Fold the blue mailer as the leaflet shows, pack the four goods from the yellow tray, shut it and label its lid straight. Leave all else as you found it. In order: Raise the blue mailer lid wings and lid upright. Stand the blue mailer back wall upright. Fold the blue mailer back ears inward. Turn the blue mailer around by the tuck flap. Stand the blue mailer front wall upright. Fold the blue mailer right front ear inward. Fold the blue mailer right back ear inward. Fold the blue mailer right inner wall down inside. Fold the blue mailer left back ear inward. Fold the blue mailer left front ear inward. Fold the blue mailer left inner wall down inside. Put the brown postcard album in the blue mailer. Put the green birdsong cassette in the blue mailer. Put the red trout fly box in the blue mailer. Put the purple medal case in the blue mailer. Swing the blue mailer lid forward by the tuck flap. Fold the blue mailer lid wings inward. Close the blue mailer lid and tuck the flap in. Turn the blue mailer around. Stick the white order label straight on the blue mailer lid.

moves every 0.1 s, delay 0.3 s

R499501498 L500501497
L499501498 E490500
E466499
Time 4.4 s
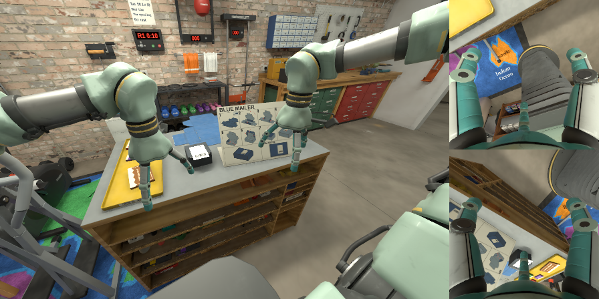C534 R550570347500600500411500454142t500418647i571541647m429541647e589492293 L457575323500600500589500546142t500582647i571459647m429459647e399527274 E472533

E432497
E399496
E376495
E368495
E378496
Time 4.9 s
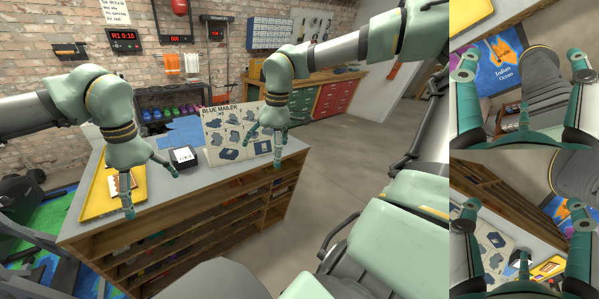C533 R531570353500600499419500441142t500418647i571541647m429541647e578492306 L442575315500600500581500559142t500582647i571459647m429459647e393527258 E464533

E405497
R500500498 E441498
hold
hold
hold
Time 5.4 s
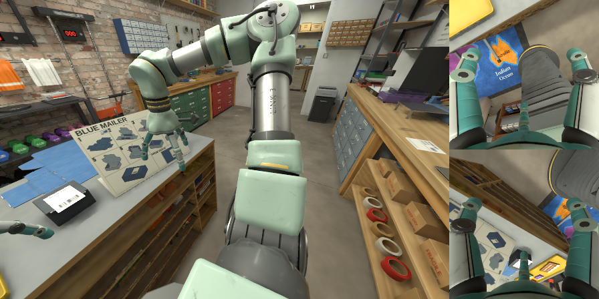C533 R453570348501600500467500406142t500418647i571541647m429541647e519493335 L402576266500600500533500594142t500582647i571459647m429459647e394527191 E429532

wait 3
L501500498
R500496498e504505510 L501497498e506493522
R500490498e504499509 L501490498e506487522
R500481498e504491509 L501482498e506479522
R500473498e504485508 L501474498e506472522
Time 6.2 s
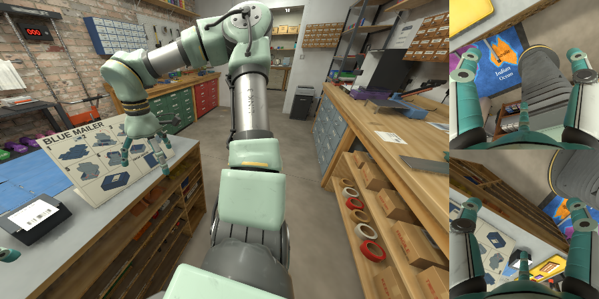C532 R445570344501600500473500404142t500418647i571541647m429541647e512493336 L400576259500600500527500596142t500582647i571459647m429459647e396527184 E425531

R500468498e504481508 L501469498e507468522
R500468498e504480508 L500469498e507467522
R500470498e504481509 L500471498e507468523
R500473498e504483510 L500473498e506470523
R500474498e504483510 L501474498e506470523
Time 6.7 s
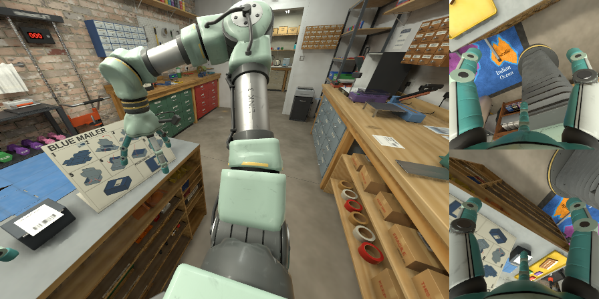C532 R445569344501600500473500404142t500418647i571541647m429541647e512493335 L400574259500600500527500596142t500582647i571459647m429459647e396527184 E425532

R500474498e504483511 L501474498e506471523
R500473498e504482510 L501474498e506470523
R500473498e504483511 L501475498e506471523
R500473498e504483511 L501474498e506470524
R500473498e504483511 L501474498e506470524
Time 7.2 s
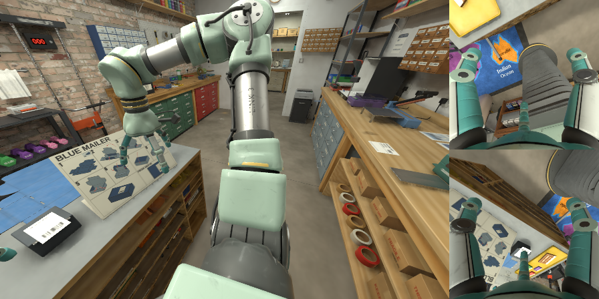C532 R445568344501600500473500404142t500418647i571541647m429541647e512493334 L400574259500600500527500596142t500582647i571459647m429459647e397527183 E425532

R500474497e504483511 L500475498e506471524
R500478497e503485512 L500479498e505474524
R500486497e503491513 L500486498e504481524
Re503500513 L501494498
L501499498
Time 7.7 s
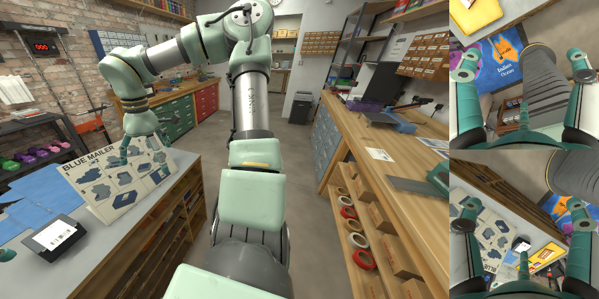C532 R445569344501600500473500404142t500418647i571541647m429541647e512493334 L400574259500600500527500596142t500582647i571459647m429459647e397527183 E425531

hold
R500499498
hold
hold
hold
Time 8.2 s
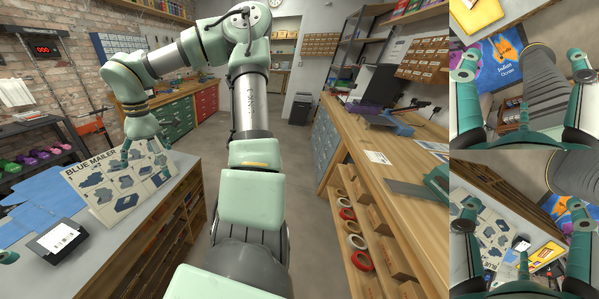C532 R445571343501600500473500404142t500418647i571541647m429541647e512493335 L400576259500600500527500596142t500582647i571459647m429459647e396527183 E425531

B499498501
B499494502
B497488503
B496483504
B495478505
B494474506
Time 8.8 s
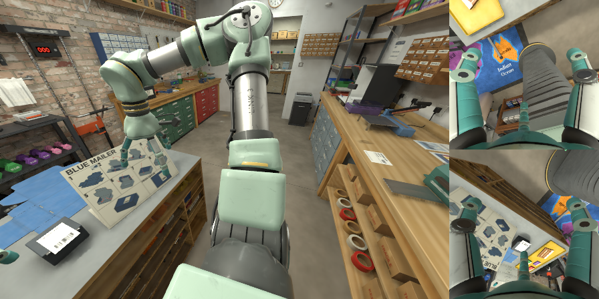C532 R445570344501600500473500404142t500418647i571541647m429541647e512493336 L400576259500600500527500596142t500582647i571459647m429459647e396527183 E425532

B493470508
B492465509
B492460510
R497502502 B491457511
B490454513
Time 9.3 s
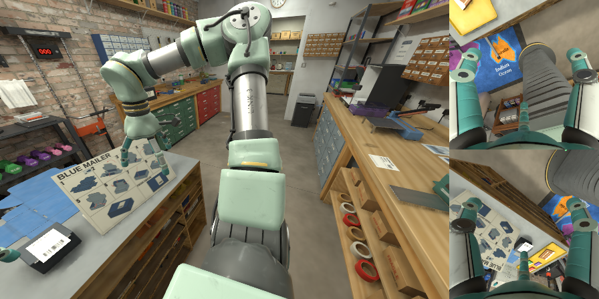C532 R445570345500600500473500404142t500418647i571541647m429541647e510493337 L399576260500600500527500596142t500582647i571459647m429459647e395527186 E425532

B489450513
B488446513
B487443514
B487441515
B488440516
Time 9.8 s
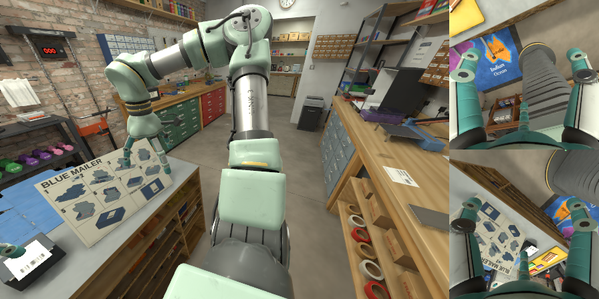C532 R446570347501600500473500404142t500418647i571541647m429541647e513494341 L401576262500600500527500596142t500582647i571459647m429459647e397527190 E425531

B488438516
B486436516
B485435516
B485435516
B486434516
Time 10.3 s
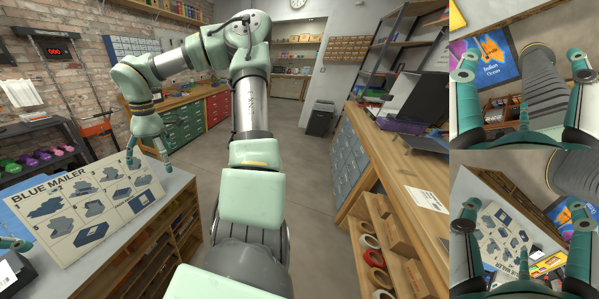C531 R447571350501600500473500404142t500418647i571541647m429541647e517495344 L402577265501600500527500596142t500582647i571459647m429459647e401526195 E425532

B486435517
B486435517
B486437517
B487438516
B487440515
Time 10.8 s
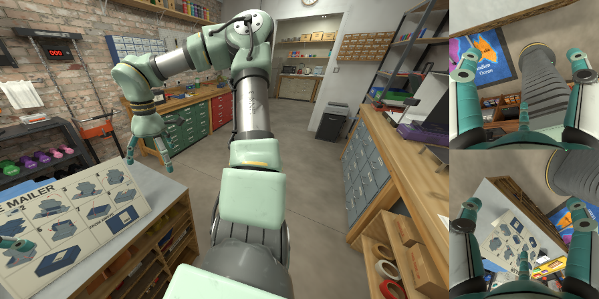C531 R447570350500600500473500404142t500418647i571541647m429541647e515495344 L402576265500600500527500596142t500582647i571459647m429459647e399526195 E425531

B487441514
B488444514
B489447514
B489450513
B490453512
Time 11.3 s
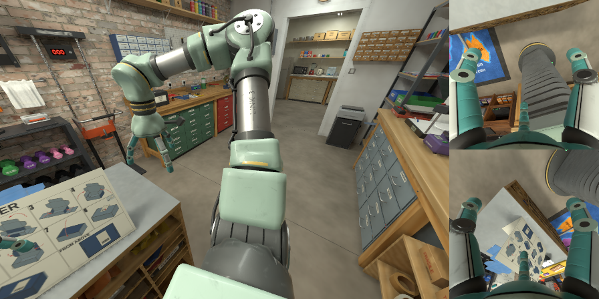C531 R447570349500600500473500404142t500418647i571541647m429541647e515495343 L402576264500600500527500596142t500582647i571459647m429459647e399526194 E425531

B491457511
B491462510
B492466509
B493470507
B494474506
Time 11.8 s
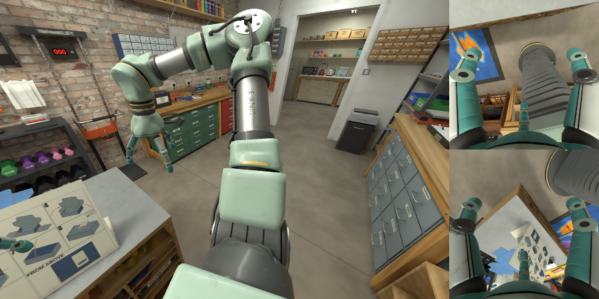C531 R447570349501600500473500404142t500418647i571541647m429541647e516495345 L402576264500600500527500596142t500582647i571459647m429459647e401526195 E425531

B495479505
B497484504
B498489503
B499494502
B499497502
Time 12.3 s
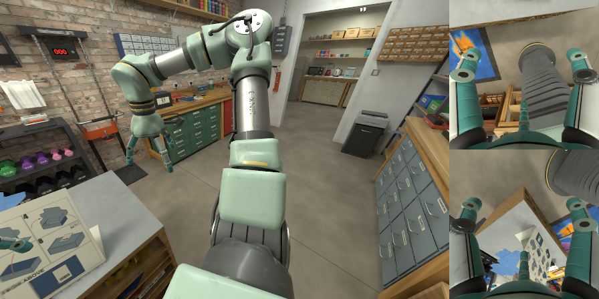C532 R447570349501600500473500404142t500418647i571541647m429541647e515494343 L402576264500600500527500596142t500582647i571459647m429459647e399526194 E425531

B499496503
B498491507
B497485511
B496479514
B495474518
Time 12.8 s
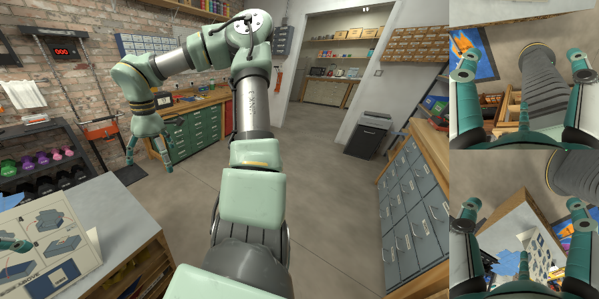C531 R447570349501600500473500404142t500418647i571541647m429541647e516495344 L402576264500600500527500596142t500582647i571459647m429459647e400526195 E425531

B495469522
B494464525
B493460528
B493456532
B492452535
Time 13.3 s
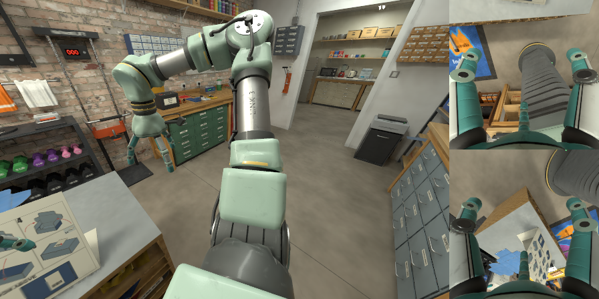C531 R447570350501600500473500404142t500418647i571541647m429541647e516495346 L402576265500600500527500596142t500582647i571459647m429459647e401526196 E425532

B492447537
B491444539
B491441541
B490439543
B490437545
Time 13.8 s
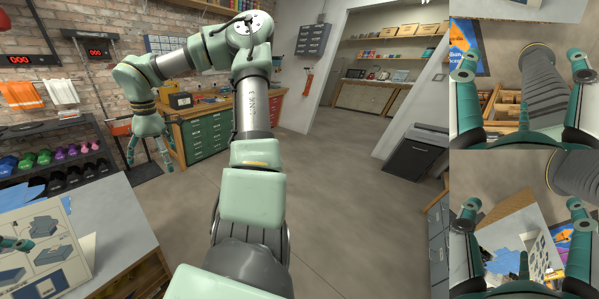C531 R447570350501600500473500404142t500418647i571541647m429541647e516495344 L402576265500600500527500596142t500582647i571459647m429459647e400526196 E425532

B490435546
B490433547
B490432547
B490432548
B490432548
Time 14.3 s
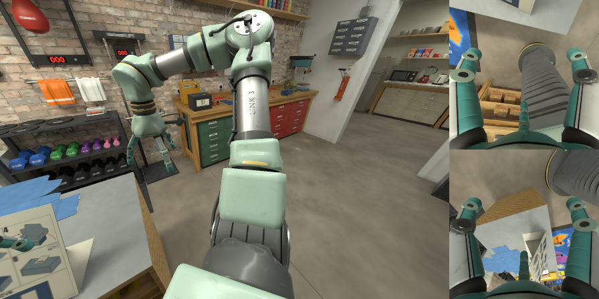C531 R447570350501600500473500404142t500418647i571541647m429541647e515495344 L402576265500600500527500596142t500582647i571459647m429459647e400526195 E425531

B490432548
B490433547
B490434547
B490436545
B490438544
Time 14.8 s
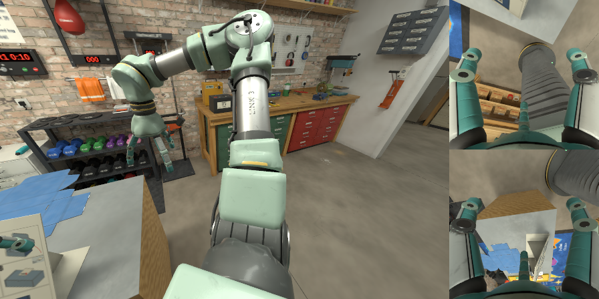C531 R447570350501600500473500404142t500418647i571541647m429541647e515495344 L402576265500600500527500596142t500582647i571459647m429459647e399526195 E425531

B491440542
B491443540
B492447537
B492451535
B493454532
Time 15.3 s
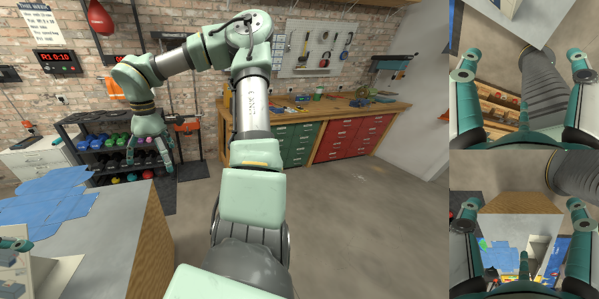C531 R447570349501600500473500404142t500418647i571541647m429541647e515495343 L402576264500600500527500596142t500582647i571459647m429459647e399526194 E425531

B493459529
B494463526
B494468523
B495473520
B496478516
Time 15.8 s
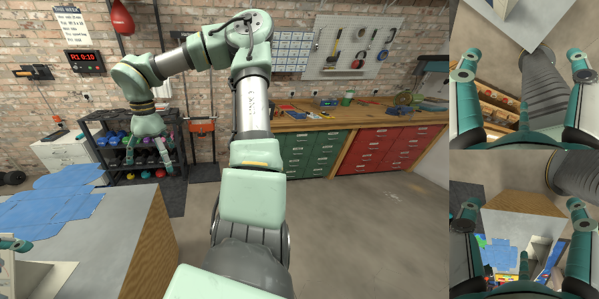C531 R447570349501600500473500404142t500418647i571541647m429541647e515494343 L402576264500600500527500596142t500582647i571459647m429459647e399526194 E425531

B497483512
B498488508
hold
hold
hold
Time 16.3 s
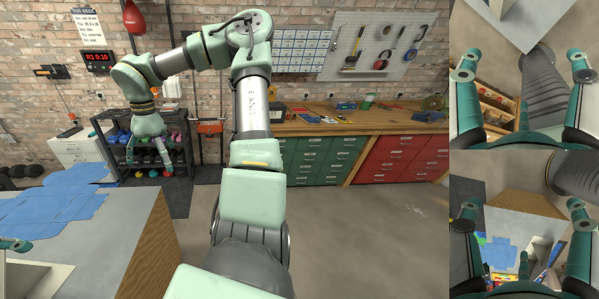C532 R447570349501600500473500404142t500418647i571541647m429541647e515494343 L402576264500600500527500596142t500582647i571459647m429459647e399526194 E425531

hold
hold
hold
hold
B500498501
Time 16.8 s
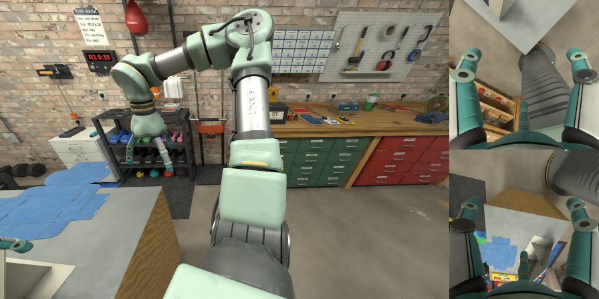C531 R447570349501600500473500404142t500418647i571541647m429541647e516495344 L402576264500600500527500596142t500582647i571459647m429459647e400526195 E425531

B500494502
B500489504
B500484506
B501480508
B501476509
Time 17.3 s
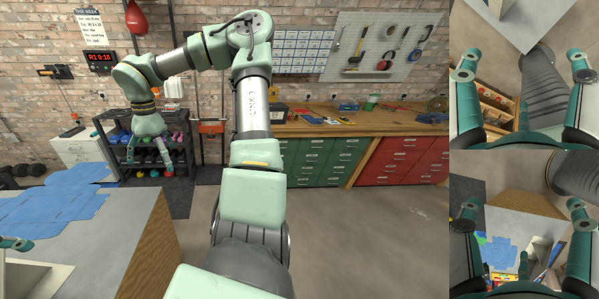C531 R447570350501600500473500404142t500418647i571541647m429541647e516495344 L402576265500600500527500596142t500582647i571459647m429459647e400526195 E425531

B501471510
B501467512
B501464514
B501460515
B501456516
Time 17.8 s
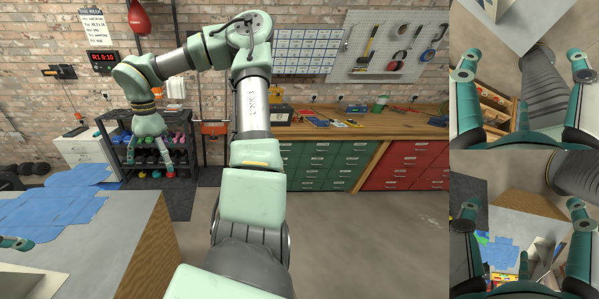C531 R447570350501600500473500404142t500418647i571541647m429541647e516495344 L402576265500600500527500596142t500582647i571459647m429459647e400526195 E425531

B501453517
B502450519
B502446520
B502443521
B502441521
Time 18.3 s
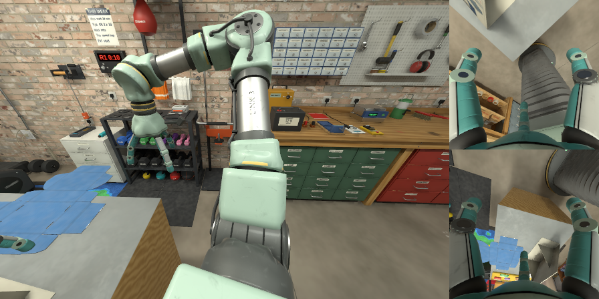C531 R447570350501600500473500404142t500418647i571541647m429541647e516495344 L402576265500600500527500596142t500582647i571459647m429459647e400526195 E425531

B502439522
B502437524
B502435525
B503433525
B503432525
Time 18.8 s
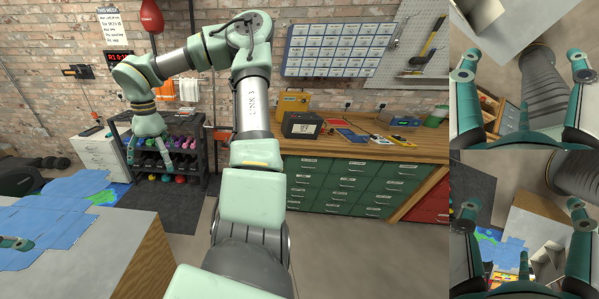C531 R447570350501600500473500404142t500418647i571541647m429541647e516495344 L402576265500600500527500596142t500582647i571459647m429459647e400526195 E425531

B503431525
B503431525
B503431526
B502431526
B502431526
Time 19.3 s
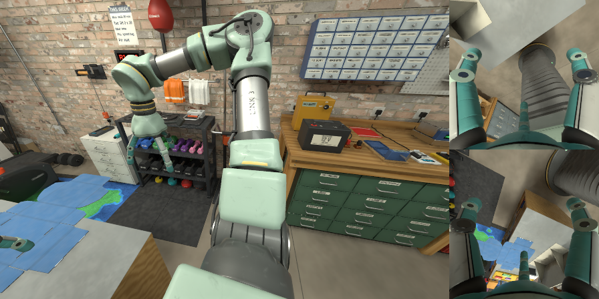C531 R447571350501600500473500404142t500418647i571541647m429541647e516495344 L402576265500600500527500596142t500582647i571459647m429459647e400526195 E425531

B503431525
B503432525
R500499499 B503433525
B502435524
B502436523
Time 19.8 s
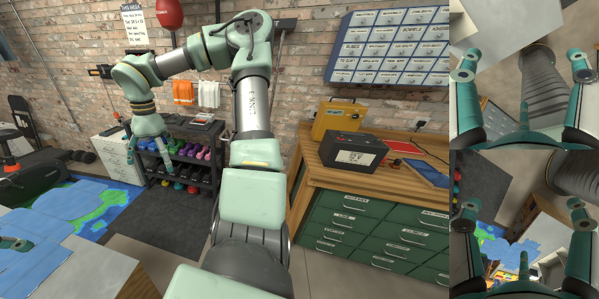C531 R447570350501600500473500404142t500418647i571541647m429541647e515495347 L402576265500600500527500596142t500582647i571459647m429459647e401526197 E425531

B502438523
B503441522
B502444521
B502446520
B502448519
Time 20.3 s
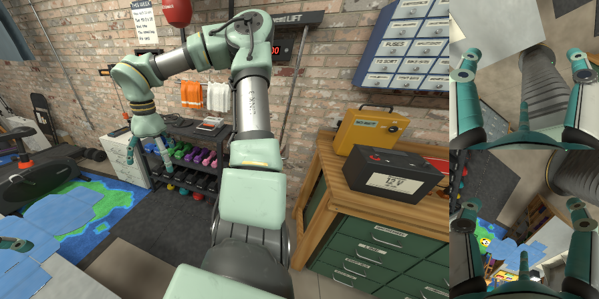C531 R447570349501600500473500404142t500418647i571541647m429541647e516495343 L402576264500600500527500596142t500582647i571459647m429459647e400526194 E425531

B502452518
B501456517
B501459515
B501463513
B501467512
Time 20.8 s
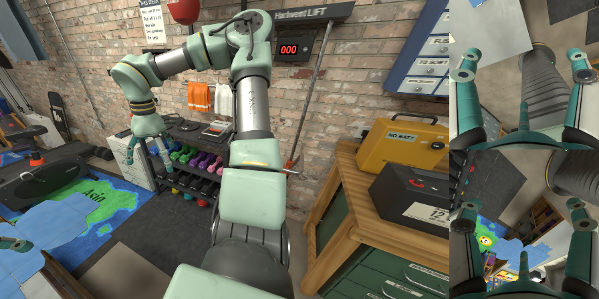C531 R447570349501600500473500404142t500418647i571541647m429541647e516495343 L402576264500600500527500596142t500582647i571459647m429459647e400526194 E425531

B500471511
B500475510
B501479508
B501484506
B500488504
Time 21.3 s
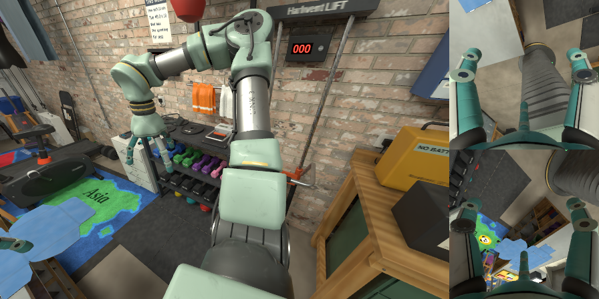C531 R447570349501600500473500404142t500418647i571541647m429541647e516494343 L402576264500600500527500596142t500582647i571459647m429459647e400526194 E425531

B500493503
B500496502
B500496503
B501490507
B502483514
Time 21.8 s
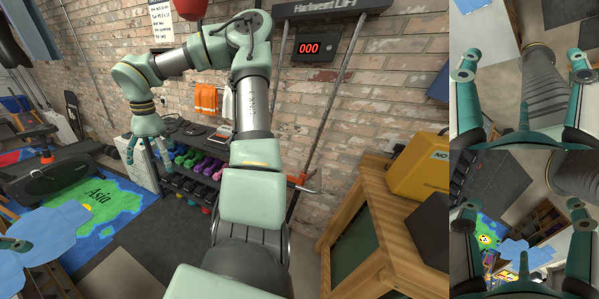C532 R447571349501600500473500404142t500418647i571541647m429541647e516494343 L402576264500600500527500596142t500582647i571459647m429459647e400526194 E425531

B502475520
B503468525
B504461530
B505455535
B505450539
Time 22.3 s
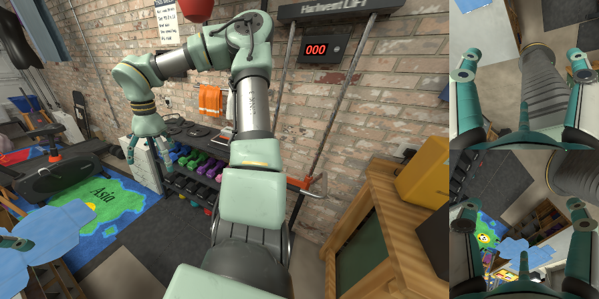C531 R447570350501600500473500404142t500418647i571541647m429541647e516495345 L402576265500600500527500596142t500582647i571459647m429459647e400526197 E425532

B506446542
B506442545
B507439548
B508437550
B508436550
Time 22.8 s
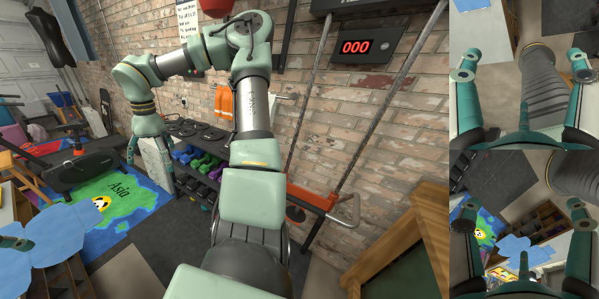C531 R447570350501600500473500404142t500418647i571541647m429541647e514495347 L402576265500600500527500596142t500582647i571459647m429459647e401526197 E425532

B508435551
B507435551
B507436550
B508437548
B510439547
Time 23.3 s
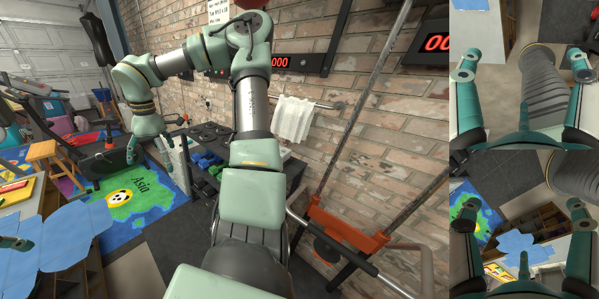C531 R447571350501600500473500404142t500418647i571541647m429541647e515495344 L402576265500600500527500596142t500582647i571459647m429459647e400526195 E425531

B508444543
B506449539
B504455535
B503462531
B502469526
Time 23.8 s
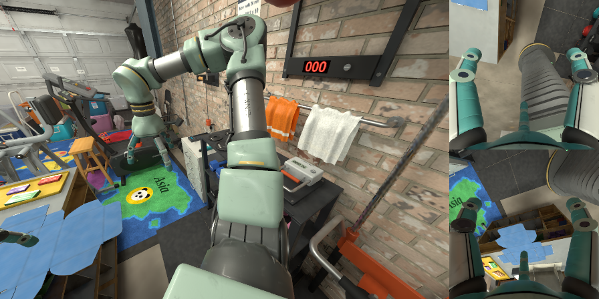C530 R444569354500600501473501404142t500418647i571541647m429541647e506497356 L399576269499600501527499596142t500582647i571459647m429459647e397528207 E425532

B501475521
B501481515
B501488509
B501494504
B501494506
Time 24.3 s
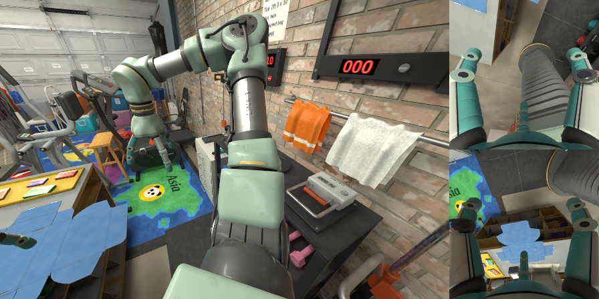C531 R445570352500600500473500404142t500418647i571541647m429541647e510496350 L400576267500600500527500596142t500582647i571459647m429459647e397527202 E425531

B502487513
B503477522
B504467530
B506458538
B508450545
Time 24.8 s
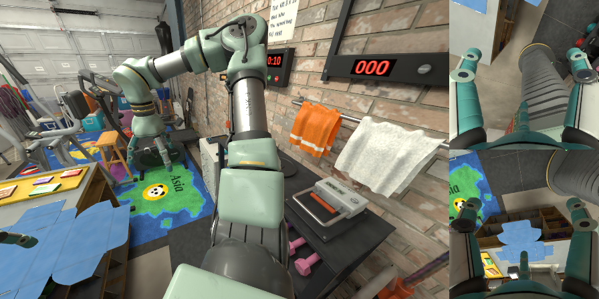C530 R445570353500600501473501404142t500418647i571541647m429541647e511497351 L400576268500600500527500596142t500582647i571459647m429459647e398527203 E425531

B511444553
B511440557
B510438558
B510436558
B510435557
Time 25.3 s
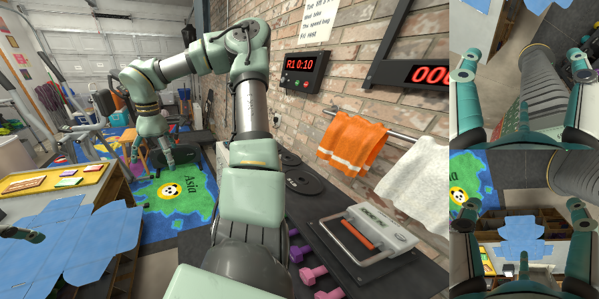C530 R448571356501600501473501404142t500418647i571541647m429541647e519499355 L403578271501600500526499596142t500582647i571459647m429459647e405527209 E425531

B511434554
B511439554
B511446552
B509453547
B507460540
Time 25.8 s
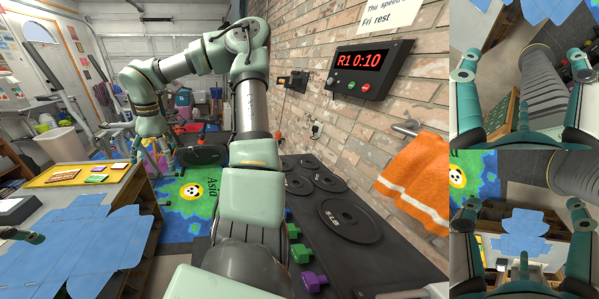C531 R446571355499600500473500404142t500418647i571541647m429541647e507498355 L401575270498600500527501596142t500582647i571459647m429459647e396528206 E425531

B505467532
B502477522
B500487513
B500495505
B501494503
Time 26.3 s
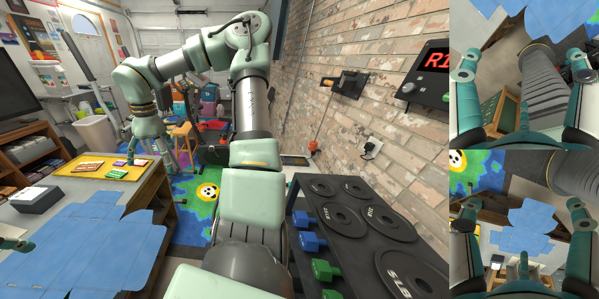C532 R447573349501600499473499404142t500418647i571541647m429541647e517496342 L402578264501600499527501596142t500582647i571459647m429459647e402528192 E425531

B503486504
B504476507
B505467509
B506458511
B507451513
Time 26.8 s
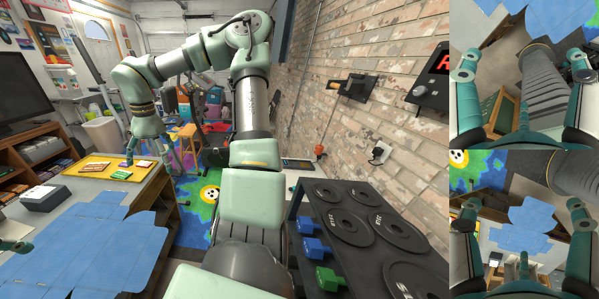C531 R447571350501600501473501404142t500418647i571541647m429541647e516497346 L402577265500600500527500596142t500582647i571459647m429459647e400529197 E425532

B507447515
B508443516
B509441517
B509439517
B510440518
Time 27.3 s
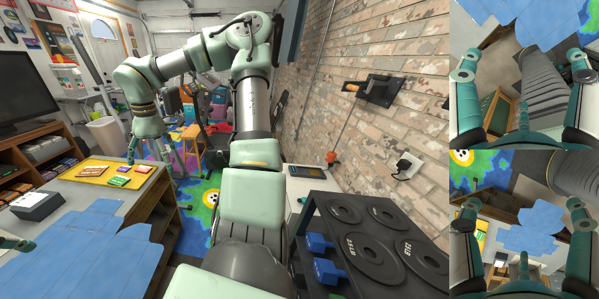C531 R447571350500600500473500404142t500418647i571541647m429541647e515497344 L402577265500600500527500596142t500582647i571459647m429459647e399528195 E425532

B509441516
B508446515
B507451513
B506458512
B505466510
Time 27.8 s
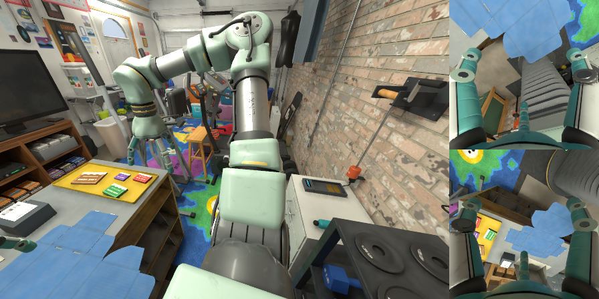C532 R447572350501600499473500404142t500418647i571541647m429541647e516497343 L402577265500600499527501596142t500582647i571459647m429459647e400528194 E425531

B504474508
L501501498 B503483505
B501492502
hold
hold
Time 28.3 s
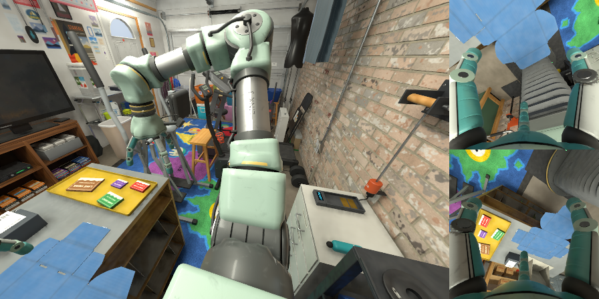C532 R447571349501600500473500404142t500418647i571541647m429541647e515496343 L402577264500600500527500596142t500582647i571459647m429459647e399528193 E425531

hold
hold
hold
hold
hold
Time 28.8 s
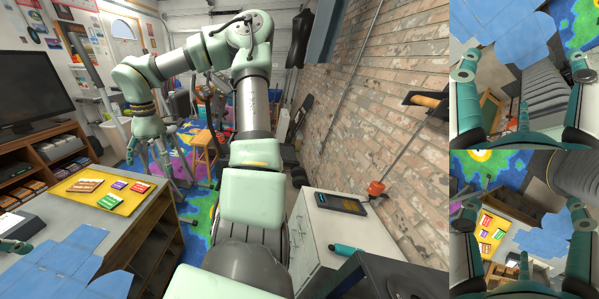C531 R447571349500600500473500404142t500418647i571541647m429541647e516496344 L402577264500600500527500596142t500582647i571459647m429459647e399528195 E425531

hold
hold
E506501
R501501499 L501501499 E524505
E554512
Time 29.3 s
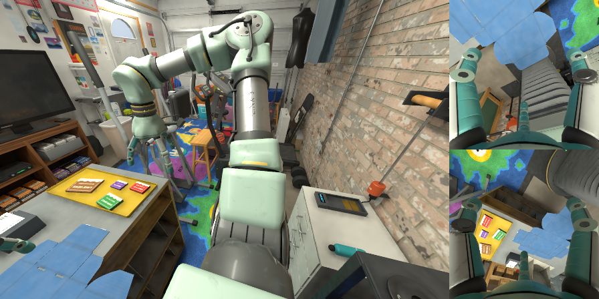C531 R447572349501600500473500404142t500418647i571541647m429541647e516497344 L402577264500600500527500596142t500582647i571459647m429459647e399528194 E425531

E589520
E620527
E644533
E656535
E657536
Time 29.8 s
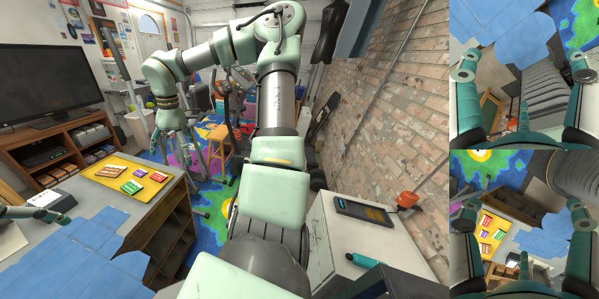C533 R462571355501600500462500407142t500418647i571541647m429541647e529496342 L407577276500600500538500593142t500582647i571459647m429459647e397528207 E432533

E647533
E625528
E594521
E557513
hold
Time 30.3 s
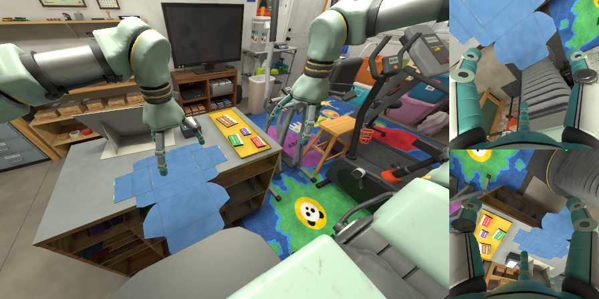C543 R559567349500600499410500457142t500418647i571541647m429541647e600492294 L465573328500600500590500543142t500582647i571459647m429459647e411524284 E474543

hold
hold
hold
hold
hold
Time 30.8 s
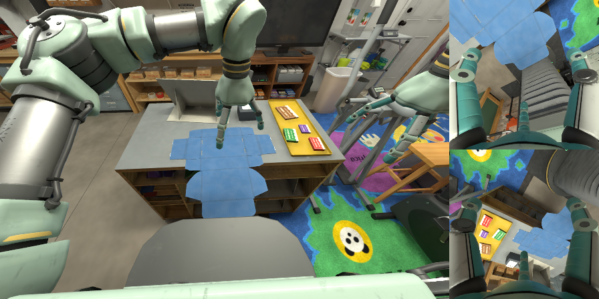C548 R603565317500600499400500496142t500418647i571541647m429541647e618490250 L508571335500600500600500504142t500582647i571459647m429459647e440522316 E498548

B501499500
B507495502
B519488506
B531481510
B538477512
B537477512
B530482510
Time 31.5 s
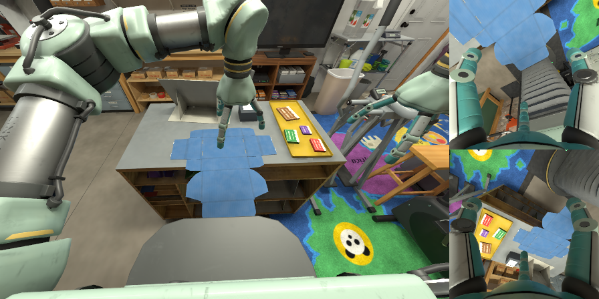C547 R603564318500600500400500497142t500418647i571541647m429541647e619490253 L509570335500600501600500503142t500582647i571459647m429459647e442522318 E498548

B516490506
hold
hold
hold
hold
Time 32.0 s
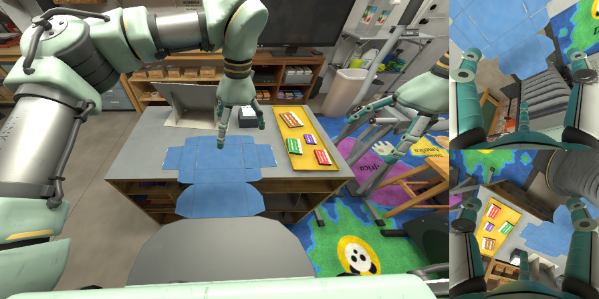C548 R602566316499600498400499497142t500418647i571541647m429541647e617490247 L508572334499600499600501504142t500582647i571459647m429459647e439521313 E498548

hold
hold
hold
hold
hold
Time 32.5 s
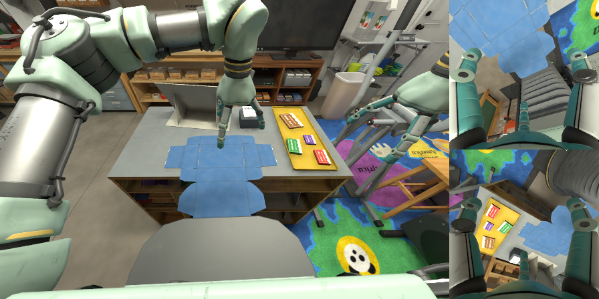C548 R603565318500600500400500497142t500418647i571541647m429541647e619490252 L509571335500600500600500503142t500582647i571459647m429459647e442522317 E498548

hold
hold
hold
hold
hold
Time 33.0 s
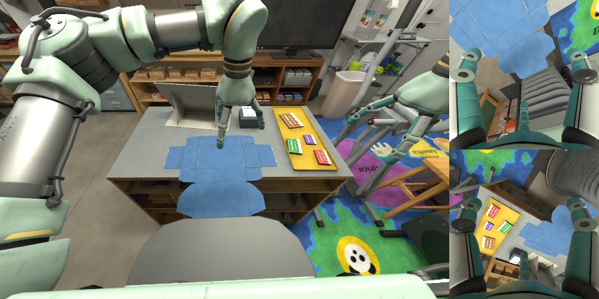C548 R603565317500600500400500497142t500418647i571541647m429541647e618490250 L508570334500600500600500503142t500582647i571459647m429459647e441522316 E498548

R500501496501498501500 L498500497
R503504494501496503500e504503496
R508509493502494505500e509507492
R512514492503491508500e513511489
R514519491505488510500e518516485
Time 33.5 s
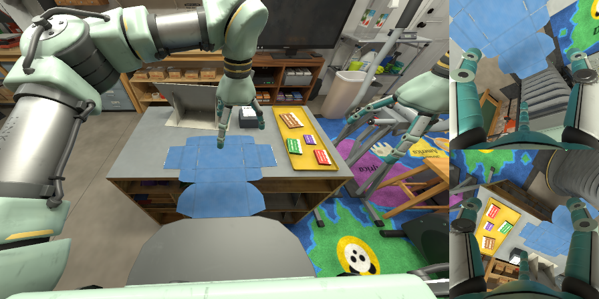C548 R603565317500600499400500497142t500418647i571541647m429541647e618490250 L508571335500600500600500503142t500582647i571459647m429459647e441522316 E498548

R515525488506485512500e521522481
R514530487508482513500e524527479
R512535487511479515500e526533479
R508539488513477516500e527537479
R503544489516475516500e527542481
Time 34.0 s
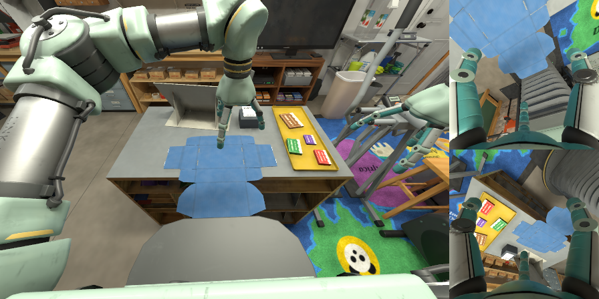C548 R607571314488599504402489483142t500418647i571541647m429541647e625496244 L508571335500600500600500503142t500582647i571459647m429459647e441522316 E498548

R496549491518474516500e527548483
R489552494521472516500e525552487
R481554496523471516500e523555492
R473554499525471515500
R466552501527472514500
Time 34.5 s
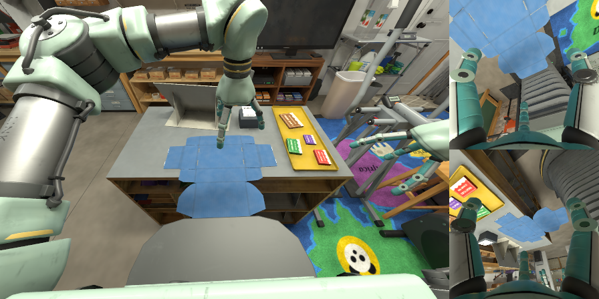C548 R610587311464592514417475450142t500418647i571541647m429541647e636512235 L508571335500600500600500503142t500582647i571459647m429459647e440522316 E498548

R459550504528473512500
R454547505529474510500e510557513
R450543506529475508500e508555515
R448538506528476507500e504551520
R448532505527477505500e501543524
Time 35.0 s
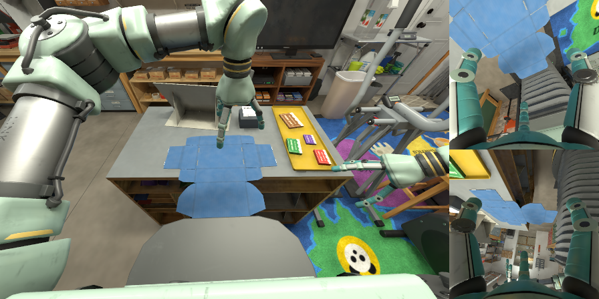C548 R599607311438575523450485415142t500418647i571541647m429541647e644534233 L508571335500600500600500503142t500582647i571459647m429459647e440522316 E498548

R450529504525479504500
R454525502523482503500
R459521501520485502500
R464517500517487501500e497521520
R470513500514489500500e496515519
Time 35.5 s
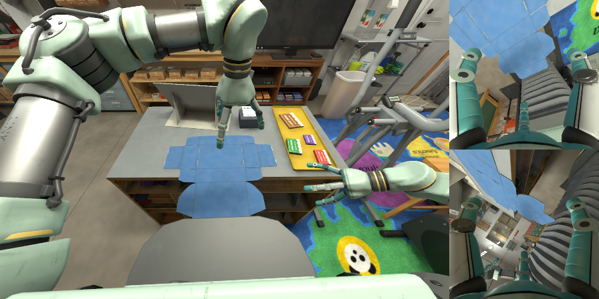C548 R578622314423558525482517403142t500418647i571541647m429541647e645554241 L508571335500600500600500503142t500582647i571459647m429459647e440522316 E498548

R477509500511491500500
R483507500508494500500
R491504499
R496502499502499500500
hold
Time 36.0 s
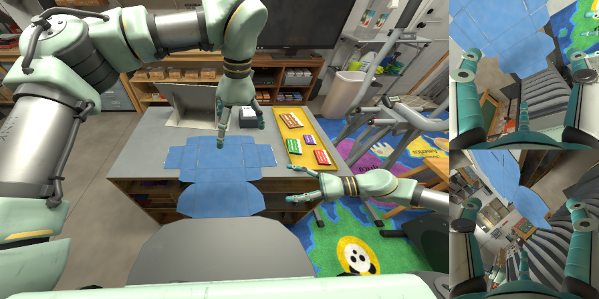C548 R564629314417551523499540408142t500418647i571541647m429541647e644564249 L508571335500600500600500503142t500582647i571459647m429459647e440522316 E498548

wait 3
R499501499
R498501498
hold
hold
R499501498
hold
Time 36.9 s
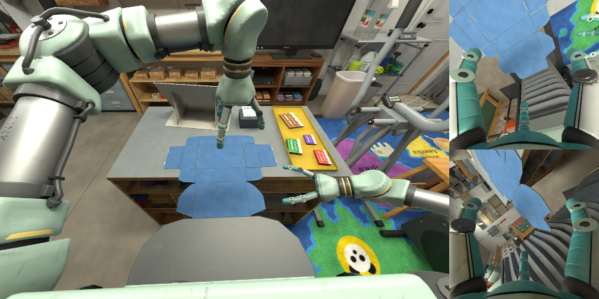C548 R562630314416550523501543410142t500418647i571541647m429541647e644565250 L508571335500600500600500503142t500582647i571459647m429459647e440522316 E498548

hold
Rt500501500i499500500m501500500 L498502500500500499500t500499500i499500500m501500500
R500503499t500509500i492496500m508496500 L494511506501499496500t500491500i492505500m508505500
R500506499t500512500i490494500m510494500 L490521514502498492500t500488500i490506500m510506500
R500508499t500511500i491494500m509494500 L485530519503497489500t500489500i490506500m510506500
R499509499t500508499i491495499m509495499 L484533522503497488500t500492500i491505500m509505500
R499509498t500506500i491495500m509495500 L484533522503497488500t500494500i490505500m510506500
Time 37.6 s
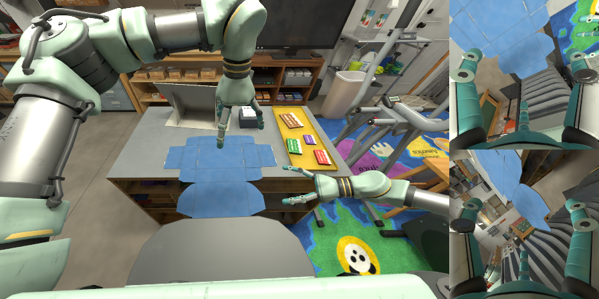C548 R562630314416550523501543410142t500421647i568540647m432540647e644565250 L508571335501600500600499504142t500579647i568460647m432460647e440523316 E498548

R499509498t500505500i491495500m509495500 L485533523503497488500t500495500i490505500m510505500
R500509498t500506500i490494500m510494500 L485533522503497488500t500495500i491506500m509505500
R500510498t500507500i490494500m510494500 L484534522503497487500t500493500i491506500m510506500
R500510498t500508500i490494500m510494500 L484534523503497487500t500492500i490506500m510506500
R500509499t500508500i490494500m510494500 L484534523503497487500t500492500i490506500m510506500
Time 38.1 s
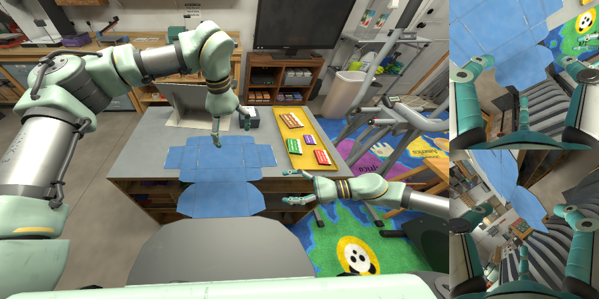C548 R562633314416550523501543410108t500436647i553531647m447530647e644566251 L503583344516599504598483507107t500564647i552470647m448470647e427537318 E498548

R500509499t500508500i490494500m510494500 L484534523503497488500t500492500i490506500m510506500
R500509499t500508500i490494500m510494500 L484534522503497488500t500492500i496502500m504503500
R499509498t500509500i489494500m511494500 L484534522502497487500t500492500i495502500m505503500
R499509499t500512500i490494500m510494500 L484534523502498487500t500489500i496502500
R498509499t500512500i495497500m505497500 L485534523502498487500t500497499i494503499m506503499
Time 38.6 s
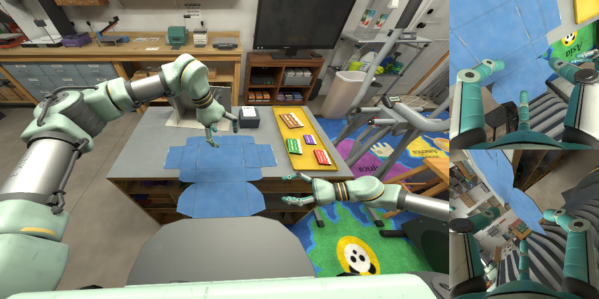C548 R562637314416550523501543410077t500448647i538522647m462522647e643568252 L498597354533594509593466510077t500553647i538478647m463478647e416553317 E498548

R498509500t500512500i496498500m504498500 L485534523502498487500t500488497i483510494m517510494
R498509500t500503499i498499499m502499499 L485534522502497487500t500498500i499501500m501501500
R498509500t500507498i488493496m512493496 L484534523502497487500t500490499i492505498m508504498
R497509500t500504500i499499500m501499500 L484534522502497487500t500501501i508495502m491495502
R497509501 L484534523502497488500
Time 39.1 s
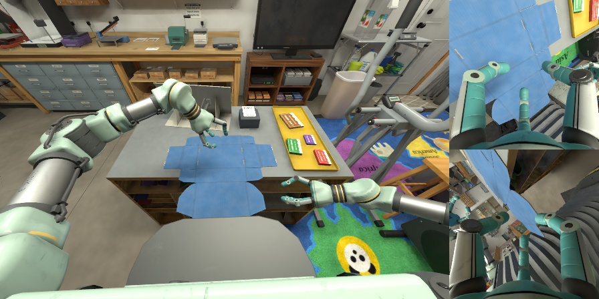C548 R562640314416550523501543410048t500465647i526515647m474515647e643570253 L492610364549586512586450512054t500541646i528484645m472484645e409568313 E498548

R496509501i504502501m496502501 L484534523502497488500t500503501
R496508501t500502500i502502500m498502500 L485534523502498488500m497498501
R496508501i501501500m499501500 L485534523502498487500
R496508501 L485534522502498487500
R495508501 L485534522502497487500
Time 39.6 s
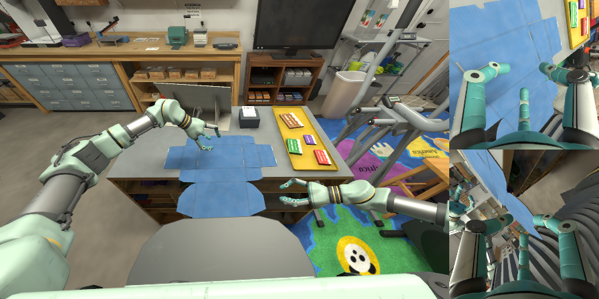C548 R561643314416550523501543410039t500470646i523513646m477513646e642573254 L487622373561577515576437514056t500537646i530482646m469482646e407582308 E498548

R495508501 L486535521501498488500
R495507502 L490538515501498491500
R496507502 L494540508
R495507502 L498534502
R495508501 L499525499
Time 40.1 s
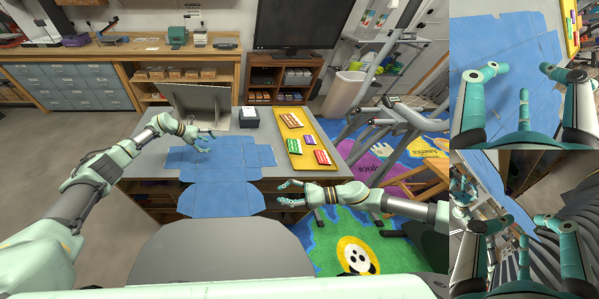C548 R560646315416550523501543410040t500472646i524514646m476514646e641575256 L482635383574565519563424515059t500537647i532481646m467481647e413592306 E498548

R495508501 L499517499
R495508501 L499512499
R495507502 L499510498i501499501
R495508503 Lm501496500
R495508503 Li502495502m500495501
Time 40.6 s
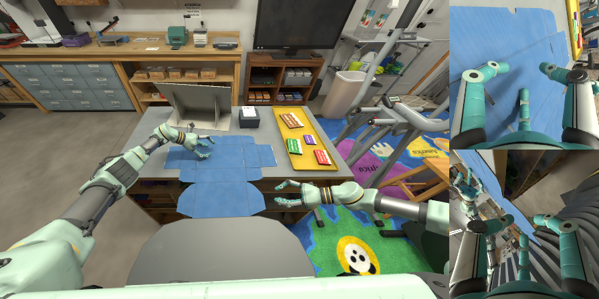C548 R558649316416550523501543410040t500472646i524514646m476514646e640578257 L480649386577560520558420515058t500537647i532481646m467482647e421597307 E498548

R495508503 L501507499i502494502m500494501
R495508502 Li503492502m500493501
R496508502 Li503491502
R497506501 Li503490502m500492501
Li504490502m500491501
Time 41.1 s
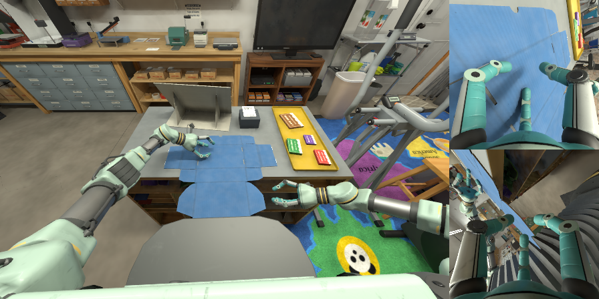C548 R556652318416550523501543410040t500472646i524514646m476514646e638581260 L480650387577560520558420515056t500537647i531486646m467486646e422597308 E498548

Li504489502m501490502
Li505488502
Lm501489502
Li506488502m501489501
Li506488502m501488501
Li506487502m501488501
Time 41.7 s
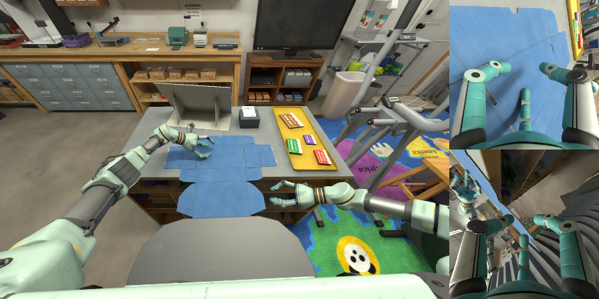C548 R555654318416550523501543410040t500472646i524514646m476514646e638582261 L480649387577560520558420515057t500537647i531484646m467485646e422597308 E498548

R499501501 Lm501487501
hold
Li507487502
Lm502487501
Li507487502
Li508487502
Li508487502m502487501
R494501500
R483499500 Li508486502
R472499499e495500515 Lm501486500
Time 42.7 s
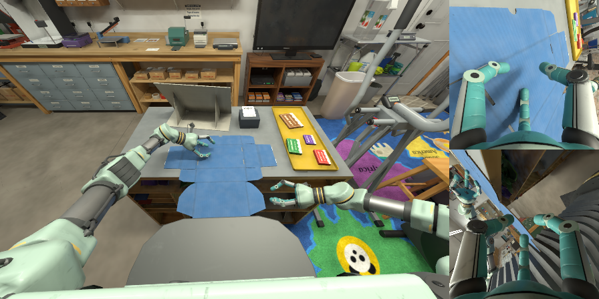C548 R555654319416550523501543410040t500472646i524514646m476514646e637583261 L480649387578560520558420515058t500537647i531482646m467482647e422597309 E498548

R464499499e493501519 Li509486501
R463500499e491502521
R462500499e490503521
R463501498 Li509487502
R463501498
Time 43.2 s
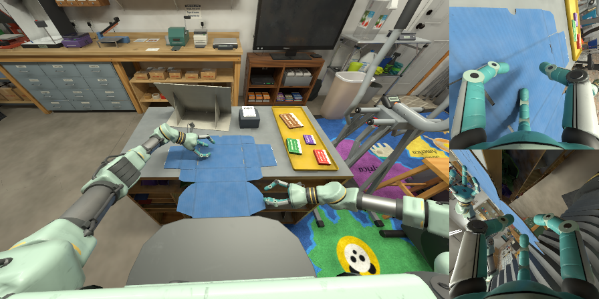C548 R547653319416550523501543410040t500472646i524514646m476514646e636583265 L480648387578559520558420515058t500537647i532481646m467481646e422597309 E498548

R469494500496502501500 Li510487502
R480482502490506504500
R491471505483510508500t500502499i498499499m502498499
R498466507479512510500t500505499i493496498m507496498
R500466510478512512500t500508498i489493496m510494496
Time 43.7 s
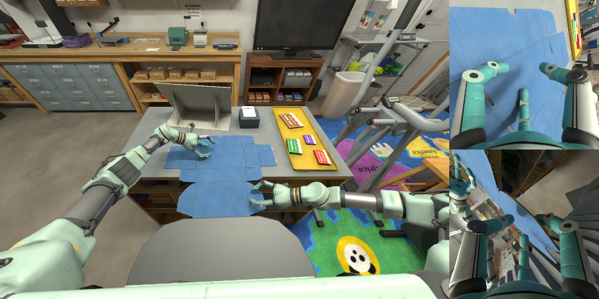C548 R533653318416550523501543410040t500472646i524514646m476514646e631585274 L480649387578559520558420515059t500537647i532481646m467481646e422597309 E498548

R500465513478511513500t500509497i487493495m511494496 Li511487502m501487501
R500466517478511514500t500497501i501501501m496503502
R499466521478510514500i505504503 Li511487503
R500469524478510514500t500496502i503503502m493504503
R499472527478509514500
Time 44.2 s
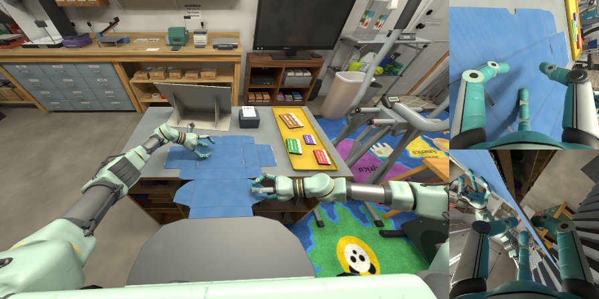C548 R531639322413544523481513403021t500481644i518510644m486508643e633579276 L480649387578559520558420515059t500537647i532481646m468481646e422597309 E498548

R499475529477509514500i494498498m502499500 Li511487502
R498477531477509513500t500507498i486492495m510494496
R498480532476508513500t500513494i478487489m518489490 Li512487502
R498483533476508511500t500520489i471483482m525485483
R498486534475508511500t500512494i481490489m515491491
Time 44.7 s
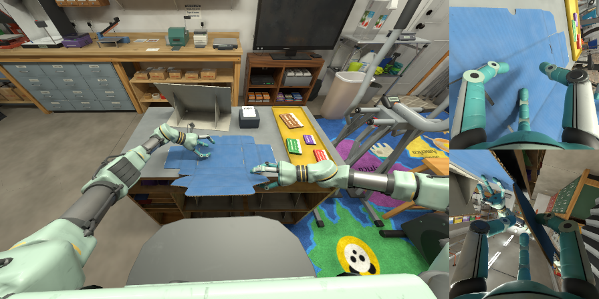C548 R532626332408533523469477408035t500476646i525514647m480512646e633576277 L480649387578559521558420515059t500537647i532481647m468481647e422597309 E498548

R498488534475507510500t500508498i486494493m510495496 Lm500486501
R498491534475507510500t500510496i482492490m514494492 Lm499486501
R498494535475507509500t500509496i483492490m514494492
R497498535474507509500t500510495i482492490m515493492
R497501535474507509500t500506497i486494493m511495495 Lm498486501
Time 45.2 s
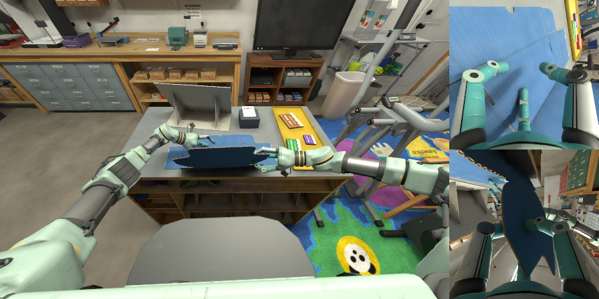C548 R531619345406526522466443426001t500491641i510503640m494502639e629574284 L480649387578559521557420515058t500537647i533481647m469482647e422597308 E498548

R497504534474506509500t500505498i487495495m509496496
R497507534474506509500t500503499i490495496m508497497 Lm497486501
R496508527478505507500t500510494i482490488m516492489 Li510487502
Rt500515490i476487482m522489482 Lm496486501
R497507505t500516490i475486481
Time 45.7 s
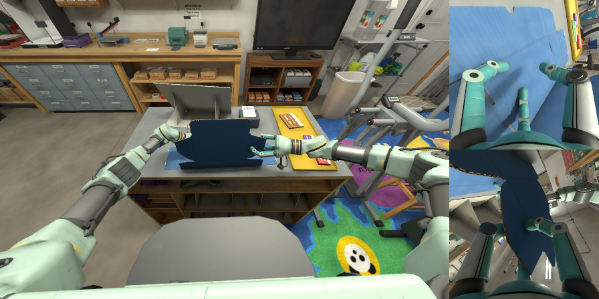C548 R531616359405521522470416454001t500492642i509505642m494502641e623572293 L480649387578559521557420515058t500537647i533481647m469482647e422597309 E498548

Rt500517490i474486481m523488481 Lm496485501
R498507498
R497508498 Lm495485501
R497509498 Li510486501
Li509486501
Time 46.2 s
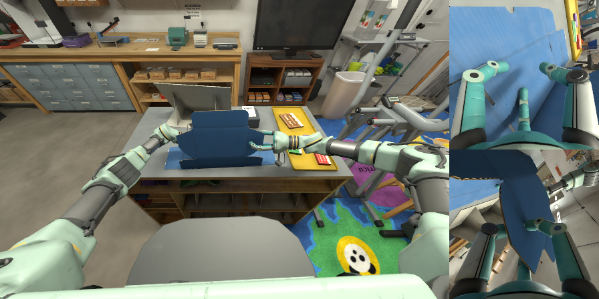C548 R531617364405520522474409469000t500493642i509505642m495502641e618573298 L480649387578559521557419515058t500537647i533481647m469481647e422597308 E498548

hold
Lm494485500
hold
Lm493485501
L498510497
L498504497
L498497497i509487502
L497489497m493486501
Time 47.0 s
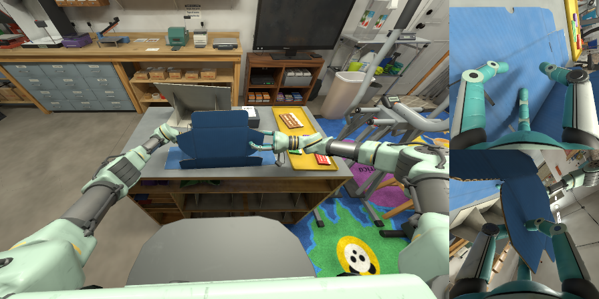C548 R531617364405519522474409469000t500494642i508506642m495503641e618573298 L480649387578559521557419515059t500537647i533481646m468481646e422597308 E498548

L495484497t500496500i501497501m499497501
L488484495t500495500i491508499m503506500
L481485493498499499500t500495500i492510498m508512499
L475489491490492495500t500499500i494508499m504508499
L472492490479483489500t500491498i491507497m509508497
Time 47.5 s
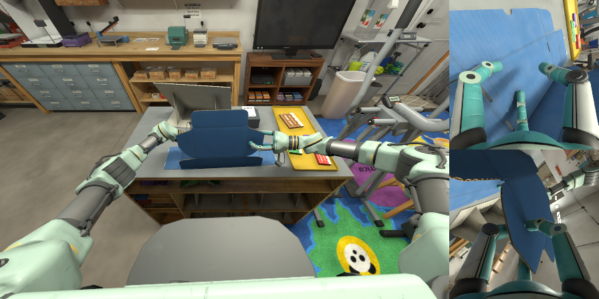C548 R531617364404519522474408469000t500494642i508506642m495503642e618573297 L480645386577560520558420515067t500535647i537473648m466473648e419596307 E498548

L471494490471476485500t500498500i497502500m502503500
L470494490466474483500t500495499i493504498m507505498e481507486
L471494489465474483500t500502501i500500501m499500501e481506486
L471494489465475483500
L471494490464476483500i502499501
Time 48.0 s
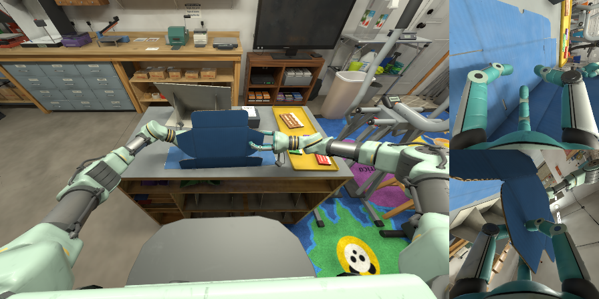C548 R531617363404519522474408469000t500494642i508506642m495503642e619573297 L470640383580556522544421542043t500528646i526485646m474485646e409596303 E498548

L471494490464476482500
L471494490463477481500t500501500
L471494490463478481500
L472493490463479481500
L473493489463480481500
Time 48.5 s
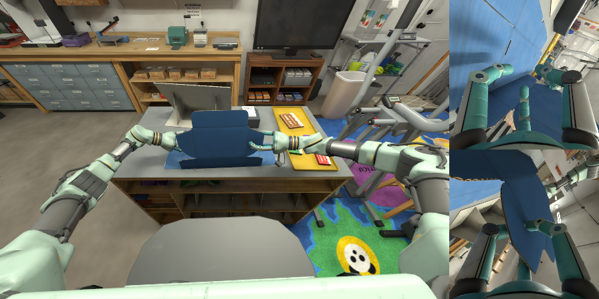C548 R531617363405519522474408469000t500494642i508506642m495503642e619573297 L460638380584549524509445583043t500529647i526485647m474485646e401598297 E498548

L474491487462481481500
L475488486462481481500
L478486484461482481500
L481485483461483480500
L484483482461484480500
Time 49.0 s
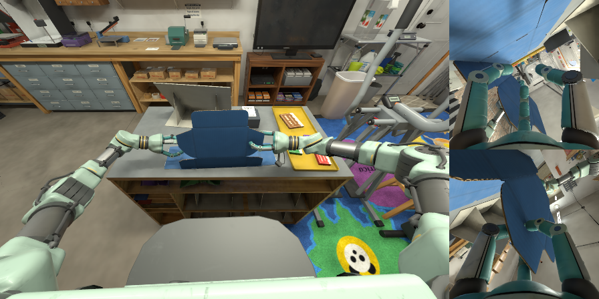C548 R531617363405519522474408469000t500494642i508506642m495503642e619573297 L448634375588538527470502595044t500530647i526485647m474485647e394599291 E498548

L486482481461485479500
L488480481461486479500
L489481480460487479500
L490480480460488479500
L491481480462489480500
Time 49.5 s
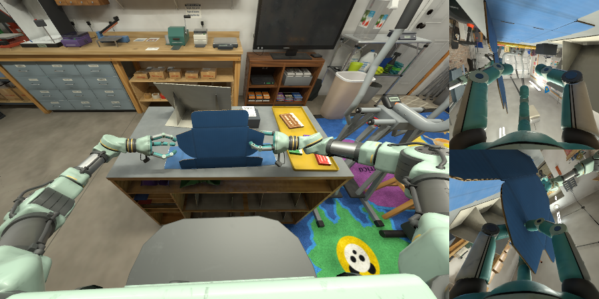C548 R531617364405519522474408469000t500494642i508506642m495503642e619573297 L441627370591530530458554573044t500530647i526485647m474485647e386598283 E498548

L494486486472493485500
L496493492
hold
hold
L500501499500500500500
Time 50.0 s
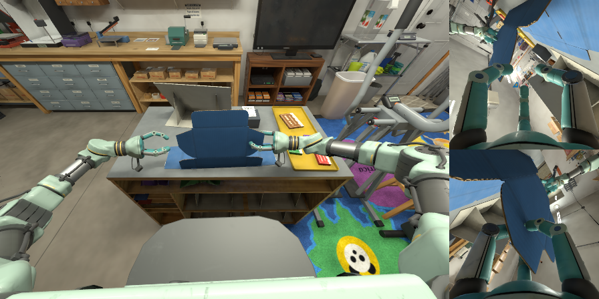C548 R531617364405520522474409469000t500494642i508506642m495503642e619573297 L437619362593521532471593524044t500530647i526485647m474485647e378596274 E498548

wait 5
L500502499
hold
hold
L507498497506501502500t500499500m501500500
L516496496510503503500t500497500i498501500m502501500
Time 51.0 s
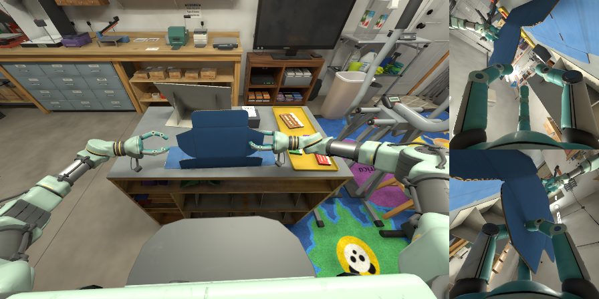C548 R531617364405520522474408469000t500494642i508506642m495503642e619573297 L437619361593520531473594521044t500530647i526485647m474485647e378596274 E498548

L528496497510503503500t500495498i494503498m506503498
L537498499506502502500t500497500i497502500m502501500
L543500500t500496499i495503498m505503498
L545500501t500490497i488507495m513507495
L545500501t500499500i500500501m501500500
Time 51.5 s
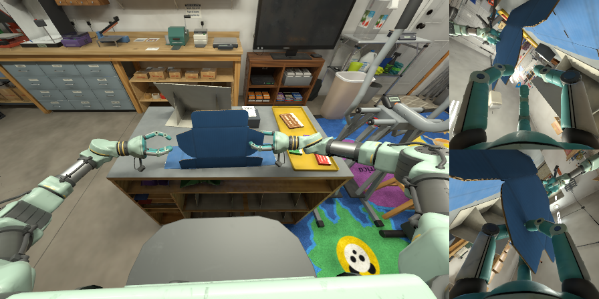C548 R531617364405520522474409469000t500494642i508506642m495503642e619573297 L442618361593520531471591530037t500527646i523487646m477487646e378597273 E498548

L543500501t500495499i493504498m506504498
L531500500t500502502i503498503m497498503
L517501499t500499502i499500502m499500503
L506500498t500499502i500500503m499500503
L501501497t500496501i497502501m502502501
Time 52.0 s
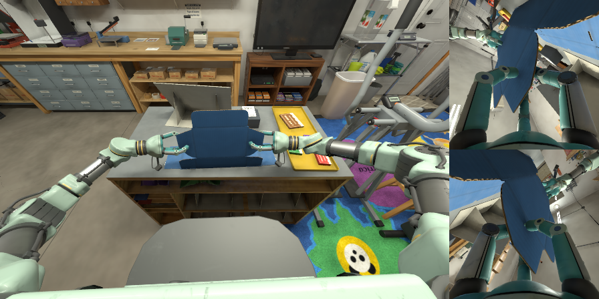C548 R531617364405519522474408469000t500494642i508506642m495503642e619573297 L460617361593520530470590531022t500520645i516491644m484491644e382600276 E498548

Lt500495500i495503500m505502500
Lt500494500i495503500m505502500
Lt500494500i495503500m505502500
Lt500495500i495503500m505503500
Lt500494500m505503500
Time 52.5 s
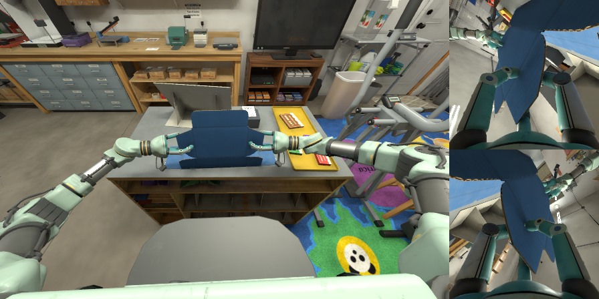C548 R531617364405520522474408469000t500494642i508506642m495503642e619573297 L463617361593520531470590531019t500517647i514492647m484491647e383601277 E498548

Lt500494500i499501499m505503500
Lt500494499m506503499
Lt500497499m506503499
R499508499498500499500 L500501501499499500500t500490494i484509491m512507492
R499510514489501502500 L499505513488497496500t500480487i472517480m523513481
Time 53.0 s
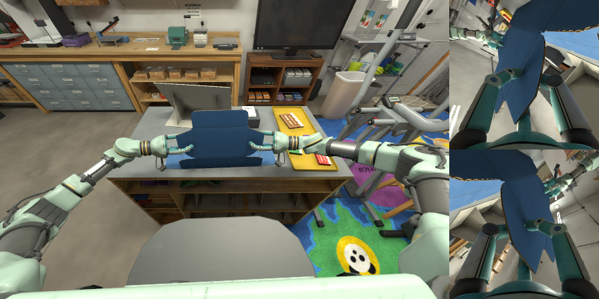C548 R531617364405520522474408469000t500494642i508506642m495503642e619573297 L463617361593520530470590531005t500508648i511493648m491495647e383601277 E498548

R498513533478503504500e468499529 L498511529476494492500t500473480i464521468m531518470
R498519545468506506500e456502537 L497518541465491489500t500476484i468519473m528516474
R497524548462509506500 L496523545461489488500t500475482i467520470m530518471
R497530544459511506500 L496529543459489488500t500475482
R498533538459511505500 L496531538460488489500
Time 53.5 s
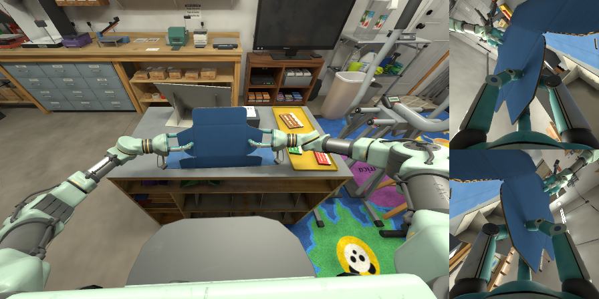C548 R531618368404519521476405478000t500494642i508506643m495503642e615573301 L463618364593520531473594521000t500505646i509494647m495497646e385601280 E498548

R499532528464511505500t500515489i474485479 L497530528464489490500
R499528517470510505500 L498527518470490492500
R500524506476508504500 L499522507476492493500
R500519499482507503500 L500518499482493495500
R501514492488504501500 L500513492488495497500
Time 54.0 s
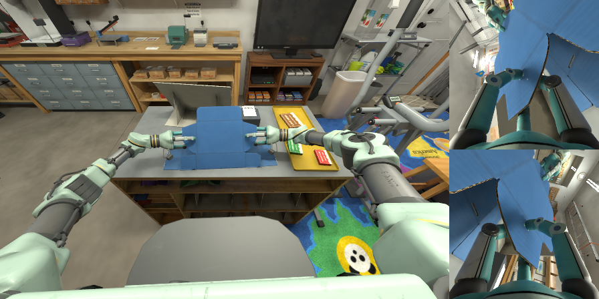C548 R530629385405523522486408538000t500494642i509505643m495502642e595577312 L462629381592523532491592461000t500505645i509495647m495496646e399599293 E498548

R501509486494503500500 L500508487
R502505482 L501504482
R502502480 L501502481
R502501484 L501501484
R501500489502500499500 L500500489502500501500
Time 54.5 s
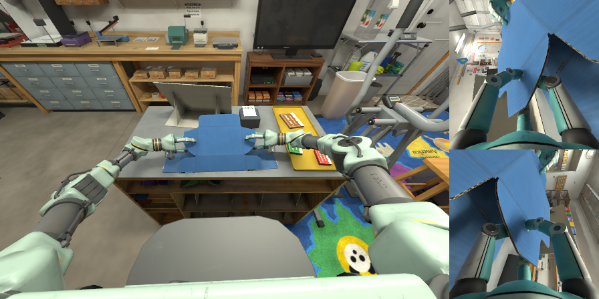C548 R530635385406525523493418557000t500494642i509505643m495502642e591582313 L462635381591524534499582443000t500505645i509495647m495496646e401600294 E498548

R501493488510497498500 L500494488510502503500
R502486483520494497500t500513491i478488484m519490484 L500486484520505506500t500480486i472517477m525515478
R502480478528493495500t500505497i491495495m508496495 L501480478527507508500t500492495i488507493m511506493
R503477476530492495500t500499500i501500500m500501500 L501477476529508508500t500501500i501500500m499500500e482500481
R503478475529492495500t500498500i502501500m499501500 L501477474528508508500t500502500i501499500m499499500e483500481
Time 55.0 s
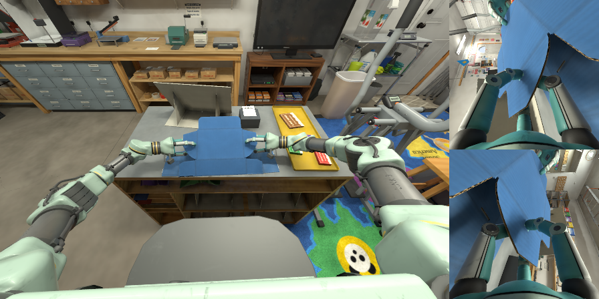C548 R530634379406525523491416553000t500493642i509505643m495502642e598579310 L462634375591524534497584446000t500505645i509494647m495497646e396602289 E498548

R502479474528492496500t500501500i500499500m501500500 L501479474528508508500t500499500i499500500
R501482473528492496500t500500499i500499499m500501499 L501482473527508508500t500500499i500500499m500499499
R501484472528492496500t500498500i502500500m498502500 L502483472527508507500t500502499i502500499m499498499
R501486471528493496500t500491501i508503501m490507501 L502485471527508507500t500512500i510496499m489493500
R502488470527493496500t500492502i508502502m489507503e520494483 L502487470527507507500t500505500i505500499m494496500
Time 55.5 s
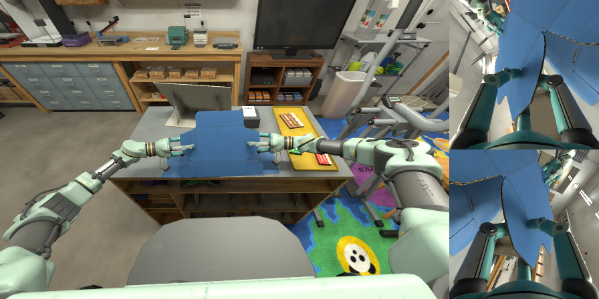C548 R531625370405522522481403515005t500491643i511507644m493503643e610575304 L463625366592522533483597483004t500507646i511492647m492496647e388602281 E498548

R502490469527493495500t500489503i512505503m487508504e520494481 L502489469527507508500t500510501i509496500m487492500
R502491468527493494500t500492502i511505502m493505502 L501492468526506509500t500505500i503499500m495497500
R502493467527494493500t500492502i509505502m495503502 L502494467526506510500t500511501i507496501m492496501
R502496468526494492500t500495501i502502501m497502501 L502496468525506511500i504497500
R501498476519496494500i497500500 L502498476518504508500i503498500
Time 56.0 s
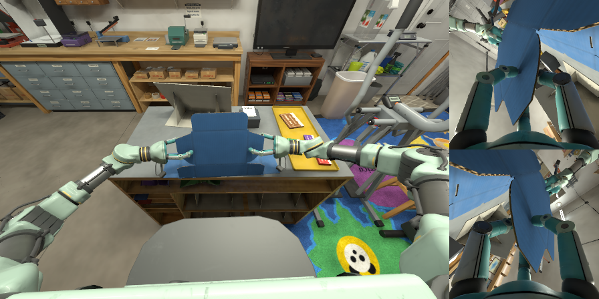C548 R532620358404520520475406475030t500480645i522512646m480511646e620573295 L463620354593519531473594522025t500518646i519489646m482489646e382603272 E498548

L501499486t500502500m499499500
R500500495504499499500i497499499 L500500495504501501500
hold
Ri499499500
hold
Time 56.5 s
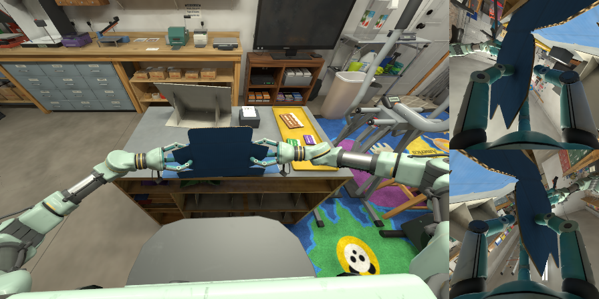C548 R532618349405522520470419449040t500473646i525515647m477514647e627573288 L464618345593522531465581547038t500527647i524486647m476487647e376602264 E498548

hold
L500501498
R500500498 L500501498
hold
hold
R500501498
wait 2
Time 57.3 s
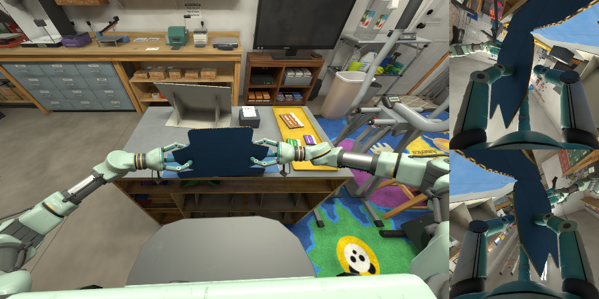C548 R532618348405522520471420448039t500473646i524514647m477514647e627573287 L464618345593521531465580548039t500527647i524486647m477486647e376602264 E498548

R510502500t500495500i503502500m496502500 L490502499t500505500i503498500m496498500
R520503501 L480503499
R530503502 L470503498
R533502501 L467502497
R534501501 L466501497
R534501501 L466501497
R534501502 L465501497
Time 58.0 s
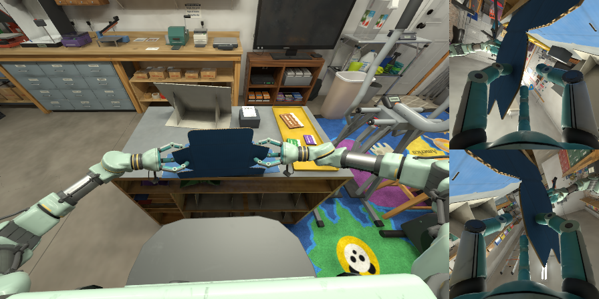C548 R537619349405522520470419449046t500469647i527515647m473515647e628572285 L459619344593522531465580548047t500532647i527484647m473485647e375601262 E498548

R533501501 L467501497
R524501500 L476500498
hold
hold
L499501499
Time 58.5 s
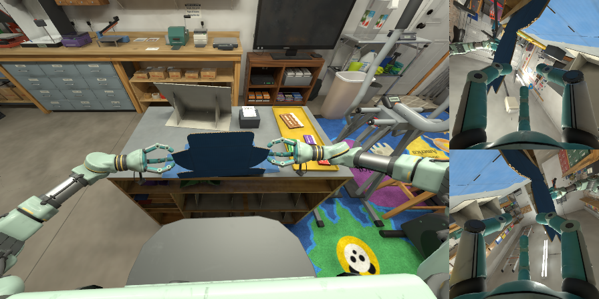C548 R550619349405522520471420448047t500468647i527516647m473516647e631571282 L446619344593521531465580548047t500532647i527484647m473484647e371598258 E498548

hold
hold
R500500499
R502501496501501500500t500504500i496498500m504498500 L499501500500500502500t500504500i503498500m496498500
R510507480503503499500t500505500i495497500m505497500 L493505506502501509500t500512500i511494500m489494500
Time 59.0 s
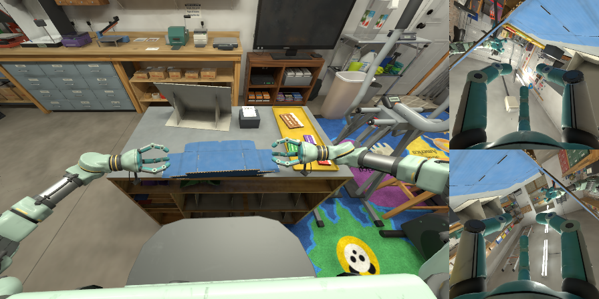C548 R554619350405522520471420448047t500468647i527516647m473516647e632571281 L442619344593521531465580548047t500532647i527484647m473484647e371597257 E498548

R519514460505507499500t500505500i495497500 L487509514504503517500t500519500i517490500m483490500
R524520443506509499500t500505500i495497500m505497500 L485514520506504523500t500516500
R521523437507510499500t500505500i495497500m505497500 L488518522506505526500i509495500
R501527442507510498500t500505500i495497500m505497500 L495522522506506526500
R478531452507511498500t500505500i495497500m505497500e507509474 L500524522506507527500m498499500
R455532466507511498500t500505500i495497500m505497500 L504526523505508526500
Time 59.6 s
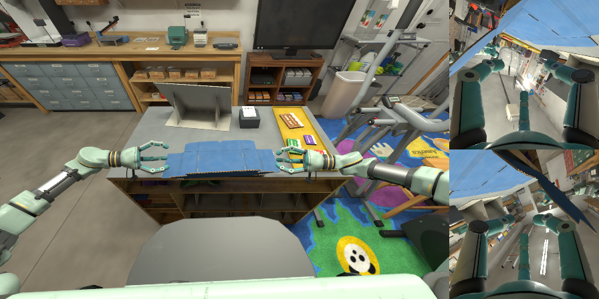C548 R559622340406522527467422447035t500474646i522512647m478513647e637571270 L439622347590533529456573552081t500549647i542476647m458476647e370593261 E498548

R443532477507511497500t500505500i495497500m505497500 L506527522505509526500
R438529486507510497500t500505500i495497499m505497499 L507526521504509525500
R437526492506510497500t500505500i495497499m505497499 L507525519504509524500
R442522496506509497500t500505500i495497500m505497500 L505524514502507519500
R448518498505507497500t500505500i496498500m504498500 L503524508
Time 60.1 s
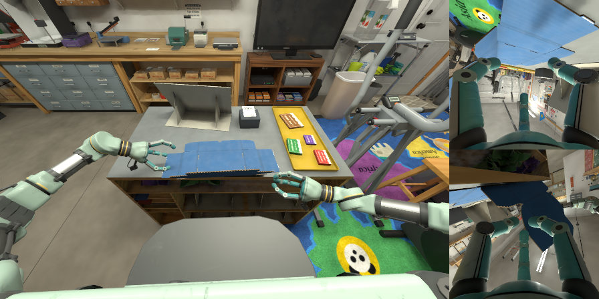C548 R553632324411521541458428445020t500482646i515509647m485509647e640577260 L438631356577559526440552561088t500553647i545474647m455474647e374589275 E498548

R455516499504506498500t500505500i496498500m504498500 L501525502
R454515501505507498500t500505500i495497500m505497500 L500524500
R449517504505509498500t500505500 L500522499
R444518509506511497500t500503499i496498498m504498498 L500518499
R440518516506512496500t500505497i493496496m506496496 L500515499
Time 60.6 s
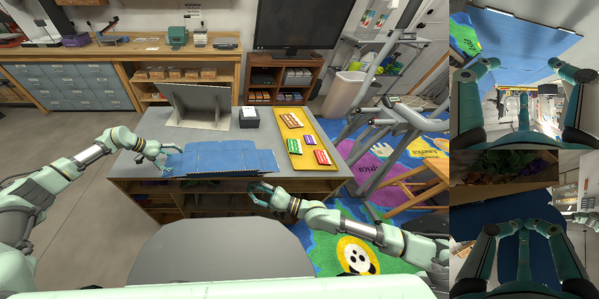C548 R529641322418520553448434445005t500490647i508505647m491505647e628606251 L439641362561576521436533569089t500553647i545474647m455474647e380588283 E498548

R446514518505511496500t500505497m507496496 L500511499
R464509513 L501511498500500500500t500501500
R483504507t500505498 Lt500502500
hold
Lt500504500i503504500
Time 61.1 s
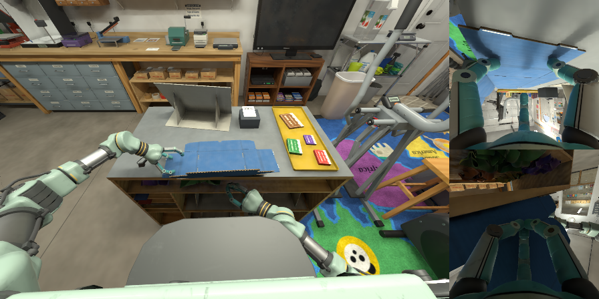C548 R507648326425518564440441447000t500492647i506504647m493504647e594637235 L439648363561576521436532570088t500551647i544473647m455474647e382591284 E498548

hold
Lt500505501i504505501
Lt500505501i504505501
R500502500 Li504505501
R500502501 Li504506501
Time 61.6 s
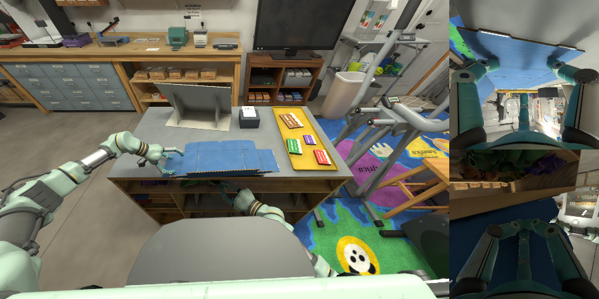C548 R501649329429518568436443449000t500493647i506504647m494504647e586640234 L439648363560577522436531570087t500550646i544471646m455474647e382591285 E498548

Lt500506501i505506501
Rm506497497
Ri494497497 Lt500506500
Lt500506500i506506500
Rt500504498
R500501501m505496497 Lt500506500i506506500
R500496506 Lt500507500i506507501
R499491512 Li507507501
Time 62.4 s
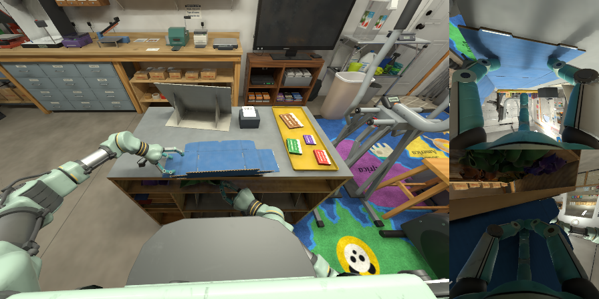C548 R501649329429518568436443449000t500493647i506504647m494504647e586640234 L439648363560577522435531570088t500551647i544473646m455474647e382591285 E498548

R499486518
R499484521
R499485522
R498487523
R498490525m505497497 Li508506500
R498493526499500500500
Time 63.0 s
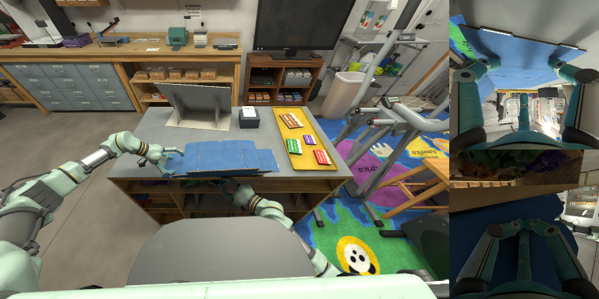C548 R500646333429518568436443449000t500493647i506504647m493504647e584640238 L439648363561577522435531570088t500552646i544474647m455474647e382591285 E498548

R498496525491500499500e489500527
R498498522481500498500e485500531 Li509506500
R498499521473500498500e485497538 Lt500506501
R499501520468499497500e490492547
R499504519467499497500e495486554
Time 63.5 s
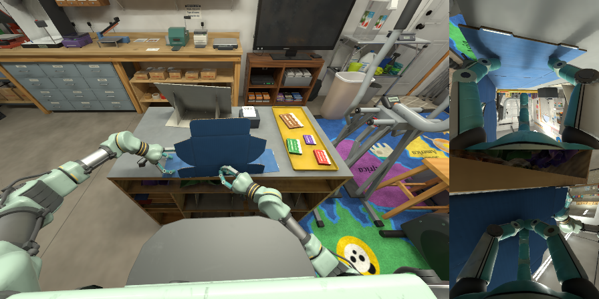C548 R500641343429519568436442449000t500493647i506504647m493504647e583640248 L439648363561577522435531569088t500552646i544474647m455474647e382591285 E498548

R499506519466499497500t500507496i490494494m509494494e497481557 Li510506500
R499508518466499497500t500516489i478487483m522487483
R499509518466499497500t500513492i482489487m518489487
R499512518467498495500t500506497i490494494m509494494
R499514517468496494500t500501500i496498498m504498498 Lt500507500i511506500
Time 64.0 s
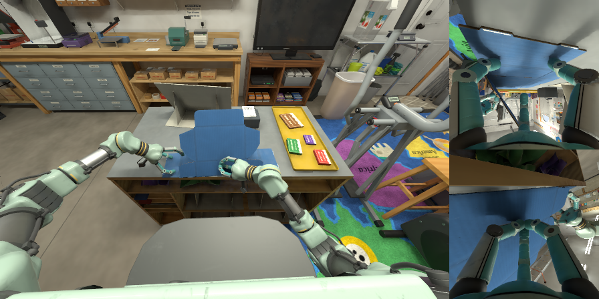C548 R499641351429547553435428476000t500494646i506504647m494504647e579637266 L439647363560577522435531569088t500552647i544474646m455474647e382591285 E498548

R499516515470495494500t500503498i492495495m508495495
R500517513474495495500t500513491i479486483m521486484 Li508504500m501500500
R500516510480496496500t500522484i468480470m531480471 Lt500497500i498502500m505503499
R500514507485496497500t500523483i467479467m532479469 Lt500492500i493504499m510506499
R500511504490498498500i467480468 Lt500491500
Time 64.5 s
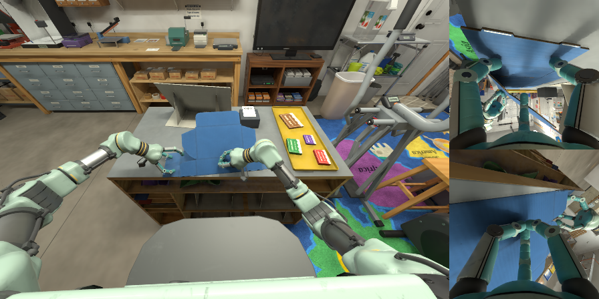C548 R498644357430567527432427504000t500496645i506506647m494506647e578625288 L439648363560577523435531569088t500554647i543475647m455474647e382591285 E498548

Rt500523484i467480468m531479470 Li498502500m503502500
Ri466480468 Lt500497501i502499501m498499501
Lt500499501i504498501m495497501
Rt500524483i466479468m531479470 Lt500500501i505497500
Li506497500m496498500
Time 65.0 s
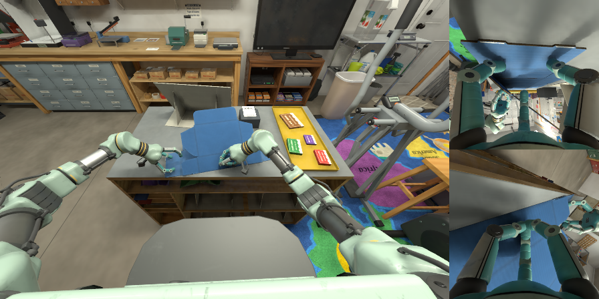C548 R499648359432573506429432518000t500497644i506504647m496506645e575618296 L439648363560577524435529570073t500550646i537479646m463479646e382591284 E498548

R500506500498500499500 Lt500501500
R500506501494500498500 Li505498501m498499500
R499507503489500497500t500522485i468481471m529480473 Li505498501m498499500
R499509504484500496500t500516489i475484479m523484481
R498510505480500495500t500510494i482488487m515488489
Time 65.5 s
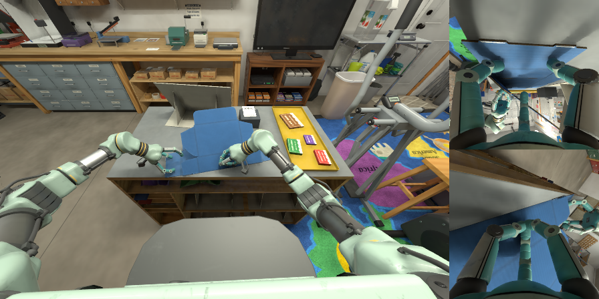C548 R499648359432573506428433519000t500496644i506504647m496506645e575618297 L439648363560577524435529570080t500551646i539477646m458476647e382591284 E498548

R498511506477500494500t500503498i490493493m507492495
R498513506475500494500t500499500i496496497m500496499
R498511506475500494500 Lt500501501i505499500
R499512505476500494500i496497497m500496498
R499513503479500494500
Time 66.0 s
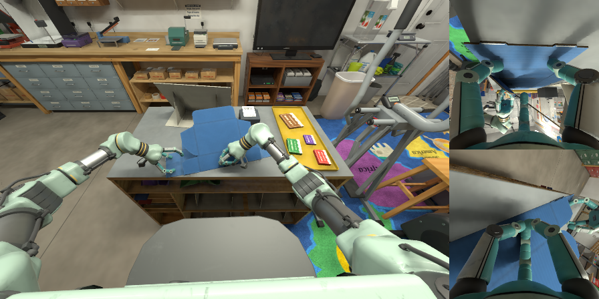C548 R498649360435576493426439530000t500495645i507504647m496506646e570611305 L439648363560577523435530570082t500551646i539475646m456475647e382591284 E498548

R498514502482499495500m494496501
R499513500487499496500i493499497
R499512497490499497500e455460513
R500512494m491497501e468473509
Ri492500497e477483505
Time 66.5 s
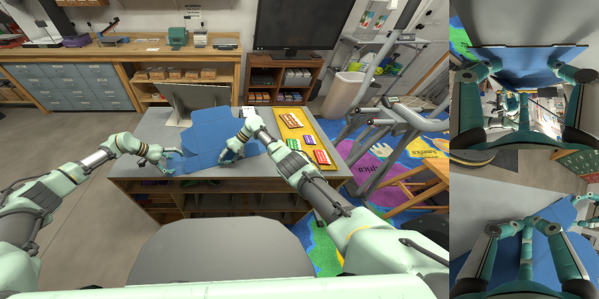C548 R498650363440574469423457546001t500493646i512501648m502506643e555597316 L439648364560577523435529570083t500551646i540474646m456475647e382591285 E498548

hold
Rm487498502
Ri491501497
Rt500503499m486499503
R500509490493499500500i491502497m485499503
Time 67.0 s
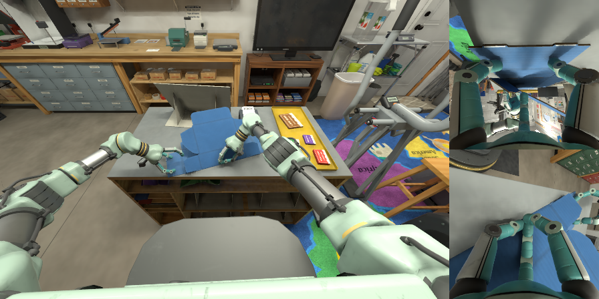C547 R498651366442574467422460548005t500493646i515498648m507504642e545587321 L439648364560576523435529570084t500552647i540475646m456475647e382592286 E498548

Ri492502497
hold
hold
Rm484500504
Rt500511494i480496490m496493497
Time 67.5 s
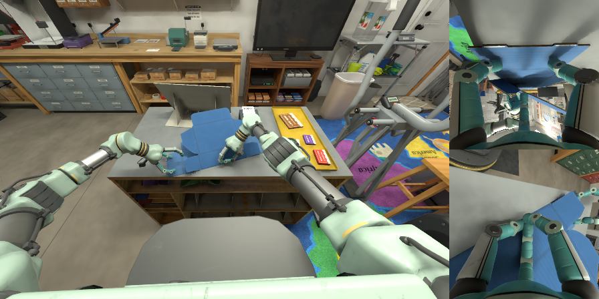C547 R498651366442574467422460549005t500493646i515497647m508503640e544588321 L439648364560576523435529570084t500552646i541474646m456475647e382592286 E498548

Rt500521487i468489478m508487487
Rt500526482i461486469m514483479
Ri464491472m513482481
Rt500516488i470498479m507482487
Ri474502483m505482490
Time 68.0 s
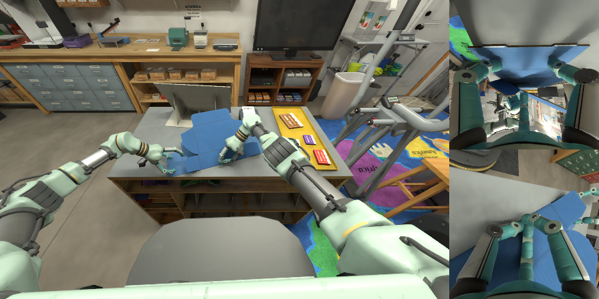C547 R498651366442574467422461549003t500497644i512492644m509504638e544587320 L439648364560577523435529570084t500552646i541474646m456475647e382591286 E498548

Rt500511491i473502482
Rt500486509i501518508m476496514
Rt500485509i501518507
hold
R502505494
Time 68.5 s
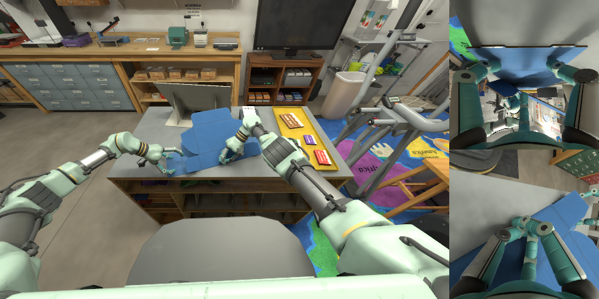C548 R498652363442573464422462550016t500511638i504483640m519507632e544587319 L439648363560577523435530570084t500550646i541472646m456475647e382591284 E498548

hold
hold
Rm484496507
hold
hold
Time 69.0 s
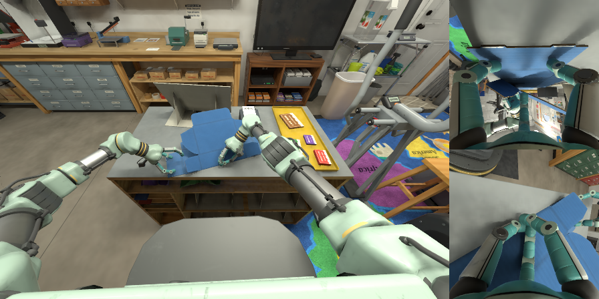C548 R497652363442573464422462549003t500500645i512492647m511507640e544587319 L439648363560576523435530570084t500550646i541473646m456475647e382591284 E498548

Rt500498501i492507499m486495505
Rm487495504
hold
Rt500499500i491507498
hold
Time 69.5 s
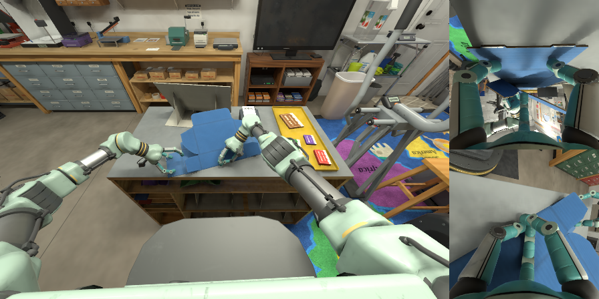C548 R497652363442573464421462549002t500499645i512493647m509507642e544587319 L439648363560576523435530570084t500550646i541473646m456475647e382591284 E498548

Ri491506498m488494504
Rt500499500i490506498m489494503
hold
Ri490505498
L502504497
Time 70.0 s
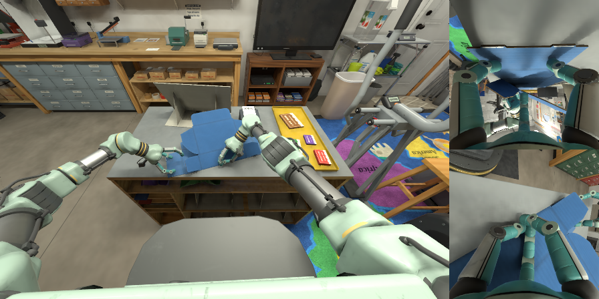C548 R497652363442573464421462549002t500499644i512493646m510507641e544587319 L439648363560577523435530570084t500550646i541473646m456475647e382591284 E498548

L502491497
L505478498500504502500t500492500i489510499m512506499
L510468501506512510500t500481497i476516495m524514495
Rt500507496i480500491m497489498 L517464504513522518500t500471493i464521487m535520487
Rt500516489i468494479m509483487 L523466505516529523500t500500501i501499502m499500501
Rt500523483i461490468m516478477 L528471506517532525500t500505503i512493505m489494505
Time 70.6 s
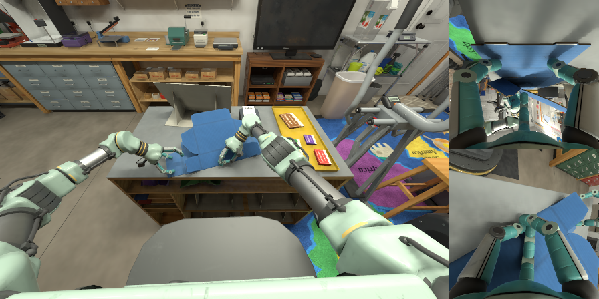C548 R497652363442573464421462549002t500499644i512493646m510507640e544587319 L440647362560577522435531570084t500551647i542474646m457475647e382590284 E498548

Rt500521484i462491469m514478479 L532478505515533525500
Rt500514489i471498479m508479486 L530486503512529522500t500501501
Rt500494504i494512502m485490507 L520492501508519514500
Rt500485509i502517507m476495513 L510497499
Rm477494512 L503500499501502502500i501500500
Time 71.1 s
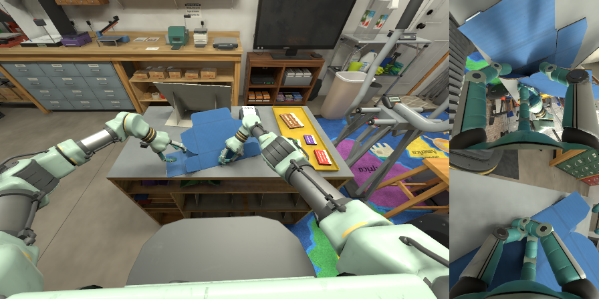C548 R498652363442573463421463549015t500509639i501485639m519507634e544587318 L448633364544588519462499593055t500537647i530482646m469483647e385578293 E498548

Ri499516504 L501501499
hold
R501500498500500500500 L501501500500500500500
hold
hold
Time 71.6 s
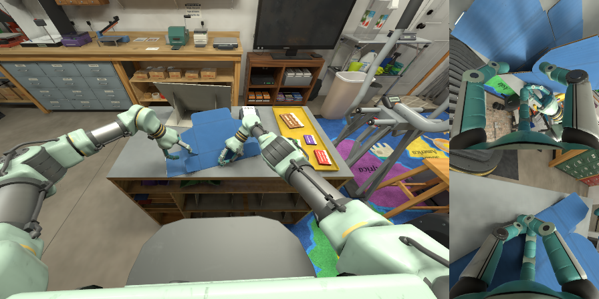C548 R498652363442573463421462549005t500502643i510490646m513507640e544587319 L453631364535592519479488597058t500537647i532481646m468482647e389575298 E498548

R502501496
hold
hold
L516501500503512509500
L530502501506524517500
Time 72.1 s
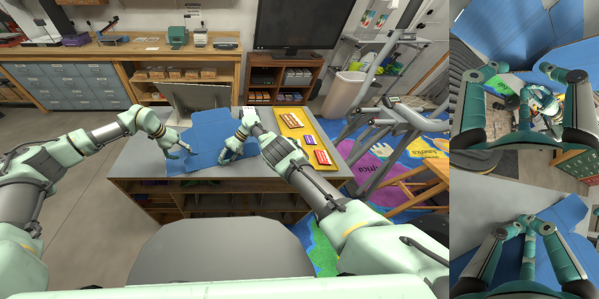C548 R497651363442573463421462549004t500502644i510490646m513507640e543586318 L453631364536592519479488597058t500537647i532482646m468482647e389575297 E498548

L542503502508534523500
Ri494511501m483496507 L543504502507537525500
L542504502505537525500
L541504501503537524500
Rm483496506 L541504501501538524500
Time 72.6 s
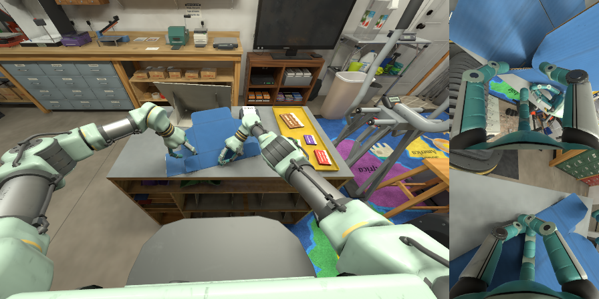C548 R498651363442573463421462549004t500502644i510490646m513507640e544586319 L458632365529594517495483598058t500537647i532482646m468482647e396571304 E498548

L539506501499536522500
Ri494510501 L529514501499526516500
L516524500499514509500
Rm484497507 L505528500
L500526500
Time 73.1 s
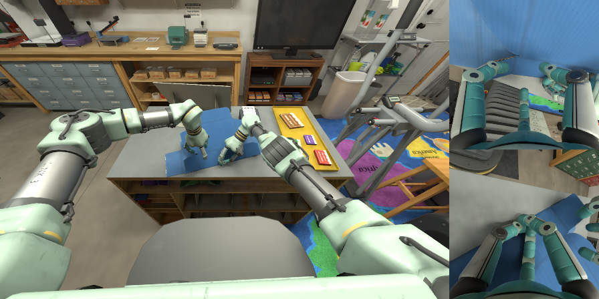C548 R497651363442573463421462549004t500501644i510490646m512507640e543587318 L474633365504599514551486585058t500537647i532482646m468482647e418562317 E498548

L500522500
Rm484497506 L500519501499500499500
L500518501498500499500
L498520500496500499500
L498523499t500504501
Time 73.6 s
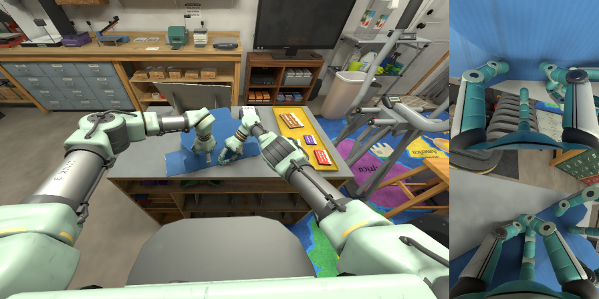C548 R497651363442573464421462548003t500501644i511491646m511507640e544587318 L479642366495599513566493575058t500537647i532482646m468482647e426566319 E498548

L497526499495500500500
L497528499t500506502i501501502
L497529499495500500500
Rt500495502 Lt500507503i503502503
L497528498t500508504
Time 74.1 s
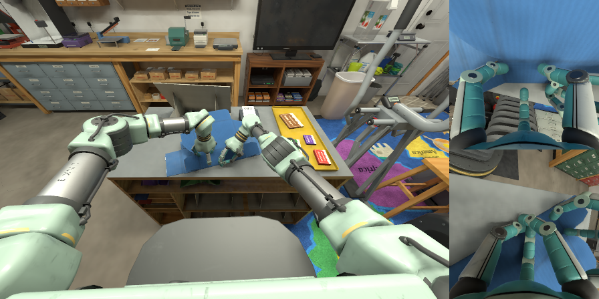C548 R497652363442573463421462549002t500500644i511491647m510507639e543587320 L479644368497599513566492575056t500534645i531480645m468482647e427568320 E498548

L497527497t500509504i504503504
Rt500496502i493509500m486497506 Lt500510505i505503504
Ri492509500m487497506 L497526497494500500500t500511504i505504504
Rt500497502 Lt500512504i506504504
Ri491508499m488496505
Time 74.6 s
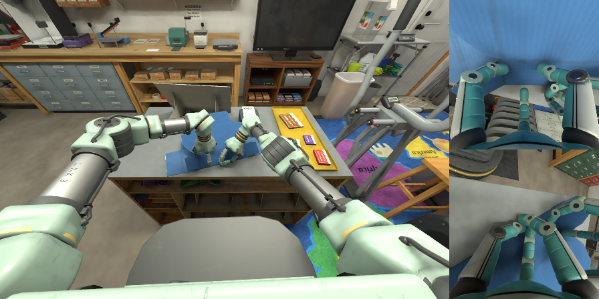C547 R497651363442573463421462549002t500500644i511491647m510507640e543587320 L479645369497599513566492575055t500534645i530480645m468482647e428569320 E498548

Lt500512504i507503504
Rm488497505 Lt500513503i507502503
Li508502503
Lt500513503
Li509501503
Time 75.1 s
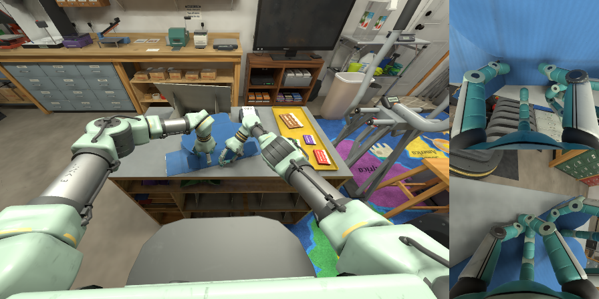C547 R498651363442573463421462549002t500500645i510491647m509507640e543587320 L479646369497599513566492575056t500535646i530482646m468482647e428569320 E498548

Lt500513503
Lt500512502i510499502
Li510499502
Lt500513502
Li510498502
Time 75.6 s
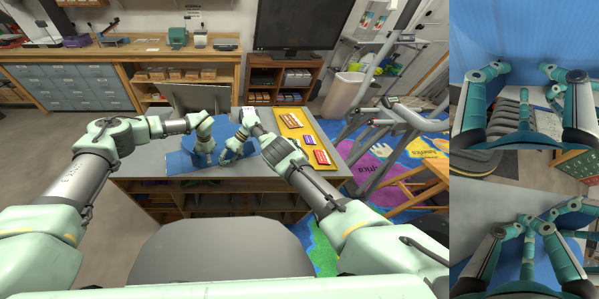C548 R498651363442573463421462549002t500500645i510491647m509507639e543587320 L479646369497599512565493575056t500537647i530484647m468482647e428569320 E498548

Rt500496501 L498524497i511498502
hold
Ri491508499 Li511498502
Rt500498501i489508498m490497504 Li511497502
Ri489507498 Li511497502
hold
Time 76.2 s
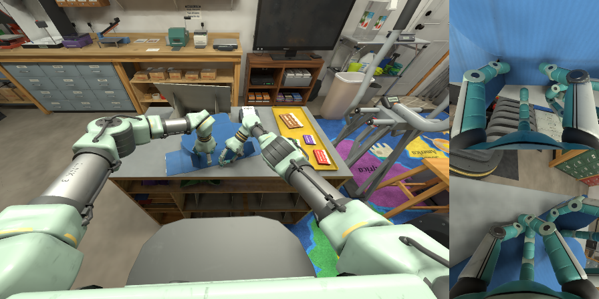C547 R497651363442573463421462549002t500499644i510490646m509507639e543587320 L479646369496599512566493575057t500536646i531483647m468482647e428569320 E498548

L497523497i512497502
R501501499 L498518498496501499500
R504498494 L498513500497501500500i511496502
R507496489 L498508501498502500500
R509493486t500497501 L499502502499502500500i511496502
R512491479 L501499502500501500500t500512503i511496502
R517489470 L503498502502500501500t500512502
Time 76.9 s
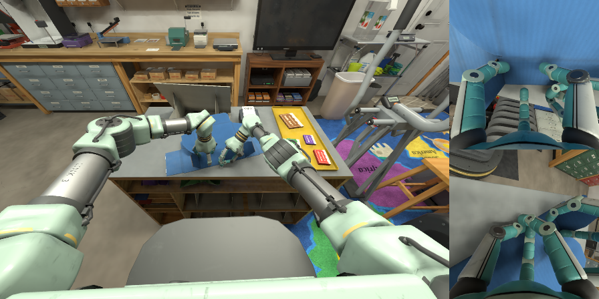C548 R498651362442573463421462549002t500500644i510490646m509507639e547591319 L479646369496599512566493575058t500537646i532482646m468482647e429569320 E498548

R526486466501502502500 L506496498504500501500t500506501i503498501
R540483470506507504500 L508496494506501503500t500502500i497501499
R553481479511512507500e573524460 L509494491508502504500t500499500i494502499
R562480486514515509500e573522453 L508493488510503506500t500497499i493503498
R564480489516517510500e567518449 L507494484512504508500t500496499i494502499
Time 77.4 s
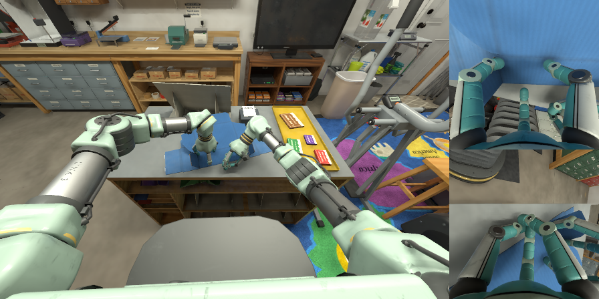C548 R504647352442573464422463550002t500499644i510490646m509507639e568604309 L480645368495599514567493574071t500546648i542478649m468482647e429567318 E498548

R564481490516517510500e562514446 L505495481514505510500t500496499
R556483491514515508500e550509451 L504496482513505510500t500496500
R538489494509510505500m490498505 L502497487509503507500t500496500
R518495497505505503500
R504499499t500497502
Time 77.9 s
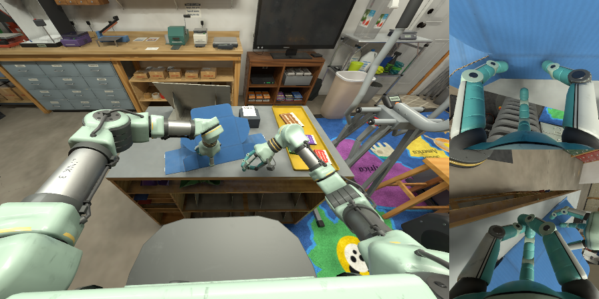C548 R526639347429570490438445556002t500499644i510490646m509507639e596613289 L483642364488595529571488569062t500542647i534481647m468482647e429564319 E498548

Lt500499499
hold
L500501499
hold
R499501498
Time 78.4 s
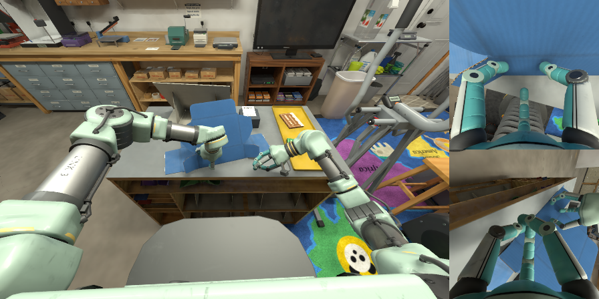C548 R536636346426567503446437556002t500499644i510490646m509507639e604615281 L483641361483592536574487566059t500538647i533481647m468482647e431562320 E498548

Rt500496501
R498501498
hold
hold
hold
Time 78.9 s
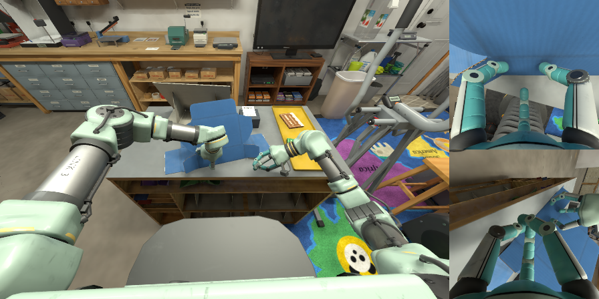C548 R536636346426567503446437556002t500499644i510490646m509507639e604615280 L483641361483592536574487566059t500537646i533481647m468482647e431562320 E498548

L498501494506503505500
Rm490499504 L497501490511505509500t500501501
L499502484515506513500
Rm490499505 L502502482516504514500e534486505
Rt500496502e499497504 L504504481516501513500e543486504
L504505482515499512500
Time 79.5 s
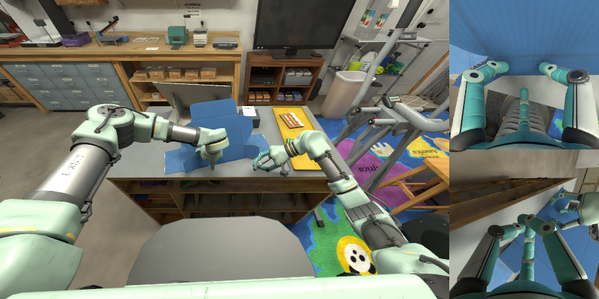C548 R536636346426567503446437556002t500499643i510490646m509507639e604615280 L483641361482590539575487565059t500537646i533481647m468482647e432561320 E498548

L503504485513498510500
L503506486512498509500
L503507487511498507500e538499498
L503507488511498505500e538496497
Rm491499505 L503506489509497503500
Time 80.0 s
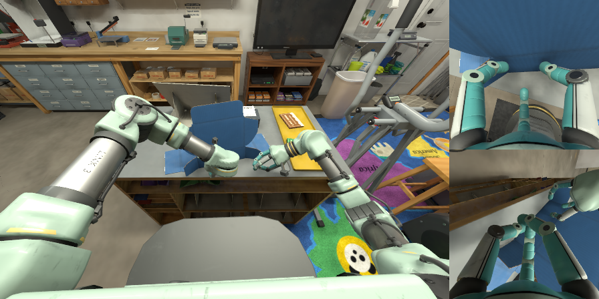C548 R536636346426567503446437556002t500499643i510490646m509507639e604615280 L484641355468575558580488559059t500538647i533481647m468482647e447557322 E498548

L503505489506496501500
Rt500496502 L502503492503496500500
hold
L499501498501499500500
hold
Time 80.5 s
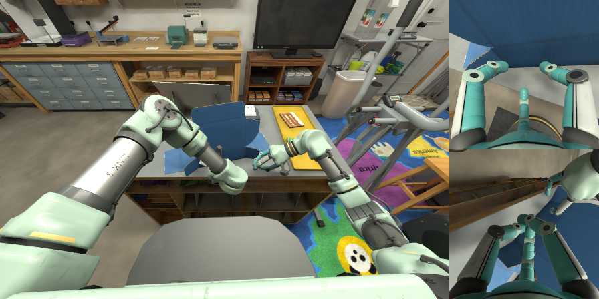C548 R535635346426567503446437556002t500499643i510490646m509507639e604615281 L485642350461563567579485560059t500538647i533481647m468482647e461556320 E498548

Rm491500505
hold
hold
Rt500495502
L498501500
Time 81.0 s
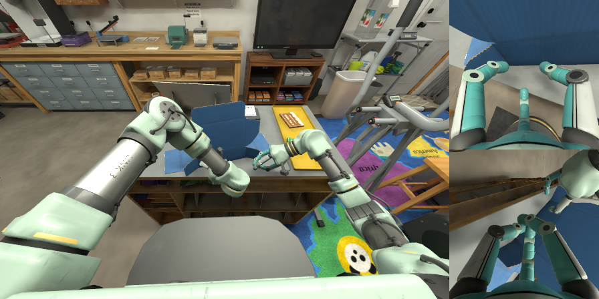C548 R535635346426567503446437556002t500499643i510490646m509507639e604614281 L485643349459561567577484562059t500538647i533481647m468482647e463557320 E498548

hold
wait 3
R509498500499502500500t500493503i493505499m492506505 L499497494493506490500t500494500i495503500m505503500
R519496501499503500500t500482504i502509500m483511506 L498494489486512481500
R528494503499505500500t500476503i512516501m473516506e512491499 L496490485480517472500t500494500i495503500m505503500e406482503
R529494503499505501500t500473504i516519502m473511504e515490495 L497489483478519469500i498501500m502501500
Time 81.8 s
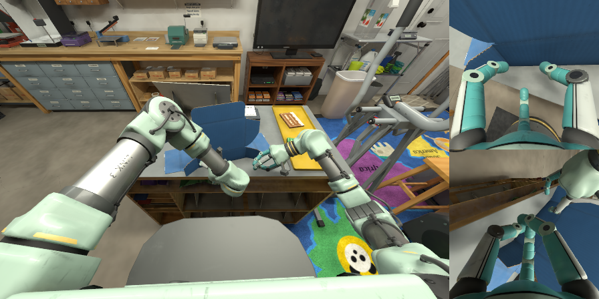C548 R535635346426567503446437556002t500498643i510490646m509507639e604614281 L485643349459562567577484562059t500538647i533481647m468482647e462557320 E498548

R528494507499506501500t500482501i512516501m481505502 L497489482478519468500t500493498i492504498m508504498
R527495511499506501500t500492500i506511500m490499501 L498489482478519468500t500498500i497501500m502501500
R521496518499506501500m495496501 L498490483478519468500t500494498i494504498m507504498
R514498524499505501500t500501500m498496500 L495488484480519469500t500501501i501500501m499499501
R506500528499505501500 L479482482492517474500t500502500
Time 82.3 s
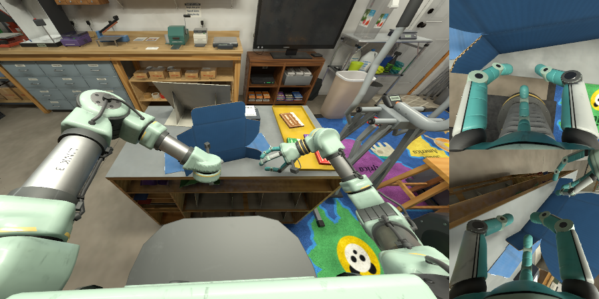C548 R545633347425566506450438560040t500471647i524507647m479521646e610612278 L486640344496584554581472551044t500529647i526485647m474485647e431553320 E498548

R501501530498506501500i500501500m500498500 L460475481506513480500m497498501
R498502530499506501500t500501500 L443476482517509485500t500501500i501499500e416503435
R497502528499506501500t500501500 L435482489522507488500e421511425
R497502520 L434497503523506490500e433524422
Rt500501500m501499500 L438509515522505492500e449532428
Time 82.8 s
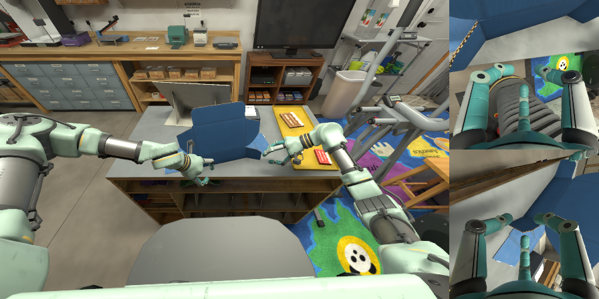C548 R551632358425565511456438565044t500469647i525513647m474516646e609609283 L479633336541584534577448536041t500529646i524486647m476486647e395557305 E498548

L455512516516503495500e469527449
Rt500501500i500501500m500499500 L474509510e485513473
L492503503504501499500
hold
hold
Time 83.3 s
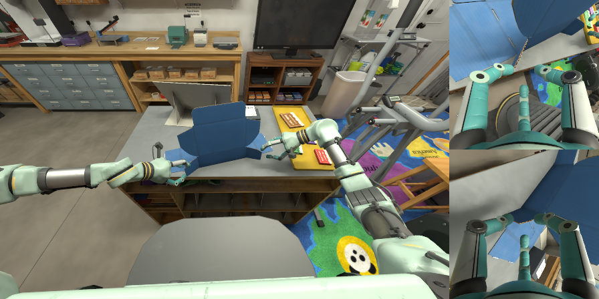C548 R551632366425565514459439568042t500471647i525514647m475515646e605608289 L457632339554566552572431513041t500529646i525486647m475485647e370566277 E498548

hold
hold
R500500499
R501500500 L501501498
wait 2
L501501499
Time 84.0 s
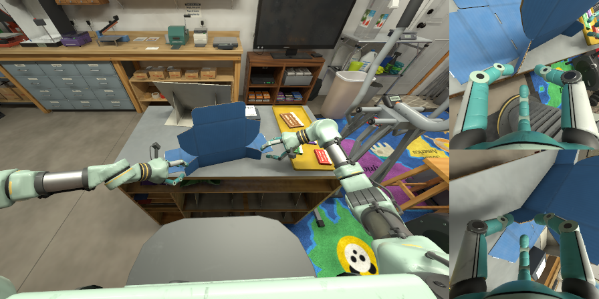C548 R551632365425565514459438568042t500471647i525515647m475515646e605608288 L455632340555565553571431511041t500529646i525486647m475485647e368568274 E498548

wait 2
R494504504500498500500t500502499i497498499m502499499 L506509506t500498500i497502499m503502499e506508508
R488509508500496500500t500506498i492495497m507496498 L513517513500501500500t500493498i491505497m510506496e512518514
R481515509t500502499i498498499m502499499 L519525519t500499499i498501499m502502499e518527519
R478519508t500507498i491495497m509495497 L521527521t500491497i490506496m511506496e521529520
R476520505t500500502i500500502m500500502 L521527521t500500501i501500502m499500502e522527520
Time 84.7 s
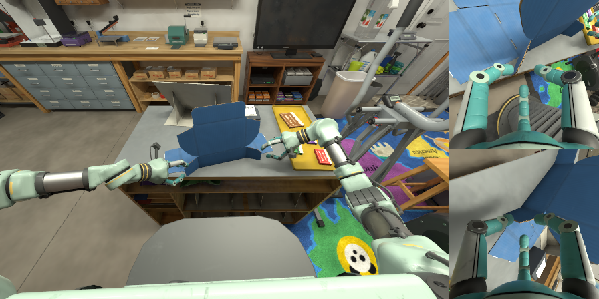C548 R551632366425565514459438567041t500472647i524514647m475515646e605608289 L456632340555565553571431511040t500528646i524486646m476486647e368568275 E498548

R475521503t500502500i497498500m503498500 L520525519t500495502i500500502m500500502
R476521502t500511496i487492494m513492494 L515518513t500500502i500500502m500500502
R477520503t500504501i497499501m502498501 L508510507t500497501i497501501m503501501
R484515502t500501502m499500503 L502504503t500495500i496502500m504502500
R491509501t500499503i502502504m497502504 Li496502500m504502500
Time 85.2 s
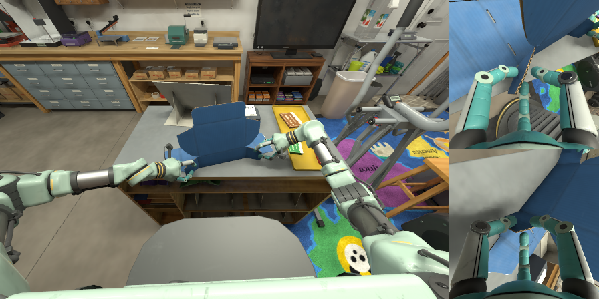C548 R542639369424565511457439566029t500477646i518510646m481511646e597610293 L464642348555565552571431511026t500522646i518490646m482490646e376580282 E498548

R497503501t500504500i498499501m502499501 L499501500t500495500i496503500m504503500
Rt500505500i496497500m504498500 Lt500495500i496502500m504502500
R500500501t500505500i496497500m504498500 Lt500495500i496502500m504502500
Rt500504500i496497500m504498500 Lt500495500i496503500m504502500
Rt500505500i495497500m504498500 Lt500495500i496503500m504503500
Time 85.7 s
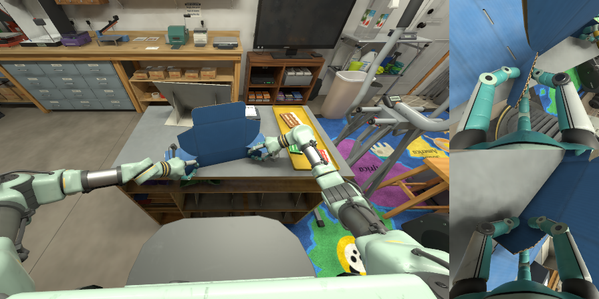C548 R536645370424565511457439566017t500483647i513508647m485509647e591612294 L466645350555565552571431511015t500515647i514492646m487492646e378582284 E498548

Rt500505500i495497500m504497500 Lt500495500i498502500m504503500
Rt500505500i495497500m502499500 Lt500500499i500500499m505503500
Rt500506497i491495495m509495495 Lt500496498i494503497m505502498
Rt500516490i478489483m522487484 Lt500485492i481511488m517509488
Rt500524482i469483470m532481471 Lt500476485i470517477m527515476
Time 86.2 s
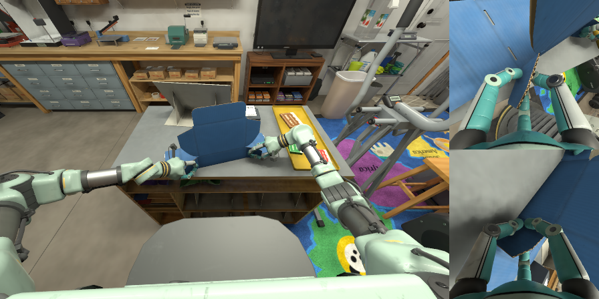C548 R536645371424565511457439566006t500490647i509504647m490506647e591612294 L465645351555565552571431511005t500509647i510494647m491495647e378582284 E498548

Rt500522484i471485474m530483474 Lt500473481i466519470m531518470
R500500496t500516489i477488481m523486482 L499500496
R499499491 L497500492m530517471
R496499484501501500500 L494499486
R494500476t500519488i475487479m525485480 L492500479500501500500e489501484
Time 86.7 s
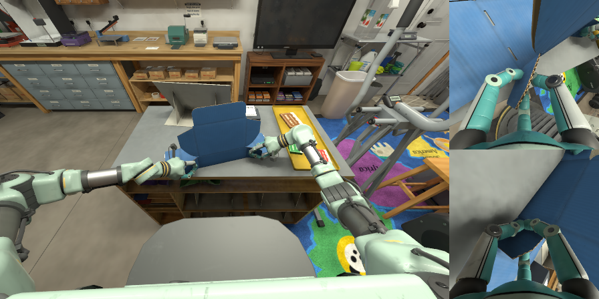C548 R536645371424565511457439566000t500494645i505502646m492505646e591612294 L466645351555565552571431511000t500506646i508495646m495497646e378582284 E498548

R492500469500502500500t500521485i472485475m528484476e510515477 L489500473500502500500e486501479
R490500464500502500500t500524483i469484471m531482472 L488500469e484501475
R489500462500503500500 L487500467500502500500e484501473
R489501461 L486501467500502500500e484501471
R490501463500502500500 L487501469500502500500e485501471
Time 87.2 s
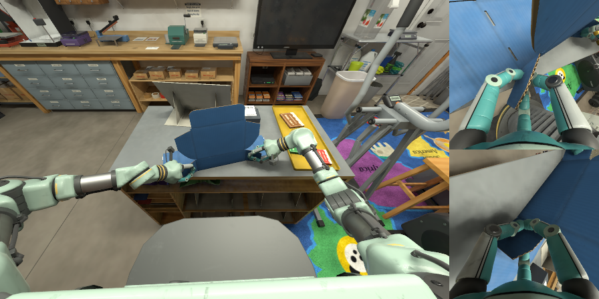C548 R534644364425565512458438566000t500493645i506502646m492505646e594616289 L463645345556565552571431510000t500506646i508495646m495497646e375583279 E498548

R491501467500502500500 L489501472500502500500e487499475
R493501473 L491501477
R495501480 L493501483500501500500
R498501487 L496500489
hold
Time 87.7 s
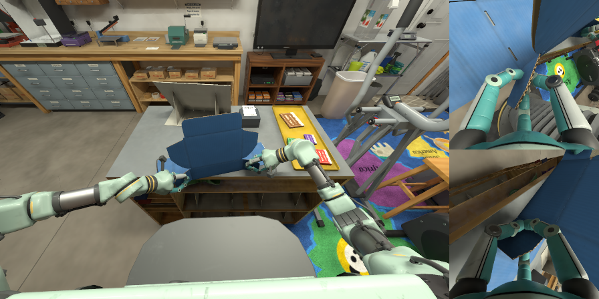C548 R530644351425565514460438567000t500493645i505502646m492505646e598622277 L459645334557565550572431508000t500506646i508495646m495497646e369584267 E498548

hold
R501501499
hold
hold
Rt500516490i478488483m522487484 Lt500475482i469518472m529516472
Rt500504498i494497497m506497497 Lt500486490i478512483m519510484
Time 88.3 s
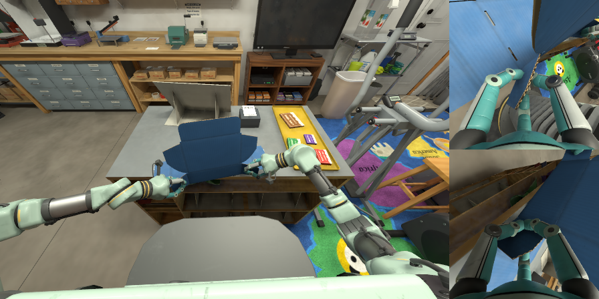C548 R528644345425565515460438568000t500493645i505502646m492505646e600623273 L456645329558565550572431507000t500506646i508495646m495497646e367584264 E498548

Rt500499500i501500500m499500500 Lt500502498i496502496m501500497
Rt500498500i502501500m498501500 Lt500512501i507496500m490494501
Rt500497499i502502499m498501499 Lt500512502i508495501m490493502
Rt500495499i505504499m496502499 Lt500511502i508495501m490493502
Rt500493501i507505500m494504500 Lt500504501i503498501m495497501
Ri507505501m495503501 Lt500500499m499499500
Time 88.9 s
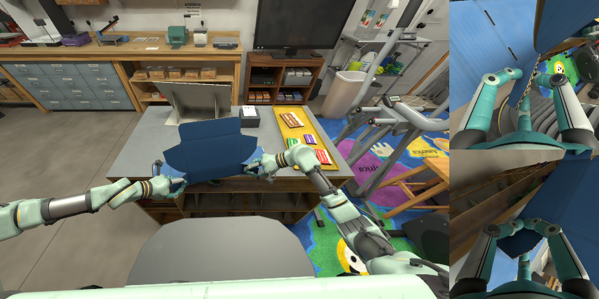C548 R528644345425565515460438568005t500491646i508503646m489506647e600623274 L456645329557565550572431508009t500513646i512493645m490495645e367584264 E498548

Rt500496501m498501501 Lt500498500
hold
Rt500494500i505503500m496502500 Lt500504500i503498500m496498500
Ri504503500m496502500
hold
hold
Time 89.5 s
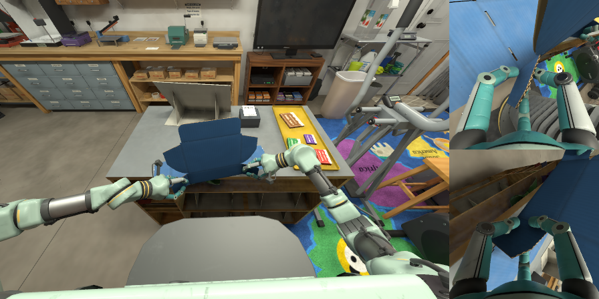C548 R528644345425565515460438568020t500483646i516509646m484509647e600623274 L456644329557565550572431508021t500519647i516490647m484490647e367583264 E498548

R502499499t500497500i503502500m497502500 L499500498t500503500i503498500m497499500
R506495498 L496496495
R513489497t500495500i504502500m496503500 L490490491t500504500i504498500m496498500
R522482495m497502500 L484481484t500503500
R530475493i503502500 L478475479t500503500i503499500m497498500
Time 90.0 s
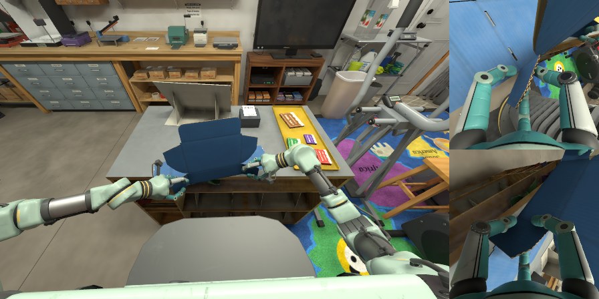C548 R528644345425565515460438568031t500477646i520512646m480511647e600623274 L456644329558565550572431508031t500524647i520488647m480488647e367583264 E498548

R536470491i502501500 L474470475i502499500
R535471491 L474471476m499499500
R525479494500500500500m499500500 L482479483
hold
hold
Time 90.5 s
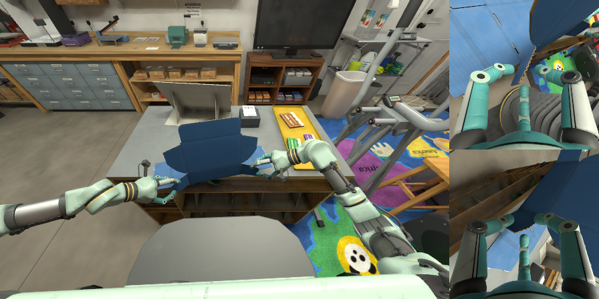C548 R538635343425565515460438568041t500472646i525514647m476514647e608618272 L448636322557565550572431508041t500529647i525486647m475486647e362575256 E498548

hold
hold
R513494485502502501500t500501500i499499500m502499500e512497485 L492481499501506507500t500501500i501499500m499499500
R525486471504504502500t500504500i496498500m505497500e525493466 L484460499503512515500
R536480458505506502500e536487449 L478442499504518521500t500501500
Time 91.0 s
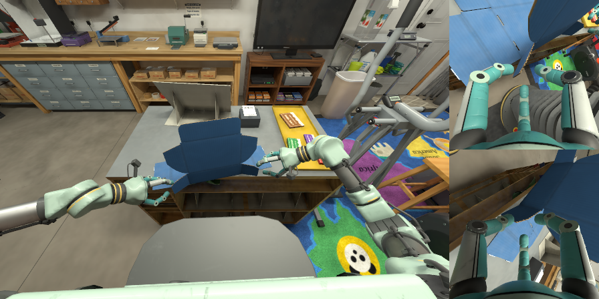C548 R543631342425565515460438568041t500472646i525514647m475514647e614613271 L445632319557565550572431508042t500529647i525486647m475486647e359569250 E498548

R540477454506506503500t500504501i496498500m505497500e538482442 L478436497504521523500
R540477453506506503500t500504501i496498500m505497500e535479439 L481434500503523523500
R540477454506506503500t500505500i496498500m505497500e531477436 L486433506502524523500
R539477454506506502500t500506500i496497500m505497500e524478435 L496434514501525522500
R539477454506506502500t500506500i496497500m505497500e516481433 L506436522501526521500
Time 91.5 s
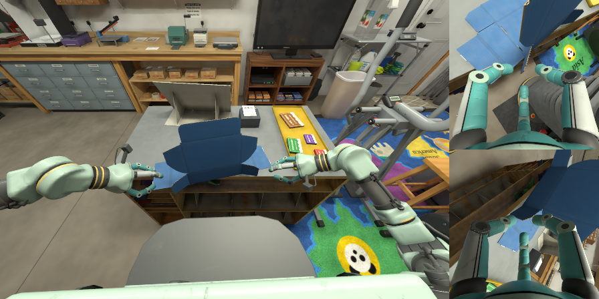C548 R554625330425562524466434567031t500477647i521512647m480511647e623611257 L437614319550575543585448490044t500530647i526485647m474485647e357560247 E498548

R539477454506506503500t500505500i496497500m505497500e507487433 L519440530500526520500
R540477454506506503500t500506500i495498500m505497500e499492434 L528445535500526520500
R541477454506506503500t500506500i495498500m505497500 L535450539499526519500
R539478455506506503500t500505500i495498500m506497500 L538454540498527518500
R529484466t500506500i495497500m506497500 L542458540497527517500
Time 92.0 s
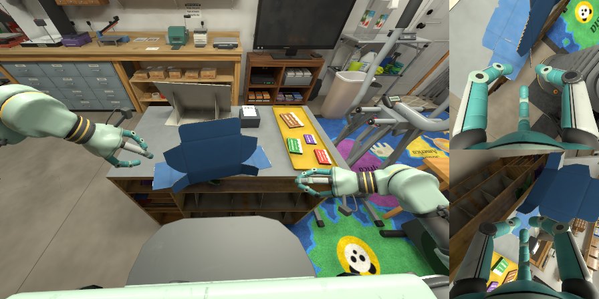C548 R568616314426557535474428564017t500484647i516509647m487507647e632604229 L436591325540587530588473462044t500530647i526485647m474485647e361550261 E498548

R516492480t500506500i495497500m505497499 L545462539497528517500
Ri495497500 L552470536497528516500
Ri495497500 L558479533496528515500
Rt500506497i495497497m507496496 L563491528494529513500
L566500522493529512500
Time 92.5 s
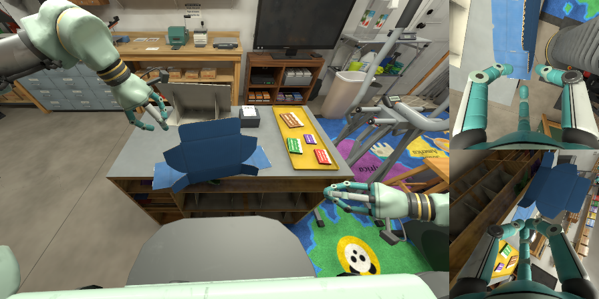C548 R582607299427552544481422560000t500493648i508505647m494504648e628602207 L453570343524596513569493428044t500530647i526485647m474485647e381532292 E498548

Rm506496497 L567507518493529511500
Rt500506497i495496497m507495496 L566510515493528510500
L548509510495521507500
L527506505497512504500
hold
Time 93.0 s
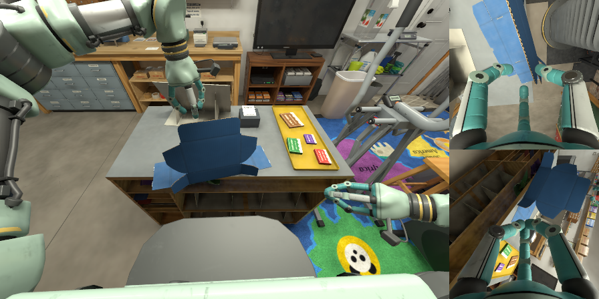C548 R582607298427552544481423560000t500494647i507505647m494505648e627602207 L479568353508600497536495407044t500530647i526485647m474485647e415519310 E498548

Rt500505497i494497497
hold
Rm506496496
hold
hold
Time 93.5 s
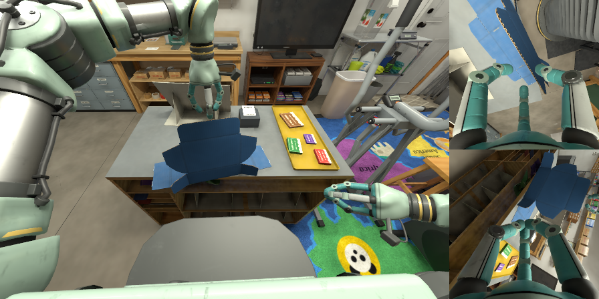C548 R581607298427552544481423560000t500494647i507505647m494505648e627602207 L488569355502600492522492403044t500530647i526485647m474485647e433518314 E498548

R500501500t500504498
hold
hold
hold
hold
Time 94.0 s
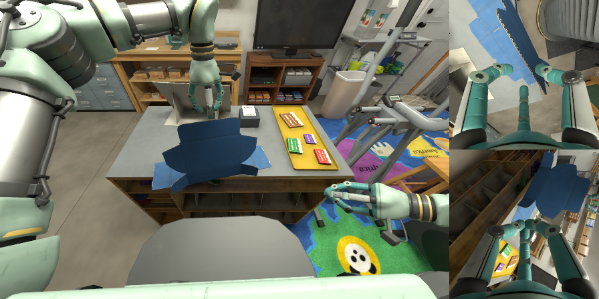C548 R581607298427552544481422560000t500494647i507505647m494505647e627602207 L488570355502600493522492403044t500530647i526485647m474485647e433518314 E498548

Rm506497497 L500508495t500498500i498501500m502501500
L500515492501499500500t500495499i494504498m506504498
L500523491t500497500i497502500m503502500
L500527492t500495499i493504498m506504498
L500530493t500487495i484509492m516509493
L500529494t500499500i498501500m501501500
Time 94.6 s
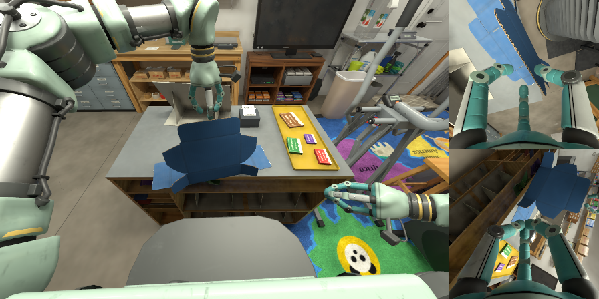C548 R582607299427552544481422560000t500494647i507505647m494505648e627602207 L488571354502600493523493403040t500528646i524486647m476486646e432519314 E498548

L500521496t500492497i490506496m509505496
Rm505497497 L499512497t500504503i507496504m494496504
Rt500503498 Lt500498500i497502500m503502500
Lt500502503i504498504m497498504
L499501498t500500501i500500501m500500501
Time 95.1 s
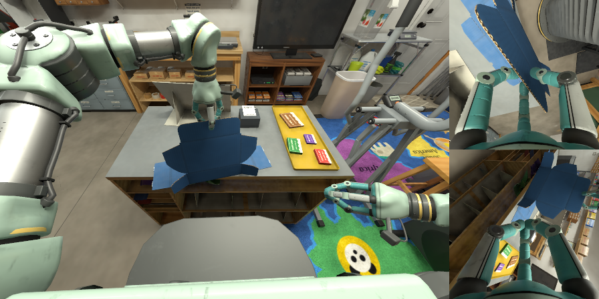C548 R582607299427552544481423560000t500494647i507505647m494505648e627602207 L489582352502600493523493403019t500520644i514492643m485492643e429525316 E498548

Lt500494498i492504497m507504497
Rt500504498 Lt500500501i502499501m499499501
Lt500498501i500500502m501500502
L499500497t500498501i500500502m500500502
Lt500495500m503502500
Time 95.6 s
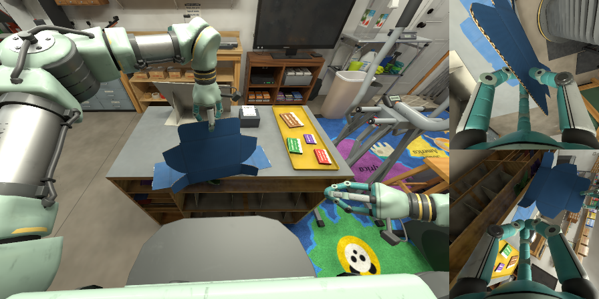C548 R582607299427552544481422560000t500493647i507504647m494505647e627602207 L489583351502600493523493403013t500516645i511493644m488493644e429526316 E498548

L499500497t500495500i495503500m504503500
Lt500496500m504503500
Lt500495500i496503500m504502500
Lt500499500i495503500m505503500
Lt500501500i499501500m505503500
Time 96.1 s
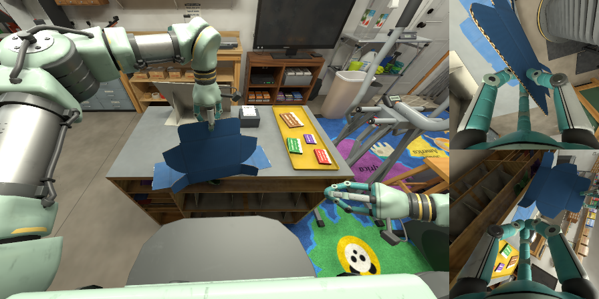C548 R582607299427552544481422560000t500493647i507504647m494505647e627602207 L489583351502600493523493403009t500512647i510494647m489494647e429526316 E498548

Rm505498497 Lm505504499
Lt500487494i487508491m512508491
Lt500477487i474515479m524514479
Rt500503498 Lt500471481i467519469m531518469
hold
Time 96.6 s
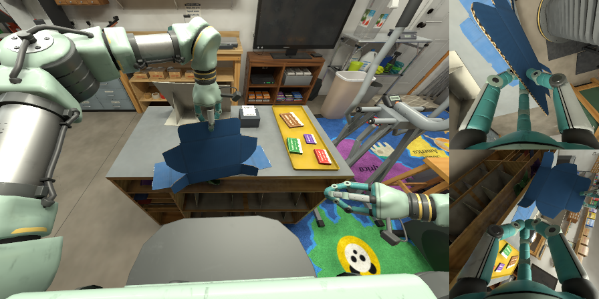C548 R582607299427552544481422560000t500493647i507504647m494505647e627602207 L489583351502600493523493403004t500513647i508496647m494496648e429526316 E498548

hold
Lm529518471
Ri495497497
L498500498
hold
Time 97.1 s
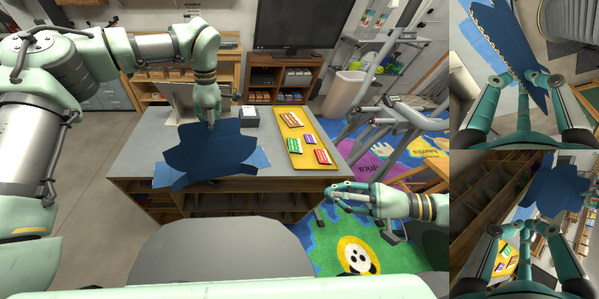C548 R582607299427552544481422560000t500493647i507504647m494505647e627602207 L489583351502600493523493403000t500509646i506496646m496496646e429526316 E498548

Rt500504498
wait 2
L497501499500495500500
L496501500500489500500
L494501500500483500500
L494500500500479500500
L493500499500476500500
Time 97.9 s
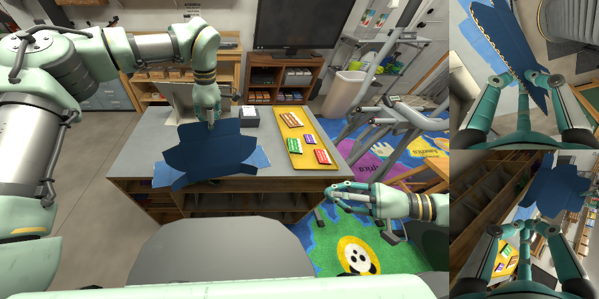C548 R582607299427552544481422560000t500493647i507504647m494505647e627602207 L489583351502600493524493403000t500509646i506496646m496496646e428526316 E498548

L492501499500473500500
L491501499500470500500i468518471
L490501499500468500500
L490501498500466500500
L491501499500464500500
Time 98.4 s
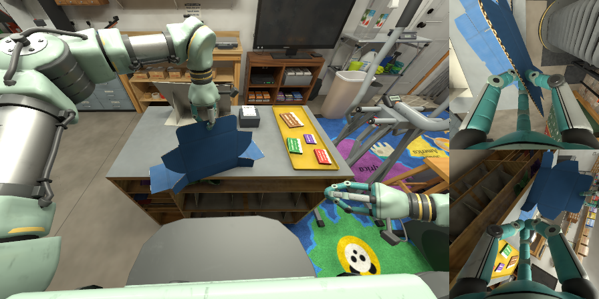C548 R582607299427552544481422560000t500493647i507504647m494505647e627602207 L487583351503600494547493412000t500509646i506497646m496496645e426527316 E498548

L495501500500462500500
L498501502500461500500
L500501503500460500500
L501501505500459500500e502505502
L500501506500457500500m527520473e503507503
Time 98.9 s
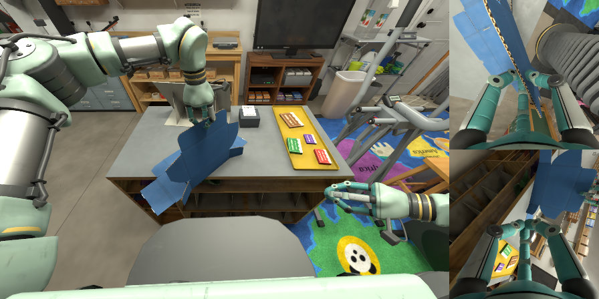C548 R582607299427552544481422560000t500493647i507504647m494505647e627602207 L484583352506600496585493447000t500509646i506497646m496495645e421529315 E498548

L499501507500457500500m525521474
L498501507500456500500
L497501507500457500500i467516470
L496501506500457501500
L496501506500458501500
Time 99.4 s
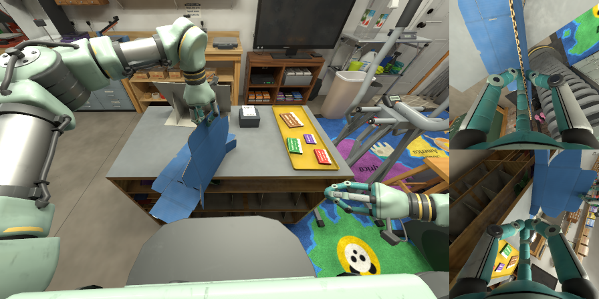C548 R582607299427552544481422560000t500493647i507504647m494505647e627603207 L484583354507600499600493496000t500509646i507499646m499494644e421532316 E498548

Ri496497497 L495501508500458501500
L494501510500459500500
L493501512500460500500
L493501512500461500500m524521475
L493501511500463500500
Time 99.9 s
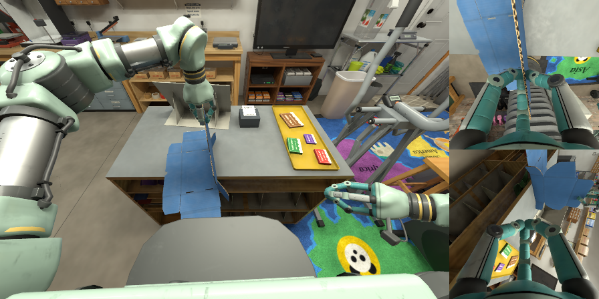C548 R582607299427552544481422560000t500493647i507504647m494505647e627602207 L483583358505600504581493558000t500509646i507499646m499494644e421533316 E498548

L493501509500465500500
L493501508500467500500
Ri495497498 L493501507500469500500
L494501504500472500500e505503502
L494501502500475500500e504503502
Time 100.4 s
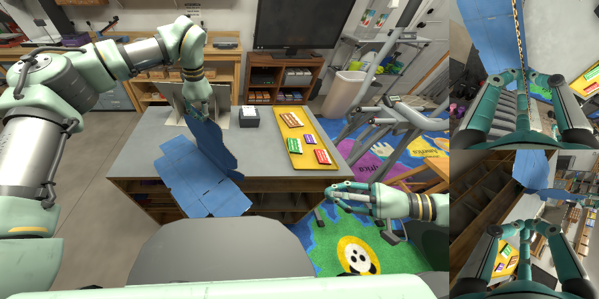C548 R582607299427552544481422560000t500493647i507504646m494505647e627602207 L481583363503600506539493592000t500509646i507499646m499494644e423534317 E498548

L495501500500478500500i466516469m523522475e502503501
L495501499500481500500
L496501498500487500500
Li467516471
hold
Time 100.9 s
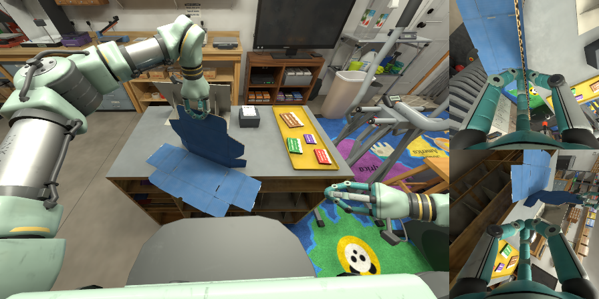C548 R582607299427552544481422560000t500493647i507504647m494505647e627602207 L478583365501600507501493600000t500509646i507499646m499494644e424536317 E498548

Lm523523475
hold
hold
L497501503500495500500t501474482
L495501507500490500500t501474482
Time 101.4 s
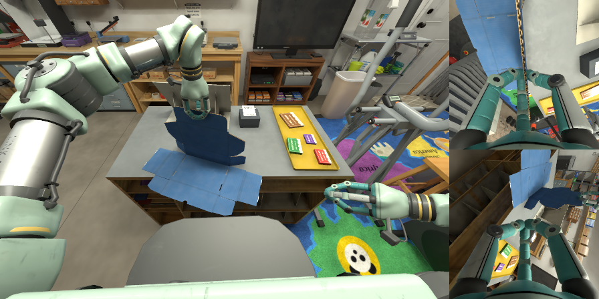C548 R582608299427552544481422560000t500493647i507504647m494505647e627603207 L478583365500600507490493599000t500509646i507499646m499495644e423536317 E498548

L494501511500486500500t501474483
L493501512500485500500t501474483
L493502511500485500500t501474482
L493502511500485500500t501474482m522523475
L493502510500485500500t501474482
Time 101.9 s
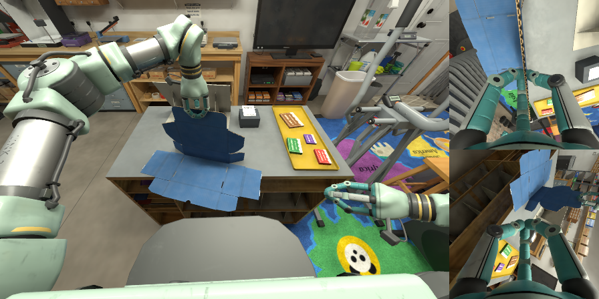C548 R582608299427552544481422560000t500493647i507504647m494505647e627603207 L477583368499600507480493598000t500509646i507499646m499495644e424536318 E498548

L493502509500486500500t501474482
L494502506500489500500t501474482
L496502503t501474482m522524475
Lt501474482
Lt501474482
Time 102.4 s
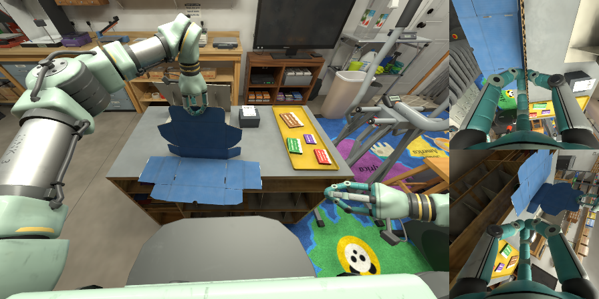C548 R582608299427552544481422560000t500493647i507504647m494505647e627603207 L474583372498600506463494593000t500509646i507499646m499495644e427536318 E498548

Lt501473482
Lt501473482
Lt501473482m521524475
L500502497t501473482 B501501500
L502502496t501473482 B502503499
L503502495t501473482 B503505499
L504502494t501473482 B504507498
L506502492t501473482 B505508498
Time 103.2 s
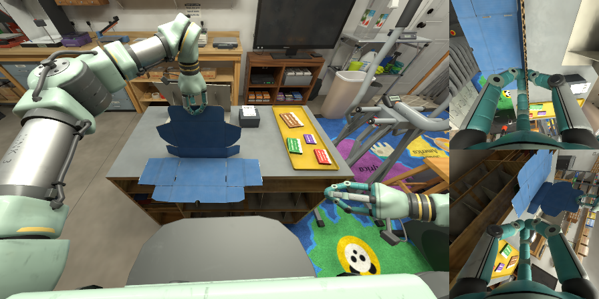C548 R582608299427552544481422560000t500493647i507504647m494505647e627603207 L474583373497600506458493590000t500510646i508499646m499495644e427536319 E498548

L507502491500499500500t501473482 B506509497
L509502490t501473482 B507510498
L510502489t502473482m521524476 B508512497
L511502488t502473482 B509513497
L511502488500499500500t502473482 B509513496
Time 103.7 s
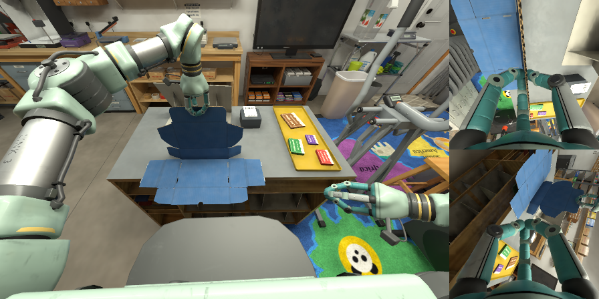C548 R581608299427552544481422560000t500493647i507504647m494505647e627603207 L476583371497600506457493590000t500510646i507499646m499495644e428536319 E498548

L512502487t502473482 B509514496
L513502487t502473482 B509514496
L513502485t502473482 B508515496
L513501484500499499500t502473482 B507514496
R499498494501500500500 L513501481t502473482m520524476 B506514496
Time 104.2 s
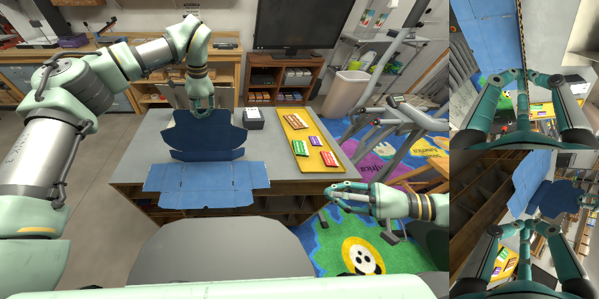C548 R581608299427552544481423560000t500493647i507504647m494505647e627602207 L481583367497600506456493590000t500510646i508499646m499495644e428536319 E498548

L513501478t502473482 B506514496
L514501479t502473482 B505514497
R500499494 L513501481500500500500t502473481 B506513497
L512501483500499500500t502473481 B507512497
L511501485t502473481 B508511497
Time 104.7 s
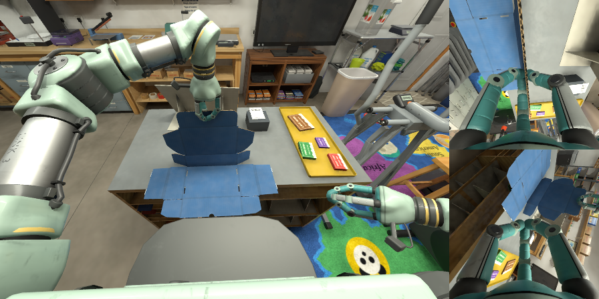C549 R582607294427552544481423560000t500493647i507504647m494505647e626602197 L487582358497600506455493589000t500510646i508500646m499495644e429534312 E498548

L509501487t502473481 B508509498
L508501488t502473482 B508507498
L507501489t502473482 B507506499
L506502491t502473481m520525476 B506505499
R499500497m504498497 L504502493t502473481
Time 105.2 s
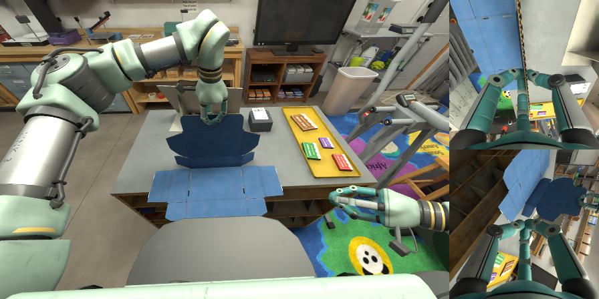C549 R582606292427552544481422560000t500493647i507504647m494505647e625601194 L491581351497600506454493589000t500510646i507500646m499495644e431533311 E498548

Lt502473482 B502501499
R500500497 L502501495t502473482
Lt502473482m519525477
Lt502473482
Lt502473481
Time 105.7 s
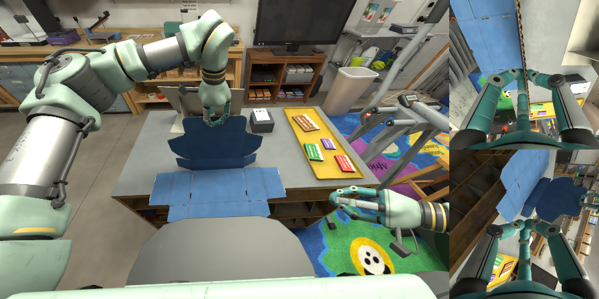C549 R582606291427552544481422560000t500493647i507504647m494505647e625601194 L493581349497600506454493589000t500510646i507500646m499496644e432533311 E498548

Rm505498498 Lt502473481
Lt502473481
Lt502473481
Lt502472481
Ri495497497 Lt502472481
Lt502472481
Lt502472481
Lt502472481
R500500497500500500500 L499501497t502477486i472513478m517520482
Lt501491495i488505493m507508494
Lt500501500i501500500m499500500
R499500498 L499501497t500502500i502499500m498499500
Lt500502500i502498500m497499500
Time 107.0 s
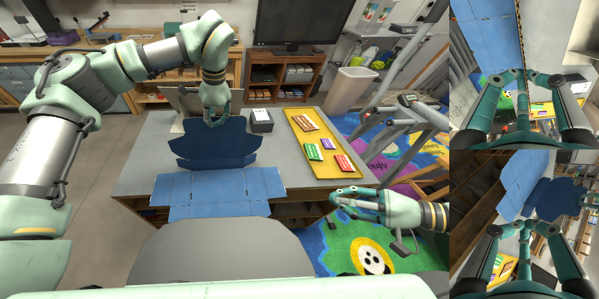C549 R582606291427552544481423560000t500493647i507504647m494505647e625601194 L493581349497600506454493589000t500510646i508500646m499495644e431533311 E498548

Lt500503500i503498500m497499500
Lt500508499i507494500m490497501
Lt500508499i506494500m487497502
Lt500504500i504495501
Lt500500501i502497500m495499501
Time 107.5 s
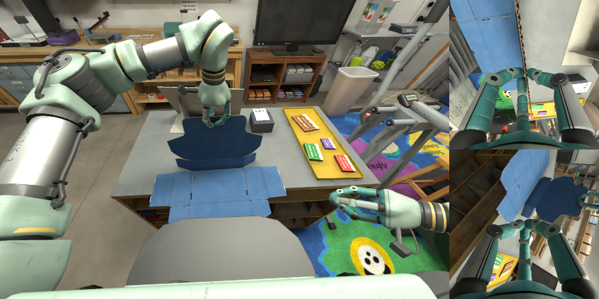C549 R582606291427553544481423560000t500493647i507504647m494505647e625601194 L493581349497600506454493589007t500515647i511497646m495493644e431533311 E498548

Lt500503501i504496501m495498501
Lt500504500i505496500m495497501
hold
hold
L500500498t500502500i503498500m497499500
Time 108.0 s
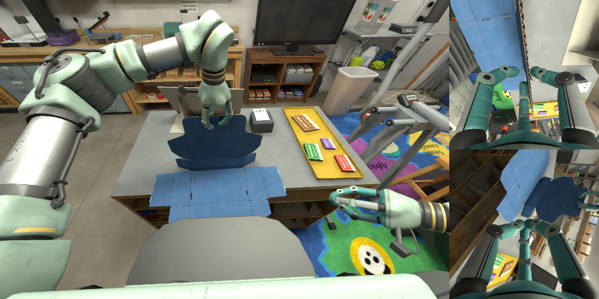C549 R582606291427553544481423560000t500493647i507504647m494505647e625601194 L493581349497600506454493589026t500522647i518490647m483490646e431533311 E498548

L499496505t500506500i505497500m494497500
L499490514501500500500i505497500
L499483516506500500500
L499479512513500500500
L499478506519500500500
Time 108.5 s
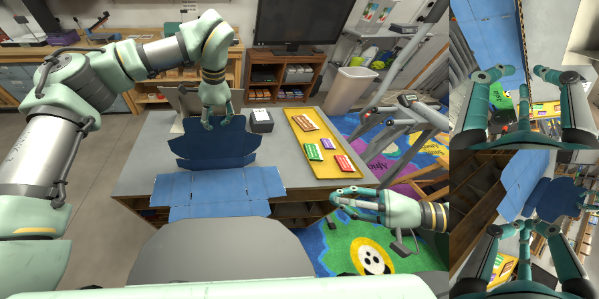C549 R582606291427553544481423560000t500493647i507504647m494505647e625601194 L493581350497600506454493589039t500528647i524486647m476486647e432533311 E498548

L499479503521500500500
L499484501516500500500
L500491500
hold
hold
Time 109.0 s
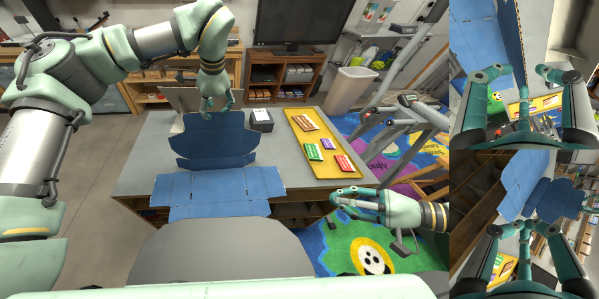C549 R582606291427553544481423560000t500493647i507504647m494505647e625601194 L493572356497597526454475585044t500530647i526485647m474485647e430528310 E498548

hold
hold
Rm506498497
hold
L500501496
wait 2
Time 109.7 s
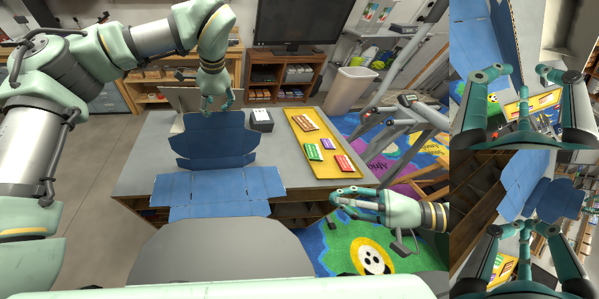C549 R582606291427553544481423560000t500493647i507504647m494505647e625601194 L493571356496595531454471584044t500530647i526485647m474485647e430526309 E498548

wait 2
R499500499
R499500501501501500500
R498501506
R497502511502502500500e514497530
R496503516503503500500e515496533
R496503522504504500500e515497536
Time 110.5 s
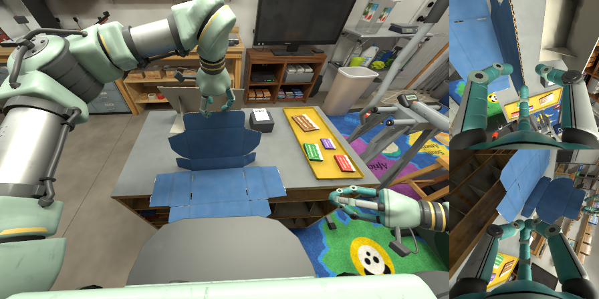C549 R582606292427553544481423560000t500493647i507504647m494505647e625601194 L493571356496595531454471584044t500530647i526485647m474485647e430527309 E498548

R495503527505505500500e515497538
R495503532507506500500e516496541
R494504535508506499500e517494543
R494504538510507498500e516494545
R494502540512507497500e516492547
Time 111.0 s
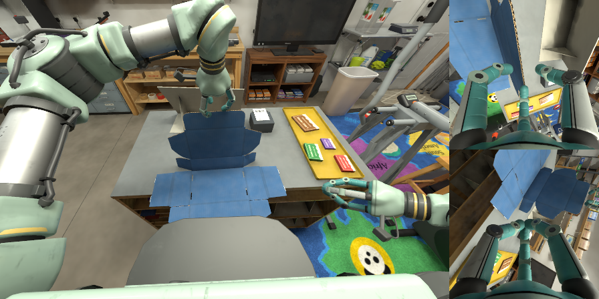C549 R581608301430551550483420558000t500493647i507504647m494505647e627601199 L493571356496595531454471584044t500530647i526485647m474485647e430527309 E498548

R493501542514507496500e516491548 L500500497500500500500
R493499542516506495500e515490549
R492497541518506494500e514488550
R492495539520505493500e513487549
R491492536522504492500e513485548
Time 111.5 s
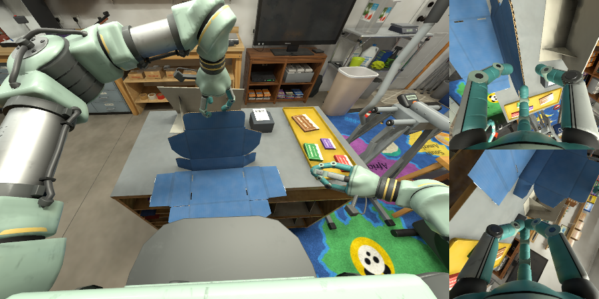C549 R578608318437545563485413547000t500493647i507504647m494505647e631599208 L493571356496595531454471584044t500530647i526485647m474485647e430526309 E498548

R490489531524502492500e512484547
R489486525526499491500e512481546
R486484518527497491500e511479544
R484485509528494490500e510477542
R485484501529492490500
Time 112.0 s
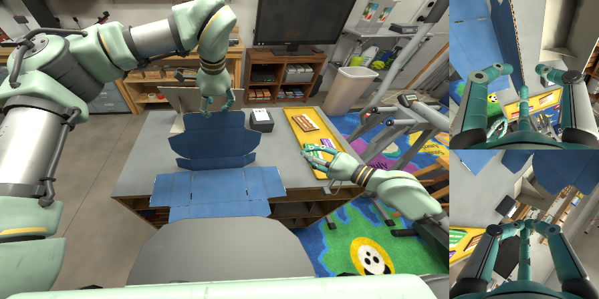C549 R575605335444530577477405521000t500493647i507504647m494505647e636594219 L493571356496595531454471584044t500530647i526485647m474485647e430526309 E498548

R485487491529489488500e508475534
R486493482528487487500e508472532
R486493475529484485500e507469533
R489494469530483484500e507467530
R492499461528481483500e504472526
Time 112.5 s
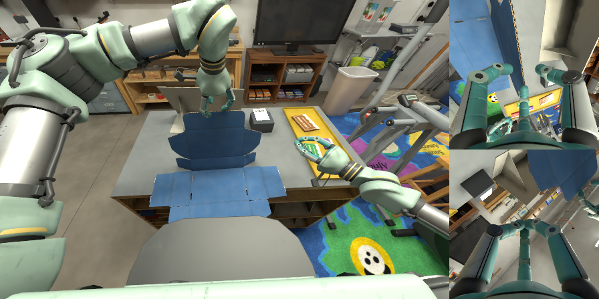C549 R569599341440510579464408484000t500493647i507504647m494505647e641583228 L493571356496595531454471584044t500530647i526485647m474485647e430526309 E498548

R493511453524480484500e502482518
R496509450522479485500e500490513
R499513447520478486500e499498509
R502515446518479487500e499501506
R505517447514479489500m505497497e499504505
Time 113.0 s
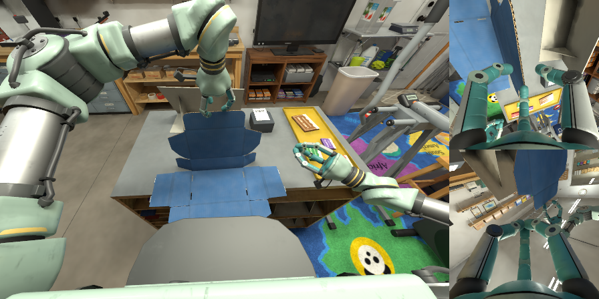C549 R564597330421496562456434439000t500493646i507504647m494505647e645566236 L493571356496595531454471584044t500530647i526485647m474485647e430526309 E498548

R507516448511481491500
R509515451508482492500
R510514454506484494500m505498498
R511513458504485495500
R510511463502487496500
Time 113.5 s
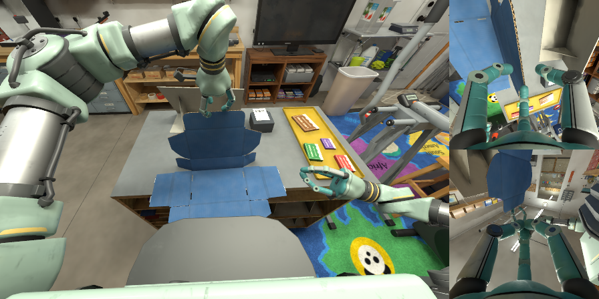C549 R566602310407499537467456416000t500493647i507504647m494505647e646557235 L493571356496595531454471584044t500530647i526485647m474485647e429526309 E498548

R509508469501490497500
R507506475501492498500
R505504481
R502503488501496499500
hold
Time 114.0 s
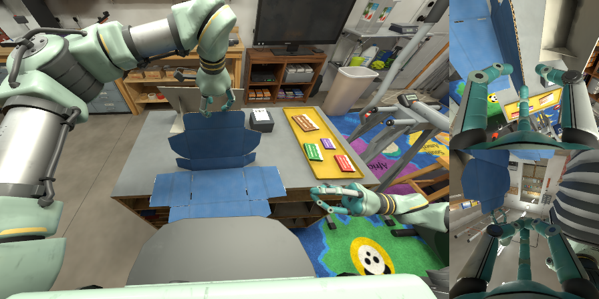C549 R570607295402504520480462410000t500493647i507504647m494505647e646552233 L493571356496595531454471584044t500530647i526485647m474485647e429526309 E498548

hold
hold
hold
hold
R499501495
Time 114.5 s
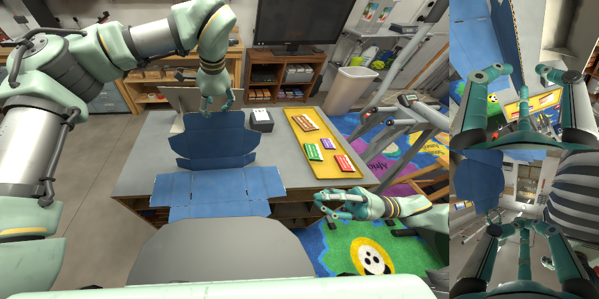C549 R571607292401505516483463409000t500493647i507504647m494505647e646551233 L493571356496595531454471584044t500530647i526485647m474485647e429526309 E498548

R499501494
hold
R499501494
hold
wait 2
L499493481t500501500i501499500m499499500
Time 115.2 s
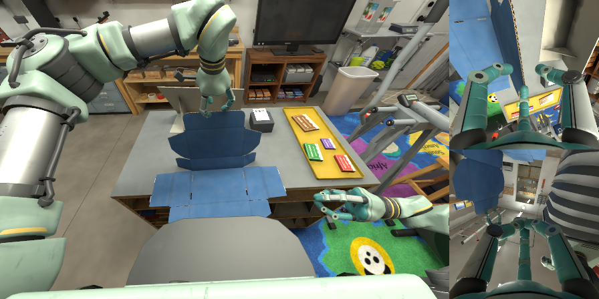C549 R571607291401505516483463409000t500493647i507504647m494505647e646551233 L493571356496595531454471584044t500530647i526485647m474485647e429526309 E498548

L498487465500502501500
L494487450498515504500t500501500
L491494445497529509500
L487504445495541512500
L485514448495545513500
R499501497 L487526454494547513500
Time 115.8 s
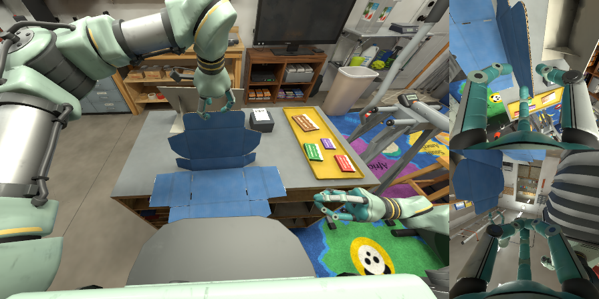C549 R571607291401505516483463409000t500493647i507504647m494505647e646551232 L492569350496595531455471585046t500531647i527484647m473484647e427523307 E498548

L490536461494547513500
L497546474494547512500
L502552485495547512500
L506555494495547511500
L508556498495548511500e507536512
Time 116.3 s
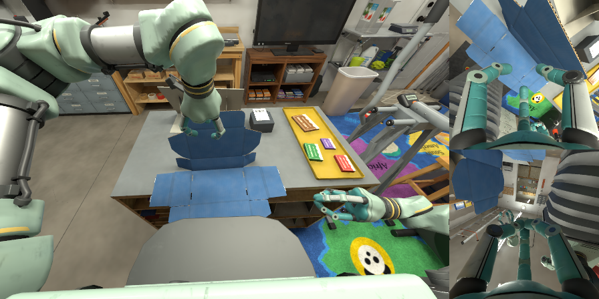C549 R571607291401505516483463409000t500493647i507504647m494505647e646551233 L487574329497596527520474595047t500531647i527484647m473484647e419522305 E498548

L509556500495548510500
L509557501496548510500
L508556503496548509500
L507556504496548509500
L506556506496548508500
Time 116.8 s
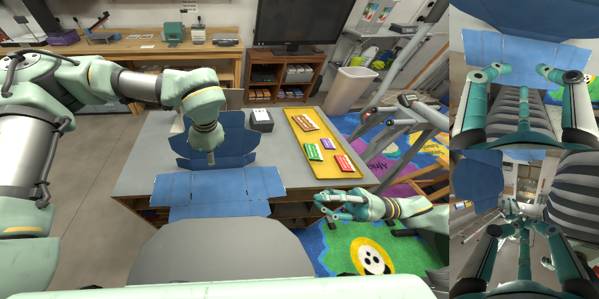C549 R571607291401505516483463409000t500493647i507504647m494505647e646551233 L489593326497597523573487567047t500531647i527484647m473484647e421532308 E498548

L504556509496548508500
L503555511497548508500
L502552512497546507500
L501537508498533505500
L500521503
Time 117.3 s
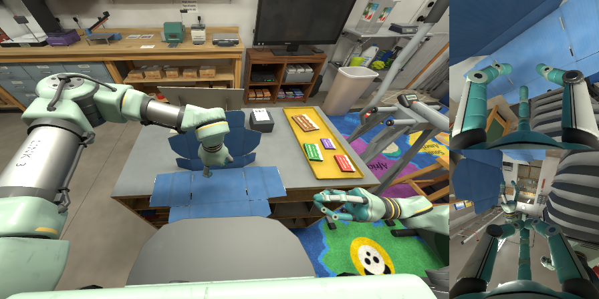C549 R571607291401505516483463409000t500493647i507504647m494505647e646551233 L492619329498598518600502499047t500531647i527484647m473484647e425542311 E498548

hold
hold
hold
L499500498500500500500
hold
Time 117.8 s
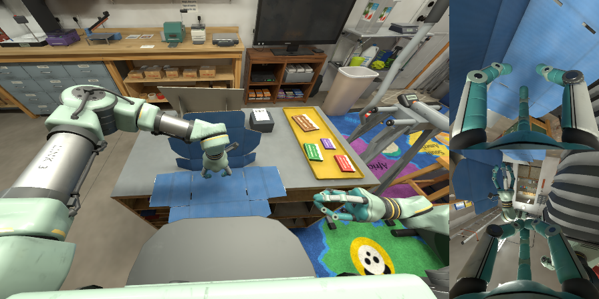C549 R571607291401505516483463409000t500493647i507504647m494505647e646551232 L493632332498599515590508458047t500531647i527484647m473484647e428548312 E498548

hold
hold
L500501497
hold
L501501497
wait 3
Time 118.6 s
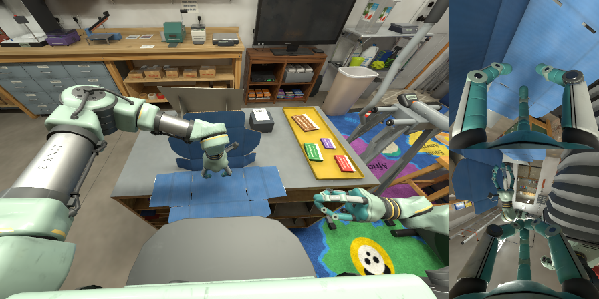C549 R571607291401505516483463409000t500493647i507504647m494505647e646551233 L493632333498599515590508458047t500531647i527484647m473484647e428548312 E498548

hold
R499503496 L500503497
R499510496e499528506 L500510497e503519501
R499519496e499537506 L499519497e503528501
R500527497e499545506 L499527498e502536501
R500527498e499545506 L499527498e502535501
R500521497e499539506 L500520498e503529501
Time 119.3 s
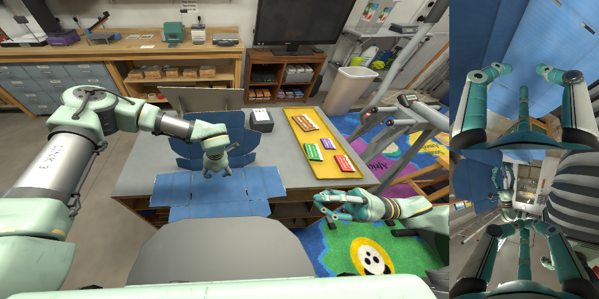C549 R571608291401505516483463409000t500493647i507504647m494505647e646551233 L493633332499599515590508458047t500531647i527484647m473484647e428548313 E498548

Le504519501
hold
L499501498
hold
R499502497
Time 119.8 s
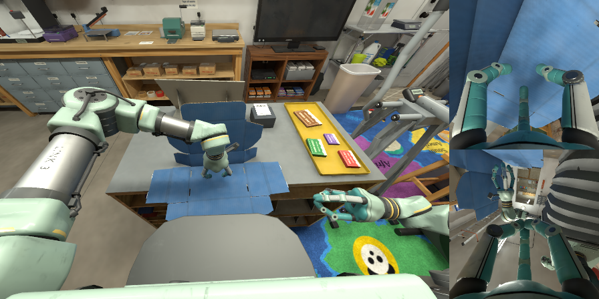C549 R571608291401505516483463409000t500493647i507504647m494505647e646551232 L493633333498599515590508458047t500531647i527484647m473484647e428549313 E498548

hold
R499503497
R496519494501499504500 L499507502
R491541490501497508500 L498513508
R486561487502495512500 L497518509
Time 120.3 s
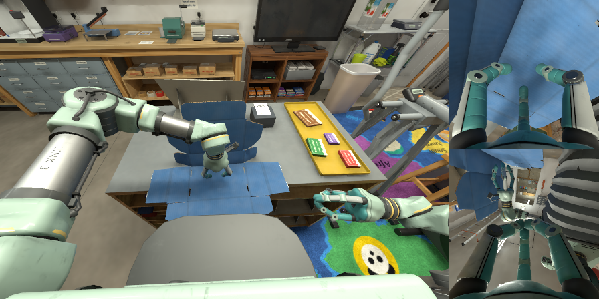C549 R571608291401505516483463409000t500493647i507504647m494505647e646551233 L493633333498599515590508458047t500531647i527484647m473484647e428549313 E498548

R483570486502494514500e479600520 L498518506
R478571488502494514500 L499516501
R471568490502495514500 L499514498
R461563494502495514500 L499511497
R453557498502494514500 L499511497t500501500m499501500
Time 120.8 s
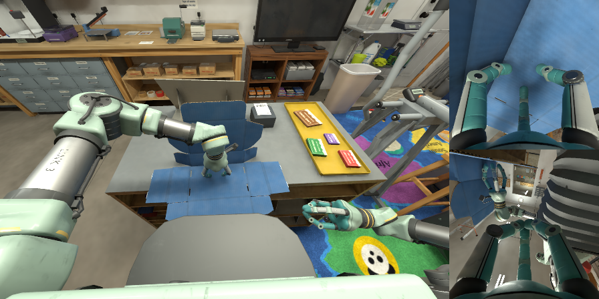C549 R568623289401494512491463408000t500493647i507504647m494505647e644570237 L492637336498599515590508458047t500531647i527484647m473484647e428552313 E498548

R445551502502494514500 L499512497
R440544506502494514500
R435536508502494514500 Lt500502501m499503501
R432527510502494513500
R429516512502495513500 Lt500503502
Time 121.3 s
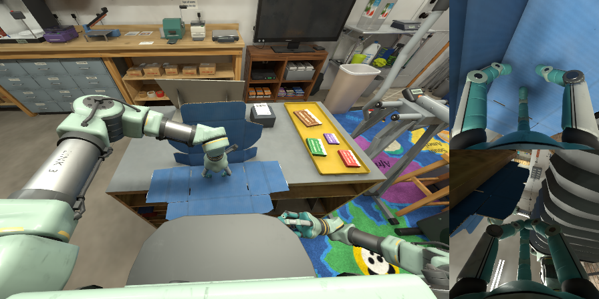C549 R553647287404473503506465406000t500493647i507504647m494505647e627606243 L493639337499599516590508458047t500530646i527484647m473482646e428554314 E498548

R428507512502495513500 Lm499504502
R428497511501496510500 Lt500504502i501500500
R430490510e447516528 Lm498505502
R448489506500499502500e466508521 Lt500504502
R470492503 Lt500504502
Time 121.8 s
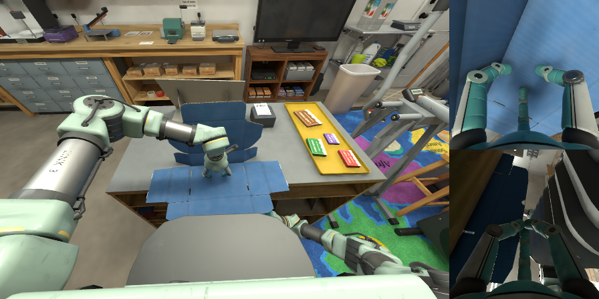C549 R526657291411454495520471407000t500493647i507504647m494505647e600628253 L493639337499599515590508458046t500530646i527484647m473482646e429554314 E498548

R489497500
Lt500505502m498505502
hold
Lm497505501
R500497499 Li501499500m497505501
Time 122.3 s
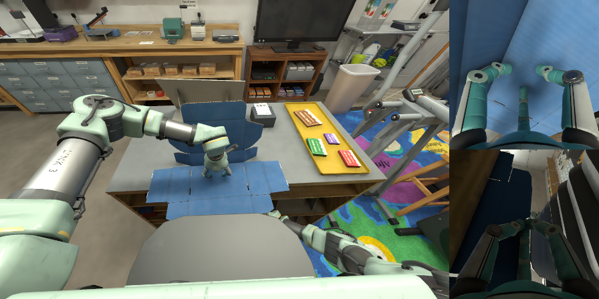C549 R507654294414449492524472407000t500493647i507504647m494505647e589632258 L493639337499599515590508458046t500531646i527485647m473483646e429554314 E498548

R501490498
R501483497501503500500 Lt500505502m497506501
R501478495501510499500 Li501498500
R501477495501516498500
R501476495501520497500 Lt500506502m496506501
R501475498500520495500t500503498 Li502498500
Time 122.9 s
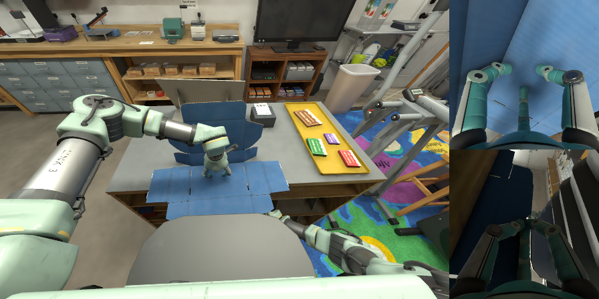C549 R508650294414450494523473406000t500493647i507504647m494505647e592631257 L493639337499599515590508458046t500531646i527485647m473483646e429554314 E498548

R500474501499520494500
R499474504498519491500i495498498
R499475506497519489500i495498497 Lm496507501
R498476508496518485500
R498477510494518482500t500506497i492496496m506496496 Lt500507502
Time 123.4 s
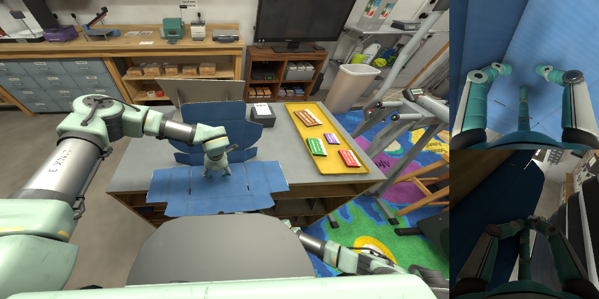C549 R508641294412455516496473404000t500492646i508503647m496504647e603629244 L493639337499599515590508458046t500531646i527484646m473483646e429554314 E498548

R498477513490517482500t500515492i481489487m519488486 L499512496500500500500
R498480515483513483500t500524485i471483475m529482474 Li502498500
R498483517476510486500t500527481i467481469m533480468
R497487519471507488500m533479468 Lm495507501
R497490520470507490500 Li502499500
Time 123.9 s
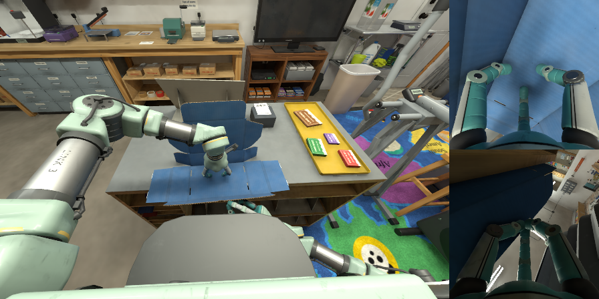C549 R507632298412474539469471410000t500495645i507504646m495505647e612624231 L493639337499599516590508458047t500531646i527484646m473484646e429554314 E498548

R497494521471506492500t500525482
R496497522473506493500t500521486i472483476m528481475
R496500524475505495500t500515491i479487484m521485483
R496502522479504496500t500509495i486492491m514490490 L500512496
R497503515486503497500t500502498i494497496m506495496
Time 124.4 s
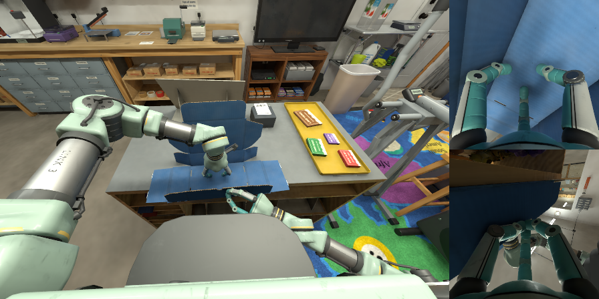C549 R507627306415506553453447430000t500497645i506504646m496506646e616621233 L493639337499599516590508458047t500532646i527484646m473484646e429554314 E498548

Rt500500499i497499498m503497498
Lm495506502
Rt500503498i494497496m507495496 Li503498501
Rt500513492i481489486m519488485
Rt500522484i470483474m530482472
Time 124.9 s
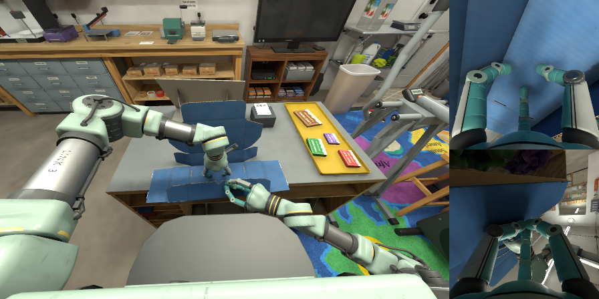C549 R506627314419525553446433449000t500495645i508505647m495507647e614621243 L493639337499599516590508458047t500532646i527484646m473484646e429554314 E498548

R499504505497500499500t500519485i473485476m527483474
R499506510493500498500t500512491i480489485m520487484
R499508514489501497500t500505496i488493492m512492492 Li502499500m494506501
R498510516487501497500t500499500i496498498m504497498
R498511514488502497500t500498500i499499499m501499499e492494536
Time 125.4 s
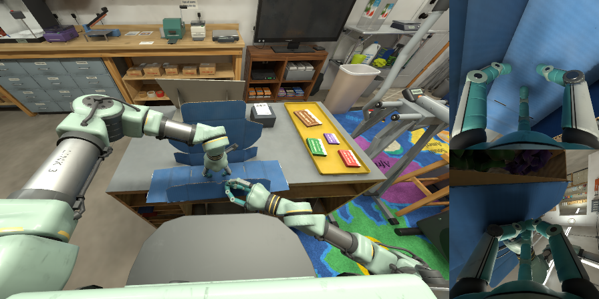C549 R506627314419526553446432450000t500497643i507504645m497506646e614621243 L493639337499599516590508458047t500532647i528484647m473484647e429554314 E498548

R498511512489501497500e492495532
R499510509492501498500e493495527 Lm494506502
R499510507
R499509506498500499500
hold
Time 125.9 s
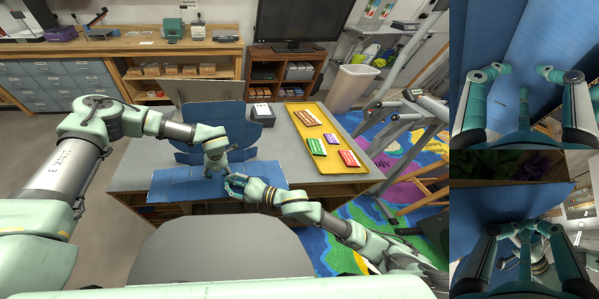C549 R506630319422537550442427463000t500495644i509505646m495507646e613620252 L493639338499599516590508458047t500532647i528484647m473484646e429554314 E498548

Lt500505502
Rm503497499
Li501498500
Lm493505501
hold
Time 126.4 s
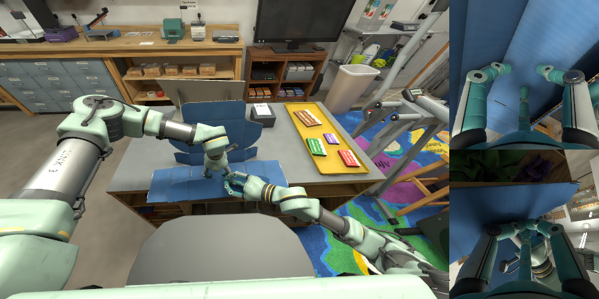C549 R506630320423540550440427467000t500495644i509505646m495507646e612620254 L493639338499599516590508458047t500532647i528484647m473484647e429554314 E498548

hold
R500503497507497502500 Lt500505501i502499500
R501498490513495503500
R502496482519494504500
R502495477522494505500i497498499 Lm493505502
R502497475523494505500i496498499 Li502500500
R501500475523494505500t500501500 Lt500504502
R501503477521495504500m503498498 Li502500501
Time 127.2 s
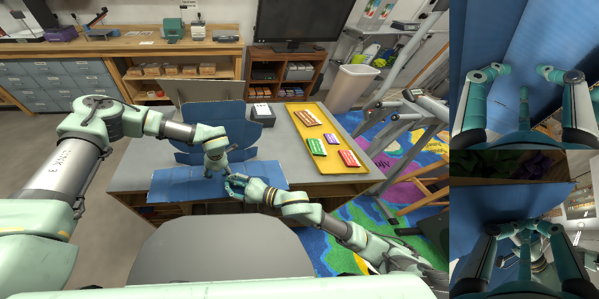C549 R506629318421534551443429458000t500494644i509505646m495506647e613620249 L493639337499599516590508458047t500532646i527484646m473484646e429554314 E498548

R501505479520495504500
R501506482519496505500
R501507484519495506500
R501508485518496506500t500497502i498500501m499500501
R501508486517496505500
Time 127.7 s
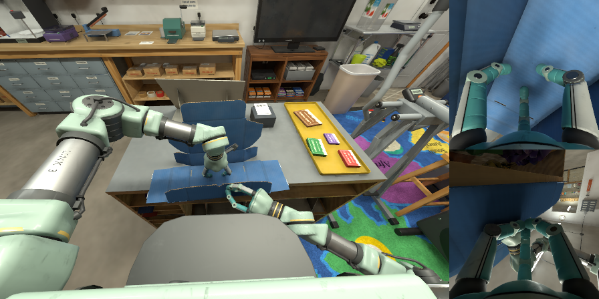C549 R507627309416513553450442435000t500494644i509504646m495506647e616620236 L493639337499599516590508458047t500531646i528484647m473484646e429554314 E498548

R501509487516497505500t500498501i497500500
R500508488515497505500t500500501m501500500 Li502500500m493505503
R500507491511498504500t500501500
Rt500498500i499500499m501500499
Rt500508494i486492490m514493490 Lm493504502
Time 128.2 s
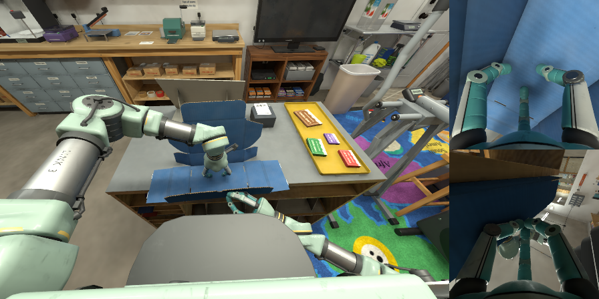C549 R507629303413494549458458420002t500491646i508504648m493506648e616621231 L493639337499599516590507458047t500531647i528484647m473484646e429554314 E498548

Rt500518487i474486478m526486478 Li501500499
Rt500524483i467483469m532483469
Rt500517489i474486478m525487479
Rt500510494i481490486m517491487
Rt500504498i489494493m509495494 Lt500504501
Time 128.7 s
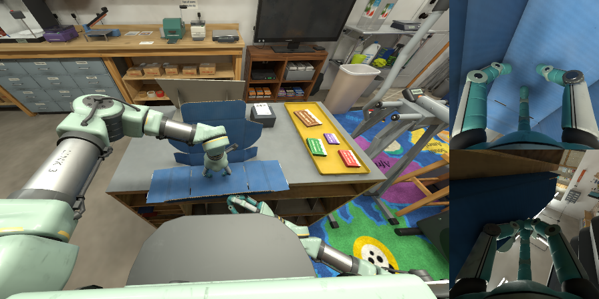C549 R508630301413486546461464415000t500494644i506503646m496505645e615622230 L493639337499599515590508458047t500532647i527484647m473485647e429554314 E498548

R500502501t500497501i497499499m500499500 Li502499501
R500502502t500497501i498499499m499500500 Lm492504502
Rt500498500m500500499 Lt500503501i502499501
hold
Rm502499499 Lm492503502
Rt500502499i495498497m505498498
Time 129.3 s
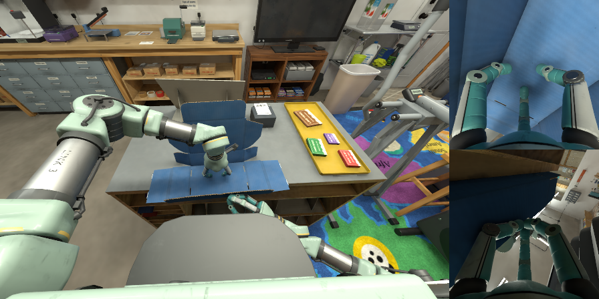C549 R508630302413486546461464415001t500491645i507503646m494505646e615622230 L493639337499599516590508458047t500532646i528484647m473484647e429554314 E498548

Rt500512492i482490486m517491487
Rt500509495i486492490m514493491
Rt500502500i495498497m504498498
Rt500498501i499500500m500501501
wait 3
Rt500509495i485493490m513493491
Rt500519488i474486478m524486479
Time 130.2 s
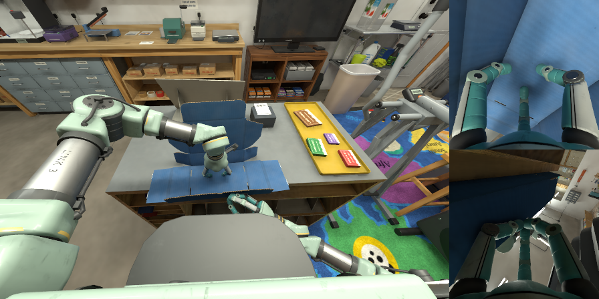C549 R508630302413486547461464415001t500491644i508503646m494505646e615622230 L493639337499599516590508458047t500531646i528484647m473484646e429554314 E498548

Rt500521486i472485474m526485475
Rt500513491i479489483m518489484
Rt500506496i486494491m510493492
Rt500500499i494499497m502498499 Li501499500
Rt500496501i499502500m497501501
Ri499502500
Rt500498501
Rt500506497i489495493m509494494 Lt500504501
Rt500517490i478488481m521487482
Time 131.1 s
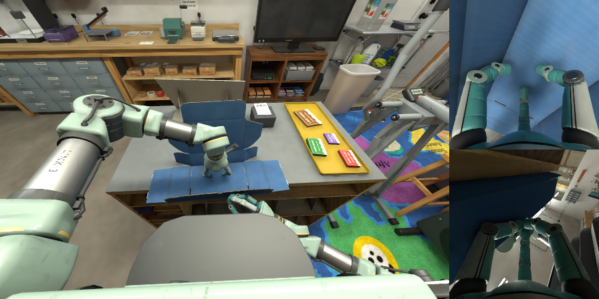C549 R508630302413486547461464415000t500492643i508502645m495505644e615622230 L493639337499599516590508458047t500531646i528484647m473484646e429554314 E498548

Rt500522485i472485473m527484474
Rt500515490i479489482m519489483
Rt500508495i486494490m512493491
Rt500501499i494498497m504497498 Li501500500
Rt500495502i501502502m497501502 Lt500504502m492503503
hold
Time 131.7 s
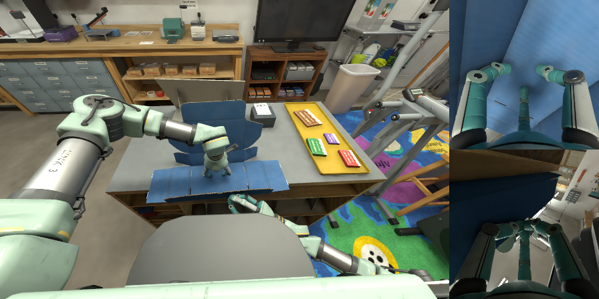C549 R508630302413486546461464415000t500493642i506502644m495504643e615622230 L493639337498599516590508458047t500531646i528484647m473484646e429554314 E498548

hold
Rt500508496i489495492m510494493
Rt500519489i477487480m523486481 Lm491502502
Rt500523485i472485473m528484474
Rt500516490i478488481m522487482 Li500500499
Rt500510494i485492488m514491489
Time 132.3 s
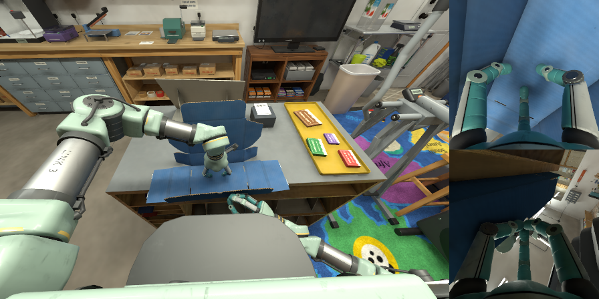C549 R508630302413486547461464415000t500492643i506503644m494504643e615622230 L493639337499599515590508458047t500531647i528484647m473484647e429554314 E498548

Rt500503498i493496495m507495496 Li500499500
Rt500497501i501500501m499499501
Rt500496502i502501502m497500502
Rt500497501 Lt500504501i501499500
Rt500502499i496498498m503498498
Rt500513492i482490486m517490487
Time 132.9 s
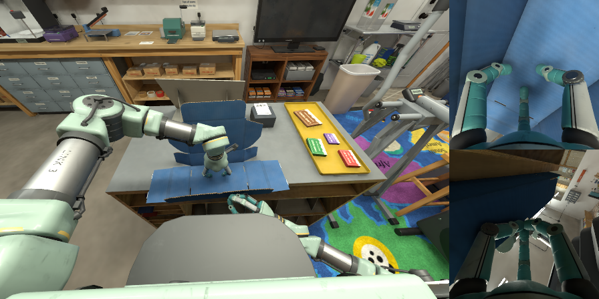C549 R508630302413486546461464415000t500491643i507503644m494504644e615622230 L493639337499599516590508457047t500531647i527484646m472484646e429554314 E498548

Rt500522486i471484474m527484475 Li502500501
Rt500517489i477487480m522487481
Rt500510494i484491489m515491489
Rt500504497i492495495m507495495
Rt500497501i500499501m500500501 Li501500500
Rt500496501i502500501m498501502
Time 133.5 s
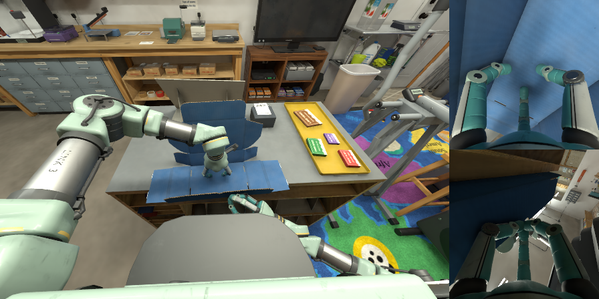C549 R508630302413486546461464415000t500492643i506502644m494502643e615622230 L493639337499599516590508458047t500531646i528484647m472484646e429554314 E498548

hold
Lt500505502
Rt500509496i488494492m512494492 Lm491503503
Rt500519490i476487481m524487481
Rt500523486i472485475m528485475
Rt500515490i479488483m520489483
Rt500508495i486492491m513492491
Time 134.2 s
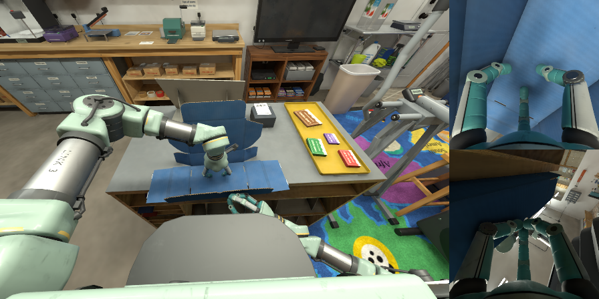C549 R508630302413486547461464415000t500490643i507502644m494502644e615622230 L493639337499599516590508458047t500531646i528484647m473484646e429554314 E498548

Rt500502499i494497497m505496497
Rt500497501i501501501m498500501
hold
Li500499500
Ri499500500 Lm491502503
Rt500510494i486492490m514492490
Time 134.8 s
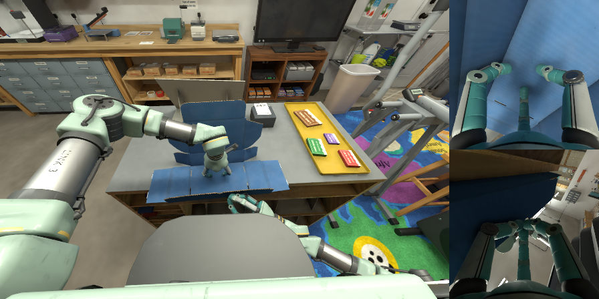C549 R508630302413486547461464415000t500490644i507503645m493503644e615622230 L493639337499599515590508458047t500531647i528484647m473484647e429554314 E498548

Rt500520487i475486478m524486478
Rt500519488
Rt500512494i484491488m515491488
Rt500505497i492495494m508496495 Li500500499
Rt500499501i500500501m500500501 Lt500505501
Rt500497502i502502502m498502502
Rt500498501i501501501
Li502499500
Rt500509495i488493492m512493492
Rt500519488i476487480m524486480 Li502499501m490502502
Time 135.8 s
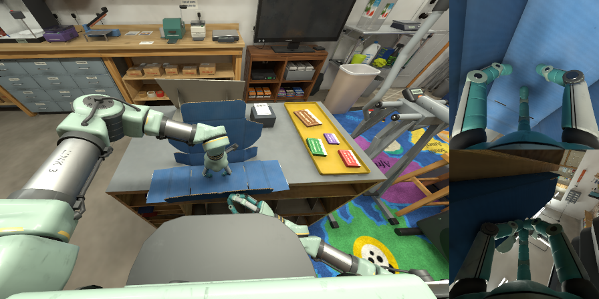C549 R508630302413486546461464415002t500490644i508503645m493503645e615622230 L493639337498599515590508458046t500531646i526485646m473484647e429554314 E498548

Rt500522486i472485475m527485475
Rt500515491i480489484m520489484 Li502499501
Rt500508496i487493492m512493492 Lt500504502
Rt500501499i495497498m504497498
Rt500497501i501500501m498500501
Rt500497501
hold
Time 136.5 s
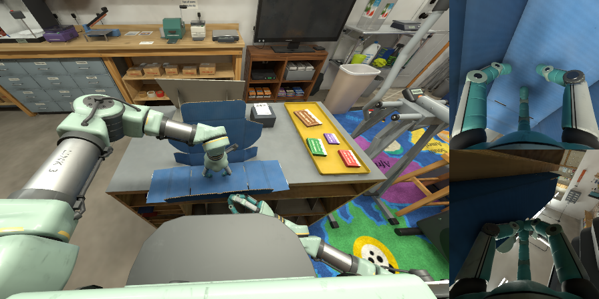C549 R508630302413486546461464415000t500493643i506502644m495503643e615622230 L493639337499599516590508458047t500531646i528484647m473484646e429554314 E498548

Lm490502503
Rt500509495i488493491m513493492
Rt500519488i477486479m524487480
Rt500522484i474484474m527485474
Rt500515490i481489483m519489483
Rt500508495i488493492m511493492 Lt500505501
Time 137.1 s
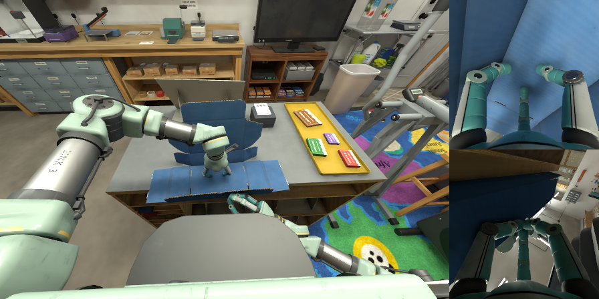C549 R508630302413486547461464415000t500491644i506502644m494502644e615622230 L493639337499599515590508457047t500531646i528484647m472484646e429554314 E498548

Rt500502499i496498498m504498498
Rt500497501i502502502m497502502
Rt500497501
hold
Rt500505498i492496496m508496496
Rt500516491i479489484m521488484
Rt500524484i470484472m530483472
Rt500517489i478488481m522488481 Lt500505502
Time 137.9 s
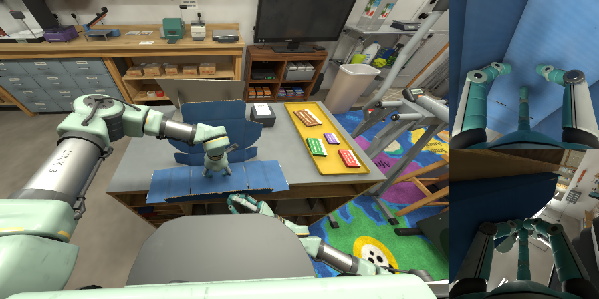C549 R508630302413486547461464415003t500489644i508503645m492503644e615622230 L493639337498599516590508458047t500531646i528484647m473484646e429554314 E498548

Rt500510494i485492489m514492489
Rt500503498i493496496m507496496
Rt500497501i502501501m498500501
Rt500497501
hold
Li501500500
Rt500510494i485492490m513492490 Li501500500
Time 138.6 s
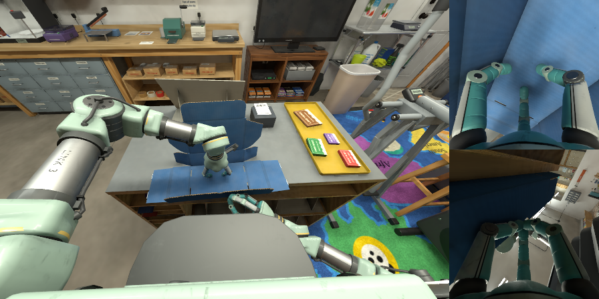C549 R508630302413486546461464415000t500491643i506502644m494502644e615622230 L493639337499599516590508458047t500531646i528484647m473484646e429554314 E498548

Rt500520487i474485478m524486478 Li500499500
Rt500520487i474485478m524486478 Li500499500
Rt500513492i482490486m517490487
Rt500506496i489494493m509494494 Lt500505502i501500500
Rt500499500i497499499m501499500 Li501500500
Rt500497501i501502501m498501501 Lm490502503
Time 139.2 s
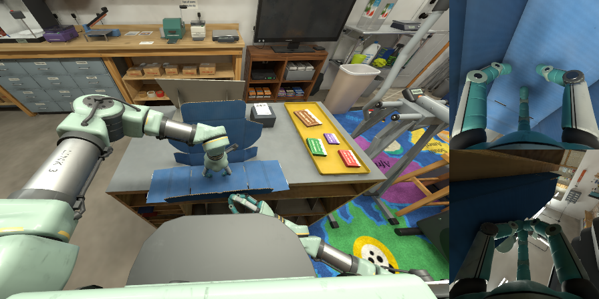C549 R508630302413486546461464415000t500490643i505501644m493501643e615622230 L493639337499599516590508457047t500531646i527484647m473484646e429554314 E498548

Rm498501501
hold
Rt500505499i494497497m505497497 Li501500500
Rt500515492i481489486m519490486 Li500500499
Rt500524485i472484474m529484474 Li500500499
Rt500518489i478487481m523488481 Li501500500
Rt500511493i485491488m515492489 Li501499501
Rt500504497i493495495m508497495 L499509495
Rt500498501i501500501m500502501 L498497493
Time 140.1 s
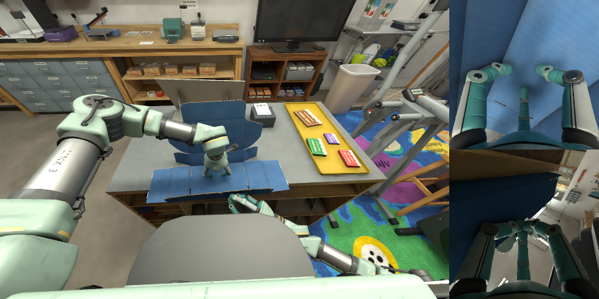C549 R508630302413486547461464415000t500492643i504502644m493501643e615622230 L493639337499599515590508458047t500531647i527485646m473484647e429554314 E498548

Rt500497501i502500501m499502501 L495482489t500508501i504498500m487500503
L491462481t500508501m486499502
L487447477t500502500m496497500
Rt500511494i487492490m513493491 L487455476t500507499i508495500m498493498
Rt500522487i475486478m525486479 L489471480500495499500t500514499i515491500m493490498
Rt500524484i472484473m528485474 L493486484498479497500t500520499i520489500m487488498
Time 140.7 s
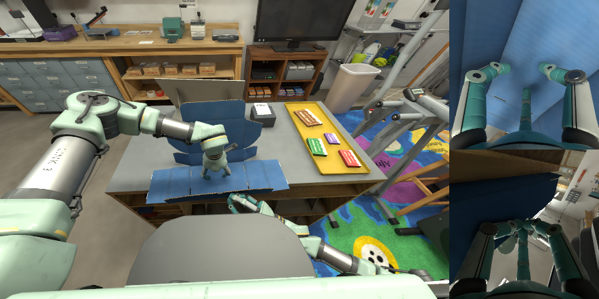C549 R508630302413486547461464415002t500489644i506503645m492502644e614622229 L492636335499599515590508458057t500537648i529483647m464485649e427550312 E498548

Rt500517490i479488482m521489483 L495492487496460494500
Rt500510494i486492490m514492490 L495493487494446493500
Rt500503498i494496496m506496497 L494493486493440493500
Rt500497501i502501501m498501502 L494493485493438494500i501499500
L495493485493438495500
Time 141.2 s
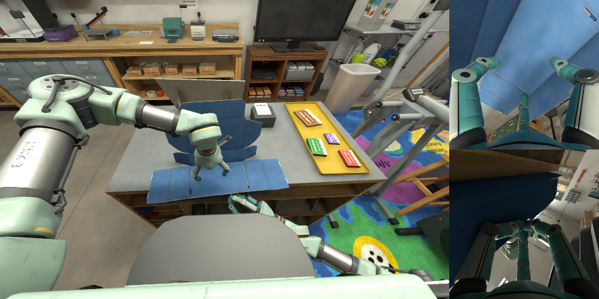C549 R508630302413486546461464415000t500493643i504502643m494501642e615622229 L488621328499599514597504474097t500557647i549472647m451472647e421542311 E498548

Ri501500501 L495493486493438497500
L495492487493438498500
Rt500511494i486492490m514492490 L495492487493438499500
Rt500521487i474485478m526486478 L495493486494437500500
Rt500521486i474485477m526486477 L495495485493438501500
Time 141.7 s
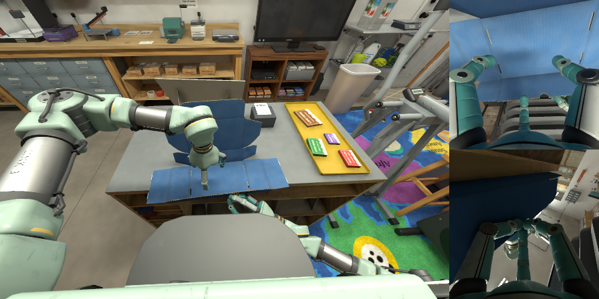C549 R508630301413486546461464415002t500489644i507503644m492502644e615622229 L486618323500600505587497549103t500560647i552470647m449471647e416549309 E498548

Rt500514492i482490486m519490486 L495498485493438502500
Rt500508496i490494493m511494493 L496503487493438503500
Rt500501500i498498499m503498499 L497508489492438505500
Rt500498501i502500501m499501501 L498513492492438506500e504533498
L499515494492438507500e504535497
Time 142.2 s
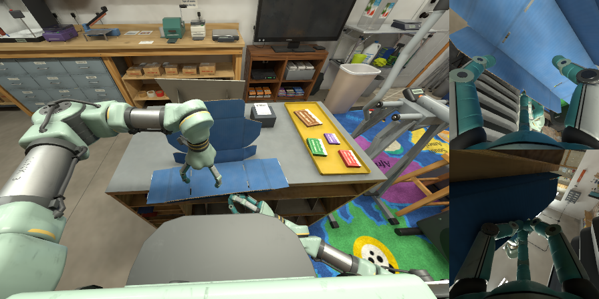C549 R508630301413486546461464415000t500492643i504502643m494501643e615622229 L484615318501600496518504598103t500560647i552470647m449471647e413555308 E498548

L500517496492438508500
L500517497493443509500
Rm501499500 L500517498495460507500
Rt500501500i499499500 L500515498
L500511498
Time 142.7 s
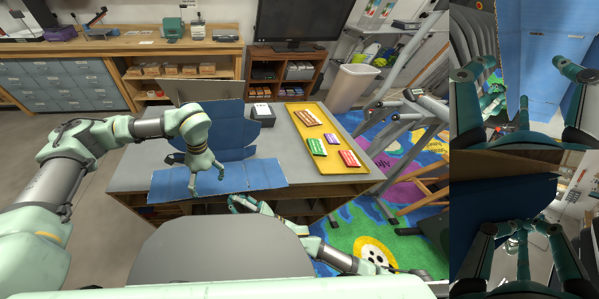C549 R508630301413486546461464415002t500489645i507502645m492502644e615622229 L482619315502599485429512569103t500560647i552470647m449471647e413567307 E498548

L500506497500498500500
hold
Ri499498499 L500501498500500500500
Rm502499499
Rt500502499m502498499
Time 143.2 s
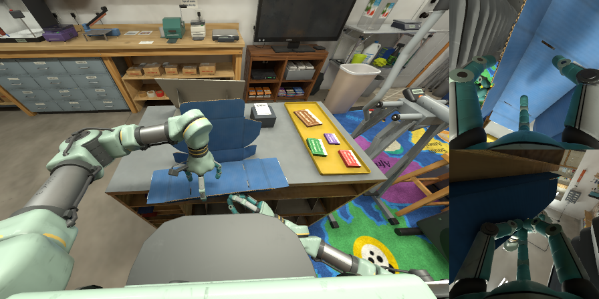C549 R508630301413486546461464415002t500489645i507502645m492502645e615622229 L482625314502598481409510540103t500560647i552470647m449471647e413574306 E498548

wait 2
Ri498498499
L501500498
Rm502498499
hold
Rt500503500i498498499 L500500498
hold
Ri498497499
Lm499499500
L501502499500499500500t500505500i504498500m496497500
L501505501500498500500
Rm503497499 L501511503500497500500
L500519505t500501500
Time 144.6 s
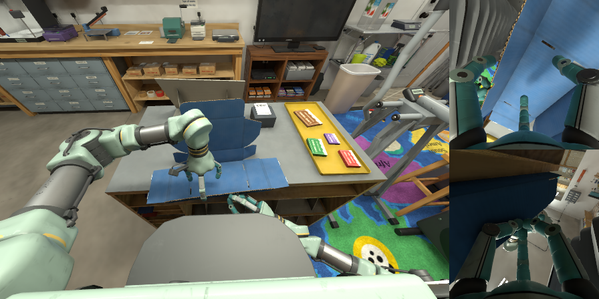C549 R508630301413486546461464415001t500490646i507501645m492501645e615622229 L482625315502598481409510540104t500560647i552470647m448470647e413574306 E498548

L500525506m499500500
L499529505
L499528504
L499525502i499500500
L500521501
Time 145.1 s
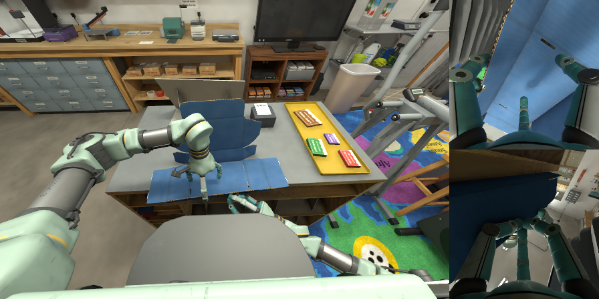C549 R508630301413486546461464415001t500490646i507501646m493500646e615622229 L483630317503598481408510537113t500564647i556468647m445468647e414577305 E498548

L500518500
L500514499
hold
hold
Li498500500
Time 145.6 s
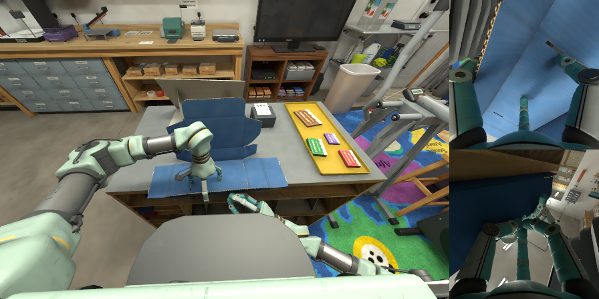C549 R508630302413486546461464415001t500490646i507501646m493500646e615622230 L483638319503598482408510537112t500564647i556468647m445468646e414581304 E498548

Rt500504498 Lm498501501
hold
R502501498499500498500 Lt500499500i498501500m501503501
R513502494494498491500 Lt500494501i492505501m508507501
R525503490489496484500 L500511500t500486501i483510501m518512501
R534504490485495479500 L500511500t500476500i472517498m530519498
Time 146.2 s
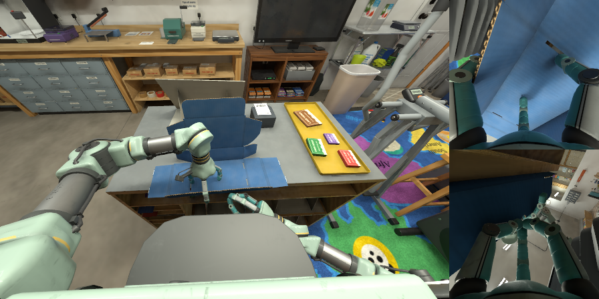C549 R508630302413486546461464415001t500490646i507501646m493500646e614622231 L483638320503599484407508537111t500564646i555468646m446467646e414582305 E498548

R537504491484495477500 Lt500471498i469518494m536523494
R536504495484495478500 L499511498t500481499i483510497m520514497
R533504497485496479500 Lt500473496i483511494m513509495
R530504500486497481500 L501509498t500482498i489508497m503503499
R525504502488497483500 Lt500494500i501501500m491495503
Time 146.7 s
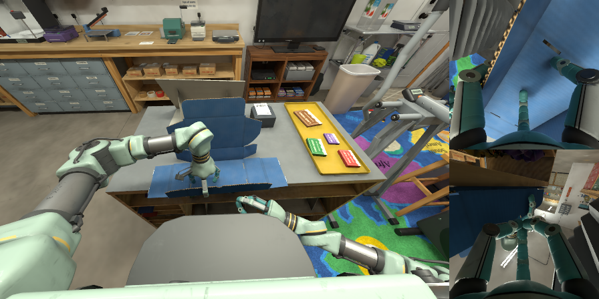C549 R517631299410510542457461419001t500490646i507501646m493500646e628607235 L482639321501599483407507536070t500555646i534480646m471482645e414581305 E498548

R522504503489498485500e507449548 L501507500t500514503i514493503m476486506
R519504504490498486500e502454545 Lt500508503i508496503m484491504
R517505505490498486500e497459544 L500507501t500518503i513492501m479488503
R516505508490498486500e494460545 Lt500520503i509495500m478487502
R515505511490498485500e491463545 Lt500514503i501499500m483490503
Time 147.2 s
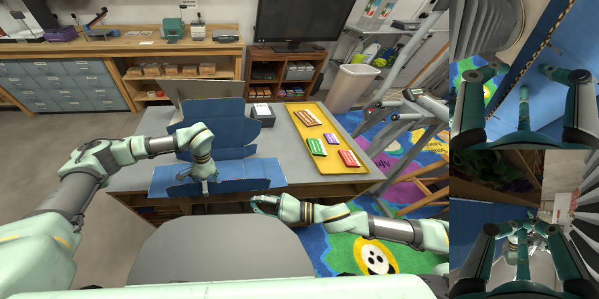C549 R529633300415541533450458424001t500490646i507501646m493500646e639582250 L482639320501598482407508537052t500535644i533481645m475486644e415581305 E498548

R517505515488498482500e487463547 L498509501t500518502i501500500m481490502
R519504518487498479500e484462549 Lt500518502i498501500m482491502
R515503515489498483500e483470544 L498509501t500519502m481491502
Re486480534 Lt500517501m482492501
R501501501 Li498501500
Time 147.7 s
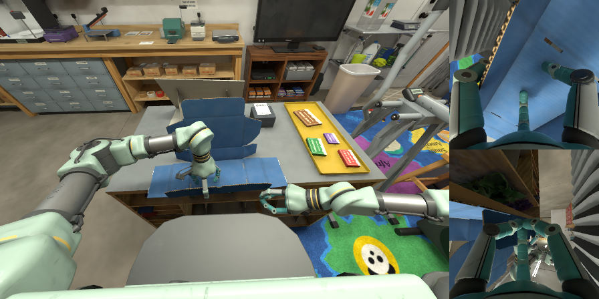C549 R538635305425561524443458429001t500490646i507501646m493500646e639566260 L482639321502598482408509537073t500542645i543475647m464478645e414581305 E498548

R498501498499500498500 Lt500515500m484494500
L498511499t500504501i497502500m497501501
Lt500495500i493504499m507506500
Lt500494500m508507500
Lt500493499i494503499
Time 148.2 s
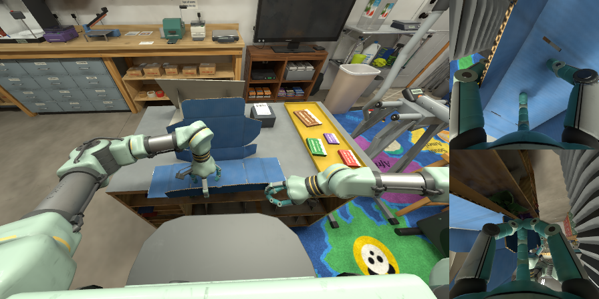C549 R544636309434574516438460432001t500490646i507501646m493500646e637558266 L483638321502598483408509538083t500550646i542475647m458474646e414581305 E498548

R496502497 Lt500493500i494504500m509509500
Lt500492500i492505499m509509499
hold
Lt500495500i495504500m503505500
Lt500497501i497503500m498500501
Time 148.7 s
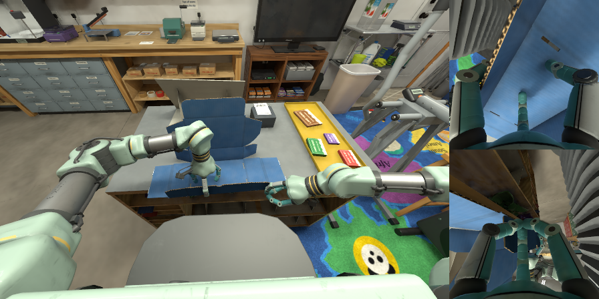C549 R544636309435574516438460432001t500490646i507501646m493500646e637558266 L482639322502599483408509537077t500547646i539477646m461474646e414581305 E498548

Lt500498501i498502500m496498501
R496501501 Lt500499501i499502500m495498501
R495500512 Lt500500501i500501500m494497501
R495500519499499499500
R496499520497499497500 Li500501500
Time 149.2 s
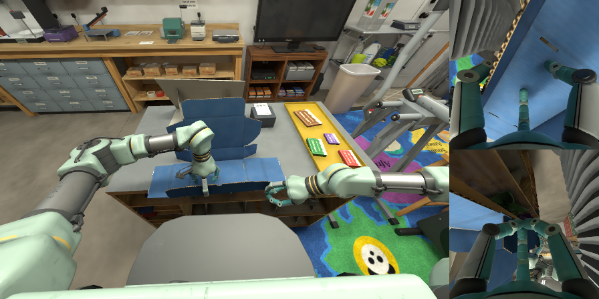C549 R544636309435574516438460432001t500490646i507501646m493500646e638558266 L482639322501599483407507537069t500545646i539477646m469481645e415581305 E498548

R497500517495499495500 Lm494497501
R497500517494499492500 Lt500501501
R496500519493499491500
R494500521492499491500 Lt500502501i501500500m492496502
R491500522492500493500
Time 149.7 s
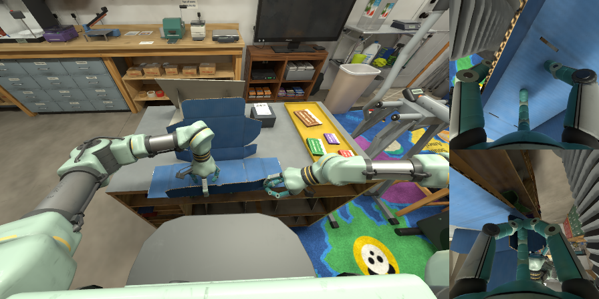C549 R543636317437576513438460433000t500490646i507501646m493501646e635556272 L482639322501599483407507537070t500545646i540476646m468481645e415581305 E498548

R488500521493500494500
R485500519494499495500
R483501516495499495500
R481501514496499495500e464499537 Le507508500
R479501512496499494500
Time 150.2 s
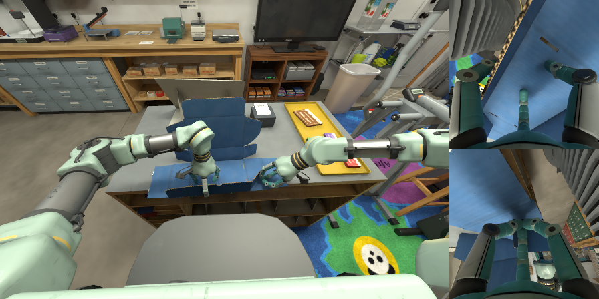C549 R541635326445583504434459437000t500490646i507501646m493501646e627551284 L482639322501599483407507537070t500545646i540477646m467480645e415581305 E498548

R478500510496499494500
R477500507496499495500
R476500504496499495500
R475499501496499495500 Lt500499501i497502500m496498501
R475499498495499495500
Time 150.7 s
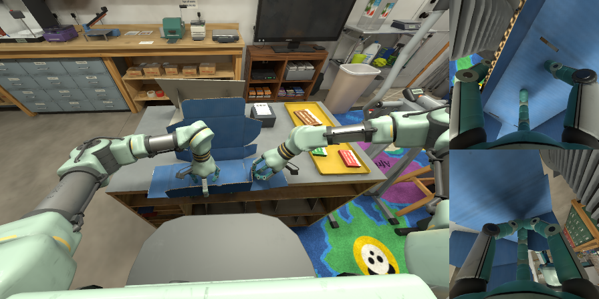C549 R534635331450587497433459438000t500490646i507501646m493500646e616547295 L482639321501599483407507537071t500545646i540477646m467480645e415581305 E498548

R475498495495499495500
R476498493495499494500
R476497493494498493500t500503498e458500524
R476497492494498492500
R477498490495497492500
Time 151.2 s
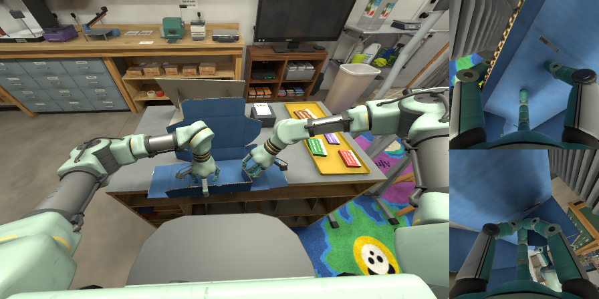C549 R525634332455589491432459440000t500490646i507501646m493500646e606545303 L482639321501599483407507537070t500545646i540477646m467480645e415581304 E498548

R481499489496498493500t500503499
R488500490
Rt500504499
R498501496
hold
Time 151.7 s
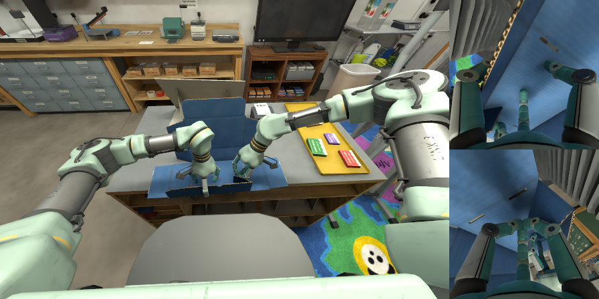C549 R516633329464592482430461441001t500489646i507500645m493500646e593540309 L482639321501599483408507537070t500545646i540477646m467480645e415581304 E498548

hold
hold
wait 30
R509503504503501503500
R518504509505503505500
R527506511507504508500
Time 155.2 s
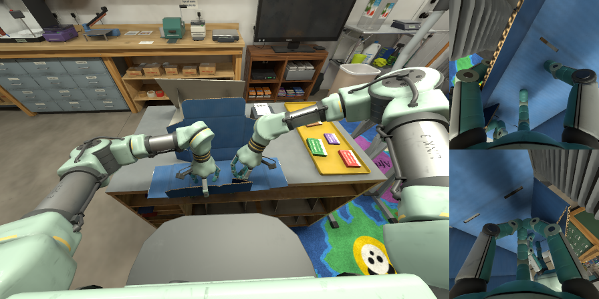C549 R515633328465592482429461441001t500489646i507501645m493500646e591539310 L482639321501599483408507537070t500545646i540477646m467480645e415581304 E498548

R530507509508504508500
R531507505508503507500
R531506502508502506500
R529505499506502505500e524519485
R526504496505501504500
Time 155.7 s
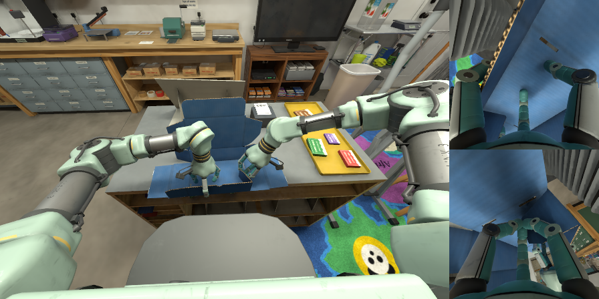C549 R523634332457589489431459441001t500489646i507501646m493500646e601543306 L482639321501599483408507537070t500545646i540477646m467480645e415581304 E498548

R522503494505501503500
R519502492504501503500
R518502489504501502500
R517501488503501502500
R513501490
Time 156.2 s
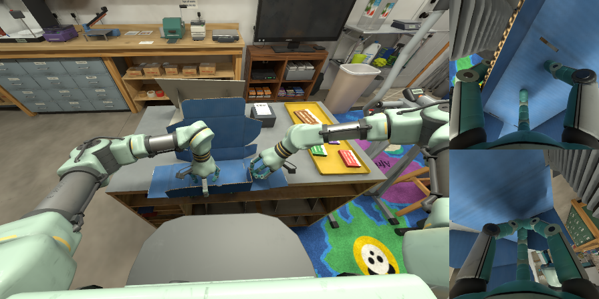C549 R533635332450587498432459439001t500489646i507501646m493500646e614547297 L482639321501599483408507537070t500545646i540477646m467480645e415580304 E498548

hold
hold
hold
hold
R509498516499502504500
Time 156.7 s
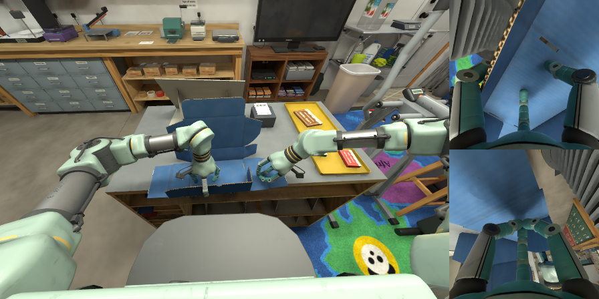C549 R539635329448585501433459438001t500489646i507501646m493500646e622549290 L482639322501599483408507537070t500545646i540477646m467480645e415581305 E498548

R519495533499503508500
R527493549498504512500
R528492553497504513500
R522495557497504513500
R514498558497503513500e464547529
R505502557497503512500e452554535
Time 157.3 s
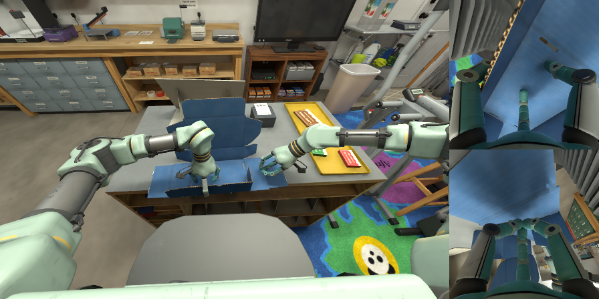C549 R544634338442582501434454440001t500490646i507501646m493500646e624553288 L482639322501599483408507537070t500545646i540477646m467480645e415580305 E498548

R494504550497501512500e440556540
R478505541496500513500e428552543
R461503534497499513500e418546544
R448502522497499513500e418543538
R438501506497499513500e427540528
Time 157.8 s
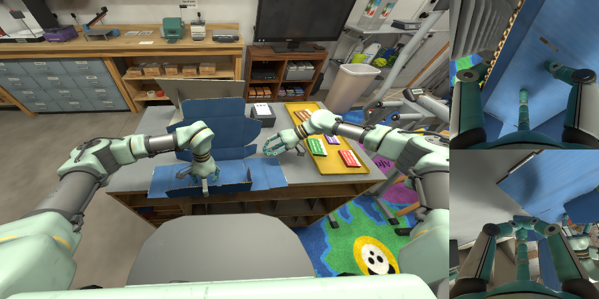C549 R549632361429570500442440445001t500490646i507501646m493500646e616568293 L482639321501599483407507537070t500545646i540477646m467480645e415581304 E498548

R443499493498498511500e441532519
R456497487
hold
Ri501501501m504498498
R481494485t500504498
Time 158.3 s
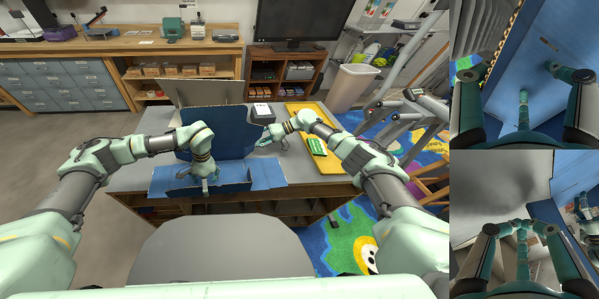C549 R536633374417556499452428450001t500488647i504498644m492499646e598584301 L482639321501599483407507537070t500546646i540477646m468480645e415580304 E498548

Ri502501501
hold
R483493483
R489493480503495499500t500503498m504498498
R496493475503495497500i502501501e490506503
R501493471504495495500
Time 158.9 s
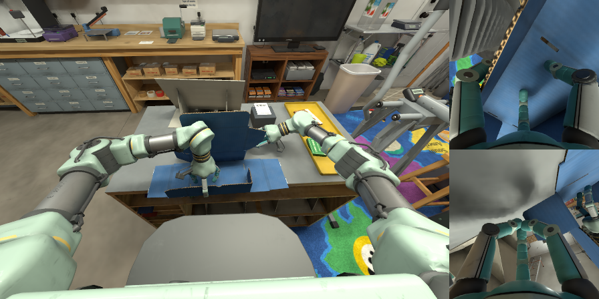C549 R533635374416554500452426452000t500488647i503499643m491500646e596586301 L482639321501599483407507537070t500545646i540478646m468480645e415580304 E498548

R503493470504495494500
R503494470505495493500i503503502
R501495471506496492500t500503498 L500509498
R499496470506496491500
R496496470506496490500
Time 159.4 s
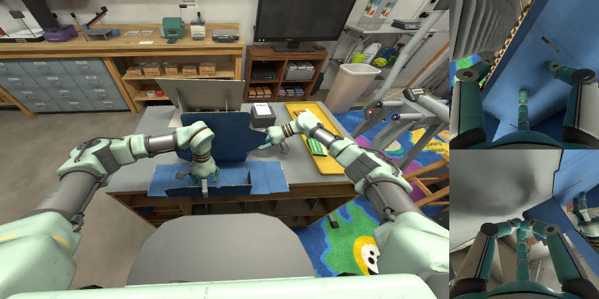C549 R537634370419558501449430450002t500487647i503498642m491499646e603587296 L482639321501598483408507537071t500545646i542479647m468479645e415580304 E498548

R494496470505497490500
R491498470505497491500i504506503
R487499470504497491500m504499498
R482500470504496490500
R479500471503496488500
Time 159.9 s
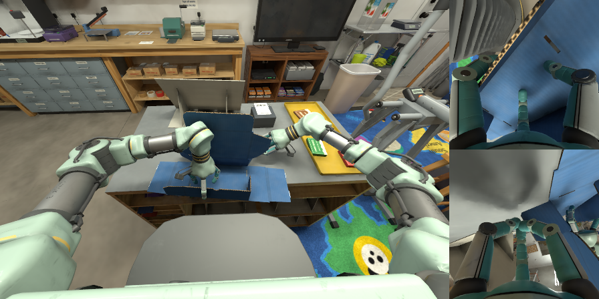C549 R540632361426567504443441443004t500485647i502496641m491498646e613584290 L482639320501598483408507538074t500544646i548480646m468478645e414581304 E498548

R476501471503496486500e485490519
R476501473503497485500
R476501476504497485500
R476501480507498488500
R475501484510499492500
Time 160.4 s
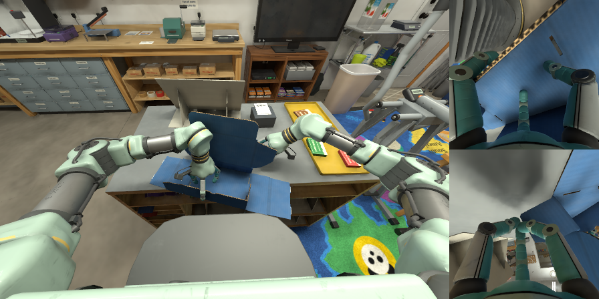C549 R536630352436577506437453438005t500484647i500496640m489498646e617580288 L482639320502599483409509540079t500543646i554480645m465478646e414581304 E498548

R474501488512499494500
R473501493513500496500
R468503496513499496500
R464506499512499496500
R463508502511500495500
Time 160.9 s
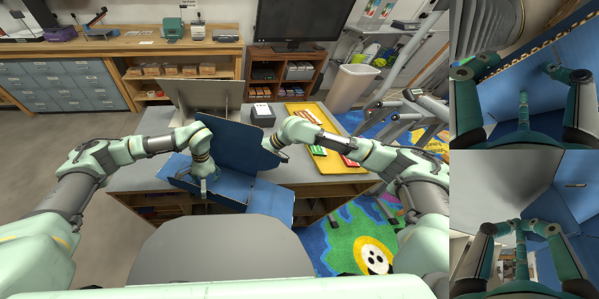C549 R528631346448585512432468434002t500487646i504498642m491498646e615577292 L482639321503598483409510540076t500540645i551479645m464478646e414581304 E498548

R463509504510501495500m503501499
R464511506510501494500
R466511508510501495500t500507497i497517504m502501500
R472511505i497517504m502501500
R478510501504502499500i497517504m502501500
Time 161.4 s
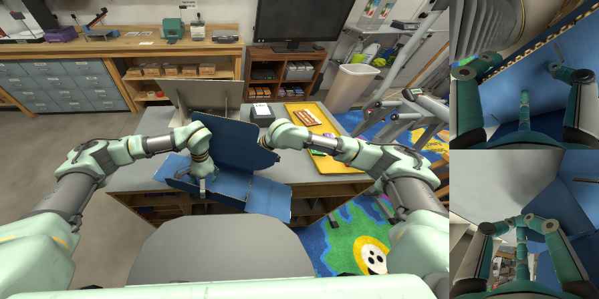C549 R520630349456586528431488429011t500483648i510486640m495497644e608579297 L481639321502598482408509538076t500545646i549482646m464481645e413581304 E498548

Rm502501500
hold
hold
hold
Rt500503499
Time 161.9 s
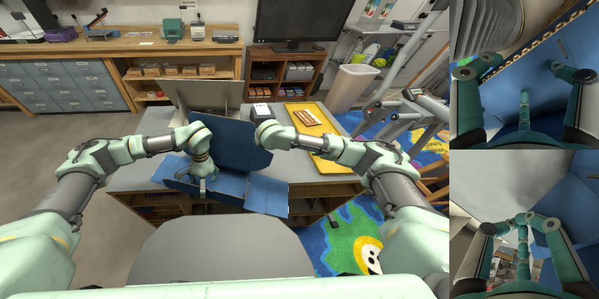C549 R515631353462586534431499427009t500486646i513485640m497500644e602580301 L481639321501598482408508537077t500548646i548482646m465481645e413581305 E498548

hold
hold
hold
hold
hold
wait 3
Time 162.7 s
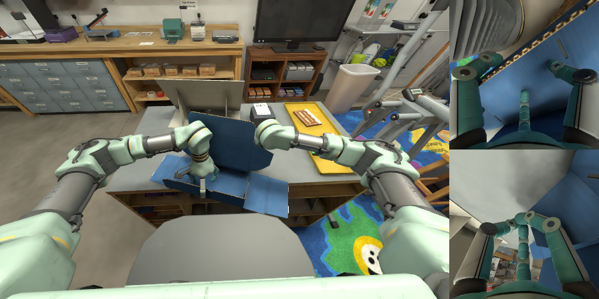C549 R515631353462586534432499427009t500486646i513484640m498500644e602579302 L481639321501598482408508537077t500548646i548482646m465481645e413581305 E498548

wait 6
Ri493518505
hold
hold
Ri493518504
hold
Rt500504499
hold
Rt500503498
R486507495t500503498i494516504
R493504498499500502500t500501498i497517504m498501500
R500500501498499501500t500497500i501520506m492504502
R502500502t500487500i511526506m482510502
R501499500i514527506
Ri513526505m489507501
Rt500498500i512526506
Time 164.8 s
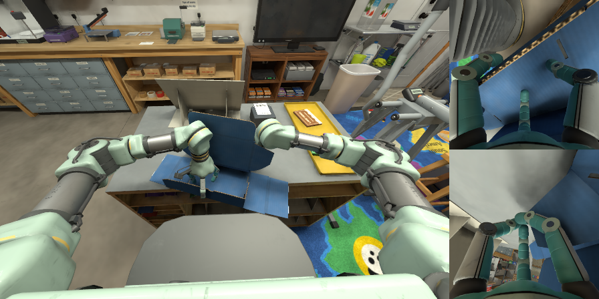C549 R515631353461586533432498427009t500486646i513484640m497501644e602579301 L481639321501598482408508537077t500548646i548482646m465481645e413581305 E498548

Rt500501500i510526506
Ri509526506
Rt500502500i509527506
Ri510528506
Ri510528506
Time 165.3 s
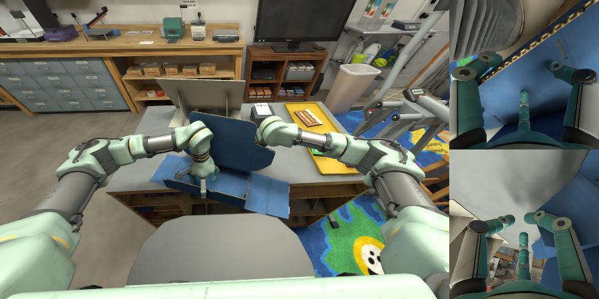C549 R518630355461586533432498426030t500474646i519498642m480511647e604578300 L482639321501598482408508537077t500547646i548481646m465480645e414581304 E498548

R494503492t500498501i512530505m498502500
R496497494496499502500i512532504
R498489497494497503500t500496500i514534502m496503500
R502478501491496505500i515536502
R506470504490494507500i513533501
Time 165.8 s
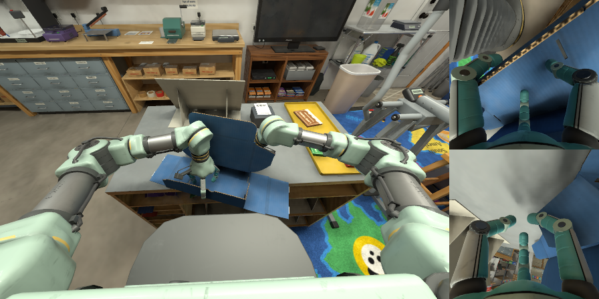C549 R518630355462586533432498426030t500476646i520503645m480511647e604578300 L481639321501598482408508537077t500548646i548481646m465480645e414581304 E498548

R511465507491493510500i508529499
R517464509492493512500i504521499
R527467511494493514500i500512499
R536473510496494515500i498502500
R548482506500496516500i493483500
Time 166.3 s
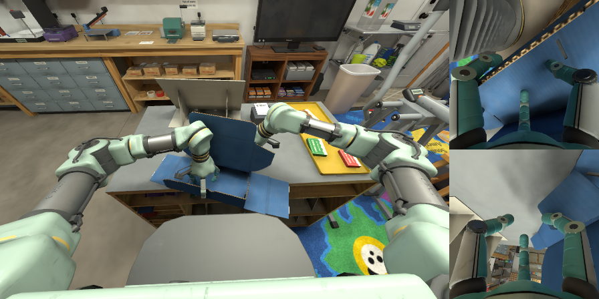C549 R521622357455587522438487423051t500472646i533528648m475514647e607572301 L482639321501598482408508537077t500548646i548481646m465480645e414581304 E498548

R556490500504498515500i492477500
R563498492507500515500i494480499
R563503487508501513500
R547505488506501509500
Ri499498500
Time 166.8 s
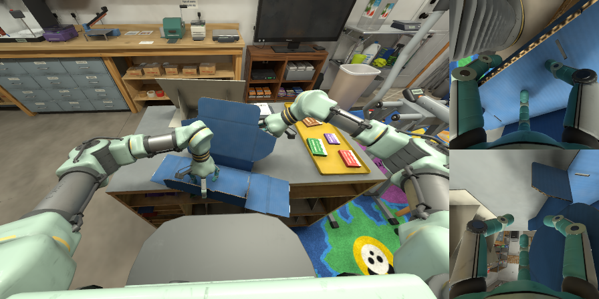C549 R535611360437576514448472419048t500472646i528525647m475514647e617571292 L482639321501598482408508537077t500547646i547480646m464480645e415581304 E498548

hold
hold
hold
hold
R498504501504491499500
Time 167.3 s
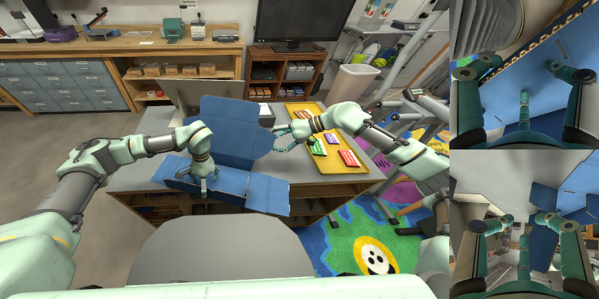C549 R551612357428567520451472418042t500472646i525515647m475514647e628575278 L482639321501598482408508537077t500547646i547480646m464480645e414581305 E498548

R497508504508482498500
R495511506511474497500
R494512506512471498500
R493512506512470499500
R493512505513470500500
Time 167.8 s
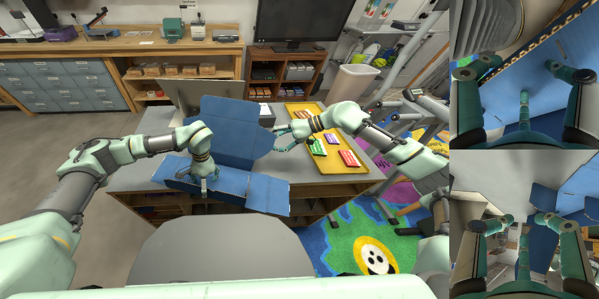C549 R551612357428567517457475413042t500472646i525514647m475514647e627576280 L482639321501598482408508537077t500547646i547479646m464480645e415581305 E498548

R492513503513470501500
R490512500513470502500e453505539
R488511498513470503500
R487509496514469504500
R486507494514469505500e444510536
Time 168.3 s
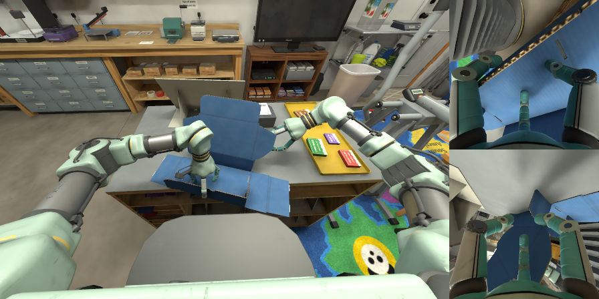C549 R549617359426567497496492400042t500472646i525514647m475514647e617580289 L482639321501598482408508537077t500547646i547479646m464480645e415581304 E498548

R484506491515468506500e440513536
R482505490515467508500e435512534
R481504490516467509500e433507534
R480502490517466510500e430499535
R479499490517467510500e432490533
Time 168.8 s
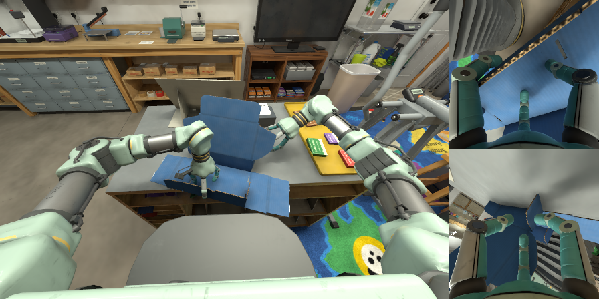C549 R546621359427565478537511408042t500472646i525514647m475514647e605583297 L482639321501598482408508537077t500547646i547479646m464480645e415581304 E498548

R481496491514474507500e442485530
R484492492511483504500e455483524
hold
hold
hold
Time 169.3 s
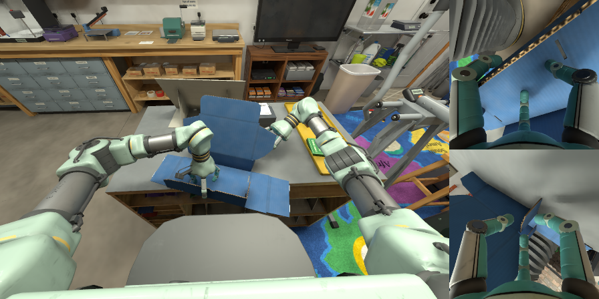C549 R542625357430560461565530430042t500472646i525514647m475514647e589588304 L482639321501598482408508537077t500547646i547479646m464480645e415581304 E498548

hold
hold
hold
R488486494
R488485494
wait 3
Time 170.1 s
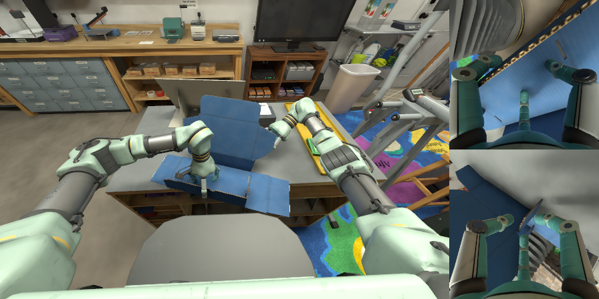C549 R542626357431559459567531433042t500472646i525514647m475514647e587588305 L482639321501598482408508537077t500547646i547479646m464480645e415581304 E498548

hold
R488494489507496501500
R487500485506497501500
R487506480505498500500
R487507480505499500500
R488508480504499500500
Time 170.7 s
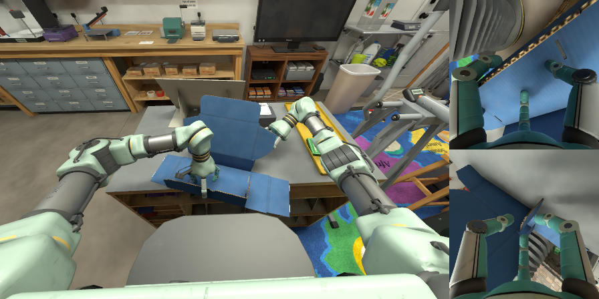C549 R542625357431560459567531433042t500472646i525514647m475514647e588588305 L482639321501598482408508537077t500547646i547479646m464480645e415581304 E498548

R489508481503500501500i499500500m501499500
R496506482500504500500m501500500
R503502484498510500500
R508498486495516499500t500503499i495497498m505497498
R509497487493520499500t500507498i491495497m509495497
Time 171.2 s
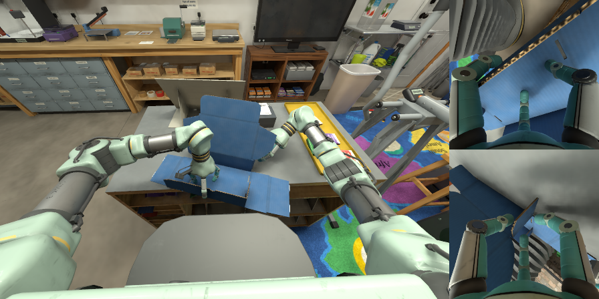C549 R540631350430560461565530430041t500472646i525514647m475514647e592597299 L482639321501598482408508537077t500547646i547479646m464480645e415581304 E498548

R508498487492522500500t500511496i487492494m514492494
R507498486491523500500t500509497
R506499485492524500500t500497502i506503503m494503503
R506499485492525500500t500493504i508504505m492504505
R505500484493526500500i508505504m491505504
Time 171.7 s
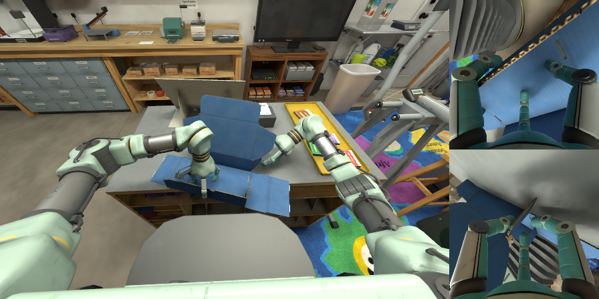C549 R542632346423558472548523415024t500478644i516510644m484509644e601603288 L482639321501598482408508537077t500547646i547479646m464480645e415581304 E498548

R503500484494526500500t500499501i502501501m498501501
R501500483494525500500i501501501m499501501
R500500483494525500500t500502499m501500500
R498500483494525500500t500503499m500500501
R497500483494525500500t500502499i499499499m501499499
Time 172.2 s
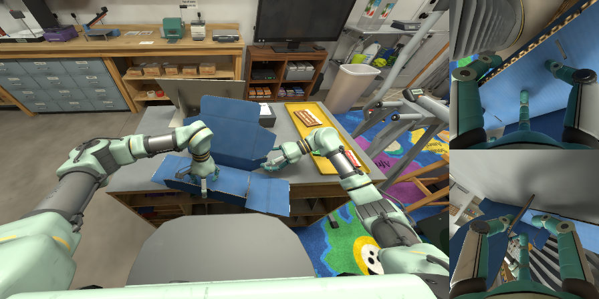C549 R544631341418556492519514403032t500474647i520512646m480511646e611610272 L482639321501598482408508537077t500547646i547479646m464480645e415581305 E498548

R495500484494525500500t500505499i495497498m505497498
R494499485493523499500t500502500i499499500m500500499
R495499489495516499500m499501501
R497500493497509499500
R499501497
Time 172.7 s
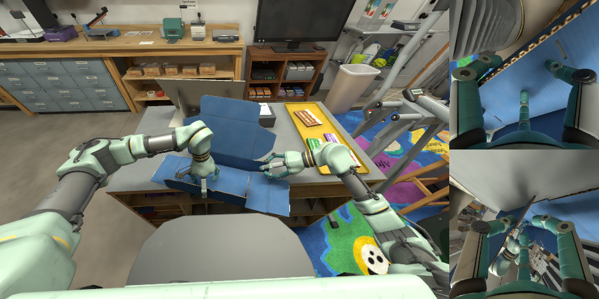C549 R543631335420558518481505402029t500477646i519511646m481511646e617614257 L482639321501598482408508537077t500547646i547479646m464480645e415581305 E498548

hold
hold
hold
hold
hold
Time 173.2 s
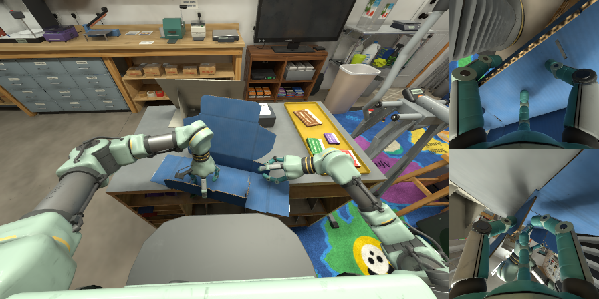C549 R542630333424560527467501406029t500478647i519511647m480512647e618614252 L482639321501598482408508537077t500547646i547479646m464480645e415581305 E498548

R501503499t500499500
hold
hold
Rt500501500
Rt500501500
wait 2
R497500495495506498500t500501500
R494499491490513496500e493500516
R491497489487518495500
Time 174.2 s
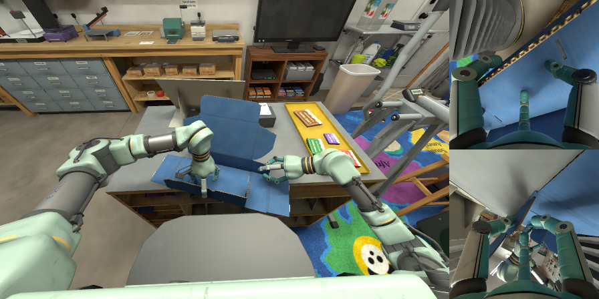C549 R542631333424560527467501406030t500477647i519511647m480512647e618614252 L482639321501598482408508537077t500547646i547479646m464480645e415581305 E498548

R489497490486520495500t500502499i499499499m502499499
R488497492485521496500t500502500i499500500m501499500
R489497493486520497500
R492498495490515498500t500501500
hold
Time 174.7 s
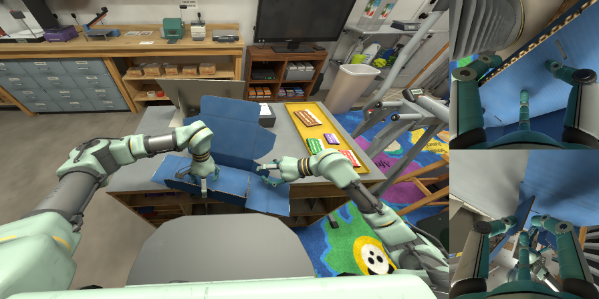C549 R540630330433567531450490414028t500478647i519511646m481511647e619613253 L482639321501598482408508537077t500547646i547479646m464480645e415581305 E498548

hold
R499501499499501500500
hold
hold
hold
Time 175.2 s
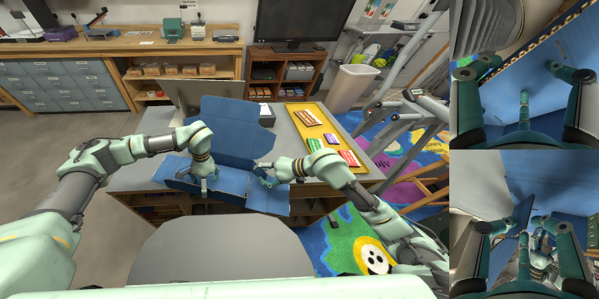C549 R538629329440572534436483425027t500479647i519511647m481511647e619611257 L482639321501598482408508537077t500547646i547479646m464480645e415581305 E498548

R496500499495508499500
R492498499490515499500
R488497499485521498500
R487496499483523497500e478496542
R487496500483524497500
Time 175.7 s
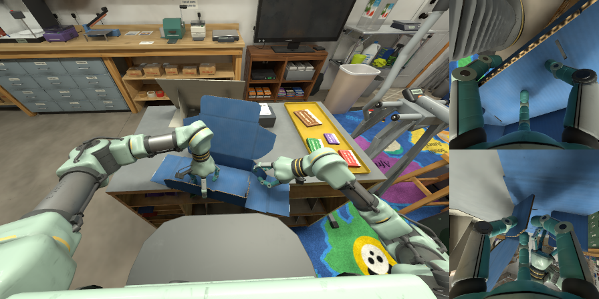C549 R537629328441573534435482426027t500479647i519511647m481511647e618611258 L482639321501598482408508537077t500547646i547479646m464480645e415581305 E498548

R487496501483524496500t500500499
R488496502484525497500
R488497502484525497500
R488498502487526499500
R488499501489527501500
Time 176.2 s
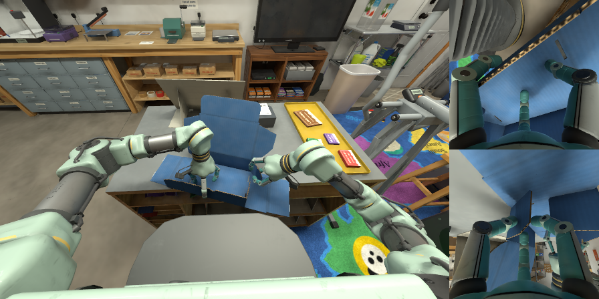C549 R532628329455583533414471458028t500478646i519511647m481511647e614609270 L482639321501598482408508537077t500547646i547479646m464480645e415581305 E498548

R488499501492528503500t500502500e475501523
R488500501494529503500
R488500502495529504500
R488501502496529504500
R488501503497529504500
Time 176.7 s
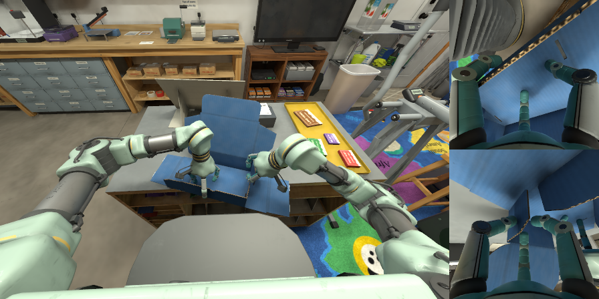C549 R528627330467589533406466497028t500478647i519511647m481511647e608603282 L482639321501598482408508537077t500547646i547479646m464480645e415581305 E498548

R488501503497528504500t500502500
R491501502498520503500
R496500500499509501500
R504500497501489498500e499507494
R510499494503472496500e510507486
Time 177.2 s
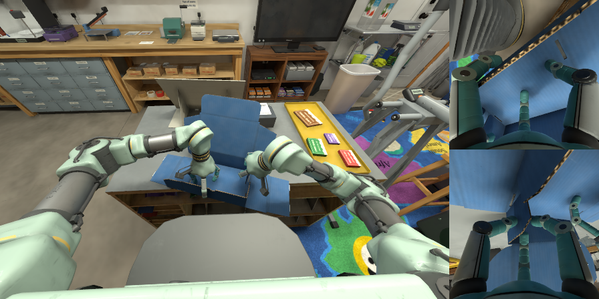C549 R524627331477589540415462536027t500479647i519511647m481511647e601603289 L482638321501598482408508537077t500547646i547479646m464480645e415581305 E498548

R516500493505459494500e518508479
R517499494506456494500t500500499e519505481
R516492496505467496500
R513484498t500501500i497498500m503498500
R512476498t500505498i494496497m507496497
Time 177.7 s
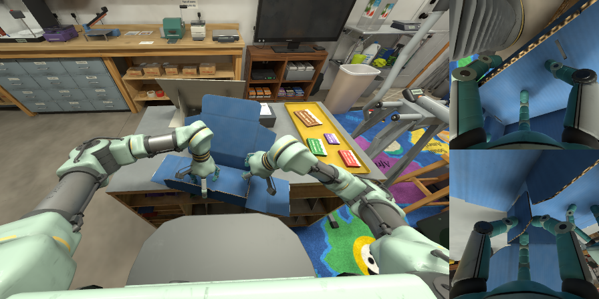C549 R527627330471589535407465512027t500479647i519511647m481511647e603603286 L482639321501598482408508537077t500547646i547479646m464480645e415581305 E498548

R513472497t500512495i487492493m514492492
R515472496t500518491i479488487m522488486
R517475497t500523487i473485480m527485479
R513483497t500517490m521488484
Rt500511494i485492490m515492490
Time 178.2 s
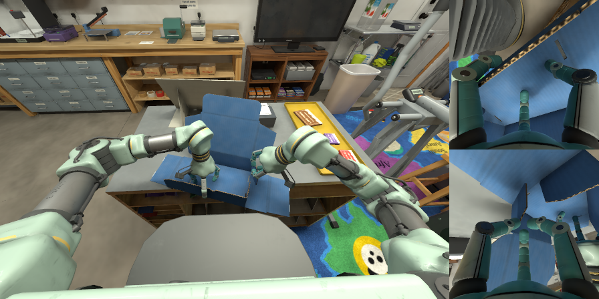C549 R532621329466589531406467490013t500484644i512507644m488507644e611598284 L482639321501598482408508537077t500547646i547479646m464480645e415581305 E498548

Rt500493506i507504507m493504507
Rt500494505
R499500500t500497504i505503505m495503505
Rt500502501i499500502m500500502
Rt500504500i497499500m503499500
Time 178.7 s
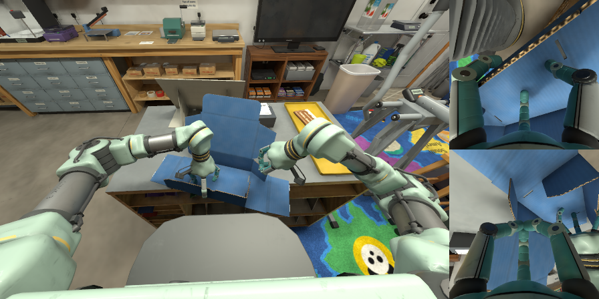C549 R536614328466589531406467490003t500489644i508503644m493503643e616591284 L482639321501598482408508537077t500547646i547479646m464480645e415581305 E498548

Rt500505500i496498500m504498500
R499500500t500504500i495498500m504498500
R499499500501500500500t500504500i496498500m504498500
Rt500505497i493496496m507497496
Rt500505498i494497497m506497497
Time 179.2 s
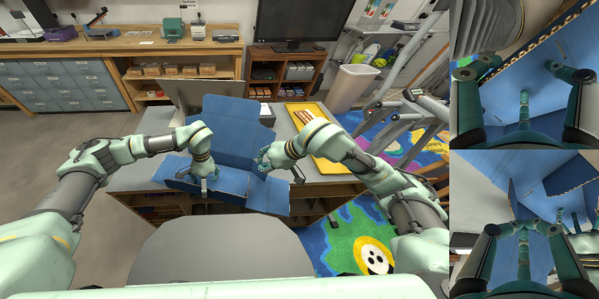C549 R536614328466589531406467490002t500491647i508504647m492504647e616591284 L482639321501598482408508537077t500547646i547479646m464480645e415581305 E498548

Ri494497497
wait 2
L502510499499497499500
L503510499499494498500
L503510500499491498500
L503510499498490499500
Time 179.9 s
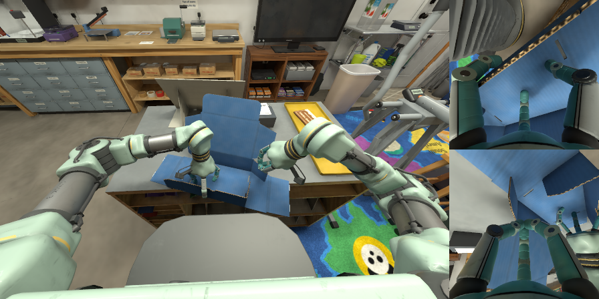C549 R536614329466588532406467490000t500493647i507504647m493504647e616591284 L482639321501598482408508537077t500547646i547479646m464480645e415581305 E498548

L503510499498489499500
L503510499498489499500
L503510499498489499500
L503510499498488499500
Ri495497497 L503510499498488499500
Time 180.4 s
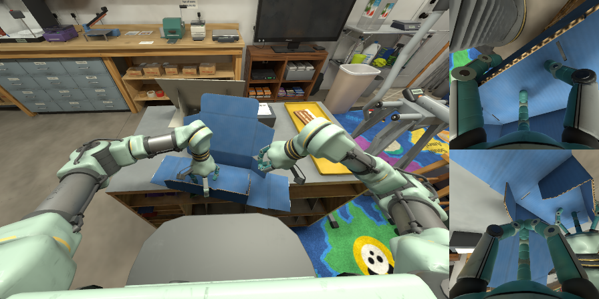C549 R536614328466588532406467490000t500493647i507504647m493504647e616591284 L483639322504598483404508528077t500545646i548480646m465478646e414582304 E498548

Rm505497497 L503510499498488499500
L503510499498488499500
L503510499499488499500
hold
L502510498
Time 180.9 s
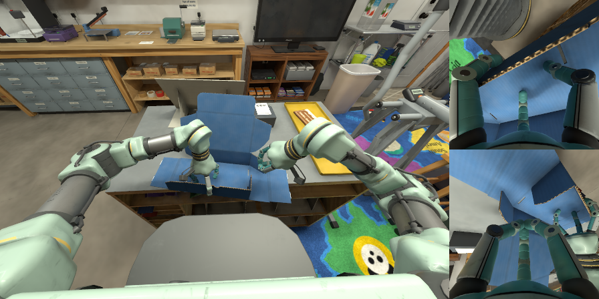C549 R536614328466588532406467490000t500493647i507504647m493504647e616591284 L484639323506598483402509515076t500544646i548480646m464476646e414584303 E498548

L501510498498496499500
hold
hold
L501510497
R505503503499494502500e491517497
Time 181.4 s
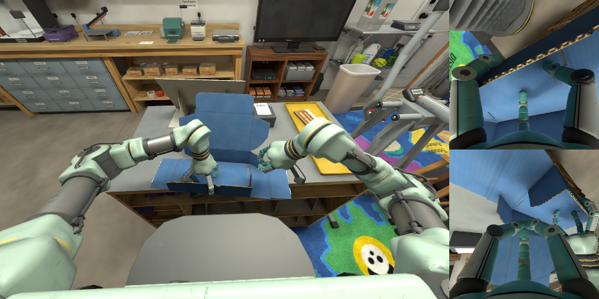C549 R536614328466588532406467490000t500493647i507504647m493504647e616591284 L484639324508598484401509508075t500543646i548481646m464477646e414585303 E498548

R515508510497483505500e495524488
R526513517496472508500e498528481
R533516521497466511500e496523485
R534518523499464514500e490519494
R532520525500464516500e482516507
R526522527502465517500
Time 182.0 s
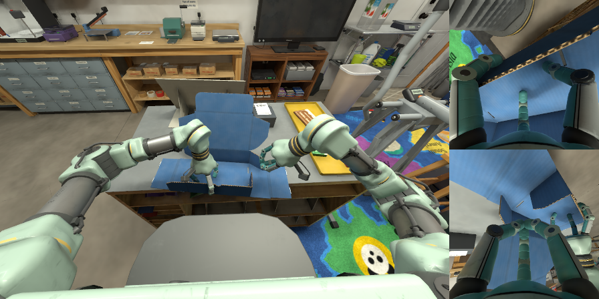C549 R540615331458588524410463477000t500493647i507504647m493504647e617595279 L484639324508598484401509507075t500542646i548481646m464477646e414585303 E498548

R519523530503466518500
R512523530504469519500
R505523528504472519500
R498521524505474518500
R485516516507473520500
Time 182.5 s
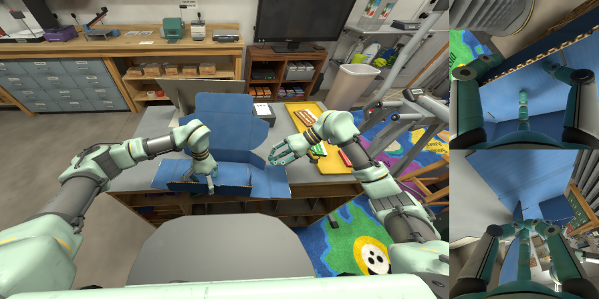C549 R551623341435576496441446440000t500493647i507504647m493504647e614601277 L484639324508598484401509507075t500543646i548481646m464477646e414585303 E498548

R471510507509472522500
R470505500508478518500t500503498
R479501497506486510500
hold
R493493497m504498497
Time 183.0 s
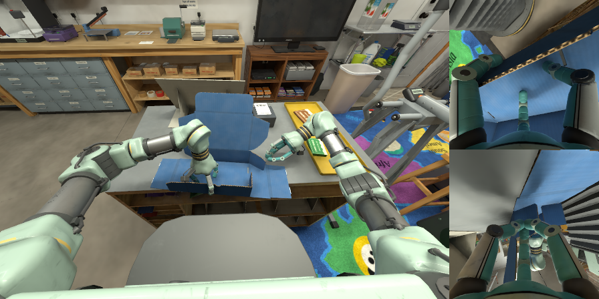C549 R549630349422556471486440421000t500493647i507504647m493504647e599600291 L484639324508598484401509507075t500543646i548481646m464477646e414585303 E498548

Rt500504498
hold
hold
hold
hold
hold
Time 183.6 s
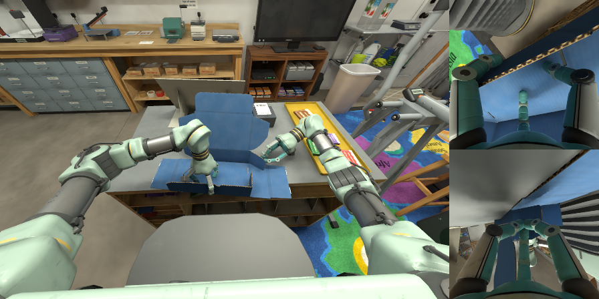C549 R546632349421549464499440420000t500493647i506504647m493504646e594600295 L484639324508598484401509507075t500543646i548481646m464477646e414585303 E498548

R491493492502503498500m505497498
R490494486497509496500
R490496482492516493500i496498497
R490496481489521492500
R489496483487523491500e503514486
R488496485486524492500
R489497487485525492500
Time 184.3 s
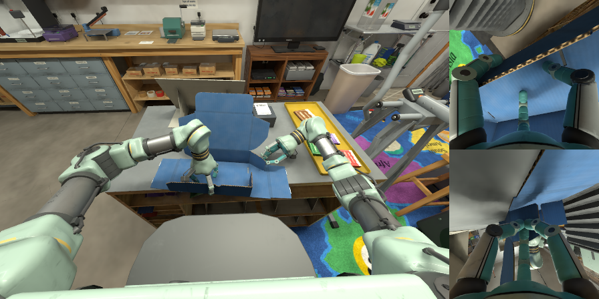C549 R544632346420552470486436425000t500493647i507504647m493504647e598604290 L484639324508598484401509507075t500543646i548481646m464477646e414585303 E498548

R489499489485525492500t500503498
R489498490486526492500
R488498492486526492500
R488498493486526492500
R488498494486526493500
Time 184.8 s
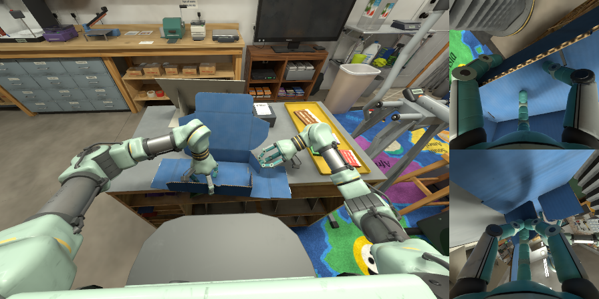C549 R539630341419558487456427449000t500492646i507504647m494504647e605610279 L484638324508598484401509507075t500543646i548481646m464477646e414585303 E498548

R487498494487526493500
R487498495487526494500
R487497496486526494500i495498498e491500510
R488497498485526495500
R489497499485527495500
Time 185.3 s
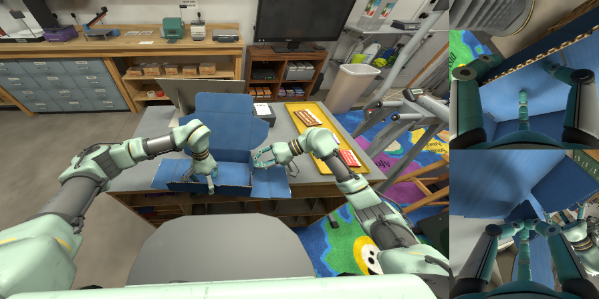C549 R535629340425566504435426483000t500492646i507504647m494503647e609611273 L484638324508598484401509507075t500543646i548481646m464477646e414585303 E498548

R489497500486527495500
R489497500486527495500
R489498501486527496500
R490498502486527496500
R490498502486527496500e480495525
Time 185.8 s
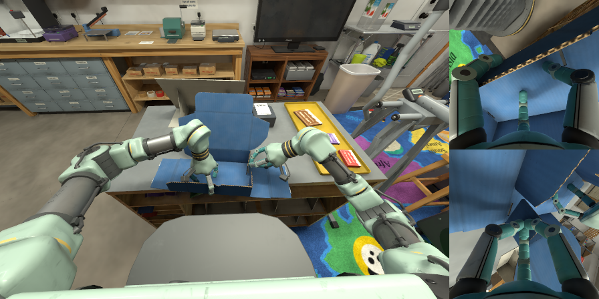C549 R530628340434573517430432523000t500492646i507503647m494503647e610609273 L484639324508598484401509507075t500543646i548481646m464477646e414585303 E498548

R489498502488528496500i495498497
R487498501490528496500
R485500501492529497500
R483500502493529497500
R483502503494530497500
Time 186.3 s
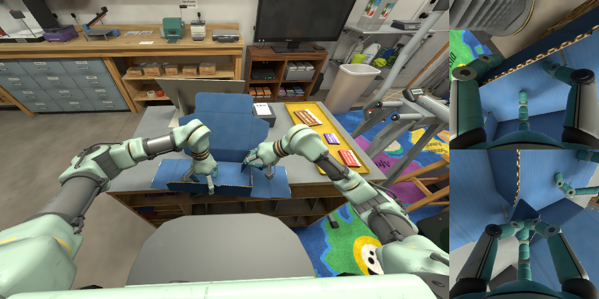C549 R527627341447581525443444560000t500492646i507503647m494503647e608606279 L484639324508598484401509507075t500543646i548481646m464477646e414585303 E498548

R482503504496530498500i495498498
R483507504503528499500e464515512
R483510505510526500500
R483513506515525499500
R484513506516523498500
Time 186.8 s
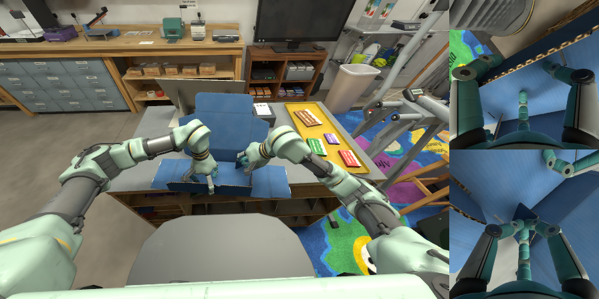C549 R521628343463585537470452582000t500492646i507503647m494503647e601605287 L484639324508598484401509507075t500543646i548481646m464477646e414585303 E498548

R488510504512517498500
hold
R498502499503503499500m504498497
hold
hold
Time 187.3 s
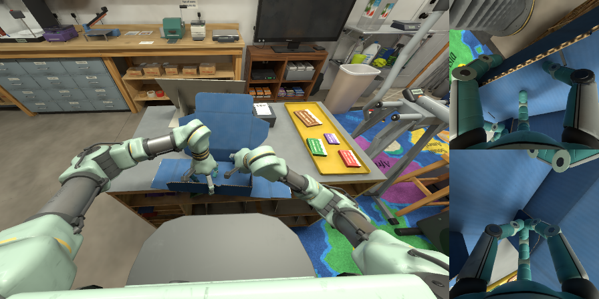C549 R516632346479577561495437578000t500492646i507504647m493503647e587616284 L484639324508598484401509507075t500542646i548480646m464477646e414585303 E498548

hold
hold
hold
R501501498
hold
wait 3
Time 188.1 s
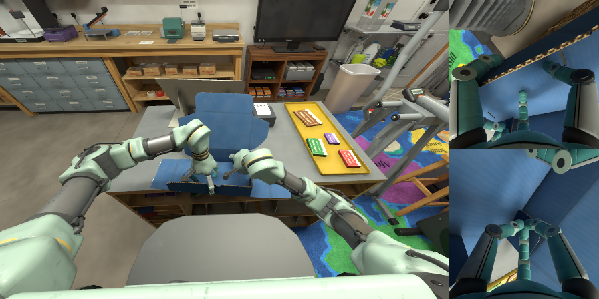C549 R515632346480576562495436577000t500492646i507503647m493504646e586618284 L484639324508598484401509507075t500542646i548480646m464477646e414585303 E498548

R499501499 L502510497498497500500
R499501500500499500500m505498498 L502510497498496500500
R498501500500498500500 L502510496
R498500501500497500500 L502510496499495499500
R498500501500497500500
R498500501500497500500 L502510496498495500500
R498500500500497500500 L502510496498495500500
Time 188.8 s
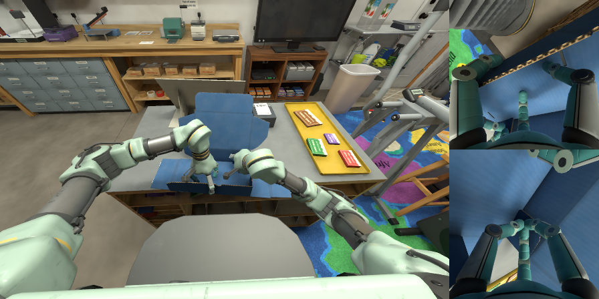C549 R516632346480576562495436577000t500492646i506504647m493504646e587618283 L484639324508598484401509506075t500542646i548481646m464477646e415585303 E498548

R498501500 L502510496498495500500
R498501500500497500500 L502510496498495499500
R498501501 L502510495498495500500
R498501501500497499500 L503510495499494500500
R498501501
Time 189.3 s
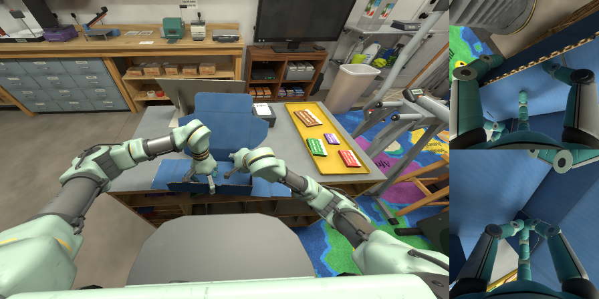C549 R515632347477576561492436576000t500492646i506504647m493504647e588617284 L484639324509598485400509503075t500542646i547481646m464476646e414586302 E498548

R498501501499497500500 L503510496498495500500
R498501501499497500500 L502510496498495499500
R498500501500497500500 L502510496498495499500
R498500501500497500500 L502510495498495500500
L502510495498496500500
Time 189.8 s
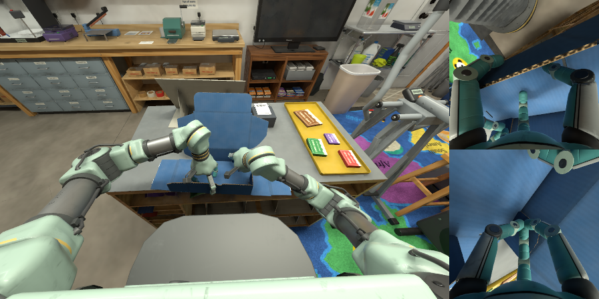C549 R514632348476576560489436576000t500492646i506504647m493503646e588616284 L485639324509598485400509499074t500542646i546482646m463476646e414586302 E498548

hold
hold
Ri495497497
hold
hold
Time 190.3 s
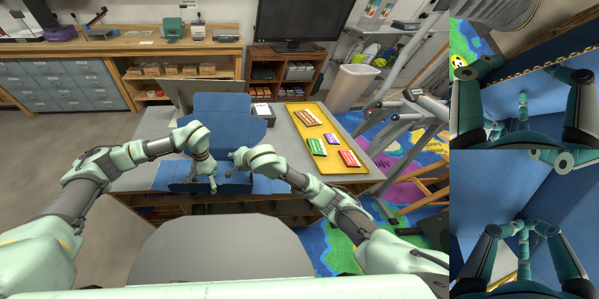C549 R514632349473576559486436576000t500492646i506503647m493503646e589615285 L485639323510598486401509495074t500542646i545482646m463476646e414587302 E498548

hold
R508496493493494500500
R516492489486488501500
R523488488482480500500
R524487489484474500500
R523489491491467500500
R523493492500462503500e522489493
R523498494507458505500e517500486
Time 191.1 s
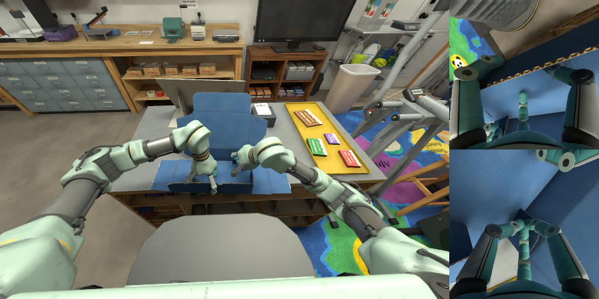C549 R516631347469580551481442580000t500492646i506503647m493503646e596609287 L485639323510598486401509495074t500542646i545482646m462476646e415587302 E498548

R522502496512456506500e511507484
R521503497517454507500e505509487
R519505497522453508500e499512490
R518506498524453509500t500503498e493513494
R518507499525455510500e487512501
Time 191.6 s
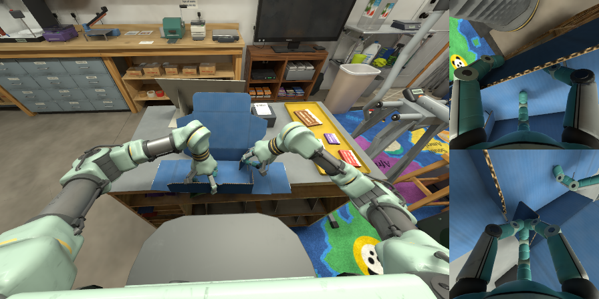C549 R526628343447581523442445560000t500492646i507503647m493503647e608603282 L485639323510598486401509495074t500542646i545482646m462476646e414587302 E498548

R517506501523459510500
R516505502520465509500
R519501501514476506500
R524498499508487503500
R521497498503495501500
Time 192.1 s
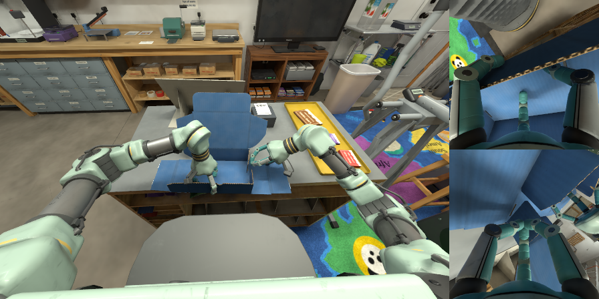C549 R533630342428569506431428498000t500492646i506503647m493503647e611607275 L485639323510598486401509495074t500542646i545482646m462476646e414587302 E498548

hold
R505500498
hold
hold
hold
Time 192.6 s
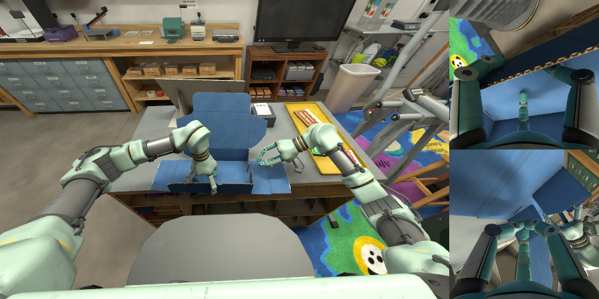C549 R541629342423564498439425474000t500492646i506503647m493503647e612606275 L485639323510599486401509495075t500543646i545482646m462476646e414587302 E498548

R513497489513492499500t500502499i496499498m503499498
R526492479526485499500t500494500i504503499m496503499
R538489470537478498500t500484500i513508500m487508500
R541489467540476497500t500481500i516510500m484510500e513507471
R542493467541475496500t500487500m487508501
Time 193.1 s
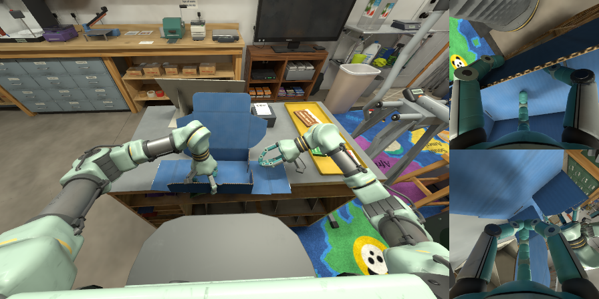C549 R543628340424565498439428468000t500491646i507504647m493504646e613605274 L485639323510598486401509495074t500542646i545482646m462476646e414587302 E498548

R542499467541474495500
R542507467540474494500
R541514467540474493500i501500500m499500500e496520467
R539521469540474492500
R534528471540474491500t500501500
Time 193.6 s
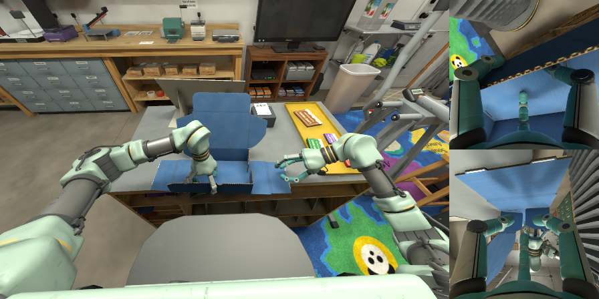C549 R558625330425566509454459421037t500473646i522513646m478513646e623607256 L485639323510599486401509495075t500543646i545482646m462476646e414587302 E498548

R522537479539474490500
R509542486537475489500
R499534493527482492500
R497520497515490495500
hold
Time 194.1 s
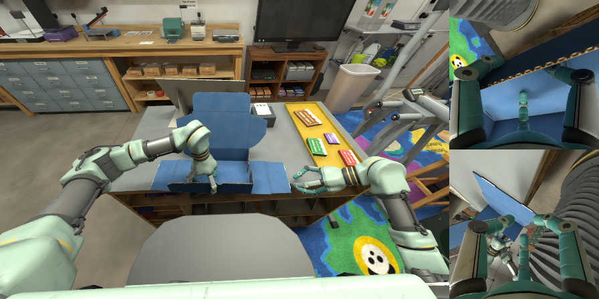C549 R573635318428567521490519402038t500473646i523513646m477513647e620616236 L485639324510599486401509495075t500543646i545482646m462476646e414587302 E498548

R500503499501499499500
hold
hold
R493500500e491504521
R487500501
R481500501
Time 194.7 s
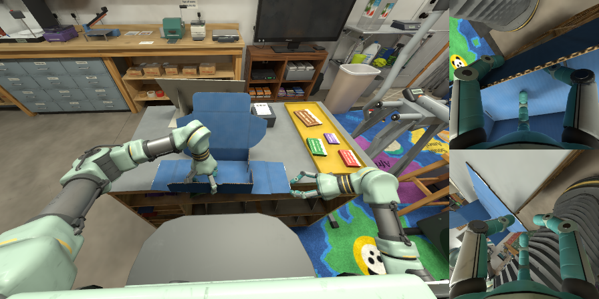C549 R573641317429567524504537407038t500473646i523513646m477513647e612624232 L485639324510599486401509495075t500543646i545482646m462476646e414587302 E498548

R479501500
R478501499
R480499499
R485488499501500498500
R490475500501500495500
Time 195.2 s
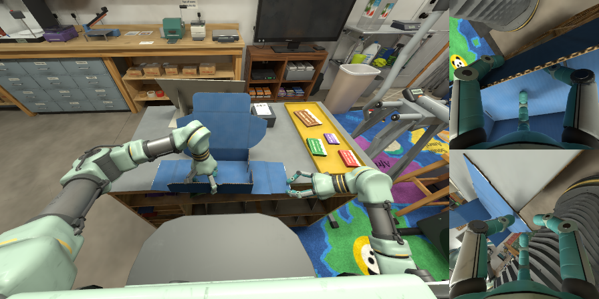C549 R568642317429567523504537407038t500473646i523513646m477513647e609626233 L485639324510599486401509495075t500543646i545482646m462476646e414587302 E498548

R493465503501500493500e516483537
R493461506501499493500e516479544
R490461509501499494500
R487462510501499495500t500499500i501500500m499501500
R484464509501500495500
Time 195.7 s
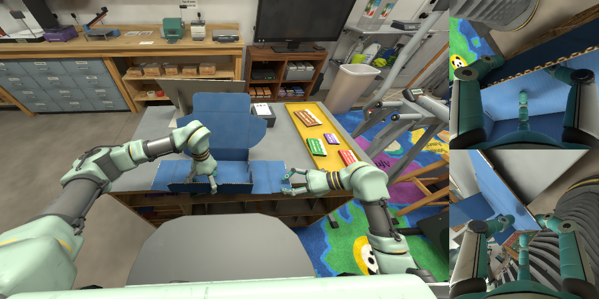C549 R562635318432570524506537407038t500473646i523513646m477513647e611624236 L485639324510599486401509495075t500543646i545482646m462476646e414587302 E498548

R481465508501500496500t500498501
R477466507501500496500
R474468507501499496500t500498500i500499499m499501500e494480555
R471471506501499496500t500499500e488482555
R469473505501499496500t500498500i501500499m497501500e483484555
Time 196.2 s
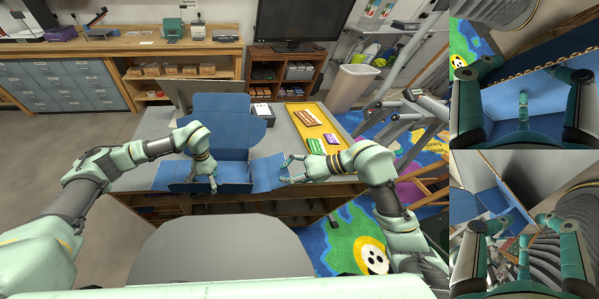C549 R557620322438575524510538408041t500472646i526515647m476514647e619614250 L485639324510599486401509495075t500543646i545482646m462476646e414587302 E498548

R467475504m498501500
R465477503501499498500t500497500i501500500m497501500
R463480503i501499500m498501500
R462483502t500497500i502500500m497502500
R460486502
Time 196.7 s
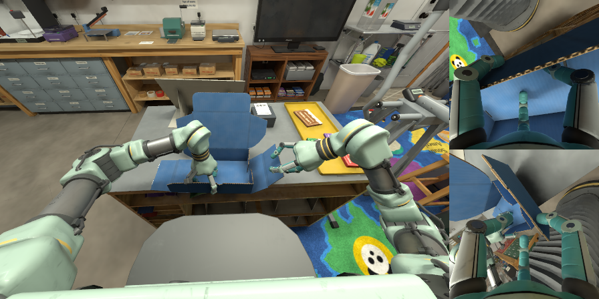C549 R546608325442578524513538408046t500470647i528517646m474515647e619605267 L485639324510599486401509495075t500543646i545482646m462476646e414587302 E498548

R460488502499502500500t500496500i503500500m497502500e462498540
R460492502497504501500
R463494501496506502500m498501500
R474497501496506502500i500500499
hold
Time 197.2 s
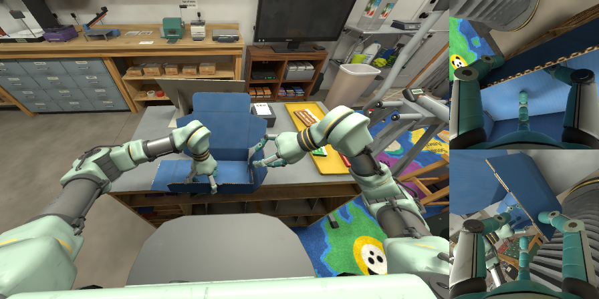C549 R531601326443579524514538409055t500466647i532518647m470517647e611600282 L485639323510599486401509495075t500543646i545482646m462476646e414587302 E498548

Ri498500499
hold
Ri497500500
hold
Ri497500500
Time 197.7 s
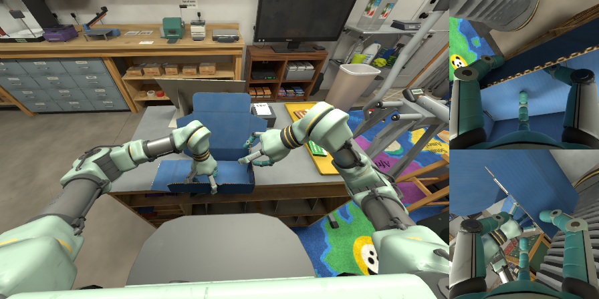C549 R522600327444579524508534406059t500463647i534518646m468518647e604598289 L485639323510599486401509495074t500542646i545482646m462476646e414587302 E498548

Ri497500500
R498499499
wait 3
R491500500497505501500t500498500i500501501m498501500
R485501502493510503500t500496500i502502501m496502500
R481502504488516504500t500495500i503503500m496502500
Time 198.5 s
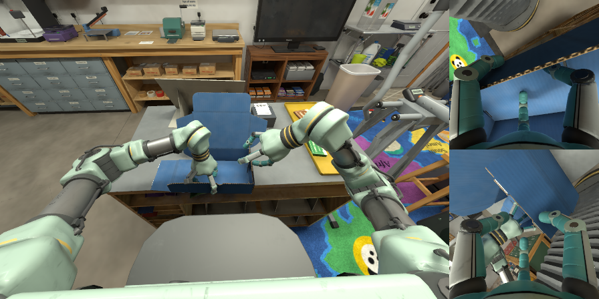C549 R521600327444579524508534406058t500463647i532518646m468518647e604598289 L485639323510599486401509495074t500542646i545482646m462476646e414587302 E498548

R483504506485519506500t500497500i502503500
R486505507484522506500t500496500i503505500m496502500e480506509
R488507508483523507500i503505500
R490508508483524506500t500496500i503505499m496502500
R492510508482525505500t500496500i503505499m497502500
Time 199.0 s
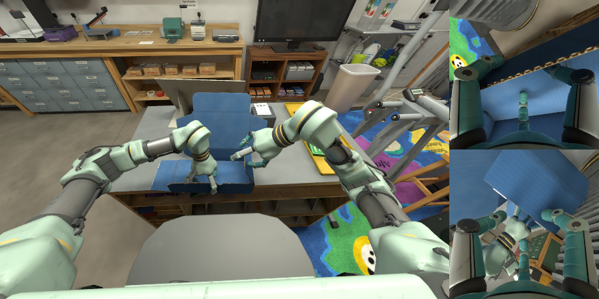C549 R516601328444580523490521403067t500459647i537520647m465520647e601597292 L485639323510599486401509495074t500542646i545482646m462476646e414587302 E498548

R496511508482527504500i502505500m497502500
R499512507482528503500t500497500i502505500
R501512507482529502500m498501500e490500506
R503513506481530501500t500498500i502504500m498501500e491499507
R504514504482530501500e491499506
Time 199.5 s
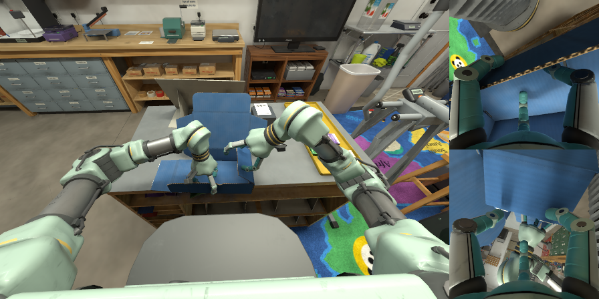C549 R514605332446581522456496410079t500453647i542524646m460523647e598597294 L485639323510599486401509495074t500542646i545482646m462476646e414587302 E498548

R505514503482531500500t500499500m498501500e493498506
R506515501483531500500m499501500
R506515499484532499500i501501501
R506516496485532498500i501501501
R507515495485532497500t500499500i502501501m499500500
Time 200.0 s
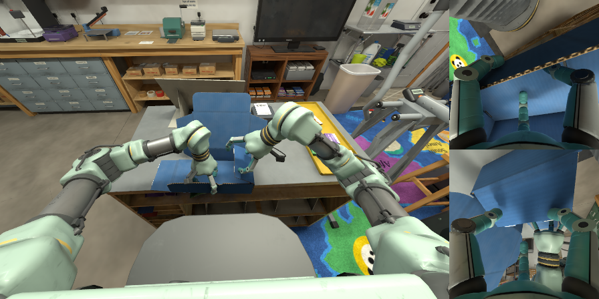C549 R516610334454586521424475440084t500451647i544527646m458524647e599594296 L485639323510599486401509495074t500542646i545482646m462476646e414587302 E498548

R507515493486532496500
R508515491486532497500t500501500i501499500m501499500e494496506
R508521488486529502500t500505500i495495500m506497500
R507526486486525508500t500510499i489491499m512493499
R505525490490517507500t500518497i479486495m522487495
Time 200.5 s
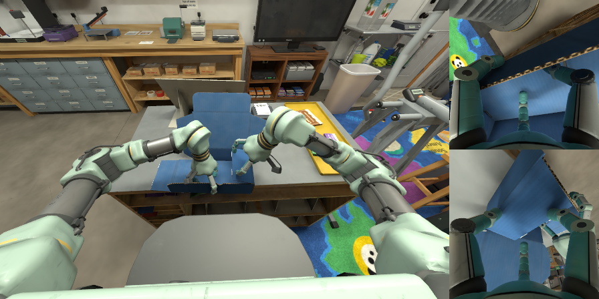C549 R519616333465592520407469480084t500450647i542527647m457525647e600589297 L485639323510599486401509495074t500542646i545482646m462476646e414587302 E498548

R502519495495509502500t500512498i487490497m513493497
Rt500511498m507496498
R496507498500500498500t500504500i501497501m498502501
Rt500501501i504499502m495502502
Rt500500501i505500502m494503502
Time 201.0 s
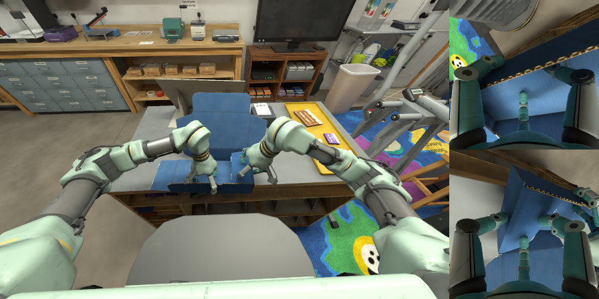C549 R522624330467593515408465516050t500462645i526518644m475514643e603593294 L485639323510599486401509495075t500543646i545482646m462477646e414587302 E498548

Rt500500501i507501502m494503502
Rt500500501i507501502
R497503499t500500501i507501502m497502501
R498504499501499499500t500499500m497502500
R498507500501499497500t500501500i505500501m497501500
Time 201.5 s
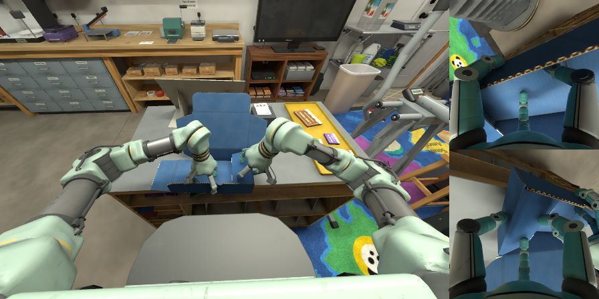C549 R522625330468594515407466516057t500461646i528519645m469518646e603592294 L485639323510599486401509495075t500543646i545482646m462476646e414587302 E498548

R499509501502498495500t500501500i505500501m498501500
R499509501502498494500t500500499i502498501m500500501
R500508501502498494500t500504500i497495500m504497500
R500507501502498494500t500509498i489492497m511493497
R501506501502498494500t500517496i479486493m521488493
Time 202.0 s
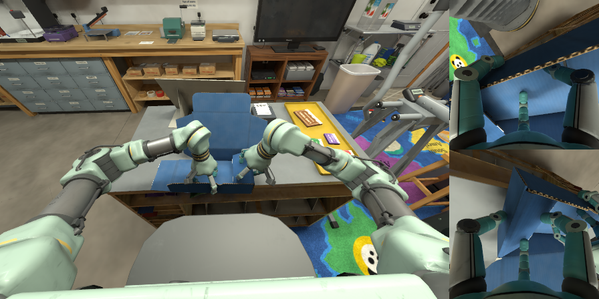C549 R522626330471594516406469515064t500459647i532521646m466520646e602593295 L485639323510599486401509495075t500542646i545482646m462476646e414587302 E498548

R501506501502498494500t500523492i472482486m528483487
R501505501502497494500i479486489
R500504501502497495500t500519494i488492495m512491495
R499503500502497495500t500513497i501499504m499499503
R498503500502497495500t500507500i506503506m493503506
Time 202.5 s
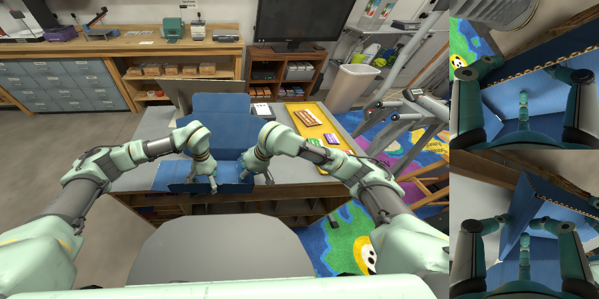C549 R523629330479596517404477512023t500470644i510507638m488509639e600592296 L485639323510599486401509495075t500543646i545481646m462477646e414587302 E498548

R498504500502497495500t500503500i509504505m491504505
R499504501501498495500t500499501i509504504m490504504
R499504500501498496500t500497501i508504503m492503503
R499502500t500495502i507504503m493503503
Rt500502500i503500502m497500502
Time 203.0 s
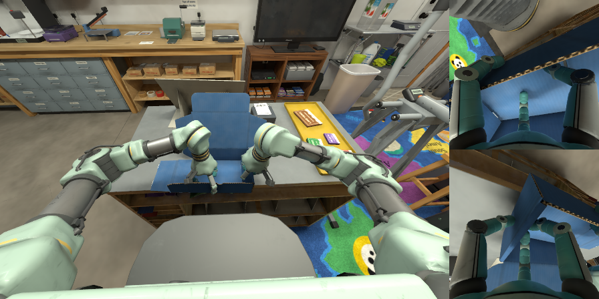C549 R525630331485597518402484508022t500475644i512508642m487509642e599590298 L485639324510599486401509495075t500543646i544481646m461477646e414587302 E498548

Rt500502500i505501502m496500502
Rt500500501i507502502m494502502
Ri508502502m493502502
Ri507501501m494502501
Ri506500501m496501501
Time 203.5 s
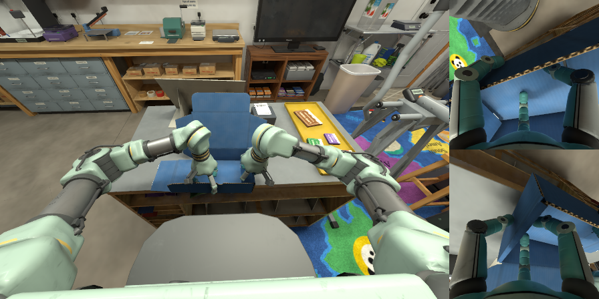C549 R525631331488597519401486507035t500472646i520513645m480513646e598590299 L485639323510599486401509495075t500542646i544481646m461476646e414587302 E498548

hold
Rt500502500i499497501m502498500
R500501500500499499500t500506498i493495498m508495497
R501502502501498498500t500513496i484490494m516491494
R502502502501497497500t500519492i476486488m523486488
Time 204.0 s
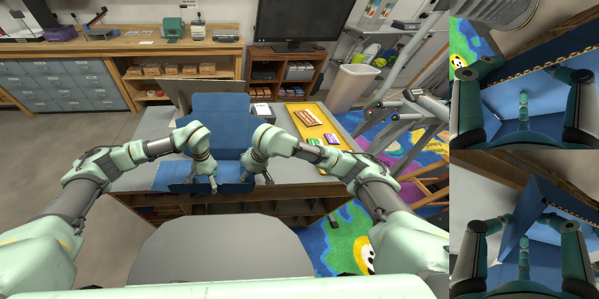C549 R525631331487597519401486507045t500471647i527516647m473516647e598590299 L485639323510599486401509495075t500542646i544481646m461476646e414587302 E498548

R501502501501497496500t500523488i474484483m526484483
R501501500501498496500i483489488m517489488
R499500500501498496500t500521490i488492493m510493495
R500499499501498496500t500518492i489494494m512493494
R500499499501498496500t500519490i486492491m515491490
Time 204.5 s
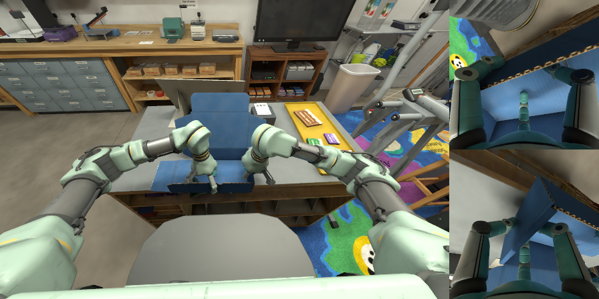C549 R526632332490598519401489504008t500481644i506505638m494505638e598590299 L485639323510599486401509495075t500543646i544481646m461477646e414587302 E498548

R501500499501498496500t500520489i485490489m515490489
R501500500500498496500t500521489i485490490m516489489
R502500500t500519491i487491492m514491491
Rt500517492i489492494m512491493e491508501
R501501500t500514493i492493495m509492494
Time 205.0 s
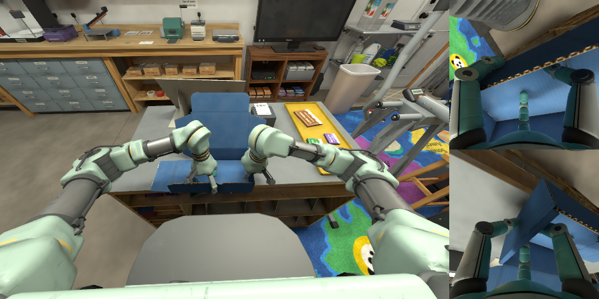C549 R527632332495598519400495501004t500485644i505505639m494505639e597588300 L485639323510599486401509494075t500542646i544481646m461477646e414587302 E498548

Rt500515491i489491493m511491492
Rt500522486i482487485m518487485
Rm519486484
Rt500524485i480486484m521486483
hold
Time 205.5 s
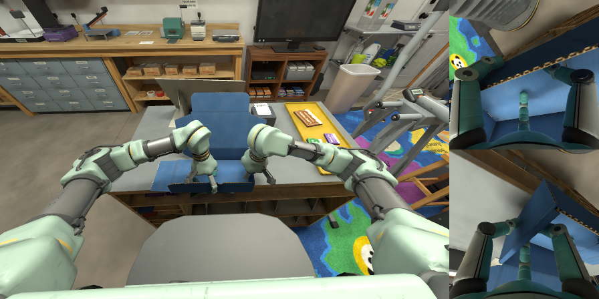C549 R527632332497598519400497500004t500486645i505506640m494506640e596588301 L485639324510599486401509495074t500542646i544481646m461477646e415587302 E498548

hold
hold
R500503500
R500506500
R500508500
R500509500
R500509500
Rt500523486
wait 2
Rt500512494i490492493m511492493
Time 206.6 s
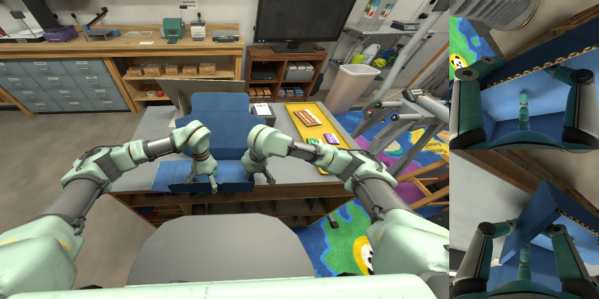C549 R527633332497598520400497500004t500487644i505506640m495506640e596589301 L485639324510599486401509495074t500542646i544481646m461477646e415587302 E498548

Rt500499500i499500500m501500500
Rt500499500i501501500m499501500
R500507499500500500500t500497500i502501500m498501500
Rt500497500m498500500
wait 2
Ri501499500
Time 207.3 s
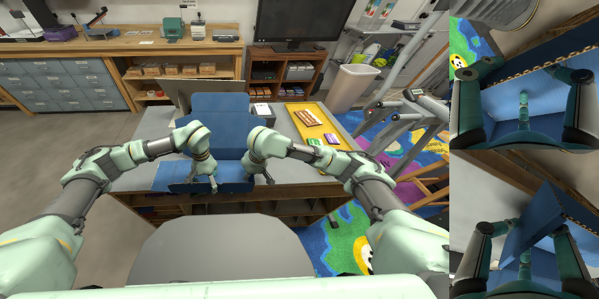C549 R527635332497598519400497500010t500484644i507508641m493508641e596590300 L485639323510599486401509494075t500542646i544481646m461477646e414587302 E498548

Rt500495501i508502503m492502502
Rt500494502i514503505m487503504
Rt500494502i517504506m484504505
R499500499i516503505m486503504
R499499499t500496500i514503503m488503503
R499497499m491502502
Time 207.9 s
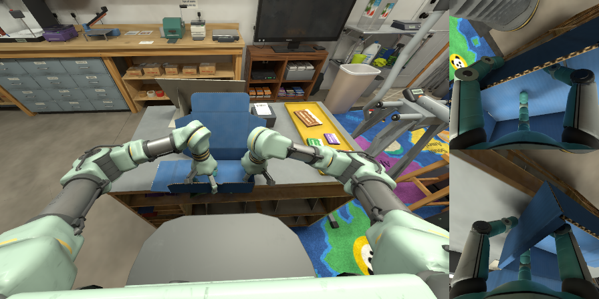C549 R527635332497598519400497500018t500480645i510510642m489510642e596590300 L485639323510599486401509494075t500542646i544481646m461477646e414587302 E498548

R499495499
R499493499m498500500
Ri500498499m501500499
R500496498i498497499m503499499
Ri496496499m504499499
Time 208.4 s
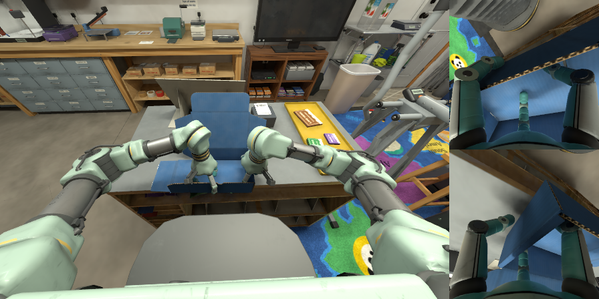C549 R527634332497598519400497500048t500473646i531516648m469515648e596589300 L485639323510599486401509494075t500542646i544481646m461477646e414587302 E498548

Ri495496499m506498499
R499499499i494495499m506498499
Ri493495498m505498499
Ri493495498m504498499
Ri493496498
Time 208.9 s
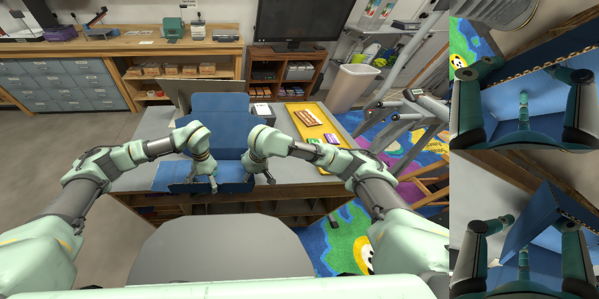C549 R527633332497598519400497500047t500473646i530516648m471515647e596588301 L485639323510599486401509494075t500542646i544481646m461477646e414587302 E498548

R500500500500500501500t500504500i493497499m505497500
R501501501500499505500m504497500
R502502502500499509500t500504500m499500500
R502502501500499511500t500504500i496497500
R503501500500500512500t500504500i496497500
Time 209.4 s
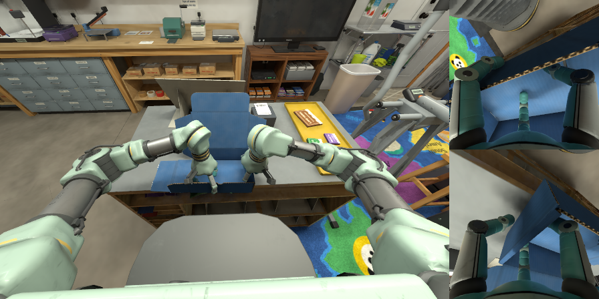C549 R527632332497598519400497500039t500473646i525514647m477514646e596588301 L485639323510599486401509494074t500542646i544481646m461477646e414587302 E498548

R502500500501500512500t500504500i496496500
R502500499501500511500t500504500i495496499e504521484
Rt500504500i498498499
Rt500504500i499498499
Rt500504500
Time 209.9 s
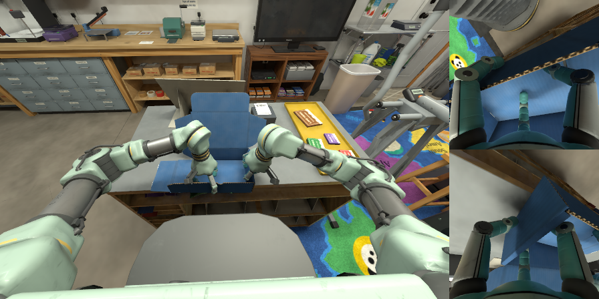C549 R528633333484597519401484500032t500480646i520513647m477514646e602593294 L485639323510599486401509494075t500542646i544481646m461477646e414587302 E498548

Rt500504500
Rt500508496i487491493m511493495
Rt500517490i474483484m524485487
Rt500525482i466479474m533480477
R499500499500500499500t500525483i476483481m523484484
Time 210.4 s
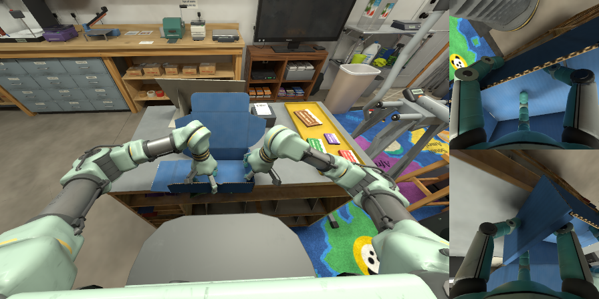C549 R528633333477595520403477499028t500486647i520513648m477514647e604597291 L485639323510599486401509494075t500542646i544481646m461477646e414587302 E498548

R498501499500500496500t500526483i482482485m515484489
R498502499500500493500t500526483m513484489
R497503499500500491500i484481485m512483489
R497504499500500491500
R497506499500500491500t500525483i485480485m512482489
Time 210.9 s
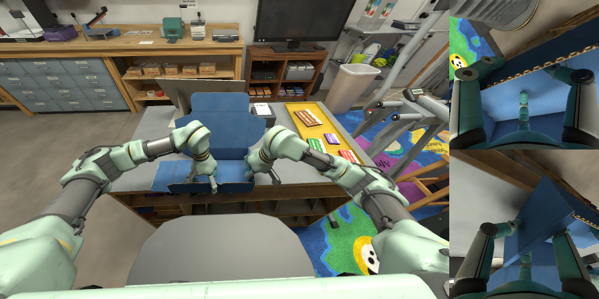C549 R528633333478595520403477499007t500489644i505509642m493510641e603596291 L485639323510599486401509494075t500542646i544481646m461477646e414587302 E498548

R497507499500500490500
R497508498500500490500i486480486m511482490
R497509498499500490500
R498511498499500490500i487480487m509483490
R498512499499500490500t500525484i480484482m518486485
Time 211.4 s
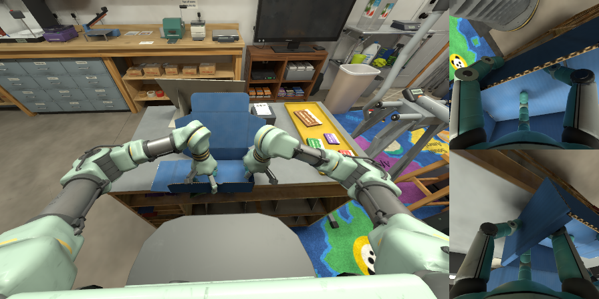C549 R528634333490597520400490499005t500489644i505508641m493508641e599592297 L485639324510599486401509494075t500542646i544481646m461477646e414587302 E498548

R498513498499500490500
R498513498499501491500
Rt500524485m517486486
hold
R499512498499500499500
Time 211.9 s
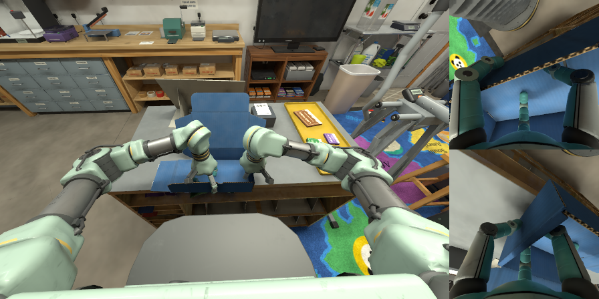C549 R528634334504598520400504499005t500489644i504508641m493508640e593587303 L485639324510599486401509495075t500542646i544480646m461477646e414587303 E498548

hold
hold
L500499494
L500487492i495499500
L501470492m502502501
L501453495t500496500i499498500m502502501
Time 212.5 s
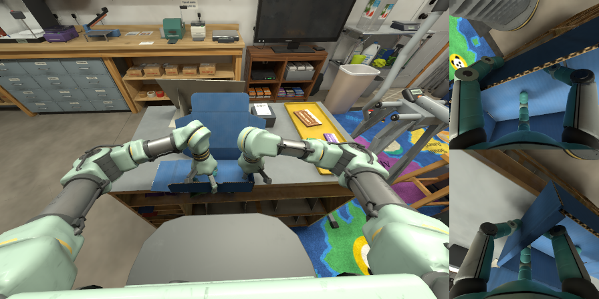C549 R528634334509597521400509499005t500489644i504508641m494508640e591585306 L485639324510599486401509495075t500542646i544480646m461477646e415587303 E498548

L501444498t500495500m504503500
L501443500t500495500i501498500
L504454507500500499500t500495500m504502500
L507468514t500495500m504502500
R499511498499500502500 L510481519501501499500t500495500m504502500
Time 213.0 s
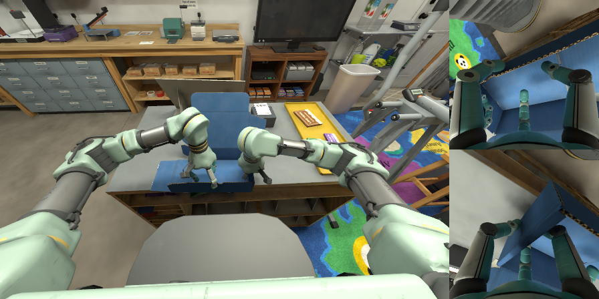C549 R528634333509597521400509499005t500489644i504508641m494508640e591585305 L485626322510598485401510493069t500541647i539478646m464479647e414580305 E498548

R499510498500500504500 L511486522501501499500t500495500m504502500
R500510498501500505500 L512488522502501499500t500495500m504502500
R500509498501500506500 L513488522t500495500m504502500
R500509498501500506500e501525487 L514490521502501499500t500495500m504502500
R500508498501500506500e500526487 L515492521502500499500t500495500m504502500
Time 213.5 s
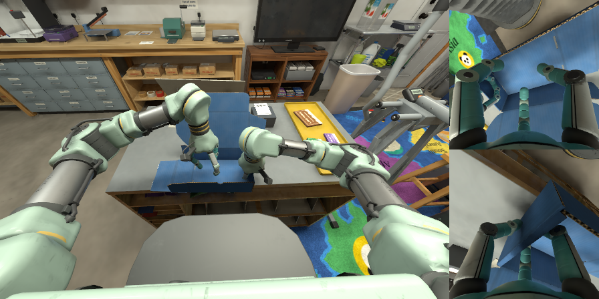C549 R528634333506598521400507499005t500489644i504508641m494508640e592586304 L488612328512598485401511494059t500532647i540477646m470483646e417570308 E498548

Re497522490 L518495520502501498500t500495500m504502500
L519498519t500495500m504502500
L521500518502501498500t500495500m504502500
L522502517t500495500m504502500
L523504516502500499500t500495500m504503500
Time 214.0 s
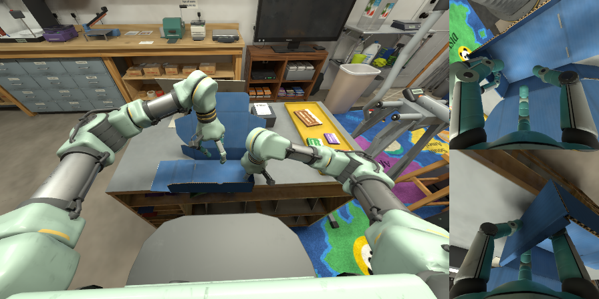C549 R528634333499597523400499499005t500490644i504509641m494509640e595590300 L494608337513598488401513495049t500524647i540477646m476486646e423565311 E498548

L524504515502500499500t500495500m504503500
L524505514502500499500t500495500m504503500
L524506512502501498500t500495500m504502500
L525507510502501498500t500495500m504502500
L526508508t500495500m504502500
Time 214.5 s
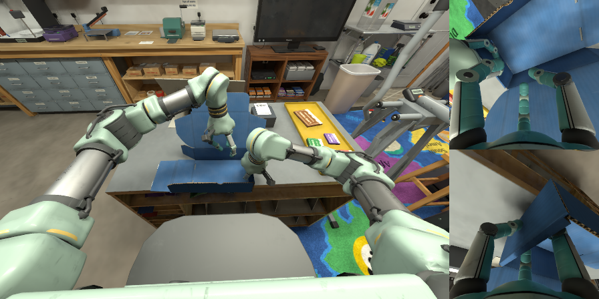C549 R528634333499597523400499499005t500490644i504509641m494509640e595590300 L502608344514598489401514496041t500517647i540477646m481489646e433564313 E498548

L527509505502500499500t500495500m504502500
L527510502502500499500t500495500m504503500
L527511500502500499500t500495500m504503500e537510498
R498508498500500500500 L528513498502500499500t500496500m504503500
L530515496502500499500m505502500
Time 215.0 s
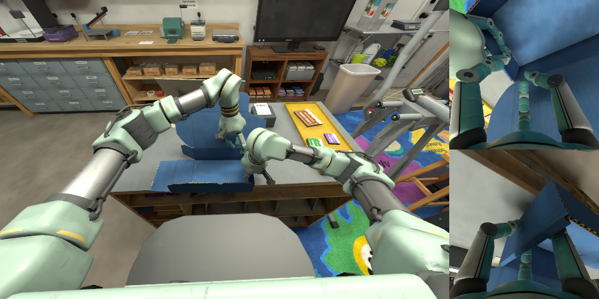C549 R528634333499597523400499499005t500490644i504509641m494509640e595590300 L513611350516598492401516497030t500509647i540479646m487493647e443564314 E498548

L529513495502500499500m505503500
L520509496m505503499
Lt500496498i495501500m504503497
L506503495501500500500t500495497i494500499m505503496
L503503496t500499499i495499500m504503499
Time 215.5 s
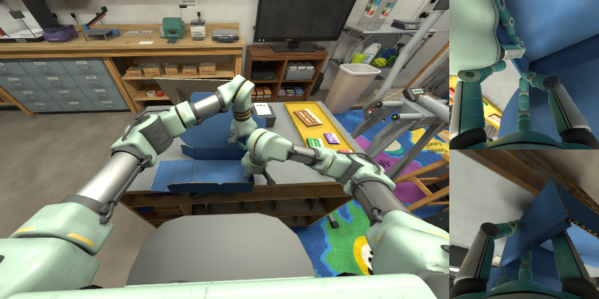C549 R528634333498597524400498499005t500491643i503509641m494510640e596591299 L524615350518598494402518498022t500505647i538481646m492495648e452567314 E498548

Li496500501
Li497499501
Li496500501
Li496501500
Li496502500
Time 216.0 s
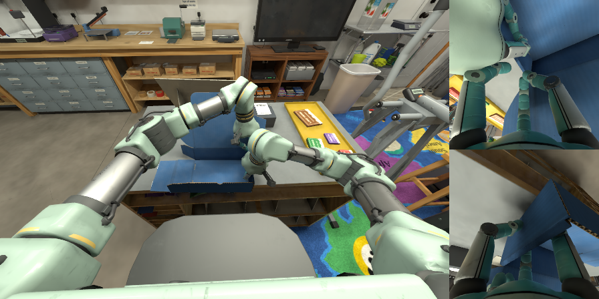C549 R528634333497597525400497499005t500491643i503509641m494510640e596591299 L526616350519598494402519499016t500505647i530484646m492495648e455568313 E498548

Li496502500
Li496502500m503502498
L499500498i496502500
L498499499i496502500
L497497501i496502500
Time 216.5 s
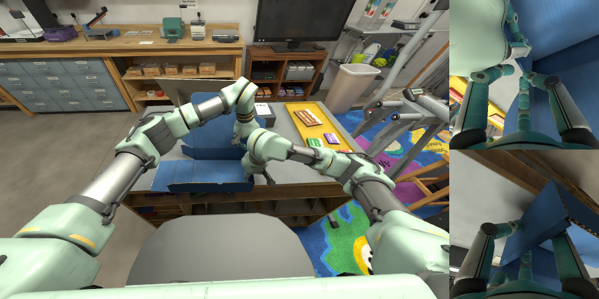C549 R528634333498597524400499499005t500490643i503509641m494510640e596591300 L526616350518598495402518499012t500506647i524487646m493496648e455568313 E498548

L497496501i496502500
Lt500499499i496502500
Li496502500
Li496502500
Li496502500m503501499
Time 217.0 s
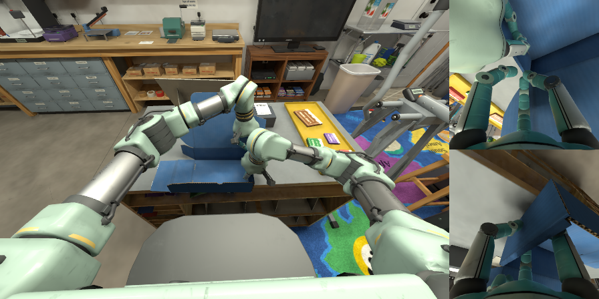C549 R528634333499597524400499499005t500490643i504509641m494509640e595590300 L525615351518598495402518498008t500506647i519489646m493496648e455567313 E498548

Li496503500
Li496503500
Li496503500
Li495502500
Li495502500
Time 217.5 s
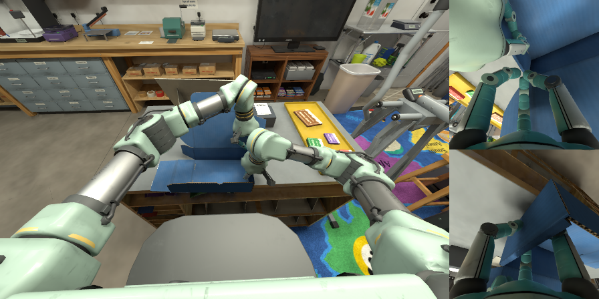C549 R528634333499597524400499499005t500490643i504509641m494509640e595590300 L525615351518598495402518498004t500507647i513492647m493496648e455567314 E498548

Li495503500
Lt500499499i498501499m503502498
Lt500496498i495503497m507504496
Lm508504496
L499501498
hold
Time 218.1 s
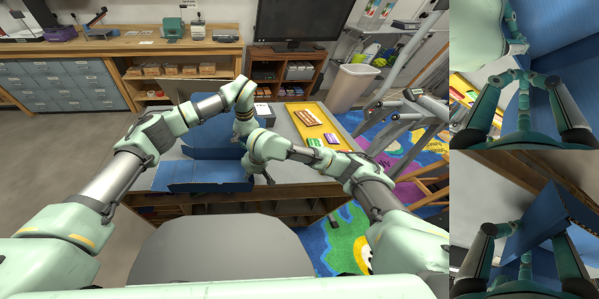C549 R528634333499597524400499499005t500490643i504509641m494509640e595590300 L525615351518598495402518498000t500507647i507496647m494496648e455567314 E498548

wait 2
L503504496m506503496
L505508494
L506512494
L503513495m506503497
L501512497
L500511497t500497498
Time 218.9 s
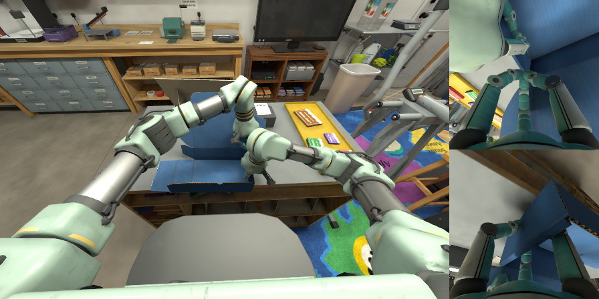C549 R528634333499597524400499499005t500490643i504509641m494509640e596590300 L526616351518598495402518498000t500507647i507496647m494496647e455568313 E498548

L500509497
L500511497500501500500
L500513496
L500515496m505502498
L500517496t500497498m504502498
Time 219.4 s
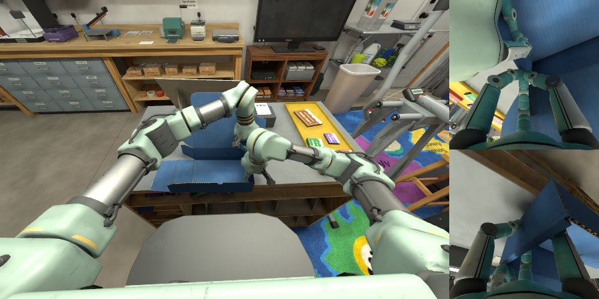C549 R528634333499597524400499499005t500490643i503509641m494510640e596591300 L527619351518598495402518498000t500507647i507496647m495496647e456570313 E498548

L500518496
Li495502498
L500517496m504501499
Lt500497498
hold
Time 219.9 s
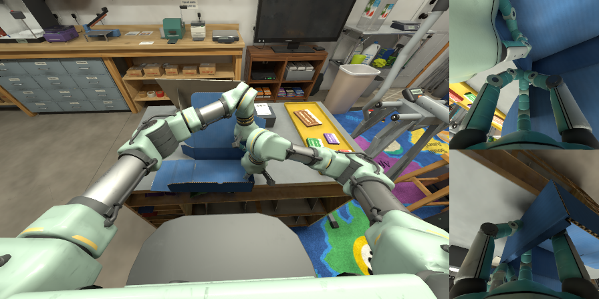C549 R528634334499597524400499499005t500491643i504510641m493510641e596591300 L527620352519598496402519499000t500507646i508496646m495496646e456570314 E498548

Lt500498498
Lm504500499
L499517496
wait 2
L499519497t500498499
L499520497
L499521497
L499522496m504499500
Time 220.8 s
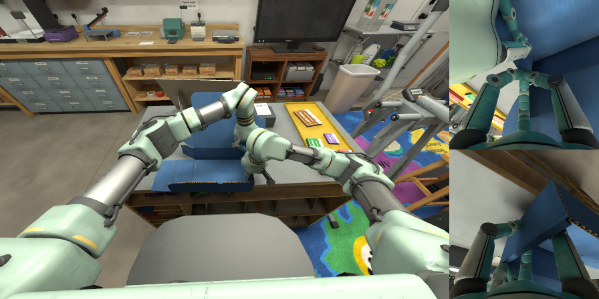C549 R528634334499597524400499499005t500491643i504510641m494510641e595591301 L527620352519598496402519499000t500508645i508497645m494497645e456571314 E498548

hold
hold
hold
hold
Rt500521488i480481481 Lt500498499
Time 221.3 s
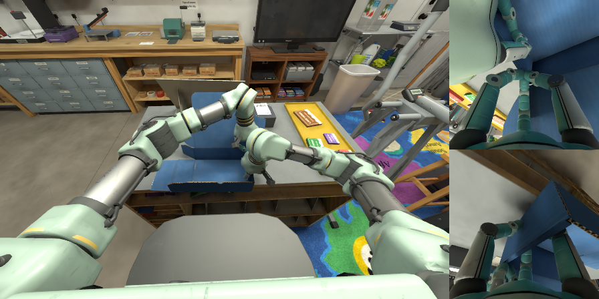C549 R528635334499597524400499499006t500491643i504510642m494510641e595591301 L527620352519598496402519499000t500508645i508497645m494497645e456571314 E498548

Lm503499500
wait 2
L499514497
R497506498 L499507497
R497505498 L499500497
R497503498 L498494497m504499500
R497502498 L493487498
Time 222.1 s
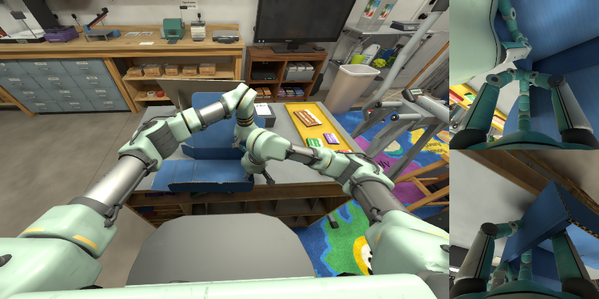C549 R528635334499597524400499499006t500491643i504510642m494510641e595591301 L527620352519598496402519499000t500508645i508497645m494497644e456571314 E498548

R497500497 L486481499
Ri480480480 L472479498
L458479495
R497501497 L446481490
L442483486
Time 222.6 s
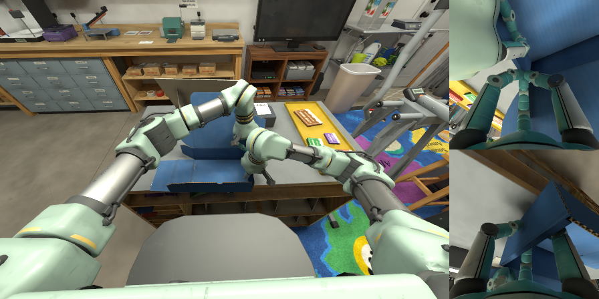C549 R528634333499597523400499499006t500491643i504510642m494510641e595590300 L525617351518598495402518498000t500508645i507497646m494495646e454568313 E498548

L457489486t500503501i497501500m499497501
Ri479480479m517483484 L476494490t500502501i496501500m500498501
L493499494
Lt500499500
Li497501499
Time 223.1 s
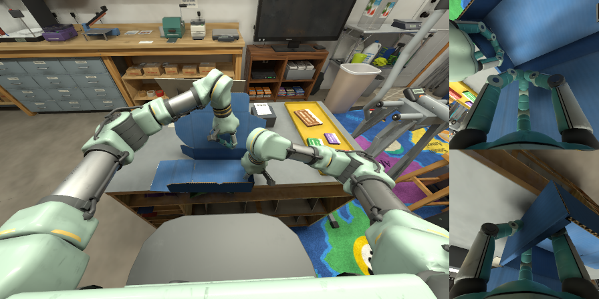C549 R528634332499597523400499499006t500491643i504510642m494510641e596590300 L506610349519598495402519498001t500509646i507497647m494495646e434565312 E498548

Lt500498500m502500499
L493500494501504497500t500509500i509495499m491494499
R499501497500499500500 L480498488503512493500t500518500i516491499m484489499
R499501496500498500500 L467497482505520488500t500518500i517490500m484490500e462519488
R499501496500497500500 L459496479506525486500m489495500
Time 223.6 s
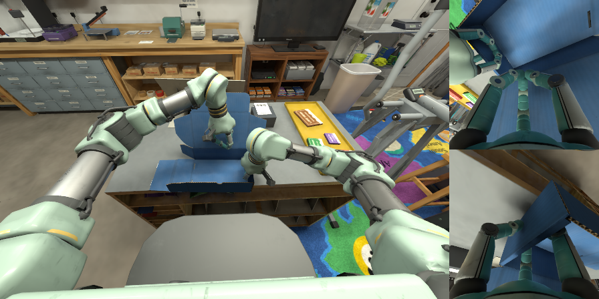C549 R528634332499597523400499499006t500491643i504510642m494510641e595590300 L504609348518598495402518499002t500510646i506497648m492493648e432565312 E498548

R499501495500496500500 L457497478507526485500t500503500m495499500
R499500495500496501500 L457497479508526485500i502499500m499501500
R499500495500496501500 L457499482509526484500
L456499485510526484500m500501500
R499500497500498500500t500511494i488489491m509491493 L454501489511525484500m500501500
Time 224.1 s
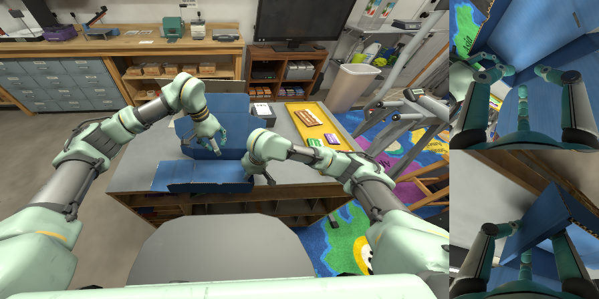C549 R528634332499597523400500496006t500491643i504510642m493510641e596590299 L492608342531595495408531524040t500529647i523487647m476484647e416571307 E498548

Rt500501500i499500500m501500500 L454503493512525485500
Rt500498500i501500500m499501500 L454506497513524485500t500499500
Rt500497500i502501500m498501500 L454507500514523484500m501501500
Rt500497499i503501499m497501499 L454508503516522484500
Rt500489501i510502501m491503501 L454509505517522484500
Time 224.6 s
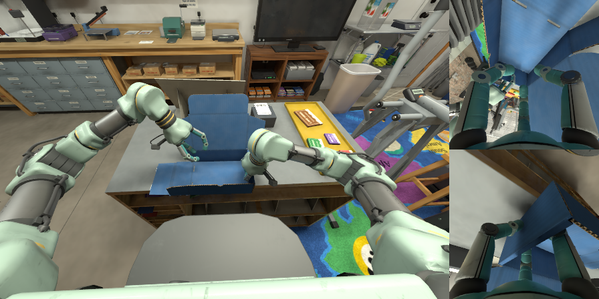C549 R528634332497597523400499493007t500491644i504511642m493511642e597591299 L476608338548588494429543556040t500528647i524487647m476485647e394577293 E498548

Rt500487502i514504503m490502503 L455510506518521484500m500501500
Ri514501504m491500504 L456511507518521484500
Rt500495501m494499503 L461514512519520484500
Rt500498501i505498501m496499502 L470518519520519484500
L482522526521518484500
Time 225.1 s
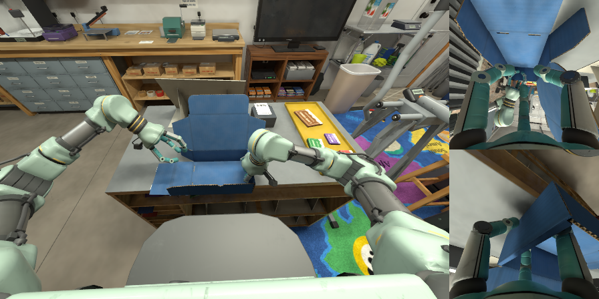C549 R528634331497597523400499492025t500479645i513514644m484514643e597591298 L456610339565575493465539585038t500527647i524487647m476486647e381579280 E498548

L494525530522518484500
L503521525519515487500
Rm499500500 L506513514513510492500
hold
R500499497
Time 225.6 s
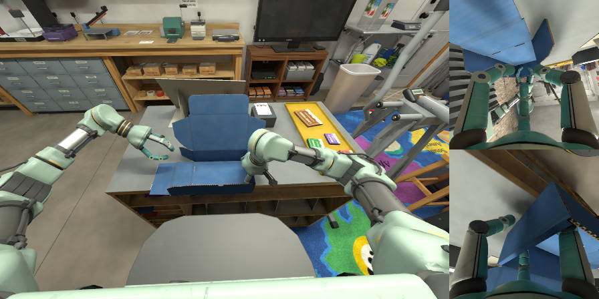C549 R528634332497597523400499492036t500474646i522513646m478513646e597591298 L444617348579560492496518598038t500527647i524487647m476486647e382583279 E498548

hold
Ri501499501
R500498498t500496500i504501500m497502500
R500486498i504502500
R500473498t500496500i504502500m497502500
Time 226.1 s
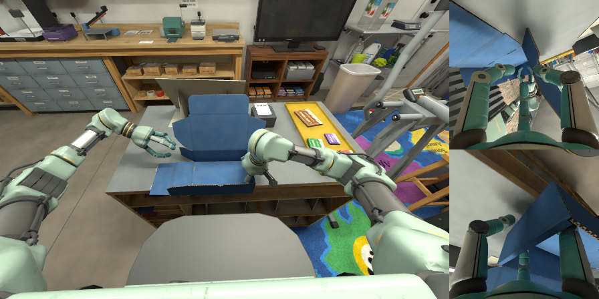C549 R528634331497597523400499492037t500474646i523514646m477513646e597591298 L444620353583556492505507600038t500527647i524487647m476486647e386584282 E498548

R500459498t500490500i509505500m491505500
R497455498499500500500t500485500i513507500m486508500
R483460501497501500500e477473522
R467471505494501500500m493504500 L507499495
R453488508491501499500 L511501498
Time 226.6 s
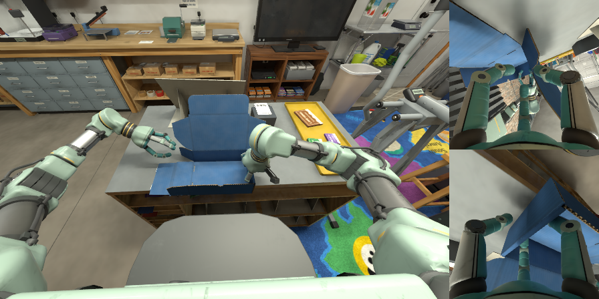C549 R528628331497597523400499492049t500468647i528516647m473516646e598585301 L444621353583556492504507600038t500527647i524487647m476486647e386584282 E498548

R448503510490501499500i501501500 L514504503501503499500
R450517510490502499500 L518506505501504499500
R457529508490502499500e444530506 L521507505501505500500
R468539505491502500500e452541498 L523508500502505500500
R478545501491501500500e461546492 L525508495
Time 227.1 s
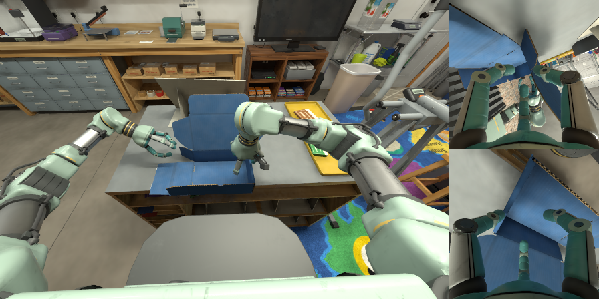C549 R516618334498599514400499494074t500455646i539522646m461522647e585573311 L445621355583556492505507600038t500527647i524487647m476486647e387584284 E498548

R488541499494501500500 L525509490
R494533498 L525509487
R498524498 L525509484
R500518498 L524508484
R500514499 L521504485
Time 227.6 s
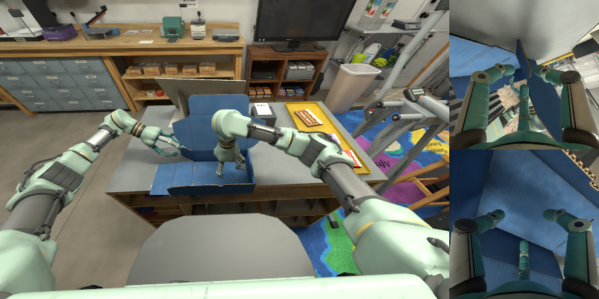C549 R504631336500600501400500496074t500455646i539522646m461522647e570584311 L449626358583556491506508600038t500527647i524487647m476486647e393586288 E498548

R500512499
L513497490501504499500
hold
Rm499501501
hold
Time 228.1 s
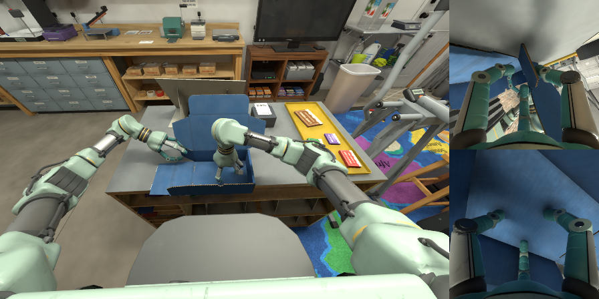C549 R502640336499600500400499496074t500455646i539522646m462522646e569590309 L454630356582556490507507600038t500527647i524487647m476486647e393590287 E498548

R501509498i500502501m499502501
Rt500500501
Ri499502502
Rm498502502
Ri499502502
Ri499503502m498503502 L508498495
L508498495501502500500
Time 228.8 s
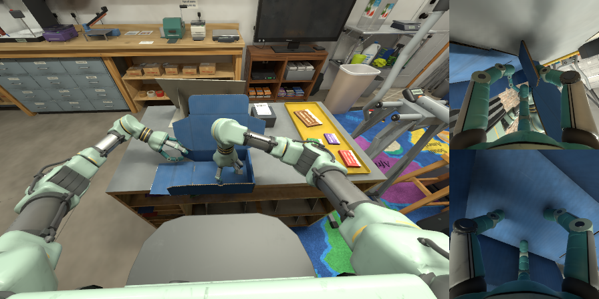C549 R502640337500600500400500496073t500455647i539522646m462522646e569590310 L455630356583555489508507599038t500527647i524487647m476486647e394590288 E498548

Rm497503501
hold
Rm497504501
Ri499504501
L504498491502502500500
L500498486502503501500
Rm496504501 L495499481503503501500
Rm496504501 L493500479504504502500
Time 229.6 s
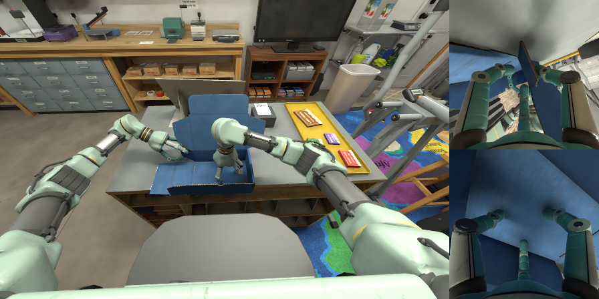C549 R502640337499600500400499496073t500455647i539522647m462522647e569590310 L455630357582555489508507599038t500527647i524487647m476486647e395590289 E498548

L493500478505504502500
Ri499504501m496505501 L494501478506505502500
L496502478508505502500
Rt500499500 L497502478512506501500
Ri500505501 L500503477514507500500
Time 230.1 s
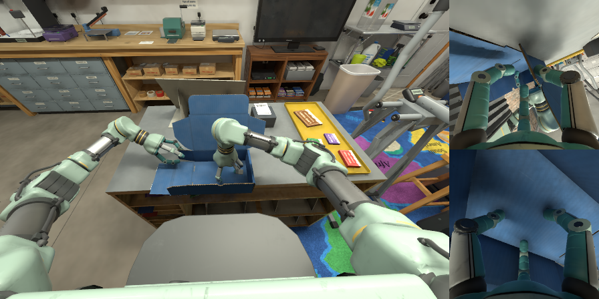C549 R502640337499600500400499496073t500455647i539522647m462522647e569590310 L452630352581558489511503599039t500528647i524487647m476486647e389590284 E498548

Rm495505501 L501503477516507500500t500499500
L503503481513506500500
L503502488
L502501494504502500500
Lt500498499
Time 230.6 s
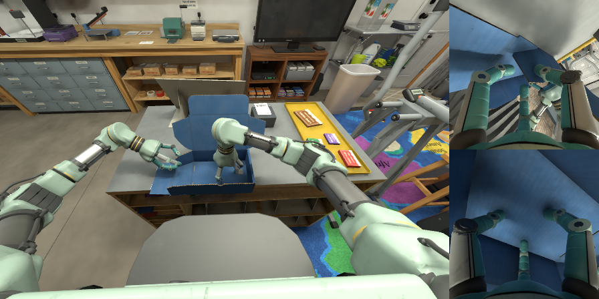C549 R502640337499600500400499496073t500455647i539522647m462522647e569590310 L451631343579560492519488597039t500528647i524487647m476486647e383591276 E498548

Rm495506501
Lt500497499
Rm494506501
hold
Rt500498501
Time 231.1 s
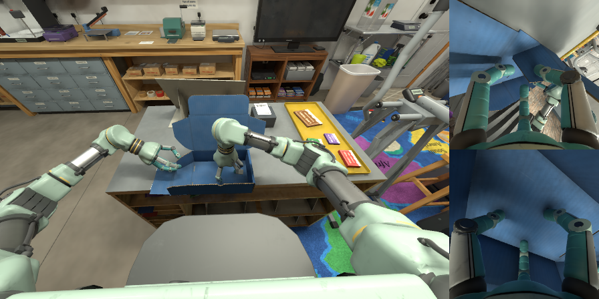C549 R502640337499600500400499496073t500455646i539522647m462522646e569590310 L451631341579561494523480595039t500528647i524487647m476486647e381591273 E498548

L502501498
Ri500505501
Rt500498500
Lt500499500
Ri500506501m494506501 L501501498
Rt500498500
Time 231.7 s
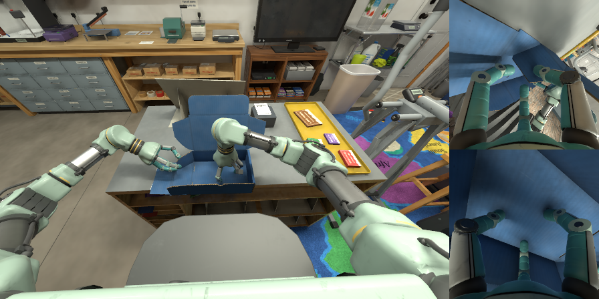C549 R502640337499600500400499496074t500456647i539522647m461522646e569590310 L451631341579561494523480595038t500527646i524487647m476486647e381591273 E498548

L501501497501500500500
L505502491507502500500
Rt500497501m493506501 L510503485514504500500e507512500
L515504481520506501500
L519505482523507501500t500500499
L522505485524507502500
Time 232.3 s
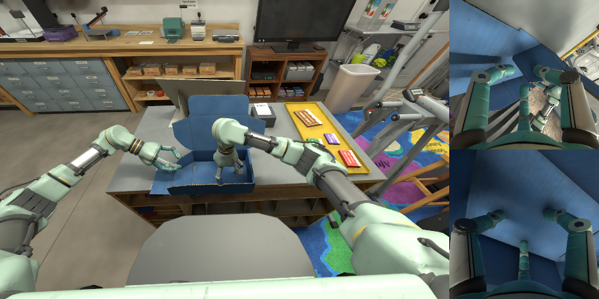C549 R502640337499600500400499496074t500455646i539522646m461522646e569590309 L451631340579561494523479595038t500527647i524487647m476486647e380592272 E498548

L524506489524506503500
L526505493524504504500
L526505496523501505500t500500501
L527504500523499506500
L526503504523497508500
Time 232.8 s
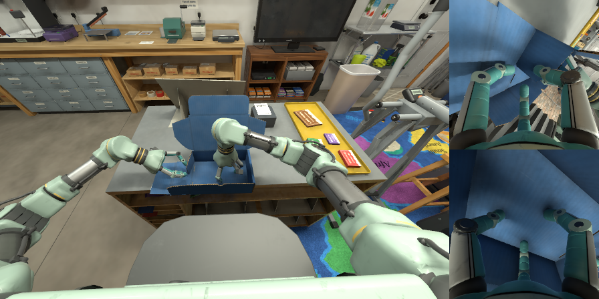C549 R503640337499600500400499496074t500455647i539522646m461523646e569590310 L459633334578563506532452582038t500527646i524487647m476486647e378596265 E498548

L525502508522496509500
L524502510520495510500
Rt500496500 L523502512518494511500
L522502515516492513500t500502501
Ri500507501m494505501 L520502518515491514500
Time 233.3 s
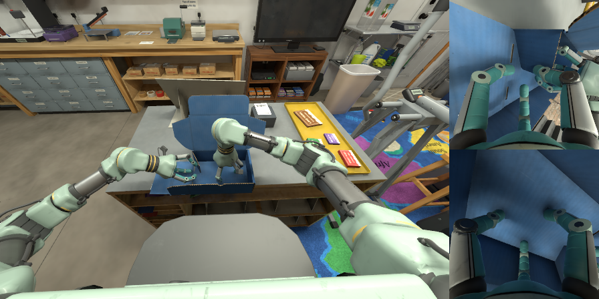C549 R502640337499600500400499496074t500455647i539522646m461523646e569590310 L468634335573564525537433565038t500526646i524487647m476486647e379600262 E498548

L516501519513491514500
Rt500498501 L510501514509493510500t500502500
hold
L502501502
Rt500498501i500506502m494505502 Lt500501500
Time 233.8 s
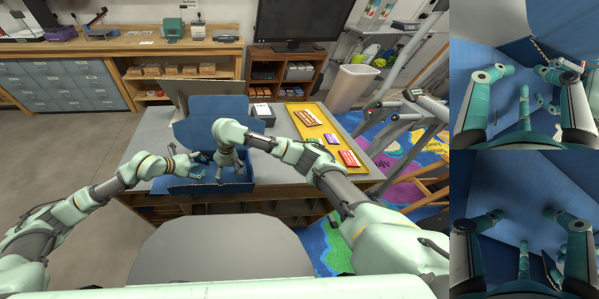C549 R502640337499600500400499496075t500454646i539522646m461523646e569590310 L476634342558566547543426551038t500527647i524487647m476486647e387605268 E498548

hold
Rm495504502
hold
hold
hold
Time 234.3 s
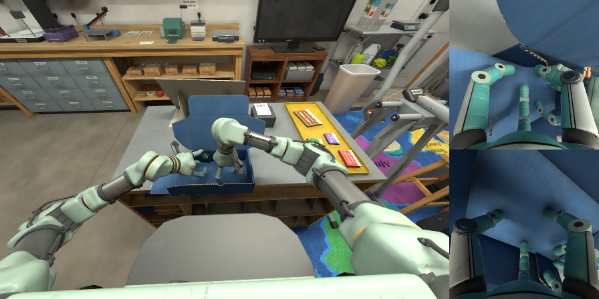C549 R502640337499600500400499496075t500454647i539523647m461523647e569590310 L477634345552567553545426549039t500528647i524487647m476486647e389606270 E498548

hold
Ri501506501 Lt500501500
Rt500499500m495504501 Lt500499500
Lt500499500
hold
Lt500501500
Lt500501500
Rm495503500 L498502495498502498500
Ri501506500 L494502488494505494500
L489501483490507490500
L485501481488509487500
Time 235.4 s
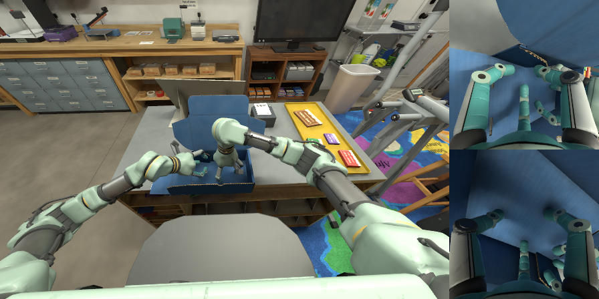C549 R502640337499600500400499496075t500454647i539523647m461523647e569590310 L477634345552567553545426549038t500527646i524487647m476486647e389606270 E498548

L483500482486508487500
Ri501506501 L481499484484507487500
Rt500500501 L479499486481506489500
Rt500500501 L478499488480505490500
Rt500500501i501506502m495502502 L477499491478504491500
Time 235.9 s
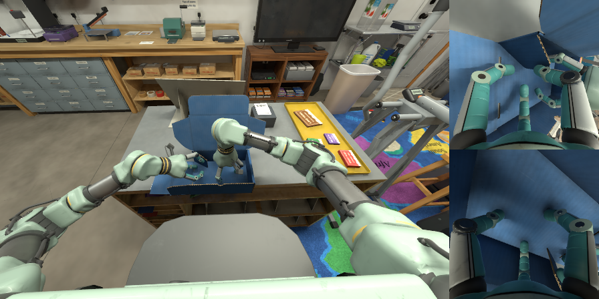C549 R502640337500600500400500496075t500454647i539523646m461523646e569590310 L473634339564565540541427554038t500527646i524487647m476486647e383603265 E498548

Rt500499500 L477498494477503492500
Rt500500499i501505502 L477498498479501494500
L480498500482500495500
Rt500501500 L479495498487497497500t500503500i503498500m498498500
L475489494490495498500
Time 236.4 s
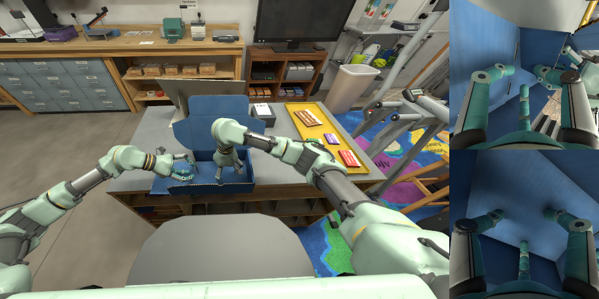C549 R502640337500600500400500496075t500454647i539523646m461523646e569590310 L464634334575564517535439571039t500527646i524487647m476486647e378597263 E498548

L470483488493492498500
L468479484493491498500
Rm495502501 L471479479493491498500
Ri501506501 L474479475493491498500
L479481470494491498500
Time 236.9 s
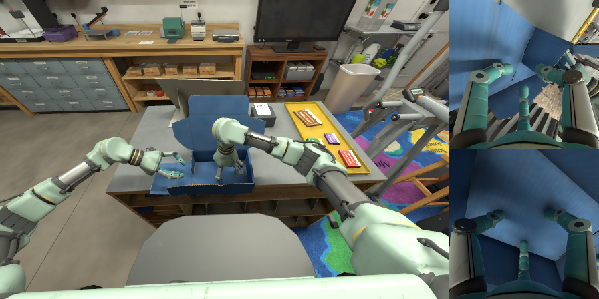C549 R502640337499600500400499496075t500455646i539522647m461523647e569590309 L455631333578562508530452582043t500530646i526485647m475485647e374592261 E498548

L483483466494491498500
L491487463494491498500
L502494461493491498500
L514501464493491497500
Rt500501501 L524507470494491497500
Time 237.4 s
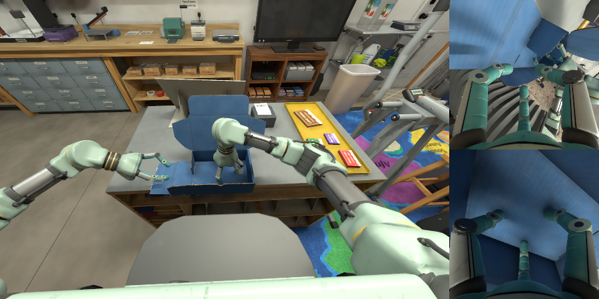C549 R502640337499600500400499496075t500455646i539522646m461523647e569590310 L444621323578561513517459590045t500530646i527485647m474485647e365583248 E498548

Ri501507502 L532511481494491497500
L537513493494491497500
L533511501495493498500
L522507503497495499500
hold
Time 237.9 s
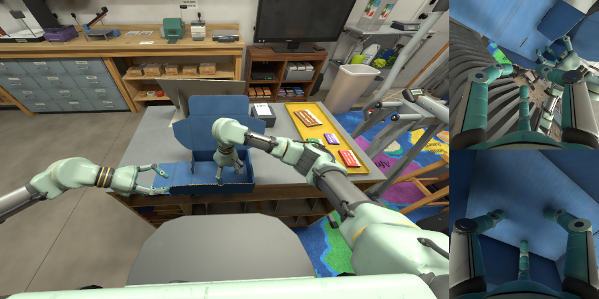C549 R503640337499600500400499496075t500455647i539523647m461523647e569590310 L449621310579559517504468594045t500530646i527485647m474485647e361578239 E498548

hold
hold
Ri501506501 L500502499500500500500
hold
Rt500500499
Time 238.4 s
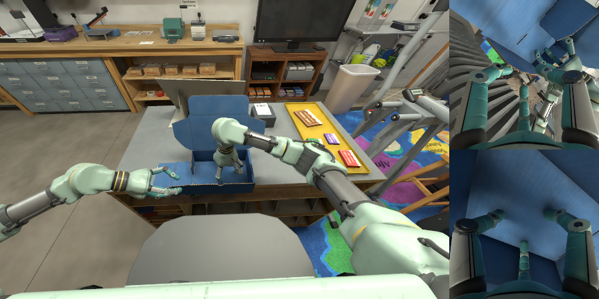C549 R502640337499600500400499496074t500455647i539523647m461523647e569590310 L457623311579559520497472596045t500530646i527485647m474485647e364584243 E498548

L500501500
Rm495501501 L499501505501500500500
L499501510502501500500
L499502515503503500500
L500502517504504500500
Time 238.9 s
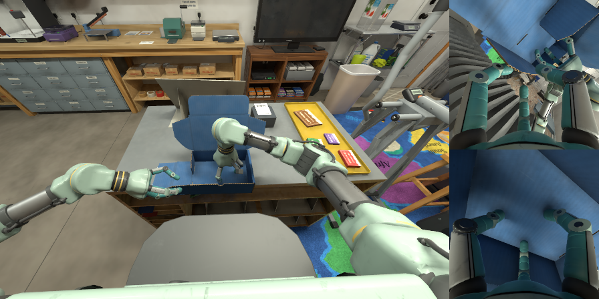C549 R502640337499600500400499496074t500455646i539522647m461523647e569590310 L457623311579559519497472596045t500530646i527485647m474485647e364585243 E498548

L502502518505505500500
Rt500501501 L503501517506506501500
Ri501507501m495502501 L503501512i501502499
Li501503499
hold
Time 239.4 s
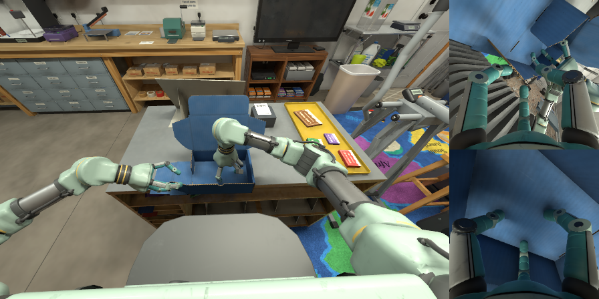C549 R502640337499600500400499495074t500455646i539522647m461522647e569590310 L457623317580557518502468595045t500530646i526483647m474485647e366587246 E498548

Li500504500
hold
hold
Li500503500
hold
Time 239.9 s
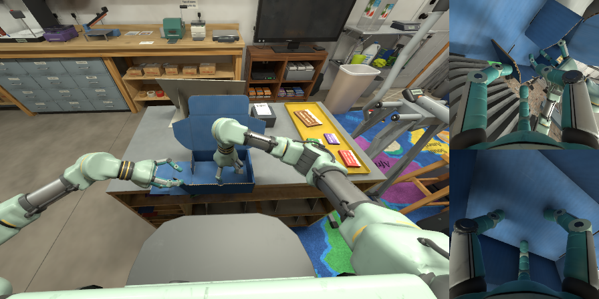C549 R503640337499600500400499496074t500455647i539523647m461523647e569590310 L458623320580557517505465594045t500530646i526484646m474485647e367589249 E498548

L504501505502505500500
Rt500499500 L508501512504511501500
L514500517505516501500i500503499
L519500518504517502500
L522500515501515503500
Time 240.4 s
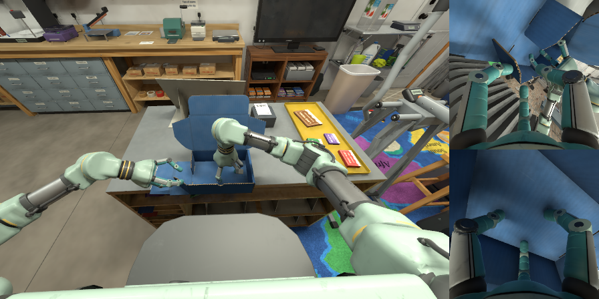C549 R503640337499600500400499495074t500455647i539523646m461523647e569590310 L458623320580557516507464593044t500530646i526485647m474485647e367589250 E498548

L524501512498513504500
L525501509496511505500
L527501506495510505500i500501500
Rm496501501 L527501503495509504500i499500500
L527501499494509503500i499500501
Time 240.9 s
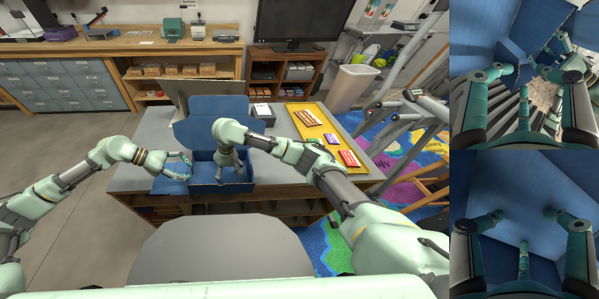C549 R502640337499600500400499495074t500455646i539522646m461523646e569590310 L465623326581559501526462589044t500530646i526486646m474485647e375592264 E498548

L526501495495512502500i499499501
L524501492497515502500
L521500489501521500500
L517500487504526498500
L513500485506530496500
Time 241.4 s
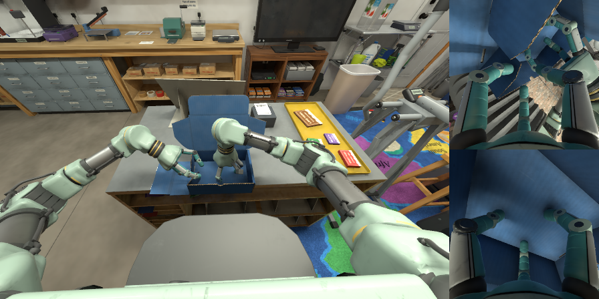C549 R502640337499600500400499495074t500455646i539522646m461523646e569590310 L476623326576563483543471586044t500530646i526486647m474485647e384592277 E498548

L511500484506532495500
L509501483506532494500i499500499
L508501482506532493500i499499499
L505501485504525494500
hold
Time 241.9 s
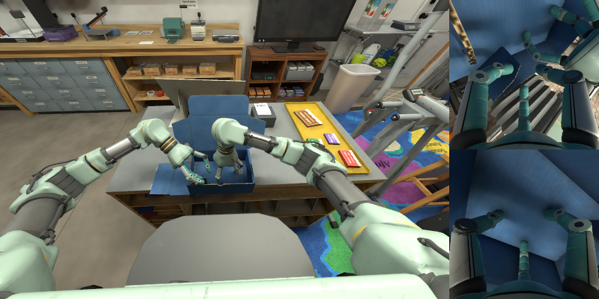C549 R502640337499600500400499495074t500455646i539522646m461523646e569590310 L481623321567562460570464562044t500530646i526486647m474485647e393589287 E498548

L501501495501506499500
hold
hold
L501501498
Rt500499501
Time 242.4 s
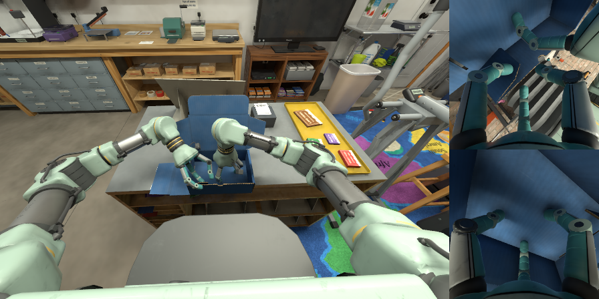C549 R502640337499600500400499495074t500455646i539523646m461523646e569590309 L482623316559560446581457540044t500530646i526485646m474485647e398586293 E498548

hold
hold
hold
Li498499500
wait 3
L498501505497486503500
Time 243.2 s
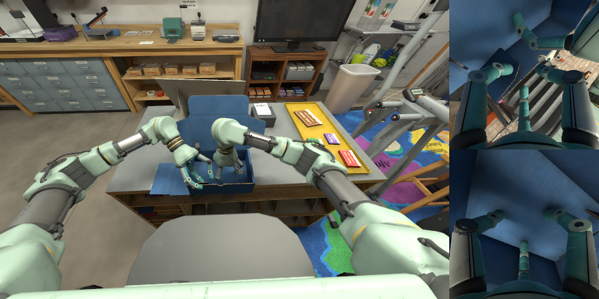C549 R502640337500600500400500495074t500455647i539523646m461523646e568590310 L482623316558560446581457540044t500530646i526485646m474485647e398586293 E498548

L495502511494471506500
L490502517491458509500i499500501
Rt500498500 L487502518491455508500i500500501
Rm496500502 L484501517493460506500
L482501514496468503500
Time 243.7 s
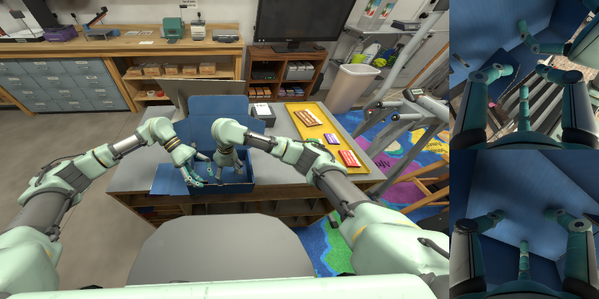C549 R502640337499600500400499496074t500455647i539523646m461523646e568590310 L482623318563561452577460550044t500530646i525484646m474485647e396587291 E498548

L480501510500478500500i500501499
L479501505503485498500
L477501501505489497500
L477501498505490497500
Rm496501501 L478502496504492497500
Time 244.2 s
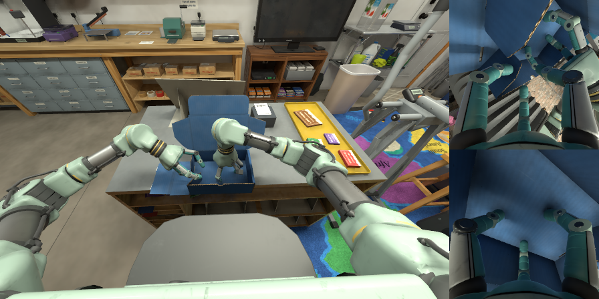C549 R502640337499600500400499495075t500455647i539523646m461522647e569590310 L476623326576563483544471585044t500530646i526485647m474485647e385591279 E498548

L478502495503493498500t500496500i497501500m503502500
L469501494502493499500t500495499i493504498m507505498
L458501493501492501500t500498500i498501500m502502500
L448501492501491503500t500494498i493504497m508505497
L445502491501491503500t500500501i502499501m499499501
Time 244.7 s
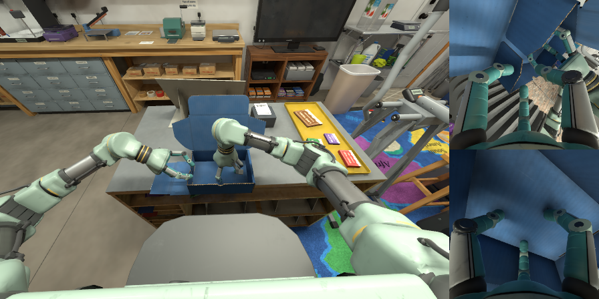C549 R502640337499600500400499495075t500455647i539523646m461522647e569590310 L467623326579561497531464588043t500529646i525485646m475485647e377591268 E498548

L444504490501491503500
L445508488500491503500
L447513484500490503500m498499500
Ri501507502 L449517481501490503500
Rt500500501 L452523479501490503500
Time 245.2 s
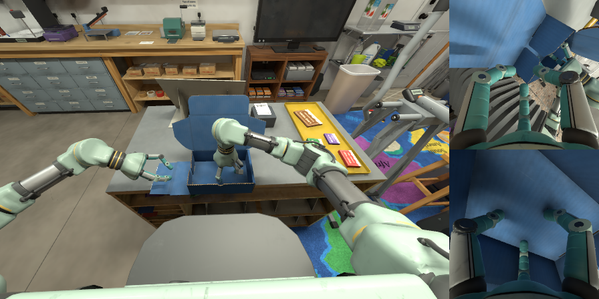C549 R502640337499600500400499495075t500455647i539522646m461522647e569590310 L447623324578563508521463591034t500526646i521487646m479488646e366583253 E498548

Rm496502500 L456528479501490503500
L472538483501490502500
L488544489501491502500
Rt500499500 L500536494
L502521497500497501500
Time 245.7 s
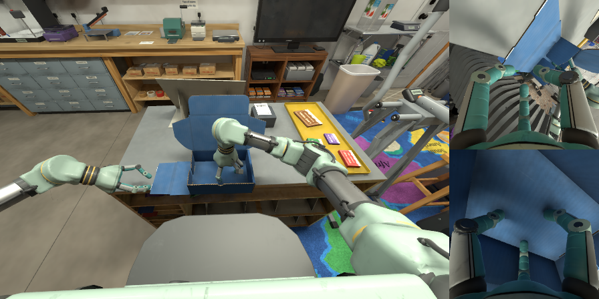C549 R503640337499600500400499495074t500455647i539523647m461522647e569590310 L425631317573566519509463593037t500526647i523487646m477487646e359574238 E498548

R501510498i501506501 L501508498
Rm497501501
hold
hold
R502503497 L505501498
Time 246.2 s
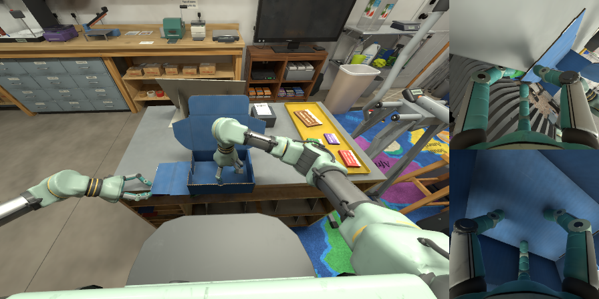C549 R503640337499600499400499496075t500455647i539523647m461523646e569590310 L423642316571567524503463593037t500526647i523487646m477487646e359575235 E498548

R504496495 L510501499
R509495494t500499500 L515501499
R513495494m498500501 L516500498
R514500495t500501500i501499500m501499500 L516500497
R510505496i500495499m503499500 L516500497
R506510498m503499499e492516494 L516500498
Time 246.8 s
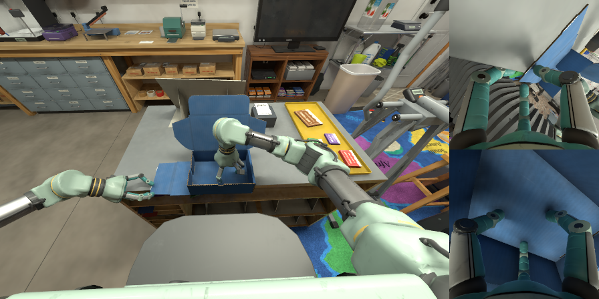C549 R504639336500600499400500496078t500454647i539527648m458524647e570589309 L426642315571567524503463593037t500526647i523487646m477487646e360576234 E498548

R502510499i499496499 L514499499
R502510499i499496500 L511488499501499503500
Ri499495500m502499500 L508476500501500505500
Rt500503500i497495500m504498500 L506466503501500507500
Rt500507499i493493499m508496499 L507462507501500507500t500501500m499500500
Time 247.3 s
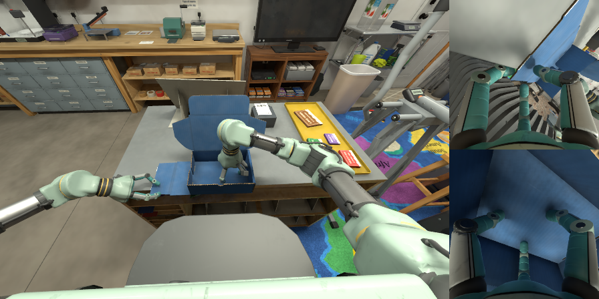C549 R507640336499600500400499496078t500455647i540526646m459523646e574590309 L433641316571567524503463593037t500526647i523487646m477487646e361578237 E498548

Rt500510499i489491499m512493499 L510462509501500507500
Rt500509499 L513463511501500506500t500501500i501500500m499499500
Rt500506500i493495500m507496500 L517464510501501505500i500501500
Rt500502500i498498500m501499500 L520465509501501505500t500501499i500501499m499499500
Rt500501500i500500501m498501501 L523467508501501505500t500501500
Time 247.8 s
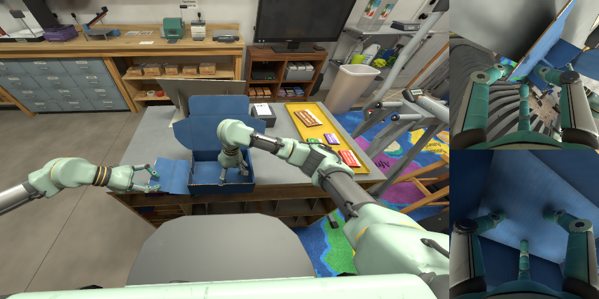C549 R507640336500600500400500497067t500458646i536521645m465520645e573591309 L436627318564572525506462592039t500527647i524485647m477487646e360574239 E498548

Rt500499500i501500501m497502501 L526468508501500505500t500502500i500501499m498499500
Ri502501501m496502501 L529471507501500505500i499502499
Ri503501501m495503501 L532473506501500504500t500503500i500501499m498499500
Rt500498501i503502501 L534476505501501503500t500502500
L536478504t500503500i502501500m497499500
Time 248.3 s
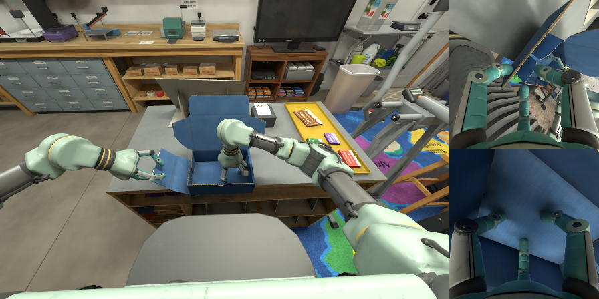C549 R507640336500600500400500496063t500458646i534520645m468518645e573590309 L444613322559576525510462592043t500529647i526484647m475485646e362574248 E498548

Ri504502502m494503502 L537481503i501501500m498499500
L539483502500501501500t500503500i503500500m497498500
L540487503500500501500
L542490503499499501500t500504500i503499500m497498500
L541493503497496499500
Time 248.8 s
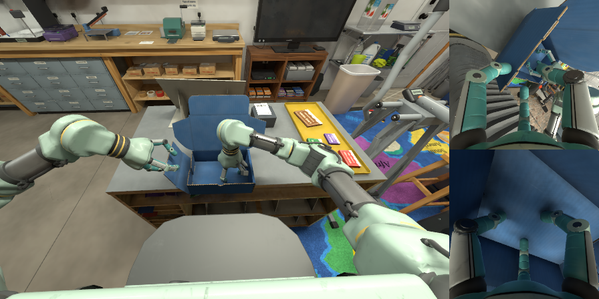C549 R507640336500600500400500496063t500458646i534520645m468518645e573590309 L457604324557578525512461591049t500533647i529484647m472484647e368576263 E498548

L538496502495494498500t500502500i501499500m498499500
L526498501496494498500
L515499500
Rm494503501 L506500499499498500500i498500499
hold
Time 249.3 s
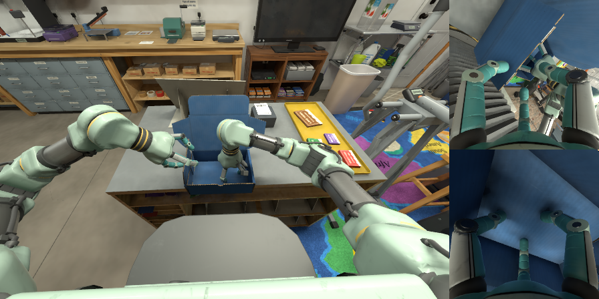C549 R507640336500600500400500496063t500458646i534520645m468519645e573590309 L473600325556579525509464593058t500537647i534482647m469482647e379578279 E498548

Li496501499
hold
Li496501500
Li496501500
L503500499i496501500
hold
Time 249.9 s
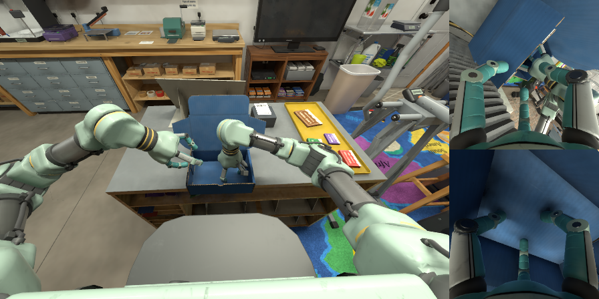C549 R507640336500600500400500496064t500458646i534519645m466519645e573590309 L475600325556579525506466594058t500537647i534481646m468482647e382578282 E498548

Li496500500
hold
hold
L509501500497496499500t500502500i499499500m498499500
L515502502493491497500t500504500i501498500m496498500
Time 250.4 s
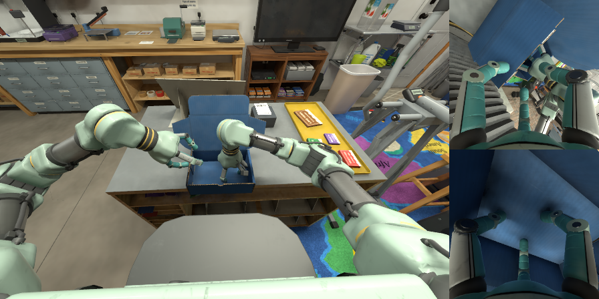C549 R507640336500600500400500496064t500458646i534519645m466519645e573590309 L475600325556579525506466594057t500537647i532482647m468482647e382578282 E498548

L519504505489486496500t500504500i502497500m496498500
L518505507486482495500t500503500i502497499
L515506507485480494500t500504500i503497499m497498500
L513506507484478493500t500504500i503496499m497498500
L511508507484477493500t500504500i503496500m496498500
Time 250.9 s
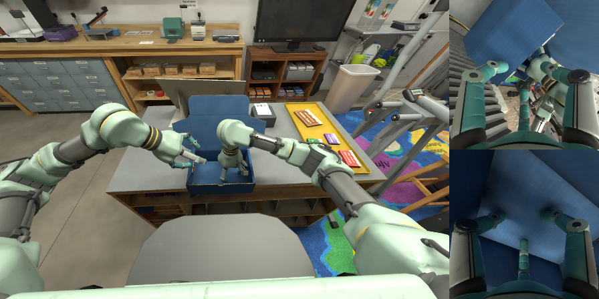C549 R507640336500600500400500496064t500458646i534519645m466519645e573590309 L478600326556579525498471596064t500540647i534480647m466480647e385579285 E498548

L509509508484477494500t500504500i503496500m496498500
L506511508483476495500i502496500
L503512508482474497500t500502500i502496500m498498500
L501513506482473498500i501496501
L499514506482472499500t500502500i501496501m498499500
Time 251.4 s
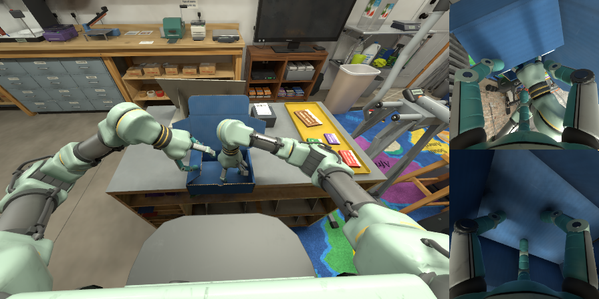C549 R507640336500600500400500496064t500458646i534519645m466519645e573590309 L482602329555580524471491595074t500545647i540478646m462478647e391584288 E498548

L498514504482472499500
L497514504483471499500t500502500i501497501m498499500
L496514502484471500500i501498500
L495515500484471500500i501499500
L495515498485471501500
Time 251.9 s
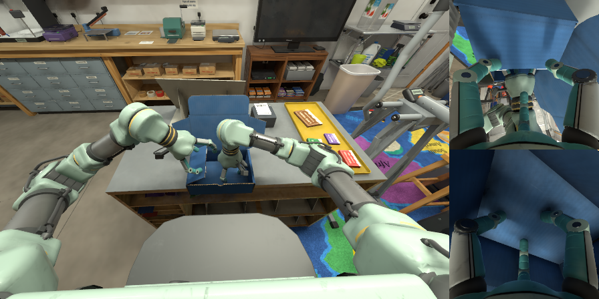C549 R507640336500600500400500496064t500458646i534519645m466519645e573590309 L482608333549584523436517575082t500548647i543474646m458476647e395587290 E498548

L495516497485470502500
L494515495486470503500
L494516493486470503500i502500501e510501507
L494516491487471502500e506501504
L494519489487472500500i501501500e502501501
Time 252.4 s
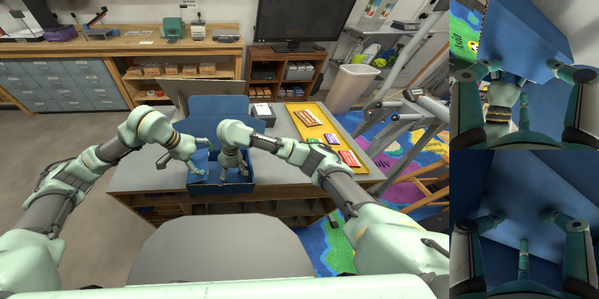C549 R507640336500600500400500496064t500458646i534519645m466519645e573590309 L479613333540589521412530538083t500549647i542474646m457475647e397590291 E498548

L494522489488476496500t500495499i494505499m507504499e499511493
L496525488489482494500t500493500i492506499m509505499
L498521493494489496500m507504499
L500515496498495500500t500492500i494506500m506504500
L502509499t500492499i495506499m505503499
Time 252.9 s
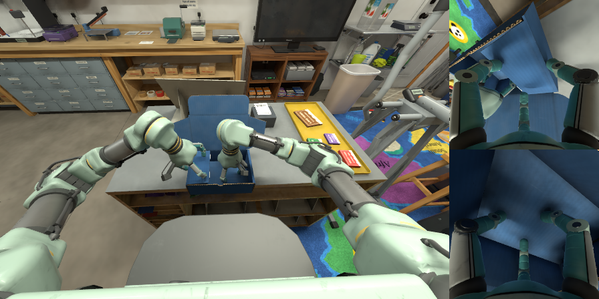C549 R507640336500600500400500496064t500458646i534520645m466519645e573590309 L475620330531594518405532494080t500549646i540475646m459476646e397590290 E498548

Li495505499m504502500
Li496504499
Lt500494499i496504499m503502499
Lt500496500i498502500m501500500
Lt500497500i501501500m498499500
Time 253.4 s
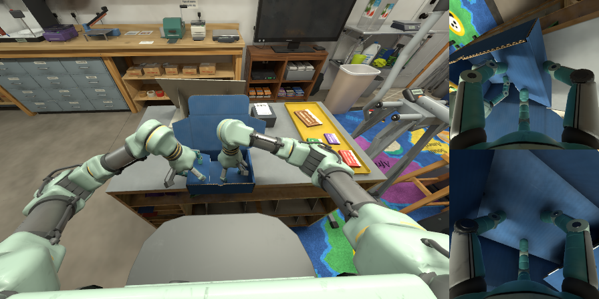C549 R507640336500600500400500496064t500458646i534519645m466519645e573590309 L474625329531594516407533483062t500543646i533480646m469482645e396593288 E498548

Lt500499500i503500500m496498501
L503504500501501501500i503500501m496498501
L503506501501502503500t500501501i502500501m499499501
L503508501502502505500t500496500i497503500m505503500
L502508501502502506500t500490499i489508498m512507497e509494510
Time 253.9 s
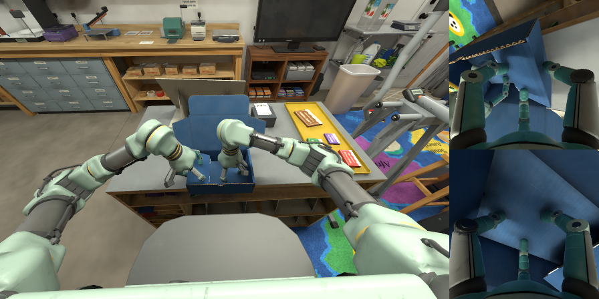C549 R507640336500600500400500496064t500458646i534519645m466519645e573590309 L474625329530594516407533483061t500543646i532480645m469482645e397593288 E498548

L501508501502502506500t500481496i479514493m522513492
L500508501502503506500t500473492i471518486m529518485
L500507502502503506500i478514489m521514489
L502507502502503506500t500478494i489508496m511508496e508494510
L503506502502503505500t500485497i502500503m498501503e508491511
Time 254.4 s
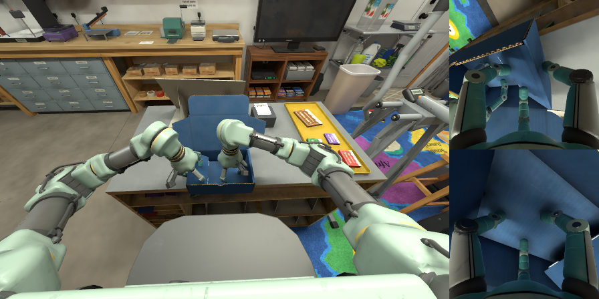C549 R507640336500600500400500496064t500458646i534519645m466519645e573590309 L474628329525595517405528485047t500540646i524485644m477486644e397592290 E498548

L503506503502503505500t500493499i508496505m493497505e507490511
L502506502502504505500t500498500i510495506m490496506
L502506502502504505500t500499500i507497504m493498504
L501505502502504505500t500491497i492505495m507507495
L499504501501503504500t500479491i481512487m517513487e507494507
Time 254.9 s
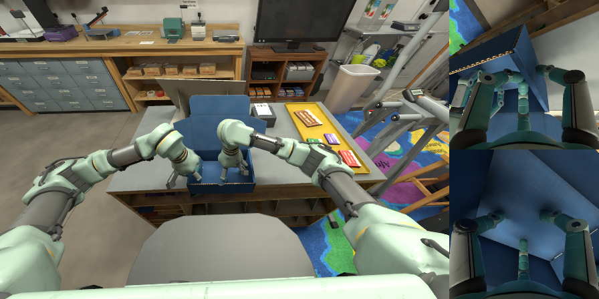C549 R507640336500600500400500496065t500457646i533518645m465519645e574591309 L472630329518597518403520487016t500529645i508495638m493494638e398587292 E498548

L499504501501503504500i483511488
L499503501501503504500t500476491i485510491m514510492
L499503501501503505500t500476490i486511490m514511491
Rt500504500i502501501m501500501 L498504501501503505500i485513489m515513490e508494508
R500501497t500510499i494497499m509496499 L498505502501503505500t500475488i483515486m516515487e508494508
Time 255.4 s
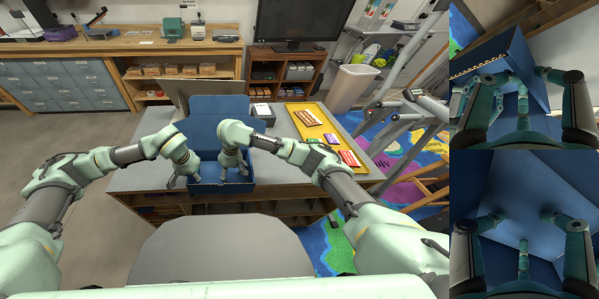C549 R507640336500600500400500496065t500457646i533519645m465519645e573590309 L471631330512598519401514491013t500526643i506494638m494494638e398584294 E498548

R500491497t500518497i485491497m518490496 L497506502501503505500i483514487m517515486
R500474497t500526493i473484490m529483489 L496506502501503505500
R499456499t500528489i469482484m532482483 L496506501500503505500e508495507
R499455499500500501500t500523491i475486486m525486486 L496506499500502504500e508496506
R499466498500500502500t500490508i512507510m488507511
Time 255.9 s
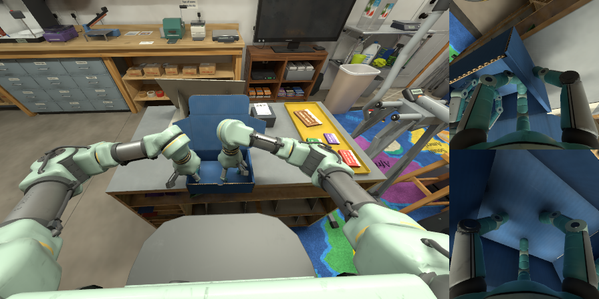C549 R507640336500600500400500496050t500467645i528517644m472516645e573590309 L470631330506598520400508494012t500523645i505492639m495492639e399580297 E498548

R499480498499500502500t500488510i512508512m488508513
R499486499499500503500t500494506i509506509m491507509
R499488500499500503500t500510501i501501502m500501502
R499488500499500503500t500476505i497498501m503498501
R499489499499500503500t500450499i496498500m503498500 L498508498
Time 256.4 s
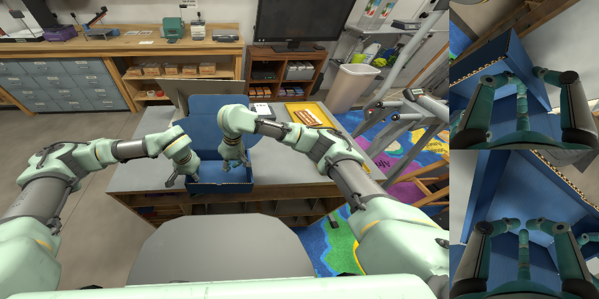C549 R507626335498600500400498496018t500481645i514508644m486507644e575578312 L469631330503598520400504497012t500523645i505492639m495492640e399577297 E498548

R498489499499500503500t500462497i496498500m504498500 L498510498
R498490499t500492496i495497500m505497500 L498511498
R497493500500500502500t500504498
R500502498500500500500t500505500i495497500m504497500 L499501499500500500500
R501505498500500499500t500505500i495497500m505497500
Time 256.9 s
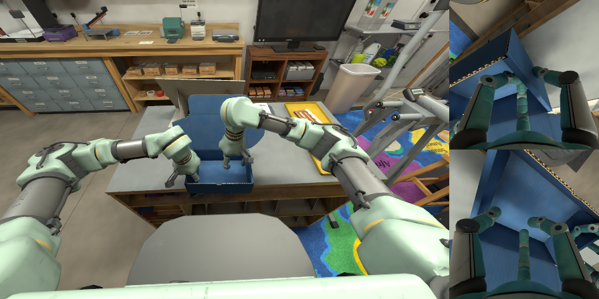C549 R507621335494600498400494496042t500443648i513508647m487507647e576576313 L469631330503598521400504497012t500523645i505492639m495492640e399577297 E498548

Rt500505500i495497500m505497500
Rt500505500i496498500 L500501498
Rt500505500i496498499
Rt500505500m503499499
R498496499500500501500t500505500 L500504497
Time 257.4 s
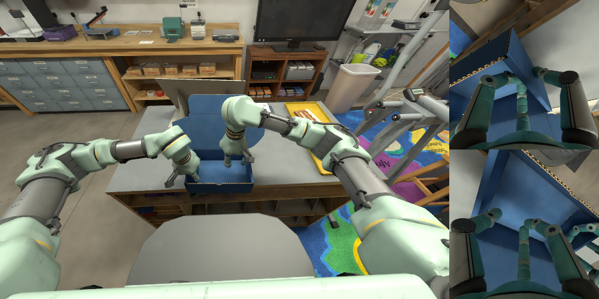C549 R507621335494600497400494496027t500452647i507504647m493503647e577576312 L469631330504598521400505496012t500523645i505492639m495492640e399577297 E498548

R495488500500501503500t500505500 L499510496499501502500
R492482502500501505500t500505500 L499514495499501503500
R491483503500501505500t500505500
R491488504500500504500t500505500 Li485514488
R491492504499500503500t500506500
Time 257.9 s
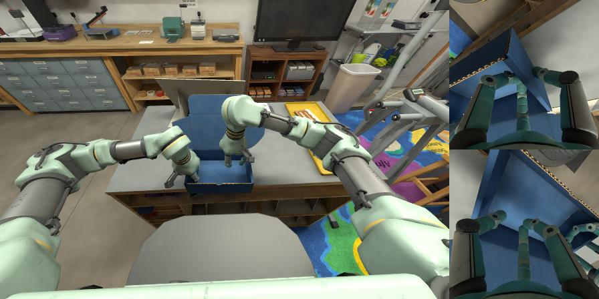C549 R507620335493600497400493496021t500459647i506503648m493502648e577575312 L469631330504598521400505496012t500523645i504492639m495492640e399577296 E498548

R490493504499500503500t500506500
R490494503499500503500t500506500
R490494504500500503500t500506500
R491494504500500503500t500506500 L499513496
R491494504500500503500t500506500
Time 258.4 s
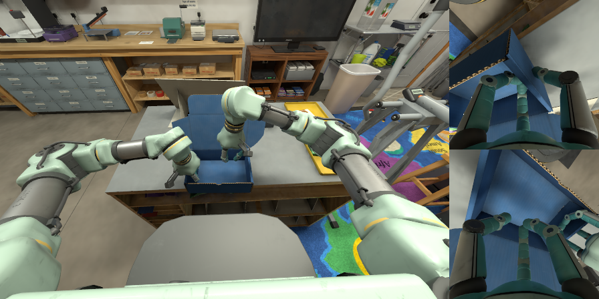C549 R504615337488599496401488497016t500467647i506503648m493502648e576573314 L469632330502598521400503497012t500523645i504492639m494492640e399577297 E498548

R491494504499500503500t500506500
R492495503t500506500
R494496502500500502500t500506500
R497498500t500506500
Rt500506500
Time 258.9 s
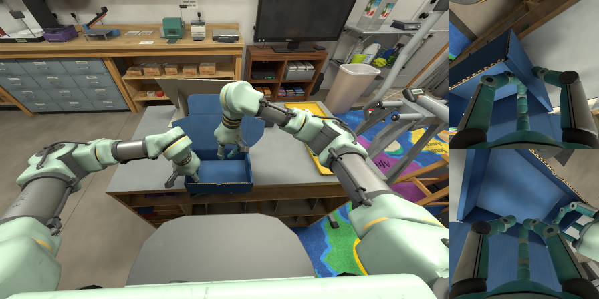C549 R500613339484599495401484497010t500476647i506503648m493502648e574573314 L469632330502598521400503497012t500523645i504492639m494492640e399577298 E498548

Rt500506500
Rt500506500
Rt500506500
Rt500506500 L498511497498500497500
Rt500506500 L496508497498500493500
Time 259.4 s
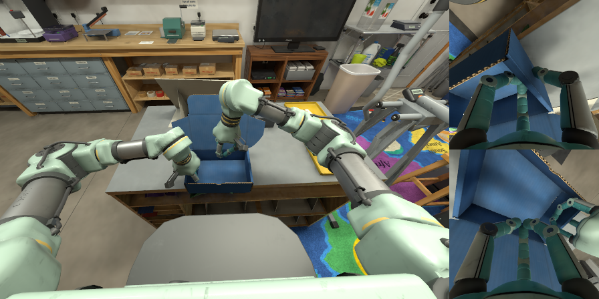C549 R499612339482598495402482497003t500487647i506503648m493502648e573573315 L469632330502598521400503497012t500523645i504492639m494492640e399577298 E498548

Rt500505497i492496496m508496496 L494506497499500489500
Rt500504497i493496496m507496496 L494504497499500488500
L494503497499500489500m518516485
Rt500505498i493496496m507496496 L495502498499500491500t500479489i484516486
L497501498500500494500
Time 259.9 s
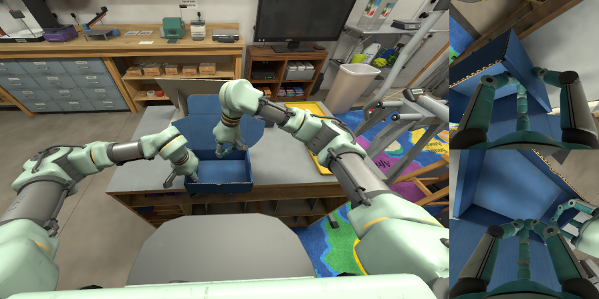C549 R499612339482598495402481497000t500492648i506504648m493504648e573572314 L468632330508597521400509497012t500522644i504491639m495491640e396579294 E498548

hold
hold
hold
Ri494496496
Rm506497496
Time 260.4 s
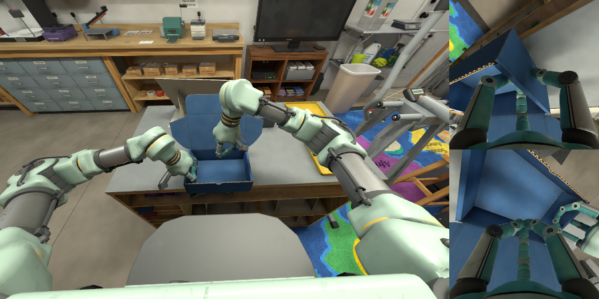C549 R499612339482598495402482497000t500492647i506503648m494503648e573572314 L467631329520596520402521496012t500520643i505490640m495490641e390583288 E498548

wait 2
L500501499498502505500t500489495i490510493m511510492
L500500500495502510500t500499500i499501500m501501500
L501500500493502513500t500501500i501500500m499499500
L503500501491501512500t500502500i502499500m498499500
L505501501491500511500t500503500i503499500m498499500
Ri495496496 L506501502491499511500t500508501i511496502m490496502
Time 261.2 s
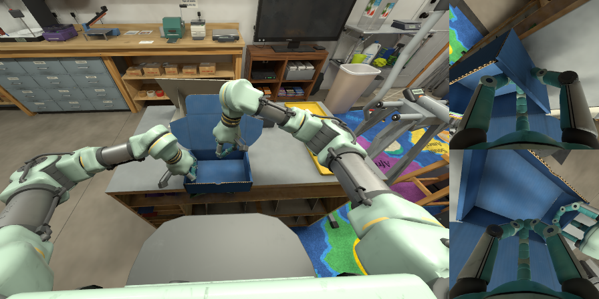C549 R499612339482598495402482497000t500492647i506503647m494503647e573572314 L467631329515597517401515497014t500521644i505489641m494489642e392581290 E498548

L506506502493499510500t500512502i516495504m485495503
Rm505496497 L506511502494500509500t500513502i519494505m482494504
L506515501497500507500t500508502i517495504m483495503
L506516501498500506500t500498501i505503503m495503503
L503512500t500496500i499504501m500504501
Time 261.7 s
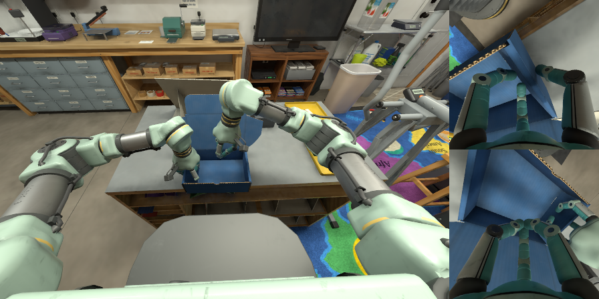C549 R499612339482598495402482497000t500492647i507503647m494503647e573572314 L468632330499600505400500495037t500532645i518484644m482484644e401575298 E498548

Lt500500499
Rm505497497 L500503498i494504499m505504499
L499502498501500499500t500501500i494504499m505504499
L498501498501500498500t500501500i494503499
L497501498501500497500i495503500m504503500
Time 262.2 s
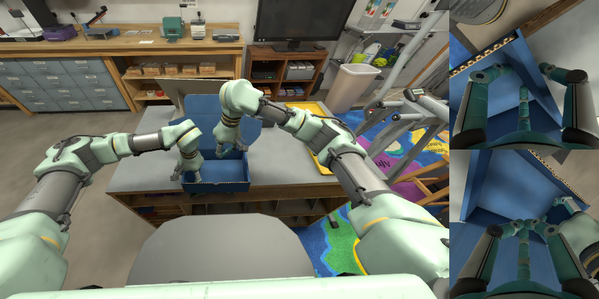C549 R499612339482598495402482497000t500492647i506503647m494503647e573572314 L469637331493600503400493495049t500536647i526485647m474484647e407576301 E498548

L497500498500500497500i495503500m504503500
Rt500504498 L497501498500500496500i496503500m504503500
L498500498500501496500i495504500m505503500
L498501498500501495500t500500501i495504500m505503500
L497500498500500494500i495504499m505503499
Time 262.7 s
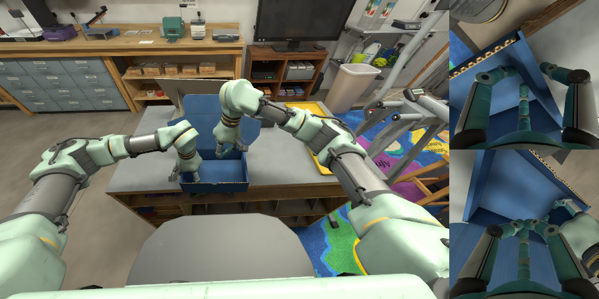C549 R499612339482598495402482497000t500492647i506503647m494503647e573572314 L468637331496600503400496495040t500538646i519489647m480488647e404577300 E498548

L497501498501500494500i494504499m505503499
L497501498501500493500i494504499m505503500
L497501498501500493500t500500499m504503500
Lm504503500
L499500498500500497500i500501499m505503499
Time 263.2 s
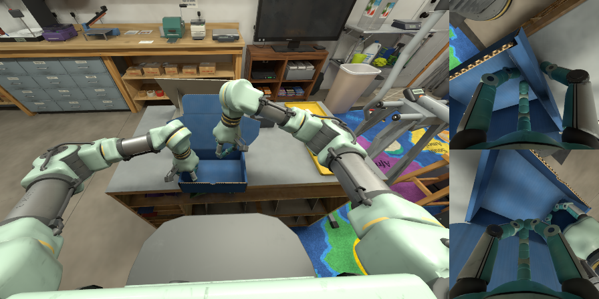C549 R499612339482598495402482497000t500492647i506503647m494503647e573572314 L467637331504600504400504496031t500539647i512492647m486491646e400579297 E498548

L501500498m505503499
Lm505504499
Lt500500501m504504500
Lm505504499
Lt500494499i493504497m507505495
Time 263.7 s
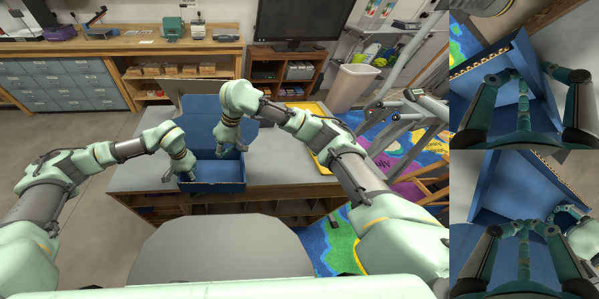C549 R499612339482598495402482497000t500492647i506503647m494503647e574572314 L466637331510599504401510496026t500540646i510494647m491494647e397581294 E498548

Lt500481495i480511487m519512485
Ri495496497 Lt500471489i471517476m528517473
Lt500472489i471515474m529517472
Lt500472488i470516473m530518471
Lt500474489i470515474
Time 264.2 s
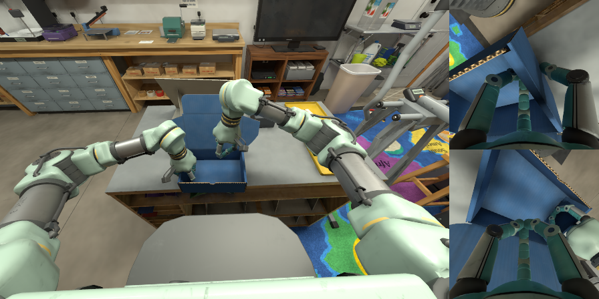C549 R499612339482598495402482497000t500492647i506503647m494503647e574572314 L466637331510599504401510496016t500536646i507497644m496497645e397581294 E498548

Rm505497497 Li470514475m531516473
Lt500477490
Lm531514473
Lt500477490i470512475m532514472
L501501497
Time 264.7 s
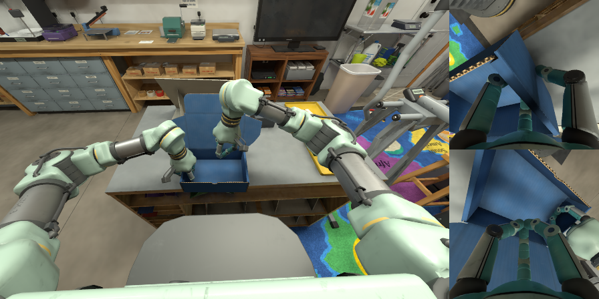C549 R499612339482598495402482497000t500492647i507503647m494503647e573572314 L466637331510599504401510496010t500529644i506502643m496502644e397581293 E498548

Li469512475
hold
Rt500503498 L501500498i469512474
Lt500477490m533514471
R495507498501501501500e485518498
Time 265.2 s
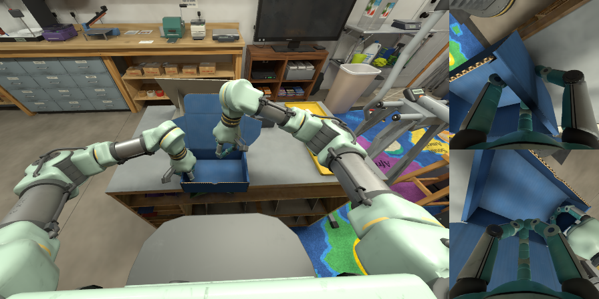C549 R499612339482598495402482497000t500492647i507503647m494503647e574572314 L466637331510599504401510496010t500528644i506503643m496503644e397581293 E498548

R488522497501501502500t500504498e480533494 Li468512474
R481537495502501504500 Lm534513471
R478546494503501504500 Lt500478490
R478548495504501505500 Li467511473m534513470
R480549496504502505500 Lt500478489
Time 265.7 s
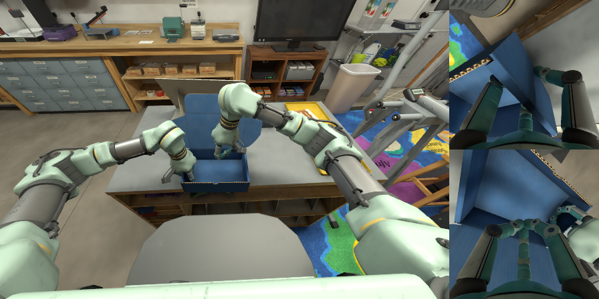C549 R497615339481598495402480498000t500491647i507503647m494503647e572575313 L466637331510599504401510496010t500526644i505504643m496504644e397581293 E498548

R485544497i496497497 Lt500477489i467512472m535514469
R491535497
R497524498
R499517498 Li466511472
R501512499m504498497e488513494 Lm536514468
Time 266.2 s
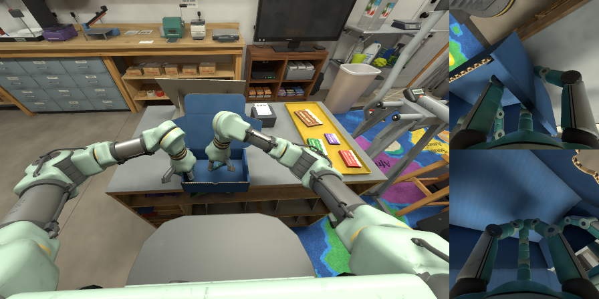C549 R489635338475597499403475498000t500492647i507503647m494503647e567594307 L466637331510599504401510496010t500526645i505505644m496505645e397581293 E498548

R500511498t500507496i490493493m510494493
R500511498t500516490i478486482m522487482 L501498499t500478489i465512470m536514467
Rt500524483i469480469m531481469 L500497499
R500509498500500500500t500524483i468480469m532481469 L500495499
L499494499i464513469
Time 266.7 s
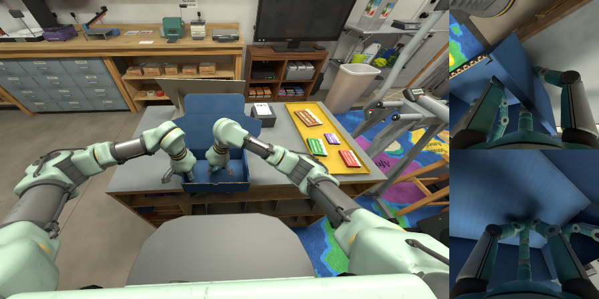C549 R488640338474597500403474498000t500494645i506504647m494504647e565599305 L466637331510599504401510496009t500524644i506505645m497505646e397581294 E498548

Ri468480470m532481470 L499493499
Ri467480470 L498492498
Rt500499502i499499501m500499501 L498492498t500477488
L498493498m536515466
Rt500500502m501498501 Li464514468
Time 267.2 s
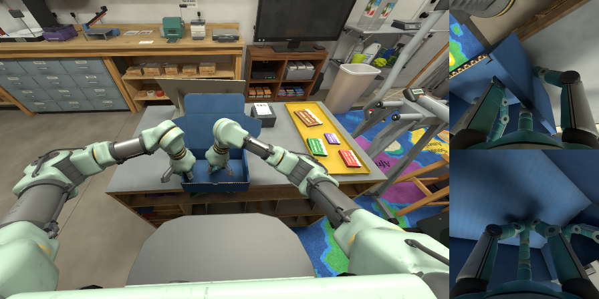C549 R488640338474596500404474498000t500495644i505503645m495504645e565600304 L466637331510599504401511496008t500524645i505504646m496504647e396581293 E498548

R501511497t500500499i495496497m505495497
Rt500511493i482488487m519487486
Rt500520486i471482474m529481474 Li464514467
Rt500524483i467480469m533480469
Ri468480470
Rm532480470
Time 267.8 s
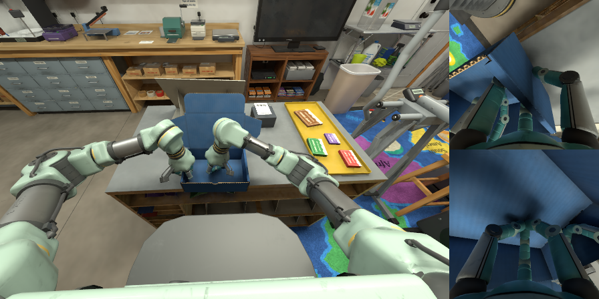C549 R488639338473596501404473498000t500495644i506504646m495505646e565600304 L465636331511599504401511496007t500523644i505504646m496504647e396581293 E498548

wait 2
L500497498503501501500
L500499498505501502500
L501501497508501502500
R502508497 L502503497508501503500
R503500497 L502503496508501502500
R503490497 L503503496507501502500
R503474498 L502504496506501502500
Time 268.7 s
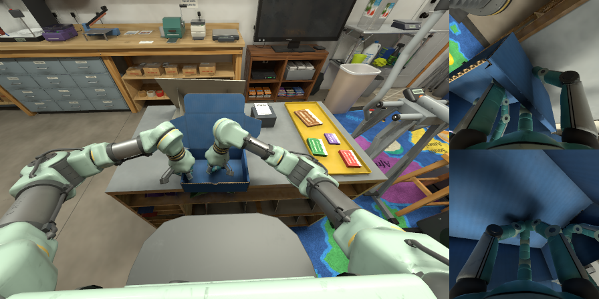C549 R488640338473596501404473498000t500496644i505504645m495505646e565600304 L465636331510599508401510497007t500523644i505504646m496504647e395581293 E498548

R501459499 L502504496505501502500
R500452501 L502504496
R498454503500500499500
R497458506499500498500e483468515 Li464514468
R494461509499500498500e478471513
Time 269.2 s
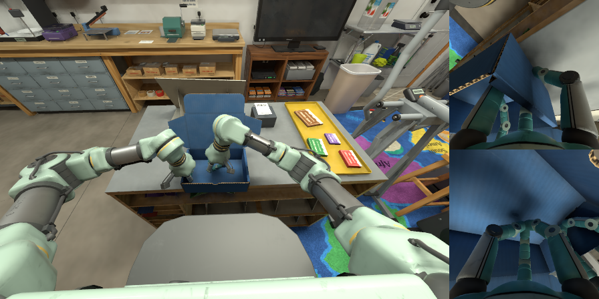C549 R489634338474597500403474498000t500496644i506504646m495504646e566595306 L466637330508598518400509499008t500523644i505504646m496504647e395582292 E498548

R488466512499500498500
R481472516500500498500t500518488i473484478m526484478
R474482517500500498500t500512492i480489485m519488485
R469490517500500498500t500505496i488493492m512493492
R465498512500500498500t500499500i496498498m503498498
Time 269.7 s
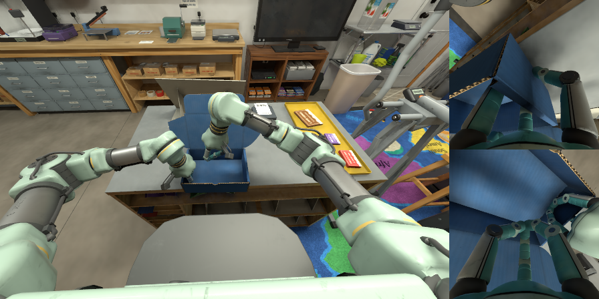C549 R487618341476597499403476499000t500496644i506504646m495504646e564581313 L466637330508598519400508500008t500523644i505504646m496504647e395582292 E498548

R463502508500500498500t500499500i497499499m502499499
R462506502
R465508499500500499500m503498498
R475506497500500499500
Rm504498498
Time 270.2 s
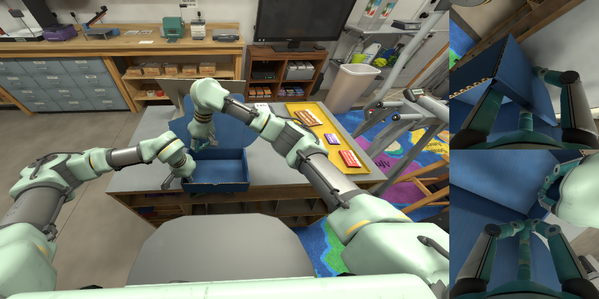C549 R476613347479598498402479498000t500493645i507504646m494504646e548574315 L466637330508598519400508500008t500523644i505504646m496504647e395582292 E498548

hold
Rt500502499i496499498
hold
hold
hold
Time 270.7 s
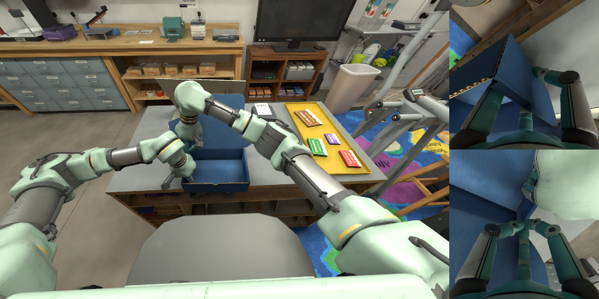C549 R465616348482598497402482498000t500492645i507504647m493504647e537574313 L466637330508598519400508500008t500523644i505504646m496504647e395582292 E498548

hold
R501498497
Rt500503500
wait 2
Rt500502499
hold
Rt500502499m505498498
R500499496 L502504497
R498503495 L502505497
R497506495i495498498 L502506497
R498507495 L502507497
R500507496 L502508497
R501507497
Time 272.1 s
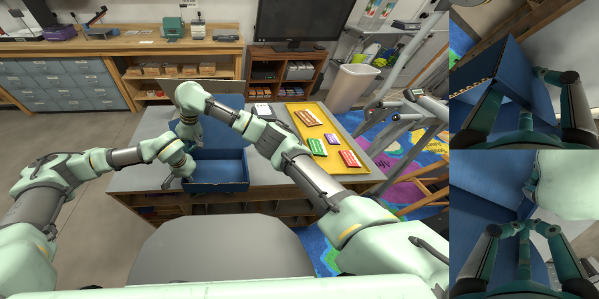C549 R465617348482598497402481499000t500493646i507504647m494505647e537574313 L466637330508598519400508500008t500523644i505504646m496504647e395582292 E498548

R501508498
R501508498 Lt500478489
R501510498t500503499
R502512498
R502513498
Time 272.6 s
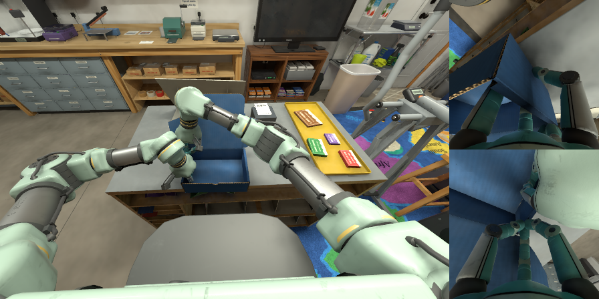C549 R464620348481598497402481498000t500493646i507504647m494505647e537577313 L466638331508598519400508500007t500523644i505504646m496504647e395582292 E498548

R502514498i495499498 Lm537515465
R502514498
R502514498
hold
Rt500502499
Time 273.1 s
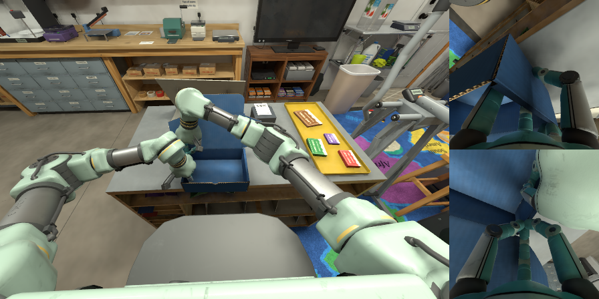C549 R464621349480598498402480498000t500493646i507504646m494504646e536578313 L465638331508598520400508500007t500523644i505504646m496504647e395583293 E498548

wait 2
R502509498m503499499
R502503498
R502496498
R503490498
R507483499
R515477500m504498498 L502506496
R529476500
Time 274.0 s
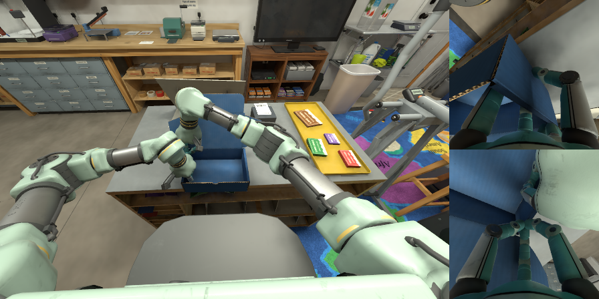C549 R464620348481598497402481498000t500493646i507504647m494505646e536577313 L466638331508598519400508500007t500523644i505504646m496504647e395582292 E498548

R542478499e527496505
R555480494
R564482488
R575482476
R579483467e575499494
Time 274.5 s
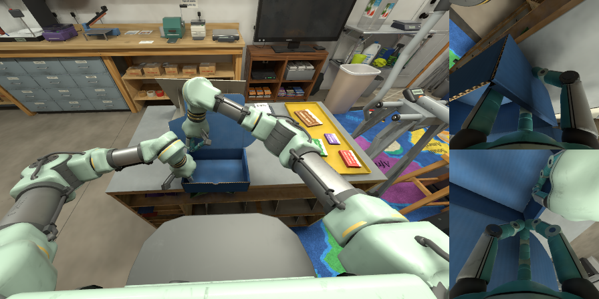C549 R474613348481598497402481499000t500493646i507505647m494505647e544573315 L466638331508598519400508500006t500522644i505503646m496503647e395582292 E498548

R561487471e554501493
R535492481
hold
hold
R499500499
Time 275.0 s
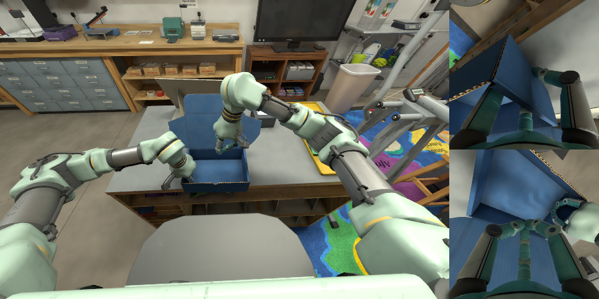C549 R499607340481598498402481499000t500493646i507505647m494505647e574571314 L465638331508598519400508500007t500523644i505503646m496504647e395582292 E498548

hold
hold
R524496494i496499498 L501504496
R549492488t500488503i508506502m492506502 L502502497
R572489483t500466504i531519504m468519504e558501480 L504502498500500500500
R579489480t500450501i541524502m458524502e562502474 L508502499i464515467
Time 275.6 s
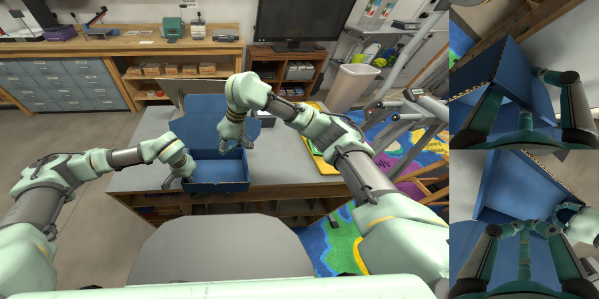C549 R502606338481598497402481498000t500493646i507505647m494505647e577570314 L466638331508598519400508500006t500522644i505503646m496503647e395582292 E498548

R579492478i539522498m460522498e560504469 L513502501
R578494477t500476497i524513496m476513496e558503465 L517502503
R578497476t500490498e554505461 L520502505500499500500
R578498475m496502498e551506457 L522502507
R578498475 L524502507
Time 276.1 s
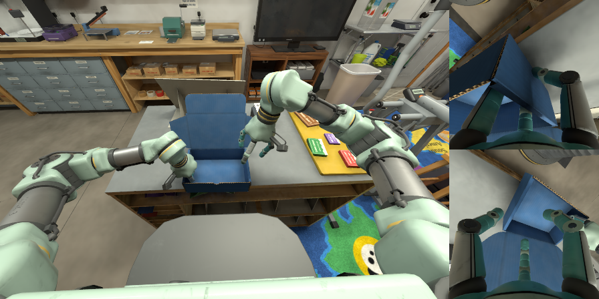C549 R527603333481598498402481498088t500447649i543527650m456527650e600568305 L467638331508598519400508500006t500522644i505503646m496503647e396582293 E498548

R577498475 L525502508500499500500
R577498475i500499500m500499500 L526502508e530499517
R577498475 L525502508e531495518
R577499474m500499500 L525502508500499500500e531495517
R577499474 L525502508
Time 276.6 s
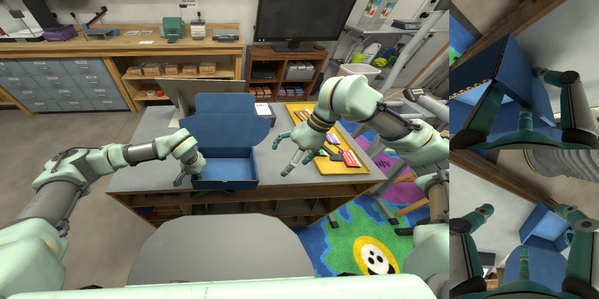C549 R556602324481598498402481498111t500437647i555533647m445533647e626567283 L474638334508598519400508499006t500522644i505503646m496503647e404583298 E498548

R577499474 L524502508501499500500
R578500473 L522502507501499500500
R579501472 L519502505
R579501472 L516502504500499500500
R579500472 L511502503
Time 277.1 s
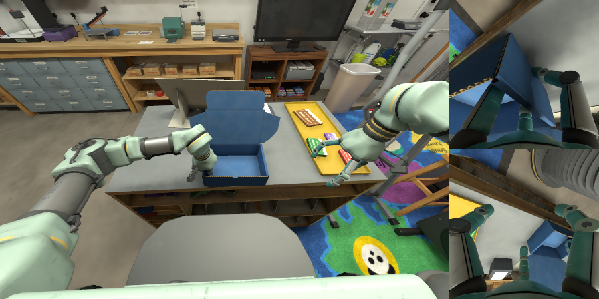C549 R590601313481598497402481498111t500437647i555532647m445532647e642561254 L485638338507598519400508497007t500522644i505504646m496503647e413580304 E498548

R574500473 L507502501
R553501479 L504502500
R529501487 Lt500483492i471512477m529513476
Lt500494498i489504494m511505494
Lt500501500i501500500m499500500
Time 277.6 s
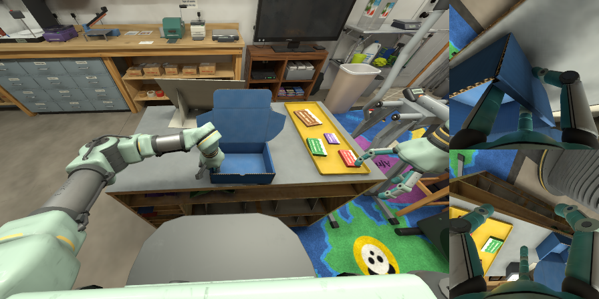C549 R621600304480598497402480499111t500437647i555532647m445532647e646545229 L491638341506598519400507496007t500522644i505504646m496503647e419580306 E498548

Lt500502500i502499500m498499500
Lt500502500
hold
L499501498t500503500i502499499m498499499
Lt500506501i508492500m492493499
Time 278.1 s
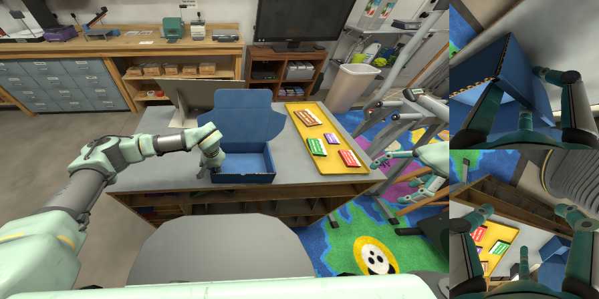C549 R629600301481598497402481499111t500437647i555532647m445532647e646542226 L492638341507598519400507496010t500525644i508502647m494502648e420580306 E498548

Lt500507502i511490500m487488499
Lt500503502i509490501
Li506493500m492493500
Lt500497500
Lt500496500
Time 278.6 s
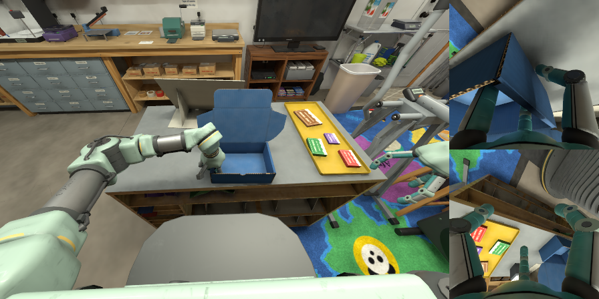C549 R629600301481598497402481499111t500437647i555532647m445532647e646542226 L492638341507598519400508496023t500531645i514496646m488496646e420581306 E498548

Lt500494500i501499500
Lt500494500m500499500
Lt500495500i500499500
hold
Lt500497500
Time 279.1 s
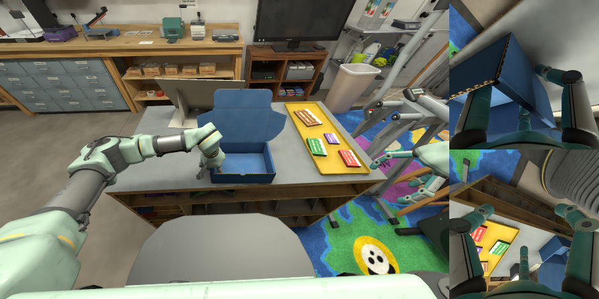C549 R629600301481598497402481499111t500437647i555532647m445532647e646542226 L492638341507598519400508496033t500528646i520489647m480489647e420581306 E498548

hold
hold
hold
hold
L499494498t500505500i504498500m496498500
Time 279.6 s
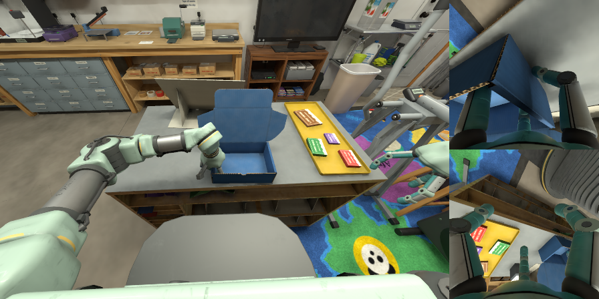C549 R629600301481598497402481499111t500437647i555532647m445532647e646542226 L492638341507598519400508496030t500523647i520489647m480489647e420581306 E498548

L499487498m497498500
L498473498t500505500i504498500m496498500
L499461498t500502500
L499450497
L498445494t500499500i499501500m501501500
L490447486t500495498i494503498m506503498
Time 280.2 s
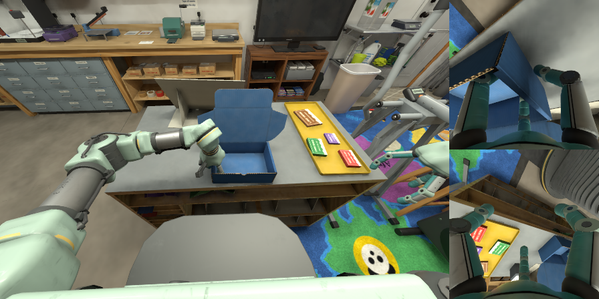C549 R629600301481598497402481499111t500437647i555532647m445532647e646542226 L491633341507598519400508496038t500528647i523487647m477487647e419578307 E498548

L481454478t500499500i499500500m501500500
L470466470
L464476467m498499501
L459485464
R500502496 L457490464
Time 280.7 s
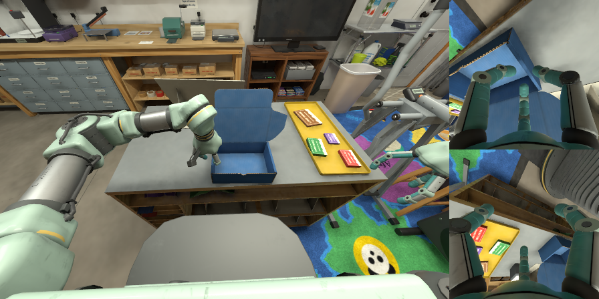C549 R629600301481598497402481499111t500437647i555532647m445532647e645542226 L489614338507598520400508496033t500525646i521488646m479488646e416565309 E498548

L456493464
L456495464
L456495464
L458496465
L470497474
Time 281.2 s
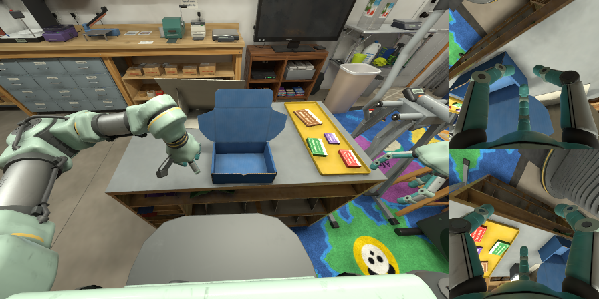C549 R629600301481598497402481499111t500437647i555532647m445532647e646542226 L471607324507598520400508496037t500527647i523487646m477487647e400561302 E498548

L484498485
hold
hold
hold
hold
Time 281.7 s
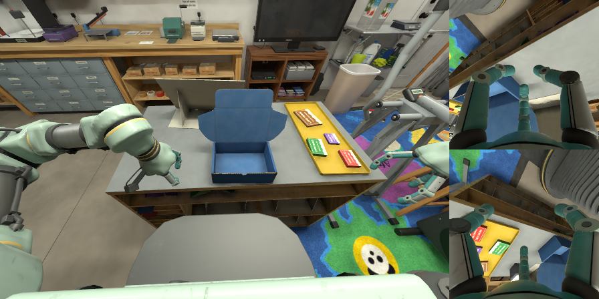C549 R629600301481598497402481499111t500437647i555532647m445532647e646542226 L458605314507598520400508496037t500527647i523487646m477487647e386560292 E498548

L500501497
hold
B500496506
B501488516
B501479530
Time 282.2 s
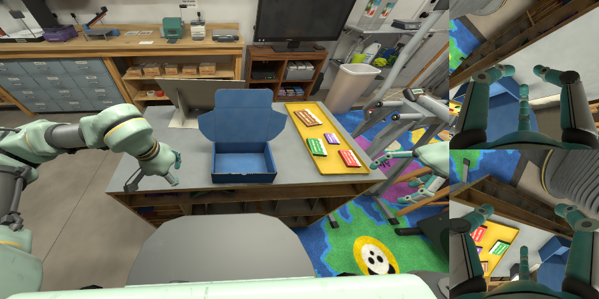C549 R629600301481598497402481499111t500437647i555532647m445532647e646542226 L458605313507598519400507496037t500527647i523487646m477487647e386560291 E498548

B502470541
B503463552
B504456561
B504451570
B504446577
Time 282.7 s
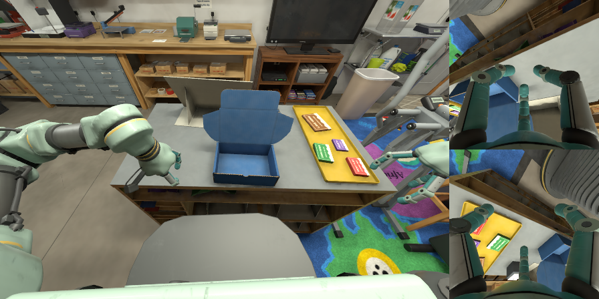C549 R629600302481598497402481499111t500437647i555532647m445532647e645542223 L459605314507598519400508496037t500527647i523487646m477487647e386560293 E498548

B504443583
B504441585
B504441586
B505443584
R496500499 B505446581
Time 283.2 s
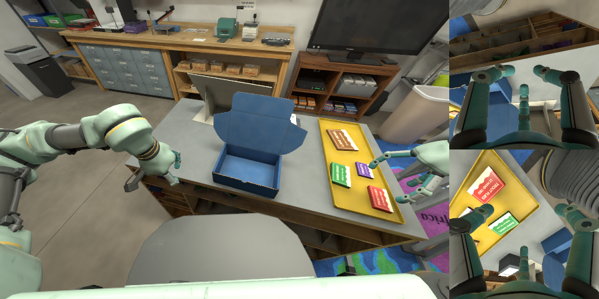C549 R628601303481598498402481499111t500437647i555532647m445532647e644543229 L457605315506598519400507496037t500527647i523487646m477487647e383561293 E498548

R498500500 B505450575
B504454567
B502458560
B501467549
B501476537
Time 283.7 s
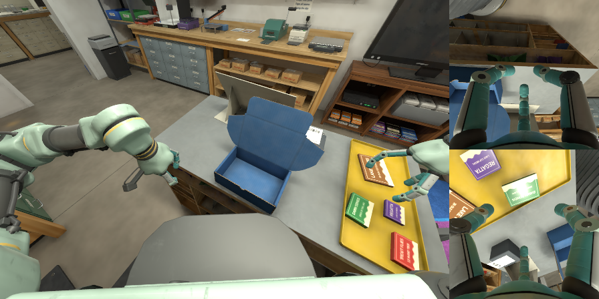C549 R626601304481598497402481498111t500437647i555532647m445532647e642544231 L455606316506598519400507496037t500527647i523487646m477487647e380562292 E498548

B501485524
hold
hold
hold
R499501496
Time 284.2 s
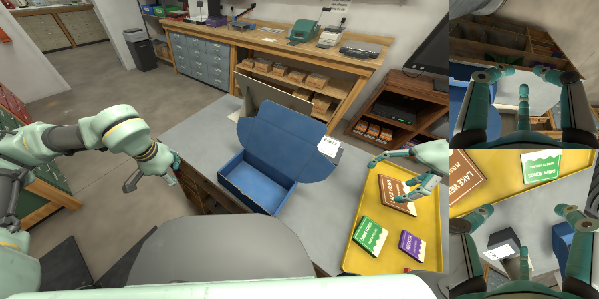C549 R627600302481598497402481498111t500437647i555532647m445532647e644543228 L456606314507598519400508496037t500527647i523487646m477487647e382561290 E498548

L500500498
hold
R500502497
hold
hold
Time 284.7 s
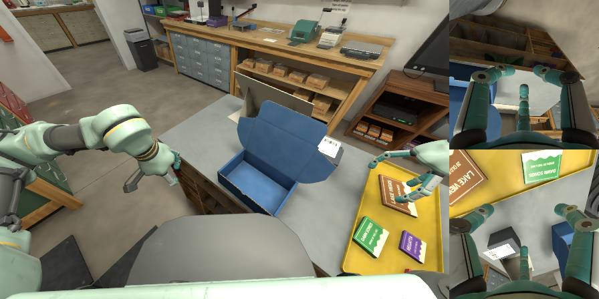C549 R628600302481598497402481499111t500437647i555532647m445532647e645543228 L457605314507598519400507496037t500527647i523487646m477487647e383561291 E498548

R500501497 L498501498 E492500
E469501
L499501498 E435501
E402502
E379502
E373503
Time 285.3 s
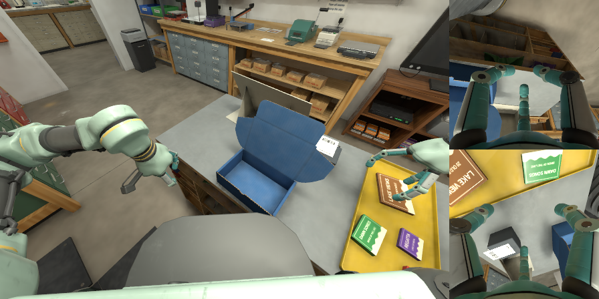C549 R625600306481598497402481496111t500437647i555532647m445532647e645543232 L454606313506598519400507493037t500527647i523487646m477487647e381561287 E496548

E385502
E415502
hold
hold
hold
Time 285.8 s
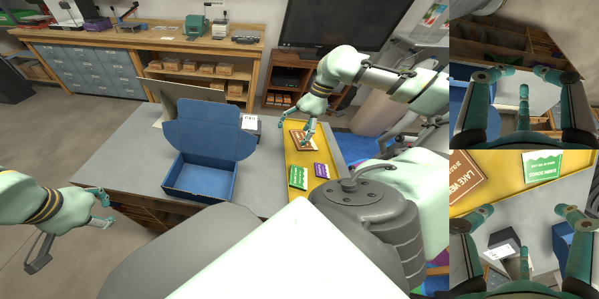C549 R573600356485598488416481449111t500437647i555532647m445532647e625543301 L419605280496598520416507447037t500527647i523487646m477487647e368561223 E468548

hold
hold
hold
hold
R511511512503489500500t500492500i507504500m493504500
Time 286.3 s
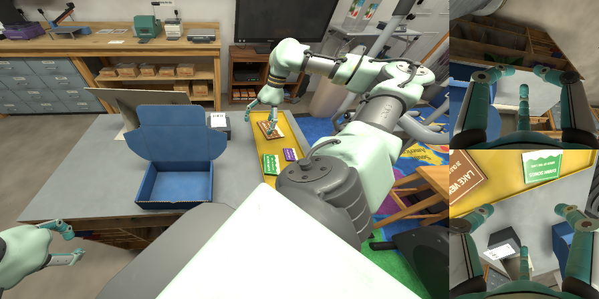C550 R542600370488598485430481431111t500437647i555532647m445532647e605543327 L410605260492598518430507429037t500527647i523487646m477487647e373561193 E454549

R520521528506477501500t500485500i512507500m487507500
R527530541508467501500
R529533546509464500500
R529533546509463499500m499501500
R530533546509463499500
R530533545509463498500
R530533545509463498500
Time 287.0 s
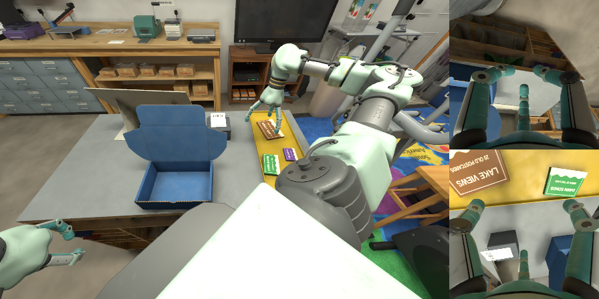C550 R548607381491599488453485413140t500422647i567539647m432539647e603546330 L410605260491598519430507429037t500527647i523487646m477487647e373561193 E454549

R530533545509463497500
R528531543508465497500
R521523530506474497500
hold
R505505502
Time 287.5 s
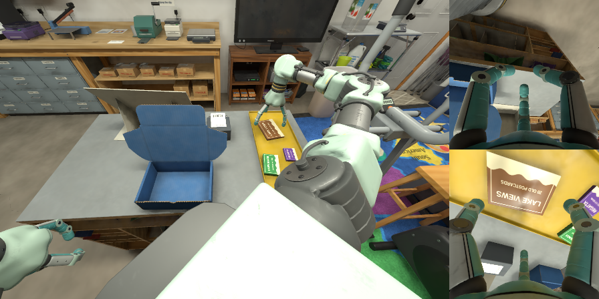C550 R560620401497600496503496400140t500422647i567539647m433539647e597555336 L410605260491598519430507429037t500527647i523487646m477487647e373561193 E454549

hold
hold
hold
hold
hold
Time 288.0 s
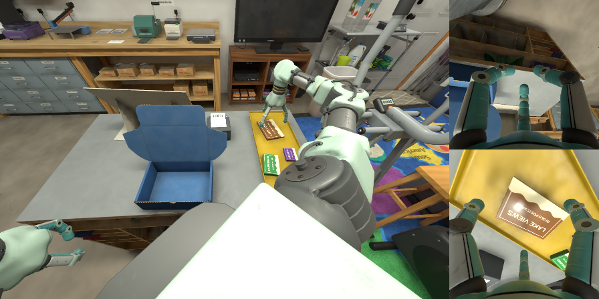C550 R565625410500600500526500403140t500422647i567539647m433539647e592561339 L410605260491598518430507429037t500527647i523487646m477487647e373561192 E454549

hold
R501501496
hold
hold
hold
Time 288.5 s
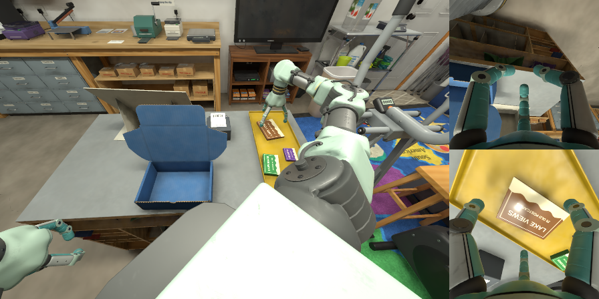C550 R565625410500600500526500403140t500422647i567539647m433539647e592561339 L410605260491598518430507429037t500527647i523487646m477487647e373561192 E454549

R503511497
R503521496
R502530496
R502532496
R501529497
R502524497
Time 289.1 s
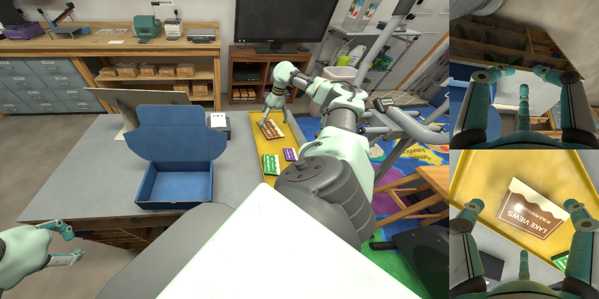C550 R565628410500600500526500403140t500422647i567539647m433539647e592561339 L410605260491598519430507429037t500527647i523487646m477487647e373561192 E454549

R502516496
hold
hold
Rt500505500i497498500m503498500
Rt500513500i491494500m510494500
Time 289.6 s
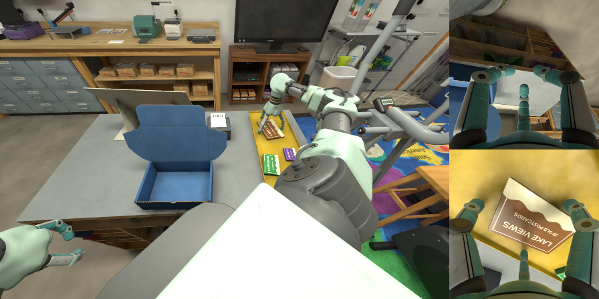C550 R565638410500600500526500403140t500422647i567539647m433539647e590566339 L410605260492598518430507429037t500527647i523487646m477487647e373561192 E454549

Ri491495500m510494500
Rt500508499i491495499m509495499
R502501497t500504500i504503500m503498500
Rt500504500m499500500
Rt500498501i495497501m505498501
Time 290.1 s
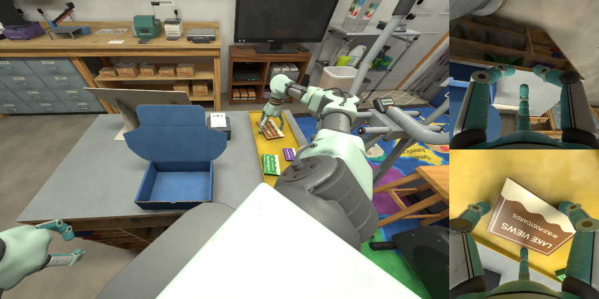C550 R565639409500600500526500403120t500433647i560534647m441534647e590566339 L410605260491598518430507429037t500527647i523487646m477487647e373561192 E454549

Rt500502502i483490501m513493501
Rt500509502i474485500m522488500
Rt500514501i474486499m523487499
Rt500513500m523489499
hold
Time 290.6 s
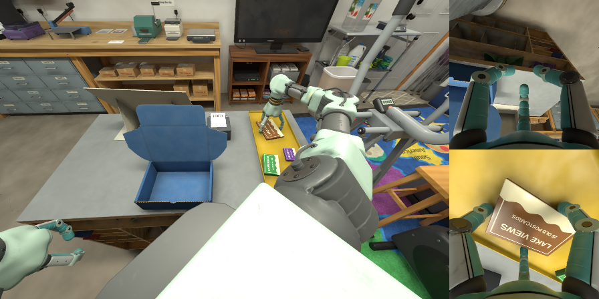C550 R565639410500600500526500403113t500435648i558533647m446531647e590566339 L410605260491598519430507429037t500527647i523487646m477487647e373561192 E454549

hold
Ri476489499m524490498
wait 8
R503491497i475489500m524491499
R502480495501502500500
R500461490501510500500
R497449481501520500500
R492450466501528500500
R487460451500531501500
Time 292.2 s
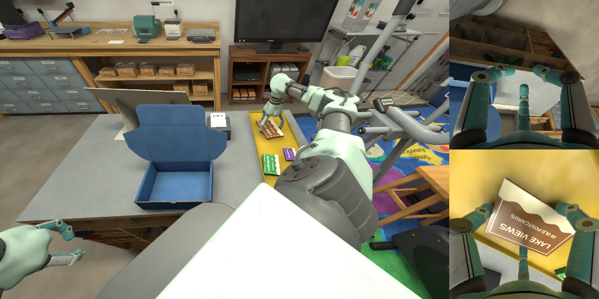C550 R565637409500600500525500403110t500437648i557531647m447529647e591565339 L410605260491598518430507429037t500527647i523487646m477487647e373561192 E454549

R483475440500532501500
R480485434500532501500
R479492431499532500500
R478494431499532501500
R478494431499532501500e504498496
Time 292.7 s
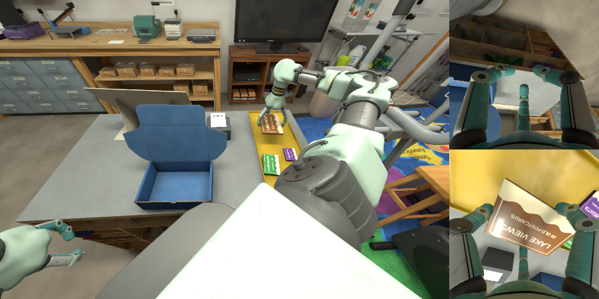C550 R560620397500600501491501400110t500437648i557531647m447529647e601549332 L410605260491598518430507429037t500527647i523487646m477487647e373561192 E454549

R478493431500532501500e502500498
R477493431500532500500
R479494435500530500500
R486496453499522500500i474490500m524492499
R493498474
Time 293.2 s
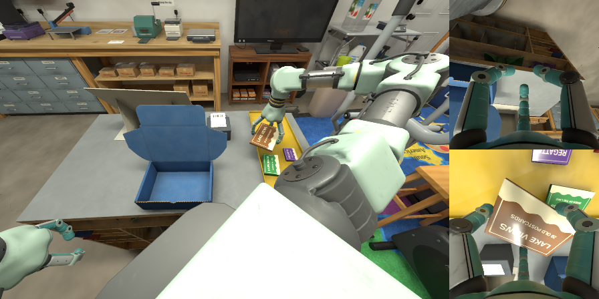C550 R551617370500600501449500414110t500437648i557531647m447529647e608537323 L410605260491598518430507429037t500527647i523487646m477487647e373561193 E454549

R499500490
hold
hold
hold
hold
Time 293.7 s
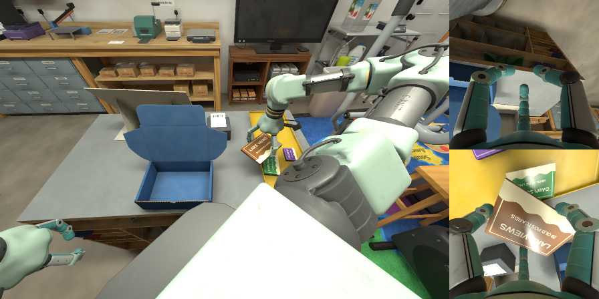C550 R544614353500600500427500432110t500437648i557531647m447529647e609533321 L410605260492598518430507429037t500527647i523487646m477487647e373561193 E454549

R501501500 B500500499
R500501501501499500500 B499501497
R498501503 B499502495
R496500504501498500500 B498503493
R494500505 B498504492
R493501506500497500500 B497504491
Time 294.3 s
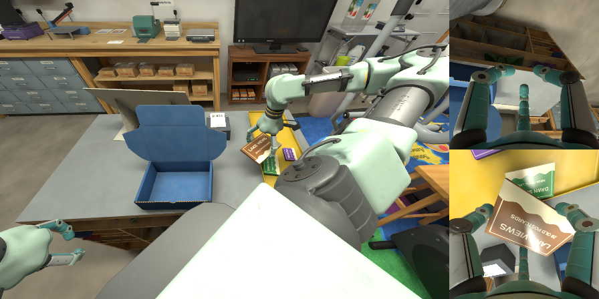C550 R544615353500600500427500432110t500437648i557531647m447529647e609533321 L410605260492598518430507429037t500527647i523487646m477487647e373561193 E454549

R492501508 B497505490
R489501509500497500500m525493499 B497505488
R487501510501497500500 B497506486
R486501511501496500500 B496506485
R485501512501496500500 B495507484
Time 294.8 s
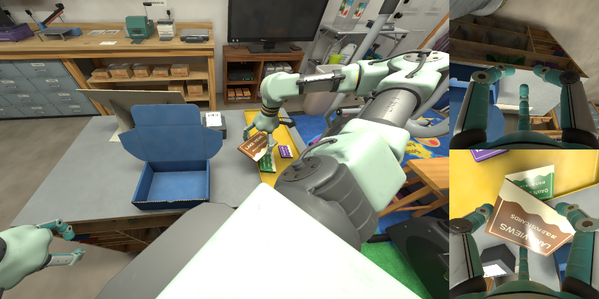C550 R541615356500600500429500430110t500437648i557531647m447529647e607537325 L410605260491598519430507429037t500527647i523487646m477487647e372561193 E454549

R484500512500496500500 B495508482
R481500513500495500500i473490499 B495509481
R478500514501495500500 B494509480
R476501515501495500500 B494509479
R476501515501495501500 B494509478
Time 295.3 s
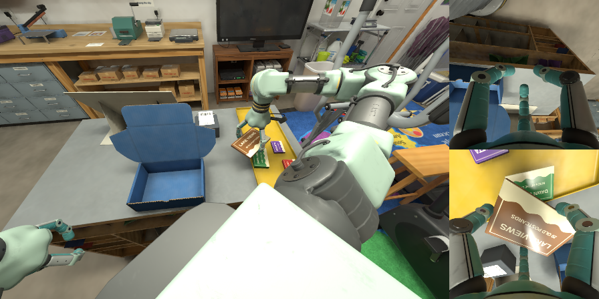C550 R533615362500600500433500426110t500437648i557532647m447530647e601545332 L409605260491598518430507429037t500527647i523487646m477487647e372561192 E454549

R474500516501494501500 B494510477
R472500516500494500500 B494510476
R470500515500494500500 B494511475
R469500515501494500500 B494511474
R469500515501494500500 B494511474
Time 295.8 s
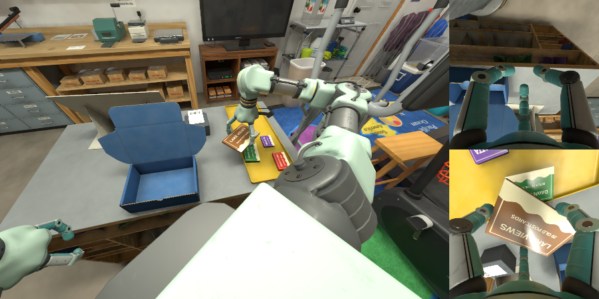C550 R523615368499600500438500422110t500437648i557532647m447530647e591560338 L408605260491598518430507429037t500527647i523487646m477487647e371561192 E454549

R469499515501494500500 B494511474
R469499515501494500500 B493511474
R468499514501493500500 B493511473
R467499513501493500500t500510500i472490499 B494511473
R466499512500493500500 B494511473
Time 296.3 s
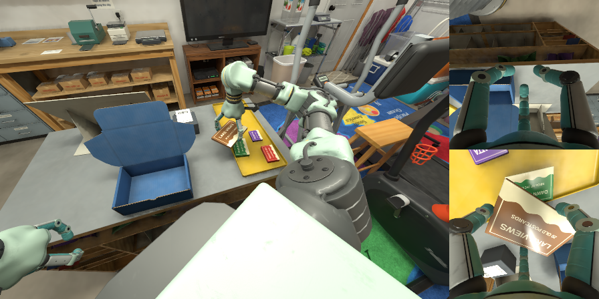C550 R511615375500600500445500416110t500437648i557532647m447530647e576569345 L408605260491598518430507429037t500527647i523487646m477487647e370561191 E454549

R465499512500494500500e448516510 B494511473
R466499511501494501500 B494511474
R467498510501494501500 B495511475
R467498509501494501500 B495511475
R467498508501494500500 B494511475
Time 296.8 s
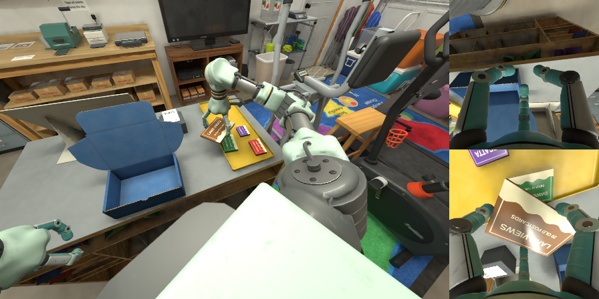C550 R495615382500600500454500411110t500437647i557532647m447530647e558573351 L407605260491598518430507429037t500527647i523487646m477487647e370562190 E454549

R468498507501494500500 B494510476
R469497506501495500500 B495510478
R470496505501495500500 B495509479
R471497505501495500500 B495509479
R473497503501495501500 B495508479
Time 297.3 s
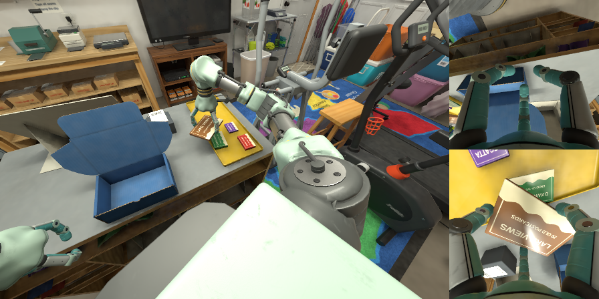C550 R483615386500600500461500408110t500437647i557532647m447530647e543576352 L406605260491598518430507429037t500527647i523487646m477487647e368562189 E454549

R475497502501495501500 B496508481
R477496502501496501500 B497508482
R478497501501496500500 B497507483
R480497501501497500500 B497506484
R482497500501497500500 B497505486
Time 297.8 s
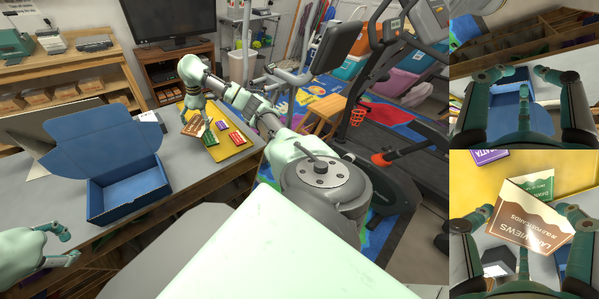C550 R470615388499600500469500405110t500437647i557532647m447530647e529576352 L405605259491598518430507429037t500527647i523487646m477487647e368562188 E454549

R485497500 B497505489
R486497499500498501500 B497503491
R488498498501498501500 B497502493
R490497498 B497501494
R493498499501499500500i472491500 B497500496
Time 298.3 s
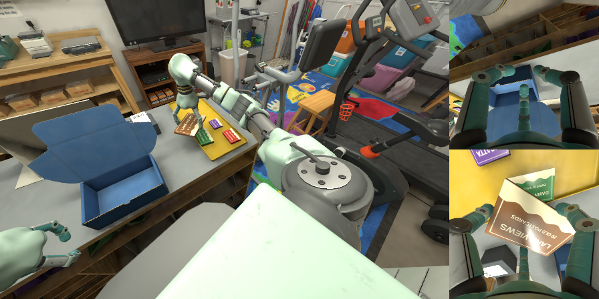C550 R462615390500600500473500404110t500437647i557532647m447530647e519575351 L405605259491598518430507429037t500527647i523487646m477487647e368562188 E454549

R496498498500499500500 B497500498
R498498498
hold
hold
hold
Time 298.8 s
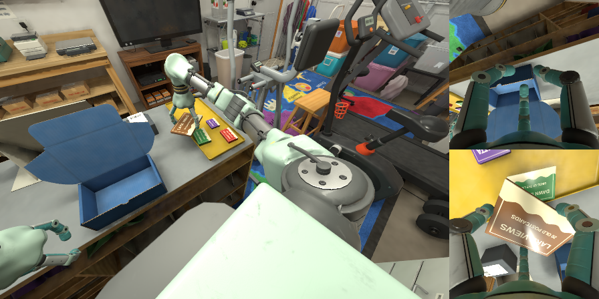C550 R458615391499600500475500403110t500438647i557532647m447530647e514575351 L405605260491598518430507429037t500527647i523487646m477487647e367562189 E454549

hold
hold
hold
R501498496
hold
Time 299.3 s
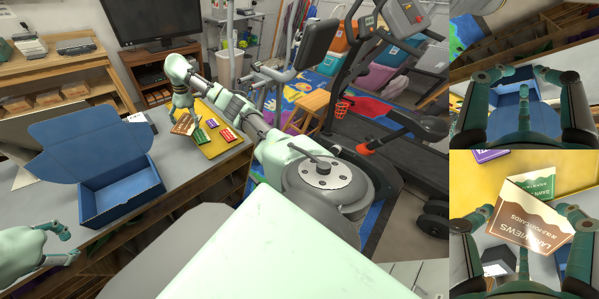C550 R457615391499600500476500403110t500438647i557532647m447530647e513575350 L405605260491598518430507429037t500527647i523487646m477487647e367562189 E454549

hold
hold
hold
hold
L501500498 B500500500
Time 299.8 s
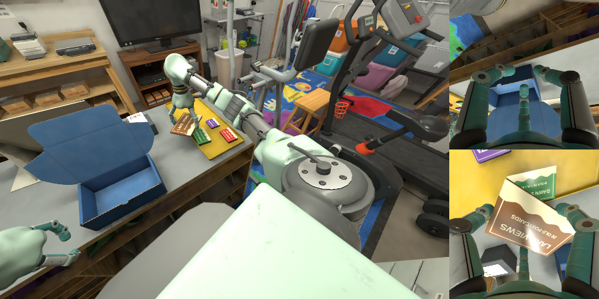C550 R457615391499600500476500403110t500438647i557532647m447530647e513575350 L405605260491598518430507429037t500527647i523487646m477487647e367562189 E454549

E510499
E535496
Rt499509500m525493498 E568493
E594490
E600490
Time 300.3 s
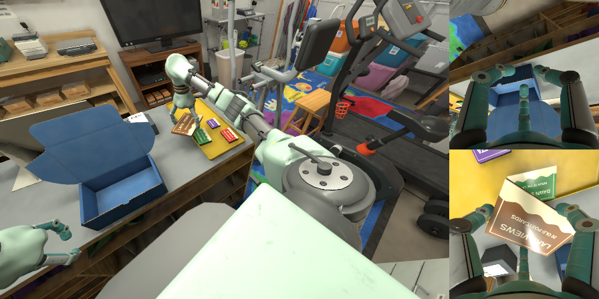C550 R460615392499600500474500403110t500438647i557532647m447530647e515575350 L405605261492598519429507430037t500527647i523487646m477487647e367562191 E455549

E583492
hold
hold
hold
hold
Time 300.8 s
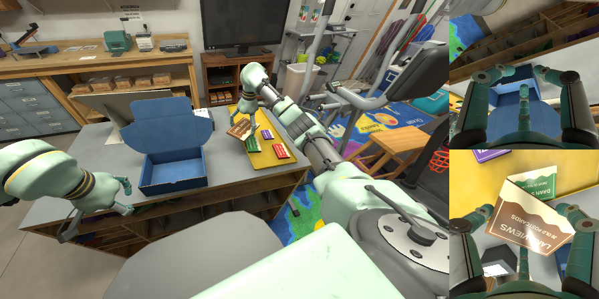C547 R532616394499600500436500423110t500438647i556533647m446530647e564576332 L428606297500598520406507465037t500527647i523487646m477487647e363563250 E480546

hold
hold
hold
R490497477501507500500
R481497456500513500500
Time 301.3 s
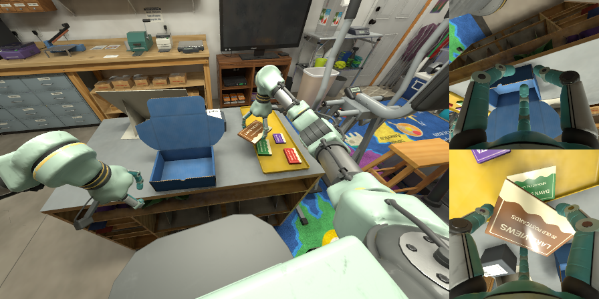C546 R540616392499600500432500426110t500438647i556533647m446530647e569576329 L431606301501598520405507470037t500527647i523487646m477487647e364563257 E483546

R473497437500518500500
R469497430499520500500 L499501498
R463497429499521500500
R457497433499522500500
R449498441499522500500t499508501m526493499
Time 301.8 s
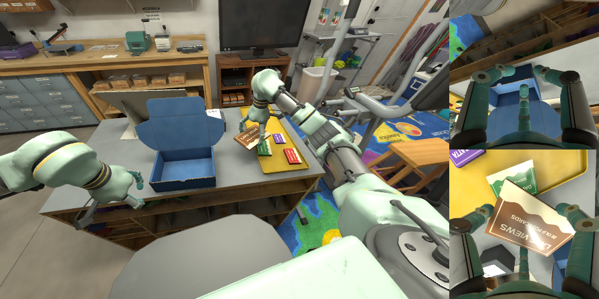C547 R535616379500600501423501436110t500438647i556533647m446530647e576577327 L431606301501598520405507470037t500527647i523487646m477487647e365563256 E483546

R441500451499522500500e475497510
R432501463499521501500
R427502474499521501500t499508501m526494499
R424502482499521501500t499508500
R423502487499520500500t499508500e439499510
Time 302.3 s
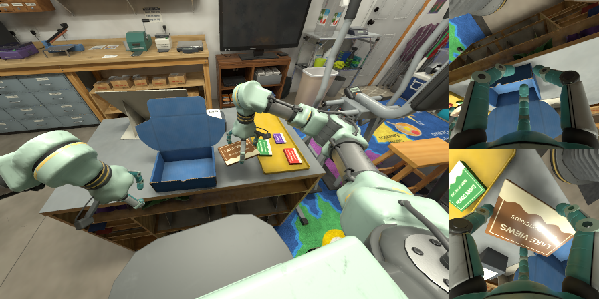C546 R516615356500600501408501462110t500438647i556533647m447530647e578572328 L432606301501598520405507470037t500527647i523487646m477487647e365563258 E483546

R422502488499515500500t499508500e437501506
R422502489t499508501e436505501
R422503489t499508501
R425503490t499508501
R445502491t499508500i471490499
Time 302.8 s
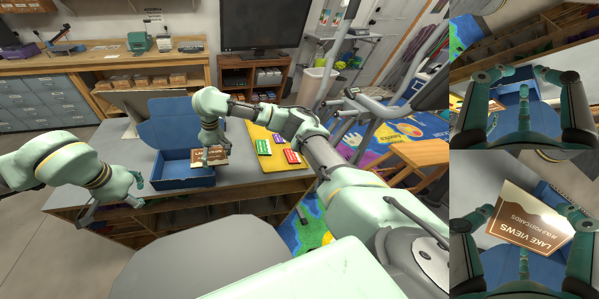C546 R485616350500600500401500488110t500438647i557533647m447531647e552570334 L431606302501598520405507470037t500527647i523487646m477487647e365563258 E483546

R469500494501500501500t499508500
Rt499508500
Rt499508500
Rt499508501
Rt499508501
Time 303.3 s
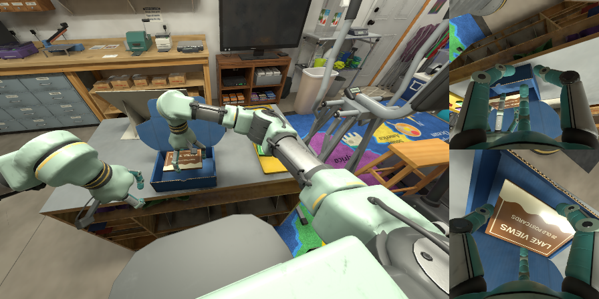C546 R463617347501600499401501489110t500438648i557533647m447531647e528569332 L432607302501598520405507470037t500527647i523487646m477487647e366563257 E483546

Rt499508501
Rt499508500
R499500497t499508500
R499500495t499508500
Rt499508500
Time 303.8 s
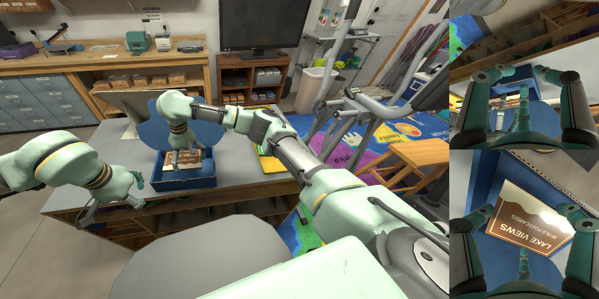C547 R463617347500600500401500489110t500438648i557533647m447531647e528569332 L432606301501598520405507470037t500527647i523487646m477487647e366563258 E483546

Rt499508500
Rt499508501
Rt499508501
Rt499508501
Rt499507500
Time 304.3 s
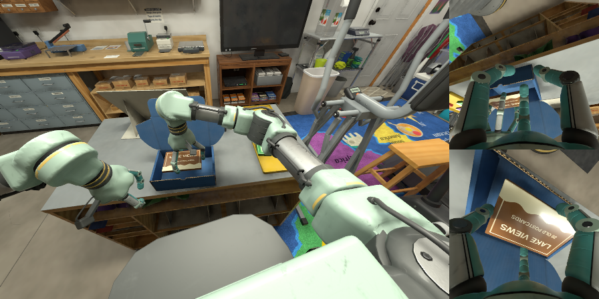C546 R462617346500600500401500489110t500438647i557533647m447531647e527569332 L432606302501598520405507470037t500527647i523487646m477487647e365563258 E483546

R500509499t499507500
R500522500t499507500
R499534501t499507500
R499540502t499507501e505537492
R499541502t499508501
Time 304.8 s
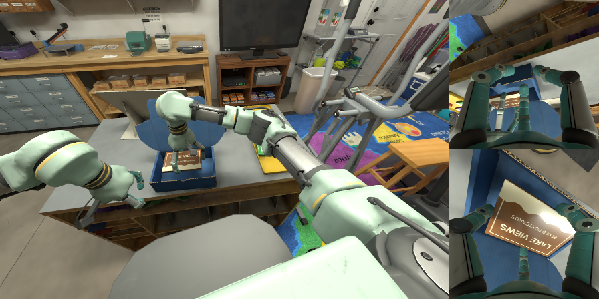C546 R462617346500600500401500489111t500438647i557533647m447531647e527569332 L432606302501598520405507470037t500527647i523487646m477487647e365563258 E483546

R499542502t499508501
R500535501t499507500
R499525500t499507500
R499515499t499507500
R499511498t499506500i475489500m522491499
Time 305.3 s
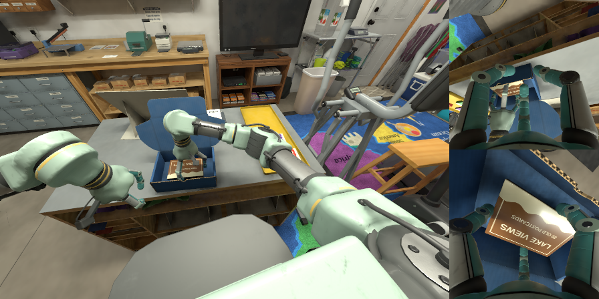C547 R462633347500600500401500489110t500438648i557533647m447531647e527582328 L432606301501598520405507470037t500527647i523487646m477487647e366563258 E483546

R499508498t499503500i488496501m511497500
R499505499t500500501i500501500m500501500
Rt500499500i501501500m499502500
Rt500497500i502502500m498502500
Rt500496500i503502500m497502500
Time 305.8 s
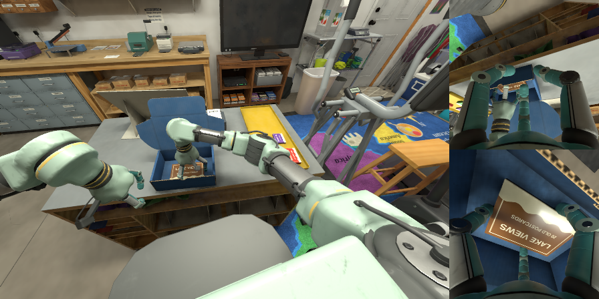C546 R462641348500600500401500489112t500437647i557532647m446530647e526587327 L432606302501598520405507470037t500527647i523487646m477487647e365563258 E483546

Rt500494500i505503500m494504500
Ri505503500
Rt500497499i502502500
Ri498499500
hold
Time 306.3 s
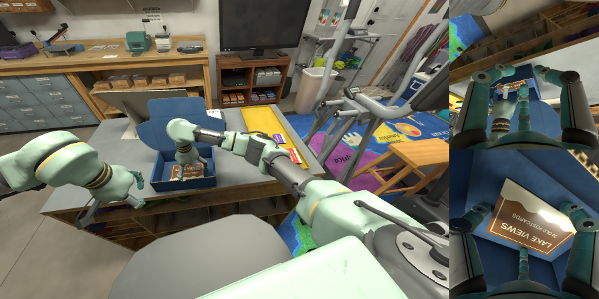C546 R462641348500600500401500489122t500432648i562535647m442533647e527588326 L432607302501598520405507470037t500527647i523487646m477487647e365563258 E483546

Ri498499500
hold
hold
hold
hold
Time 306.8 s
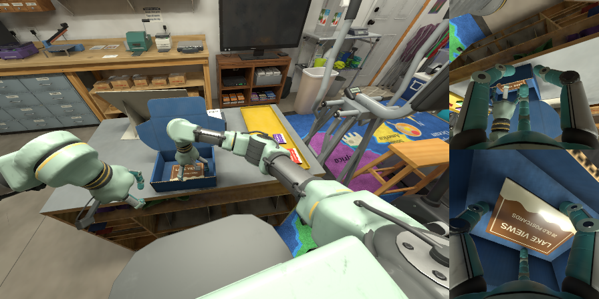C546 R462641348500600500401500489126t500429647i562535647m439535647e527588326 L432606301501598520405507470037t500527647i523487646m477487647e365563258 E483546

hold
R499498499500500499500
R499493499
R499489499
R499486498
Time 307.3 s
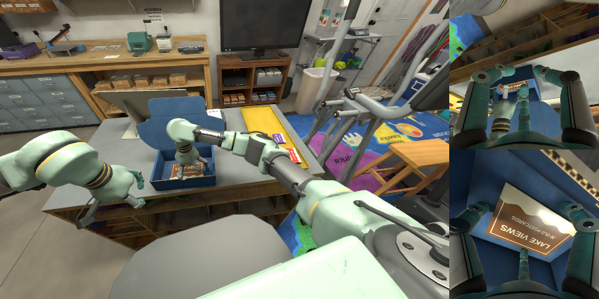C546 R462641348500600500401500489126t500429647i562536647m439535647e526588327 L432606302501598520405507470037t500527647i523487646m477487647e365563258 E483546

R500489498
R500493498
hold
hold
hold
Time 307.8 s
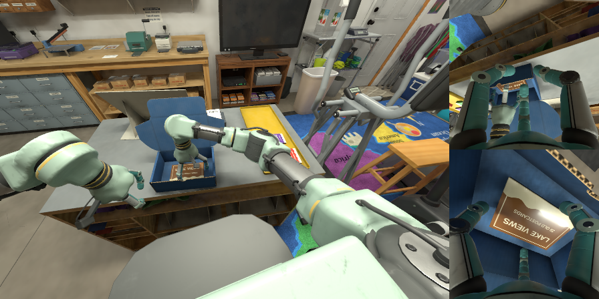C546 R462637348500600500401500489126t500429647i562536647m439535647e526585327 L432607302501598520405507470037t500527647i523487646m477487647e365563258 E483546

hold
hold
hold
R499500499
hold
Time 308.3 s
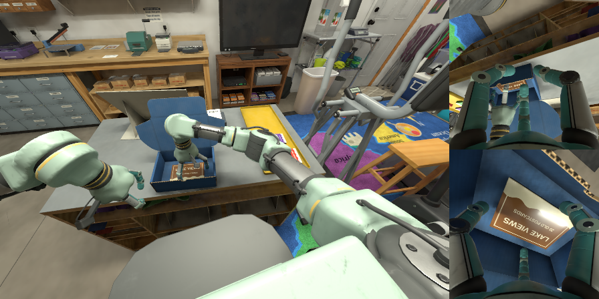C546 R462636348500600500401501489126t500429647i562536647m439535647e527584328 L432606301501598520405507470037t500527647i523487646m477487647e365563258 E483546

hold
hold
hold
hold
R500489497
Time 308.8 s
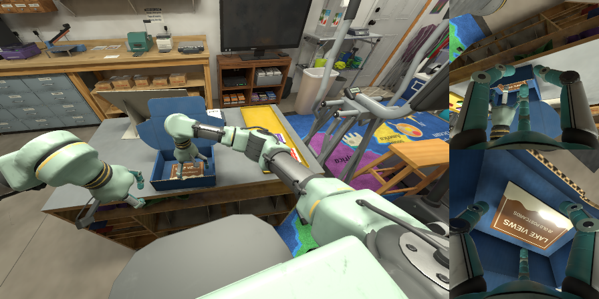C546 R462636348500600500401500489126t500429647i562536647m439535647e526584328 L432606302501598520405507470037t500527647i523487646m477487647e365563258 E483546

R501477495
R500466495
R503462496
R516456499e525473512
R535453501
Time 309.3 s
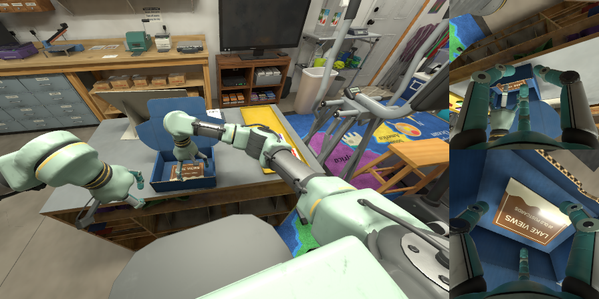C547 R462632347500600500401500489126t500429647i562536647m439535647e527582328 L432607301501598520405507470037t500527647i523487646m477487647e365563257 E483546

R557462503
R574477504t500496500i504502500m496503500
R584491505t500491501i509505500m491505500e588499501
R587498507499498500500t500491500e590508493
R586502513499488500500e585515486
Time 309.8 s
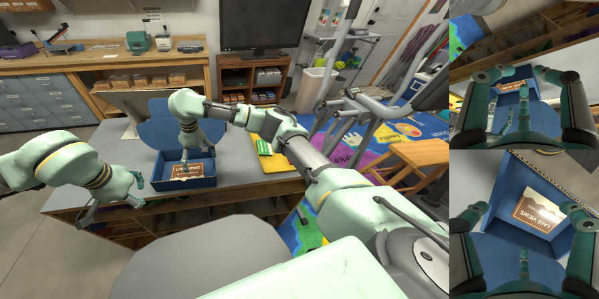C546 R474615348500600501401500489127t500429647i562536647m438535647e536569333 L432606301501598520405507470037t500527647i523487646m477487647e366563258 E483546

R583505520500475499500e578521480
R578510531500465499500e563526478
R573515541500461499500e547531478
R566520551500460499500e528535481
R560523557500460499500e510536485
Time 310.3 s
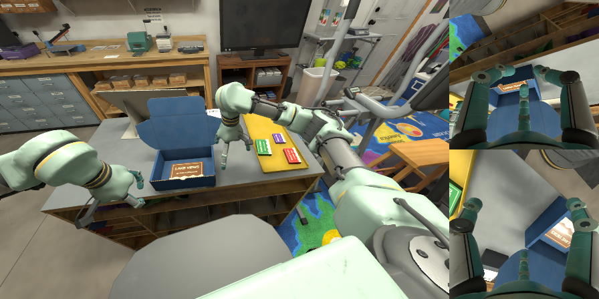C546 R505614353499600500402499479142t500419647i571541647m429540647e568570332 L431606302501598520405507470037t500527647i523487646m477487647e365563258 E483546

R555524559501461499500e493535491
R550524557501463500500e481530496
R537519540501473500500
R521512520501484499500
hold
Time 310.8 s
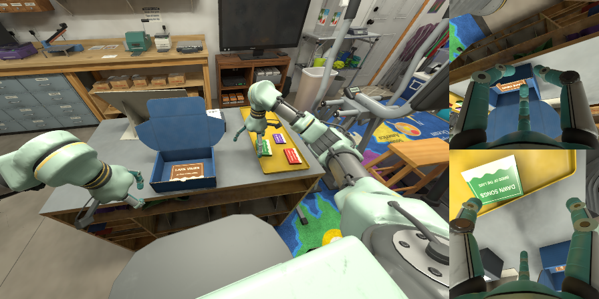C547 R533622373499600500428499430142t500419647i571541647m429540647e580582325 L432606301501598520405507470037t500527647i523487646m477487647e365563257 E483546

hold
R498498497501500500500
hold
hold
hold
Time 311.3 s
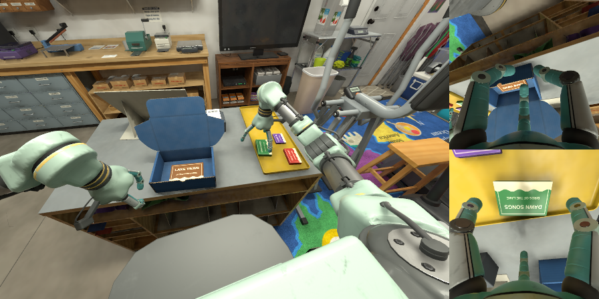C547 R543627383500600500447500415142t500419647i571541647m429540647e576587323 L432606301501598520405507470037t500527647i523487646m477487647e365563257 E483546

R497508500
R497518502
R496527503500500499500
R496528503
R496526501
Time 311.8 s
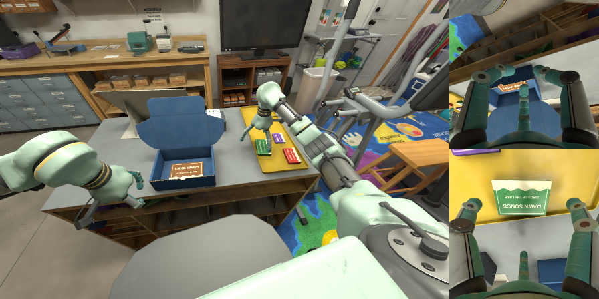C546 R542628385500600500447500415142t500419647i571541647m429540647e575587325 L431606302501598520405507470037t500527647i523487646m477487647e365563257 E483546

R498522499
R500514497501500500500
hold
hold
Rt500505500i496498500m504498500
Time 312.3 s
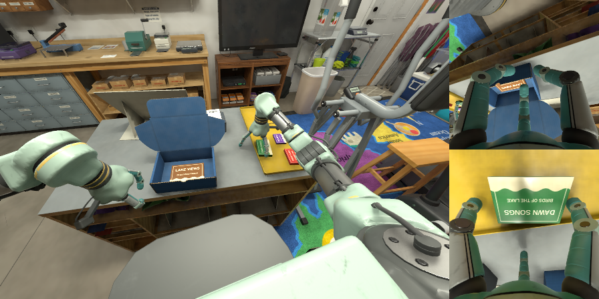C547 R542639386500600499447500415142t500419647i571541647m429540647e572593322 L432607301501598520405507470037t500527647i523487646m477487647e366563257 E483546

Rt500513500i490494500m511494500
R498498497i490494500
Rt500509500i491495500m509495500
Rt500501501i501501500m503498500
Rt500495500i499500500m501500500
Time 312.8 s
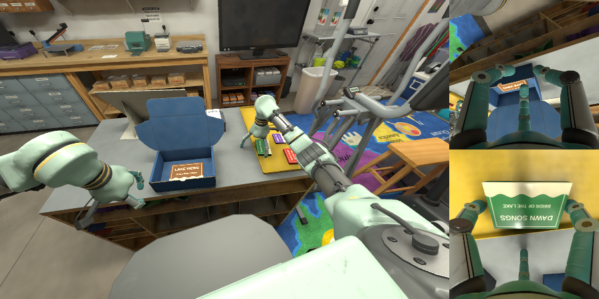C547 R542641386500600500448500415135t500425647i566538647m435538647e571595322 L432606301501598520405507471037t500527647i523487646m477487647e365563257 E483546

Rt500501501i491494502m507496501
Rt500511502i480488502m517490501
Rt500519502i475485501m523487500
hold
Rt500520500i478481499m512493498
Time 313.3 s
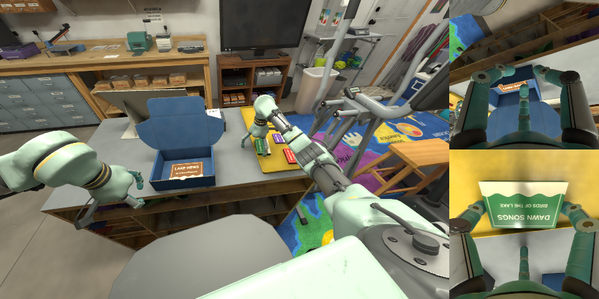C546 R541641386500600500448500415120t500428647i559535647m446531647e570595322 L431606302501598520405507470037t500527647i523487646m477487647e365563257 E483546

Rt500514500i486482499m500500499
Rt500510500i492482500m493504500
Rt500507501i495484501m489506501
Rt500506501i497487501m489506501
Rt500505501i497490501m491505500
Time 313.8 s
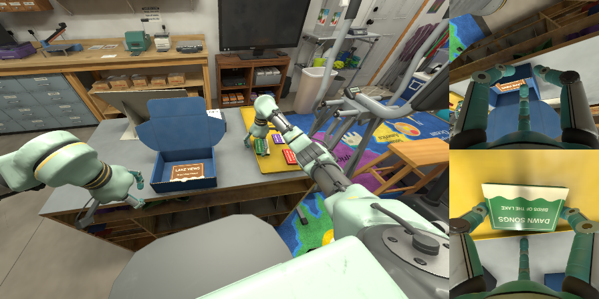C547 R542641386500600500448500415101t500431647i553538646m465520646e571594322 L432607301501598520405507470037t500527647i523487646m477487647e366563257 E483546

Ri496492501m494504500
Rt500504501i496493501m495503500
Ri496494501
hold
Ri496495500m498501499
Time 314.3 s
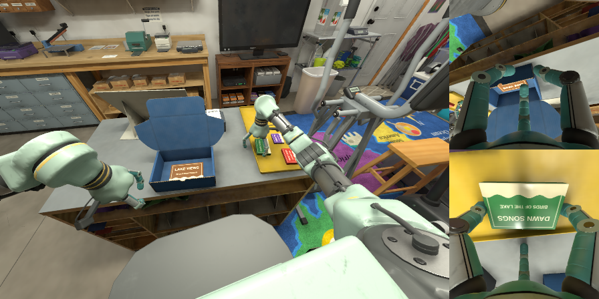C547 R541641386500600500448500415114t500429646i558535646m451528647e571595322 L432606301501598520405507470037t500527647i523487646m477487647e364563258 E483546

Ri496494501m499500500
Rt500506501i494492501m502499500
Rt500507501i493492501
Rt500508501i492491501m504498500
hold
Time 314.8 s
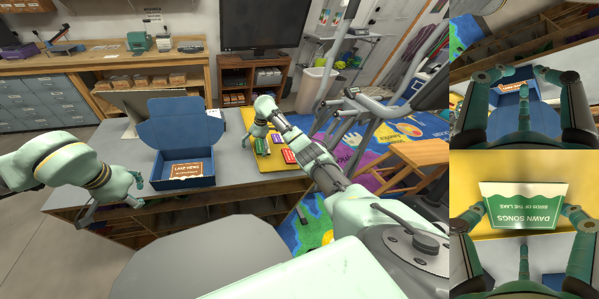C546 R541641386500600500448500415117t500429646i558535646m449530647e570595323 L431606302501598520405507470037t500527647i523487646m477487647e364563257 E483546

Rt500507501i493491501m501499500
Rt500506501i495492501m499501500
Rt500505501i496493501m498501500
R502497495t500504501i496494501m497502500
R501497495i496495501
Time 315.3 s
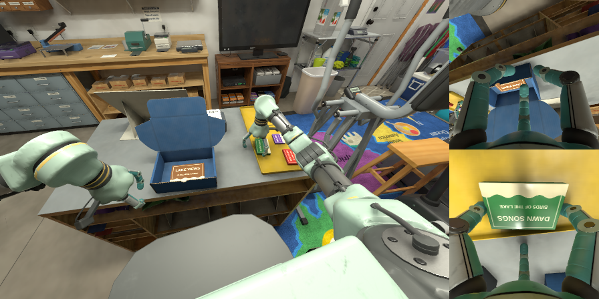C547 R542641386500600500448500415113t500429646i558535646m452528647e572594322 L432607301501598520405508470037t500527647i523487646m477487647e366563257 E483546

Rm498501500
hold
Rt500506501i495493501m501500500
Rt500507501i493492501m503498500
Rt500508501i492491501m504498500
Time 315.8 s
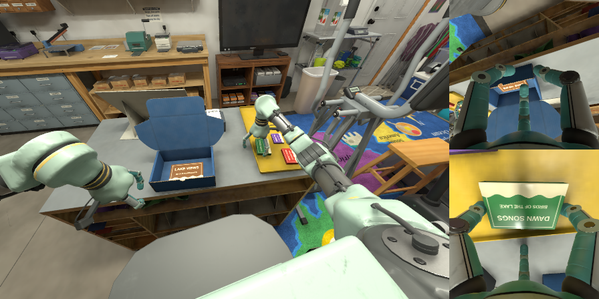C547 R542641386500600500447500415116t500429646i558535646m449529647e571595322 L432606301501598520405507470037t500527647i523487646m477487647e364563258 E483546

R499493497m503498500
R499484497t500507501i493491501m501499500
R498466496t500506501i495492501m498501500
R497446495501498500500t500505501i496493501
R489439485501497500500t500504501i496494501m497502500
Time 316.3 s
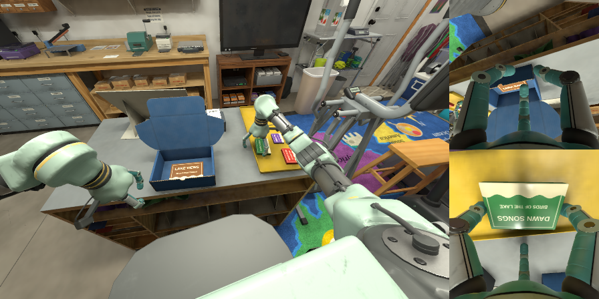C546 R541640386500600500448500415113t500429646i558535646m452528647e571594322 L431606302501598520405507470037t500527647i523487646m477487647e364563257 E483546

R477446468501496500500i496495501e518464508
R474464461500497500500m498501500e515473505
R481481469e508484503
R490492483499499500500t500506501i495493501m501500500
Rt500508501i492492501m503498500
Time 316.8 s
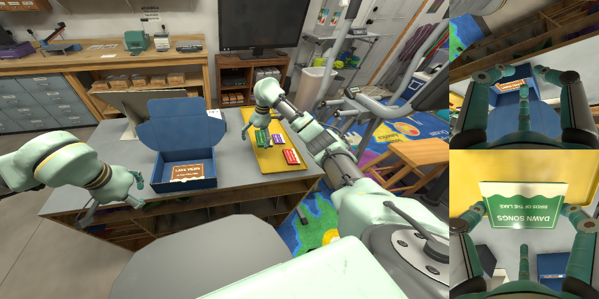C547 R538621380500600501450501413116t500429646i558535646m450529647e577583324 L432607301501598520405507470037t500527647i523487646m477487647e366563257 E483546

Rt500509501i491491501m504497500
Ri491490501m504498500
R497499499t500507501i493491501m501500500
Rt500505501i495492501m498501500
R490497488500499500500t500504501i496493501m496502500
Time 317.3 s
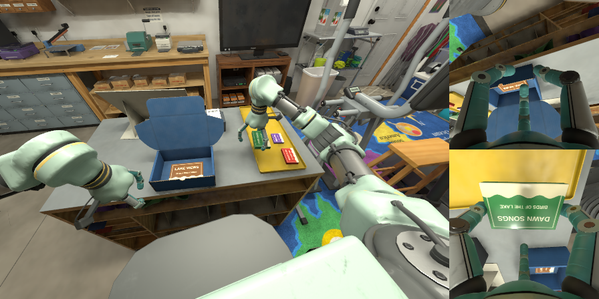C546 R533618375500600500451500413113t500430646i557536646m452528647e579578326 L432606301501598520405507470037t500527647i523487646m477487647e364563258 E483546

R476493470500498500500i496494501
R459490453500497500500t500504501i497495501
R447488446500497500500m498501500
R438490448500496500500e477496509
R433492455500496500500t500506501i494493501m501499500e464500511
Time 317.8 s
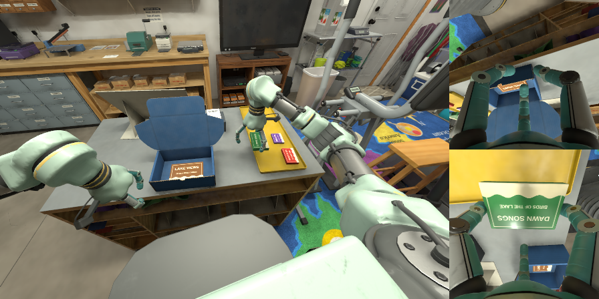C547 R529617371500600500453500412116t500429646i558535646m450529647e579578326 L431606301501598520405507470037t500527647i523487646m477487647e364563257 E483546

R428496465500496500500t500509501i491490501m505497500
R426499474500496500500t500511501i488488501m508496500
R422501482t500510501i489489501m506497500
R420502487500498500500t500508501i492490501m501499500
R419503489t500506501i494490501m497502500e429508499
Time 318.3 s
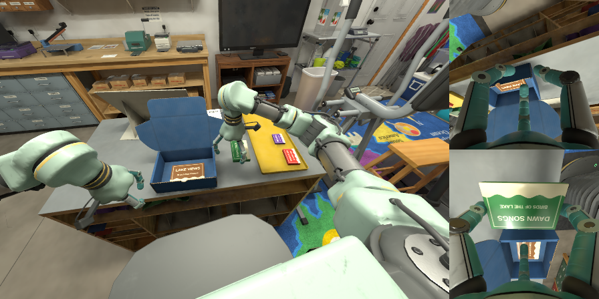C547 R508614354500600501457501410115t500429647i558535646m450529647e569574330 L432606301501598520405507470037t500527647i523487646m477487647e366563257 E483546

R419504490t500505501i496492501m495503500e428509494
R419505490t500504501i496493501e428510488
R419505491i496494501m496502499e428507483
R433504493i496494501
R457504495t500504501i497495501
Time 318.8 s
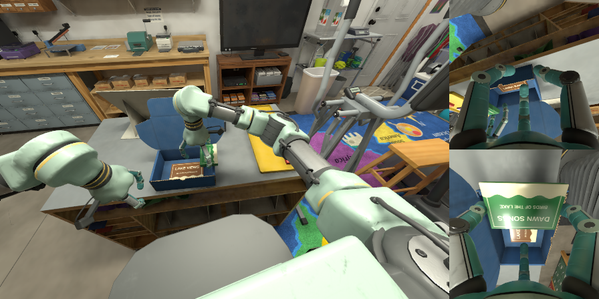C546 R472615349501600500459501409114t500429646i557536646m452528648e538573333 L432606302501598520405507470037t500527647i523487646m477487647e365563258 E483546

R481502497t500504500m498501500
R496500498500500501500
Rm499500500
Rt500506501i494492501m503499500
R500501498t500508501i492491501m505497500
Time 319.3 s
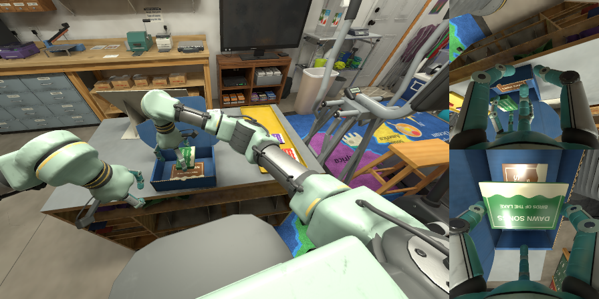C546 R452617347501600500459501409117t500429646i558536646m449530647e515574327 L432607302501598520405507470037t500527647i523487646m477487647e366563258 E483546

R500509496
R501519494501501500500t500506501i493492501m501499500
R502529494t500505501i495493501m499501500
R502536495i496493501m497502500
R501540497t500504501i496494501
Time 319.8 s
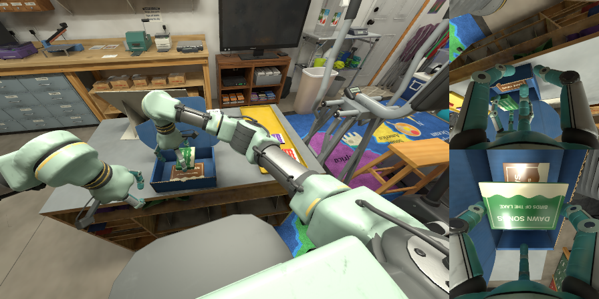C547 R452618346500600500459500409113t500430646i558535646m452528647e515575326 L432606301501598520405507470037t500527647i523487646m477487647e366563257 E483546

R500540498500500500500i496495501m497501500
R499532499i497495501m498501500
R499522499t500504501
R498514499
R499511499i497496501
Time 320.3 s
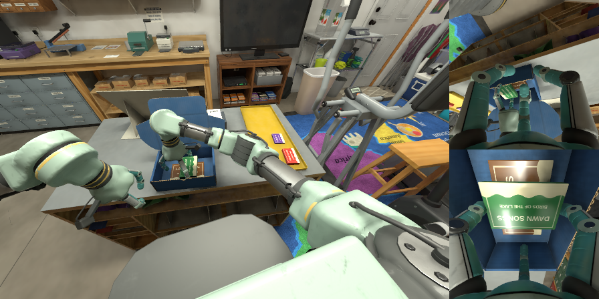C546 R453632346500600500459500409116t500429646i558535646m449529647e516585324 L432606302501598520405507470037t500527647i523487646m477487647e365563258 E483546

R499507499t500501500i499499500
Rt500499500i501500500
Rt500497500i502501500m498501500
Rt500496500i503501500m497502500
Rt500496500i503502500m496503500
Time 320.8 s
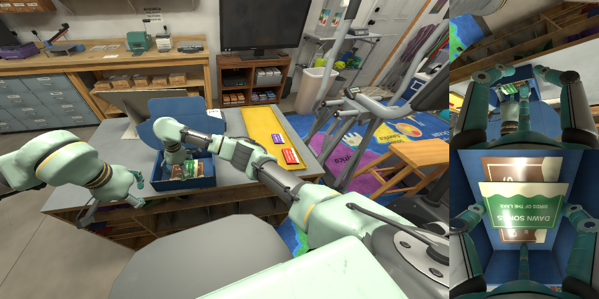C546 R452638346500600500459500409118t500429646i559535646m448530647e516590322 L432606302501598520405507470037t500527647i523487646m477487647e365563258 E483546

Rt500496500i506503500m488507500
Rt500499500i505501500
Rt500501500i502500500
Ri500499501
hold
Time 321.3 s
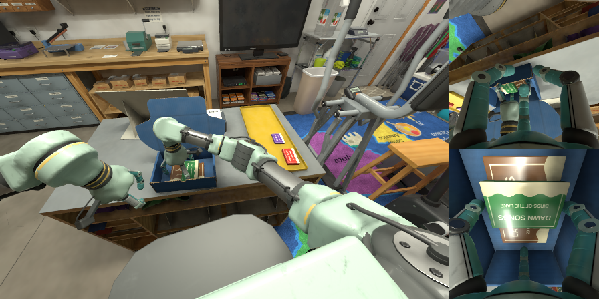C547 R453638346500600500459500409133t500422646i565539646m439535647e516590321 L432606301501598520405507470037t500527647i523487646m477487647e366563258 E483546

Rt500501501
hold
hold
hold
hold
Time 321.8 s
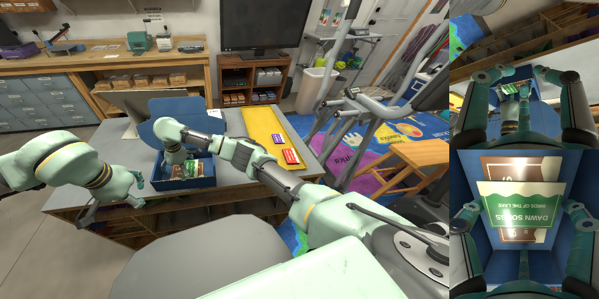C546 R453638346500600500459500409135t500424646i565538647m435538647e516590322 L432606302501598520405507470037t500527647i523487646m477487647e365563258 E483546

hold
R500496498
R500491498
R500487498e507496505
R499487498
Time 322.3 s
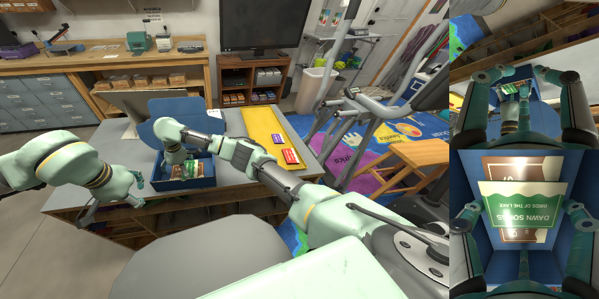C546 R452638346500600500459500409135t500425647i565538647m435538647e516590322 L432606302501598520405507470037t500527647i523487646m477487647e365563258 E483546

R499490498
hold
hold
hold
hold
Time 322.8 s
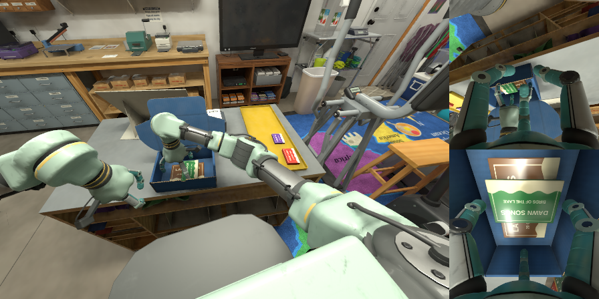C547 R453634345500600500459500409135t500425647i566538647m435538647e516588322 L432606301501598520405507470037t500527647i523487646m477487647e366563258 E483546

hold
hold
R499501499
R499502501
R498502502
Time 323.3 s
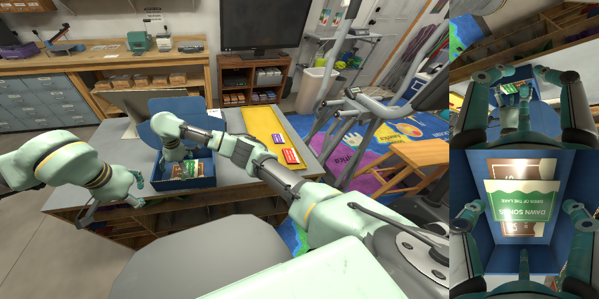C546 R452633346500600500459500409135t500425647i565538647m435538647e515587323 L432606302501598520405507470037t500527647i523487646m477487647e365563258 E483546

R498502502
R499501501
hold
hold
hold
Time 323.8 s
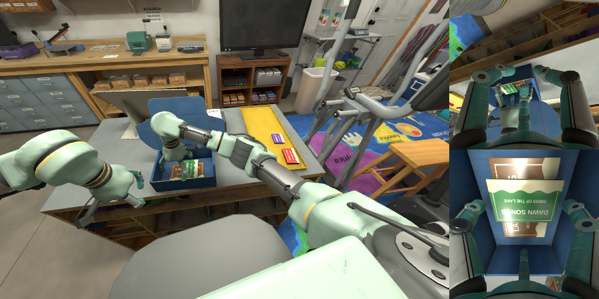C546 R452633347500600500459500409135t500425647i565538647m435538647e515587323 L432606302501598520405507470037t500527647i523487646m477487647e365563258 E483546

hold
R500480496t500502500i498499500m502499500
R503460494t500504500i495497501m505497501
R518445494t500502500i498499500m501499500
R537446496t500504501i494497502m506497502
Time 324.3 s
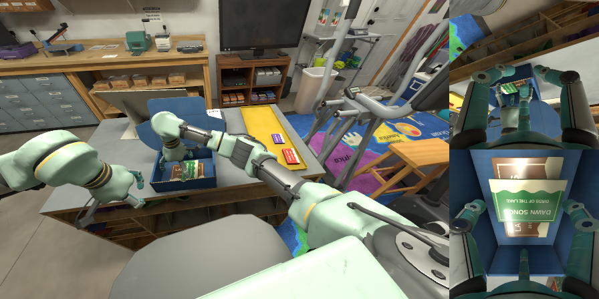C547 R452633347500600500459500409135t500425647i565538647m435537647e515587322 L432606301501598520405507470037t500527647i523487646m477487647e366563258 E483546

R560462500t500498499i501501499m498501499
R576479503t500504501i495497501m505497501e583489519
R585492505t500498499i503501498m497502498e592501511
R588498506e594506503
R588501508i504502499e593506496
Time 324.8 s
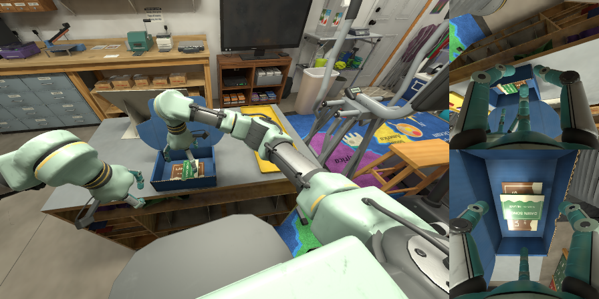C546 R465615346499600501459501409126t500428647i561535648m439535648e526574331 L432606302501598520405507470037t500527647i523487646m477487647e365563258 E483546

R588502509499501499500e591506489
R588503511499502499500e587509482
R587505512e582512476
R587508516500502499500
R586510518500502500500
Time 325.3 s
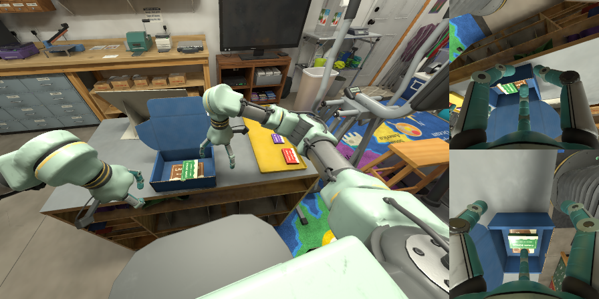C546 R496614349499600501459500409131t500427646i564536647m437537646e559574332 L432606302501598520405507470037t500527647i523487646m477487647e365563258 E483546

R585512520500503500500
R584514523e550518466
R583517525500502499500e540519468
R582518526500502499500e531520471
R581519527e523518476
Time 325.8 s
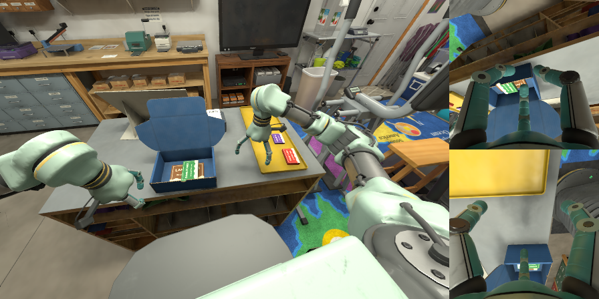C547 R536618357499600500455499411131t500427646i564536647m437537646e590577321 L432606301501598520405507470037t500527647i523487646m477487647e365563257 E483546

R576517525501502499500e515517481
R554512518e507512489
R529506509
R508502502
hold
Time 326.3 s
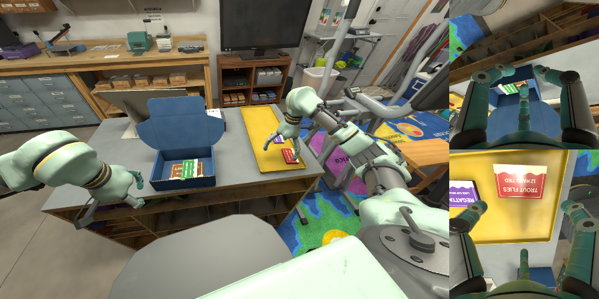C546 R565625367499600499454499411131t500427646i564536647m437537646e603583310 L431606302501598520405507470037t500527647i523487646m477487647e364563257 E483546

hold
hold
R497517500500501499500t500499500i501501500m499500500
R497534501
R498541500
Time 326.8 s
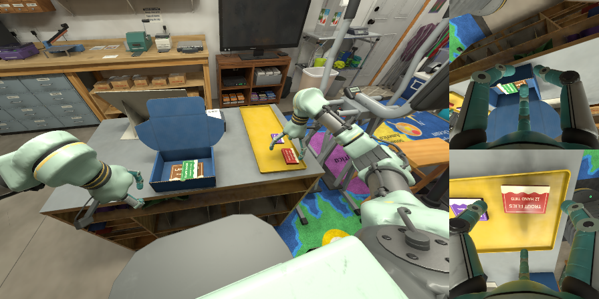C546 R573627369500600500453500412131t500427646i564536647m437537646e605584308 L431606302501598520405507470037t500527647i523487646m477487647e364563257 E483546

R499533499501501500500
R499518498
hold
hold
hold
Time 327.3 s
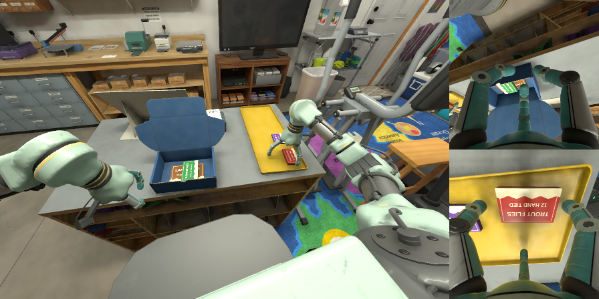C547 R573638370500600499452500412133t500426646i565537647m436537646e603590306 L432606301501598520405507470037t500527647i523487646m477487647e365563257 E483546

hold
R498499499
Rt500509500i493496500m508495500
Rt500513500i490494500m511494500
Rt500511500i490494500m511494500
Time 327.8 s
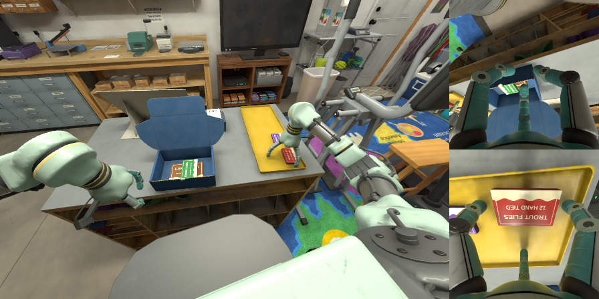C546 R573640370500600500452500412133t500426646i565537647m436537646e602592306 L431606302501598520405507470037t500527647i523487646m477487647e364563258 E483546

Rt500506500i490494500m505497500
Rt500503500i496498500m505497500
Rt500496501i496497501m505497501
Rt500503502i489492501m513493501
Rt500511502i481487500m519489499
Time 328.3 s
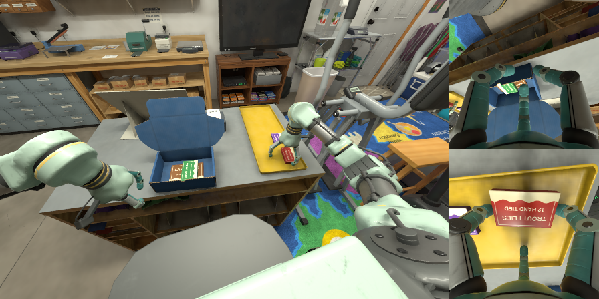C546 R573640370500600500452500412108t500438646i554532646m447530646e602592306 L431606302501598520405507470037t500527647i523487646m477487647e365563257 E483546

Rt500515501m518490498
Rt500521499i481484497m517490496
Rt500517499i489484498m507496499
Rt500512499i494484499m498501501
Rt499508499i496485499m492505502
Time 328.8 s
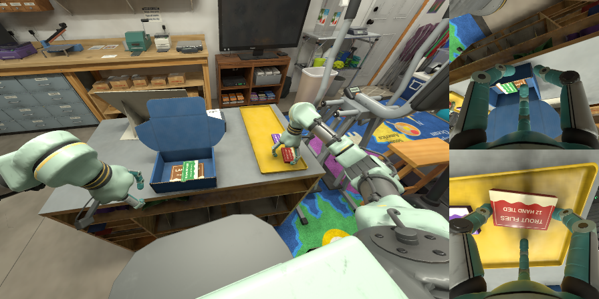C547 R573640370500600500452500412088t500437648i546532647m468519645e603592305 L432606301501598520405507470037t500527647i523487646m477487647e365563257 E483546

Rt499506500i496487500m491505502
Rt500505501i495490500m492505501
Rt500505500i495492500m494504500
R499497499t500504500i496494500m495503500
R499489499m496502500
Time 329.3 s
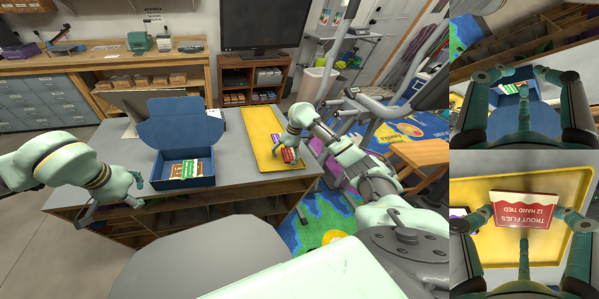C546 R573640370500600500452500412092t500438646i550531647m465520646e602592306 L431606302501598520405507470037t500527647i523487646m477487647e364563257 E483546

R498477498
R496455498t500504501i496495500m498501500
R490439495500499500500
R473440489
R452453481500498500500t500504500e486477521
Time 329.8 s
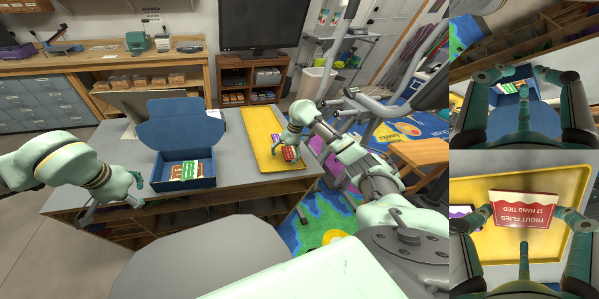C546 R573636370500600500452500412097t500437646i550531647m459524647e603590306 L431606302501598520405507470037t500527647i523487646m477487647e365563257 E483546

R433471475e476489523
R423483473500498500500e468495526
R419489473e463497527
R418492473500498500500m499501500e458500527
R417493475
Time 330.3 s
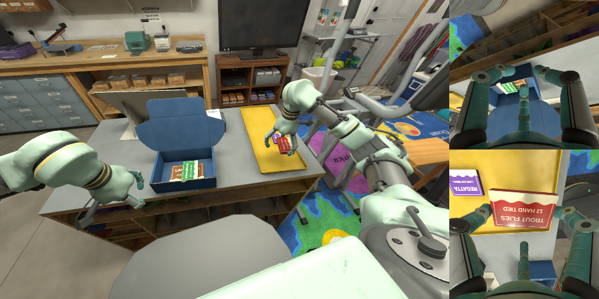C547 R558617364500600500453500412098t500436646i550531647m458524647e603578312 L432606301501598520405507470037t500527647i523487646m477487647e365563258 E483546

R416494476
R415496479499499500500
R416497482499498500500e440502521
R416499484e436505517
R415500486500498501500e433506513
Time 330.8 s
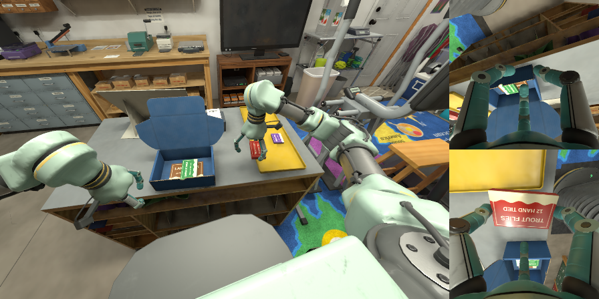C546 R524614355501600501455501411099t500436646i550531647m457525647e585575325 L431606302501598520405507470037t500527647i523487646m477487647e364563257 E483546

R415502488e431507508
R415503490e429508503
R416503491501499500500e427509497
R417503491
R417503491
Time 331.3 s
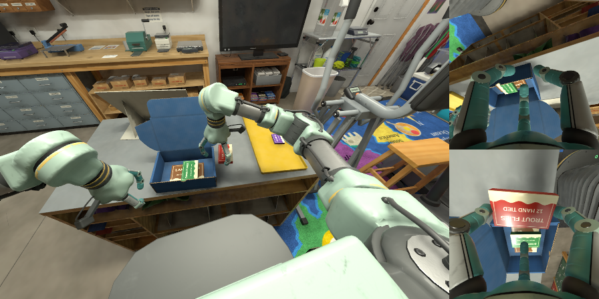C547 R491614350501600500457500410099t500436646i550531647m457525646e557573332 L432607301501598520405507470037t500527647i523487646m477487647e366563257 E483546

R421503492
R442503494
R468502496
hold
R498501499500500501500
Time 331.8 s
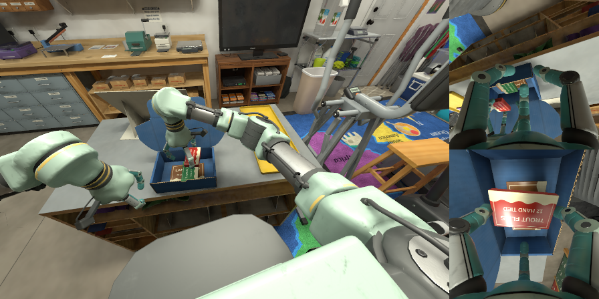C547 R461616348501600500458500409099t500436646i550531647m457525646e523573329 L432606301501598520405507470037t500527647i523487646m477487647e366563258 E483546

hold
hold
R498515500500498500500
R500528498500496501500
R501541497500495501500e509539492
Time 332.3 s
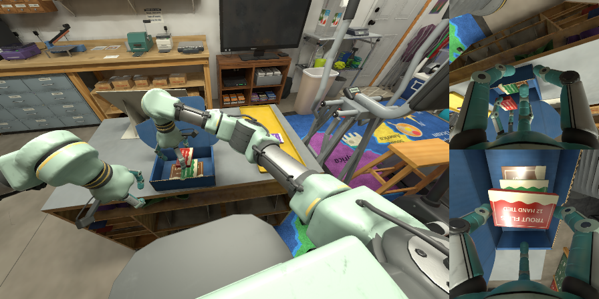C546 R452616348501600500458500409099t500436646i550531647m457525646e514574327 L432606302501598520405507470037t500527647i523487646m477487647e365563258 E483546

R501543498500495501500
R501534498
R500523498501498500500
R500513498
R500510498t500503500i497496500
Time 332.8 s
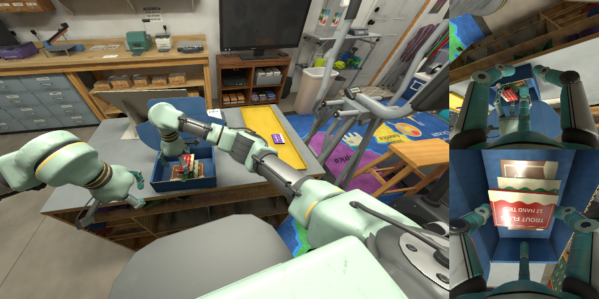C546 R452628347500600499463499407099t500436646i550531647m457525646e515583324 L432606302501598520405507470037t500527647i523487646m477487647e365563257 E483546

Rt500501500i499499500
R500504498500500500500t500499500i501500500
Rt500498500i502501500m498501500
Rt500497500i503502500m496502500
Rt500496500i504502500m495503500
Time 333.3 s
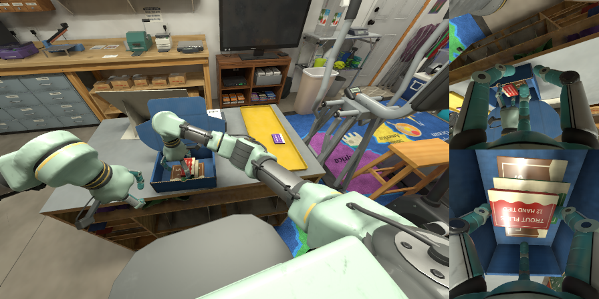C546 R453633347500600500464500407100t500435646i550531646m457525646e515588322 L432606301501598520405507470037t500527647i523487646m477487647e365563258 E483546

R499500499t500492500i510505500m484509500
Rt500495500i508503500
Rt500500501i504501500
Rt500503501i501499500
hold
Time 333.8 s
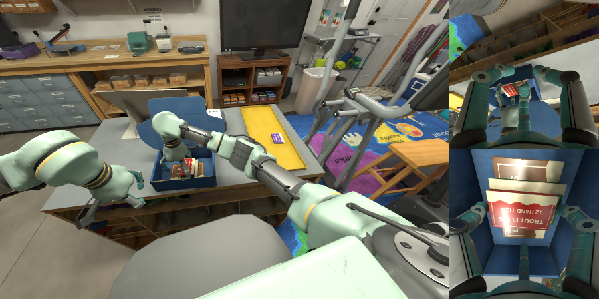C546 R452634348499600500464500407119t500428646i558535647m446531647e514589322 L432606302501598520405507470037t500527647i523487646m477487647e365563258 E483546

Rt500502500
hold
hold
hold
hold
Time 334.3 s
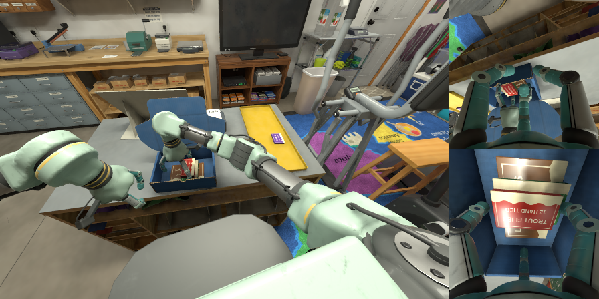C546 R452634347499600500464500407123t500430647i560535647m440535647e515588322 L432606302501598520405507470037t500527647i523487646m477487647e365563257 E483546

hold
hold
hold
R499496498
R499492498
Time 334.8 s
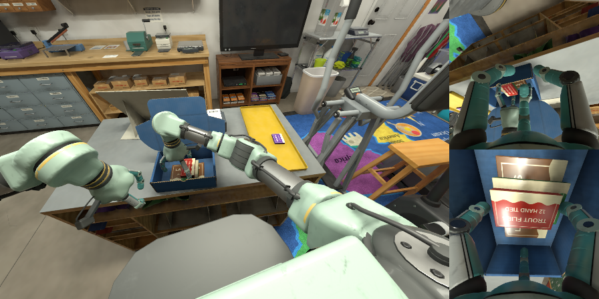C546 R453634347499600500464500407123t500431647i560535647m440535647e515588322 L432606301501598520405507470037t500527647i523487646m477487647e365563258 E483546

R499488499
R499487499
hold
hold
hold
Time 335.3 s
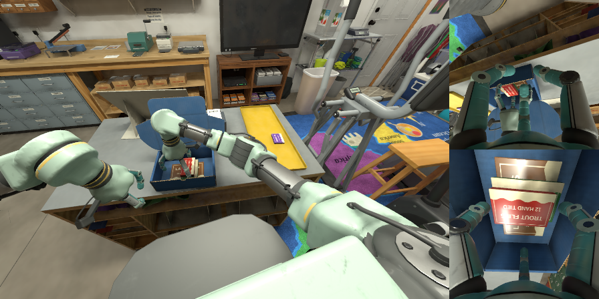C546 R452631348499600500464500407123t500431647i560535647m440535647e514587323 L432606302501598520405507470037t500527647i523487646m477487647e365563258 E483546

R500499498
hold
hold
hold
hold
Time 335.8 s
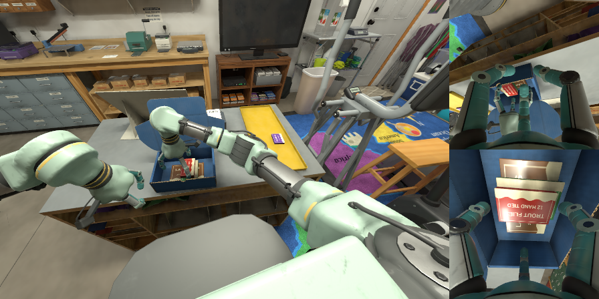C546 R452629347499600500464500407123t500431647i560535647m440535647e515585323 L432606302501598520405507470037t500527647i523487646m477487647e365563257 E483546

R500500496
R500500495
R500500495
hold
hold
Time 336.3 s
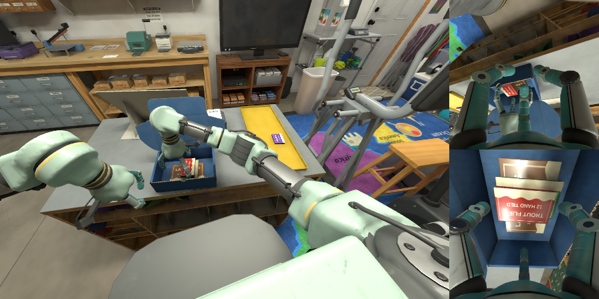C546 R453629347499600500464500407123t500431647i560535647m440535647e515585323 L432606301501598520405507470037t500527647i523487646m477487647e365563258 E483546

hold
hold
hold
R505475499t500504500i496497500m504497500
R514453499
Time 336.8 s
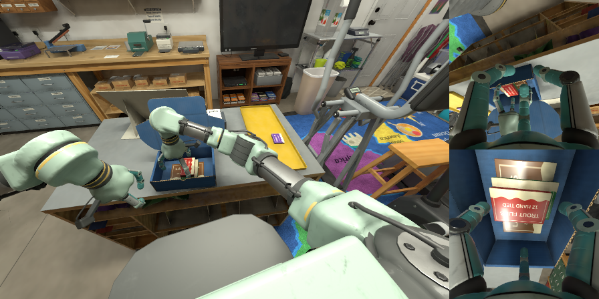C546 R452629347499600500464500407123t500431647i560535647m440535647e515585324 L432606302501598520405507470037t500527647i523487646m477487647e365563258 E483546

R537450502t500504500i496497500m504497500
R560468503i497498500m503498500e568480524
R577486504499501499500t500502500m502499500e584496518
R585494504499502499500t500502500e590503511
R587496504499503499500t500502501i494497501m506497501e591503504
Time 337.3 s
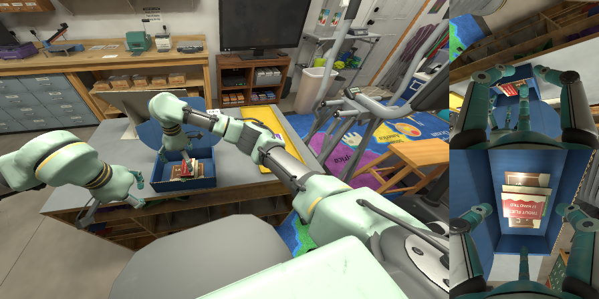C546 R459617347499600500464500407113t500435647i556532647m444532647e520577328 L432607302501598520405507470037t500527647i523487646m477487647e366563258 E483546

R586497505499503499500t500501500i499500500m501500500e591504497
R586498508500503499500t500503500i495497500m505497500
R585499512500503499500t500500499i502501500m498501500
R583502519500504499500
R579505527i503502500m497502500e563513478
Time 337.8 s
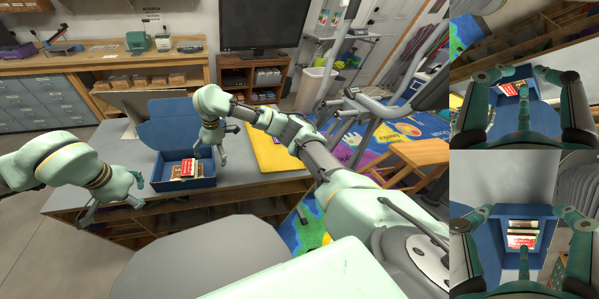C546 R493614350499600500461500408106t500438647i552530647m448530647e552575333 L432606301501598520405507470037t500527647i523487646m477487647e365563258 E483546

R574510537499504500500
R570513545500503499500
R567515550500504499500
R565516552e513513490
R563516553501504499500
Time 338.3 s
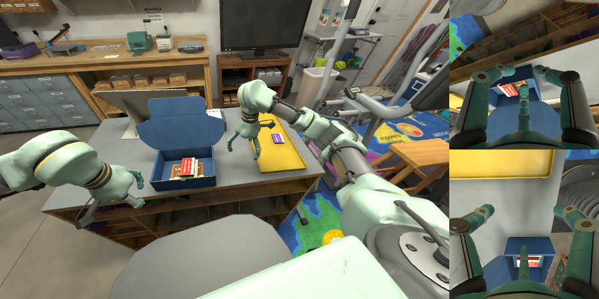C546 R525616360499600499457499410109t500438646i554531647m446531647e579576327 L431606302501598520405507470037t500527647i523487646m477487647e364563258 E483546

R563515553
R561514550501504500500
R558514546501503500500
R542512531
R523507515501501499500
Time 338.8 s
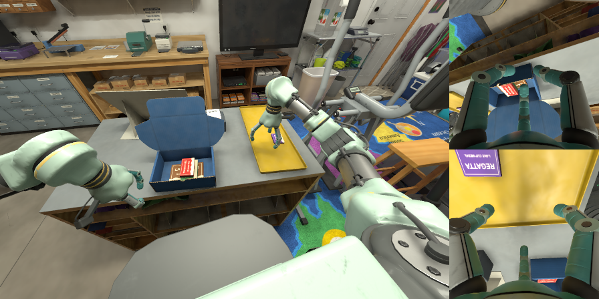C546 R549622380500600499453499412109t500438646i554531647m446531647e586580323 L431606302501598520405507470037t500527647i523487646m477487647e364563257 E483546

hold
hold
hold
hold
B500496503
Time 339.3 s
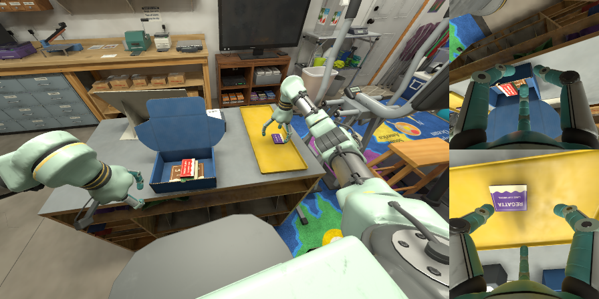C547 R566626393500600499450499413109t500438646i554531647m446531647e582580323 L432606301501598520405507470037t500527647i523487646m477487647e365563256 E483546

B505489505
B511479508
B514475509
B512481507
hold
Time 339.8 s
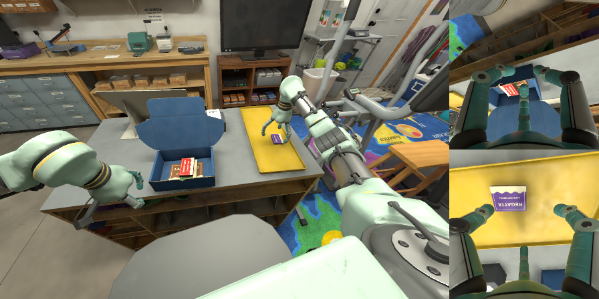C546 R567625394501600500451500413109t500438646i554531647m446531647e582581325 L432606302502598521405508470037t500527647i523487646m477487647e365563258 E483546

hold
R498488484
hold
hold
R496497501503498501500
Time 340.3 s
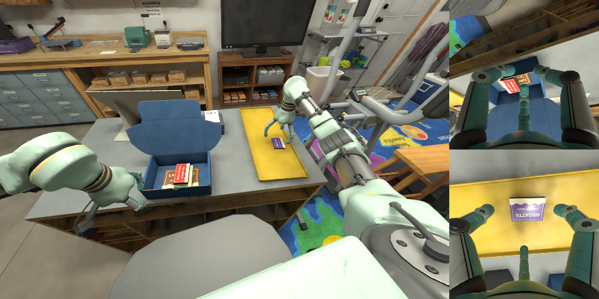C547 R571627389501600497449498414109t500438646i554531647m446531647e588580318 L435606298501598520405507470037t500527647i523487646m477487647e369561254 E483546

hold
R496499497500501500500
hold
hold
hold
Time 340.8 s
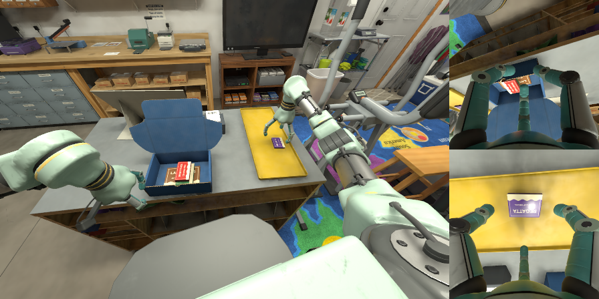C547 R569626392500600500451500413109t500438646i554531647m446531647e587580321 L435606300501598520405507470037t500527647i523487646m477487647e369562258 E483546

hold
hold
R497509496i501500500m499500500 L499501498
R495518496501500500500
R492528496
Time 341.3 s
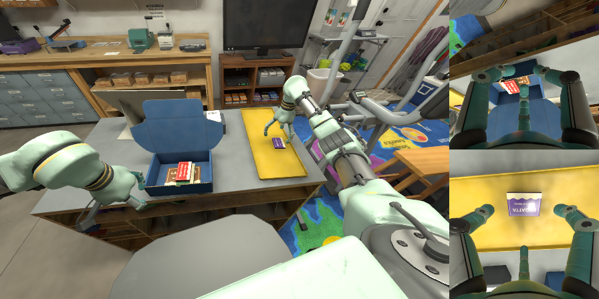C547 R570626391500600499450500413109t500438646i554531647m446531647e588580321 L435606299501598520405507470037t500527647i523487646m477487647e370562257 E483546

R492529497
R493527497501500501500
R496522496
R498514495
hold
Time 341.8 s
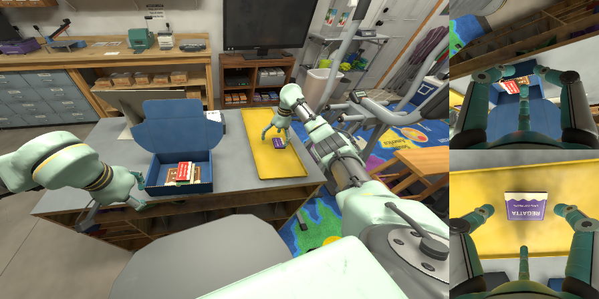C547 R568634392501600500451500413109t500438646i554531647m446531647e586584320 L435606299501598520405507470037t500527647i523487646m477487647e370562257 E483546

hold
hold
hold
hold
hold
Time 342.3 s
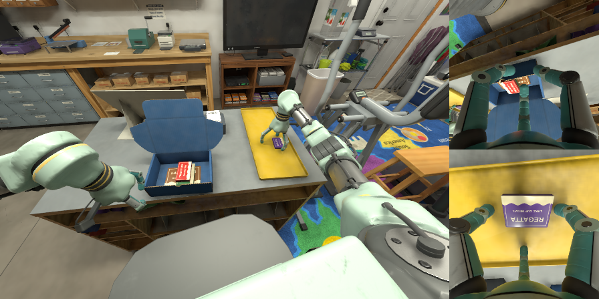C547 R568640392500600500450500413109t500438646i554531647m446531647e585587320 L435606299501598520405507470037t500527647i523487646m477487647e370562257 E483546

R496497496501499500500
R496497497
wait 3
Rt500503501i498500500m502499500
Rt500511501i491495500m509495500
Rt500512500i490495500m510495500
Ri490494500m510495500
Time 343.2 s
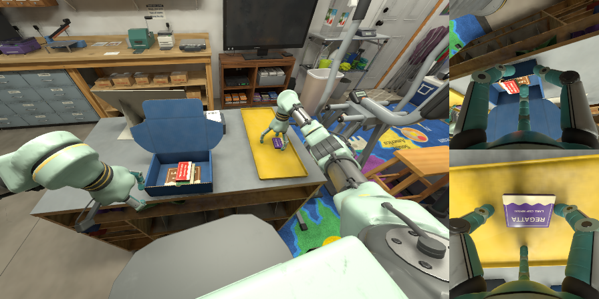C547 R568640393500600500451500413109t500438646i554531647m446531647e584587320 L435606299501598520405507470037t500527647i523487646m477487647e370562257 E483546

Rt500504500i491495500m504498500
Rt500498500i501500500m504498500
Rt500491500m504497500
Rt500499500i495496499m505497499
Rt500510499i483490497m514492497
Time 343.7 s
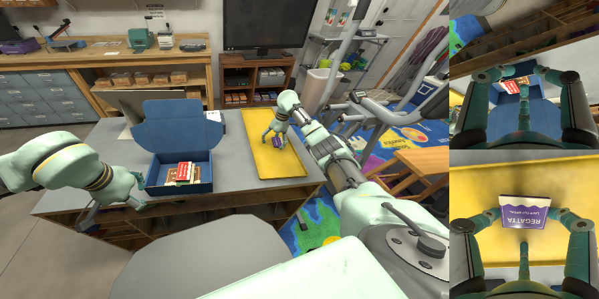C547 R568640393500600500451500413086t500449647i543526647m457525647e584587320 L435606299501598520405507470037t500527647i523487646m477487647e370562257 E483546

Rt500519498i476486495m519489495
Rt500518498m517490496
Rt500520497i483483495m512493497
Rt500515498i491482497m502499500
Rt500511499i496483498m494503502
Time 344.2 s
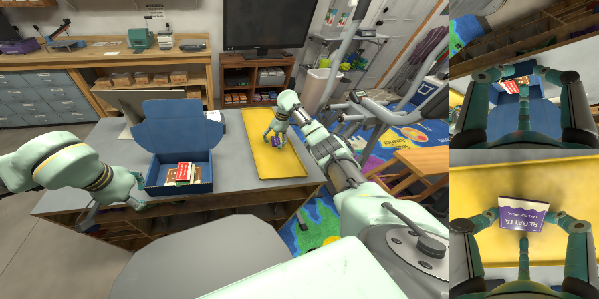C547 R568640393500600500451500413068t500448646i535526646m473515643e584587320 L435606299501598520405507470037t500527647i523487646m477487647e370562257 E483546

Rt500508499i499485499m491505503
Rt500506500i499488500m491505503
Rt500506500i498491500m493504502
hold
Rt500509500i493489499m500501500
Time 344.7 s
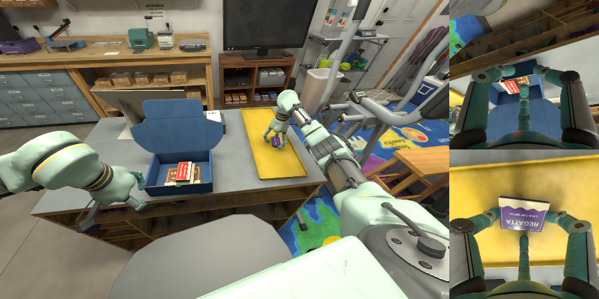C547 R568640393500600500451500413070t500449646i538526646m473515644e584587320 L435606299501598520405507470037t500527647i523487646m477487647e370562257 E483546

R497493495t500512499i488486497m506497499
R497484495t500513499i486485496m508496498
R497469494i487485497m505497499
R497449493t500511499i490487498m500499500
R489437487t500509499i493488498m496502501
R474442474t500507500i495490499m494503502
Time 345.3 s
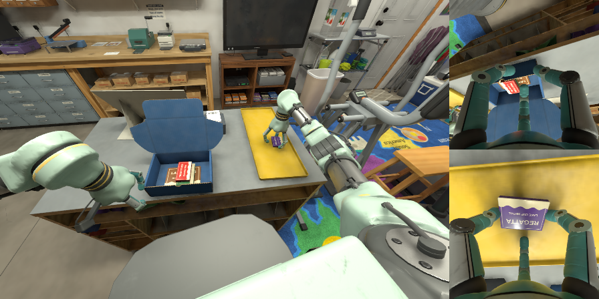C547 R568639393500600500451500413070t500449647i539525647m473516645e584586320 L435606299501598520405507470037t500527647i523487646m477487647e370562257 E483546

R458456460501499500500t500506500i496492499m494504501
R447473449501498500500i495491499
R443485444500498500500t500509499i492489498m501500499
R441491443t500512499i487486497m506496498
R440493443499499501500t500515498i484484496m509494497
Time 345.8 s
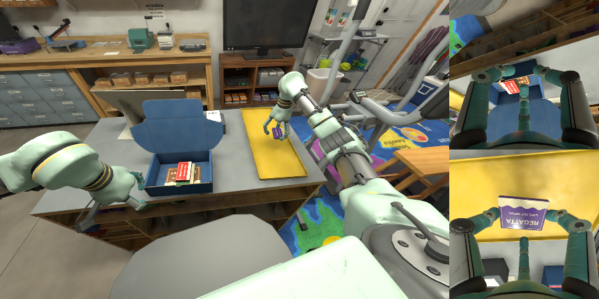C547 R562620387500600501451501413073t500448647i539525647m470517646e590579320 L435606299501598520405507470037t500527647i523487646m477487647e370562257 E483546

R438493444499499501500i485485496m507496498
R436493445499498501500t500512499i489485497m501499500
R433494448t500509499i493487498m496503502e461499518
R430495453t500507500i496489499m493504503e451501520
R427497459500499500500t500506500i497491499m493504502e443502520
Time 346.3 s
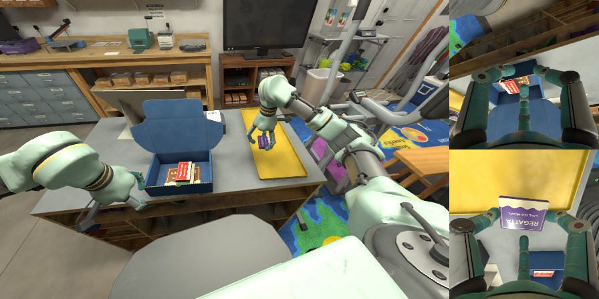C547 R539615365500600501453501412067t500449647i538526647m476514643e593575320 L435606299501598520405507470037t500527647i523487646m477487647e370562257 E483546

R425498464500498500500t500505500i496492499m494503501e435502519
R422499470t500507500i494491499m498501500e430504516
R420500476t500511499i489488498m504498499e424506512
R419501482500499500500t500514498i485485496m509495497e421508507
R419502487500499500500t500514498i485485496
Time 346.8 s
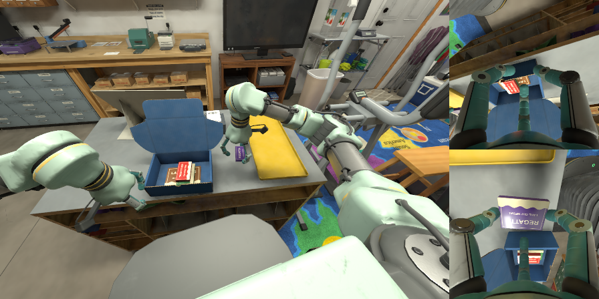C547 R511614348500600501455501411074t500448647i540525647m469518646e576572327 L435606299501598520405507470037t500527647i523487646m477487647e370562257 E483546

R419503490t500512499i488485497m503498499
R418503491500499501500t500509499i492487498m497502501
R418502492t500507500i495489499m494504502e417510482
R428502492t500506500i496491499m493504502
R452502494t500505500i496492499m494503501
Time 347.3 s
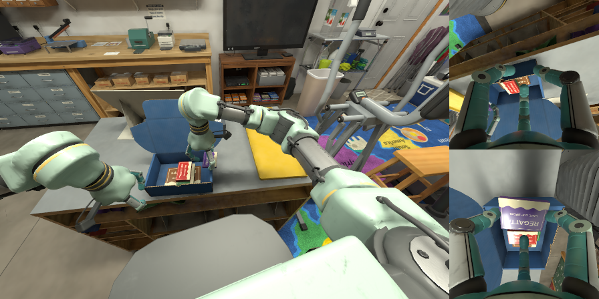C547 R479614341501600500457500410067t500449646i538526647m476514643e546571331 L435606299501598520405507470037t500527647i523487646m477487647e370562257 E483546

Rt500507500i494490499m498501501
Rt500511499i490487497m504498499
R500499498t500514498i486485496m509495497
hold
Rt500512499i489486498m502499500
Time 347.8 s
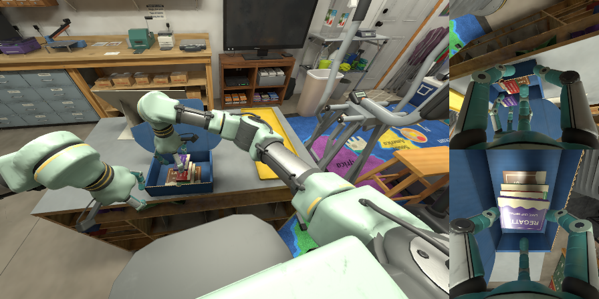C547 R454616339501600500457500409075t500448647i539525647m468518646e521572326 L435606299501598520405507470037t500527647i523487646m477487647e371562258 E483546

R499506497501499500500t500509500i493487499m496502502
R498516497501498500500t500507500i495489499m493504502
R498525497501496500500t500506500i496491499m493504502
R498529496500496500500i495491499m496502501
R499525497t500509499i492489498m501499500
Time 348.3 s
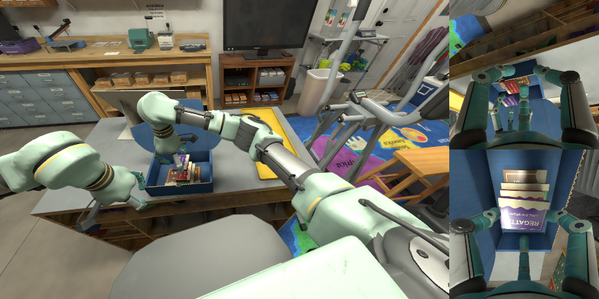C547 R454616339500600500458500409069t500449647i539526647m474515644e521572326 L435606299501598520405507470037t500527647i523487646m477487647e370562258 E483546

R499518497500498500500t500512499i487486497m506497498
R499512497i486485497m507496498
R499509498t500510499i488489498m504498499
R500506497t500504500i496495500m499501501
R500503498t500499500i502500500m495503501
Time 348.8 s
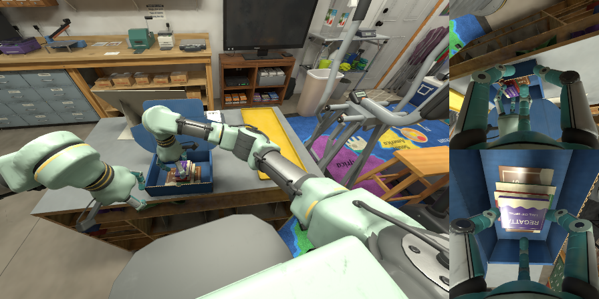C547 R453626339500600500462500408072t500449647i540525647m471517645e520581323 L435606299501598520405507470037t500527647i523487646m477487647e370562258 E483546

Rt500498500i503500500m494503501
Rt500497500i504500500m494503501
Rt500496500i504501500m495503501
Rt500491500i510504500m485509501
Rt500494500i508503500m483510501
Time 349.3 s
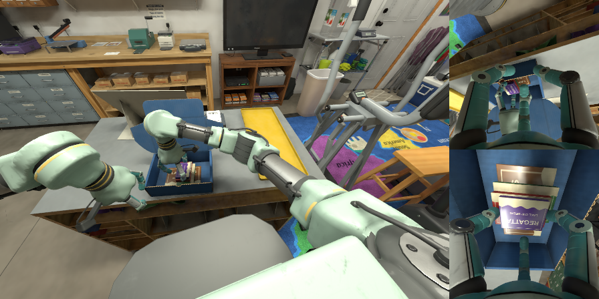C547 R453629339500600500462500407073t500447647i540527647m471517645e520583322 L435606299501598520405507470037t500527647i523487646m477487647e370562258 E483546

Rt500499500m486508500
Rt500503500
hold
hold
hold
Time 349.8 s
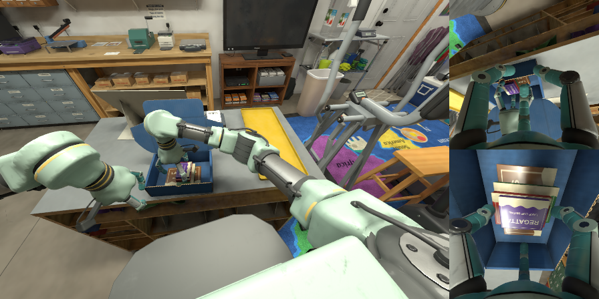C547 R453629339500600500462500407100t500439647i549529647m453527647e520583322 L435606299501598520405507470037t500527647i523487646m477487647e370562258 E483546

Ri500499500
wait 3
R500495497
R500490497
R500485498
R500483498
R500486498
hold
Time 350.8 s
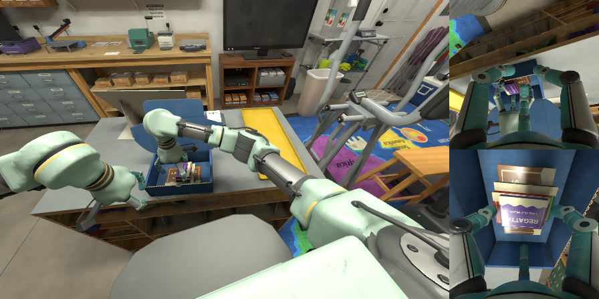C547 R453628339500600500462500407100t500442647i550529647m450529647e521582323 L435606299501598520405507470037t500527647i523487646m477487647e370562258 E483546

hold
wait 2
R499498498 L500499498
R499492497e495501496 L500494498e505495508
R499483497e495492496 L500485498e505486508
R500473497e496482497 L500475498e505477509
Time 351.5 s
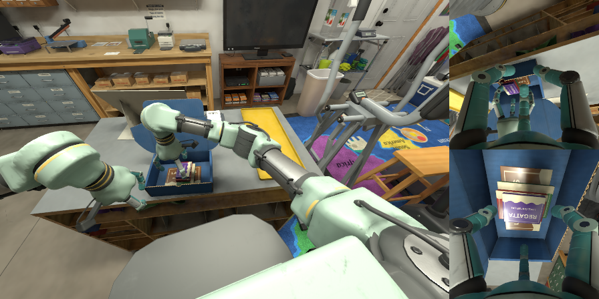C547 R453623339500600500462500407100t500442647i550529647m450529647e521578324 L435606299501598520405507470037t500527647i523487646m477487647e370562258 E483546

R500468498e496475498 L501469498e505473509
R500470498e496475498 L501471498e505474509
R499472498e496477497 L500474498e505475508
R499476498e496481496 L500478498e505478507
R499483498e496487495 L500484498e505483507
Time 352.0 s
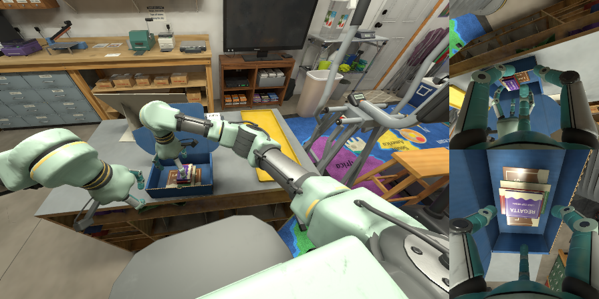C547 R453622339500600500462500407100t500442647i550529647m450529647e520577324 L435604299501598520405507470037t500527647i523487646m477487647e370560258 E483546

hold
R500497497
hold
hold
hold
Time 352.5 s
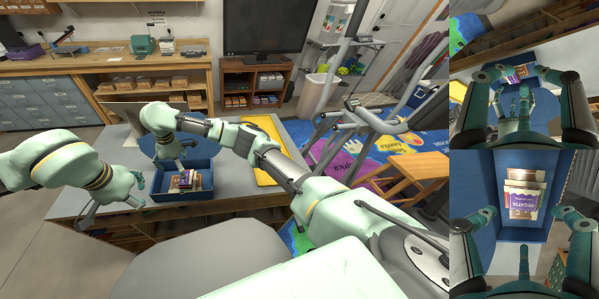C547 R453623339500600500462500407100t500442647i550529647m450529647e520578324 L435605299501598520405507470037t500527647i523487646m477487647e370561258 E483546

hold
R513494498499514506500t500505500i497498500m504497500
R527490499497527513500t500512500i491495500m510494500
R540487500494538517500i491495500m511494500
R544486500492541519500t500507500i490495500m511494500e571519507
R544485500489542518500t500508500i490494500m510494500e569520501
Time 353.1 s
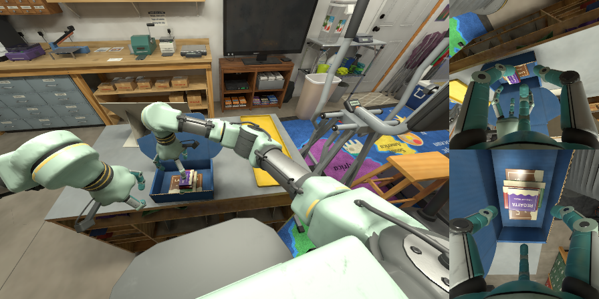C547 R455622338498600500457499410095t500445647i548528647m452527647e522578324 L435606299501598520405508470037t500527647i523487646m477487647e371561258 E483546

R543485499487542518500t500511500i490494500m510494500 L502502499500501499500t500499500i499501500m501501500
R543484500484541517500t500512500i489493500m510494500 L513509505502508496500m501500500
R543484502482540517500t500513500i489493500m510495500 L528517513503516492500
R542482505479538517500t500505499i494496498m506497499 L540523521505522489500
R541482508478537517500t500514495i482490493m517490493e556513483 L545526524506524488500
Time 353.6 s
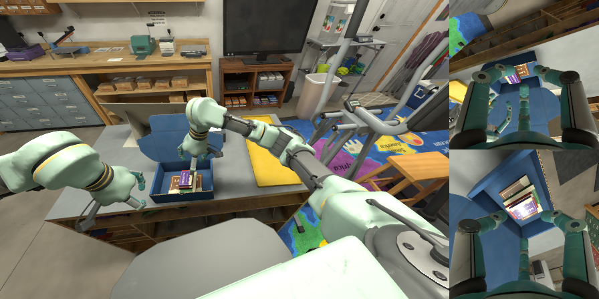C547 R472617339470595496418472450060t500462647i533519647m468518647e550584327 L436606299502598520405508471036t500526647i522487646m478487647e370562257 E483546

R539480510476536517500t500504499i494497499m504497499e551511481 L545526524508525487500i501500500
R537480512474535516500t500510497i488493496m511494496e546509480 L545527523509525487500
R536478514471534516500t500496502i506504503m493504503e540504482 L545527523510524487500
R534478515470533515500t500496502 L544528523511524488500
R533477517468531515500i508505503 L537534524512523488500
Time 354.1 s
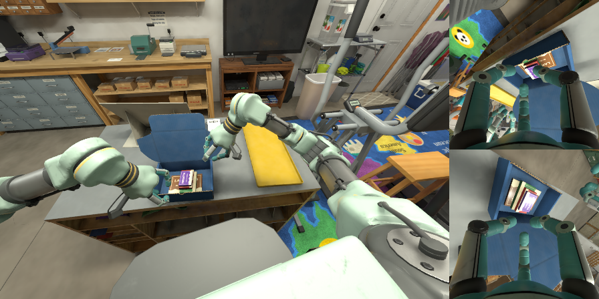C547 R488609342445583492417446509027t500476645i517510644m482510644e577588321 L452615308523595523403523502035t500526647i522488646m478487647e375573261 E483546

R531477520467529515500t500498501 L528538524512522488500
R526477524465527515500 L516531517509515491500
R520477528463525515500 L507518509506508495500
R509479532462523514500
R499482535461522514500
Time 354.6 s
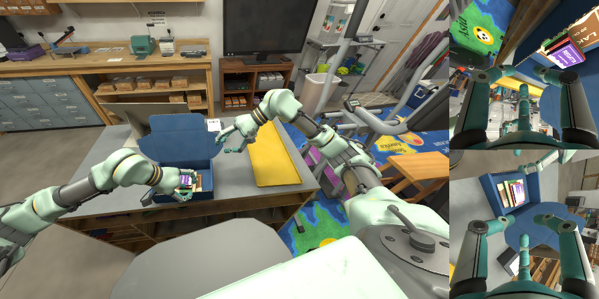C547 R500601348426567489442446561038t500473646i523513646m477513646e596588313 L467626318544586525413535534035t500526647i523488646m478487647e382588263 E483546

R488486535460520514500
R481489535459518514500
R477491534458515514500
R474492532460512513500e445507524
R469494527471508509500e440506524
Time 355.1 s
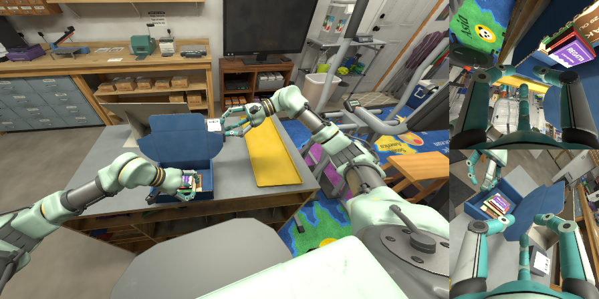C547 R503592362411543486477482595038t500473646i523514646m476514646e597587312 L470630320550583526417537542035t500526647i523488646m478487647e383593261 E483546

R466495520484505505500e440503523
R473497511
hold
hold
R499500498
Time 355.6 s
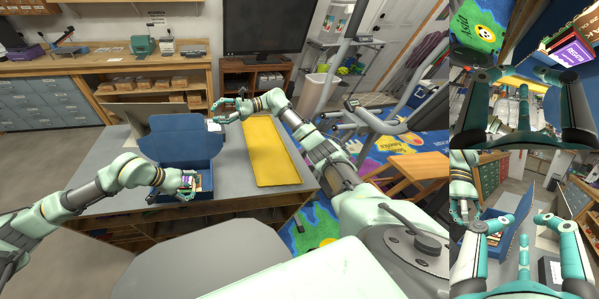C547 R493588375403521485491527596038t500473646i523514646m476514646e582590319 L470630320550583526417537542035t500526647i523488646m478487647e383592261 E483546

hold
hold
hold
hold
L498501497
hold
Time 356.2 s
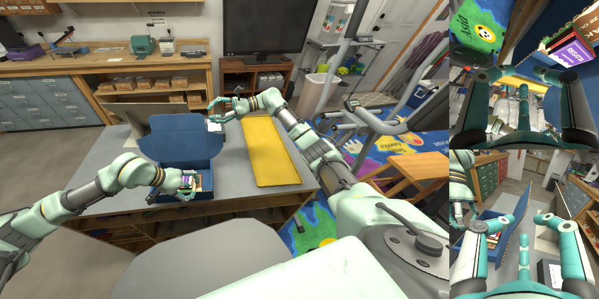C547 R489588377403520486492528596038t500473646i523514646m476514646e579590320 L470630320550583526417537542035t500526647i523488646m478487647e383592261 E483546

hold
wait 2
R491501495t500501500i498499500m501499500 L500509497t500498499i498501499m502502499
R484502494t500507498i491495497m508495497 L500517497t500493498i492504497m508505497
R477504492t500501500i498499500m501499500 L500524497t500498499i498501499m502502499
R476504493t500508497i490494496m510495496 L499526498t500493498i491505497m509505497
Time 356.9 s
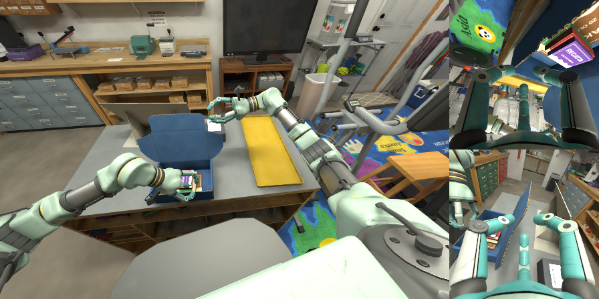C547 R489588377403520486492528596038t500473646i523514646m476514646e579590320 L469630320550583526417537542035t500526647i523488646m478487647e383592260 E483546

R476504493t500501501i501500501m499501502 L499526498t500500501i501499502m499499502
R477504493t500503499i496497498m504498499 L500525497t500498499i497501499m503502499
R483503494t500510496i487492493m513493494 L500519497t500490496i487507494m513508494
R490502494t500502501i499500502m501499501 Lt500498501i498501501m502501501
Ri502502504m498501504 L500504497t500501503i502499503m496498503
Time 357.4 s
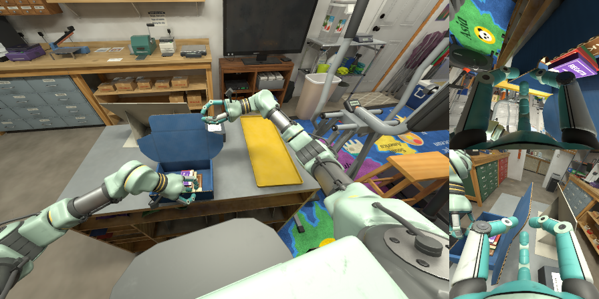C547 R481589376403520486492528596022t500480645i515509644m483510644e574592321 L469638320550583525417537542020t500519645i516491644m485491644e384597258 E483546

Rt500498504i504503505m496502505 Lt500502503i508496504m492495504
Rt500502499i498498499m502499499 L500501497t500494498i493504497m508504497
Rt500512494i485491491m515491491 Lt500485492i481511488m521512488
Rt500505500i497498500m504498500 Lt500497501i498501501m503501501
R500499497t500500502m499500503 L500501497i506496504m494495504
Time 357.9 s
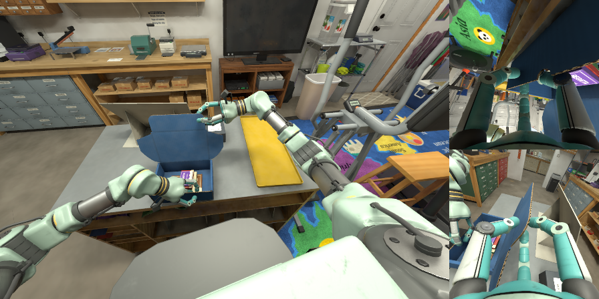C547 R477590374403520486492528596018t500483647i514508647m485509647e572593321 L469643320550583526417537542018t500516646i515491646m485492646e384599257 E483546

Rt500494503i507504504m498501504 Lt500501502
Rm502499502 Lt500497501
Rt500496500m504498500 Lt500496500m498499500
Rm505497500 Lt500495500
Rt500504498i496498498m504497497 Lt500494500
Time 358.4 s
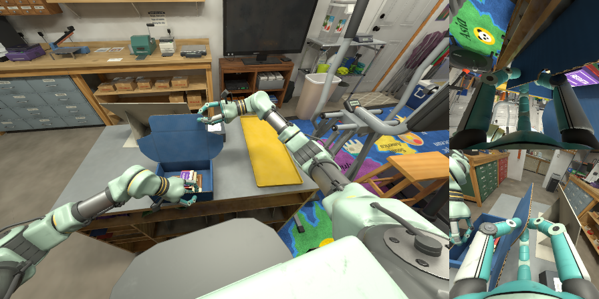C547 R477590374403520486492528596011t500485647i511507646m490506647e572593321 L469643319550583526417537542012t500512646i514492647m487492647e384599257 E483546

Rt500515494i483490490m516491489 Lt500494497i493505497m507504497
Rt500502500i497498500m502498500 Lt500484490i479513487m521512487
Rt500496502i499499502 Lt500476483i469518476m531518476
Lt500481488i475514482m522513484
Ri496498500 Lt500481487i475514482m521513484
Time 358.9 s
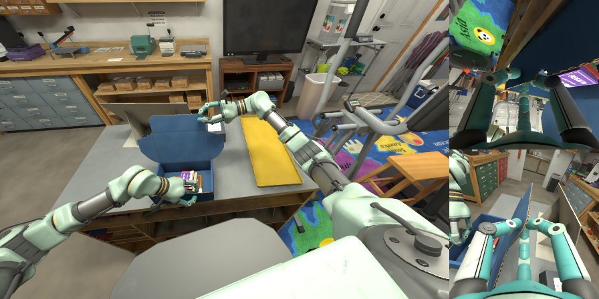C547 R477590374403520486492528596001t500488645i508504644m497502644e572593321 L469643319550583526417537542005t500505646i512493646m490494645e384600257 E483546

Ri495497500 Lt500478484i473516478m523514480
Ri494497500 Lt500476482i470518475m526516477
Rt500512494i485492490m515492490
Rt500504499i496498498m502500499
Rt500504499i492496496m507498497 Li471517475
Rt500513493i479489486m520491486
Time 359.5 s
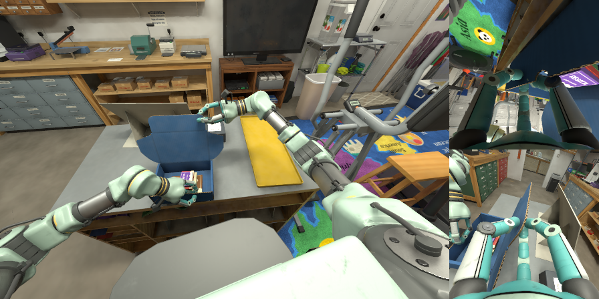C547 R477590374403520486492528596005t500483647i508504648m495502647e572593321 L469643319550583525417537542000t500504645i510494645m494496643e384600257 E483546

Rt500523486i467483472m531484473
Rt500526483i465482467m534482467
hold
Rt500524484
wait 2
R500498491512500500500 Li471518475
R501497485524500500500
R501497480534500499500
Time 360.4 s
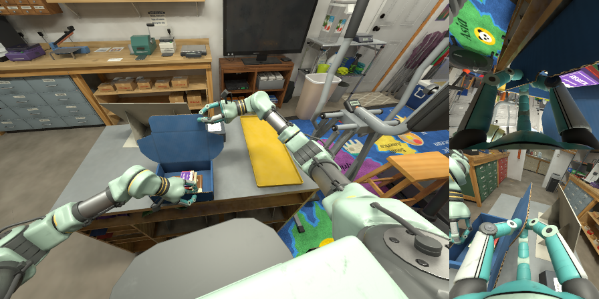C547 R477590374403520486492528596000t500488645i505501647m496501646e572593321 L469643319550583525417537542000t500504645i509494645m495496643e384600257 E483546

R502498479537500499500
R501501478538500499500
R502503478538501499500m534483468
R501506477539501499500
R502509476539502498500t500523485
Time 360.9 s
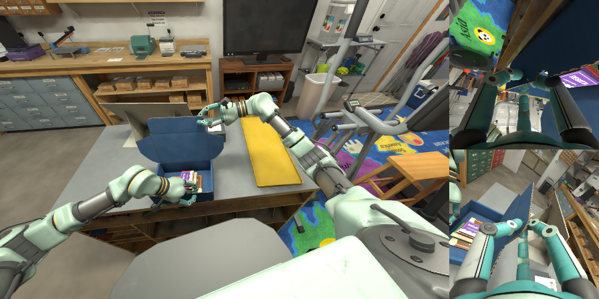C547 R478589369403524494492493599000t500488645i505502647m495500646e577596318 L469643319550583525417537542000t500504645i510495645m495496643e384600257 E483546

R502512474539502498500
R502515473539502498500
R502518473539502499500
R502520474538502499500
R502522475538502499500i467479467
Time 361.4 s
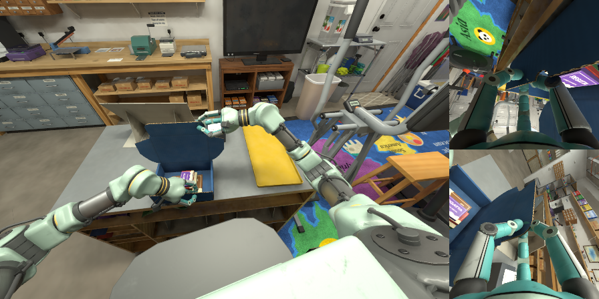C547 R478588361403523509495443582000t500489644i504504647m495500647e582604311 L470643320550583525417537542000t500504645i510495645m495496643e385600257 E483546

R502522476538501498500e492534468
R501521477538500498500
R501521478538500497500
R500522480538499497500
R501523481538498497500
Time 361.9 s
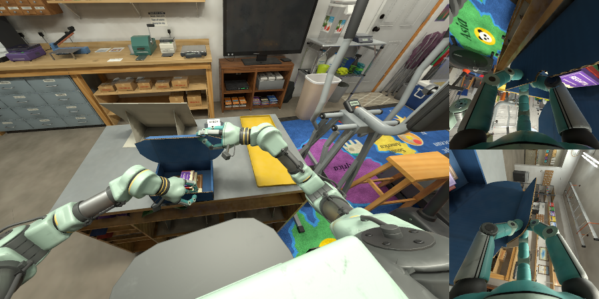C547 R479593352403514522496409541000t500489644i504503647m495501647e584618298 L470643320550583525417537542000t500504645i510495645m495496643e385600257 E483546

R501523483538497497500e492517477
R501523484538497497500
R500524487538497497500
R500524489538497496500
R501523491538496496500 Li472518476
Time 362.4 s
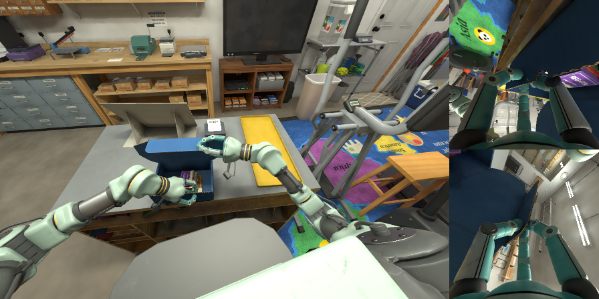C547 R480600345403503524494401488000t500489644i504503647m495501647e583628284 L470643320550583525417537542000t500504645i510495645m495496643e385600257 E483546

R501522493538495496500
R501521494538494497500
R501519496535494497500 Lt499480486i477515482m520512483
R501515497525496497500 L499500498t499483489i480513486m517511487
R501510498514498498500
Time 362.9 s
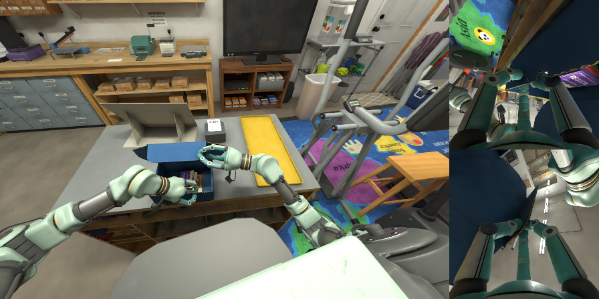C547 R480607341402495518493422438000t500489645i504503647m495501647e579634275 L470643320550583525417537542000t500504645i510495645m495496643e385600258 E483546

hold
hold
hold
hold
R501498499484503499500e501496510 Lt499482488
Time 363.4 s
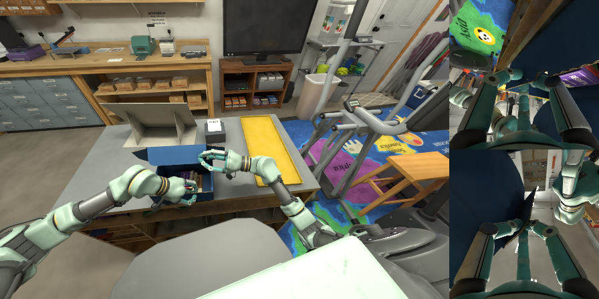C547 R480611340401492511496442419000t500489645i504503647m495501647e575636273 L470643320550583525417537542000t500505645i510495645m494496643e385600257 E483546

R500492498469505500500 Lt499482488
R500486499456507501500 Lt499482488
R500483500451508501500 Lt499482488
R500480503450507501500e516481530 Lt499482488
R500479506449506502500e510479535 Lt499482488
R499478510449505502500e504478539 Lt499482488
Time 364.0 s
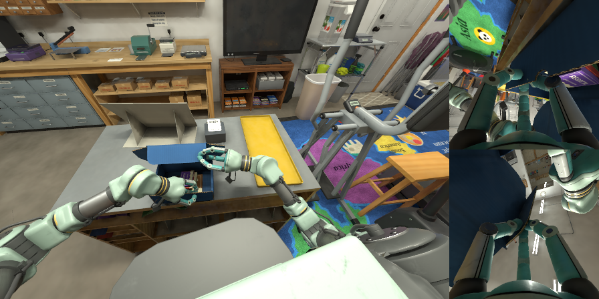C547 R480607340402495518493420441000t500489645i504503647m495501647e578635274 L470643320550583525417537542000t500504645i510495645m494496643e385600257 E483546

R499478513449505501500e501474543 Lt499480486i477515482m521513483
R498478516449504501500 Lt499477484i474517479m523514480
R498480518452502501500 Lt499475481i471518475m526515477
R499486516464501501500 L501501500500499500500t499475481
R501493513479499500500 L503500503500498500500t499475481
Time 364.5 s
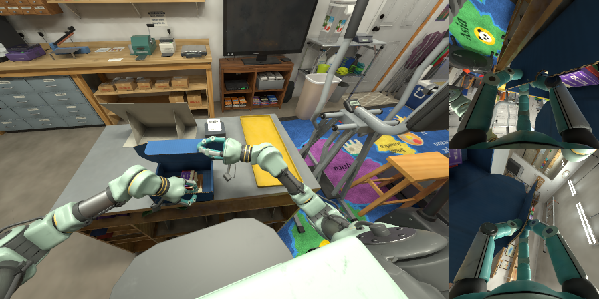C547 R480599343403506524494400500000t500489645i505502647m496501647e584628284 L470643320550583525417537542000t500504645i510495645m494496643e385600257 E483546

R503498512492496499500 L507500508500496500500t499480486i477515482m520513483
R504500514498494499500 L510500512501494500500t499482487i478514484m519512485
R505501517499493499500 L512500515501493500500t499479485i475516480m522513482
R505501519499493499500 L512500516501492500500t500477484i471516476m524515479
R504501518500493499500 L512500515500492500500t500476482i470517474m526515477
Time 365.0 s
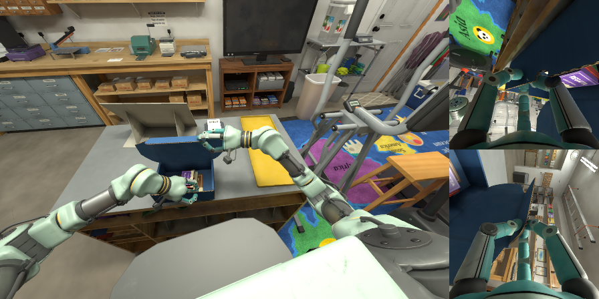C547 R480594350403515519495410543000t500489645i505502647m495501647e585619296 L471643321549583526416537540000t500504645i510495645m495496643e386600258 E483546

R504501517500494499500 L511500514500492500500t500481487i475514481m520512484
R503500513500495499500 L509500511500494500500
R502500509500496500500t500518489i473485477m527485477 L507500508501496501500t500480486i474515480m521513482
R501500504t500506497i490494494m510495494 Lt500487491i481511487m515509489
Rt500499500i501500500m500501500 Lt500502498i495503496m501501498
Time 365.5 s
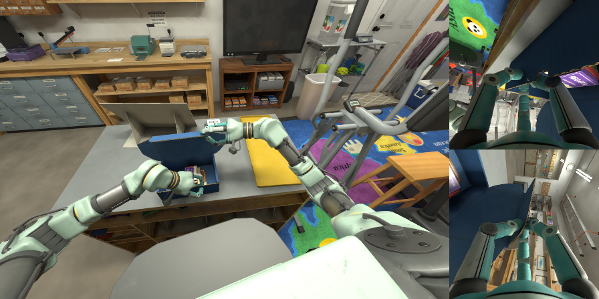C547 R482594358402515509490410542000t500489645i505502647m496501647e584614301 L476643328547583531413538531000t500504645i510495645m495496643e391602263 E483546

R499500499500500499500t500498500i501501500m498501500 L500500499501499500500t500513501i505496501m490495503
Rt500498499i502501499m497501499 Lt500514501i507495501m490494503
Rt500497500i502501499m496501500 Lt500513502i506494502m491494503
Rt500491500i509506499m489507499 Lt500505501i504497502
Rt500492501m488508499 Lt500500501i501499501
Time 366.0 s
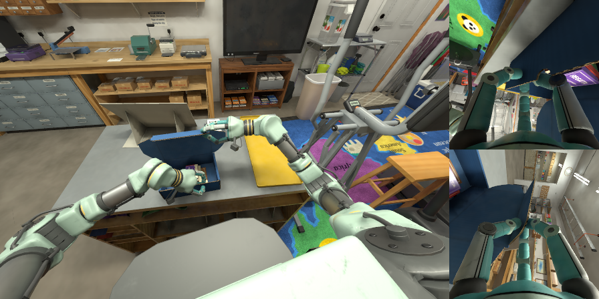C547 R483594360401515506489410542004t500486645i508504648m494503647e583613303 L477643330545583533412537529009t500513645i513494645m490495644e394602265 E483546

Rt500496501m492505500 Lt500498500
Rt500502501m497502501
Rt500504501m500500501
Rm501500500
Rt500496500i504503500m497502500 Lt500504500i503498500m497498501
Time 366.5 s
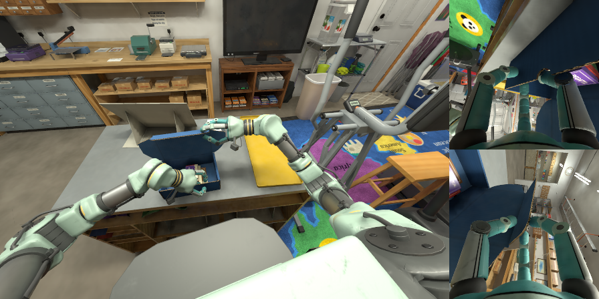C547 R483594360401515506489410542024t500477646i516509647m483509646e583612303 L477643330545583533412537529023t500520647i517490647m483491646e394602265 E483546

Lt500505500i504498499m496497500
hold
Ri502501500m498501500 Li502499500
hold
hold
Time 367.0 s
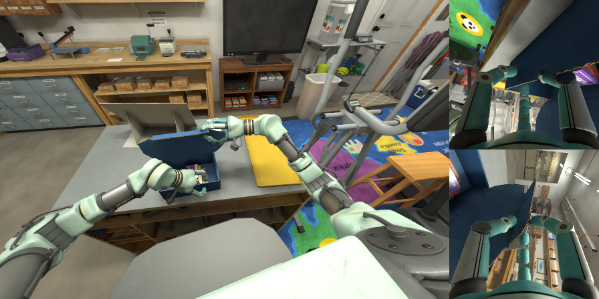C547 R483594360401515506489410542030t500477647i520512647m480511647e583612303 L477643330545583533412537529030t500523647i520488646m481489647e394602265 E483546

hold
hold
R499501498
hold
R499502498
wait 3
R513498497t500498500i501500500m499501500 L500491498t500502500i501499500m498499500
R527496496i502501500m498501500 L500480498i502499500e504485516
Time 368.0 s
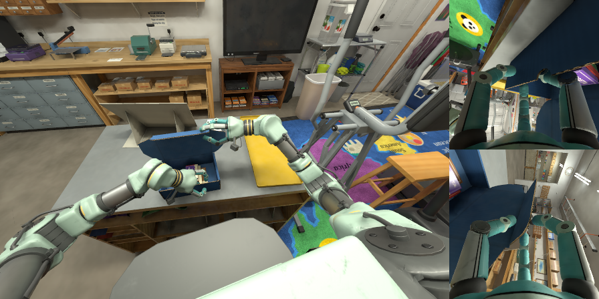C547 R483595360401515506489410542033t500476647i521512647m479512647e583613303 L477643330545583533412537529032t500524647i521488647m479488646e394602265 E483546

R545493495t500498500 L500467498t500502500
R553492496502499499500 L495461497500500499500
R550496503514496498500 L474465492501500493500
R541501512527493496500 L449474487503501487500
R532505518538490495500 L427482485504501482500
R528506520542488494500 L418485487505502479500
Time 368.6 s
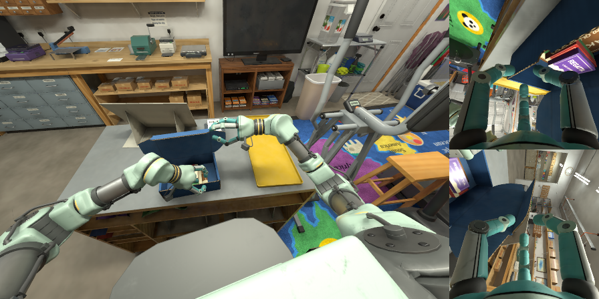C547 R494593359401515507489410542037t500474647i523513647m477513647e592610300 L477635330545583533412537529036t500526647i523487647m478487646e392597267 E483546

R527508521544487494500 L417484493505502478500
R526511523544486494500 L418483500506502478500
R517517523544486495500 L420481506505502478500
R506524521542486496500 L420480510505502478500
R493528516530490497500 L422478513505502477500
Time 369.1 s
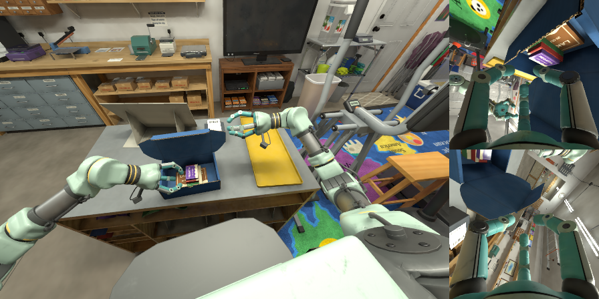C547 R508594365402519502481402501037t500473647i523513647m477513647e594608301 L455626326561571535421552532037t500526647i523487647m477487646e374596244 E483546

R487529512 L425477516505503478500
R488521506506499499500 L438478521505503480500
L452480527505503482500
R497504500 L466483532504502485500
L480485537503501489500
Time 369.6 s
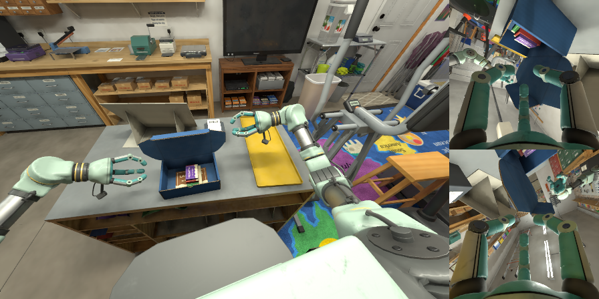C547 R512603375403525496481419445037t500473647i523513647m477513647e585608307 L420616331581545537443573538037t500526647i523487647m477487646e369593234 E483546

L492486540
L502488538
L505491525500500500500
hold
hold
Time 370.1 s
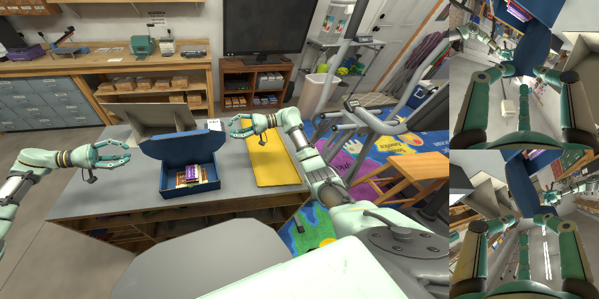C547 R510607376403526497481419444037t500473647i523513647m477513647e582609307 L406608346590525536460581543037t500526647i523487647m477487646e375589253 E483546

hold
hold
hold
hold
hold
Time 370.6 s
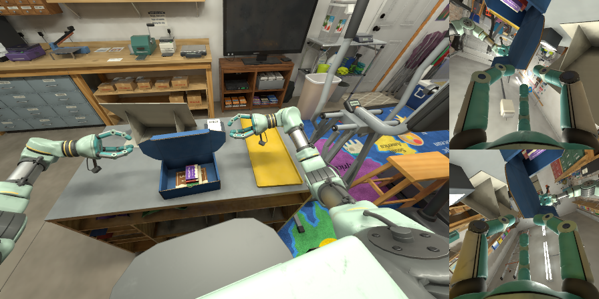C547 R510606376403526497480419444037t500473647i523513647m477513647e582609307 L406606353590526536460581543037t500526647i523487647m477487646e379584262 E483546

R500499499 L505500494
L505500494
hold
R500500498
hold
hold
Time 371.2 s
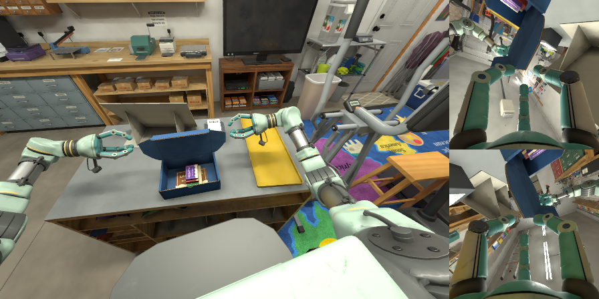C547 R510606376403526497480419444037t500473647i523513647m477513647e582609307 L406606353590526536460581543037t500526647i523487647m477487646e380584262 E483546

R492502498t500501500i499499500m501499500 L510502498t500499500i499501500
R484504499t500504499i494497498m506497498 L517504501t500495498i494504498m505503498
R476506498t500503500i497498500m503499500 L525506504t500497500i497502500m502502500
R474507498t500505499i494496498m507496498 L527507504t500495499i494503498m506504498
R473507497t500502501i500500501m500500501 L528506504t500499501i500500501m500500501
R475506496t500505499i494497498m506496498 L527506503t500496499i494503498m505503499
R482504496t500502501i499500501m501499501 L521504500t500488495i484509492m515508493
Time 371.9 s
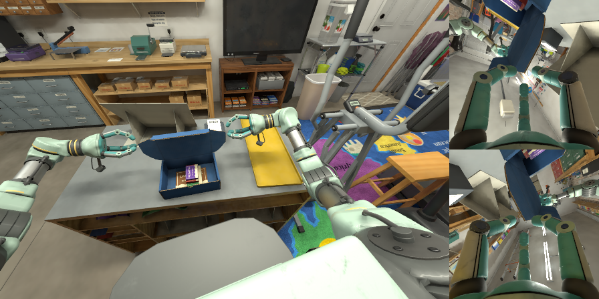C547 R507607376403526497480419444030t500476646i519511646m481511646e580609307 L409607355590526536460581543030t500523646i519489646m480488646e381585263 E483546

R490502496t500504500i497498501m503498501 Lt500496501i497502501m503501501
Rt500504500i498499501m502499501 L507500494i501499503m500500503
Rt500505498i495497497m506497497 Lt500504502i505497503m496497503
Rt500514494i483490490m517490490 Lt500489495i487507493m513508493
Rt500502500i497498499m503498499 Lt500483492i480512488m520512488
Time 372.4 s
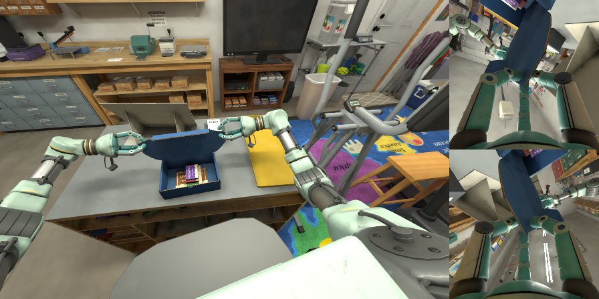C547 R498610375403526497481419444021t500481647i516509646m484509646e574612308 L417610358590526536460581543008t500514644i509495642m490494643e383589264 E483546

R500500498t500506497i491494495m509495495 Lt500498502i500500502m497498502
Rt500512493i482489488m517492489 Lt500501503i506497503
R500500497t500513491i481489486m518491487 L504499494t500499502
Rt500514492i480489486m518491487 Lt500496500
Ri480489486m518491487 Lt500495500
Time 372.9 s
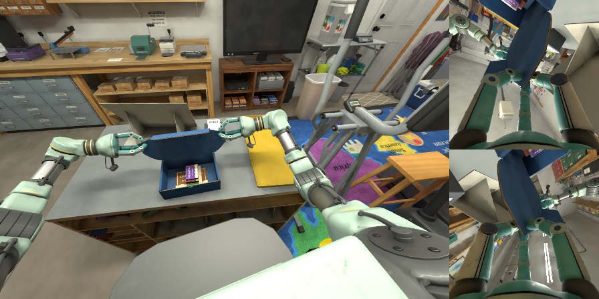C547 R498610375403526497481419444004t500490644i510506644m492503643e574612308 L418610358590526536460581543003t500510644i508495644m492498643e383589264 E483546

Rt500514492i479488485m519491486 Lt500493496i490506495m510506495
Lt500484489i477513485m523513485
Rt500515491i478487484m520490485 Lt500477483i469518475m531518475
Lt500480486i474515479m523513481
Rt500517488i475486480m523488481 Lt500479484i472516476m524514478
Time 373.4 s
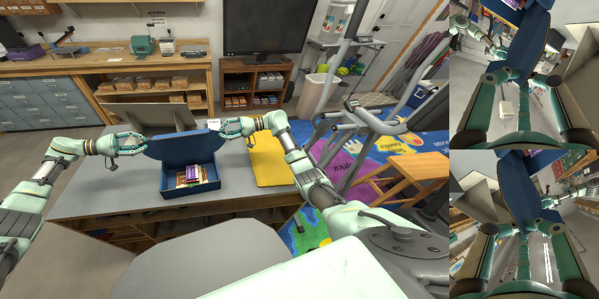C547 R498610375403526497481419444000t500492643i508505643m494502642e575612307 L418610358590526536460581543007t500507646i512493646m488493646e383589264 E483546

Rt500519487i474485478m525488479
Ri473484477 Lm524514479
Lt500479485
Rt500519487
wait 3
Le513487522
Le511483522
Lt500480485i473517476e509479522
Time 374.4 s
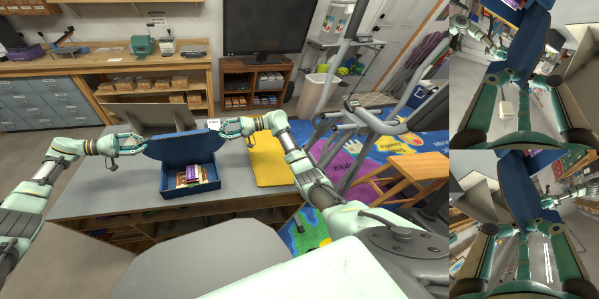C547 R498610375403526497481419444000t500492643i508504643m494501642e574612307 L418610358590526536460581543000t500505644i509495644m494497642e383589264 E483546

Le510479523
Le511480524
Le512480524
hold
L502499494e515483525
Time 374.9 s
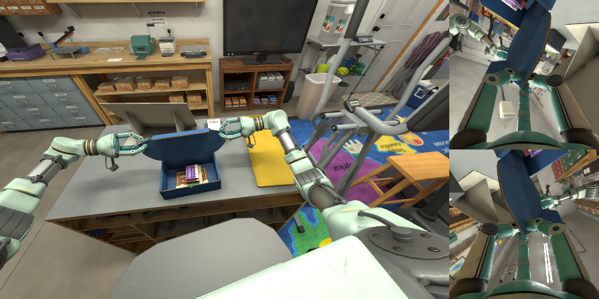C547 R498610375403526497481419444000t500492643i508504643m494501642e575612307 L418610358590526536460581543000t500505644i509495644m494497642e381585264 E483546

Le516485526
Le517484527
Le518486527
L503499494e519487528
hold
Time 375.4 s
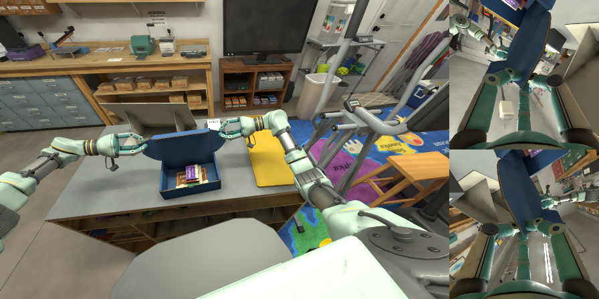C547 R498610375403526497481419444000t500492643i508504643m494501642e575612307 L418610358590525536460581543000t500505644i509495644m494497642e379578264 E483546

Re499484514
Re507479515 L503499494500501500500
Re512474517
Re511474517
R501500498e509473517
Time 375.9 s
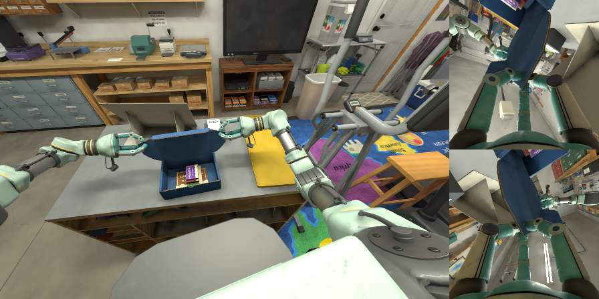C547 R498610375403526497481419444000t500492643i508504643m494501642e575612307 L418610358590526536460581543000t500505644i509495644m494497642e378571266 E483546

Re506474517
Re504473517
Re501474517
R501500496500503500500e503480512 L502500492500497500500
R501501492499509501500e508492501 L503501489500491499500
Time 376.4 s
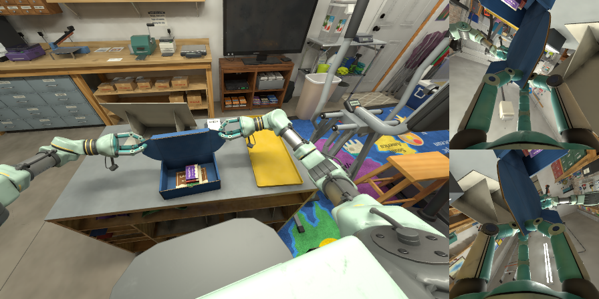C547 R497609375403526496481419444000t500492643i508504643m494501642e585603310 L418610358590526536460581543000t500505644i509495644m494497642e378571266 E483546

R501501488499514501500 L504501485500486498500t499479485i473518476
R501502484499519502500 L505501483500482497500t499480486
R500502481499523502500 L508501482500477496500
R498503478498527503500 L510502481500473496500t500479484i472515476
R495502479499524503500 L511501483500475496500
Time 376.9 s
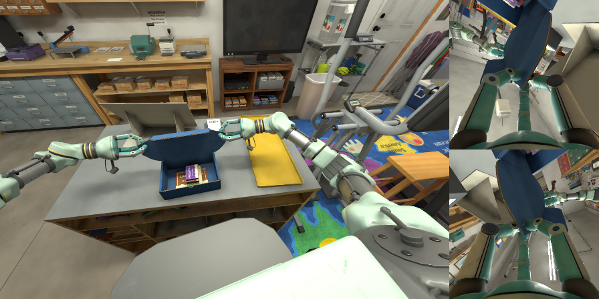C547 R498610373403525505476419447000t500492643i508504643m495501642e594597309 L418610356586525544457581539000t500505644i509496644m494497642e374571260 E483546

R494501482499518503500 L510501487500481497500
R493501486500512503500 L509501492500487497500
R492501487499510502500e494504503 L508501494500490497500
R490500485499508502500e492507503 L508501494500491498500
R488500483499507502500e487517500 L508501494501492498500
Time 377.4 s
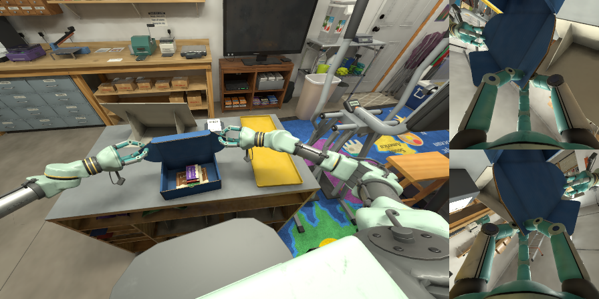C547 R498610369408522533465417456000t500492643i508504643m495501642e607595301 L421610352570522568450583525000t500506644i509496644m495497642e365574242 E483546

R487500484499507502500e484526496 L508501494501492498500
R488501485499509502500e478538489 L509502494501491497500
R488502485500515503500e467556478 L513503491502487497500
R488503483500520504500e454571466 L518503489502482496500
R486504481500524505500m525488479 L521504487503479496500
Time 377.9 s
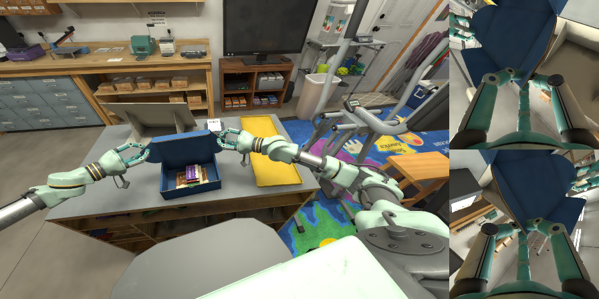C547 R497610366412519544462416461000t500492643i508504643m494501642e608598297 L422610350560520578449584518000t500506644i509496644m495497642e364578236 E483546

R486505482500525505500 L522504487503477495500
R485505483500525506500 L522505489503476494500
R485506485499524507500 L522505491503477493500t500478485
R486506486498520506500 L520505492502482493500e535546514
R488506487498515506500 L517506493501487494500e530534515
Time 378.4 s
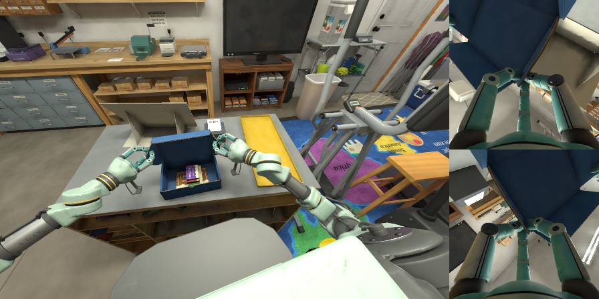C547 R494610361428515567457414472000t500492643i508504644m494500642e592625281 L427611347538516591449586507000t500506644i509496644m494498642e367592229 E483546

R489507488498511505500 L514506493501490494500i470516475e525526515
R490507489498509505500 L514506493501492494500e525525514
R490508489497508506500 L514507493501493493500
R490507490497507506500 L513507494500494493500
R492507492 L511506496500496494500i469516474
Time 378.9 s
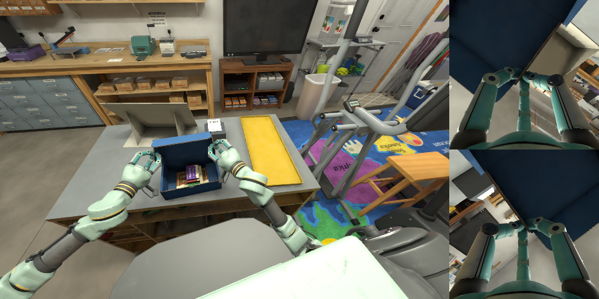C547 R491612358446510583458411484000t500492643i510504644m494500642e566641263 L432612345515511598454589497000t500506644i511495645m495498642e378610228 E483546

R493505495
R495504497498500501500i470485475
hold
hold
R495505497 L505504498
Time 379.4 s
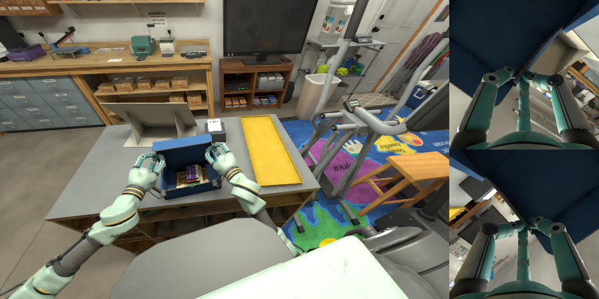C547 R490613355453509588461408488000t500492643i511504645m495500641e555644253 L434613343507510599460592494000t500506644i512496646m495497642e386618228 E483546

R496508492498499502500 L506507494499502497500
R497512487497499503500 L507511489499502496500
R498515484497500504500 L508515485499501495500
R499517483497500504500m524488480 L508517484499501495500
R499519484497500504500 L508518485499501495500
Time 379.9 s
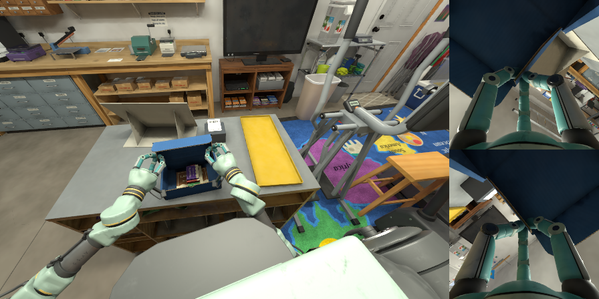C547 R490613355453509588462408490000t500492643i511504645m495501641e554644252 L434613343506510599461592493000t500505644i512496646m495497642e386619227 E483546

R499520484 L508519485499501495500t500479485
R499521486497499503500 L507520486
R499521487498498502500 L507521487499502497500
R500521488498497501500 L505521488499503498500
R500521489 L504521489499504499500i468515473
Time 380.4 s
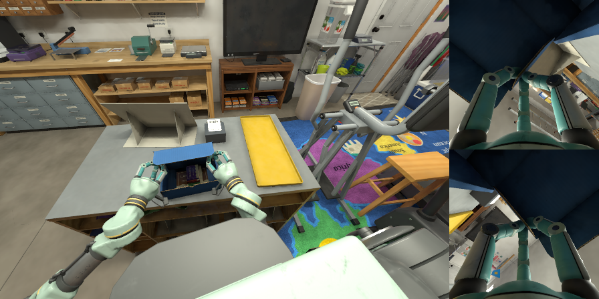C547 R491618350454509588466406492000t500493643i511504645m495501641e554645243 L435618338505510599466594493000t500505643i512496646m495497642e389623221 E483546

R500522490499496499500 L504522490499504500500
R500521491 L503522491500504500500
R499517493 L503518494
L503512496499503500500
hold
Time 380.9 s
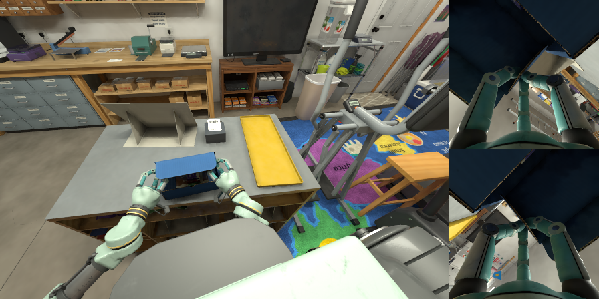C547 R492625345452509587467406492000t500493643i511503645m495501641e558645237 L436625333507510599467594493000t500504643i512496646m495497641e391625214 E483546

L502505499499502500500
hold
hold
hold
R500503500 L500504499
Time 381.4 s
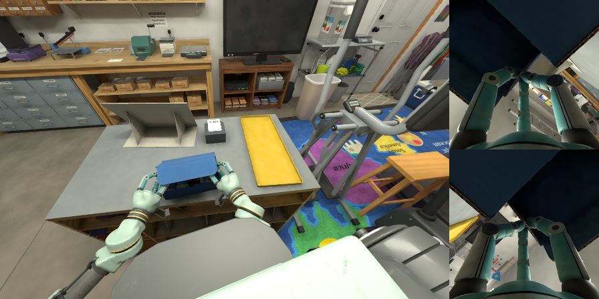C547 R492628344451509587467406491000t500493643i511503645m495501641e560644235 L436628332509510599466594494000t500504643i512496646m495496641e391625212 E483546

R503503500 L497504498
R504503500t500512493i477490483m517493488
R502503500t500499500i492499495m502501499
Rt500490504i503505501m490507505
Rt500489504i505506502m489507505
Ri505506502
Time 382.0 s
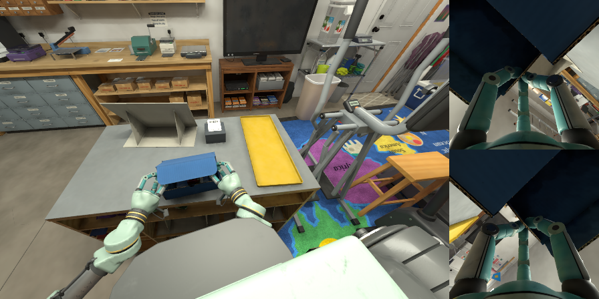C547 R494628344451509587467406491000t500493643i511503645m495501641e561644235 L435628331509510599466594494000t500504643i512497646m496496641e391625211 E483546

Rt500492502i505504501m494504502
Rt500492501m496503500
R500501498t500493501i502501500m497502500
hold
hold
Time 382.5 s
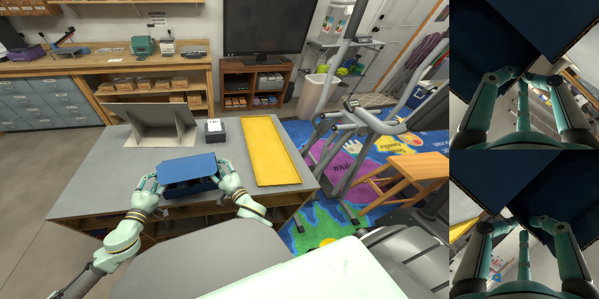C547 R494628344451510586467406492023t500480647i517510647m484509647e562644235 L435628331509510599466594494000t500504643i512497646m496496641e390625211 E483546

Rt500499500
R500501497t500503500 L501503499
R503500492
R506499485t500503499
R508499478t500502499
R512498475t500500499i502501500m499501500
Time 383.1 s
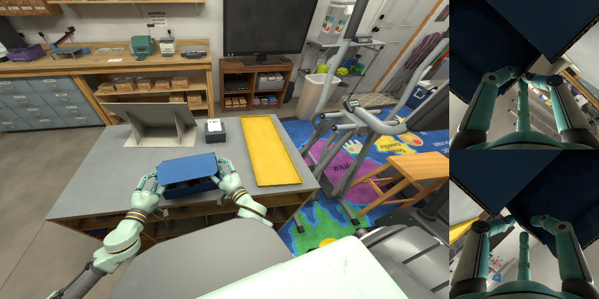C547 R494628344451510586467406492029t500475647i518511647m482511646e563644235 L435628331509510599466594494000t500504643i512497646m496495641e390625211 E483546

R525500481t500499500
R539498491499498501500t500496500i504502500m496502500
R548492502492492505500t500490500i508505500m492505500
R548483508484485509500i507504500
R536469512476479513500t500495500e605449592
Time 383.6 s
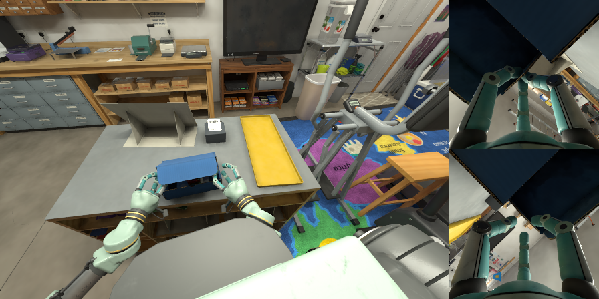C547 R500628337451510586467406492029t500478646i520511647m481511646e567643228 L435628331509510599466594494000t500504643i512497646m496495641e390625211 E483546

R518455512470475515500e595432611 Le498497516
R499446511466474514500m499500500
R484444509464474512500
R474449507462476509500e523422611
R464458505461478506500e492445597
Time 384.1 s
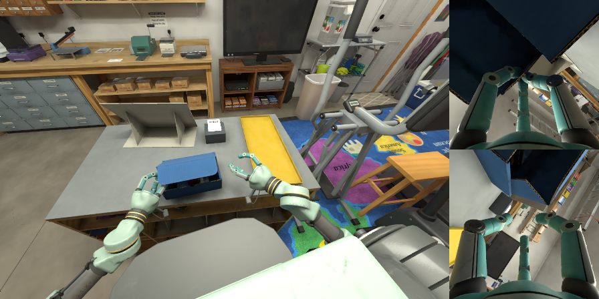C547 R514618340430521568482402512047t500469646i527516647m473516646e602629248 L435628331509510599466594494000t500504643i512497646m496495641e390625211 E483546

R453468502460478504500e466465587
R442481498459477502500e446480581
R436491496458476500500e432486576
R433498494457477497500e422489570
R432500493461479495500
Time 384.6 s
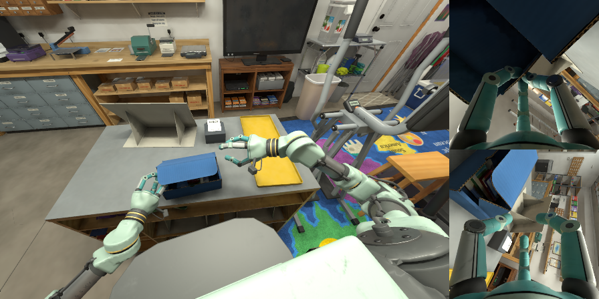C547 R501601343411538525482419556047t500469646i527516647m473516646e613603288 L435628331509510599466594494000t500504643i512497646m496495641e389624210 E483546

R432503490474486495500
R433507488
R435513485
R443515485
R461512489
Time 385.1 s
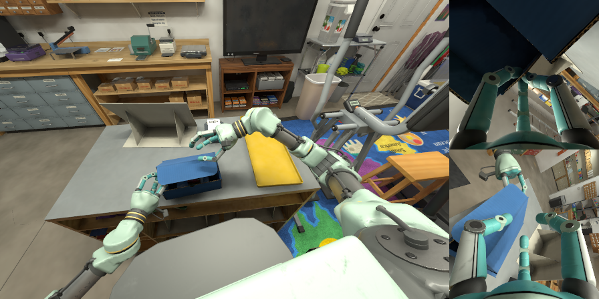C547 R478600340411542481461455581047t500469646i527516647m473516646e587597313 L435628331509510599466594494000t500504643i512497646m496495641e389624210 E483546

hold
R494502497500500500500
hold
hold
R500507497
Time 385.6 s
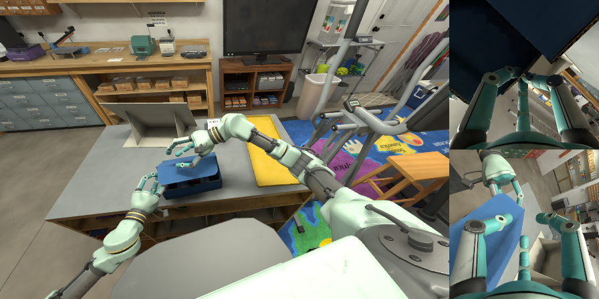C547 R458604336412542477459458581047t500469646i527516647m473516646e570601318 L435628331509510599466594494000t500504643i512497646m496495641e390624210 E483546

R502512496 Lt500481486i468514474m522515481
R502516495 Lt500488492i475511482m515511488
R502514495 L499503498t500502499i489502494m501503499
Lt500516503i504494500m487495504
Lt500517504i506492501m486494505
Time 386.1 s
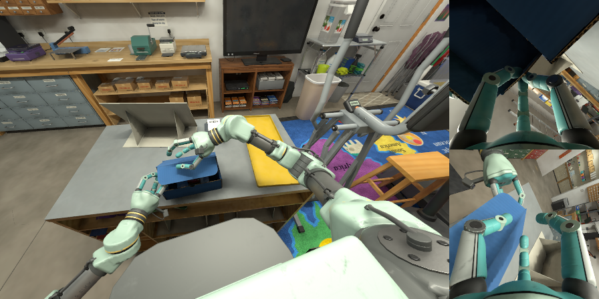C547 R458606336412542477459458581047t500469646i527516647m473516646e570602317 L435628331509510599466594494000t500504643i512497646m496495641e390624210 E483546

L498502498i507492501
Li505496501
Li501499500
Li500501500
hold
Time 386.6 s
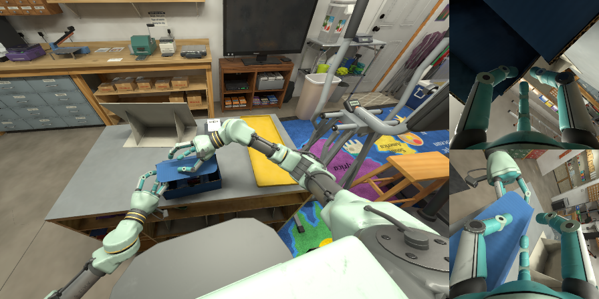C547 R458609335412542477459458581047t500469646i527516647m473516646e571604315 L435628331510510599466594494025t500521647i518489646m483490646e389624210 E483546

Rt500499500 L499502497
L499501491
L499500483
Rt500499501m499500500 L499499475
L497499471t500501500i501499500m499499500
L482500471
Rm499499500 L466500474499501501500t500504500i503498500m497498500
L456494482492504509500t500511500i510495500m490495500
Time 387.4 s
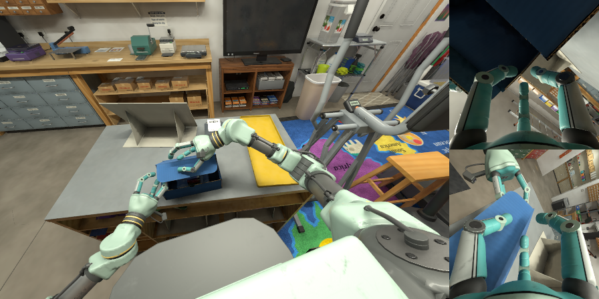C547 R458609335412542477459458581047t500469646i527516647m473516646e571604315 L435628328510510599466594494027t500522647i519489647m482489647e388623207 E483546

L454488490484508519500t500519500i516491500m483491500
L458485502478511525500t500524500i521488500m478488500
L464488511476513526500t500519500i518490500m482490500e451422552
L470491519477514525500e470441554
Rt500501499m500499500 L479494526478516523500e484458559
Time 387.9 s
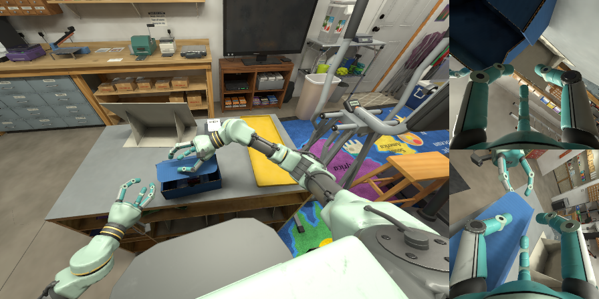C547 R458609335412542477459458581048t500468647i527516647m472516647e571604316 L424626319513518598459590489048t500533647i528484647m473484647e376610200 E483546

L485496532479518522500e492466566
L489498537478521521500m499499500
Rm500498501 L490498541477523521500
L493499544476526521500
L498501546475529521500
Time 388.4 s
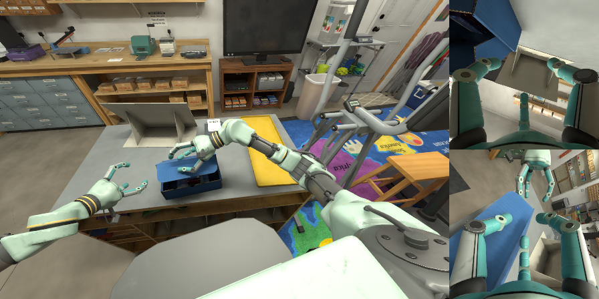C547 R458609335412542477459458581048t500469647i527516647m473516646e571604316 L413623327518552583427564476088t500552647i545474647m455474647e362584216 E483546

L507505545475532519500
Rm499498500 L517511541475535517500
L524516535475535514500
Rm499498499 L528521528476535511500
L528525521479530508500
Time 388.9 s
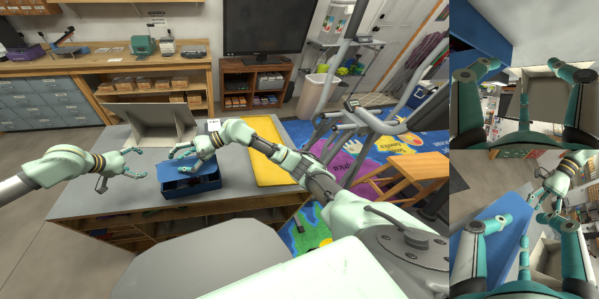C547 R458609335412542477459458581047t500469646i527516647m473516647e571604315 L410625344523582552406532490088t500552647i545474647m455474647e365570245 E483546

L525531514486521504500
L520539509
L513545503
Rt500499501 L507544500
L504530498
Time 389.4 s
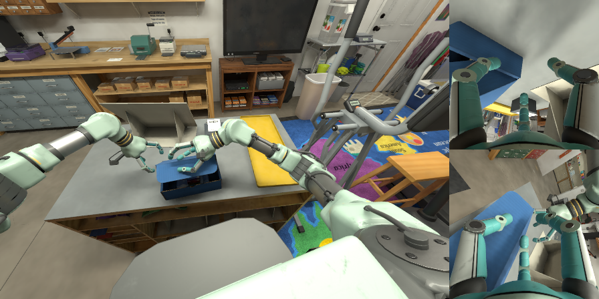C547 R458609334412542477459458581047t500469646i527516647m473516647e571604315 L419633355524596515405520524088t500552647i545474647m455474647e386568275 E483546

Rm499498500 L502515497501500501500
L503504497
hold
Rt500500499
Rm500498500
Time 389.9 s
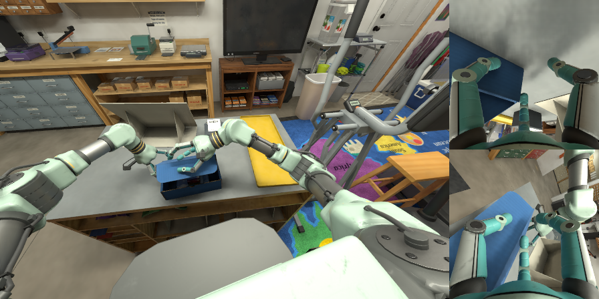C547 R458609334412542477459458581048t500468647i527516647m472516646e571604315 L423648357524597510406521528088t500552647i545474647m455474647e393576279 E483546

L506498493
L509498489501502500500
L510498486
L509499486
R499503496504500499500
R498506494509499499500 L503500493
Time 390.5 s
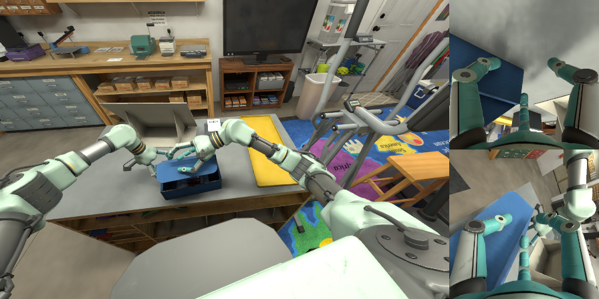C547 R458609334412542477459458581047t500468646i527516647m473516647e571604315 L423649356523597510406520528088t500552647i545474647m455474647e392576278 E483546

R499509492515499499500
R499510491518500500500t500500501
R500510491521500501500t500501501m500499500e498514490
R500510492522501502500
R500510492522501503500 Lm502497500
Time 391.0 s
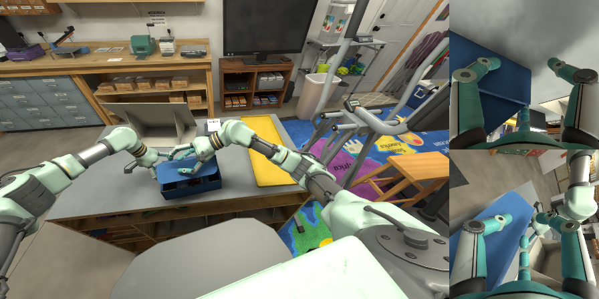C547 R458610334412543479458454579047t500468646i527516647m473516646e571604314 L426649354524597511406520529088t500552647i545474647m454475647e390576276 E483546

R500511492522501503500i499500500
R500511492522500504500 Lt500500499
R500512492522500504500 Lm503497499
R500513493522500505500
R500513493522500505500i500499500m501500500 Lm503496499
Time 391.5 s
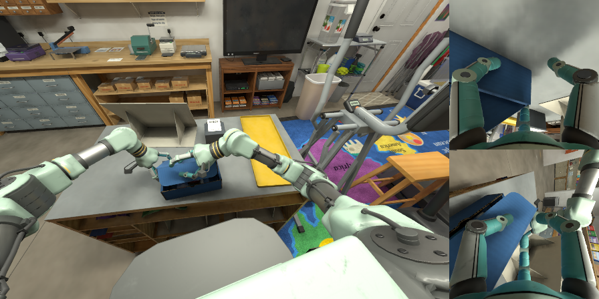C547 R459614332411545494461431560045t500471647i527516647m474515646e573611309 L426649354524597510406520529089t500552647i545474647m454475647e390577277 E483546

R500514494522500506500 Lm503496500
R500514494522499506500
R500514494522499507500t500497501
R500514495522498507500
R499511496517499506500 Lm504496500
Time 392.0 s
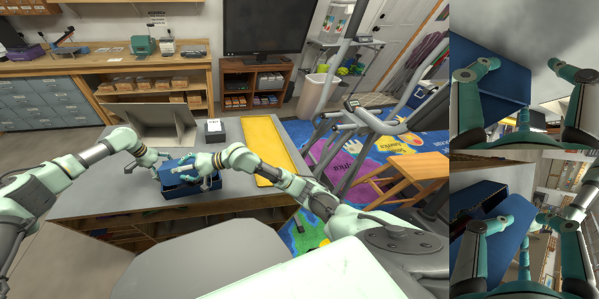C547 R459618330408539506466413537044t500471646i526515647m474515646e575619300 L426649354524597510406520529089t500552646i545474647m454475646e390577277 E483546

R499508497t500496501
hold
hold
hold
R499504497502499500500i499500500m500497501 Lm504496500
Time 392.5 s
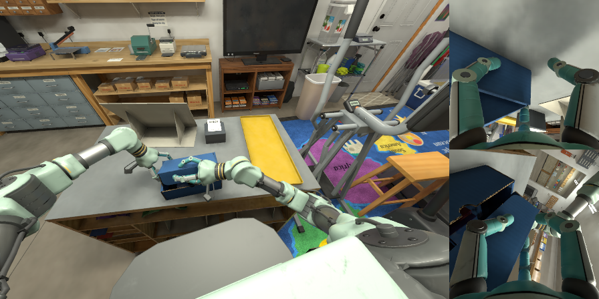C547 R460622329405528513473404512044t500471647i527515647m474516646e577626291 L425649354524597510406520529089t500552646i545474647m454474646e390577277 E483546

R499507496504499500500t500499500i498499500m500498500
R499510494505499501500i499500500e500500501 Lm505496501
R499511494505499501500t500501499i498499499m502497499e500501499
R500511494t500501500i499500500m501497500
R500511494t500502500i496498499m503496499
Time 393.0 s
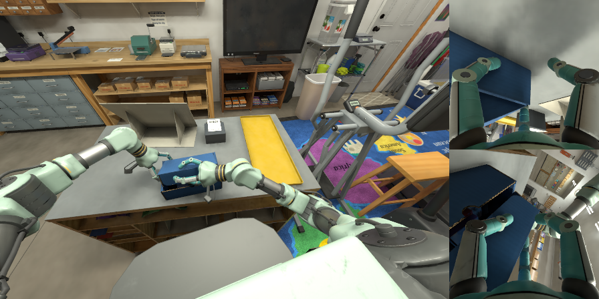C547 R460623329405527513474404509044t500470647i525514647m474516647e577626290 L426649354524597510406520529089t500552646i545474647m454474646e390577277 E483546

R500510493t500506498i492495497m508493497
R500511493t500510497i487493495m514490495 Lm504496499
Rt500508497i491495496m512491495
Rt500505499i496498499m509492497
Rt500501500i502501502m505495498
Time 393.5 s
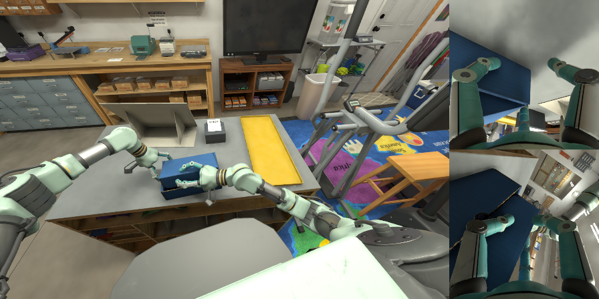C547 R460627327404525514475403506036t500473646i519511645m476516646e578628286 L426649354524597511406520529088t500552646i545474647m455474647e390577277 E483546

Rt500500501i505502503m502496499
R498501496500500500500t500499501i505503502m501497499 Lm502497500
Rt500498501i505503502m500497500 Lm501497500
R498501496497500499500t500497501m499498500
R498500496491501497500i503502501
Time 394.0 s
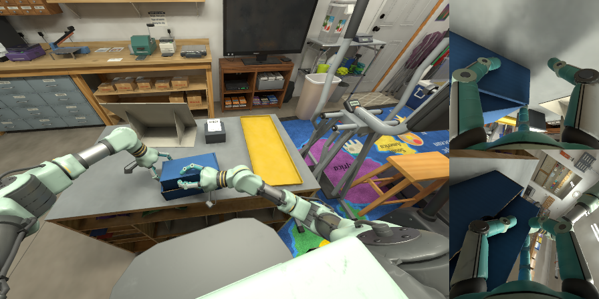C547 R460629327404526514475403506029t500477645i516509644m479515646e579629285 L426649354524597510406520529088t500552646i545474647m456473647e390577277 E483546

R498500495485502495500
R498500495482502493500t500497501i503502501m499498500 Lm501497500
R498501494481502493500t500497501i504502501m498499500
R499502493481501493500t500497500
R499505493480501493500t500497500i503501500m497499500
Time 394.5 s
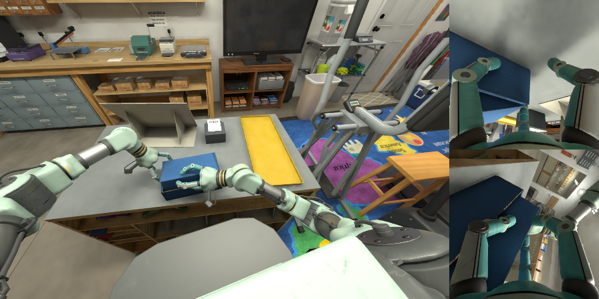C547 R461629326405530512472405517035t500475646i521512646m477515646e578629286 L426649354524597510406520529088t500552646i545474647m455473647e390577277 E483546

R499508493480500493500t500498500i502501500m497497500 Lm501498500
R499510494482500494500m497496500
R499512495486500496500 Lm500498500
R499514496490500497500m496496501
R499515496493500498500
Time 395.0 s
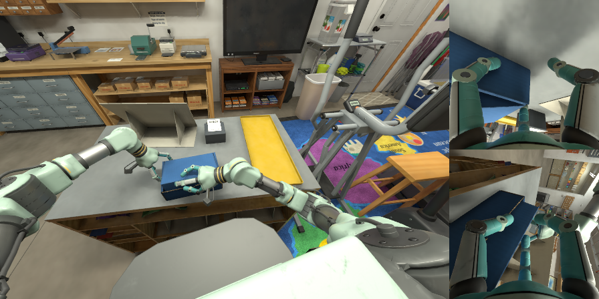C547 R461630324409541504465416542043t500471646i525514647m476517646e577625292 L426649354524597510406520529088t500552646i545474647m455473647e390577277 E483546

R499515497495500498500t500499500i501501500m495497501
R499515497e494501502
R499513498m495497500 Lm500499500
R499510498
R499506498
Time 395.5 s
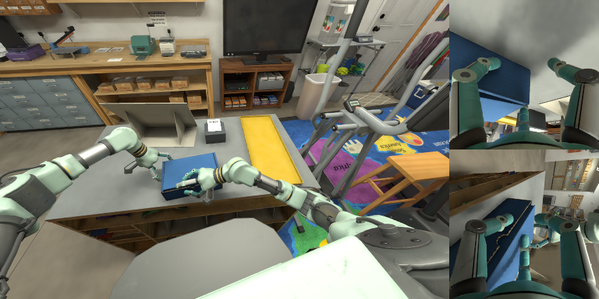C547 R461636324410544499462423552044t500470646i526515647m475515647e577624293 L426649354524597510406520529088t500552646i545474647m455473647e390577277 E483546

Rm495498501
hold
hold
Rm495499501 Lm500499499
hold
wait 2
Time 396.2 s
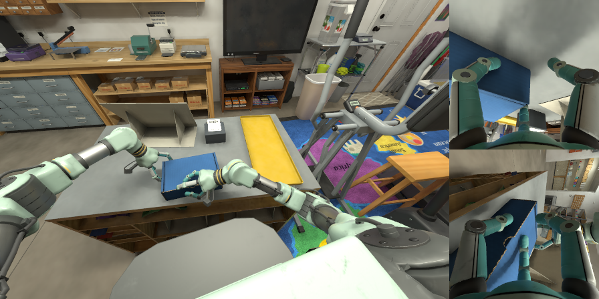C547 R461638324410544499462424552045t500470646i526515647m474515646e576625292 L426649354524597510406520529088t500552646i545474647m455473647e390577277 E483546

R499498497 L497495499m501499500
R499495496 L495488501t500504501i503498500m497497501
R499491495 L494471502500500502500t500512500i510494500m490493500
R500487494 L496457501499500504500m490495500
R507474493m502501500 L503446499499500507500m494498500
R516461492m503501500 L512447496498500508500t500502500
R529456495m504501500 L528459493498500508500e528470527
R540459500 L542476490498500508500
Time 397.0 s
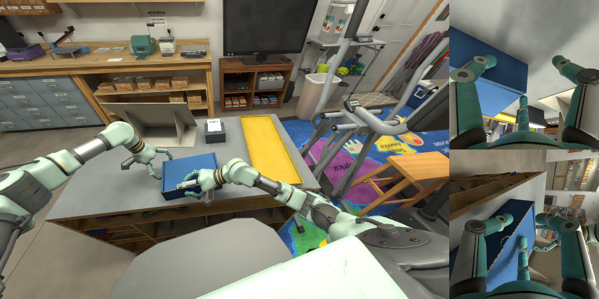C547 R461637323410544499462424553047t500470646i526515647m470514647e576625293 L424644355523597510406519529103t500560647i551471647m449469647e389572277 E483546

R548466506e542467511 L553491488498500508500
R552470510 L557500486498500508500
R553473512 L558505486498500507500
R554474512 L558506485498500507500
R554475512 L558507485498499507500
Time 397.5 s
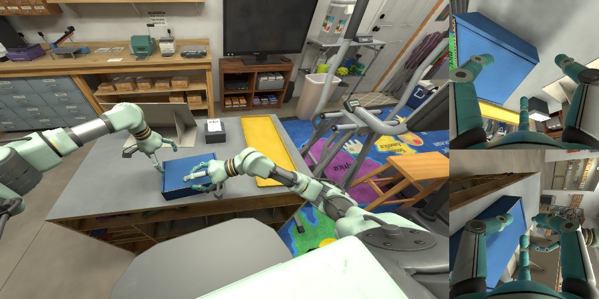C547 R473621323410544499462424553045t500470646i526515647m474515647e588615297 L435627353512599508405509529111t500564647i555469647m445468647e393560282 E483546

R555475513 L556506486499499506500
R555475513 L540505489499500505500
R552476513
R536483508 L506501496
R518491504
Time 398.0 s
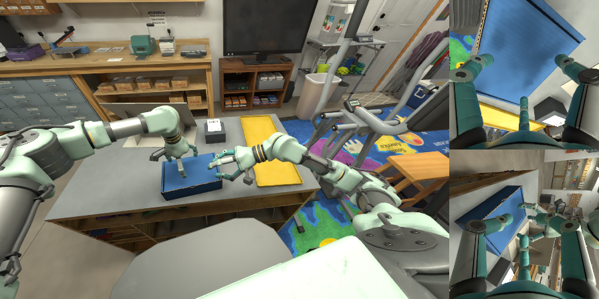C547 R493611328410544499462424553045t500470646i526515647m474515647e609600295 L456629348502600505404501528111t500564647i555469647m445468647e407557291 E483546

R505498500 L499500498
hold
hold
R499501498
L499507498
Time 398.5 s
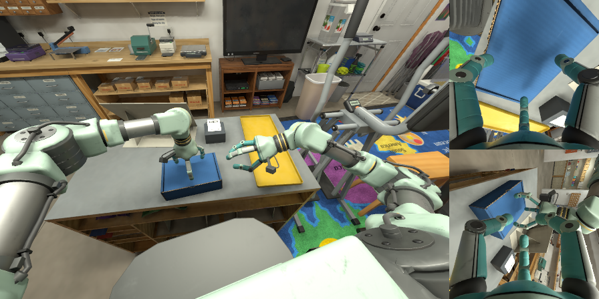C547 R509603333410544499462424552045t500470646i526515647m474515647e619589290 L464629346499600504404498528111t500564647i555469647m445468647e412556293 E483546

L497518499500499500500
L497525500
L497523500
L498516499
L499512498
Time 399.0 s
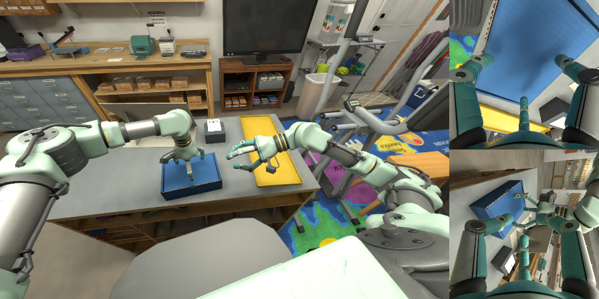C547 R509603333410544499462424553045t500470646i526515647m474515647e619589290 L464632347499600504404498528111t500564647i555469647m445468647e412558293 E483546

L499509497
hold
Li499500501
hold
hold
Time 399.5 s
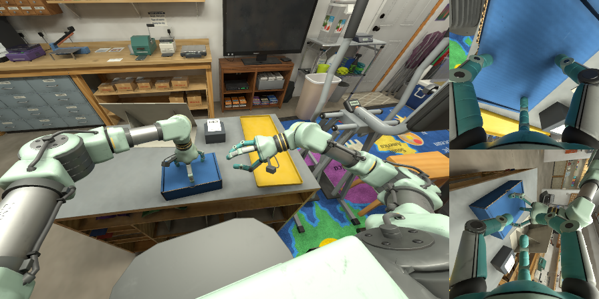C547 R509603333410544499462424552045t500470646i526515647m474515647e619589291 L463637348500600503404499528112t500564647i556468646m445468646e413562294 E483546

hold
L499507497500495500500
L499506498499489500500
L498506498499481500500t500499500
L497506498500474501500i498498501m500502501
L496506498500467501500i497498501m499504501
L496506498500462501500m499505501
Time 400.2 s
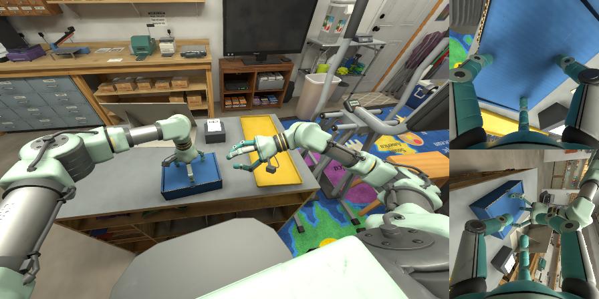C547 R509603333410544499462424552045t500470646i526515647m474515647e619590291 L463637348500600502403500524112t500564646i556469646m446466646e413562294 E483546

L496506499499460501500
L495506499499459501500m500507501
L495506499499459501500i497499500e523500509
L494507499499458501500t500496501i494503501m506508502
L494507499499459502500t500493501i490505501m510510502
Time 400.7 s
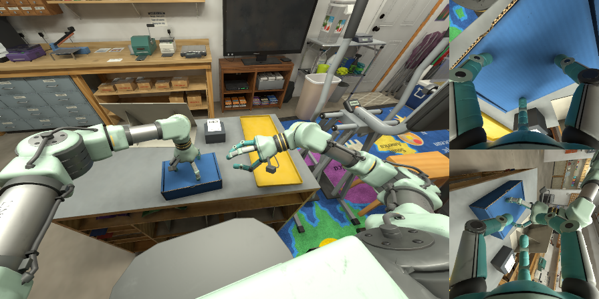C547 R509603333410544499462424552045t500470646i526515647m474515647e619590291 L463637348500600503401500487113t500563646i557469647m445464646e413560294 E483546

L495507497498459502500t500501500i499500500m499504501
L495507496498459501500t500504499m497504500
L495507496498459501500i501496499m495503500
L496507497498459501500t500502500i499496500m495504500
L496507497498459501500i498496500m496505501
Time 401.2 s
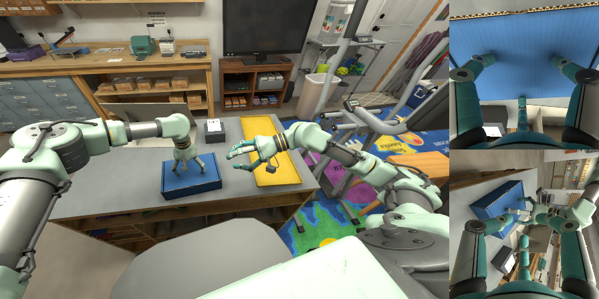C547 R509603333410544499462424552045t500470646i526515647m474515647e619590291 L462637349499600503426501433105t500559647i554472647m450465647e414555295 E483546

L497507496498459501500m497507501
L497507496498459501500i496497501m497508501
L497507496498459500500i495497501
L497507496498459500500m500507501
L497507496498459500500i494498501e524507508
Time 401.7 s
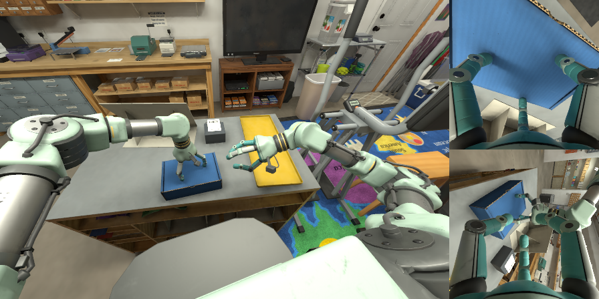C547 R509603333410544499462424552045t500470646i526515647m474515647e619590291 L461637349499600502468501405114t500564647i558469646m445464646e416551296 E483546

L497507495497459501500i493499501m501506501
L497507495497459501500m502507501
L498507495497459500500i493499502
L498507495498459500500i492498502m502504501
L498508494498460500500m502503501
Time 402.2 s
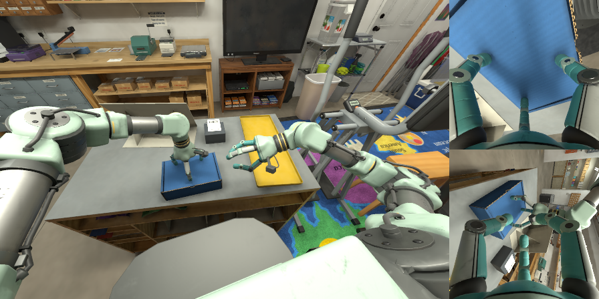C547 R509603333410544499462424552045t500470646i526515647m474515647e619590291 L461637350499600501528501404114t500564647i557468646m443469646e418547296 E483546

L498508494497462501500i492497502m502501501e518520506
L498508493497465501500m502501500
L498508493497471501500
L498509492497478500500i493496501m501500500
L499508493497487500500m499500500
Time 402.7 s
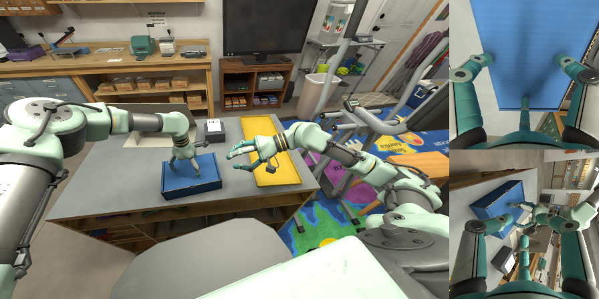C547 R509603333410544499462424552045t500470646i526515647m474515647e619590291 L461637351500600501574500433111t500564647i556469647m445471647e420544296 E483546

L499508492497493500500m498500500
L499507493m496501500
Li495499500m496501500
Li496499500m496501500
Lm496501500
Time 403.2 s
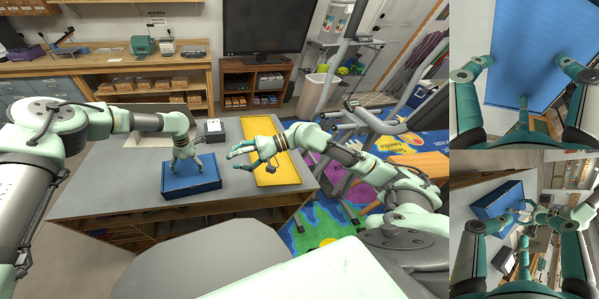C547 R509603333410544499462424553045t500470646i526515647m474515647e619589291 L461637350500600500590500457109t500564647i554467647m448468647e421544296 E483546

L498506493i496500501
L498504494m495501501
L497499493499501500500
L495492491499504500500i495501501m496501500
L491488488499509500500
L487488485499516500500m502499499
L482492483500522500500i502501500
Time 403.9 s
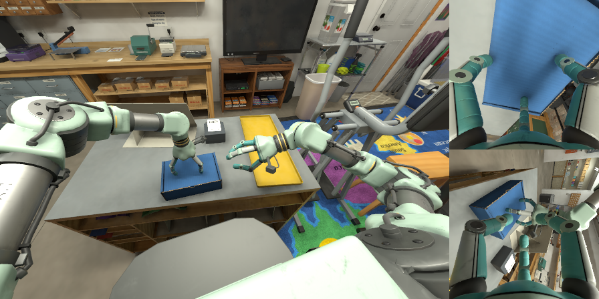C547 R509603333410544499462424552045t500470646i526515647m474515647e619589290 L461637350500600499591500458112t500564647i555467647m445469647e421544296 E483546

L480496481500526500500i504501499
L483497484500523500500
L489499488
hold
hold
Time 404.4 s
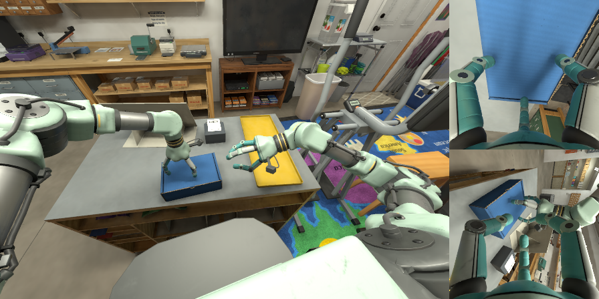C547 R509603333410544499462424552045t500470646i526515647m474515647e619589290 L456633345500600499579499438110t500564647i553468647m444468646e413541293 E483546

hold
hold
hold
hold
L498500498
hold
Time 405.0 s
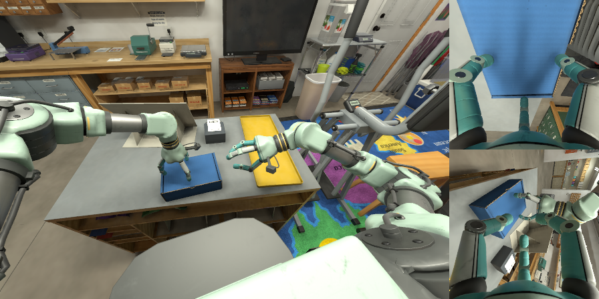C547 R509603333410544499462424553045t500470646i526515647m474515647e619589290 L453633342500600498570499429111t500564647i555468646m445468646e410541292 E483546

L498500498
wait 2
Lt500502500i503498500m498499500
Lt500514497i513492498m488492498
Lt500530491i527484492m473484492
Lt500538484i534480485m466480485
Lt500528485i528484484m472484484
Lt500516490
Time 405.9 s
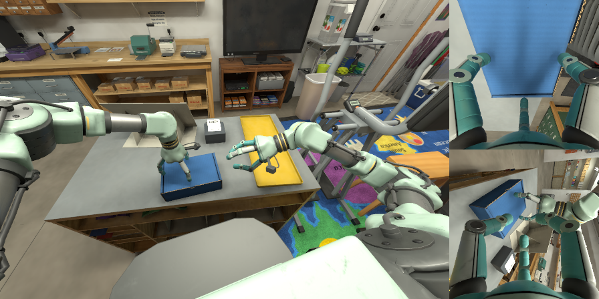C547 R509603333410544499462424553045t500470646i526515647m474515647e619589290 L453632342500600498570499429120t500568646i559466646m441466646e410541292 E483546

Lt500509492
Lt500505495
Lt500501498
hold
L501505498501500500500
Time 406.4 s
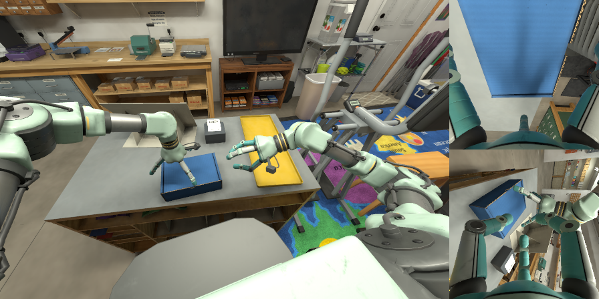C547 R509603333410544499462424553045t500470646i526515647m474515647e619589290 L453632342500600498570499429142t500608629i595445629m405445629e410541292 E483546

L504512500501501500500
L507518501
L509520502501501500500
L507519502
L504515500
L501513498
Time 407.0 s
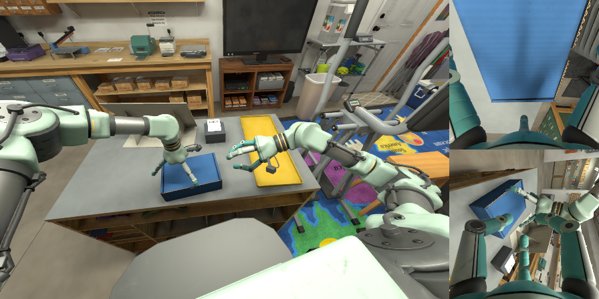C547 R509603333410544499462424553045t500470646i526515647m474515647e619589290 L455636343500600498570499428142t500609627i596445629m404445629e411543292 E483546

L499511498
L499511497
L499511498
L499508498
L499505498
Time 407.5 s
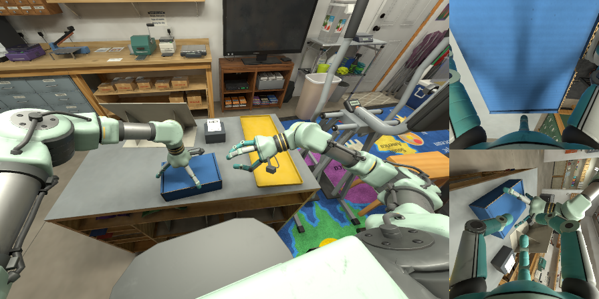C547 R509603333410544499462424553045t500470646i526515647m474515647e619589290 L456641344500600499570499428142t500609627i596445629m404445629e413548294 E483546

hold
Lm501501501
hold
Lm502501501
Lt500494505i494504504
Lt500488510i488507508m501500501
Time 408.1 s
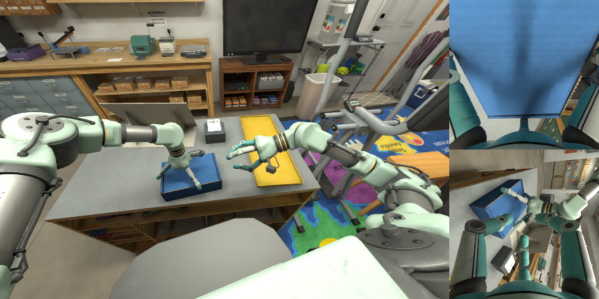C547 R509603333410544499462424553045t500470646i526515647m474515647e619589290 L456644344500600499570499428142t500609627i596445629m403444628e413550294 E483546

Li490506507
Lt500497502i501500500m505503505
Lt500495502i499503503m512507510
Li496504504m512507510
Lt500492504i492506506m512507509
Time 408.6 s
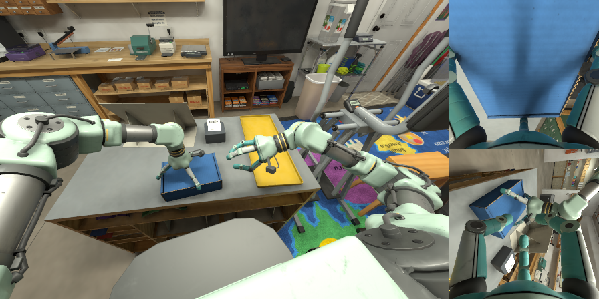C547 R509603333410544499462424553045t500470646i526515647m474515647e619589290 L456644344501600499569499428142t500604632i590446632m404444628e413550294 E483546

L500501498501500500500i491505506
hold
L500501498t500492506i492505507m511507509
L500501498501501500500i491506508m512507510
L500501499501504500500t500491506i490507508m514508510
L501502499501509500500t500490506i488507509m515508511
L501502499501515500500
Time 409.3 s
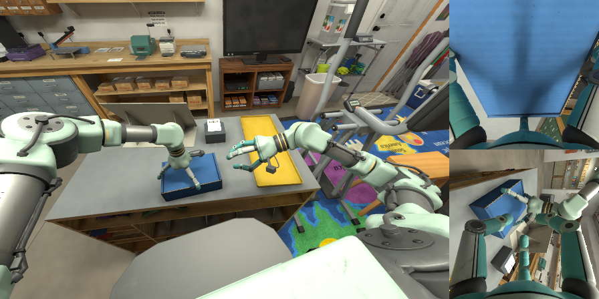C547 R509603333410544499462424553045t500470646i526515647m474515647e619589290 L456644344500600499569499428142t500603632i591447632m407446630e413550294 E483546

L501502499500521500500t499489506i488508509m515507510
L500502499500525500500
L500502500500528500500
L501502499501530500500
L501502500501530500500i487509509m515506510
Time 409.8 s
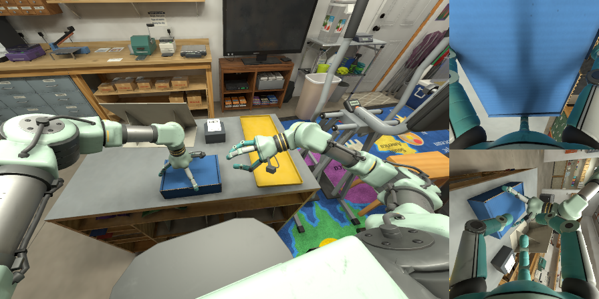C547 R509603333410544499462424553045t500470646i526515647m474515647e619589290 L457644345500600499557499418142t500603632i590446632m408448631e413551294 E483546

L501502499500529500500
L500502499500524500500
L500502499500516500500
hold
Lt499491506i487510510
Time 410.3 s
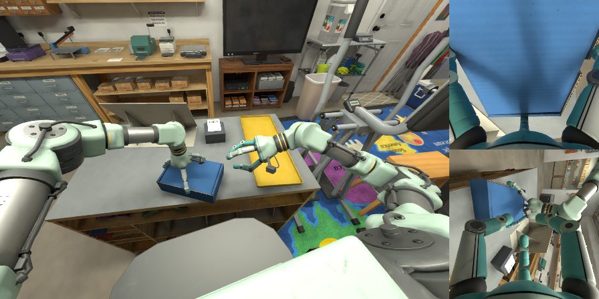C547 R509603333410544499462424553045t500470646i526515647m474515647e619589290 L457644345499600499525500403142t500603632i590447632m408448632e413554294 E483546

hold
L499502497500502499500
hold
Lt499490506m515505510
hold
L500502497501505500500
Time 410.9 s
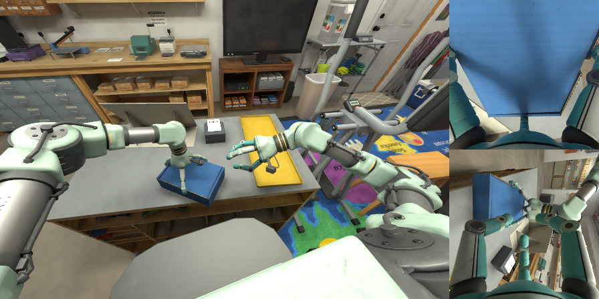C547 R509603333410544499462424553045t500470646i526515647m474515647e619589290 L457644346499600499512499401142t500603632i590447632m408448632e413555294 E483546

L500502498500511500500
L501502499500519500500e518514506
L501502500500526499500
L502502500500532499500
L502502500500536500500
L502502500500538500500i486510510m514505509
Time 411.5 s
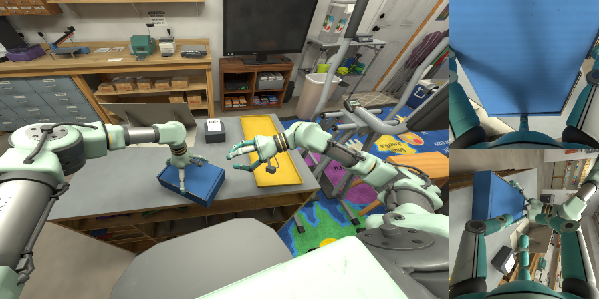C547 R509603333410544499462424552045t500470646i526515647m474515647e619589290 L458644346499600499504499400142t500603632i591447632m408447632e413556294 E483546

L502502500500539500500
L502502500500539500500
L502502500500539500500
L502502500500539500500
L503502500500539500500
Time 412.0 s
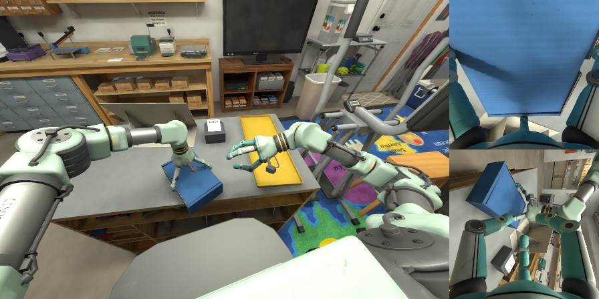C547 R509603333410544499462424553045t500470646i526515647m474515647e619589290 L459644347499600500458499409142t500603632i591448632m409447632e413559294 E483546

L504502499500539500500i485511511
L505502499500540500500
L506502499500540500500
L506502499500540500500
L506502499500540500500t500491506m513504508
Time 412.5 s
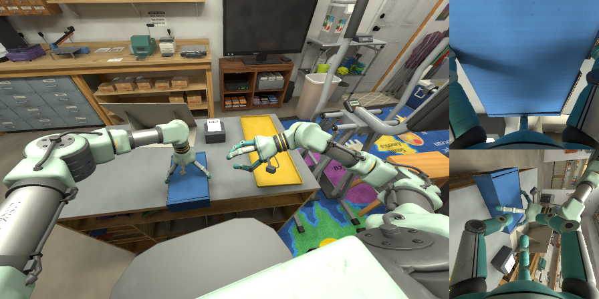C547 R509603333410544499462424553045t500470646i526515647m474515647e619589290 L460644348499600501418499443142t500603632i591448632m409447632e414563294 E483546

L506502499500539500500
L506502499500539500500e524515506
L506502499500539500500e524513506
L506502499500540501500
L506502498500540501500
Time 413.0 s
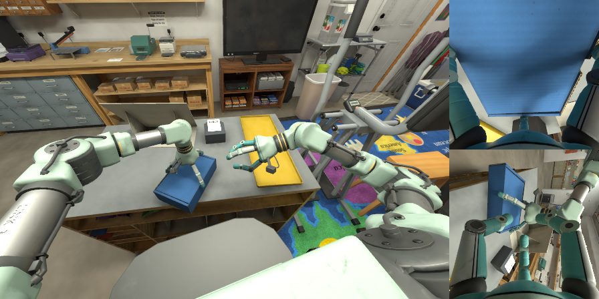C547 R509603333410544499462424553045t500470646i526515647m474515647e619589290 L463644349500600501400500493142t500604632i591448632m409447632e415567294 E483546

L506502498500540501500t500490506i484511512m511504508
L506502498500539500500
L505502498500538500500
L505502498500535500500
L504502498501530500500
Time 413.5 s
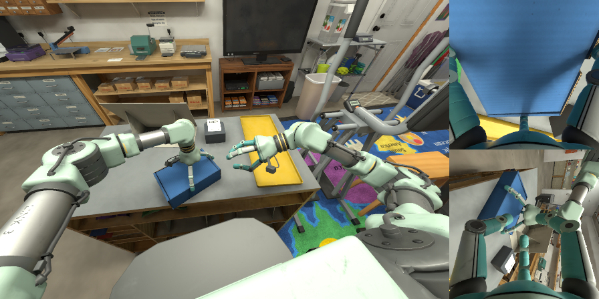C547 R509603333410544499462424553045t500470646i526515647m474515647e619589290 L465644350500600501411499545142t500604632i591448633m409447632e417569294 E483546

L503502498501524500500
L501502498501516501500
hold
hold
L499502497501503500500
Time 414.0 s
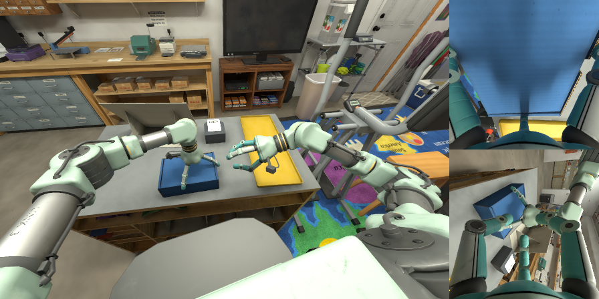C547 R509603333410544499462424552045t500470646i526515647m474515647e619589290 L468644350501600501439500579142t500603632i591448633m409447632e419571294 E483546

hold
hold
hold
Lt500494504i490508508m508502505
Lt500499501i498502502m502500501
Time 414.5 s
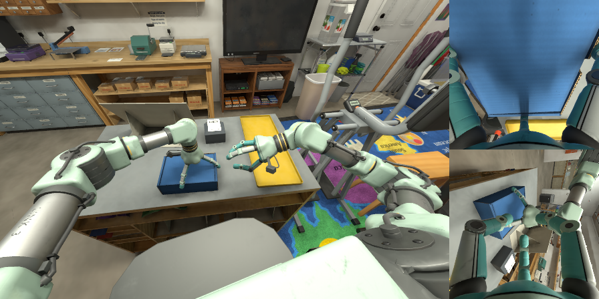C547 R509603333410544499462424553045t500470646i526515647m474515647e619589290 L468644350500600501444499583142t500603632i590447633m408448632e419572294 E483546

Lt500501499i501499499m499499499
Lt500502498i502499499m498499499
Lt500503497
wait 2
L499500498500500500500
Li499502501
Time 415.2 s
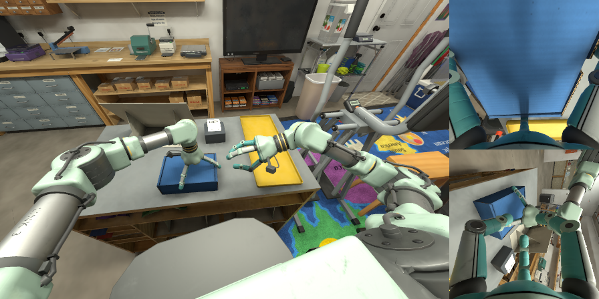C547 R509603333410544499462424553045t500470646i526515647m474515647e619589290 L468644350500600501445499584142t500607629i594445630m405446629e419572294 E483546

hold
L499499498i499502501
L499495498
L499489498m502500501
L499479498i499501501
L500468498501499499500t500495504i501500499m504502503
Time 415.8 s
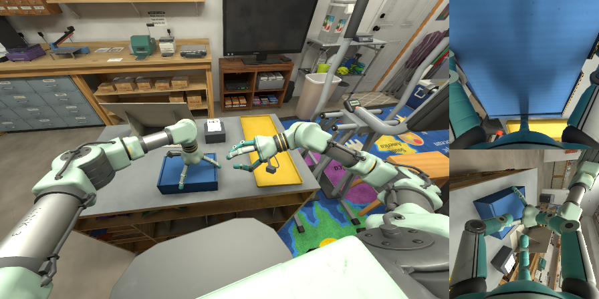C547 R509603333410544499462424553045t500470646i526515647m474515647e619589290 L468644350500600501445500584142t500608628i593446631m405446629e419572294 E483546

L499457497502493495500i502499498m504502503
L497448495504487491500t500495504m504503503
L494444491505482488500t500495504m504502502
L490443486506481487500t500496504m504502502e474474491
Re489510507 L485444479506480486500t500496503m503502502e467474485
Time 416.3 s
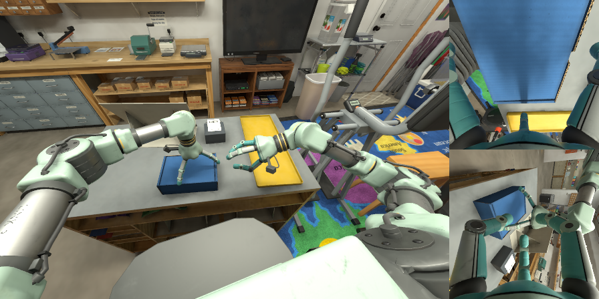C547 R509603333410544499462424553045t500470646i526515647m474515647e619589290 L468633350503600502442500582142t500603632i594446630m409448633e416567294 E483546

L482446474505480486500t500496503m504502503
L479448470505480486500t500495503m504502503
L479448469505480486500t500496503m505503504
L479448469505480486500m504503504
L479448469505480486500t500498502m504502503
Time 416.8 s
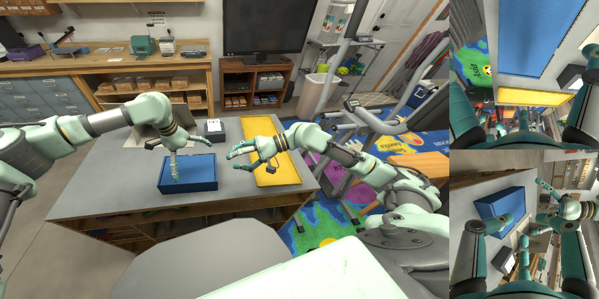C547 R509603333410544499462424553045t500470646i526515647m474515647e619590290 L463611344519597513423506563142t500597637i594446630m415451636e399554287 E483546

L479449469505481486500t500497502m504502503
L481454471504483487500t500496503m505503504
L487469479503488491500
Lt500497502m504503503
Lt500497502m505503504
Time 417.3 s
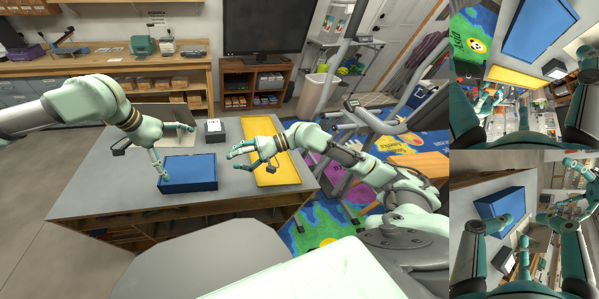C547 R509603333410544499462424553045t500470646i526515647m474515647e619590290 L455589333532591528411519540142t500592641i594446630m421454641e381544272 E483546

Lt500497502m505503503
Lm506503502
Lt500498501m506503501
Lt500498501m504502500
R500500499 Lt500498501m504502500
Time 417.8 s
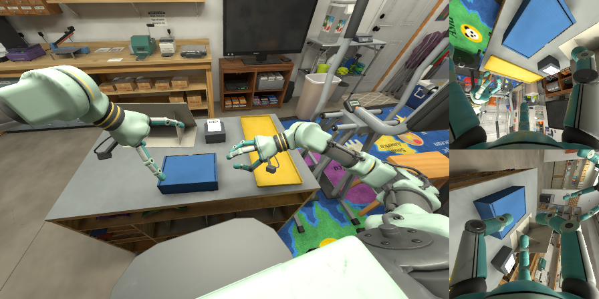C547 R509603333410544499462424553045t500470646i526515647m474515647e619590290 L453583330535588532409524534142t500587644i594446630m428459646e375541265 E483546

R501501503502502500500 Lm504502500
R502502509504504500500 Lt500499501m504502500
R504502515506506500500 Lt500499501m503502500
R506502522508508499500 L500500498t500503498m503502500
R508501528511510499500e493504506 Lm503502500
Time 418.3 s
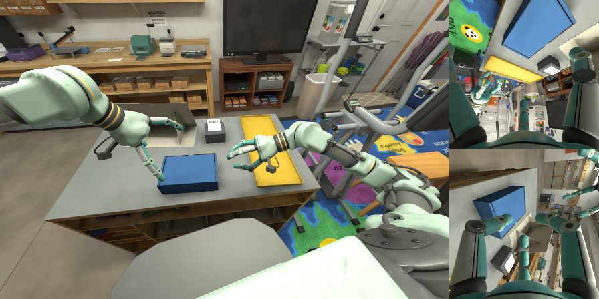C547 R510603334410544500462423552045t500470646i526515647m474515647e619590290 L453583329535588532409524534142t500585645i594446630m436463647e375541265 E483546

R511500535514512499500e494503506 Lm503502500
R515498540516514499500e495502505 Lm503502499
R519496545519515499500e496503504 Lm503502500
R524493548522516498500e496503504 Lt500501500m504502500
R528489551525516498500e496504503 Lm504502500
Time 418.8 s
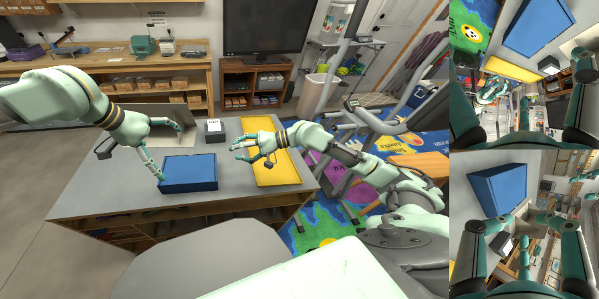C547 R512604344411544514467418547045t500470646i526515647m474515647e620590289 L453583329535588532409524534142t500587644i594446630m440466647e375541265 E483546

R531485551528517497500e495505503 Lm504502500
R535480550530516496500e495505503 Lm504502500
R538476547533516495500e496505502 Lm504502500
R540472543535515494500e496504503 Lm504502500
R540468537537514493500e497503503 Lm504503500
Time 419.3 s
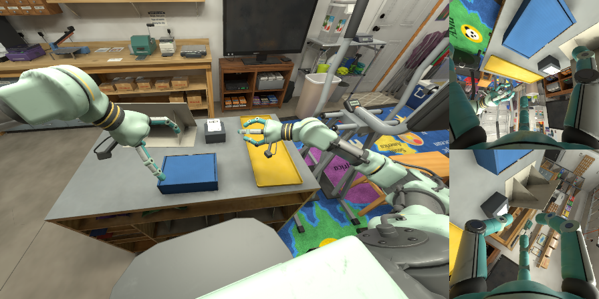C547 R524599367419535548473406523045t500470646i526515647m474515647e622588288 L453583329535588532409524534142t500589643i594446630m446469647e375541265 E483546

R538464530538512491500e497501504 Lm504503500
R537462523539510489500e498498505 Lm504503500
R534460515540508487500e499495505 Lm504502500
R531461508540506485500 Lm504502500
R526463500540503483500 Lm504502500
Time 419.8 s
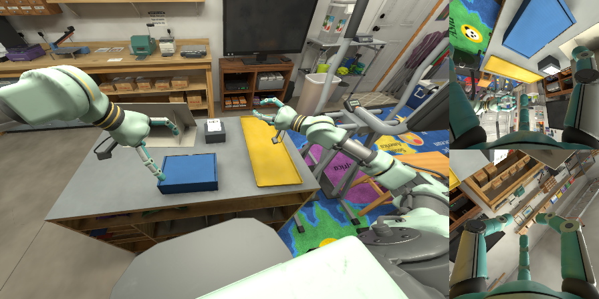C547 R541586386433511573464409481045t500470646i526515647m474515647e624587284 L453583329535588532409524534142t500588644i594446630m452473647e375541265 E483546

R522467493538501482500 Lm504502500
R518473488537499480500e501489507 Lm504502500
R513479482535497479500e500491507 Lm504502500
R509486479533495477500e499492507 Lm504503500
R506494476530494476500e499492507 Lm504503500
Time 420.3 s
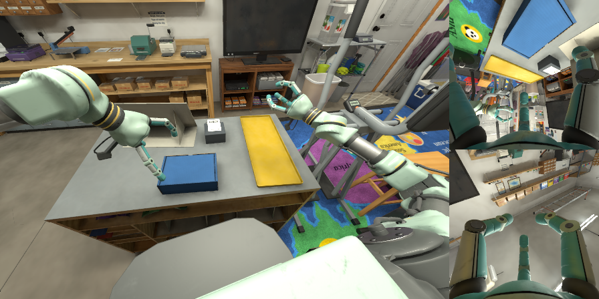C547 R553570390437484576444442441045t500470646i526515647m474515647e627585281 L453583329535588532409524534142t500588644i594446630m458476647e375541264 E483546

R504500474528492476500e498493508 Lm504503500
R504507473525491476500e498495508 Lm505502500
R504512473522491476500e497497509 Lm505502500
R505518474519491476500e496499509 Lm505502500
R506521475516491477500e495501509 Lm504503500
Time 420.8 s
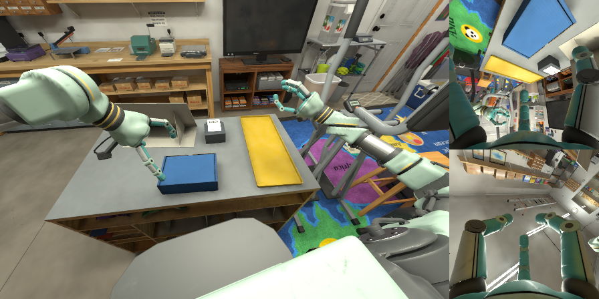C547 R556565383424476560439493421045t500470646i526515647m474515647e630580279 L453583329535588532409524534142t500588644i594446630m463479647e375541265 E483546

R507522476513491478500e495502509 Lm504503500
R508524478511491480500e494504510 Lm504503500
R509523479509492481500e494505510 Lm505503500
R510522481507493483500e493507511 Lm505502500
R510520482506494485500 Lm505502500
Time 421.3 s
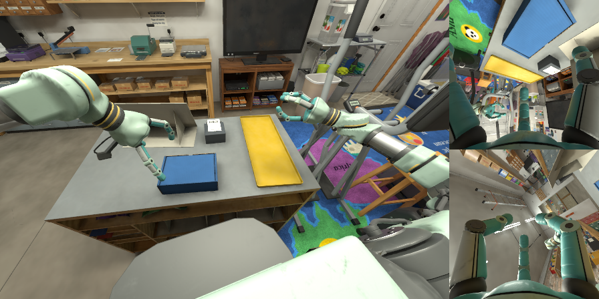C547 R556573375411491544455531416045t500470646i526515647m474515647e632575277 L453583329535588532409524534138t500588644i594446630m470483647e375541264 E483546

R510518484504495488500 Lm505503500
R509514486504496491500 Lm504503500
R508510487503497493500 Lm504503500
R506507489e491517511 Lm505503500
Re491519511 Lm505503500
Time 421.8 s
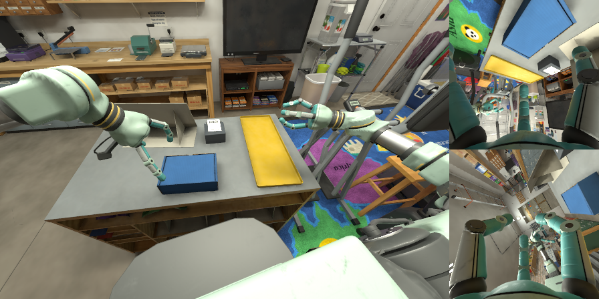C547 R559581370407507536471546416045t500470646i526515647m474515647e633571276 L453583329535588532409524534133t500588644i594446630m476486647e375541264 E483546

Lm505503500
Lm505503500
Lm505503500
Lm505503500
Lm505503500
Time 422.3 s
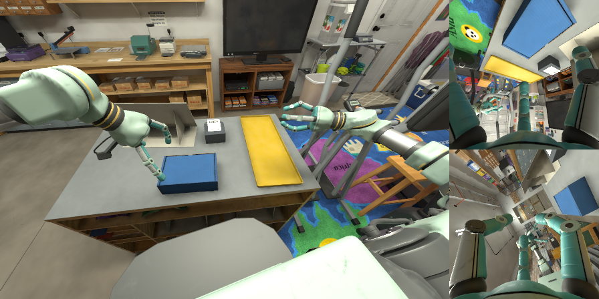C547 R560584369406512533477549416045t500470646i526515647m474515647e634570276 L453583329535588532409524534128t500588644i594446630m484491647e375541264 E483546

Lm505503500
Lm505503500
R503500491 Lm506503500
Lt500491503i498501501m503501498
Lt500484504i494503505m506504495
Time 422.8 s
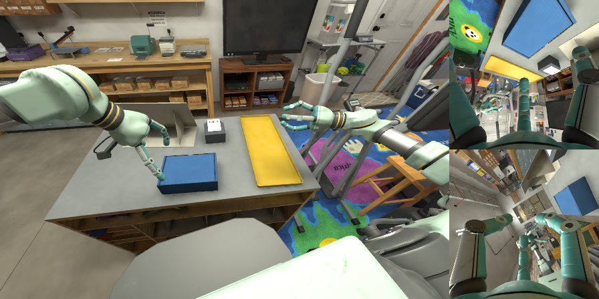C547 R560584369406512533477549416045t500470646i526515647m474515647e634570276 L453583329535588532409524534122t500588644i594446630m491495647e375541264 E483546

R503500492 Lt500486502i495503503m502501499
Lt500490501i495503503m500500502
Lt500492499i496502502
Lt500492500i496502504m500500501
Lt500491500i496502504
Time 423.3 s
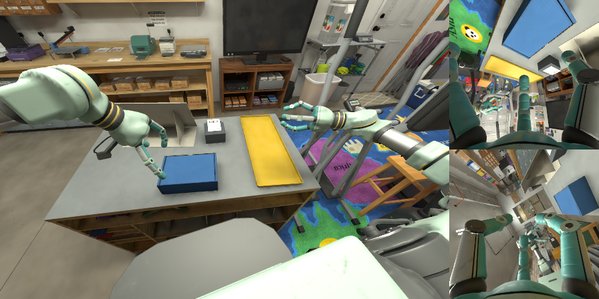C547 R560584368406512533477549416045t500470646i526515647m474515647e634570276 L453583329535588532409524534103t500573647i589449634m497498645e375541264 E483546

Lt500491500i495503504
Lt500492500i493504505
Lt500493500
Lt500494500i495503504
Lt500495500i496502503
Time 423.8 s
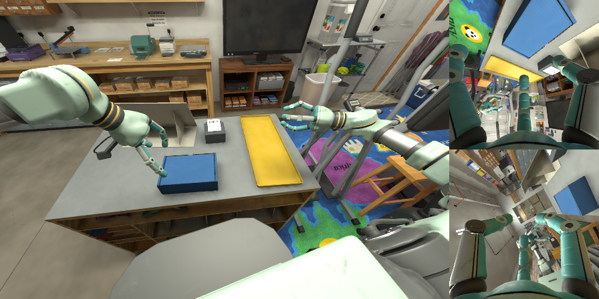C547 R560584368406512533477549416045t500470646i526515647m474515647e634570276 L453583329535588532409524534090t500559647i582452639m496498647e375541264 E483546

Lt500496500i496502503
Lt500495500i495503503
Lt500495500i495503503
Lt500495500i495503502
Lt500495500i496502501
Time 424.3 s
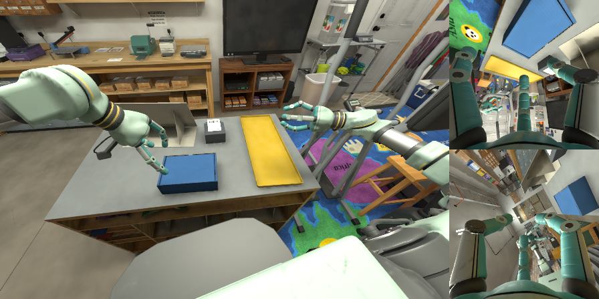C547 R560584368406512533477549416045t500470646i526515647m474515647e634570276 L453583329535588532409524534079t500551647i575456644m496498647e375541264 E483546

Lt500495500i496502501
Lt500495500i495503500
Lt500495500
Lt500495500i496502500
Lt500495500i496502500
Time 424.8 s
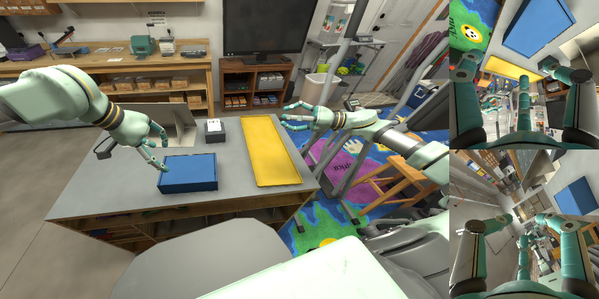C547 R560584368406512533477549416045t500470646i526515647m474515647e634570276 L453583329535588532409524534069t500544647i569460647m496498647e375541264 E483546

Lt500495500i496503500
Lt500494500i496503500
Lt500494500i496502500 B500499501
Lt500494500i496502500 B500496508
Lt500494500i496502500 B499491519
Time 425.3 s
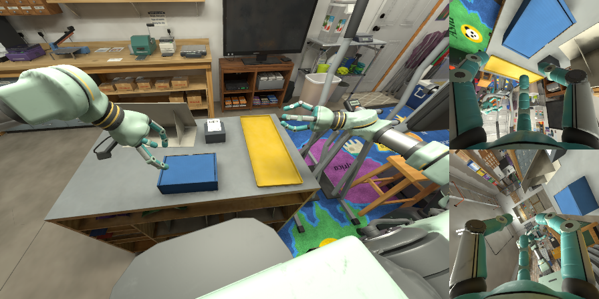C547 R560584368406512533477549416045t500470646i526515647m474515647e634570276 L453583329535588532409524534057t500535647i561465647m496498647e375541264 E483546

Lt500494500i496502500 B499485531
Lt500494500i496502500 B499479542
Lt500494500i496503500 B500473553
Lt500494500i496503500 B500469563
R499500494 Lt500495500i496503500 B501465571
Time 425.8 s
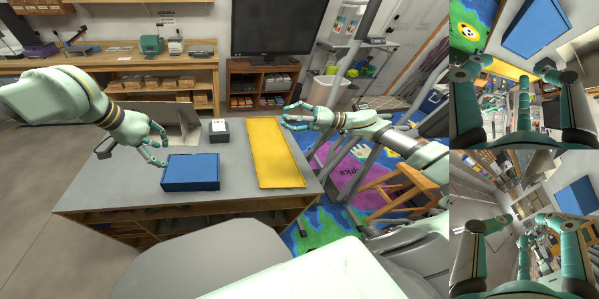C547 R560584369406512533477550416045t500470646i526515647m474515647e634570276 L453583330535588532409524534047t500526647i556468647m496498647e375541265 E483546

R498499495 Lt500495500i496502500 B503462576
Lt500495500i495502500 B504458580
R504502497500501500500 Lt500494500i495502500 B503457581
Lt500494500i496503500 B502456582
Lt500494500i496503500 B501457582
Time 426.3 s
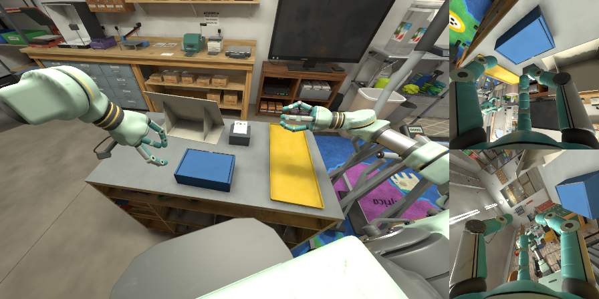C547 R560583370406512533477550416045t500470646i526515647m474515647e634571274 L452583331535588532409524534036t500517647i549472647m496498647e375542270 E483546

L497502501t500494500i496503500 B501459579
R495501500 Lt500494499i496502500 B501463574
Lt500494499i496502500 B501467568
R497500498 Li496502500 B500471560
R499499496 Li496502500 B500475550
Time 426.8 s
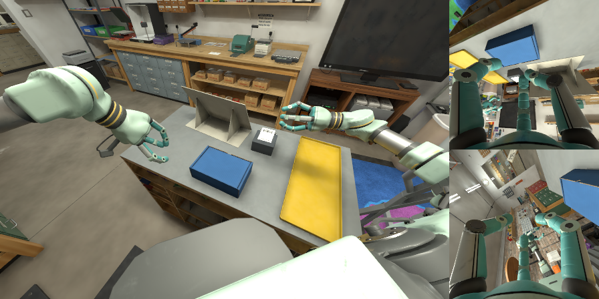C546 R559584372406512533476550416045t500470646i526515647m474515647e630573278 L452583333535588532409523534027t500509648i543475647m496496647e373543273 E483546

Li496502500 B500480539
Li496502500 B499486528
Li496503500 B499493515
Li496503500
R498499495 Li496503500
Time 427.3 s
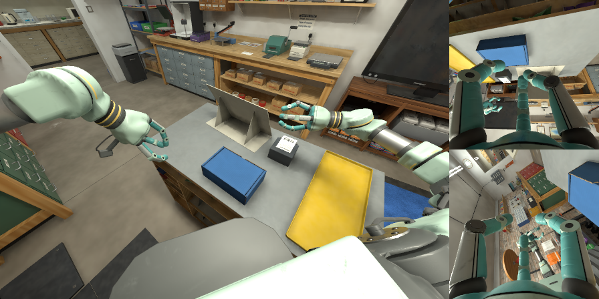C546 R558584372407512533476549416045t500470646i526515647m474515647e630573280 L452583333535588532409524534022t500507648i538478647m496495648e373543270 E483546

Li495502500
Li495502500
Li495502500
Li496503500
Lt500498499i496503500
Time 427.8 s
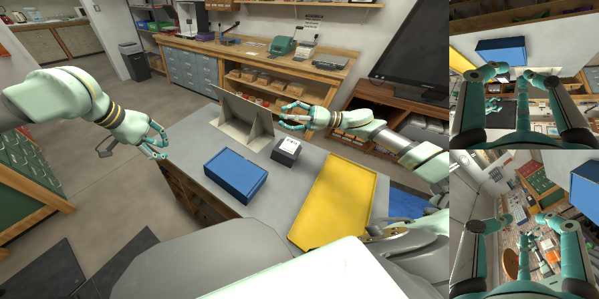C546 R559584372407512534476550416045t500470646i526515647m474515647e631573281 L452583333535588532409524534017t500507648i531482647m496495648e374543268 E483546

Li496503500
Li496502500m500502499
Li495502500
Li495502500
Li496503500
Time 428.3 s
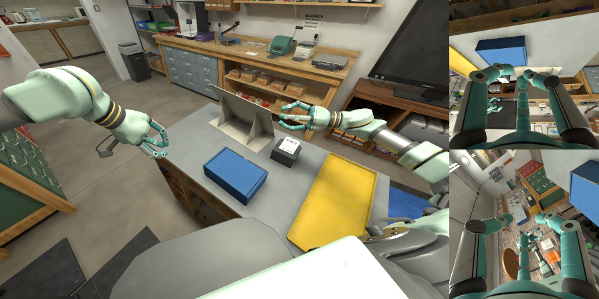C546 R559584372407512534476550416045t500470646i526515647m474515647e631573281 L452583333535588532409524534012t500507648i525486647m496495648e374543269 E483546

Li496503500
R511500499500502500500t500504501i495497500m505497500 Li496503500
R530500505500506500500 Li495502500
R549500510500510500500t500505500i495497500m505497500 Lt500497499i495502500
R560501513500512500500t500504499i497498499m504498499 Li495503500m501503500
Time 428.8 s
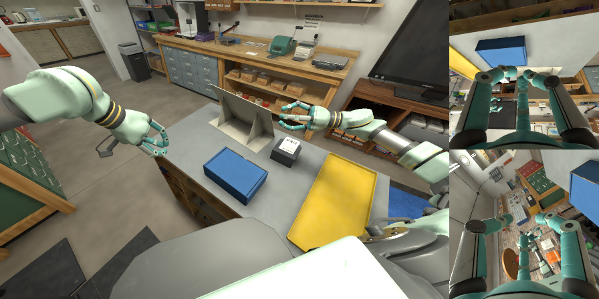C546 R559584372407512534476550416045t500470646i526515647m474515647e631573281 L452583333535588532409524534008t500507648i519489647m496495647e374543269 E483546

R564501513501513500500t500509496i490494495m511494495 Li495503500
R564501514501513500500t500503499i497498499m504498498 Li495503500m501504499
R563500513501513500500t500505498i493496497m507496497 L499501498i495503500
R562501513500513500500t500496502i504503502m496503502 Li495503500
R562501513500513500500t500497502i504502503m495503503 Li494503500
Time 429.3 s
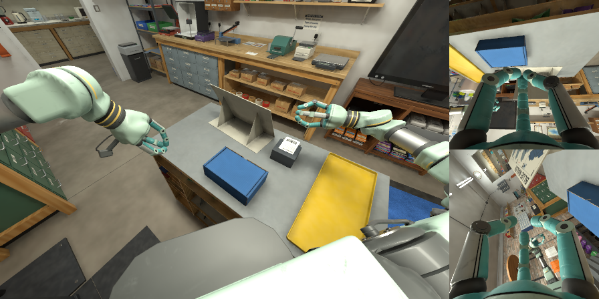C546 R579584378412512546465549420023t500479645i517510644m484509645e633569279 L452583333535588532409524534002t500507648i512493647m496495648e374543269 E483546

R561501513500513500500i505503503 Lt500497498i497502498m502503498
R550501510500511500500i502501501 Lt500495497i495503497m504504497
R530500504
Rm499500500 Lt500494497i494503497m505505497
hold
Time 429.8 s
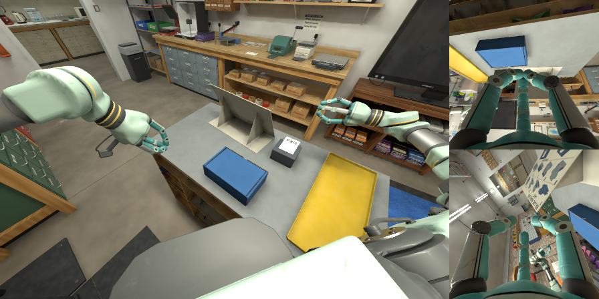C546 R606585387421512561452550428029t500477647i520511647m481511647e632570280 L452583333535588532409524534000t500507648i508495648m495495648e374543269 E483546

hold
Lt500495497
hold
Re495501509 Lm505504497
Re496497509
Re497493510 Li495503497
R498499494e495494509
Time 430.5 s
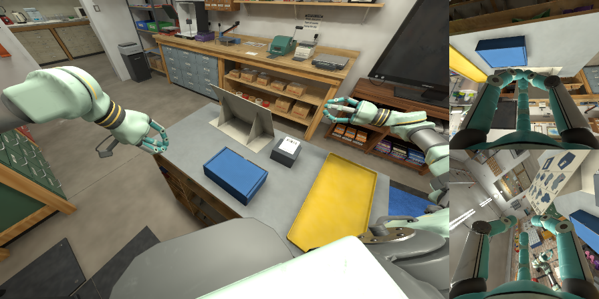C546 R611585389424512564449549429030t500477647i520511647m480511647e631571283 L452583333535588532409524534000t500507647i508496647m495495648e374543268 E483546

Re495496511
hold
Re494500510 Lt500496498
R497500494
R497500495e493500511 Lt500496497m504503497
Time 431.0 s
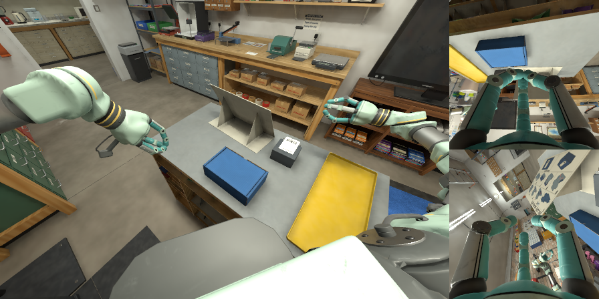C546 R611585389424512564449549430030t500477647i520511647m480511647e631566283 L452583333535588532409524534000t500507647i508496647m496495647e374543268 E483546

Re493502512
hold
R498499496e492503512
hold
hold
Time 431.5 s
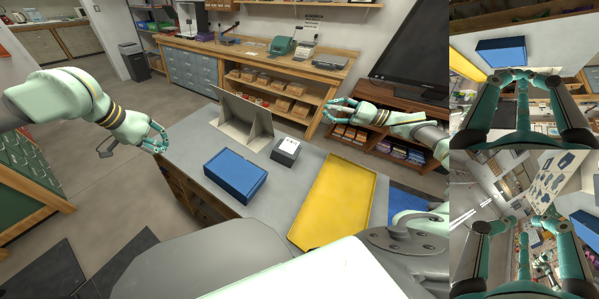C546 R611585389424512564449549430030t500477647i520511647m480511647e632563283 L452583333535588532409524534000t500507647i508496647m496495647e374543268 E483546

hold
hold
hold
R497501496 L499502498t500496498i496502497
R497504496e493513512 L499505498e509504511
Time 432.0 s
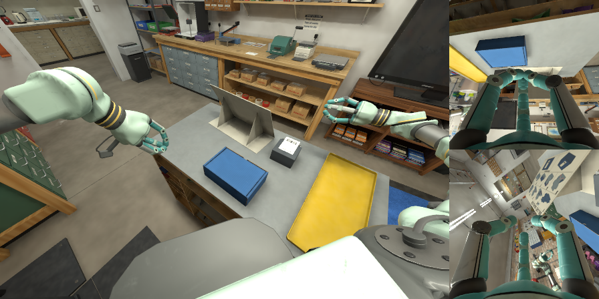C546 R611585389424512564449549430030t500477647i520511647m480511647e632561284 L452584333535588532409524534000t500507647i508496647m495495647e374543268 E483546

R497510496e493519512 L499511498e509510511
R497517496e494526511 L499518498e508516511
R498523496e493533511 L499524499e509523511
R498529496e493538512 L499530499e509528511
R498535496e492541513 L499535499e508533511
R497536497e492542513 L499537498e508533511
R497533497e493540512 L500534498e508531510
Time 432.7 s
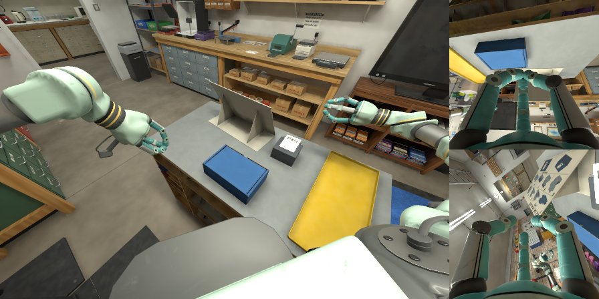C546 R611585389424512564449549430030t500477647i520511647m480511647e632561284 L452583333535588532409524534000t500507647i509496646m496495647e374543268 E483546

R498532497e493540512 L499532498e508530510
R498530496e493539511 L499530498e508529510
R498529496e493538511 L499530498e508529510
R498528496e494538511 L499530498e508528510
R498529497e493538511 L499531499e508529510
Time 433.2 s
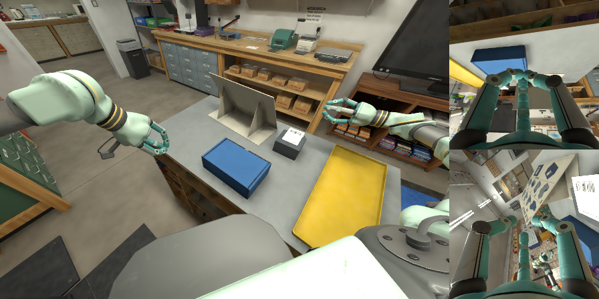C546 R611587389424512564449549430030t500477647i520511647m480511647e632561284 L452585333535588532409524534000t500507647i509496646m496495647e374544269 E483546

R498530497e493539511 L499531499e508529510
R498531497e493539511 L500531499t500497498m503502498e508530510
R498531497e494539511 L500531498e508530510
R498530496e494538510 L500531498e508529510
R498530496e494538510 L499531498e508529509
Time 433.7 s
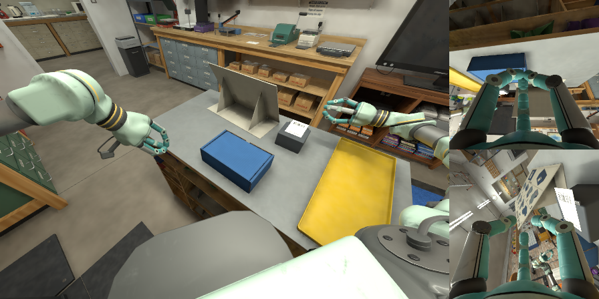C546 R611586389424512564449549430030t500477647i520511647m480511647e632562285 L452585333535588532409524534000t500507647i509496646m496495647e374544269 E483546

R498529497e494538510 L499530499e508528509
R498529497e494538510 L499529499e508528509
R497526497e494537510 L499527499e508527509
R497522497e495534509 L499524498e508524509
R498516497e495527509 L499518498e507518510
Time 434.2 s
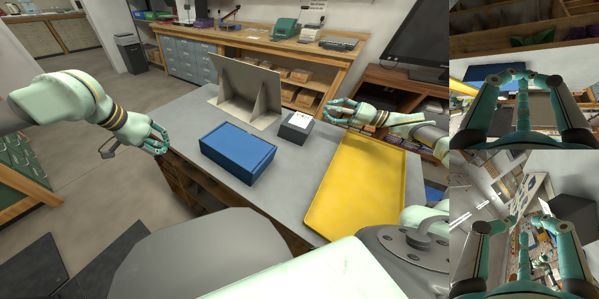C546 R612587389424512564449549430030t500477647i520511647m480511647e632562285 L452585333535588532409524534000t500507646i508496646m495495647e374544269 E483546

Re494519510
R498503497501501500500e494512510 Le508504509
hold
hold
hold
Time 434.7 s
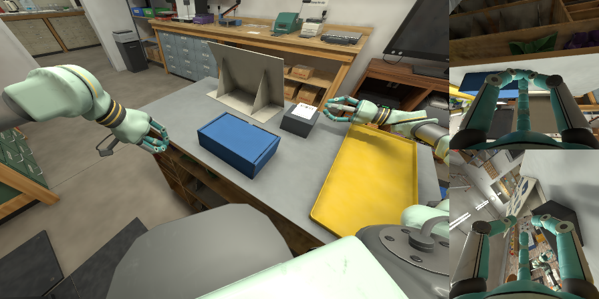C546 R611584390424512564449549430030t500477647i520511647m480511647e632561285 L452583333535588532409524534000t500507646i508496646m495495647e375542270 E483546

hold
hold
R492507494
R487512492500500499500 Lt500496498
R484512494
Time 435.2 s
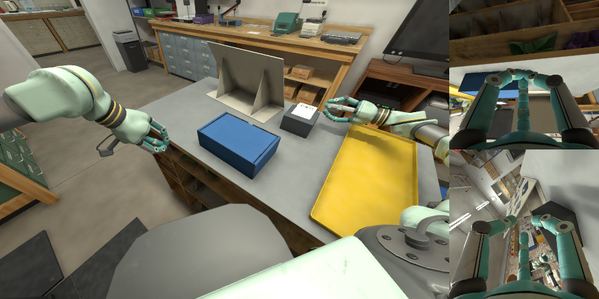C546 R611585390424512564448550430030t500477647i520511647m480511647e632561285 L452583333535588532409524534000t500507646i508496646m495495647e375543270 E483546

R484507500t500501500i499500500m501500500
R482502508
R479501513i499499500
R477500515t500501500
R477500515m501499500
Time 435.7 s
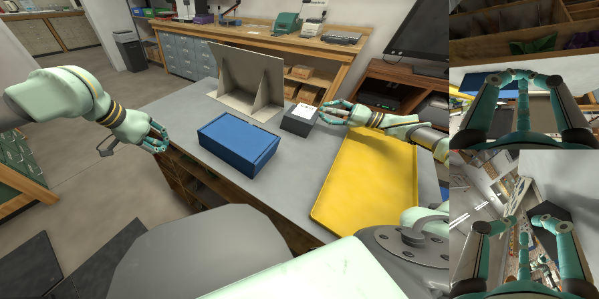C546 R607588389425512564449550430030t500477647i519512647m481511647e633561283 L452583333535588532409524534000t500507646i508496646m495495647e375543270 E483546

R479500513t500505499i495497498m506496498
R482500511t500501500i499500500m501499500
R488500506
R493500502
hold
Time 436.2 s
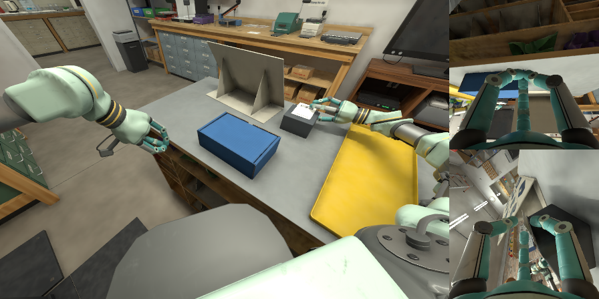C546 R599588396424513564449550430023t500481646i517510646m484509646e630564288 L452583333535588532409524534000t500507646i508496646m495495647e375543270 E483546

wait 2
R498500496t500505500i496497500m505497500
R497501495
Rt500505500i496497500m505497500
R498501496t500505500i496497500m505497500
Rt500505500i496498500m505497500
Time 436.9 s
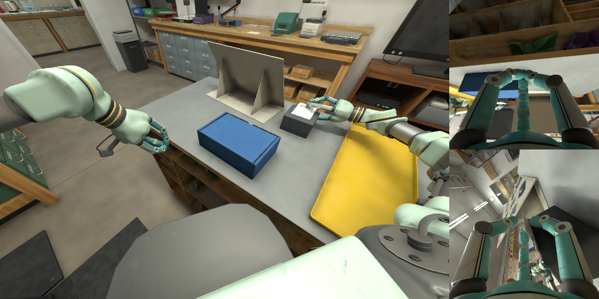C546 R597588398425513564449550430023t500481647i517510647m483509647e629565290 L452583333535588532409524534000t500507646i508496646m495495647e375543270 E483546

Rt500505500i495498500m505497500
Rt500505500i495498500m505497500
Rt500505500i495497500m505497500
Rt500505500i495497500
Rt500505497i494496496m507496495
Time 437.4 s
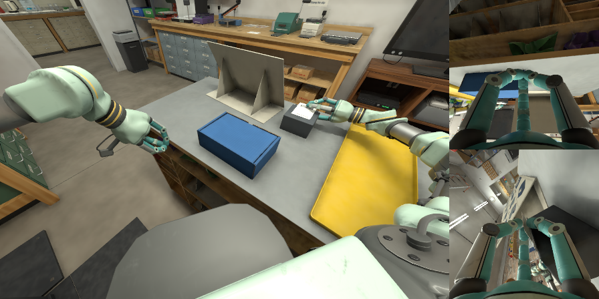C546 R597589397425513564449550430007t500489647i511506647m491505647e629565289 L452583333535588532409524534000t500507646i508496646m495495647e375543270 E483546

Rt500512492i484491488m517490487
Rt500519487i476486480m525486479
Rt500520486i475485479m526485478
Rt500519487i475486480
R499500497500500500500m525486479
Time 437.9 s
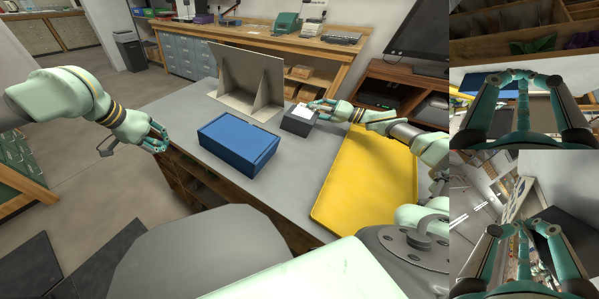C546 R597589397425513564449550430000t500492647i508505647m494503647e629565289 L452583333535588532409524534000t500507646i508496646m495495647e375543270 E483546

hold
hold
hold
hold
hold
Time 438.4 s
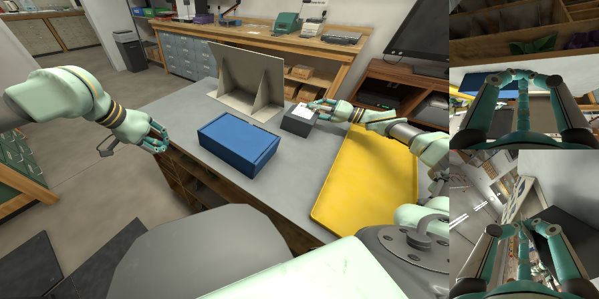C546 R597589397424512564449550430000t500494645i507504646m495503646e629565289 L452583333535588532409524534000t500507646i508496646m495495647e375543270 E483546

hold
R499497496502500499500
R499494496504500497500
R499490496507500495500
R499487496510500492500
R498484496513500490500
R498482495515501488500
R496479493517501487500
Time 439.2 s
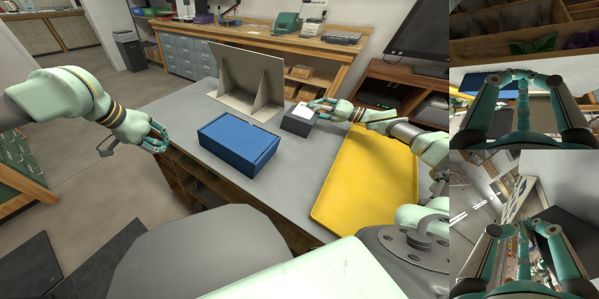C546 R597588397424512564450552431000t500494645i507504646m495503646e629565289 L452583333535588532409524534000t500507646i508496646m495495647e375543269 E483546

R494478491519500486500
R492475490520500485500
R492474488520500485500
R490472486518500486500
R489471484516500488500
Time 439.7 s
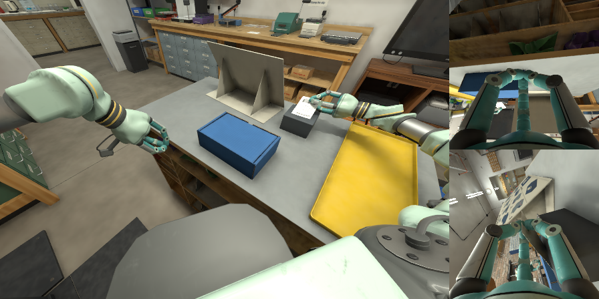C546 R596581397426511567459571443000t500494645i507504646m495503646e632561285 L452583333535588532409524534000t500507646i508496646m495495647e375543270 E483546

R488469483513500491500
R487468481509500494500
R486467480504500498500
R486469480500499501500
R489478485498499502500
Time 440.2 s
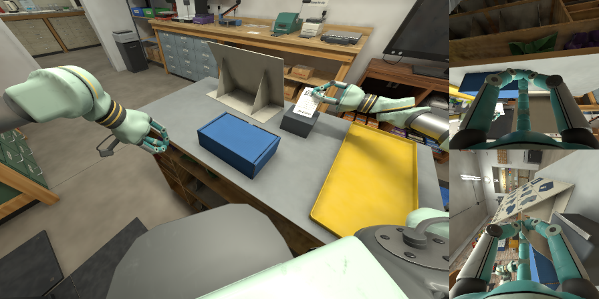C546 R593570393428508569475590463000t500494645i507504646m495503646e635555279 L452583333535588532409524534000t500507646i508496646m495495647e375543270 E483546

hold
R497496495
hold
hold
hold
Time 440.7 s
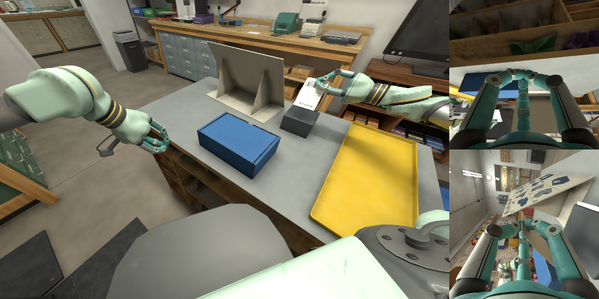C546 R588558386428507569477591466000t500494645i507504646m495503646e637549273 L452583333535588532409524534000t500507646i508496646m495495647e375543270 E483546

R499497497e498505508 L500497499e507495509
R499491497e498498508 L500491499e507489509
R499482497e498489508 L500482499e507480509
R499474498e497480509 L499475498e507472508
R499468498e497476509 L499468498e507467508
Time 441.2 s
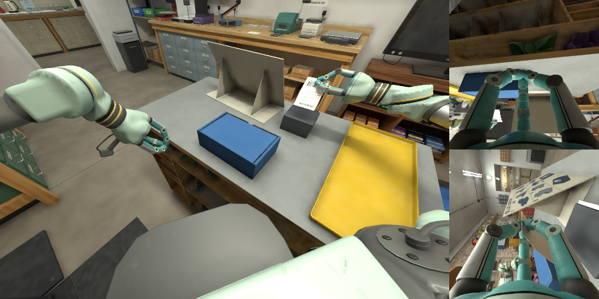C546 R588558386428507569477591466000t500494645i507504646m495503646e637549273 L452583333535588532409524534000t500507646i508496646m495495647e375543270 E483546

R499464498e497475509 L499465498e508465508
R499467497e497478508 L499467498e508467509
R499471497e497480508 L499472498e508471509
R499474497e497482509 L499475498e508473509
R499476497e497483509 L499477499e508475509
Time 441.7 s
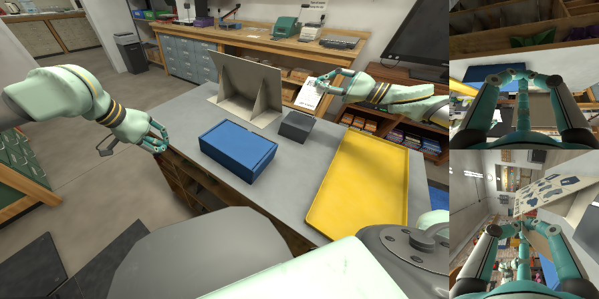C546 R588557386428507569477591466000t500494645i507504646m495503646e637549273 L452582333535588532409524534000t500507646i508496646m495495647e375542269 E483546

R499479497e497486509 L499479499e507478510
R499478497e498485509 L499478499e508476510
R498475497e497483509 L500475498e508473510
R498473497e497479509 L500474498e508471509
R498474497e497480509 L499474498e508472509
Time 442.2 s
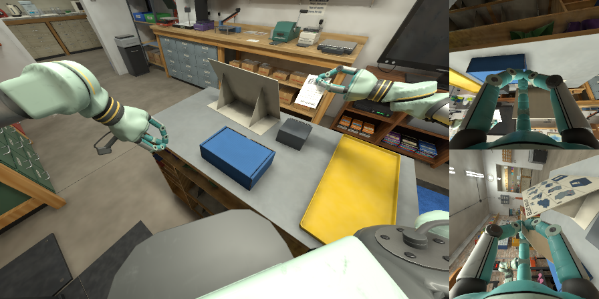C546 R588555386428507569477591466000t500494645i507504646m495503646e637548273 L452581333535588532409524534000t500507646i508496646m495495647e375541269 E483546

R499478497e497483509 L499478498e508475510
R499484497e497485510 L499484498e507480510
R499491497
hold
hold
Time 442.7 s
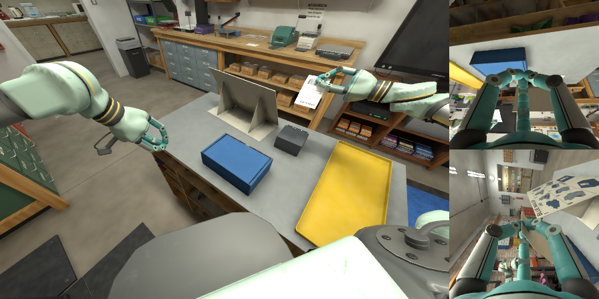C546 R588556386428507569477591466000t500494645i507504646m495503646e637548272 L452581333535588532409524534000t500507646i508496646m495495647e375541269 E483546

L499500499
hold
hold
hold
B500503496
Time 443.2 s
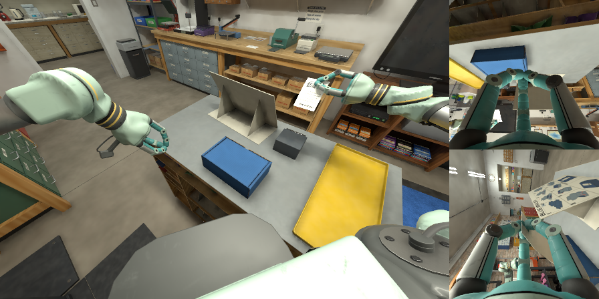C546 R588558386428507569477591466000t500494645i507504646m495503646e637549272 L452584333535588532409524534000t500507646i508496646m495495647e374543269 E483546

B502509487
Lm503502498 B504517475
B506525462
B508533451
B510539441
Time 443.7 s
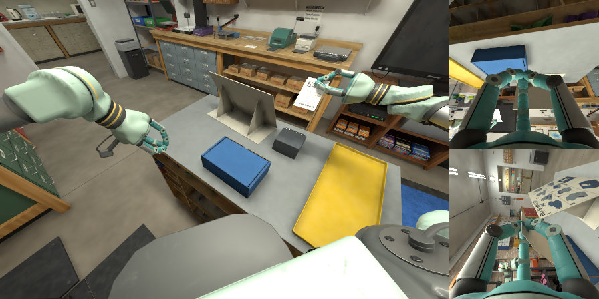C546 R588558386428507569476591466000t500494645i507504646m495503646e636549271 L452583333535588532409524534000t500507646i508496646m495495647e373543270 E483546

B511545433
B513549426
B515553421
B516555419
B517558415
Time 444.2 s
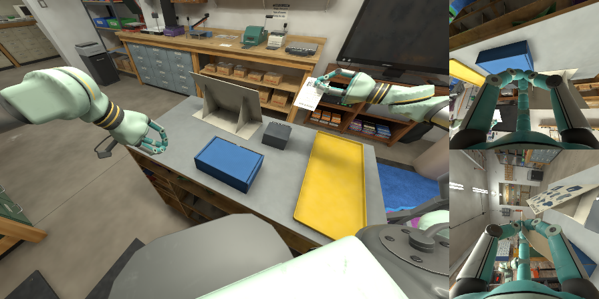C547 R587558385428507569476591466000t500494645i507504646m495503646e635548266 L451583332535588532409524534000t500507646i508496646m495495646e372543269 E483546

B518558414
R499501496 B515553420
B513549427
B511544433
B510539440
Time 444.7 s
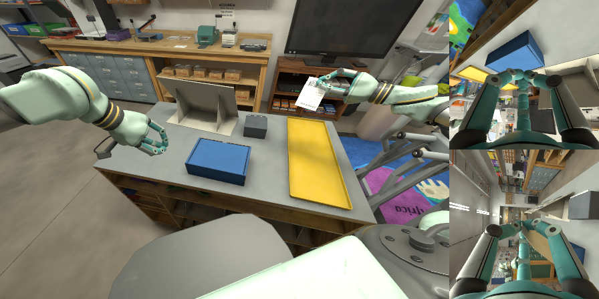C547 R588557384428507569477591466000t500494645i507504646m495503646e636548264 L452583331535588532409524534000t500507646i508496646m495495646e373542270 E483546

L492503499 B508533450
B506526463
B503516475
R506502497 B501507488
hold
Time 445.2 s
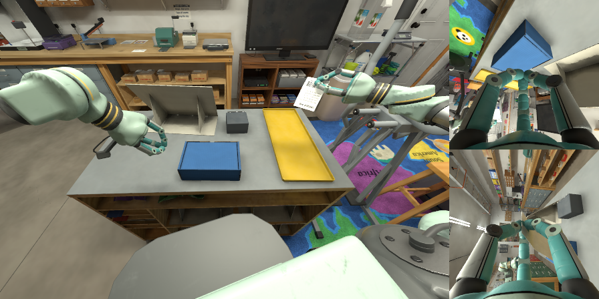C547 R587557384428508569477591466000t500494645i507504646m495503646e638548269 L451584331535588532409524533000t500507646i508496646m495495646e374543266 E483546

Lm504502498
hold
hold
Lt500496498
hold
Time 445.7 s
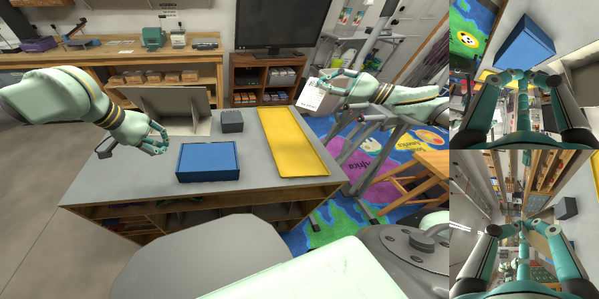C547 R588558383428507569476591466000t500494645i507504646m495503646e637547267 L452583330535588532409523534000t500507646i508496646m495495646e374542265 E483546

hold
hold
hold
hold
hold
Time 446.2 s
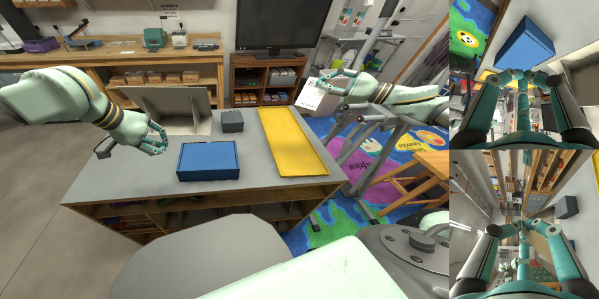C547 R588557383428507569476591466000t500494645i507504646m495503646e637547268 L452583331535588532409524534000t500507646i508496646m495495646e374542266 E483546

R480505491501493500500 L500501497
R461511487501485501500 L500501498t500495498
R445516484501479502500
R440517483501477502500
R440516483501477502500
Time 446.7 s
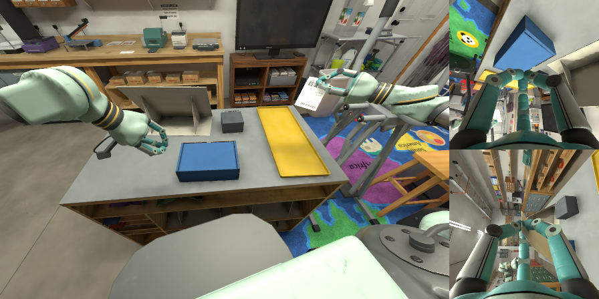C547 R588557383428507569477591466000t500494645i507504646m495503646e637547268 L452583330535588532409524534000t500507646i508496646m495495646e374542266 E483546

R439516482501476502500
R440516482501477502500 Lt500496498
R439516482501476502500 Lm503503498
R439516482501477501500
R439517483502477501500
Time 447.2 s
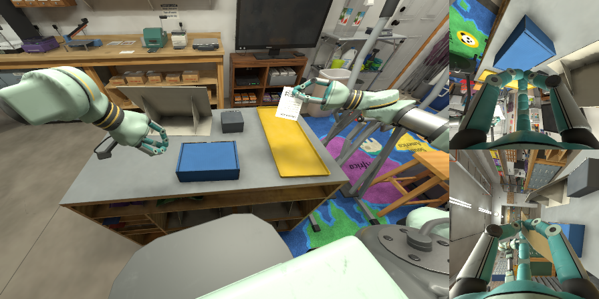C547 R566563378411505546485591461000t500494645i507504646m495503646e634556279 L452583330535588532409524534000t500506646i508496646m496494647e374542265 E483546

R440518483501479501500
R440519483501482501500e460527545
R440521482501488501500e465524536
R440522481
R440524481
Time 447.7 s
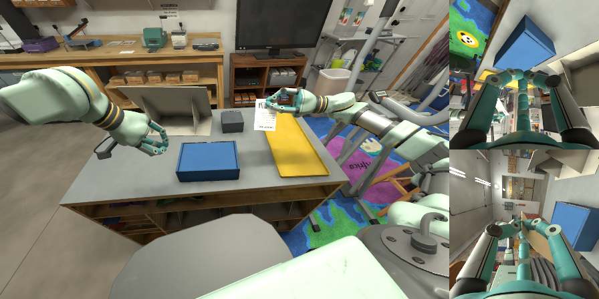C547 R539571370401502512497591459000t500494645i507504646m495503646e624568294 L452583330535588532409524534000t500507646i508496646m495495647e374542265 E483546

R440524481
R441525482500500500500
R441527482
R442531484
R444534487 Lm503502498
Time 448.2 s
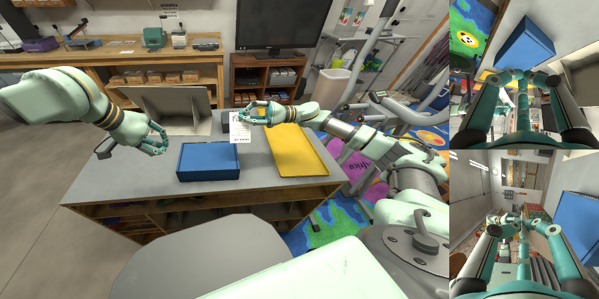C547 R515580363400501501501591460000t500494645i507504646m495503646e615576302 L452583330535588532409524534000t500507646i508496646m495495647e374542265 E483546

R446538490
R450539493
R462532495
R475523496
R488512497
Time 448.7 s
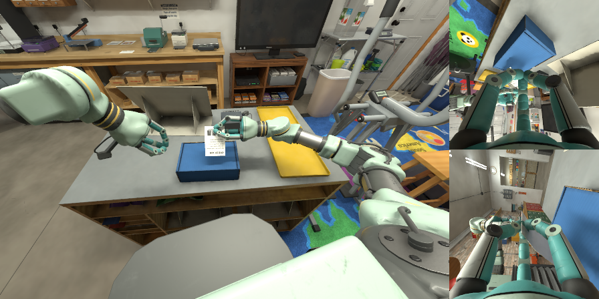C547 R492592358400501501500591459000t500494645i507504646m495503646e604587308 L452583330535588532409524534000t500506646i508496646m495494646e374542265 E483546

hold
hold
hold
R498503495499499499500 L503507500
R497505493500498499500 L507515501
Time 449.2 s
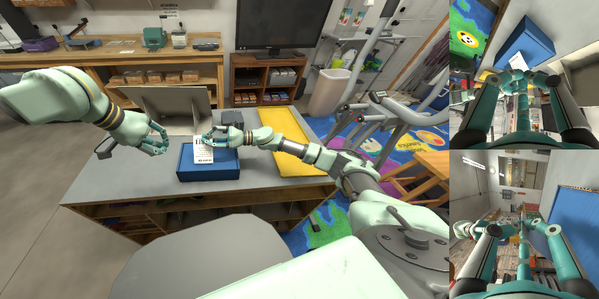C547 R482601357400501501500591459000t500494645i507504646m495503646e596594310 L453583330535588532409524534000t500506646i508496646m495494646e374542265 E483546

R497507493501498499500 L511521502
R498509497504499500500 L512523503
R498510502509500500500 L512523503
R498512505514500501500e484510504 L512523503
R498512506517500501500e482511504 L512523503500499500500
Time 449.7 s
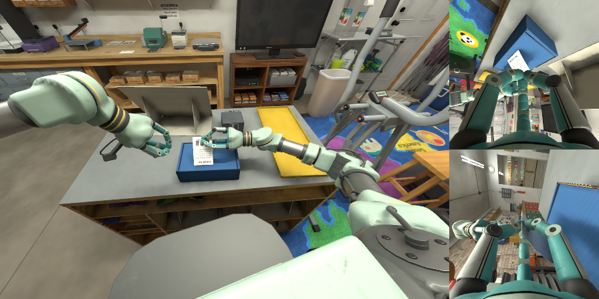C547 R481603356400501499502591459000t500494645i507504646m495503646e595594311 L454586331535588532409524534000t500506646i508496646m495494646e375544267 E483546

R498512505518500501500 L512523503
R499511504518500501500 L512523503
R499510502517500501500 L512521502i495503498
R499508500514500501500 L508515501
R499506500511500501500
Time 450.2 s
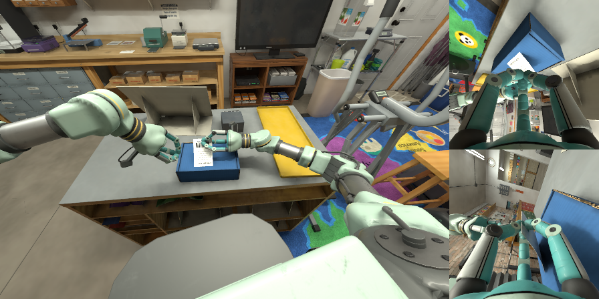C547 R481607359400500499501597476000t500494645i507504646m495503646e592598310 L460596333535588532409524533000t500506646i508496646m495494646e379549272 E483546

R499504499507500500500 Lm504503498
hold
hold
L500501498
hold
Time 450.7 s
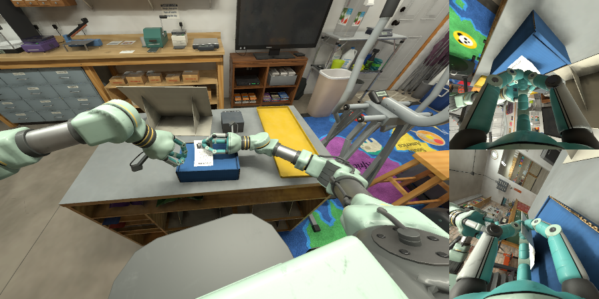C547 R481611360400499499499600494000t500494645i507504646m495503646e590602309 L463601334534588532409524533000t500507646i508496647m495494647e381553274 E483546

hold
hold
L508507502
L517514507
L526520511
L529521512
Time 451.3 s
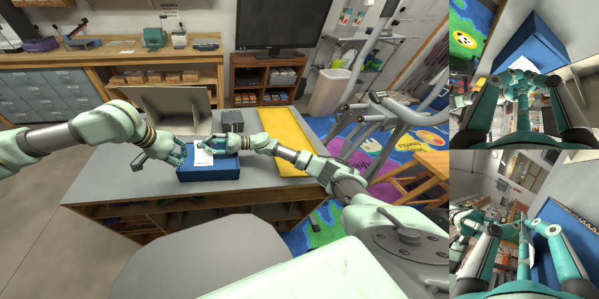C547 R481611360400499499499600496000t500494645i507504646m495503646e590602309 L463601334534588532409524533000t500507646i508496647m495494647e381553274 E483546

L529522512
L528522511
L525524510500500500500
L521527508
L513524505
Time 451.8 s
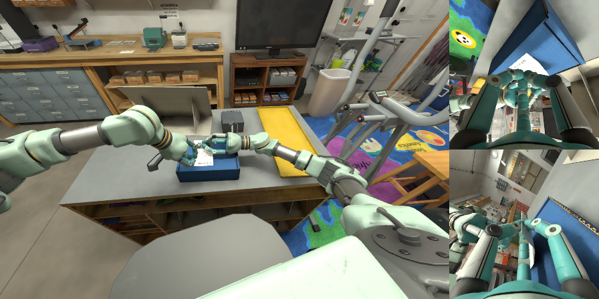C547 R481611360400499499499600495000t500494645i507504646m495503646e590602309 L471607338534588532409524533000t500507646i508496647m495494647e389557281 E483546

L506520501
L502514499
L500511498
Rt500518488 Lt500494497i493504496m506505496
Lt500490495i488507493m512509492
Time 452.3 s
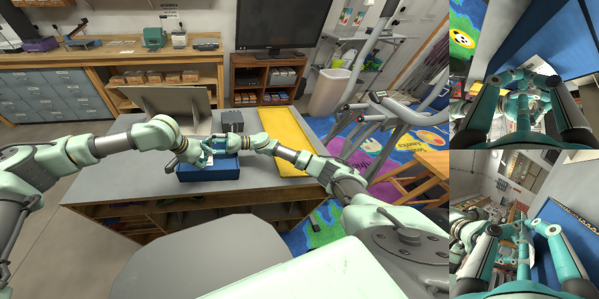C547 R481611360400499499499600495000t500494645i507504646m495503646e590602309 L480617342534589531409524533000t500507646i508496647m495494647e396564286 E483546

L499502498t500487493i485509490m516511489
L498497499t500487494i485509491
L493496502
L489496504
L489502504m516512489
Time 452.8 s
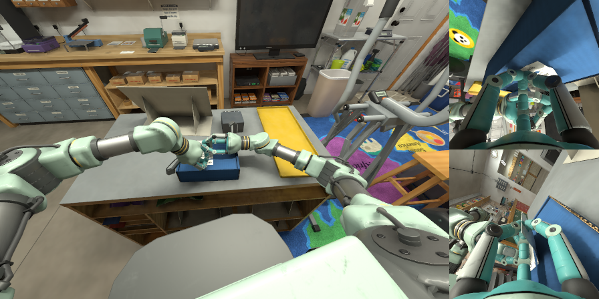C547 R481611360400499499499600495000t500494645i506504646m495503646e590602309 L480619343535588532409524533000t500505646i507496646m496495646e396565287 E483546

L493509501t500487493
L497511499
hold
hold
hold
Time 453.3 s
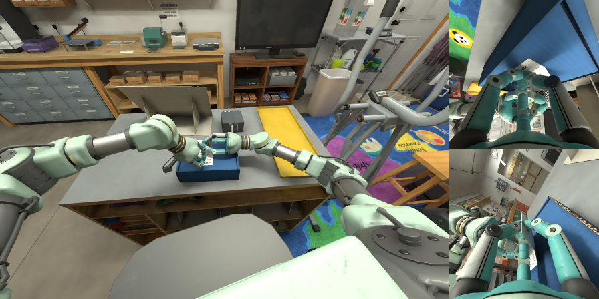C547 R481611360400499499499600495000t500494645i507504646m495503646e590602309 L477618344535588532409524533000t500505646i507496646m496494647e395565285 E483546

L499502498
L499496497
L499488496
L498482494
L498483494
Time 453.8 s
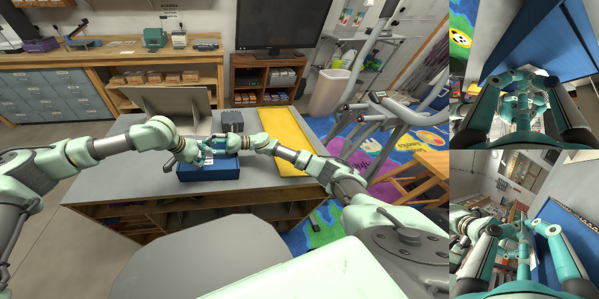C547 R481611360400499499499600496000t500494645i507504646m495503646e590602309 L477619345535588532409524533000t500504646i507495646m496494647e395565285 E483546

hold
hold
hold
hold
R499500496501500500500 Lt500490494i488507492m513511491
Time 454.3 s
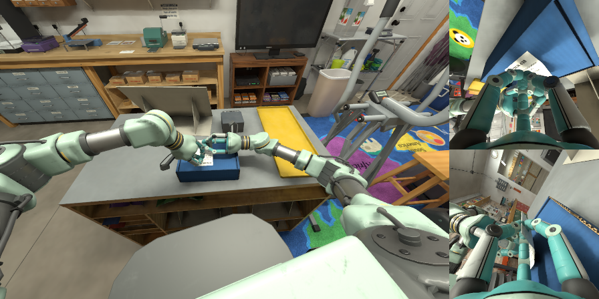C547 R481611360400499499499600496000t500494645i507504646m495503646e590602309 L476613343534588532409524533000t500505647i507496647m496494647e394561285 E483546

R499500494502500500500 Lt500497498i496502498m505505497
R499501493503501500500
R499501493503501500500 Lm505505497
hold
hold
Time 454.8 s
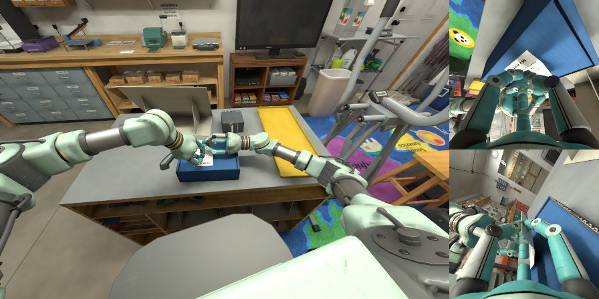C547 R481611360400499499499600496000t500494645i507504646m495503646e590602309 L476613343534588532409524533000t500505647i507496647m496494647e394561285 E483546

R499500497501500500500
hold
Lt500496498m505504497
R499500498
L502504496503495498500
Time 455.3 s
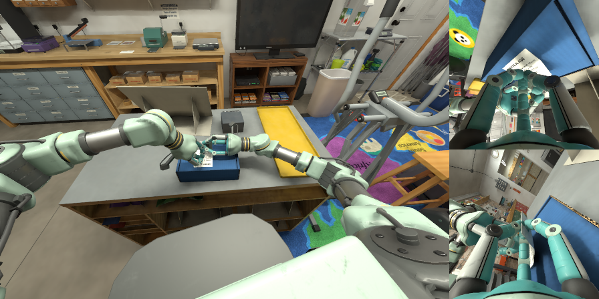C547 R481611358400499500499600499000t500494645i507504646m495503646e591602308 L476613343534588532409524533000t500506647i508496647m495495647e394561285 E483546

L507508492509488493500
L510513490511485491500
L508514492509489492500
L506513495
L502512498
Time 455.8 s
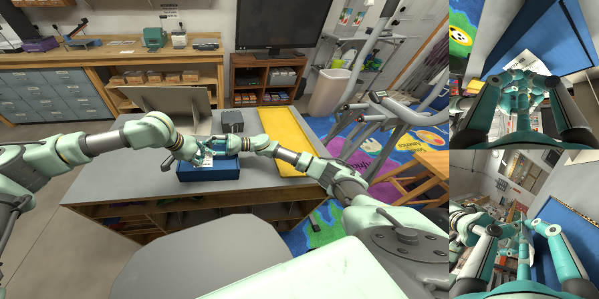C547 R481611358400499500499600499000t500494645i507504646m495503646e591603308 L477614343535587536408525529000t500506647i508496647m495494647e393563284 E483546

L501510498
hold
Lt500492495i491505494m510507493
Lt500488493i486508490m516511489
Lt500487493i485509490m516512488
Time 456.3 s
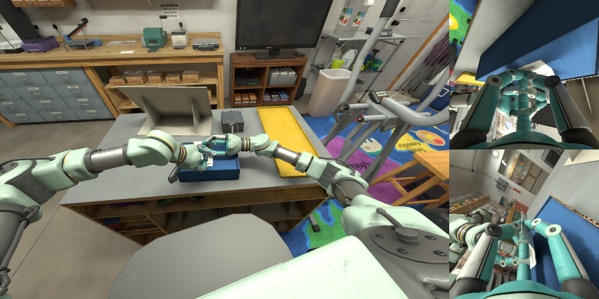C547 R481611358400499500499600499000t500494645i507504646m495503646e591603308 L480618342537581546407529523000t500506647i508496647m495494647e392570282 E483546

hold
hold
Rt500510495i487492492m514492491
Rt500499500i499500500m501500500 Lm516513489
Rt500499500i501501500m499501500
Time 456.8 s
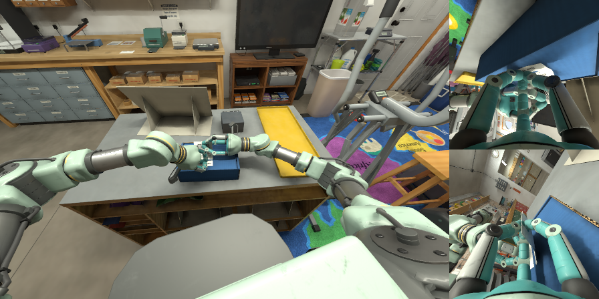C547 R481611359400499500499600499000t500494645i507504646m495503646e591603308 L480619342537581546407529523000t500505646i507496646m496494647e392571282 E483546

Rt500498500i502501500m498501500
Rt500497499i503501499m497502499
Rt500492500i507503500m492505500
Rt500491500i510505500m492505500
Rt500493501i510505500m493504500
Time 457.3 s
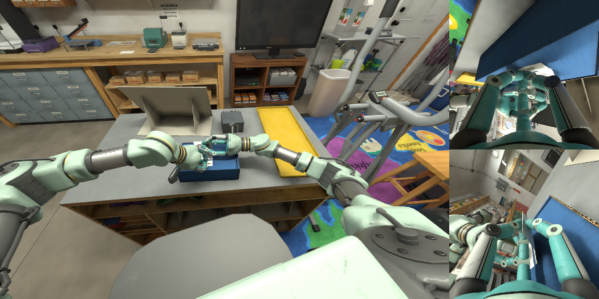C547 R481611359400499500499600499002t500492646i508506646m493504647e591603308 L479619342537581546407529523000t500504646i507496646m496494647e392571282 E483546

Ri509503500
Rm498501500
Ri505499501
R499500500i504498501
R499500501i503497501
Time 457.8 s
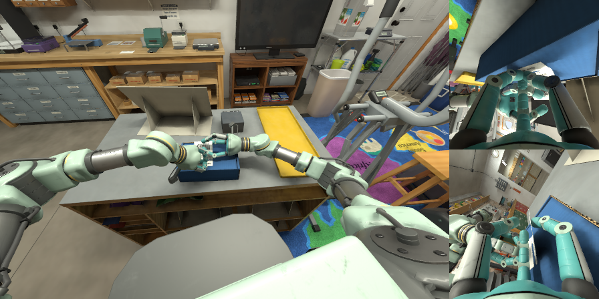C547 R481611358400499500499600499023t500482646i517512646m484509646e590603308 L480619342537581546407529523000t500504646i507496646m496494647e392571283 E483546

R499499502i502496501
R499499502
Ri503495501
R499499500i502496501
Ri497500500
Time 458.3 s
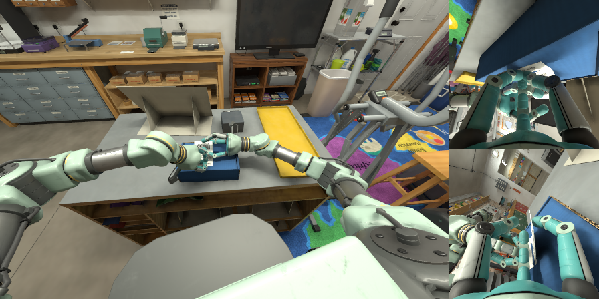C547 R481611359400499500499600499024t500481646i518513646m484509646e590603308 L480619342537581546407529523000t500504646i507496646m496494647e392571283 E483546

Ri496501500
hold
hold
R499500501
R498500505
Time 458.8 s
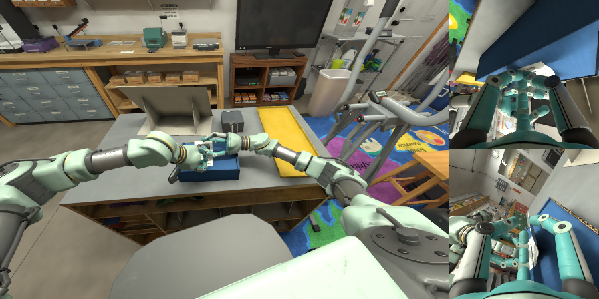C547 R481611360400499500499600499023t500481646i518509647m484509646e590602309 L480619342537581546407529523000t500504646i507496646m496494647e392571282 E483546

R498500509
R498500510
R498499511
R498498512
R499496514
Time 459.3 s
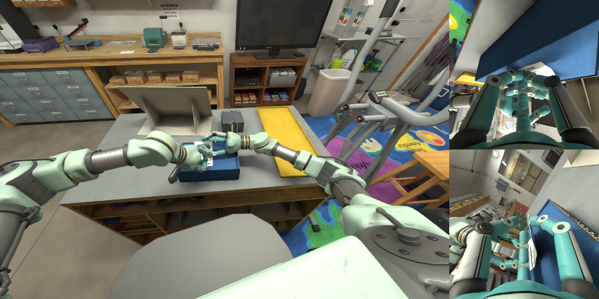C547 R481611362400499500499600499022t500481646i517509647m484509646e589602309 L480619342537581546407529523000t500504646i507496646m496494647e392571282 E483546

R502493515t500495500i503502500m496502500
R513485517t500488500i509506500m490506500
R526477517
R540473513
R547473507t500498500
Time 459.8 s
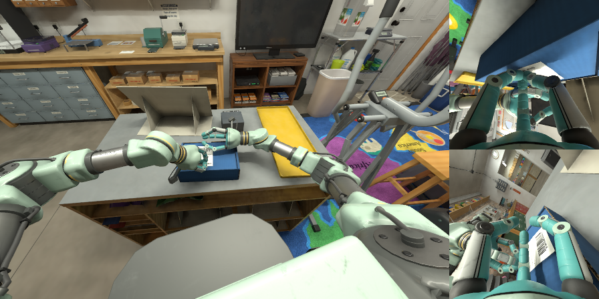C547 R480610367400499500499600499023t500481646i517509647m483510646e585601312 L480619342537581546407529523000t500504646i507496646m496494647e392571282 E483546

R551476502
R552478499
R553478499
R553479498
R553479498e517480498
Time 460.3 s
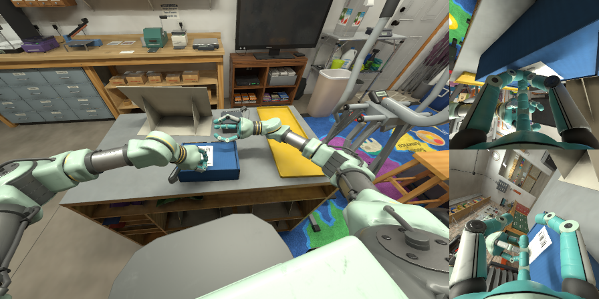C547 R495600373400499500499600499045t500470647i526515647m474515646e594594312 L480619342537581546407529523000t500504646i507496646m496494647e392571282 E483546

R550480498
R535485498
R519491497
hold
hold
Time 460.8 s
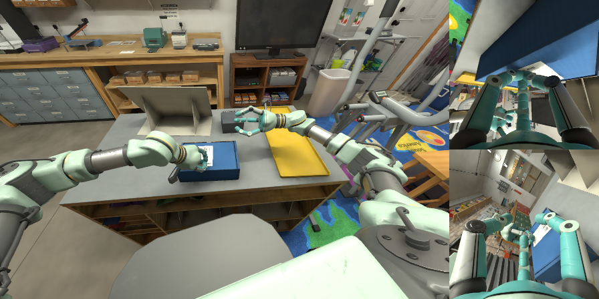C547 R515592373400499500499600499045t500470647i526515647m474515646e607585306 L479619342537581546407529523000t500504646i507496646m496494647e392571282 E483546

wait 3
R498501498
hold
R498501498
hold
hold
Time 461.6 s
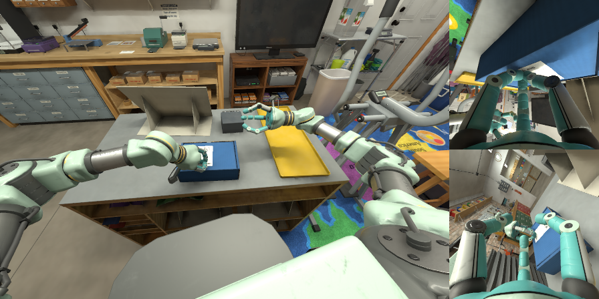C547 R522589373400499500499600499045t500470647i526515647m474515646e609583305 L479619342537581546407529523000t500504646i507496646m496494647e392571282 E483546

L499499497
L499495499499500501500
L499494509495502504500
L499495521491504508500t500489494i487507492m514511490
L499497530488506511500t500487494i485508491m515512489
L500499532487506511500t500487493m516512488
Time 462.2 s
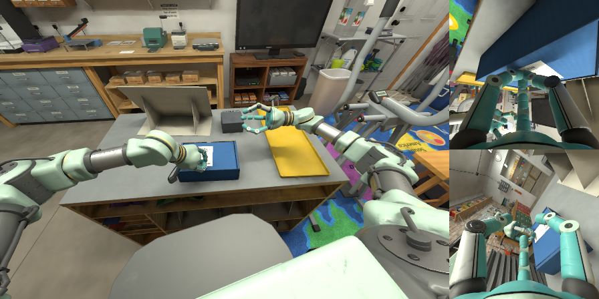C547 R522589373400499500499600499045t500470647i526515647m474515646e609583305 L479618342537581546407529523000t500505646i507496646m496495647e392570282 E483546

L500504523491504508500
L500510511
L499511501
L498506498t500490495i488507493m513511491
R498500497 L498500497t500487493i485509490m516513488
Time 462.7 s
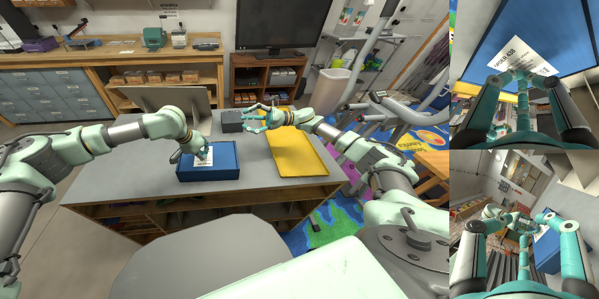C547 R522589373400499500499600499045t500470647i526515647m474515646e609583305 L479617352528591531405521525000t500505647i507496646m496495647e402560290 E483546

L498495501
L498494518
L497496535500500500500t500489494i487508492m514511490
L497504533t500488493i485508491m515512489
L498511519t500487493i484509490m516513488
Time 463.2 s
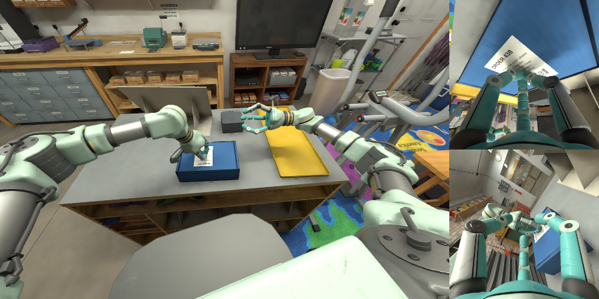C547 R522589373400499500499600499045t500470647i526515647m474515646e609583305 L479618354527591530405520525000t500505647i507496646m496494647e404561291 E483546

L499511505
L499505499
L499500498i485509490
L501495498
L511494499
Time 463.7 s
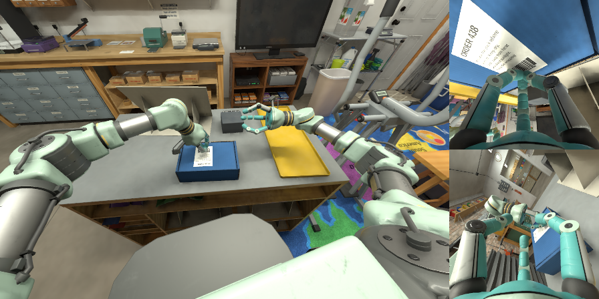C547 R522589373400499500499600499045t500470647i526515647m474515646e609583305 L478619364528591530405520525000t500504647i507496646m496494648e409562293 E483546

L521495501
L521503500
L513509499
L504510498
hold
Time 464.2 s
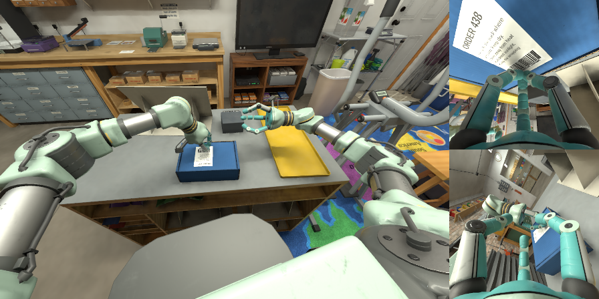C547 R522589373400499500499600499045t500470647i526515647m474515646e609583305 L481618364528591530405520525000t500505647i507496646m496494647e412561294 E483546

L499500497
L499495494
L500493477
L501494460
L501502460
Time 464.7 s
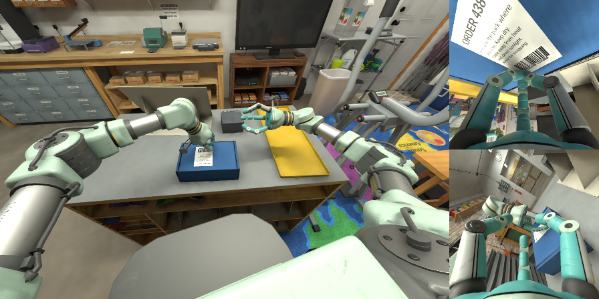C547 R522589373400499500499600499045t500470647i526515647m474515646e609583305 L484619365528591530405520525000t500504647i507496646m496494648e414562296 E483546

L501509473
L500510489
L500507496
hold
hold
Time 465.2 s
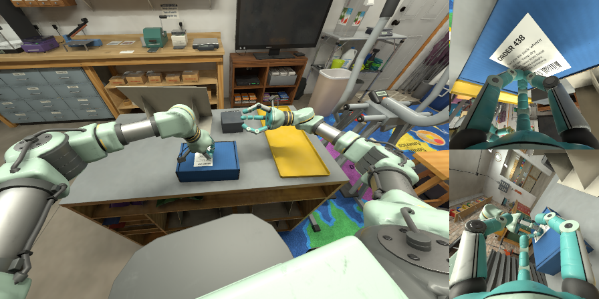C547 R522589373400499500499600499045t500470647i526515647m474515646e609583305 L485619354527591530405520525000t500504647i507496646m496494647e409561293 E483546

hold
L500500497
L500495494
L501494478
L501495462
L501503463
L500510475
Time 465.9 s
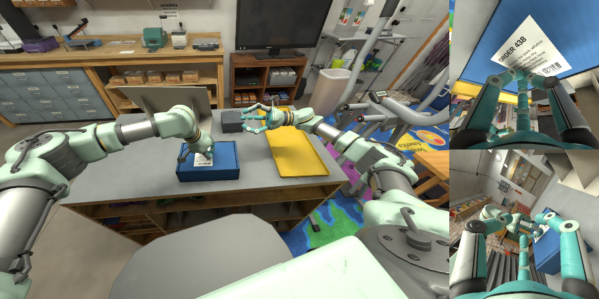C547 R522589373400499500499600499045t500470647i526515647m474515646e609583305 L485619354527591530405520525000t500504647i507496646m496494647e408561293 E483546

L500511490
hold
L500501497
L498496497
L488495496
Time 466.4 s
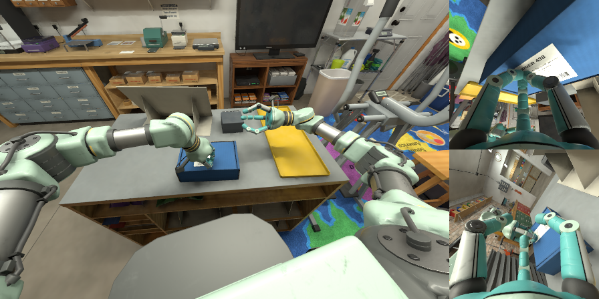C547 R522589373400499500499600499045t500470647i526515647m474515646e609583305 L486618344527591531405520525000t500504647i507496646m496494648e405560292 E483546

L476495496
L466497496
L463500496
L473506496
L485512497
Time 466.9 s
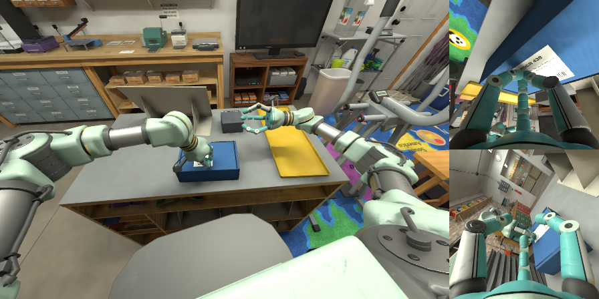C547 R522590373400499500499600499045t500470647i526515647m474515646e609583305 L483617343527591530405520525000t500505647i507496646m496494647e402559290 E483546

hold
Lt500490494i488507493m513511491
L499501498t500488493i485509490m516513488
L499496501
L498495518
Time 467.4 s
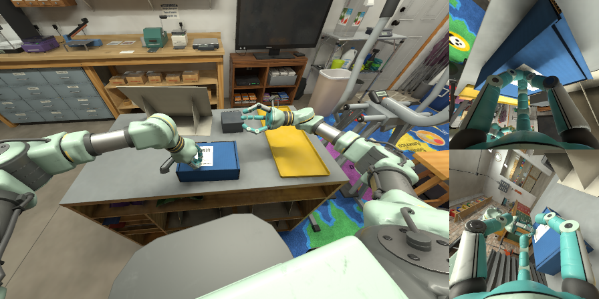C547 R522589373400499500499600499045t500470647i526515647m474515646e609583305 L473618343528591530405520525000t500504647i507496646m496494648e395560286 E483546

L498496534
L498503533
L499510519
L499511505
L499506499
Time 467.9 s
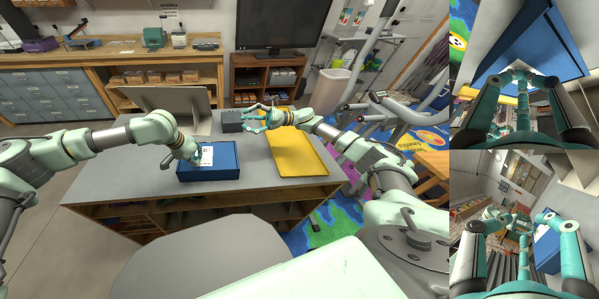C547 R522589373400499500499600499045t500470647i526515647m474515646e609583305 L473617346527592530405520525000t500505647i507496646m496494648e397560287 E483546

L498500498
L498495502
L497494519
L497496536t500489494i487507492m514511490
L498504534t500488493i485508491m515512489
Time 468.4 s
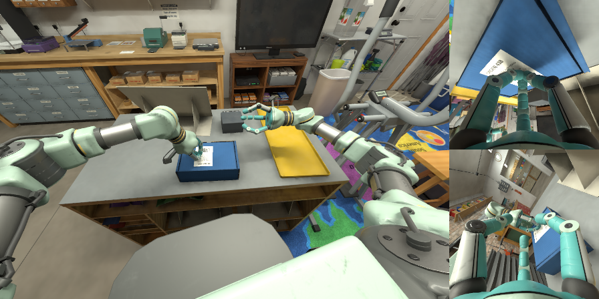C547 R522589373400499500499600499045t500470647i526515647m474515646e609583305 L473619353528591530405520525000t500504647i507496646m496494648e399561289 E483546

L499511520t500487493i485509490m516513488
L499511506
hold
hold
hold
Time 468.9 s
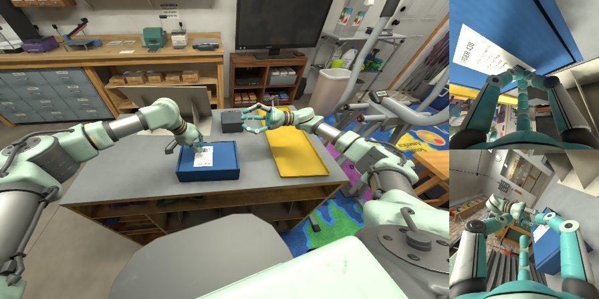C547 R522589373400499500499600499045t500470647i526515647m474515646e609583305 L472618363527592529405520525000t500505647i507496646m496494648e405562291 E483546

hold
L499498498
L497489497t500488493m516513488
L492471493t500498497i494504495m507507493
L484454486t500514499i509494499m489497498
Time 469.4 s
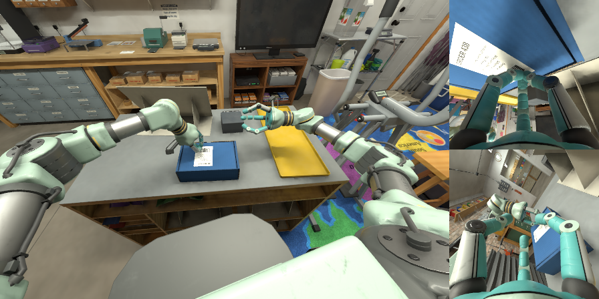C547 R522589374400499500499600499045t500470647i526515647m474515646e609583306 L472619364528591530405520525000t500504647i507496646m496494648e405563292 E483546

L473450475t500525500i520488500m477490499
L462455466t500521501i520487502m477488501
L454464460t500516500
L451470458t500507500
L449473457
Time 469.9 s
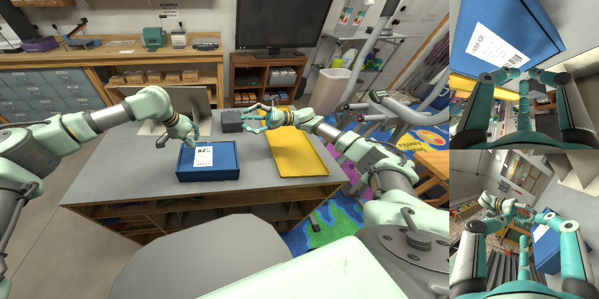C547 R522589373400499500499600499045t500470647i526515647m474515646e609583305 L467606359527591530405520525027t500523647i519489646m483490646e400555289 E483546

L450475457
L449474457
L452476458
L465482469
L481491482
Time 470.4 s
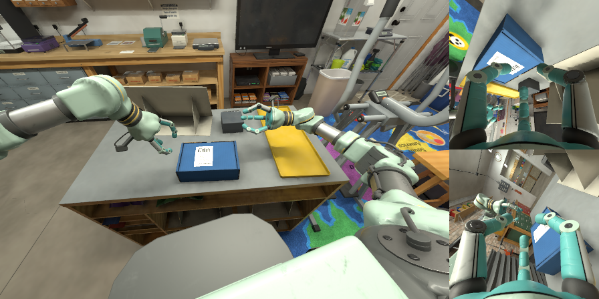C547 R522589373400499500499600499045t500470647i526515647m474515646e609583305 L447593343527591530405520525050t500533647i528483647m472483647e381547274 E483546

hold
hold
hold
L499501498
hold
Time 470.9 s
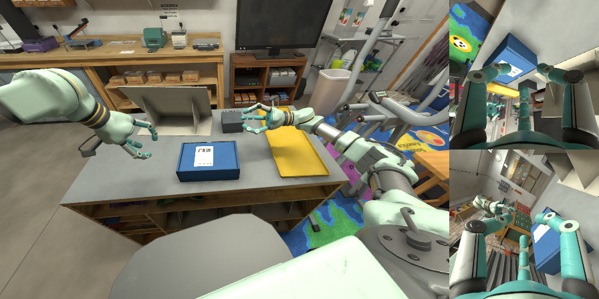C547 R522589374400499500499600499045t500470647i526515647m474515646e609583306 L437587335527591530405520525050t500533647i528483647m471483647e371544262 E483546

hold
hold
hold
hold
hold
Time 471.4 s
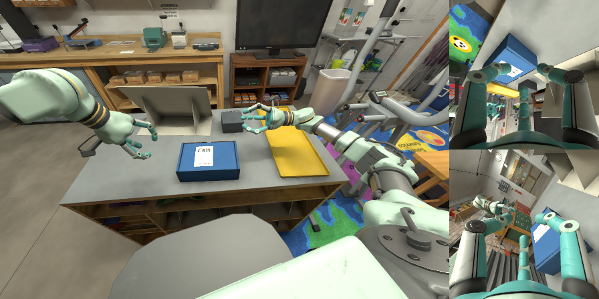C547 R522589373400499500499600499045t500470647i526515647m474515646e609583305 L437587335527591530405520525050t500533647i528483647m471483647e371544262 E483546

hold
hold
hold
hold
hold
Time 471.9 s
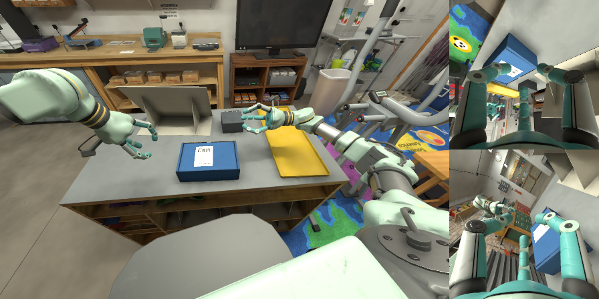C547 R522589373400499500499600499045t500470647i526515647m474515646e609583305 L437588335527591530405520525050t500533647i528483647m471483647e371544261 E483546

hold
hold
hold
hold
hold
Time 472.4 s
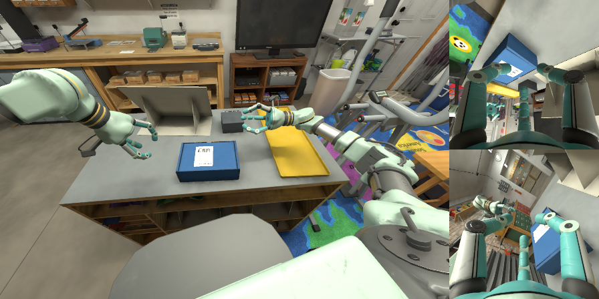C547 R522589373400499500499600499045t500470647i526515647m474515646e609583305 L437588335527591530405520525050t500533647i528483647m471483647e371544262 E483546

done
